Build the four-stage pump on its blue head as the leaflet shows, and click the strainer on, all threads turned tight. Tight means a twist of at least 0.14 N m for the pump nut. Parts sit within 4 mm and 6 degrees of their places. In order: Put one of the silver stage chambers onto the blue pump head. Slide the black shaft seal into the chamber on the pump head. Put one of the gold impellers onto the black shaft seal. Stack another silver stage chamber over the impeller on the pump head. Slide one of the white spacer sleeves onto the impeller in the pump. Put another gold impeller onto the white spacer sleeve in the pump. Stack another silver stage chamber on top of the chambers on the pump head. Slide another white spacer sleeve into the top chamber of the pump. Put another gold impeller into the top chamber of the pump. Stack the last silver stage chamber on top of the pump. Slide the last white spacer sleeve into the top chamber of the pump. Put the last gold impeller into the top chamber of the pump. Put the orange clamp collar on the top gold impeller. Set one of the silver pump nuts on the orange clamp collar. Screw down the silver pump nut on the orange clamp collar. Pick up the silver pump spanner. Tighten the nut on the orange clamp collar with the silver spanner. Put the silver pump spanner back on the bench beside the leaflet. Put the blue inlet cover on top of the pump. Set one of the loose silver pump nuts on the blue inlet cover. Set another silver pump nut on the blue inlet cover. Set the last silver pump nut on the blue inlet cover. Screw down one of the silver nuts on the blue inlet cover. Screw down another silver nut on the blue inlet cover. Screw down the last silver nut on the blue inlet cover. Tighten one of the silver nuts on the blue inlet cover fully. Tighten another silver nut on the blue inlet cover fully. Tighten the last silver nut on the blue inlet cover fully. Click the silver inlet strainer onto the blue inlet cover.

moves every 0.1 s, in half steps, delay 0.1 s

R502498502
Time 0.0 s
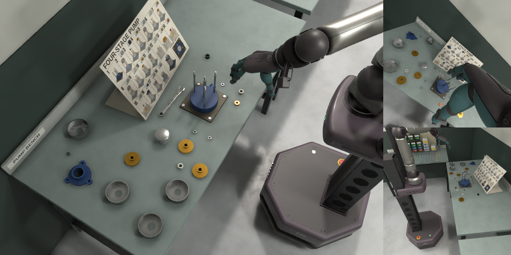C560 R543721414500600500410500543096t515488623i521606624m504606625r487607622l472604602e651660438

B501503499
B504511498
R502500500 B508523495
B512535493
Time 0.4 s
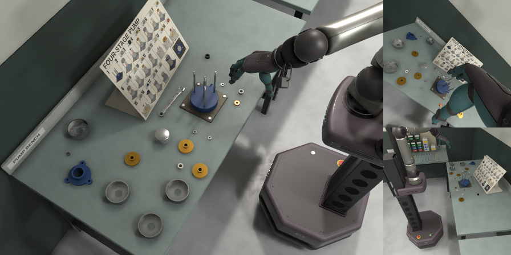C560 R540720412500600500410500544096t515488623i521606624m504606625r487607622l472604602e648660434

B515544490
B517551489
B519557487
B521561487
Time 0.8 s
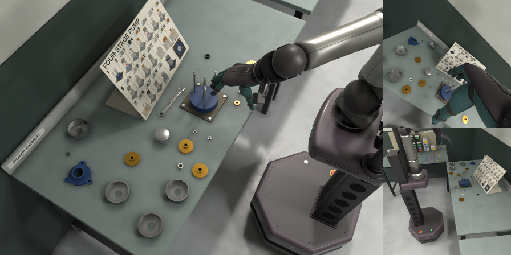C560 R523721400500600500412500547096t515488623i521606624m504606625r487607622l472604602e632660419

B522562487
B521560487
B520557487
B518552488
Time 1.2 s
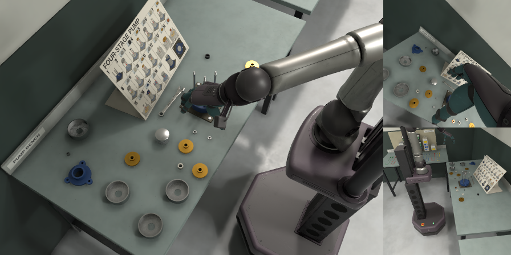C560 R502721385500600500414500550096t515488623i521606624m504606625r487607622l472604602e612660401

B516546490
B512537492
B509526494
B505515497
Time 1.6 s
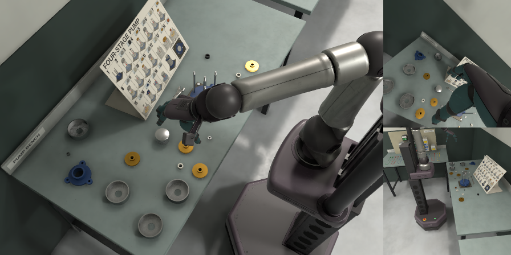C560 R488721377500600500415500553096t515488623i521606624m504606625r487607622l472604602e599660389

hold
hold
hold
hold
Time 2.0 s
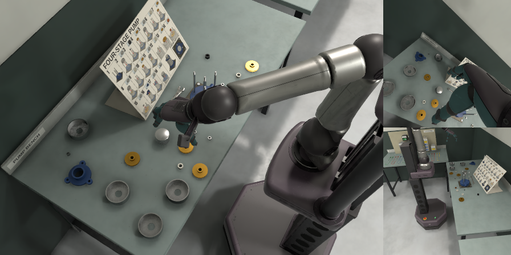C560 R488720377500600500415500553096t515488623i521606624m504606625r487607622l472604602e598660389

hold
hold
hold
hold
R490510511497502504500t500503501i500499500m500499500r500498500l500499501
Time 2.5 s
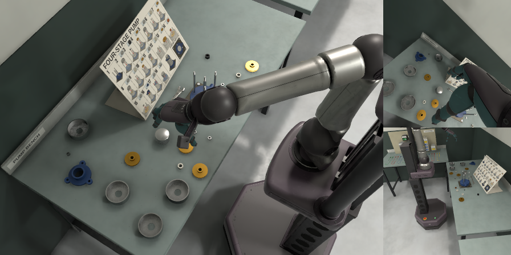C560 R488721376500600500415500553096t515488623i521606624m504606625r487607622l472604602e598660388

R476526523493506505500t500510503i500495502m500497501
R453548543488510510500t500506502i500497501m500498500
R435566557484514514500t500498500i500501500
R421580569481516517500i500502499
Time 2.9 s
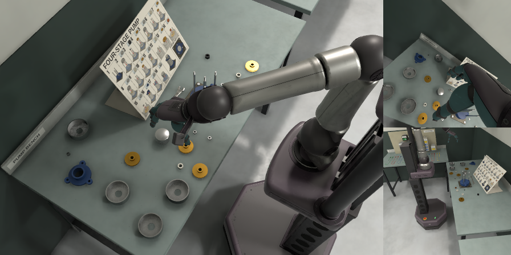C560 R482726381496600496417499556093t515495625i521602625m504604626r488605622l472603603e593660386

R414588574479516519500
R413590576479518521500
R413592576480518523500
R413590578480518525500
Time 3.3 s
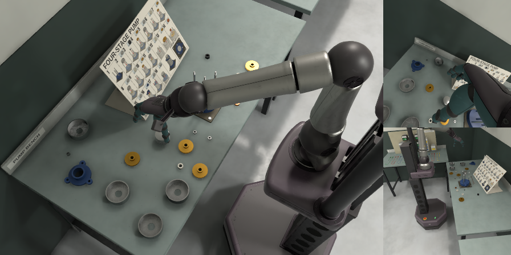C560 R466742393485598484423498564096t515490623i521604624m504604625r488605622l472603603e578661383

R411592577480518525500
R411590577482518526500
R412592573482518526500
R412592573484518526500
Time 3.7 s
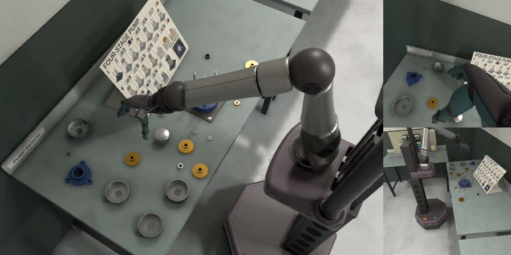C560 R449758406469592476431496572096t515489623i521604624m504604625r488605622l472603603e558668385

R412592573484518526500
R412592573484516526500
R412592573484516526500
R412594571486516528500
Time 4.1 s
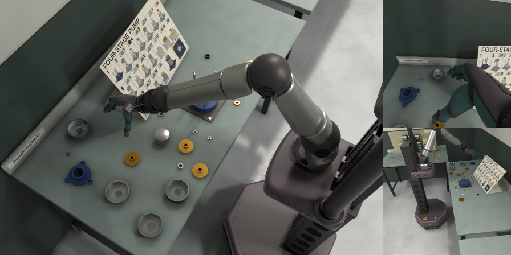C560 R433774418453583471440494580096t515489623i521604624m504604625r488605622l472603603e538681393

R412594571486518528500
R410594569488516528500
R412592569488516528500
R415590568490516527500
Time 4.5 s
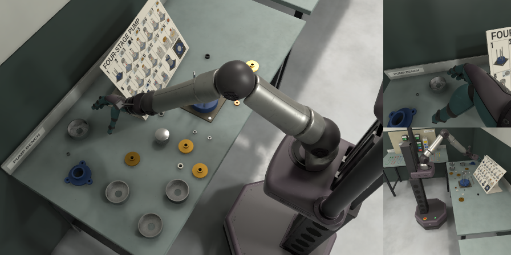C560 R416791431438572470449492586096t515489623i521604624m504604625r488605622l472603603e522700401

R422582561490514525500
R438564547493512521500
R456546534495508517500
R477522519
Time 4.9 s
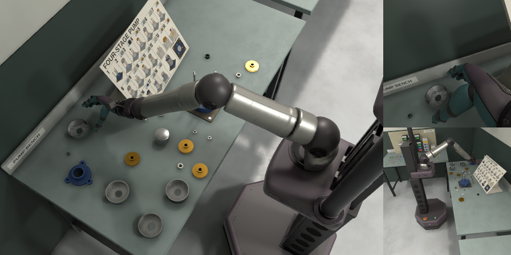C560 R402804442426561471457490590096t515489623i521604624m504604625r488605622l472603603e514720407

R491508507499502504500
hold
R502498498
hold
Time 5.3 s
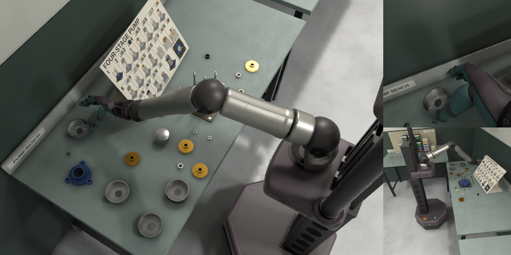C560 R400806443424559472459489590096t515489623i521604624m504604625r488605622l472603603e513723407

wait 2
R504496501
hold
R504494503
hold
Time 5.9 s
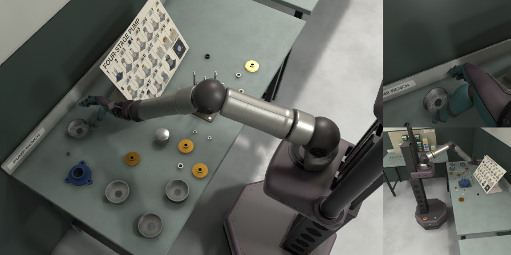C560 R400806443424559472459489590096t515489623i521604624m504604625r488605622l472603603e513723407

hold
hold
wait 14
R489510492t500501501i500499501m500499500r500499500l500499501
R474524486
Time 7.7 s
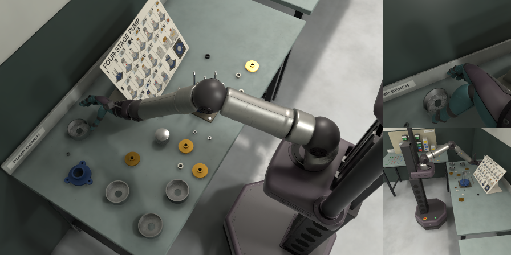C560 R400806443424559472459489591096t515489623i521604624m504604625r488604622l472603603e513723407

R457538479
R453542479500502502500
R457540479
R467536481
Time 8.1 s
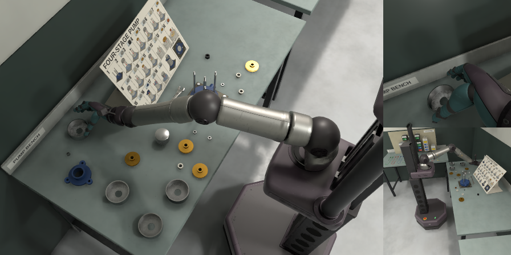C560 R391814439424558472459490591096t515490624i521603625m504603625r488604622l472601604e509736403

R479530489
R493524495
R500514500
hold
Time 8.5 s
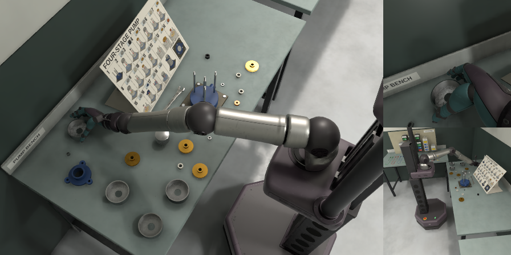C560 R388819438423558473459489591096t515491624i521603625m504603625r488604622l472601604e508744401

R504500501
Rt500507500i500494500m500494500r500494500l500495502
Rt500513500i500488500m500488500r500488500l500490504
Ri500488500m500488500r500488500l500491504
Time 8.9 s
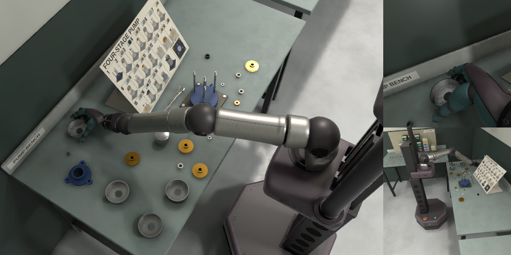C560 R388819438423558473459489591086t515496625i521596626m504597625r488598622l473594607e508744401

Rt500503500i500497500m500499500r500495500l500501500
Rt500500501m500501500
Rt501510503i500498501m500498500l500504499
Rt501522500i500488500m500491499r500496500l500497501
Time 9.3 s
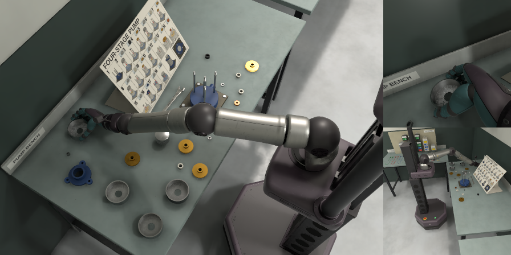C560 R388819438423558473459489591079t515500626i521592626m504596625r488592622l473594608e508744401

hold
Rt500517499m500489500r500496500
Ri499495500r500496500
Rt499517500
Rm501491500r501496500
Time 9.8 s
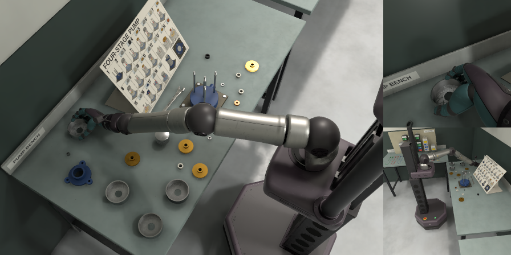C560 R388819438423558473459489591073t516503626i521586626m503595625r487592621l473590609e508744401

R502496500i500495500
R504484501
R508470501
R526448500e505436495
R549436495
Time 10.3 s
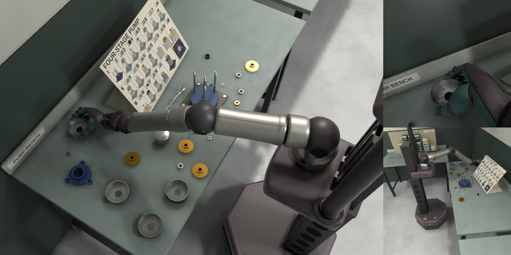C560 R390815438423558473460489591073t515503626i521586626m504595625r488592621l473590609e509739401

R578416490
R597402485
R612392485500498500500t498518500
R616390484
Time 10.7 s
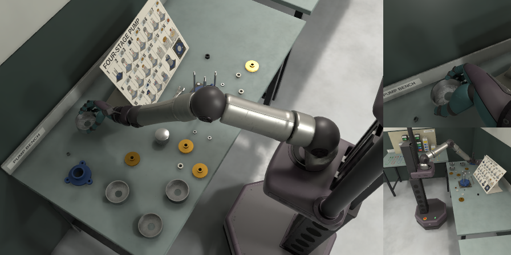C560 R405799436423558473460489591073t515503626i521586626m504595625r488592621l473590609e515713399

R616390486
R616392486498498500500
R619394490
R624402497e603390502
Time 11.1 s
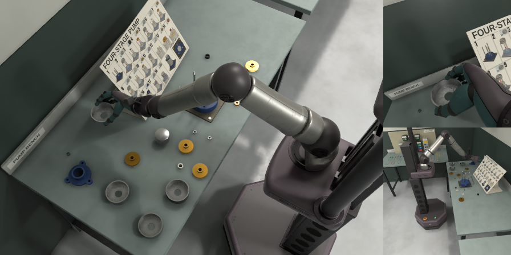C560 R425781433423558472459489591073t514503625i521586626m504595625r488592621l473590609e530690398

R632416512500498500500e606404508
R639434528e604420518
R643458546e596438533
R645478559500498500500e585454539
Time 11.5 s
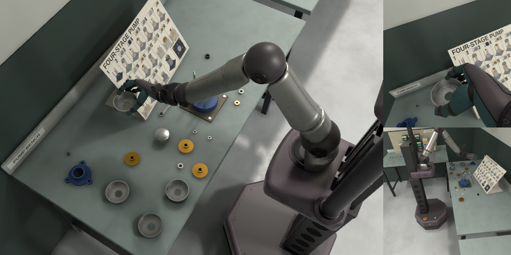C560 R449768437423558472459489590073t514503625i521586626m504595625r488592621l473590609e548674401

R643494569e572470544
R640502574e564478544
R640506576498498500500e556486543
R640508576
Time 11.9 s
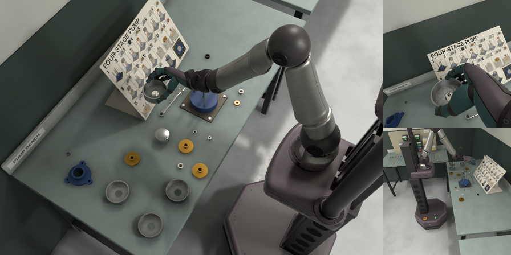C560 R473768449424558471458489590073t514503625i521586626m504595625r488592621l473590609e560669408

R640508574t500518500
R638508574500498500500
R635508571
R627508568
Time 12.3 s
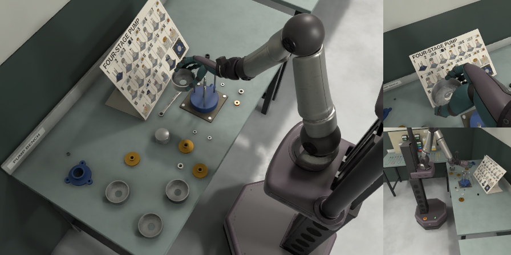C560 R498770462424558471457489590073t514503625i521586626m504595625r488592621l473590609e568669415

R603506552
R573504538
R540500518
hold
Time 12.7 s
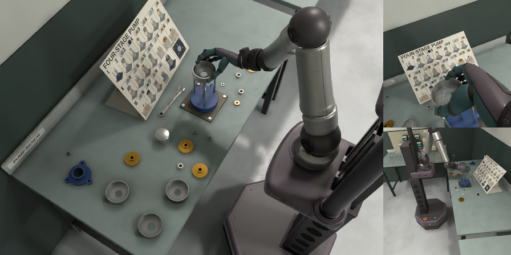C560 R513771470424558470457490590073t514503625i521586626m504595625r488592621l473590609e572670420

R506498501
hold
hold
R500510500
R498522502t501518500i499495500
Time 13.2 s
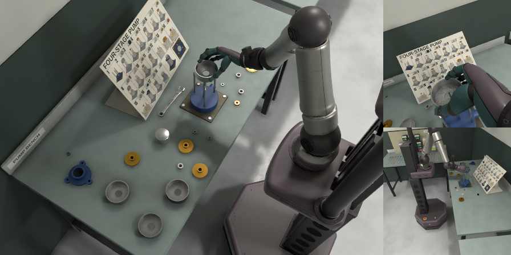C560 R513771471424558470457490590073t514503625i521586626m504595625r488592621l473590609e572670421

R498528502
R500526502
R502524500
R502522498
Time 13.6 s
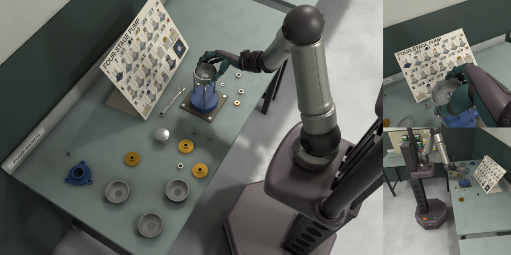C560 R513776471424558470457490590073t515503626i521586626m504595625r488592621l473590609e569673425

hold
hold
hold
hold
hold
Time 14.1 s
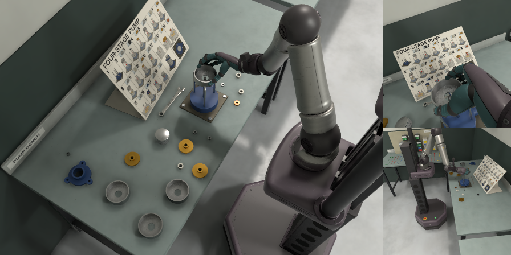C560 R512778471424558470457490590073t515503626i521586626m504595625r488592621l473590609e568674427

hold
R500500498
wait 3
R502518498
R502538498
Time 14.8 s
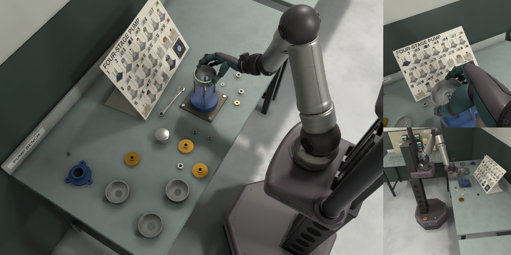C560 R512779471424558470457490590073t515503626i521586626m504595625r488592621l473590609e567675427

R502560500
R502572500e461556555
R502582498
R502584498
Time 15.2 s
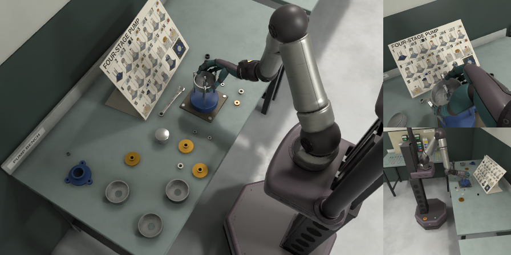C560 R512792471424558470457490590073t515503626i521586626m504595625r488592621l473590609e561684437

R502580498
R502576498t499518500
R502562498
R502546498t499513500i500496500m501493500r500497500
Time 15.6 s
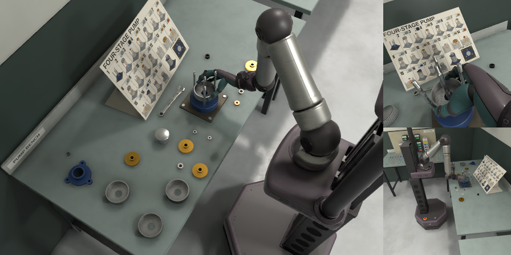C560 R512806471424558470457490590073t515503626i521586626m504595625r488592621l473590609e556696446

R502524498t500504500i500499500m500498500r500499500
Rt500499500i500501500m500501500r500501500l500501500
Rt501497500i500504500m500503500r500503500l500503499
Rt501496500i500506500m500505500r500505500l500505498
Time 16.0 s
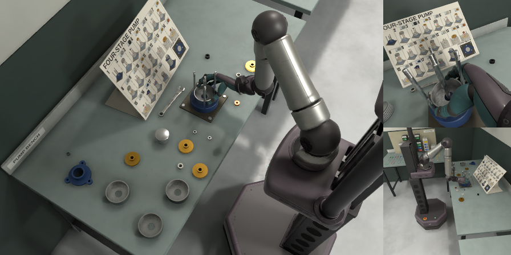C560 R512809471424558470457490590077t515500625i521587626m504597625r487593621l473591609e556699449

Rt501490498i500512500m500508500r500510500l500512495
Rt500492499i500510500m500506500r500509500l500509496
Ri500510499m500503500l499508496
hold
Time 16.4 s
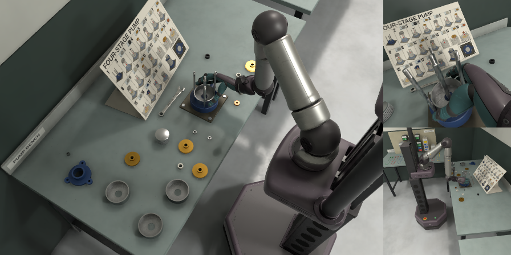C560 R512809471424558470457490590096t515491624i521601626m504604625r487603621l473600604e556699448

hold
hold
Rt500499500
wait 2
R500482498
R500462498
R502436498
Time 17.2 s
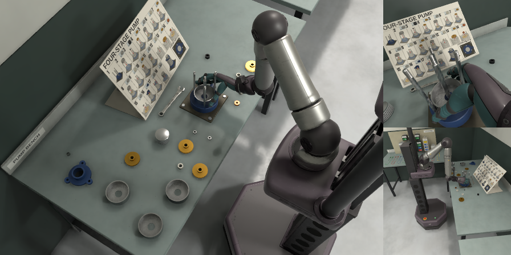C560 R512807471424558470457490590096t515490624i521603625m504604625r487604621l473600604e556696447

R502418498
R502408498
R500404500
R502406500e534428426
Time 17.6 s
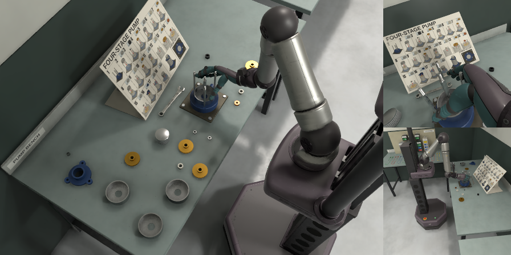C560 R512793471424558470457490590096t515490624i521603625m504604625r487604621l473600604e562683437

R502408500
R502424498
R500442498
R500466498
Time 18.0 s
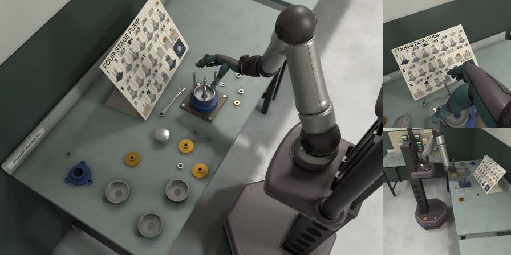C560 R513778471424558470457490590096t515490624i521603625m504604625r487604621l473600604e568673425

hold
hold
R502498500
hold
hold
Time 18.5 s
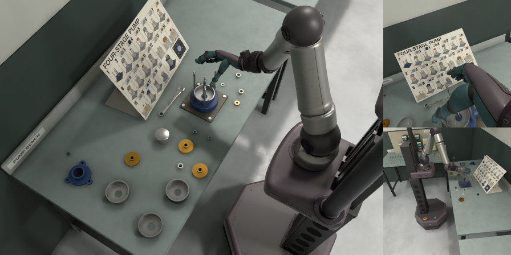C560 R512775471424558470457490590096t515490624i521603625m504604625r487604621l473600604e569672424

Ri499500500m500493500r500499500
Rt500499500i497501500m500474494r500481500l500494502
Rt500498499i495502499m501451476r501450486l503465503
Ri495502499m502450455r502442460l506443483
Rt500499500m502469461r502459449l506449457
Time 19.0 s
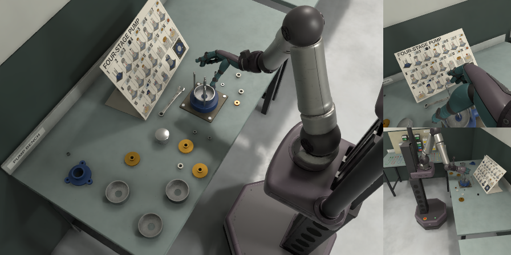C560 R512775471424558470457490590080t515489623i517604625m504563611r488567615l475577610e569672424

Rr501485464l503476456
Rm501498493l500497474
Rt500499500m501499494r501500497l500500492
R502496500t500506501i500495501r501501495l500500495
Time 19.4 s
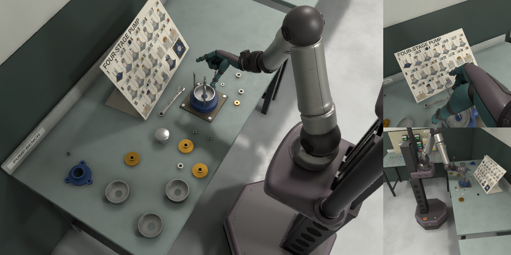C560 R512775471424558470457490590071t515489623i515605624m506544578r489539571l478539564e569672424

R503484507t500511501i500488501m500500497
R507474519500500498500t500514501i500487501
R514474553503500496500i500487500
R521486586501502494500t500505499i500487500
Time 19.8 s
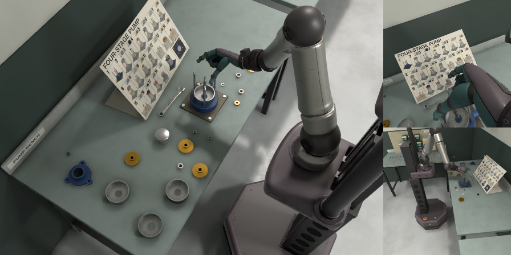C560 R513772473425558470457490590052t515501626i515592625m506544574r490540566l478539560e570671423

R526498619501502492500t500504498i500487500
R529506638501502492500t500509499i500488500
R531524642501502492500t500511500i500489500
R531548638503504492500t500512500i500495500
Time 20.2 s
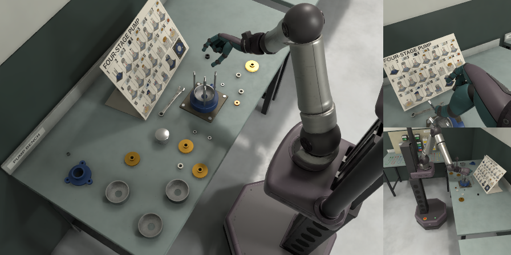C560 R517772494427562471457491590036t515509624i515576625m506544574r490540566l478539560e569678433

R529576624503504492500t500511500i500496500
R525598611503504494500t500505500i500499500
R521614596501502494500t500502500i500493499m500500499
R519622588501502494500t500502500i500499500m499500500
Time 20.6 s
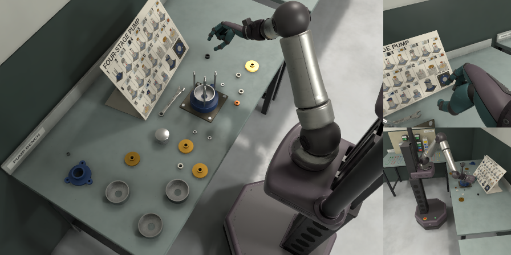C560 R522786516430566473458492590023t515520624i515572625m506544574r490540566l478539560e567694451

R518622582t500504499i500496499m499500500
R517616575503504496500t501513498i501490498m500500498r500500498l501501498
R513592559t500503500i500497500m501500500r499500500l501500500
R510566542t501509499i501492499m501500498r500500498l501501498
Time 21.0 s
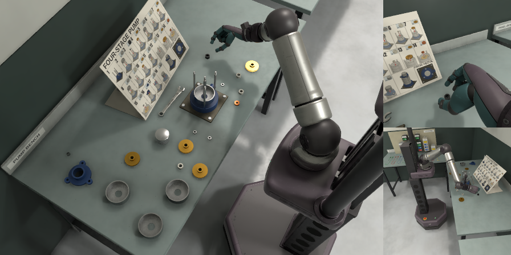C560 R525808531431568473458493591011t516527623i516564624m506543573r490540565l479539559e568714463

R505534521502502498500t499495501i499507501m500500502r500500501l500500501
Ri499507501
hold
hold
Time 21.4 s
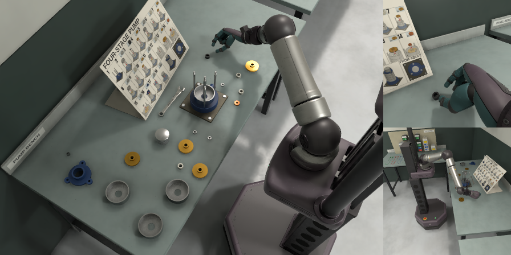C560 R526814536432568474459493591016t515525624i515569625m506543574r490540566l479539559e568719465

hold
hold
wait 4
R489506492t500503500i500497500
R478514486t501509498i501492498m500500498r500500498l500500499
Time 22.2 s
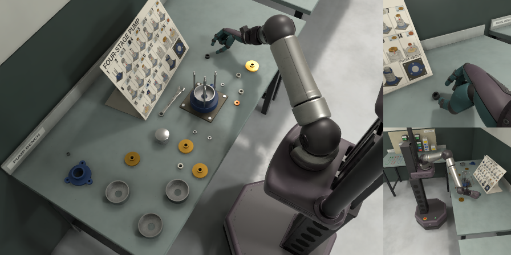C560 R526815535432569475459493591018t515524624i515570625m506543575r490540566l479539559e568719465

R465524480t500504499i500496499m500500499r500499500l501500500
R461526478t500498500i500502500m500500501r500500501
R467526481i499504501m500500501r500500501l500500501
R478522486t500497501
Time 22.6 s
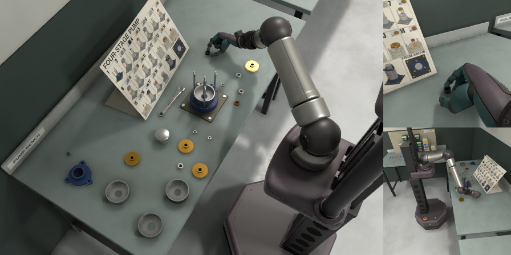C560 R519819532432569474459493591015t515526624i515568625m506543574r490540566l479539559e565721465

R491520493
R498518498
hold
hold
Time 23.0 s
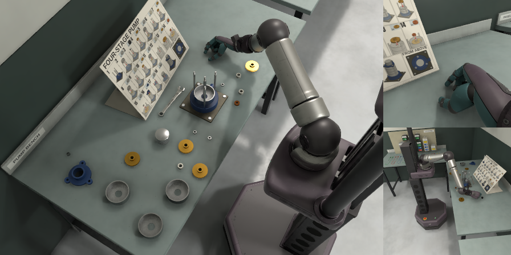C560 R518823532432568475459493591016t516525624i515569625m506543574r490540566l478539560e564723465

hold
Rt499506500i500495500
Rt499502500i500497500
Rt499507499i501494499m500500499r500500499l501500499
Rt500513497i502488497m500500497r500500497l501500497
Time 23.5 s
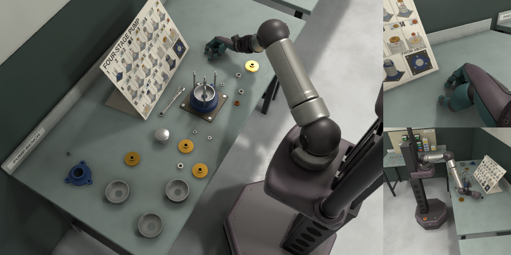C560 R518823532432569474459493591011t517528624i515565625m506543574r490540566l479539560e564723465

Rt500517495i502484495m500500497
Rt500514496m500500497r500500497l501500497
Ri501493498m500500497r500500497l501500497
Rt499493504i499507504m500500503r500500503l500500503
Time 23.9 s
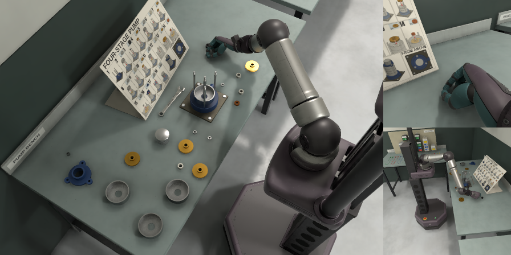C560 R518823532432569475459493591000t516541621i517553622m506543570r490540562l479539556e564724466

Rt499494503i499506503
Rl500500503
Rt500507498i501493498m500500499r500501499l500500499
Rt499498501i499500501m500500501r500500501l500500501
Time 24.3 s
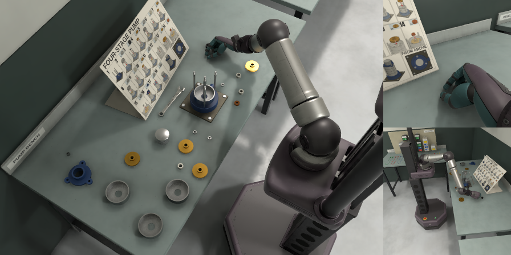C560 R518823532432569475459493591000t516538624i516557624m506543573r490540565l479539559e564723466

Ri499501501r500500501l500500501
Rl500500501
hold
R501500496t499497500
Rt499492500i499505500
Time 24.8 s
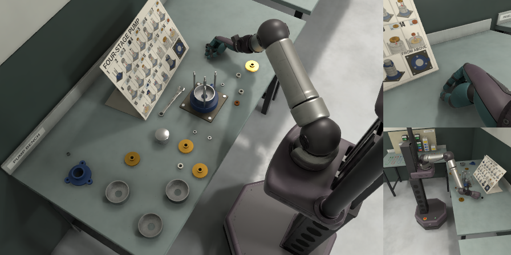C560 R518823532432569475459493591000t516537624i516558626m507543574r490540566l479539560e564723466

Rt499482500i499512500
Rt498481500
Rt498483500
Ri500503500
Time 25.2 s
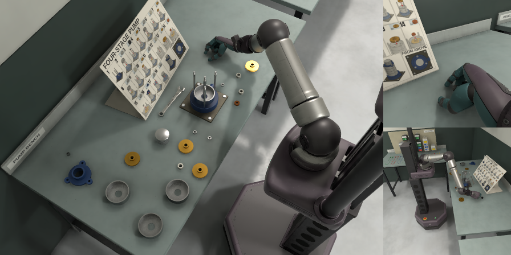C560 R518823532432568475459493591020t517521624i515569626m507543575r490540566l479539560e564723465

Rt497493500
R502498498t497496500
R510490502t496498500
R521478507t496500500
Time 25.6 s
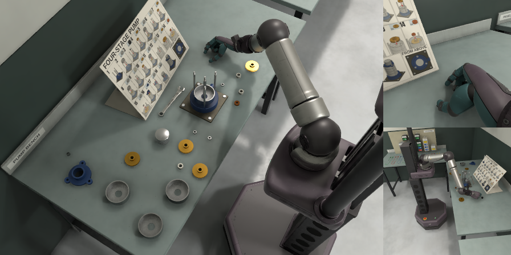C560 R519822532432569474459493591026t516516624i515570626m507543575r490540566l479539560e564723465

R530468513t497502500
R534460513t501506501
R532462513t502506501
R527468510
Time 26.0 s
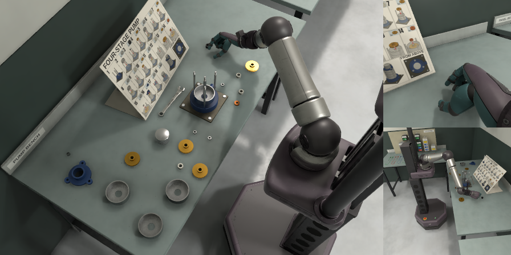C560 R524817534432569475459493591021t514521625i515570626m507543575r490540566l479539560e567720465

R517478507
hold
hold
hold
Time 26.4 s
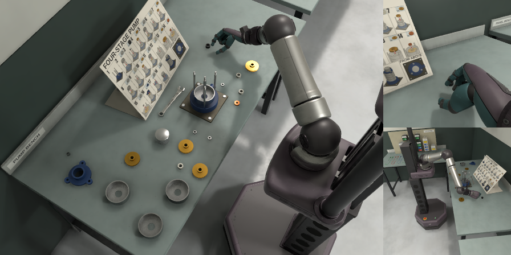C560 R526814535432569475459493591019t515523625i515570626m507543575r490540566l479539560e568718465

R502498512
R503498531
R504498555
R503498569
R504498565
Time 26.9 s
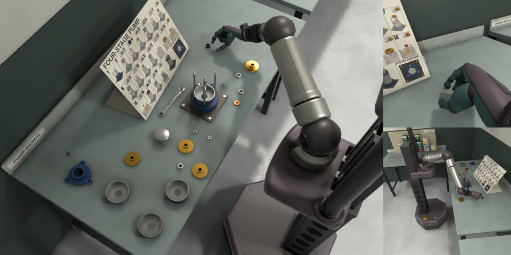C560 R527814542432569474459493591019t515523625i515570626m507543575r490540566l479539560e569724468

R505498549
R502498527
R500498510
hold
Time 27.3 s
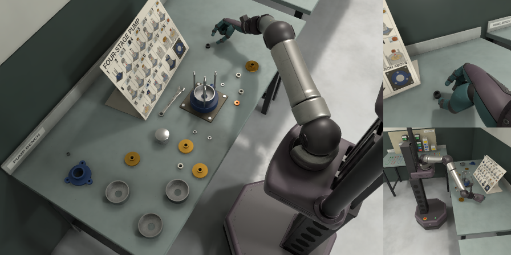C560 R527814550432568474459493591019t515523625i515570626m507543575r490540566l479539560e571730469

hold
hold
R489504492t500502500i500499500
R478514488
R464524482
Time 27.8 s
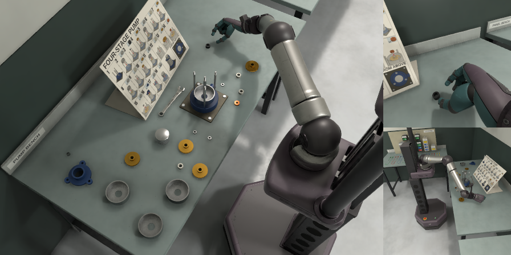C560 R526815550432568475459493591018t515524625i515570626m507543575r490540566l479539560e570731469

R461528480
R469524481
R480522487
R491520493
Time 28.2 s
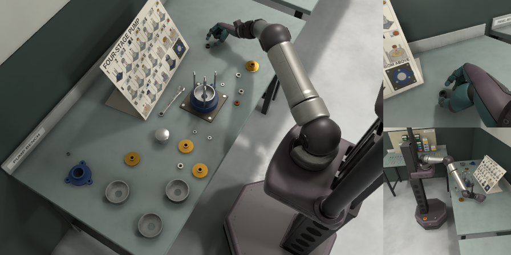C560 R520820547432569475459493591017t515525625i515569626m507543575r490540566l479539560e567733469

R497518495
R500510498
hold
hold
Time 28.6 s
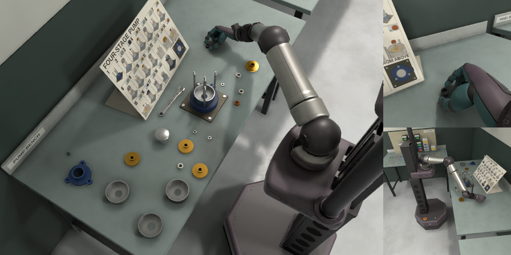C560 R519823547432568475459493591017t516525625i515569626m507543575r490540566l479539560e567734469

Rt499506500i500494500
Ri501489500
Rt499506500i500494500
Rt498506500i500494500
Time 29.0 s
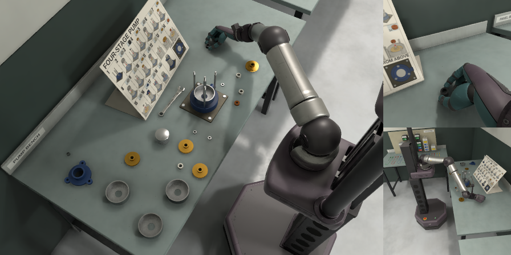C560 R519823547432568474459493591009t517529625i516562626m507543575r490540566l479539560e567735469

Rt498504499i500496499
Rt499510497i502489497m500500498r500500498l500500498
Rt500516494i503483494m500500497r500500497l501500497
R500500498t500518493i503483493m500500497
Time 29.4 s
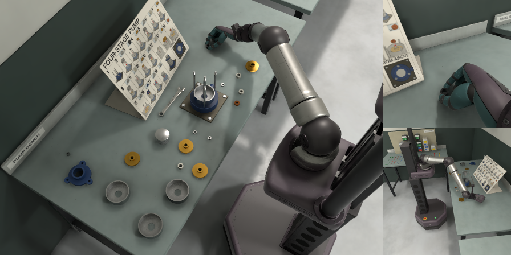C560 R519823547432569474459493591006t517531625i516560626m507543573r490540565l479539558e567735469

Rt499515495i502486495m500500497r500500497l501501497
Rt499509497i501491497m500500497r500500497
Rt499507498i501493498m500500497l500500498
Rt499508498m500500497r500500497l500500498
Rm500500497l500500498
Rm500500497r500500497l500501498
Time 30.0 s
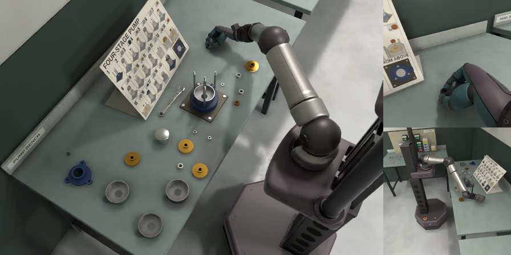C560 R519823547432568475459493591007t517530624i516560625m507544568r491540560l479540554e567735469

R501496496
R501486496m500501497r499501499l500501499
R499470492
R498452475500494500500
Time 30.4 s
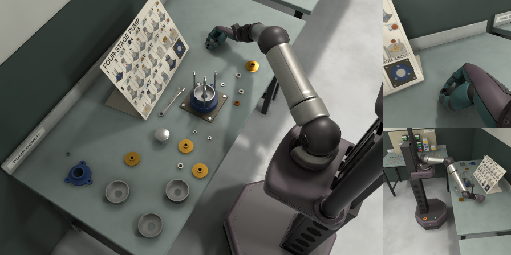C560 R519822547432569475459493591007t516530624i516560625m507544565r490540558l479541552e567733469

R495438451500490500500r500501499l500501499
R494422420500484502500
R492408398500480502500
R489398385499478504500t501510497i502491497r500501499
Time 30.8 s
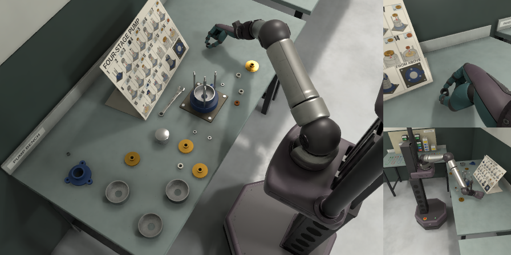C560 R519811537433568470454493588007t516530624i516560625m507545564r490541557l478542552e565718464

R490396381498476502500t501512497i502489496m500500499
R490396379498476502500t501513496i502487495r500501499
R490396379498476502500t501515496i502486495
R490394379497476504500t501517495i502485495
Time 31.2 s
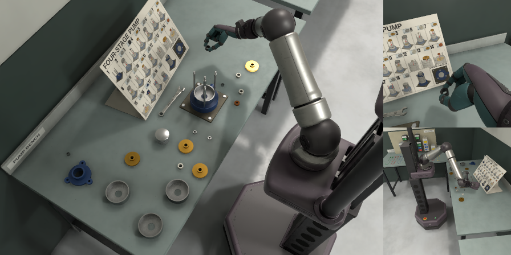C560 R517793517437567461442493581007t516530624i516560625m507545563r490542556l478542551e564698452

R490394379497476504500t502518494i503484494
R490402379498476502500
R488416379496474501500t502517495
R488454379496474501500
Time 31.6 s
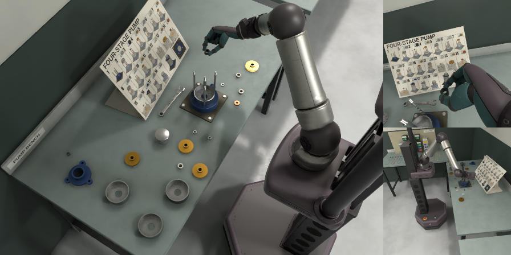C560 R515775495442566453432492573006t516531624i517560625m507545563r490542556l478542551e565682437

R490492383496476501500
R493518402498480502500
R495524428498486502500t501514496i501486495r500501499
R498516459500492502500t501509497i500491497l500500499
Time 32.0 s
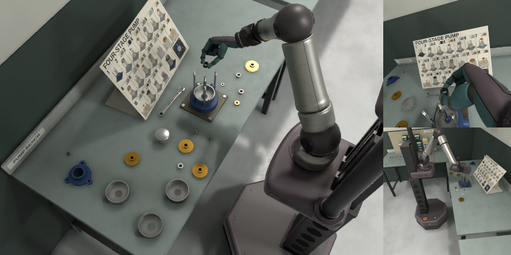C560 R513773475448565444423493563006t516531624i517560625m507545563r490542556l478542551e565678432

Rt501507498i500493498
R503500494500498500500r499500500
Rt501508498l501500501
Rm500500501r500500501
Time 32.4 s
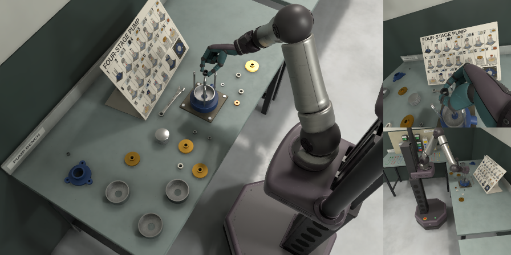C560 R513775472449564442421493561007t516530624i516560625m507545563r490543555l478542550e565678432

R500500500
R500510502
R500522502
R500528502
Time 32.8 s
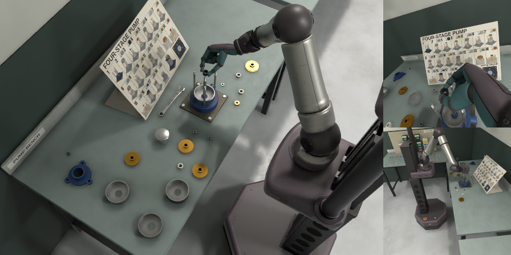C560 R513776472450564442421493561007t517530624i516560625m507545564r490543556l479542551e565679433

R500528500
R500524500
R502522498
R502514498
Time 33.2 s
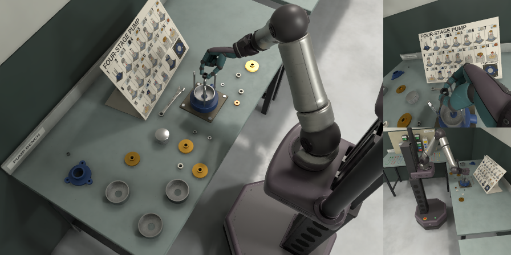C560 R512781472450564442421493561007t517530624i516560625m507545564r490543556l479542551e563682436

R502506498
hold
hold
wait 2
R502500500
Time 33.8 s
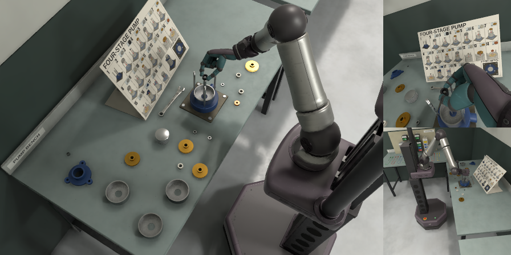C560 R513782473450564442421493561007t517530624i516560625m507545564r490543556l479542551e563682436

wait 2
R502512498
R502528498
R502548498
R502560500
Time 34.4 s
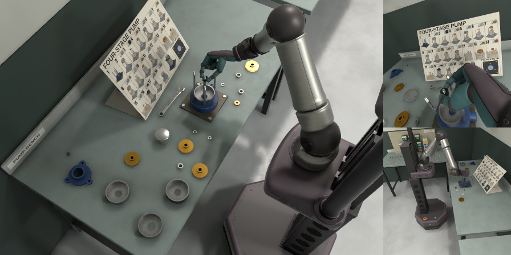C560 R513787473450564442421493561007t517530624i516560625m507545564r490543556l479542551e562685439

R502572500
R502576500
R502576498
R502572498
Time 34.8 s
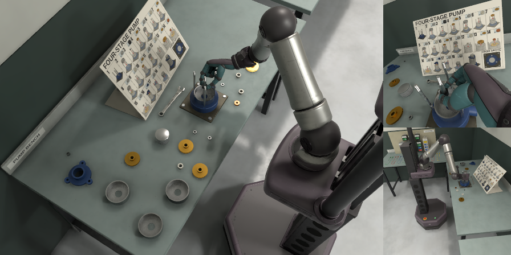C560 R513800473450564442421493561007t517530624i516560625m507545564r490543556l479542551e559694447

R502558498
R502542498t499506499i501494499
R502522498t500502500i500498500
Rt500499500i500501500
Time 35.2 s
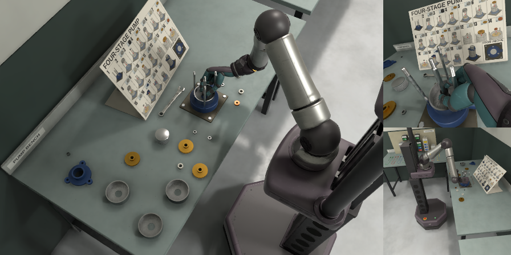C560 R513809472449564442421493561008t517530625i515561626m507545564r490543556l479542551e558701451

Rt501497500i500503500
Rt501495499i500505499
Rt500496500
Rt499498500i500504500m500500502r500498503l500499501
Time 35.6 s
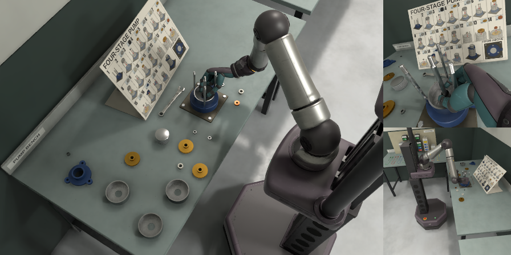C560 R513809473449564442421493561014t518526624i515566625m507545564r490543556l479542551e558701451

Rt498500500m500500506r500499504l501498505
Rr500499504l500499503
Rm499499504r500499503l500499502
Rt499500500m499500502r500500502l500498503
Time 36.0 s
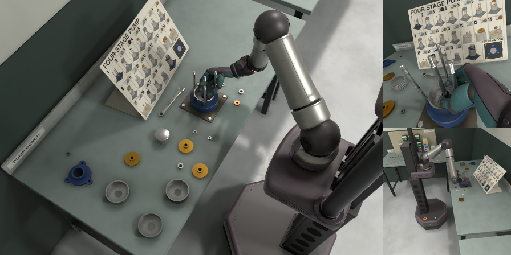C560 R513809473450564442421493561015t516526624i516568626m506544570r490541562l478539557e558701451

Rm500500502r500500502
Rm500500502r500500502
Rm500500502r500500502l501500502
R500496500m500500502r500500502
R500482500m500500502l500501501
R500464500m500500502r500499501l500501501
R502442498r500499501
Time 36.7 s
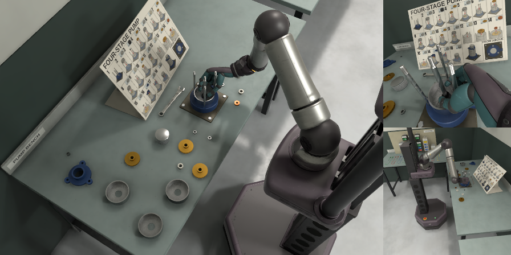C560 R513807473450564442421493561015t515526624i516568626m506544573r490541565l479539559e558699450

R502424498
R500414498
R500410498
R500410498
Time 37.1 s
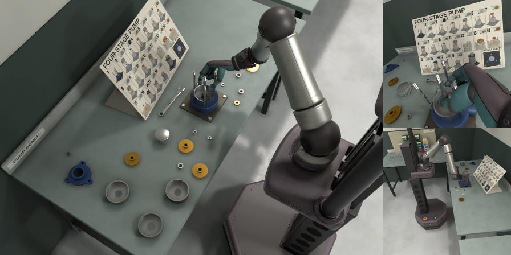C560 R513794473449564443421493561015t515526624i516568626m506544574r490540566l479539560e561689442

R502412498
R502426498
R502444498
R500468498
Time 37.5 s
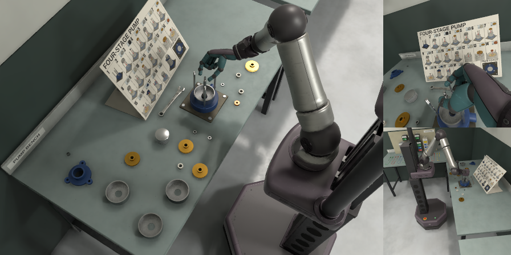C560 R513780473450564443421493561015t515526624i516568626m506544574r490540566l479539560e564680434

hold
hold
hold
hold
Rt500496501i499506501
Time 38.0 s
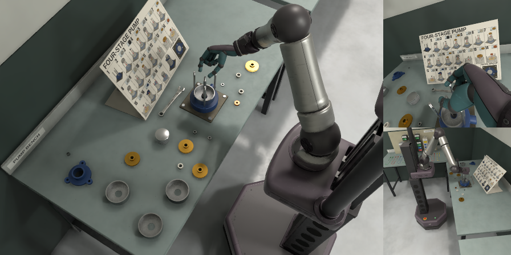C560 R513777473450564442421493561015t515526624i516568626m506544574r490540566l479539560e564680433

Rt500485502i499518502
Rt499472501i499529500
Rt500468498i500530497
Rt500476497i501520496
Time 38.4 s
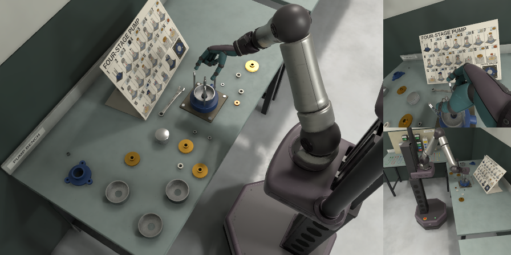C560 R513777473450564442421493561055t515500626i514597626m506544574r490540566l479539560e564680433

hold
hold
hold
R501486492502498498500t500510501i500495501
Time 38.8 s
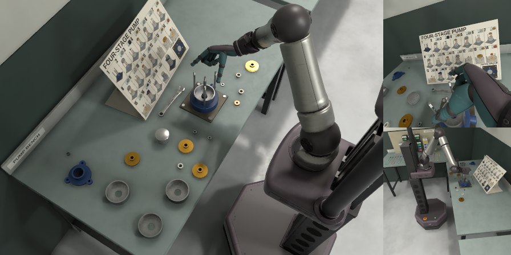C560 R513777473450564442421493561072t515488623i515606624m506544574r490540566l479539560e564680433

R499476482505494497500t500516501i499489502
R497480455511486494500t500515498i500487501
R493496426518478489500t500511493i500487495
R489512391529466484500t501512485i500489490
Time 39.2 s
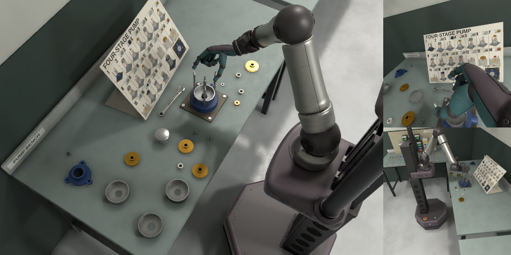C560 R512775466456569443417493555047t515506622i515590625m506544574r490540566l479539560e565676427

R484520366537458481500t501510485i501488483
R484522352541454482500t501512489i501489487
R485524346543454484500t500505495i501490492
R488526344545452487500i500497498
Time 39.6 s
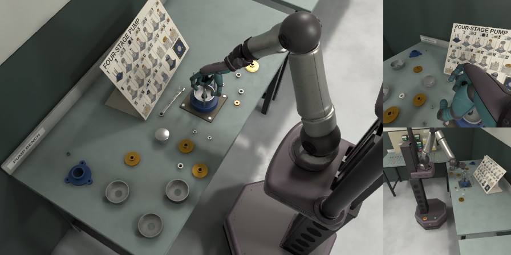C560 R510780442479585453405493530025t516519607i516575608m506544574r490540566l479539560e567669413

R487530346546452491500t501504500i501496500
R489542351545454495500
R491560359541458498500i500497500
R493584375536462502500t500498500
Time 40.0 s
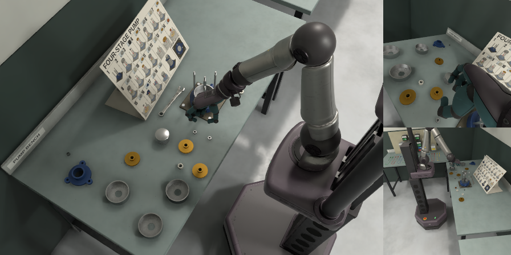C560 R507788416493596474400493500020t517523607i517571608m506544574r490540566l479539560e569665401

R496604392530468503500t499501499i500496499m500500499r500500499l500500499
R497614413526474504500t499500499i500499499m500499500r500500501l500500499
R499614429522478503500t500505499i501496499m500500498r500500499
R500594449518484503500t501501501i500502501m500500501r500500501l500500501
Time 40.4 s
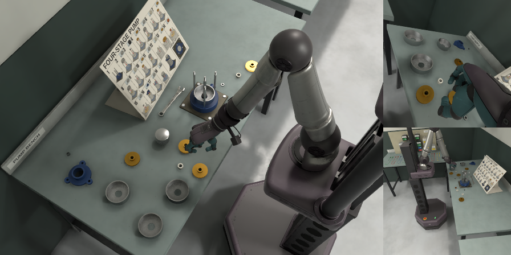C560 R506807399495599489402493481018t516523606i517569607m506543573r490540566l479539559e552672402

R501568468514488504500t500500501l500500501
R502536484
Rt500499500
hold
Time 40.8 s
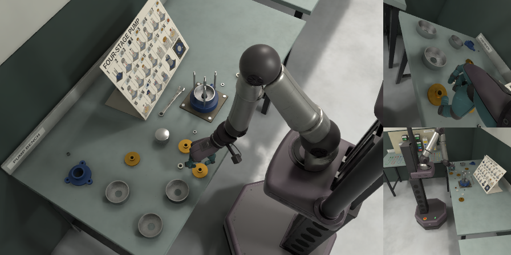C560 R506816395494600495403493475019t517523607i517571608m506544574r490540566l478539560e541680399

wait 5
R502498502
Re499498494
hold
R502498500
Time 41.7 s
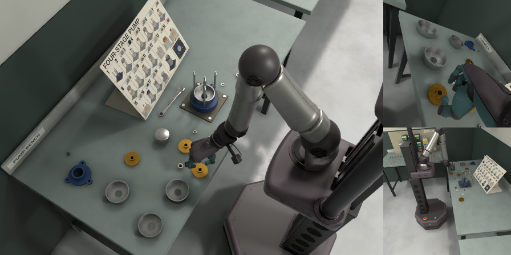C560 R506816395494600495403493475019t517523607i517571608m506544574r490540566l478539560e541680399

hold
R502506500t500502499i500498499m500500499l500500499
R502522498t500505498i500495498m500500498r500500498l500500498
R502534498t500503499i500498499m500500499r500500499l501500500
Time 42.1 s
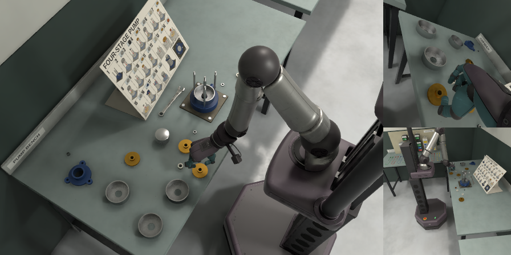C560 R506817395494600495403493475018t517524606i517570607m506544574r490540566l478539559e539681399

R504536499t500500501i500500501m500500501r499500500
R504530501t500498501r500500501l500500501
R504524501i500501501r500500501
R502518500
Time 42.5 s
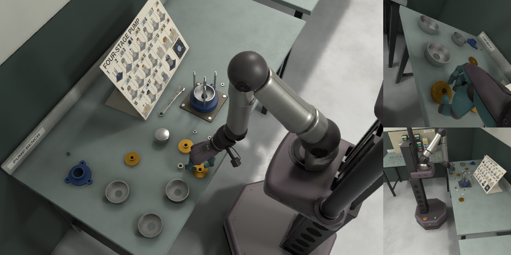C560 R506823395494600495403493475016t517525606i517569608m506544574r490540566l479539560e533687400

hold
hold
hold
Rt500505500i500495500
hold
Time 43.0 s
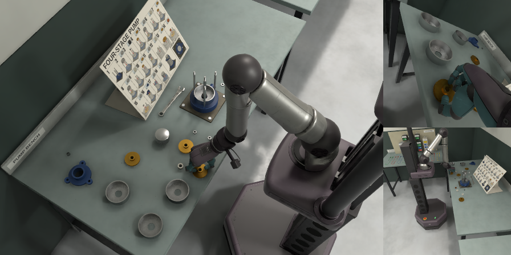C560 R506825395494600495403493475016t517525606i517569608m506544574r490540566l478539560e531688400

Ri501495500
Rt501502500i501495500
Ri500499500
Rt500498500i500499500
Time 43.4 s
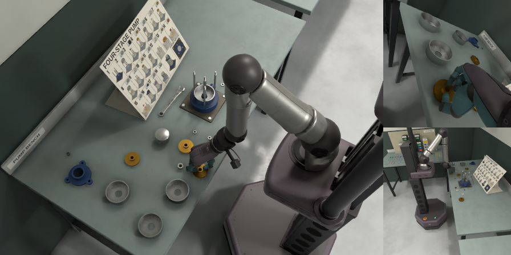C560 R506825395494600495403493475009t517530607i518563608m506544574r490540566l478539560e532688400

Rt501509495i502489494m500500498r500500498l501500499
Rt502521489i504478486m500500497r500500497l501500497
Rt504529482i506474479m500500497
Ri506474480m500500497r500500497l501500497
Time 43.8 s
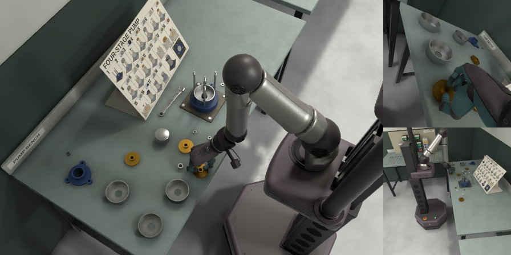C560 R506825395494600495403493475008t517530606i519561608m506544572r490540564l479539558e532688400

Rt506530480i506472479m500500497r500500497l501500498
Rt506530480m500500497l500500498
Ri507471478m500500497r500500497l500500498
Rt506529479m500500497l500500498
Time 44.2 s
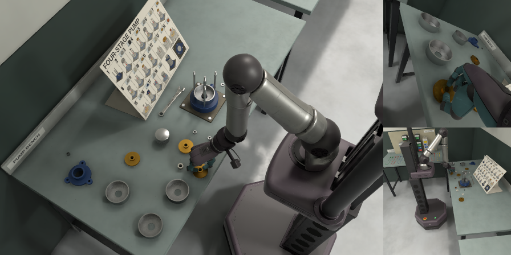C560 R506824395494600495403493475006t516532607i518562608m506544569r490540561l479539555e532688400

hold
Rm500500497r500501498l500501498
R504494501
R504482503
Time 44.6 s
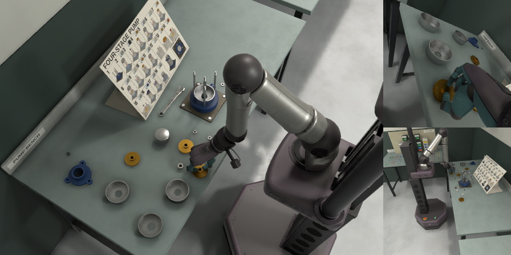C560 R506824395494600495403493475006t516532607i518562608m506544565r491541558l479540552e532688400

R504464515500502500500m500501498r499501498l500501499
R504448537500506500500
R506430568500510500500
R509414597500512500500t506529478r500502499l500501499
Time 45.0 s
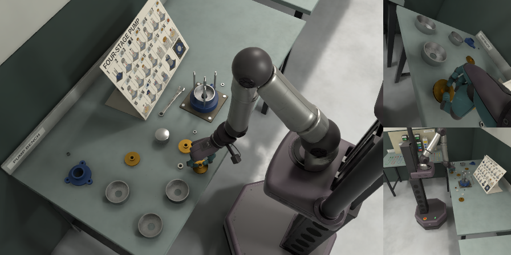C560 R507816400494600495403493478007t516532607i518562608m506545563r490541556l478541551e541680402

R511402615500514500500e614430524
R512398621500516500500
R511396623500516500500
R511396623500516500500
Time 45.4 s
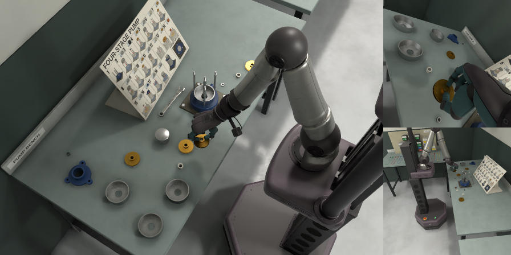C560 R508799421493600495401493487007t516532607i518562608m506545563r490543556l478542551e561669405

R511396623500516500500
R512398621500516500500
R512402621500516498500
R511408623500516498500
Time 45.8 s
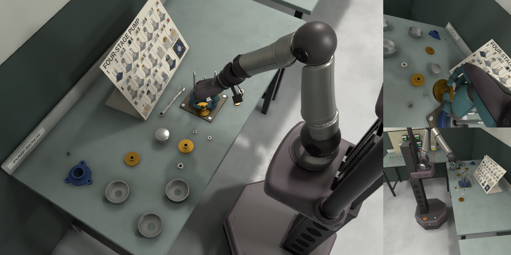C560 R510781443493600496400492497007t516532607i518562608m506545563r490543556l478542551e572664402

R511434623500516498500
R511474625500518500500
R511508613500516500500
R509524588500512500500
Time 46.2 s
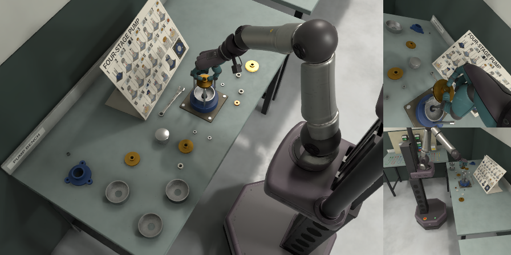C560 R511774465493600497400493507007t516532607i518562608m506545563r490543556l478542551e569666408

R506520556
R504512525
hold
R502500500
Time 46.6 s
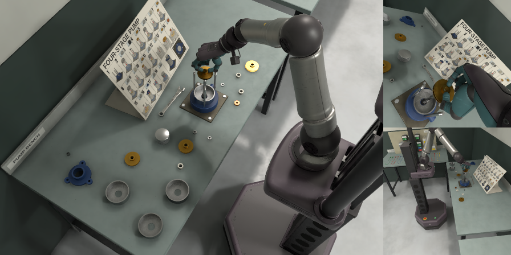C560 R512777472493600497401493510007t516532607i518562608m506545563r490543556l478542551e565669413

R502498498500502500500
hold
hold
hold
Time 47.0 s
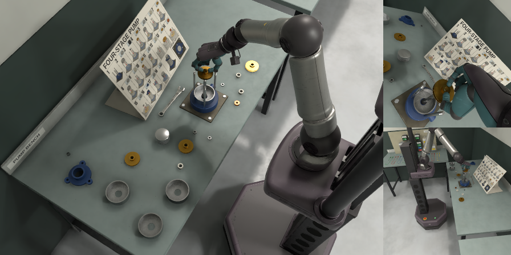C560 R512777472493600497401493510007t516532607i518562608m506545563r490543556l478542551e565669412

hold
R500510500
R500522500
R500528500
R502526500
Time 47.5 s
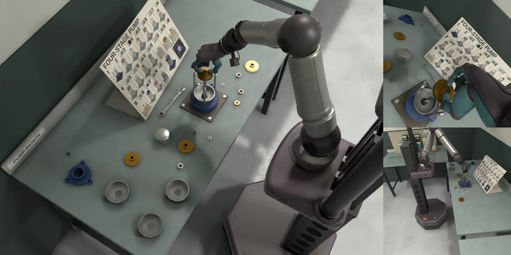C560 R512780472493600497401494510007t516532607i518562608m506545563r490543556l478542551e564670414

R502524500
R502522500
R502514500
hold
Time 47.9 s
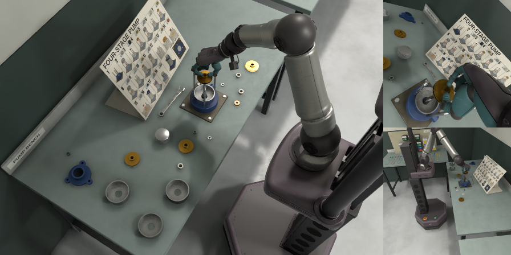C560 R512784472493600497401493510007t516532607i518562608m506545563r490543556l478542551e562671416

hold
R502498498
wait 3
R502510500t506529477i507471478
R502524500
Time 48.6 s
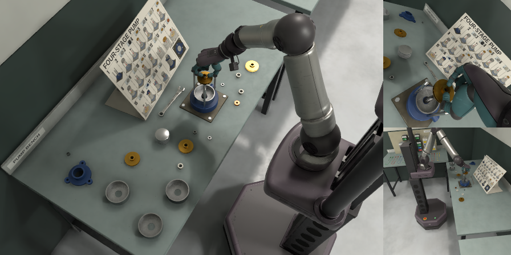C560 R512784472493600497401493510007t516532607i518562608m506545563r490543556l478542551e562672417

R502544498
R502554498
R502562498
R502562500
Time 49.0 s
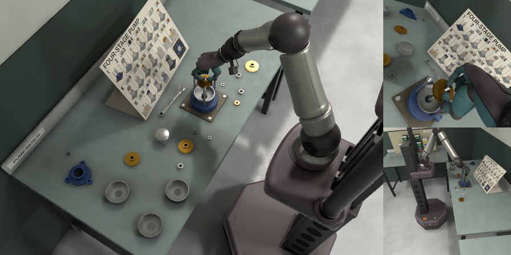C560 R512792472493600497401493510006t517532607i518562609m506545563r490543556l478542551e559675422

R502552498
R500538498t505525485i505476485
R502520498t501509495i501491496
Rt500499500i500501500
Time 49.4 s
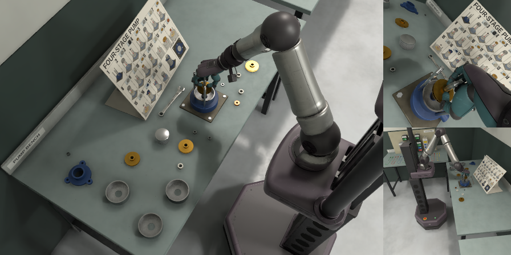C560 R512801472493600497401493510006t517532608i518562609m506545563r490543556l478542551e556679427

Rt500497499i500504499
Rt500494501i500506499
Rt499493501i499506500m500499505r500498504l500498504
Rt500496500m500499506l500499503
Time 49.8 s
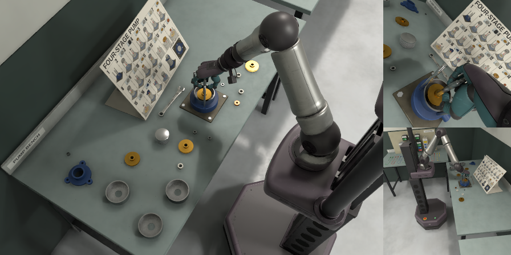C560 R512802472493600497401493510013t517528607i518566608m506545563r490543556l478542551e556680427

Rt500499499i500501500m500500507r500498507l501498506
Rm500500506r500500504
Rt500500499m500500505r500500502l500500503
Rr500500502l500500502
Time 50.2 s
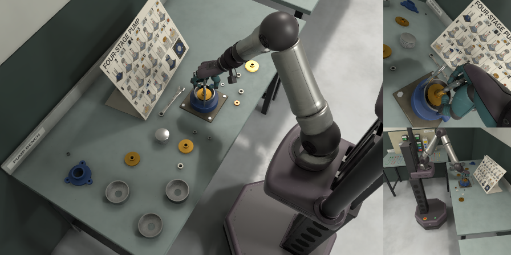C560 R512802472493600497401493510016t517526607i517568608m506544571r490541563l479539557e556680427

Rm500500502r500500502l500500502
Ri500500499l501499502
Rr500500502
R500494500
R500476500r500499501
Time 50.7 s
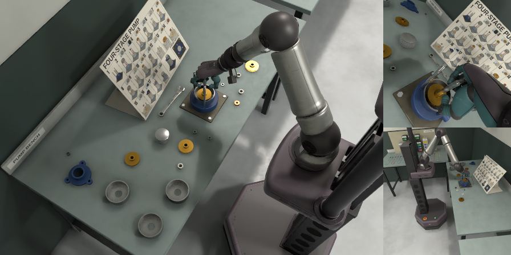C560 R512802472493600497401493510015t517526606i517568607m506544574r490541565l479539559e556680427

R500454500
R502426498
R502406498
R500394498
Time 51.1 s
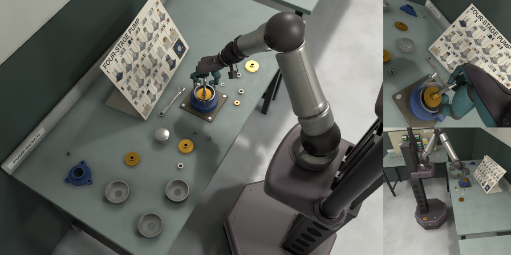C560 R512791472493600497401493510015t517526606i517568607m506544574r490540566l479539559e560674420

R500392500
R499392496
R495394491t499494500i499506500
R484402473t498486507i498516510
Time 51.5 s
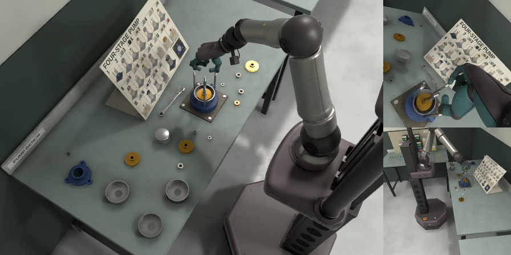C560 R511772472493600497401493510017t517525606i517570607m506544574r490540566l479539559e567667409

R466418456t499481515i498526518
R446452429t499475516i499526515
R428488406t500477510
R416524390498500500500t501486503i501508499
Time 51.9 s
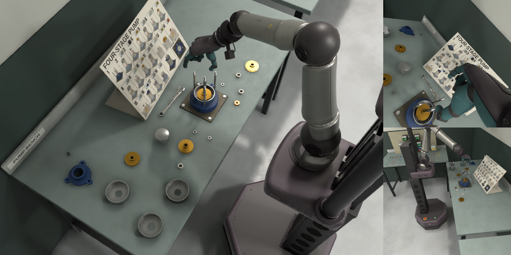C560 R503762461493600497401493511061t516497624i515601625m506544574r490540566l479539559e572664400

R412544387498500498500t499493500i500503499
R412556387
R412560387
R414560388498498500500
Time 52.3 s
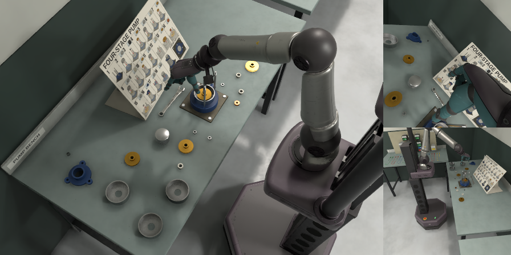C560 R486771441494600496401495511068t515490624i515601625m506544574r490540566l479539559e567665397

R415558386
R414558388498500500500
R413558385e435530486
R412558387498500500500e430536483
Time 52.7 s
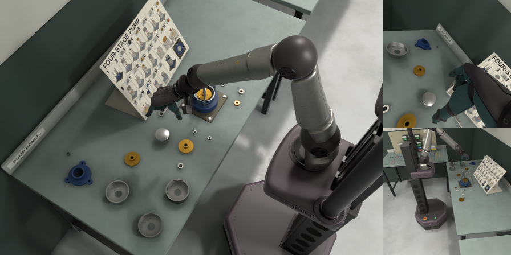C560 R470781421495600495401496510068t515490624i515601625m506544574r490540566l479539559e556669394

R412558387e425542474
R414556388498500500500e421546459
R414556388e422554441
R414556388500500498500e423562423
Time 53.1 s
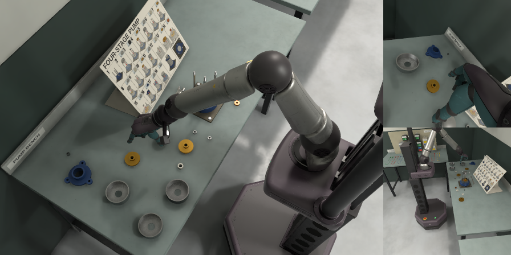C560 R454792401496600494401497510068t515490624i515601625m506544574r490540566l479539559e542677388

R414558390e428572406
R416554390498500500500e435580395
R421552397e446584392
R436540417e461574411
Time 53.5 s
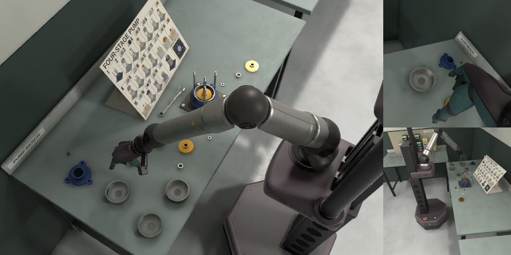C560 R439803381498600493401498510068t515490624i515601625m506544574r490540566l479539559e530691369

R457528441500500500500e475556437
R478514470e487532468
R492504489e494516487
Re499506496
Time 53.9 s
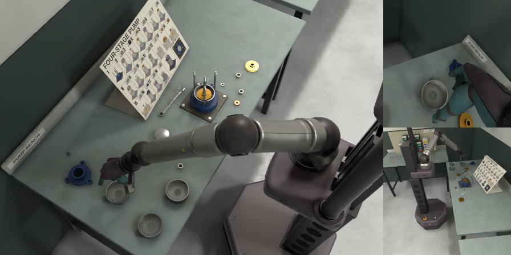C560 R433807373498600493401499510068t515490624i515601625m506544574r490540566l479539559e527698361

hold
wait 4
R504498503
hold
hold
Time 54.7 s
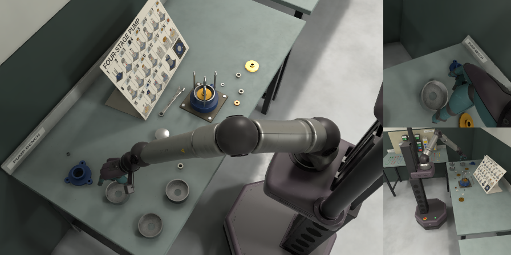C560 R433807373498600493401499510068t515490624i515601625m506544574r490540566l479539559e527698362

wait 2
Ri501503499m500500504r500500501
Rt501499500i503503499m499504522r500498512l500499504
Rt501498500i505504499m498526543r498512541l500501526
Ri505504499m497552545r497546554l497524546
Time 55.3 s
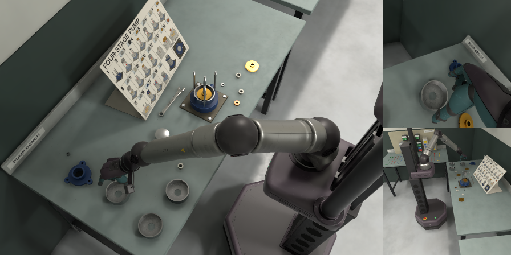C560 R433807374498600493401499510069t515489623i517601625m506544589r490538574l479538562e527698362

Rt500499500i503505499m499552527r497564540l493554541
Rm500538508r499554514l493560517
Rm500518500r501524500l496539498
Rr500510498l499519493
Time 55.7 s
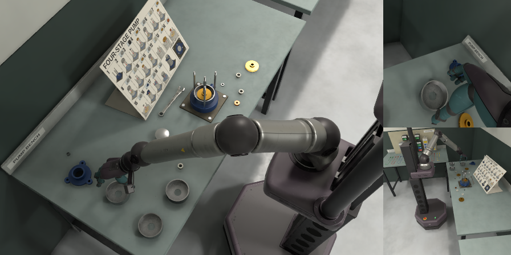C560 R433807374498600493401499510096t515488623i521605624m504601626r487601623l472592608e527698362

R504500501t500502500i500497501m500499499r500501499l500506497
R504518499t500503501l500502499
R503538496
R503552496
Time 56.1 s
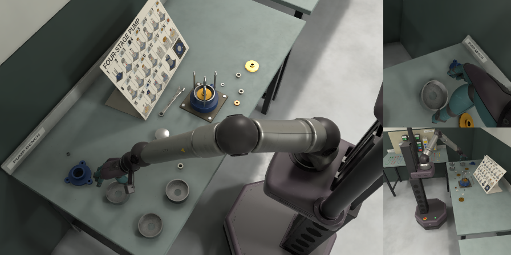C560 R433808373498600493401498510096t515490624i521603625m504603625r487603621l472603603e526699362

R501552496
R502544498
R502532498
R504518501
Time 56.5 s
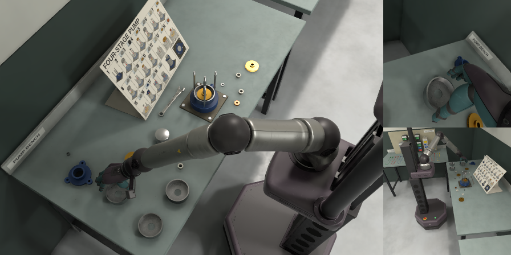C560 R433817373498600493401499510096t515491624i521603625m504602625r487603621l472602603e522703366

hold
hold
Rt500506500i500494500m500493500r500493500l500498501
Rt500512500i500487500m500487500r500487500l500493504
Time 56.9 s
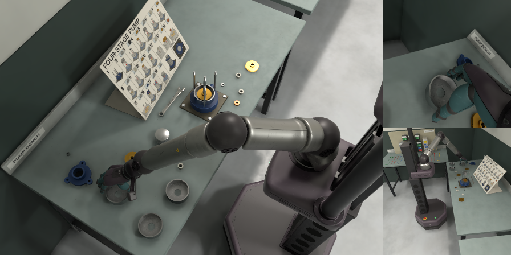C560 R433819373498600493401499510096t515491624i521602625m504602625r488603621l472602603e522704367

Rt500512500i500488500m500487500r500487500
Rt500502500i500501500m500499500r500495500l500493503
Rt500506502i500500501m500502501
Rt500517502i500494501m500499500
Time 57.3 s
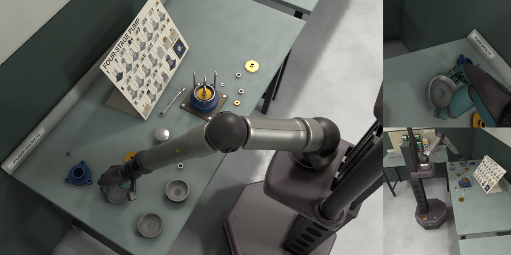C560 R433819373498600493401499510080t515499624i521595626m504593625r488590621l472594607e522704367

Rt501526500i500487501m500494500
R502498500t501523500
Rt501523499i499485501m500492500r500498500l501499501
hold
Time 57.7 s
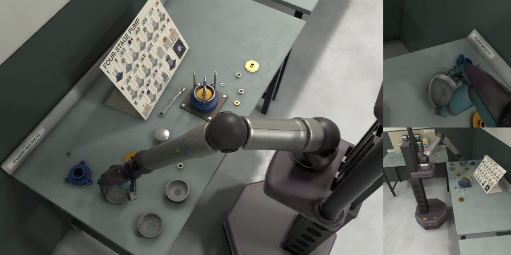C560 R433819373498600493401499510076t515503626i521595626m504594625r488591621l472593608e522704367

Rm501491500
hold
hold
R502484500
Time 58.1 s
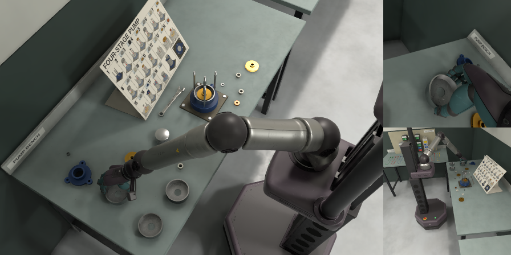C560 R433819373498600493401499510076t515503625i521595626m504594625r488589621l473590609e522704367

R504468503
R514448514500504502500
R528438531500508502500
R551432563500516500500
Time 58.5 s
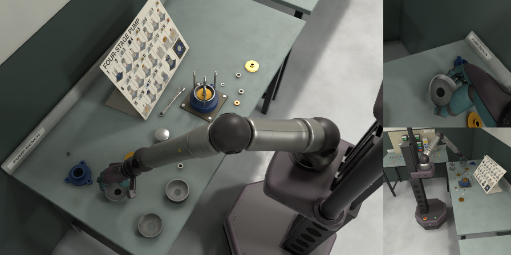C560 R434812374497600493401498512076t515503625i521595626m504594626r488589621l473590609e525699365

R569430588500522500500e549428526
R587430607500528500500e557422535
R592430613500530500500e562424534
R596430614500532500500e564434518
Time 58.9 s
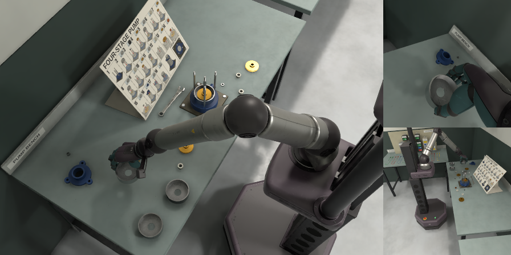C560 R447800391496600494404498527076t515503625i521595626m504594626r488589621l473590609e535685371

R596430614500532500500e566444506
R596430614500532498500e563452498
R595430616500530498500e560460491
R595430616500530498500
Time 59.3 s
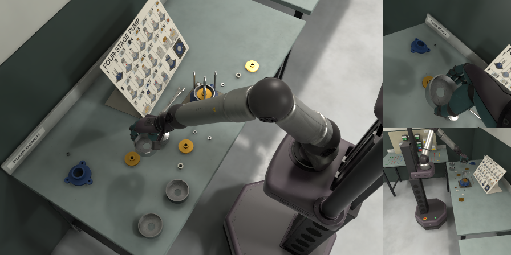C560 R464788412495600495411498545076t515503625i521595626m504594626r488589621l473590609e547675373

R593430616500530500500
R593430616500532500500
R593430616500532500500
R595432616500532498500e539484496
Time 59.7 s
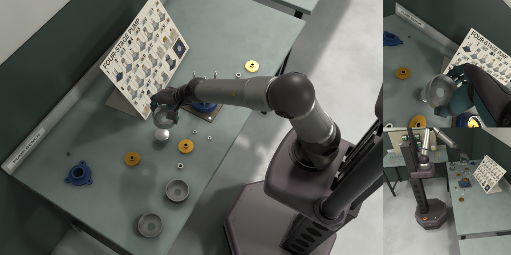C560 R480775432494600495421498562076t515503625i521595626m504594626r488589621l473590609e556670371

R595436616500532498500
R597452620500532498500
R598472623500534500500
R599498621502532500500e491496545
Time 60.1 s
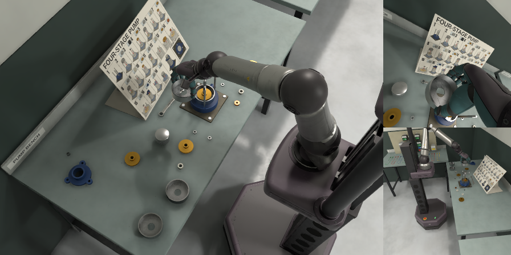C560 R497767453493600496435499576076t515503625i521595626m504593626r488589621l473590609e560668373

R594518612502530500500e485498558
R575524591500524500500e485500556
R553520563500518500500e485504542
R529510535e490504523
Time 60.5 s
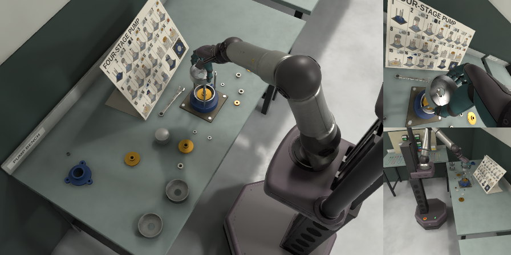C560 R511770470493600497448499585076t515503625i521595626m504594626r488589621l473590609e558668383

Re495502509
R506500503
hold
hold
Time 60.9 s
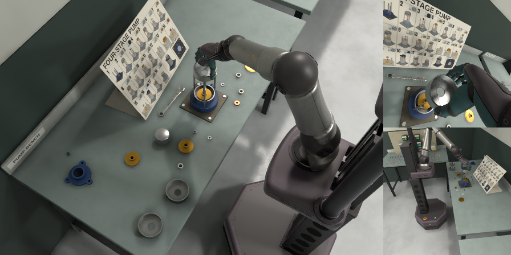C560 R512771472493600498449498586076t515503625i521595626m504593626r488589621l473590609e557668384

hold
hold
R502498498
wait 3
R504510499
R505522497
R505530497
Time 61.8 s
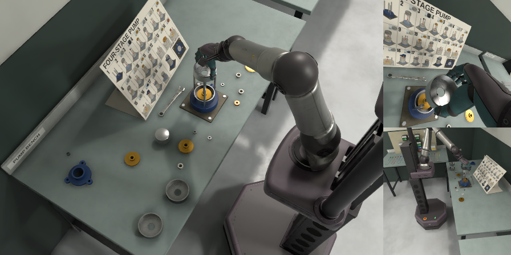C560 R512772471493600498449498586076t515503625i521595626m504593626r488589621l473590609e557668385

R504528499500502500500
R504524501
R504522501
R502514500500500500500
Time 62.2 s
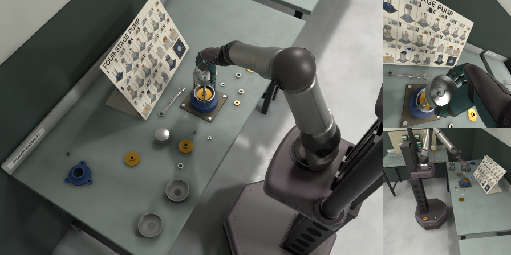C560 R513777471493600498450498587076t515503625i521595626m504594626r488589621l473590609e557668388

hold
hold
hold
R502516500e508498526
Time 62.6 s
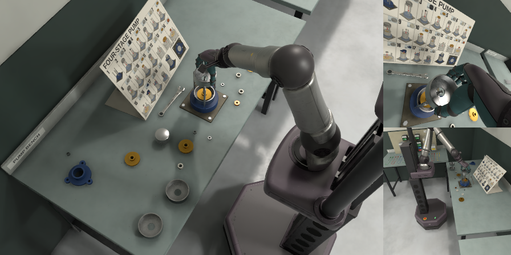C560 R513779471493600498450498587076t515503625i521595626m504593626r488589621l473590609e556668389

R502534500e513498549
R504546501e517498563
R504546499e502506551
R504544499e472516524
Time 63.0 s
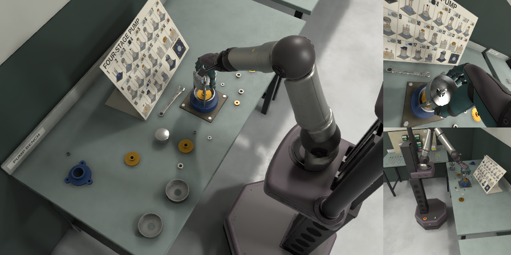C560 R513786471493600498450498587076t515503625i521595626m504594626r488589621l473590609e558668398

R502548498e436534498
R500558498
R500560500
R502550500
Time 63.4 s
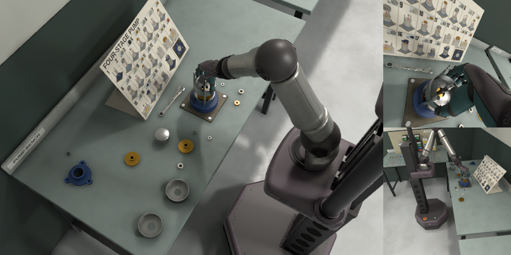C560 R513796471493600498450499587076t515503625i521595626m504594626r488589621l473590609e545676397

R502534500t501512500i500491501m500495500l500501500
R504516501t500501500i500499500m500499500l500501500
Rt500498500i500502500m500502500r500502500l500502499
Rt500497500i500504500m500504500r500505500l500503499
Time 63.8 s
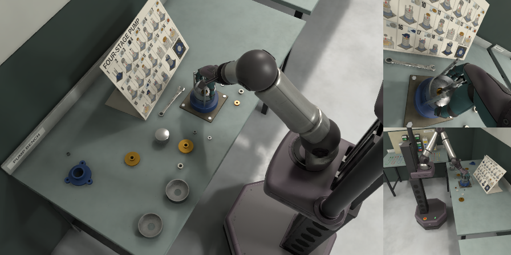C560 R513801471493600498450498586079t515501625i521596626m504594626r488590621l473591609e539680396

Rt500493500i500507500m500509500r500512500l500509496
Rt500491499r500511500l500508496
Rr500509500l499508496
Ri500501500l499507497
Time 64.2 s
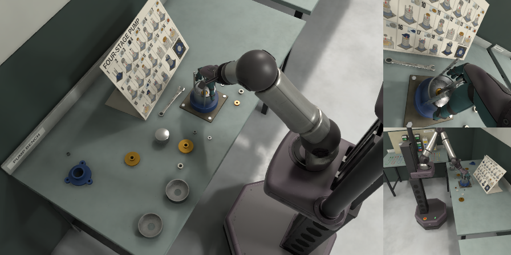C560 R513801471493600498450498587096t515492624i521603625m504603626r487602621l474596606e539680396

hold
Rl499504498
Rt500499500
hold
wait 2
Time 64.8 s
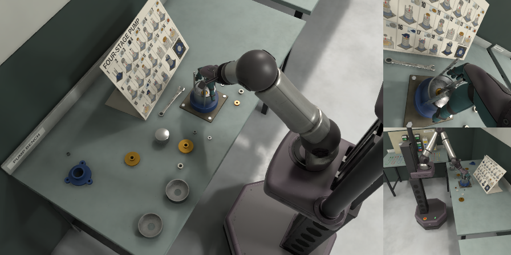C560 R513801471493600498450498587096t515490624i521603625m504603626r487604622l472602603e539680396

R502484500
R502466500
R502442498
R504430499e608436523
R502428500e611442525
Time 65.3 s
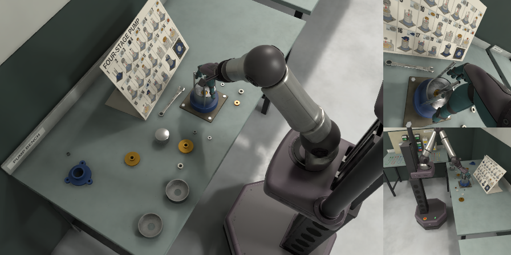C560 R513794471493600498450498587096t515490624i521603625m504603626r487604622l472602603e550672398

R501434504e566466492
R499440504e515486456
R502450498e489498438
R503454496
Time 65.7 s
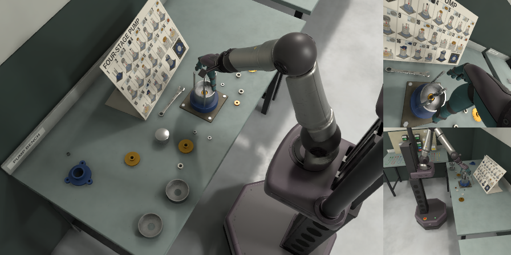C560 R513783471493600498450498586096t515490624i521603625m504603626r487604622l472602603e558668393

R504468499
hold
hold
hold
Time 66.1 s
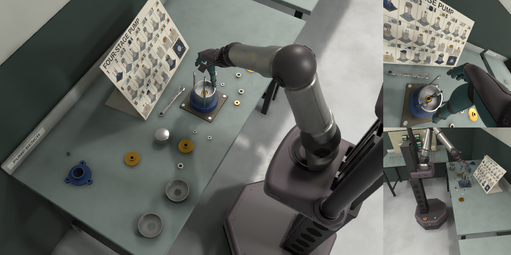C560 R513778471493600498450498587096t515490624i521603625m504603626r487604622l472602603e557668389

hold
Ri499500500m500498500
Rt501499500i498501500m500477497r500487501l500497502
Rt501498499i496502499m501456482r500462493l501476506
Ri495503498m502448459r502440466l506445493
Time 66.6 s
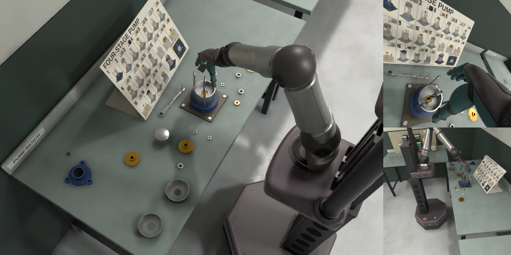C560 R513778471493600498450498587086t515489624i519603625m504579621r487588622l472595607e557668389

Rt500498500m502465455r503452448l507441464
Rm502485469l504464453
Ri499503499l501491466
Rm500499496l500501488
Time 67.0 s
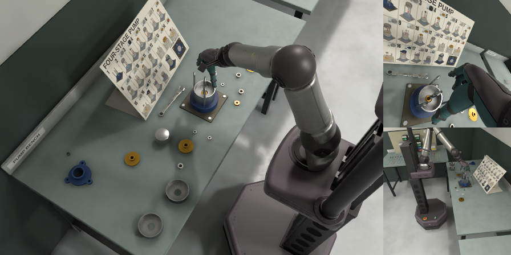C560 R513778471493600498450498587070t515488623i515602625m506544576r490540571l478538565e557668389

Rm500500498r500501495l501501496
R502486498l501501497
R501470494500498500500t500505501i500498501
R495466477500492502500t500516501i500488501l500500499
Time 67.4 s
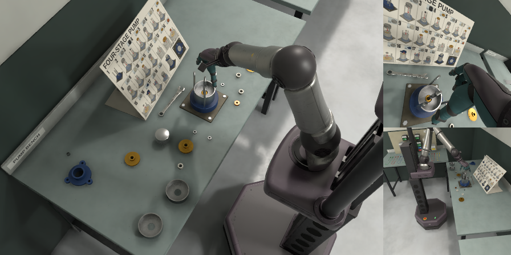C560 R513776471493600498450498586071t515489623i515605624m506544574r490541566l479539560e557668387

R488478458499484504500t500516501i500489501
R478506432497472506500t500513500i500487500
R472532409495462505500t500512500i500488500
R465546389493456505500t500514500i500487500
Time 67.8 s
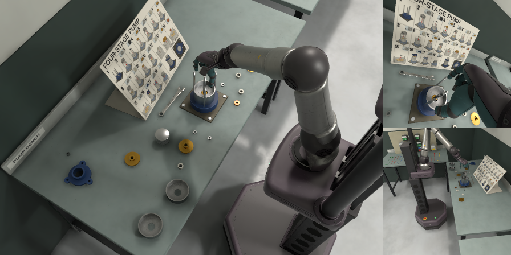C560 R509776460491600495438498578044t515507624i515588625m506544574r490541566l479539560e565665387

R462552379493452505500t500514500i500487500
R461556375493452507500t500511500i500488500
R461558375493450507500t500501500i500496500l500500499
R460558376493450507500t500497500i500499500
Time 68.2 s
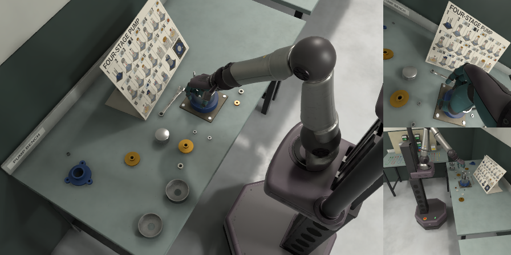C560 R501786438490599488418499557023t515521624i515574625m506544574r490541566l479539560e565665391

R458558378493450505500t500502500i500496500
R462566381491452505500e418538481
R463576387491456503500t500505500
R467586400491460503500t500510498i501491498m500500499r500500499
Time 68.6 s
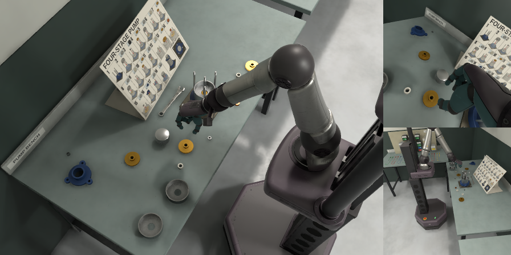C560 R494797416493598481405499530020t515522625i515571625m506543574r490541566l479539559e552671388

R471590413493466503500t500501500i500499500r500499500
R478578432493472503500i500502500m500500501l500500501
R485558451496480501500i499504501m500500501r500500501
R494534471
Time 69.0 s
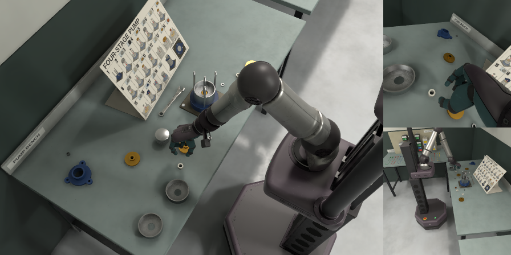C560 R489812403496597477401498512018t515524624i515570625m506543575r490540566l478539560e537682386

hold
R503504496500498502500
hold
hold
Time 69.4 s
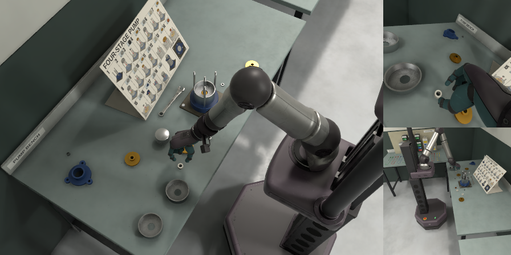C560 R489814401496597476400498510019t515523624i515570625m506543575r490540566l478539560e535683386

R501514496t500501500i500498500
R502528490
R502536488i500499500e468534485
R501534492t500501500
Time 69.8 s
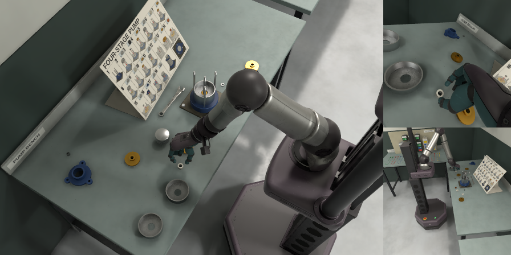C560 R488818399496597476401498510017t515524624i515569625m506543574r490540566l478539560e531687385

R501528496
R502522498
R502514498
hold
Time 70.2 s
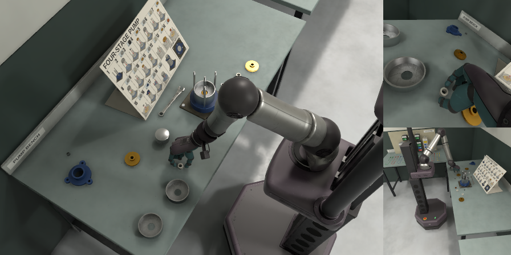C560 R488822399496597476401498510017t515525624i515569625m506543574r490540566l478539560e528691384

R502500500
Rt500506500i500494500
Rt500502500i500498500
Rt500508498i501492498m500500498r500500498l501500498
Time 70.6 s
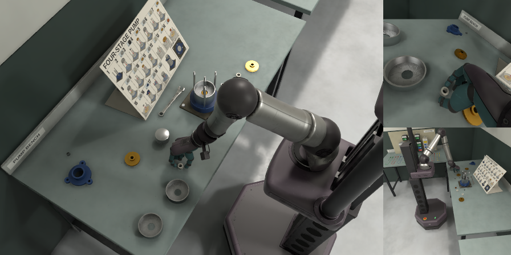C560 R488822399496597476401498510012t516528625i515566626m506543574r490540566l478539560e527691384

Rt501514496i502487496m500500497r500500497l501500497
Rt501517495i502484495m500500497
Rm500500497r500500497l501500497
Rm500500497r500500497
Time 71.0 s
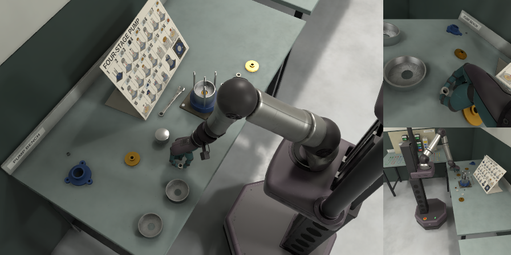C560 R488822399496597476401498510006t516532623i515562624m507544571r490540563l479539557e527691384

Rm500500497l501500497
Rm500500497r500500497
Rm500500497l500500498
Rm500500497r499500497l500500498
hold
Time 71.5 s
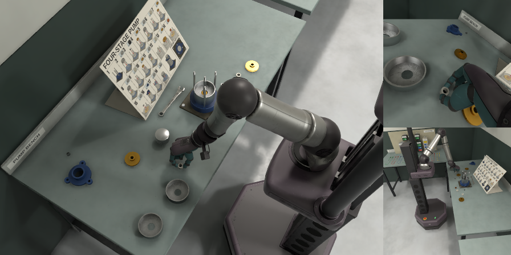C560 R488822399496597476401498510006t516532624i515562624m507544567r491540559l479539554e527691384

R502496500m500500497r500501498l500501499
R502486500
R503470505
R510454526500504500500m500501499r499501499l500501499
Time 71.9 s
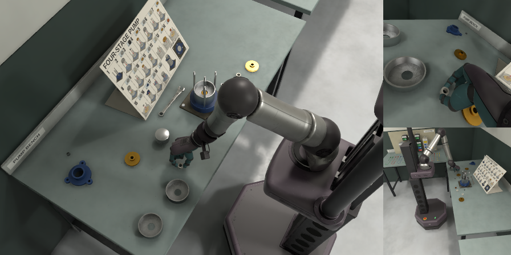C560 R488820399495597476401498510006t516532623i515562624m507544564r491541557l479540552e529689384

R519442549500508500500
R528424579500512500500e561442538
R535410599498514500500r500502499l500501499e576434542
R537400611500516500500
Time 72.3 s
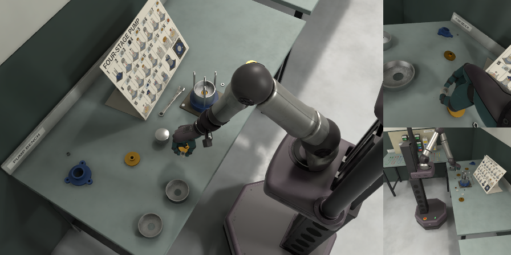C560 R492808411494597476401498516007t516532623i515562624m507545563r490542556l478541551e539679390

R541398616500516498500
R541396616500516498500
R540396618500516500500
R540396618500518500500
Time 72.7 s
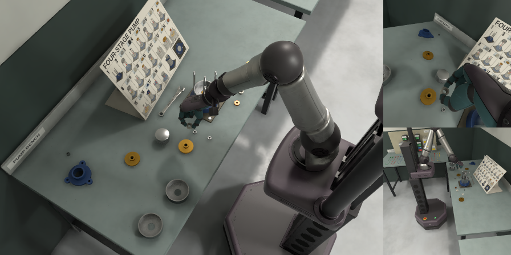C560 R499790431492597477403498526007t516532623i515562624m507545563r490543556l478542551e556669395

R541398616500518500500
R541404616500516500500
R541418616500516500500
R542456618500516498500
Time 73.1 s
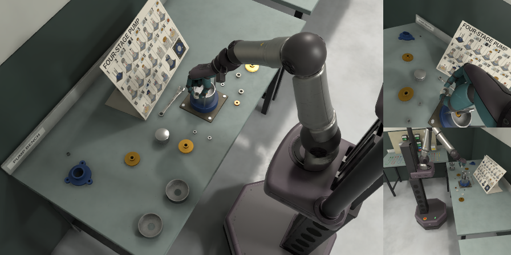C560 R506773452489597478407498536007t516532623i515562624m507545563r490543556l478542551e564666396

R541494614500518498500e459524542
R534520594500514500500
R523524570500510500500
R514516539
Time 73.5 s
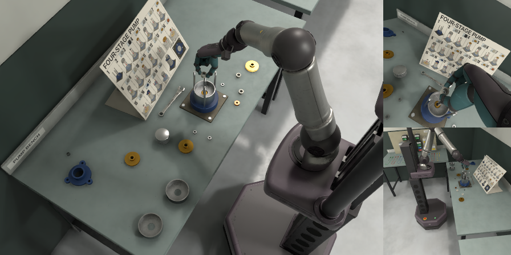C560 R511773470488597479410498544007t516532623i515562624m507545563r490543556l478542551e558670404

hold
hold
hold
R500512498
R500524498
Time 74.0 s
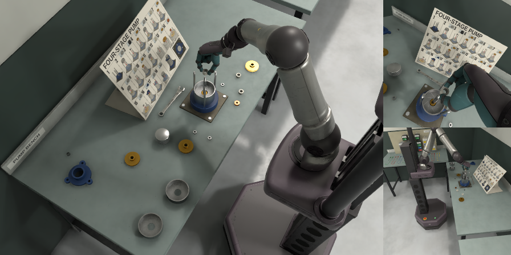C560 R512774472488597479411499545007t516532623i515562624m507545563r490543556l478542551e556671406

R502530498500502500500
R502530498
R502526498
R502522498
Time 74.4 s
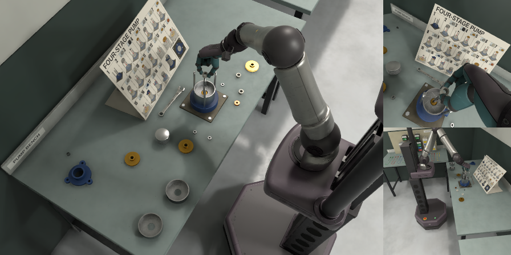C560 R512780471488597479411499546007t516532623i515562624m507545563r490543556l478542551e554673408

R502514498
hold
hold
hold
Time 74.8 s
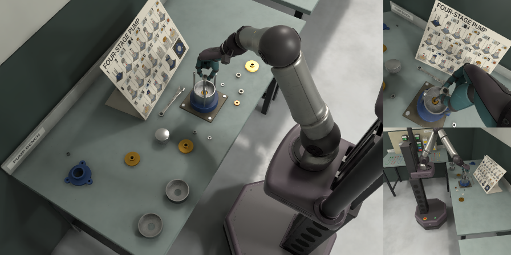C560 R512782471488597479411499546007t516532623i515562624m507545563r490543556l478542551e553673409

R502514500t499514496
R502532500
R502556500
R502570500
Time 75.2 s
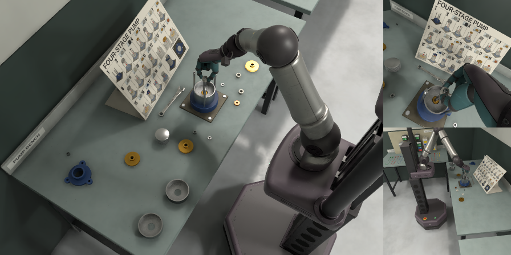C560 R512787471488597479411499546006t514532624i515562624m507545563r490543556l478542551e551676411

R502580498
R504580501
R502568498
R502548500t501510497i502490497
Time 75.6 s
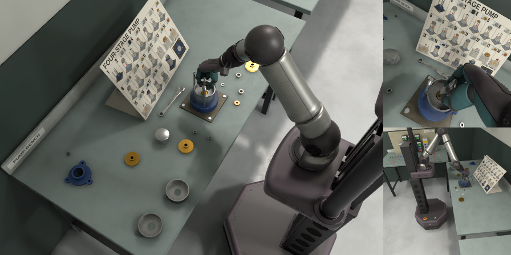C560 R512801471488597479411499546006t514532624i515562624m507545563r490543556l478542551e544683419

R502526498t500503499i500496499
Rt500499500i500501500
Rt500497500i500503500
Rt500496500i500505500
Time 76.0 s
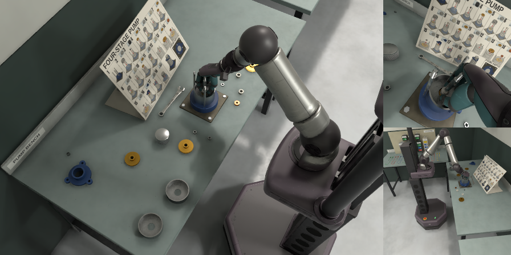C560 R512804471488597479411499546010t514530624i515564625m507545563r490543556l478542551e543685421

Rt500496500
Rt500496500i500502500m500499503r500499502l500499501
Ri500501500m500499504
Rl500499501
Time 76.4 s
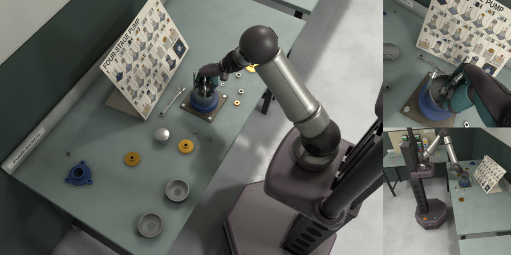C560 R512804471488597479411499546014t514526624i515567624m507544565r490542557l478541551e543685420

Rt501498500i500502500r500500502l501500501
Ri500502501l501500501
Rt500497501l501500502
hold
Rl500500501
R502496500r500499500
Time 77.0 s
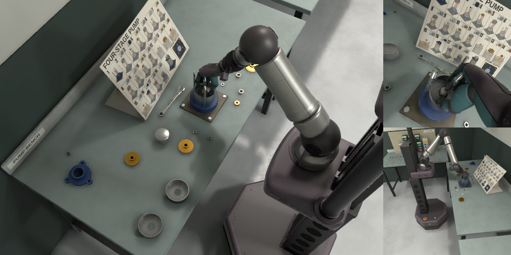C560 R512804471488597479411499546018t515523624i515568625m507544567r490542559l479541554e543685420

R502480500
R502460500t500500499
R502434498t500501499i499501499
R500416498
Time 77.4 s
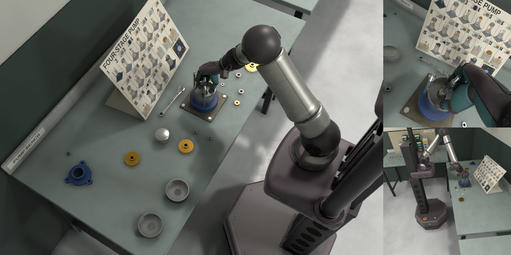C560 R512799471488597479411498546017t515523624i515568625m507544567r490541559l478540554e546681418

R500404498t500501500
R500404500i500501500
R502416500m500500501r500500501l500500501
R502436500t500499501i500501501m500500502r500499503l501499502
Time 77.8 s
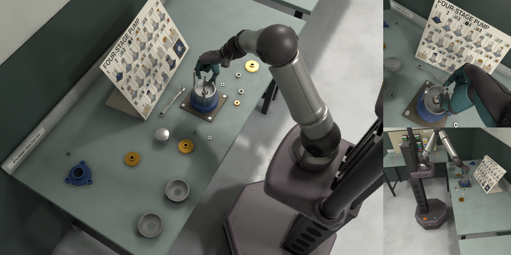C560 R512782471488597479411498546017t515524624i515569624m507544567r490541559l478540554e554673409

R502462498m499500506r500498503l501498503
R502484500r500498503l501498503
Rm500500505r500500502
Rr500500502l500500502
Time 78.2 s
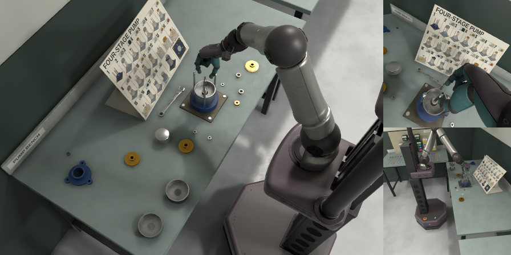C560 R512778471488597479411499546019t515523625i515571625m506543573r490539563l479538557e556671407

hold
Rr500500502
Rt500496500i500505501r500500501
Rt500486502i500517502
Rt500474501i500528500
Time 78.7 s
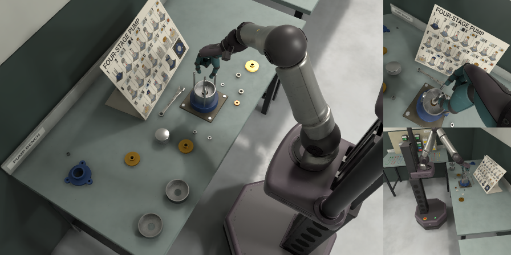C560 R512778471488597479411499546027t515519625i515577627m507543574r490539565l479539559e556671407

Rt501470498i501528497r500501501l500500501
Rt501478496i501518496
hold
Rt500496499
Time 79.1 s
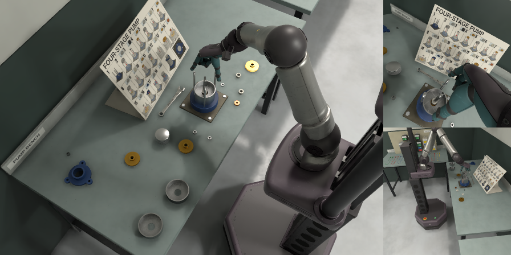C560 R512778471488597479411499546069t515489623i515602625m507543574r490540566l479539560e556671407

hold
hold
R506480503
R513464508502500500500t500506501i500495500
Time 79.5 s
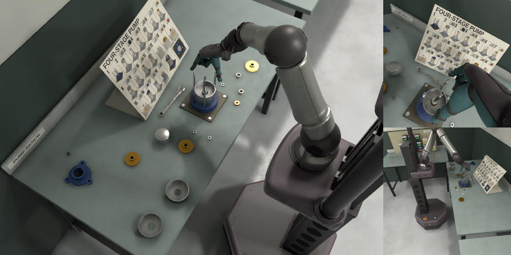C560 R512777472488597479411499546070t515488623i515602625m507543574r490540566l479539560e556671407

R533468525504498501500t500513501i500489500
R554492543506498499500t500514501
R580522569509500497500t500511501i500495498
R596544584510500498500t500505499i500492488
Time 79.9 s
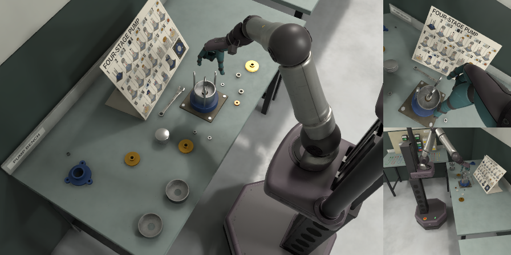C560 R520775478488598482411498545049t515503626i516590625m507543574r490540566l479539560e557671410

R607560591512500498500t500501497i501488482
R611568592512498498500t500505493i501490484
R608576590512498498500t500510485i501491492
R604584587512500498500t500510484i500497499
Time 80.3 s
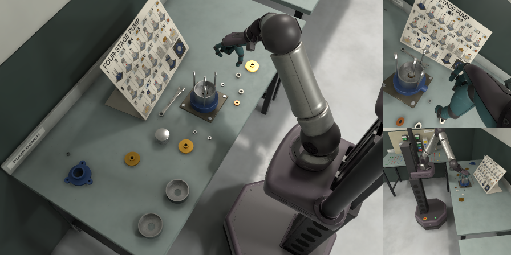C560 R539786495490599489410496544035t516510618i517576608m507543574r490540566l479539560e556680427

R598594584510500498500t500510488i500495500
R595600579510500498500t501508496i500499500
R590602575510500500500t500501501i501496499r500500499
R583598567510500500500t500502500i500498500r499500500
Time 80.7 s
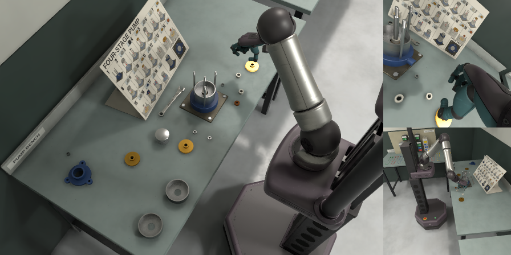C560 R556804510491600495410494544023t516520608i517572608m507543574r490540566l479539560e559694447

R567580553508500499500t500503498
R549558538506500499500t500501498
R525530520t501504498i501495499m500500499r500500499l500501499
Rt501502500i500499500m499500500r501500500l500501500
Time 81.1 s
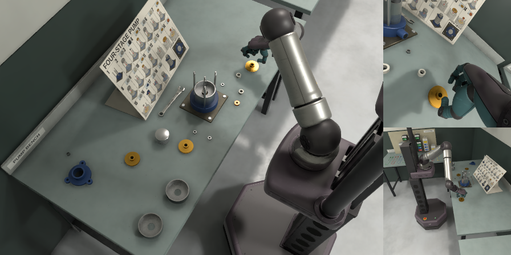C560 R566816518492600499410493543020t516522606i517570608m507543574r490540566l478539559e564705457

R502500500t500503499i500497499m500500499r500500499l501500500
Rt500500501i499503500m500500501r500500501
Ri500502500
hold
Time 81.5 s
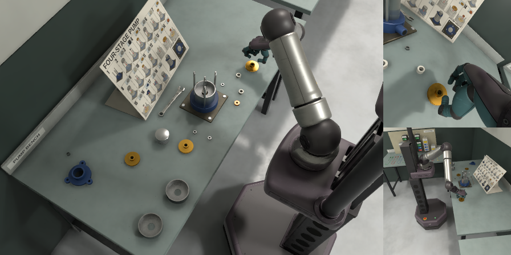C560 R566816519492600499410493543018t517524607i517570607m506543574r490540566l479539560e564705457

hold
hold
R499496496
hold
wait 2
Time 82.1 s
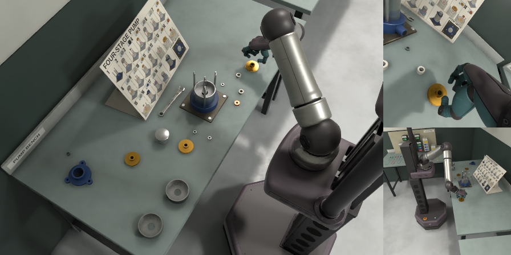C560 R566816518492600499410493543018t517523607i517570607m506543575r490540566l479539560e564705457

R500514498t500501499
R501530496502500500500t500504499i500497500m500500499r500500499l500500499
R501538496t500501499i500500501m499500500r500500499l500501500
R501534496t500503499i500497499m500500499l500500499
R500526498t500499500i500501500m500500501r500500501l500500501
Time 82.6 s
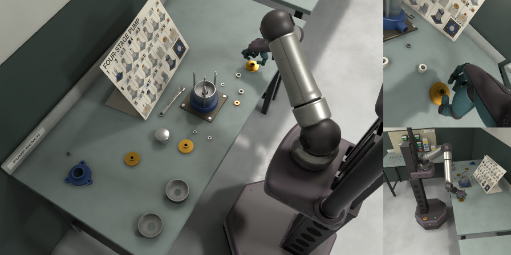C560 R566821518492600500410493543016t517526606i517569608m506543574r490540566l479539559e564708459

R500522498
R502514498i500501501
hold
Rm500500499
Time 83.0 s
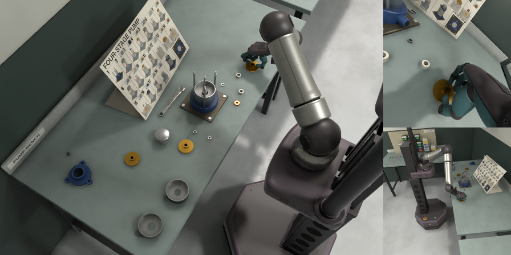C560 R566825518492600500410493543016t517525606i517569608m506543575r490540566l479539560e564711460

Rt501504501i501495500
hold
Rt501504500i501495500
Ri500495500
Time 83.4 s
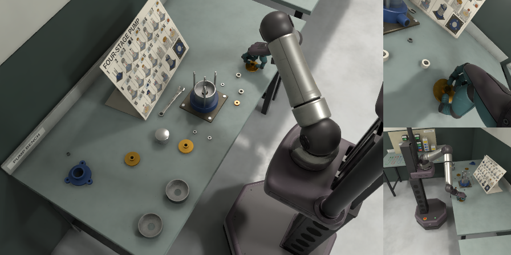C560 R566825518492600500410492543011t518529607i518565608m506543574r490540567l479539560e564711460

Rt500502500i499500500
Rt500502500
Rt501509496i502489494m500500499r500500498l500500498
Rt502519489i505478487m500500497r500500497l501500497
Rt502519489i505479487m500500497
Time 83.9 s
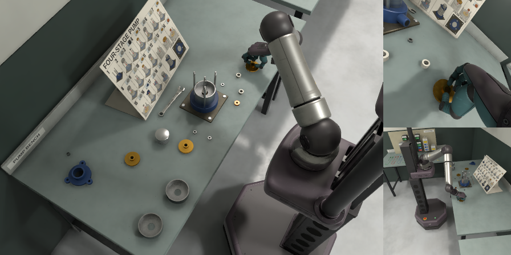C560 R566825518492600500410492543007t518531606i518563607m506543573r490540566l478539559e564711460

Rt502522488i505478487m500500497r500500497l501501497
Rt501523487i505478486m500500497r500500497
Rt501523486i505477485m500500497r500500497l501500498
Rt502526483i506475482m500500497r500500497l500500498
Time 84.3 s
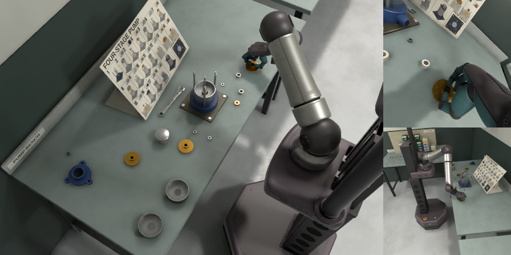C560 R566825518492600500410493543007t519531607i518562608m506543569r490540562l479540556e564711460

Rt502528480i507473479m500500497l500500498
R500498498t502529479i507472478m500500497r500501497l500500498
R501486496m500500497l500501498
R497472493m500501498r500501498l500501498
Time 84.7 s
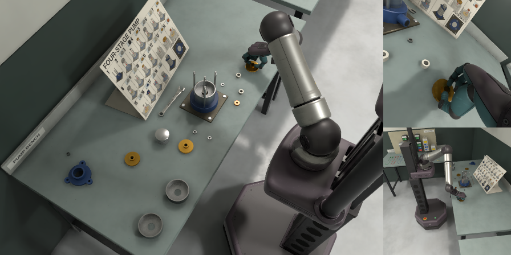C560 R566824518492600500410493543006t521532607i518562608m506543565r490540559l479540553e564710460

R482454483500498500500m500501498r500501498e480468473
R464440468500494500500
R443422449500490500500m500501499r499501499l500501499
R429406436500486500500
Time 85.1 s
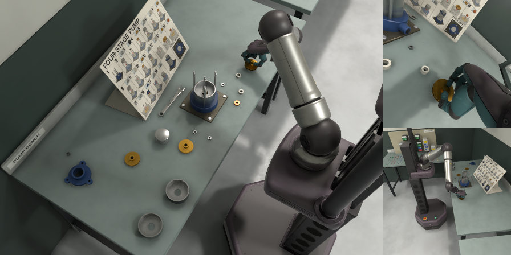C560 R562817515492600500409493541006t521532607i518562608m506544563r490541557l478541551e560702454

R418398427500484500500
R415396424500484500500t500528478r500501499
R415394424500484500500
R415394424500484500500
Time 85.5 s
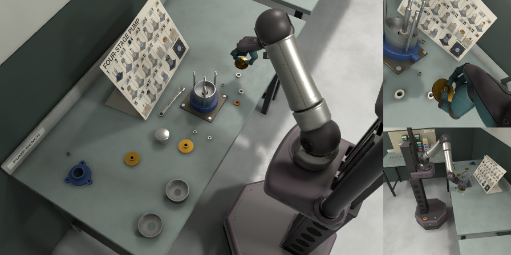C560 R548799502492600500406493533006t521532607i518563608m506545563r490542556l478542551e555687436

R417394424498484500500
R417396424498484500500
R417404424498484500500
R417418424500484500500
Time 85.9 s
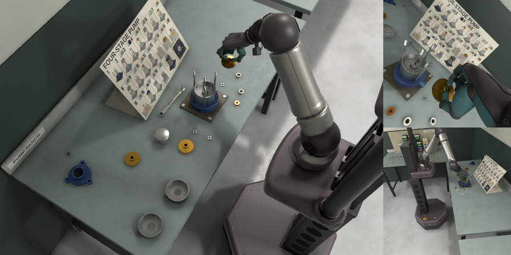C560 R532781489493600498403493523006t519533607i518563608m506545563r490543556l478542551e557674417

R415454424500484500500i507470477r500501500
R418492427500484500500
R433518439500486502500
R450524456500490502500
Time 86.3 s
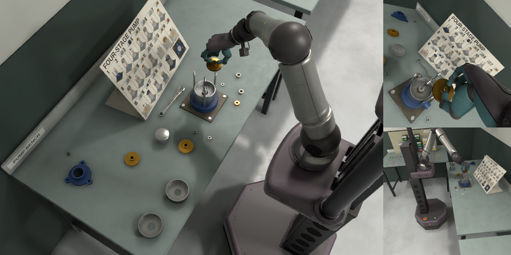C560 R517774476493600498401493514006t519533607i518563609m506545563r490543556l478542551e558671408

R473516476
hold
hold
hold
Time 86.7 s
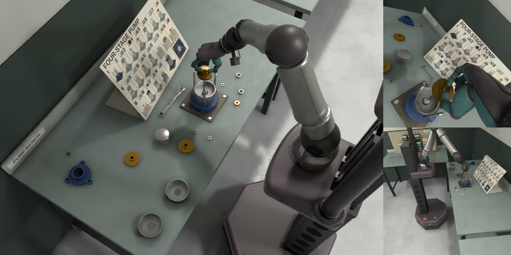C560 R512777472492600497401493511006t519533607i518563609m506545563r490543556l478542551e556671407

hold
hold
R504500501
hold
hold
R502498500
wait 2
R504510503
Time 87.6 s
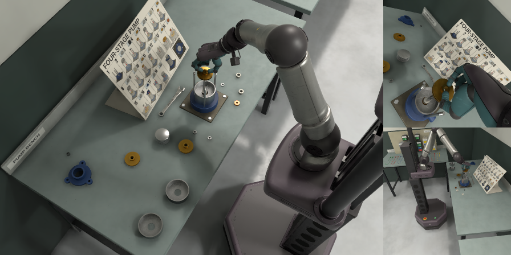C560 R512777472492600497401493511006t519533607i518563609m506545563r490543556l478542551e556671407

R504522503
R504528503
R502526502
R502524500
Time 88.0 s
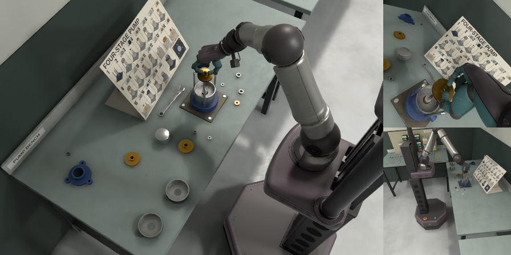C560 R512781473492600497401493511006t519533607i518563609m506545563r490543556l478542551e554673410

R502522500
R502514498500500500500
hold
hold
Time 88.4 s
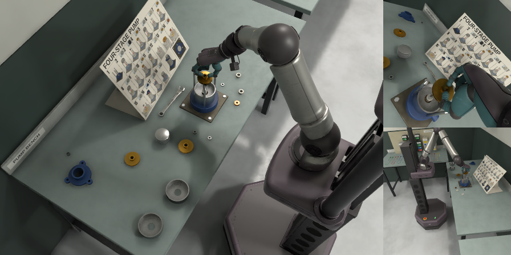C560 R512784472493600497401493511006t519533607i518563609m506545563r490543556l478542551e553675411

R502498500
hold
R502500500
R502510500
R502524498
R502542498
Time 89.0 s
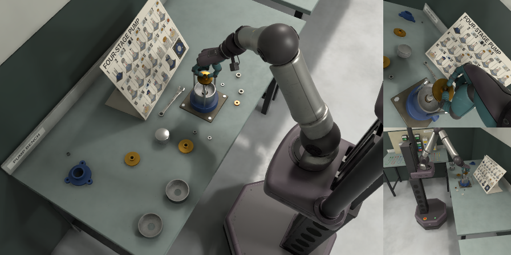C560 R512786473493600497401493511006t519533607i518563609m506545563r490543556l478542551e552675412

R502554498
R502562500
R502562500
R502552500
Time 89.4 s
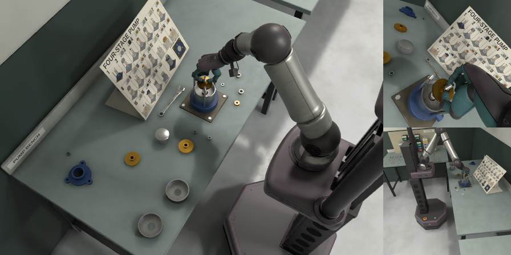C560 R512795473493600497401493511006t519533607i518563609m506545563r490543556l478542551e547681418

R502538500t500523485i505475483
R502520498t500508496i502490496
Rt500499500i500501500
Rt500497500i499503500
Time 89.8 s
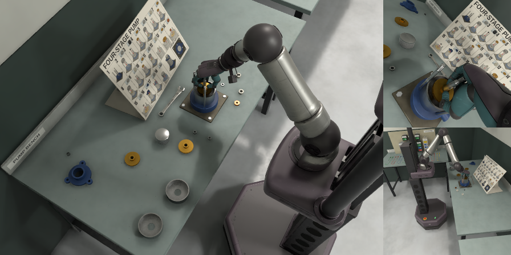C560 R512802473493600497401493511006t518533607i518563609m506545563r490543556l478542551e545683421

Rt501494501i499506499
R502498500t499493501i499506499m500499505r500498504l500498504
Rt499495500i500503499m500499506r500499503l500499503
Rt499498498m500500506r500498507l501498506
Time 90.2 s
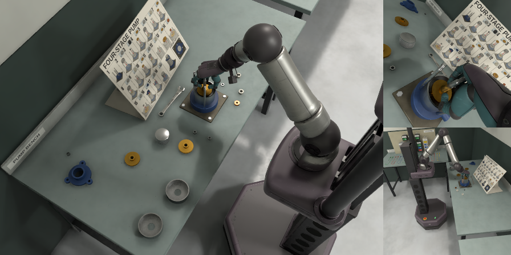C560 R512802473493600497401493511015t518527608i517569608m506544565r490542558l478541553e545683421

Rm500500506r500499504l501500503
Rm500499505r500500504l500500503
Ri500499500m500499504r500500502l500500502
Rr500500502
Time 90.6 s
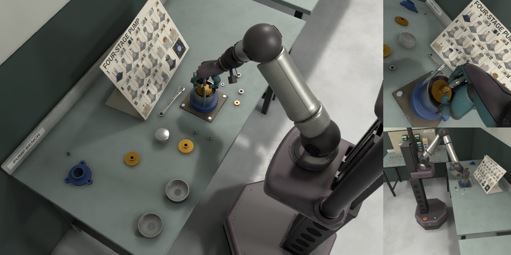C560 R512802473493600497401493511015t518526606i517569608m506544573r490541563l478540557e545683421

Rr500500502
Rr500500502l501500501
R502496498r500499501
R502476498r500499501
R502452498
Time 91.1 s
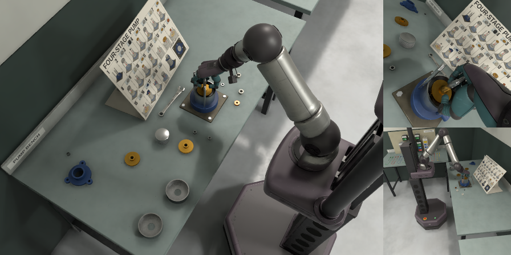C560 R512801473493600497401493511015t518526606i517568608m506543574r490540566l479540559e546683420

R502422500
R502404500l500499501
R502392500
R500388498
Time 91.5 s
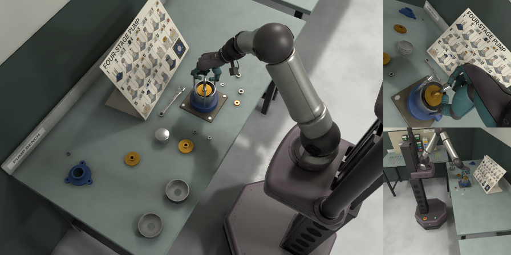C560 R512786473492600497401493511015t518526606i517568608m506543574r490540566l479539560e553675412

R499388494
R498392486t499494501i499506500
R492408462t497485507i497517509
R485430437498500498500t498481515i498525517
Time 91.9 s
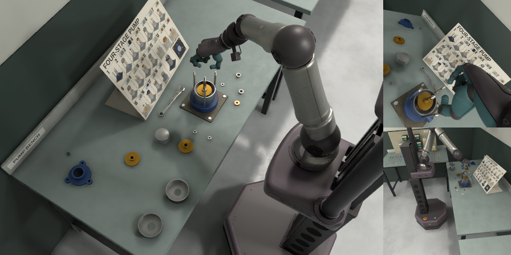C560 R512767470492600498401493511024t517520608i516575611m506543574r490540566l479539560e562667402

R477472403t499475516i499529513
R470514378t503477510
R466548365498498498500t501486503
R467564361t499493500i500502500
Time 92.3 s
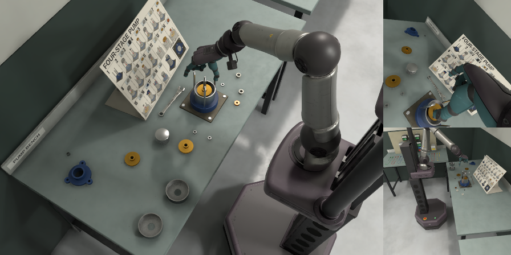C560 R506766451494600497401494511066t517492624i515603624m506543574r490540566l479539560e572663392

R467572363
R467574361498500498500
R467574363
R469574364
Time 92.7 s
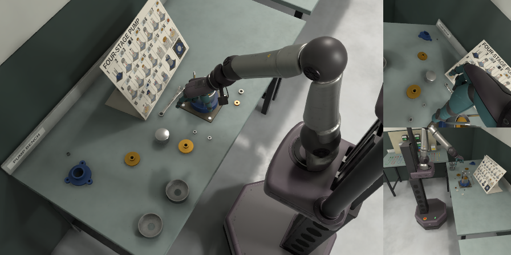C560 R499779426495600496401496510069t515490624i515604624m506543574r490540566l479539560e572663389

R469574364498500500500e446516467
R469574362496500497500e433524449
R467574363e425534426
R466574365e426544404
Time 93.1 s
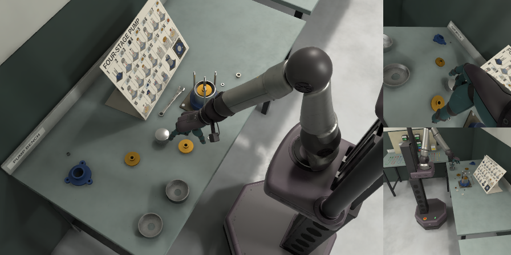C560 R493793401497600494401497510069t515490624i515604624m506543574r490540566l479539560e561667381

R468570370498500500500e434552389
R471566376
R477552401
R483536429
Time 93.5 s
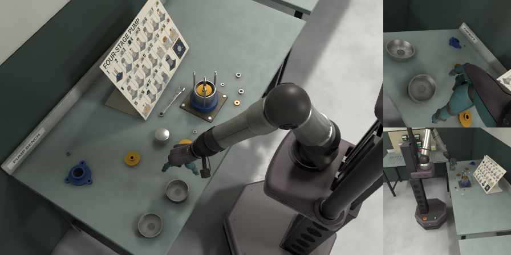C560 R487805379498600494400498510069t515490624i515604624m506543574r490540566l479539560e551676362

R492518462
hold
R501500496
R502500500
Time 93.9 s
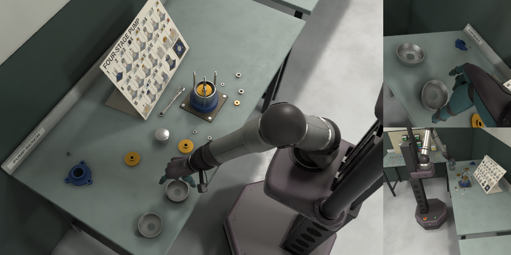C560 R486808374497600494401498510069t515490624i515604624m506543574r490540566l479539560e549679357

hold
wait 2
Ri501500500m500500503
Rt500499500i503501501m499502518r500499509l500500502
Ri505502500m498521540r499503531l502497518
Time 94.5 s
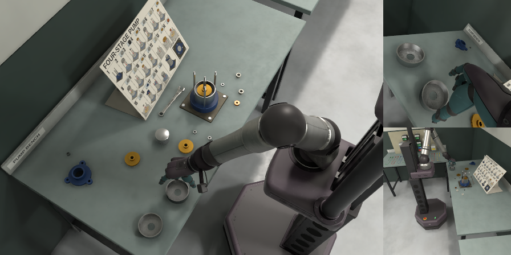C560 R486808374497600494401498510069t515490624i515604624m506543576r490540566l479539560e549679357

Rt500498499i505501500m498545544r496538553l498517543
Rm499554532r496563544l493553543
Rr498554523l490564523
Rm500523502r501534502l495543502
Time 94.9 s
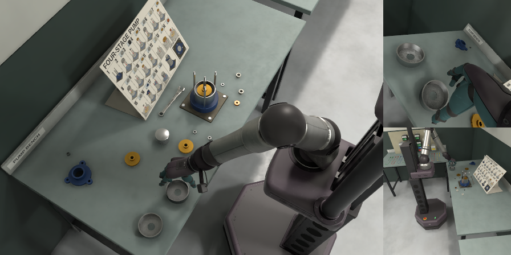C560 R486808374497600494401498510094t515488623i521602625m504591626r486585623l474570609e549679357

Rm500511499r501514498l500518494
Rl501508496
hold
hold
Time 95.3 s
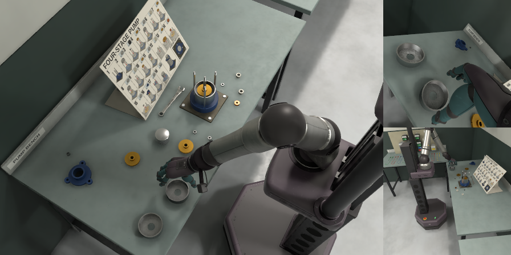C560 R486808374497600494401498510096t515488623i521602625m504606625r487606622l472603603e549679357

hold
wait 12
R502518500t500503502i500501500m500496500r500497500l500498501
R500540498
R501554496m500497500
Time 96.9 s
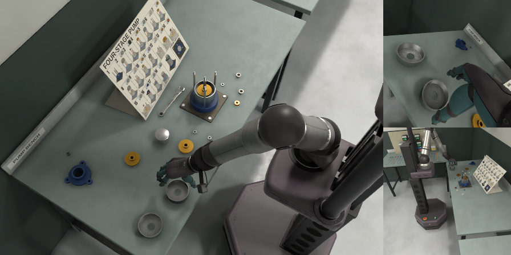C560 R486811374497600494401498510096t515489623i521603625m504603625r487604621l472602603e547681355

R501552496
R502542498
R502532498
R502518498498500500500
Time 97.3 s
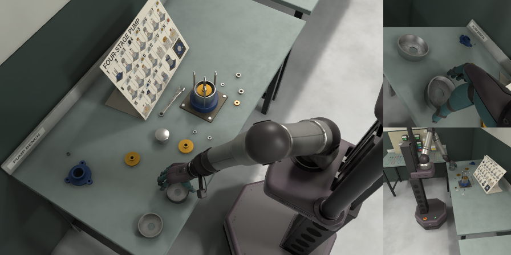C560 R486819374497600494401498510096t515491624i521603625m504603625r487604621l472602603e541689351

R504508501
hold
Rt500506501i500495500m500494500r500494500l500498501
Rt500513501i500488500m500488500r500488500l500494503
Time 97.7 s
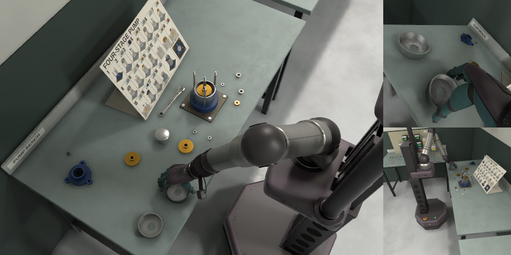C560 R486820374498600493401498510095t515492624i521601626m504602625r487602621l472602604e540690351

Ri500488500m500488500r500488500
Rt500498501i500496500m500499500r500495500l501494503
Rt500506502i500497502m500501500
R502498500t500516502i500493502m500498500
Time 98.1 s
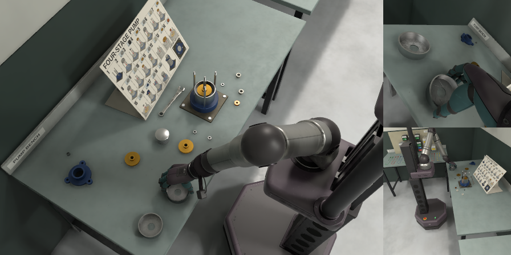C560 R486820374498600493401498510084t515496625i521595626m504595625r487592622l472595607e540690351

Rt501526502i500489501m500495500
Rt501522502i499487501
Rt501519501i499484501m500493500r500499500l500499500
Rt500518500m500492500
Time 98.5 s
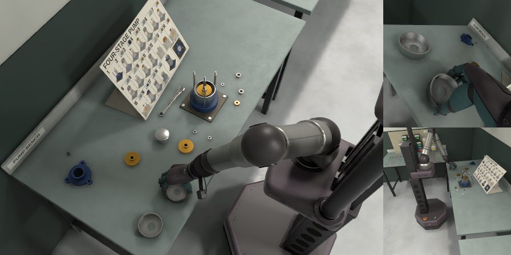C560 R486820373497600493401498510078t515502627i521596626m504595625r487592622l473593608e540690351

hold
hold
R502486500t500520500i499484501r500499500l500499501
R502470502
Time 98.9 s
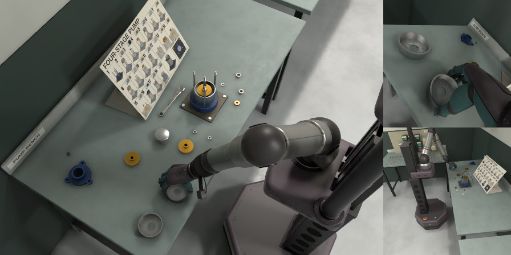C560 R486820373498600493401498510078t515501626i521594626m504594625r487591621l473593608e540689351

R504450513500504500500e535458520
R512438530500508500500e544448531
R519430562500518500500e547440548
R526426591500526500500
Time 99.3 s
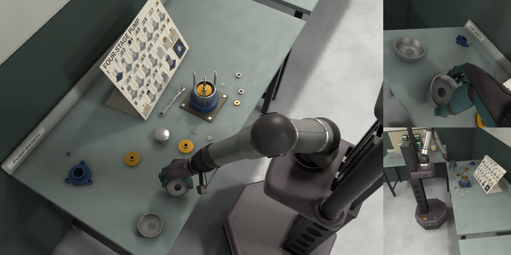C560 R487810378497600493401498515078t515502626i521594626m504594625r487591621l473592608e547681356

R533424614500532500500
R536422623500534500500
R535420627500534500500
R535420627500534500500
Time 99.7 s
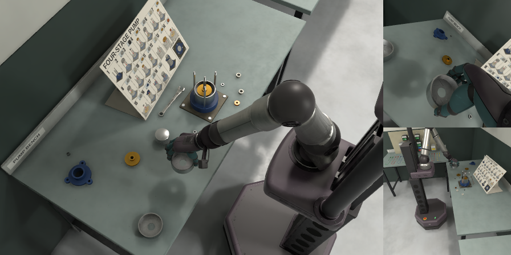C560 R493797399496600494406498534078t515501626i521594626m504594625r487591621l473592608e558670371

R537420627500534500500
R536424623502534500500
R530432606502530500500
R525444587502524500500
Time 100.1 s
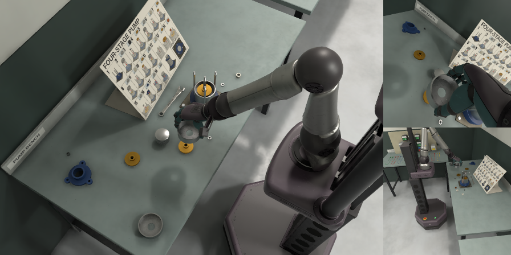C560 R499784420494600495415498553078t515502626i521594626m504594625r487591621l473592608e573663385

R521452574500520500500
R521452574500520500500t502520501m501493500r500499500
R526444591500526500500
R532436608500530500500
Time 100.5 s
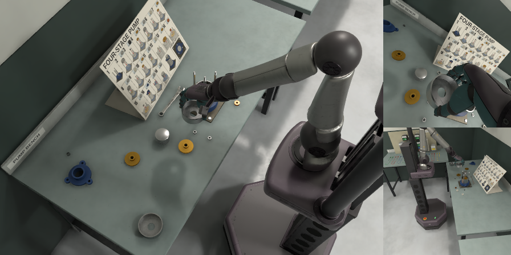C560 R502775434494600496423498564078t515501626i521594626m504593626r487590621l473592608e583661393

R535442625500534500500
R538460633500536500500
R538490635500538500500
R535514625500536500500
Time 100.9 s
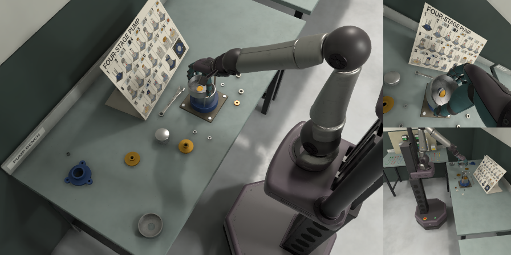C560 R508768457493600497438499579078t516501626i521594626m504593626r487590621l473592608e585661397

R529524598502528500500
R522520568502518500500
R513512534
hold
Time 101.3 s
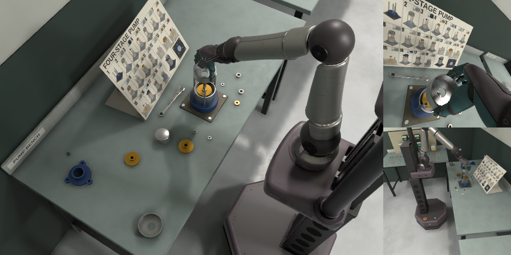C560 R512772471493600498449498586078t516501626i521594626m504593626r487590621l473592608e579663402

hold
hold
R502498500
R502498500500502500500
R502506500
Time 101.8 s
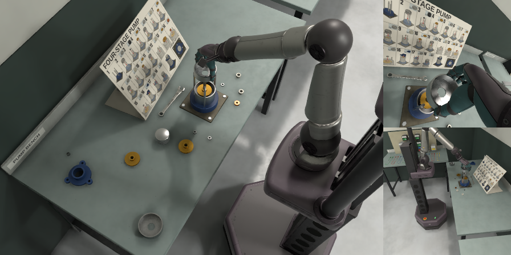C560 R512772472493600498449498586078t516501626i521594626m504593626r487590621l473592608e578663403

R503518496
R503526496
R503528496
R502524498t500520500
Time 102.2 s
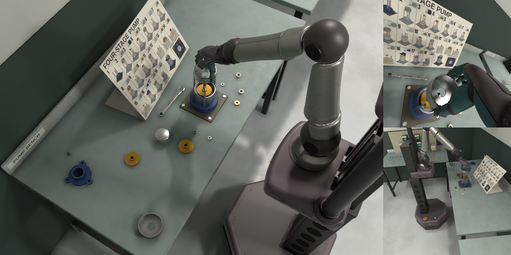C560 R512776471493600498450498587078t516501626i521594626m504593626r487590621l473592608e575664403

R502524498
R502516500
R502508500
hold
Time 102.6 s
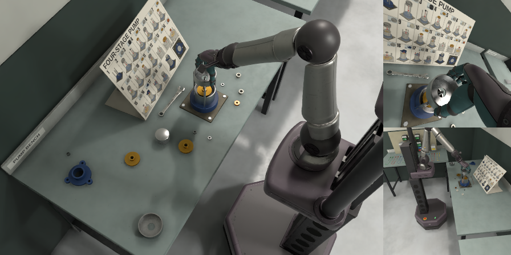C560 R512780471493600498450498587078t515501626i521594626m504593626r487590621l473592608e572665404

hold
R502502498
R502518498
R502540498
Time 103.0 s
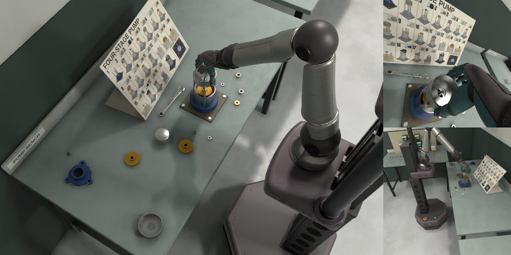C560 R512781471493600498450498587078t515501626i521594626m504593626r487590621l473592608e570665404

R502562500
R502572500
R502564500
R502548500t500515501i499488501m500495500
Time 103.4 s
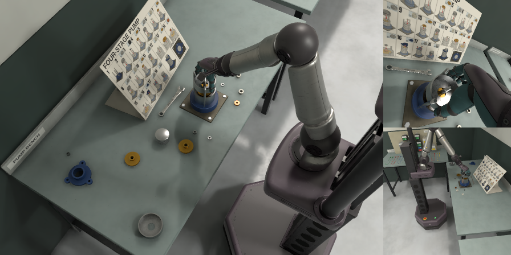C560 R512793471493600498450498587078t515501626i521594626m504593626r487590621l473592608e558670406

R504526499t500505500i500496500m500498500
Rt500499500i500501500m500501500r500501500l500501500
Rt500497500i500503500m500503500r500504500l500503499
R502498500t500496500i500505500m500506500r500506500l500505498
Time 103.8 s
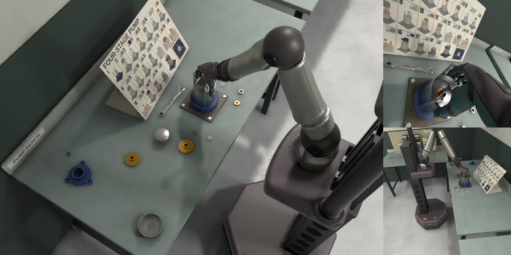C560 R512796471493600498450498587082t515498625i521596626m504595626r487591622l473592608e555672407

Rt500493499i500507500m500509500r500513500l500509496
Rr500510500l499508496
hold
hold
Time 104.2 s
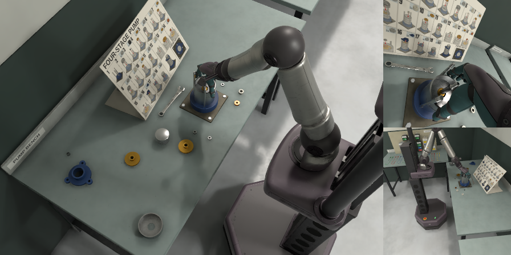C560 R512796471493600498450498587096t515492624i521601626m504603626r487603622l472600605e555672407

Rt500499500
hold
Rt500499500
Ri500502499
hold
R502496498
R502480498
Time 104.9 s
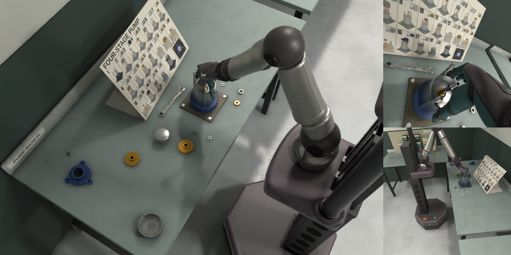C560 R512796471493600498450498587096t515491624i521599626m504603626r487603622l472600605e555672407

R502458498
R502432500
R502416500
R502418500
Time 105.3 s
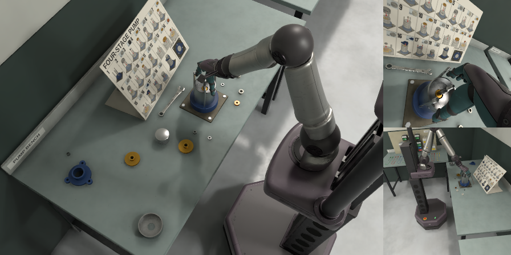C560 R512788471493600498450498587096t515490624i521599626m504603626r487603622l472600605e565667405

R502434500
R502462500
hold
hold
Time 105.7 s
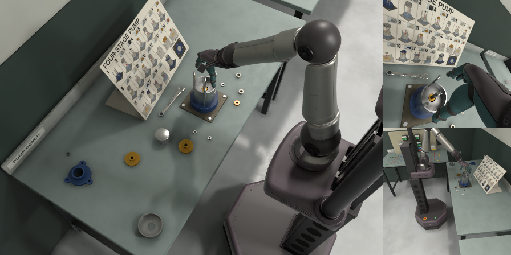C560 R512778471493600498450498587096t515490624i521599626m504603626r487603622l472600605e573664404

hold
hold
Ri499505499m500493500r500499500
Rt500499500i497506498m500471494r500481500l500496502
Rt500498499i496505498m501448473r501450485l503465503
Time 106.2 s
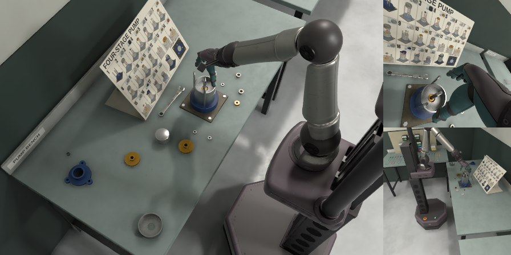C560 R512778471493600498450498587093t515490624i520603625m504593625r487598622l472599605e573664404

Rt500498499i495503498m502452456r502442460l507442483
Rm503472461r503460447l506448457
Rr501486461l503477455
Ri500501500m500498493r501498483l500497474
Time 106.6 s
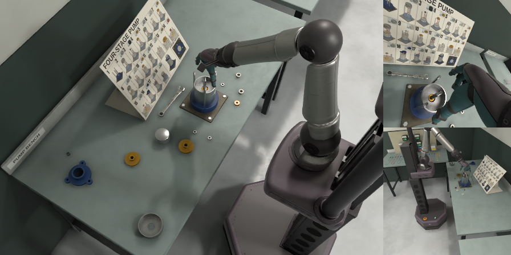C560 R512778471493600498450498587071t515489623i515605623m506544580r490540571l479538570e573664404

Rt500499500m500499494r500500495l500501490
hold
hold
R508484501t500511502i500494502
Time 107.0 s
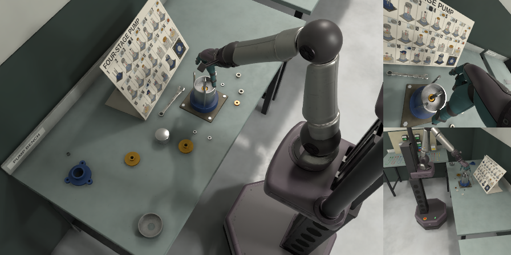C560 R512778471493600498450498587072t515488623i515606624m506543574r490540566l478539560e573664404

R519472505500504502500i500488502
R547472513497514504500t500513501
R576488520495522507500t500510500i500488500
R605508528494532511500t500509499i500490499
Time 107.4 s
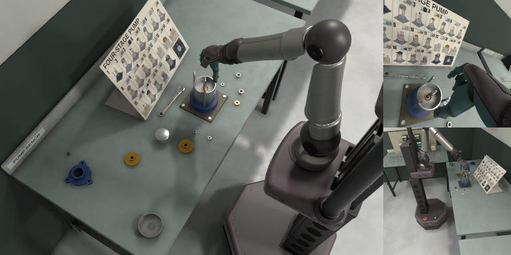C560 R519774473491600497456498590051t515503625i515593626m506543574r490540566l478539560e579662402

R622528535494536513500t500510500i500489500
R616560532496536514500t500511500i500488500
R601592528496530512500t500511500i500487500
R581616523498524510500t500509500i500489500
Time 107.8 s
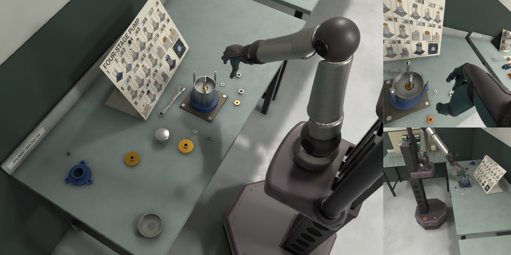C560 R538783478482598497476498597030t515515625i515577625m506543574r490540566l478539560e580663406

R572624521499522508500t500508500i500495500
R564624518499520506500t500499500i500498500
R558614515499518506500t501508498i501489498m500500498r500500498l500501498
R547592511501514504500t500503499i500496499m500501500r500501500l500500499
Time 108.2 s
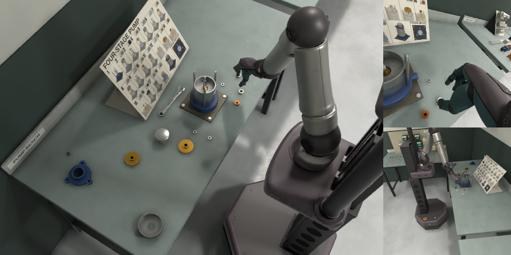C560 R550805482477597498488499599021t515521624i516570625m506543574r490540566l478539560e568673426

R533564507501510504500t501513497i501489497m500500498r500501498l501500498
R518534503t500501500i499500500m500500501r500500501l501500501
Rt500497501i499505501m500500501
R502502498t499494502l500500501
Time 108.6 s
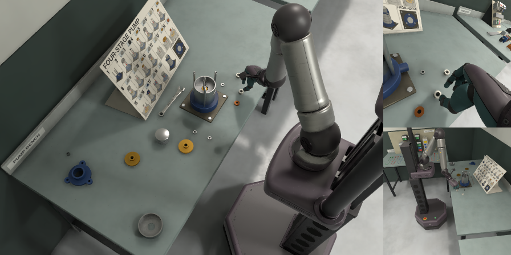C560 R554814483475597500493498600013t516527623i516566624m506543573r490540565l479539559e565680435

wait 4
R500498498
hold
hold
R496514497t500505499i500499500
R490528496t501510498i501494499m500500499r500500499l500500499
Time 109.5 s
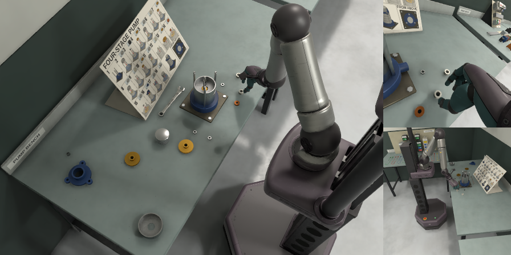C560 R553814483476597500493498600019t515523625i515570625m506544574r490540566l479539560e564681435

R488538496t500504499i500499500m500500501r500500501l501500500
R490534498t501507499i501493499m500500498r500500498l500500499
R496528499t499495501i499502501m500500501r500500501l500500501
R498522500
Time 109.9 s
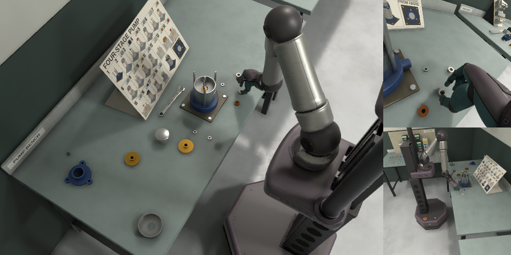C560 R551820483476597500492498600009t516531623i516565624m506544573r490540565l479539559e560686439

R500514498r500500501
hold
Rt500499500
Rt500505500i500494500
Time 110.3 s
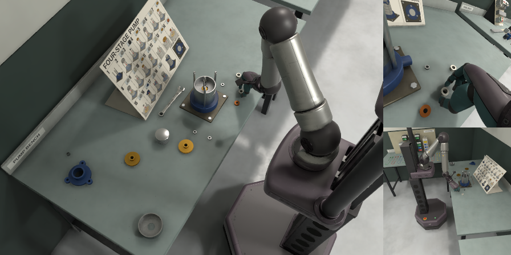C560 R551822483476597500493498600016t515525624i515569626m506543574r490540566l478539560e558688440

Rt500506500
Rt500505500i500494500
Rt500504500i500494500
Rt500504500
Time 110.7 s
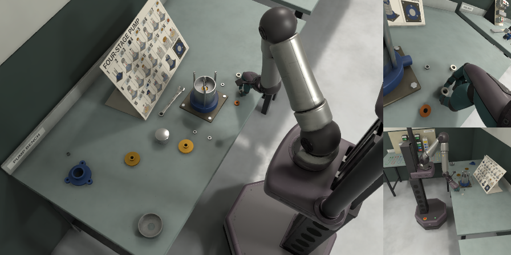C560 R551822483476597500493498600008t515530624i515563626m506543574r490540566l478539560e558688440

Rt501503499i501495498l500500499
Rt501510497i502490496m500500497r500500497l501500498
Rt502516495i503484494l501500497
Rt502517494m500500497r500500497
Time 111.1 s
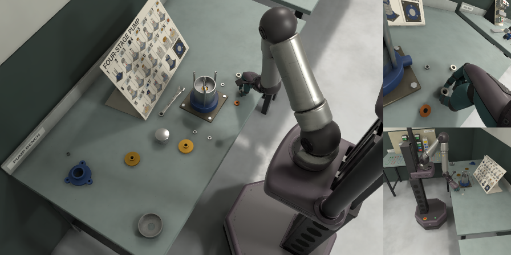C560 R551822483476597500493498600006t515531624i516560625m506544572r490540564l479539558e558688440

Ri502484494m500500497r500500497l501500497
Rm500500497r500500497
Rm500500497r500500497l501501498
Rm500500497r500500497l500500498
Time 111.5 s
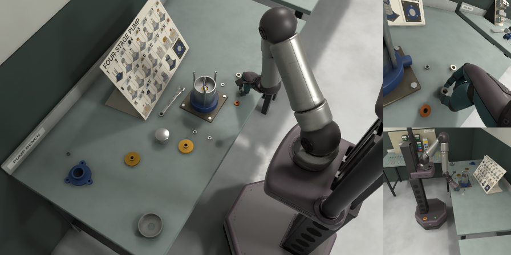C560 R551822483476597500493498600006t515532624i516560625m506544568r490540560l479540554e558688440

hold
R502498500m500500497r500501497l500500498
R502486500
R502468500m500500497l500501498
R500438498
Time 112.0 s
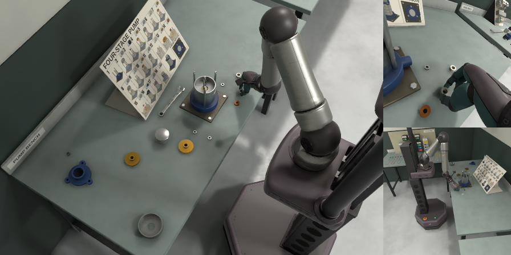C560 R551820483476597500493498600006t515532624i516560625m507544565r490541557l479540552e560686439

R498414498500498500500m500501498r499501499l500501499
R490398496500492500500
R479394493498482500500
R461402488498470500500m500500499r500502499l500501499
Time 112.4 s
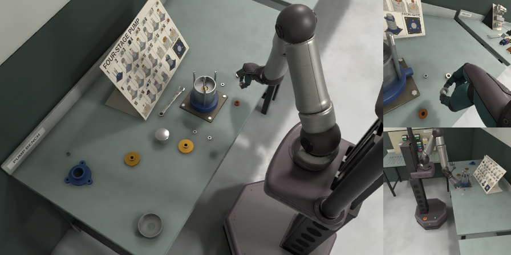C560 R549804482476597499488498599006t515532624i516560625m507545563r490541556l478541551e570673426

R448412486500460500500
R442424483500456500500
R453440487500462500500
R467456491500472500500
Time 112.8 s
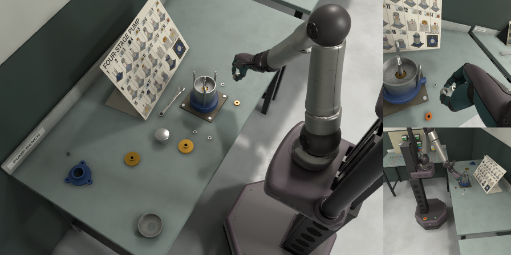C560 R540790479477597493465499593006t515532624i516560625m507545562r490543556l478542550e586666418

R477470492500480500500
R479476493500484500500
R479484491498484500500
R479480493500484502500
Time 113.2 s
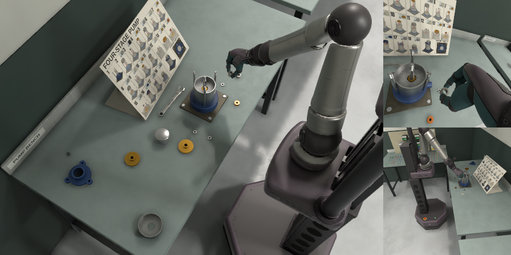C560 R536786478479597490454499589006t515532624i516560625m507545562r490543556l478542550e597666420

R481478495500484502500e610534547
R480470497502484502500e620544549
R481468495502484502500e606548545
R475464494502482502500e587548540
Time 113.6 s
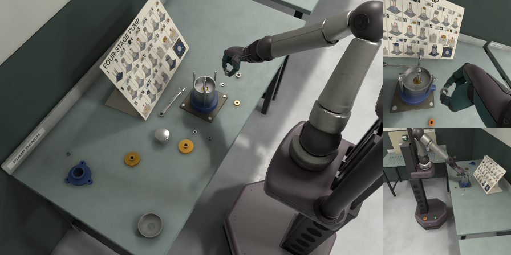C560 R533781477480597488446499584006t515532624i516560625m507545562r490543556l478542550e616673427

R452446486500466502500e592572561
R428430479500448500500e592604587
R419444475500438502500
R421476476500440502500
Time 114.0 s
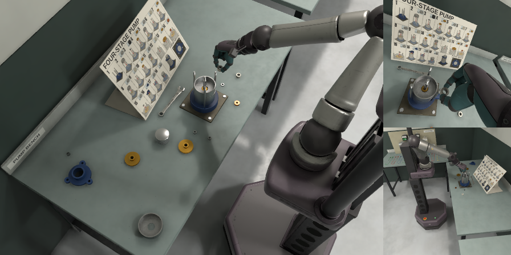C560 R522771475483597484426498567006t515532624i516560625m507545562r490543556l478542550e630688440

R434510480498450502500
R450526484500464500500
R471522489500478500500
hold
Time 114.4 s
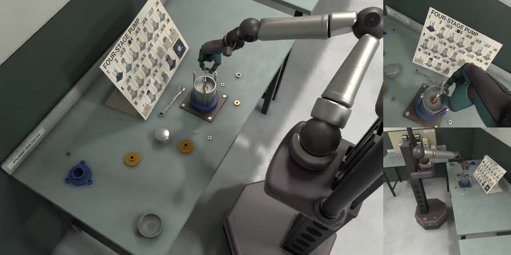C560 R512774472488597479411499547006t515532624i516560625m507545562r490543556l478542550e628701454

hold
hold
R500510498
R500522498
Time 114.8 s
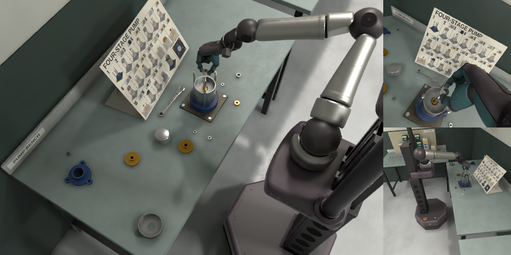C560 R512775472488597479411498545006t515532624i516560625m507545562r490543556l478542550e628702454

R501530496
R501530496
R501526496
R500522498e497508508
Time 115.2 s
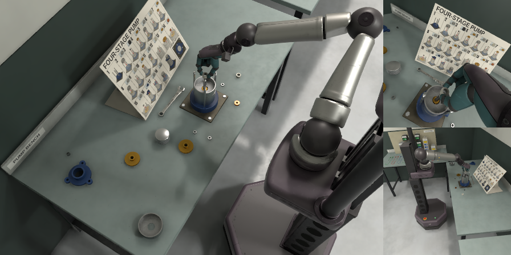C560 R512780471488597479411499545006t515532624i516560625m507545562r490543556l478542550e626703455

R500514498e499508506
hold
hold
hold
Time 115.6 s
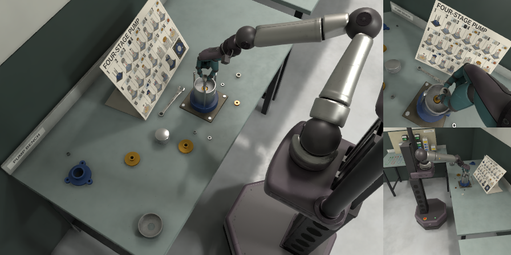C560 R512782471488597479411498545006t515532624i516560625m507545562r490543556l478542550e626704456

R502514498
R502534498
R500556498
R500568498
R500564498e479514517
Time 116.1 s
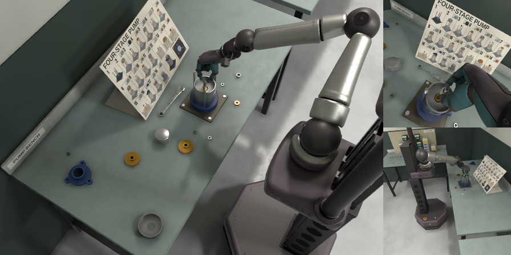C560 R512789472488597479411499545006t515532624i516560625m507545562r490543556l478542550e624706458

R500550498t501512497i502488496e484512514
R500528498t500504499i500496499e491508509
Rt500499500i500501500e495502503
Rt500497500i499503500
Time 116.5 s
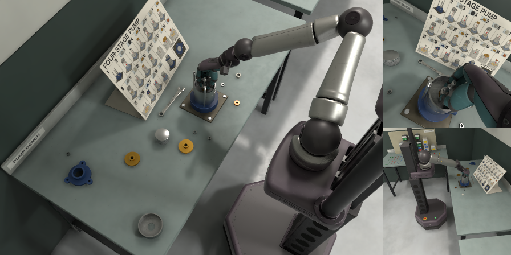C560 R512797471488597479411499545007t515531624i515561625m507545562r490543556l478542550e621707460

Rt500496500i500504500
hold
Rt500499500i500503500m500500502r500499502l500499501
Rt501499500i500503500m500499507r500496504l501498505
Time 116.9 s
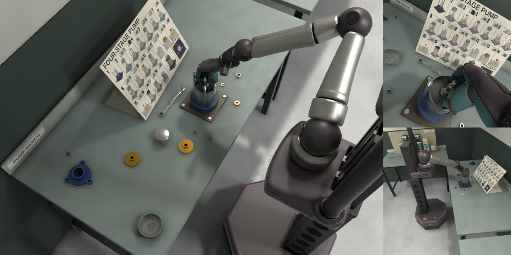C560 R512797471488597479411498545013t515527624i515565625m507545562r490543556l478542550e621707460

Rm500498508r500499505l500499504
Rt500499500m500498504r500500504l500499503
Rm500500502r500500503l500500502
Rm500501502r500500502
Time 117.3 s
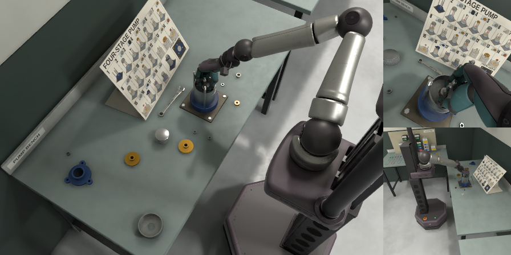C560 R512798471488597479411498545014t515526624i515567625m507543569r490541561l478540555e622707460

Ri499502500r500500502l501500502
hold
R500494498
R500478498i500503500
R500456498r500499500
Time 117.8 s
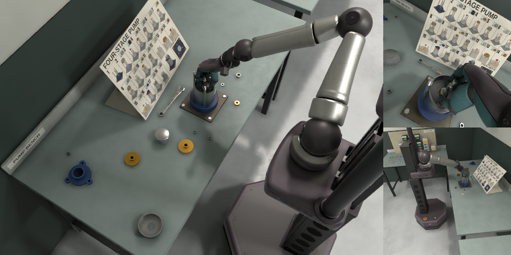C560 R512797471488597479411498545014t515526624i515567625m507544571r490541563l479540557e622707460

R500428498
R500410498e525484480
R498412498e523486481
R500430498i500499500m500500501r500500501l500500501e519490485
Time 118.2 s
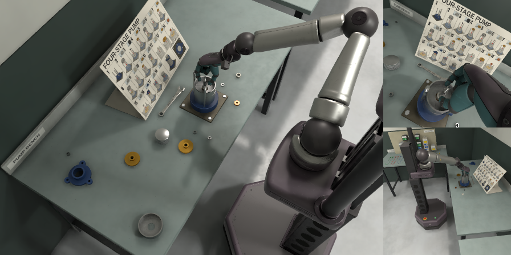C560 R512785471487597479411498546016t515526624i515570625m507544572r490540563l479540557e626704456

R500458498m499500502r500500502l500500502e509494491
hold
Ri500499500m500500502
Rm500500501r500500501
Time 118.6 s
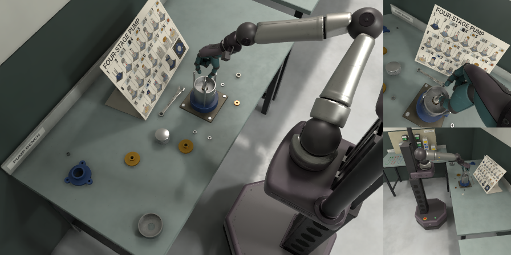C560 R512778471488597479411499545015t515526624i515569625m506543574r490540565l478540559e627703455

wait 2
Rt500496501i499505501
Rt500484502i499517502
Rt500472501i500529500
Rt500468498i500530497
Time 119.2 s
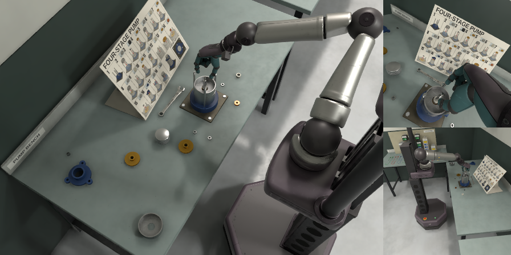C560 R512778471488597479411498545038t515511626i514585627m506544574r490540566l478540559e627703455

Rt500476497i501520496
hold
hold
Ri500501500
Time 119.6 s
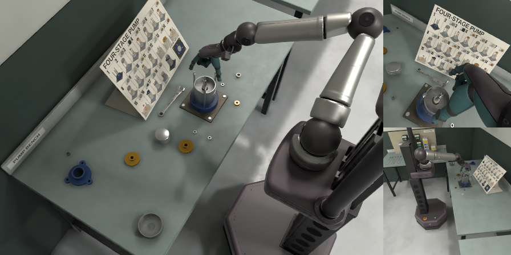C560 R512778471488597479411498545072t515487623i515606623m506544574r490540566l478540559e627703455

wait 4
R500496498t500501501i500498501
R499488492502498500500t500512501i500483499
R495480481502494500500
R487492455506484499500t500514501i500487495
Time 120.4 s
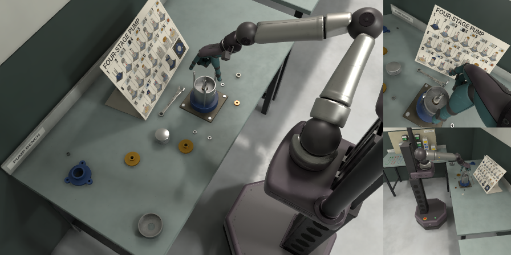C560 R512777471488597479411498545062t515492624i515594625m506544574r490540566l478540559e627702455

R475514429508472499500i501487483
R463540399512460500500t500504497i501488485e458508524
R456556380514452500500t501506493i501490489e441512531
R455570372514450500500t501511485e422510530
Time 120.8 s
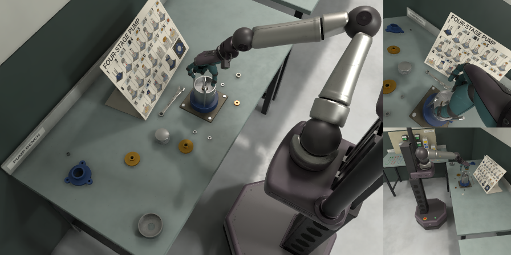C560 R507780458492598483404497528041t515505624i516577608m506544574r490540566l478540559e621703458

R456582376514452500500t501511484i501495500e405506528
R459598384514456502500t500510488e389502523
R464606393514458504500t500509495i500497500e374500517
R469610402511462506500t500501499i500496499e374514517
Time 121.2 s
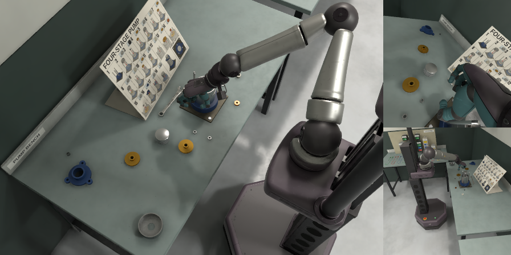C560 R499796437495599490400495499024t516518607i517571608m506544574r490540566l478540559e601703462

R473604411509466505500t501501500i500499500e398558531
R479584428506474503500t501502500
R485560451506480503500t500501499i500499500
R492530474t500505498i501495498m500500498r500500498l501500498
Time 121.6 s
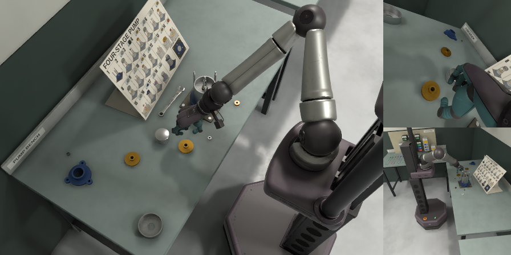C560 R494813422495600494402494479020t517522607i517570607m506544574r490540566l478540559e587714468

Rt500501500i500501500m500500501r500500501l500499501
Rm500500501r500500501
Rr500500501
R502500500
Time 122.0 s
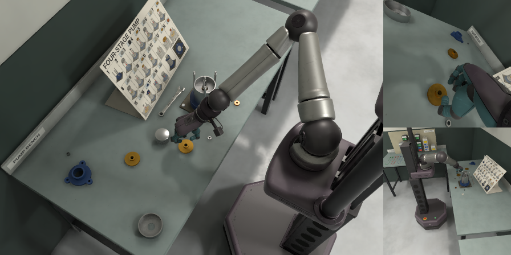C560 R493816420494600495403493476018t517523606i517570607m506543574r490540566l478539560e586717469

hold
hold
R502514498
R502530498t500504499i500497499m500500499r500500499l501501499
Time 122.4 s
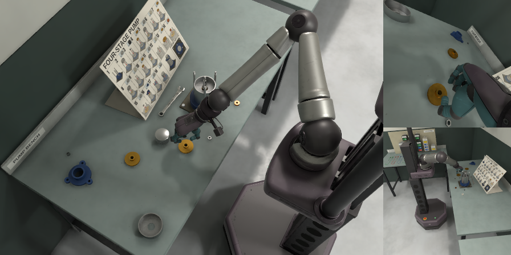C560 R493816421494600495403493476019t517523606i517570607m506544574r490540566l478539560e586718469

R502538498t500501500i499500500m501500500r499500500l501500500
R500534498t500505499i500496499m500500499r500500499l500500499
R502528498t500499500i500500501m500500501r500500501l500500501
R502522498t500503499i500496499m500500499r500500499l500500499
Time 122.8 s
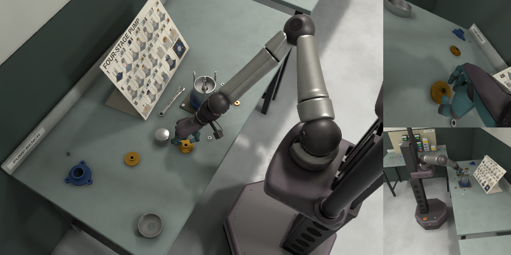C560 R493822420494600495403493476015t517526606i517568607m506544574r490540566l479539559e586727472

Rt500498501i500501501m500500501r500500501l501500500
R500504500
hold
R500500498t500504500i500495500
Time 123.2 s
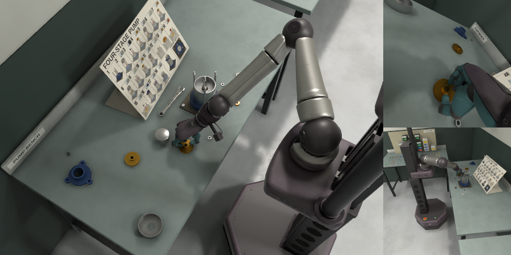C560 R493825421494600495403493476016t517525606i517568608m506543575r490540566l479539559e586729472

hold
Ri501495500
Rt501503500i501495500
Ri500500499
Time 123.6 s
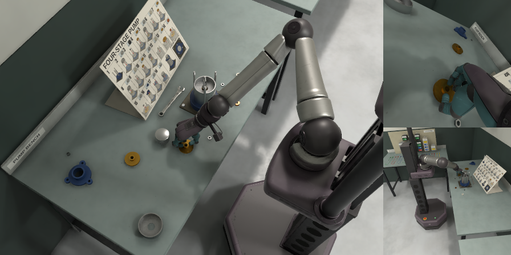C560 R493825420494600495403493476009t517529606i518563608m506543575r490540566l479539559e586729472

Rt500499500i500499500
Rt501509495i502489494m500500498r500500498l500500499
Rt502521489i504478487m500500497r500500497l500500498
Rt504529482i506473480m500500497l500500497
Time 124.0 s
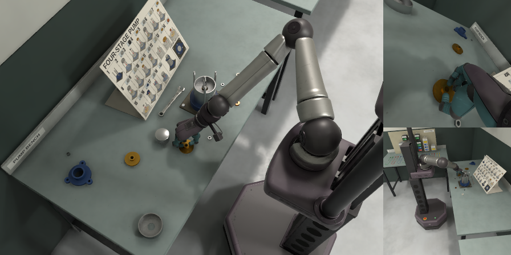C560 R493825420494600495403493476007t518530606i518561607m506543574r490540566l479539559e586729472

Rm500500497r500500497
Rt504531480i506472478m500500497r500500497l501501497
Rt504530479m500500497r500500497
Ri507471477m500500497r500500497l501501498
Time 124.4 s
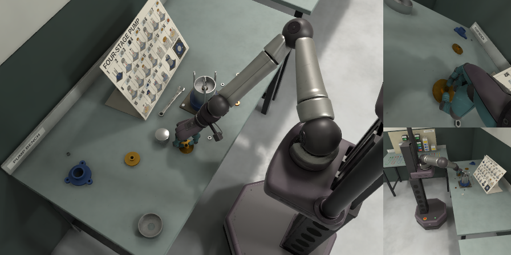C560 R493825420494600495403493476006t517531607i518562608m506544570r490540562l479540555e586729472

Rm500500497r500500497l500500498
R502498500
R502488500i507470476m500500497r500501497l500500498
R502474500
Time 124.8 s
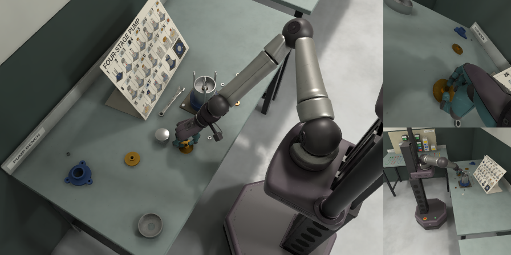C560 R493825420494600495403493476006t517532607i518562608m506544566r490540559l479540553e586728472

R502448500
R504424503m500501498r499501499l500501499
R509408518500504500500
R514402539500508500500e526360435
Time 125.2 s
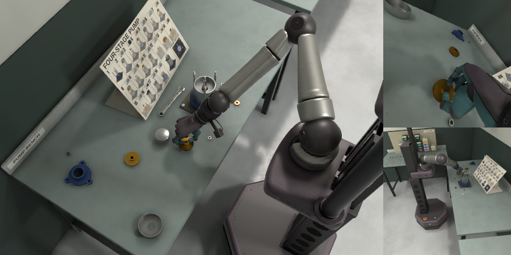C560 R493815421494600495403493476006t517532607i518562608m506544564r490541557l479541552e587712467

R523404562500514500500r500502499l500501499e568410456
R530406580500516500500e604468482
R535406588498518500500e626510499
R538402595498518500500e626524499
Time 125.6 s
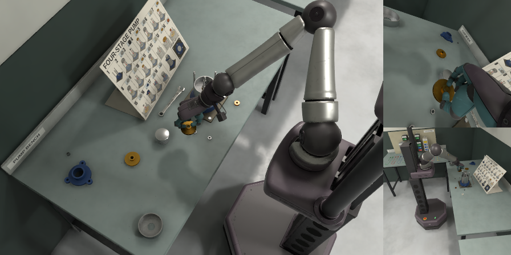C560 R497798432494600496402493484006t517532607i518562608m506545563r490543556l478542551e602702461

R538400597500518500500e613522491
R537400599500520500500e597516485
R538408597500520500500e580510482
R536418595500518500500
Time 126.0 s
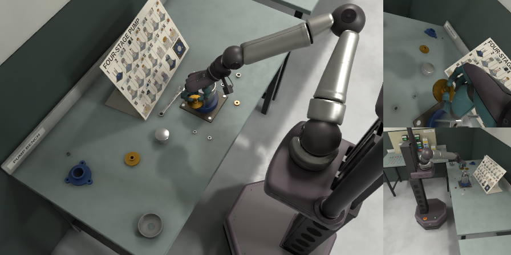C560 R504781450493600496400493496006t517532607i518562608m506545563r490543556l478542550e621705459

R535450590500518500500
R533488586500518500500
R527516571500514500500
R522526554500510500500
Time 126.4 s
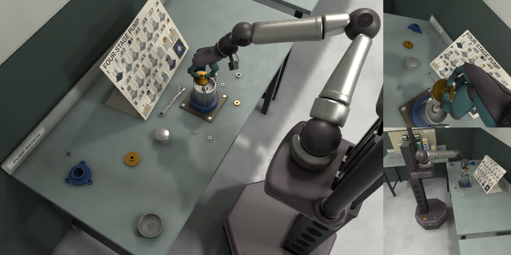C560 R510773466493600497400493507006t517532607i518562608m506545563r490543556l478542550e628707457

R512520530500506500500
hold
R502502502
hold
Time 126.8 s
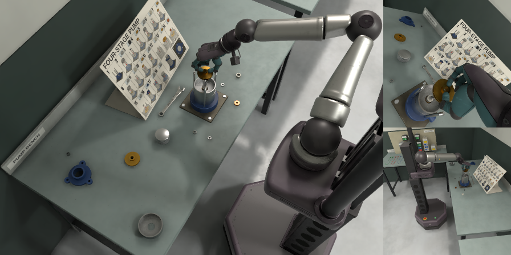C560 R512777472493600497401493510006t517532607i518562608m506545563r490543556l478542550e628708458

hold
R500510498
R500522498
R500528498e497514508
R500526498e497514508
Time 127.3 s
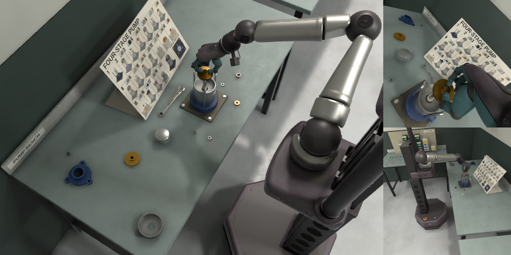C560 R512779472493600497401493510006t517532607i518562608m506545563r490543556l478542550e628709459

R500524498e497510508
R500522498e495506505
Re497504504
hold
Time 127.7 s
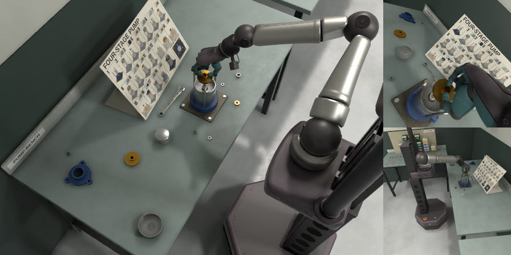C560 R512784472493600497401493510006t517532607i518562608m506545563r490543556l478542550e627711460

hold
R502498498
hold
R502500498
R500512498
R500528498
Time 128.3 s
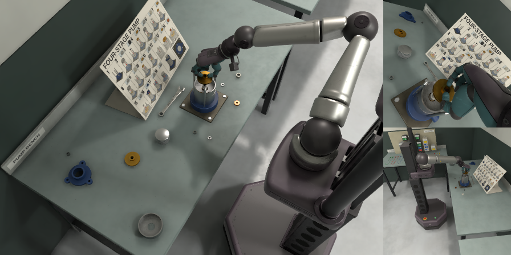C560 R512785472493600497401493510006t517532607i518562608m506545563r490543556l478542550e627711460

R500544498
R500552498
R500550498
R500538498t504523485i505475484e493514509
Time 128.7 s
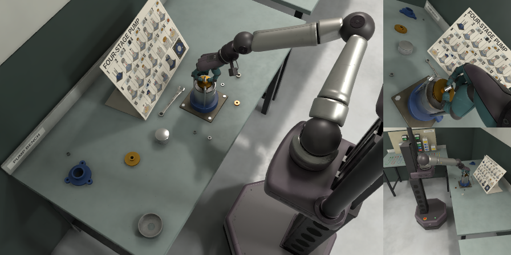C560 R512794472493600497401493510006t517532607i518562608m506545563r490543556l478542550e625713462

R500522498t501509496i501490496e497510506
Rt500499500i500501500e497506504
Rt499497499i500504499
Rt499495501i500506499
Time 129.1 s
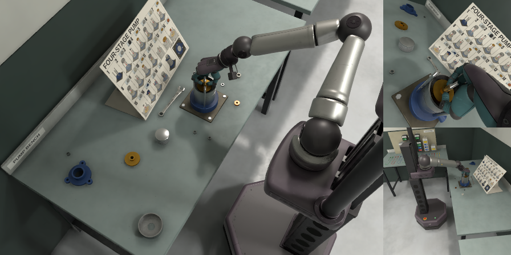C560 R512797472493600497401493510008t517531607i518563608m506545563r490543556l478542550e625715463

Rt499494500i499506500m500499505r500498504l500498504
Rm500498507r500499504l500499503
Rt500498499m500498507r500498507l501498506
Rm500500506l501499503
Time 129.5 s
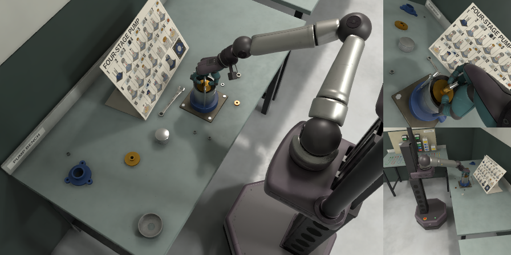C560 R512797472493600497401493510015t517526607i517568608m506543569r490541560l478540554e625715463

Rt501500499i500500499m500501504r500500504l500500502
Rm500501503r500500502l500500502
Rr500500502
hold
Rm500501501r500500502l500500502
hold
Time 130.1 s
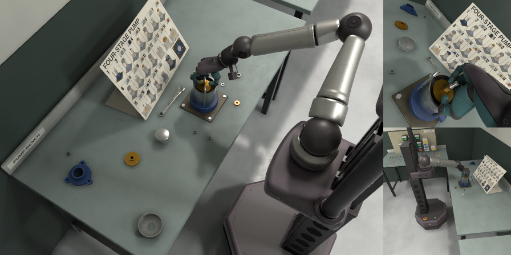C560 R512797472493600497401493510015t517526606i517568607m506543574r490541565l478539558e625715462

Rm500501502e483466491
Rl501500500e469438481
Re457424475
Rt499500500m499501501e457432475
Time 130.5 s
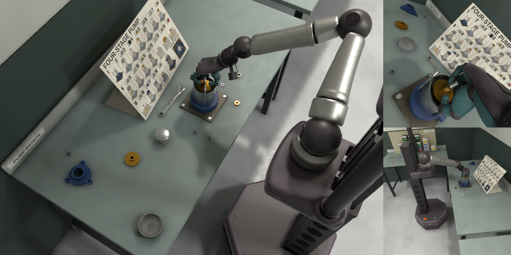C560 R512797472493600497401493510015t518526606i517568607m507543574r490541566l479539559e621707460

Re459440475
Re461448478
Re463456480
Re465462480
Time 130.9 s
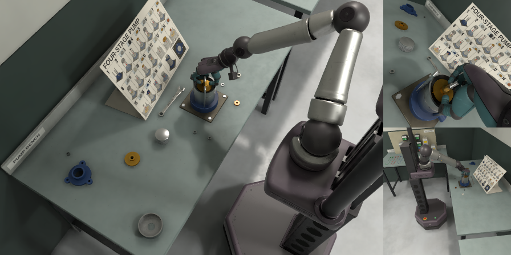C560 R512797472492600497401493511015t517526606i517568607m506543574r490541566l479539559e614697456

Re466466483
Re468468483
Rm501501501e468470483
Re468474483
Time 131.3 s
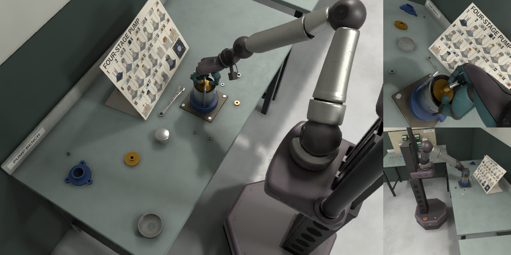C560 R512797472492600497401493511015t517526606i517568607m506543574r490541566l479539559e608691453

Re468474483
Re468476483
Re467476481
Re465476480
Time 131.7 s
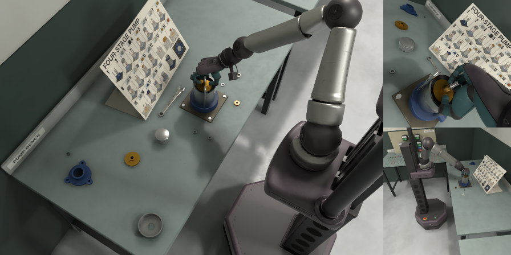C560 R512797472492600497401493510015t517526606i517568607m507543574r490541566l479539559e603687450

Re463476478
Re459476477
Re455474475
Rm499501501e453476475
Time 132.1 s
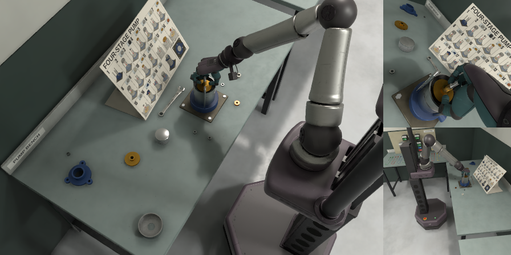C560 R512797472492600497401493510015t517526606i517568607m507543574r490541566l479539559e597683446

hold
hold
hold
hold
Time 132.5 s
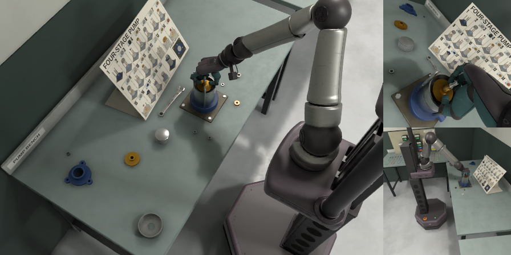C560 R512797473492600498401493511015t517526606i517568607m506543574r490541566l479539559e593681444

R499476496
R499452496
R501422496
R499404496m501501500
R499392496
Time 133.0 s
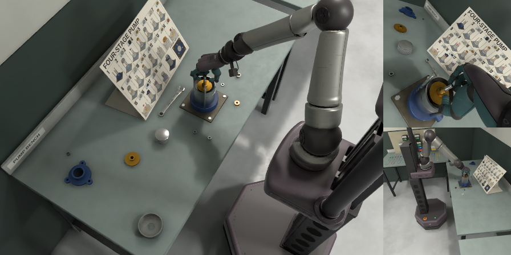C560 R512788472492600498401493511016t517526606i517569607m506544575r490541566l479539559e592674435

R499390494
R497392481m500499500
R491402464500498500500t500493500i499506500
R480426434500494498500t499486507i498516510
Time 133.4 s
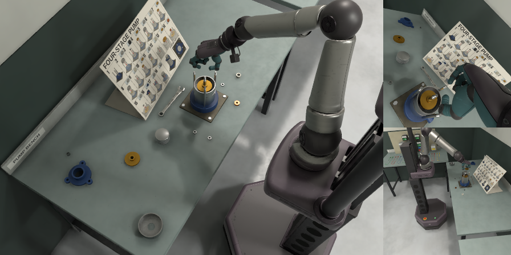C560 R511769471492600497401493510016t517526606i517569607m507544575r490541566l479539559e591666419

R466456406498492498500t499481515i498526518
R456496380498490498500t499475517i499526515
R452526367498490500500t500477510
R453548361498488500500t500485503i501508500
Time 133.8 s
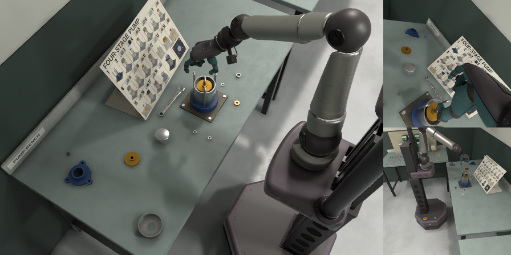C560 R505762454494600497400494506056t516500624i515600625m506543575r490541566l479539559e590663409

R451554361498488500500t499493499
R451556361498488498500
R451556361498490498500
R451556361498490498500
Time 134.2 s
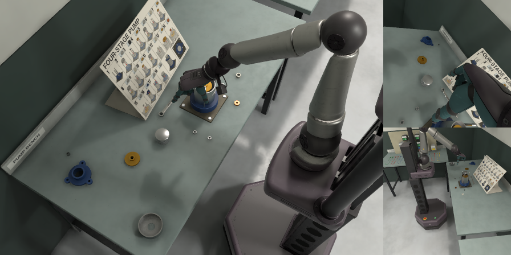C560 R495772429495600495400495499068t515490624i515602625m506543575r490541566l479539559e585664410

R451556361498490500500
R450556363500488500500
R450556363500488500500
R451556361500490500500
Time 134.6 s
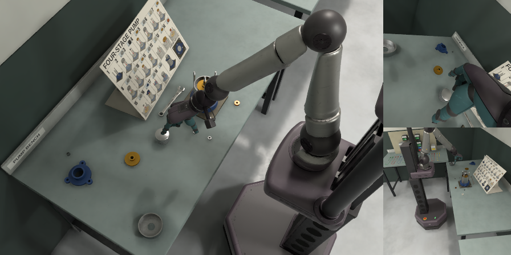C560 R486782405497600495400496492069t515489623i515602625m506543575r490541566l479539559e572667414

R451556361498490500500
R451554361498490500500e391538471
R451554361498488498500e393542459
R451554361500488498500e395548447
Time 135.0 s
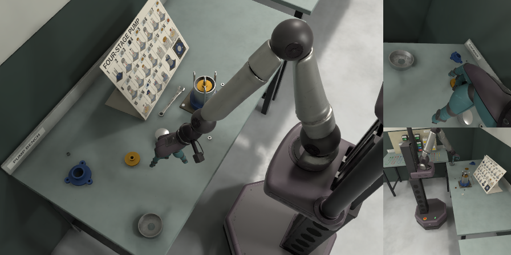C560 R477793380498600494401497486069t515489623i515602625m506543575r490541566l479539559e553673409

R451556361500488500500e403552434
R452554365500490500500e410554425
R457550374498490500500e423552421
R465538399498492500500e444542433
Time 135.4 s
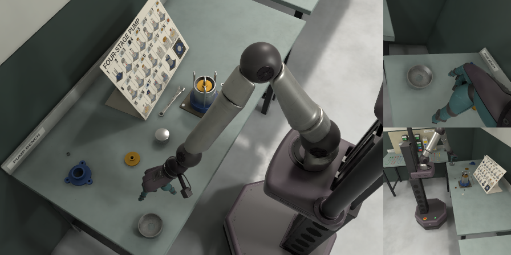C560 R467803356500600494402498479069t515489623i515602625m506543575r490541566l479539559e537682396

R477526428e461532449
R488512462e480518473
R497504483e490510488
Re496504497
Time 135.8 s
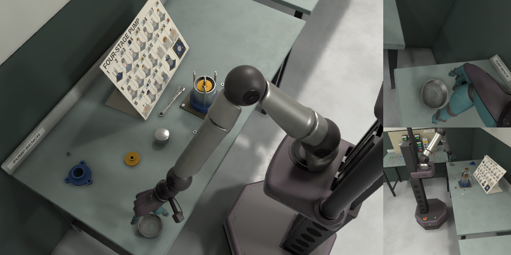C560 R463808343500600493403498476069t515489623i515602625m506543575r490541566l479539559e532686389

R502498498500498500500
R502498500
hold
hold
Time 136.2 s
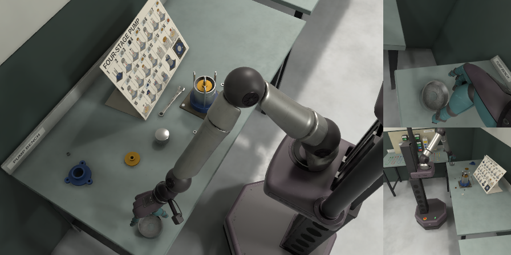C560 R463808343500600493403499475069t515489623i515602625m506543575r490541566l479539559e532686388

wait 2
R504498503
hold
R504498503
R504498503
hold
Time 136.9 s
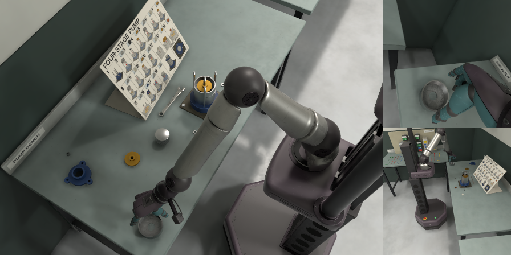C560 R463808343500600493403499475069t515489623i515602625m506543575r490541566l479539559e532686389

hold
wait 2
Ri501502499m499501511r500499505l500499501
Rt500499500i503503499m498513533r499500523l501497513
Ri505504499m498544547r497527550l499509538
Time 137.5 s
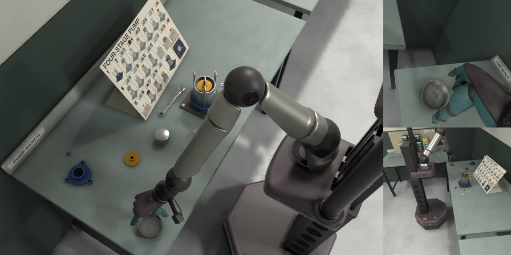C560 R463808344500600493403499475069t515489623i517601625m506544588r490539574l479538563e532686389

Rt500499500m498557538r497554549l493541547
Rm500543517r498563529l491562530
Ri501503499m500523501r500537507l494552506
Rm500511499r501517498l499528493
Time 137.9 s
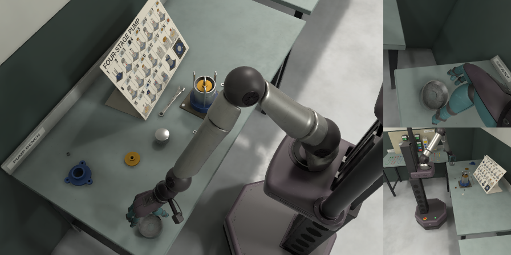C560 R463808344500600493403499475096t515488623i521604625m504599626r487599623l471594608e532686389

Rr500508498l501511494
R504510501t500503501i500499500m500500501r500503499l500505498
R504530499m500497500
R503546496r500498500
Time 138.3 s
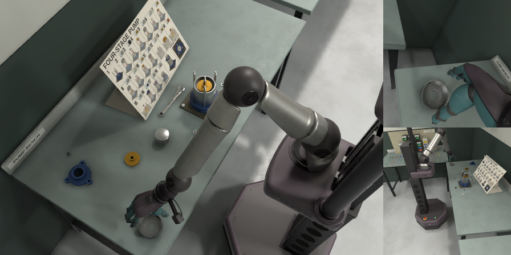C560 R463810343500600493403499475096t515490624i521600626m504604626r488605622l472602604e530688390

R503552496
R503546496
R502538498
R502524498
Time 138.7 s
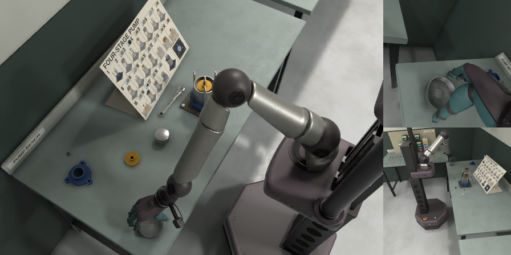C560 R463818343500600493403499475095t515491624i521599626m504603625r488603622l472602603e524696394

hold
hold
hold
Rt500513501i501505499m500488500r500488500l500494503
hold
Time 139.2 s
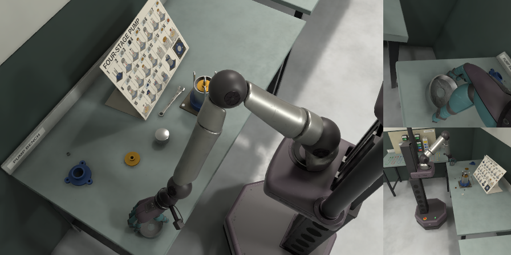C560 R463820343500600493403498475091t515494625i521600626m504600625r488601622l472601604e523698395

Rt500511500m500488500r500489500l500494503
Rt500496499i499500500m500499500r500499500l500497502
Rt500506501i499494502m500497500
Rt500518502i499489503m500495500
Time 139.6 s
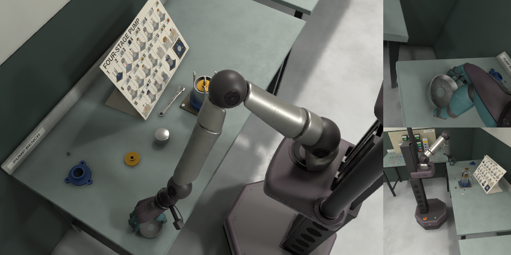C560 R463820343500600493403498475084t515499625i521602626m504594625r488592622l472594607e523698395

Rt501526501i500486503m500493500
Rm500491499
Ri500489502m501490499
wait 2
R502486502
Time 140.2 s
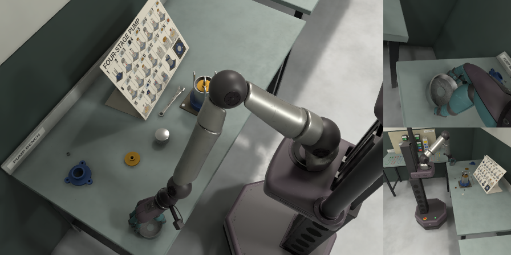C560 R463820343501600493403499475078t516503626i521597627m504594625r488593622l472593608e523697395

R503470505500502502500
R508452515500504502500e531460499
R515440533500510502500e542448504
R526436567500520500500e555440521
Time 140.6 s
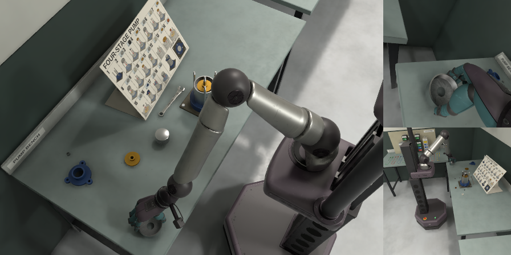C560 R464815344500600493403498477078t516503626i521597627m504594625r488593622l472593608e528691395

R539436599500528500500e568434533
R548436623500534500500e579432539
R552436634500538500500e590430532
R554436636500540500500
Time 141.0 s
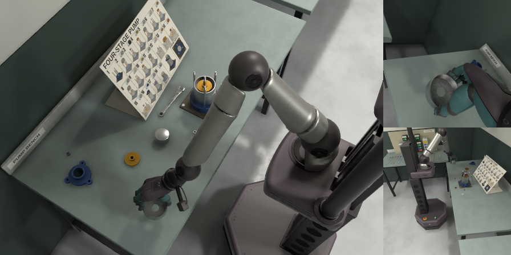C560 R470804361498600493400498494078t516503626i521597627m504594625r488593622l472593608e541679402

R556436636500540498500
R554436636500538498500
R554436636500538500500
R552438634500538500500
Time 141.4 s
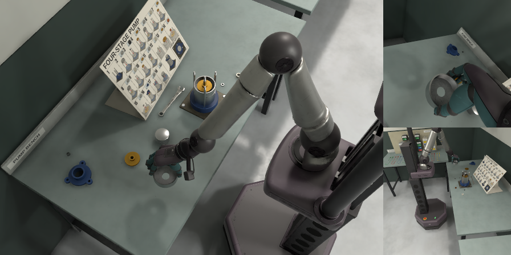C560 R479793385497600493402498518078t516503626i521597627m504594625r488593622l472593608e559668401

R551440627500536500500e584464465
R546442619500534500500e578472480
R545446614502532500500
R545446616502534500500
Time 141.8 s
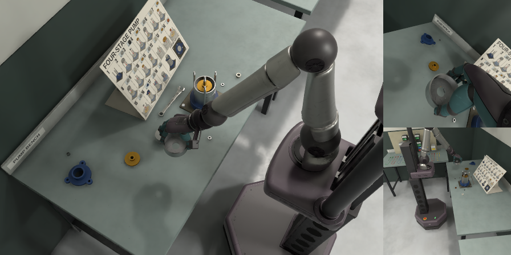C560 R488782408495600494408498539078t516503626i521597627m504594625r488593622l472593608e574663397

R550442621500536500500
R553440630500538500500
R554440634500538500500
R556452638500540498500
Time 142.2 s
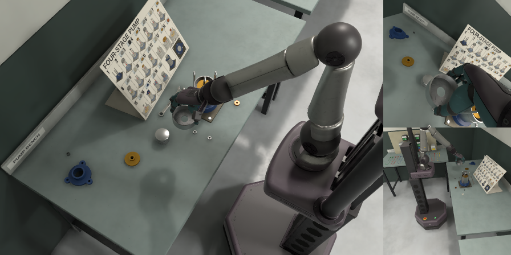C560 R496772430494600496419498559078t516503626i521597627m504594625r488593622l472593608e586661399

R557470642500540498500
R557492644500542500500
R555512640500540500500
R550524623500536500500
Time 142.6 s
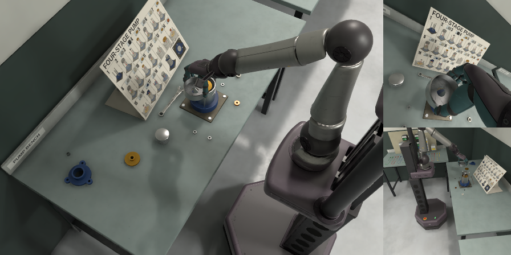C560 R506768455493600497436498577078t516503626i521597627m504594625r488593622l472593608e587661403

R538522595502528500500
R527516563502518500500
R514506530502510500500
hold
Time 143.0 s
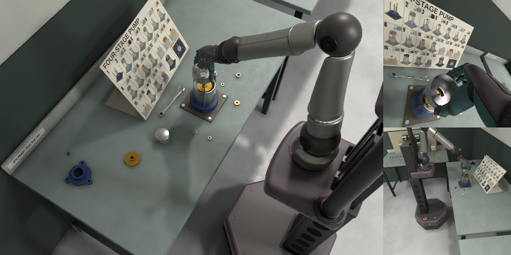C560 R512772471493600498449498586078t516503626i521597627m504594625r488593622l472593608e584663408

hold
hold
hold
hold
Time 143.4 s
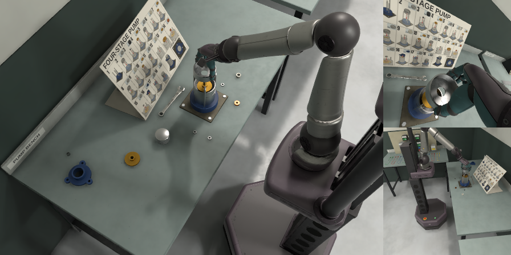C560 R512772472493600498450498587078t516503626i521597627m504594625r488593622l472593608e584663408

hold
R501498496
hold
R502498498
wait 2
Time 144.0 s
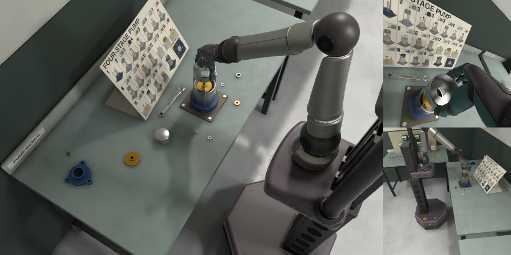C560 R512772471493600498450498587078t516503626i521597627m504594625r488593622l472593608e584663408

R505510497
R507522495e480502499
R507528495e474504500
R505526497e473506502
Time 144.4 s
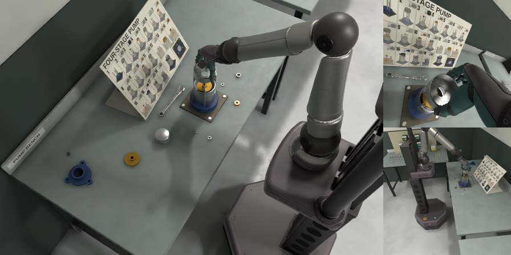C560 R513775471493600498450498587078t516503626i521597627m504594625r488593622l472593608e581663408

R502524498e475506502
R502522498e475506502
R502514500e484504502
Re492502501
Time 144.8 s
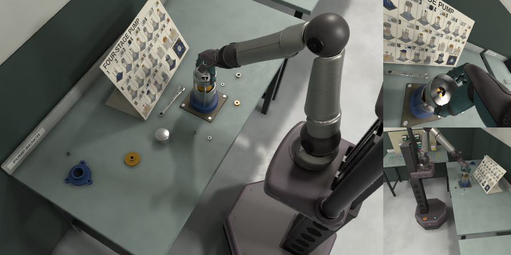C560 R513779471493600498450498587078t516503626i521597627m504594625r488593622l472593608e577664409

hold
R504498499
hold
R502502498
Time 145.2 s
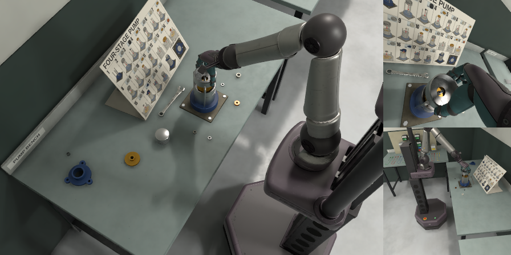C560 R513780471493600498450498587078t516503626i521597627m504594625r488593622l472593608e577664409

R502520500
R502540500
R502548498
R500542498t500519500i498491502m501491501l500501500
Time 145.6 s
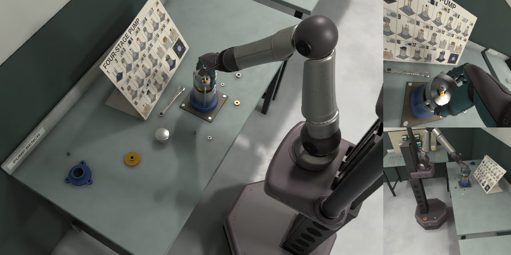C560 R513786471493600498450499587078t516503626i521597627m504594625r488593622l472593608e567666406

R500524498t500508500i499496500m500496500
Rt500499500i501500500m500501500
R504500501t500497500i501502499m500502499r500503500l500502499
Rt501496501i501503500m500504500r500505500l500504498
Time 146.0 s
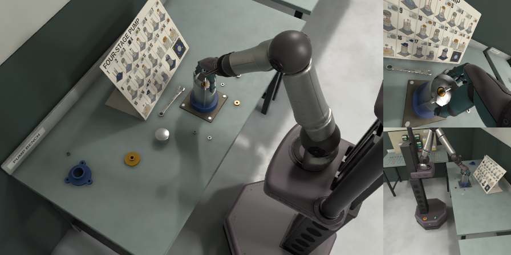C560 R513789471493600498450498587082t515501625i521599626m504596625r488593622l472594607e557669400

Rt500496500r500505500
Rt500496500i500502500m500506500r500507500l500505498
Rt500495499m500505500r500506500l500505498
Rt500495499l500504498
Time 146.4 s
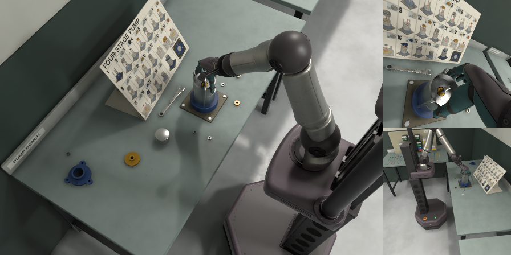C560 R513789471493600498450498587091t515495625i522601626m504602625r488602622l472600604e557669400

Rt500496499i499501500r500502500
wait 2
R502490498498500500500t500499500i500501500
R502476500e577478548
R504460503t500499500e606474559
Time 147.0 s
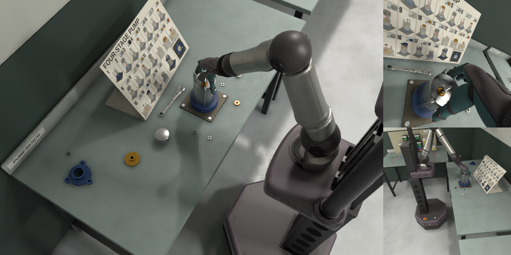C560 R513789470494600498450499587096t515491624i521603625m504603626r487604622l472601604e562668404

R504450503502500502500e606478547
R502442500e591484526
R500452498
R500472498
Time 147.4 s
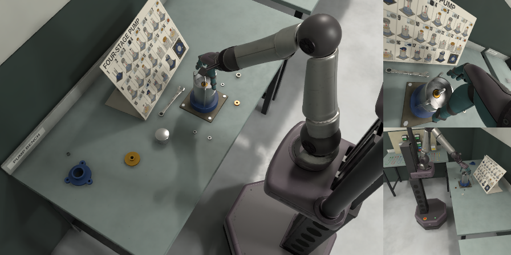C560 R513780471493600499451498587096t515491624i521602626m504603626r487604622l472601604e579664410

hold
hold
hold
hold
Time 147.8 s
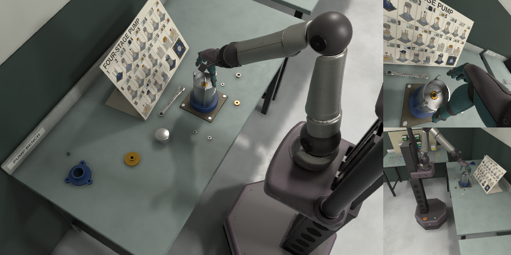C560 R513778471493600498450498587096t515491624i521602626m504603626r487604622l472601604e580664410

Ri500502499m500499500
Rt500499500i499502499m500483498r500490500l500499501
R502498498t500498499i497504498m501453481r500465494l502477506
Rt500498499i495505498m502448462r502441469l506448494
Ri496506498m502463458r503449452l507441467
Rt500499500m502485472r502474457l504464451
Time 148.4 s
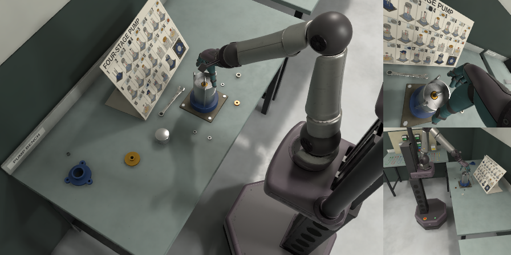C560 R513778471493600498450498587074t515488623i517602625m505551598r488553604l476561606e580664410

Rm501496488r501495477
Rm500498493l500500486
Rt500501500i500499500m500500495r500501494l500501496
R506490503t500512502i500489502
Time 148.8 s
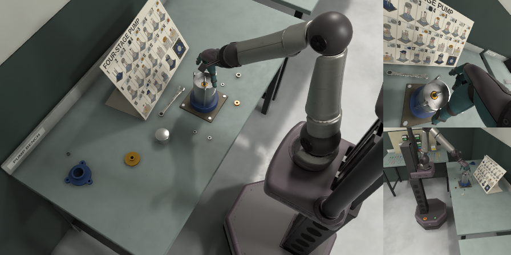C560 R513778471493600498450498587072t515487623i516606624m506543577r490540571l479538562e580664410

R513476508500502500500t500513501i500484501
R532472527498506502500t500514501i500485501
R559482550495512505500t499511500i499488500
R586500574495516509500t499512500i499487500
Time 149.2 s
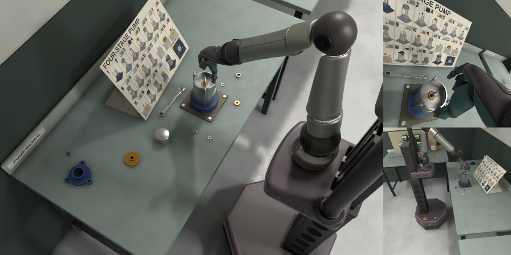C560 R516774474492600498452498588049t515502625i516589625m506544575r490541566l478539560e586663410

R606516589494520513500t500512500i500488500
R610542590496520514500t500511500i500488500
R602570585496520512500t500510500i500495500
R586600572496516510500t500508500i500495500
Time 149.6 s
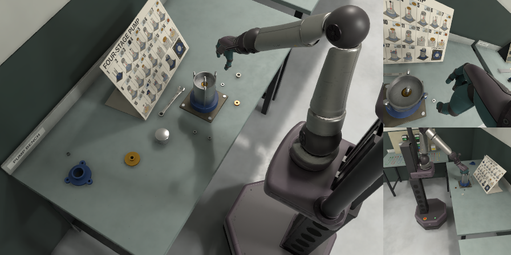C560 R533779489485599496463498593028t515516625i515574625m506544575r490541566l478539560e593666420

R573620562497514508500t500501499i500495499m500500499r500500499e451550594
R565628553499512508500t501509498i502485497m500500497r500500497l501500498e446562601
R561626548499512506500t500504499i500496499m500500499r500500499l501500500e456572602
R552606541499510506500t501513498i501490498m500500498r500500498l500500498e470568586
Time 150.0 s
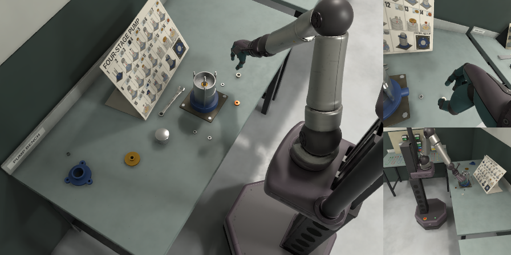C560 R546800500479598495471499596015t515524623i516564624m506544573r490540565l479539559e585677438

R540580530499508504500t500498501i499507502m500500502r500500501l500500501e482558566
R526548518e490536539
Re495518517
Rr500500501
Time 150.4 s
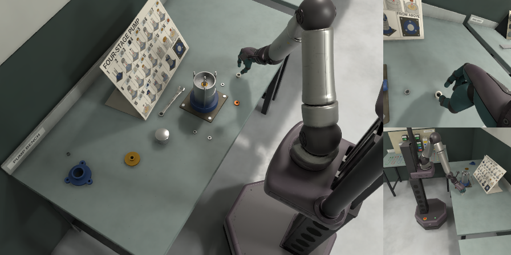C560 R552813505476597495475499597016t515525624i515568625m506544574r490540565l479539559e584684447

hold
hold
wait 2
R495514495t500501500i500499500
R491528495
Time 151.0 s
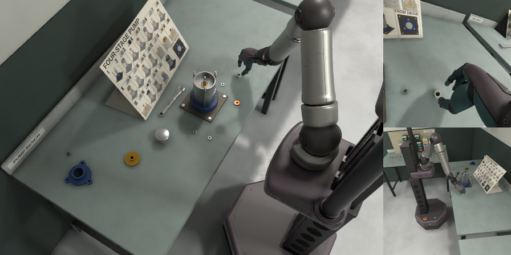C560 R552814505476597495475498597018t515524624i515570626m506544574r490540566l479539559e583685447

R489538494
R490534496
R494528497e481522517
R498522498e490518515
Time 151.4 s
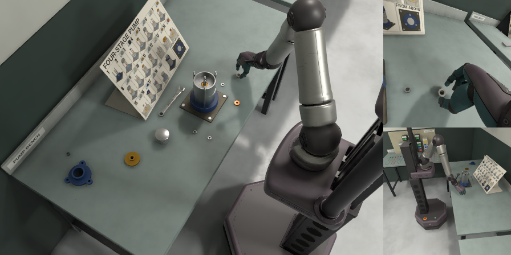C560 R550820505476597495475499597017t515525624i515569626m506544574r490540566l479539559e578689450

Re495512509
R500506498
hold
Rt500505500i500494500
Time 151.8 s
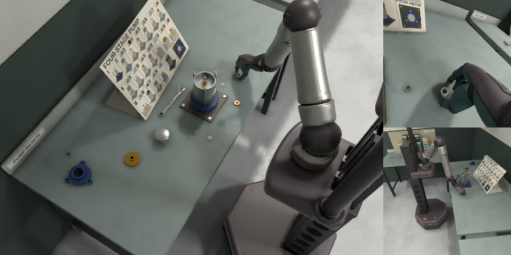C560 R550822504476597495475499597017t515525624i515569626m506544574r490540566l479539559e577691452

Rt500502500i500497500
Rt500507499i500492498m500500499r500500499l500500499
Rt501514497i502487496m500500497r500500497l500500497
Rt501517495i502484495l501500497
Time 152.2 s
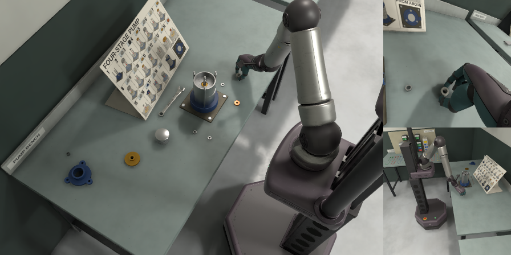C560 R550823504477597495475499597009t515529624i516563625m506544574r490540566l478539559e577691452

R502498498m500500497r500500497
Rt501514496i502486496m500500497r500500497l501501498
Rm500500497l501501498
Rm500500497r500500497l500500498
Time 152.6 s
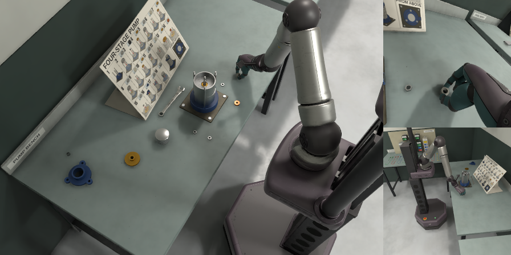C560 R550823504476597495475499597006t516532624i516561625m507544570r490540562l479540556e577691452

Rm500500497r500500497l500500498
hold
Ri502486495m500500497r500501497l500501498
R500496498
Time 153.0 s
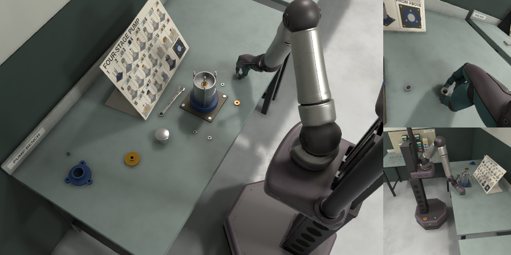C560 R550823504476597495475499597006t516531624i516561625m507544566r490540558l479540553e577691452

R500486498m500500497l500501498
R499470496
R486450486500492500500m500501498r500501499l500501499e529462472
R470430471500480500500
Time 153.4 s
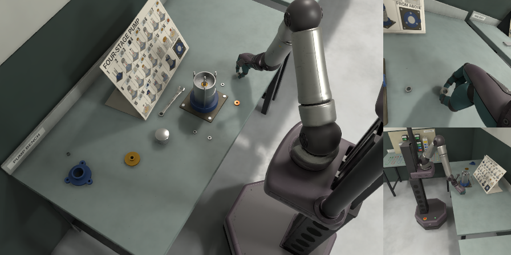C560 R549818504476597495474498597006t516531624i516561625m507544563r490541557l478541551e579687449

R452408456500468500500
R442396446500462502500r499502499
R449408454500466500500e596458458
R463432466500474500500e589480475
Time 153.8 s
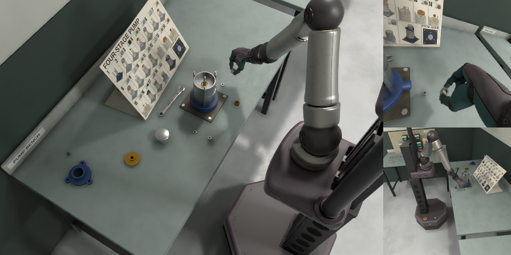C560 R540802496478597491455498589007t516531624i516561625m507545563r490543556l478542551e591677440

R473454476500480500500e590500494
R477464478500484500500e610520511
R477462478500486502500e638544525
R479456481500486502500
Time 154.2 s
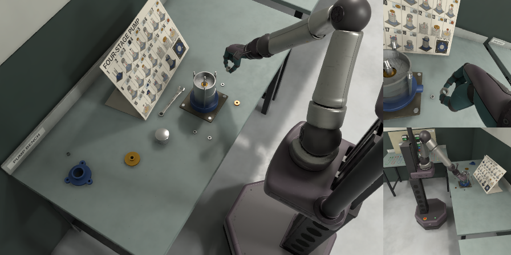C560 R535795492480597488446499584007t516531624i516561625m507545563r490543556l478542551e610679440

R466436472502478502500
R448410458500466502500
R434392443500458502500
R433386439500456502500
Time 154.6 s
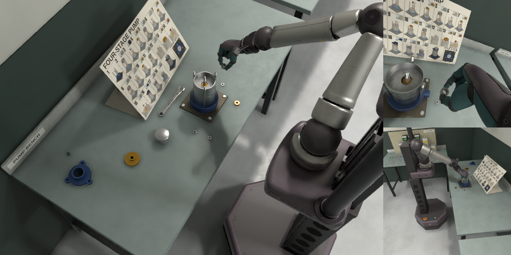C560 R528781485482597485432499574007t516531624i516561625m507545563r490543556l478542551e630691444

R433416439500456502500
R432462441500456500500e491548545
R440502446500462500500e474544549
R450522458500470500500e471538544
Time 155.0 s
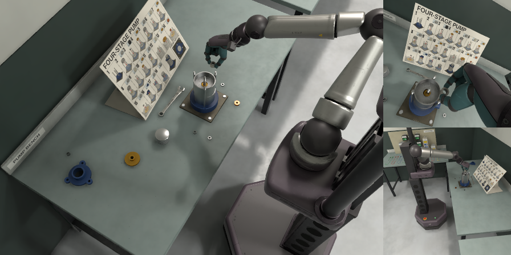C560 R516771475486597481415498553007t516531624i516561625m507545563r490543556l478542551e631699451

R468522471500480502500e479530531
R484514483e489516517
Re497506506
hold
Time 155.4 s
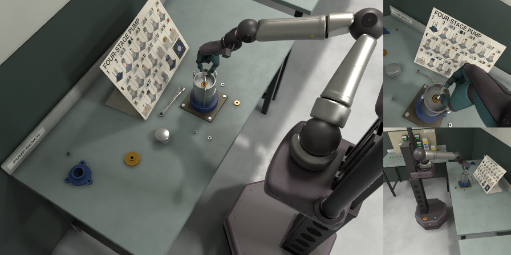C560 R512774472487597479411498546007t516531624i516561625m507545563r490543556l478542551e628703455

hold
R500512498
R500524498
R500530498
R500528498
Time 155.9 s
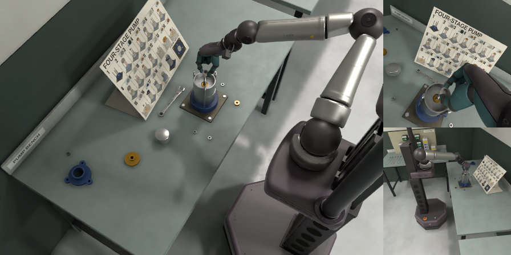C560 R512777472487597480411498546007t516531624i516561625m507545563r490543556l478542551e628704455

R500524498
R500522498
hold
R500506498
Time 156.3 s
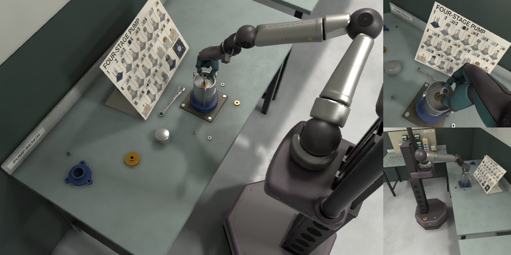C560 R512782472487597479411498546007t516531624i516561625m507545563r490543556l478542551e627705457

hold
hold
hold
R502510498
R502520498e493502503
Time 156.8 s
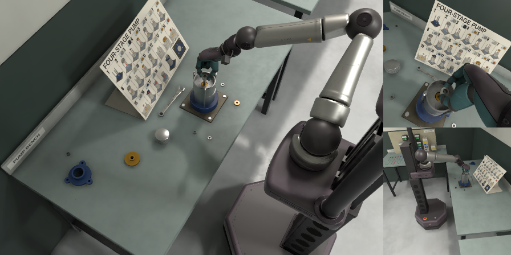C560 R512782472487597480411498546007t516531624i516561625m507545563r490543556l478542551e627705457

R500530498e489504506
R500534498e487506508
R500532498e491506509
R502526498t500511497i502489496e491506507
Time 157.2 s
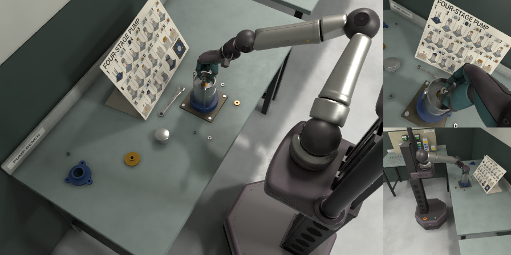C560 R512788472487597479411498546007t516531624i516561625m507545563r490543556l478542551e625706458

Rt500504499i501496499e495502503
Rt500499500i500501500
R501500496t500497500i499503500
Rt500496500i499504500
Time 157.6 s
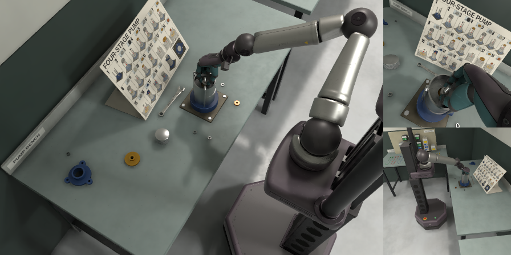C560 R512790472487597479411498546009t515530624i516562625m507545563r490543556l478542551e624706458

Ri500503500
Ri500503500m500500502r500499502l500499501
Rt500499500i500503500m500499507r501496504l501497503
Rt500499500m500498507r500499505l500499504
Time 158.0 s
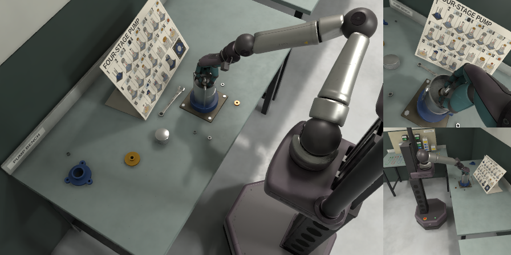C560 R512790471487597480411498546014t515527624i515566625m507545564r490543557l478541551e624706458

Rm499499507r500499503l500499503
Rm499500505r500501505l500501504
Rl501499504
Rm500500502l501499504
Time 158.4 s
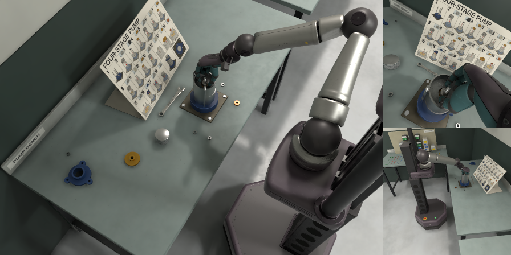C560 R512790471487597480411498546015t515526624i515568625m506543572r490541562l478540556e624706458

Rm500500502r500500502
R500496498
R500486498r500499501
R502472500r500499501
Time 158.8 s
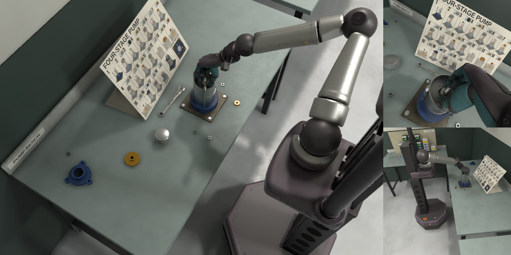C560 R512790471487597479411498546015t515526624i515568625m506543574r490541565l479539559e624706458

R502454498
R502440498
R500442498e512488486
R500454498e508490489
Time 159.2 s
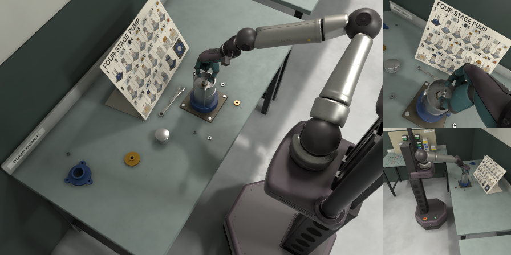C560 R512781472487597480411498546015t515526624i515568625m506543574r490540566l479539559e627704456

R500474498e503494494
Re500498498
hold
R500498498
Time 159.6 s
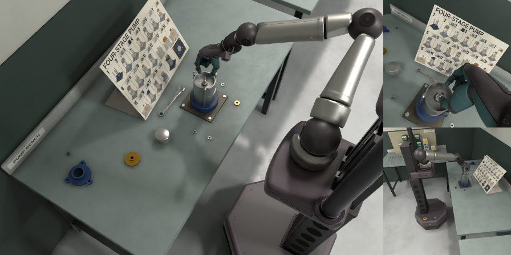C560 R512778472487597480411498546015t515526624i515568625m506543574r490540566l479539559e628704455

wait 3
Rt500498501i500502501
Rt499491502i499511502
Rt499478502i499524502
Rt500469499i500531498
Rt501471497i501525496
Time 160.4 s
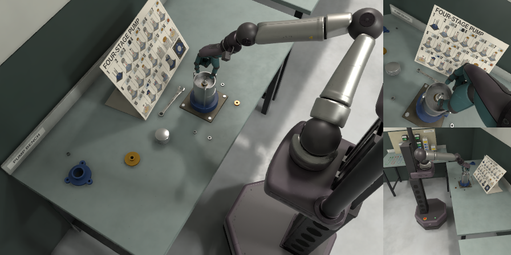C560 R512778471487597480411498546039t514511626i514587628m506543574r490540566l479539559e628704455

hold
hold
hold
hold
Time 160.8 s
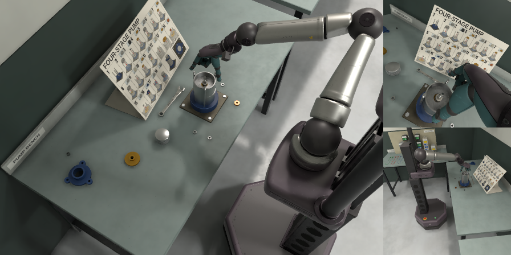C560 R512778471487597480411498546071t515488623i515603625m506543574r490540566l479539559e628704455

R500478498
R500454498
R502420498
R502398498e516498490
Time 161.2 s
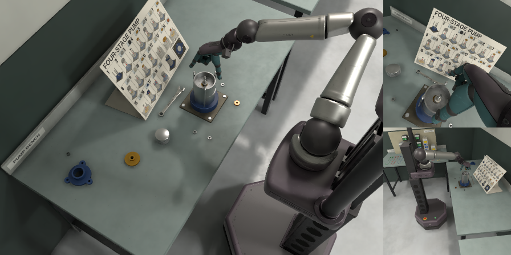C560 R512771472487597480411498546071t515488623i515603624m506543574r490540566l479539559e629702454

R500380498
R500376498
R501374496e501492494
R501380496e496500501
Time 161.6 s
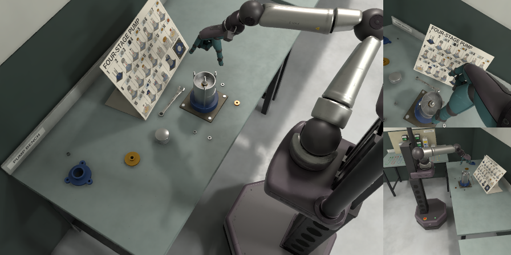C560 R512750472487597480411498546071t515488623i515603624m506543574r490540566l479539559e631701452

R502400498
R500428498
R500458498
hold
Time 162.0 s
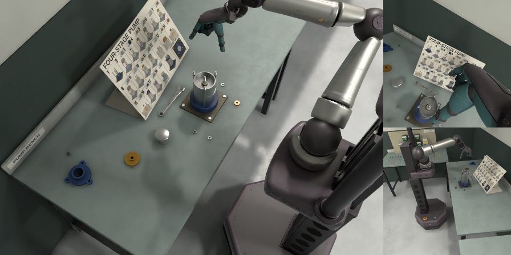C560 R512735471487597480411498546071t515488623i515603624m506543574r490540566l479539559e630700452

hold
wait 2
R498500498
R492502501500502498500
R483506503502506498500
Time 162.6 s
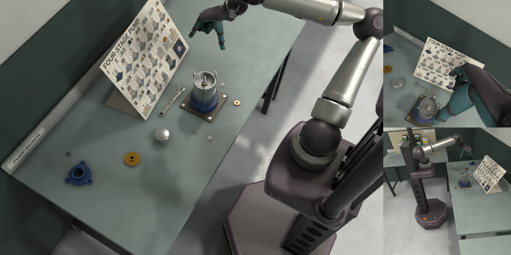C560 R511735472487597479411498546071t515488623i515603624m506543574r490540566l479539559e629700452

R473512506504510499500
R462514508506514501500e469488507
R450518510508516501500e458488510
R437518513510518504500e450484508
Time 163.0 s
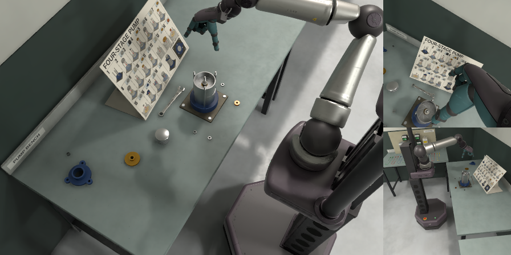C560 R505738474486598483415497552071t515488623i515603624m506543574r490540566l479539559e624698453

R427518511511520506500e441478505
R418516508513520508500e433474502
R411514502516518513500e426470497
R402508495518516517500e420468492
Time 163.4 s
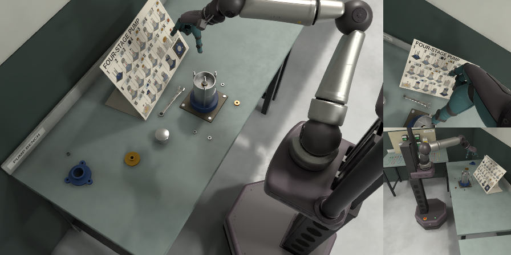C560 R491741476481598492422490562071t515488623i515603624m506543574r490540566l479539559e612694454

R393502485519514521500
R387494472520508525500
R381486455520502527500e407462471
R378478437517494531500e407460461
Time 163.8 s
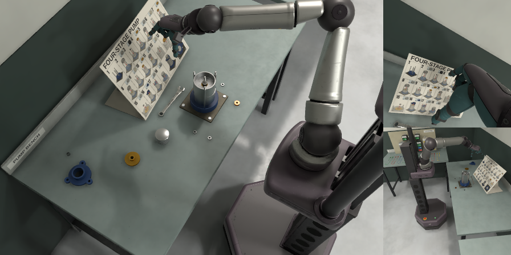C560 R470741473468595505428472564071t515488623i515603624m506543574r490540566l479539559e596688451

R377472416515488533500e408460453
R383470395513480534500e412460444
R390468374509472532500e417462437
R401468353504464527500e422462429
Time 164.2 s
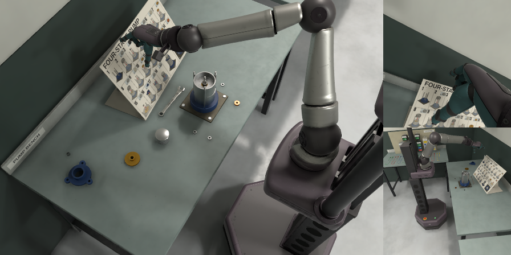C560 R448736457449586508429453553071t515488623i515603624m506543574r490540566l479539559e580681442

R413472341501458522500e428464426
R430480337496456514500e437468425
R447492344491456505500e445476427
R463504359486460496500e450482432
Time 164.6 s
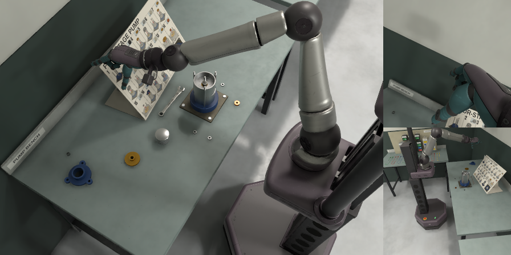C560 R433732428441581492423447534071t515488623i515603624m506543574r490540566l479539559e568675428

R477518375484464485500
R491528391486470476500e459488437
R502532407488476470500e465490438
R512534425493486465500e471490437
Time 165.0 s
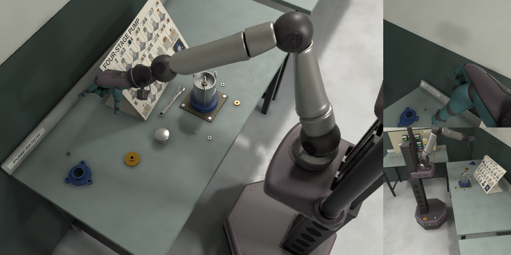C560 R430737406455586474411460522071t515488623i515603624m506543574r490540566l479539559e561672417

R519532442498494461500e475490437
R524526461502502462500e481490438
R528518478506510462500e487490439
R528512492509518465500e491492442
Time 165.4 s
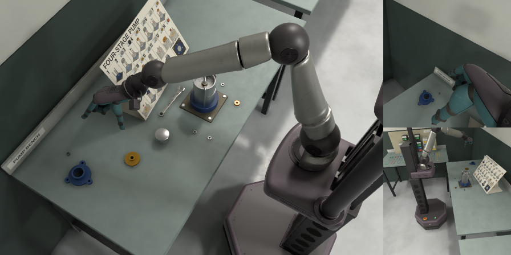C560 R434743398476594474404481521071t515488623i515603624m506543574r490540566l479539559e557670406

R526502504513524470500e494492446
R526494514516528476500e497492451
R523486522517530480500
R523478524517530484500
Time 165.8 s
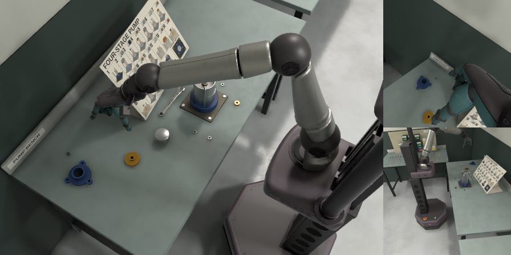C560 R439743400489598485406495535071t515488623i515603624m506543574r490540566l479539559e557669397

R518474525516530490500
R516472525515528494500
R514472524513526496500
R513472520512522498500
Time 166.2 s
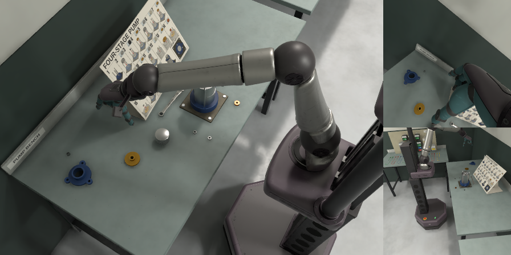C560 R442738404492600495414496550071t515488623i515603624m506543574r490540566l479539559e558668390

R511476518510518500500
R508482513508512501500
R507488509504508501500
hold
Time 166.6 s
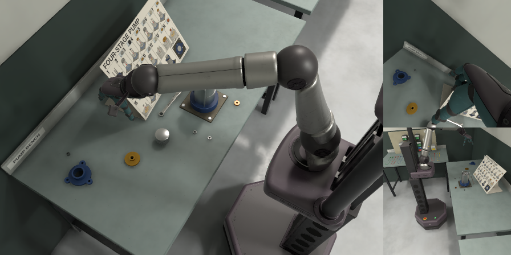C560 R443735407492600501419493558071t515488623i515603624m506543574r490540566l479539559e558668388

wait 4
R504498501
hold
hold
R504520503t500510502i500489501
R504548503t500512501i500488501
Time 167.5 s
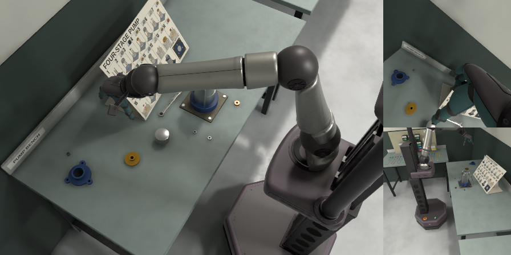C560 R443735407492600501419493558068t515490624i515601625m506543574r490540566l479539559e558668388

R504592501t500514501i500488499
R504624501t500510497i500490490
R504648501t499510491i500488483e451526490
R504656501t500512483i500489485e442536485
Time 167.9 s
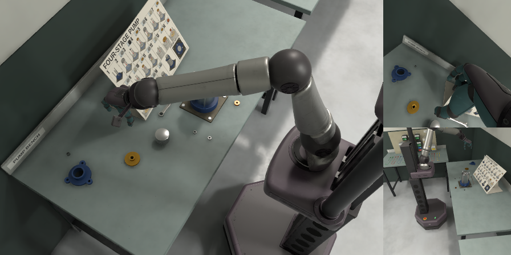C560 R443755408493600501419493558041t515507622i515582616m506543574r490540566l479539559e552670386

R504658501t500509485i501490491
R506658501t501511490i501495497
R504658501t501509496i501496499
R504658501t500501500m500500499
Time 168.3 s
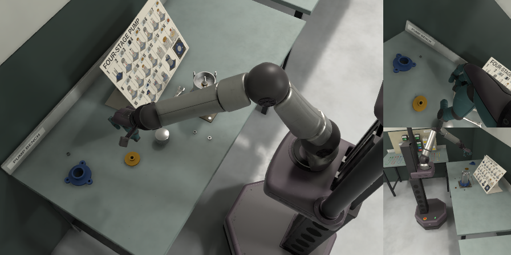C560 R443784408493600501419493558023t516520606i517573607m506543574r490540566l479539559e540680381

R504656501t500502500i501494499m500500498r500500498l500500498
R504644501t500502500i500498500m500501500r499500500l501500500
R504616501t501501499m500500501r500500501l500500501
R504582503t500503499i500497500m501500500r500501500l501500500
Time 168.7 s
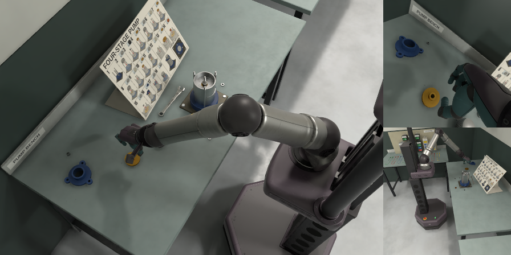C560 R443810408493600501419494558020t516522606i517570607m506544574r490540566l479539559e526696369

R502544502t501500500i500500501m500500501r500500501l500500501
Rt500503499i500497499m500500499r500500499l500500499
Rt500500501i500502500m500500501r500499500l500500501
hold
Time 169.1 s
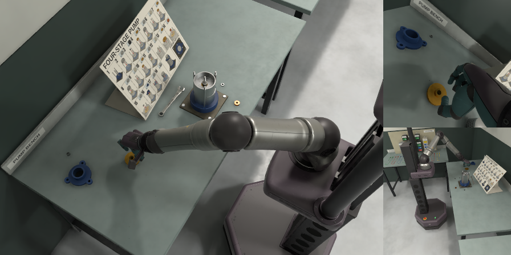C560 R443816408492600501419493558017t517524606i517569607m506543574r490540566l479539559e524701366

Rt500499501
R504500501t500501500i500500501
R502514498t500503499i500497500m500500498l500500499
R503528496t500501499i500499500m500500499
R501536496
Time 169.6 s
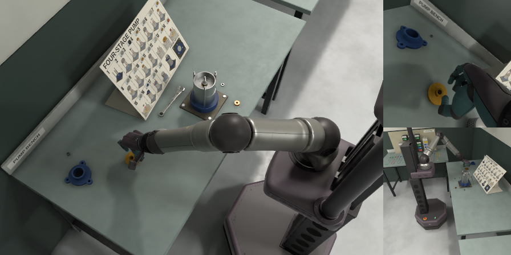C560 R443818407492600501419493558016t517525606i517568607m507544573r490540566l478539559e523703364

R500534498t500499500m500500501
R502528500l501500500
R502522500
R502512500
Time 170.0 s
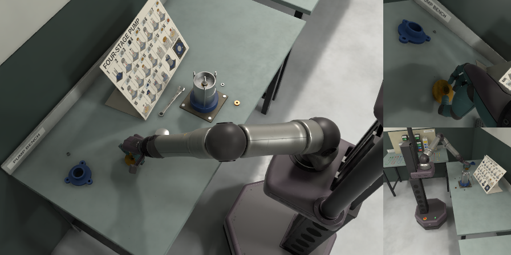C560 R443824407492600501419493558017t517524606i517569608m507543574r490540566l479539559e521708362

hold
R502500500
Rt501504500i501495500
hold
Ri500495500
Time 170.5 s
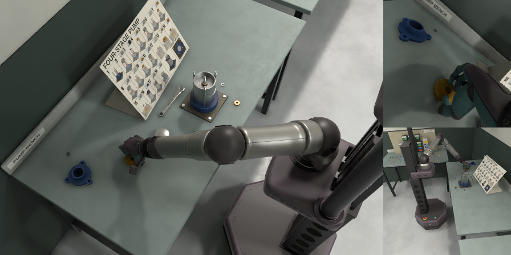C560 R443825407492600501419493558014t517526606i518566608m507543574r490540566l479539559e520709361

Rt500503500i500495500
Ri500501500
Rt500502500
Rt500504498i501494497m500500499
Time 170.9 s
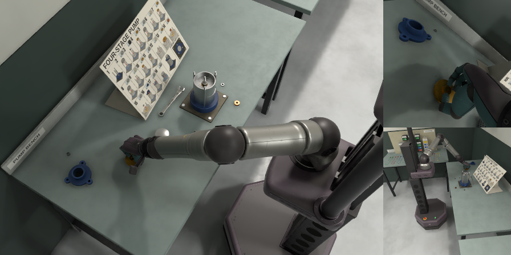C560 R443825407492600501419493558009t517530606i518565608m507543574r490540566l479539559e520709361

Rt502515492i504482490m500500497r500501498l500501498
Rt503525485i505474483r500500497l500500497
Rt504528482i507473480m500500497r500500497
Ri506473481m500500497r500500497l501500498
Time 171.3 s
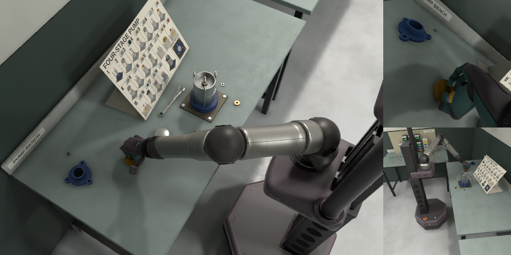C560 R443825407492600501419493558007t519531606i518562607m507544571r490540563l479539557e520709361

Rt501525485i505476484m500500497r500500497l501501498
Rt500520488i505479487m500500497l501501498
Rt499517491i504482490m500500497r500500497l500500498
Rt499520488i504479487m500500497l500500498
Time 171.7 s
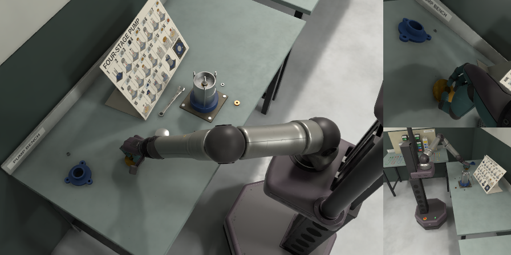C560 R443825407492600501419493558007t520531607i518562608m507544567r490540560l479540554e520709362

Rt500523486i505477485m500500497r500501497l500500498
R504498501502500500500t501527482i506473480m500500497l500501498
R504488501t502529479i507471477m500501498
R507474505m500501498r499501499l500501499
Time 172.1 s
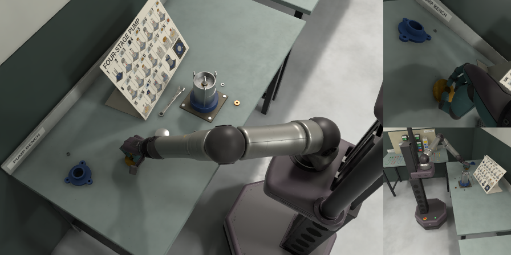C560 R443824407493600502419493558007t519532607i518562608m507544564r490541557l479541552e521709361

R519456519500496500500t502530478i507470476m500501499l500501499
R539446536500492500500r500501499
R563432560500486500500
R581420575500482502500e544416555
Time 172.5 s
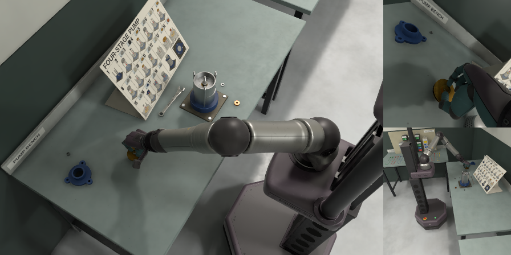C560 R449816413493600502417493555007t520532607i518562608m507545563r490542556l478542551e524700365

R594410587498480502500r499502499e555406573
R598408588498480500500
R597410590498480500500
R597410590500480500500e589412603
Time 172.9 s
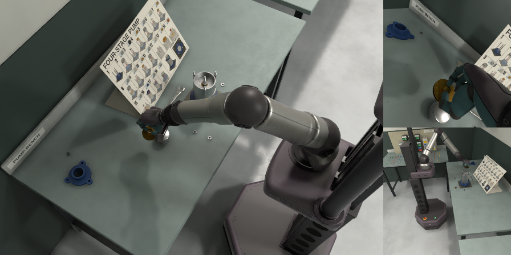C560 R465800428492600500411493544007t520532607i518562608m507545563r490543555l478542551e536683380

R597410590500478500500e595424592
R597408590500478500500e596436570
R599410590500480500500
R599412592500480498500
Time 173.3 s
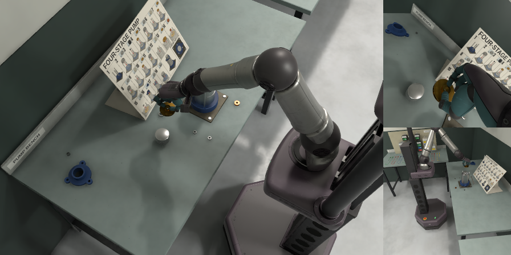C560 R482784444491600500406492532007t520532607i518562608m507545563r490543555l478542551e553671393

R603420593498478498500
R604436597498478498500
R606472597500478498500
R601504595500478500500
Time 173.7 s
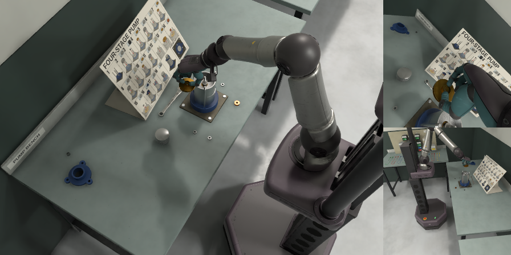C560 R500773461492600498402493519007t520532607i518562608m507545563r490543555l478542551e561667399

R583524576500482500500
R558522556500488500500
R532514527500494500500
R515506510
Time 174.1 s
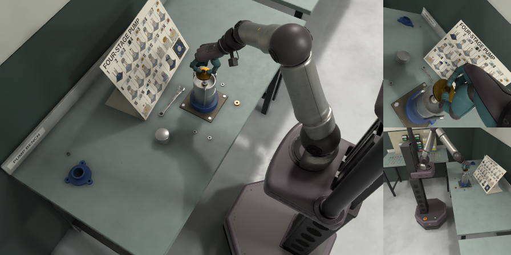C560 R512777472492600498401493511007t520532607i518562608m507545563r490543555l478542551e558671408

Rt501529477
hold
hold
hold
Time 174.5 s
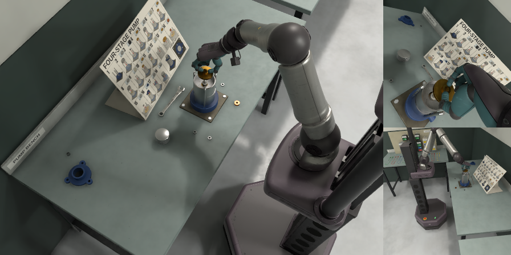C560 R512777472492600498401493511006t519532607i518563608m507545563r490543555l478542551e558671408

hold
R500498498
hold
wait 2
R500510500
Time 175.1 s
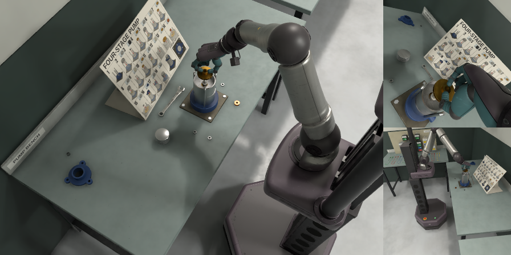C560 R512777472492600498401493511006t519533607i518563608m507545563r490543555l478542551e558671408

R500522502
R500528502
R502528500
R504524501
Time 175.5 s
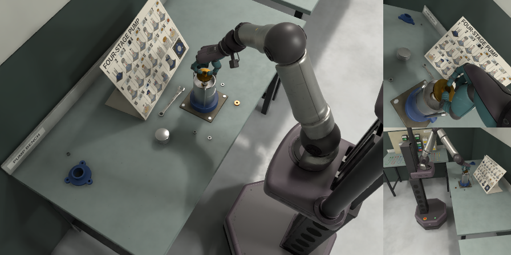C560 R511781472492600497401493511006t519533607i518563608m507545563r490543555l478542551e556673410

R504522499
hold
hold
R502500500
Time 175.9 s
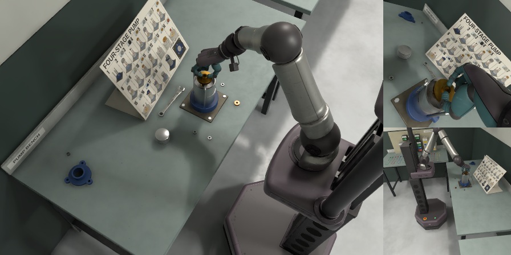C560 R512784472492600498401493511006t519533607i518563608m507545563r490543555l478542551e554674412

hold
Rt500528478i507469475
R500500498
R500508498
R502518498
R502524500
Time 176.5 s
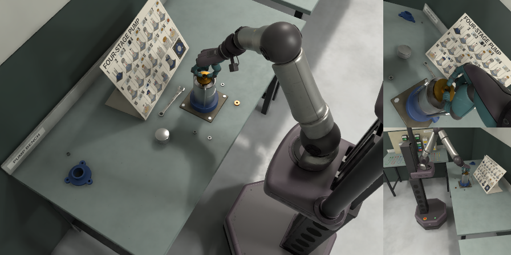C560 R512785472492600498401493511006t517533607i518563609m507545563r490543555l478542551e553675413

R502526500t501522485i505474482
R502522500t500508497i502489496
Rt500498501i499500500
Rt500496501i499503499
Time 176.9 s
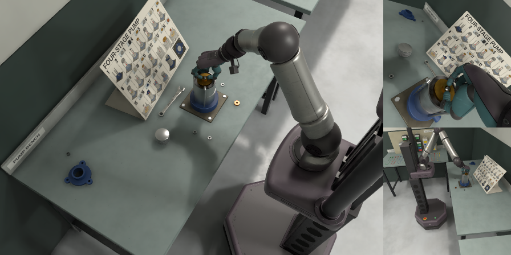C560 R512789472492600498401493511006t516533606i518563610m507545563r490543555l478542551e552676415

Rt500495500i499506500
Rt500493500i499506500m500499505r500498504l500498504
Rt501493500i500502499m500499506l500499503
Rm500500506r500498507l501498506
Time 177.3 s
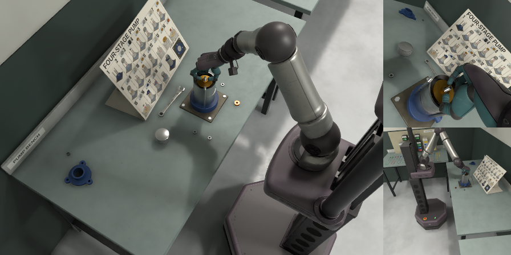C560 R512790472492600498401493511015t517527606i517569609m507544565r490542558l478541553e552676415

Rm500500506r500500504l501500503
Rm500500505r500500502l500500503
Rr500500502l500500502
Rm500500502
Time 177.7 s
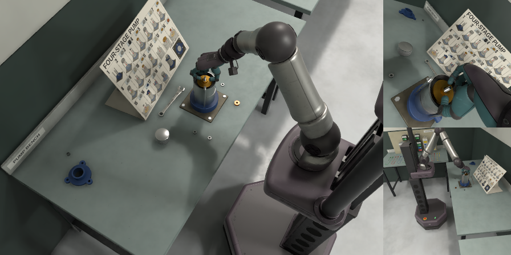C560 R512790472493600498401493511017t517524606i517568608m507544573r490541563l478540557e552676415

Rt500500501r500500502
Rt500501500r500500502l501500501
R502496498
R502478498t500501500
R502452500r500499501
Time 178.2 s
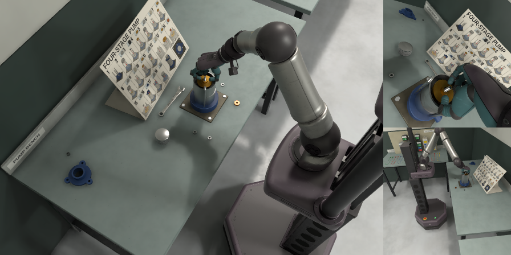C560 R512789472493600497401493511016t517525606i517568608m507544574r490541565l479540559e552676414

R502422500t500501500
R506404499500498500500t500498500i500502500
R523398497500496498500
R547406497501492496500
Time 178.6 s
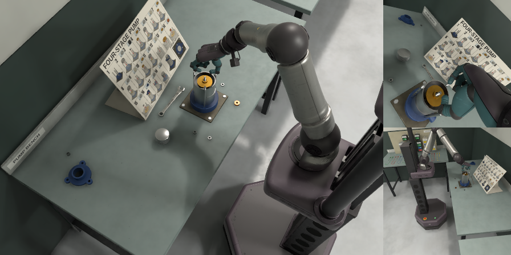C560 R513774472493600498401493510018t517524606i517570608m507544574r490540566l479540559e560670407

R586432493501488494500
R617466492503482492500
R625514491503482492500
R612558493503482494500
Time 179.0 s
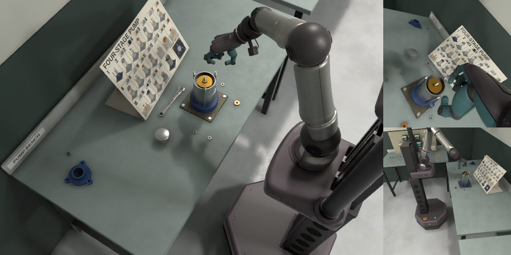C560 R530766471497600499400497501019t517523607i517570608m507544574r490540566l479540559e569665403

R580606494501488494500
R551636496501492496500
R531652497
R525656498500496498500
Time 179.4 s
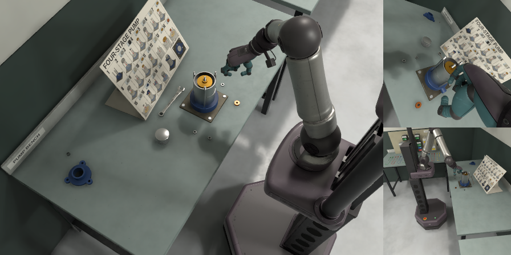C560 R541788470499600500400499495019t517523607i517570608m507544574r490540566l479540559e561672416

R523652497
R521642497
R517614497502498500500
R513582496
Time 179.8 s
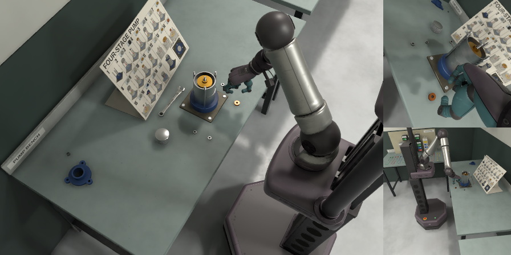C560 R545813470500600499400500493019t517523607i517570608m507544574r490540566l479540559e553687435

R507544497
hold
hold
hold
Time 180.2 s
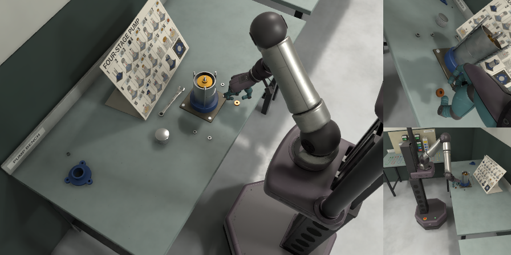C560 R546819470500600500400500492019t517523607i517570608m507544574r490540566l479540559e552691439

R502514500t500501500i500499500
R502530500t500503499i500497499m500500499r500500499
R502538500t500501500i500499500m499500500r500501500
R502534500t500501500
R500528498m500500501
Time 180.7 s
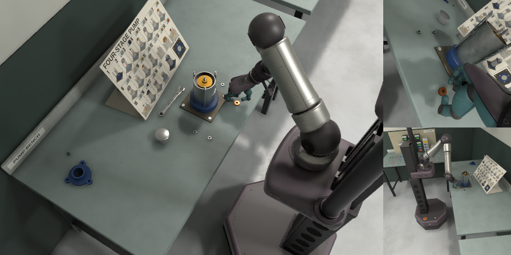C560 R546824470500600500400500493016t517525606i517568608m506544574r490540566l479540559e551695442

R500522498
R500514498
Rr500499500
hold
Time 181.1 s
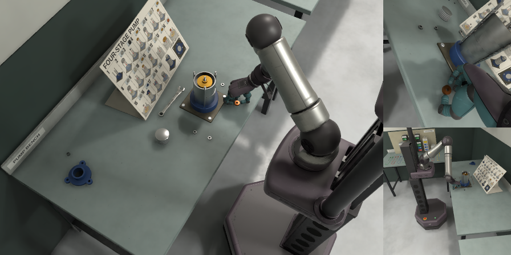C560 R545827470500600500400500493016t517525606i517569607m506544574r490541566l479540559e551698444

R502500498t500505500i500495500
hold
hold
Ri500496501
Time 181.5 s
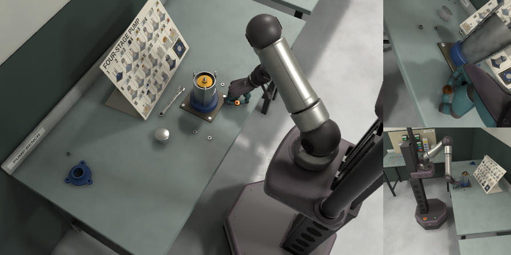C560 R546827470500600500400500493010t517529606i518565607m506544574r490540566l479540559e551698444

Ri500496501
Rt500498500i500499500
Rt501504498i501496498m500500498r500501498l500500499
Rt501509496i501492496m500500497r500500497l500500497
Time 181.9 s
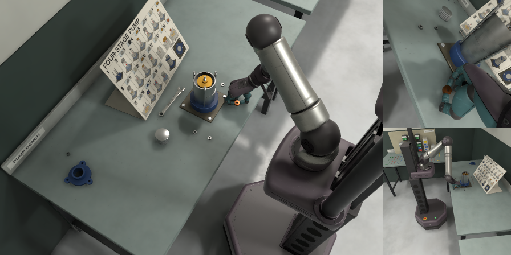C560 R546827470500600500400500493009t517529606i518562607m506544574r490540566l479540559e551698444

Rt501510495i502491495m500500497r500500497
Rt501512495i502489495m500500497r500500497
Rm500500497r500500497l501501498
Rm500500497r500500497l501501498
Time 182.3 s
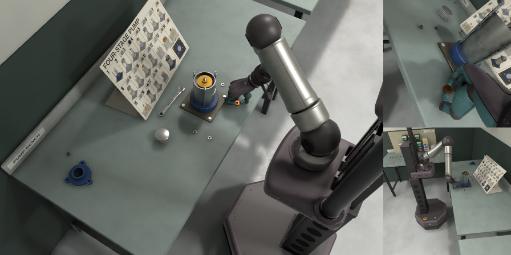C560 R546827470500600500400500493007t517531606i518562607m507544570r490540562l479540556e551698444

Rm500500497r500500497l501501498
Rm500500497r500501497l500500498
R500498500
R500488500m500500497r500501498l500500498
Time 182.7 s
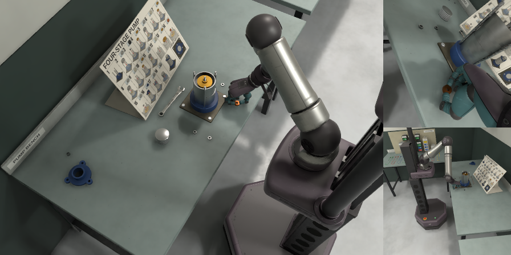C560 R546827470500600500400500493007t517531606i518562607m507544566r490541559l479541553e551697444

R502472500
R502446498
R502424498m500501498r500501499l500501499
R500408498
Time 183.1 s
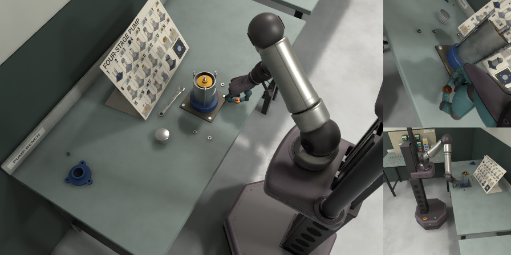C560 R546820470500600500400500492007t517531606i518562607m507544564r490541557l478541552e552691439

R500400498
R500398500r499501499
R500398500
R494398499
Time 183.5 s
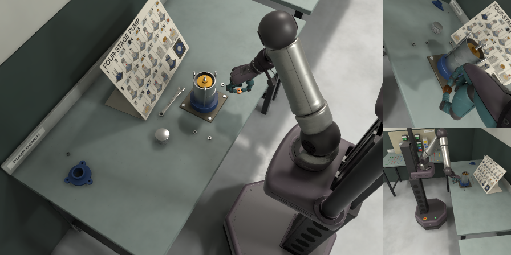C560 R545802470499600500400500492008t517531606i518562607m507545563r490542556l478542551e557679427

R484400500500502498500
R462398500500506498500
R437400502500510500500
R412410505500514500500
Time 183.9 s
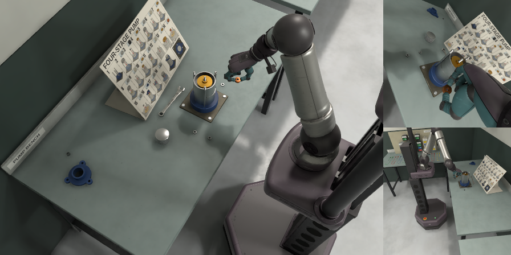C560 R539784470500600501400500496008t517531606i518562607m507545563r490542556l478542551e563670413

R398428506500516500500
R388468505500518500500
R390502503500516502500
R411524502500514502500
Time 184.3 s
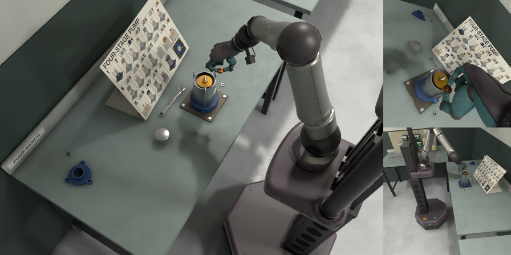C560 R520776471501600500400501506008t517531606i518562607m507545563r490542556l478542551e560669406

R437524502500510502500
R467516501
R488506500
hold
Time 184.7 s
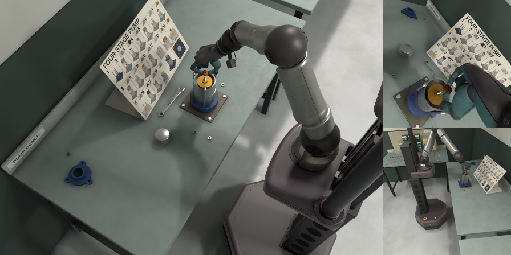C560 R512780472500600500400500510008t517531606i518562607m507545563r490542556l478542551e556672407

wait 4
R504498501
hold
hold
R504510501
R504522501
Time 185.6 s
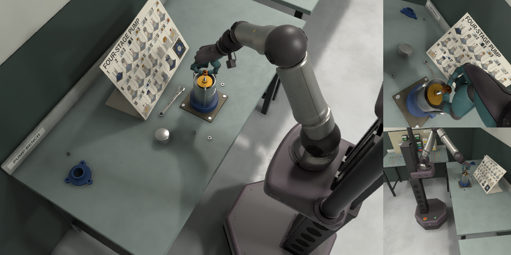C560 R512780472500600500400500510008t517531606i518562607m507545563r490542556l478542551e556672407

R504530501
R502528500
R502526498
R502522498
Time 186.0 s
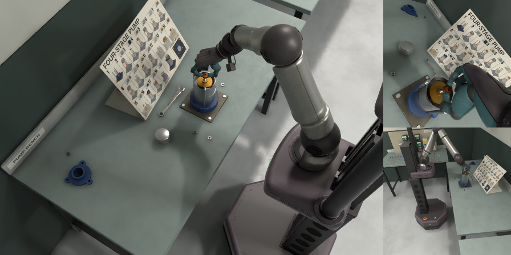C560 R512785472500600500400500510008t517531606i518562607m507545563r490542556l478542551e553674410

hold
R502506500
hold
hold
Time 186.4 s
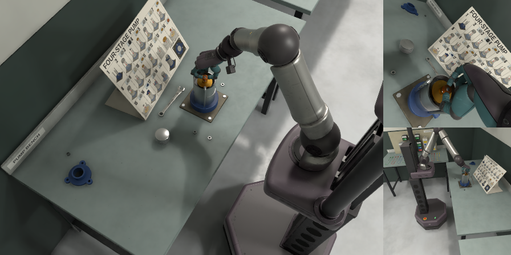C560 R512787472500600500400500510008t517531606i518562608m507545563r490542556l478542551e553674411

hold
R502506498
R502514498t502508496i502491496
R502514498t501503499i501497499
Rt500499500i500501500
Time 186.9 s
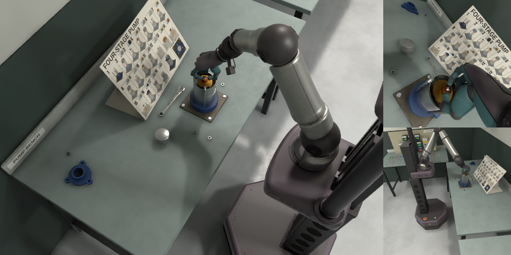C560 R512789472500600500400500510008t518531606i518562608m507545563r490542556l478542551e552675412

Rt499496501i499503500
Rt499495500i499505500
hold
Rm500499503r500499502l500499501
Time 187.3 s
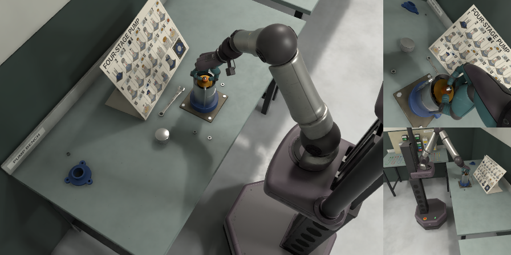C560 R512789472500600500400500510015t517526607i517567608m507545563r490542556l478542551e552675412

Rm500499507r501497503l500500503
Rm500498507r500498506l500499503
Rm500499507r500499504l501497504
Rm500500505r500500503l501498505
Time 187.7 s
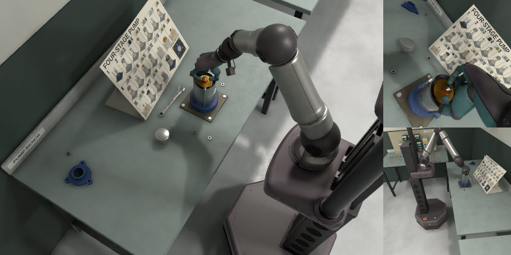C560 R512789472500600500400500510015t517526607i517568608m507543570r490540561l478540555e552675412

Rr500500502
Rr500500502
Rr500500502l500500502
R502496500m500500501r500500502
R502476500r500500502
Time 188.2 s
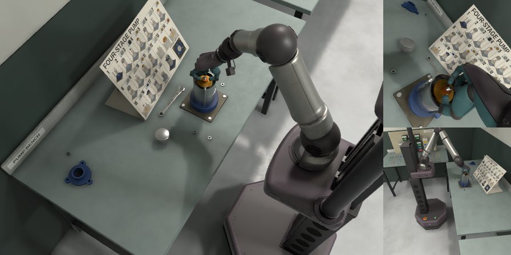C560 R512789472500600500400500510015t517526607i517568608m507543574r490540564l478539559e552675412

R502452500
R504424503500502500500
R509410505500506500500t500501500i500499500
R525416524500518500500t501504499i501497499m500500499r500500499l501500499
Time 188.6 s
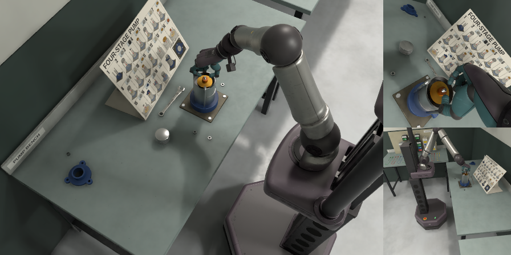C560 R512780472500600500401500511015t517526607i517568608m507543574r490540566l478539560e557671407

R544438543500532500500t500501500i500499500m499500500r500500501l501500500
R559482562500542500500
R565526567500546500500t500499500r500500501
R556580557500540500500
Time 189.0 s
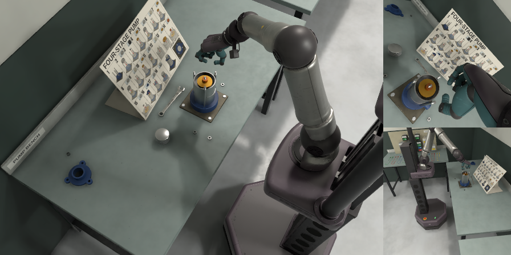C560 R520771480500600500404500529013t517527606i517566608m506543574r490540566l479539560e560669406

R544618543500532500500
R535644534500524500500
R532650529500522498500
R532648527500520498500
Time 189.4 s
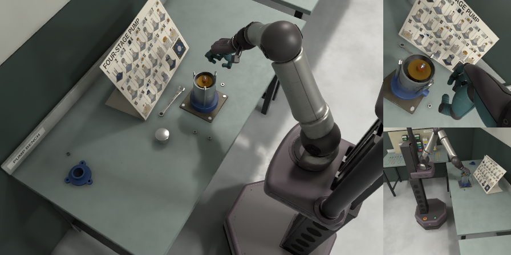C560 R527792488500600500412500547013t517527606i517567608m506543574r490540566l479539560e551679420

R529636525500520500500e447588581
R523610520502516500500
R516578515502510500500
R509542507502506500500
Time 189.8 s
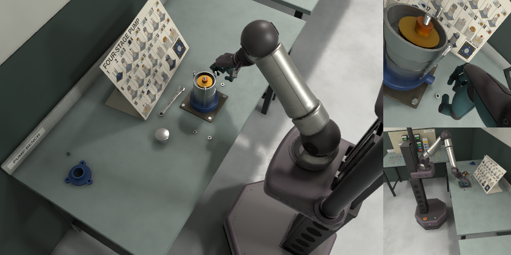C560 R532815492500600499418501557013t517527606i517567608m506543574r490540566l479539560e543693432

hold
hold
hold
hold
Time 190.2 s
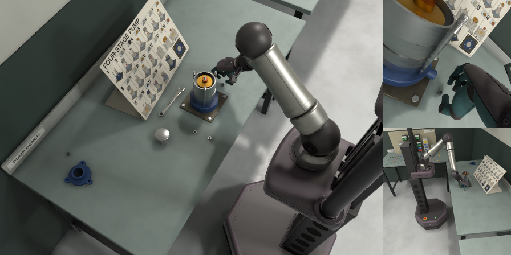C560 R532819493500600500419500558013t517527606i517567608m506543574r490540566l479539560e542695433

hold
hold
R500498498
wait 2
R500514500500498500500t500501500i500498499m501500500
R500528500500496500500t501505499i501495498m501500498r500501498l500500498
R502538498500494500500t500502499i500497499m501500500r500500499l500500499
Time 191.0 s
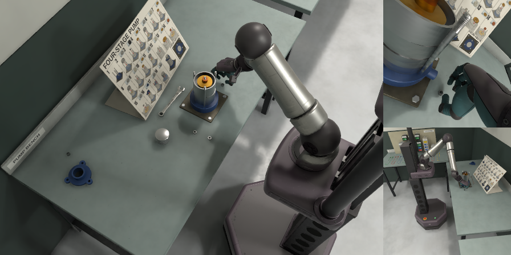C560 R532821493500600500418500558011t517528606i518565607m506543574r490540566l479539559e542696434

R502534498t501506498i501495498m500500498r500501498l500501498
R502528498t500499501i500502501m500500501r500500501l500500501
R500522498
R500514498i499503502
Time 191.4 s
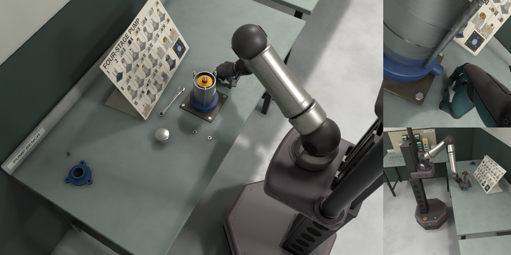C560 R532827493501600500417500556008t518531606i518564607m507543574r490540566l479539559e540701437

hold
Rt500499500
Rt500505500i500496501
Rt500505500
Ri501495500
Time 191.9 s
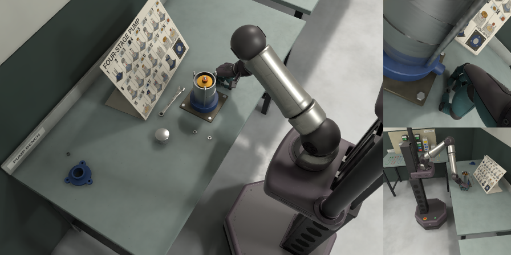C560 R532827493500600500417500556007t518531606i518563608m507543574r490540566l479539560e540701437

Rt500502500i501495500
Ri501495500
Rt500499499i500499499
Rt501504497i501496497m500500498r500500498l500500498
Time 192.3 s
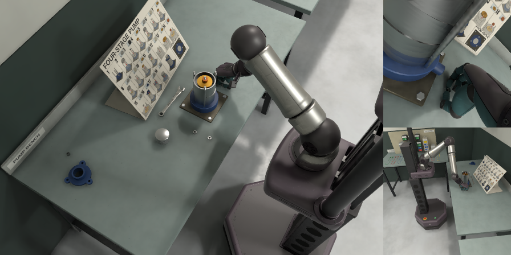C560 R532827493500600500417500556002t517533607i519558608m507543574r490540566l479539560e540701437

Rt501509495i501492495m500500497r500500497l501500497
Rt501510495m500500497
Rt501511495i502490496m500500497r500500497l501501497
R502500500m500500497r500500497
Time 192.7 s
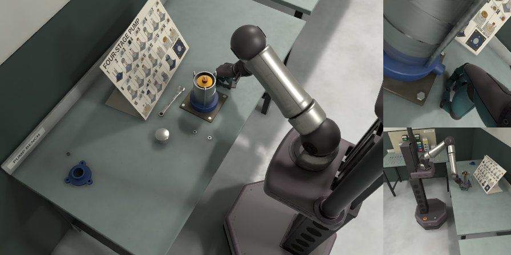C560 R532827493500600500417500556002t518534606i518558607m507543571r490540563l479539557e540701437

Ri502489495m500500497l500500498
Rm500500497r500500497l500500498
hold
R502498500m500500497r500501497l500501498
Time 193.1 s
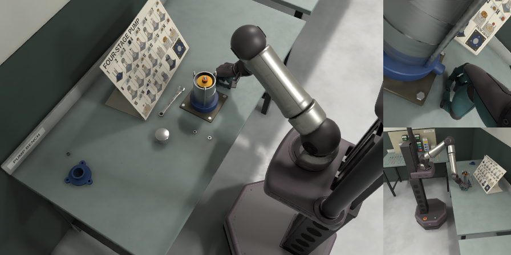C560 R532827493500600500417500556002t518534606i519558608m507543567r490540560l479540554e540701437

R502488500
R502472500
R500446498m500501498r499501498l500501499
R499422496
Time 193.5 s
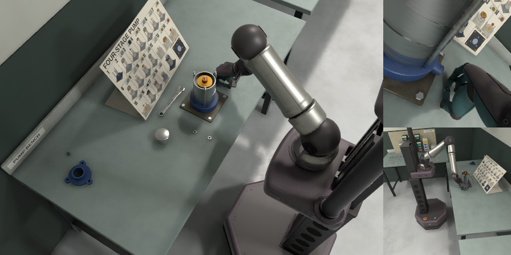C560 R532825493500600500417500556002t518534606i519558608m507543565r490541558l479541552e541698436

R493402491500498500500e528428448
R486388484500496500500m500501499r500502499l500501499e534422434
R478376474500492500500e541418421
R471368465500490500500e548416410
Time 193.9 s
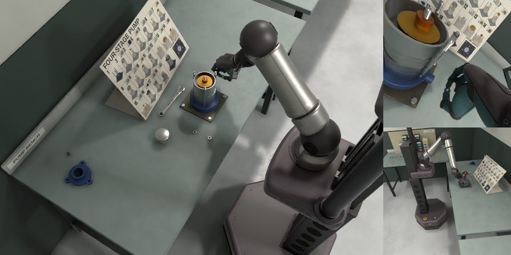C560 R530807491500600500416500555002t518534606i519558608m507545563r490542556l478542551e547684425

R468362461500490500500e553422405
R466364460500490500500
R464380458498490500500
R462404458498490500500
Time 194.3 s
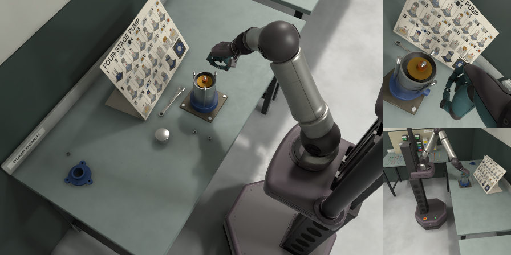C560 R524783485500600501413500549002t518534606i519558608m507545563r490543556l478542551e557671408

R455450449498488500500
R450490444500486500500
R454518446500486500500
R462524458500488500500
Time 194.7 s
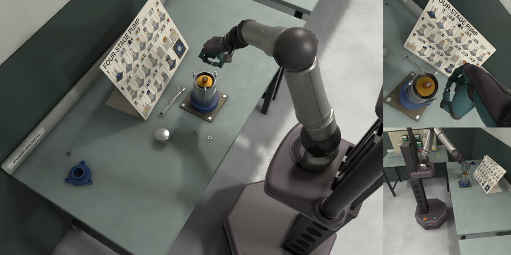C560 R516775476500600500410500543002t518534606i519558608m507545563r490543556l478542551e560668401

R480518475
hold
hold
R502498500500500502500
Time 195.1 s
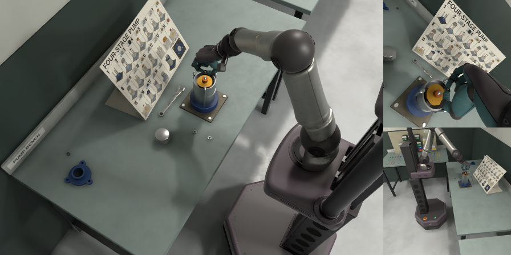C560 R512778471501600500408501539002t518534606i519558608m507545563r490543556l478542551e559669401

R502498500
hold
R502502500
R502512500
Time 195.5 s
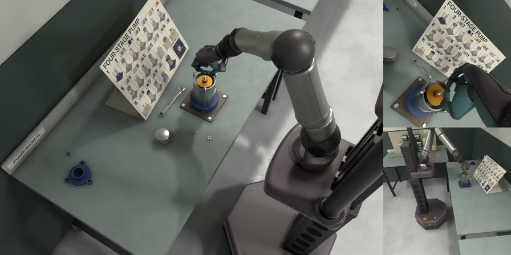C560 R512778471500600500408500539002t518534606i519558608m507545563r490543556l478542551e559669401

R502526500
R502532500
R502532500
R502528498
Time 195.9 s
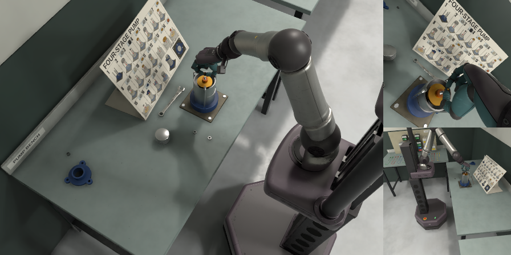C560 R512782472500600500408500539002t518534606i519558608m507545563r490543556l478542551e556670403

R502524498
R502516498
hold
hold
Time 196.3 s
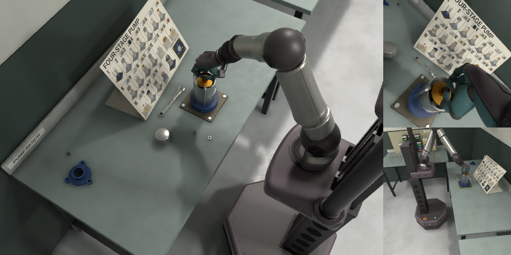C560 R512786472500600500408500539002t518534606i519558608m507545563r490543556l478542551e554672405

hold
hold
R502500500t502509496i501492495
Rt500503499i500497499
Rt500499500i500501500
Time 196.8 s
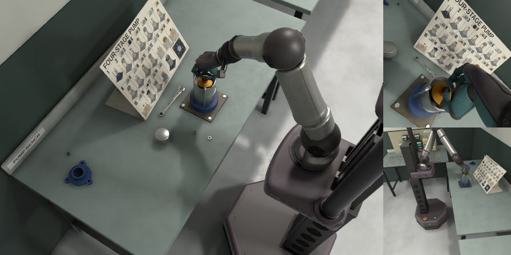C560 R512786472500600500408500539003t518534606i518558608m507545563r490543556l478542551e554672405

Rt500497500i500503500
R502498500t500495501i500505500
hold
Rt500499500i500504500m500499502r500499502l500499501
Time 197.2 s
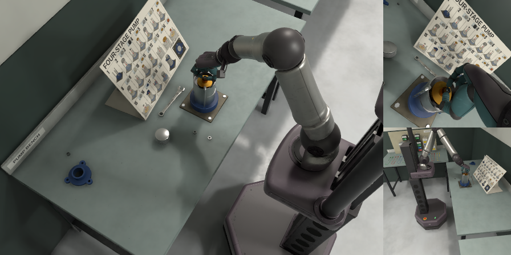C560 R512786472500600500408500539009t518529607i518562608m507545563r490543556l478542551e554672405

Rm500499506r500498504l500499503
Ri499501500m500498507r500497505l501498505
Rm500499507r500499506l501497504
Rm499500506l501499504
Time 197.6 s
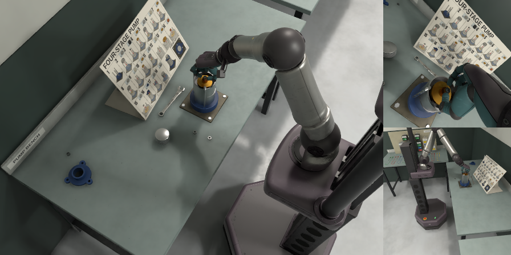C560 R512786472500600500408500539009t518530606i518564608m507543570r490540561l478540555e554672405

Rr500501503l500499504
Rr500500502l500500503
Rm500500501r500500502
hold
Rr500499501
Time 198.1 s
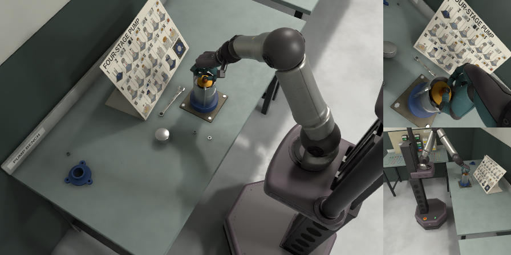C560 R512786472500600500408500539009t518530606i518564608m506543574r490540566l478539559e555672405

hold
R502500498
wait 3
R504482501
R504466501
R502452500
R502454498
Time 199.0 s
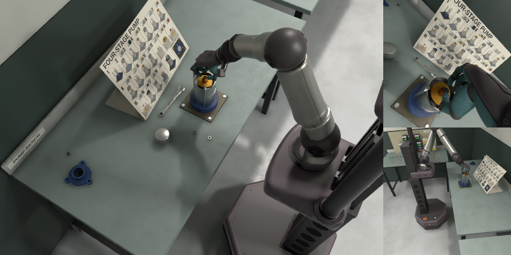C560 R512783472500600500408500539009t518530606i518564608m506543574r490540566l478539559e557670403

R502468500
hold
hold
hold
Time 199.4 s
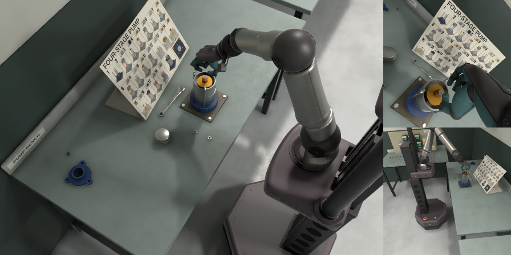C560 R512778472500600500408500539009t518530606i518564608m506543574r490540566l478539559e559669401

hold
Rt500499501i500501502m500500501
Rt500493509i499509511m500500509r500499505l501500502
Rt501478517i500524517m498514535r499501525l501498515
Rt501469516i501535513m498544548r497527550l499510538
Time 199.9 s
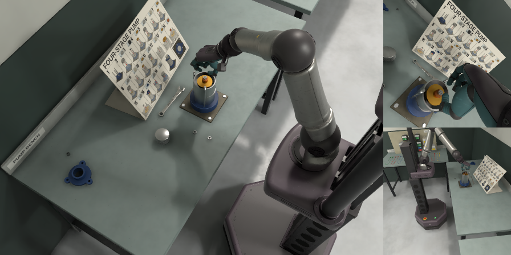C560 R512778472500600500408500539016t518526612i517570616m506543580r490539569l479539561e559669401

Rt499467507i504530504m498558538r497558549l494542546
Rt497479501i504516499m500548516r499559529l492562528
Rt497489499i503506499r500536507l495551506
Rm500510500r500516498l499526494
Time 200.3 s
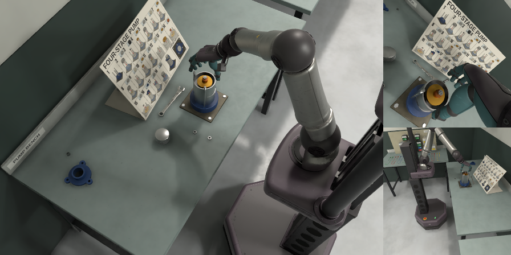C560 R512778472500600500408500539096t516491624i520605624m504600626r488594623l472587609e559669401

Rm500504500r500509498l500510495
Rr500507499l500505497
R504496488498502500500t500504501i500495501m500496500r500497500l500499501
R507492469496508501500t500506501i500495501r500495500
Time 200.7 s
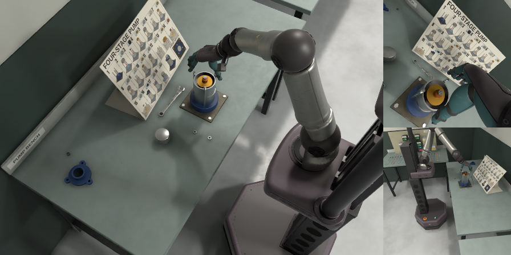C560 R512778472500600500408500539096t515488623i521604625m504606626r488606622l473602604e559668401

R509490445493516503500i500496500m500496500
R513488427491520505500t500503501i500505499m500501500r500498500
R511502431491520505500t500509502i500502500m500498500
R509524453t499503501i500505499m500499500
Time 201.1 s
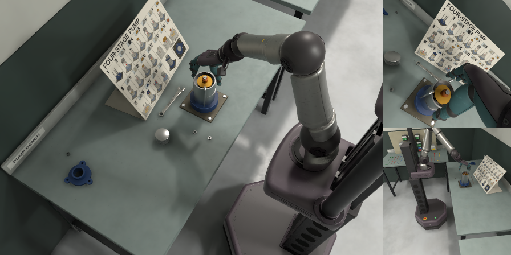C560 R513776462498600496412500547091t516494625i521598627m504603626r488600622l472600605e567665394

R510538473498508502500t500510501i500499500m500497500
R519534485t500515501i500495501m500496500
R527520498t500520500i500493501m500495500
R530506517t500489498i500505498m500500499
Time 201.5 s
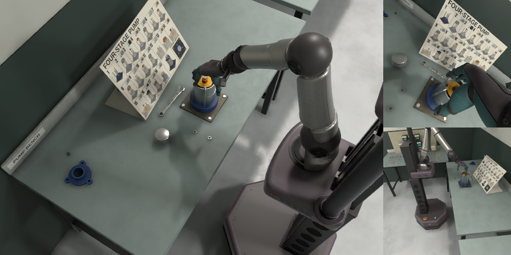C560 R515782456497600494414500552072t515509627i521593628m504599626r488600622l472600605e566665395

R531502533i500505498m500502500
R530500543t500482498i500505498
R534500552i500505498
R534500552i500505498r497495501
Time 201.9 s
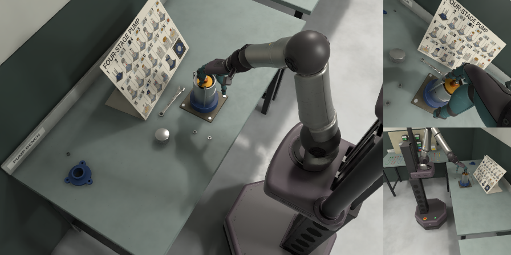C560 R519783462496600494414500551086t515495625i520592628m505601625r488603621l472600605e564666398

R529498551m498497500r499498500
R517500545i499507497m498494500
R505500533i497503498r501501500
R490502502i496502498m500499500
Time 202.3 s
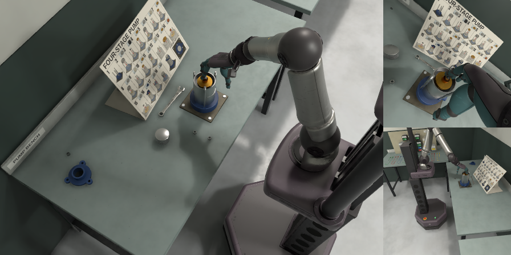C560 R522782469496600495414499551090t515495624i523599626m504599625r487599622l472600605e561668402

R468498461i498505497m500501500
R454498430500500500500i499502498
R461498423i500503498
R481500438
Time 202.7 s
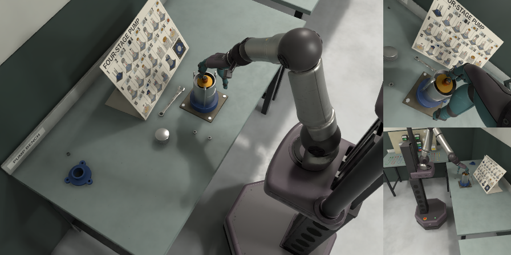C560 R517783463496600494414500552088t515495624i521596627m504599625r488600622l472600605e564666397

R505500468
R522500503i500504498
R530500527
R532500541
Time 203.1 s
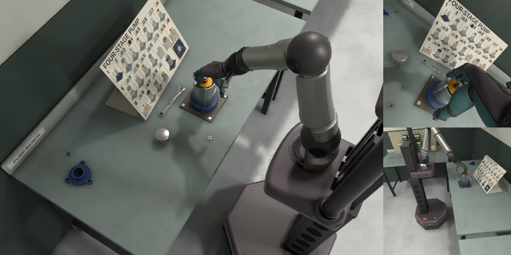C560 R517783458496600494414500551088t515495624i521596627m504599625r488600622l472600605e566665396

R533500548r498498500
R535500550
R529498549
R521500546i500501499m498494501
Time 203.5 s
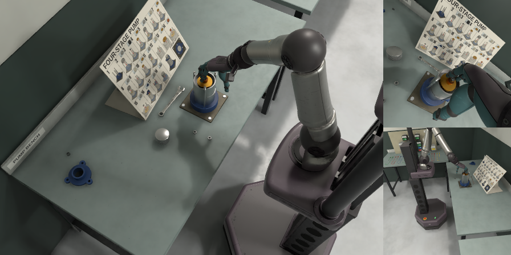C560 R521783465496600494414500550091t515495624i522597627m504603625r487600621l472600605e563667400

R509500534i497501499
R493502509i497500498m500499500
R470500469i499504497
R453498436i500503498
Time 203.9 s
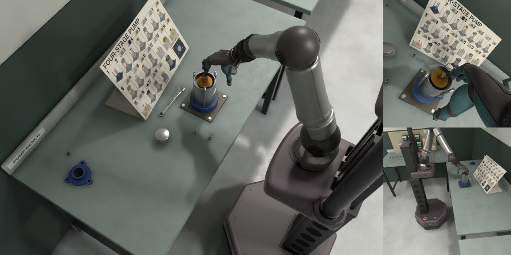C560 R522783470496600494414500551089t515495624i521598626m504599625r487600621l472600605e562668401

R459498425i500501500
R476500434i500499501m500501500
R500500462
R517500495
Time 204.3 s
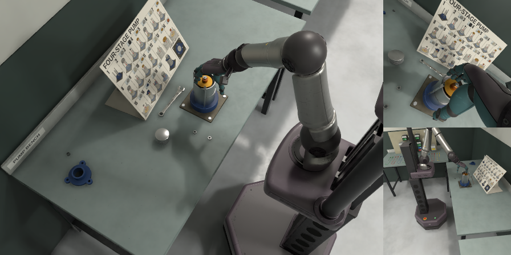C560 R515783458497600494414500551090t515495624i521600625m504599625r487600621l472600605e565665396

R527500520
R531500537
R533500546
R537500550r498497501
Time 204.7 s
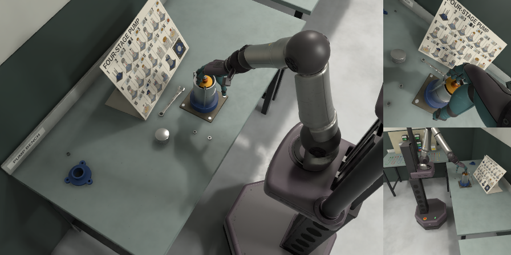C560 R519783461496600494414500551090t515495624i521600625m504600625r489603621l472600605e565666398

R531500549r499497501
R527500549m498494501
R513500534
R494500515i498495501m500499500r500501500
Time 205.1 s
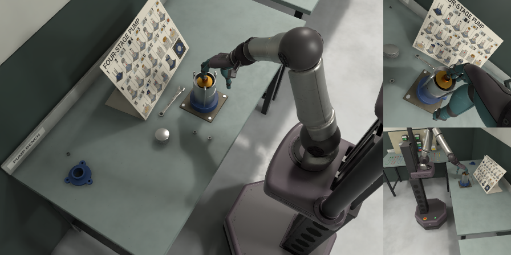C560 R523783469496600494414500551092t515495624i522602625m504599625r487599622l472600605e562668402

R471498479
R454498442
R455498426
R470500431i500501500
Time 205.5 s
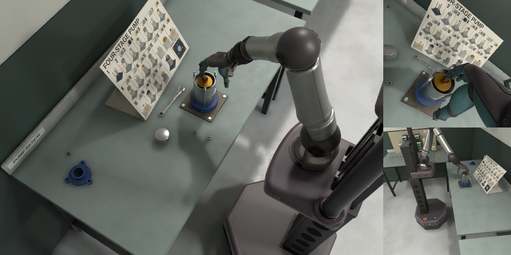C560 R518783464496600494414500551089t515495624i521599625m504599625r487600622l472600605e563666398

R491500456
R512500486
R526500512
R534500532
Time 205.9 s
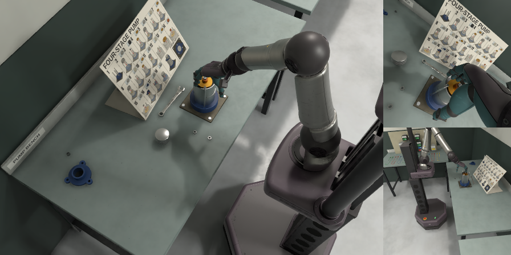C560 R516783457497600494414500551090t515494624i521600625m504599625r487600622l472600605e566665396

R532500541r500499500
R535500550
R533500550r500496501
R531498549r500499500
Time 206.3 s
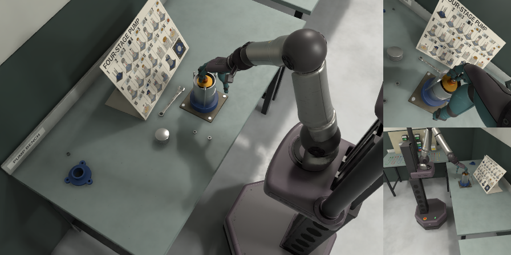C560 R521783464496600494414500551093t515494624i521600625m506604625r487600622l472600605e563667400

R517498537m499495500
R499498522i498495501m500499500
R476500488i499496501
R457500451i500499500
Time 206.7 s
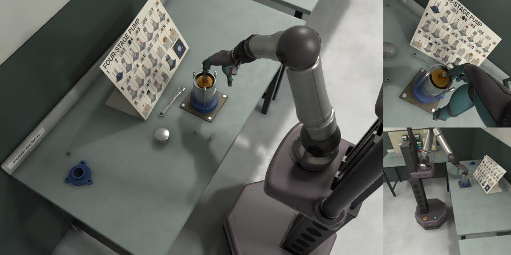C560 R523783470496600494414500551090t515495624i521599625m504599625r487599622l472600605e561668402

R454498430
R465498428
R484498449
R508500477
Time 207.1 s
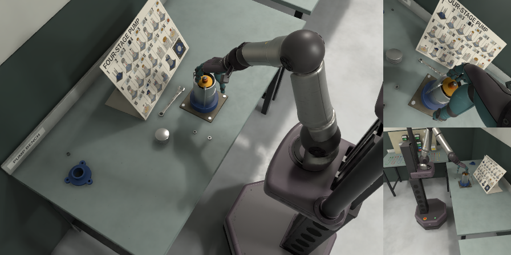C560 R515783459497600494414500551090t515495624i521599625m504599625r487599622l472600605e565666396

R523500506
R532500527
R532500539
R535500550
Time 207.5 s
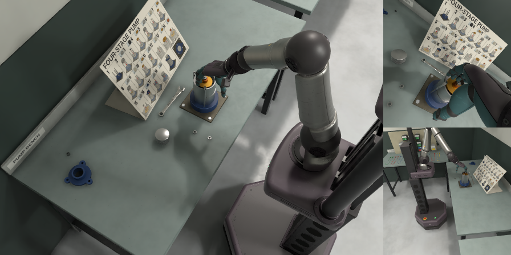C560 R518783459496600494414500551090t515494624i521599625m504599625r490602621l472600605e565666398

R535502550r498496501
R534500552
R522500542m498495501
R503498531
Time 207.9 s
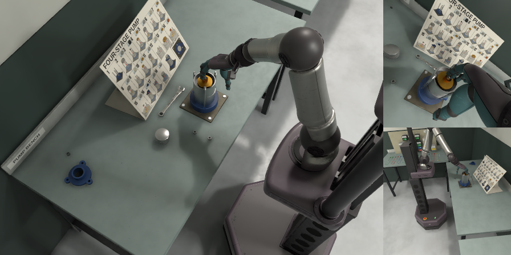C560 R523783468496600494414500551092t515494624i523604624m504600625r487599622l472600605e562667402

R480500497i498495501
R462498460i500499501
R456498432
R459498427
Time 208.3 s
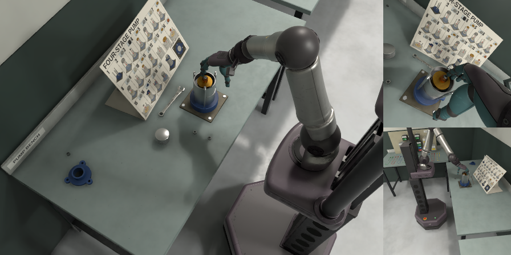C560 R519783466496600494414500551090t515495624i521599626m504599626r487599622l472600605e562667400

R477500442
R501500468
R516500486
R517500497
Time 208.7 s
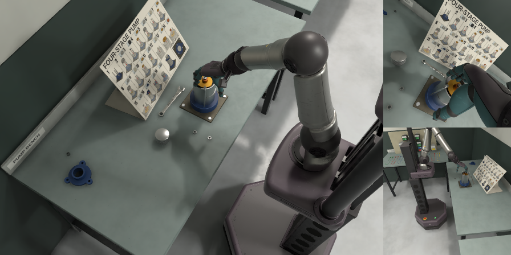C560 R515783457497600494414500551090t515495624i521599626m504599626r487599622l472600605e566665396

hold
hold
hold
R512498516r500501500
R521498534
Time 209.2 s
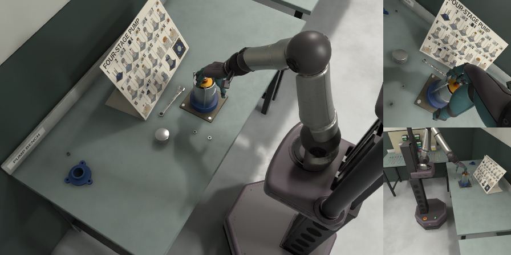C560 R517783457496600494414500551090t515495624i521599626m504599626r487599622l472600605e566665396

R529498547
R534500552e479512521
R535500550r499496501
R533500548r500499500
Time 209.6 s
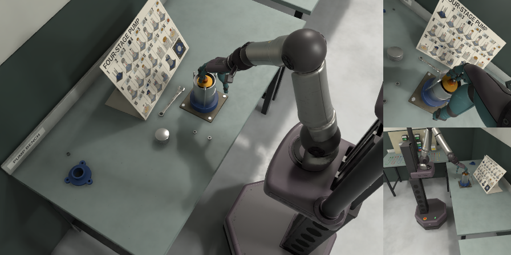C560 R521783464496600494414500551092t515494624i521599626m505604625r487601621l472600605e563667400

R516500541
R501500535
R493500519i498497500
Ri499499500
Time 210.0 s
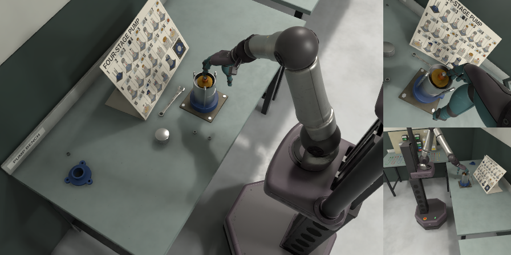C560 R523783471496600494414500551090t515495624i521599626m504599626r487600621l472600605e560669403

R500500500
hold
Ri501500500
R502498500
R502488500
R502476500
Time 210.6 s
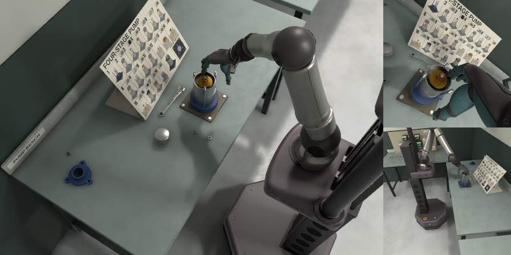C560 R522783472497600494414500551089t515495624i521599626m504599626r487600621l472600605e560669403

R502470500
R502470500
R502480500
hold
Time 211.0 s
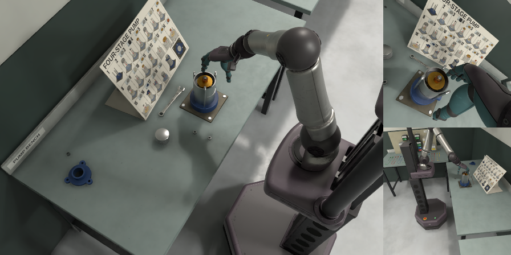C560 R522779472496600494414500551089t515494624i521599626m504599626r487600621l472600605e562667401

hold
R502498498
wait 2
Rt500499500i499502500m500494499r500498500
Rt500497500i497504499m500472492r500482499l500492503
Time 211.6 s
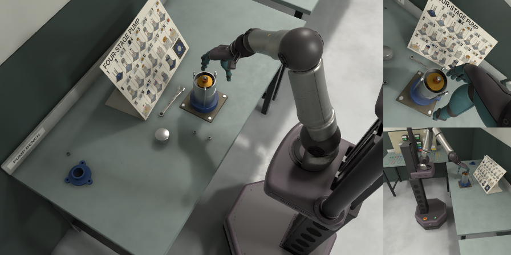C560 R522778472497600494414500551089t515494624i521599626m504599626r487600621l472600605e563667400

Rt500495499i495505498m501451472r501452484l502469504
Rt500495499i495505498m502455457r502445459l507443484
Ri498503499m500474461r503463448l507449457
Ri498502499m501492477r502487462l504474453
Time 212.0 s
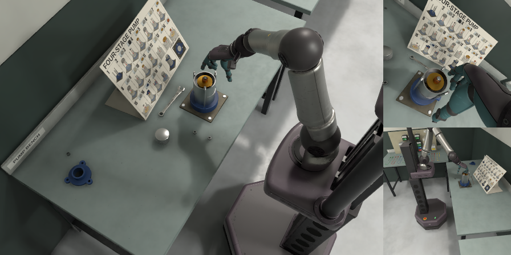C560 R522778472497600494414500551072t515489623i517605624m505547590r489545593l476552600e563667400

Ri499500500l500497471
Rm501500496r500500496l500501493
Rl501500498
Rl500500498
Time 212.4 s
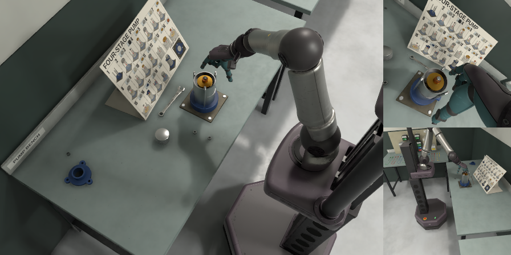C560 R522778472496600494414500551072t515488623i515606624m506544575r490540567l479539561e563667400

R500498500t500505501i500490502
R482498499502500498500t500511501i500489501
R462498500507500497500t500512501i500485498
R448500498509500495500t500511498i500488492
R448500498509492495500t500511493i501485483
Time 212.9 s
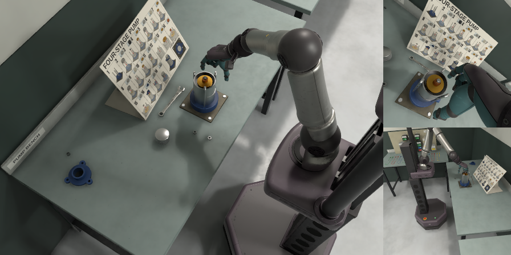C560 R518778472498600496414500551052t515500624i515590624m506544575r490540566l478539560e561668399

R464500498507456497500t500513485i501488485
R482498499504414499500t501511485i501490491
R497498504502386500500t501511489i501490498
R502498502500374502500t501511495i501489500
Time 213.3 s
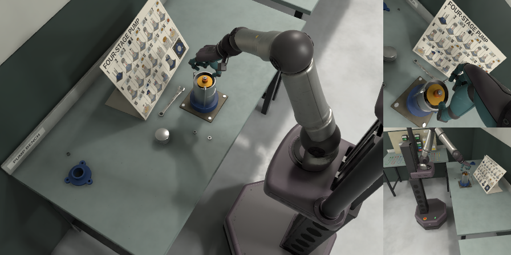C560 R512778472501600500402501522029t516515610i517574608m506544574r490540566l478539560e556671406

R502500500498372502500t501510498i500495500
R502498498498372502500
R503498496498372500500t500500499i501498499m500500499r500500499l501500499
R503498496498370500500t500498500i501497500m499500500l501500500
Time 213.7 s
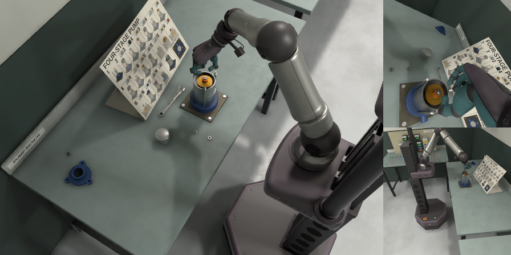C560 R511778472500600501415500447015t517526606i517567608m506544574r490540566l478539560e550680420

R503500496498370500500t500501500i500498500
R502500498498380500500t500503500
R500498498498418500500t500504500
R502498498498458500500t500502499i500496499m501500499
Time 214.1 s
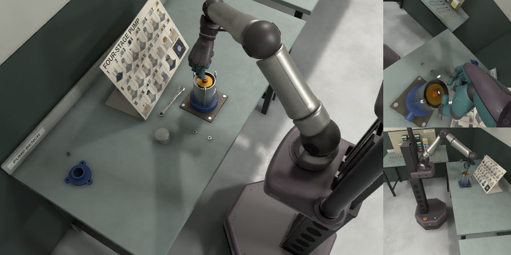C560 R511778472500600500476500403013t517527606i518565608m506543574r490540566l479539559e544688427

Rt500506498i501492497m501500497r500500497l500500498
R502500498500498500500t500501499i500498499m501500500r500500501l499500500
Rt500500501i499503501m500500501r500500501l500500501
Ri499505502
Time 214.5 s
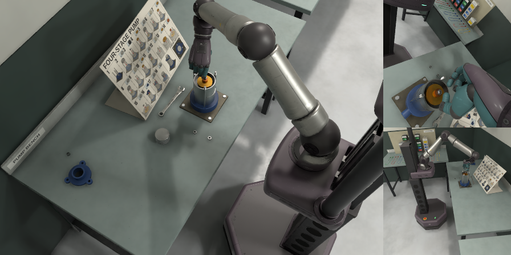C560 R511778471500600500487500401007t517530605i518561606m507543573r490540565l478539559e543689427

hold
R502500500
R504512501
R504524501
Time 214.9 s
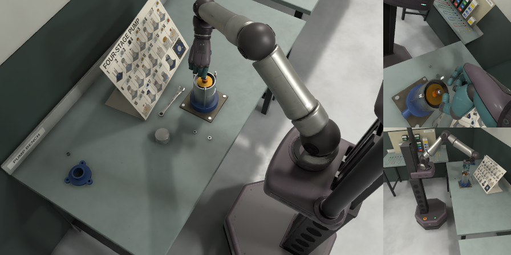C560 R511779472500600500486500401010t517529606i518564608m506543574r490540566l479539560e543689427

R504534499
R502536498
R502532498
R502526498t500504500i500496500
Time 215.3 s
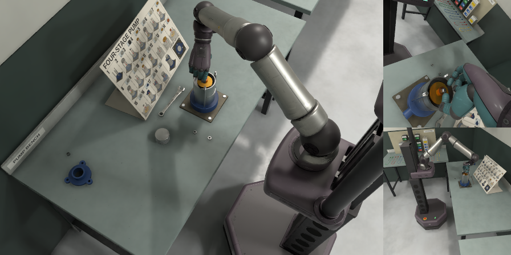C560 R511785472500600500486500401010t517529606i518564608m506543574r490540566l479539560e541692429

R502516498t501507497i501494497m500500499r500500499l500500499
R502510498t500504500i500497500m500500501r499500500l500500499
Rt501507497i501493497m500500499r500500499
R502502500t502513493i503487493m500500497r500500497l501500498
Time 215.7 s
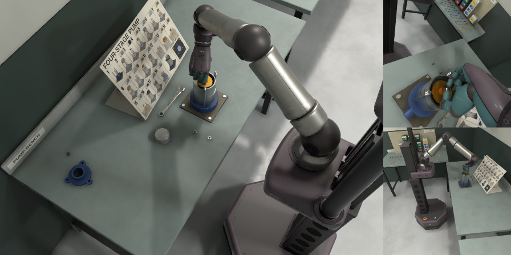C560 R511787471500600500486500401002t518535605i518560607m507543574r490540566l479539559e541693429

Rt502516491i503484490l501500497
Rt503524484i504477483m500500497r500500497
Rt504525482i502476481m500500497r500500497l501500497
Rt504527480i504473479m500500497r500500497
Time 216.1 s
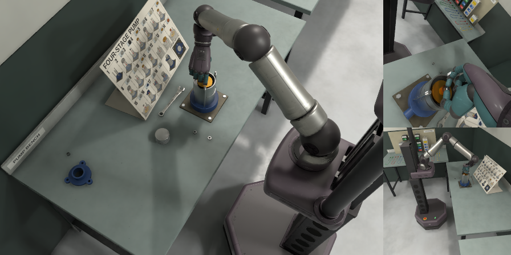C560 R512787472500600500486500401000t517536605i519560607m507543569r490540562l479539556e541693429

Rm500500497r500500497l500501498
R500502498t505527479i506472478m500500497r500501497l500500498
R500502498500504500500i506472477m500500497l500500498
R500502498500534500500
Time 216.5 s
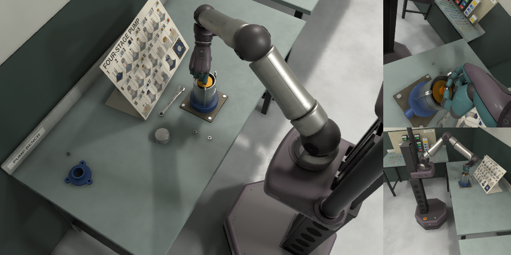C560 R512787472500600500486500401000t517537606i519560608m507543566r490540558l479539553e541693429

R500502498500570500500m500501498r500501498l500501499
R502502498500594500500e531460485
R502502498500604500500
R500502500500606500500m500501499r499501499l500501499
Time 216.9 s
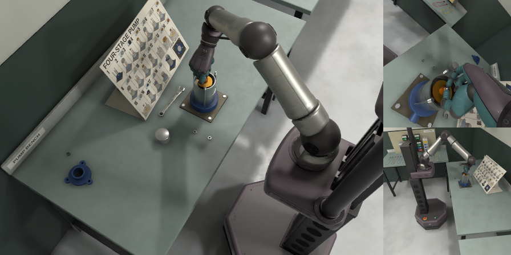C560 R512787472500600500441500419001t518537606i519560608m507544564r490541557l479540552e545687427

R500502500500606500500
R500502500502606500500
R500502500502606500500
R500502498502606500500
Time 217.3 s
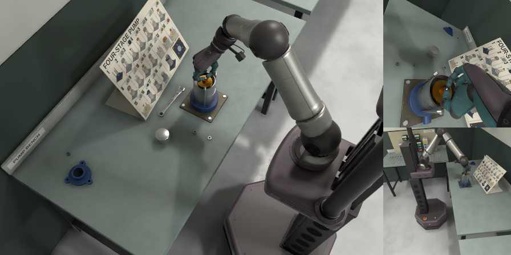C560 R512787472500600500404500471001t518537606i519560608m507545563r490542556l478541551e550679418

R500502498500606500500
R500502500500606502500
R500502500500606500500
R500502500500606500500
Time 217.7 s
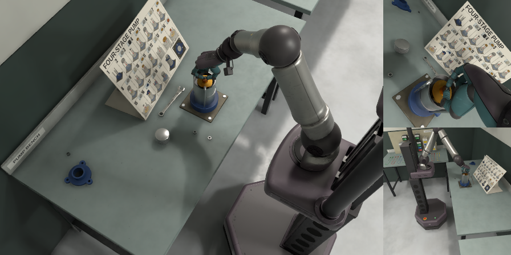C560 R512787472500600500406500534001t518537606i519560608m507545563r490542556l478541551e553672406

R500502500500604500500
R500504500500592500500
R500504500500580500500e453518424
R500506500500570500500e410552391
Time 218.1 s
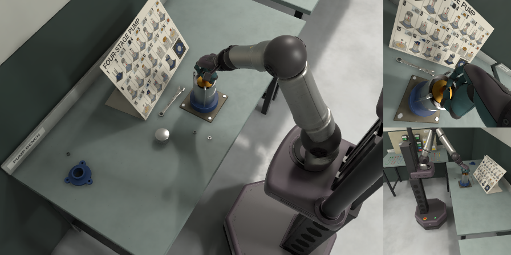C560 R513787471500600499440501580001t518537606i519560608m507545563r490542556l478541551e552671395

R500504500502560498500
R500504502502552498500e391596378
R500504502500544500500
R500504502500542500500
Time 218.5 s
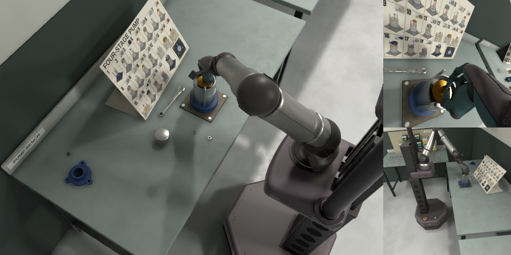C560 R512787471500600500469500595001t518537606i519560608m507545563r490542556l478541551e534685375

R502504502500542500500t504525482i506474480r500501499l500501500e417630410
R502502502502532498500t501512493i502487493e429628422
Rt500499500i500501500r500499500l500499500
R502502502500506500500t500497500i500503500r500499500l500499500
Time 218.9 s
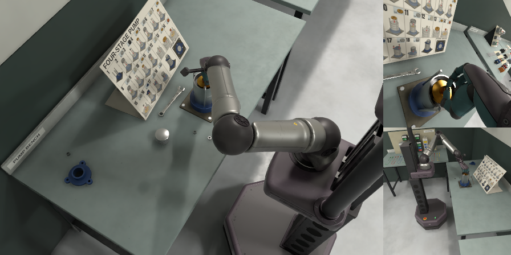C560 R512787471501600501488499599002t518536606i519560608m507545563r490542556l478542551e523704362

Rt500495500i499505500
Rt500496501
Rt500497500i500502500
Rt500498500m500499502r500500502l501500501
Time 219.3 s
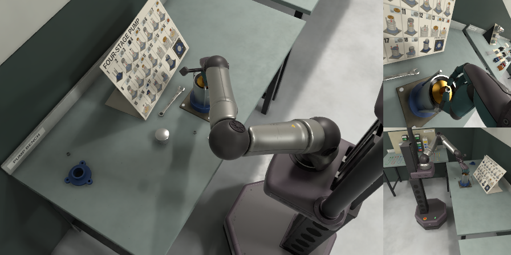C560 R512787472500600500489500599008t518532605i518564608m507545563r490542556l478541551e522705362

Rt500498500
Rt501497501l501500501
Rl500500501
Rt501497501
hold
Rt501497501
hold
R502490498t501496501e497510491
R502476498e496516485
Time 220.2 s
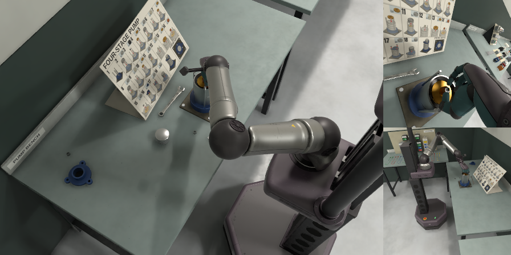C560 R512787472500600500489500599008t518531606i518564608m507544565r490542558l478541553e522705362

R502464498e497520481
R502460500t500499500m500500502r500499501l501500501e497516483
R504470501500480500500t499501500i499500500m500499505r500499504l500500502e513474506
R504484503500450500500t499502500m500500506r500499504l501498505e538416542
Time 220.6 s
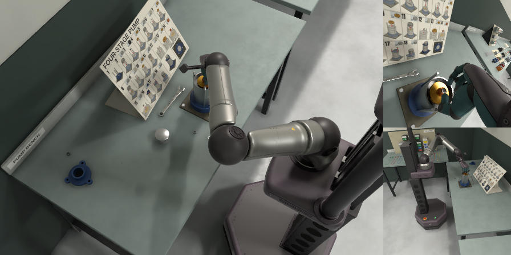C560 R512782471500600500488500599012t518528606i518564608m507544566r490541559l478541553e522706359

R505496505500426500500m500500506e561378578
R503498505500414500500m500500504r500500502l501499504
R502498502500410500500m500500503r500500502
R500496502500404502500r500500502e541440601
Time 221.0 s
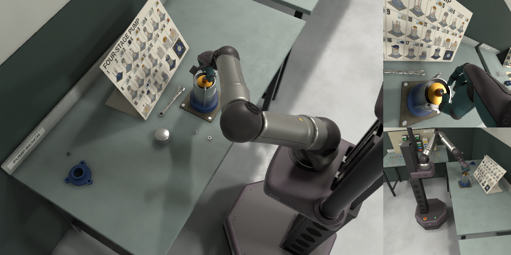C560 R512781472501600500447501585010t518529607i518564608m507544573r490540563l479539558e533686375

R500498502500394502500r500500502l500500501
R499498504502382502500r500500502
R500498502502376502500
R502498502500374502500
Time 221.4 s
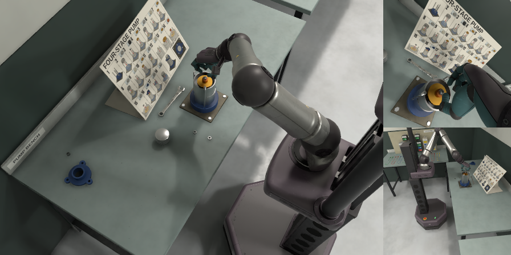C560 R512781472500600500406500535010t518530606i518564608m507544574r490540565l478539559e537682394

R502498500498374500500
R502500498498374500500e481544594
R503500496498372500500
R503502496498372500500
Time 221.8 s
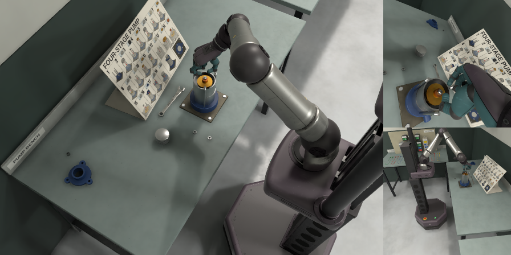C560 R511780472500600501408500460010t518530606i518564608m507544574r490540566l478539560e535688411

R503502496498374498500
R503502496498374498500
R503500496498374498500
R502500498498384500500
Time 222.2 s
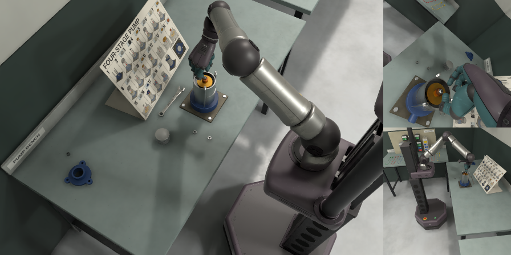C560 R511780472500600500463500407010t518530606i518564608m507544574r490540566l478539560e531697419

R502500498500422500500
hold
R502500498500490500500
hold
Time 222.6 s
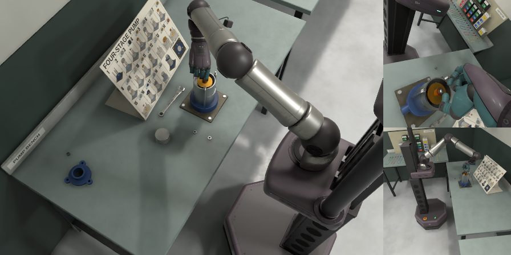C560 R511780471500600500507500400010t518530606i518564608m507544574r490540566l478539560e529699420

hold
R502514500
R504526499
R504534499
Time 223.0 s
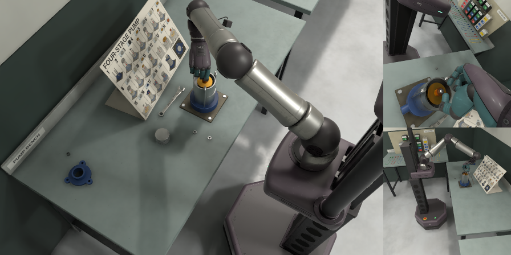C560 R511782471500600500507500400010t518530606i518564608m507544574r490540566l478539560e529701420

R504530499t500504500i501496500
R502522500t500507497i501494497m500500499r500500499l500500499
R502514500t500503500i500497500m500500501r500500501l501500500
Rt501506497i501494497m500500499r500500499l501500499
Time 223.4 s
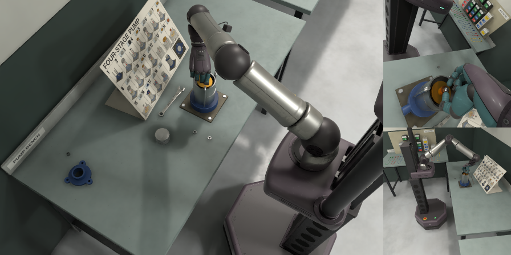C560 R511787471500600500507500400003t518534605i518560606m507544573r490540565l478539559e528703421

Rt501512494i502488494m500500497r500500497l501500497
Rt502513493i503487493
Rt502520488i504481487m500500497r500500497
Rt503525482i505476481m500500497r500500497l500500498
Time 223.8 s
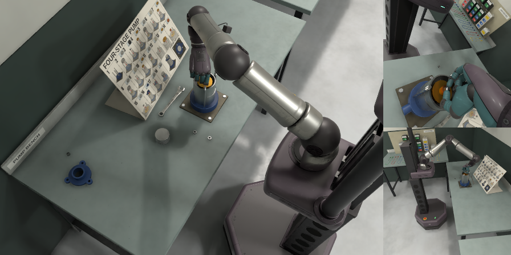C560 R511787471500600500507500400001t518536605i521559607m507544571r490540563l479539557e527703421

Rt503525481i503476481m500500497l500500498
Rt505528479i505473479m500500497r500500497l501501498
Rm500500497r500501497l501501498
Rm500500497l500501498
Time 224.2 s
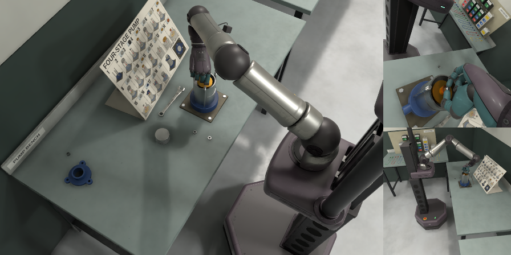C560 R511787471500600500507500400000t517537606i519560608m507544567r490540560l479540554e528703421

R500502498500522500500
R500502500500558500500i506472477m500501497r500501498l500501498
R502502500500590500500
R502502500500608502500
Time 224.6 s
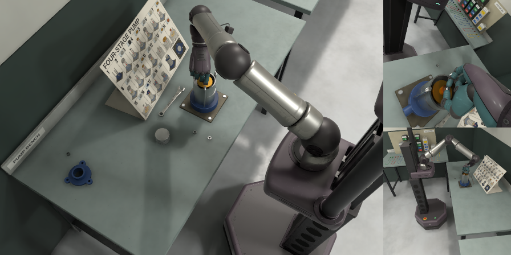C560 R511787472500600500487500401001t517537606i519560608m507544564r490541557l479541552e529700421

R502502500500614502500r499501499l500501499
R502502500500614500500
R502502500500614500500
R500502500500614500500
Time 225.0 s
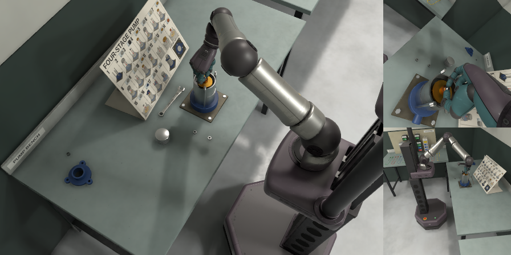C560 R512787472500600500428500431001t517537606i519560608m507545563r490542556l478542551e533693416

R500502500500614500500e507462430
R500502500500614500500
R500502500500614500500
R500502500500614500500
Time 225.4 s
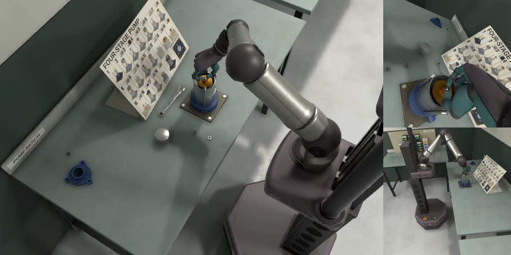C560 R512787472500600500400500493001t517537606i519560608m507545563r490542556l478542551e534686403

R500502500502614500500
R502502500502614500500e498492396
R502502500502608500500
R502502500500598500500
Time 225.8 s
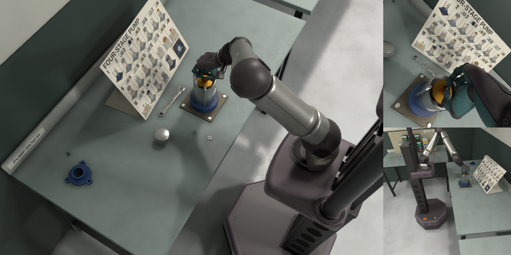C560 R512787471500600500418500558001t517537606i519560608m507545563r490542556l478542551e535683386

R502502500500588500500e484526421
R502504500500582500500e458564408
R502504500500578500500e428616392
R502502502502576498500t505525481i505474480r500501500e416656388
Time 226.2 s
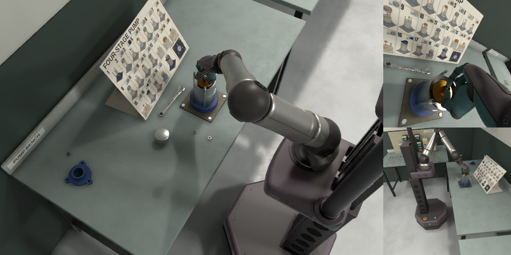C560 R512787471500600499459501591001t517537606i519560608m507545563r490542556l478542551e529692370

R502502502502558498500t503512493i502487493
R502502502502534498500t500499500i500501500r500499500
Rt500497500i499503500r500499500
Rt500495501i499505500
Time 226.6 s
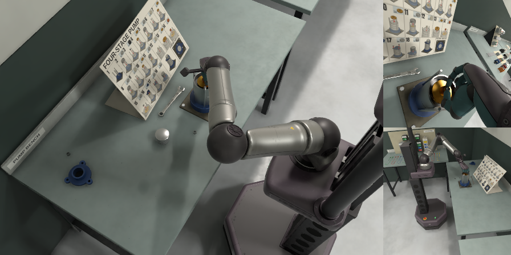C560 R512787471500600500489500599002t516536606i520560608m507545563r490542556l478542551e521709360

Ri499505500
Rt501497500i500502500
hold
hold
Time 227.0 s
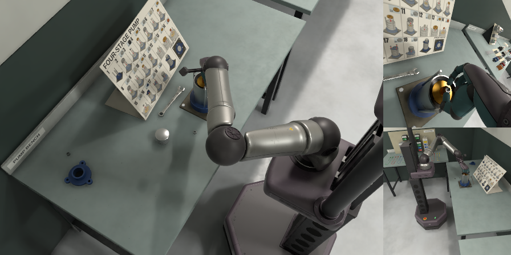C560 R512788472501600500490500599008t517531606i519565608m507545563r490542556l478542551e521709360

hold
R502484498
R502470498e502504490
R502460500e500510486
R504462501500496500500t500498500m500499504r500499502l500498503e499508492
R504474503500470502500t500499500i499500500m500498507r500499506l500499503e518458517
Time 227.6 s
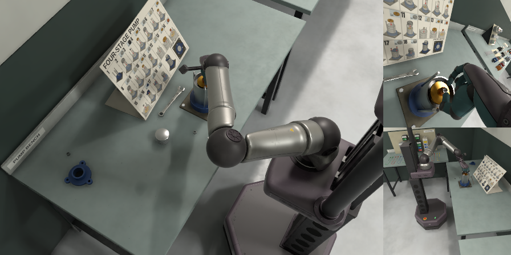C560 R512783471501600500489500599009t517531606i519564608m507545563r490542556l478542551e521710358

R504486503500440502500m500499509r500499505l501498506
R505496505498420500500l500499503
R505498505500410500500m500501504r500500502
R502498502500406500500r500500502l500500502e543420600
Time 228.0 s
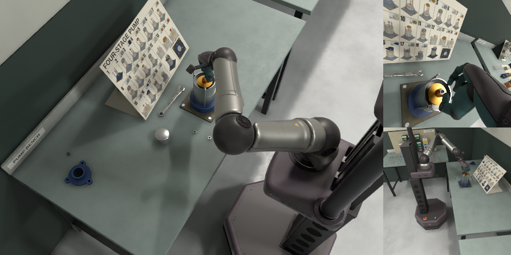C560 R512781471500600499456501590009t517530606i518564608m507543572r490540561l478540556e529692370

R500498502502398502500m500500502r500500502
R500498502502386502500r500500502
R499496504502396502500r500500502l500500502
R504496503500432502500r500500502
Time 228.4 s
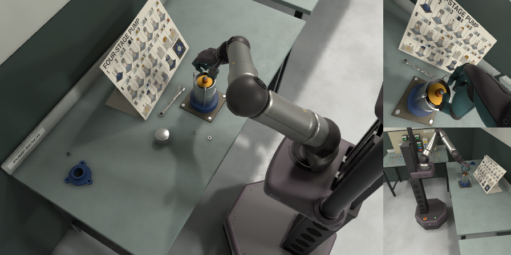C560 R512781472500600500411500546009t517530606i518564608m507543574r490540564l478540558e534685389

Rr500500502l501500501e496506528
hold
hold
R502500500
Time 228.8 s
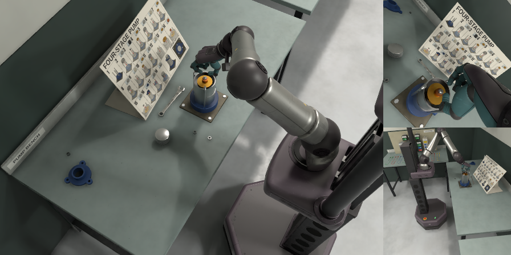C560 R512780472500600500404500526009t517530606i518564608m507543574r490540566l479540559e533685392

R502506500
R502522500
R502532498
R502536498
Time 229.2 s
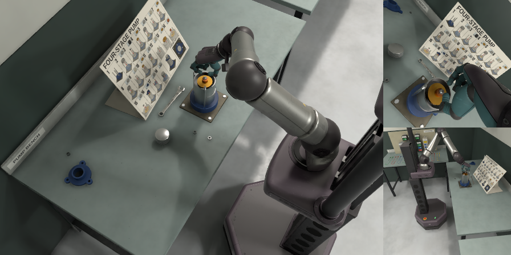C560 R512783472500600500404500527009t517530606i518564608m507543574r490540566l479540559e532687394

R502528500t500502500i500498500l500499500
R502518500t501510496i501490495m500500498r500500498l500500499
R502510500t500503499i500497499m499500500r500500499l500499500
Rt501511495i502490495m500500498r500500498l500500499
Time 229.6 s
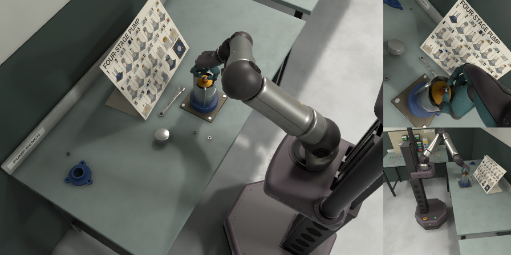C560 R512787472500600500404500527003t518534605i519559605m507543573r490540565l479539559e531688395

Rt502515493i502488494m500500497r500500497l500500497
Rt502514494l501500497
Rt503520489i504482489m500500497r500500497l501501497
Rt504525483i506477483m500500497r500500497l501501498
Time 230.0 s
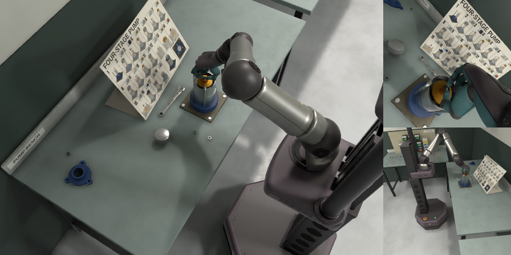C560 R512787472500600500404500527001t518535605i518560606m507543570r490540562l479539556e531688395

Rt504526482i506476482m500500497l500501498
Rt504528480i506474480m500500497r500500497l500500498
Rm500500497l500500498
Rm500500497r500501497l500501498
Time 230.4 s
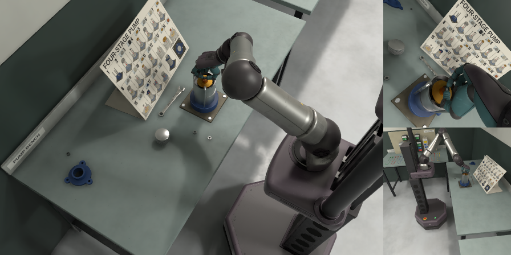C560 R512787472500600500404500527001t518536605i519560607m507543567r490540559l479540553e531688395

R500504500500516498500
R500504500500550498500i506473479m500501498l500501499
R500504498500582498500
R502504498502602500500r499501499l500501499
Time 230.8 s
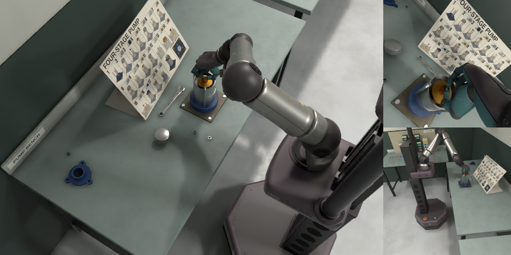C560 R512787472500600500409501542001t517536605i519560607m507544564r490541557l478541552e531688388

R502506498500604500500
R502506498500594500500
R500506500500584500500t505526481i506474480r500501500
R500504500502564500500t502514492i502486492e466558430
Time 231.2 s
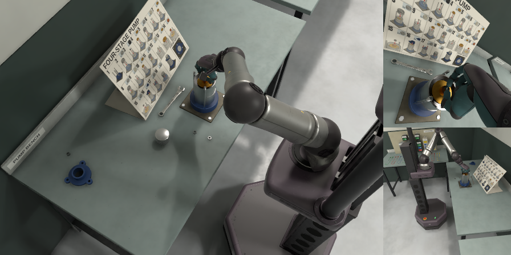C560 R512787471500600499449501586001t517536605i519560607m507544563r490542556l478542551e530690374

R500504500502538500500t500499500i500499500r500499500
Rt501498500i500502500r500499500
Rt501496501i499505500
hold
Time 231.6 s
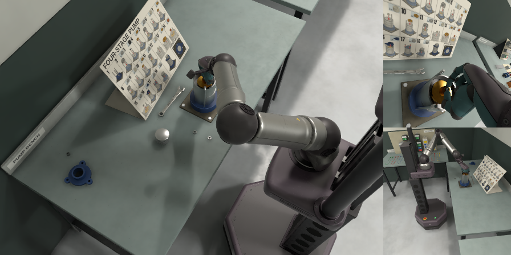C560 R512787471500600500469500595003t516535605i519561607m507544563r490541556l478542551e526696368

Ri499502500
Rt500498500
Rt500499499
hold
Rt500499500m500499505r500498503l500500503
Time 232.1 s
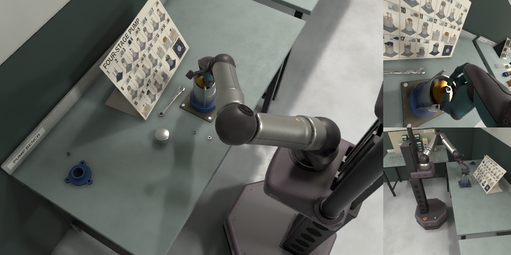C560 R512788471500600500469500595008t517531605i518564607m507544563r490541556l478542551e526696368

Rm500499507r500499506l501498505
Rm500499507l501497506
Rt501499501i500501501m500500506r500500503l500499503
Rr500500502l500500502
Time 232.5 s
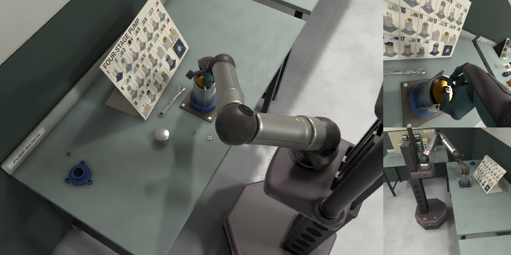C560 R512788471500600500469500595009t517530606i518564607m507543571r490540562l478540557e526696368

R504486501r500500502l500500502
R502466500m500500501r500500502
R496442499500498500500r500500502
R486424496500496500500t500499500r500500502l500500501
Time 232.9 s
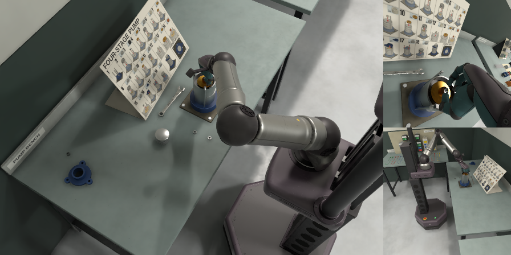C560 R512783471500600500469500595010t518529607i518565608m507543574r490540564l478540558e528695366

R469432489500492500500t499493501i499507500
R450462482500488500500t499493501
R429508475500482500500t499495500l501499501
R414552470500478500500
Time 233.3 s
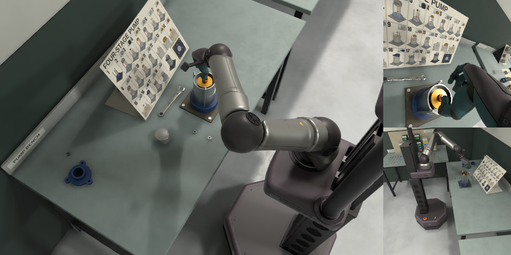C560 R504775468500600500462500593019t517523607i517571608m507543574r490540566l478539559e529696361

R404582467500476500500
R402598467500476500500
R404604467500476502500
R406610467500476502500
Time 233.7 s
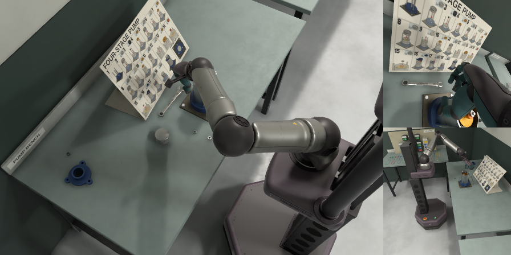C560 R486791463501600500449500586020t517523607i517572608m507543574r490540566l479539560e523703363

R415612471500480502500
R427614475500482502500
R445600479500486502500
R462576486500490502500
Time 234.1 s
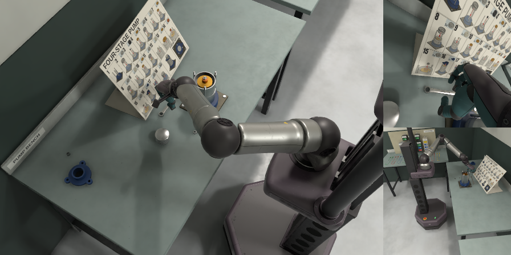C560 R472811458501600500439500579020t517523607i517572608m507543574r490540566l479539560e516713368

R479546491
hold
hold
hold
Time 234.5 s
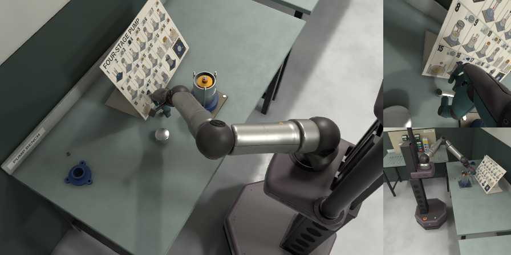C560 R469817457500600500438500578020t517523607i517572608m507543574r490540566l479539560e515717369

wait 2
R502516500t500501499i500498499
R502534500
R502544500t500501500
R502540500
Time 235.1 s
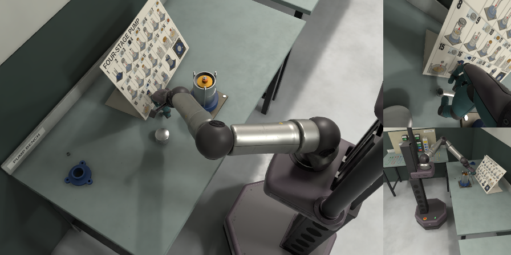C560 R469821457500600500438500578018t517523606i517570607m507543574r490540566l479539560e513719370

R502532500
R502524500e492526499
R502516500
hold
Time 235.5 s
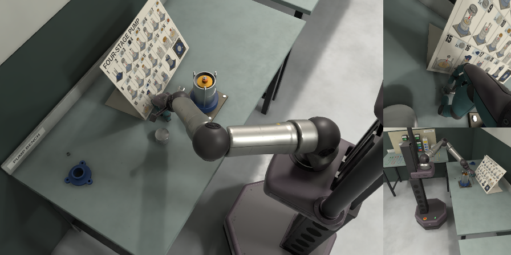C560 R469827457500600500438500578018t517524607i517570607m507543574r490540566l479539560e512724370

hold
Rt501504500i501496501
hold
Ri500495501
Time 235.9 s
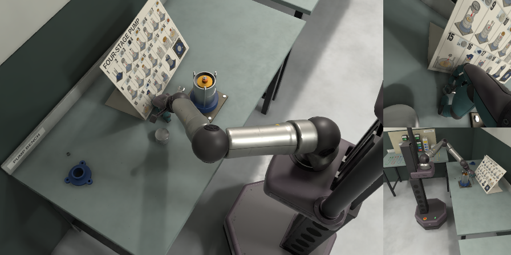C560 R469827457500600500438500578015t517526607i517568608m507543574r490540566l479539560e512724370

Rt500502500i500495500
Rt500502500i500495500
Rt500502500i501495500
Rt500503500i500498500
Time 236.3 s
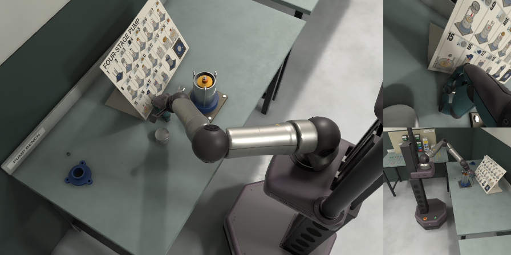C560 R469827457500600500438500578009t517529607i518562608m507543574r490540566l479539560e512724370

Rt501510495i502490495m500500499r500501499l500500499
Rt502522488i504480487m500500497r500500497l500500497
Rt504529481i507473479l501500497
Rm500500497r500500497
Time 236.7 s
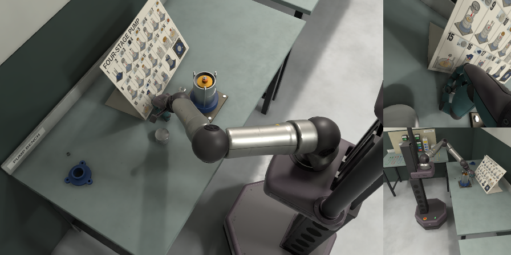C560 R469827457500600500438500578007t519531606i518562608m507543572r490540564l479539558e512724370

Rt503530480i507471478m500500497r500500497l501501497
Rm500500497
R504500501500502500500m500500497r500500497l500500498
Rt504525485i507470477m500500497r500500497l500500498
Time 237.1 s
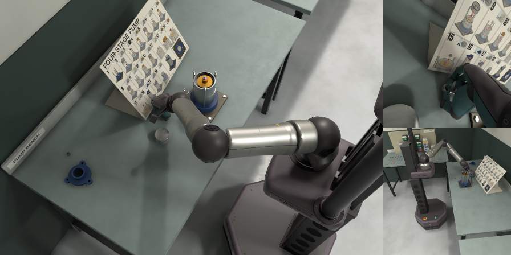C560 R469827457500600500437500578002t517535604i518562608m507543568r490540561l479540555e512724370

hold
R504496501t504524485i507470476m500500497r500501498l500501498
R502482500
R502464500
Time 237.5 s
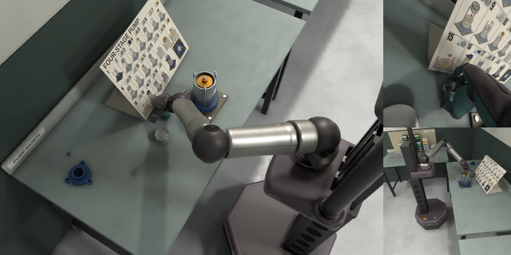C560 R469827456500600500438500578002t518536604i518562608m507543565r490540558l479540553e512723369

R502446502m500501499r500501499l500501499
R504438501e515462494
R504434501
R504434501t503524485i507470475m500501499r499501499l500501499
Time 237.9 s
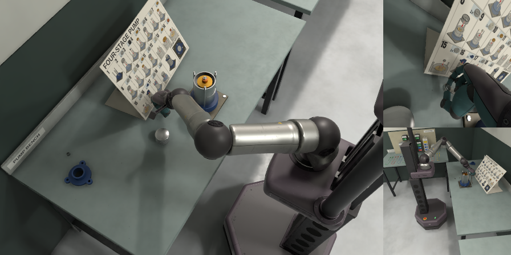C560 R469818457500600500438500578003t518536604i518562608m507544563r490541557l478541552e515716369

R502434500
R502434502
R502436500
R502436500
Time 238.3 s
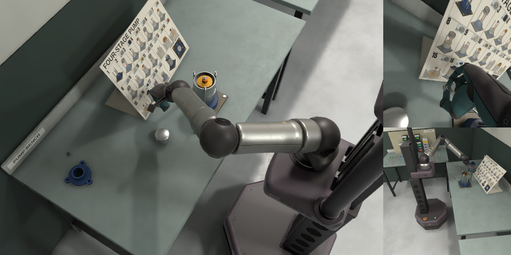C560 R469807457500600500438500578003t519536604i518562608m507545562r490542556l478542551e518710366

R502434500
R504434501
R504430501
R502426500
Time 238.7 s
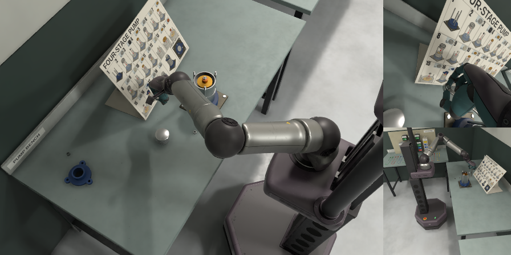C560 R469795457500600500438500578003t519536604i518562608m507545562r490542556l478542551e521705364

R502428500
R502438500
R504460501t503523486i508470474r500501499
R504480503
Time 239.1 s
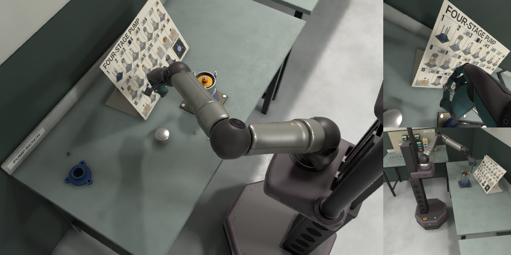C560 R469784456500600500438500578003t519536604i518562608m507545562r490542556l478542551e524702361

hold
R502498500
R502498500
B500499500
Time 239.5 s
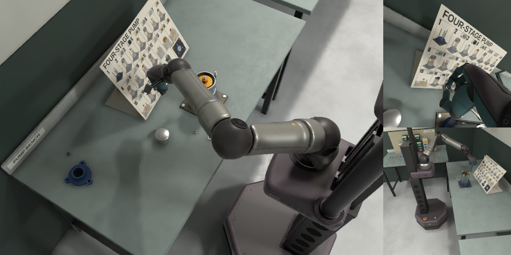C560 R469782457500600500438500578003t519535604i518562608m507545562r490543555l478542551e524702361

B500494500
B500485500
B500474500
B500464501
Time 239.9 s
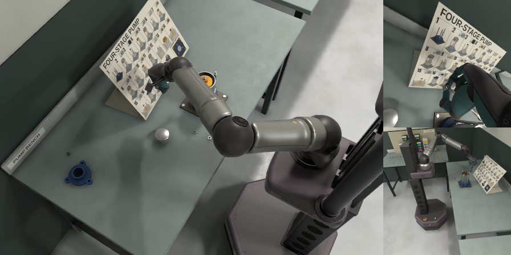C560 R471782461500600500438500578003t519535604i518562608m507545562r490543555l478542551e527702366

B500455501
Rt502523487i508470473 B500447501
B500441500
B500436501
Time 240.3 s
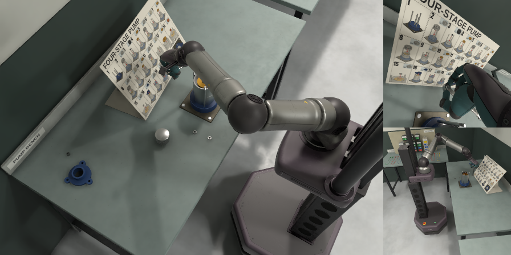C560 R483782480500600500438500578003t519535605i518562608m507545562r490543555l478542551e539702385

B500433501
B500432501
B500433500
B500436501
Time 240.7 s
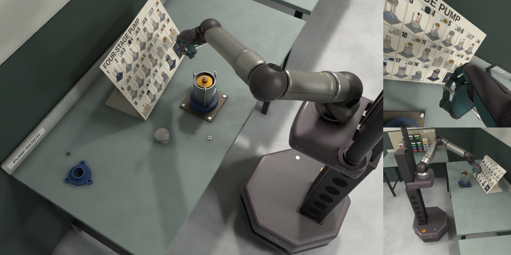C560 R498782505500600500438500578003t519535605i518562608m507545562r490543555l478542551e554702410

B500440501
B500445501
B500452500
Rt501523488i508470472 B500461500
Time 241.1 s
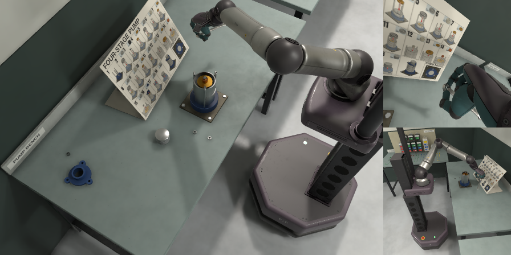C560 R511782525500600500437500578003t519535605i518562608m507545562r490543555l478542551e567702430

B500471500
B500481501
B500491501
hold
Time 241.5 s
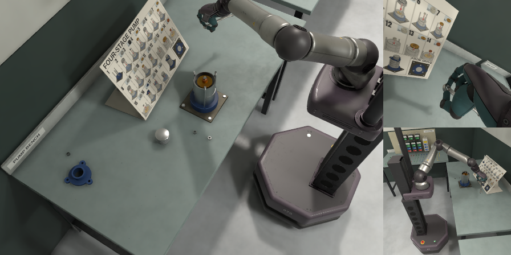C560 R516782533500600500437500578004t518535605i518562608m507545562r490543555l478542551e572702438

hold
hold
hold
hold
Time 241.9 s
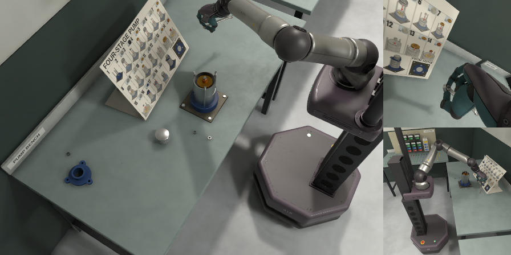C560 R515782532500600500437500578004t517535605i518561608m507545562r490543555l478542551e571702437

Re503492507
Re513470520
Re523450534
Re528442543
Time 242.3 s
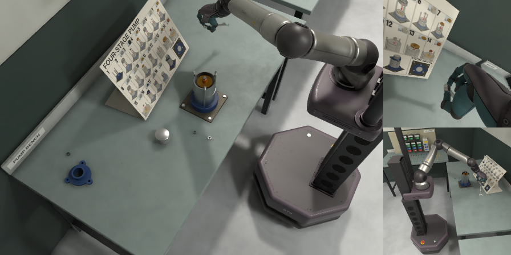C560 R515782532500600500437500578004t515534605i518561607m507545562r490543555l478542551e574698440

Re529446545
Rt505525486i507472476e527452545
Re523464536
hold
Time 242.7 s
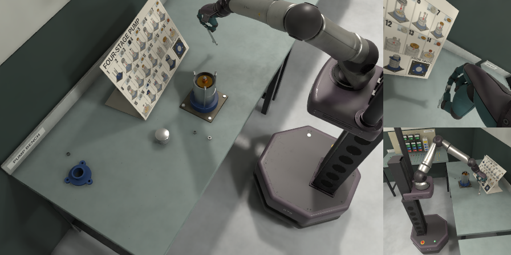C560 R515782532500600500437500578004t516534606i518560606m507545562r490543555l478542551e579689448

hold
hold
hold
R502496500
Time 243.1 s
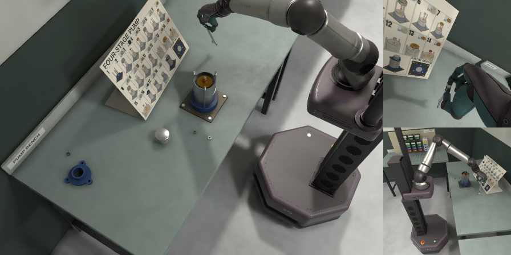C560 R515782532500600500437500578004t516534606i518560606m507545562r490543555l478542551e579688449

R504482501t506526485
R504462501e502506476
R504434501e502510462
R502416500e501514454
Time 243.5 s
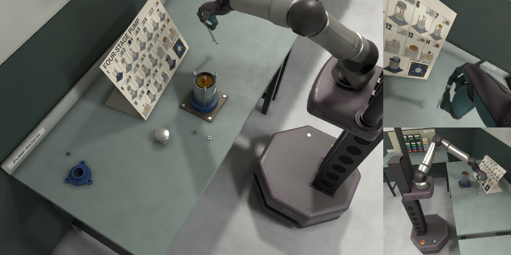C560 R515777532500600500437500578004t517534606i518560606m507545562r490543555l478542551e580688446

R502418500e498514459
R502436500e495516469
R502464500e495512483
R502484500e497508493
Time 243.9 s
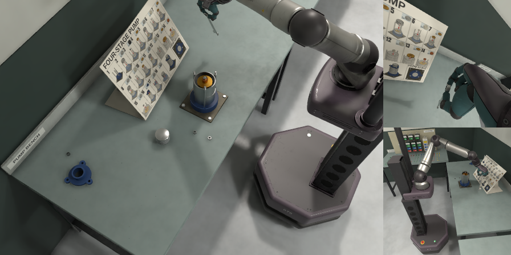C560 R515765532500600500437500578004t517534606i518560606m507545562r490543555l478542551e579691440

hold
hold
hold
R501486492500496500500
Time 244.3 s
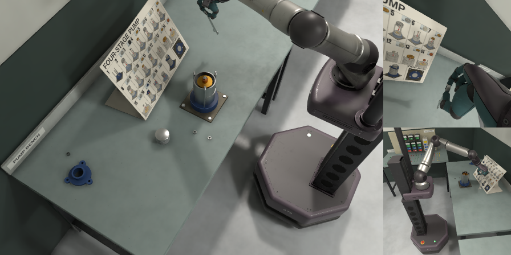C560 R515765532500600500437500578004t517534606i518560606m507545562r490543555l478542551e580691440

R497472477500490500500
R490464446500474500500t505526484i507472478
R485462415500460500500
R477460385500446500500
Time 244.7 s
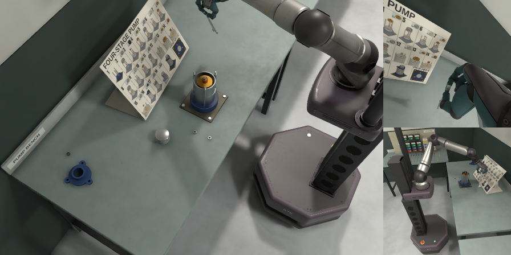C560 R513760524500600500428500569004t518534606i518560606m507545562r490543555l478542551e585686437

R474456368500438500500e576442494
R473456360498434500500
R473454358498434500500
R471454358498434500500
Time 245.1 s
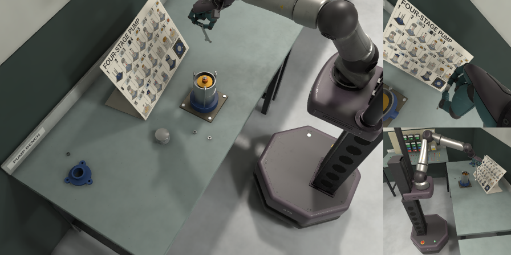C560 R508752500500600500407500536004t519534607i518560606m507545562r490543555l478542551e598677436

R476454357500434502500
R490456355500440502500e556468507
R512458356498450502500
R532462357498462500500t502526483
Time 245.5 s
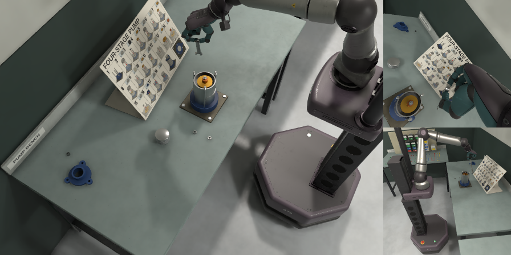C560 R505745474500600500400500500004t519534607i518560606m507545562r490543555l478542551e608671437

R546466357498470500500
R554468359500474500500
R556468361500474500500
R556468361500474500500
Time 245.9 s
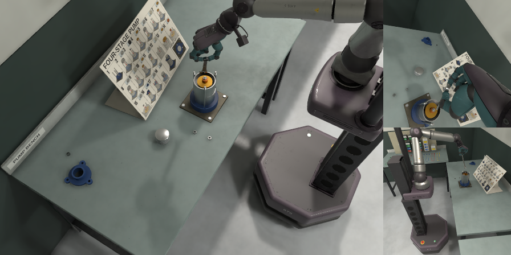C560 R513739448500600500402500482004t519534606i518561606m507545562r490543555l478542551e623667435

R556470363498474500500e566486508
R555476365498474500500e555488509
R554488371500476500500e545492509
R552524385500478498500e528496504
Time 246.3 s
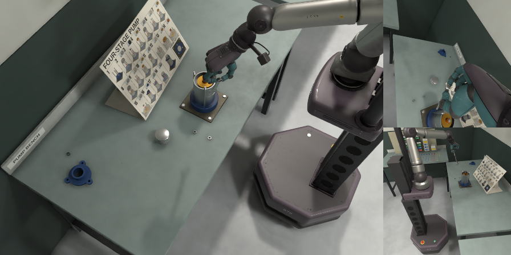C560 R522735424500600500406500467004t519534606i518561606m507545562r490543555l478542551e634664436

R548562400500482498500e512498502
R548596414498484500500e497502493
R547612420498484500500e487504492
R546614424500484500500e478508484
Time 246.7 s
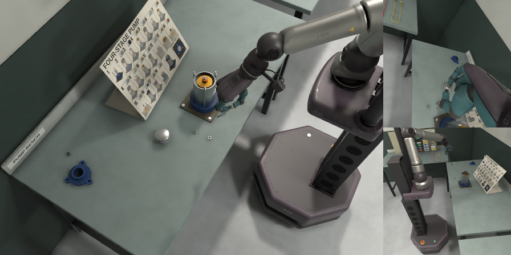C560 R531749407500600500410500456004t519534606i518561606m507545562r490543555l478542551e635665435

R544608428500486500500e473512478
R535586443500490502500
R526562462500492500500
R513532480
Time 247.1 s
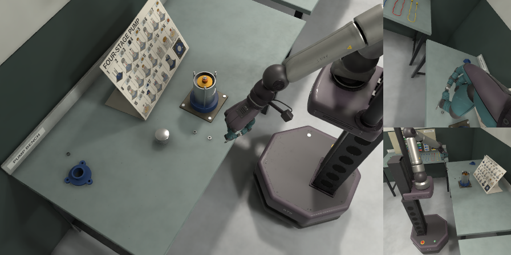C560 R537766396500600500413500450004t519534606i518561606m507545562r490543555l478542551e631666432

R507512493
hold
hold
hold
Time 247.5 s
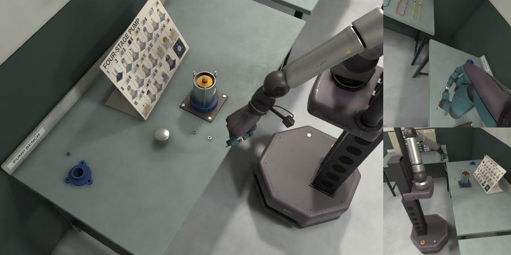C560 R537768395501600500414501449004t519534606i518561606m507545562r490543555l478542551e630667431

hold
hold
R500498502
hold
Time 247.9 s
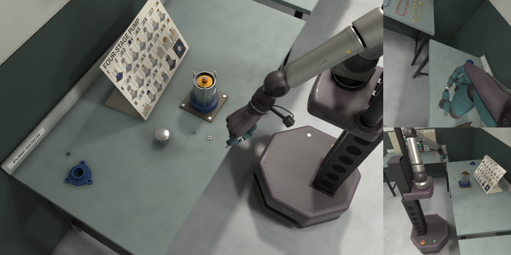C560 R537768395501600500414501449004t519534606i518561606m507545562r490543555l478542551e630667431

R500498500t502526482i507472479
R500498500
hold
hold
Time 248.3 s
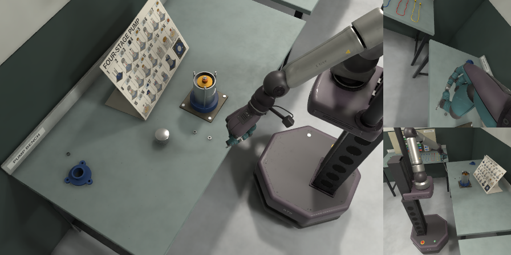C560 R537768394501600500414501449004t518534606i518561606m507545562r490543555l478542551e630667431

R502518502
R502542502500500502500
R502582502
R502606502
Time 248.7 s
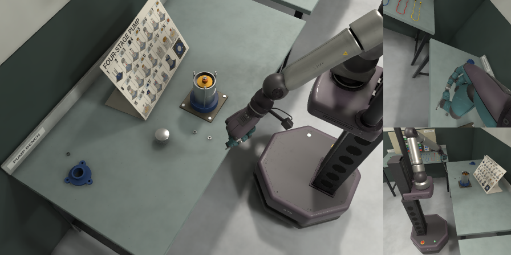C560 R537774394500600500414500449004t518534606i518561606m507545562r490543555l478542551e626668430

R504598503
R501570504
R502548502e439510527
R502540502e438510537
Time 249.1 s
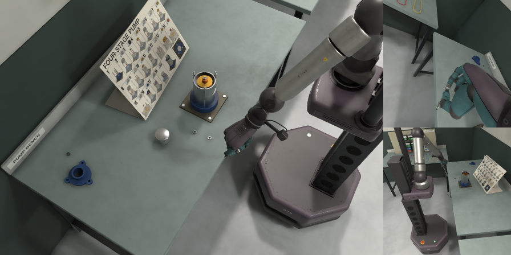C560 R537789395500600500414500449004t518534606i518561606m507545562r490543555l478542551e613671433

R506542503e459516502
R506550503e491530442
R504570499e507552388
R501588496e504574369
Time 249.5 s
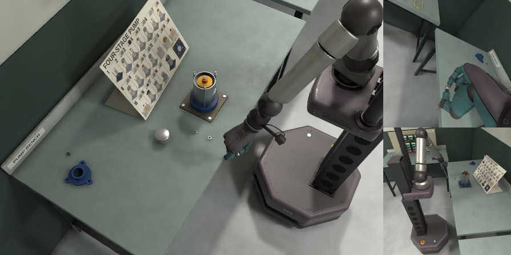C560 R538799395501600500414501449004t518534606i518561606m507545562r490543555l478542551e608675427

R498594500e495586378
R497596504e488592393
R499594504e486594407
R502584502e485586427
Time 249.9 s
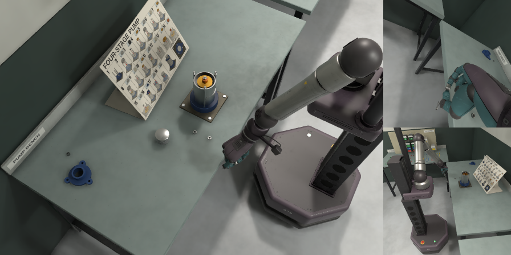C560 R537816395500600500414500449004t518534606i518561606m507545562r490543555l478542551e607691407

R502564502e490566450
R502544500e493548467
R502530500
R502520500t501517491i504481489
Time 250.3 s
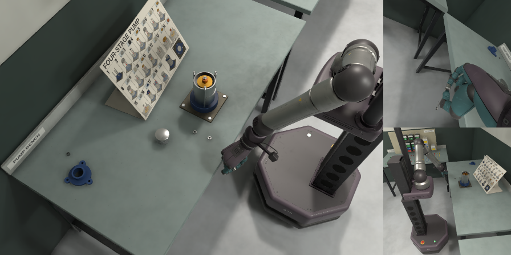C560 R537826395500600500414500449004t518534606i518561606m507545562r490543555l478542551e605700400

R502512500t500503499i501496499
Rt500499500i500501500
Rt500497501i499504500
Rt500494499i499508500m500499502r500499501l500499501
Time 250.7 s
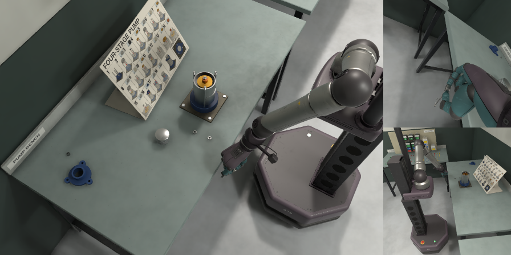C560 R537828395500600500414500449008t518532607i518563607m507545562r490543555l478542551e605702399

Rt500491500i499508500m500499506r500499502
R502498502i499505501r500500505l501498505
Rt500498499m500500506r500499504l501499503
Rt499501499m500500506r500499507l501498506
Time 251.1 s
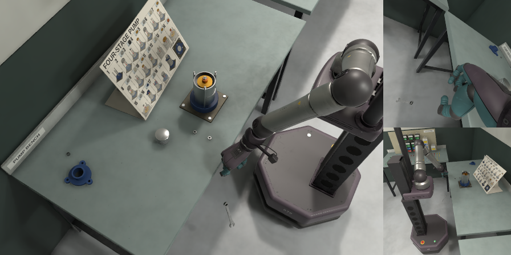C560 R537828395500600500414500449019t518523607i517570608m507544569r490542560l478540554e605702399

Rt499501499i500499500
Rm500500503r500499505l500499504
Rr500500502
Rr500500501
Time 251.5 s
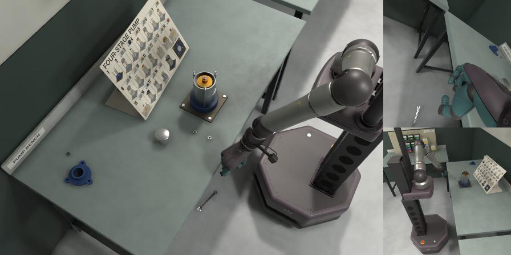C560 R537828395500600500414500449017t517524606i517569608m507544573r490540566l478539559e605702399

hold
hold
hold
R502480500
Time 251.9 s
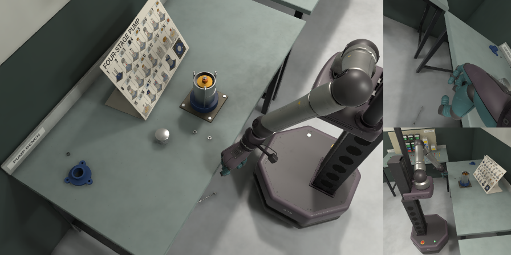C560 R537828395500600500414500449017t517524606i517569608m507544574r490540566l478539559e605702399

R502464500500504498500
R500458502504520490500
R497464504507540481500
R491472507510556473500
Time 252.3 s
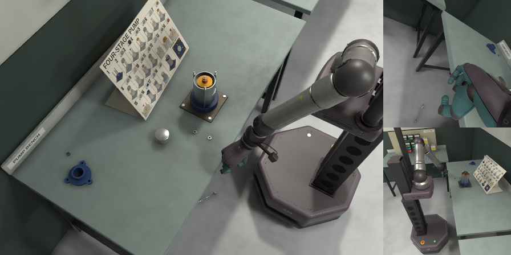C560 R537822395505600502409506459017t517524606i517569608m507544574r490540566l478539559e604693406

R489476506511564469500
R486478510507570467500
R490478511504574462500
R496480512498576459500
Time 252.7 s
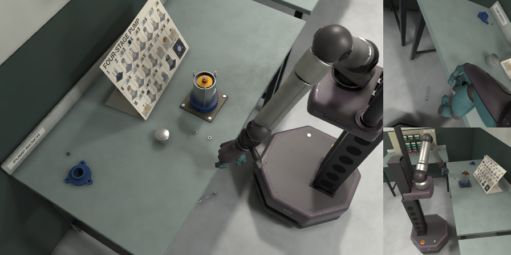C560 R535818396525597499403525500017t517524606i517569608m507544574r490540566l478539559e589687428

R498482512495576457500
R498484514488576458500
R498486516484576461500
R499486518479576464500
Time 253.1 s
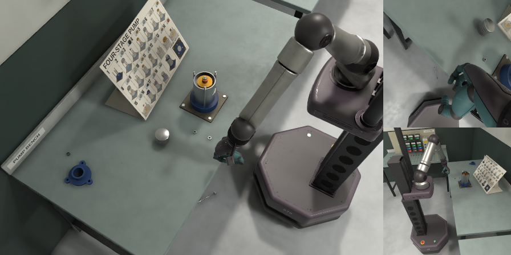C560 R535815398544587477423550540017t517524606i517569608m507544574r490540566l478539559e581690439

R501486520477578468500
R503486519472578469500
R505486519468578473500
R505486519465576478500
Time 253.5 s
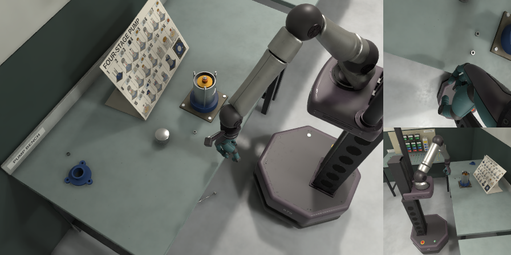C560 R535812399539572443459570559017t517524606i517569608m507544574r490540566l478539559e577690449

R507486517462576482500
R510488516461576488500
R510490514461578492500
R512498514460578496500
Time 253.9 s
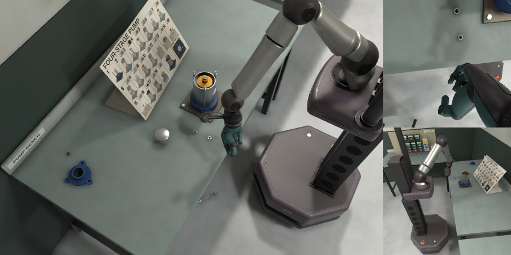C560 R535810401510552415493585552017t517524606i517569608m507544574r490540566l478539559e577688463

R512508512460578500500
R515526510459576506500
R515540508462576512500
R515554508465574515500e447690670
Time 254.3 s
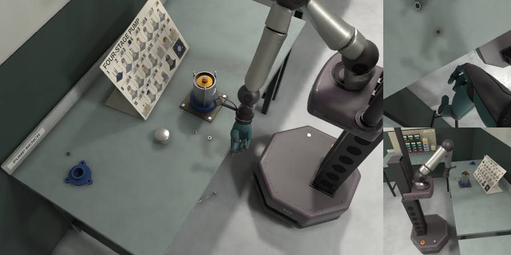C560 R536813402467530410510595528017t517524606i517569608m507544574r490540566l478539559e572699487

R512560504467574519500e452720628
R510558498470566522500e462714575
R509552493475556520500e474690538
R509536495483538516500
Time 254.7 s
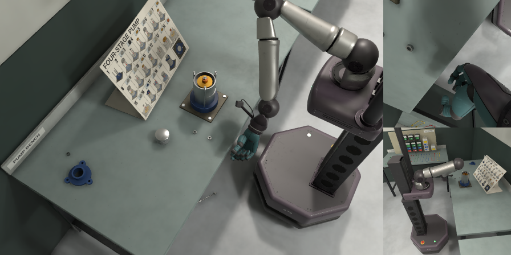C560 R535823404431510428506600507017t517524606i517569608m507544574r490540566l478539559e565735505

R507520497491520509500
hold
hold
hold
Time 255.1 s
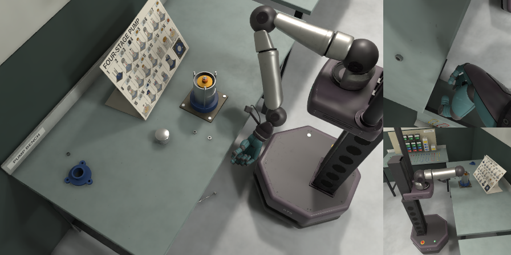C560 R536825403425504434503600503017t517524606i517569608m507544574r490540566l478539559e565745505

hold
hold
R504500501
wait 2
B497502500
B489507500
B478514500
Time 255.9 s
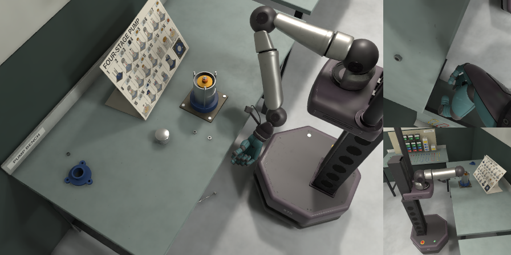C560 R536825402425504434503600502017t517524606i517569608m507544574r490540566l478539559e566745503

B467520500
B457525500
B450529500
B447532500
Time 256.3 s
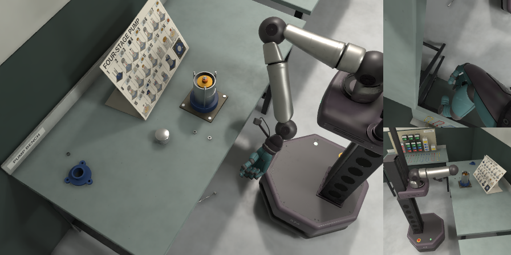C560 R546825384425504434503600503017t517524606i517569608m507544574r490540566l478539559e575745485

B446533501
B448531501
B452528500
R502498502 B459524500
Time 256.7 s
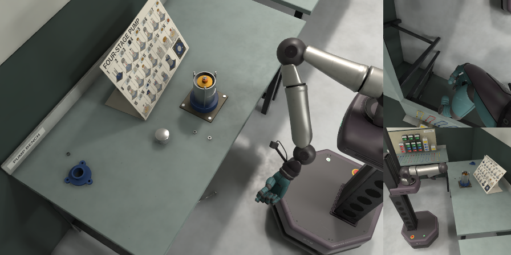C560 R559825360425504434503600503017t517524606i517569608m507544574r490540566l478539559e587745462

B468519500
B479513500
B491506500
hold
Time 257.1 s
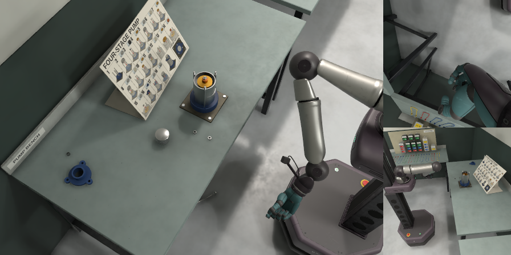C560 R564825349425504434503600503017t517524606i517569608m507544574r490540566l478539559e593745452

hold
B499500500
R502504498
R505510497e498510498
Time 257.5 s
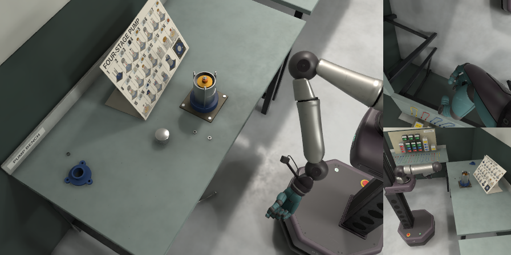C560 R564826350425504434503600503017t517524606i517569608m507544574r490540566l478539559e593745452

R502518500e500520500
R502526500e500528500
R502532500
R504540501e500542500
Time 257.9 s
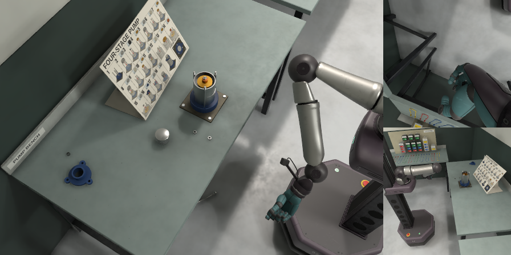C560 R564830350425504434503600503017t517524606i517569608m507544574r490540566l478539559e593750452

R502548500e500548500
R502556500e500558500
R502556500e500558500
R502552500e500554500
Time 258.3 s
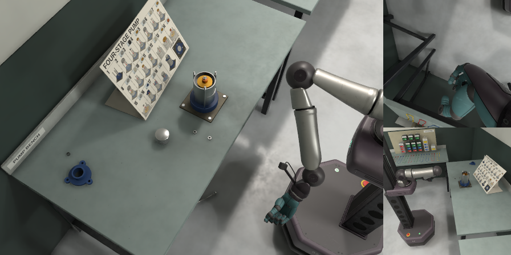C560 R564840350425504434503600503017t517524606i517569608m507544574r490540566l478539559e593760451

R502550502e500552500
R502546500e500548500
R502542500e500544500
R502540500e500542500
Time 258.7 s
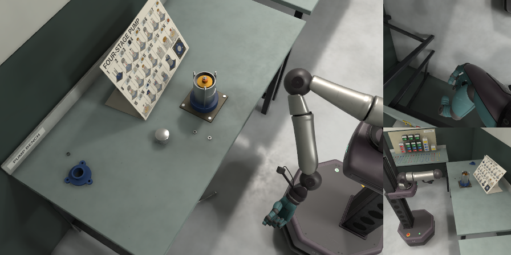C560 R564849350425504434503600503017t517524606i517569608m507544574r490540566l478539559e593769452

R502540500e500542500
R502540500e498540500
R502542500e498542500
R502544500e498546500
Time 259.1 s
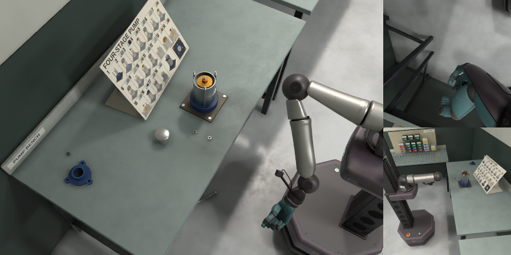C560 R564856350425504434503600503017t517524606i517569608m507544574r490540566l478539559e593776451

R502544500e500546500
R502544500e500546500
R502544502e500546500
R502546502e500548500
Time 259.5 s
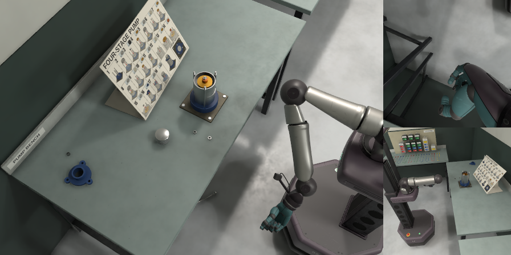C560 R564864350425504434503600503017t517524606i517569608m507544574r490540566l478539559e593784451

R502546500e500548500
R502546500e498548498
R502546500e498548500
R502548500e498548500
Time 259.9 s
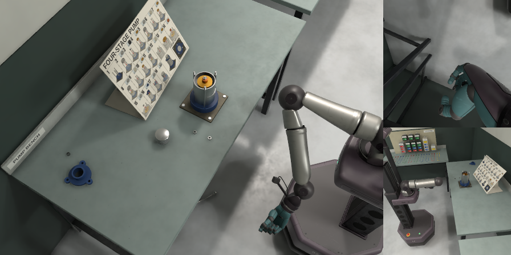C560 R564873350425504434503600503017t517524606i517569608m507544574r490540566l478539559e593793451

R502546500e500548500
R502542500e500544500
R500540500e498542500
R500542500e498544500
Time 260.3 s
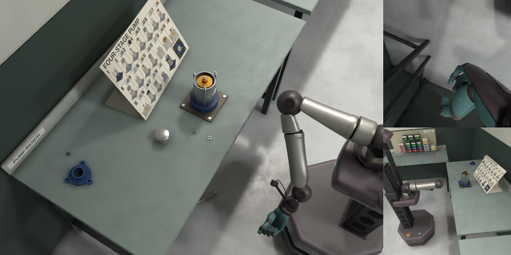C560 R564881350425504434503600503017t517524606i517569608m507544574r490540566l478539559e593801452

R502544500e500546500
R502544500e500546500
R502544500e500546500
R502542500e498544500
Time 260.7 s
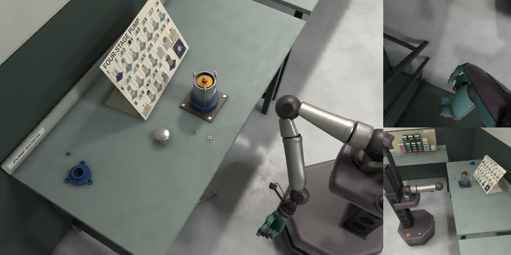C560 R564889350425504434503600503017t517524606i517569608m507544574r490540566l478539559e593809452

R502544500e500546500
R502544500e498546500
R502546500e500548500
R502544500e500546500
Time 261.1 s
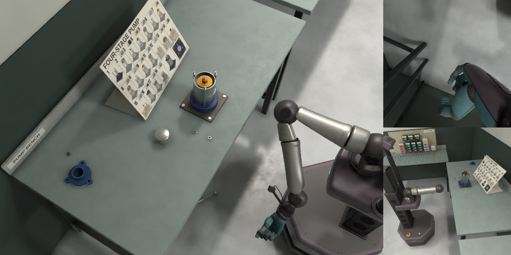C560 R564897350425504434503600503017t517524606i517569608m507544574r490540566l478539559e593818452

R500542500e500544500
R500540500e498542500
R500542500e500542500
R502540500e498542500
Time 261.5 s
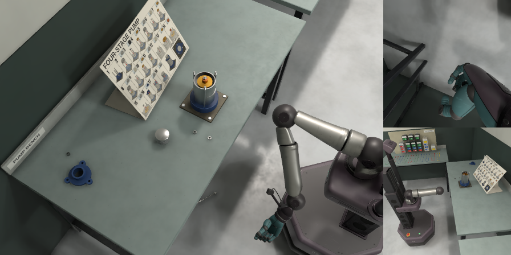C560 R564905350425504434503600503017t517524606i517569608m507544574r490540566l478539559e593825452

R502542500e500542500
R502544502e500544500
R502544500e498546500
R502544500e500546500
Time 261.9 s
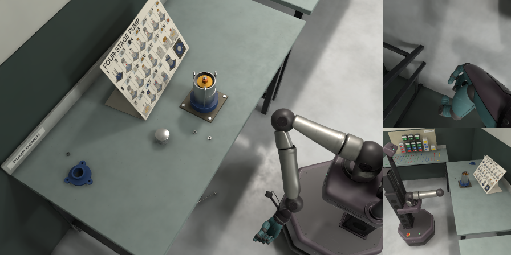C560 R564913350425504434503600503017t517524606i517569608m507544574r490540566l478539559e593833452

R502544500e500546500
R500544500e498546500
R500540500e500540498
R500534500e500534500
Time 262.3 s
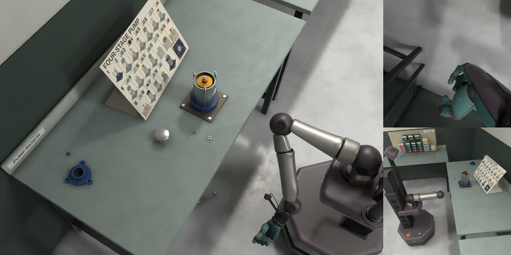C560 R564921350425504434503600503017t517524606i517569608m507544574r490540566l478539559e593841451

R502526500
R502518500e500520500
R502510500e500512500
hold
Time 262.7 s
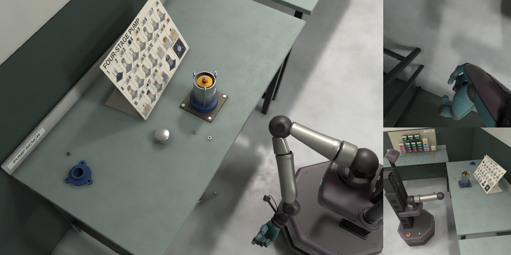C560 R564925350425504434503600503017t517524606i517569608m507544574r490540566l478539559e593845451

R502502500
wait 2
R502504500e500506500
R500514500e500516500
R500528500e500530500
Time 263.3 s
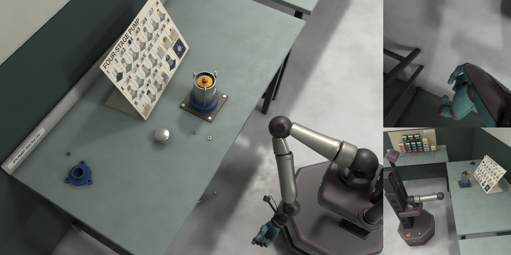C560 R564926350425504434503600503017t517524606i517569608m507544574r490540566l478539559e593846451

R500544500e500544500
R502558500e500558500
R502560500e500560500
R502556500e500558500
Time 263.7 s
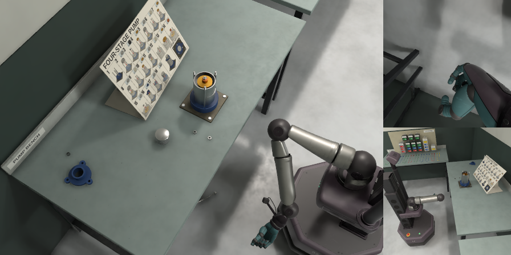C560 R564934350425504434503600503017t517524606i517569608m507544574r490540566l478539559e593856451

R500552500e500556500
R500550500e500552500
R500548500e500548500
R502546500e500548500
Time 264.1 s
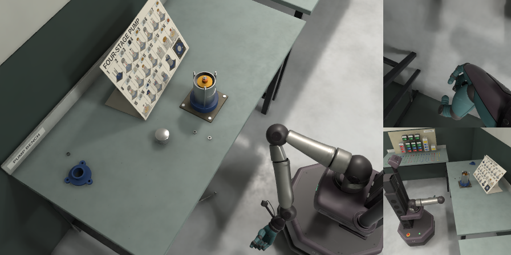C560 R564944350425504434503600503017t517524606i517569608m507544574r490540566l478539559e593865451

R502544500e500546500
R502542500e500544500
R500540502e500540500
R500532502e500534500
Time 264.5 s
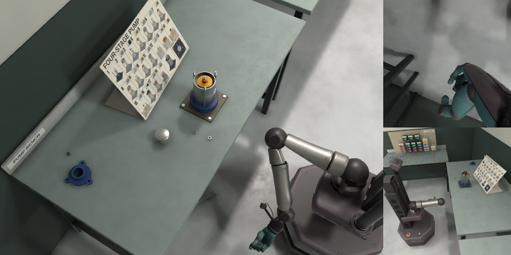C560 R564952350425504434503600503017t517524606i517569608m507544574r490540566l478539559e593873451

R500520500e502520498
hold
hold
hold
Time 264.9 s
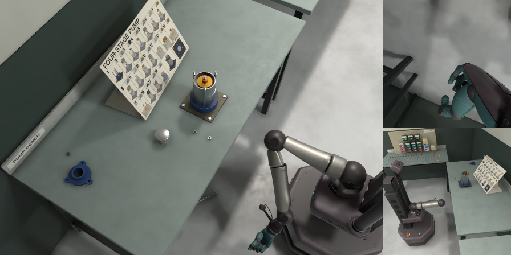C560 R564956350425504434503600503017t517524606i517569608m507544574r490540566l478539559e593875451

hold
hold
R493506517505494495500
R484516538512486488500
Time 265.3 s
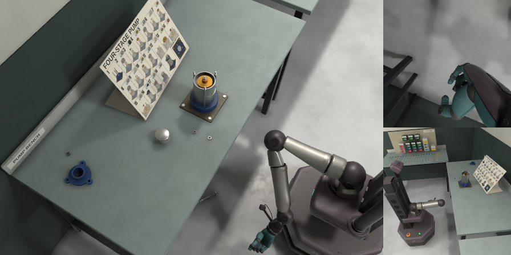C560 R564956350425505434504600503017t517524606i517569608m507544574r490540566l478539559e593875452

R467528568523472479500
R455540592533460473500
R442548614541452468500
R436550626548448467500
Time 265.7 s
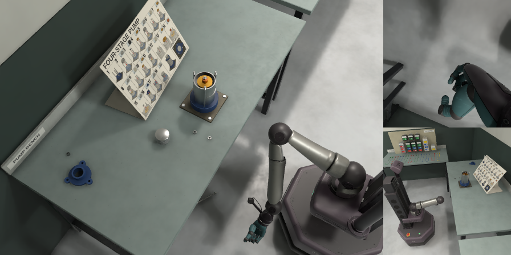C560 R558964364443528422516596523017t517524606i517569608m507544574r490540566l478539559e595853449

R430548627553448470500
R428548626557446474500e474448340
R428550624560446479500e470496354
R432554625563444483500e467534375
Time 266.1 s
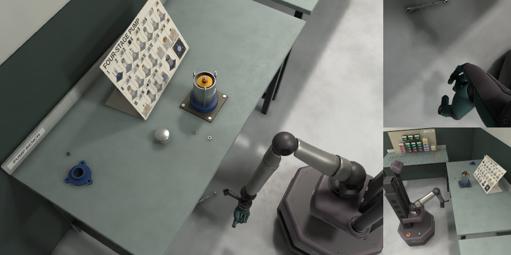C560 R547974387476560424517580558017t517524606i517569608m507544574r490540566l478539559e592841424

R435558621566444490500m500500501e468556390
R437560620566444494500e469576400
R437562618565446500500e474586409
R440564616564446506500e479596414
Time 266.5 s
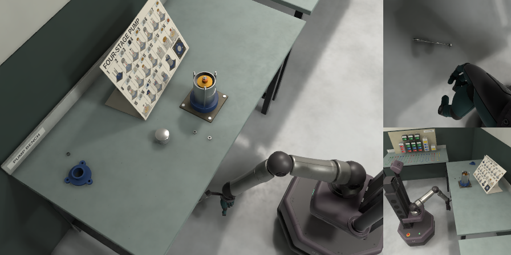C560 R537986410502586449496551586017t517524606i517569608m507544574r490540566l478539559e586852407

R442566614565444512500e485606417
R444566613562444518500
R452566604556450519500
R460566587546456519500
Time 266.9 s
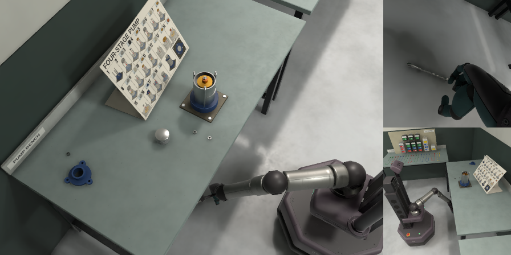C560 R527997432506599485464516592017t517524606i517569608m507544574r490540566l478539559e584870395

R473570557532470515500
R485574530519482511500
R496572512
R501562504
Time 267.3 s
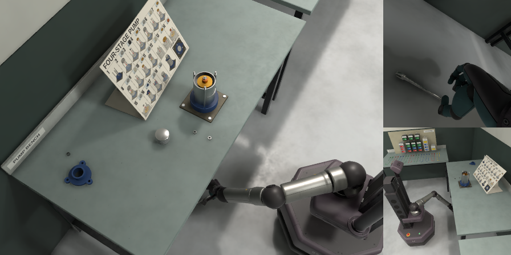C560 R523999440501600500451500587017t517524606i517569608m507544574r490540566l478539559e586888389

R502540502
hold
hold
hold
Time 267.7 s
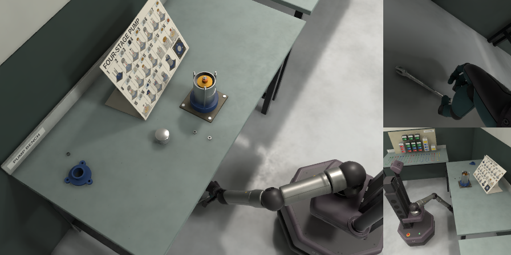C560 R523999440500600500451500587017t517524606i517569608m507544574r490540566l478539559e587894390

hold
hold
hold
R498498500
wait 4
Re496496512
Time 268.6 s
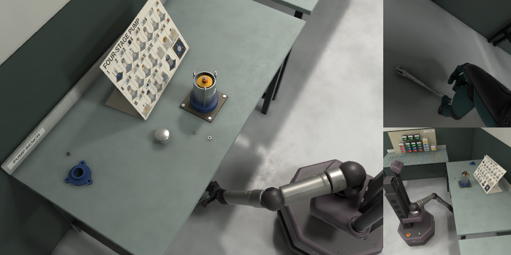C560 R523999440500600500451500587017t517524606i517569608m507544574r490540566l478539559e587894390

Re493490521
Re492486525
Re491486529
Re491486533
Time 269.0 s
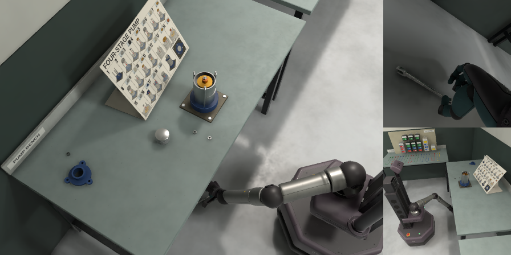C560 R523999440500600500451500587017t517524606i517569608m507544574r490540566l478539559e585892394

R500502502497498504500t500501500i500499500
R502516502492498513500t501506499i501493498m500500498r500500499l501500499e502514500
R506530503487500520500t500502500i500498499m499500500r500500501l501500500e512536476
R508538501486500524500t501508498i502492497m500500498r500500499l501501499e520556461
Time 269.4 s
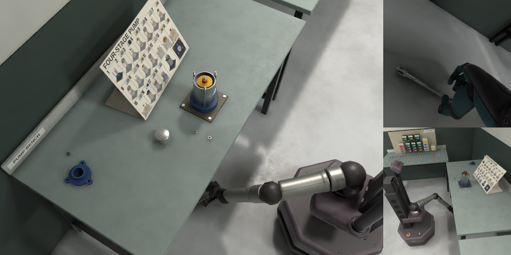C560 R523999440494600497451500587012t517528606i518565607m506544573r490540565l479539559e585893395

R508538501486500522500t500498501i500500501m500500501r500500501l500500501e525564459
R504532501i500502502e523554471
R502528500t500497501i499504502e513542492
R500524498e507530505
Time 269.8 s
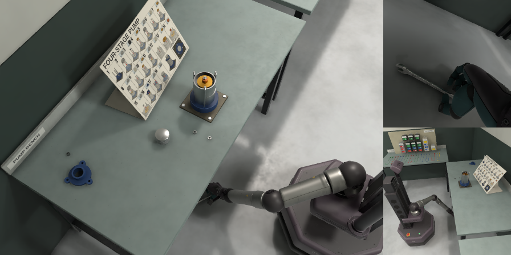C560 R523999440485598491451501587013t517527606i518566608m506544574r490540566l479539560e589903390

R500522500500500502500e504522511
hold
hold
R500500500
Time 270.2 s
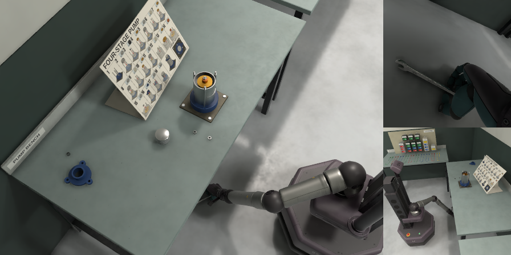C560 R523999440484598491451500587013t518527606i518566608m506544574r490540566l479539560e589905391

hold
hold
Rt500505500i500495500
hold
R502498498i501495500
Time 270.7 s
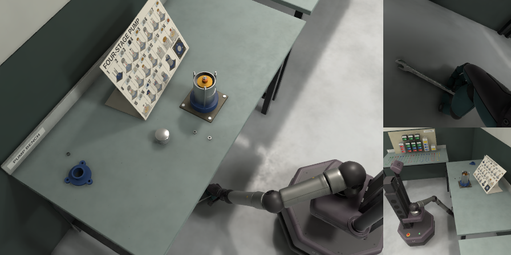C560 R523999440484598491451500587008t518531606i518563608m506544574r490540566l479539560e589906391

Ri501495500
Rt500501500i501495500
R500498500t500502500i500495500
Rt500503500i500495500
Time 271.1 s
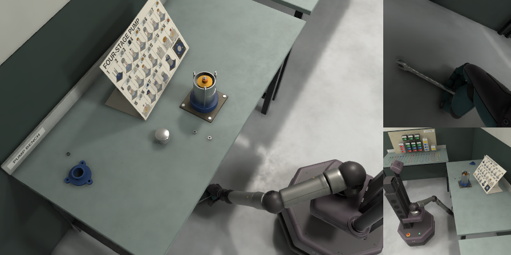C560 R523999440484598491451500587003t518533606i519557608m506544574r490540566l479539560e590906390

Rt500503500i500495500
Rt500503500i501495499
Rt500503500
Rt500499500i500499500
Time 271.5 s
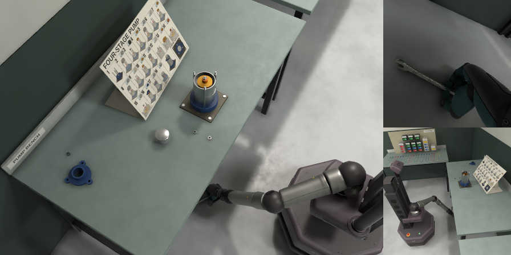C560 R523999440484598491451500587000t518536607i519553608m506544574r490540566l479539560e590906391

Rt500503498i500496498m500500499r500500499l500500499
Rt501506496i501493496m500500497r500500497l501500497
Rt501509495i502491494
Ri502493495m500500497r500500497l501501497
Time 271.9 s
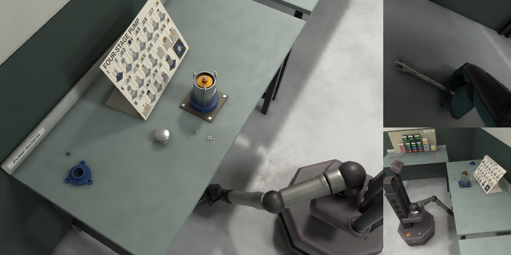C560 R523999440484598491451500587000t518537605i519551607m507544572r490540564l479539557e590906391

Rt501509496i502492495m500500497r500500497l501501497
R500496500m500500497r500500497
R500492500m500500497r500500497l500500498
R500486500m500500497r500500497l500500498
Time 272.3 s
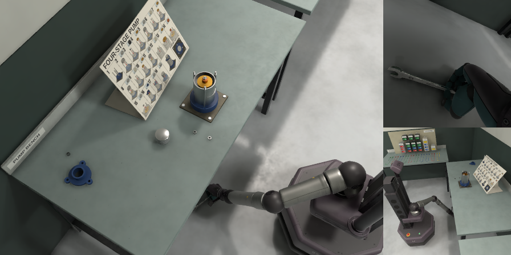C560 R523999440484598491451500587000t517538605i519551607m507544568r490540561l479540554e589905390

R500480500
R500474500m500500497r500501497l500501498
R500470500
R500470500
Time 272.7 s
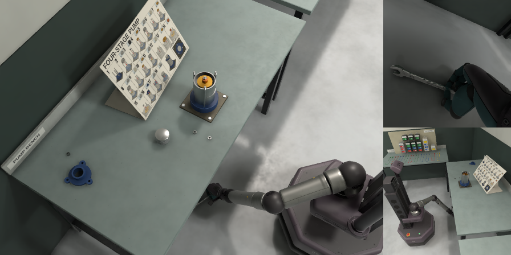C560 R523999440484598491451500587000t517538605i519551608m507544565r490541557l479541552e589902389

Rm500501498r499501499l500501499
hold
hold
R500496500r500501499
hold
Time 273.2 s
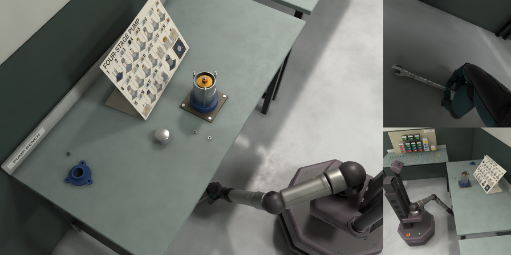C560 R523999440484598491451500587000t517538605i519551608m507545563r490542557l478541551e589900388

R500490500
R502474498498502500500
R505452493496504497500
R513434484489512492500
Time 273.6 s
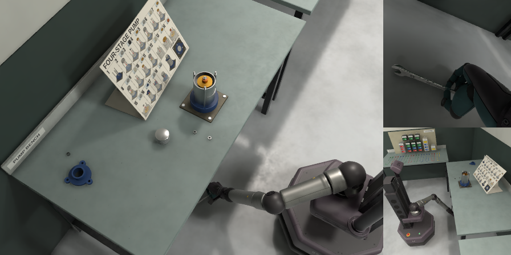C560 R524999440484598490451501587000t517538605i519551608m507545563r490543556l478542551e588896387

R522428473482518487500
R530428464476524484500
R533432457472526484500
R535434455468528485500
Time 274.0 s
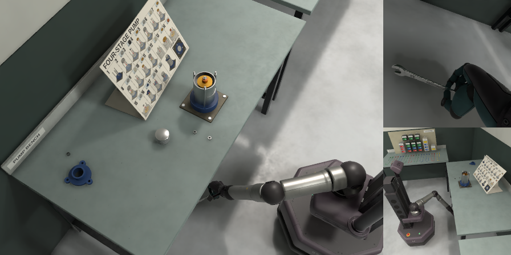C560 R528999435489598481462513592000t517538605i519551608m507545563r490543556l478542551e583874398

R537436455466528485500
R537436455466528487500
R537436455466528487500
R539436455465528489500e524430595
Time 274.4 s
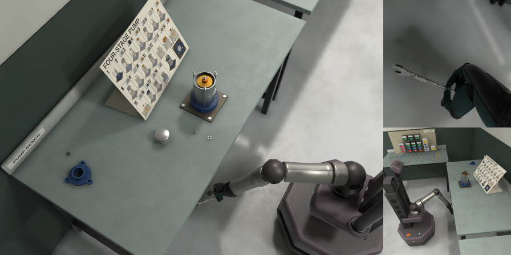C560 R534995426493593464480534592000t517538605i519551608m507545563r490543556l478542551e585857414

R539438455465528491500
R541438456465528493500
R541440456464528494500
R541438456464528496500
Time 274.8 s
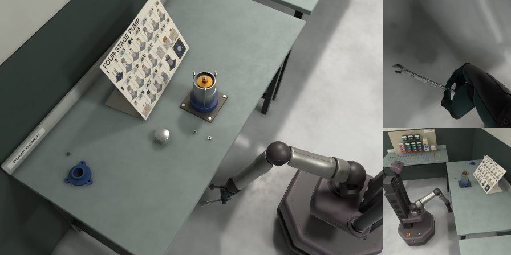C560 R541984417490584447498553585000t517538605i519551608m507545563r490543556l478542551e590846428

R541434456464528498500
R541430456464526500500
R543424456463526502500
R543418456465526505500
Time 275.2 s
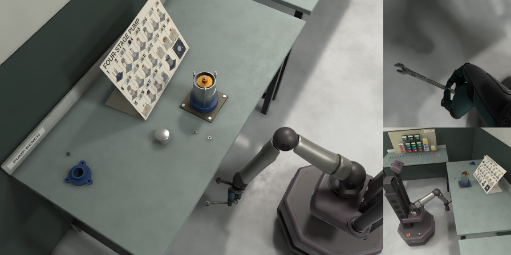C560 R548972409480571433511570571000t518538605i519551608m507545563r490543556l478542551e598837439

R542410454465526507500
R542402454465526507500
R542396454466526509500
R541388456468524509500e586448560
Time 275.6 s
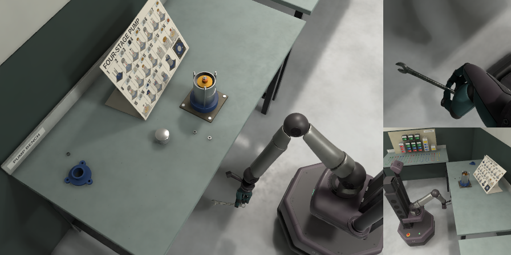C560 R555956400466555424519583552000t518538605i519551608m507545563r490543556l478542551e610827449

R541384458470522512500
R541380460470522514500
R539380457472522514500
R539380457473522516500
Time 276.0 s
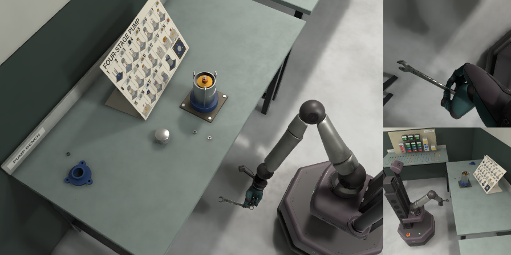C560 R561934392451538422519593533000t518538605i519551608m507545563r490543556l478542551e627817457

R539380455473522516500
R539382457475522518500
R535390459477520517500
R529412468481516515500
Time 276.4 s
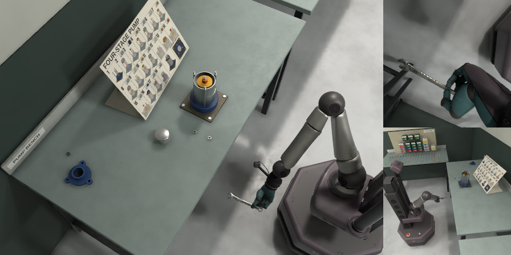C560 R567913385437521425513598516000t518538605i519551608m507545563r490543556l478542551e644809458

R520438477486510512500
R512466488
hold
Rt502508497i502491494
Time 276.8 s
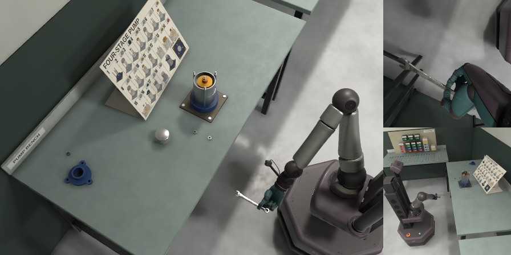C560 R570902381431511428508599508000t518538605i519551608m507545563r490543556l478542551e650808459

hold
hold
R500498500
R500494500
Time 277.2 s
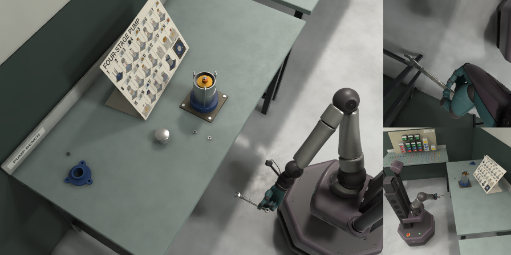C560 R570902381431511428507599508000t519537606i519551608m507545563r490543556l478542551e650808459

R502488500e500488498
R502480500e498480500
R502472500e496470499
R502464500e498464500
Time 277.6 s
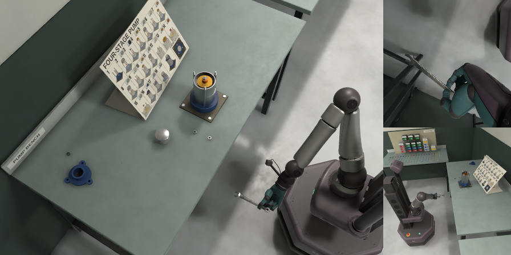C560 R570900381431511428507599508000t519537606i519551608m507545563r490543556l478542551e650805459

R502458500e498458500
R502450500e500452498
R500444500e505446497
R500436500e511444496
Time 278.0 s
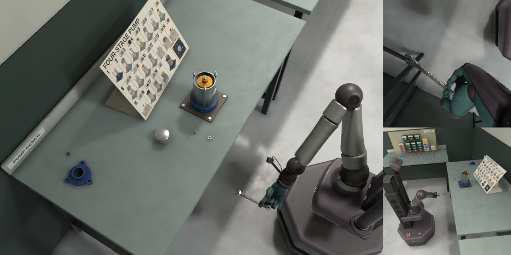C560 R571892381432511428507599508000t519537606i519551608m507545563r490543556l478542551e651797459

R500438500e510444498
R502444500e504448499
R502446500t499508496e502448498
R502448500e500448500
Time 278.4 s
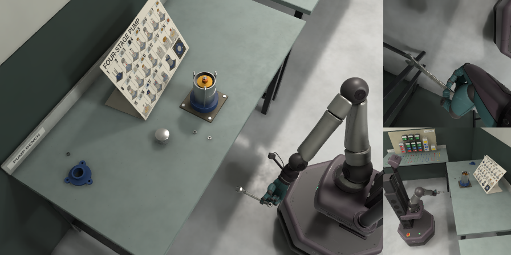C560 R570881381431511428507599508000t519537606i519551608m507545563r490543556l478542551e652787459

R502448500e500448500
R500448500e500448500
R500450500e498450500
R500448500e500450500
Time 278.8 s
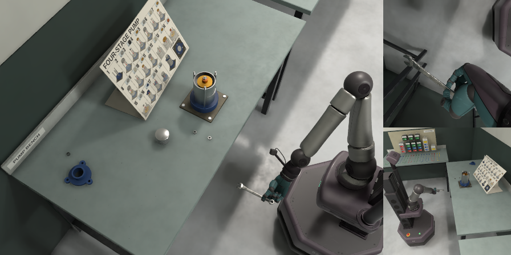C560 R570872381431511428507599508000t519538606i519551608m507545563r490543556l478542551e652778459

R502450500e500450500
R502450500e500450500
R502452500e498452500
R502452498e498452502
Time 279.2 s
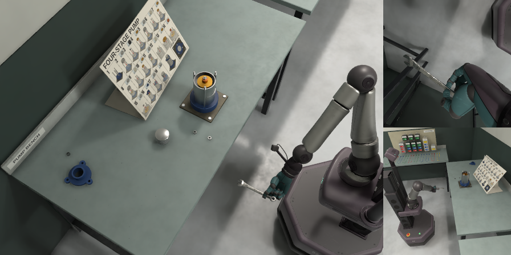C560 R570863381432511428507599508000t519538606i519551608m507545563r490543556l478542551e652769459

R502448498e502450500
R502446500e502450500
R502448500e500448500
R502450500e498450502
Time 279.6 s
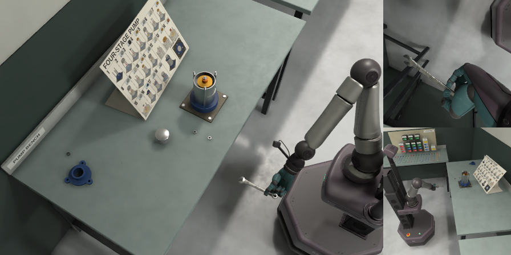C560 R570854381432511428507599508000t519538606i519551608m507545563r490543556l478542551e652760459

R502448500e500448500
R502446500e500448500
R500444500e502446498
R500446500e500448500
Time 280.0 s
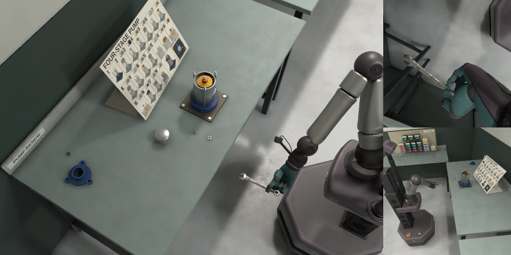C560 R570845381432511428507599508000t519538606i519551608m507545563r490543556l478542551e652751459

R502450500e498450500
R502448500e500450500
R502450500e498450500
R502448500e500450500
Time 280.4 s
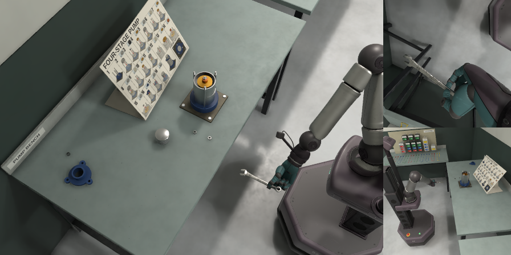C560 R570836381432511428507599508000t519538606i519551608m507545563r490543556l478542551e652742459

R502448500e500448500
R502446500e500448500
R502444500e502446498
R502446500e500448500
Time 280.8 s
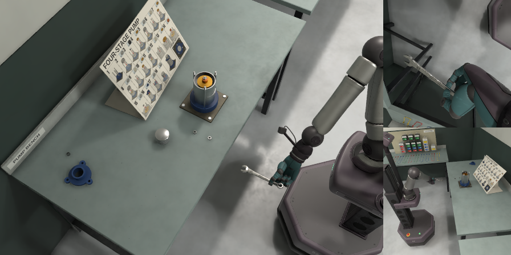C560 R570827381432511428507599508000t519538606i519551608m507545563r490543556l478542551e652733459

R502448500e500448500
R502448500e498450500
R502446498e500448500
R502446498e500448500
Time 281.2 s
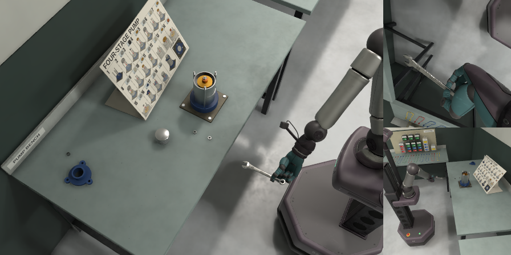C560 R570818381431511428507599508000t519538606i519551608m507545563r490543556l478542551e652723459

R502448500e500448500
R502448500e500450500
R502452500e498450502
R502456500e491454503
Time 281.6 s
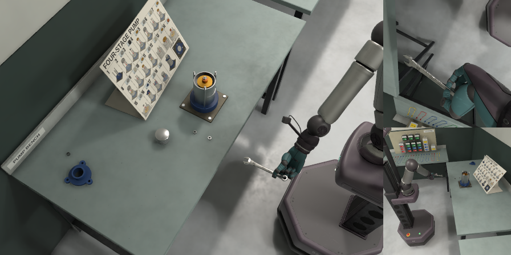C560 R570809381432511428507599508000t519538606i519551608m507545563r490543556l478542551e652714459

R502464500e487458504
R502472500e491468503
R502480500e496478499
R502488500
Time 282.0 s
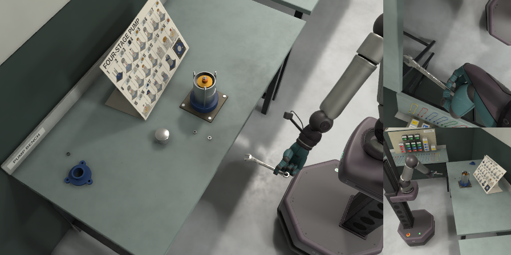C560 R570803381432511428507599508000t519538606i519551608m507545563r490543556l478542551e650708460

hold
hold
hold
R502492500
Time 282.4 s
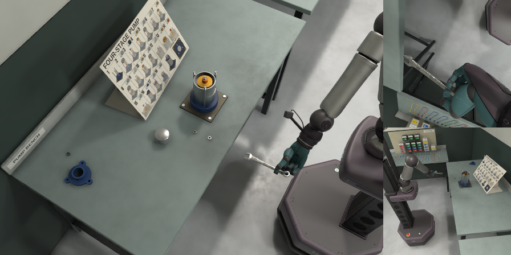C560 R570802381432511428507599508000t519538606i519551608m507545563r490543556l478542551e650708460

R502482500e500482498
R502466500e500466500
R502450500e502452498
R502438500e511444496
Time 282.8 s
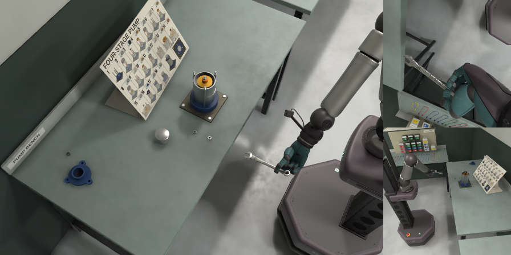C560 R570798381432511428507599508000t519538606i519551608m507545563r490543556l478542551e650703459

R502438500e509444497
R502440498e506444499
R502446498e500448500
R502446500e502448498
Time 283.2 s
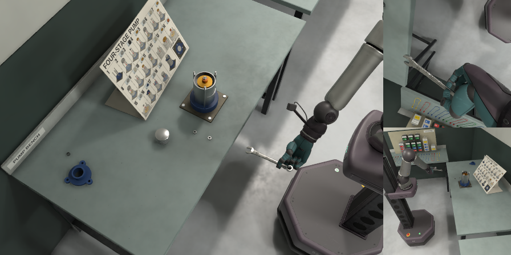C560 R570788381431511428507599508000t519538606i519551608m507545563r490543556l478542551e652693459

R502448500e500450500
R502450500e500450500
R502452500e498452500
R504452501e500452500
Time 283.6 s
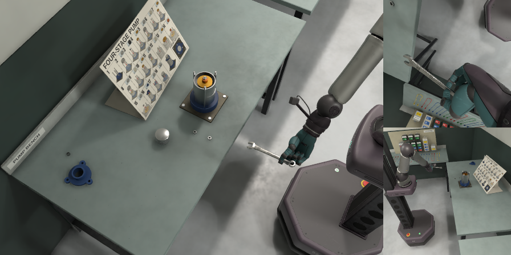C560 R570779381432511428507599508000t519538606i519551608m507545563r490543556l478542551e652684459

R504454501e498452502
R504462501e487456504
R502476500
hold
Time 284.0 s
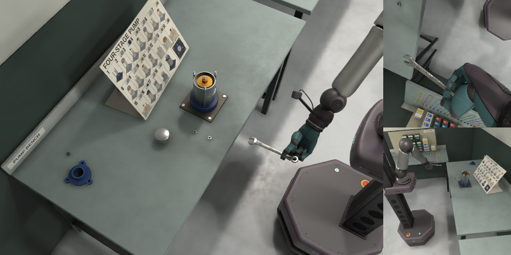C560 R570771381431511428507599508000t519538606i519551608m507545563r490543556l478542551e650677459

hold
hold
hold
R493498519500502500500
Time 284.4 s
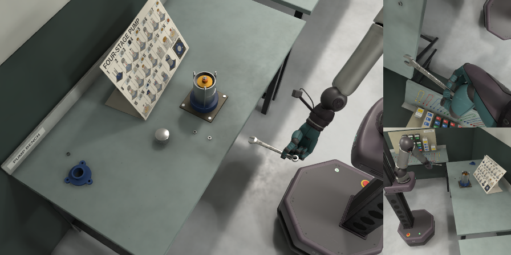C560 R570771381432511428507599508000t519538606i519551608m507545563r490543556l478542551e650677460

R482498540
R464498575498504502500
R450498602497504504500
R441500622497506504500e533556574
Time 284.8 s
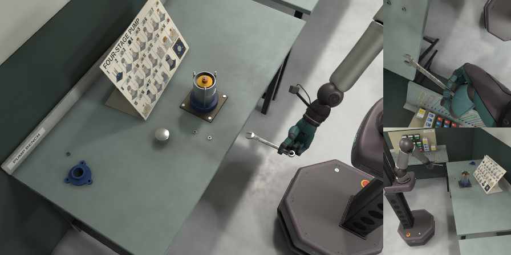C560 R566771389430510429507599507000t519538606i519551608m507545563r490543556l478542551e654682467

R437500630497506504500
R435500634497508504500
R435498634497508504500t498507497i502490494
R435498634497508504500
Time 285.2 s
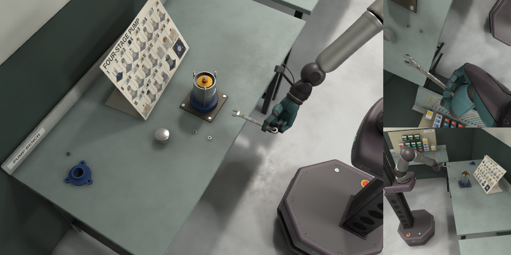C560 R554771412428507431505600505000t519538606i519551608m507545563r490543556l478542551e659692478

R435500634
R437500630497506504500e498556536
R441500620497506504500e493552531
R453498594500506502500e492542523
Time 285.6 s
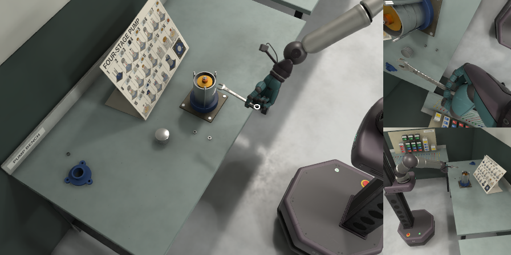C560 R543771436425505434504600503000t517537606i519551608m507545563r490543556l478542551e659702485

R468498566500504502500e490528515
R483498534e493516507
Rt501508496e497506504
R500498502
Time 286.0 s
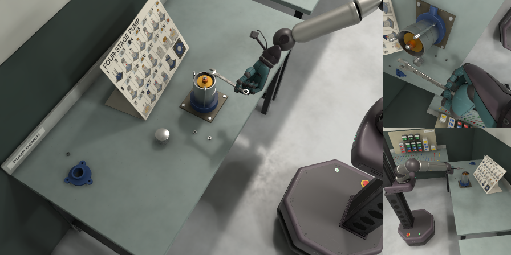C560 R537771448424504435503600502000t517537606i519551608m507545563r490543556l478542551e658706487

hold
hold
R502512498506502499500
R502526498510502498500
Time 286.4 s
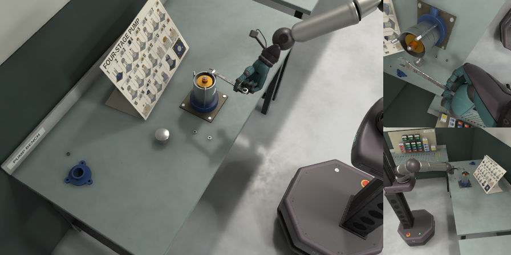C560 R537771448424504435503600502000t518537606i519551608m507545563r490543556l478542551e658706487

R501536496513502496500
R501538496515502496500
R501538496515502496500
R503538496515502496500
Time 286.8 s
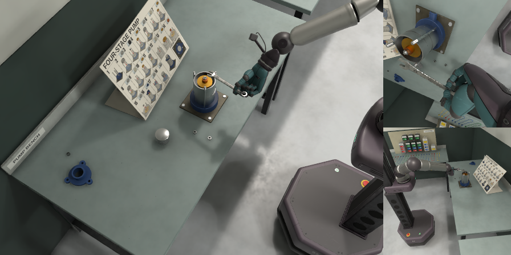C560 R536778448423510437505599510000t518537606i519551608m507545563r490543556l478542551e654703485

R501538496
R502536498
R502526498
hold
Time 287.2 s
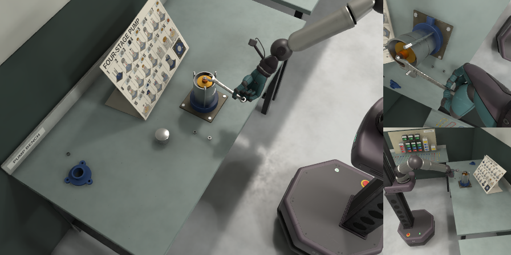C560 R536785447423515438507599515000t518537606i519551608m507545563r490543556l478542551e651704484

hold
hold
hold
hold
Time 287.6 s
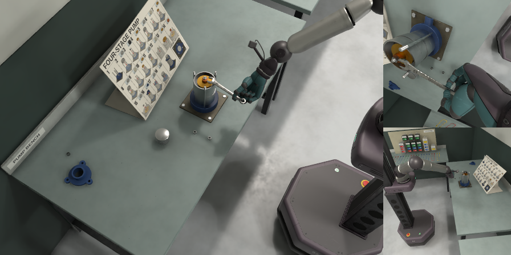C560 R536786447423515438507599515000t518537606i519551608m507545563r490543556l478542551e650704484

R495498503500502502500
R491498507
R485500508500502502500
R485502508500502502500
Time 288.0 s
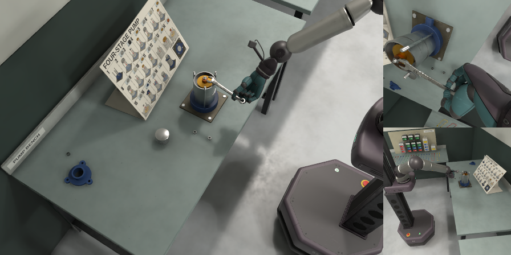C560 R535786448422514439506599515000t518537606i519551608m507545563r490543556l478542551e650705485

R483502507
R485500508
hold
hold
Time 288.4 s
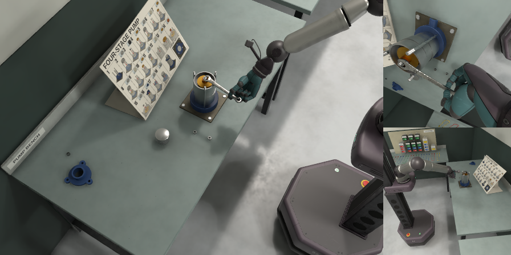C560 R532786450422513439506599514000t518537606i519551608m507545563r490543556l478542551e648706485

hold
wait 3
R502498498
Re501508504
hold
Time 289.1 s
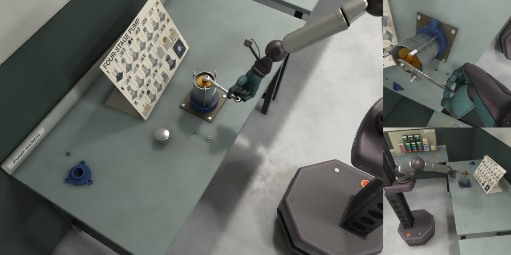C560 R532786450422513439506599515000t518537606i519551608m507545563r490543556l478542551e648706485

hold
hold
hold
R492500487500514500500
R481500477500528500500
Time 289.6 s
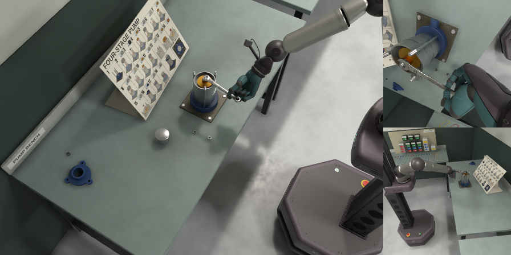C560 R532786450421513440506599514000t518537606i519551608m507545563r490543556l478542551e647706485

R473500467500538500500
R470498469500542500500
R468498473500542500500
R467498475500542500500
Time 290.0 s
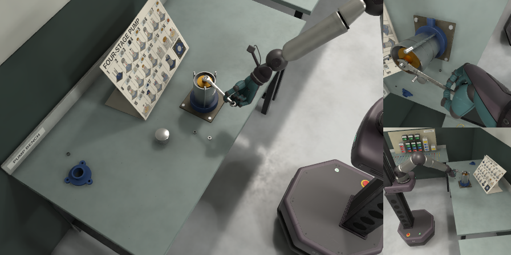C560 R526787446410513459509599512000t518537606i519551608m507545563r490543556l478542551e637695473

R465498476500542500500
R465496480502540500500
R470494485502532500500
R479494491502522500500
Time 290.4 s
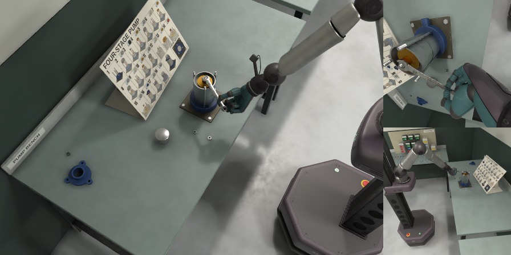C560 R520787443403513482512599510000t518538606i519551608m507545563r490543556l478542551e625686455

R487496494500514500500
R491498495500512500500
R492498497
hold
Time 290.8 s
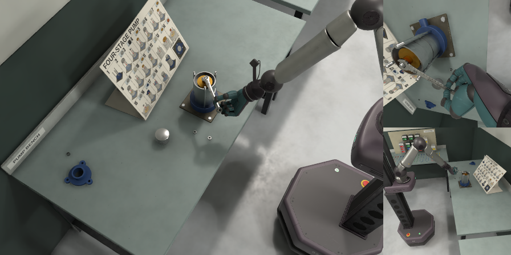C560 R517786442401513492512599509000t518538606i519551608m507545563r490543556l478542551e621684447

hold
hold
R496500497500504500500
R490500496500510500500
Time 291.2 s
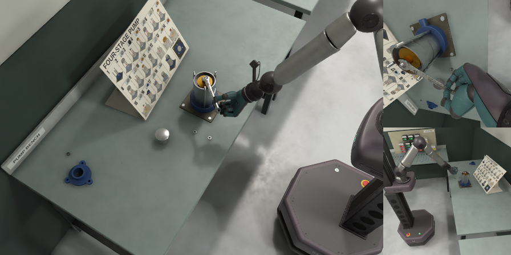C560 R517786442401513493512599509000t518538606i519551608m507545563r490543556l478542551e620684446

hold
R494498497
hold
hold
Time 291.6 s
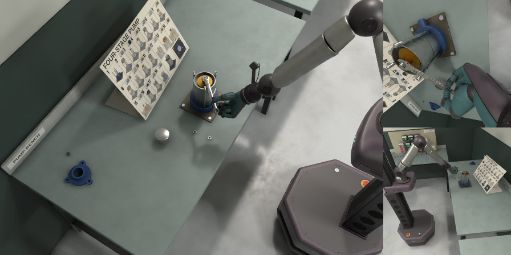C560 R516786442401513497513599508000t518538606i519551608m507545563r490543556l478542551e618683442

hold
R494500497500506498500
R490500496500510498500
R488498496
hold
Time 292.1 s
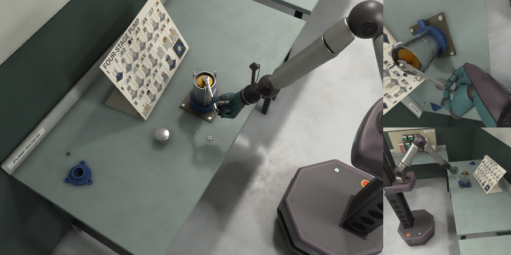C560 R515786442401514501514599507000t518538606i519551608m507545563r490543556l478542551e616683438

hold
hold
R508500501500492500500
R516500500500486500500
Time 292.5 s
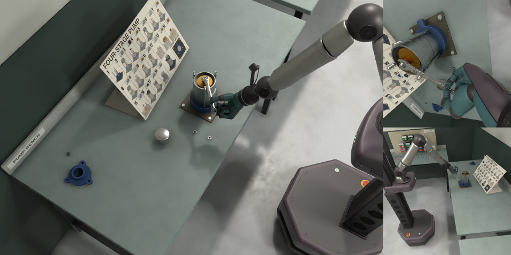C560 R514786442401514501514599508000t518538606i519551608m507545563r490543556l478542551e617683438

R519498495
R519498485
R516498474
R516498474502498500500
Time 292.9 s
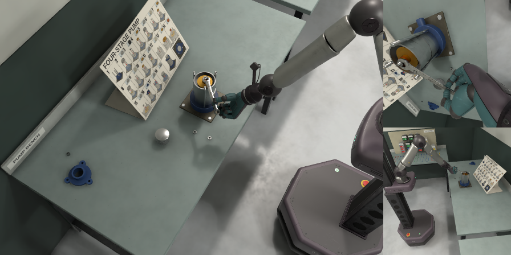C560 R517787439401514496513599508000t518537606i519551608m507545563r490543556l478542551e619683442

R513486484
R507476493
R504470499
R506470501500498500500
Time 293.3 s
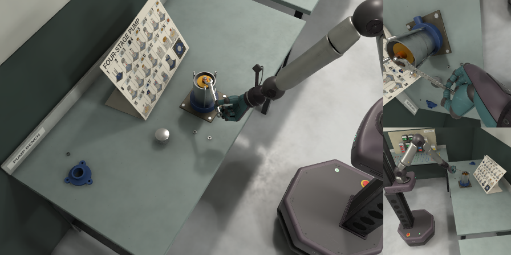C560 R518784437401514495513599509000t518537606i519551608m507545563r490543556l478542551e621680439

R519480507500486500500
R534490513498472500500
R545496523500462500500
R549496526500458502500
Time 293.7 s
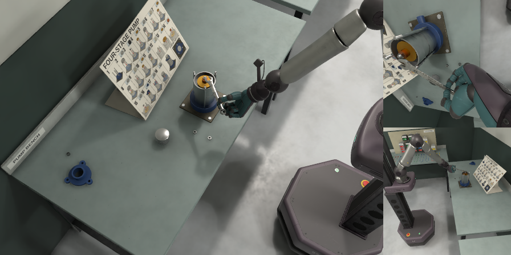C560 R523782439403514482513599510000t518538606i519551608m507545563r490543556l478542551e629681451

R546496527500456502500
R544496529500456502500
R541496533500456502500e584574612
R541496535500458502500e578580599
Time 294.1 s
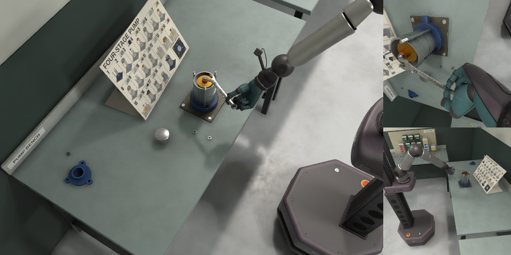C560 R531781442411514457509599513000t518538606i519551608m507545563r490543556l478542551e643691473

R539496538500458500500e572582586
R536496540500458500500e560580570
R532498541500456500500
R530500541500458502500
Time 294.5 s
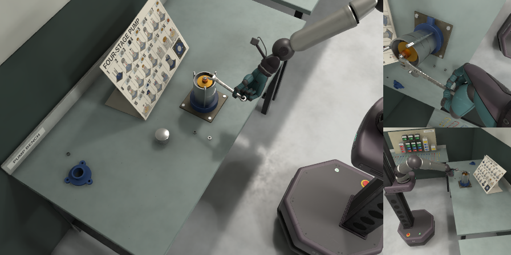C560 R538781449425514436506599515000t518538606i519551608m507545563r490543556l478542551e655705486

R526500542500458502500
R524498544500458500500
R519498545500456500500
R517498545500460500500
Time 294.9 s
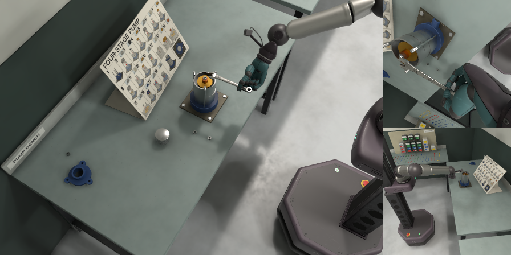C560 R543781456444514418501599516000t518538606i519551608m507545563r490543556l478542551e657716491

R512500530500472500500
hold
hold
R502498498
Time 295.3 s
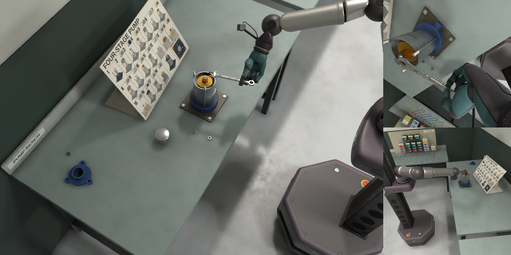C560 R544781460455514412499599515000t518538606i519551608m507545563r490543556l478542551e655719492

hold
hold
R500502498
R500510498
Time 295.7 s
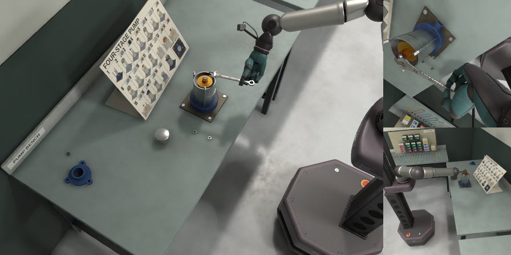C560 R545781460454514412500599515000t518538606i519551608m507545563r490543556l478542551e655719492

R500522498e493520505
R502528498e495522505
R502522498e495520505
hold
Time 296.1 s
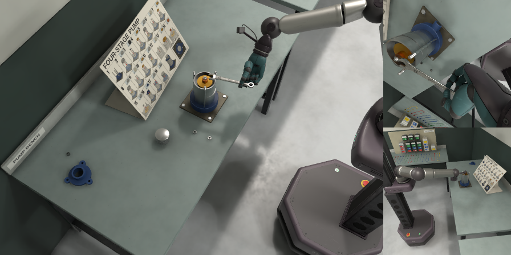C560 R544785460454514412500599515000t518538606i519551608m507545563r490543556l478542551e655722493

Rt501507497i502490493
hold
hold
R494500499504498501500
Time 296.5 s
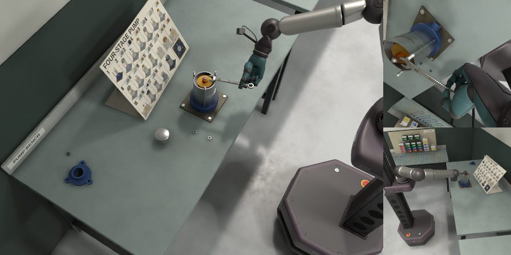C560 R544786460454514412500599515000t518537606i519551608m507545563r490543556l478542551e655723493

R488500500
R484502500
R482502499502500500500
R478502501
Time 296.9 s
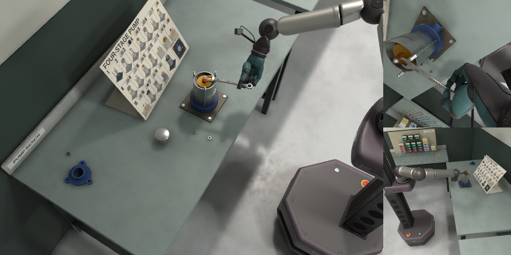C560 R543786460455515412500599517000t517537606i519551608m507545563r490543556l478542551e652723493

R476500500
R482500499
hold
hold
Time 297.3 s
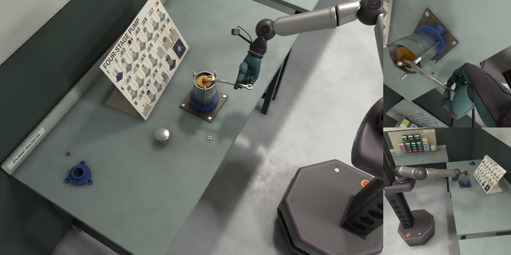C560 R540787460455515412500598517000t517537606i519551607m507545563r490543556l478542551e650723492

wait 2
R498496500
R506496499
R516496498
R525496498
R531496499t502508496i502492494
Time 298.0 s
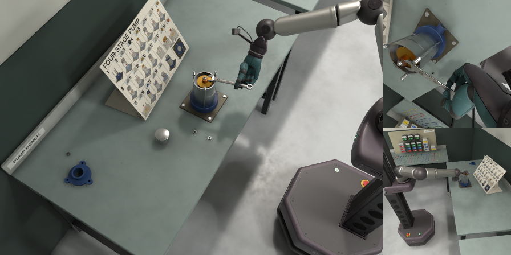C560 R541787460455515412499598517000t518537606i519551607m507545563r490543556l478542551e652723493

R522486499
R512478498
R505470497
R502470498
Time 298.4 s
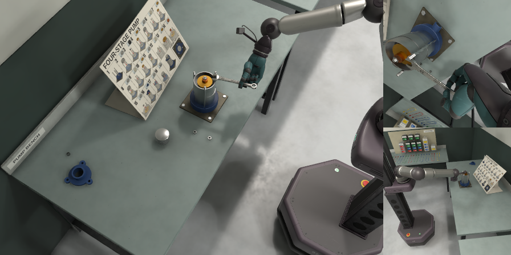C560 R544784460455515412499598518000t518537606i519551607m507545563r490543556l478542551e654720492

R502478500
hold
hold
R500498498
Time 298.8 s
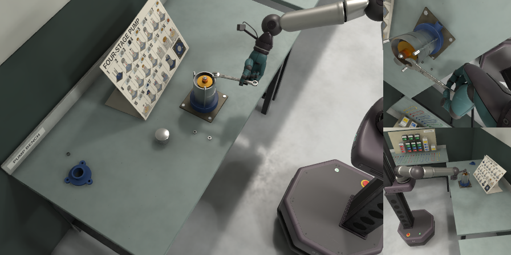C560 R545781460455515412499598517000t518537606i519551607m507545563r490543556l478542551e655718492

hold
hold
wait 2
R502498500
R503498505500494500500e495512503
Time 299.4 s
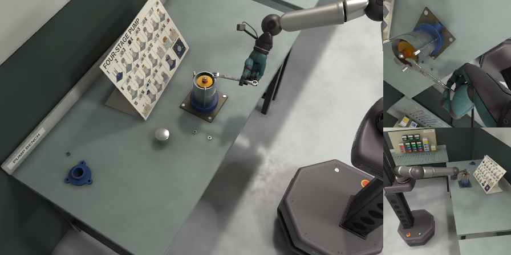C560 R544781460455515412499598517000t518537606i519551607m507545563r490543556l478542551e655718492

R504498511500490500500e493520505
R505500509e493514503
R503498505e496506501
hold
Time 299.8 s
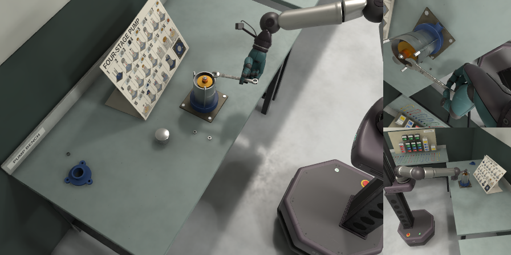C560 R545781461459515410499598517000t518537606i519551607m507545563r490543556l478542551e654721493

hold
hold
R490504500501496506500
R480510501500494512500
R482522501500494512500
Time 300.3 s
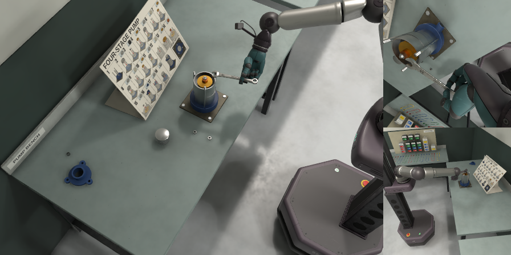C560 R544782462460514409495598517000t518537606i519551607m507545563r490543556l478542551e653723493

R490528500
R498522500t501509496i502492496
hold
R502502498
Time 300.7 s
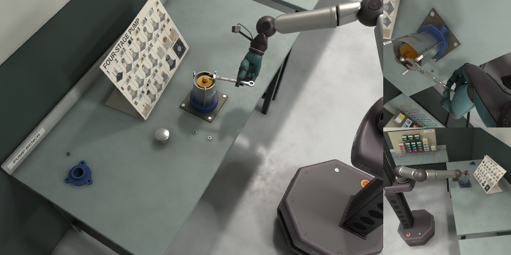C560 R542786462461513409492598517000t518537606i519551608m507545563r490543556l478542551e651726494

hold
hold
R494498497500502500500
R488500496500504500500
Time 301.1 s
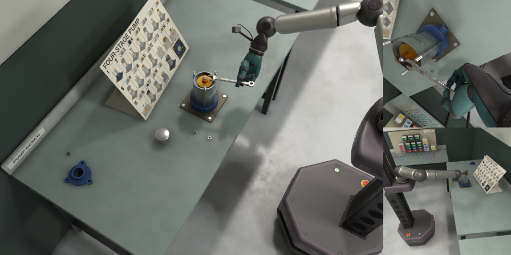C560 R542786462461513409492598517000t518537606i519551608m507545563r490543556l478542551e651726494

R482500497
R480502497
R480502497
R482502497
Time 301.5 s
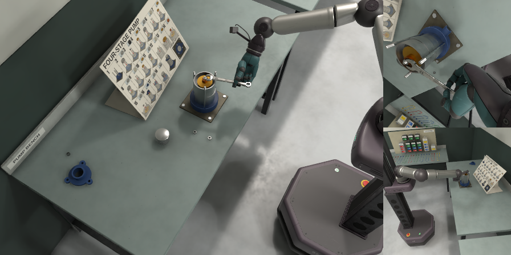C560 R538786461460513409493598517000t518537606i519551608m507545563r490543556l478542551e648727493

hold
hold
R500498498
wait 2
R498498488500514500500
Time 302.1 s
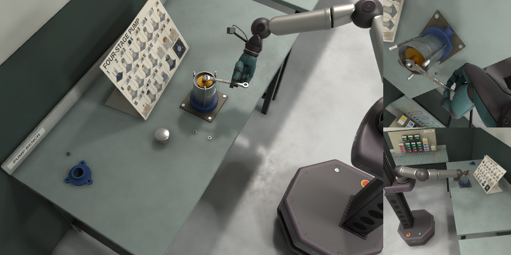C560 R537787461459513409493598517000t518537606i519551608m507545563r490543556l478542551e647727493

R494498475500528500500e522482501
R491498464500538500500
R487498464500540500500
R486498461500540500500
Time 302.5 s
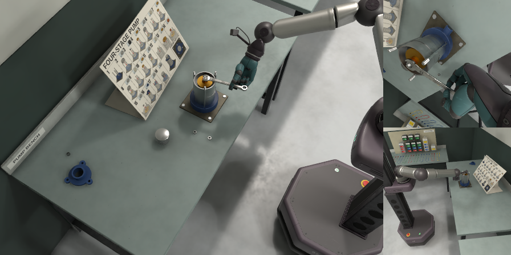C560 R535787458445513417496598518000t518537606i519551608m507545563r490543556l478542551e651722492

R482498461500540500500
R480498462502540500500
R477498464502540500500
R475498466500540500500
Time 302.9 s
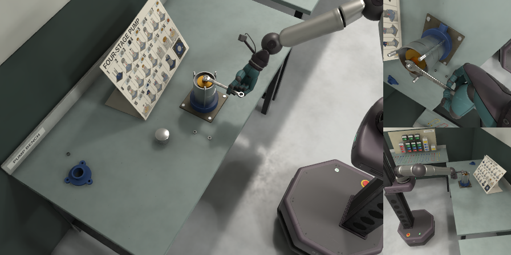C560 R531787453427513433501598519000t518537606i519551608m507545563r490543556l478542551e649712488

R473498465500540500500
R471498467500540500500
R468498469500540500500
R466498470500542500500
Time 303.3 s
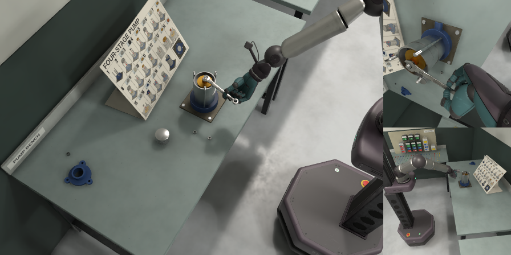C560 R526787449413513453505598518000t518538605i519551608m507545563r490543556l478542551e639699477

R466498474502542500500
R465496476502542500500
R465494480502540500500
R470494485500532502500
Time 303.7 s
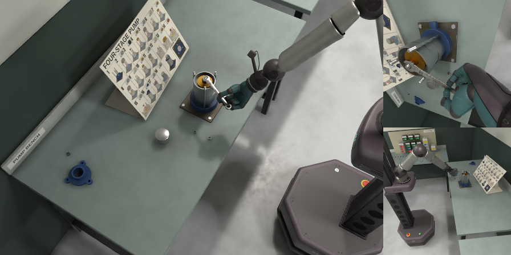C560 R520787446404513476509598516000t518538606i519550607m507545562r490543556l478542551e626688458

R478494488500522502500
R485496492500516500500t501509496i502492495
R487496494500512500500
R489496494500510500500
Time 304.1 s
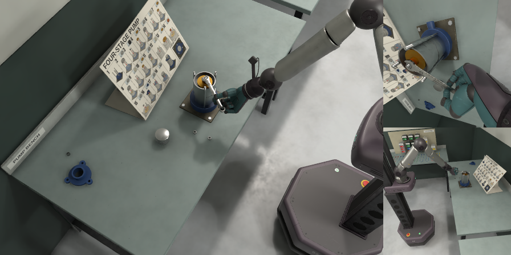C560 R517787445402513488511598515000t518538606i519550608m507545562r490543555l478542551e621685448

hold
hold
hold
R504498501502490500500
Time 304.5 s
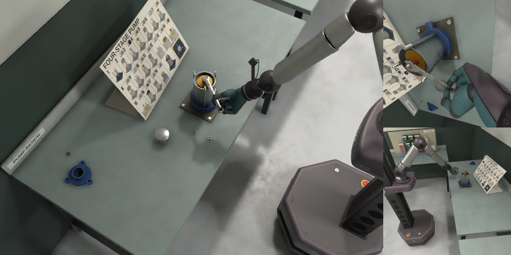C560 R516787445401513491511598514000t518538606i519550608m507545562r490543555l478542551e620685447

R512498500502482500500
R519498495500484500500
R521496485
R522496477
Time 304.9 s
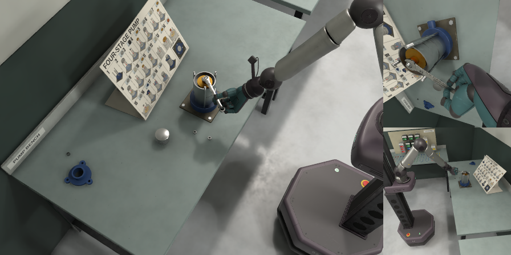C560 R518787445402513483510598516000t519539606i519550608m507545562r490543556l478542551e623686453

R518494476
R512486486
R507472493t500510495i502491494
R504462499
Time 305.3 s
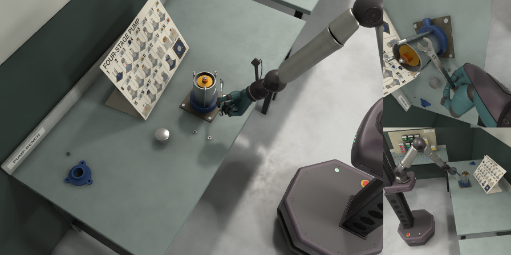C560 R521785441402513483510598516000t519539606i520549607m507545563r490543556l478542551e625683451

R504460501
R502472500
hold
hold
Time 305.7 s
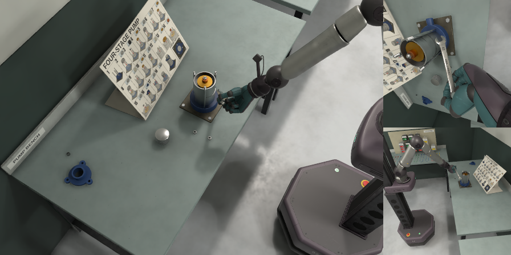C560 R521780441402513483510598516000t519539606i520549607m507545562r490543556l478542551e627680449

hold
hold
R504490501486498498500
R504484501473498494500
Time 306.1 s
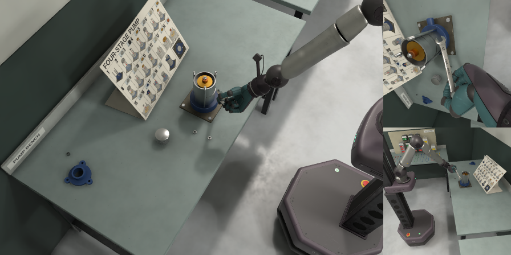C560 R521779441402513482511598514000t519539606i520549607m507545562r490543556l478542551e628681450

R503482505474500496500
R502488502486500498500
hold
hold
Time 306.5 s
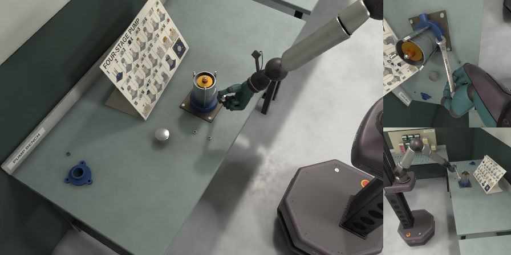C560 R521777441403513481513599502000t519539606i520549607m507545562r490543556l478542551e632683457

hold
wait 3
R504500503
hold
hold
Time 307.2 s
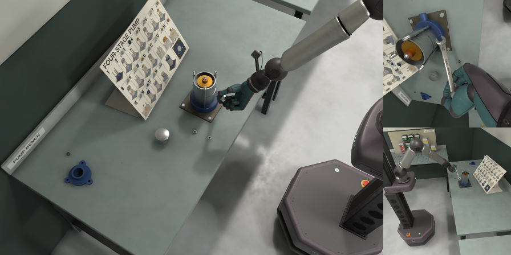C560 R521778441403513481513599502000t519539606i520549607m507545562r490543556l478542551e632683457

hold
R502500490500498500500
R501502480500494500500
R499504467500490500500
R500508460500486500500
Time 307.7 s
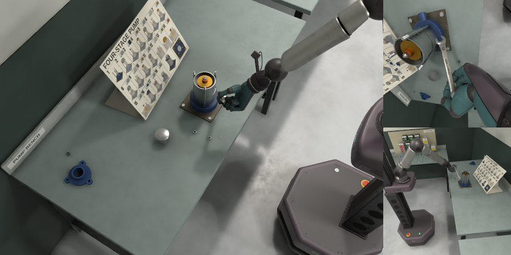C560 R521778439403513479513599503000t519539606i520549607m507545562r490543556l478542551e631684458

R499508455500486500500
R497510453500484500500
R497510451500484500500
R497512451500484500500
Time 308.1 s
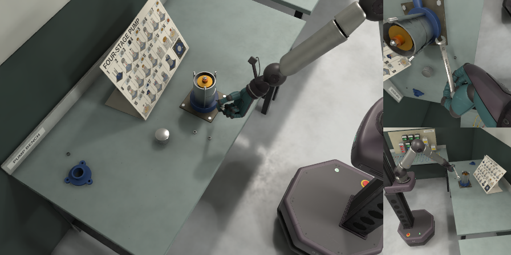C560 R520780431405513470512599504000t519539606i520549607m507545562r490543556l478542551e629686459

R495510451500484500500
R494512450502484500500
R493514452500484500500
R493516452500484500500
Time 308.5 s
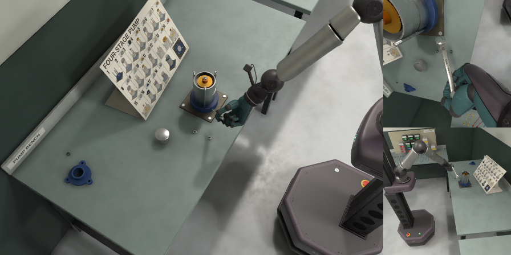C560 R519782422409513461512599505000t519539606i520549607m507545562r490543556l478542551e625689459

R491516454500484500500
R491516454500484500500
R489516454500484500500
R489518456500484500500
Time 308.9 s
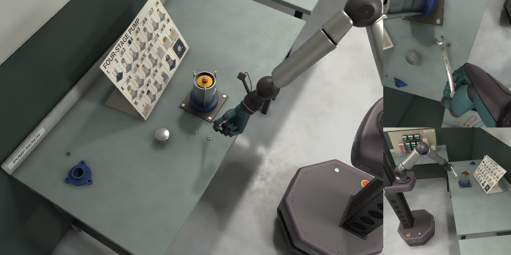C560 R517786413413513452512599506000t519539606i520549607m507545562r490543556l478542551e620693459

R487520455500484500500e471536506
R487520455500484502500
R486520457500484502500
R486520457500486500500
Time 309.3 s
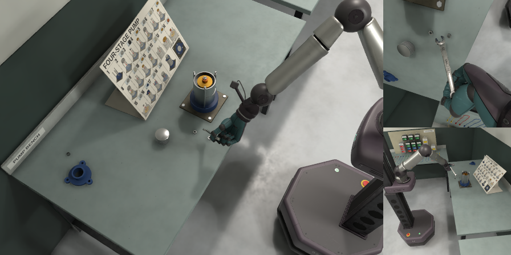C560 R514789405418513444511599507000t519539606i520549607m507545562r490543556l478542551e615700460

R486518457500486500500
R488518462500486500500
R490518470502488500500
R495522479500492500500
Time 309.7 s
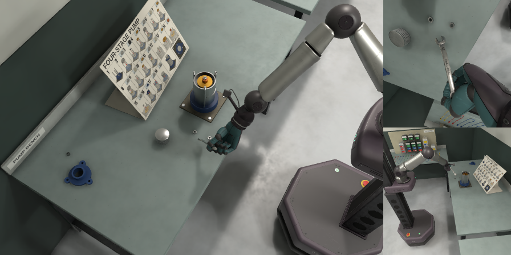C560 R512793397424513437510599508000t519539606i520549607m507545562r490543556l478542551e610705459

R500522490
R503524494
R509520495
R513520494
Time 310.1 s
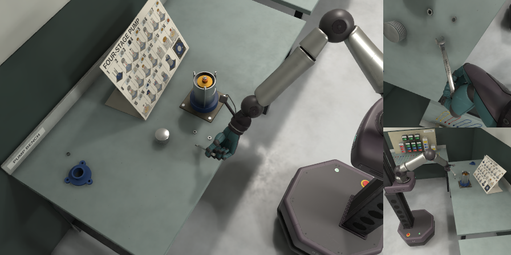C560 R511798395425513435510599508000t519539606i520549607m507545562r490543556l478542551e608709460

R515518492
R518518491500500502500t500508496i501494496
R518518491
R518518491t501510494i502491493m500500501r500500501
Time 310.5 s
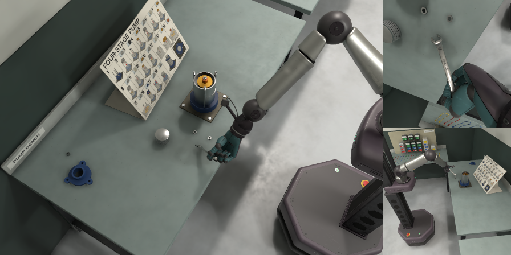C560 R513801393425512435509599508000t518539606i521549608m507545563r490543556l478542551e607710460

R517518493
R515516492t501508496i500495496
Rt501509495i501493495
R506502499r500500499
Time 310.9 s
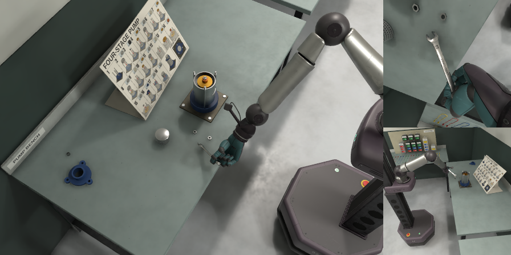C560 R516805391425512435509599508000t517540606i519550607m507545563r490543557l478542551e607712460

Rt501509495m500500499
Ri501490494
Rr500501500
Ri501493495
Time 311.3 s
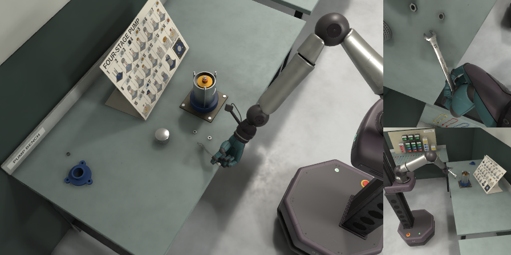C560 R516805391425512435509599508000t517540606i520549607m507545563r490543556l478541551e607712460

R504502499502500498500t502508496i501494496
R509506497505498497500t502508495m500500501
R513512496507498493500t502509495i502493495
R515516494508498489500
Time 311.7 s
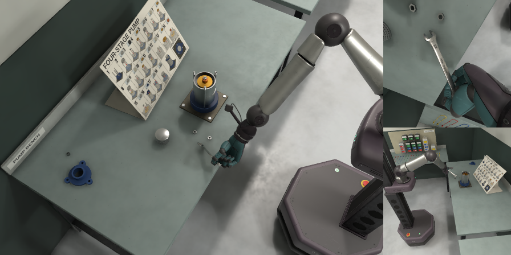C560 R517806391425514435510599510000t517540606i519550608m507545563r490543556l478541551e606710458

R517522495510498485500i502490494
R517522497512498486500t501507496i501494496m500500498r499500499l500501499
R518524499515498484500t501502499i501499499r499501498
R518526499517498484500t501501499i500500499m500500501r500499501l500500501
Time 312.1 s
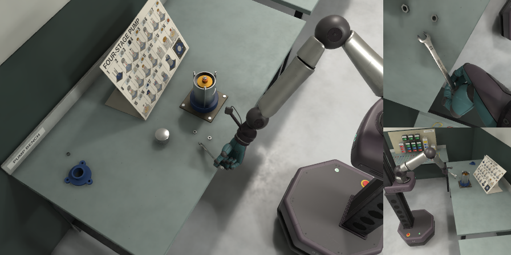C560 R519810390428524435518597516000t517540606i521549607m507545562r490543556l478542550e603706450

R518526499517498484500t500501499m500499504r500499503l501499503
R518528501517498484500i499499499r500498504l501498503
R518528503515498482500i500496498m500499503l501499503e485490451
R517528505515498482500m500500502r500499502e485496455
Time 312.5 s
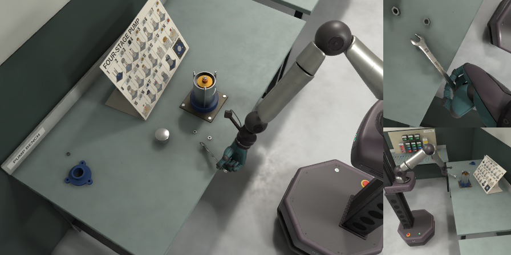C560 R522816390432538437527593526000t517539606i520551608m507544566r490542559l478541553e600702440

R515528506517498482500
R515528506517496484500m500500502
R515528506517496484500
R515526506514498486500t501501499
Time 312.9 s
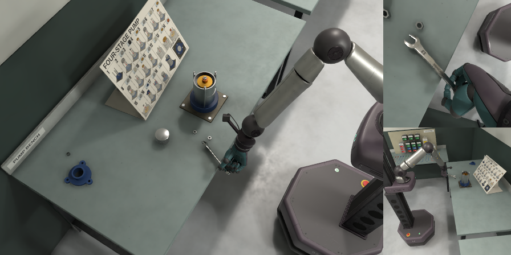C560 R525822391438551440536586535000t517539606i520550607m507544568r490541560l479541554e598702432

R513524508514498486500i501498499
R511522508512498488500
R509520509512498488500
R507516507510498489500t500502499i499501499
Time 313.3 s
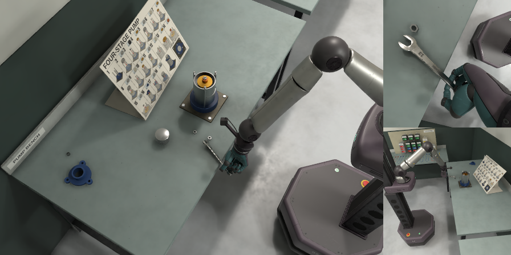C560 R527827393443560444543580542000t518538606i521550607m507544568r490541560l479541554e596703426

R507510505
R504504503
Rt500504498i501494497
Rt501508496i502491495m500500498r500500499l500500499
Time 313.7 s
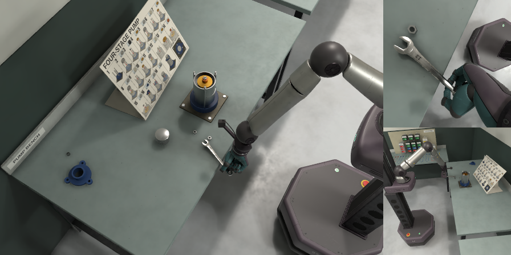C560 R528829393446564446546576546000t518539606i520551607m507544568r490541560l479541554e595704424

Rt501509495i501491495m500500497r500501498l500500498
Rr500501497
R499496504i502491494m500500497l500501498
R497494508
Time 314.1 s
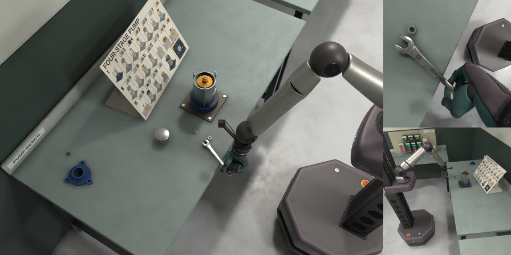C560 R528829393446564446546576546000t517539606i520549607m507544565r490542558l478541553e595704424

Rt501504497i500498497m500500501r500500501l501500501
Rt500494500i498511500m499500504l500499502
Rt500487501i497519501m499499509r500498507l500499504
Rt500485502i498520502r500499504l500499503
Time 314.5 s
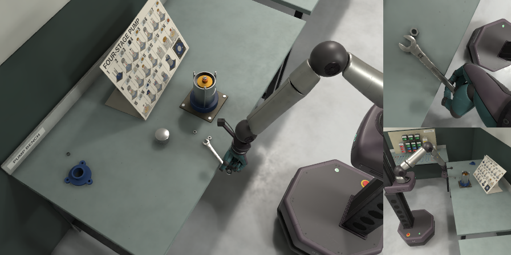C560 R527829394446564446546576545000t517537605i519554606m506544567r490542559l478541553e595704425

Rt500489502i499511501m500501504
Rt500496500m500500502r500500502l500500502
Rm500500502
Rr500500502
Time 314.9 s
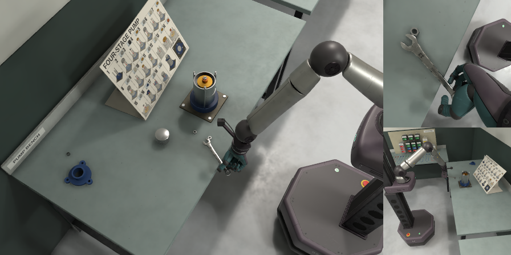C560 R527829394446564446546577545017t517524607i517569608m506544573r490541563l478540557e595704424

Rr500500502l501500502
R502496502
R504496503
R505494505l500499501
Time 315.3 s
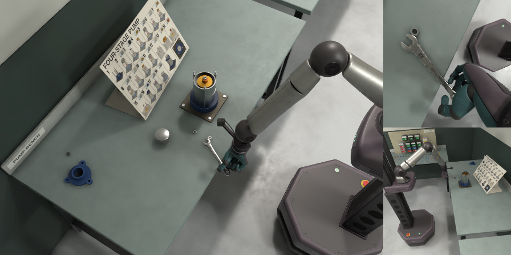C560 R527829395446564446546577546017t517525607i517569608m506543574r490541566l479540559e595704425

hold
R505494505
R506494503
R506494503l501500500
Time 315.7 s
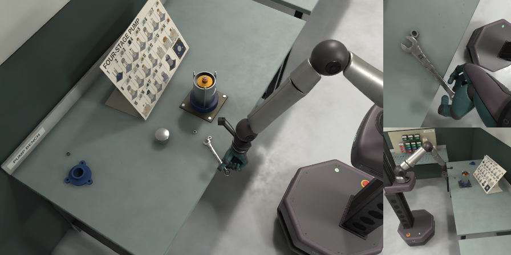C560 R528828395446564446546577545017t517525607i517569608m506543574r490541566l478539560e596703425

R506496503
R506496503
hold
hold
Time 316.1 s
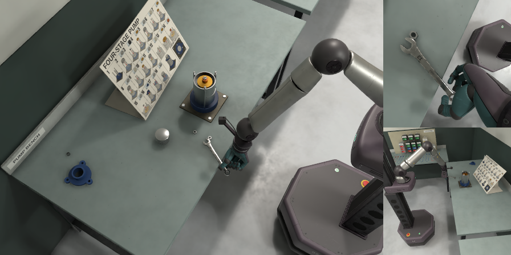C560 R528827396446564446546577545017t517525607i517569608m506543574r490541566l479539559e596702425

hold
R500498502494508511500
R499498504487516520500
R501498504482520528500
R501498506481522529500
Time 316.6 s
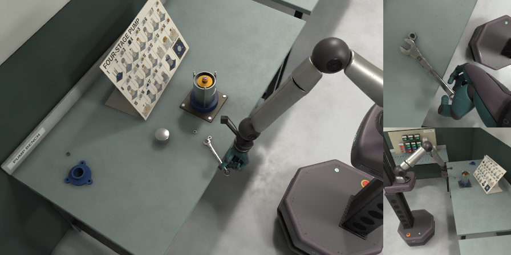C560 R528827396439558446542582539017t517525607i517569608m506543574r490541566l479539559e597702429

R501498504481522531500
R501500504481522531500t500502500i500499500
R501500504479522531500t500503499i500497499m500500499
R501500504479522531500t500503500i500497500m500501500
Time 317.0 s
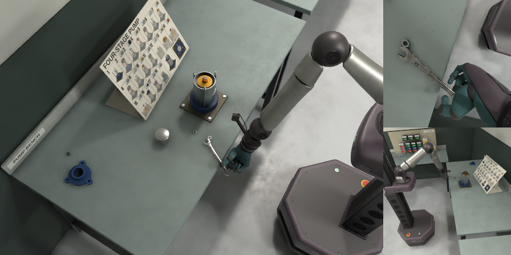C560 R527827397422538450530592524016t517525607i517569608m506543574r490541566l479539559e597705436

R499498504479522531500t500503499i500497499m500500499r500500499e497542548
R500498502481522531500t500501500i500499500m500500501r500499500
R498498500481520529500t500502499i500497499m500499500r500500499
R498498502482520528500t500498500i500500501m500500501r500500501
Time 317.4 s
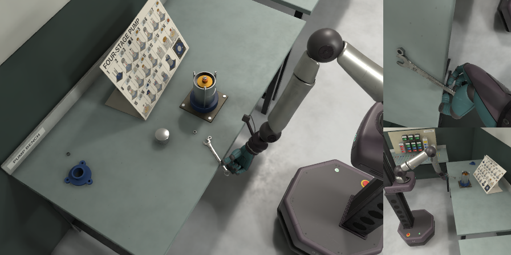C560 R526826397411517458514599509011t517528606i517566607m506543574r490540566l479539559e597713444

R500498502487514520500t500499500
Rt500499501i500501500
hold
hold
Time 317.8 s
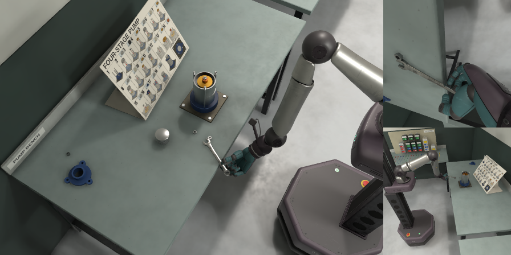C560 R525825398407504464504600502012t517528606i517566608m506543574r490540566l479539560e596718448

hold
Rt500505500i500495500
hold
R500500500
Ri501495500
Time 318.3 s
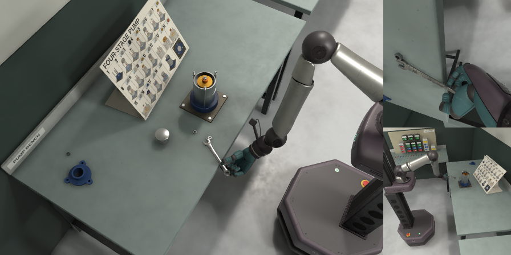C560 R525825398407504464504600502006t517532607i518562608m506543574r490540566l479539560e596718448

Rt500501500i500495500
Rt500498500i500495500
Rt500496500i500495500
Ri501495500
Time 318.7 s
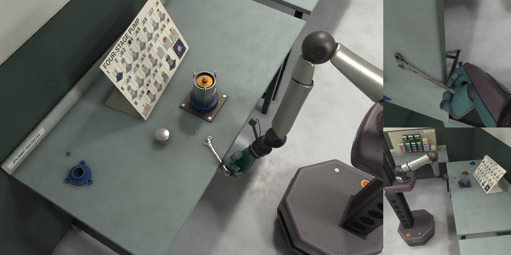C560 R525826398407504464504600502003t517532607i518557608m506543574r490540566l479539560e596718448

Rt501500500i500499500
Rt501504499i501498498m500500499r500500499l500500499
Rt501508497i501496496m500500497r500500497l500500498
Rt501510496i502493495l500500497
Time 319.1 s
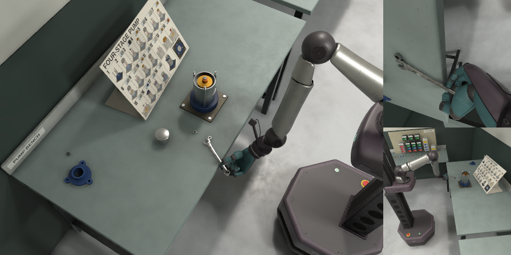C560 R525826398407504464504600502002t518533606i519555607m506543574r490540566l479539559e596718448

Rm500500497r500500497l501500497
Rt500507498i500494498m500500497r500500497
Rm500500497r500500497l501501498
Ri500493497m500500497r500500497l500500498
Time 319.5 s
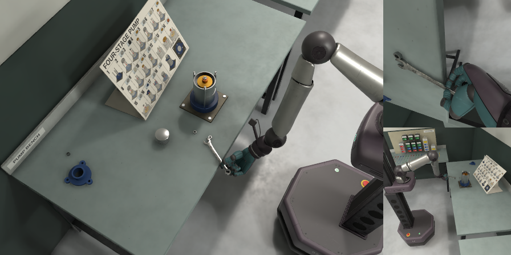C560 R525826398407504464504600502000t518537605i519552606m506544570r490540562l479539556e596718448

Rt501507496i502492496m500500497r500500497l500500498
Rt501508496m500500497l500500498
Rm500500497r500501497l500501498
hold
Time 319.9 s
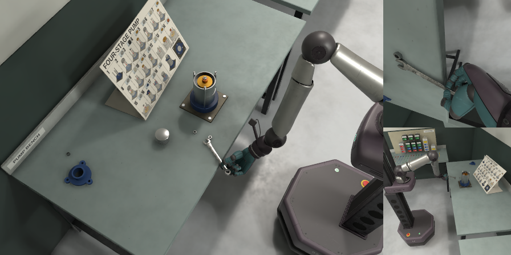C560 R525826398407504464504600502000t518537605i519552607m506544565r490540558l479540553e596718448

Rm500501498l500501499
hold
R502488500m500501498r499501499l500501499
R502472500
R502450500
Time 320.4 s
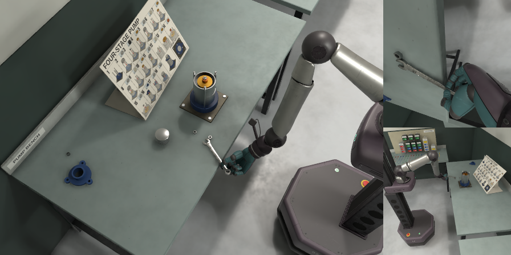C560 R525824398407504464504600502000t518537605i519552607m506545563r490542557l478541551e597716448

R504430503r500502499
R504414503
R503404505
R502396510
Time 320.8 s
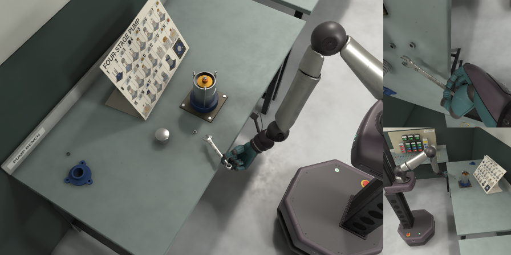C560 R525810398407504464504600502000t518537605i519552607m506545562r490543556l478541551e603704447

R503392523e563414498
R502386541500502502500e577416512
R501380559500504502500e593424529
R501374571e603432538
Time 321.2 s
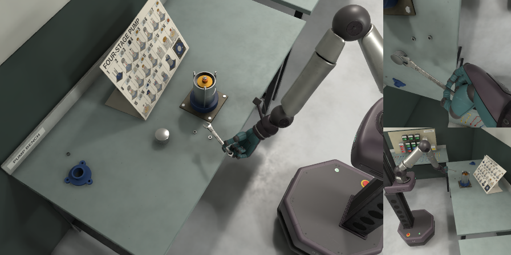C560 R525791404406504465504600501000t518537605i519552607m506545562r490543556l478541551e616689449

R502372577500504500500e610438535
R503384583500504500500
R502406589500504500500
R503442600500506502500
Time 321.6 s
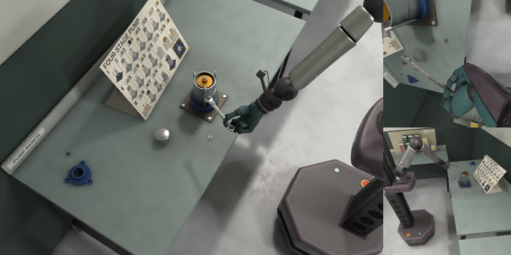C560 R525770419405504468504600501000t518537605i519552607m506545562r490543556l478541551e634680455

R501484609500506502500
R502514602
R502522581500504500500
R502516553
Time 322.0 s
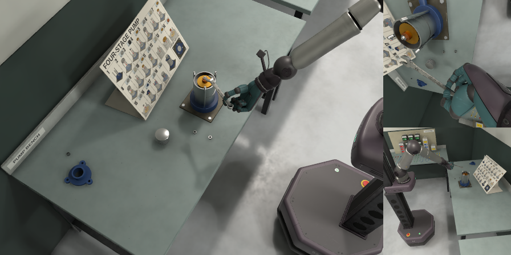C560 R525770437404504471504600501000t518537605i519552607m506545562r490543556l478541551e641686466

R502508525
hold
hold
hold
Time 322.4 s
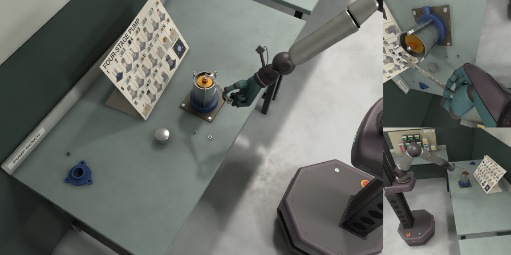C560 R525771440404504471504600501000t518537605i519552607m506545562r490543556l478541551e642687468

R502512498506500501500
R502526498512500500500
R503536496516500498500
R502538498516500498500
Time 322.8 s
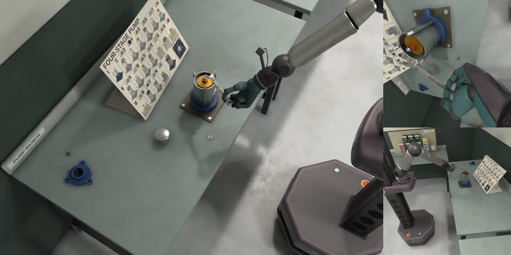C560 R525775440404506472504600506000t518537605i519552607m506545562r490543556l478541551e639686466

R504538499516500498500
R504540501514502498500
R502538500510502500500t500507497i502491495
R502536500
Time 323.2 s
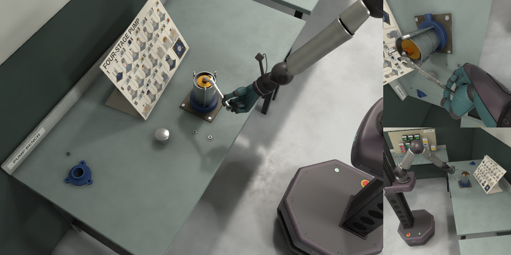C560 R525782440404509473505599515000t518537605i519552607m506545562r490543556l478541551e632686461

R502526500
hold
hold
hold
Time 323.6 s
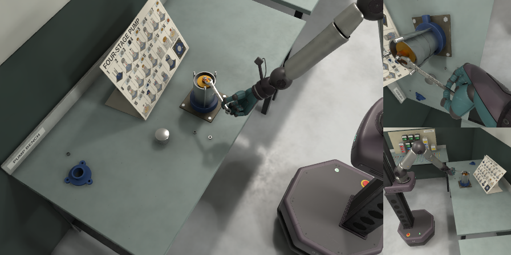C560 R525786440404509473505599516000t518537606i519551607m506545562r490543556l478541551e630688461

R499498504
R496498510
R492500515
R489502517
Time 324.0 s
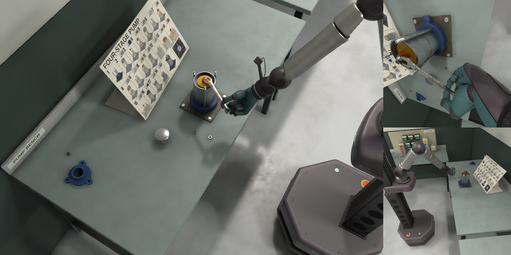C560 R524786441404509473505599516000t518537606i519551607m506545562r490543556l478541551e630688462

R489502517
R490500515
hold
hold
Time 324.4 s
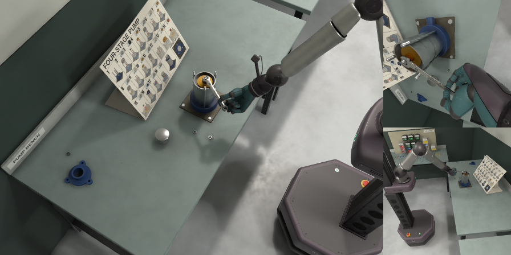C560 R522786444404509473505599516000t518537606i519551607m506545562r490543556l478541551e630690464

hold
R498500498500506502500
R493498495500510502500e474484462
R489498492500514500500e466480448
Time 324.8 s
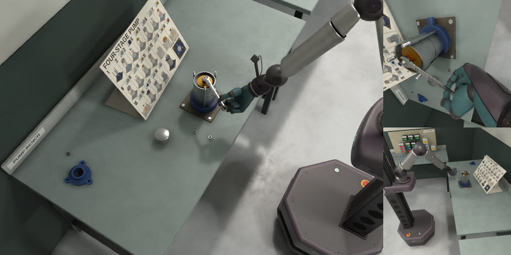C560 R521787443403509476505599515000t518537606i519551607m506545562r490543556l478541551e628689462

R487498492500516500500e466478442
R487498494500516500500e468484444
R488498496500514500500
R490496496500510500500
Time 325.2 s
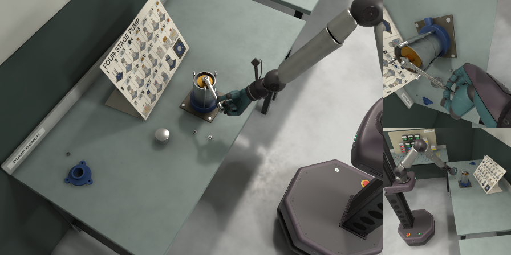C560 R519787443402509484507599515000t518537605i519551607m506545562r490543556l478541551e623686452

hold
hold
hold
R494496499502502500500
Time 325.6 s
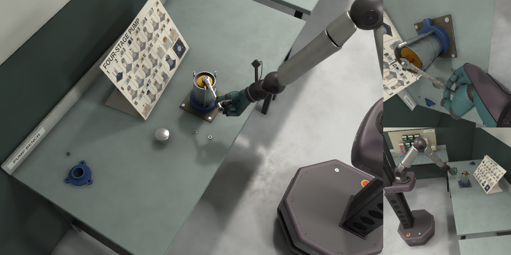C560 R519787443401509487507599514000t518537605i519551607m506545562r490543556l478541551e622685450

R492496497
R492496497502502502500
R492496497500502502500
hold
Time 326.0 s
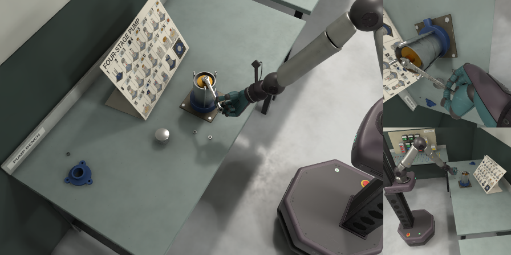C560 R518787443401509489507599514000t518537605i519551606m506545562r490543556l478541551e621685448

hold
hold
R500498500502494500500
R506498503502488500500
R512498504500484500500
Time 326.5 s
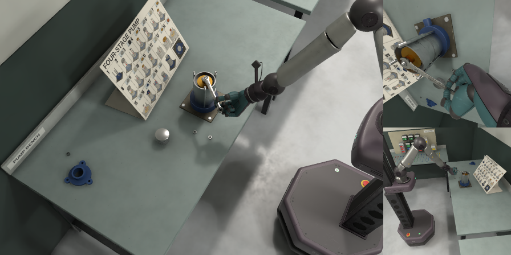C560 R519787443401509487507599515000t518537605i519551606m506545562r490543556l478541551e622685451

R514496504500484500500
R517496497
R518496487
R521498479
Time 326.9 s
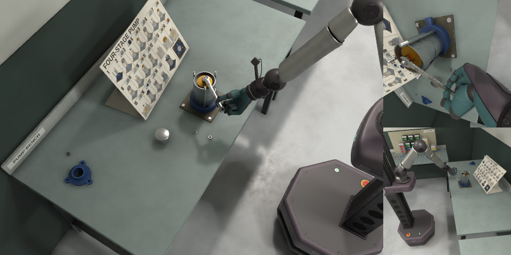C560 R521787443402509480506599515000t518537606i519551607m506545562r490543556l478541551e626687456

R520494477
R515480484
R509464493
R504450499492500499500
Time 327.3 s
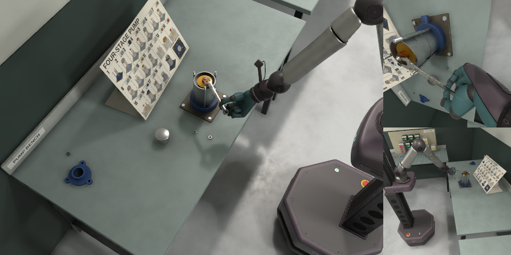C560 R523785439403509479506599515000t518537606i519551607m506545562r490543556l478541551e627684454

R502444500486498498500
R502440502480498497500
R502442502480500497500
R504458501486500498500
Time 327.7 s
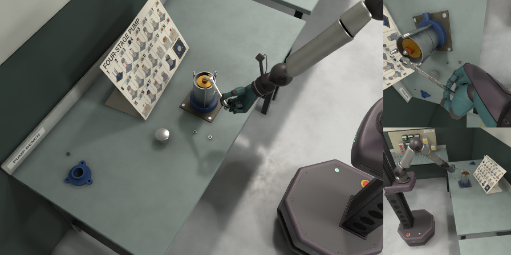C560 R523775439403509478507600507000t518537606i519551607m506545562r490543556l478541551e636682458

hold
R502492500
hold
hold
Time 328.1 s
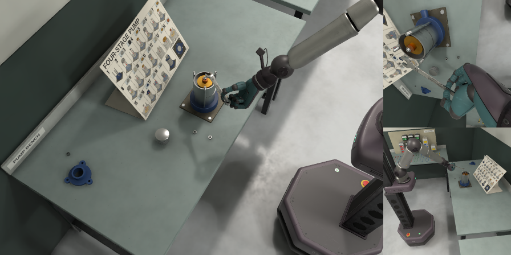C560 R524771439403509478508600502000t518537606i519551607m506545562r490543556l478541551e638682459

hold
B503504500
B509509500
B515516500
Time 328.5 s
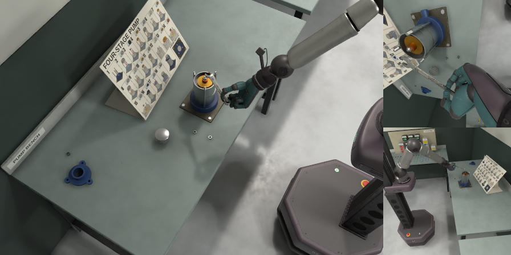C560 R523771439403508478508600502000t518537606i519551607m506545562r490543556l478541551e636682459

B520522500
B526529500
B531534500
B535538500
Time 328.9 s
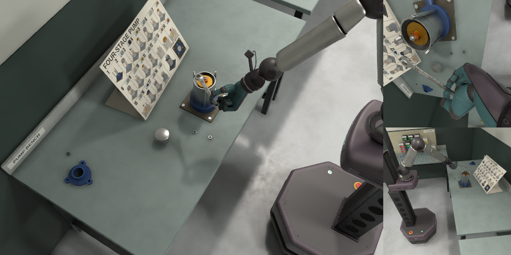C560 R509771435403508478508600502000t518537606i519551607m506545562r490543556l478541551e620682455

Rt499507497i502491494 B538542500
B541546500
B544549500
B546551500
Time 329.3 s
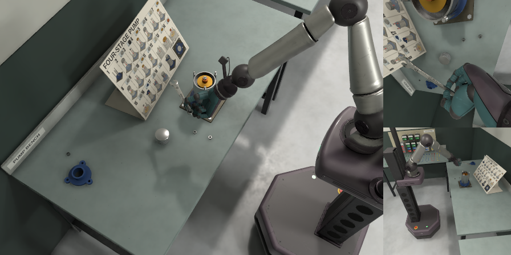C560 R485771428403508478508600502000t518537606i519551607m506545562r490543556l478541551e595682447

B547552500
B548552500
B547552500
B546550500
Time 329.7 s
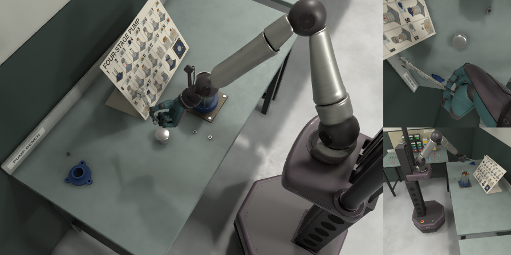C560 R455771419403508478508600502000t518537606i519551607m506545562r490543556l478541551e566682438

B543548500
B541545500
B538542500
B534537500
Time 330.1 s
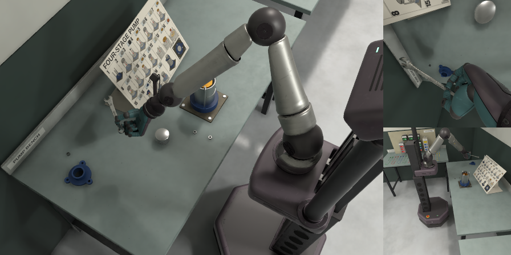C560 R429771411403508478508600502000t518537606i519551607m506545562r490543556l478541551e541681430

B529532500
R504498501500500500500 B524526500
B519521500
R504498501 B513515500
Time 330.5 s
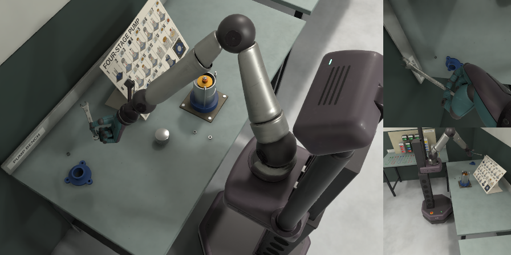C560 R412771406403509478508600502000t517537606i519551607m506545562r490543556l478541551e525681426

B507508500
hold
hold
hold
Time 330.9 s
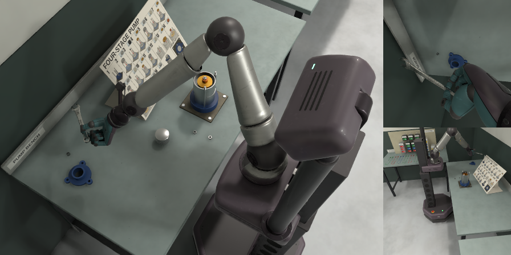C560 R408771405403509478508600502000t517537606i519551607m506545562r490543556l478541551e523681425

hold
hold
hold
hold
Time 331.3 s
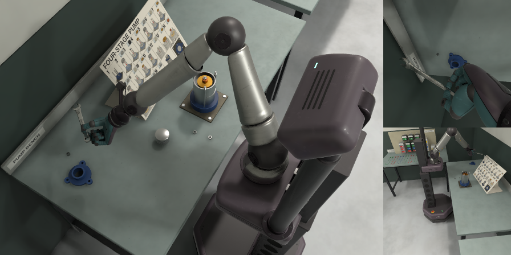C560 R408771405403509478508600502000t517537606i519551607m506545562r490543556l478541551e522682425

R519498507501506496500
R540500518502512490500
R568502531503520482500
R589506540504526476500
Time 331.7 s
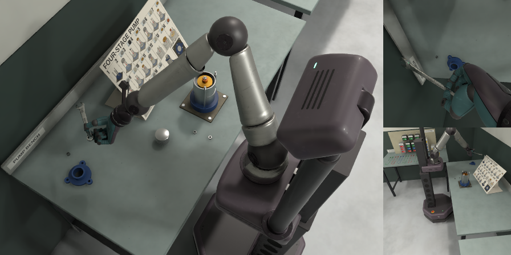C560 R414772407402514484514599502000t517537606i519551607m506545562r490543556l478541551e525677420

R600506546504530474500
R604506548502532472500e535444404
R606504549500532472500e533454406
R605506551498532471500e528462409
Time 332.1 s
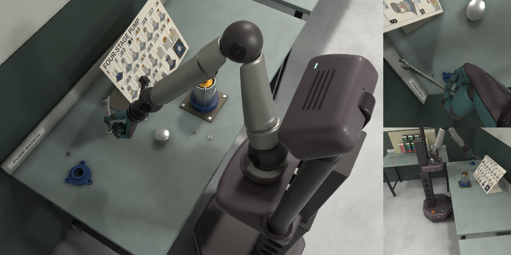C560 R432774416405530502530595499000t517537606i519551607m506545562r490543556l478541551e531667404

R603508552498534471500
R596512557496534471500
R588516562496532473500
R580522569494530473500
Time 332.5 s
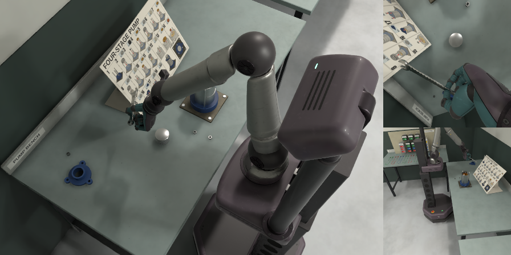C560 R449777427413546520545589490000t517537606i519551607m506545562r490543556l478541551e535663393

R570528574494530475500
R559534578492528476500e468510509
R548538580491526478500e453516515
R542540581491526478500
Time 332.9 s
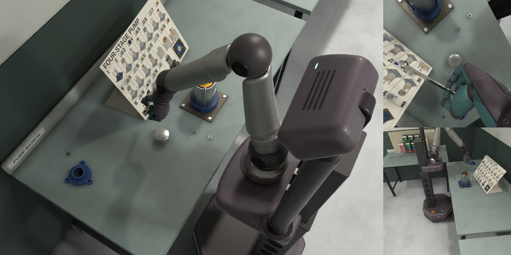C560 R461783441426559531554581477000t517537606i519551607m506545562r490543556l478541551e530665394

R536540582493524481500
R535542584493524481500e442532536
R534544582491522482500e439538539
R530548578489522482500e440544545
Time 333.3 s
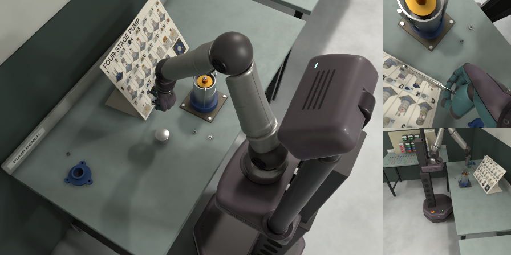C560 R467791456438569537559572464000t517537606i519551607m506545562r490543556l478541551e520670400

R523556560489516482500t501508496e444548550
R518564541489510480500e439552543
R511570520489504480500e434556532
R505570507489502482500e437556527
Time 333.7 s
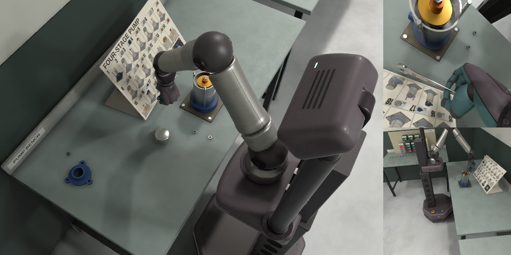C560 R471803464450579536564561454000t517537606i519551607m506545562r490543556l478541551e510679408

R502564500490500484500
R500552500492498489500
R502532500495498493500
hold
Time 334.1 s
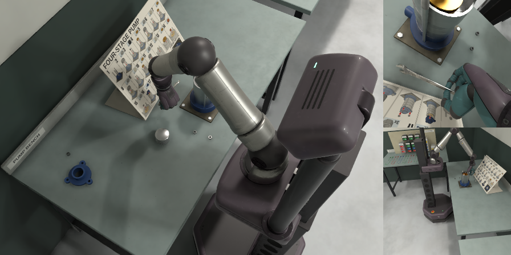C560 R471813464456585531569553451000t517537606i519551607m506545562r490543556l478541551e502686412

R502502498
hold
hold
hold
R502510500498500498500
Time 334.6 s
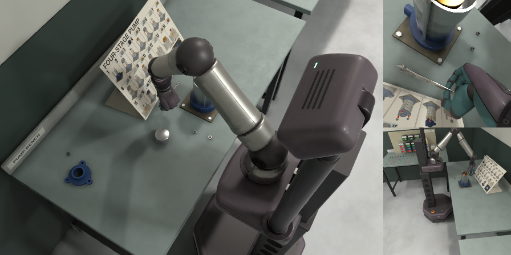C560 R471814464457585531569553451000t517537606i519551607m506545562r490543556l478541551e502687412

R502520500497498495500
R502530500495498493500
R502532500495498493500
R502530500497498493500
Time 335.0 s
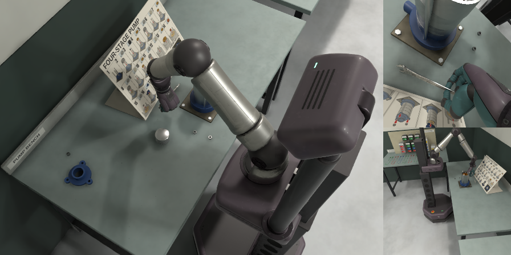C560 R471818464459587528572549451000t517537606i519551607m506545562r490543556l478541551e499691415

R502526500497498493500
R500522500497500493500
R502518498495500495500t501506498i501494496
R502512498497500495500t500502499i500498499
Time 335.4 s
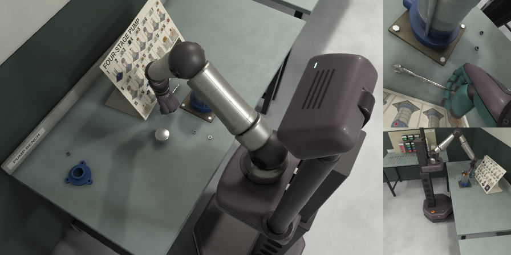C560 R471823464463589526574545450000t517537606i519551607m506545562r490543556l478541551e496695416

Rt500499500i500501500
Rt500497500i499503500
Rt500495500i499505500
Rt500489500i498514500m500499505r500498504l500500503
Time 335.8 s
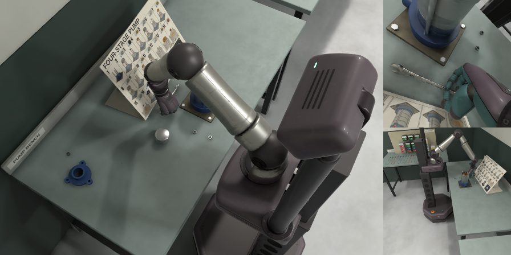C560 R471824464464590525574544450001t517534606i519554607m506545562r490543556l478541551e496696416

Rt500491502i498515500m500499506r500499503l500499503
Rt501498500i499508500m500500506r500498507l501498506
Rm500500506r500499504l500499503
Rt500502499m500500506r500500504l500500503
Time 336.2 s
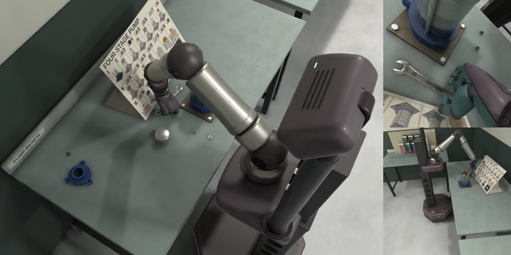C560 R471824464464590525574544450013t518528607i517567607m506544570r490541562l478540556e496696416

Rr500500502l500500502
Rr500500502
Rr500500502
Rr500500502l501500501
R502496500r500499501
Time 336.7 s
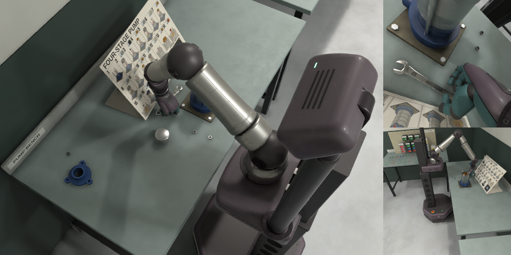C560 R471824464464590525574544450012t517528606i517566607m506544574r490541565l478540558e496696416

R502482500r500499501
R502466500l500499501
R502446500
R502434500
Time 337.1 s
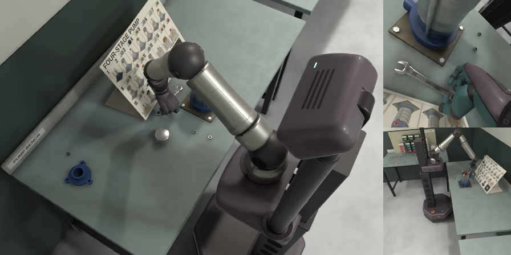C560 R471819464464590525574544450012t517528606i517566607m506544574r490540566l479539560e497693415

R502434498
R500446498
R500468498
hold
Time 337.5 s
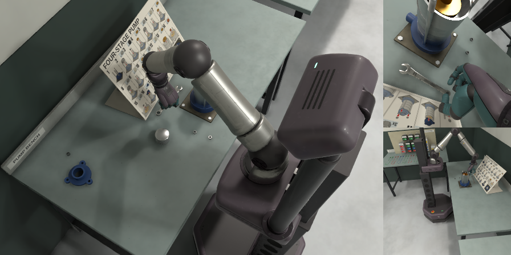C560 R471809464463590525574544450012t517528606i517566607m506544574r490540566l478539560e501687411

R502496500
hold
hold
R502492500
R502486500
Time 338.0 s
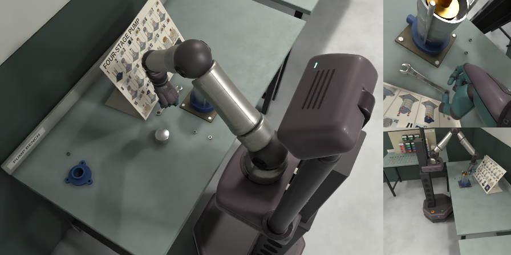C560 R471808464464590525574544450012t517528606i517566607m506544574r490540566l478539560e501687411

R502486500
hold
hold
hold
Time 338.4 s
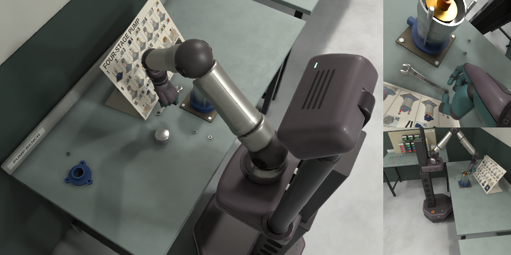C560 R471807464464590525574544450012t517528606i517566608m506544574r490540566l478539560e501686410

Ri500500501
Rt501498504i500504506m500500504
Rt501487514i498515515m499505523
Rt501473517i501530516m498528544
Rt499466512i504533509m498551544
Rt499473503i507519502m499549527
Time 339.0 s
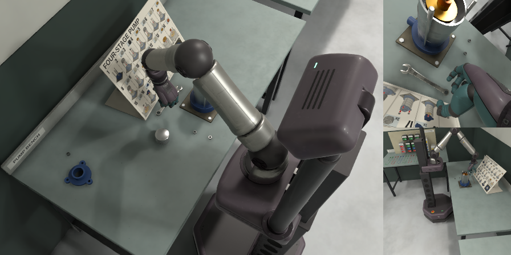C560 R471807464464590525574544450065t518503624i518596625m503568618r490540566l478539560e501686410

Rt497485499i506509499m503534507
Rm502518500
hold
hold
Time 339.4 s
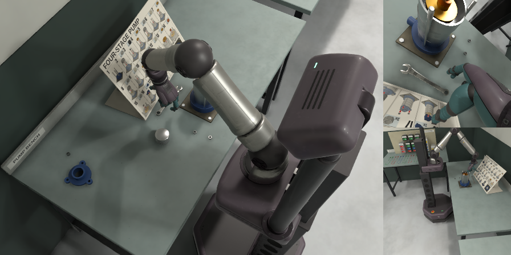C560 R471807464464590525574544450096t515488623i524606624m506605625r490540566l478539560e501686410

R490488488498488500500t500505501i500493501m500493500
R475478476498474498500t500512501i500486501m500487500
R452462454497450493500t500515501i500487500m500487500
R435450439496432489500t500513500i500489500m500488500e496488463
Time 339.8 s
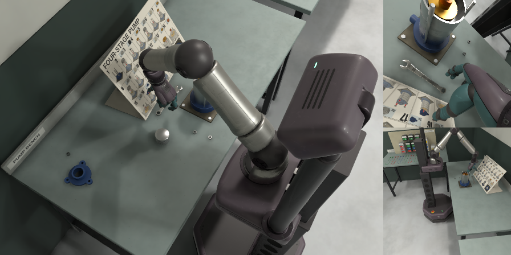C560 R467804460462591519581542460080t515499624i524592625m506594625r490540566l478539560e501685408

R418440427496420485500t500503500i500499500m500498500e493488456
R413436422498416486500t500509500i500495500m500494500r500500498l500501498e491490454
R412436417500414484500t500504500i500499500m500499500r500500499l501500500e487492451
R412436417502412484500t500511500i500495500m500495500r500500499l501500499
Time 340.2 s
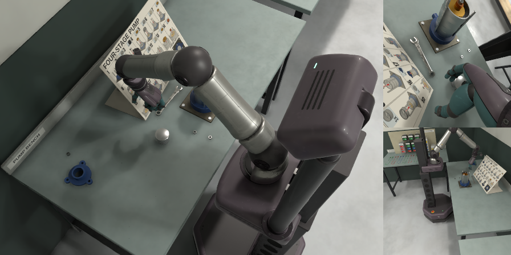C560 R452793446466594498594534505064t515508624i524587625m506587625r490540565l479539559e500682399

R410436417504412484500t500499500i500499500m500499500r500500501l500500501
R410442417504412486500
R410456417506412487500
R410474415508412489500
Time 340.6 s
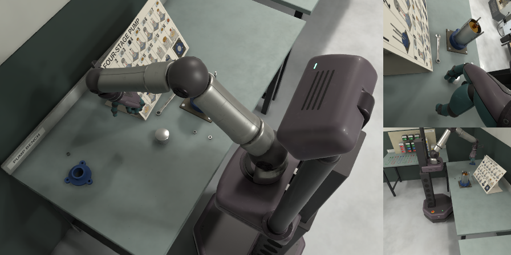C560 R436783431480597486580525555063t515508624i524586625m506586625r490540566l478539560e497682391

R410498413512412490500
R410520413513412492500
R410544413515412494500
R410560413515414496500
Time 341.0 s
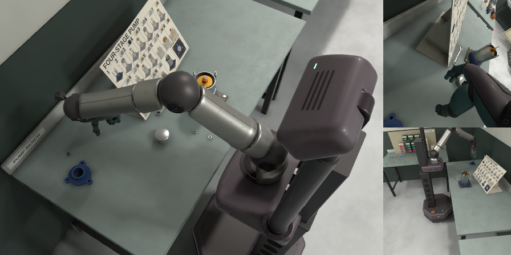C560 R420785416494599486540515590064t515508624i524586625m506586625r490540566l478539560e491687382

R413572412514414498500
R414576412514414500500e459550461
R418574412514414502500
R425570420514420504500
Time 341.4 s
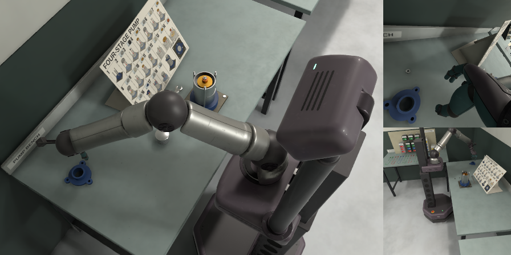C560 R404799400502600494488506599064t515508624i524586625m506586625r490540566l478539560e484696375

R441556436509436505500
R458540455507456505500
R477520476503476505500
hold
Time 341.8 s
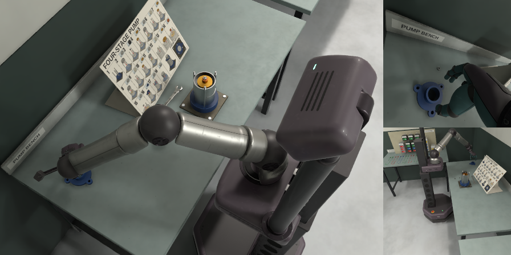C560 R395807391501600500457500590064t515508624i524586625m506586625r490540566l478539560e480701370

hold
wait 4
R504498503
hold
hold
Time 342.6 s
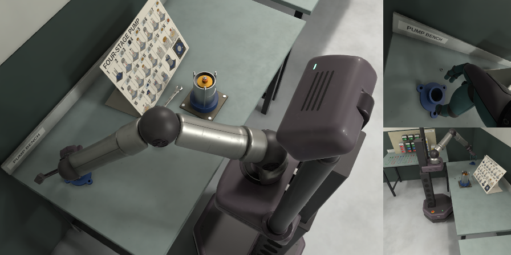C560 R395807391500600500456500590064t515508624i524586625m506586625r490540566l478539560e480701370

R504518501t500503500i500499500m500499500
R504538501t500509500i500496500m500496500r500500498l501500498
R504554501t500504500i500498500m500498500r500501500l501500500
R502552502t500498500i501500500m501500500r500500501
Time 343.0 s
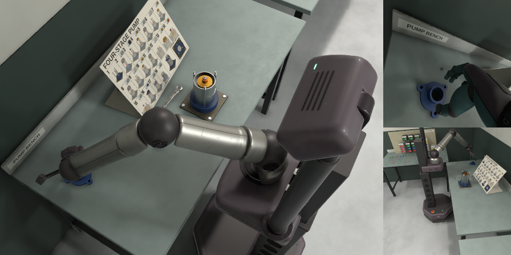C560 R395811391500600500456500590056t515513624i524584625m506584625r490540565l479539559e478704370

R504542501i500501500r500500501l500500501
R504530501i500501500m500501500
R502516500
hold
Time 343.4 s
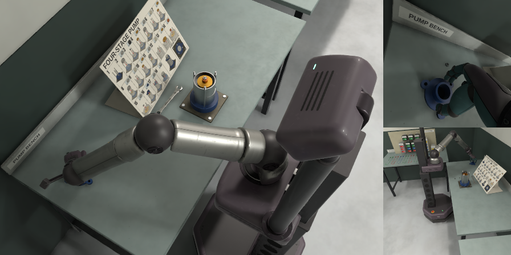C560 R395819391500600500457500590061t515509624i524584625m506585625r490540566l479539560e476708369

hold
Rt500506500i500494500m500494500
R504498501t500512500i500488500m500488500
Rt500512500i500488500m500488500
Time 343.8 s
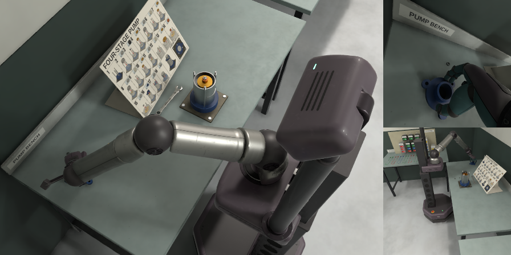C560 R395819391500600500457500590055t515512625i524581625m506582625r490540566l479539560e476709369

Rt500510500i500493500m500490500
Rt500505499i500499499m500500499r500500499l500500499
Rt501516497i499494499m500496498r500500497l500500497
Rt502526493i498489497m500491496
Rm500489496r500500497l501501497
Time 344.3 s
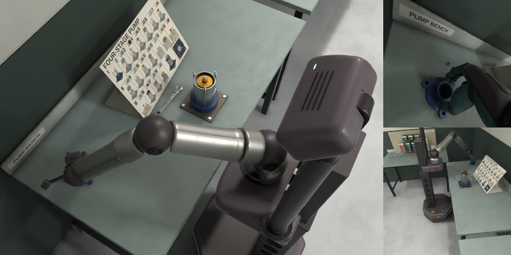C560 R395820391500600500456500590041t515519624i524575625m506575625r490540564l479539558e476709368

Rt502528493i498483497m500485496r500500497l501501498
Rr500500497l501501498
Ri499483497r500500497l500500498
Rt502525494i499486497m500488497r500500497l500500498
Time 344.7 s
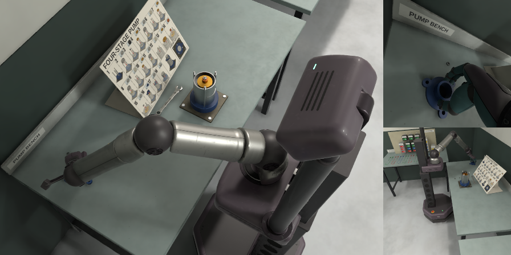C560 R395819391500600500456500590040t515519624i524574626m506574625r490540561l479540555e476709368

R502498500t502520496i499489498m500491498l500500498
Rr500501498l500501498
R502496500l500501498
R502484500r499501498
R508472503
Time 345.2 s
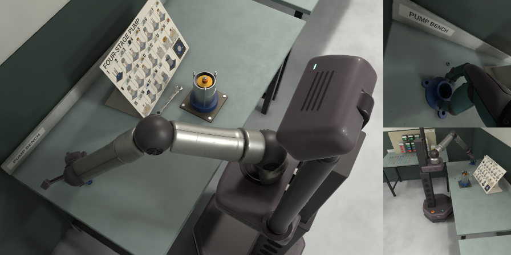C560 R395819391500600500457500590041t515519625i524574626m506574625r491541558l479541552e476708368

R524460516500506500500t502522495i498488498m499490497r499501499l500501499
R548456532500512500500t502525494i498487497m499488496r500502499e524452516
R575444554500518500500t502528493i498485497m500487496
R598436570500524500500t502529492i499484496
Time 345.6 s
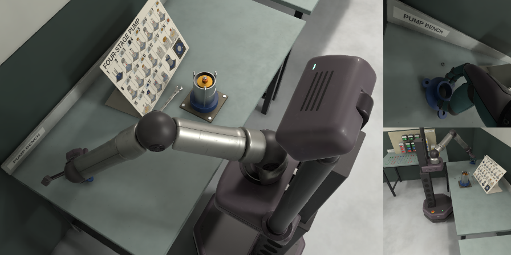C560 R400813394500600500460500592040t515519625i524574626m506573625r490542556l478542551e481700371

R615430579500528500500
R621430581500528500500
R623430584500528498500
R623432584500530498500
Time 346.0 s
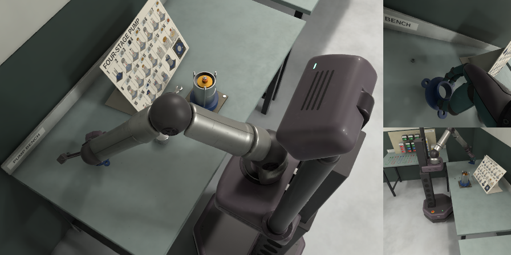C560 R420802408500600500476500597040t515519624i525574625m507573625r490543556l478542551e492685374

R623432584500530498500e575434528
R621430583500530500500e579438528
R621430583500530500500e581444527
R621430583500530500500e583448523
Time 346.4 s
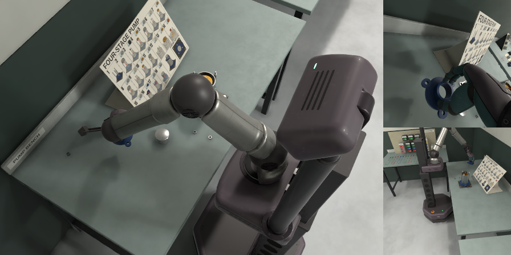C560 R441790423500600500494500600040t515519625i525574625m507573625r490543556l478542551e507673378

R623432584500530498500e584454521
R623430584500528498500
R623432584500528498500
R621432583500528500500t504529492
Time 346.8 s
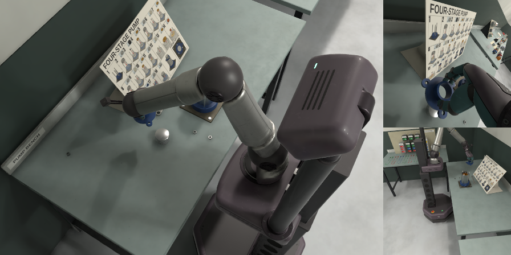C560 R462778437500600500512500599040t515519625i525574625m507573625r490543556l478542551e522665381

R623436584500530500500
R625444584500530500500
R626462586500532500500
R628482589500532500500
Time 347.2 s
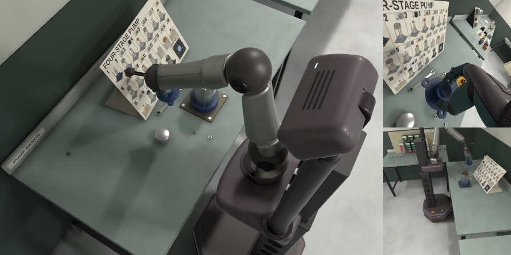C560 R484768452500600499530501596040t516519625i525574625m507573625r490543556l478542551e534661382

R626506586500530498500
R619520579500528498500
R595524563502522498500
R568516545502516500500
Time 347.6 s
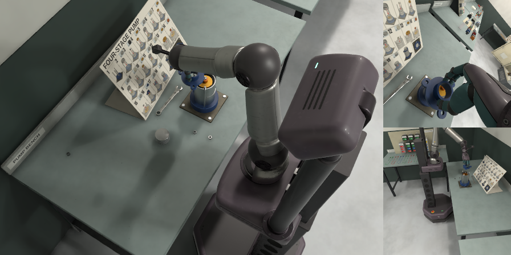C560 R506769467500600499547501588040t516519625i525574625m507573625r490543556l478542551e534662386

R537508524502510500500
hold
hold
hold
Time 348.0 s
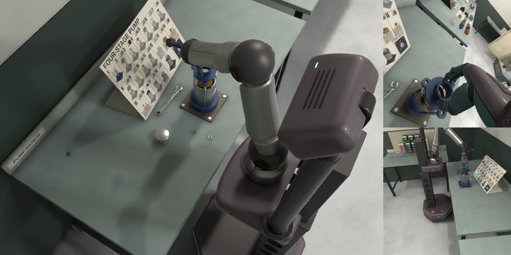C560 R512771472500600500552500586040t516519625i525574625m507573625r490543556l478542551e533662387

hold
hold
hold
R500498498
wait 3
R505508497500496500500
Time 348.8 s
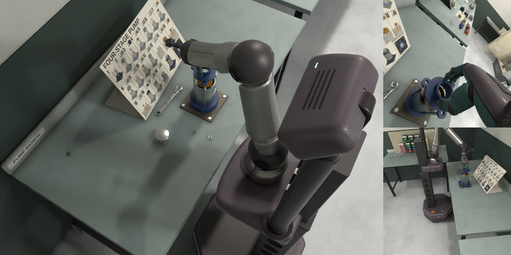C560 R512771471500600500552500586040t516519625i525574625m507573625r490543556l478542551e533663387

R507520495500494500500
R507528495500494500500
R505526497t501529492
R504524499
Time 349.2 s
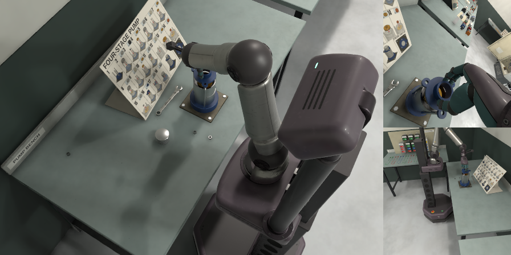C560 R512775471500600500549500587040t516519625i525574625m507573625r490543556l478542551e530663388

R504520499
hold
R502504498
hold
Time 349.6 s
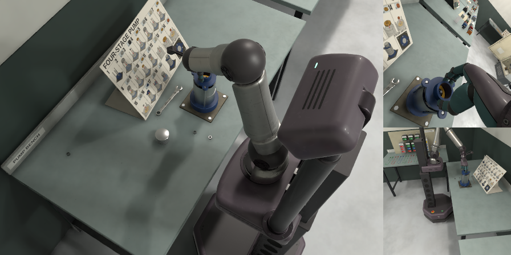C560 R512779471500600500549500587040t516519625i525574625m507573625r490543556l478542551e528664389

R502498500
hold
hold
hold
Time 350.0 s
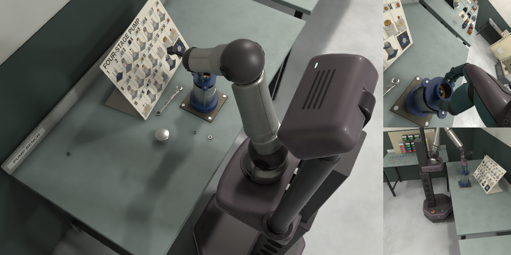C560 R512779471500600500549500587040t516519625i525574625m507573625r490543556l478542551e528664390

R502506498
R502514498t502522495i498488498m499490497
R502514498t500508499i499496499m500496499
Rt500499500i500501500m500501500
Rt500497500i500503500m500503500
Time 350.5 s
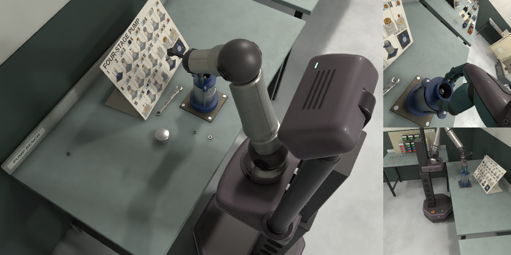C560 R512781471500600500549500587041t516518625i524574626m506574625r490543556l478542551e526665390

Rt500496500i500505500m500505500
Rt500489500i500512500m500512500r500498504l500498503
Rt499491500i500509500m500509500r500499504
Rt499495500i499505500r500498507l501498506
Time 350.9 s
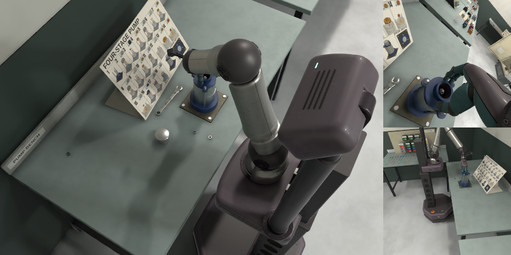C560 R512781471500600500549500587058t516510625i525583626m506583626r490542558l478541552e526665390

Rl501499503
Rr500500504
Rr500500502l500500502
Rr500500502
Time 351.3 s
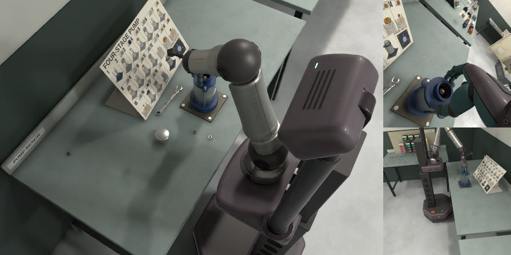C560 R512781471500600500549500587063t515508625i524586626m506585625r490541564l478539557e526665390

Rr500500502
Rl500500502
Rr500500501
hold
R502498500
R502488500
R502478500
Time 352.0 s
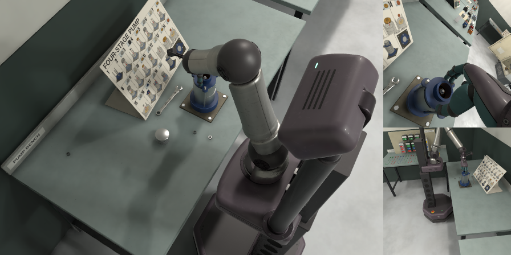C560 R512781471500600500549500587063t515508625i524586626m506585625r490541566l478539559e526665390

R502470498
R502472498
R502480498
hold
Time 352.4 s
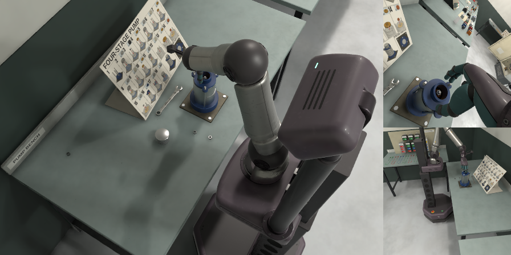C560 R512776471500600500549500587063t515508625i524586626m506585625r490541566l478539559e530663388

hold
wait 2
Rt500498500i499503500m500495498
Rt500492500i497510500m499481490
Rt500485499i494516499m499463470
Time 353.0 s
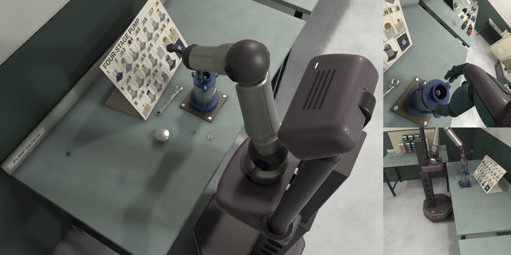C560 R512776471500600500549500587063t515507625i523587626m506582624r490541566l478539559e530663388

Rt500483498i493516498m500465456
Rm501480462
hold
Rm500499493
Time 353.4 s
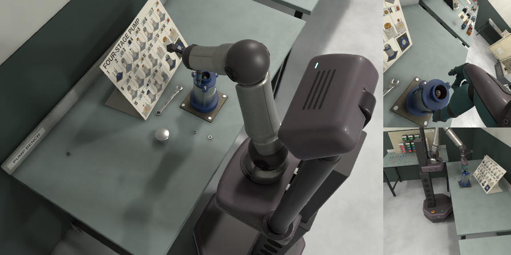C560 R512776471500600500549500587070t515489623i516605624m506544578r490541566l478539559e530663388

hold
Rm500500499
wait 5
R483498491500492502500t500503501i499498501
R460494482500484502500t500515501i499489502
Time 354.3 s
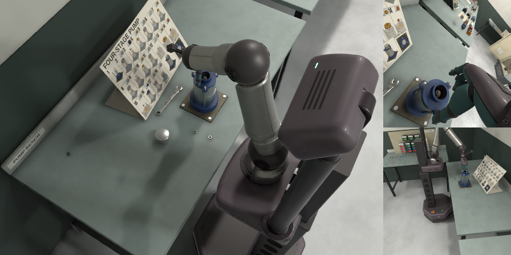C560 R512776471500600500548500588071t515489623i515605624m506544575r490541566l478539559e531663388

R426490466500472500500t501516498i500489501
R398488454500460500500t500513496i500486497
R375486442500452500500t500510490i500489491
R366486439500448500500t501511485i501486483
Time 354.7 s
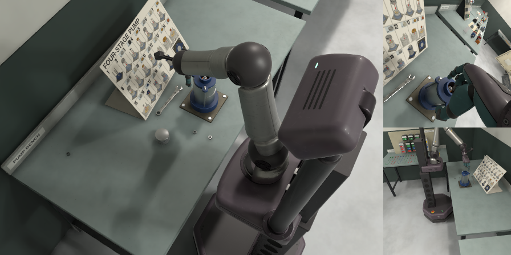C560 R495774463500600500528500596043t515507620i515587622m506544575r490541566l478539559e531663385

R362484436500448500500t501512487i501489486
R362486436500446500500t501512492i501490492
R360484436500446502500t501510497i501490498
R360486436500446502500t501505499i501494499
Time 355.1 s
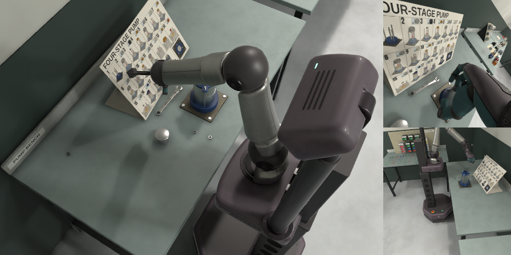C560 R470772452501600500495500600021t517522607i516573608m506544575r490541566l478539559e528663383

R362490436500446502500t500501500i501494500
R362500436500446500500t500499500
R364516438500448502500
R367534441498450502500t500503500e434532524
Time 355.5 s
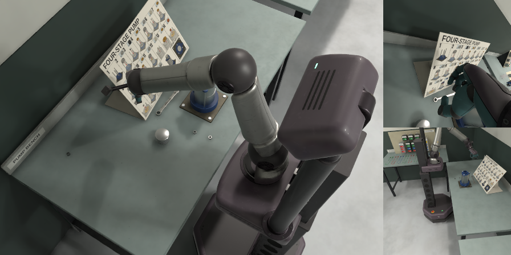C560 R445771441501600500463500593017t517523607i517567608m506543575r490541566l478539559e520666384

R375556444498452502500t500501499i500498499e423542527
R383574447500454502500t500506498i501494497m500500498r500500498l501500499e415552525
R389586448500456502500t500502499i500498499m500500499r500499500l501500500
R391592449500456502500t501506499i501495498m500500498r500500498l501500498
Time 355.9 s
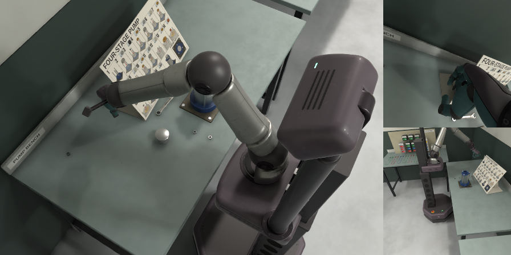C560 R422783431501600500438501579011t517528605i518563606m506543573r490540565l479539559e506675389

R390594451500458502500t500500501i499503501m500500501r500500501l500500501
R390596451500458502500
R392596453500458502500
R394596453500458502500
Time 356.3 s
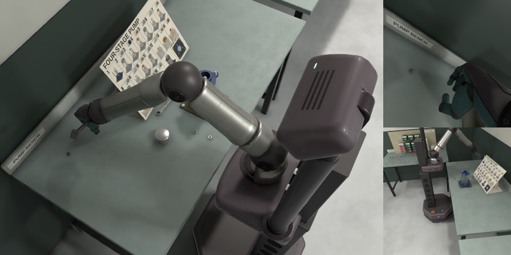C560 R402800422501600500420501560012t517528606i517566607m506543574r490540566l479539560e491689393

R398592456500460502500
R403586459500462502500
R424568468500470502500
R447548478500478502500
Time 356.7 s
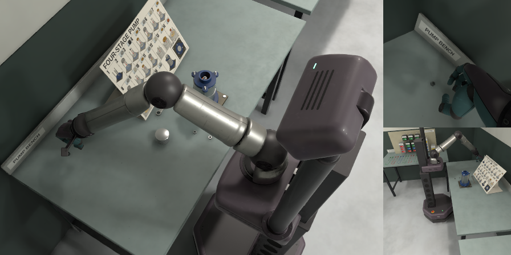C560 R385816414501600500408501539012t517528606i517566607m506543574r490540566l479539560e480708401

R473524490
hold
R500500502
hold
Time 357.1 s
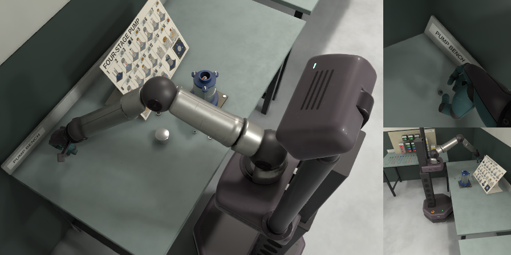C560 R381819413501600500406501535012t517528606i517566607m506543574r490540566l479539560e478713403

hold
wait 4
R504512501500496500500t500501500i500499500
R504528501500494500500t501505499i501496499m500500498r500500498l500500498
R504536501500492500500t500502500i500498500m500501500r500500499l500499500
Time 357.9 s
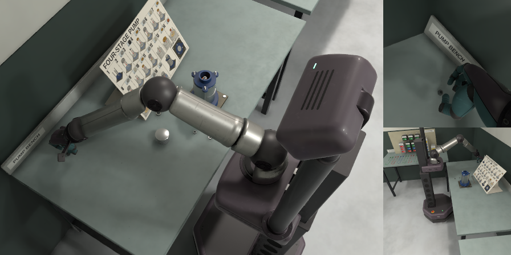C560 R381820413501600500406501534011t517528606i517566607m506543574r490540566l479539560e478715403

R502532500500494502500t501505498i501495498m500500498r500500498l500500498
R502528500t500498501i500501501m500500502r500500501l500500501
R502522500
Ri499503501m500500502
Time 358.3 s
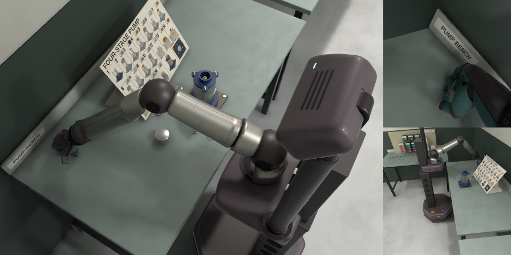C560 R381826413500600500405500531007t518531606i518563607m506543573r490540565l478539559e476718404

R504504501
hold
Rt500505500i500496501
hold
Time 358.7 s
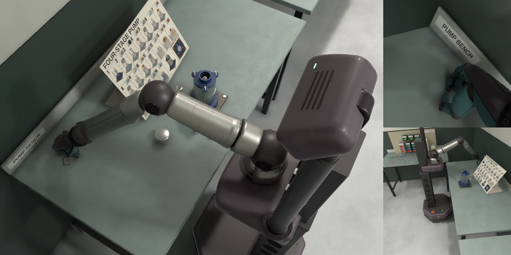C560 R381827413500600500405500531009t517530606i518564607m506543574r490540566l478539560e476719403

Ri500496501
Ri501495500
Rt500501500i501495500
Rt500499500i500499500
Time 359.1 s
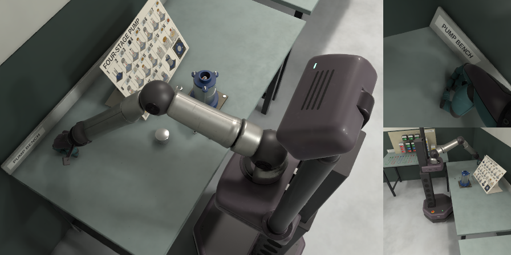C560 R381827413500600500405500531002t517534607i519559608m506543574r490540566l478539560e476719403

Rt500502498i500497498m500500499r500500499l501500499
Rt501507496i501494496m500500497r500500497l501500497
Rt502510494i502491495
R502500500m500500497r500500497l501500497
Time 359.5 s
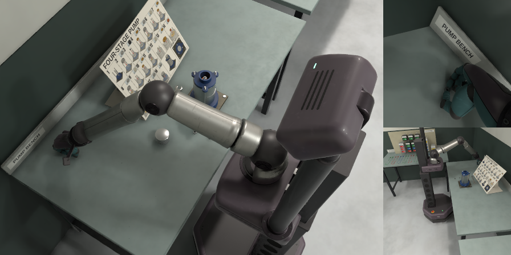C560 R381828413500600500405500531002t518534606i519559607m506543572r490540563l479539557e476719403

Rt501511495i502489495m500500497r500500497l501500498
Rm500500497l500500498
Rm500500497r500500497l500500498
Rm500500497l500500498
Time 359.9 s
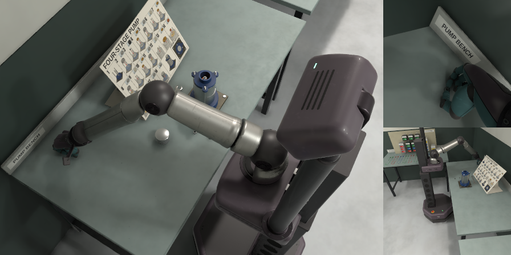C560 R381827413500600500405500531002t518534606i519558607m506543568r490540560l479539555e476719403

R502498500m500500497r500501497l500501498
R502486500
R506470501m500500497l500501498
R517452507500504500500r499501498
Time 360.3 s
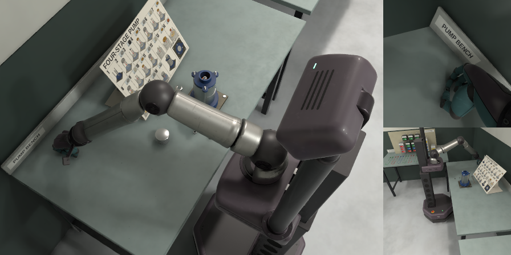C560 R381826413500600500405500531001t518534606i519558608m506543565r491541558l479540552e477718404

R536442516500508500500
R570440533500516500500m500501499r499501499l500501499e536418491
R600440546500522500500
R625440558500528500500
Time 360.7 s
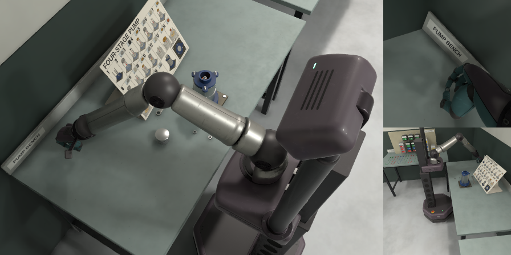C560 R391816418500600500408500538002t518534606i519558608m506544563r490542556l478541551e482704401

R635440559500530500500r500501499
R638440562500532500500
R640440562500532498500
R640440564500532498500
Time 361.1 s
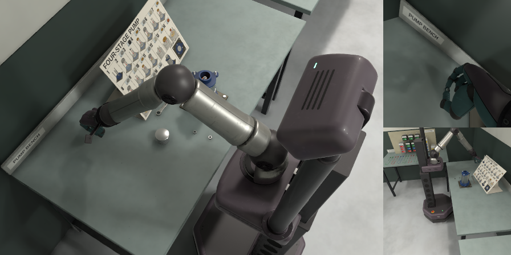C560 R415805428499600500417499555002t518534606i519558608m506544563r490542556l478542551e493687392

R638440562500530498500
R638440562500530500500
R638440562500532500500
R638440562500532498500
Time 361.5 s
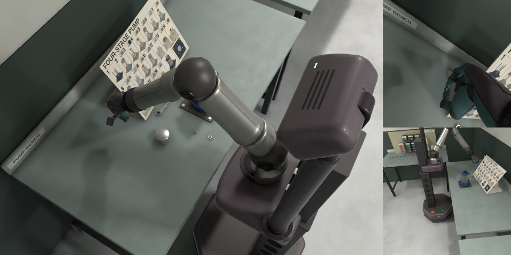C560 R439795439499600500429499570002t518534606i519558608m506544563r490542556l478542551e505675387

R638440564498532498500
R638440564498532498500
R638440564500532500500e605458512
R636442562500530498500e607464504
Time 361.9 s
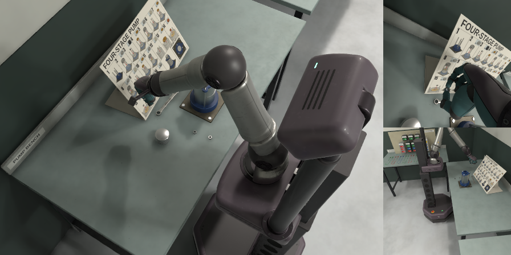C560 R463784451500600500444500583002t518534606i519558608m506544563r490542556l478542551e523666389

R638442562500530498500e604470498
R640448562500532498500e592476492
R642456562500532500500
R642476562500532500500
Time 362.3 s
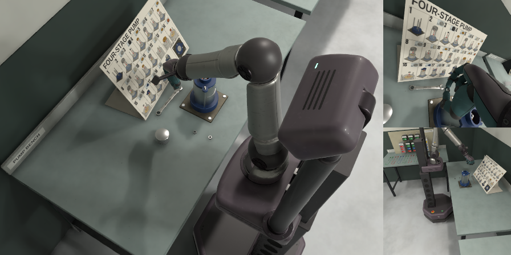C560 R488775462500600500461500592002t518534606i519558608m506544563r490542556l478542551e540661388

R644494565500532500500
R640514564500532498500
R630524561500530498500
R606524547500524498500
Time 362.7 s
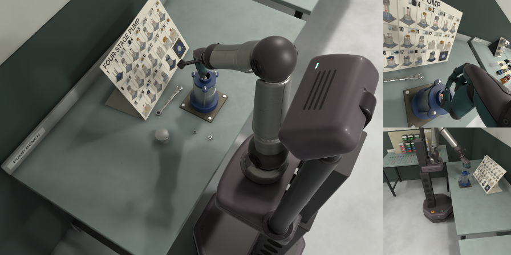C560 R513776473500600500480500598002t518534606i519558608m506544563r490542556l478542551e544661389

R576518534500518500500
R544510519
hold
hold
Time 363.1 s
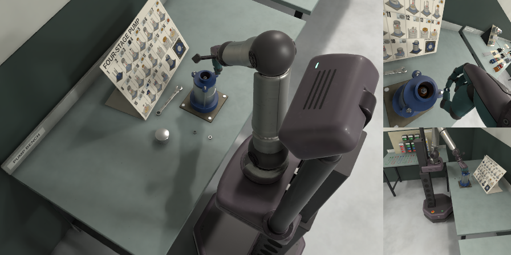C560 R523778477500600499487501599002t518534606i519558608m506544563r490542556l478542551e544661393

hold
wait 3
R500498498t502511495r500501500
hold
hold
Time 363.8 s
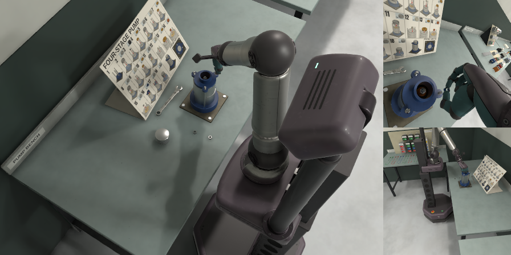C560 R522778477500600500487500599002t518534606i519558608m506544563r490543556l478542551e544661393

hold
R502512500
R504526501
R504534501
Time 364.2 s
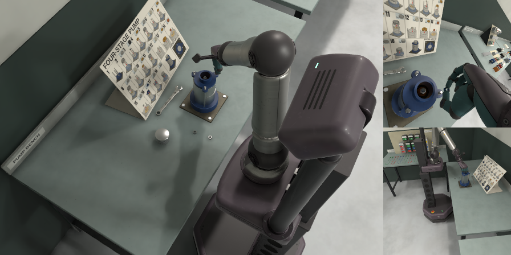C560 R523779477500600500487500599002t518535606i519558608m506544563r490543556l478542551e543662394

R502532500
R502528498
R502524498
hold
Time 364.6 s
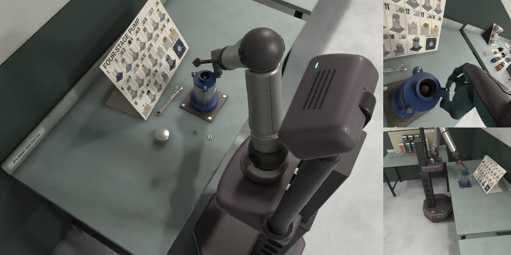C560 R523785477500600500487501599002t519535606i519558608m506544563r490543556l478542551e537664398

R502506500
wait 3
R502500500t501508496i501492496
Rt500503499i500497499
Rt500499500i500501500
Rt500496501i500503500
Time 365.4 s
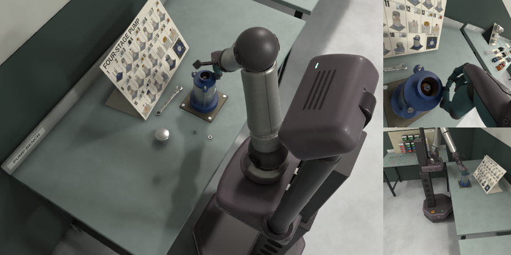C560 R523786477500600500487500599002t519534607i519558608m506544563r490543556l478542551e536664398

Rt500495500i500505500
hold
Rt500499500i500503500m500499503r500498502l500499502
Rt499500500i499502500m500500506r500499504l500499503
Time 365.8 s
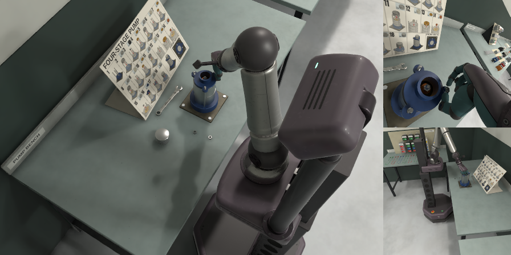C560 R523786477500600500487500599009t519529607i519563608m506544564r490543556l478541551e536664398

Ri499501500m500500506r500498507l501497504
Rm500500506l501499505
Rm500500505r500500504
Rm500500504r500500502l500500503
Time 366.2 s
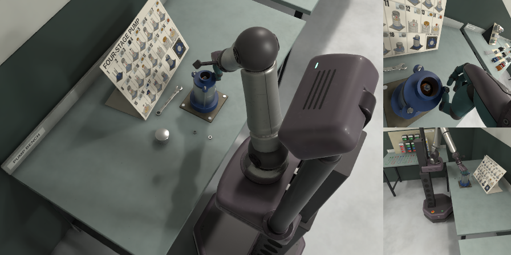C560 R523786477500600500487500599009t518530607i518564608m506544572r490541563l479539557e536664398

Rr500500502
Rl500500502
R500496498m500500501r500500502
R500478498500502500500r500499501
R501458494500504500500t499498500i499502500
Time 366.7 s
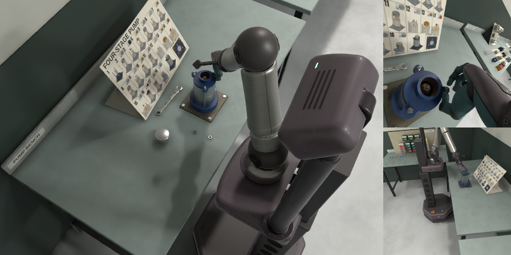C560 R523785477500600500487501599009t518530607i518564608m506544574r490541566l478539559e537663397

R500434484502514500500
R497426467500526500500t500498500e539480419
R494440448500540500500i500501500
R493462438500550500500
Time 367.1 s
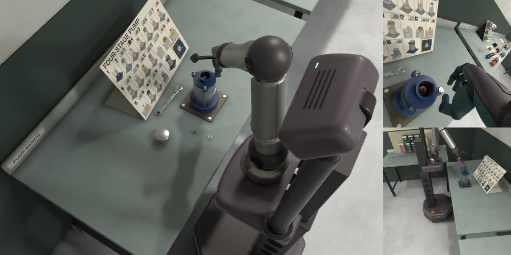C560 R522774472500600500501500600013t517528607i517566608m506544574r490540566l478539559e544660385

R494482432500560500500
R492498422500570500500
R491516412500578500500
R490542405500582498500
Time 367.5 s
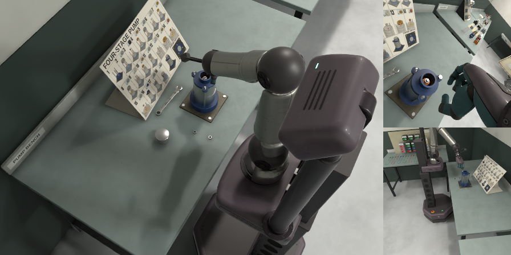C560 R520772459499600500541500591013t517527607i517566608m506544574r490540566l478539559e547659379

R490570405498580498500
R491600414498572498500
R492622422498564500500
R495634430498560500500
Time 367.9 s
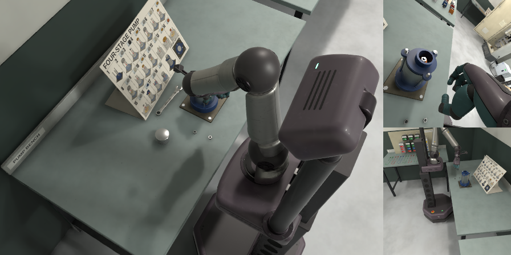C560 R518788443500600500577500564013t517527607i517567608m506544574r490540566l478539559e528664383

R496636437498556500500
R495630441500552502500
R496616447500544502500e389582537
R498588459500534502500
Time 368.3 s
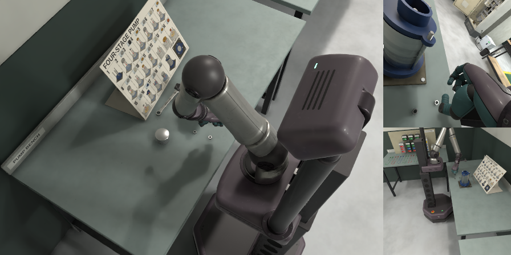C560 R517811433500600501593499537013t517527607i517567608m506544574r490540566l478539559e502678388

R500560472498524502500
R502530486
hold
hold
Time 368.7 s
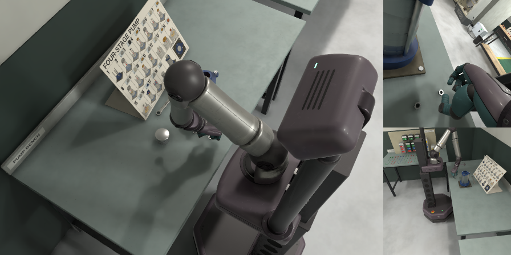C560 R517819429500600500596500526013t517527607i517567608m506544574r490540566l478539559e496684392

R502500500500500500500
hold
hold
R502514500500498500500t500501499i500498499
R502528500500494500500t500504498i500496498m500500498r500500499l501500499
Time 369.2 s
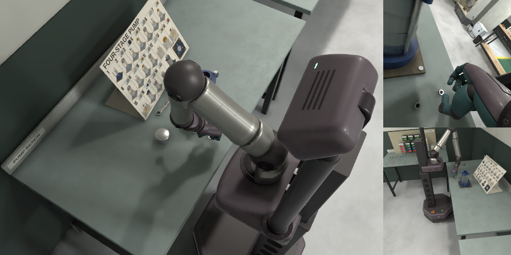C560 R517819429500600500596500526013t517527607i517566608m506544574r490540566l478539559e495684392

R502538500t500502499i500498499m500500499r500501500l501500500
R502534500500494500500t500500501i500500501m500500501r500500501
R502528500t500499501m500500501r500500501
R502522500m500500501
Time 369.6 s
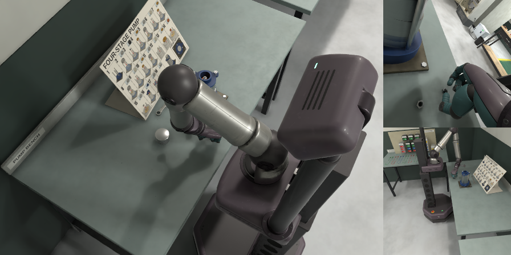C560 R517825429500600500596500530010t517529606i518565608m506544574r490540566l479539559e490690392

R502514500
hold
hold
Rt500505500i500495500
hold
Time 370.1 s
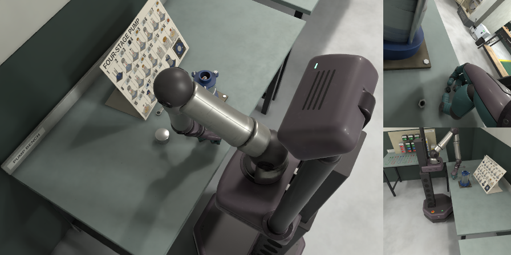C560 R517827429500600500595500530010t517529606i518565607m506544574r490540566l479539559e488692392

hold
Ri500496500
Rt500501500i500496500
Rt500498500i500500501
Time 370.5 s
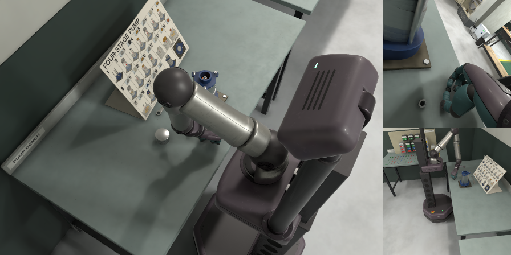C560 R517827429500600500595500530003t517534606i518560607m506544574r490540566l479539559e488692392

Rt501502498i501497498m500500499r500500499l500500499
Rt501507496i501494496m500500497r500500497l500500497
Rt502510495i502491495
Rt501509496m500500497r500500497
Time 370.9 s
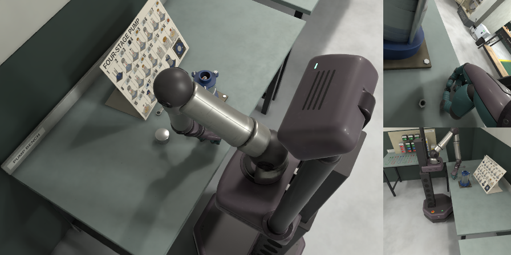C560 R517828429500600500595500530002t518534605i518558607m506544572r490540564l479539557e488692392

Rt501511495i502490495m500500497r500500497l501500498
Rm500500497l501501498
Ri501489495m500500497r500500497l501501498
Rm500500497r500500497l500500498
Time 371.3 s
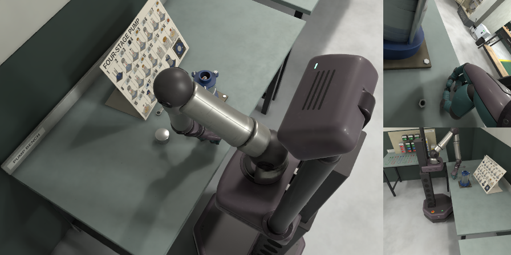C560 R517828429500600500595500530002t518534606i519558607m506544569r490540561l479540555e488692392

R502498500
R502488500m500500497r500501497l500500498
R502472502
R498442512500498500500
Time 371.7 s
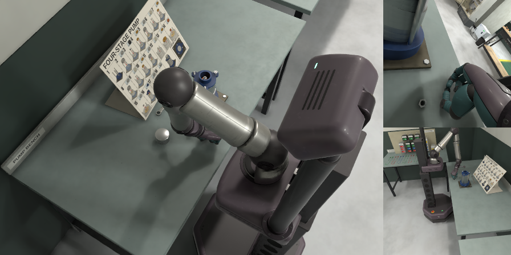C560 R517826429500600500595500530002t518534606i518558608m506544565r490540558l479540553e490690392

R494414523500494500500m500501498r499501499l500501499
R487388543500490500500e593416490
R485374558500488500500
R481366570500486500500r500502499l500501499
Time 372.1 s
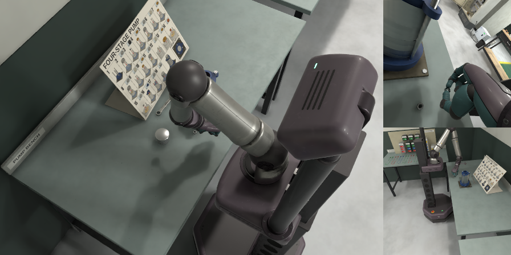C560 R515811434500600500594500534002t518534606i518558608m506545563r490541557l478541551e504676390

R480364574500486500500
R478364574500486500500
R478370578500486500500
R476392587500482500500
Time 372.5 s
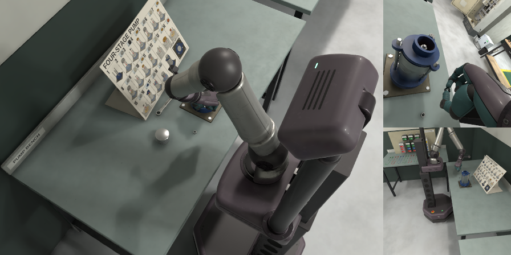C560 R511787447500600500591500542002t518534606i518558608m506545563r490543556l478542551e521666387

R472420601500480500500
R466466614500476500500
R466502618502476498500
R470522601502480498500
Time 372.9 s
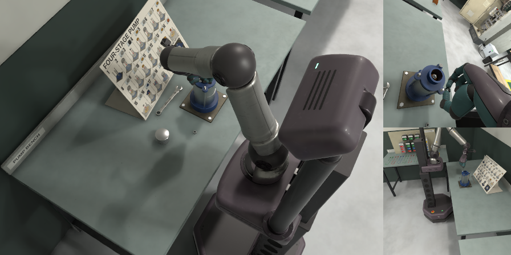C560 R506775465500600499585501553002t518534606i518558608m506545563r490543556l478542551e519668392

R478522574502484500500
R490514541
hold
hold
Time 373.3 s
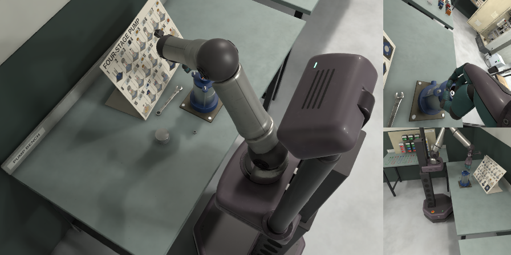C560 R502778477500600500580500560002t518534606i518558608m506545563r490543556l478542551e515671397

hold
R500514500
R502526500
R502534500
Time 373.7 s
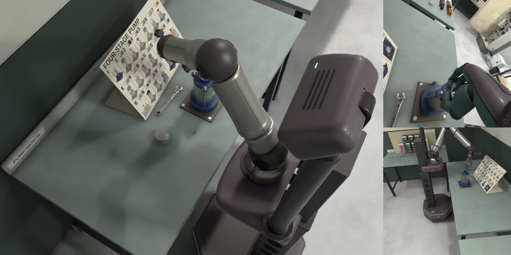C560 R502780477500600500580500560002t518534606i518558608m506545563r490543556l478542551e513672398

R504532499
R504528499
R502524498
R502516500
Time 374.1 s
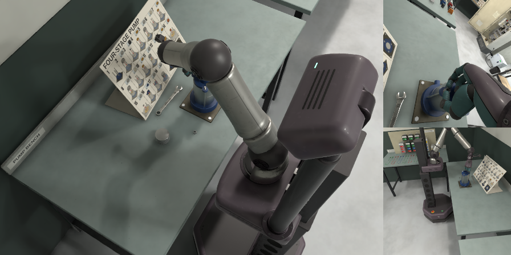C560 R502786477500600500580500560002t518534606i518558608m506545563r490543556l478542551e511675399

hold
hold
R500502498
R500500498t500508496i502492495
Rt500503499i501497499
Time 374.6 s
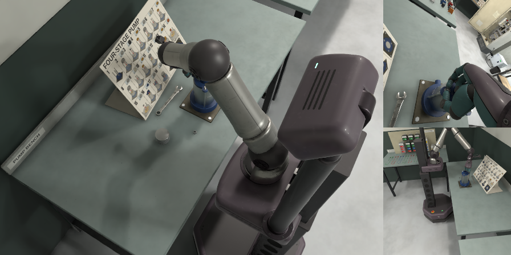C560 R502786477500600500580500560002t518534606i518558608m506545563r490543556l478542551e510675400

Rt500499500i500501500
Rt500496500i499503500
R502500500t500494502i499504500
Rt500496500
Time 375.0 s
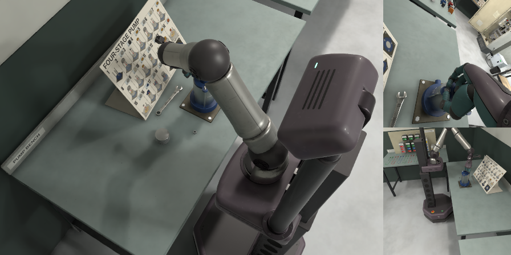C560 R502786477500600500580500560007t518531606i518561608m506545563r490543556l478542551e510675399

Rt500499500i500503500m500500501r500499501l500500501
Rm500499505r500498504l500498504
Rm500498507r500499503l500499503
Rm500499507r500499506l500499504
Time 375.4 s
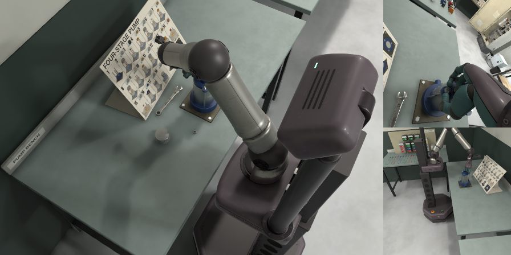C560 R502786477500600500580500560009t518530606i518564608m506543567r490541559l478541554e510675400

Rm500500506r500499505
Rm500501504r500500504l501498504
Rr500500502
Rm500500502r500500502l501499503
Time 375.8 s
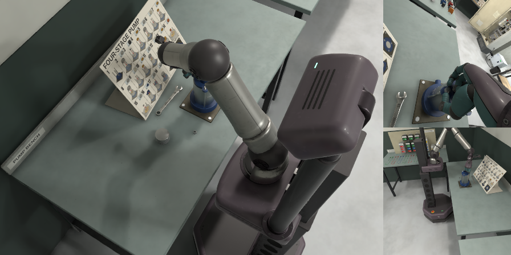C560 R502786477500600500580500560009t518530606i518564608m506544573r490541564l478539558e510675400

R502496498e508498503
R502478498
R503456494t499497500i499503500r500500501
R503432478500496500500
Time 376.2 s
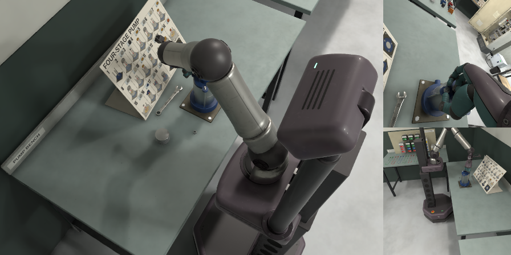C560 R502783477500600500580500560010t518529606i518565608m506543574r490541566l479539559e513673399

R501424454500490500500
R503438415500480500500
R502462383500474500500
R503500365500470500500
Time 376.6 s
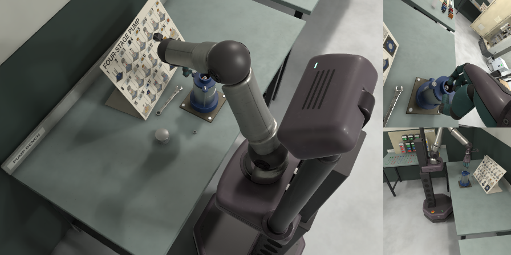C560 R502772464500600500574500568013t517527606i517567608m506543575r490541566l479539559e525665388

R503534365500470500500
R503578387498474500500
R501610413498480500500
R501634441498488500500
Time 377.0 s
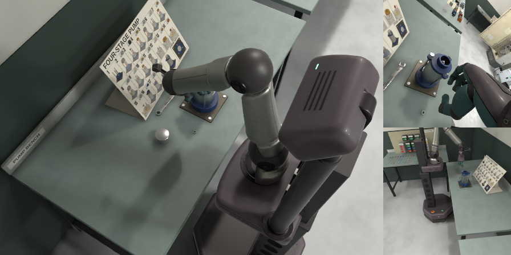C560 R502783443500600500561500579013t517527606i517567608m506543575r490541566l479539559e528663382

R502644460500492500500e370556516
R503644470500494500500
R504636474498494502500
R503610480498496502500
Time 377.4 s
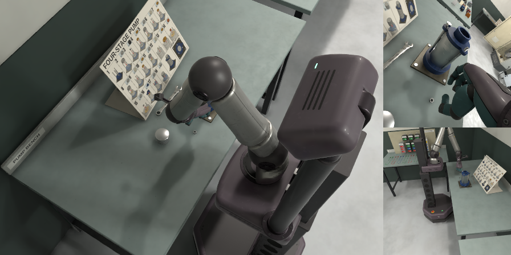C560 R502809437500600500558500582013t517527606i517567608m506543575r490541566l479539559e504675384

R504578486
R503540492500498500500
hold
R504502501
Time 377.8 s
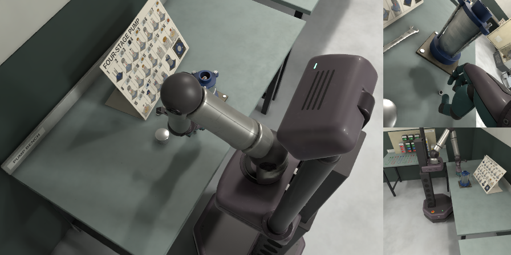C560 R502819435500600500556500583013t517527606i517567608m506543575r490541566l479539559e493684382

hold
hold
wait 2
R502514500500498500500t500502499i500498499
R500530500500494500500t501506498i501495498m500500498r500500498l500500499
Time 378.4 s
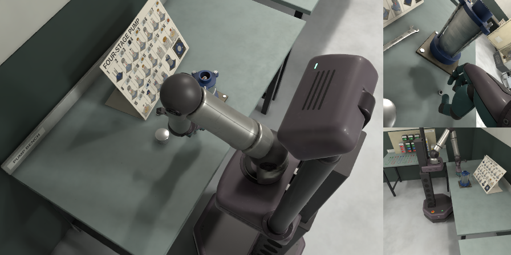C560 R502819435500600500556500583013t517527606i517567608m506543575r490541566l479539559e493685382

R500538500t500502499i500498499m500500499r500499500l500501500
R502534500500496502500t501506498i501495498m500500497r500500498l500501498
R504528501t500498501i500501501m500500501r500500501l500500501e467538477
R504522501
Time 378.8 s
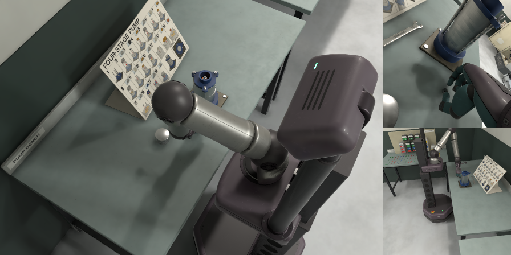C560 R502825435500600500554500584006t518532604i518562606m507543572r490540565l479540558e486692379

R502514500i499503502
hold
hold
Rt500504501i500496501
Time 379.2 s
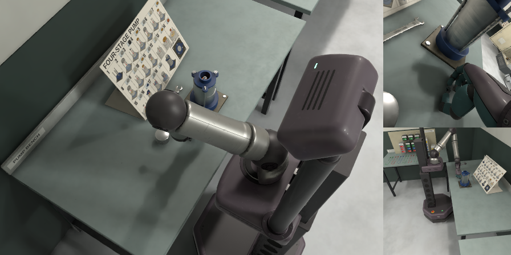C560 R502828435500600500554500584010t517529606i518564607m507543574r490540566l478539560e484695377

hold
R502502500500498500500t500504500i500496501
Rt500503500i500496501
Ri501495501
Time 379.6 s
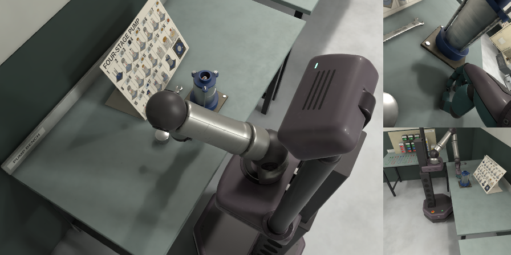C560 R502827435500600500553500585003t518533606i518560607m507543574r490540566l478539560e484695377

R500502498500500500500t500502500
Rt500501498i500497498m500500499r500500499l500500499
Rt501506496i501494496m500500497r500500497l501500497
Rt502510494i502491494
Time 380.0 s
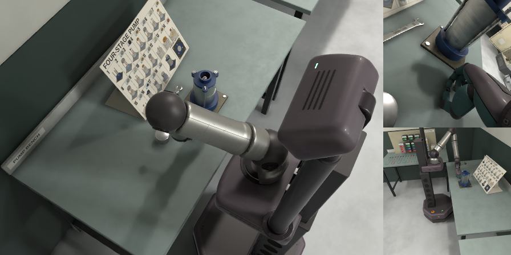C560 R502828435500600500554500584002t517534606i518558607m507543573r490540565l479539559e484695377

Rm500500497r500500497l501501497
Rt501512494i502490495m500500497r500500497l501500498
Rm500500497l500500498
Rm500500497r500500497l500500498
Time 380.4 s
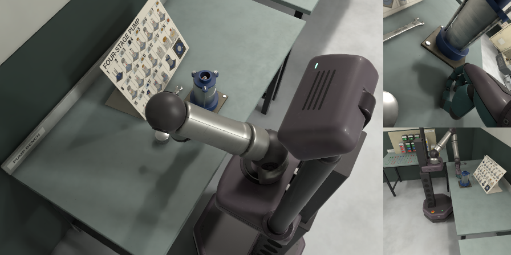C560 R502828435500600500554500584002t518534606i520558607m507543569r490540561l479539555e484695377

Rt501511495m500500497l500500498
R500498500m500500497r500501497l500501498
R500488500
R502474502500502500500m500500497r500501498l500501498
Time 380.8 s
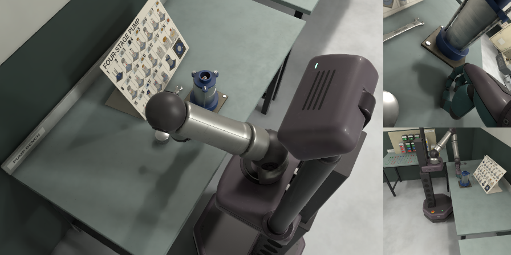C560 R502827435500600500553500585001t518535606i520558608m507543565r490541558l479540553e484694377

R506452511500516500500
R511432520500532500500i500489494m500501498r499501498l500501499
R515406535500552502500
R518386541500566500500
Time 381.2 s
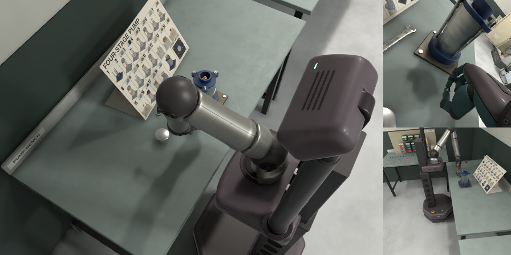C560 R503816438500600501567499574002t518534606i518558608m507544563r490542556l478541551e495683385

R521372546498576500500
R521368546498582500500
R521366548498584500500
R519366547500582500500e560472519
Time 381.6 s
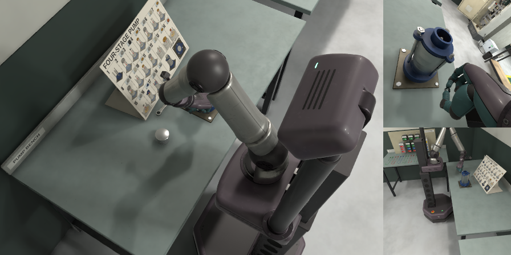C560 R506793446500600501594500535002t518534606i518558608m507544563r490542556l478542551e512671390

R519378545500576500500e542482519
R520398544500572500500e523494522
R518442541500568500500
R516484541500564500500
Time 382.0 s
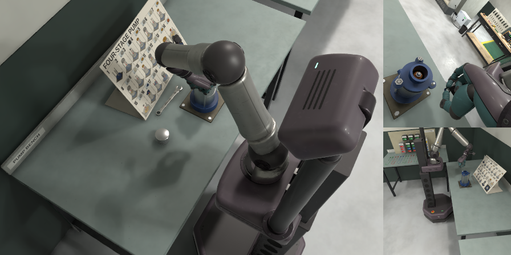C560 R509775454499600500600501490002t518534606i518558608m507544563r490542556l478542551e518669394

R515516535500556498500
R512526528500544500500
R510522516500526500500
hold
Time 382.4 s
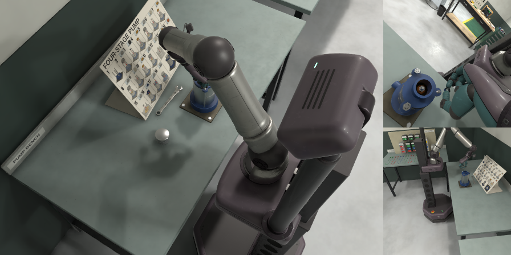C560 R511778459500600500593500462002t518534606i518558608m507544563r490542556l478542551e512674402

hold
hold
R502512498500500500500
R502524498
R503532496
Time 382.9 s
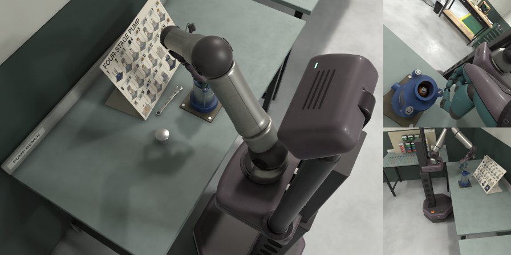C560 R512779459500600500592500461002t518534606i518558608m507544563r490542556l478542551e511675403

R502532498
R504530499
R504526499
hold
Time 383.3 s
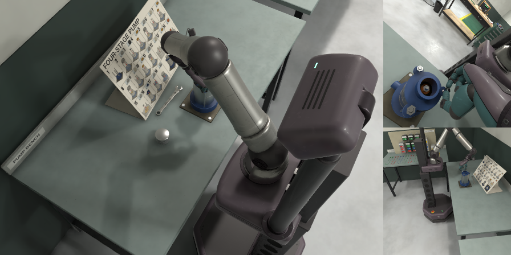C560 R512785459500600500592500461002t518534606i518558608m507544563r490542556l478542551e509677404

R502506498
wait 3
R500500500t501508496i502492496r500501500
Rt500503499i500497499
Rt500499500i500501500r500499500
Rt500496501i499503500r500499500
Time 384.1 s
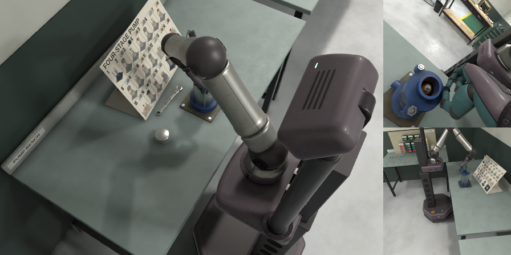C560 R512786459500600500592500461002t518534606i518558608m507544563r490542556l478542551e509678405

R502500498t500495500i500504500
hold
Rt500499500i500503500m500500501r500500501l500500501
Rm500499506r500499504
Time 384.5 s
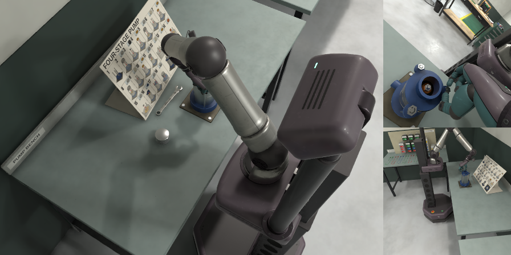C560 R512786459500600500592500461009t518530606i518563608m507544563r490541557l478542551e509678404

Rt499500500l501498505
Rm500500506r500499506l500499503
Rm500500506
Rr500500504l501498503
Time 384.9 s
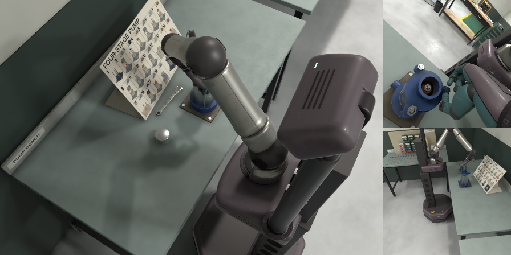C560 R512786459500600500592500461009t518530606i518564608m507544571r490540563l478540555e509678404

Rr500500502l501498503
Rm500500502r500500502l501499503
R502496500
R502478500
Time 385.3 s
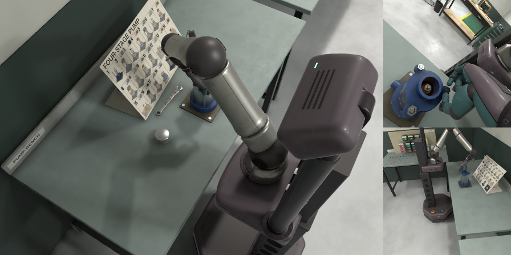C560 R512786459500600500592500461009t517530606i518564608m507543574r490540566l479539558e509678404

R502458500l500500501
R502446498
R502448498
R502464498
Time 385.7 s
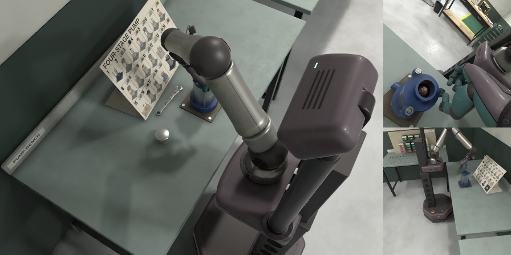C560 R512778459500600500592500461009t517530606i518564608m507543575r490540566l479539559e512674402

R502482500
hold
hold
hold
hold
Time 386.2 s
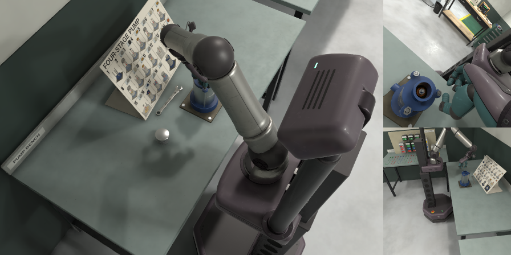C560 R512776459500600500592500461009t517530606i518564608m507543575r490540566l479539559e513674401

hold
Rt500499501i499502502
Rt501493509i499510511m499501511r500499505l500500501
Rt501478517i500525517m498511531r499501525l501498514
Rt499469516i502533513m497539546r497526550l499510538
Rt500467507i504527505m498559537r497560549l494542547
Rt498479501m500545519r499559529l492562529
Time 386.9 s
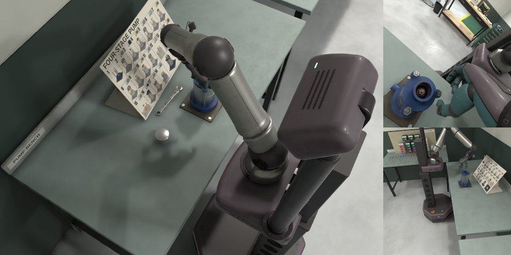C560 R512776459500600500592500461061t518504624i518595625m504565616r489550606l479540588e513674401

Rt498489498i502507499m500528503r500536507l494551506
Rm500511500r500516498l499527493
Rr500509498l500511495
Rl500506497
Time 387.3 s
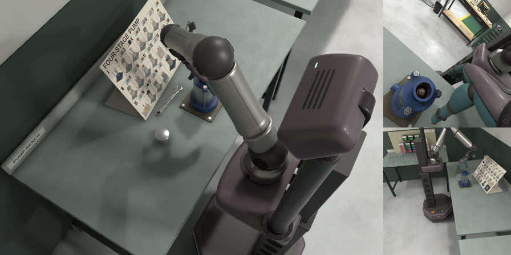C560 R512776459500600500592500461096t516488623i521606624m504605626r487602623l472600604e513674401

hold
Rr500501500
R501498508502492502500t500506502i500494501m500495500r500494500l500497502
R499496522503476505500r500494500
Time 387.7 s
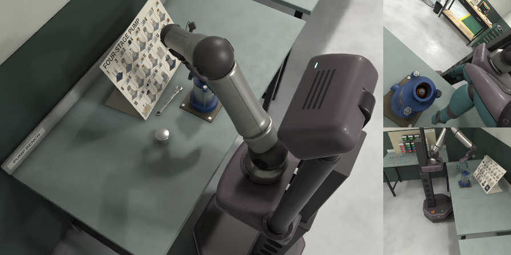C560 R512776459500600500592500461096t515488623i521605624m504606626r488607621l472604602e513674401

R498492540505454507500r500495500l500497502
R497490558506432511500t500504501m500501500r500498500l500497501
R497488572508420515500t500509501i500496501m500499500
R496486578507414517500t500502501i500498501
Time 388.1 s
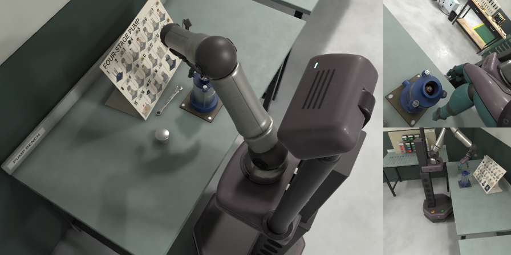C560 R511775467494600502599506490091t515495625i521599625m504602626r488600621l472599605e516671399

R496490576505416517500t500508501i500495501m500497500
R496496568503424517500t500495499i500502500l501499501
R498512552502442512500i500503499
R499534530501466508500l501498501e508504524
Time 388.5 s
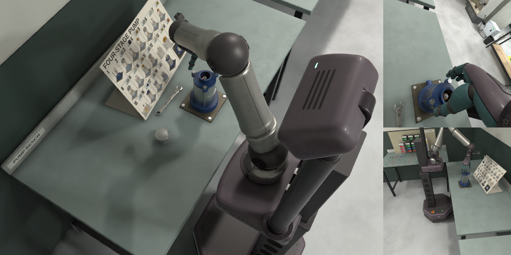C560 R509774480483599499591516538085t515499626i521597626m504600626r488600621l472599605e522669400

R497542508l500501500
R490532488
R492514472
R506502460
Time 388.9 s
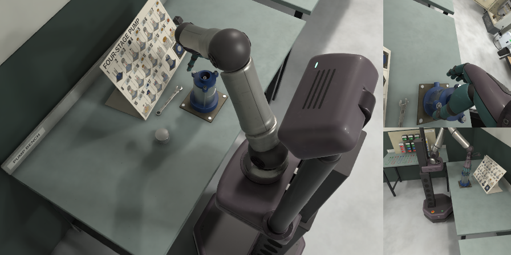C560 R508780482481598497586518547090t515494625i521600625m504600626r488600621l472599605e522670402

R521498455
R530500450500500500500
R531500446
R529500446r498496501
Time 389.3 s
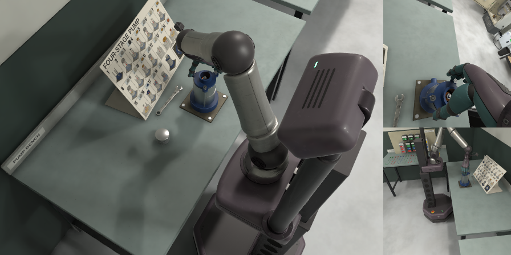C560 R511780474481598498586517549092t515494625i521600625m506603625r488601621l473598606e526667397

R529500456m497494500r499499500
R530500476i498497501
R517500509i498494502m500499500r501500500
R495500546
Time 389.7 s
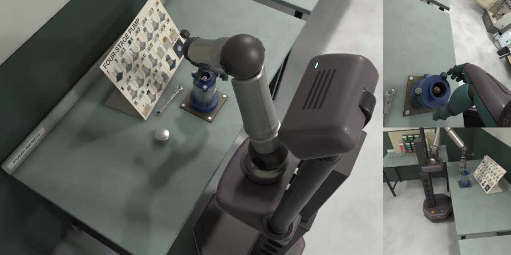C560 R516780468481598498586517548090t515494625i521600625m503599625r487599621l473598606e529665394

R473500569i500499500m501501500
R460500577
R461500559
R468500523
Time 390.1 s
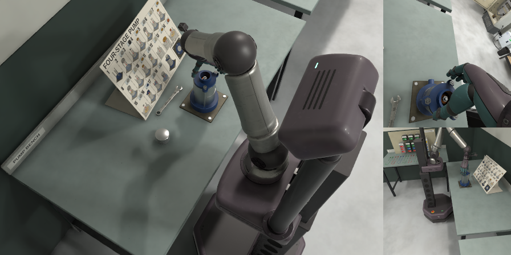C560 R511780479482598497586517548090t515494625i521599626m504599625r488599621l473598606e522669402

R485498490
R504498464
R521498455
R528500450r499500500
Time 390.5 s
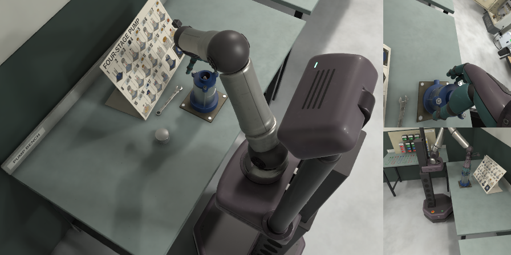C560 R508780478481598498586517548090t515494625i521599626m504600625r490601621l473598606e523668399

R531502446
R529500446r498497501
R529500458m497494501
R530500476
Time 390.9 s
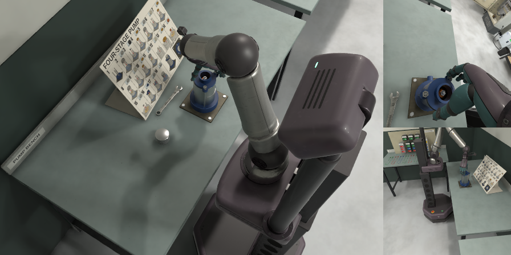C560 R513780470481598498586517548093t515494625i523604624m505601625r487600622l473598606e527665394

R517500509i498495501m500499500
R493500543r501500500
R471500568
R460500577i500501500e463528553
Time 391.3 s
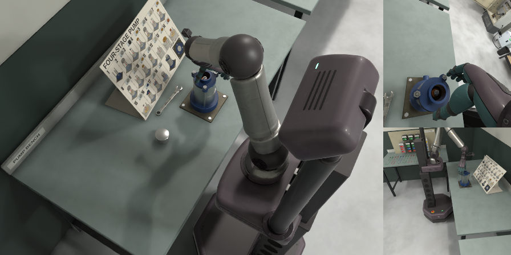C560 R515780472481598498586517548090t515494625i521598625m504599625r487600622l472598606e525667397

R461500559e473524542
R470500524
R483500489
R504498464
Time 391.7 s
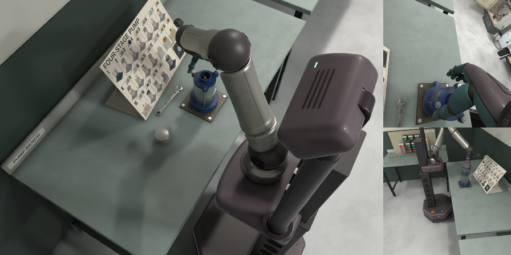C560 R508780481481598497586517548090t515494625i521600625m504599625r488600622l472598606e521670402

R519498454
R528498450
R531500446
R529500446r498495501
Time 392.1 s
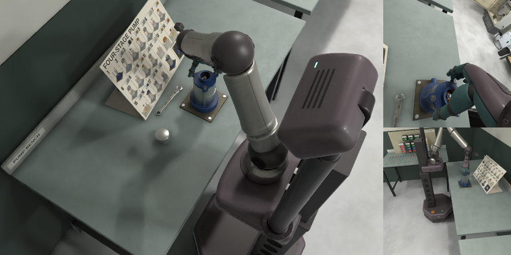C560 R511780475481598498586517549092t515494625i521600625m507603625r488601621l472598605e525667397

R529502456r499499500
R530500476i499497501m499496501
R519500509i498494502m499499501
R495500544
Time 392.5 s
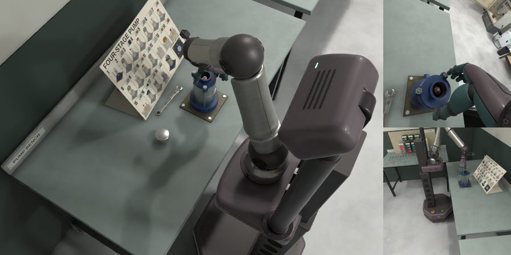C560 R516780468481598498586517548090t515494625i521600625m504599625r487599622l472598605e528665394

R473500569i500499500m500501500
R460500577
R461500559
R468500523
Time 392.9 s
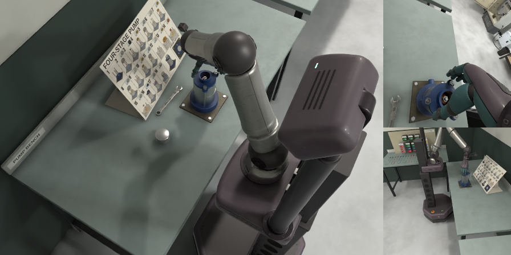C560 R511780480482598497586517548090t515494625i521598626m504599626r487599622l472598605e522670402

R484500487i500501500
R504498464
R521498455
R528500450
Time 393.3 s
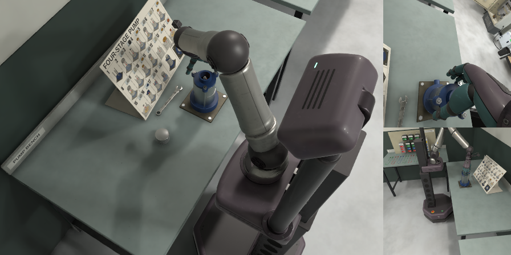C560 R508780478481598498586517548090t515494625i521600626m504599626r490602621l472598605e522669399

R531500446
R529500446r499497501
R529500456m497494500
R530500476i498497500m499496500
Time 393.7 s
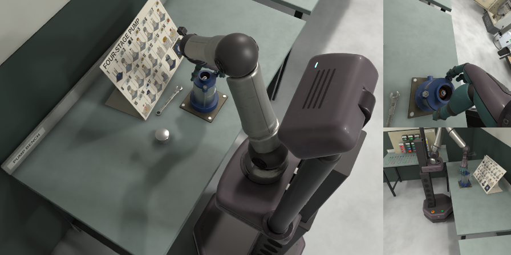C560 R513780470481598498586517548093t515494625i523604625m504601625r487600622l472598605e527665394

R517500509i498494501m500499500
R493500545
R471500568i501500500r501501500
R460500575i500501500
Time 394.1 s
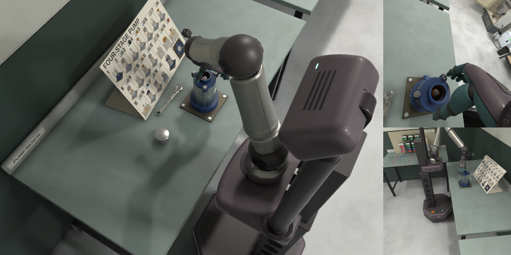C560 R515780473481598498586517548090t515494625i521598625m504599625r487599622l472598605e525667397

R461500557
R470500524
R485500490
R503498466e515488484
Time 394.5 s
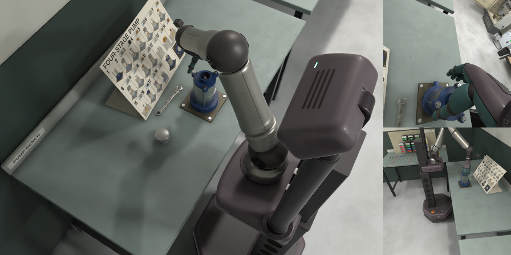C560 R508781481481598497586517548090t515494625i521599625m504599625r488600622l472598605e520670402

R519498454
R528498450r499499500
R531502444
R533502442m498500500r498494501
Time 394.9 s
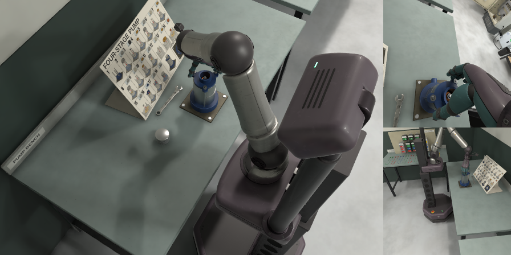C560 R510780475481598498585518549091t515494625i521599625m509600626r488603621l472598605e525667397

R538502449r499497500
R548502463i497499500m489496500r500499500
R519498505i497495501m494495500r500501500
R491500545m498499500
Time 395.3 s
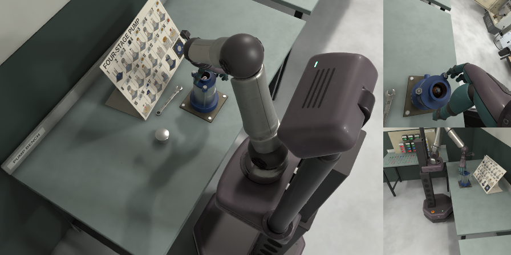C560 R516781468481598498586518549091t515494625i521600625m505599625r487599622l473598605e528665394

R469500570r500501500
R460500575m501501500
R466500562
R480500535i500501500
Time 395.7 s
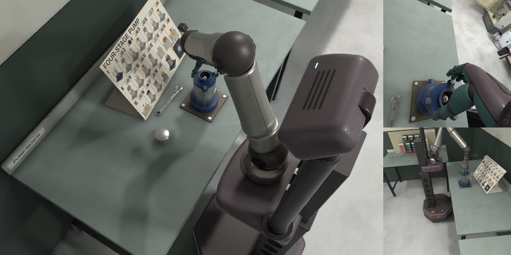C560 R511781479482598498586517548090t515494625i521599625m503599625r487600622l473598605e522670402

hold
R502498500
hold
hold
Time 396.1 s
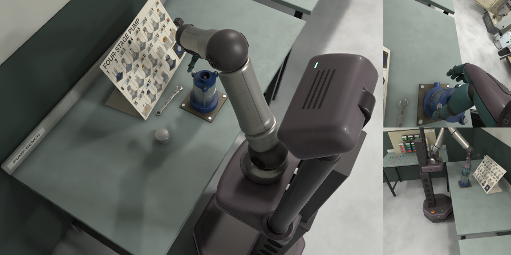C560 R509781482481598498586518548091t515494625i521600625m504599625r487600622l473598605e521670403

hold
R493500491
R489500482
R497500469
R512498459
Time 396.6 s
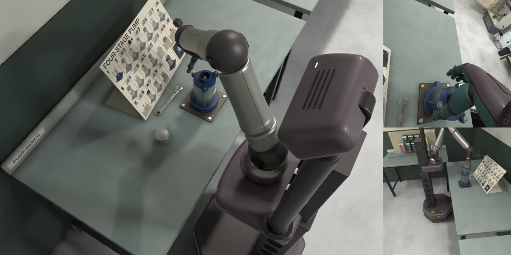C560 R508781481481598498586517548091t515494625i521600625m504599625r487600622l473598605e521670401

R523498453
R531500446
R529500444r498495501
R530502448m498495501
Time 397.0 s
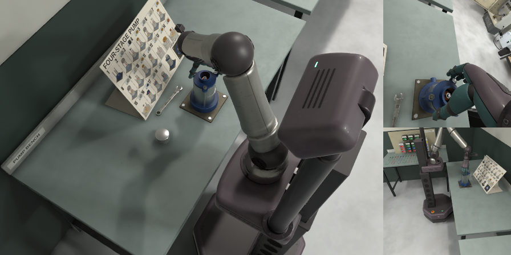C560 R512781473481598498586517549093t515494625i521600625m506605624r487601622l473598605e525667396

R529500468i500499500m498494501
R528500492i497494501m500498500
R506498529i499495501
R483498558i500499500m500501500
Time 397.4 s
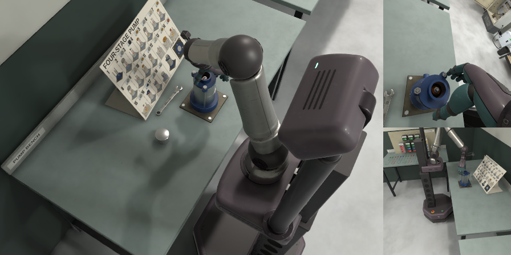C560 R516781469481598498586517548090t515494625i521599625m504598625r487599622l473598605e527666394

R464500573m500501500
R459500571i500501500e466528549
R463500541r500501500
R475500506
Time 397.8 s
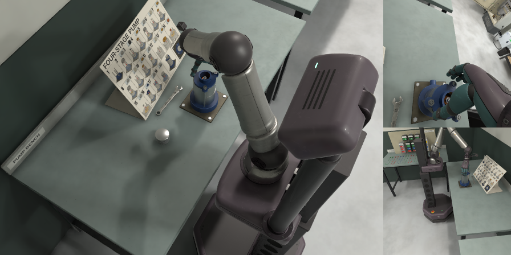C560 R510781481482598497586517548090t515494625i521599625m504599625r487599622l473598605e521670402

R496500475
R513500457
R526498451
R529500446r498497500
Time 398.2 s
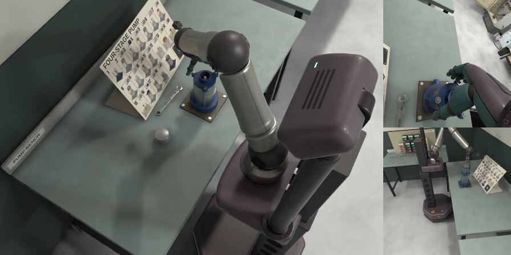C560 R509781477481598498586517548090t515494625i521599625m504599625r490604621l473598605e523668399

R529500446r498494501
R530502448r500498500
R529500468m498494501
R528500492i497495501
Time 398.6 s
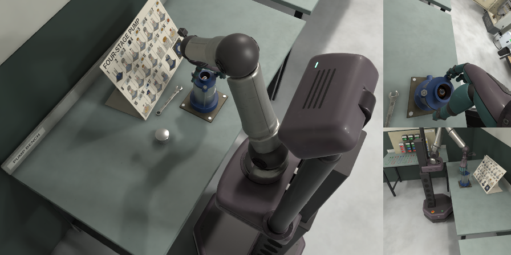C560 R514781469481598498586517548093t515494625i523604624m504600625r487599621l473598605e527665394

R506500529i499495501m500499500r500501500
R481500558i500499500
R462500573m500501500
R459500569
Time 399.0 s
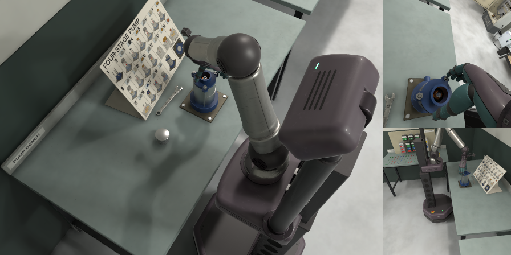C560 R514781474481598498586517548089t515494625i521598625m504599625r487600621l473598605e523668399

R465500541
R477500507
R494498475
R513500457
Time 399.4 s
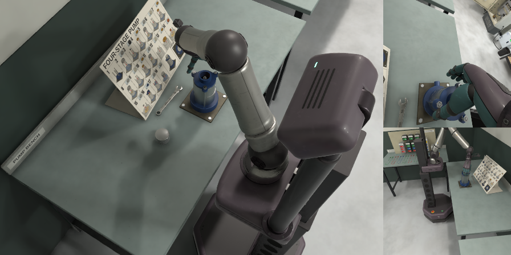C560 R508781481481598497586517548090t515494625i521599625m504599625r487600621l473598605e520670401

R524498451
R531500446r498497501
R529500446r498494501
R530504448m497496500r499498501
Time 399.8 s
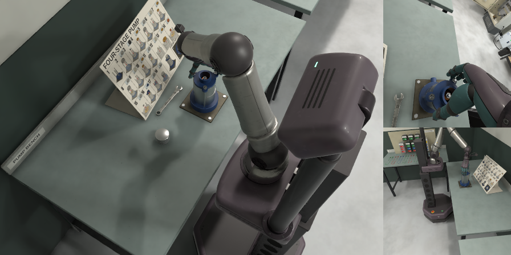C560 R511781473481598498586517549093t515494625i521599625m507605625r488601622l473598605e524667396

R530502466m497493501
R528502490m499498501r500501500
R506500529i498495502m500499500
R483500560i500499501m501501500e477518541
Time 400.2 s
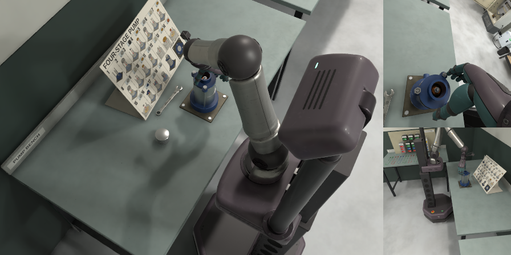C560 R516781469481598498586517548090t515494625i521599625m503599626r487600622l473598605e526666395

R464500573
R461500569
R466498539
R475498506
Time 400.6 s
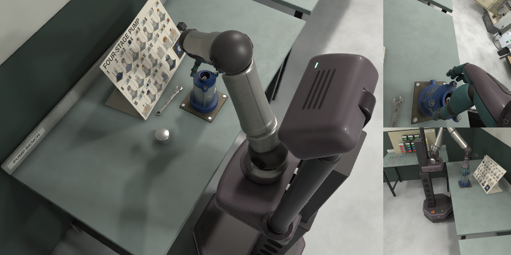C560 R510781481482598497586517548090t515494625i521599626m504599626r487600622l473598605e521670402

R494498475
R512500459
R526498451
R531500446
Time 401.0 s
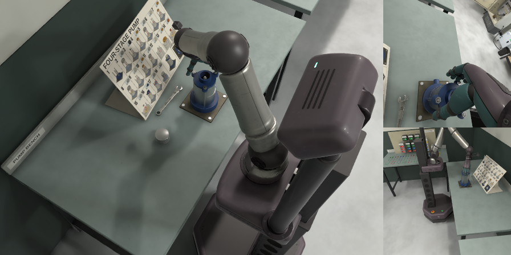C560 R509781478481598498586517548090t515494625i521599626m504599626r490604621l473598605e522668399

R529500446m499500500r498494501
R531504446m497497500r499498500
R532502464m497493501
R531502483i497495501m499497500r500501500
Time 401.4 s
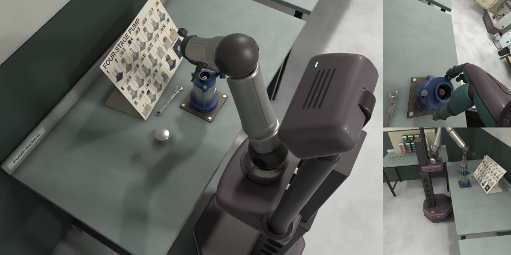C560 R514781469481598498586517548093t515494625i523604625m505600625r487599621l473598605e527665394

R523500497i498496500m499500500
Ri500499500m500501500
Ri500501500
hold
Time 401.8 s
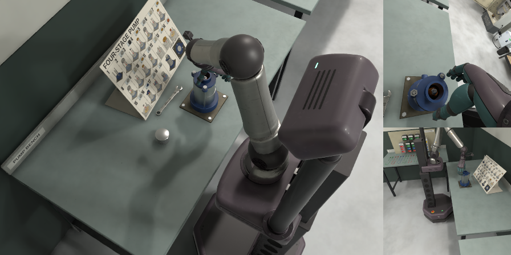C560 R517781468481598498586517548090t515494625i521599626m504599625r487600622l473598605e528665394

hold
R502476500500496500500
R500454500500490500500
R494434497500468500500
R488432496500446500500
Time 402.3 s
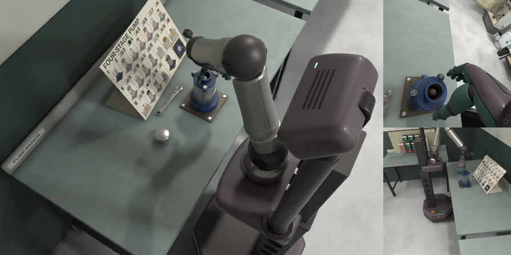C560 R517776468482598497584517551090t515494625i521599626m504599625r487600622l473598605e533663390

R484436496500426500500
R481444495500416500500
R481450495500412500500
R479454495500410500500
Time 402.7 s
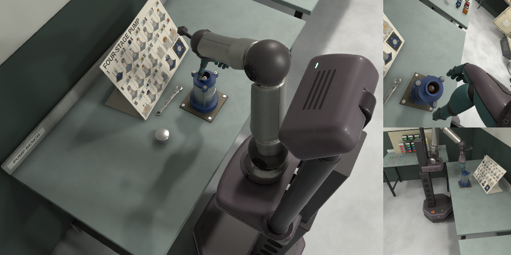C560 R514766467485598489554518582090t515494625i521599626m504599625r487600622l473598605e545660383

R479464495500410500500
R479476495500410500500
R479490495502412500500
R479502495502412500500
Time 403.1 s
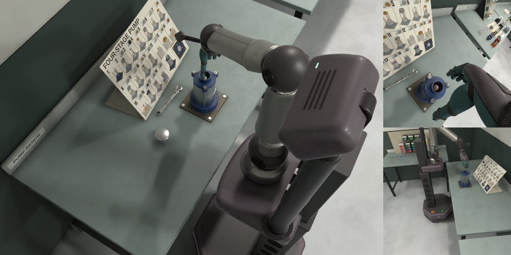C560 R510760466493598482503518598090t515494625i521599626m504599625r487600622l473598605e551659380

R479518493502414500500
R481532493500414500500e488504537
R481544495500414500500e485506554
R479550495500412502500
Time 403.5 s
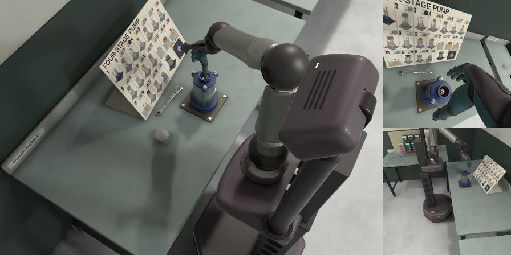C560 R507763464503598481453518586090t515494625i521599626m504599625r487600622l473598605e549660385

R479556493500420502500
R483560493500432502500
R491560493500456502500
R501556494500476500500
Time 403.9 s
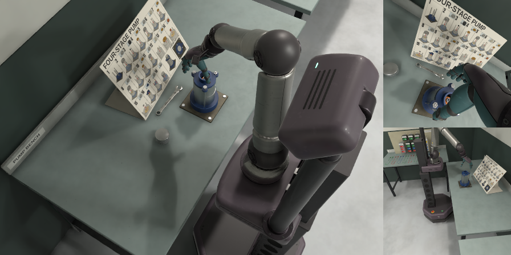C560 R503773464511598484419518556090t515494625i521599626m504599625r487600622l473598605e546662397

R515540496
R526520502502498500500
R532506515
R534500532
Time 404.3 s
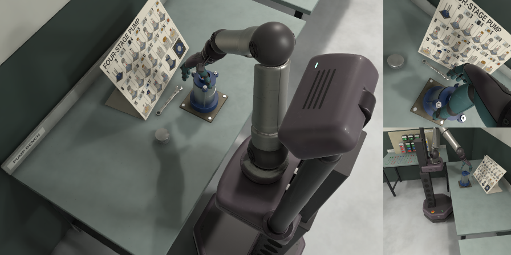C560 R506780464511598485416518551090t515494625i521599626m504599625r487600622l473598605e546663401

R532500543
R533498550r499496501
R531500547
R531500549r500499500
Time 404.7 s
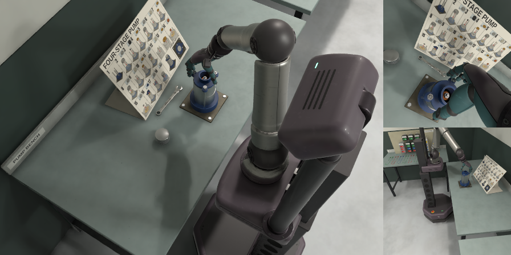C560 R510780471511598485415517550092t515494625i521599626m506604625r487600622l473598605e547665406

R515500537m499496500
R495498519i498496501m500499500
R471498481i500498500
R456498447
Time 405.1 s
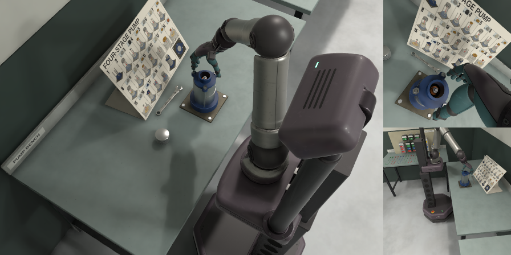C560 R512780477511598485416517551090t515494625i521599626m504599625r487599622l473598605e546666409

R455498426
R463498427
R487498451
R512500478
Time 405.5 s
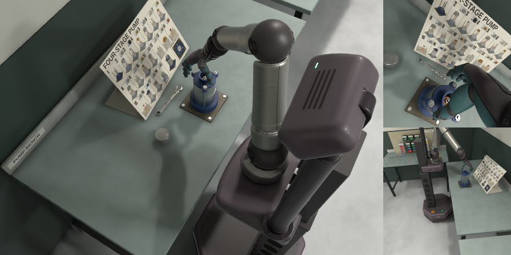C560 R504780465511598486416517551090t515494625i521599625m504599625r487599622l473598605e546663402

R527500508
R532500529
R532500543
R534500552
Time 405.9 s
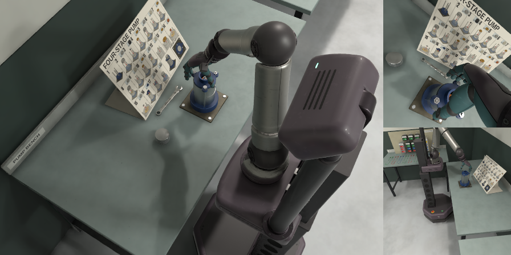C560 R508780466511598485415517550090t515494625i521599625m504599625r489603621l473598605e547664403

R533500550
R533500550
R515500537m498496500
R497500522m499499500
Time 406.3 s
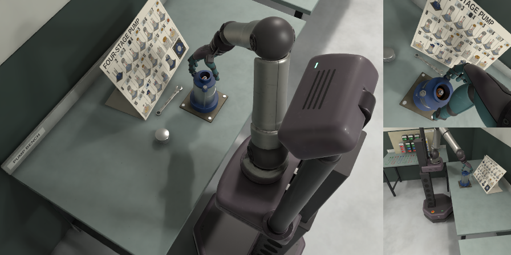C560 R513780475511598485415517550092t515494625i522603624m504600625r487600621l473598605e547666409

R470500483
R458498447
R454498428m501500500
R463498427
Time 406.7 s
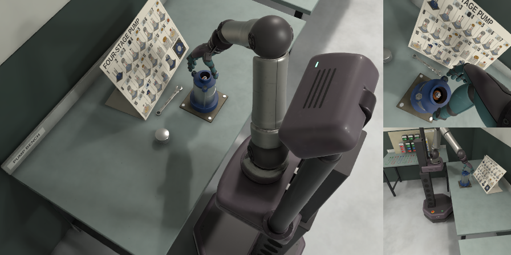C560 R508780471511598485416517551090t515494625i521599625m503599625r487600621l473598605e546664405

R485500451
R512500478
R527500506
R532498527
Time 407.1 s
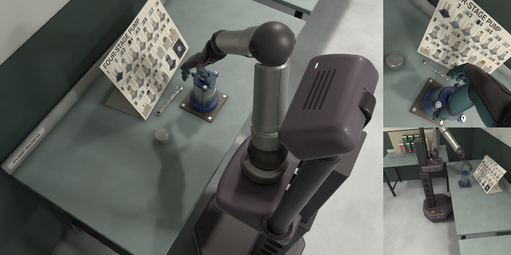C560 R506780464511598485416517551090t515494625i521599625m504599625r487600621l473598605e546663402

R532500541
R533500550
R533500550
R532500552
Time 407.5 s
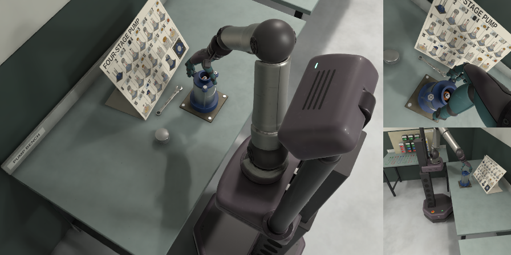C560 R510780470511598485415517550092t515494625i521599625m507603625r488600621l473598605e547665406

R516500539m497495501
R496500524m499499500
R474500486
R457498449
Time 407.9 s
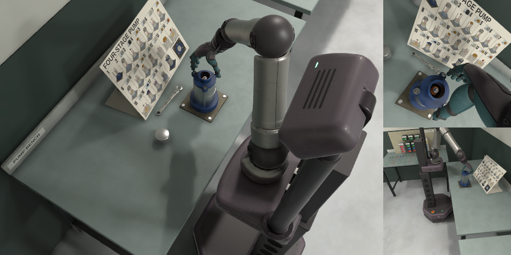C560 R512780477511598485416517551090t515494625i521599625m503599625r487600621l473598605e546666409

R456498428
R463498427
R486500449
R508500475
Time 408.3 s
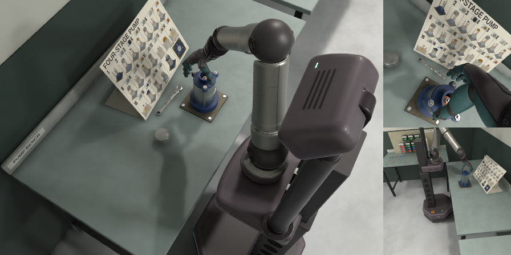C560 R505780465511598485416517551090t515494625i521599625m504599625r487600621l473598605e546663402

R526500504
R532500529
R532500543
R533500550
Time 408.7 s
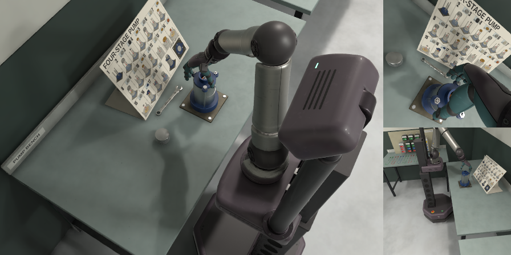C560 R508780466511598485415517550090t515494625i521599625m504599625r489603621l473598605e547664404

R535500548
R535498550
R516500539m499496501
R496500526i497496501m500499500
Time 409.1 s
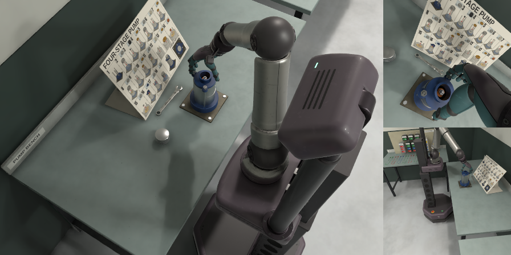C560 R513780474511598485415517550092t515494625i523603624m504599625r487600621l473598605e547666409

R474500488i499497501
R457498451
R454496428
R461498425
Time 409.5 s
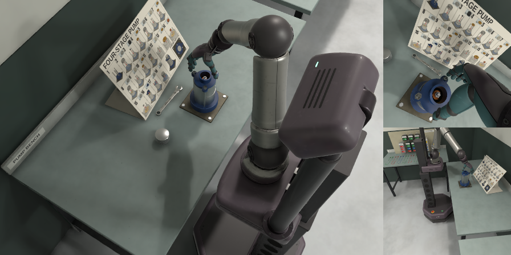C560 R508781472511598485416517551090t515494625i521599626m504599625r487600621l473598605e546665406

R484500447i500501500
R508500473
R528500504
R532500527
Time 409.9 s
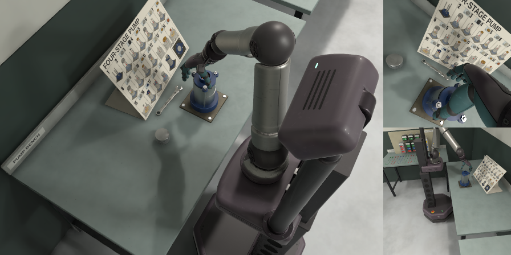C560 R505781464511598485416517551090t515494625i521600626m504599625r487600621l473598605e546663402

R524500530
R515500521
Rr498496501
Rr499496501
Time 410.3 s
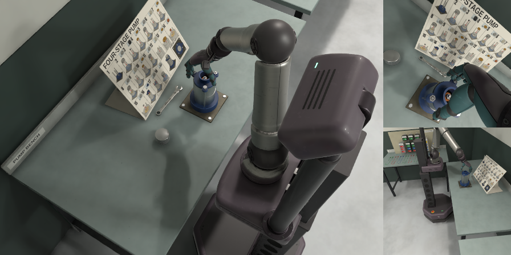C560 R509781468511598485415517550091t515494625i521600626m505600625r487602621l473598605e547664404

hold
R504500501r501496501
R512498514m498499501
R522498530
R530500543m497498501
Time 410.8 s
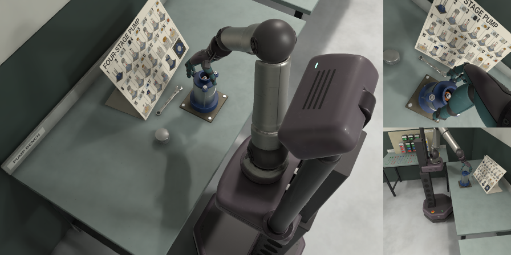C560 R509781468511598485415517550092t515494625i521600626m506602625r487599622l473598605e547664405

R533500550m496495501r500501500
R516500539i500499500m498494500r500502499
R496498526i498495501m500499500
R473500490m501501500
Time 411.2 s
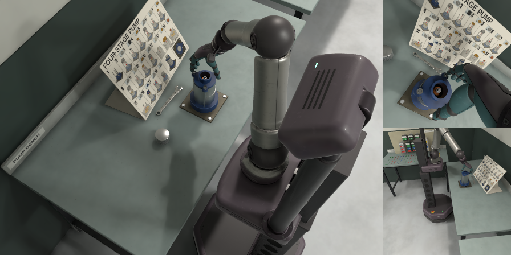C560 R513781476511598485415517551090t515494625i521600625m503598626r487599622l473598605e547666410

R459500453m501502500
R456498428
R461498425
R482498445
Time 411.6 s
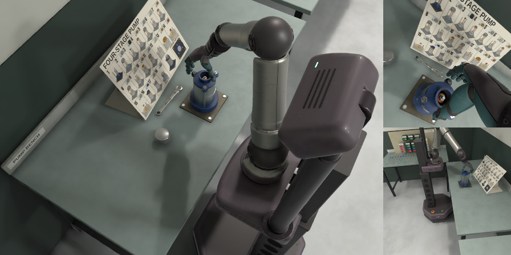C560 R506781469511598485416517551090t515494625i521599626m504599626r487600621l473598605e546664404

R507500471
R526500504
R532500527
R532500543
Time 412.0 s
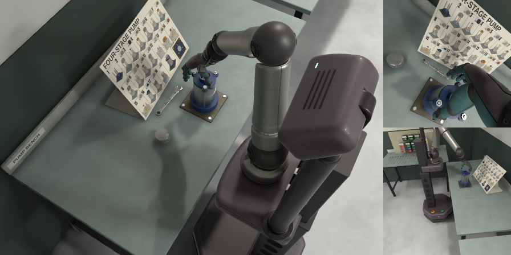C560 R507781464511598485416517551090t515494625i521599626m504599626r488600621l473598605e547663403

R533500550
R535500550r498496501
R534500552m498497500r500499501
R516502539m499495500
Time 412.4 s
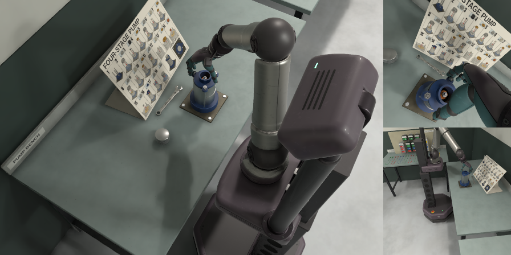C560 R511781472511598485415517550092t515494625i523601625m504601625r487600621l473598605e547665408

R498500526m500499500
R475498490
R461498453
R454498428
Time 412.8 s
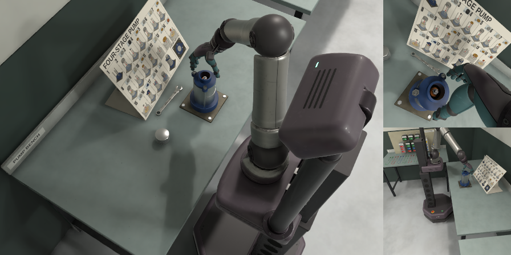C560 R510781475511598485416517551090t515494625i521599626m504599625r488600622l473598605e546665408

R459500425
R480498444
R507500471
R526500502
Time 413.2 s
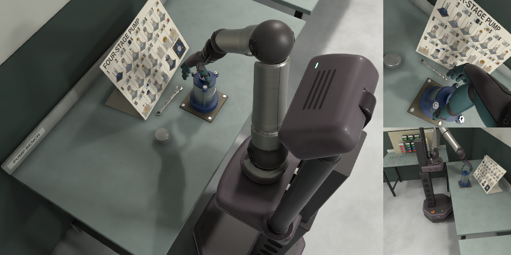C560 R504781464511598485416517551090t515494625i521599626m504599625r488600622l473598605e546663402

R532500527
R532500541
R533500550
R535500550r498496500
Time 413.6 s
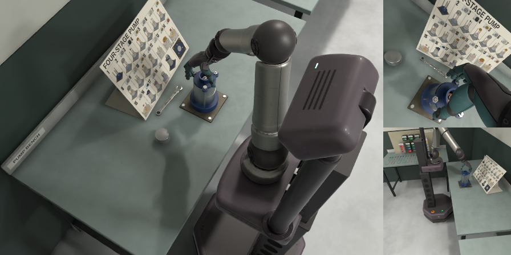C560 R509781468511598485415517550091t515494625i521599626m505600625r488602621l473598605e547664405

R534500552m498498500
R518502541m498495501
R498500528m499498500r500501500
R475498492m499500500
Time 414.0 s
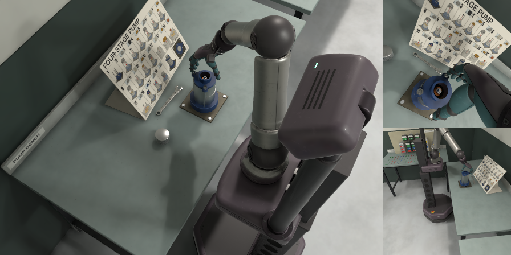C560 R513781476511598485415517551090t515494625i521600625m504599625r487599621l473598605e547666410

R461498453
R456498430
R459498425
R480498444
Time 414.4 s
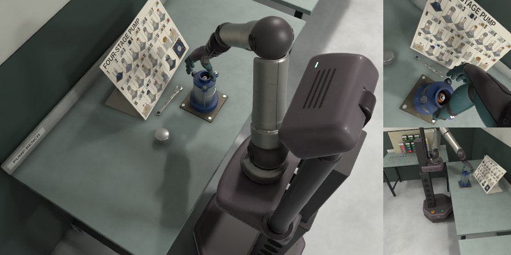C560 R506781469511598485416517551090t515494625i521599626m504599625r487600621l473598605e546664404

R507500469
R526502500
R533500525
R532500541e494508523
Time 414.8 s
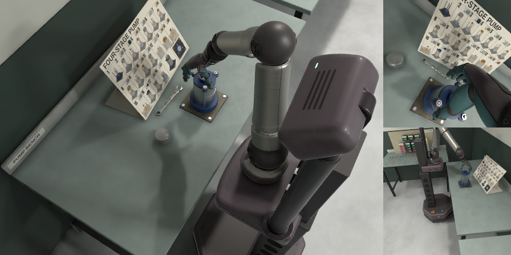C560 R507781464511598485416517551090t515494625i521599626m504599625r488601621l473598605e547663403

R533500550e494510527
R533500550r498495501
R534500552m498498501
R518502541m498495501r500499500
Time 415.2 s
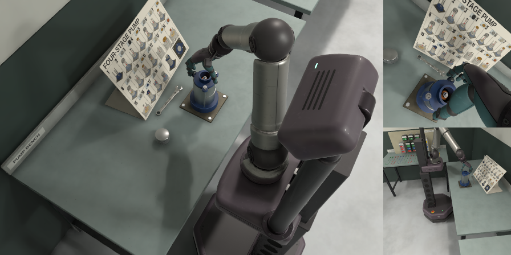C560 R511781472511598485415517550092t515494625i522600625m504602625r487600621l473598605e546665408

R499500530
R477500494m500499500r500501500
R462498456m500501500
R456498430
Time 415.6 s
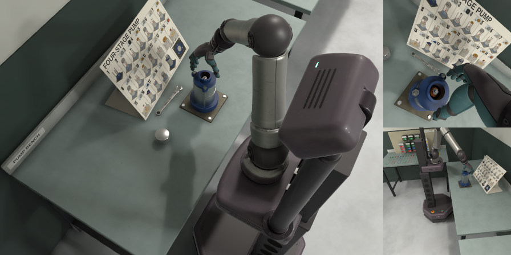C560 R510781476511598485416517551090t515494625i521599626m504598626r487600621l473598605e545666408

R459498425
R481500442
R505500466
R524500500
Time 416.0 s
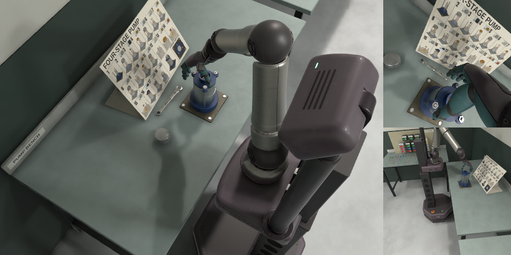C560 R504781464511598485416517551090t515494625i521599626m504599626r487600621l473598605e545663402

R531498525
R532500541
R533500550
R535500550r498496501
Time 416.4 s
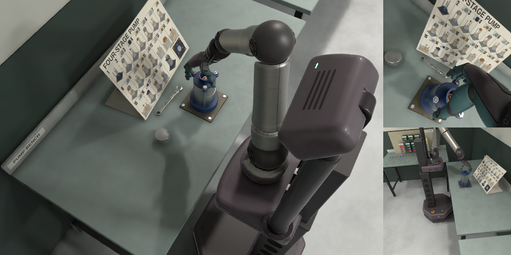C560 R509781468511598485415517550091t515494625i521599626m505600625r488602621l473598605e546664405

R534500552m498498500r500498500
R520504544m498495500
R504500537
R493500521m500499500r500501500
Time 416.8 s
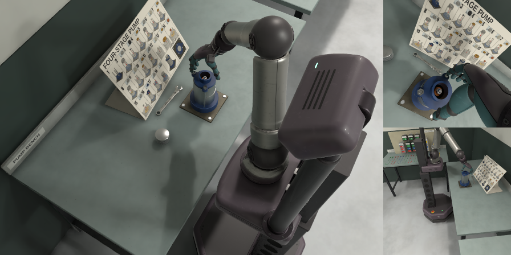C560 R513781476511598485415517551091t515494625i521600625m504599625r487599621l473598605e546666410

Rm500501500
hold
hold
hold
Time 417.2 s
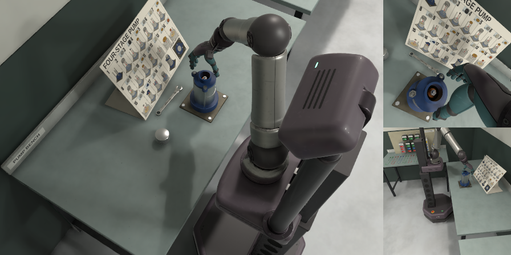C560 R512781478511598485416517551090t515494625i521599626m504599625r487600621l473598605e545667411

hold
R491498480
R480498460
R463498436
R457498423
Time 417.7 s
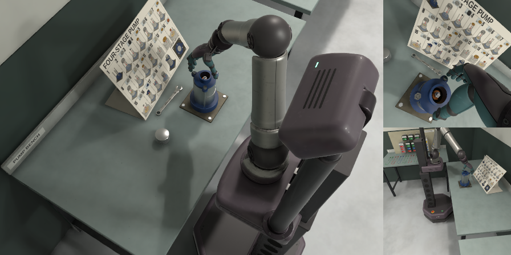C560 R508781473511598485416517551090t515494625i521599626m504599625r487600621l473598605e545665408

R470498431
R492498450
R513498484
R524500512
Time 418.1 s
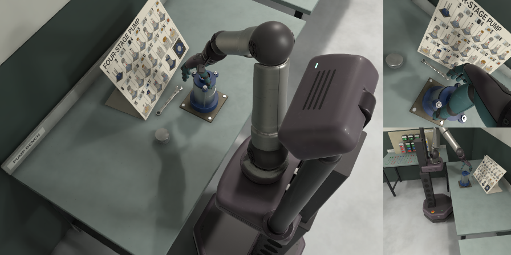C560 R505781463511598485416517551090t515494625i521599626m504599625r487600621l473598605e546663401

R529500533
R530500541
R533500548r498498501
R531500545r499496501
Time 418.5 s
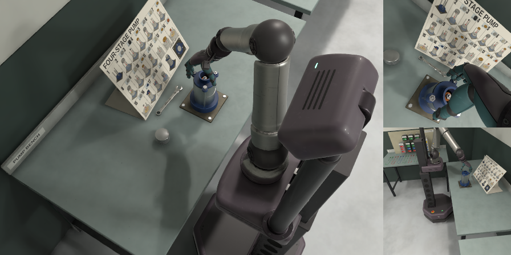C560 R509781469511598485415517550091t515494625i521599626m506602624r487601621l473598605e546664405

R529500547m498497501r500499500
R520502540m499495501
R504500525m500498501
R484500500
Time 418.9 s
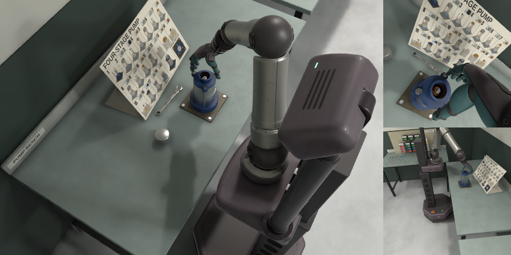C560 R513781476511598485416517551090t515494625i521599625m504599626r487600621l473598605e546666410

R461498464m500501500
R454498434
R459498425
R473498437
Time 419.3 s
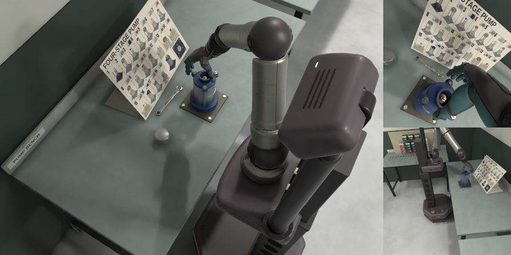C560 R506781468511598485416517551090t515494625i521599626m504599626r487600621l473598605e545664405

R497500465
R518500491
R530500517
R531500533
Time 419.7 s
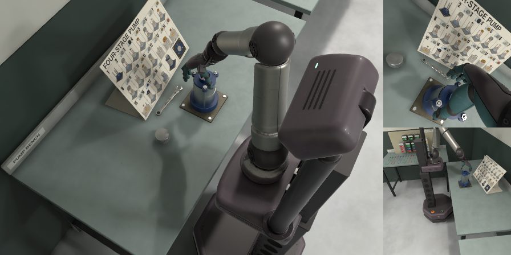C560 R507781464511598485416517551090t515494625i521599626m504599626r488600621l473598605e546663402

R530500543
R533500548
R533500548
R531504545
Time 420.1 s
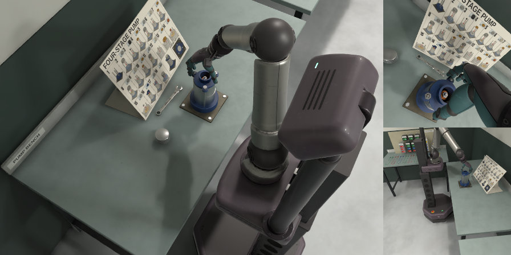C560 R511781472511598485415517550092t515494625i522601625m504602625r487600621l473598605e547665407

R514502539m499497500
R499500530m500499500
R489498517
hold
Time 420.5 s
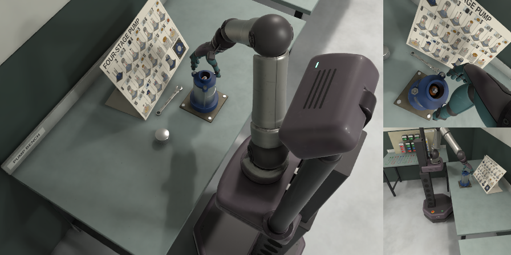C560 R512781478511598485416517551090t515494625i521599626m504599625r487600621l473598605e546667411

R498500500
hold
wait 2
R493498481
R481498463
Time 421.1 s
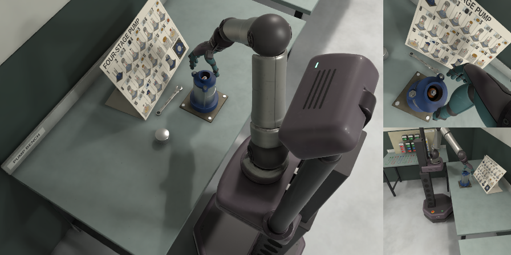C560 R511781478511598485416517551090t515494625i521599626m504599625r487600621l473598605e546667411

R465498438
R459498425
R468498430
R488498450
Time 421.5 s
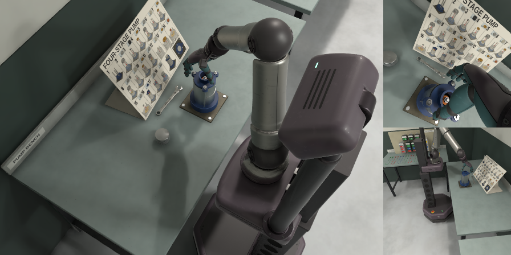C560 R505781466511598485416517551090t515494625i521599626m504599625r487600621l473598605e545664404

R507498479
R522500503
R527500524
R529500537
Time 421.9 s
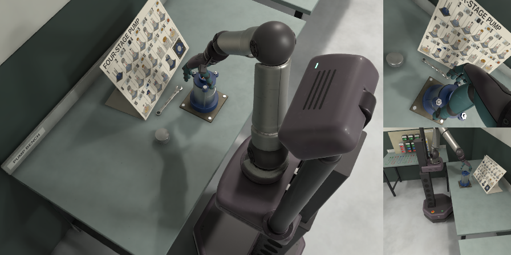C560 R507781465511598485416517551090t515494625i521599626m504599625r488602621l473598605e546663403

R530500543
R532500543r499496501
R533500546
R528504543
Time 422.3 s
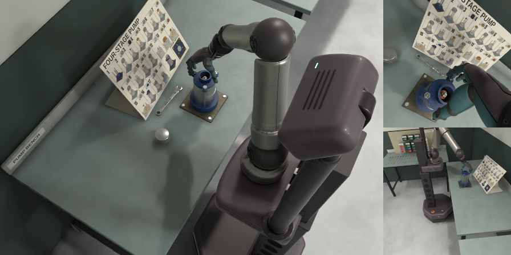C560 R511781472511598485415517550092t515494625i522601625m505601625r488600621l473598605e547665407

R514502539m499497500
R498500528m500499500r500501500
R490498515
Rm500501500
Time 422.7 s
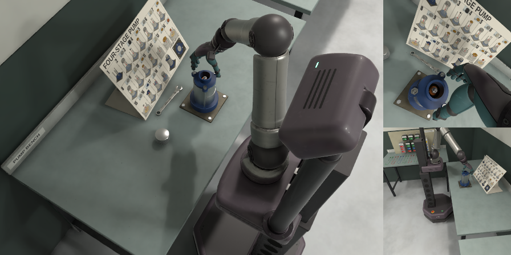C560 R512781478511598485416517551090t515494625i521599626m504599625r488600622l473598605e546667411

R498500500
hold
hold
R502476498500496500500
R503452496500490500500
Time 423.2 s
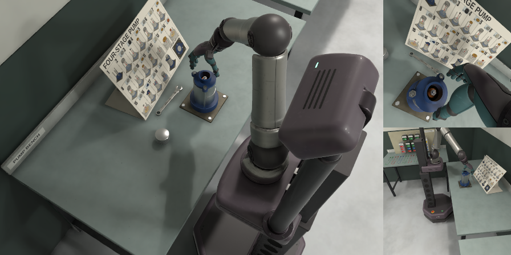C560 R512781478511598485415517550090t515494625i521599626m504599625r488600622l473598605e546667411

R507434493500468500500
R510430487500446500500
R515436484500426500500
R517442482500416500500
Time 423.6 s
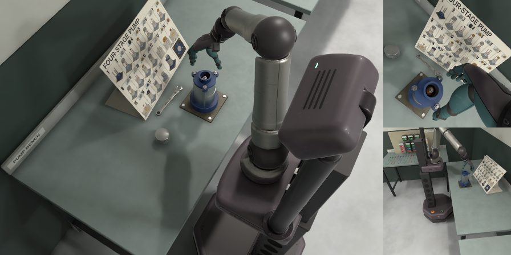C560 R513769477515598489405517525090t515494625i521599626m504599625r488600622l473598605e548665407

R517450482498412500500
R517456482498410500500
R517464482498410500500
R519476481498410500500e495510521
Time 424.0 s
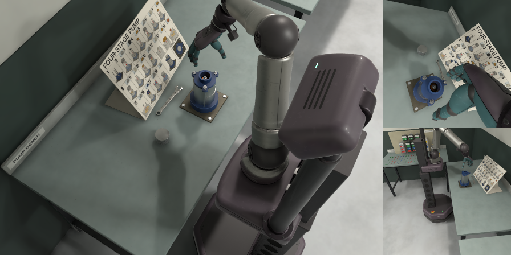C560 R516761474519598499406518471090t515494625i521599626m504599625r488600622l473598605e550666410

R519490481498412500500
R517504480500412500500
R517522482500412500500
R519534483500410500500
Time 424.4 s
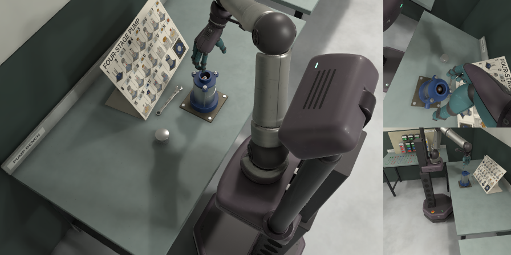C560 R519761471517598509435518426090t515494625i521599626m504599625r488600622l473598605e549668414

R519546483498410500500
R521552483498412500500
R519558483500424500500
R514560486500438500500
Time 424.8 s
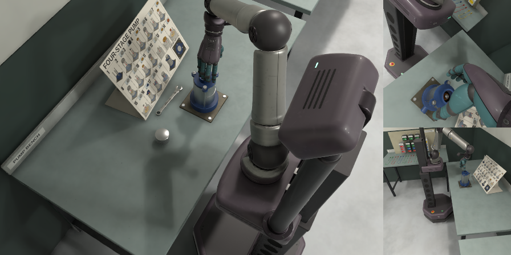C560 R522770469510598516482517403090t515494625i521599626m504599625r488600622l473598605e547670419

R509558493500462500500
R502554500
R494534511
R483516518
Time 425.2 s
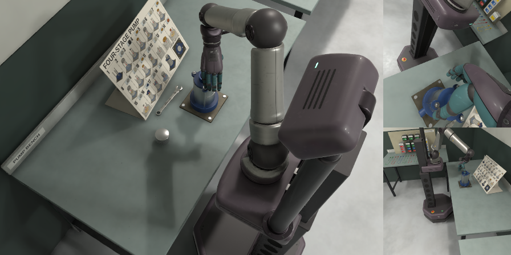C560 R522780469507598517498517401090t515494625i521599626m504599625r488600622l473598605e546673423

R469502515
R457500505
R447498502r499498500
R441500501
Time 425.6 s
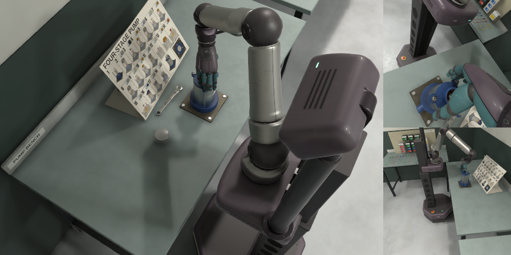C560 R516780471508598517499517401091t515494625i521599626m505601625r488603621l473598605e543676426

R443498501r498495501
R446498498m497493501r499499500
R465498489
R493498481i497494501m500499500r501501500
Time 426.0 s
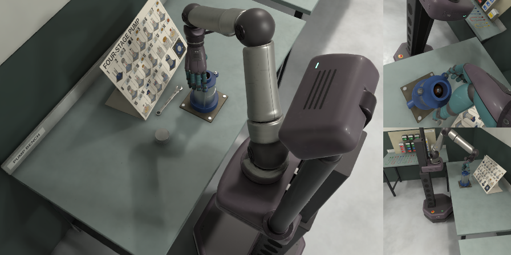C560 R507780470508598517499517401091t515494625i521601625m503599625r487599621l473598605e539677427

R542498480
R577498488
R588498495i500501500
R575500501
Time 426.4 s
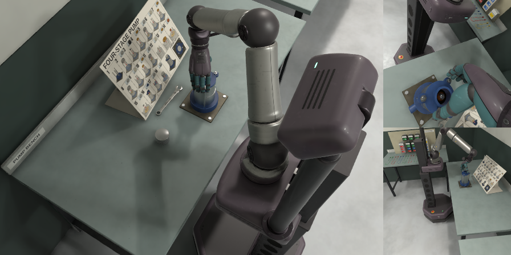C560 R517780468507598517498517402090t515494625i520599625m504599625r488600621l473598605e544674424

R541500510
R507500519
R477500517
R458500508
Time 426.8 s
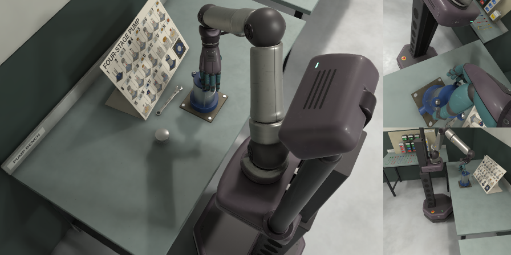C560 R521780471507598517498517401090t515494625i520599625m504599625r489601621l473598605e545675425

R447500502
R439500501
R441500501r498495501
R443498499r499499500
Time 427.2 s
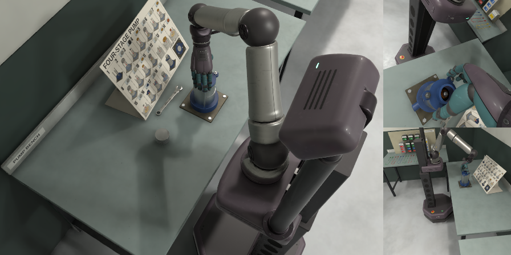C560 R512780471508598517499517401093t515494625i522602625m505603625r488600621l473598605e541677427

R465498489i499497501m499495501
R491498480i498493502m500499500
R538498480i500497501
R573498487m500501500
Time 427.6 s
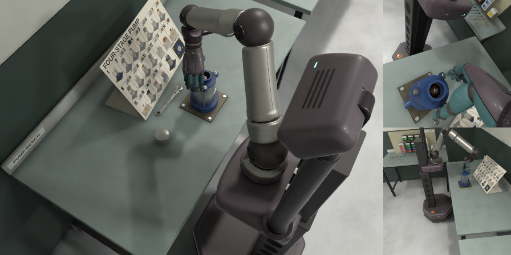C560 R509780468508598517498517402089t515494625i521598626m504599625r487600621l473598605e541676426

R588498495i500501500
R577500502
R543500511
R509500518
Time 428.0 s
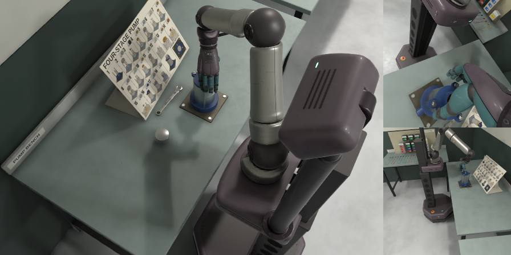C560 R522780469507598517498517402090t515494625i521599626m504599625r487600621l473598605e546674424

R477500517
R458500508
R445500502
R439500501
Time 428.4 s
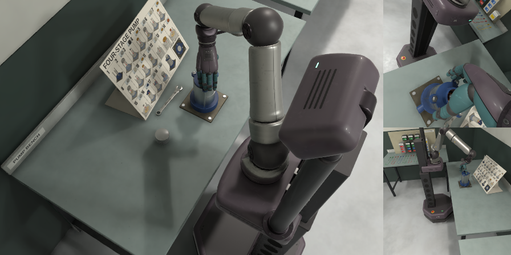C560 R517780471508598517499517401091t515494625i521599626m506600625r488604620l473598605e544676426

R439500501r499495502
R438498496m494497500r500499501
R446498485
R477498480m492492501e492490485
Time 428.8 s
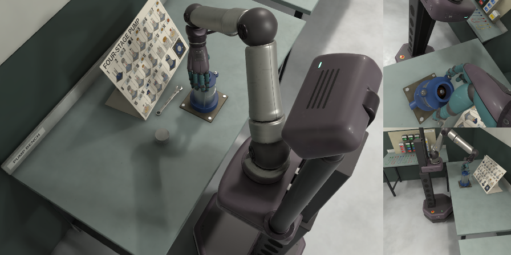C560 R508780470508598517500517401092t515494625i522603625m505600625r487600622l473598605e540677428

R533500481i498496500m498499500
R573498487i500499500
R588498495m501501500
R579498502
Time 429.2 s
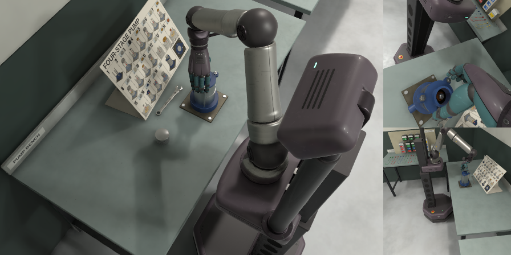C560 R516780468507598517498517402090t515494625i521599626m503599625r487600622l473598605e543674424

R545500511
R509500518
R477500517
R458500508
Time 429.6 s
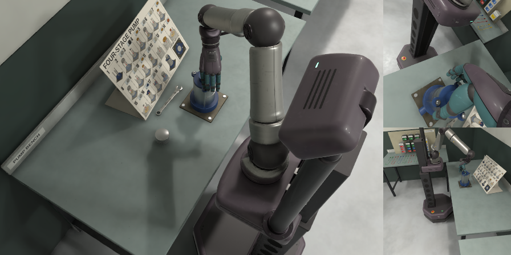C560 R521781471508598517498517401090t515494625i521599626m504599625r488601622l473598605e545675425

R445500502r499499500
R441500501r498495501
R439498501r499494501
R436498496m495497500r500498500
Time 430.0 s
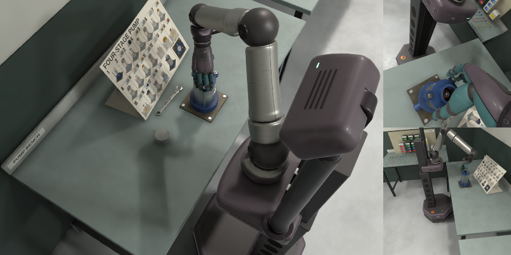C560 R514781471509598517500517401092t515494625i524599626m514603625r487600622l473598605e541677427

R446498485m490496500r500500499
R467498479i498500500m489491501r500501500
R529498482i497495501m497498500
R571498489i499499500
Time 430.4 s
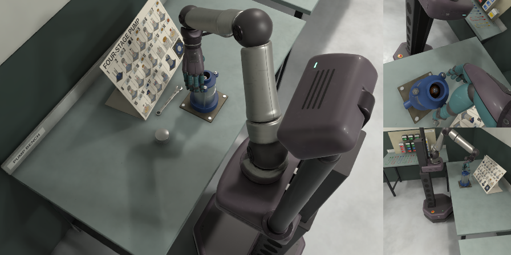C560 R508781468508598517499517401090t515494625i522599626m503598625r487600622l473598605e540676426

R590498496
R579498500m501501500
R547500509
R511500518
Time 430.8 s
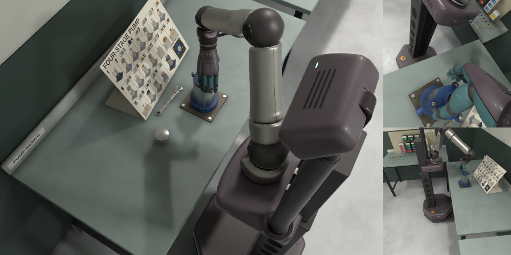C560 R522780469507598517498517402090t515494625i521599625m504599625r487600622l473598605e545674424

R479500517
R462500508
R465500501
hold
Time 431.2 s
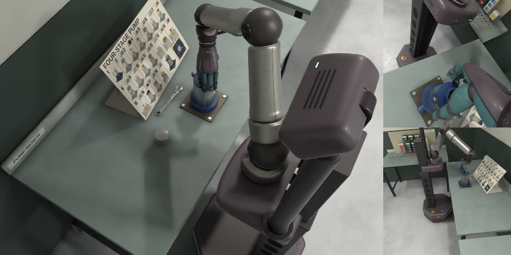C560 R517781471507598517498517401090t515494625i521599625m504599625r489604621l473598605e543675426

Rr498494501
R498498502m498499500r499494501
Rr500494501
R496498501m497499501r501494501
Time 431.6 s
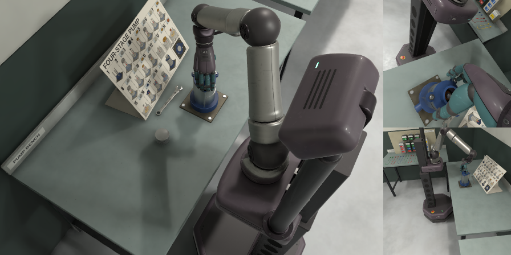C560 R517781471508598517499517401091t515494625i521599625m506600625r486601621l473598605e543676426

R480498501
R462498500m496498500r502495500
R443500499m496497500
R436500496m493496500r501501500
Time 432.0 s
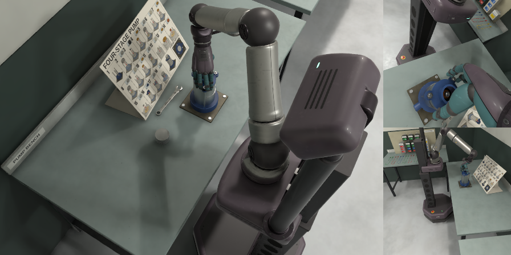C560 R514781471509598517500517401092t515494625i523599626m513603625r487596622l473598605e541677427

R443498487m489494500r500503500
R467498479i498500500m488490501r500504500
R527498482i498495501m498498500
R571498487i499499500m501502500
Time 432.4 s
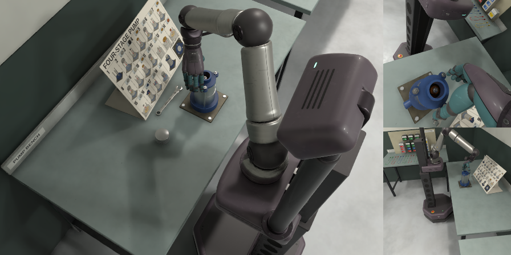C560 R508781469508598517499517401089t515494625i522599625m502597625r488600622l473598605e540676426

R588498495
R581498500
R547500509
R513500518
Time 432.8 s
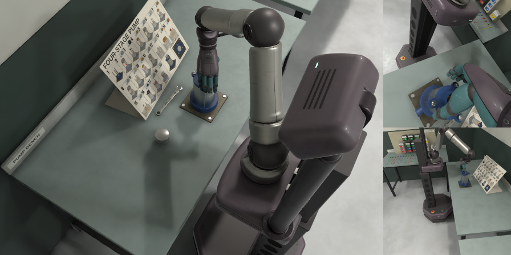C560 R522781469507598517498517402090t515494625i521599625m503599625r488600622l473598605e546674424

R479500517
R460500510
R447500502
R441500501r498495501
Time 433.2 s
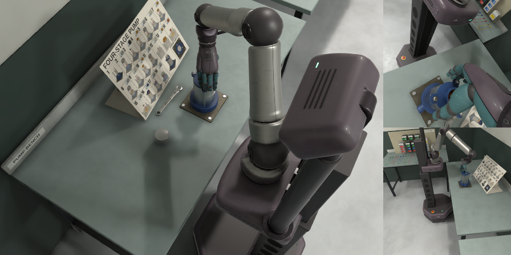C560 R517781471508598517499517401091t515494625i521599625m505600625r489605621l473598605e543676426

R439500501r498493501
R436498496r499498500
R444498485i498500500m489495501
R459498475i497499500m485494501r501501500
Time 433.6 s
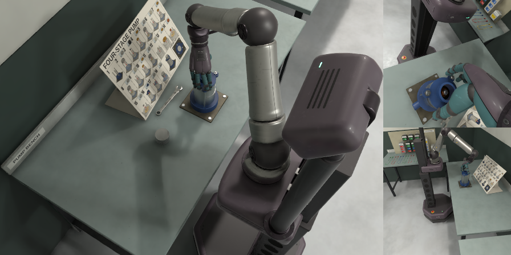C560 R509781470508598517501517401094t515494625i524604624m507603625r487599621l473598605e540677428

R519500481i497495501m496495500
R567500488m501500500
R588498495i499500500
R581498500
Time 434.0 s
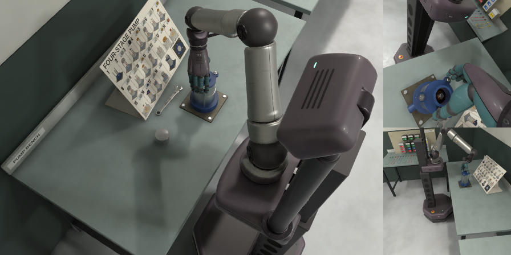C560 R516781468508598517498517402090t515494625i521599625m503599625r488600622l473598605e543674425

R549500510
R515500519
R481500517
R460498510
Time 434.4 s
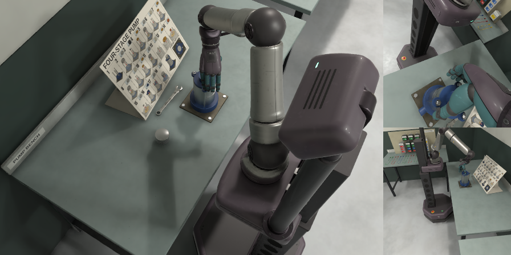C560 R521781471507598517498517402090t515494625i521599625m504599625r489600621l473598605e545675425

R447498502
R439498499
R439500501m499500500r497494501e469510507
R436500498m496498500e471510506
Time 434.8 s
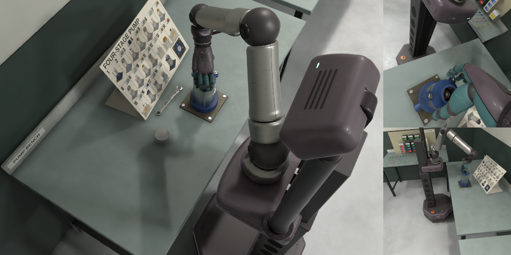C560 R514781471509598517500517401092t515494625i523599625m513602625r488600621l473598605e542677427

R443500487m491496500r500499500
R467500479m490491501r500501500
R523500481i497495502m497498501
R567498486i500499501
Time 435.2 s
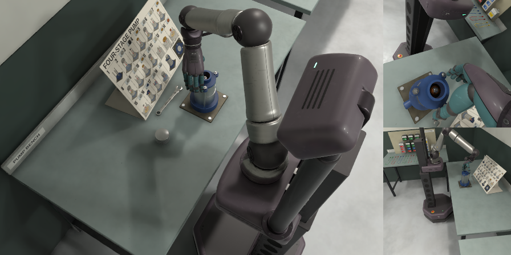C560 R508781469508598517499517401090t515494625i521600625m504598625r487600621l473598605e539676426

R588498493m500501500
R583498501
R551500510
R517500519
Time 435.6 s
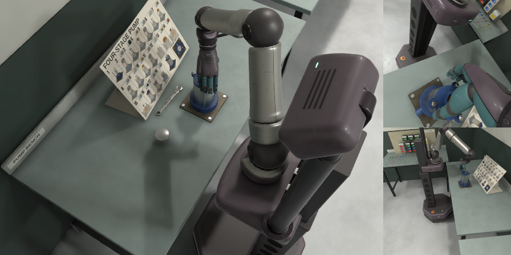C560 R522781469507598517498517402090t515494625i521599626m503599625r487600621l473598605e545674424

R481500517
R460500510
R447500502r500499500
R439498501
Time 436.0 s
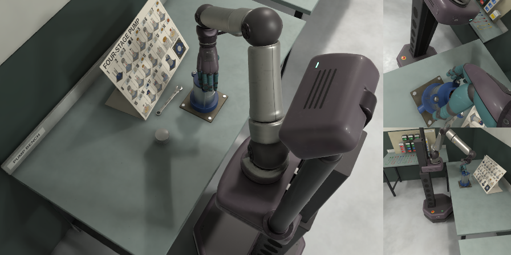C560 R517781471508598517499517401090t515494625i521599626m505600625r488604620l473598605e543676426

R439498501r498494502
R436500498m496498501r499497501
R443500487m491496501r500499500
R465500478m490491501r501501500
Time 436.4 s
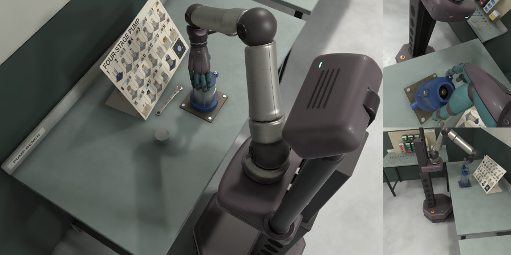C560 R508781470508598517500517401094t515494625i524604625m506601626r487599622l473598605e539678428

R521500481i497495501m496497500
R565498486m499500500r500501500
R588498493
R583498499m501501500
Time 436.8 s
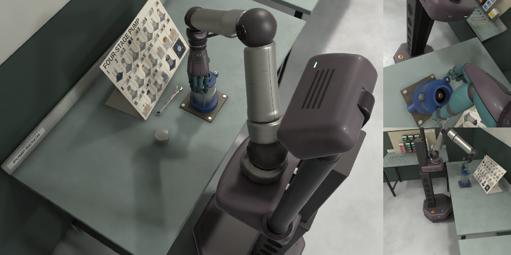C560 R515781468507598517498517402090t515494625i521599626m503599626r488600622l473598605e543675425

R553500510
R519500519
R483500518
R462500510
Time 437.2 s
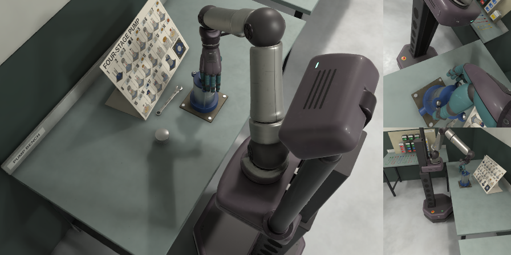C560 R521781471507598517498517402090t515494625i521599626m504599625r488600622l473598605e545675425

R447498502
R439498501
R439498501r498494501
R438500498m496498500
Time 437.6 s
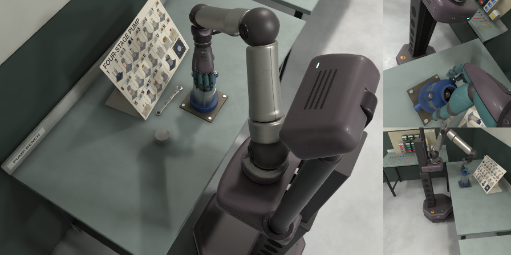C560 R514781471509598517500517401092t515494625i523599626m513603625r487600622l473598605e542677427

R441500487m491496501r500499500
R447500476i497500500m487494501r500501500
R479500481i497495501m494496500
Rm499500500
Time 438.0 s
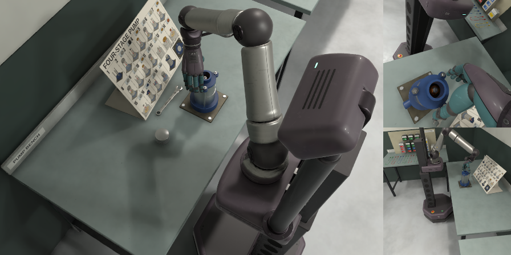C560 R506781468508598517499517401090t515494625i522600626m503598625r487600622l473598605e539677427

hold
hold
hold
hold
R502500498
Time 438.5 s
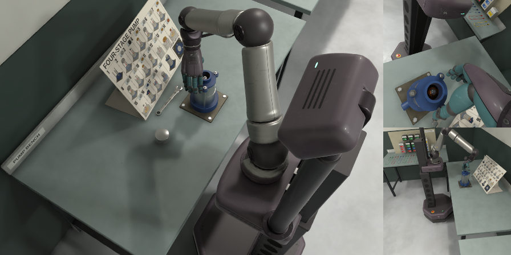C560 R506781468507598517498517402090t515494625i521599626m504599626r487600622l473598605e539677427

hold
hold
R502500498
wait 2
R525498498
R547498497
R577498498
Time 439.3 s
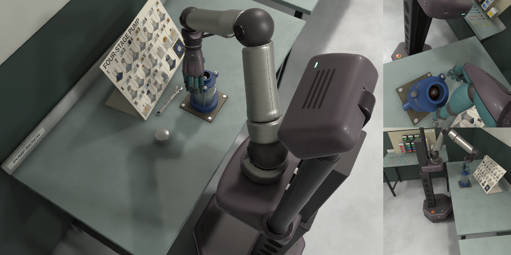C560 R509781468508598517498517402090t515494625i521599626m504599626r487600622l473598605e541676426

R589498500
R574498507
R544498515
R505498517
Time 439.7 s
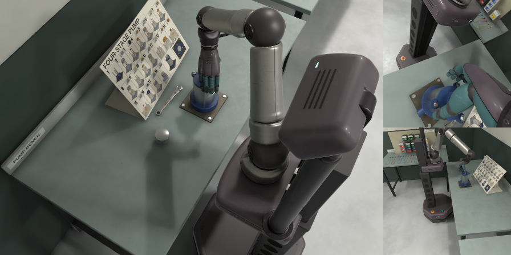C560 R522781469507598517498517402090t515494625i521599626m504599626r487600622l473598605e546674424

R478498513
R457500503
R447500500
R441498499r498496501
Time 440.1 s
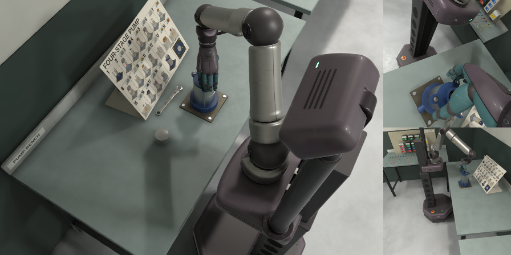C560 R517781470508598517499517401090t515494625i521599626m505600625r488604621l473598605e543676426

R443498501r499495501
R442500495m496498500
R443500487i498500500m492496500
R466500483m490493501r500501500
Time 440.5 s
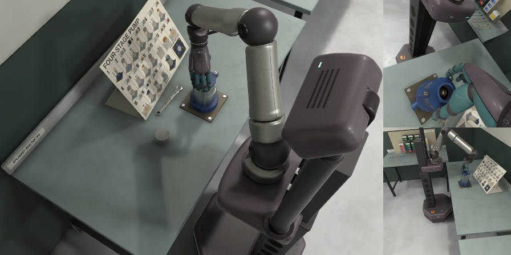C560 R509781470508598517500517401093t515494625i523603625m507601625r487599622l473598605e540677428

R513500484m496498500e503488482
R559498487m499500500
R586498491
R583498501m501501500
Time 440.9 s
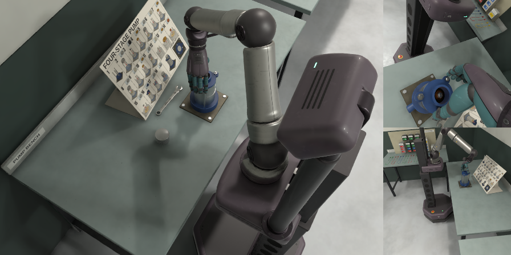C560 R515781468508598517498517402090t515494625i521599625m504599625r487600622l473598605e542675424

R561500509
R522500516
R490500515
R466500511
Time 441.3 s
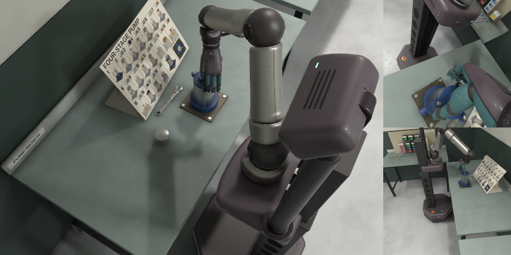C560 R522781470507598517498517402090t515494625i521599626m504599625r487600622l473598605e545675425

R453500503
R445500502r499497500
R443498499r498494501
R441500499m498499500r499495501
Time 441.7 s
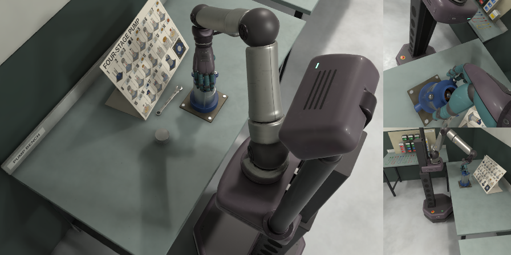C560 R515781471509598517499517401092t515494625i522599626m512602625r487600621l473598605e541677427

R440500495m493497501r500499500
R450500484i498500500m489496501
R485502479i497498500m491493501
R541500482i498497501m497499500r500501500
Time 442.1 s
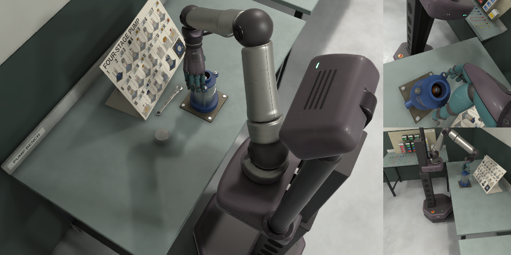C560 R507781469508598517499517401090t515494625i522600625m504599625r487599621l473598605e539677427

R578498490i499499500m500501500
R590498496
R573498501
R539500510
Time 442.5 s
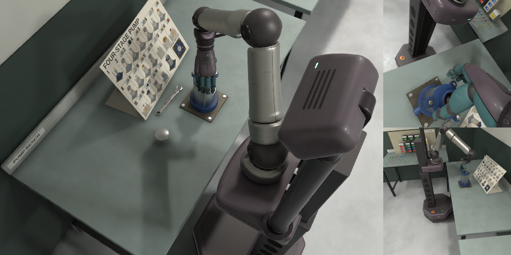C560 R520781468507598517498517402090t515494625i521599625m504599625r487600621l473598605e545674424

R505500519
R477500517
R458498508
R447498500
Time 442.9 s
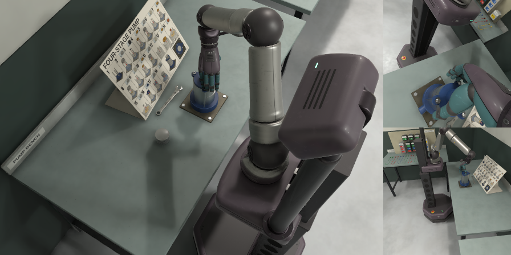C560 R519781471508598517498517401090t515494625i521599625m504599625r489604621l473598605e544675426

R443498501r498495501
R443500501r499495501
R438500498
R441500487i498500500m489496500r501500500
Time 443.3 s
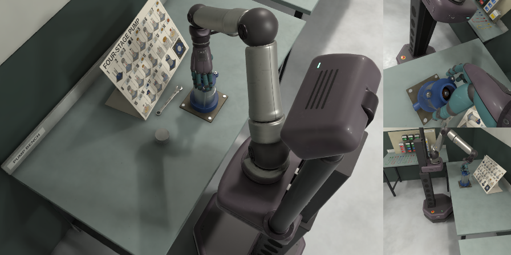C560 R512781471509598516500516401093t515494625i524599625m513605624r487599622l473598605e541677428

R455502477m488493501
R485502481i497495501m497497500r500501500
Ri499499500m501500500
Rm502501500
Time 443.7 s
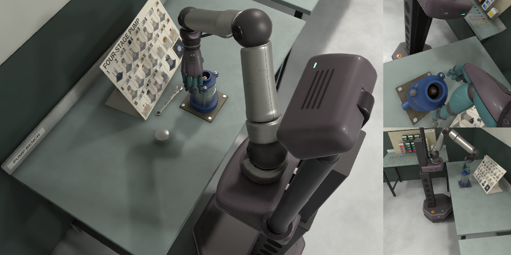C560 R506781468508598517498517402090t515494625i521599625m502598625r487600622l473598605e539677427

hold
hold
R523500497
R545498497
R575498497
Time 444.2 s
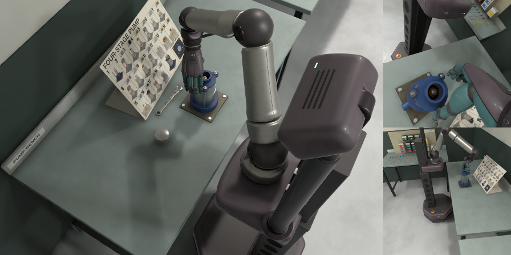C560 R508781468508598517498517402090t515494625i521599625m504599625r487600622l473598605e541676426

R589498500
R576500508
R546500515
R508498515
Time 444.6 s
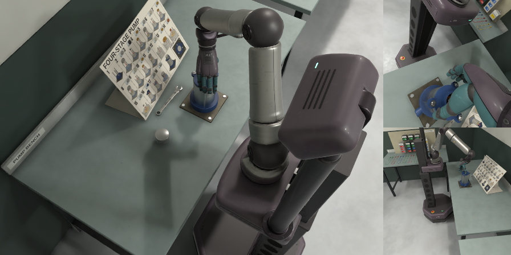C560 R522781469507598517498517402090t515494625i521599625m504599625r487600622l473598605e546674424

R480498511
R459498504
R451500501
R443500501
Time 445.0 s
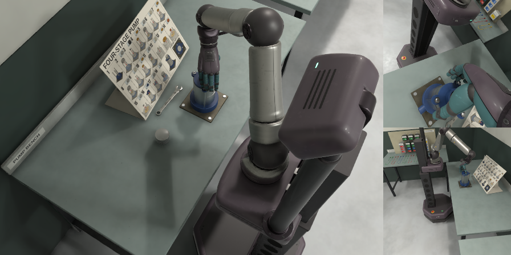C560 R519781470508598517498517401090t515494625i521599625m504599625r490604621l473598605e543676426

R445500502r498495501
R442500497
R441500491m490497501r500499500
R454500483i498500500m487496501r501500500
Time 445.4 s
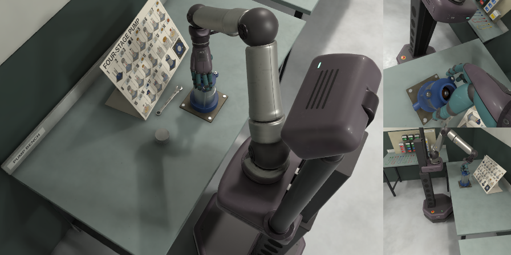C560 R513781471509598516501516401092t515494625i525600625m515603624r487599622l473598605e540677428

R493502481i497497501m492494501
R549500485m500499500
R582496491
R587498497
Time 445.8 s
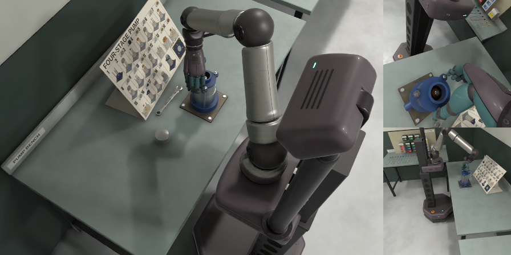C560 R512781468508598517498517402090t515494625i521599626m503598626r488599622l473598605e543675425

R568500504
R533500511
R502500516
R474498514i500501500
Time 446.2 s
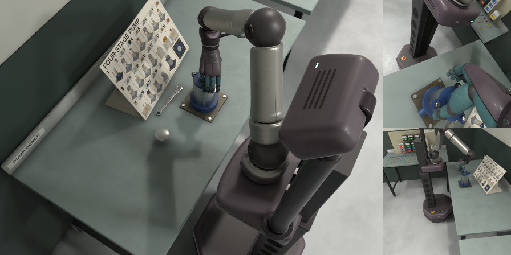C560 R522781469507598517498517402090t515494625i521599626m504599625r488599622l473598605e546674425

R458500508
R449498502
R443500501
R441500501r498494501e470510508
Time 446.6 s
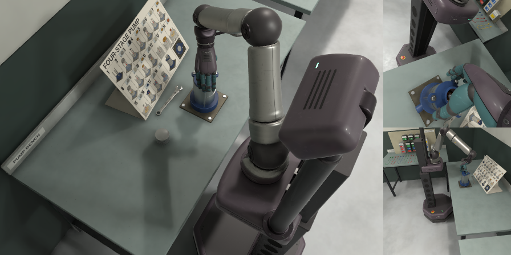C560 R516781471508598517499517401091t515494625i521600626m508600625r488602621l473598605e543676427

R438500496r499498500
R441500487i498499500m489496501r499500500
R449500476i497499500m485495501r500501500
R477502480i497496501
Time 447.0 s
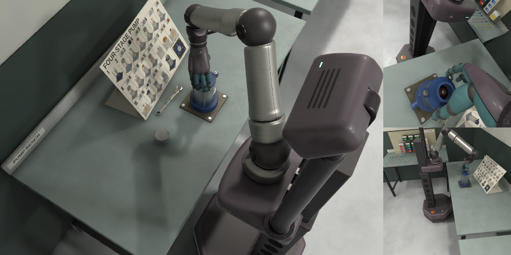C560 R508781470508598517500517401092t515494625i523602625m505600625r487599621l473598605e539677427

Ri499499500m500499500
Rm502501500
hold
hold
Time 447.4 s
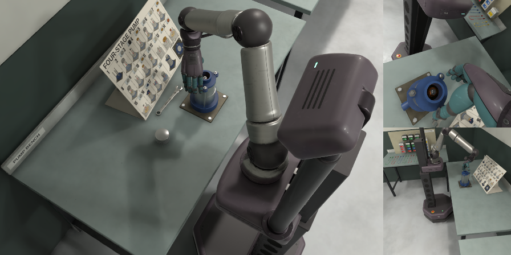C560 R506781468508598517498517402090t515494625i521599625m503598626r487599622l473598605e539676426

R500488498
R500474498
R500464498
R502466498
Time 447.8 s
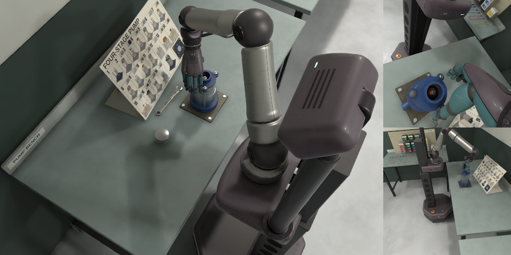C560 R506779468508598517498517401090t515494625i521599625m504599626r487599622l473598605e539675425

R502476498
hold
hold
hold
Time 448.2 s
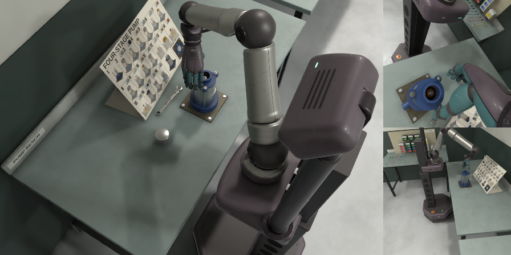C560 R506775468507598517498517402090t515494625i521599625m504599626r487599622l473598605e540674424

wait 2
Ri499500500m500499500
Rt500499500i498502500m500486498r500492500l500499500
Rt499496499i496504499m501459483r501465493l502481505
Rt500495499i496505499m502449460r502446471l505452494
Rt500495499i496504499m502464455r503453449l506445467
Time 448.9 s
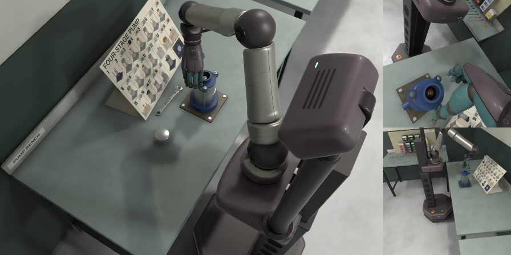C560 R506775468508598517498517402079t515492624i518602625m504569616r488576619l474585610e540674424

Rm502485468l504464452
Rl500491463
Rm500499495l500501482
Rr500500498l501500496
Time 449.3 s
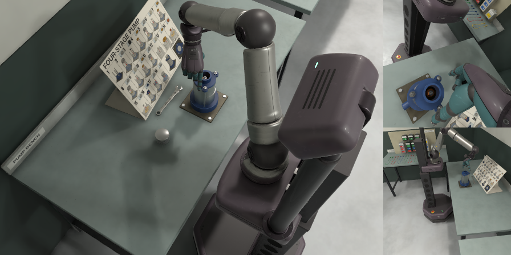C560 R506775468508598517498517402071t515488623i515604624m506543576r490540570l478539565e540674424

Rr500501496l501500497
hold
Rr500500498
Rr500500499
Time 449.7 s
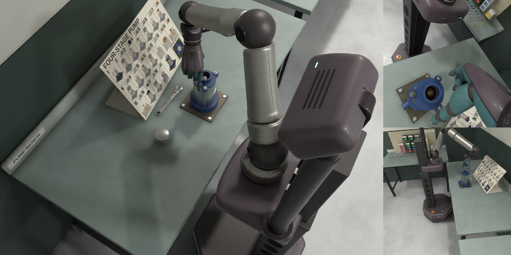C560 R506775468508598517498517402071t515488623i515604624m506544575r490540567l479539560e540674424

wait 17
R500476500
R500450500
R500420498
R502402498
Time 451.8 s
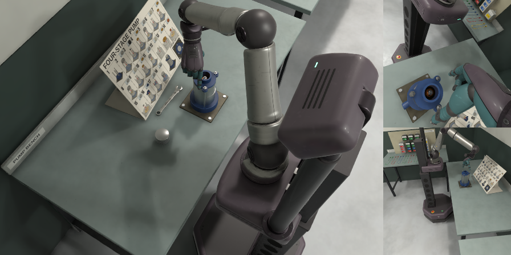C560 R506770468507598517498517402071t515488623i515604624m506544575r490540566l479539560e541673421

R502390498
R502390500t500510501i500495501
R499400504498508502500t500516500i500488501
R496422510496518501500t500515498i500488500
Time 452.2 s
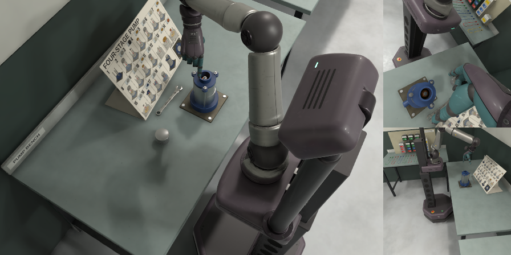C560 R506751468507598517498517402063t515493624i515599626m506544575r490540566l479539560e543669415

R493472517491534505500t500512493
R492526525487550506500t500512486i499492489
R489582533486564510500t500510485i500488482
R486618536486570514500t501511489i501490484
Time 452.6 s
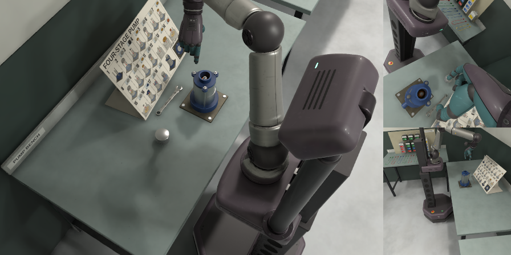C560 R504748471507599510475511404037t516512614i515584620m506544575r490540566l479539560e543672420

R489640533488564514500t501511495i502491492
R492642525490554513500t501511498i501490498
R496618516495538507500t501508500i501490500
R497584508499524506500t500500499i500498499m500500499r500500499l500500499
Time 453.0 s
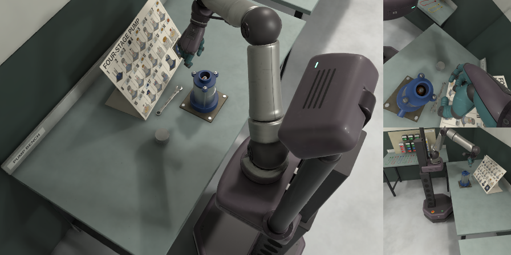C560 R502772477502600500441501419017t517525606i517571608m506544575r490540566l479539560e544679431

R499546504t500497500i501496500m500500499
R502518500502504502500t500499500
R500504498t500501499i501493498m500500499r500500499l500501499
Rt500502500i500498500m500500501r500500501l500500501
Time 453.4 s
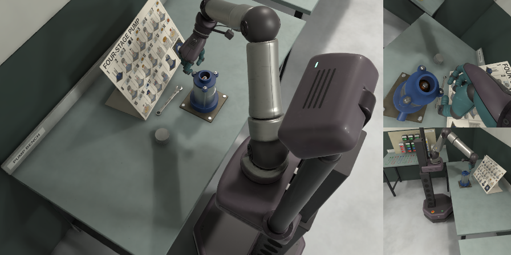C560 R502780478500600500435500424015t517525606i518566608m506544574r490540566l479539559e545681433

Ri500499500m500500501r500500501l500500501
Rt501506499i501496499m500500499r500500499l500500499
Rt500501500i500499500m500501500r499500500l501500500
R502498498t501505498i501495498m500500498r500500498l500500498
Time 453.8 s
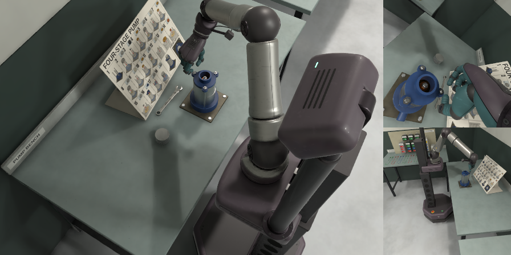C560 R502780478500600500435500424009t517529605i518562607m506543573r490540565l479539559e545681433

Rt500500501i499503501m500500501r500500501l500500501
hold
R500496498
hold
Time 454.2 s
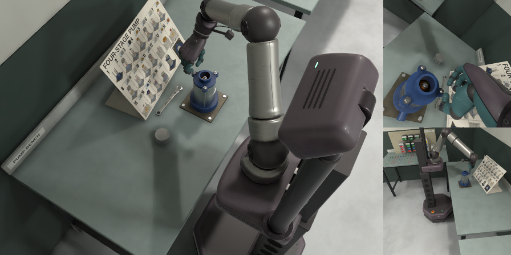C560 R502780478500600500435500424009t517530606i518564607m506544574r490540566l479539560e545681433

hold
hold
R502516498500502500500
R502532498
R502540498
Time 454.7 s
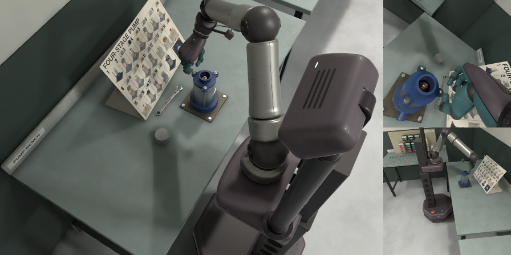C560 R502781478500600500435500424010t517529606i518565607m506544574r490540566l479539560e545682434

R500534498500502500500t500504500i500496500
R500522498t501507498i501494498m500500499r500500499l500500499
R500514498t500503500i500497500m500500501r500500499l501500500
Rt501507497i502493497m500500499l500500499
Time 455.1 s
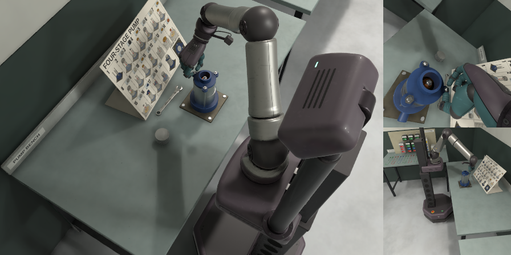C560 R502787478500600500434500425003t518534605i518561607m506543573r490540566l478539559e544684436

Rt500499501i500500501m500500501r500500501l500500501
Rt500502498i500496498m500500499r500500499l500500499
Rt501511494i502488493m500500497r500500497l501501498
Rt503521486i505479485
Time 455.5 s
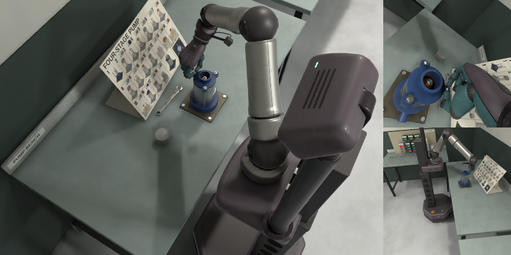C560 R501787478500600500434500425001t518535605i518560607m506543573r490540565l479539558e544684436

Rt504526482i506475481m500500497r500500497l501500497
Rm500500497r500500497l500500498
Rt504528480i506473479m500500497l500500498
Rm500500497r500500497l500500498
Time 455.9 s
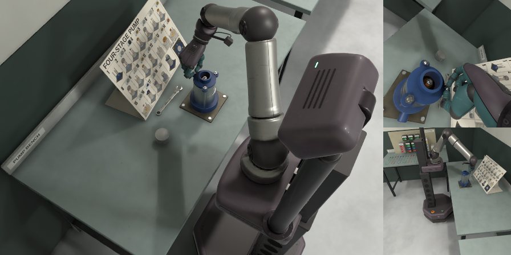C560 R501787478500600500434500425001t518536605i518560607m506543568r490540561l479540555e544684436

Rm500500497l500501498
Ri507472477m500500497r500501497l500501498
R501502496500508500500e497496495
R503502496500524500500m500501498l500501498e500490488
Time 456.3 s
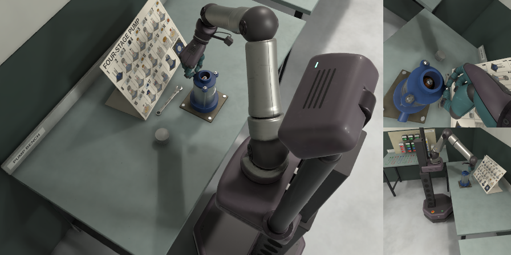C560 R502787478500600500433500426000t518536606i518560608m506544565r490541558l478541553e544683436

R503502496500538500500m500501498r500501498
R503502496500546500500
R500502498500550500500
R500500498500550500500r499502499l500500499
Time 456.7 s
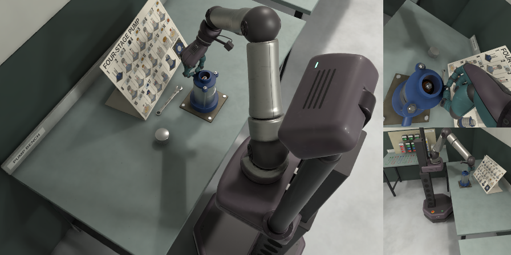C560 R502787478500600500417500445001t518536606i518560608m506544563r490542556l478542551e546680432

R500502498500540500500
R500502498502524500500
hold
hold
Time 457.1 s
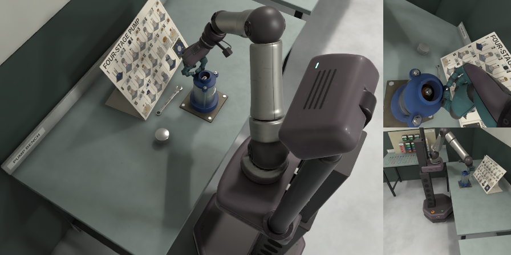C560 R502787478500600500408500461001t518536606i518560608m506544563r490543556l478542551e547678430

hold
Rt503522485i505477484
Rt501508496i502491496
Rt500499500i500501500
R501502496t500497500i499503500
Rt500496501i499504500
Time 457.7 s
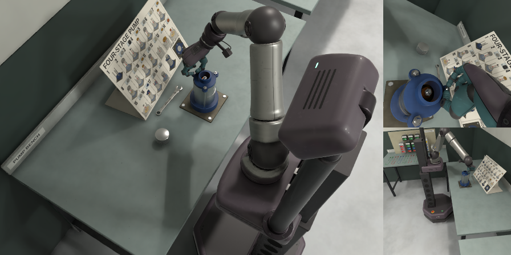C560 R502787478500600500408500461003t518535606i518560607m506544563r490543556l478542551e547678430

Rt500497500
R500498498500494502500
R500498498500464502500
R500496498500428500500t500499500m500499505r500499502l500499501
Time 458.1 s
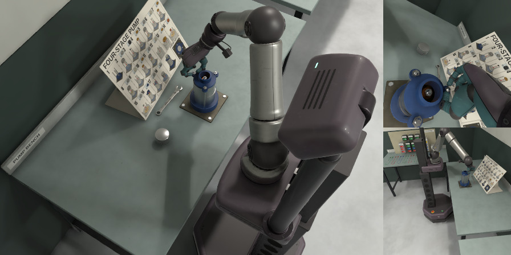C560 R502787478500600500411500455007t518532606i518563608m506544563r490543556l478542551e547679431

R500496498500400500500m500498507r500498506l501498505
R500496498500392500500t499499501m500499507r500498504l501499504
R500496498500390500500m500500506r500499507l501499506
R501496496500396498500t499501500i500499500m500501505r500499506l501499505e453538527
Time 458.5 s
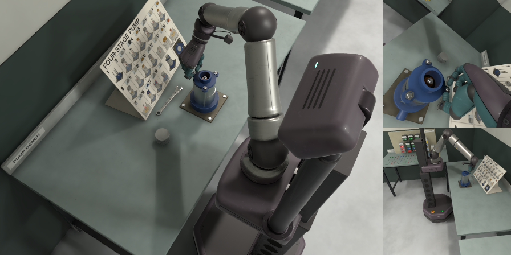C560 R501787478499600500455500411007t518531606i518564608m506543571r490541561l478540555e542686438

R501500496500428498500t501505498i501495498m500501502r500499504l501499503
R500504498t500502500i500497500m500501502r500500502l500500502
Rt501506498i501495498m500500499r500500499l500501500
Rt501509496i502492496m500500497r500500497l500501498
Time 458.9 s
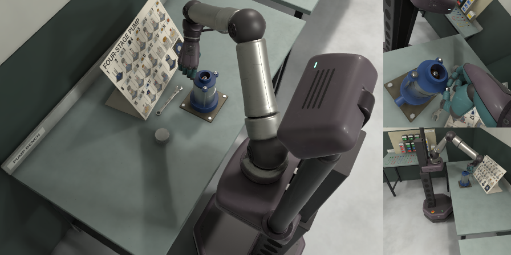C560 R501787477500600500485500401003t518535605i518560607m506544574r490540565l479539559e538689440

R500500498500500500500
Rt501510495i502490495m500500497r500500497l501500498
Rt500511495i501489495m500500497r500500497l501500498
Rt501511494i501488494m500500497r500501498l500500498
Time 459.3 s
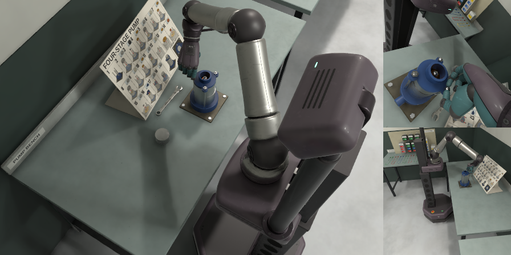C560 R501787478500600500485500401001t518536605i519560607m506544569r490540562l479540556e538689440

Rt501512494
Rt502513493i503487493
hold
R502500498500510500500t502515492i502486492
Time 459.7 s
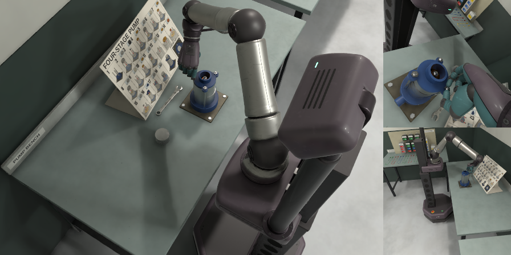C560 R501787478500600500485500401000t518536606i523559607m506544568r490541560l478540555e538689440

R504500499500528500500
R504500499500544500500t502516491i498485491r500500499l501501499
R500502498500554500500
R500502498500546500500t503517490i502484489m500500499
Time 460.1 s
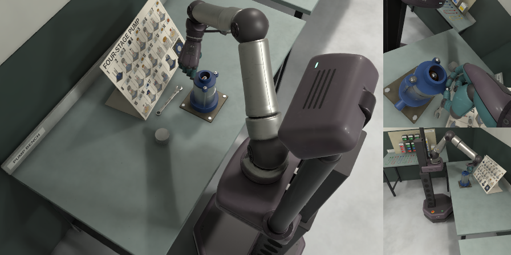C560 R501787478500600500464500407000t517536606i521559608m506544567r490541560l479541554e540688439

R500502498500528500500
Rt503518489i501483488r500501499
hold
Rt504519488i503482488l500500499
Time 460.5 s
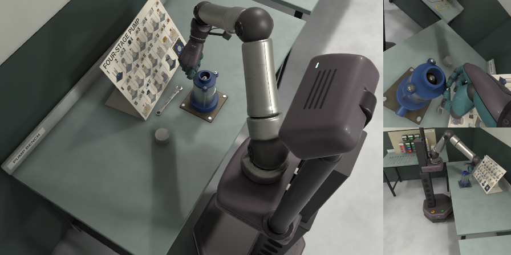C560 R502787478500600500453500412001t517536606i520559608m506544567r490542559l479541554e542686438

Rt504520488i503481487
R500502498500510500500
R500502498500528500500t504521487m500501499
R500502498502544500500t504522486i504480486
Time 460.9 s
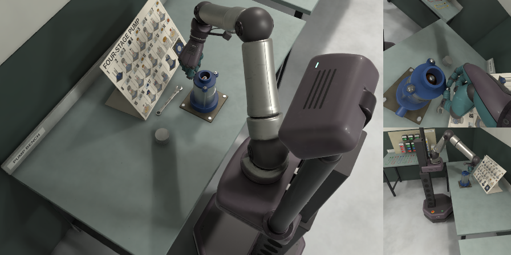C560 R502787478501600500448500415001t518536606i518560608m506544566r490542559l479541553e542686438

R500502498502554502500
R500502500500546502500t504523485i505479485r500500499
R500502500500528500500
R500502500500512500500t505523484i504478484m500500499l500500499
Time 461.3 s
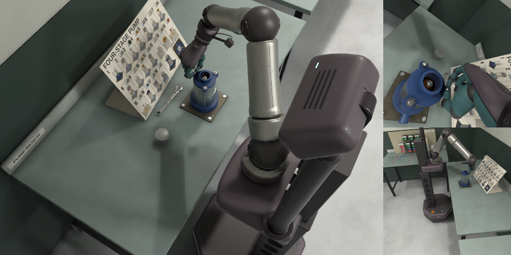C560 R502787478500600500427500431001t517536606i519560608m506545566r490542558l479541553e545683435

hold
Rt505524483i505477483
hold
R500502498500510500500t505525482i505476482r500501499l500501500
R500502500500528500500
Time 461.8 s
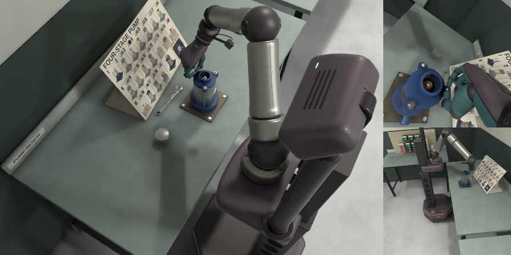C560 R502787478500600500425500433001t517536606i519560608m506545565r490542558l478541552e546682435

R500502500500544500500t506526481i506476481m500500499
R500502500500554500500
R500502500500546500500t506527480i506475480l501500499
R500502500500528500500
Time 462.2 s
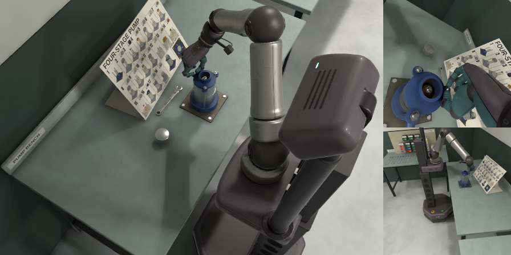C560 R502787478500600499410500456001t517536606i518560608m506545564r490543557l478542552e548679431

Rt506528479i506474479m500500499r499500499
hold
Rt507529478i507473478
R500502500502502500500
hold
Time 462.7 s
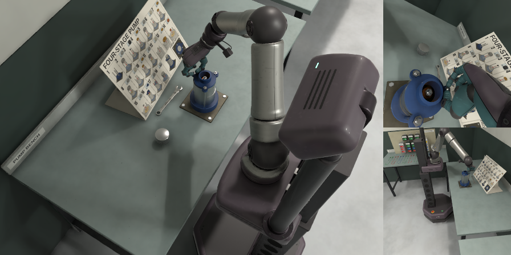C560 R502787478500600499408500460001t517536606i519560608m506545563r490543556l478542551e548678430

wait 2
Rt504516490i503484490
Rt501500500i500499500
Rt500498500i500502500
Rt499496500i499504500
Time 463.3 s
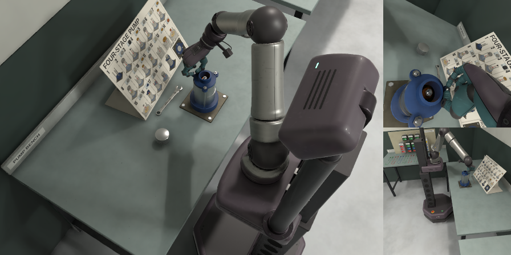C560 R502787478500600500408500461001t517536606i519560608m506545563r490543556l478542551e548678430

hold
Rt500498500
hold
Rm500500501r500500501
R500498498500478500500m500499505r500499504l500499503e486510510
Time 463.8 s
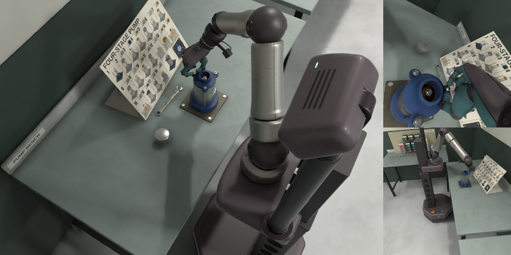C560 R502788478500600500408500461007t516532606i518563608m506545563r490543556l478542551e548678430

R500496498500438500500t501499500
R498496498500404500500m500499505r500499504l500499504
R498496498500386500500m500500505r500498503l501499504
R501496496500380500500m500500505r500498503l501499504
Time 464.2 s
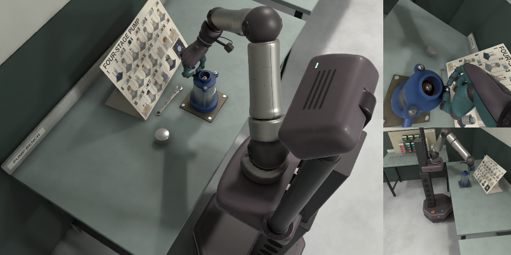C560 R501787478500600500430500429007t517532606i518563608m506543569r490541561l478540555e544684436

R501496496500380498500m500500504r500499503l501499503
R501498496500402498500t500502500i500498499r500500503
R500502498498442498500t501507498i501493497m500500499r500501501l501500500
Rt500503499i500497498m500500501r500500501l500500501
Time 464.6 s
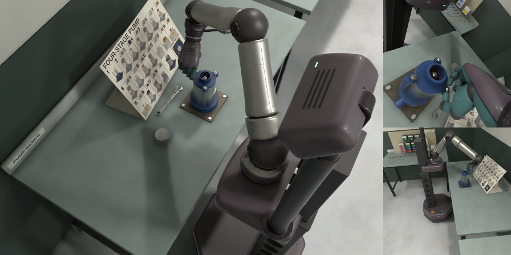C560 R501787477500600500489500401005t517532606i518563607m506543573r490540565l479539559e537690440

R502502498500494500500t501508497i501493497m500500498r500501499l500500499
Rt501509496i502491496m500500497r500500497l500500497
Rt501509496i502490496
Rt502516490i503483490m500500497r500500497
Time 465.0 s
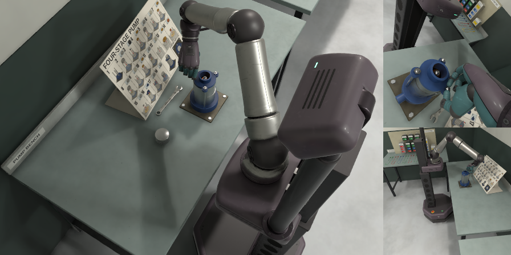C560 R501787478500600500495500400001t518536605i519560607m506543571r490540563l479539557e537690441

Rt503525482i505476482m500500497r500500497l501501498
Rt503526480i505475480m500500497l501501498
Rt503528479i505473479m500500497r500501497l501501498
Rt504528479m500500497r500501497l500501498
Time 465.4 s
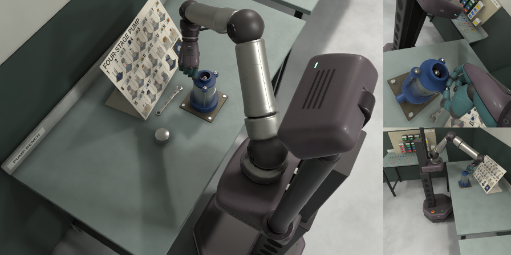C560 R501787478500600500495500400000t518537605i519560607m507543567r490540560l479540554e537690441

Rt504527479m500500497l500500498
R501502496500508500500m500501498r500501498l500501498
R501502496500522500500
R501502496500534500500
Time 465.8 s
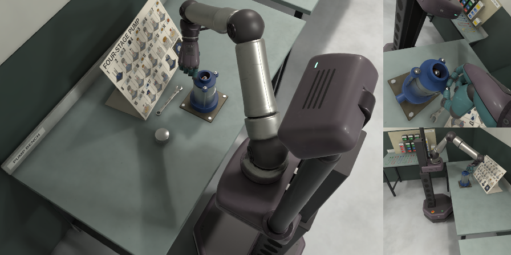C560 R501787478500600500493500400000t518537606i519561607m507544564r490541557l479541552e538690441

R501504496500540500500m500501499r500501499
R500504498500542500500
R500502498500542500500
R500502498500536500500
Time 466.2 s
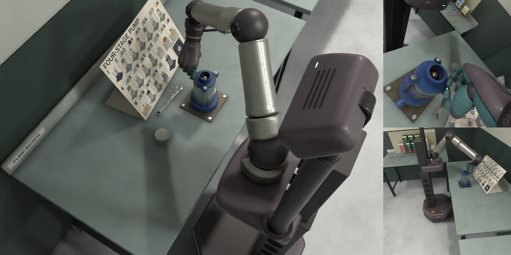C560 R502787478500600500470500404001t517537606i519561608m506545563r490542556l478542551e540688440

hold
hold
hold
R498504498500516500500
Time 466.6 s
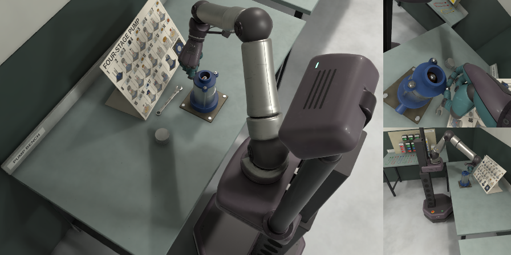C560 R502787478500600500460500409001t516537606i519561608m506545563r490542556l478542551e542687439

R498504498500530500500e504488490
R498504498502540500500
R498504498502542500500
R498504498500542500500
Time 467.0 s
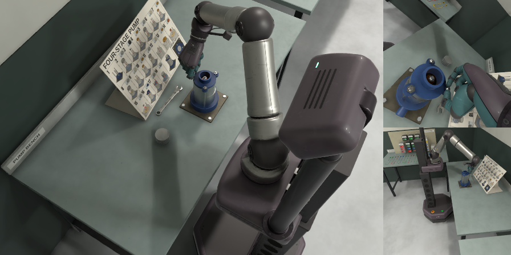C560 R502787478500600500446500416001t516537606i519561608m506545563r490542556l478542551e543685437

R498504498500542500500
R498504498500530500500
hold
hold
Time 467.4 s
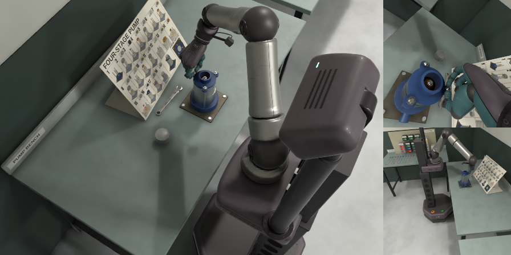C560 R502787478500600500430500429001t515537606i519561608m506545563r490542556l478542551e545683435

hold
Rt504515491i502484491
Rt501500500i500499500
Rt500498500i500502500
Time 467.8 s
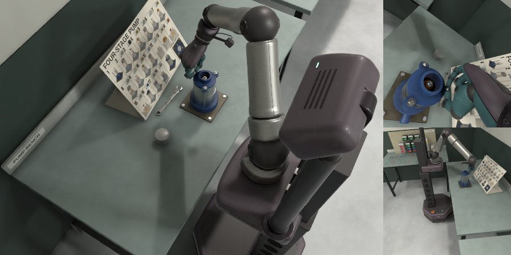C560 R502787478500600500429500429002t515536606i520560608m506545563r490542556l478542551e545683435

Rt499496500i499504500
hold
Rt500498500i500501500
R500496498500492502500t501498500m500500501r500500501l500500501
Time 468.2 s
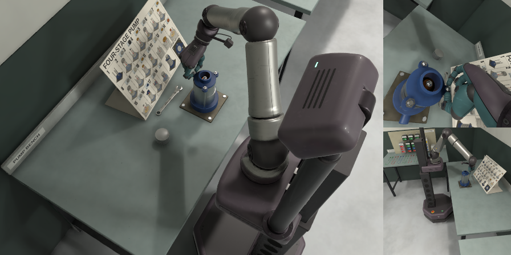C560 R501788478500600500429500430007t514533606i519564608m506545563r490542556l478542551e544683435

R500496498500474502500t502498500i499499500m500499505r500500503l500499502
R500494498500458500500m500499506r500499503l500498505
R500496498502450500500t502499501m500500506r500498507l500499503
R500496498502456500500t502502500i500498499m500500507r500498507l501499506
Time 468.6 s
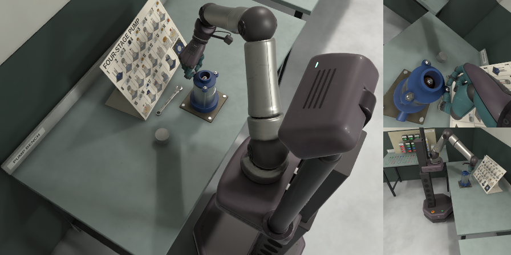C560 R501787478500600500445500417008t516531606i518563608m506544569r490541560l478540555e543685437

R502500498500474500500t502508497i501492497m500499503r500499504l501500503
R503504496t501503499i500497499m500499503r500500502l501499503
Rt501509496i501492496m500500499r500501499l500500499
R502502498t501509496i502491496m500500497r500500497l500500497
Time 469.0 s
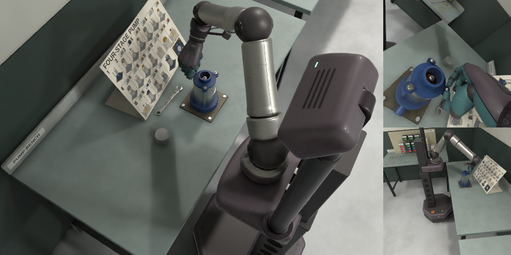C560 R501787478500600500455500411002t518535605i518560606m507543573r491540565l479539559e542686439

Rt501511495i502490495
Rt503520488i504481488m500500497r500500497
Rt503526481i505475481m500500497r500500497l501501498
Rt504526481m500500497l501501498
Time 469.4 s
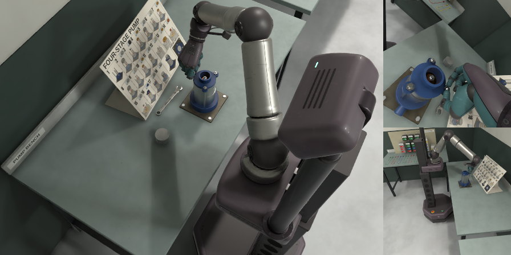C560 R501787478500600500455500411001t518536605i519560607m507544568r491540561l479540555e542687439

Rt504528480i506473480m500500497r499500497l500501498
Ri506473479m500500497l500500498
R501504496500502500500m500500497r500501498l500500498
R501504496500514500500
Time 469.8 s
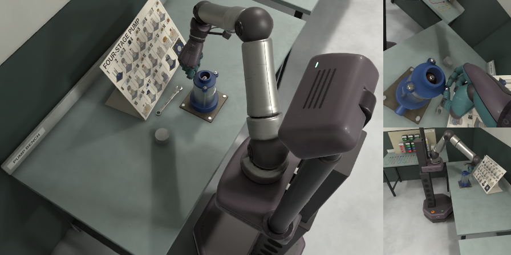C560 R502787478500600500455500411000t518537605i519560607m507544565r490540558l479540553e542686439

R501504496500526500500t504527479m500501498r500501499l500501499
R500504498500536500500
R500504498500538500500m500501499r499501499l500501499
R500504498500540500500
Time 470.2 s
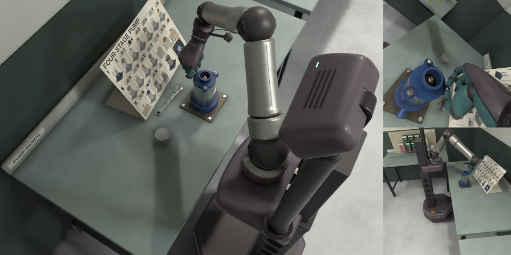C560 R502787478500600500440500420001t516537606i519561607m507545563r490541557l478541551e544685437

R500504498500538500500
R498504498500528500500t507527479i506472478r500501499
hold
R498504500
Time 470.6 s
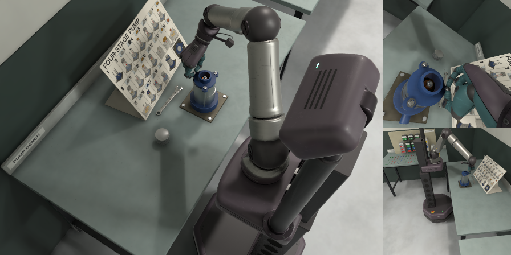C560 R502787478500600500428500431001t514537606i519561608m507545562r490542556l478542551e545682435

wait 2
Rt504515491i502484491
Rt500499500i500499500
Rt499498500i499502500
Rt499496500i499505500
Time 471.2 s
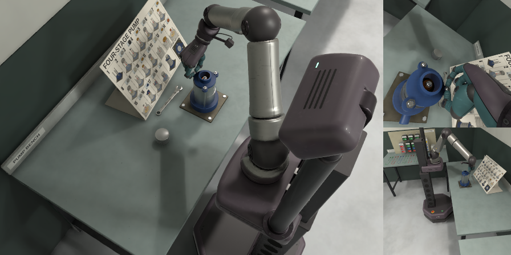C560 R502787478500600499427500431002t515536606i520560608m507545562r490543556l478542551e545682435

Rt500496500i499505500
Rt500497500i499502500
Rt501497500m500499504r500498502l500499501
Rt502497501m500498507r500498506l501498505
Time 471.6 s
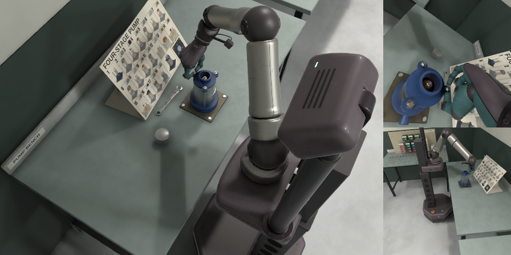C560 R501788478500600499427500432008t515532605i518565608m507545563r490542556l478542551e545683435

Rm500498507r500500505l500499504
Rt502499501m500500506r500500503l500499503
Ri499500500m500501505r500500502l500500502
Rr500500502
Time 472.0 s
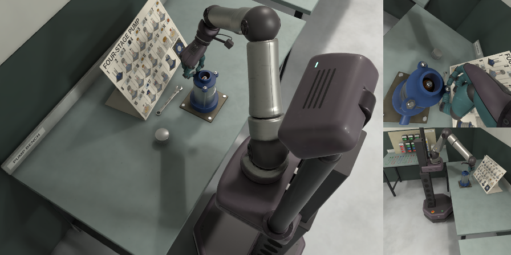C560 R502787478500600500427500432009t517529607i518564608m507543571r490541561l478540555e545682435

Rr500500502
Rr500500502l500500502
R500486498r500500502
R500464498m500500501r500500502
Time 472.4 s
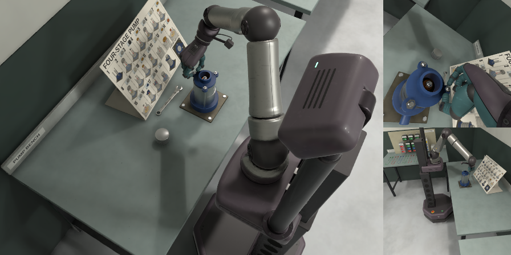C560 R502787478500600499427500432010t517529607i518564608m507544574r490541564l478540558e545682435

R505436497502510500500l501500501
R510412498500526500500r500499501
R521402497500546500500
R527406498500568500500l500499501
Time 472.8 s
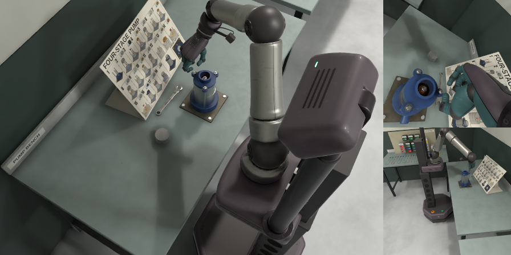C560 R503774478500600500418500442010t517529607i518564608m507544574r490540566l479540559e548675427

R533418497500582500500
R535426497500588500500
R535438497500588500500
R535454497500590500500
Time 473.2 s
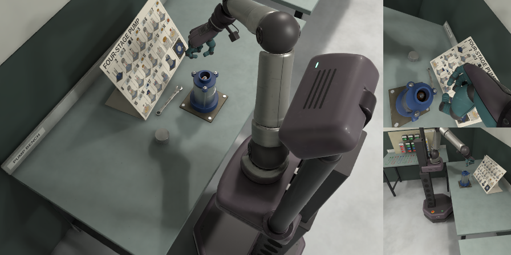C560 R509760478500600500400500490010t517529607i518564608m507544574r490540566l478539560e552665409

R535476497500590500500
R535500497500588500500
R535526497500588500500
R535552497502588500500
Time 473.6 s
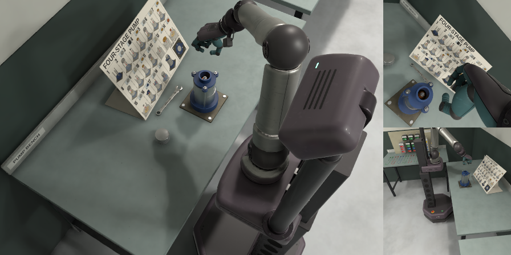C560 R515759477500600499410500544010t517529607i518564608m507544574r490540566l478539560e552661395

R535576497502588500500
R535592499500588500500
R531590499500578498500
R525574498500562498500
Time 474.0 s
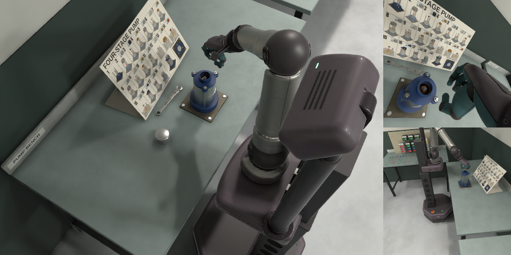C560 R520773477499600499445500584010t517529607i518564608m507544574r490540566l478539560e551661394

R516550498502540498500
hold
hold
hold
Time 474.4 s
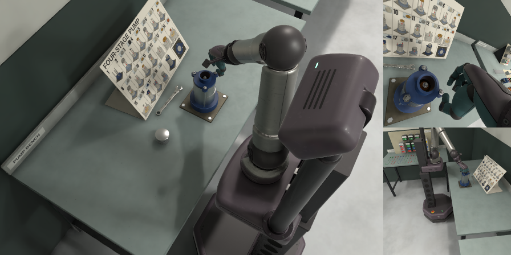C560 R523780477500600500461500592010t517529607i518564608m507544574r490540566l478539560e551662397

R500500498
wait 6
R500500500
hold
hold
hold
R502516500500494500500
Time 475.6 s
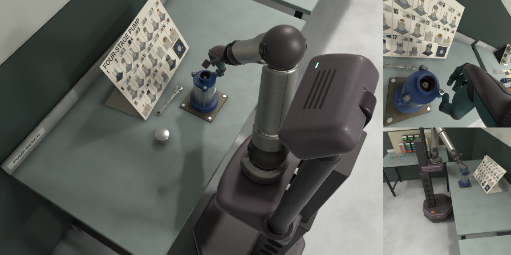C560 R522780477500600500461500592010t517529607i518564608m507544574r490540566l478539560e551662397

R502532500498490500500
R504542501498490500500
R500534500t500504500i500496500
R500520498t501507497i501494497m500500499r500500499l501500499
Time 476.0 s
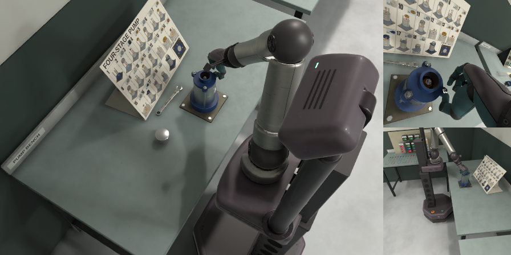C560 R523786477500600499456501590009t517530607i518564608m507544574r490540566l478539560e559664406

R500510498502498500500t500503500i500497500m499500500r500500501l501500500
Rt501506497i501494497m500500499r500500499l500501499
Rt501504498m500500497r500501498l500501498
Rt501505498i501495498r500500497
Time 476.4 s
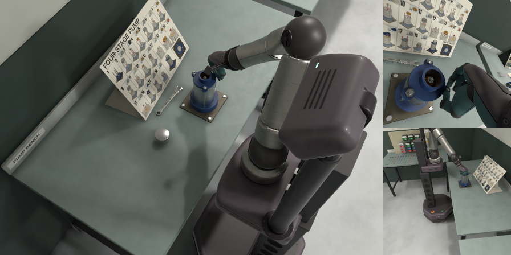C560 R523787477500600500455500589002t518535605i518559607m506543573r490540565l479540558e566666408

Rt500506498i501494498m500500497r500500497l500500498
Rt500507497i501493497m500500497r500501498l500500498
Rt500508497i501492497m500500498r500501498
Rt501509496i502491496
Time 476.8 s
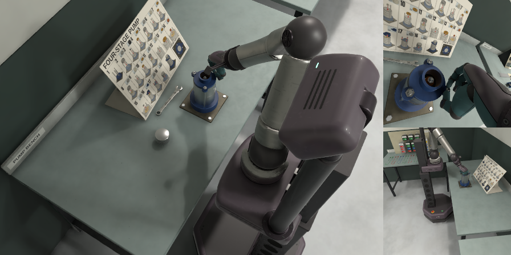C560 R522787477500600500455500589002t518535606i518559607m507544569r490541562l478540556e565666408

Rt501510496
Rt501511495i502490495
R500502498500502500500e508504503
R500502498500516500500t501512494i502489494e510504504
R500502498500532500500
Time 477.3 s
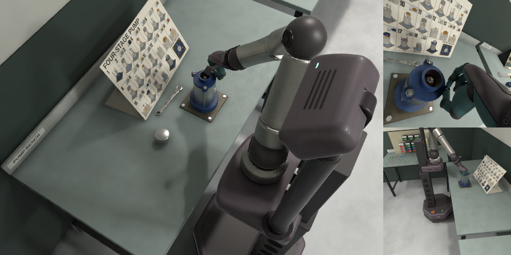C560 R523787477500600500458500591001t518535606i519559607m507544569r490541561l478540556e566666408

R500502498500544500500t501513493i501488493m500500499
R498502498500544500500
R500502498500532500500t502514493i501486492r500500499l500500499
hold
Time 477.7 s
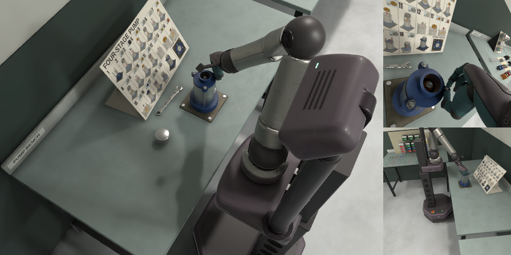C560 R522787477500600501481500598001t517535606i519559608m507544568r490541561l478540555e565666408

Rt503515492i502485491
Rt503516491l501501499
hold
R504502501498504500500t505517490i499485489m500500499r500501499
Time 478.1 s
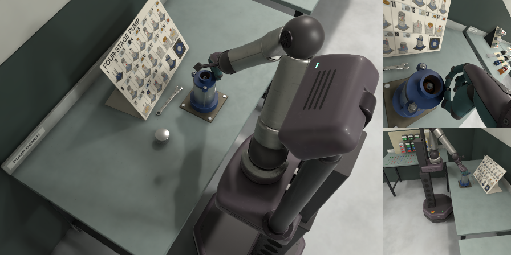C560 R522787477500600500483500598000t515536606i522558608m507544568r490541560l479541554e564666408

R504502501498518500500
R504502501500534500500t506518489i501483488e494504511
R504502501500544500500
R504502499500544500500
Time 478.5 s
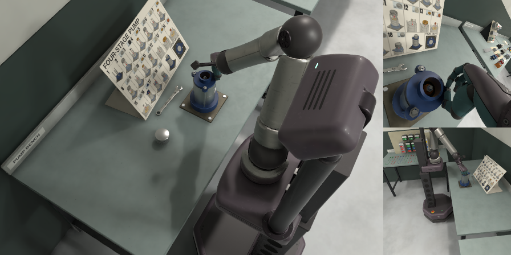C560 R522787477500600500498500600001t515536606i519559608m507544567r490542560l479541554e563666410

R504502499500532500500t507520488i504482487m500501499
hold
R504502499500508500500
Rt507521486i505480486r499500499l500500499
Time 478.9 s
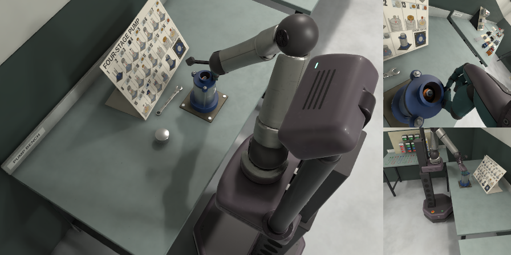C560 R522787477500600500511500599001t515535606i518559608m507544566r490542560l479541554e562667411

hold
Rt506517490i504484490r500500499
Rt502506497i501494497
Rt500499500i500501500r501500501l500500501
Rt500496501i500503500r500500501
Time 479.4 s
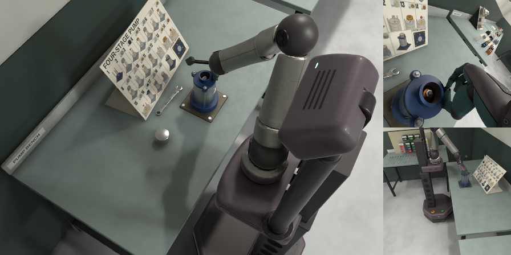C560 R522787477500600500512500599002t515535606i518559608m507544566r490542559l479541553e562667411

Ri500504500
hold
Rt500499499i499502500
hold
R502500498500492500500
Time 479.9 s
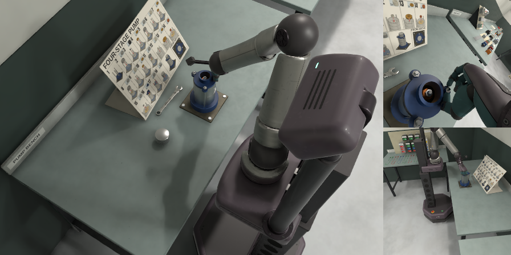C560 R522788477500600500512500599007t515532606i518563608m507544566r490542560l478541554e562667411

R502498500500458500500
R502498500500418500500
R502496500500398500500t500500501m500500501r500500501l501500501
R502496500500394500500t501500501m500499504r500499503l501499503
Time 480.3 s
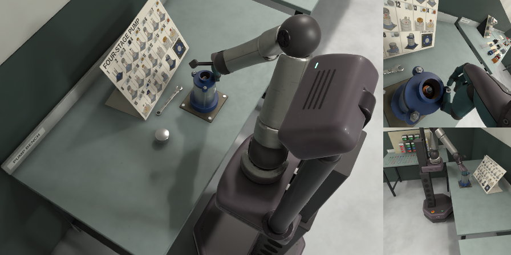C560 R522788477500600500482500598007t515531605i518563608m507544566r490542560l478541554e565666408

R498494502502394500500m500500505r500499505l500499504
R498494500500386500500t502500500m500500505l500498503
R502498498500404500500t501502499i500498499m500500505r500500503l500499503
R506504499498440502500t502504498i501496498m500499502r500500501l500500501
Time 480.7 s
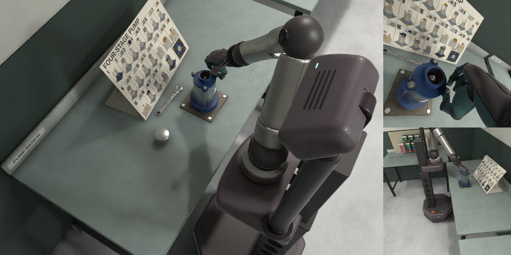C560 R522787477501600501425500566008t517531606i518563608m507544572r490540564l479539558e565667411

Rt501505498m500500499r500500499l500501499
R500502498i501496499m500500497r500500497l501501498
R498500498500500500500t500501500i500499500m500500501r500500501l501500501
Rt500505498i500495498m500500499r500500499l500500499
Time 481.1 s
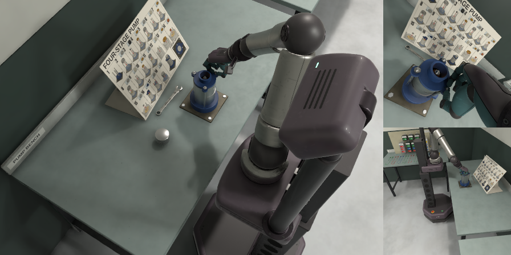C560 R522787477500600500414500552002t518535605i519560606m507544571r490541563l479540557e566668413

Rt501514493i502487493m500500498r500501498l500500498
Rt504523485i505479486r500500497
Rt504527481i506476482m500500497r500500497l501501498
Rt504528480i506474480m500500497r499500497l501501498
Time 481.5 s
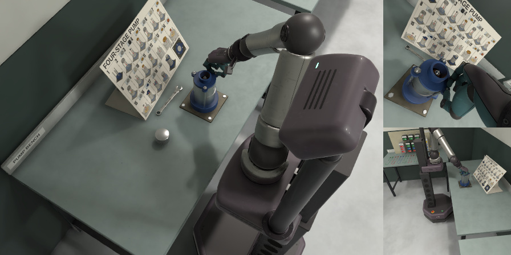C560 R522787477500600500415500552001t518535605i518559607m507544570r490541562l479540556e566668413

Rt505529479m500500497l500501498
Rm500500497r500501497l500500498
R500502500500508500500i506473479m500500497l500500498
R500502498500522500500
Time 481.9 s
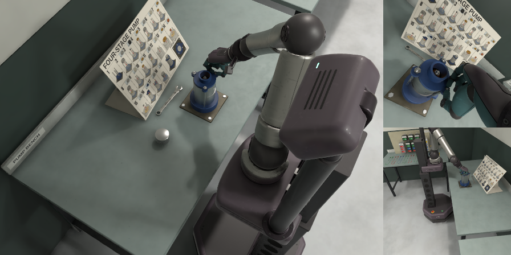C560 R523787477500600500415500552001t518536606i519560607m507544566r490541559l479541553e566668413

R498502500500534500500t504528478i506473478m500501498r500501498l500501498
R498502500500540500500
R500502500500542500500
R500502500500542500500
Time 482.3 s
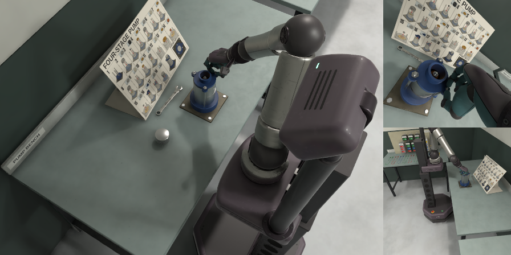C560 R522787477500600500426500567001t516536606i519560607m507545564r490542556l478542551e565666410

R500502500500536500500
hold
hold
hold
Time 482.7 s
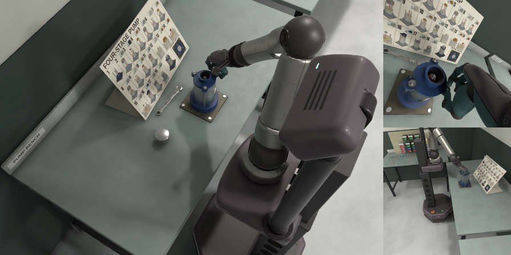C560 R522787477500600500439500579001t515536606i519560608m507545563r490542556l478542551e564666408

hold
Rt504516490i503484490
Rt501500500i500499500
Rt500498500i500502500
Rt500496500i500505500
Rt500495500i500506500
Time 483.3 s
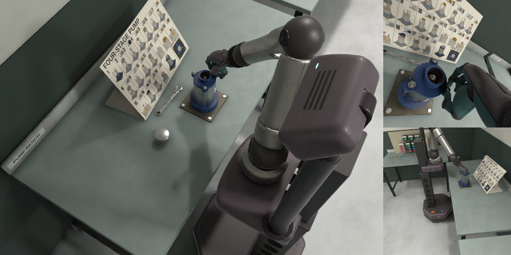C560 R522787477500600500439500580003t515534606i519561608m507545563r490542556l478542551e564666409

Ri500503500
hold
Rt501499500m500499503r500499502l500499502
Rt502499500i499500500m500500506r500499504l501498503
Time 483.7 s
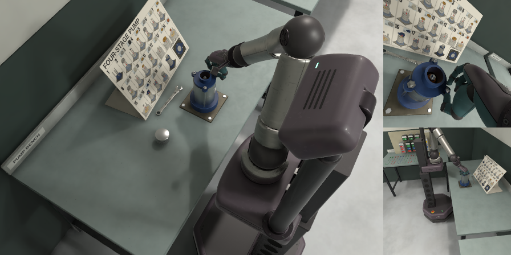C560 R522788477500600500440500580010t514530606i518565608m507545563r490542556l478542551e564666409

Rm500500506l501498505
Rt502500500m500500506r500499506l500499504
Rm500499505
Rr500499505l500500502
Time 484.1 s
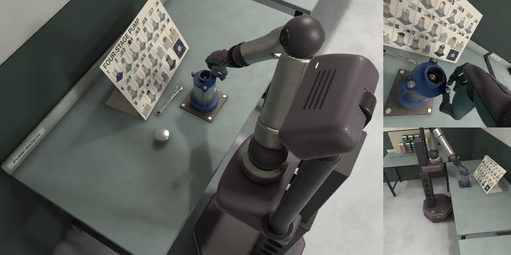C560 R522787477500600500440500580010t517529606i518565608m507544571r491541562l478539556e564666409

Rr500500502
R500488498r499500502l500500502
R500468498500502500500m499500501l500500502
R499442496500508500500
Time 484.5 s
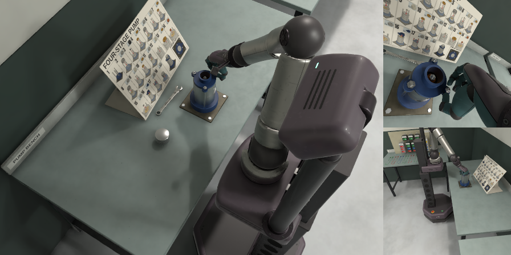C560 R522787477500600500440500580009t517530606i518565608m507543573r490540566l478539558e562665407

R495420491500520500500
R494414487500530500500
R494430487500536498500
R494450487500536500500
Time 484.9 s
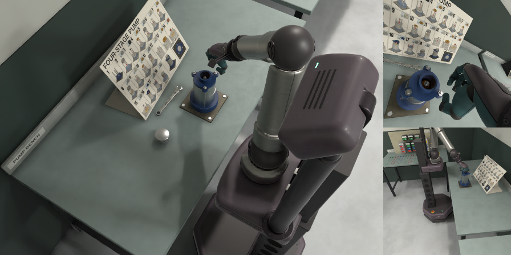C560 R522773476500600500450500587009t517530606i518565608m506543574r490540566l478539559e553660390

R494464489500536500500
R494468489500536500500
R494468487500536500500
R494468487500538500500
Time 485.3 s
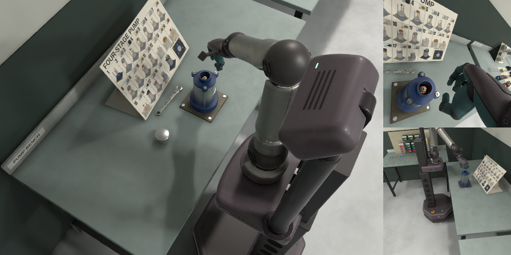C560 R520767474500600500470500595009t517530606i518565608m506543574r490540566l478539559e551659382

R494468487500540500500
R494468489500542500500
R494468487500544500500
R491470482500556500500
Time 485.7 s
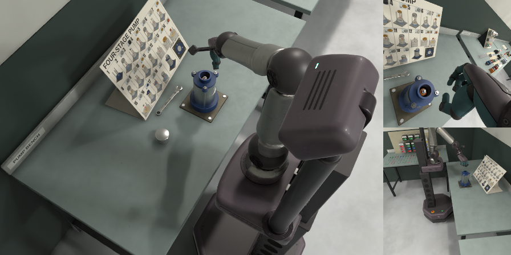C560 R519761471500600499494501600009t517530606i518565608m506543574r490540566l478539559e553659377

R487472478500570500500
R484488473502582500500
R484508473502588498500
R482540471500588498500
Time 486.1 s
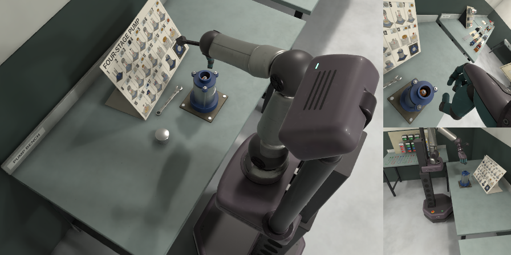C560 R517757467500600500536500593009t517530606i518565608m506543574r490540566l478539559e551659379

R482566471500588500500e399516551
R484586471500586500500
R486594472500582500500
R488584476500568500500
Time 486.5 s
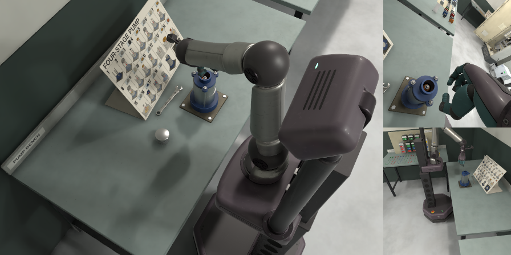C560 R513769462500600500579500562009t517530606i518565608m506543574r490540566l478539559e532663389

R493564483500552500500
R498536490500530500500
R501514494500514502500
hold
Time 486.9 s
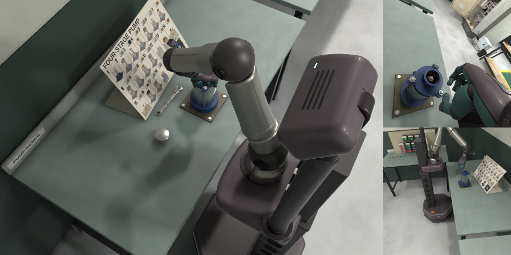C560 R512780459501600501593499536009t517530606i518565608m506543574r490540566l478539559e522667393

R502500500
hold
R502502500
R502514500
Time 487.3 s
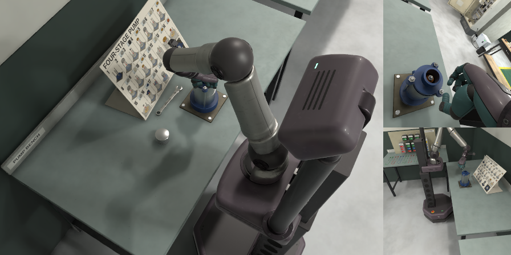C560 R511780459500600500594500535009t517530606i518565608m506543574r490540566l478539559e522667394

R502528500
R502536500
R502534498498498500500t500504500i500496500
R504524499t501506498i501494498m500500499r500500499l501500499
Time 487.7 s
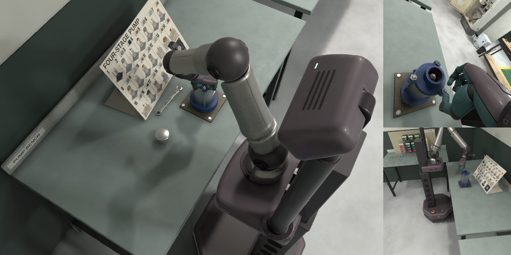C560 R511785459500600500593500536009t517530606i518565608m506543574r490540566l478539559e519669396

R504516499t500502500i500497500m500501500r501500500l501500500
Rt501506498i501493497m500501499r500500499l501500499
Rt502513494i503486493m500500497r500500497l500500498
Rt502518490i503483489
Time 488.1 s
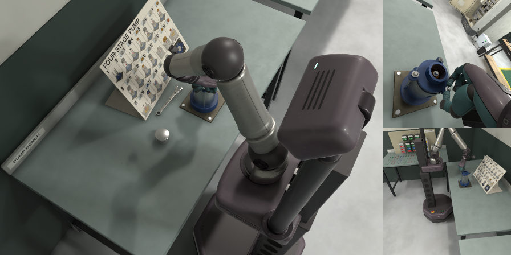C560 R512788459500600499593500536002t518535605i518560607m506544573r490540566l479539559e518670397

Rt503522486i504479485m500500497r500500497l501500497
Rt503525481i502476481m501500497r500500497
Rt504525481i504475480m501500497l501501498
Rt505528479i506473479m500500497r500500497l500500498
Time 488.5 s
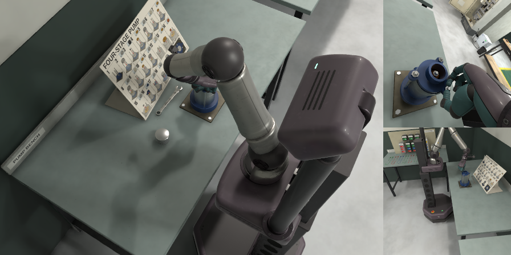C560 R512787459500600500593500536000t517536606i519560607m506543569r490540562l479540555e518670396

Ri506473478m500500497l500500498
Rm500500497r500501497l500500498
R502502500500510500500
R502502500500526500500m500501498r500501498l500501498
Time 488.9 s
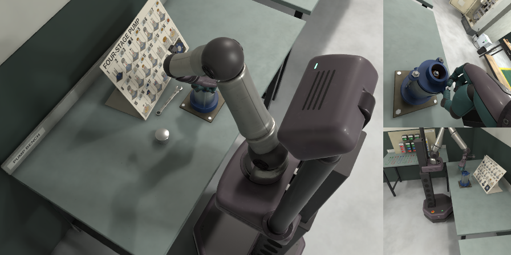C560 R511787459500600500593500536000t518537606i518560608m507543565r490540559l479540553e518670397

R502502500500544500500
R502502500500552500500m500501498r500501498
R502502500500556500500
R502502498500556500500
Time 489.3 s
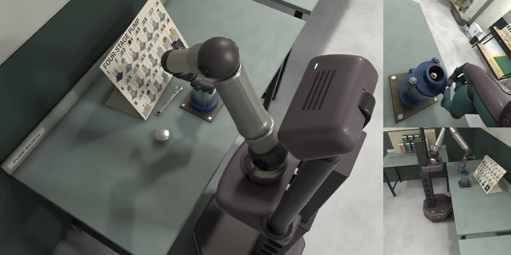C560 R511787459500600500599500512001t518537606i518560608m507545563r490541557l478541551e514673400

R502502498500548500500r499502499l500501499
hold
hold
R502502498500504500500
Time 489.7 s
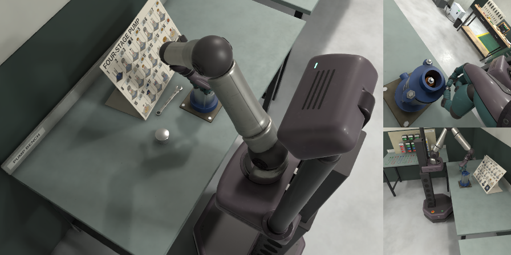C560 R511787459500600500599500487001t517537606i518560608m507545563r490543556l478542550e512675403

hold
hold
R502502498500520500500e498506516
R502502498500538500500
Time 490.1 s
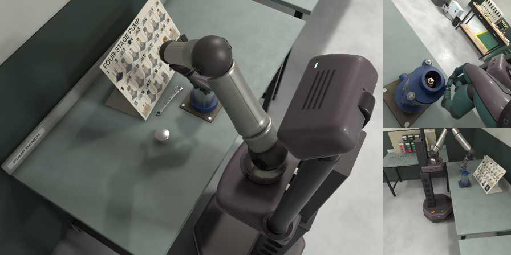C560 R511787459500600500599500486001t517537606i518560608m507545563r490543556l478542550e512675403

R500502498498552500500
R500502498498554500500
R500502498500556500500
R500502498500552500500
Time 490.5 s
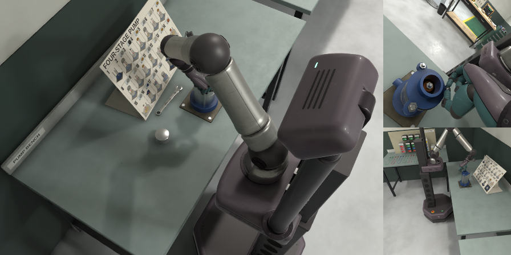C560 R511787460500600500591500458001t516537606i518560608m507545563r490543556l478542550e510678408

R500502498500538500500
hold
hold
hold
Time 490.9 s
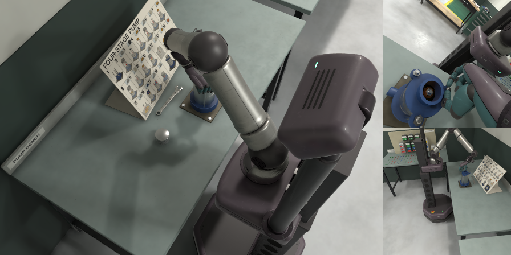C560 R511787460501600500580500440001t516537606i518560608m507545563r490543556l478542550e510680410

Rt505522484i505477484
Rt502508496i502491496
Rt500499500i500501500
Rt500497500i500503500
Rt500496501i499504500
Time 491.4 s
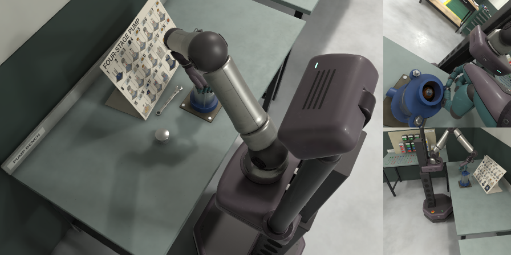C560 R511787460500600500580500440002t516536606i519561608m507545563r490543556l478542550e510680410

Rt500497500
hold
Ri499502501
R502500498500494502500
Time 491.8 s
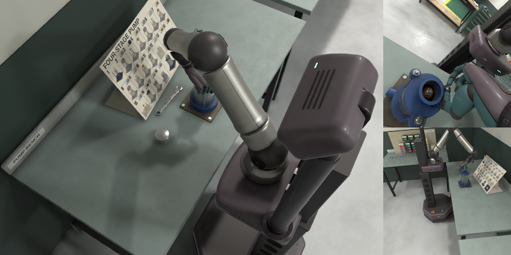C560 R511788459500600500580500440006t516533606i518564608m507545563r490543556l478542550e510680410

R502498498500458502500
R502498498500418500500
R502496498500388500500t500498501i500499500m500499504r500499502l500499501e523464445
R504494499500378500500t501498501m500499506r500498506l501498505
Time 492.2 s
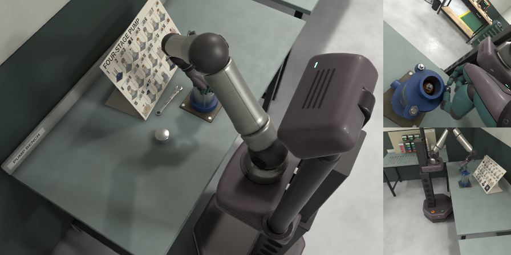C560 R511788459500600500597500475007t516533606i518565608m507544563r490543556l478542551e511676405

R504494499500376500500m500500506r500499504l500498504
R502496498502382500500t501501500i500499500m500500508r500498508l501498508
R500500498502418500500t501505498i501496498m500500505r500499505l501499505
R500504498500458500500t500502499i500499499m500500504r500499505
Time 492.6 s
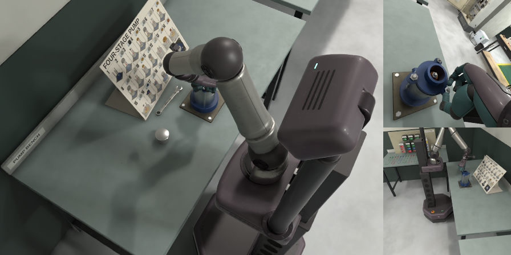C560 R512787459500600500590500543006t517533606i518563608m507543572r490540564l479539558e519669395

Rt501506497i501494497m499500500r501500500l500501500
Rt501510495i502490495m500500497r500500497l500500498
R502500500t502513493i503487493r500500497l501500497
Rt503521487i504479486m500500497r500500497l501501497
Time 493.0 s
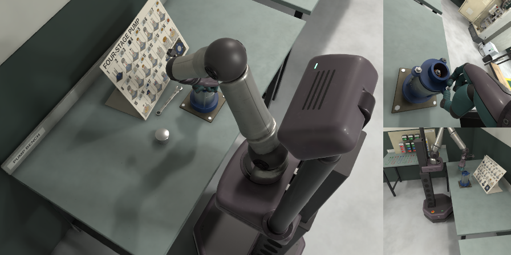C560 R512787459500600499588500548001t518536605i519560607m506544571r490540563l479539557e519669395

Rt504526482i505475481m500500497r500500497
Rt503526481m500500497l500500498
Rt504527480i505473479m500500497r500500497l500500498
Rt505527479m500500497l500500498
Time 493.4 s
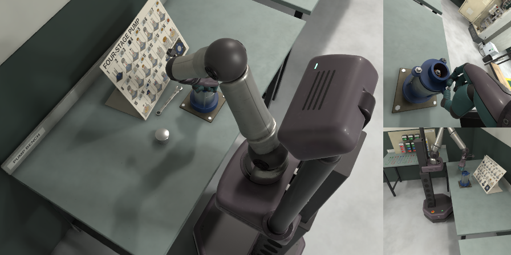C560 R511787459500600500588500548000t517537605i519561607m506544567r490540560l479540554e519669395

Rm500500497r500501497l500501498
R504502501500508500500
R504502501500522500500i506472478m500501498l500501498
R504502501500534500500
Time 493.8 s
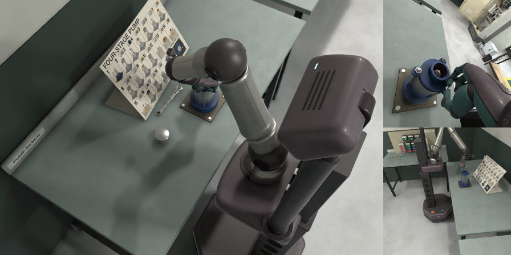C560 R511787459500600500590500544000t517537606i519561608m506544564r490541557l478541552e519669395

R504502499500540500500r500501499l500501499
R504502499500542500500
R504502499500544500500e484514526
R504502499500536500500r499501499
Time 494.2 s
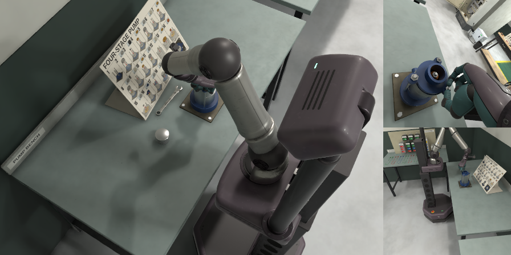C560 R511787459500600500598500522000t516538606i519561608m506545563r490542556l478542551e515672398

R504502499500524500500
hold
hold
hold
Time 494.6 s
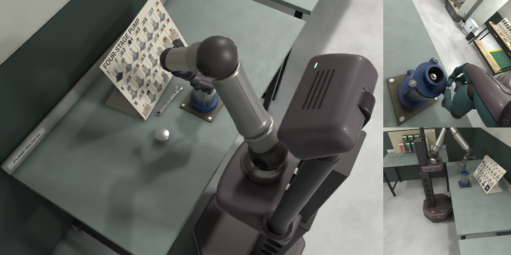C560 R511787459500600501599500513000t516537606i519561608m506545563r490542556l478542551e515672400

R504502499498516500500
R504502499498530500500
R504502499500540500500
R503502496500544500500
R503502496500544502500
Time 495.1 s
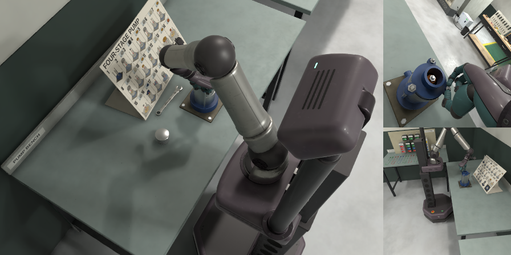C560 R511787460500600500600500497000t515537606i519561608m506545563r490542556l478542551e513674402

R503502496500542502500
R503502494500530500500
R503502494
R503502494498508500500
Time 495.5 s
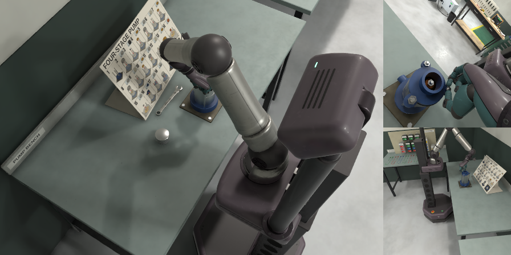C560 R511787460500600501597500476001t513537606i519561608m506545563r490542556l478542551e511676405

hold
hold
Rt509522485i504477484
Rt503508496i501491496
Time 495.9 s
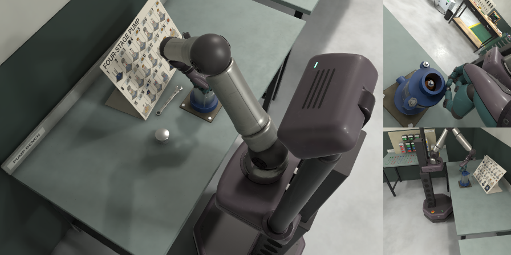C560 R511787460500600500597500475001t513537606i519561608m506545563r490542556l478542551e511676405

Rt500499500i500501500
Rt500497500i500503500
Rt500494501i500506500
Rt500495501
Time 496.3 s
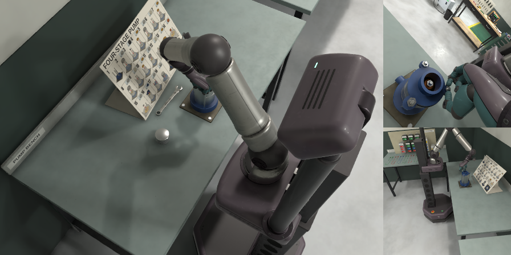C560 R511787459500600500597500474005t513534606i519564608m506545563r490542556l478542551e511676405

Rt500497500i500502500
Rt502497500i499499500m500499504r500500503l501498502
Rt503498500m500499507r500499504l501498503
Rt503498500m500499507r500498507l501498506
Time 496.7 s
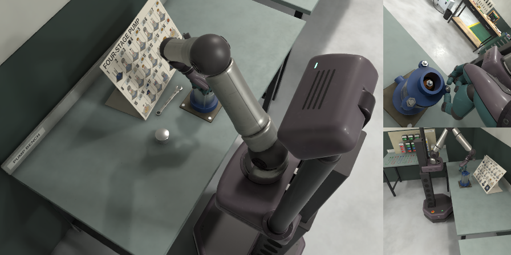C560 R511787459500600500596500474010t515530606i519565608m506544567r490542558l479540553e511676405

Rt502499500i499499500m500500506
Rm500500504r500500504
Rt501500500m500500503r500500502l500500502
Rr500500502l500500502
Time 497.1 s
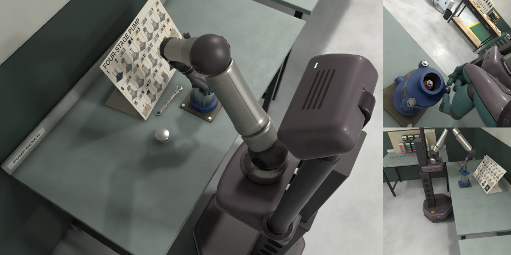C560 R511787459500600500596500474010t517529606i518564608m506543574r490541564l479539558e511676405

R502496498
R502476498r500500502
R502454498
R502440500
R502440500
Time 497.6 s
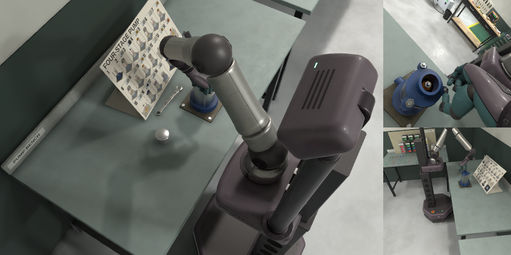C560 R511783459500600500596500474009t517529606i518564608m506543574r490541566l478539559e514674403

R502460500
R500480500
hold
hold
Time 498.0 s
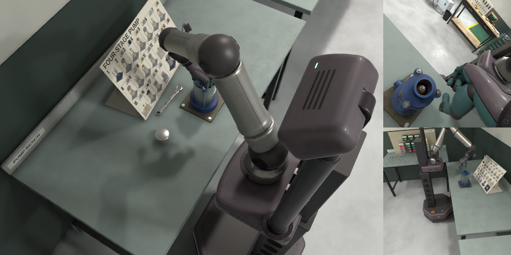C560 R511776459500600500596500474009t517529606i518564608m506543574r490541566l478539559e516672401

hold
hold
Rt501497505i499504506m500500505
Rt501486514i499516515m499503521
Rt502471517i501530516m498524542
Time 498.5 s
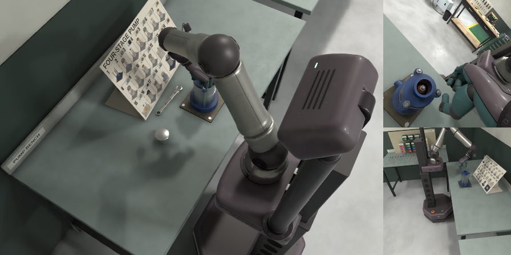C560 R511776459500600500596500474017t518525612i516570616m506543581r490541566l478539559e516672401

Rt499466512i504534509m499555544
Rt498473503i506524501m501554528
Rt497486499i506511498m502540508
Rt498494498m501517500
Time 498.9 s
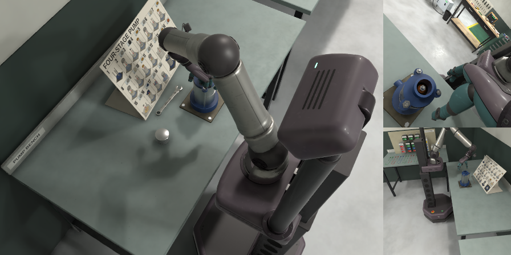C560 R511776459500600500596500474096t517490624i522604625m506599626r490541566l478539559e516672401

hold
hold
hold
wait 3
R489498490500486500500t500511502i500490500m500488500
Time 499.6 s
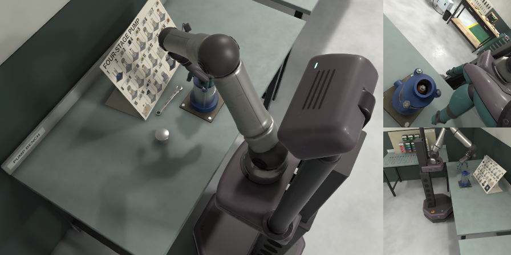C560 R511776459500600500596500474096t515488623i524602626m506606625r490541566l478539559e516672401

R475498478500472500500
R452500460500450500500t500510501m500488500
R433502447500434500500t499506500
R420506439500422500500t499505500i500498500m500496500
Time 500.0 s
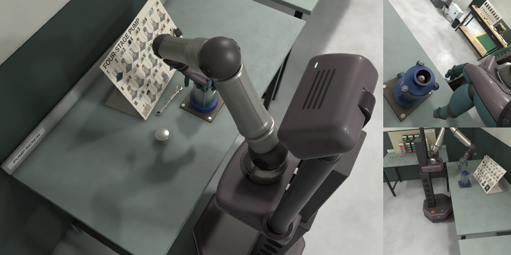C560 R504776454500600500600500499077t515500624i523592626m506592625r490541566l478539559e517670395

R417514435500418500500t500505501
R417530435500416502500t501516500i500491500m500492499r500500498l501500498e501492466
R419550437500416502500t500506500i500498500m500497500r500500499l501500500e490502474
R418574439500418502500t500514499i500494500m500493499r500500497l500500498e469514481
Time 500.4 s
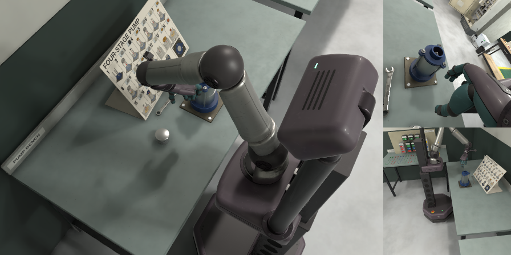C560 R489781442500600500588500548059t515512625i523586626m506586625r490541565l479539558e517669388

R420592439500422500500t500492500i500504500m500504501r500500501l500500501e448526482
R428600442500428500500
R439598450500436502500
R453578462500450502500
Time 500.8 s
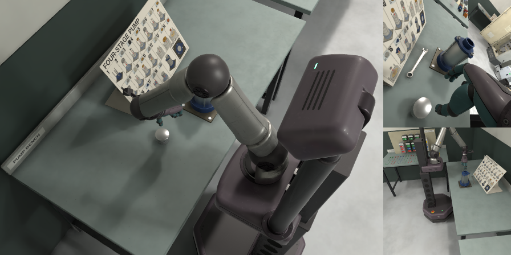C560 R475798432501600500557500582069t515505625i523589626m506590626r490540566l479539559e506674385

R470556473500466502500
R484528485500482502500
hold
R500500500
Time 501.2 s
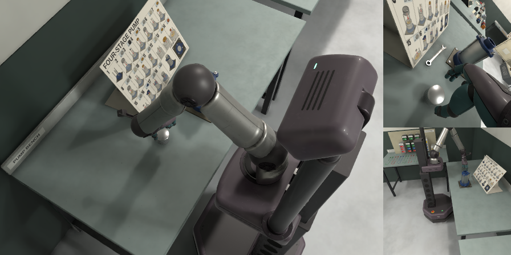C560 R470806429500600500543500590071t515504625i523589626m506590626r490541566l479539559e501678383

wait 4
R504498503
hold
hold
R504500503
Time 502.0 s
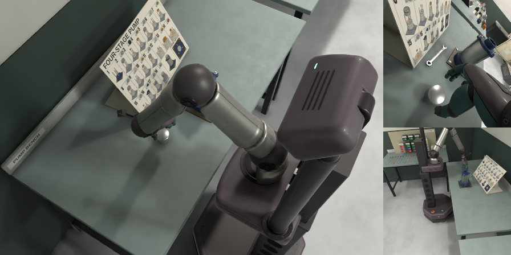C560 R470805429500600500544500590071t515504625i523589626m506590626r490541566l479539559e501678384

hold
hold
R502520500t500499500i500501500
R502540500t500507500i500497500m500496499r500500499
R502554500t500501500i500499500m500498500r500499500
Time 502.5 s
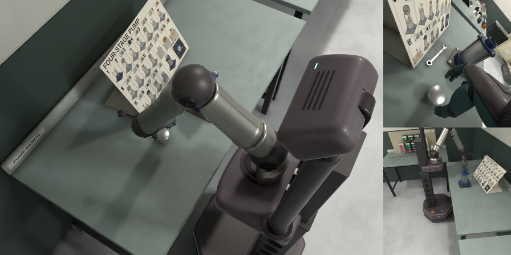C560 R471809429500600500544500590070t515505625i523589626m506589626r490541566l479539559e499680384

R502552500t500512500i500495500m500494499r500500499l500500499
R502542500t500498500i500501500m500501500r500500501l500500501
R502532500i500501500
R502518500e487514506
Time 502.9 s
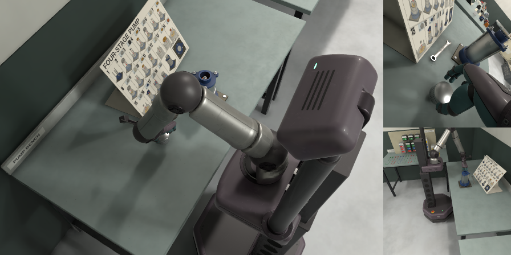C560 R470817429500600500544500590065t515508625i523588626m506587625r490540566l478539560e493685383

hold
hold
Rt500504499i500496499m500494500
Rt500510499i500490499m500488500
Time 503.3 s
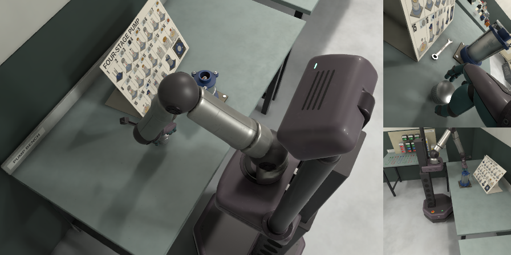C560 R470818429500600500544500590066t515506625i523587626m506587625r490540567l478539560e492686384

Rt500510500i500489500m500488500
Rt500511500i500488500m500488500
Rt499500500i500499500m501500500
Rt501522496i499492499m500491497r500500498l501500498
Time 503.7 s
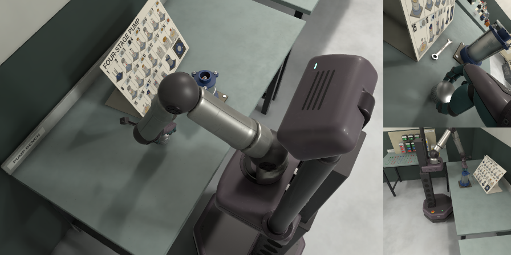C560 R470818429500600500544500590050t515512625i524577625m506577626r490540567l478539560e492686384

Rt504544486i498482496m499481493r500500497l501500497
Rt507557474i498473492m499472488
Rt506554475i498472492r500500497l501500497
Rt506556474i497469491m500468487r500500497
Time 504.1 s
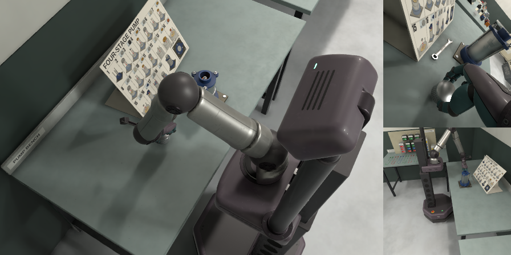C560 R470818429500600500544500590046t516517624i525577625m506578625r490540563l479539557e492686384

Rl501500498
Rt506556473m498468487r500500497l500500498
Rt507555474i496472491m496469488l500500498
Rt508552477i496474492m497471489r500501497l500500498
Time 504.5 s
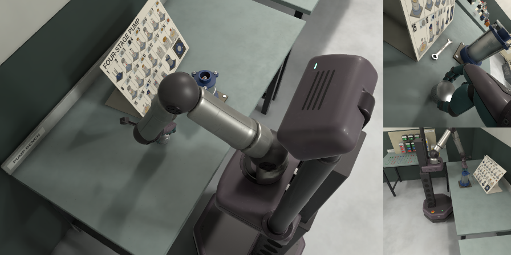C560 R470818429500600500544500590046t514516624i524576625m507578625r490540560l479539554e492686384

R502498500t507549480i497476493m499473490r500501497l500501498
R502488500t506548481i498476494m500474491
R504472501t505547482r500501498l500501499
R508446503l500501499
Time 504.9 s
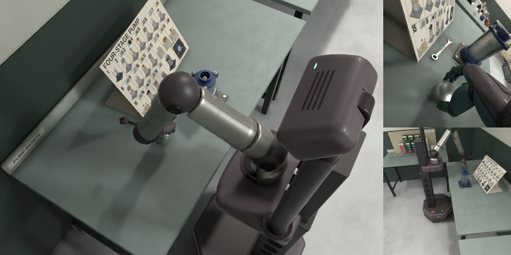C560 R470816429500600500543500590046t516516624i525576625m507577625r490541557l479540552e493685384

R513424510i497477494r500501499
R528408529500502500500
R547402550
R565400567500504500500t505546482m499475491r499501499l500501499
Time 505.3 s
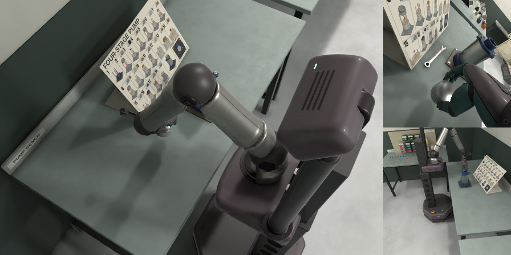C560 R474801433500600500544500590046t516516624i524576625m507577625r490542556l478541551e505675385

R574398574500504500500
R577396577500506500500
R577396577t505547482i497476494m499474491r500501500
R575396576500506500500
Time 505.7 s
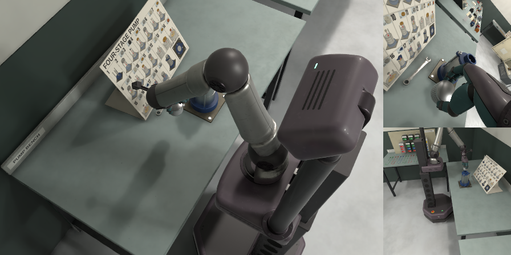C560 R487783447500600500547501588046t516516624i524576625m507577625r490543556l478542551e524665386

R575398576
R574406574502506498500
R574420572
R572458570500504500500
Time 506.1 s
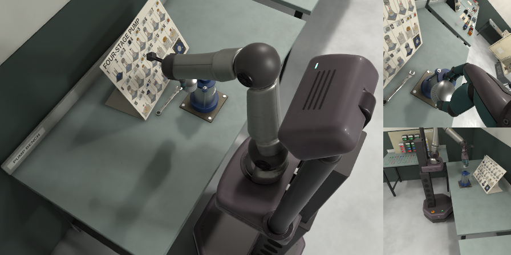C560 R500766460500600500549500587046t516516624i524576625m507577625r490543556l478542550e538661384

R568494569500504500500
R556520557500504500500
R542526543
R525518522
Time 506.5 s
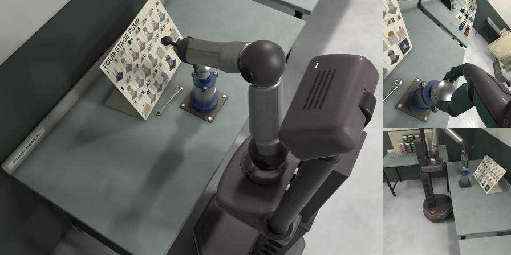C560 R510767470500600499551500586046t516516624i524576625m507577625r490543556l478542550e537661387

hold
hold
hold
hold
hold
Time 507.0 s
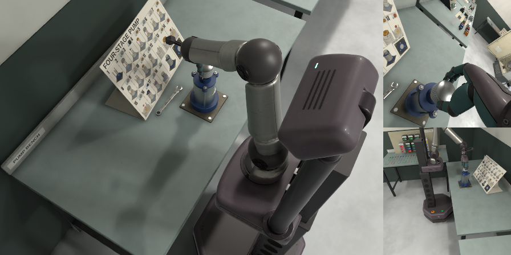C560 R512768471500600500551500586046t516516624i524576625m507577625r490543556l478542550e537662387

hold
R500500498
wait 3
R504508501499500508500
R504520501498500516500
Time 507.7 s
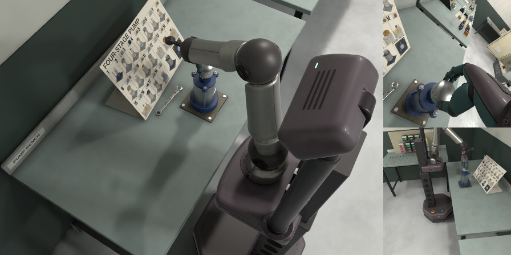C560 R512769471499600500551501586046t516516624i524576625m507577625r490543556l478542550e537662387

R506528501498502516500
R504528501
R502528498
R502526498
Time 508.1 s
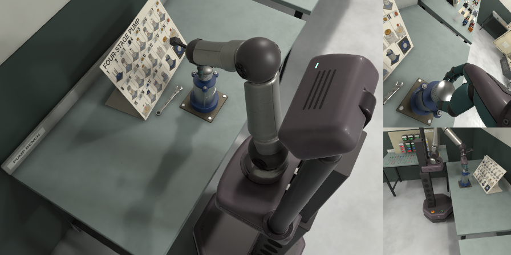C560 R511773472492600499551505586046t517516624i524576625m507577625r490543556l478542550e536662389

R505524497
hold
hold
hold
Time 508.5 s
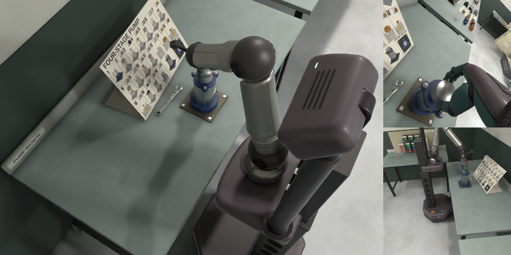C560 R512776471493600499552505585046t517516624i524576625m507577625r490543556l478542550e534663390

R502506500
R502514500
R502520500
R502522498
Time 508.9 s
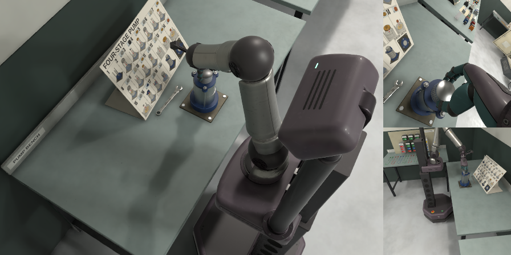C560 R512778472492600499552505585046t517516624i524576625m507577625r490543556l478542550e532663391

R502528498e487506516
R502532498
R502532498t503549480i497476493
Rt503551479i497475493
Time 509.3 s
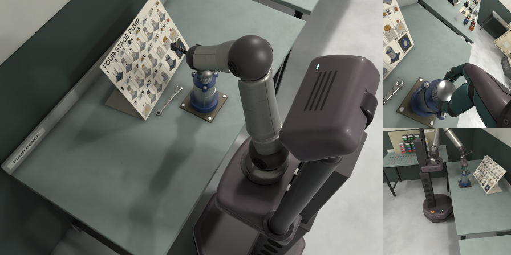C560 R512779472492600500552504586046t518515624i524575625m506576624r490543556l478542550e532663392

hold
Rt504554477i497474493m499474491
Rt504554476
R503522496
R503514496
R503506496
R503498496
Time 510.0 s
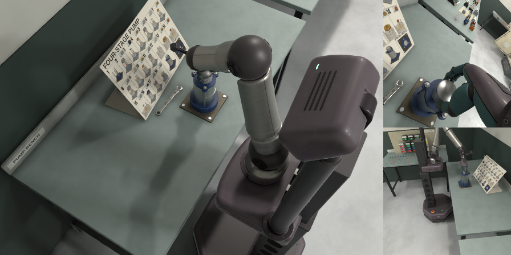C560 R512779472492600500552504586045t518515624i524575625m506576624r490543556l478542550e532663392

R503494496
R503494496
Rt503552478
hold
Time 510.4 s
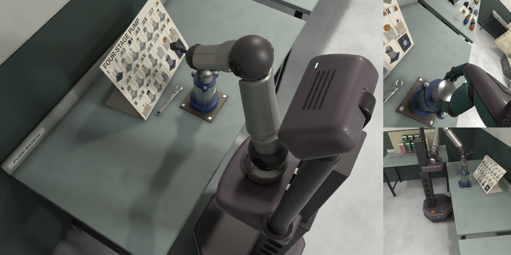C560 R512778472493600499552505585046t518516624i524576625m506577625r490543556l478542550e533663391

Rt503550479i497474493
hold
Rt503549480i497475493m499474490
R502500498
R502502498t502538488i498481496m500480494
Rt500514498i500493499m501493499
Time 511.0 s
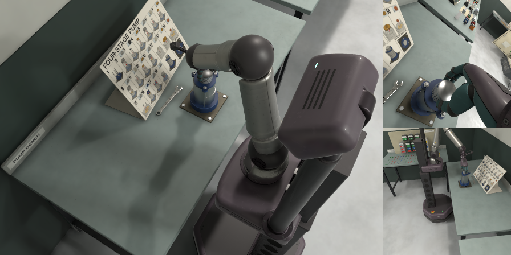C560 R512778472492600499552505585046t518516624i524576625m505577625r490543556l478542550e533663392

R502502498t500499500i500501500m501501500
Rt500497500i500503500m500503500
Rt500496499i500505500m500505500
Rt499486499i500515500m500515500r500498503l500498503
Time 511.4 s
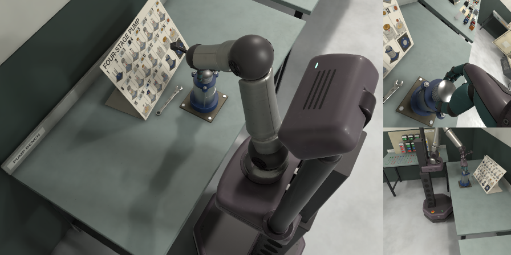C560 R512779472492600499552505585052t518513624i524579625m506580625r490543556l478542550e533663392

Rt498489500i500512500m500512500r500499503
Rt498495500i499505500m500504500r500498506l501498506
Rr500499504l501499503
Rt499503500i500498500
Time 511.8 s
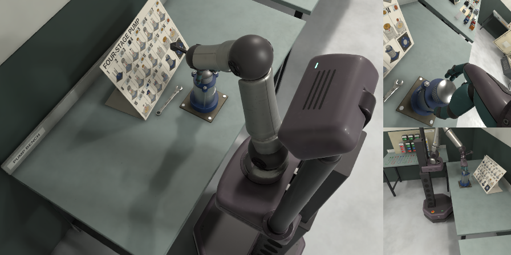C560 R512779471492600499552505585072t516503624i524590625m506590625r490541561l478540555e533663392

Rr500500502l500500502
Rr500500502
Rr500500502
Rr500500502l500500502
R502496498r500500502
R502480498l501500501
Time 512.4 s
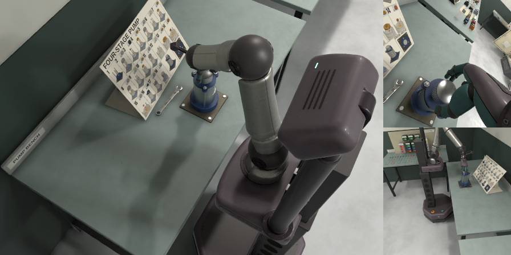C560 R512779471492600499552505585069t515505624i524588625m506588625r490541565l478539559e533663392

R502460498r500499501l501500501
R502446500
R502448500
R502464500
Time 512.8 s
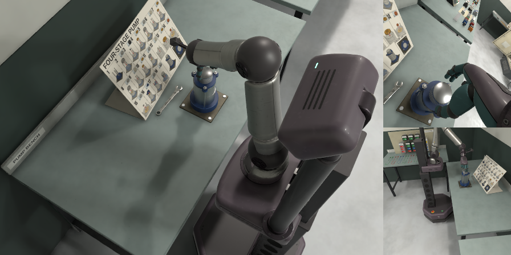C560 R512771471492600499552505585069t515505624i524588625m506588625r490540566l479539560e538661388

hold
hold
hold
hold
Rt515509502i500509499m500504500r500500501
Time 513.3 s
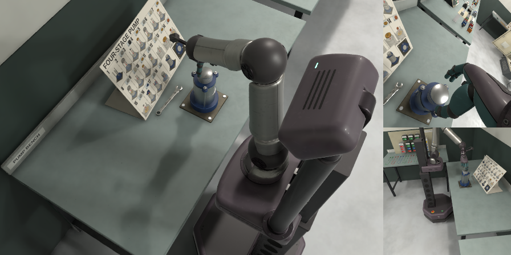C560 R512769472492600499552505585069t515505624i524588625m506588625r490540566l479539560e539661387

Rt544533494i501526493m500516500r499500517l500499506
Rt555557478i502545480m499538496r496527548l496507529
Rt537573459i502542475m499554482r493579546l487541543
Rt499570455m498545477r493598516l480577522
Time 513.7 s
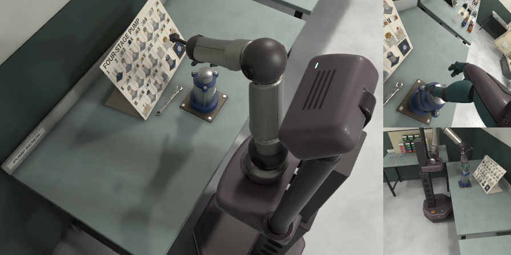C560 R512769472492600499552505585057t573558605i526631609m505627621r487566615l475547591e539661387

Rt485545469i501511490m499525482r496577484l482572498
Rt484523484i500505496m499504496r500525487l494539487
Rt493503499i497492509m500491508r501504496l500511492
Rt496486510i491462526m499450522r501480511l502497503
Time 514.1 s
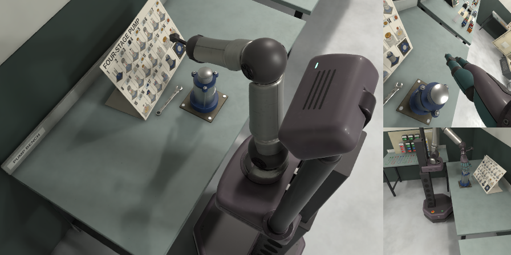C560 R512769472492600499552505585026t558603574i526641600m504647608r483636605l458617591e539661387

Rt490471515i491429529m500409501r504432510l507462513
Rt479459509i495422516m502410467r506408476l515428495
Rt470457497i499443501m503446449r506428452l516431467
Rt475468493r503471457l506461460
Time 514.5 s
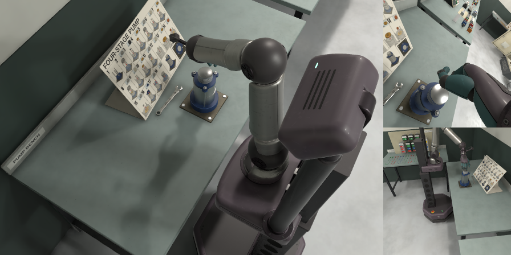C560 R512769472492600499552505585000t537563587i517559627m506546588r489544589l472548588e539661387

Rt485484495l504490475
Rt495495498i500496499r500499493l504500493
R502498498502500500500t497497498r500500495l501500495
R501502496513500494500l501501496
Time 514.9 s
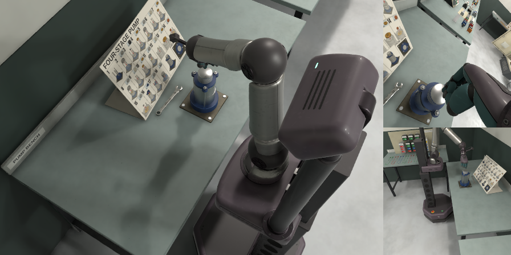C560 R512769472492600499552505585000t523546581i517549625m506544575r490540568l478538563e539661387

R501504492524500488500
R500506490533500483500
R500508490537502481500
R499510492539502482500
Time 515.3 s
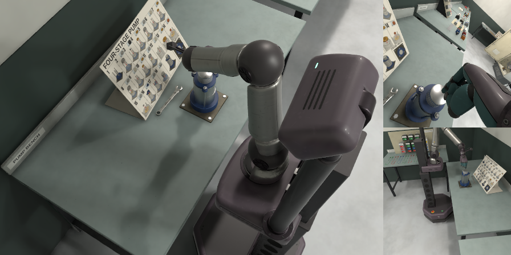C560 R512770471502599516552486584000t521544580i517548625m506544575r490540566l478539560e536661386

R497512493537500483500
R499516496526500490500
R501522496
R502526498504500499500
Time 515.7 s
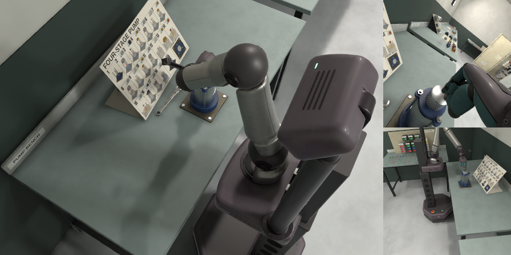C560 R512772470509594533550467580000t521544580i517548625m506544575r490540566l478539560e528664386

R502528498
R502526500
R502530500
R504520501
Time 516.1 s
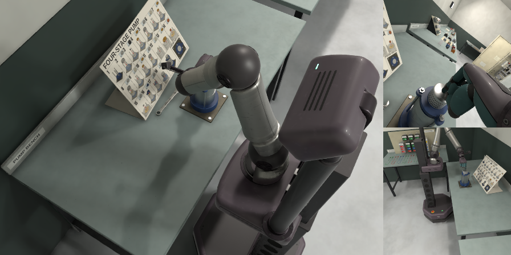C560 R512774470509593534550466580000t521544580i517549625m506544575r490540566l478539560e524665387

R504504501
R504488503
R504476503
R504476501i500499500
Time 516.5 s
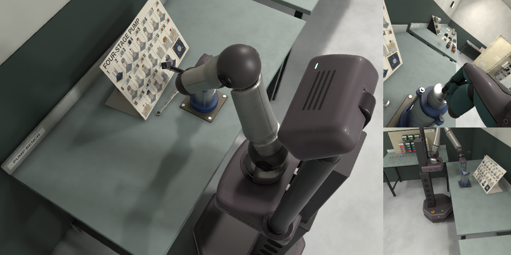C560 R512773471509594533550467580000t521544580i517548625m506544575r490540566l478539560e527664386

R504484499
hold
Ri500501500
hold
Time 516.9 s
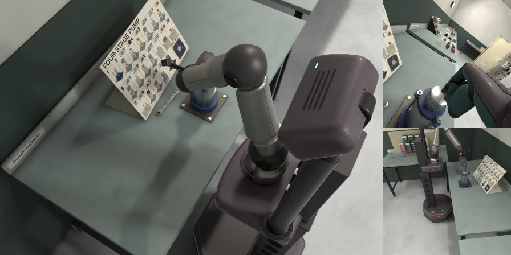C560 R512771470509594533550467580000t521544580i517547624m506544575r490540566l478539560e529663385

hold
Rt500500508i499509503m500500504
Rt498492529i500528505m499505522
Rt496468543i502541503m499525542l501500500
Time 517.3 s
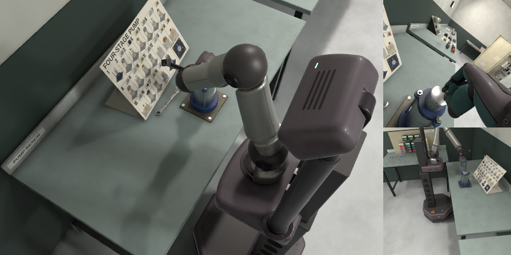C560 R512771470509594533550467580000t520544591i516559627m506544582r490540566l478539560e529663385

Rt495450534i505541499m500548543
Rt497456516i506532495m501551528
Rt498472501i505518496m502536508
Rt499488497m501520500
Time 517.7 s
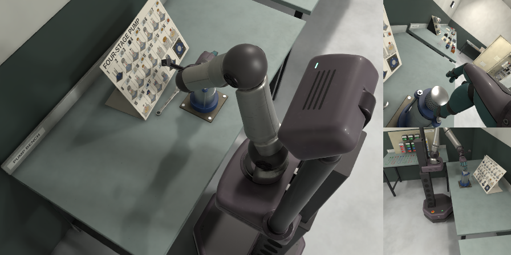C560 R512771470509594533550467580091t515493625i522602626m506597626r490540566l478539560e529663385

hold
hold
hold
R502500500t500501500i500499500m500498500
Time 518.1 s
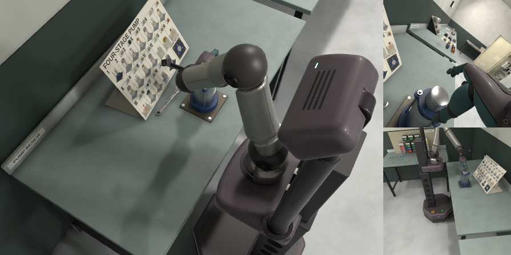C560 R512771470509594533550467580096t515488623i524605624m506606625r490540566l478539560e529663385

R502502502491500503500t500518502i500488501m500487500
R501504504483502505500i500486501
R501504506477502507500i500487500m500488500
R501506506476502508500t500504500i500496500
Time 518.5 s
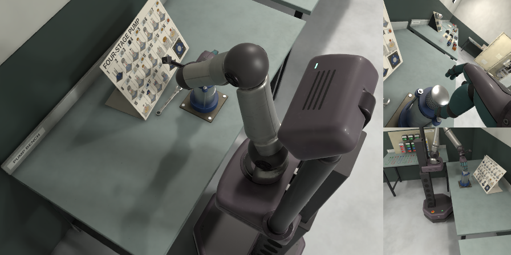C560 R512772471507597525551475582072t515505625i524591626m506593625r490540566l478539560e530663386

R501506504474500508500t500501500i500496500m500495500
R501508504474500508500t500504500i500498500m500498500r500500499
R501508506474500508500t500506500m500498500r500500497l501501498
R501508506477502507500t500501500r500501500l501500500
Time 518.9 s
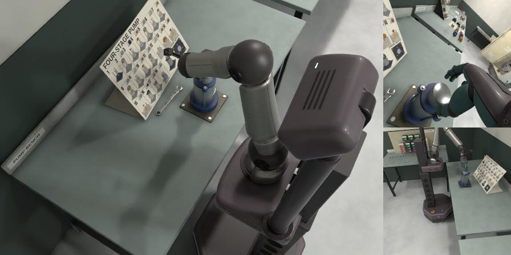C560 R512774471503599510552490585065t515509625i523588625m506589625r490540565l478539559e532663388

R501512504481500505500t500498500r500500501
R504516503487500504500m500499500l500500501
R502520500
R502518500
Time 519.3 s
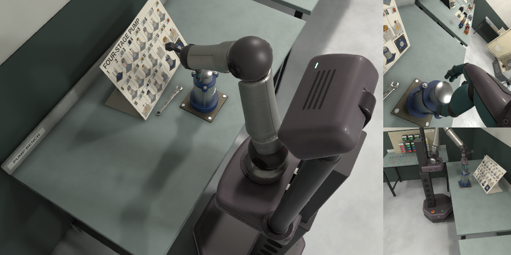C560 R512776471500600501553499585066t515507625i523588625m506588625r490540566l479539559e532663391

R502512498498500500500
hold
hold
Rt500504500i500495500m500495500
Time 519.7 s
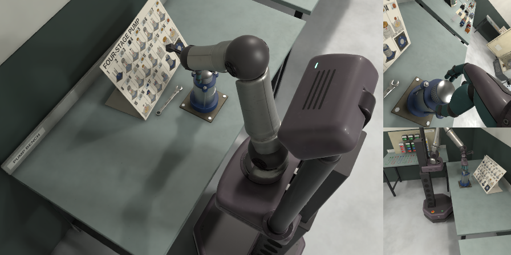C560 R512778471500600500553500585066t515507625i523588625m506588625r490540566l479539560e531664392

hold
Ri500495500m500495500
Rt500503500i500495500m500495500
Rt500503500i500495500m500495500
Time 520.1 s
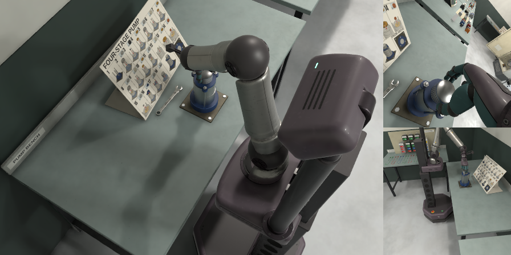C560 R512778471500600500553500585056t515511625i523582625m506582625r490540566l479539560e531664392

Rt500504500i500495500m500495500
Ri500495500m500499500
Rt500500499i500499500
Rt500504499i500498499m500498499r500500499l500500499
Rm500497499r500500497l500500497
Rt500505500i500497500m500496500
Rr500500497
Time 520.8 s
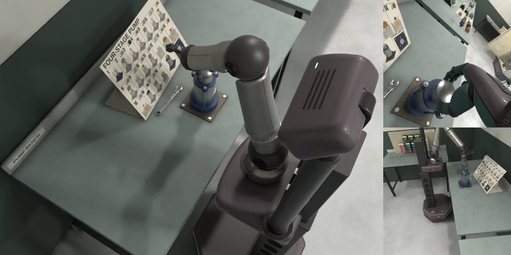C560 R512778471500600500553500585050t515513624i524578625m506579625r490540564l478539558e531664392

Rr500500497l501501498
Rm500497499
R500496500r500501498l500501498
R500494500
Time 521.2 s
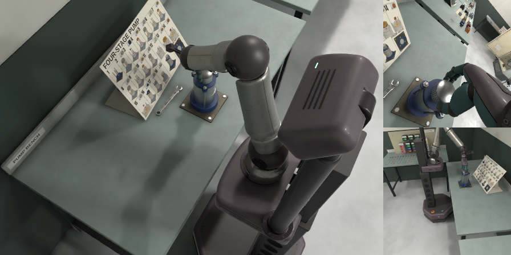C560 R512778471500600500553500585050t515514624i524578626m506579625r490540561l479540555e531664392

hold
R502494498
hold
R502496498
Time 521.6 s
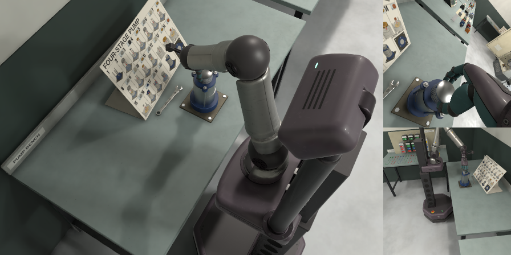C560 R512777471500600500553500585050t515514624i524578626m506579625r490541560l478540554e531664392

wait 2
Rt500502500i500499500m500498500
R502498498t501500500i500501500m500499500
Rt500498500i500502500m500502500
Rt500496500i500504500m500504500
Rt500491500i500509500m500509500r500500501l500500501
Rt500493500r500500502l501499503
Rt500496500l501498503
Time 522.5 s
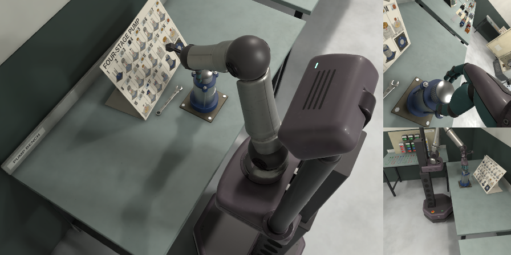C560 R512777471500600500553500585066t515506625i524587626m506587626r490541561l478540555e531664392

R502498500r500500502l501499503
R502482500r500500502l500500502
R506462499r500500502l500500502
R519440495r500500502
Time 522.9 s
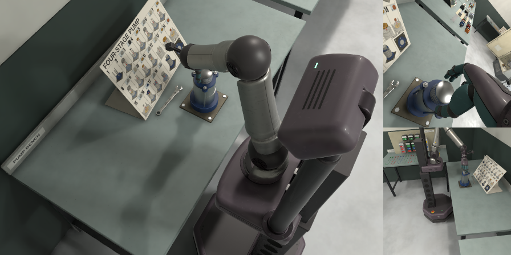C560 R512775471500600500553500585068t515505624i524588626m506589626r490541564l479539559e533663390

R538426492r500500502
R563424487
R581430484
R592438482
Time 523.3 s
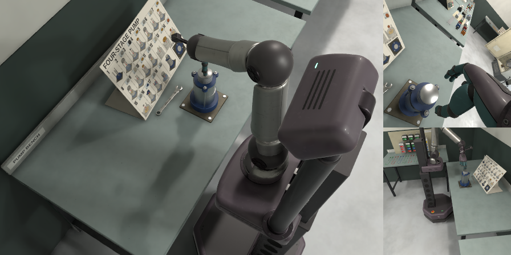C560 R521762470500600500553500585068t515505624i524588626m506589626r490541566l479539559e546660382

R592442482
R577454484
R556468489
R531482495
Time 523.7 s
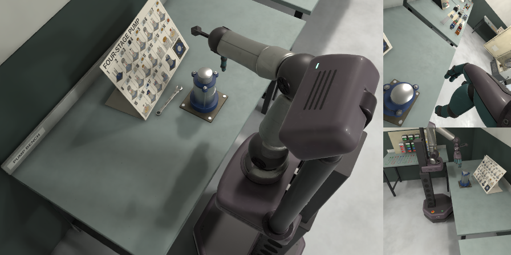C560 R535753466500600500553500585068t515505624i524588626m506589626r490541566l479539559e559659373

R512492498
hold
hold
hold
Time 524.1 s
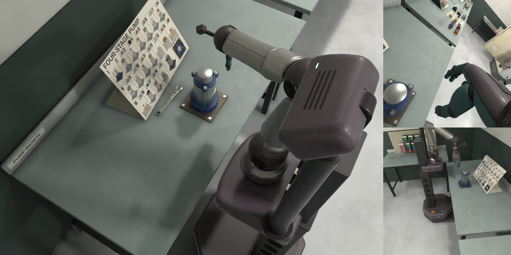C560 R536752466500600500553500585068t515505624i524588626m506589626r490541566l479539559e560659372

hold
hold
hold
hold
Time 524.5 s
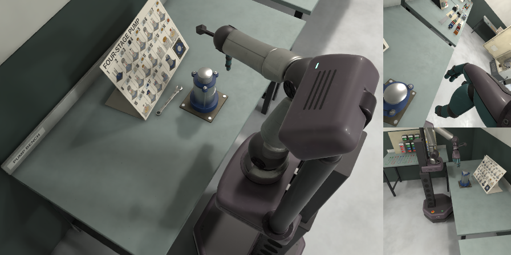C560 R536752466500600500553500585068t515505624i524588626m506589626r490541566l479539559e560659372

hold
hold
hold
hold
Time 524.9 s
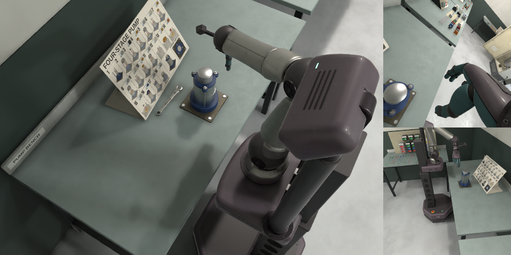C560 R536752466500600500553500585068t515505624i524588626m506589626r490541566l479539559e560659372

done
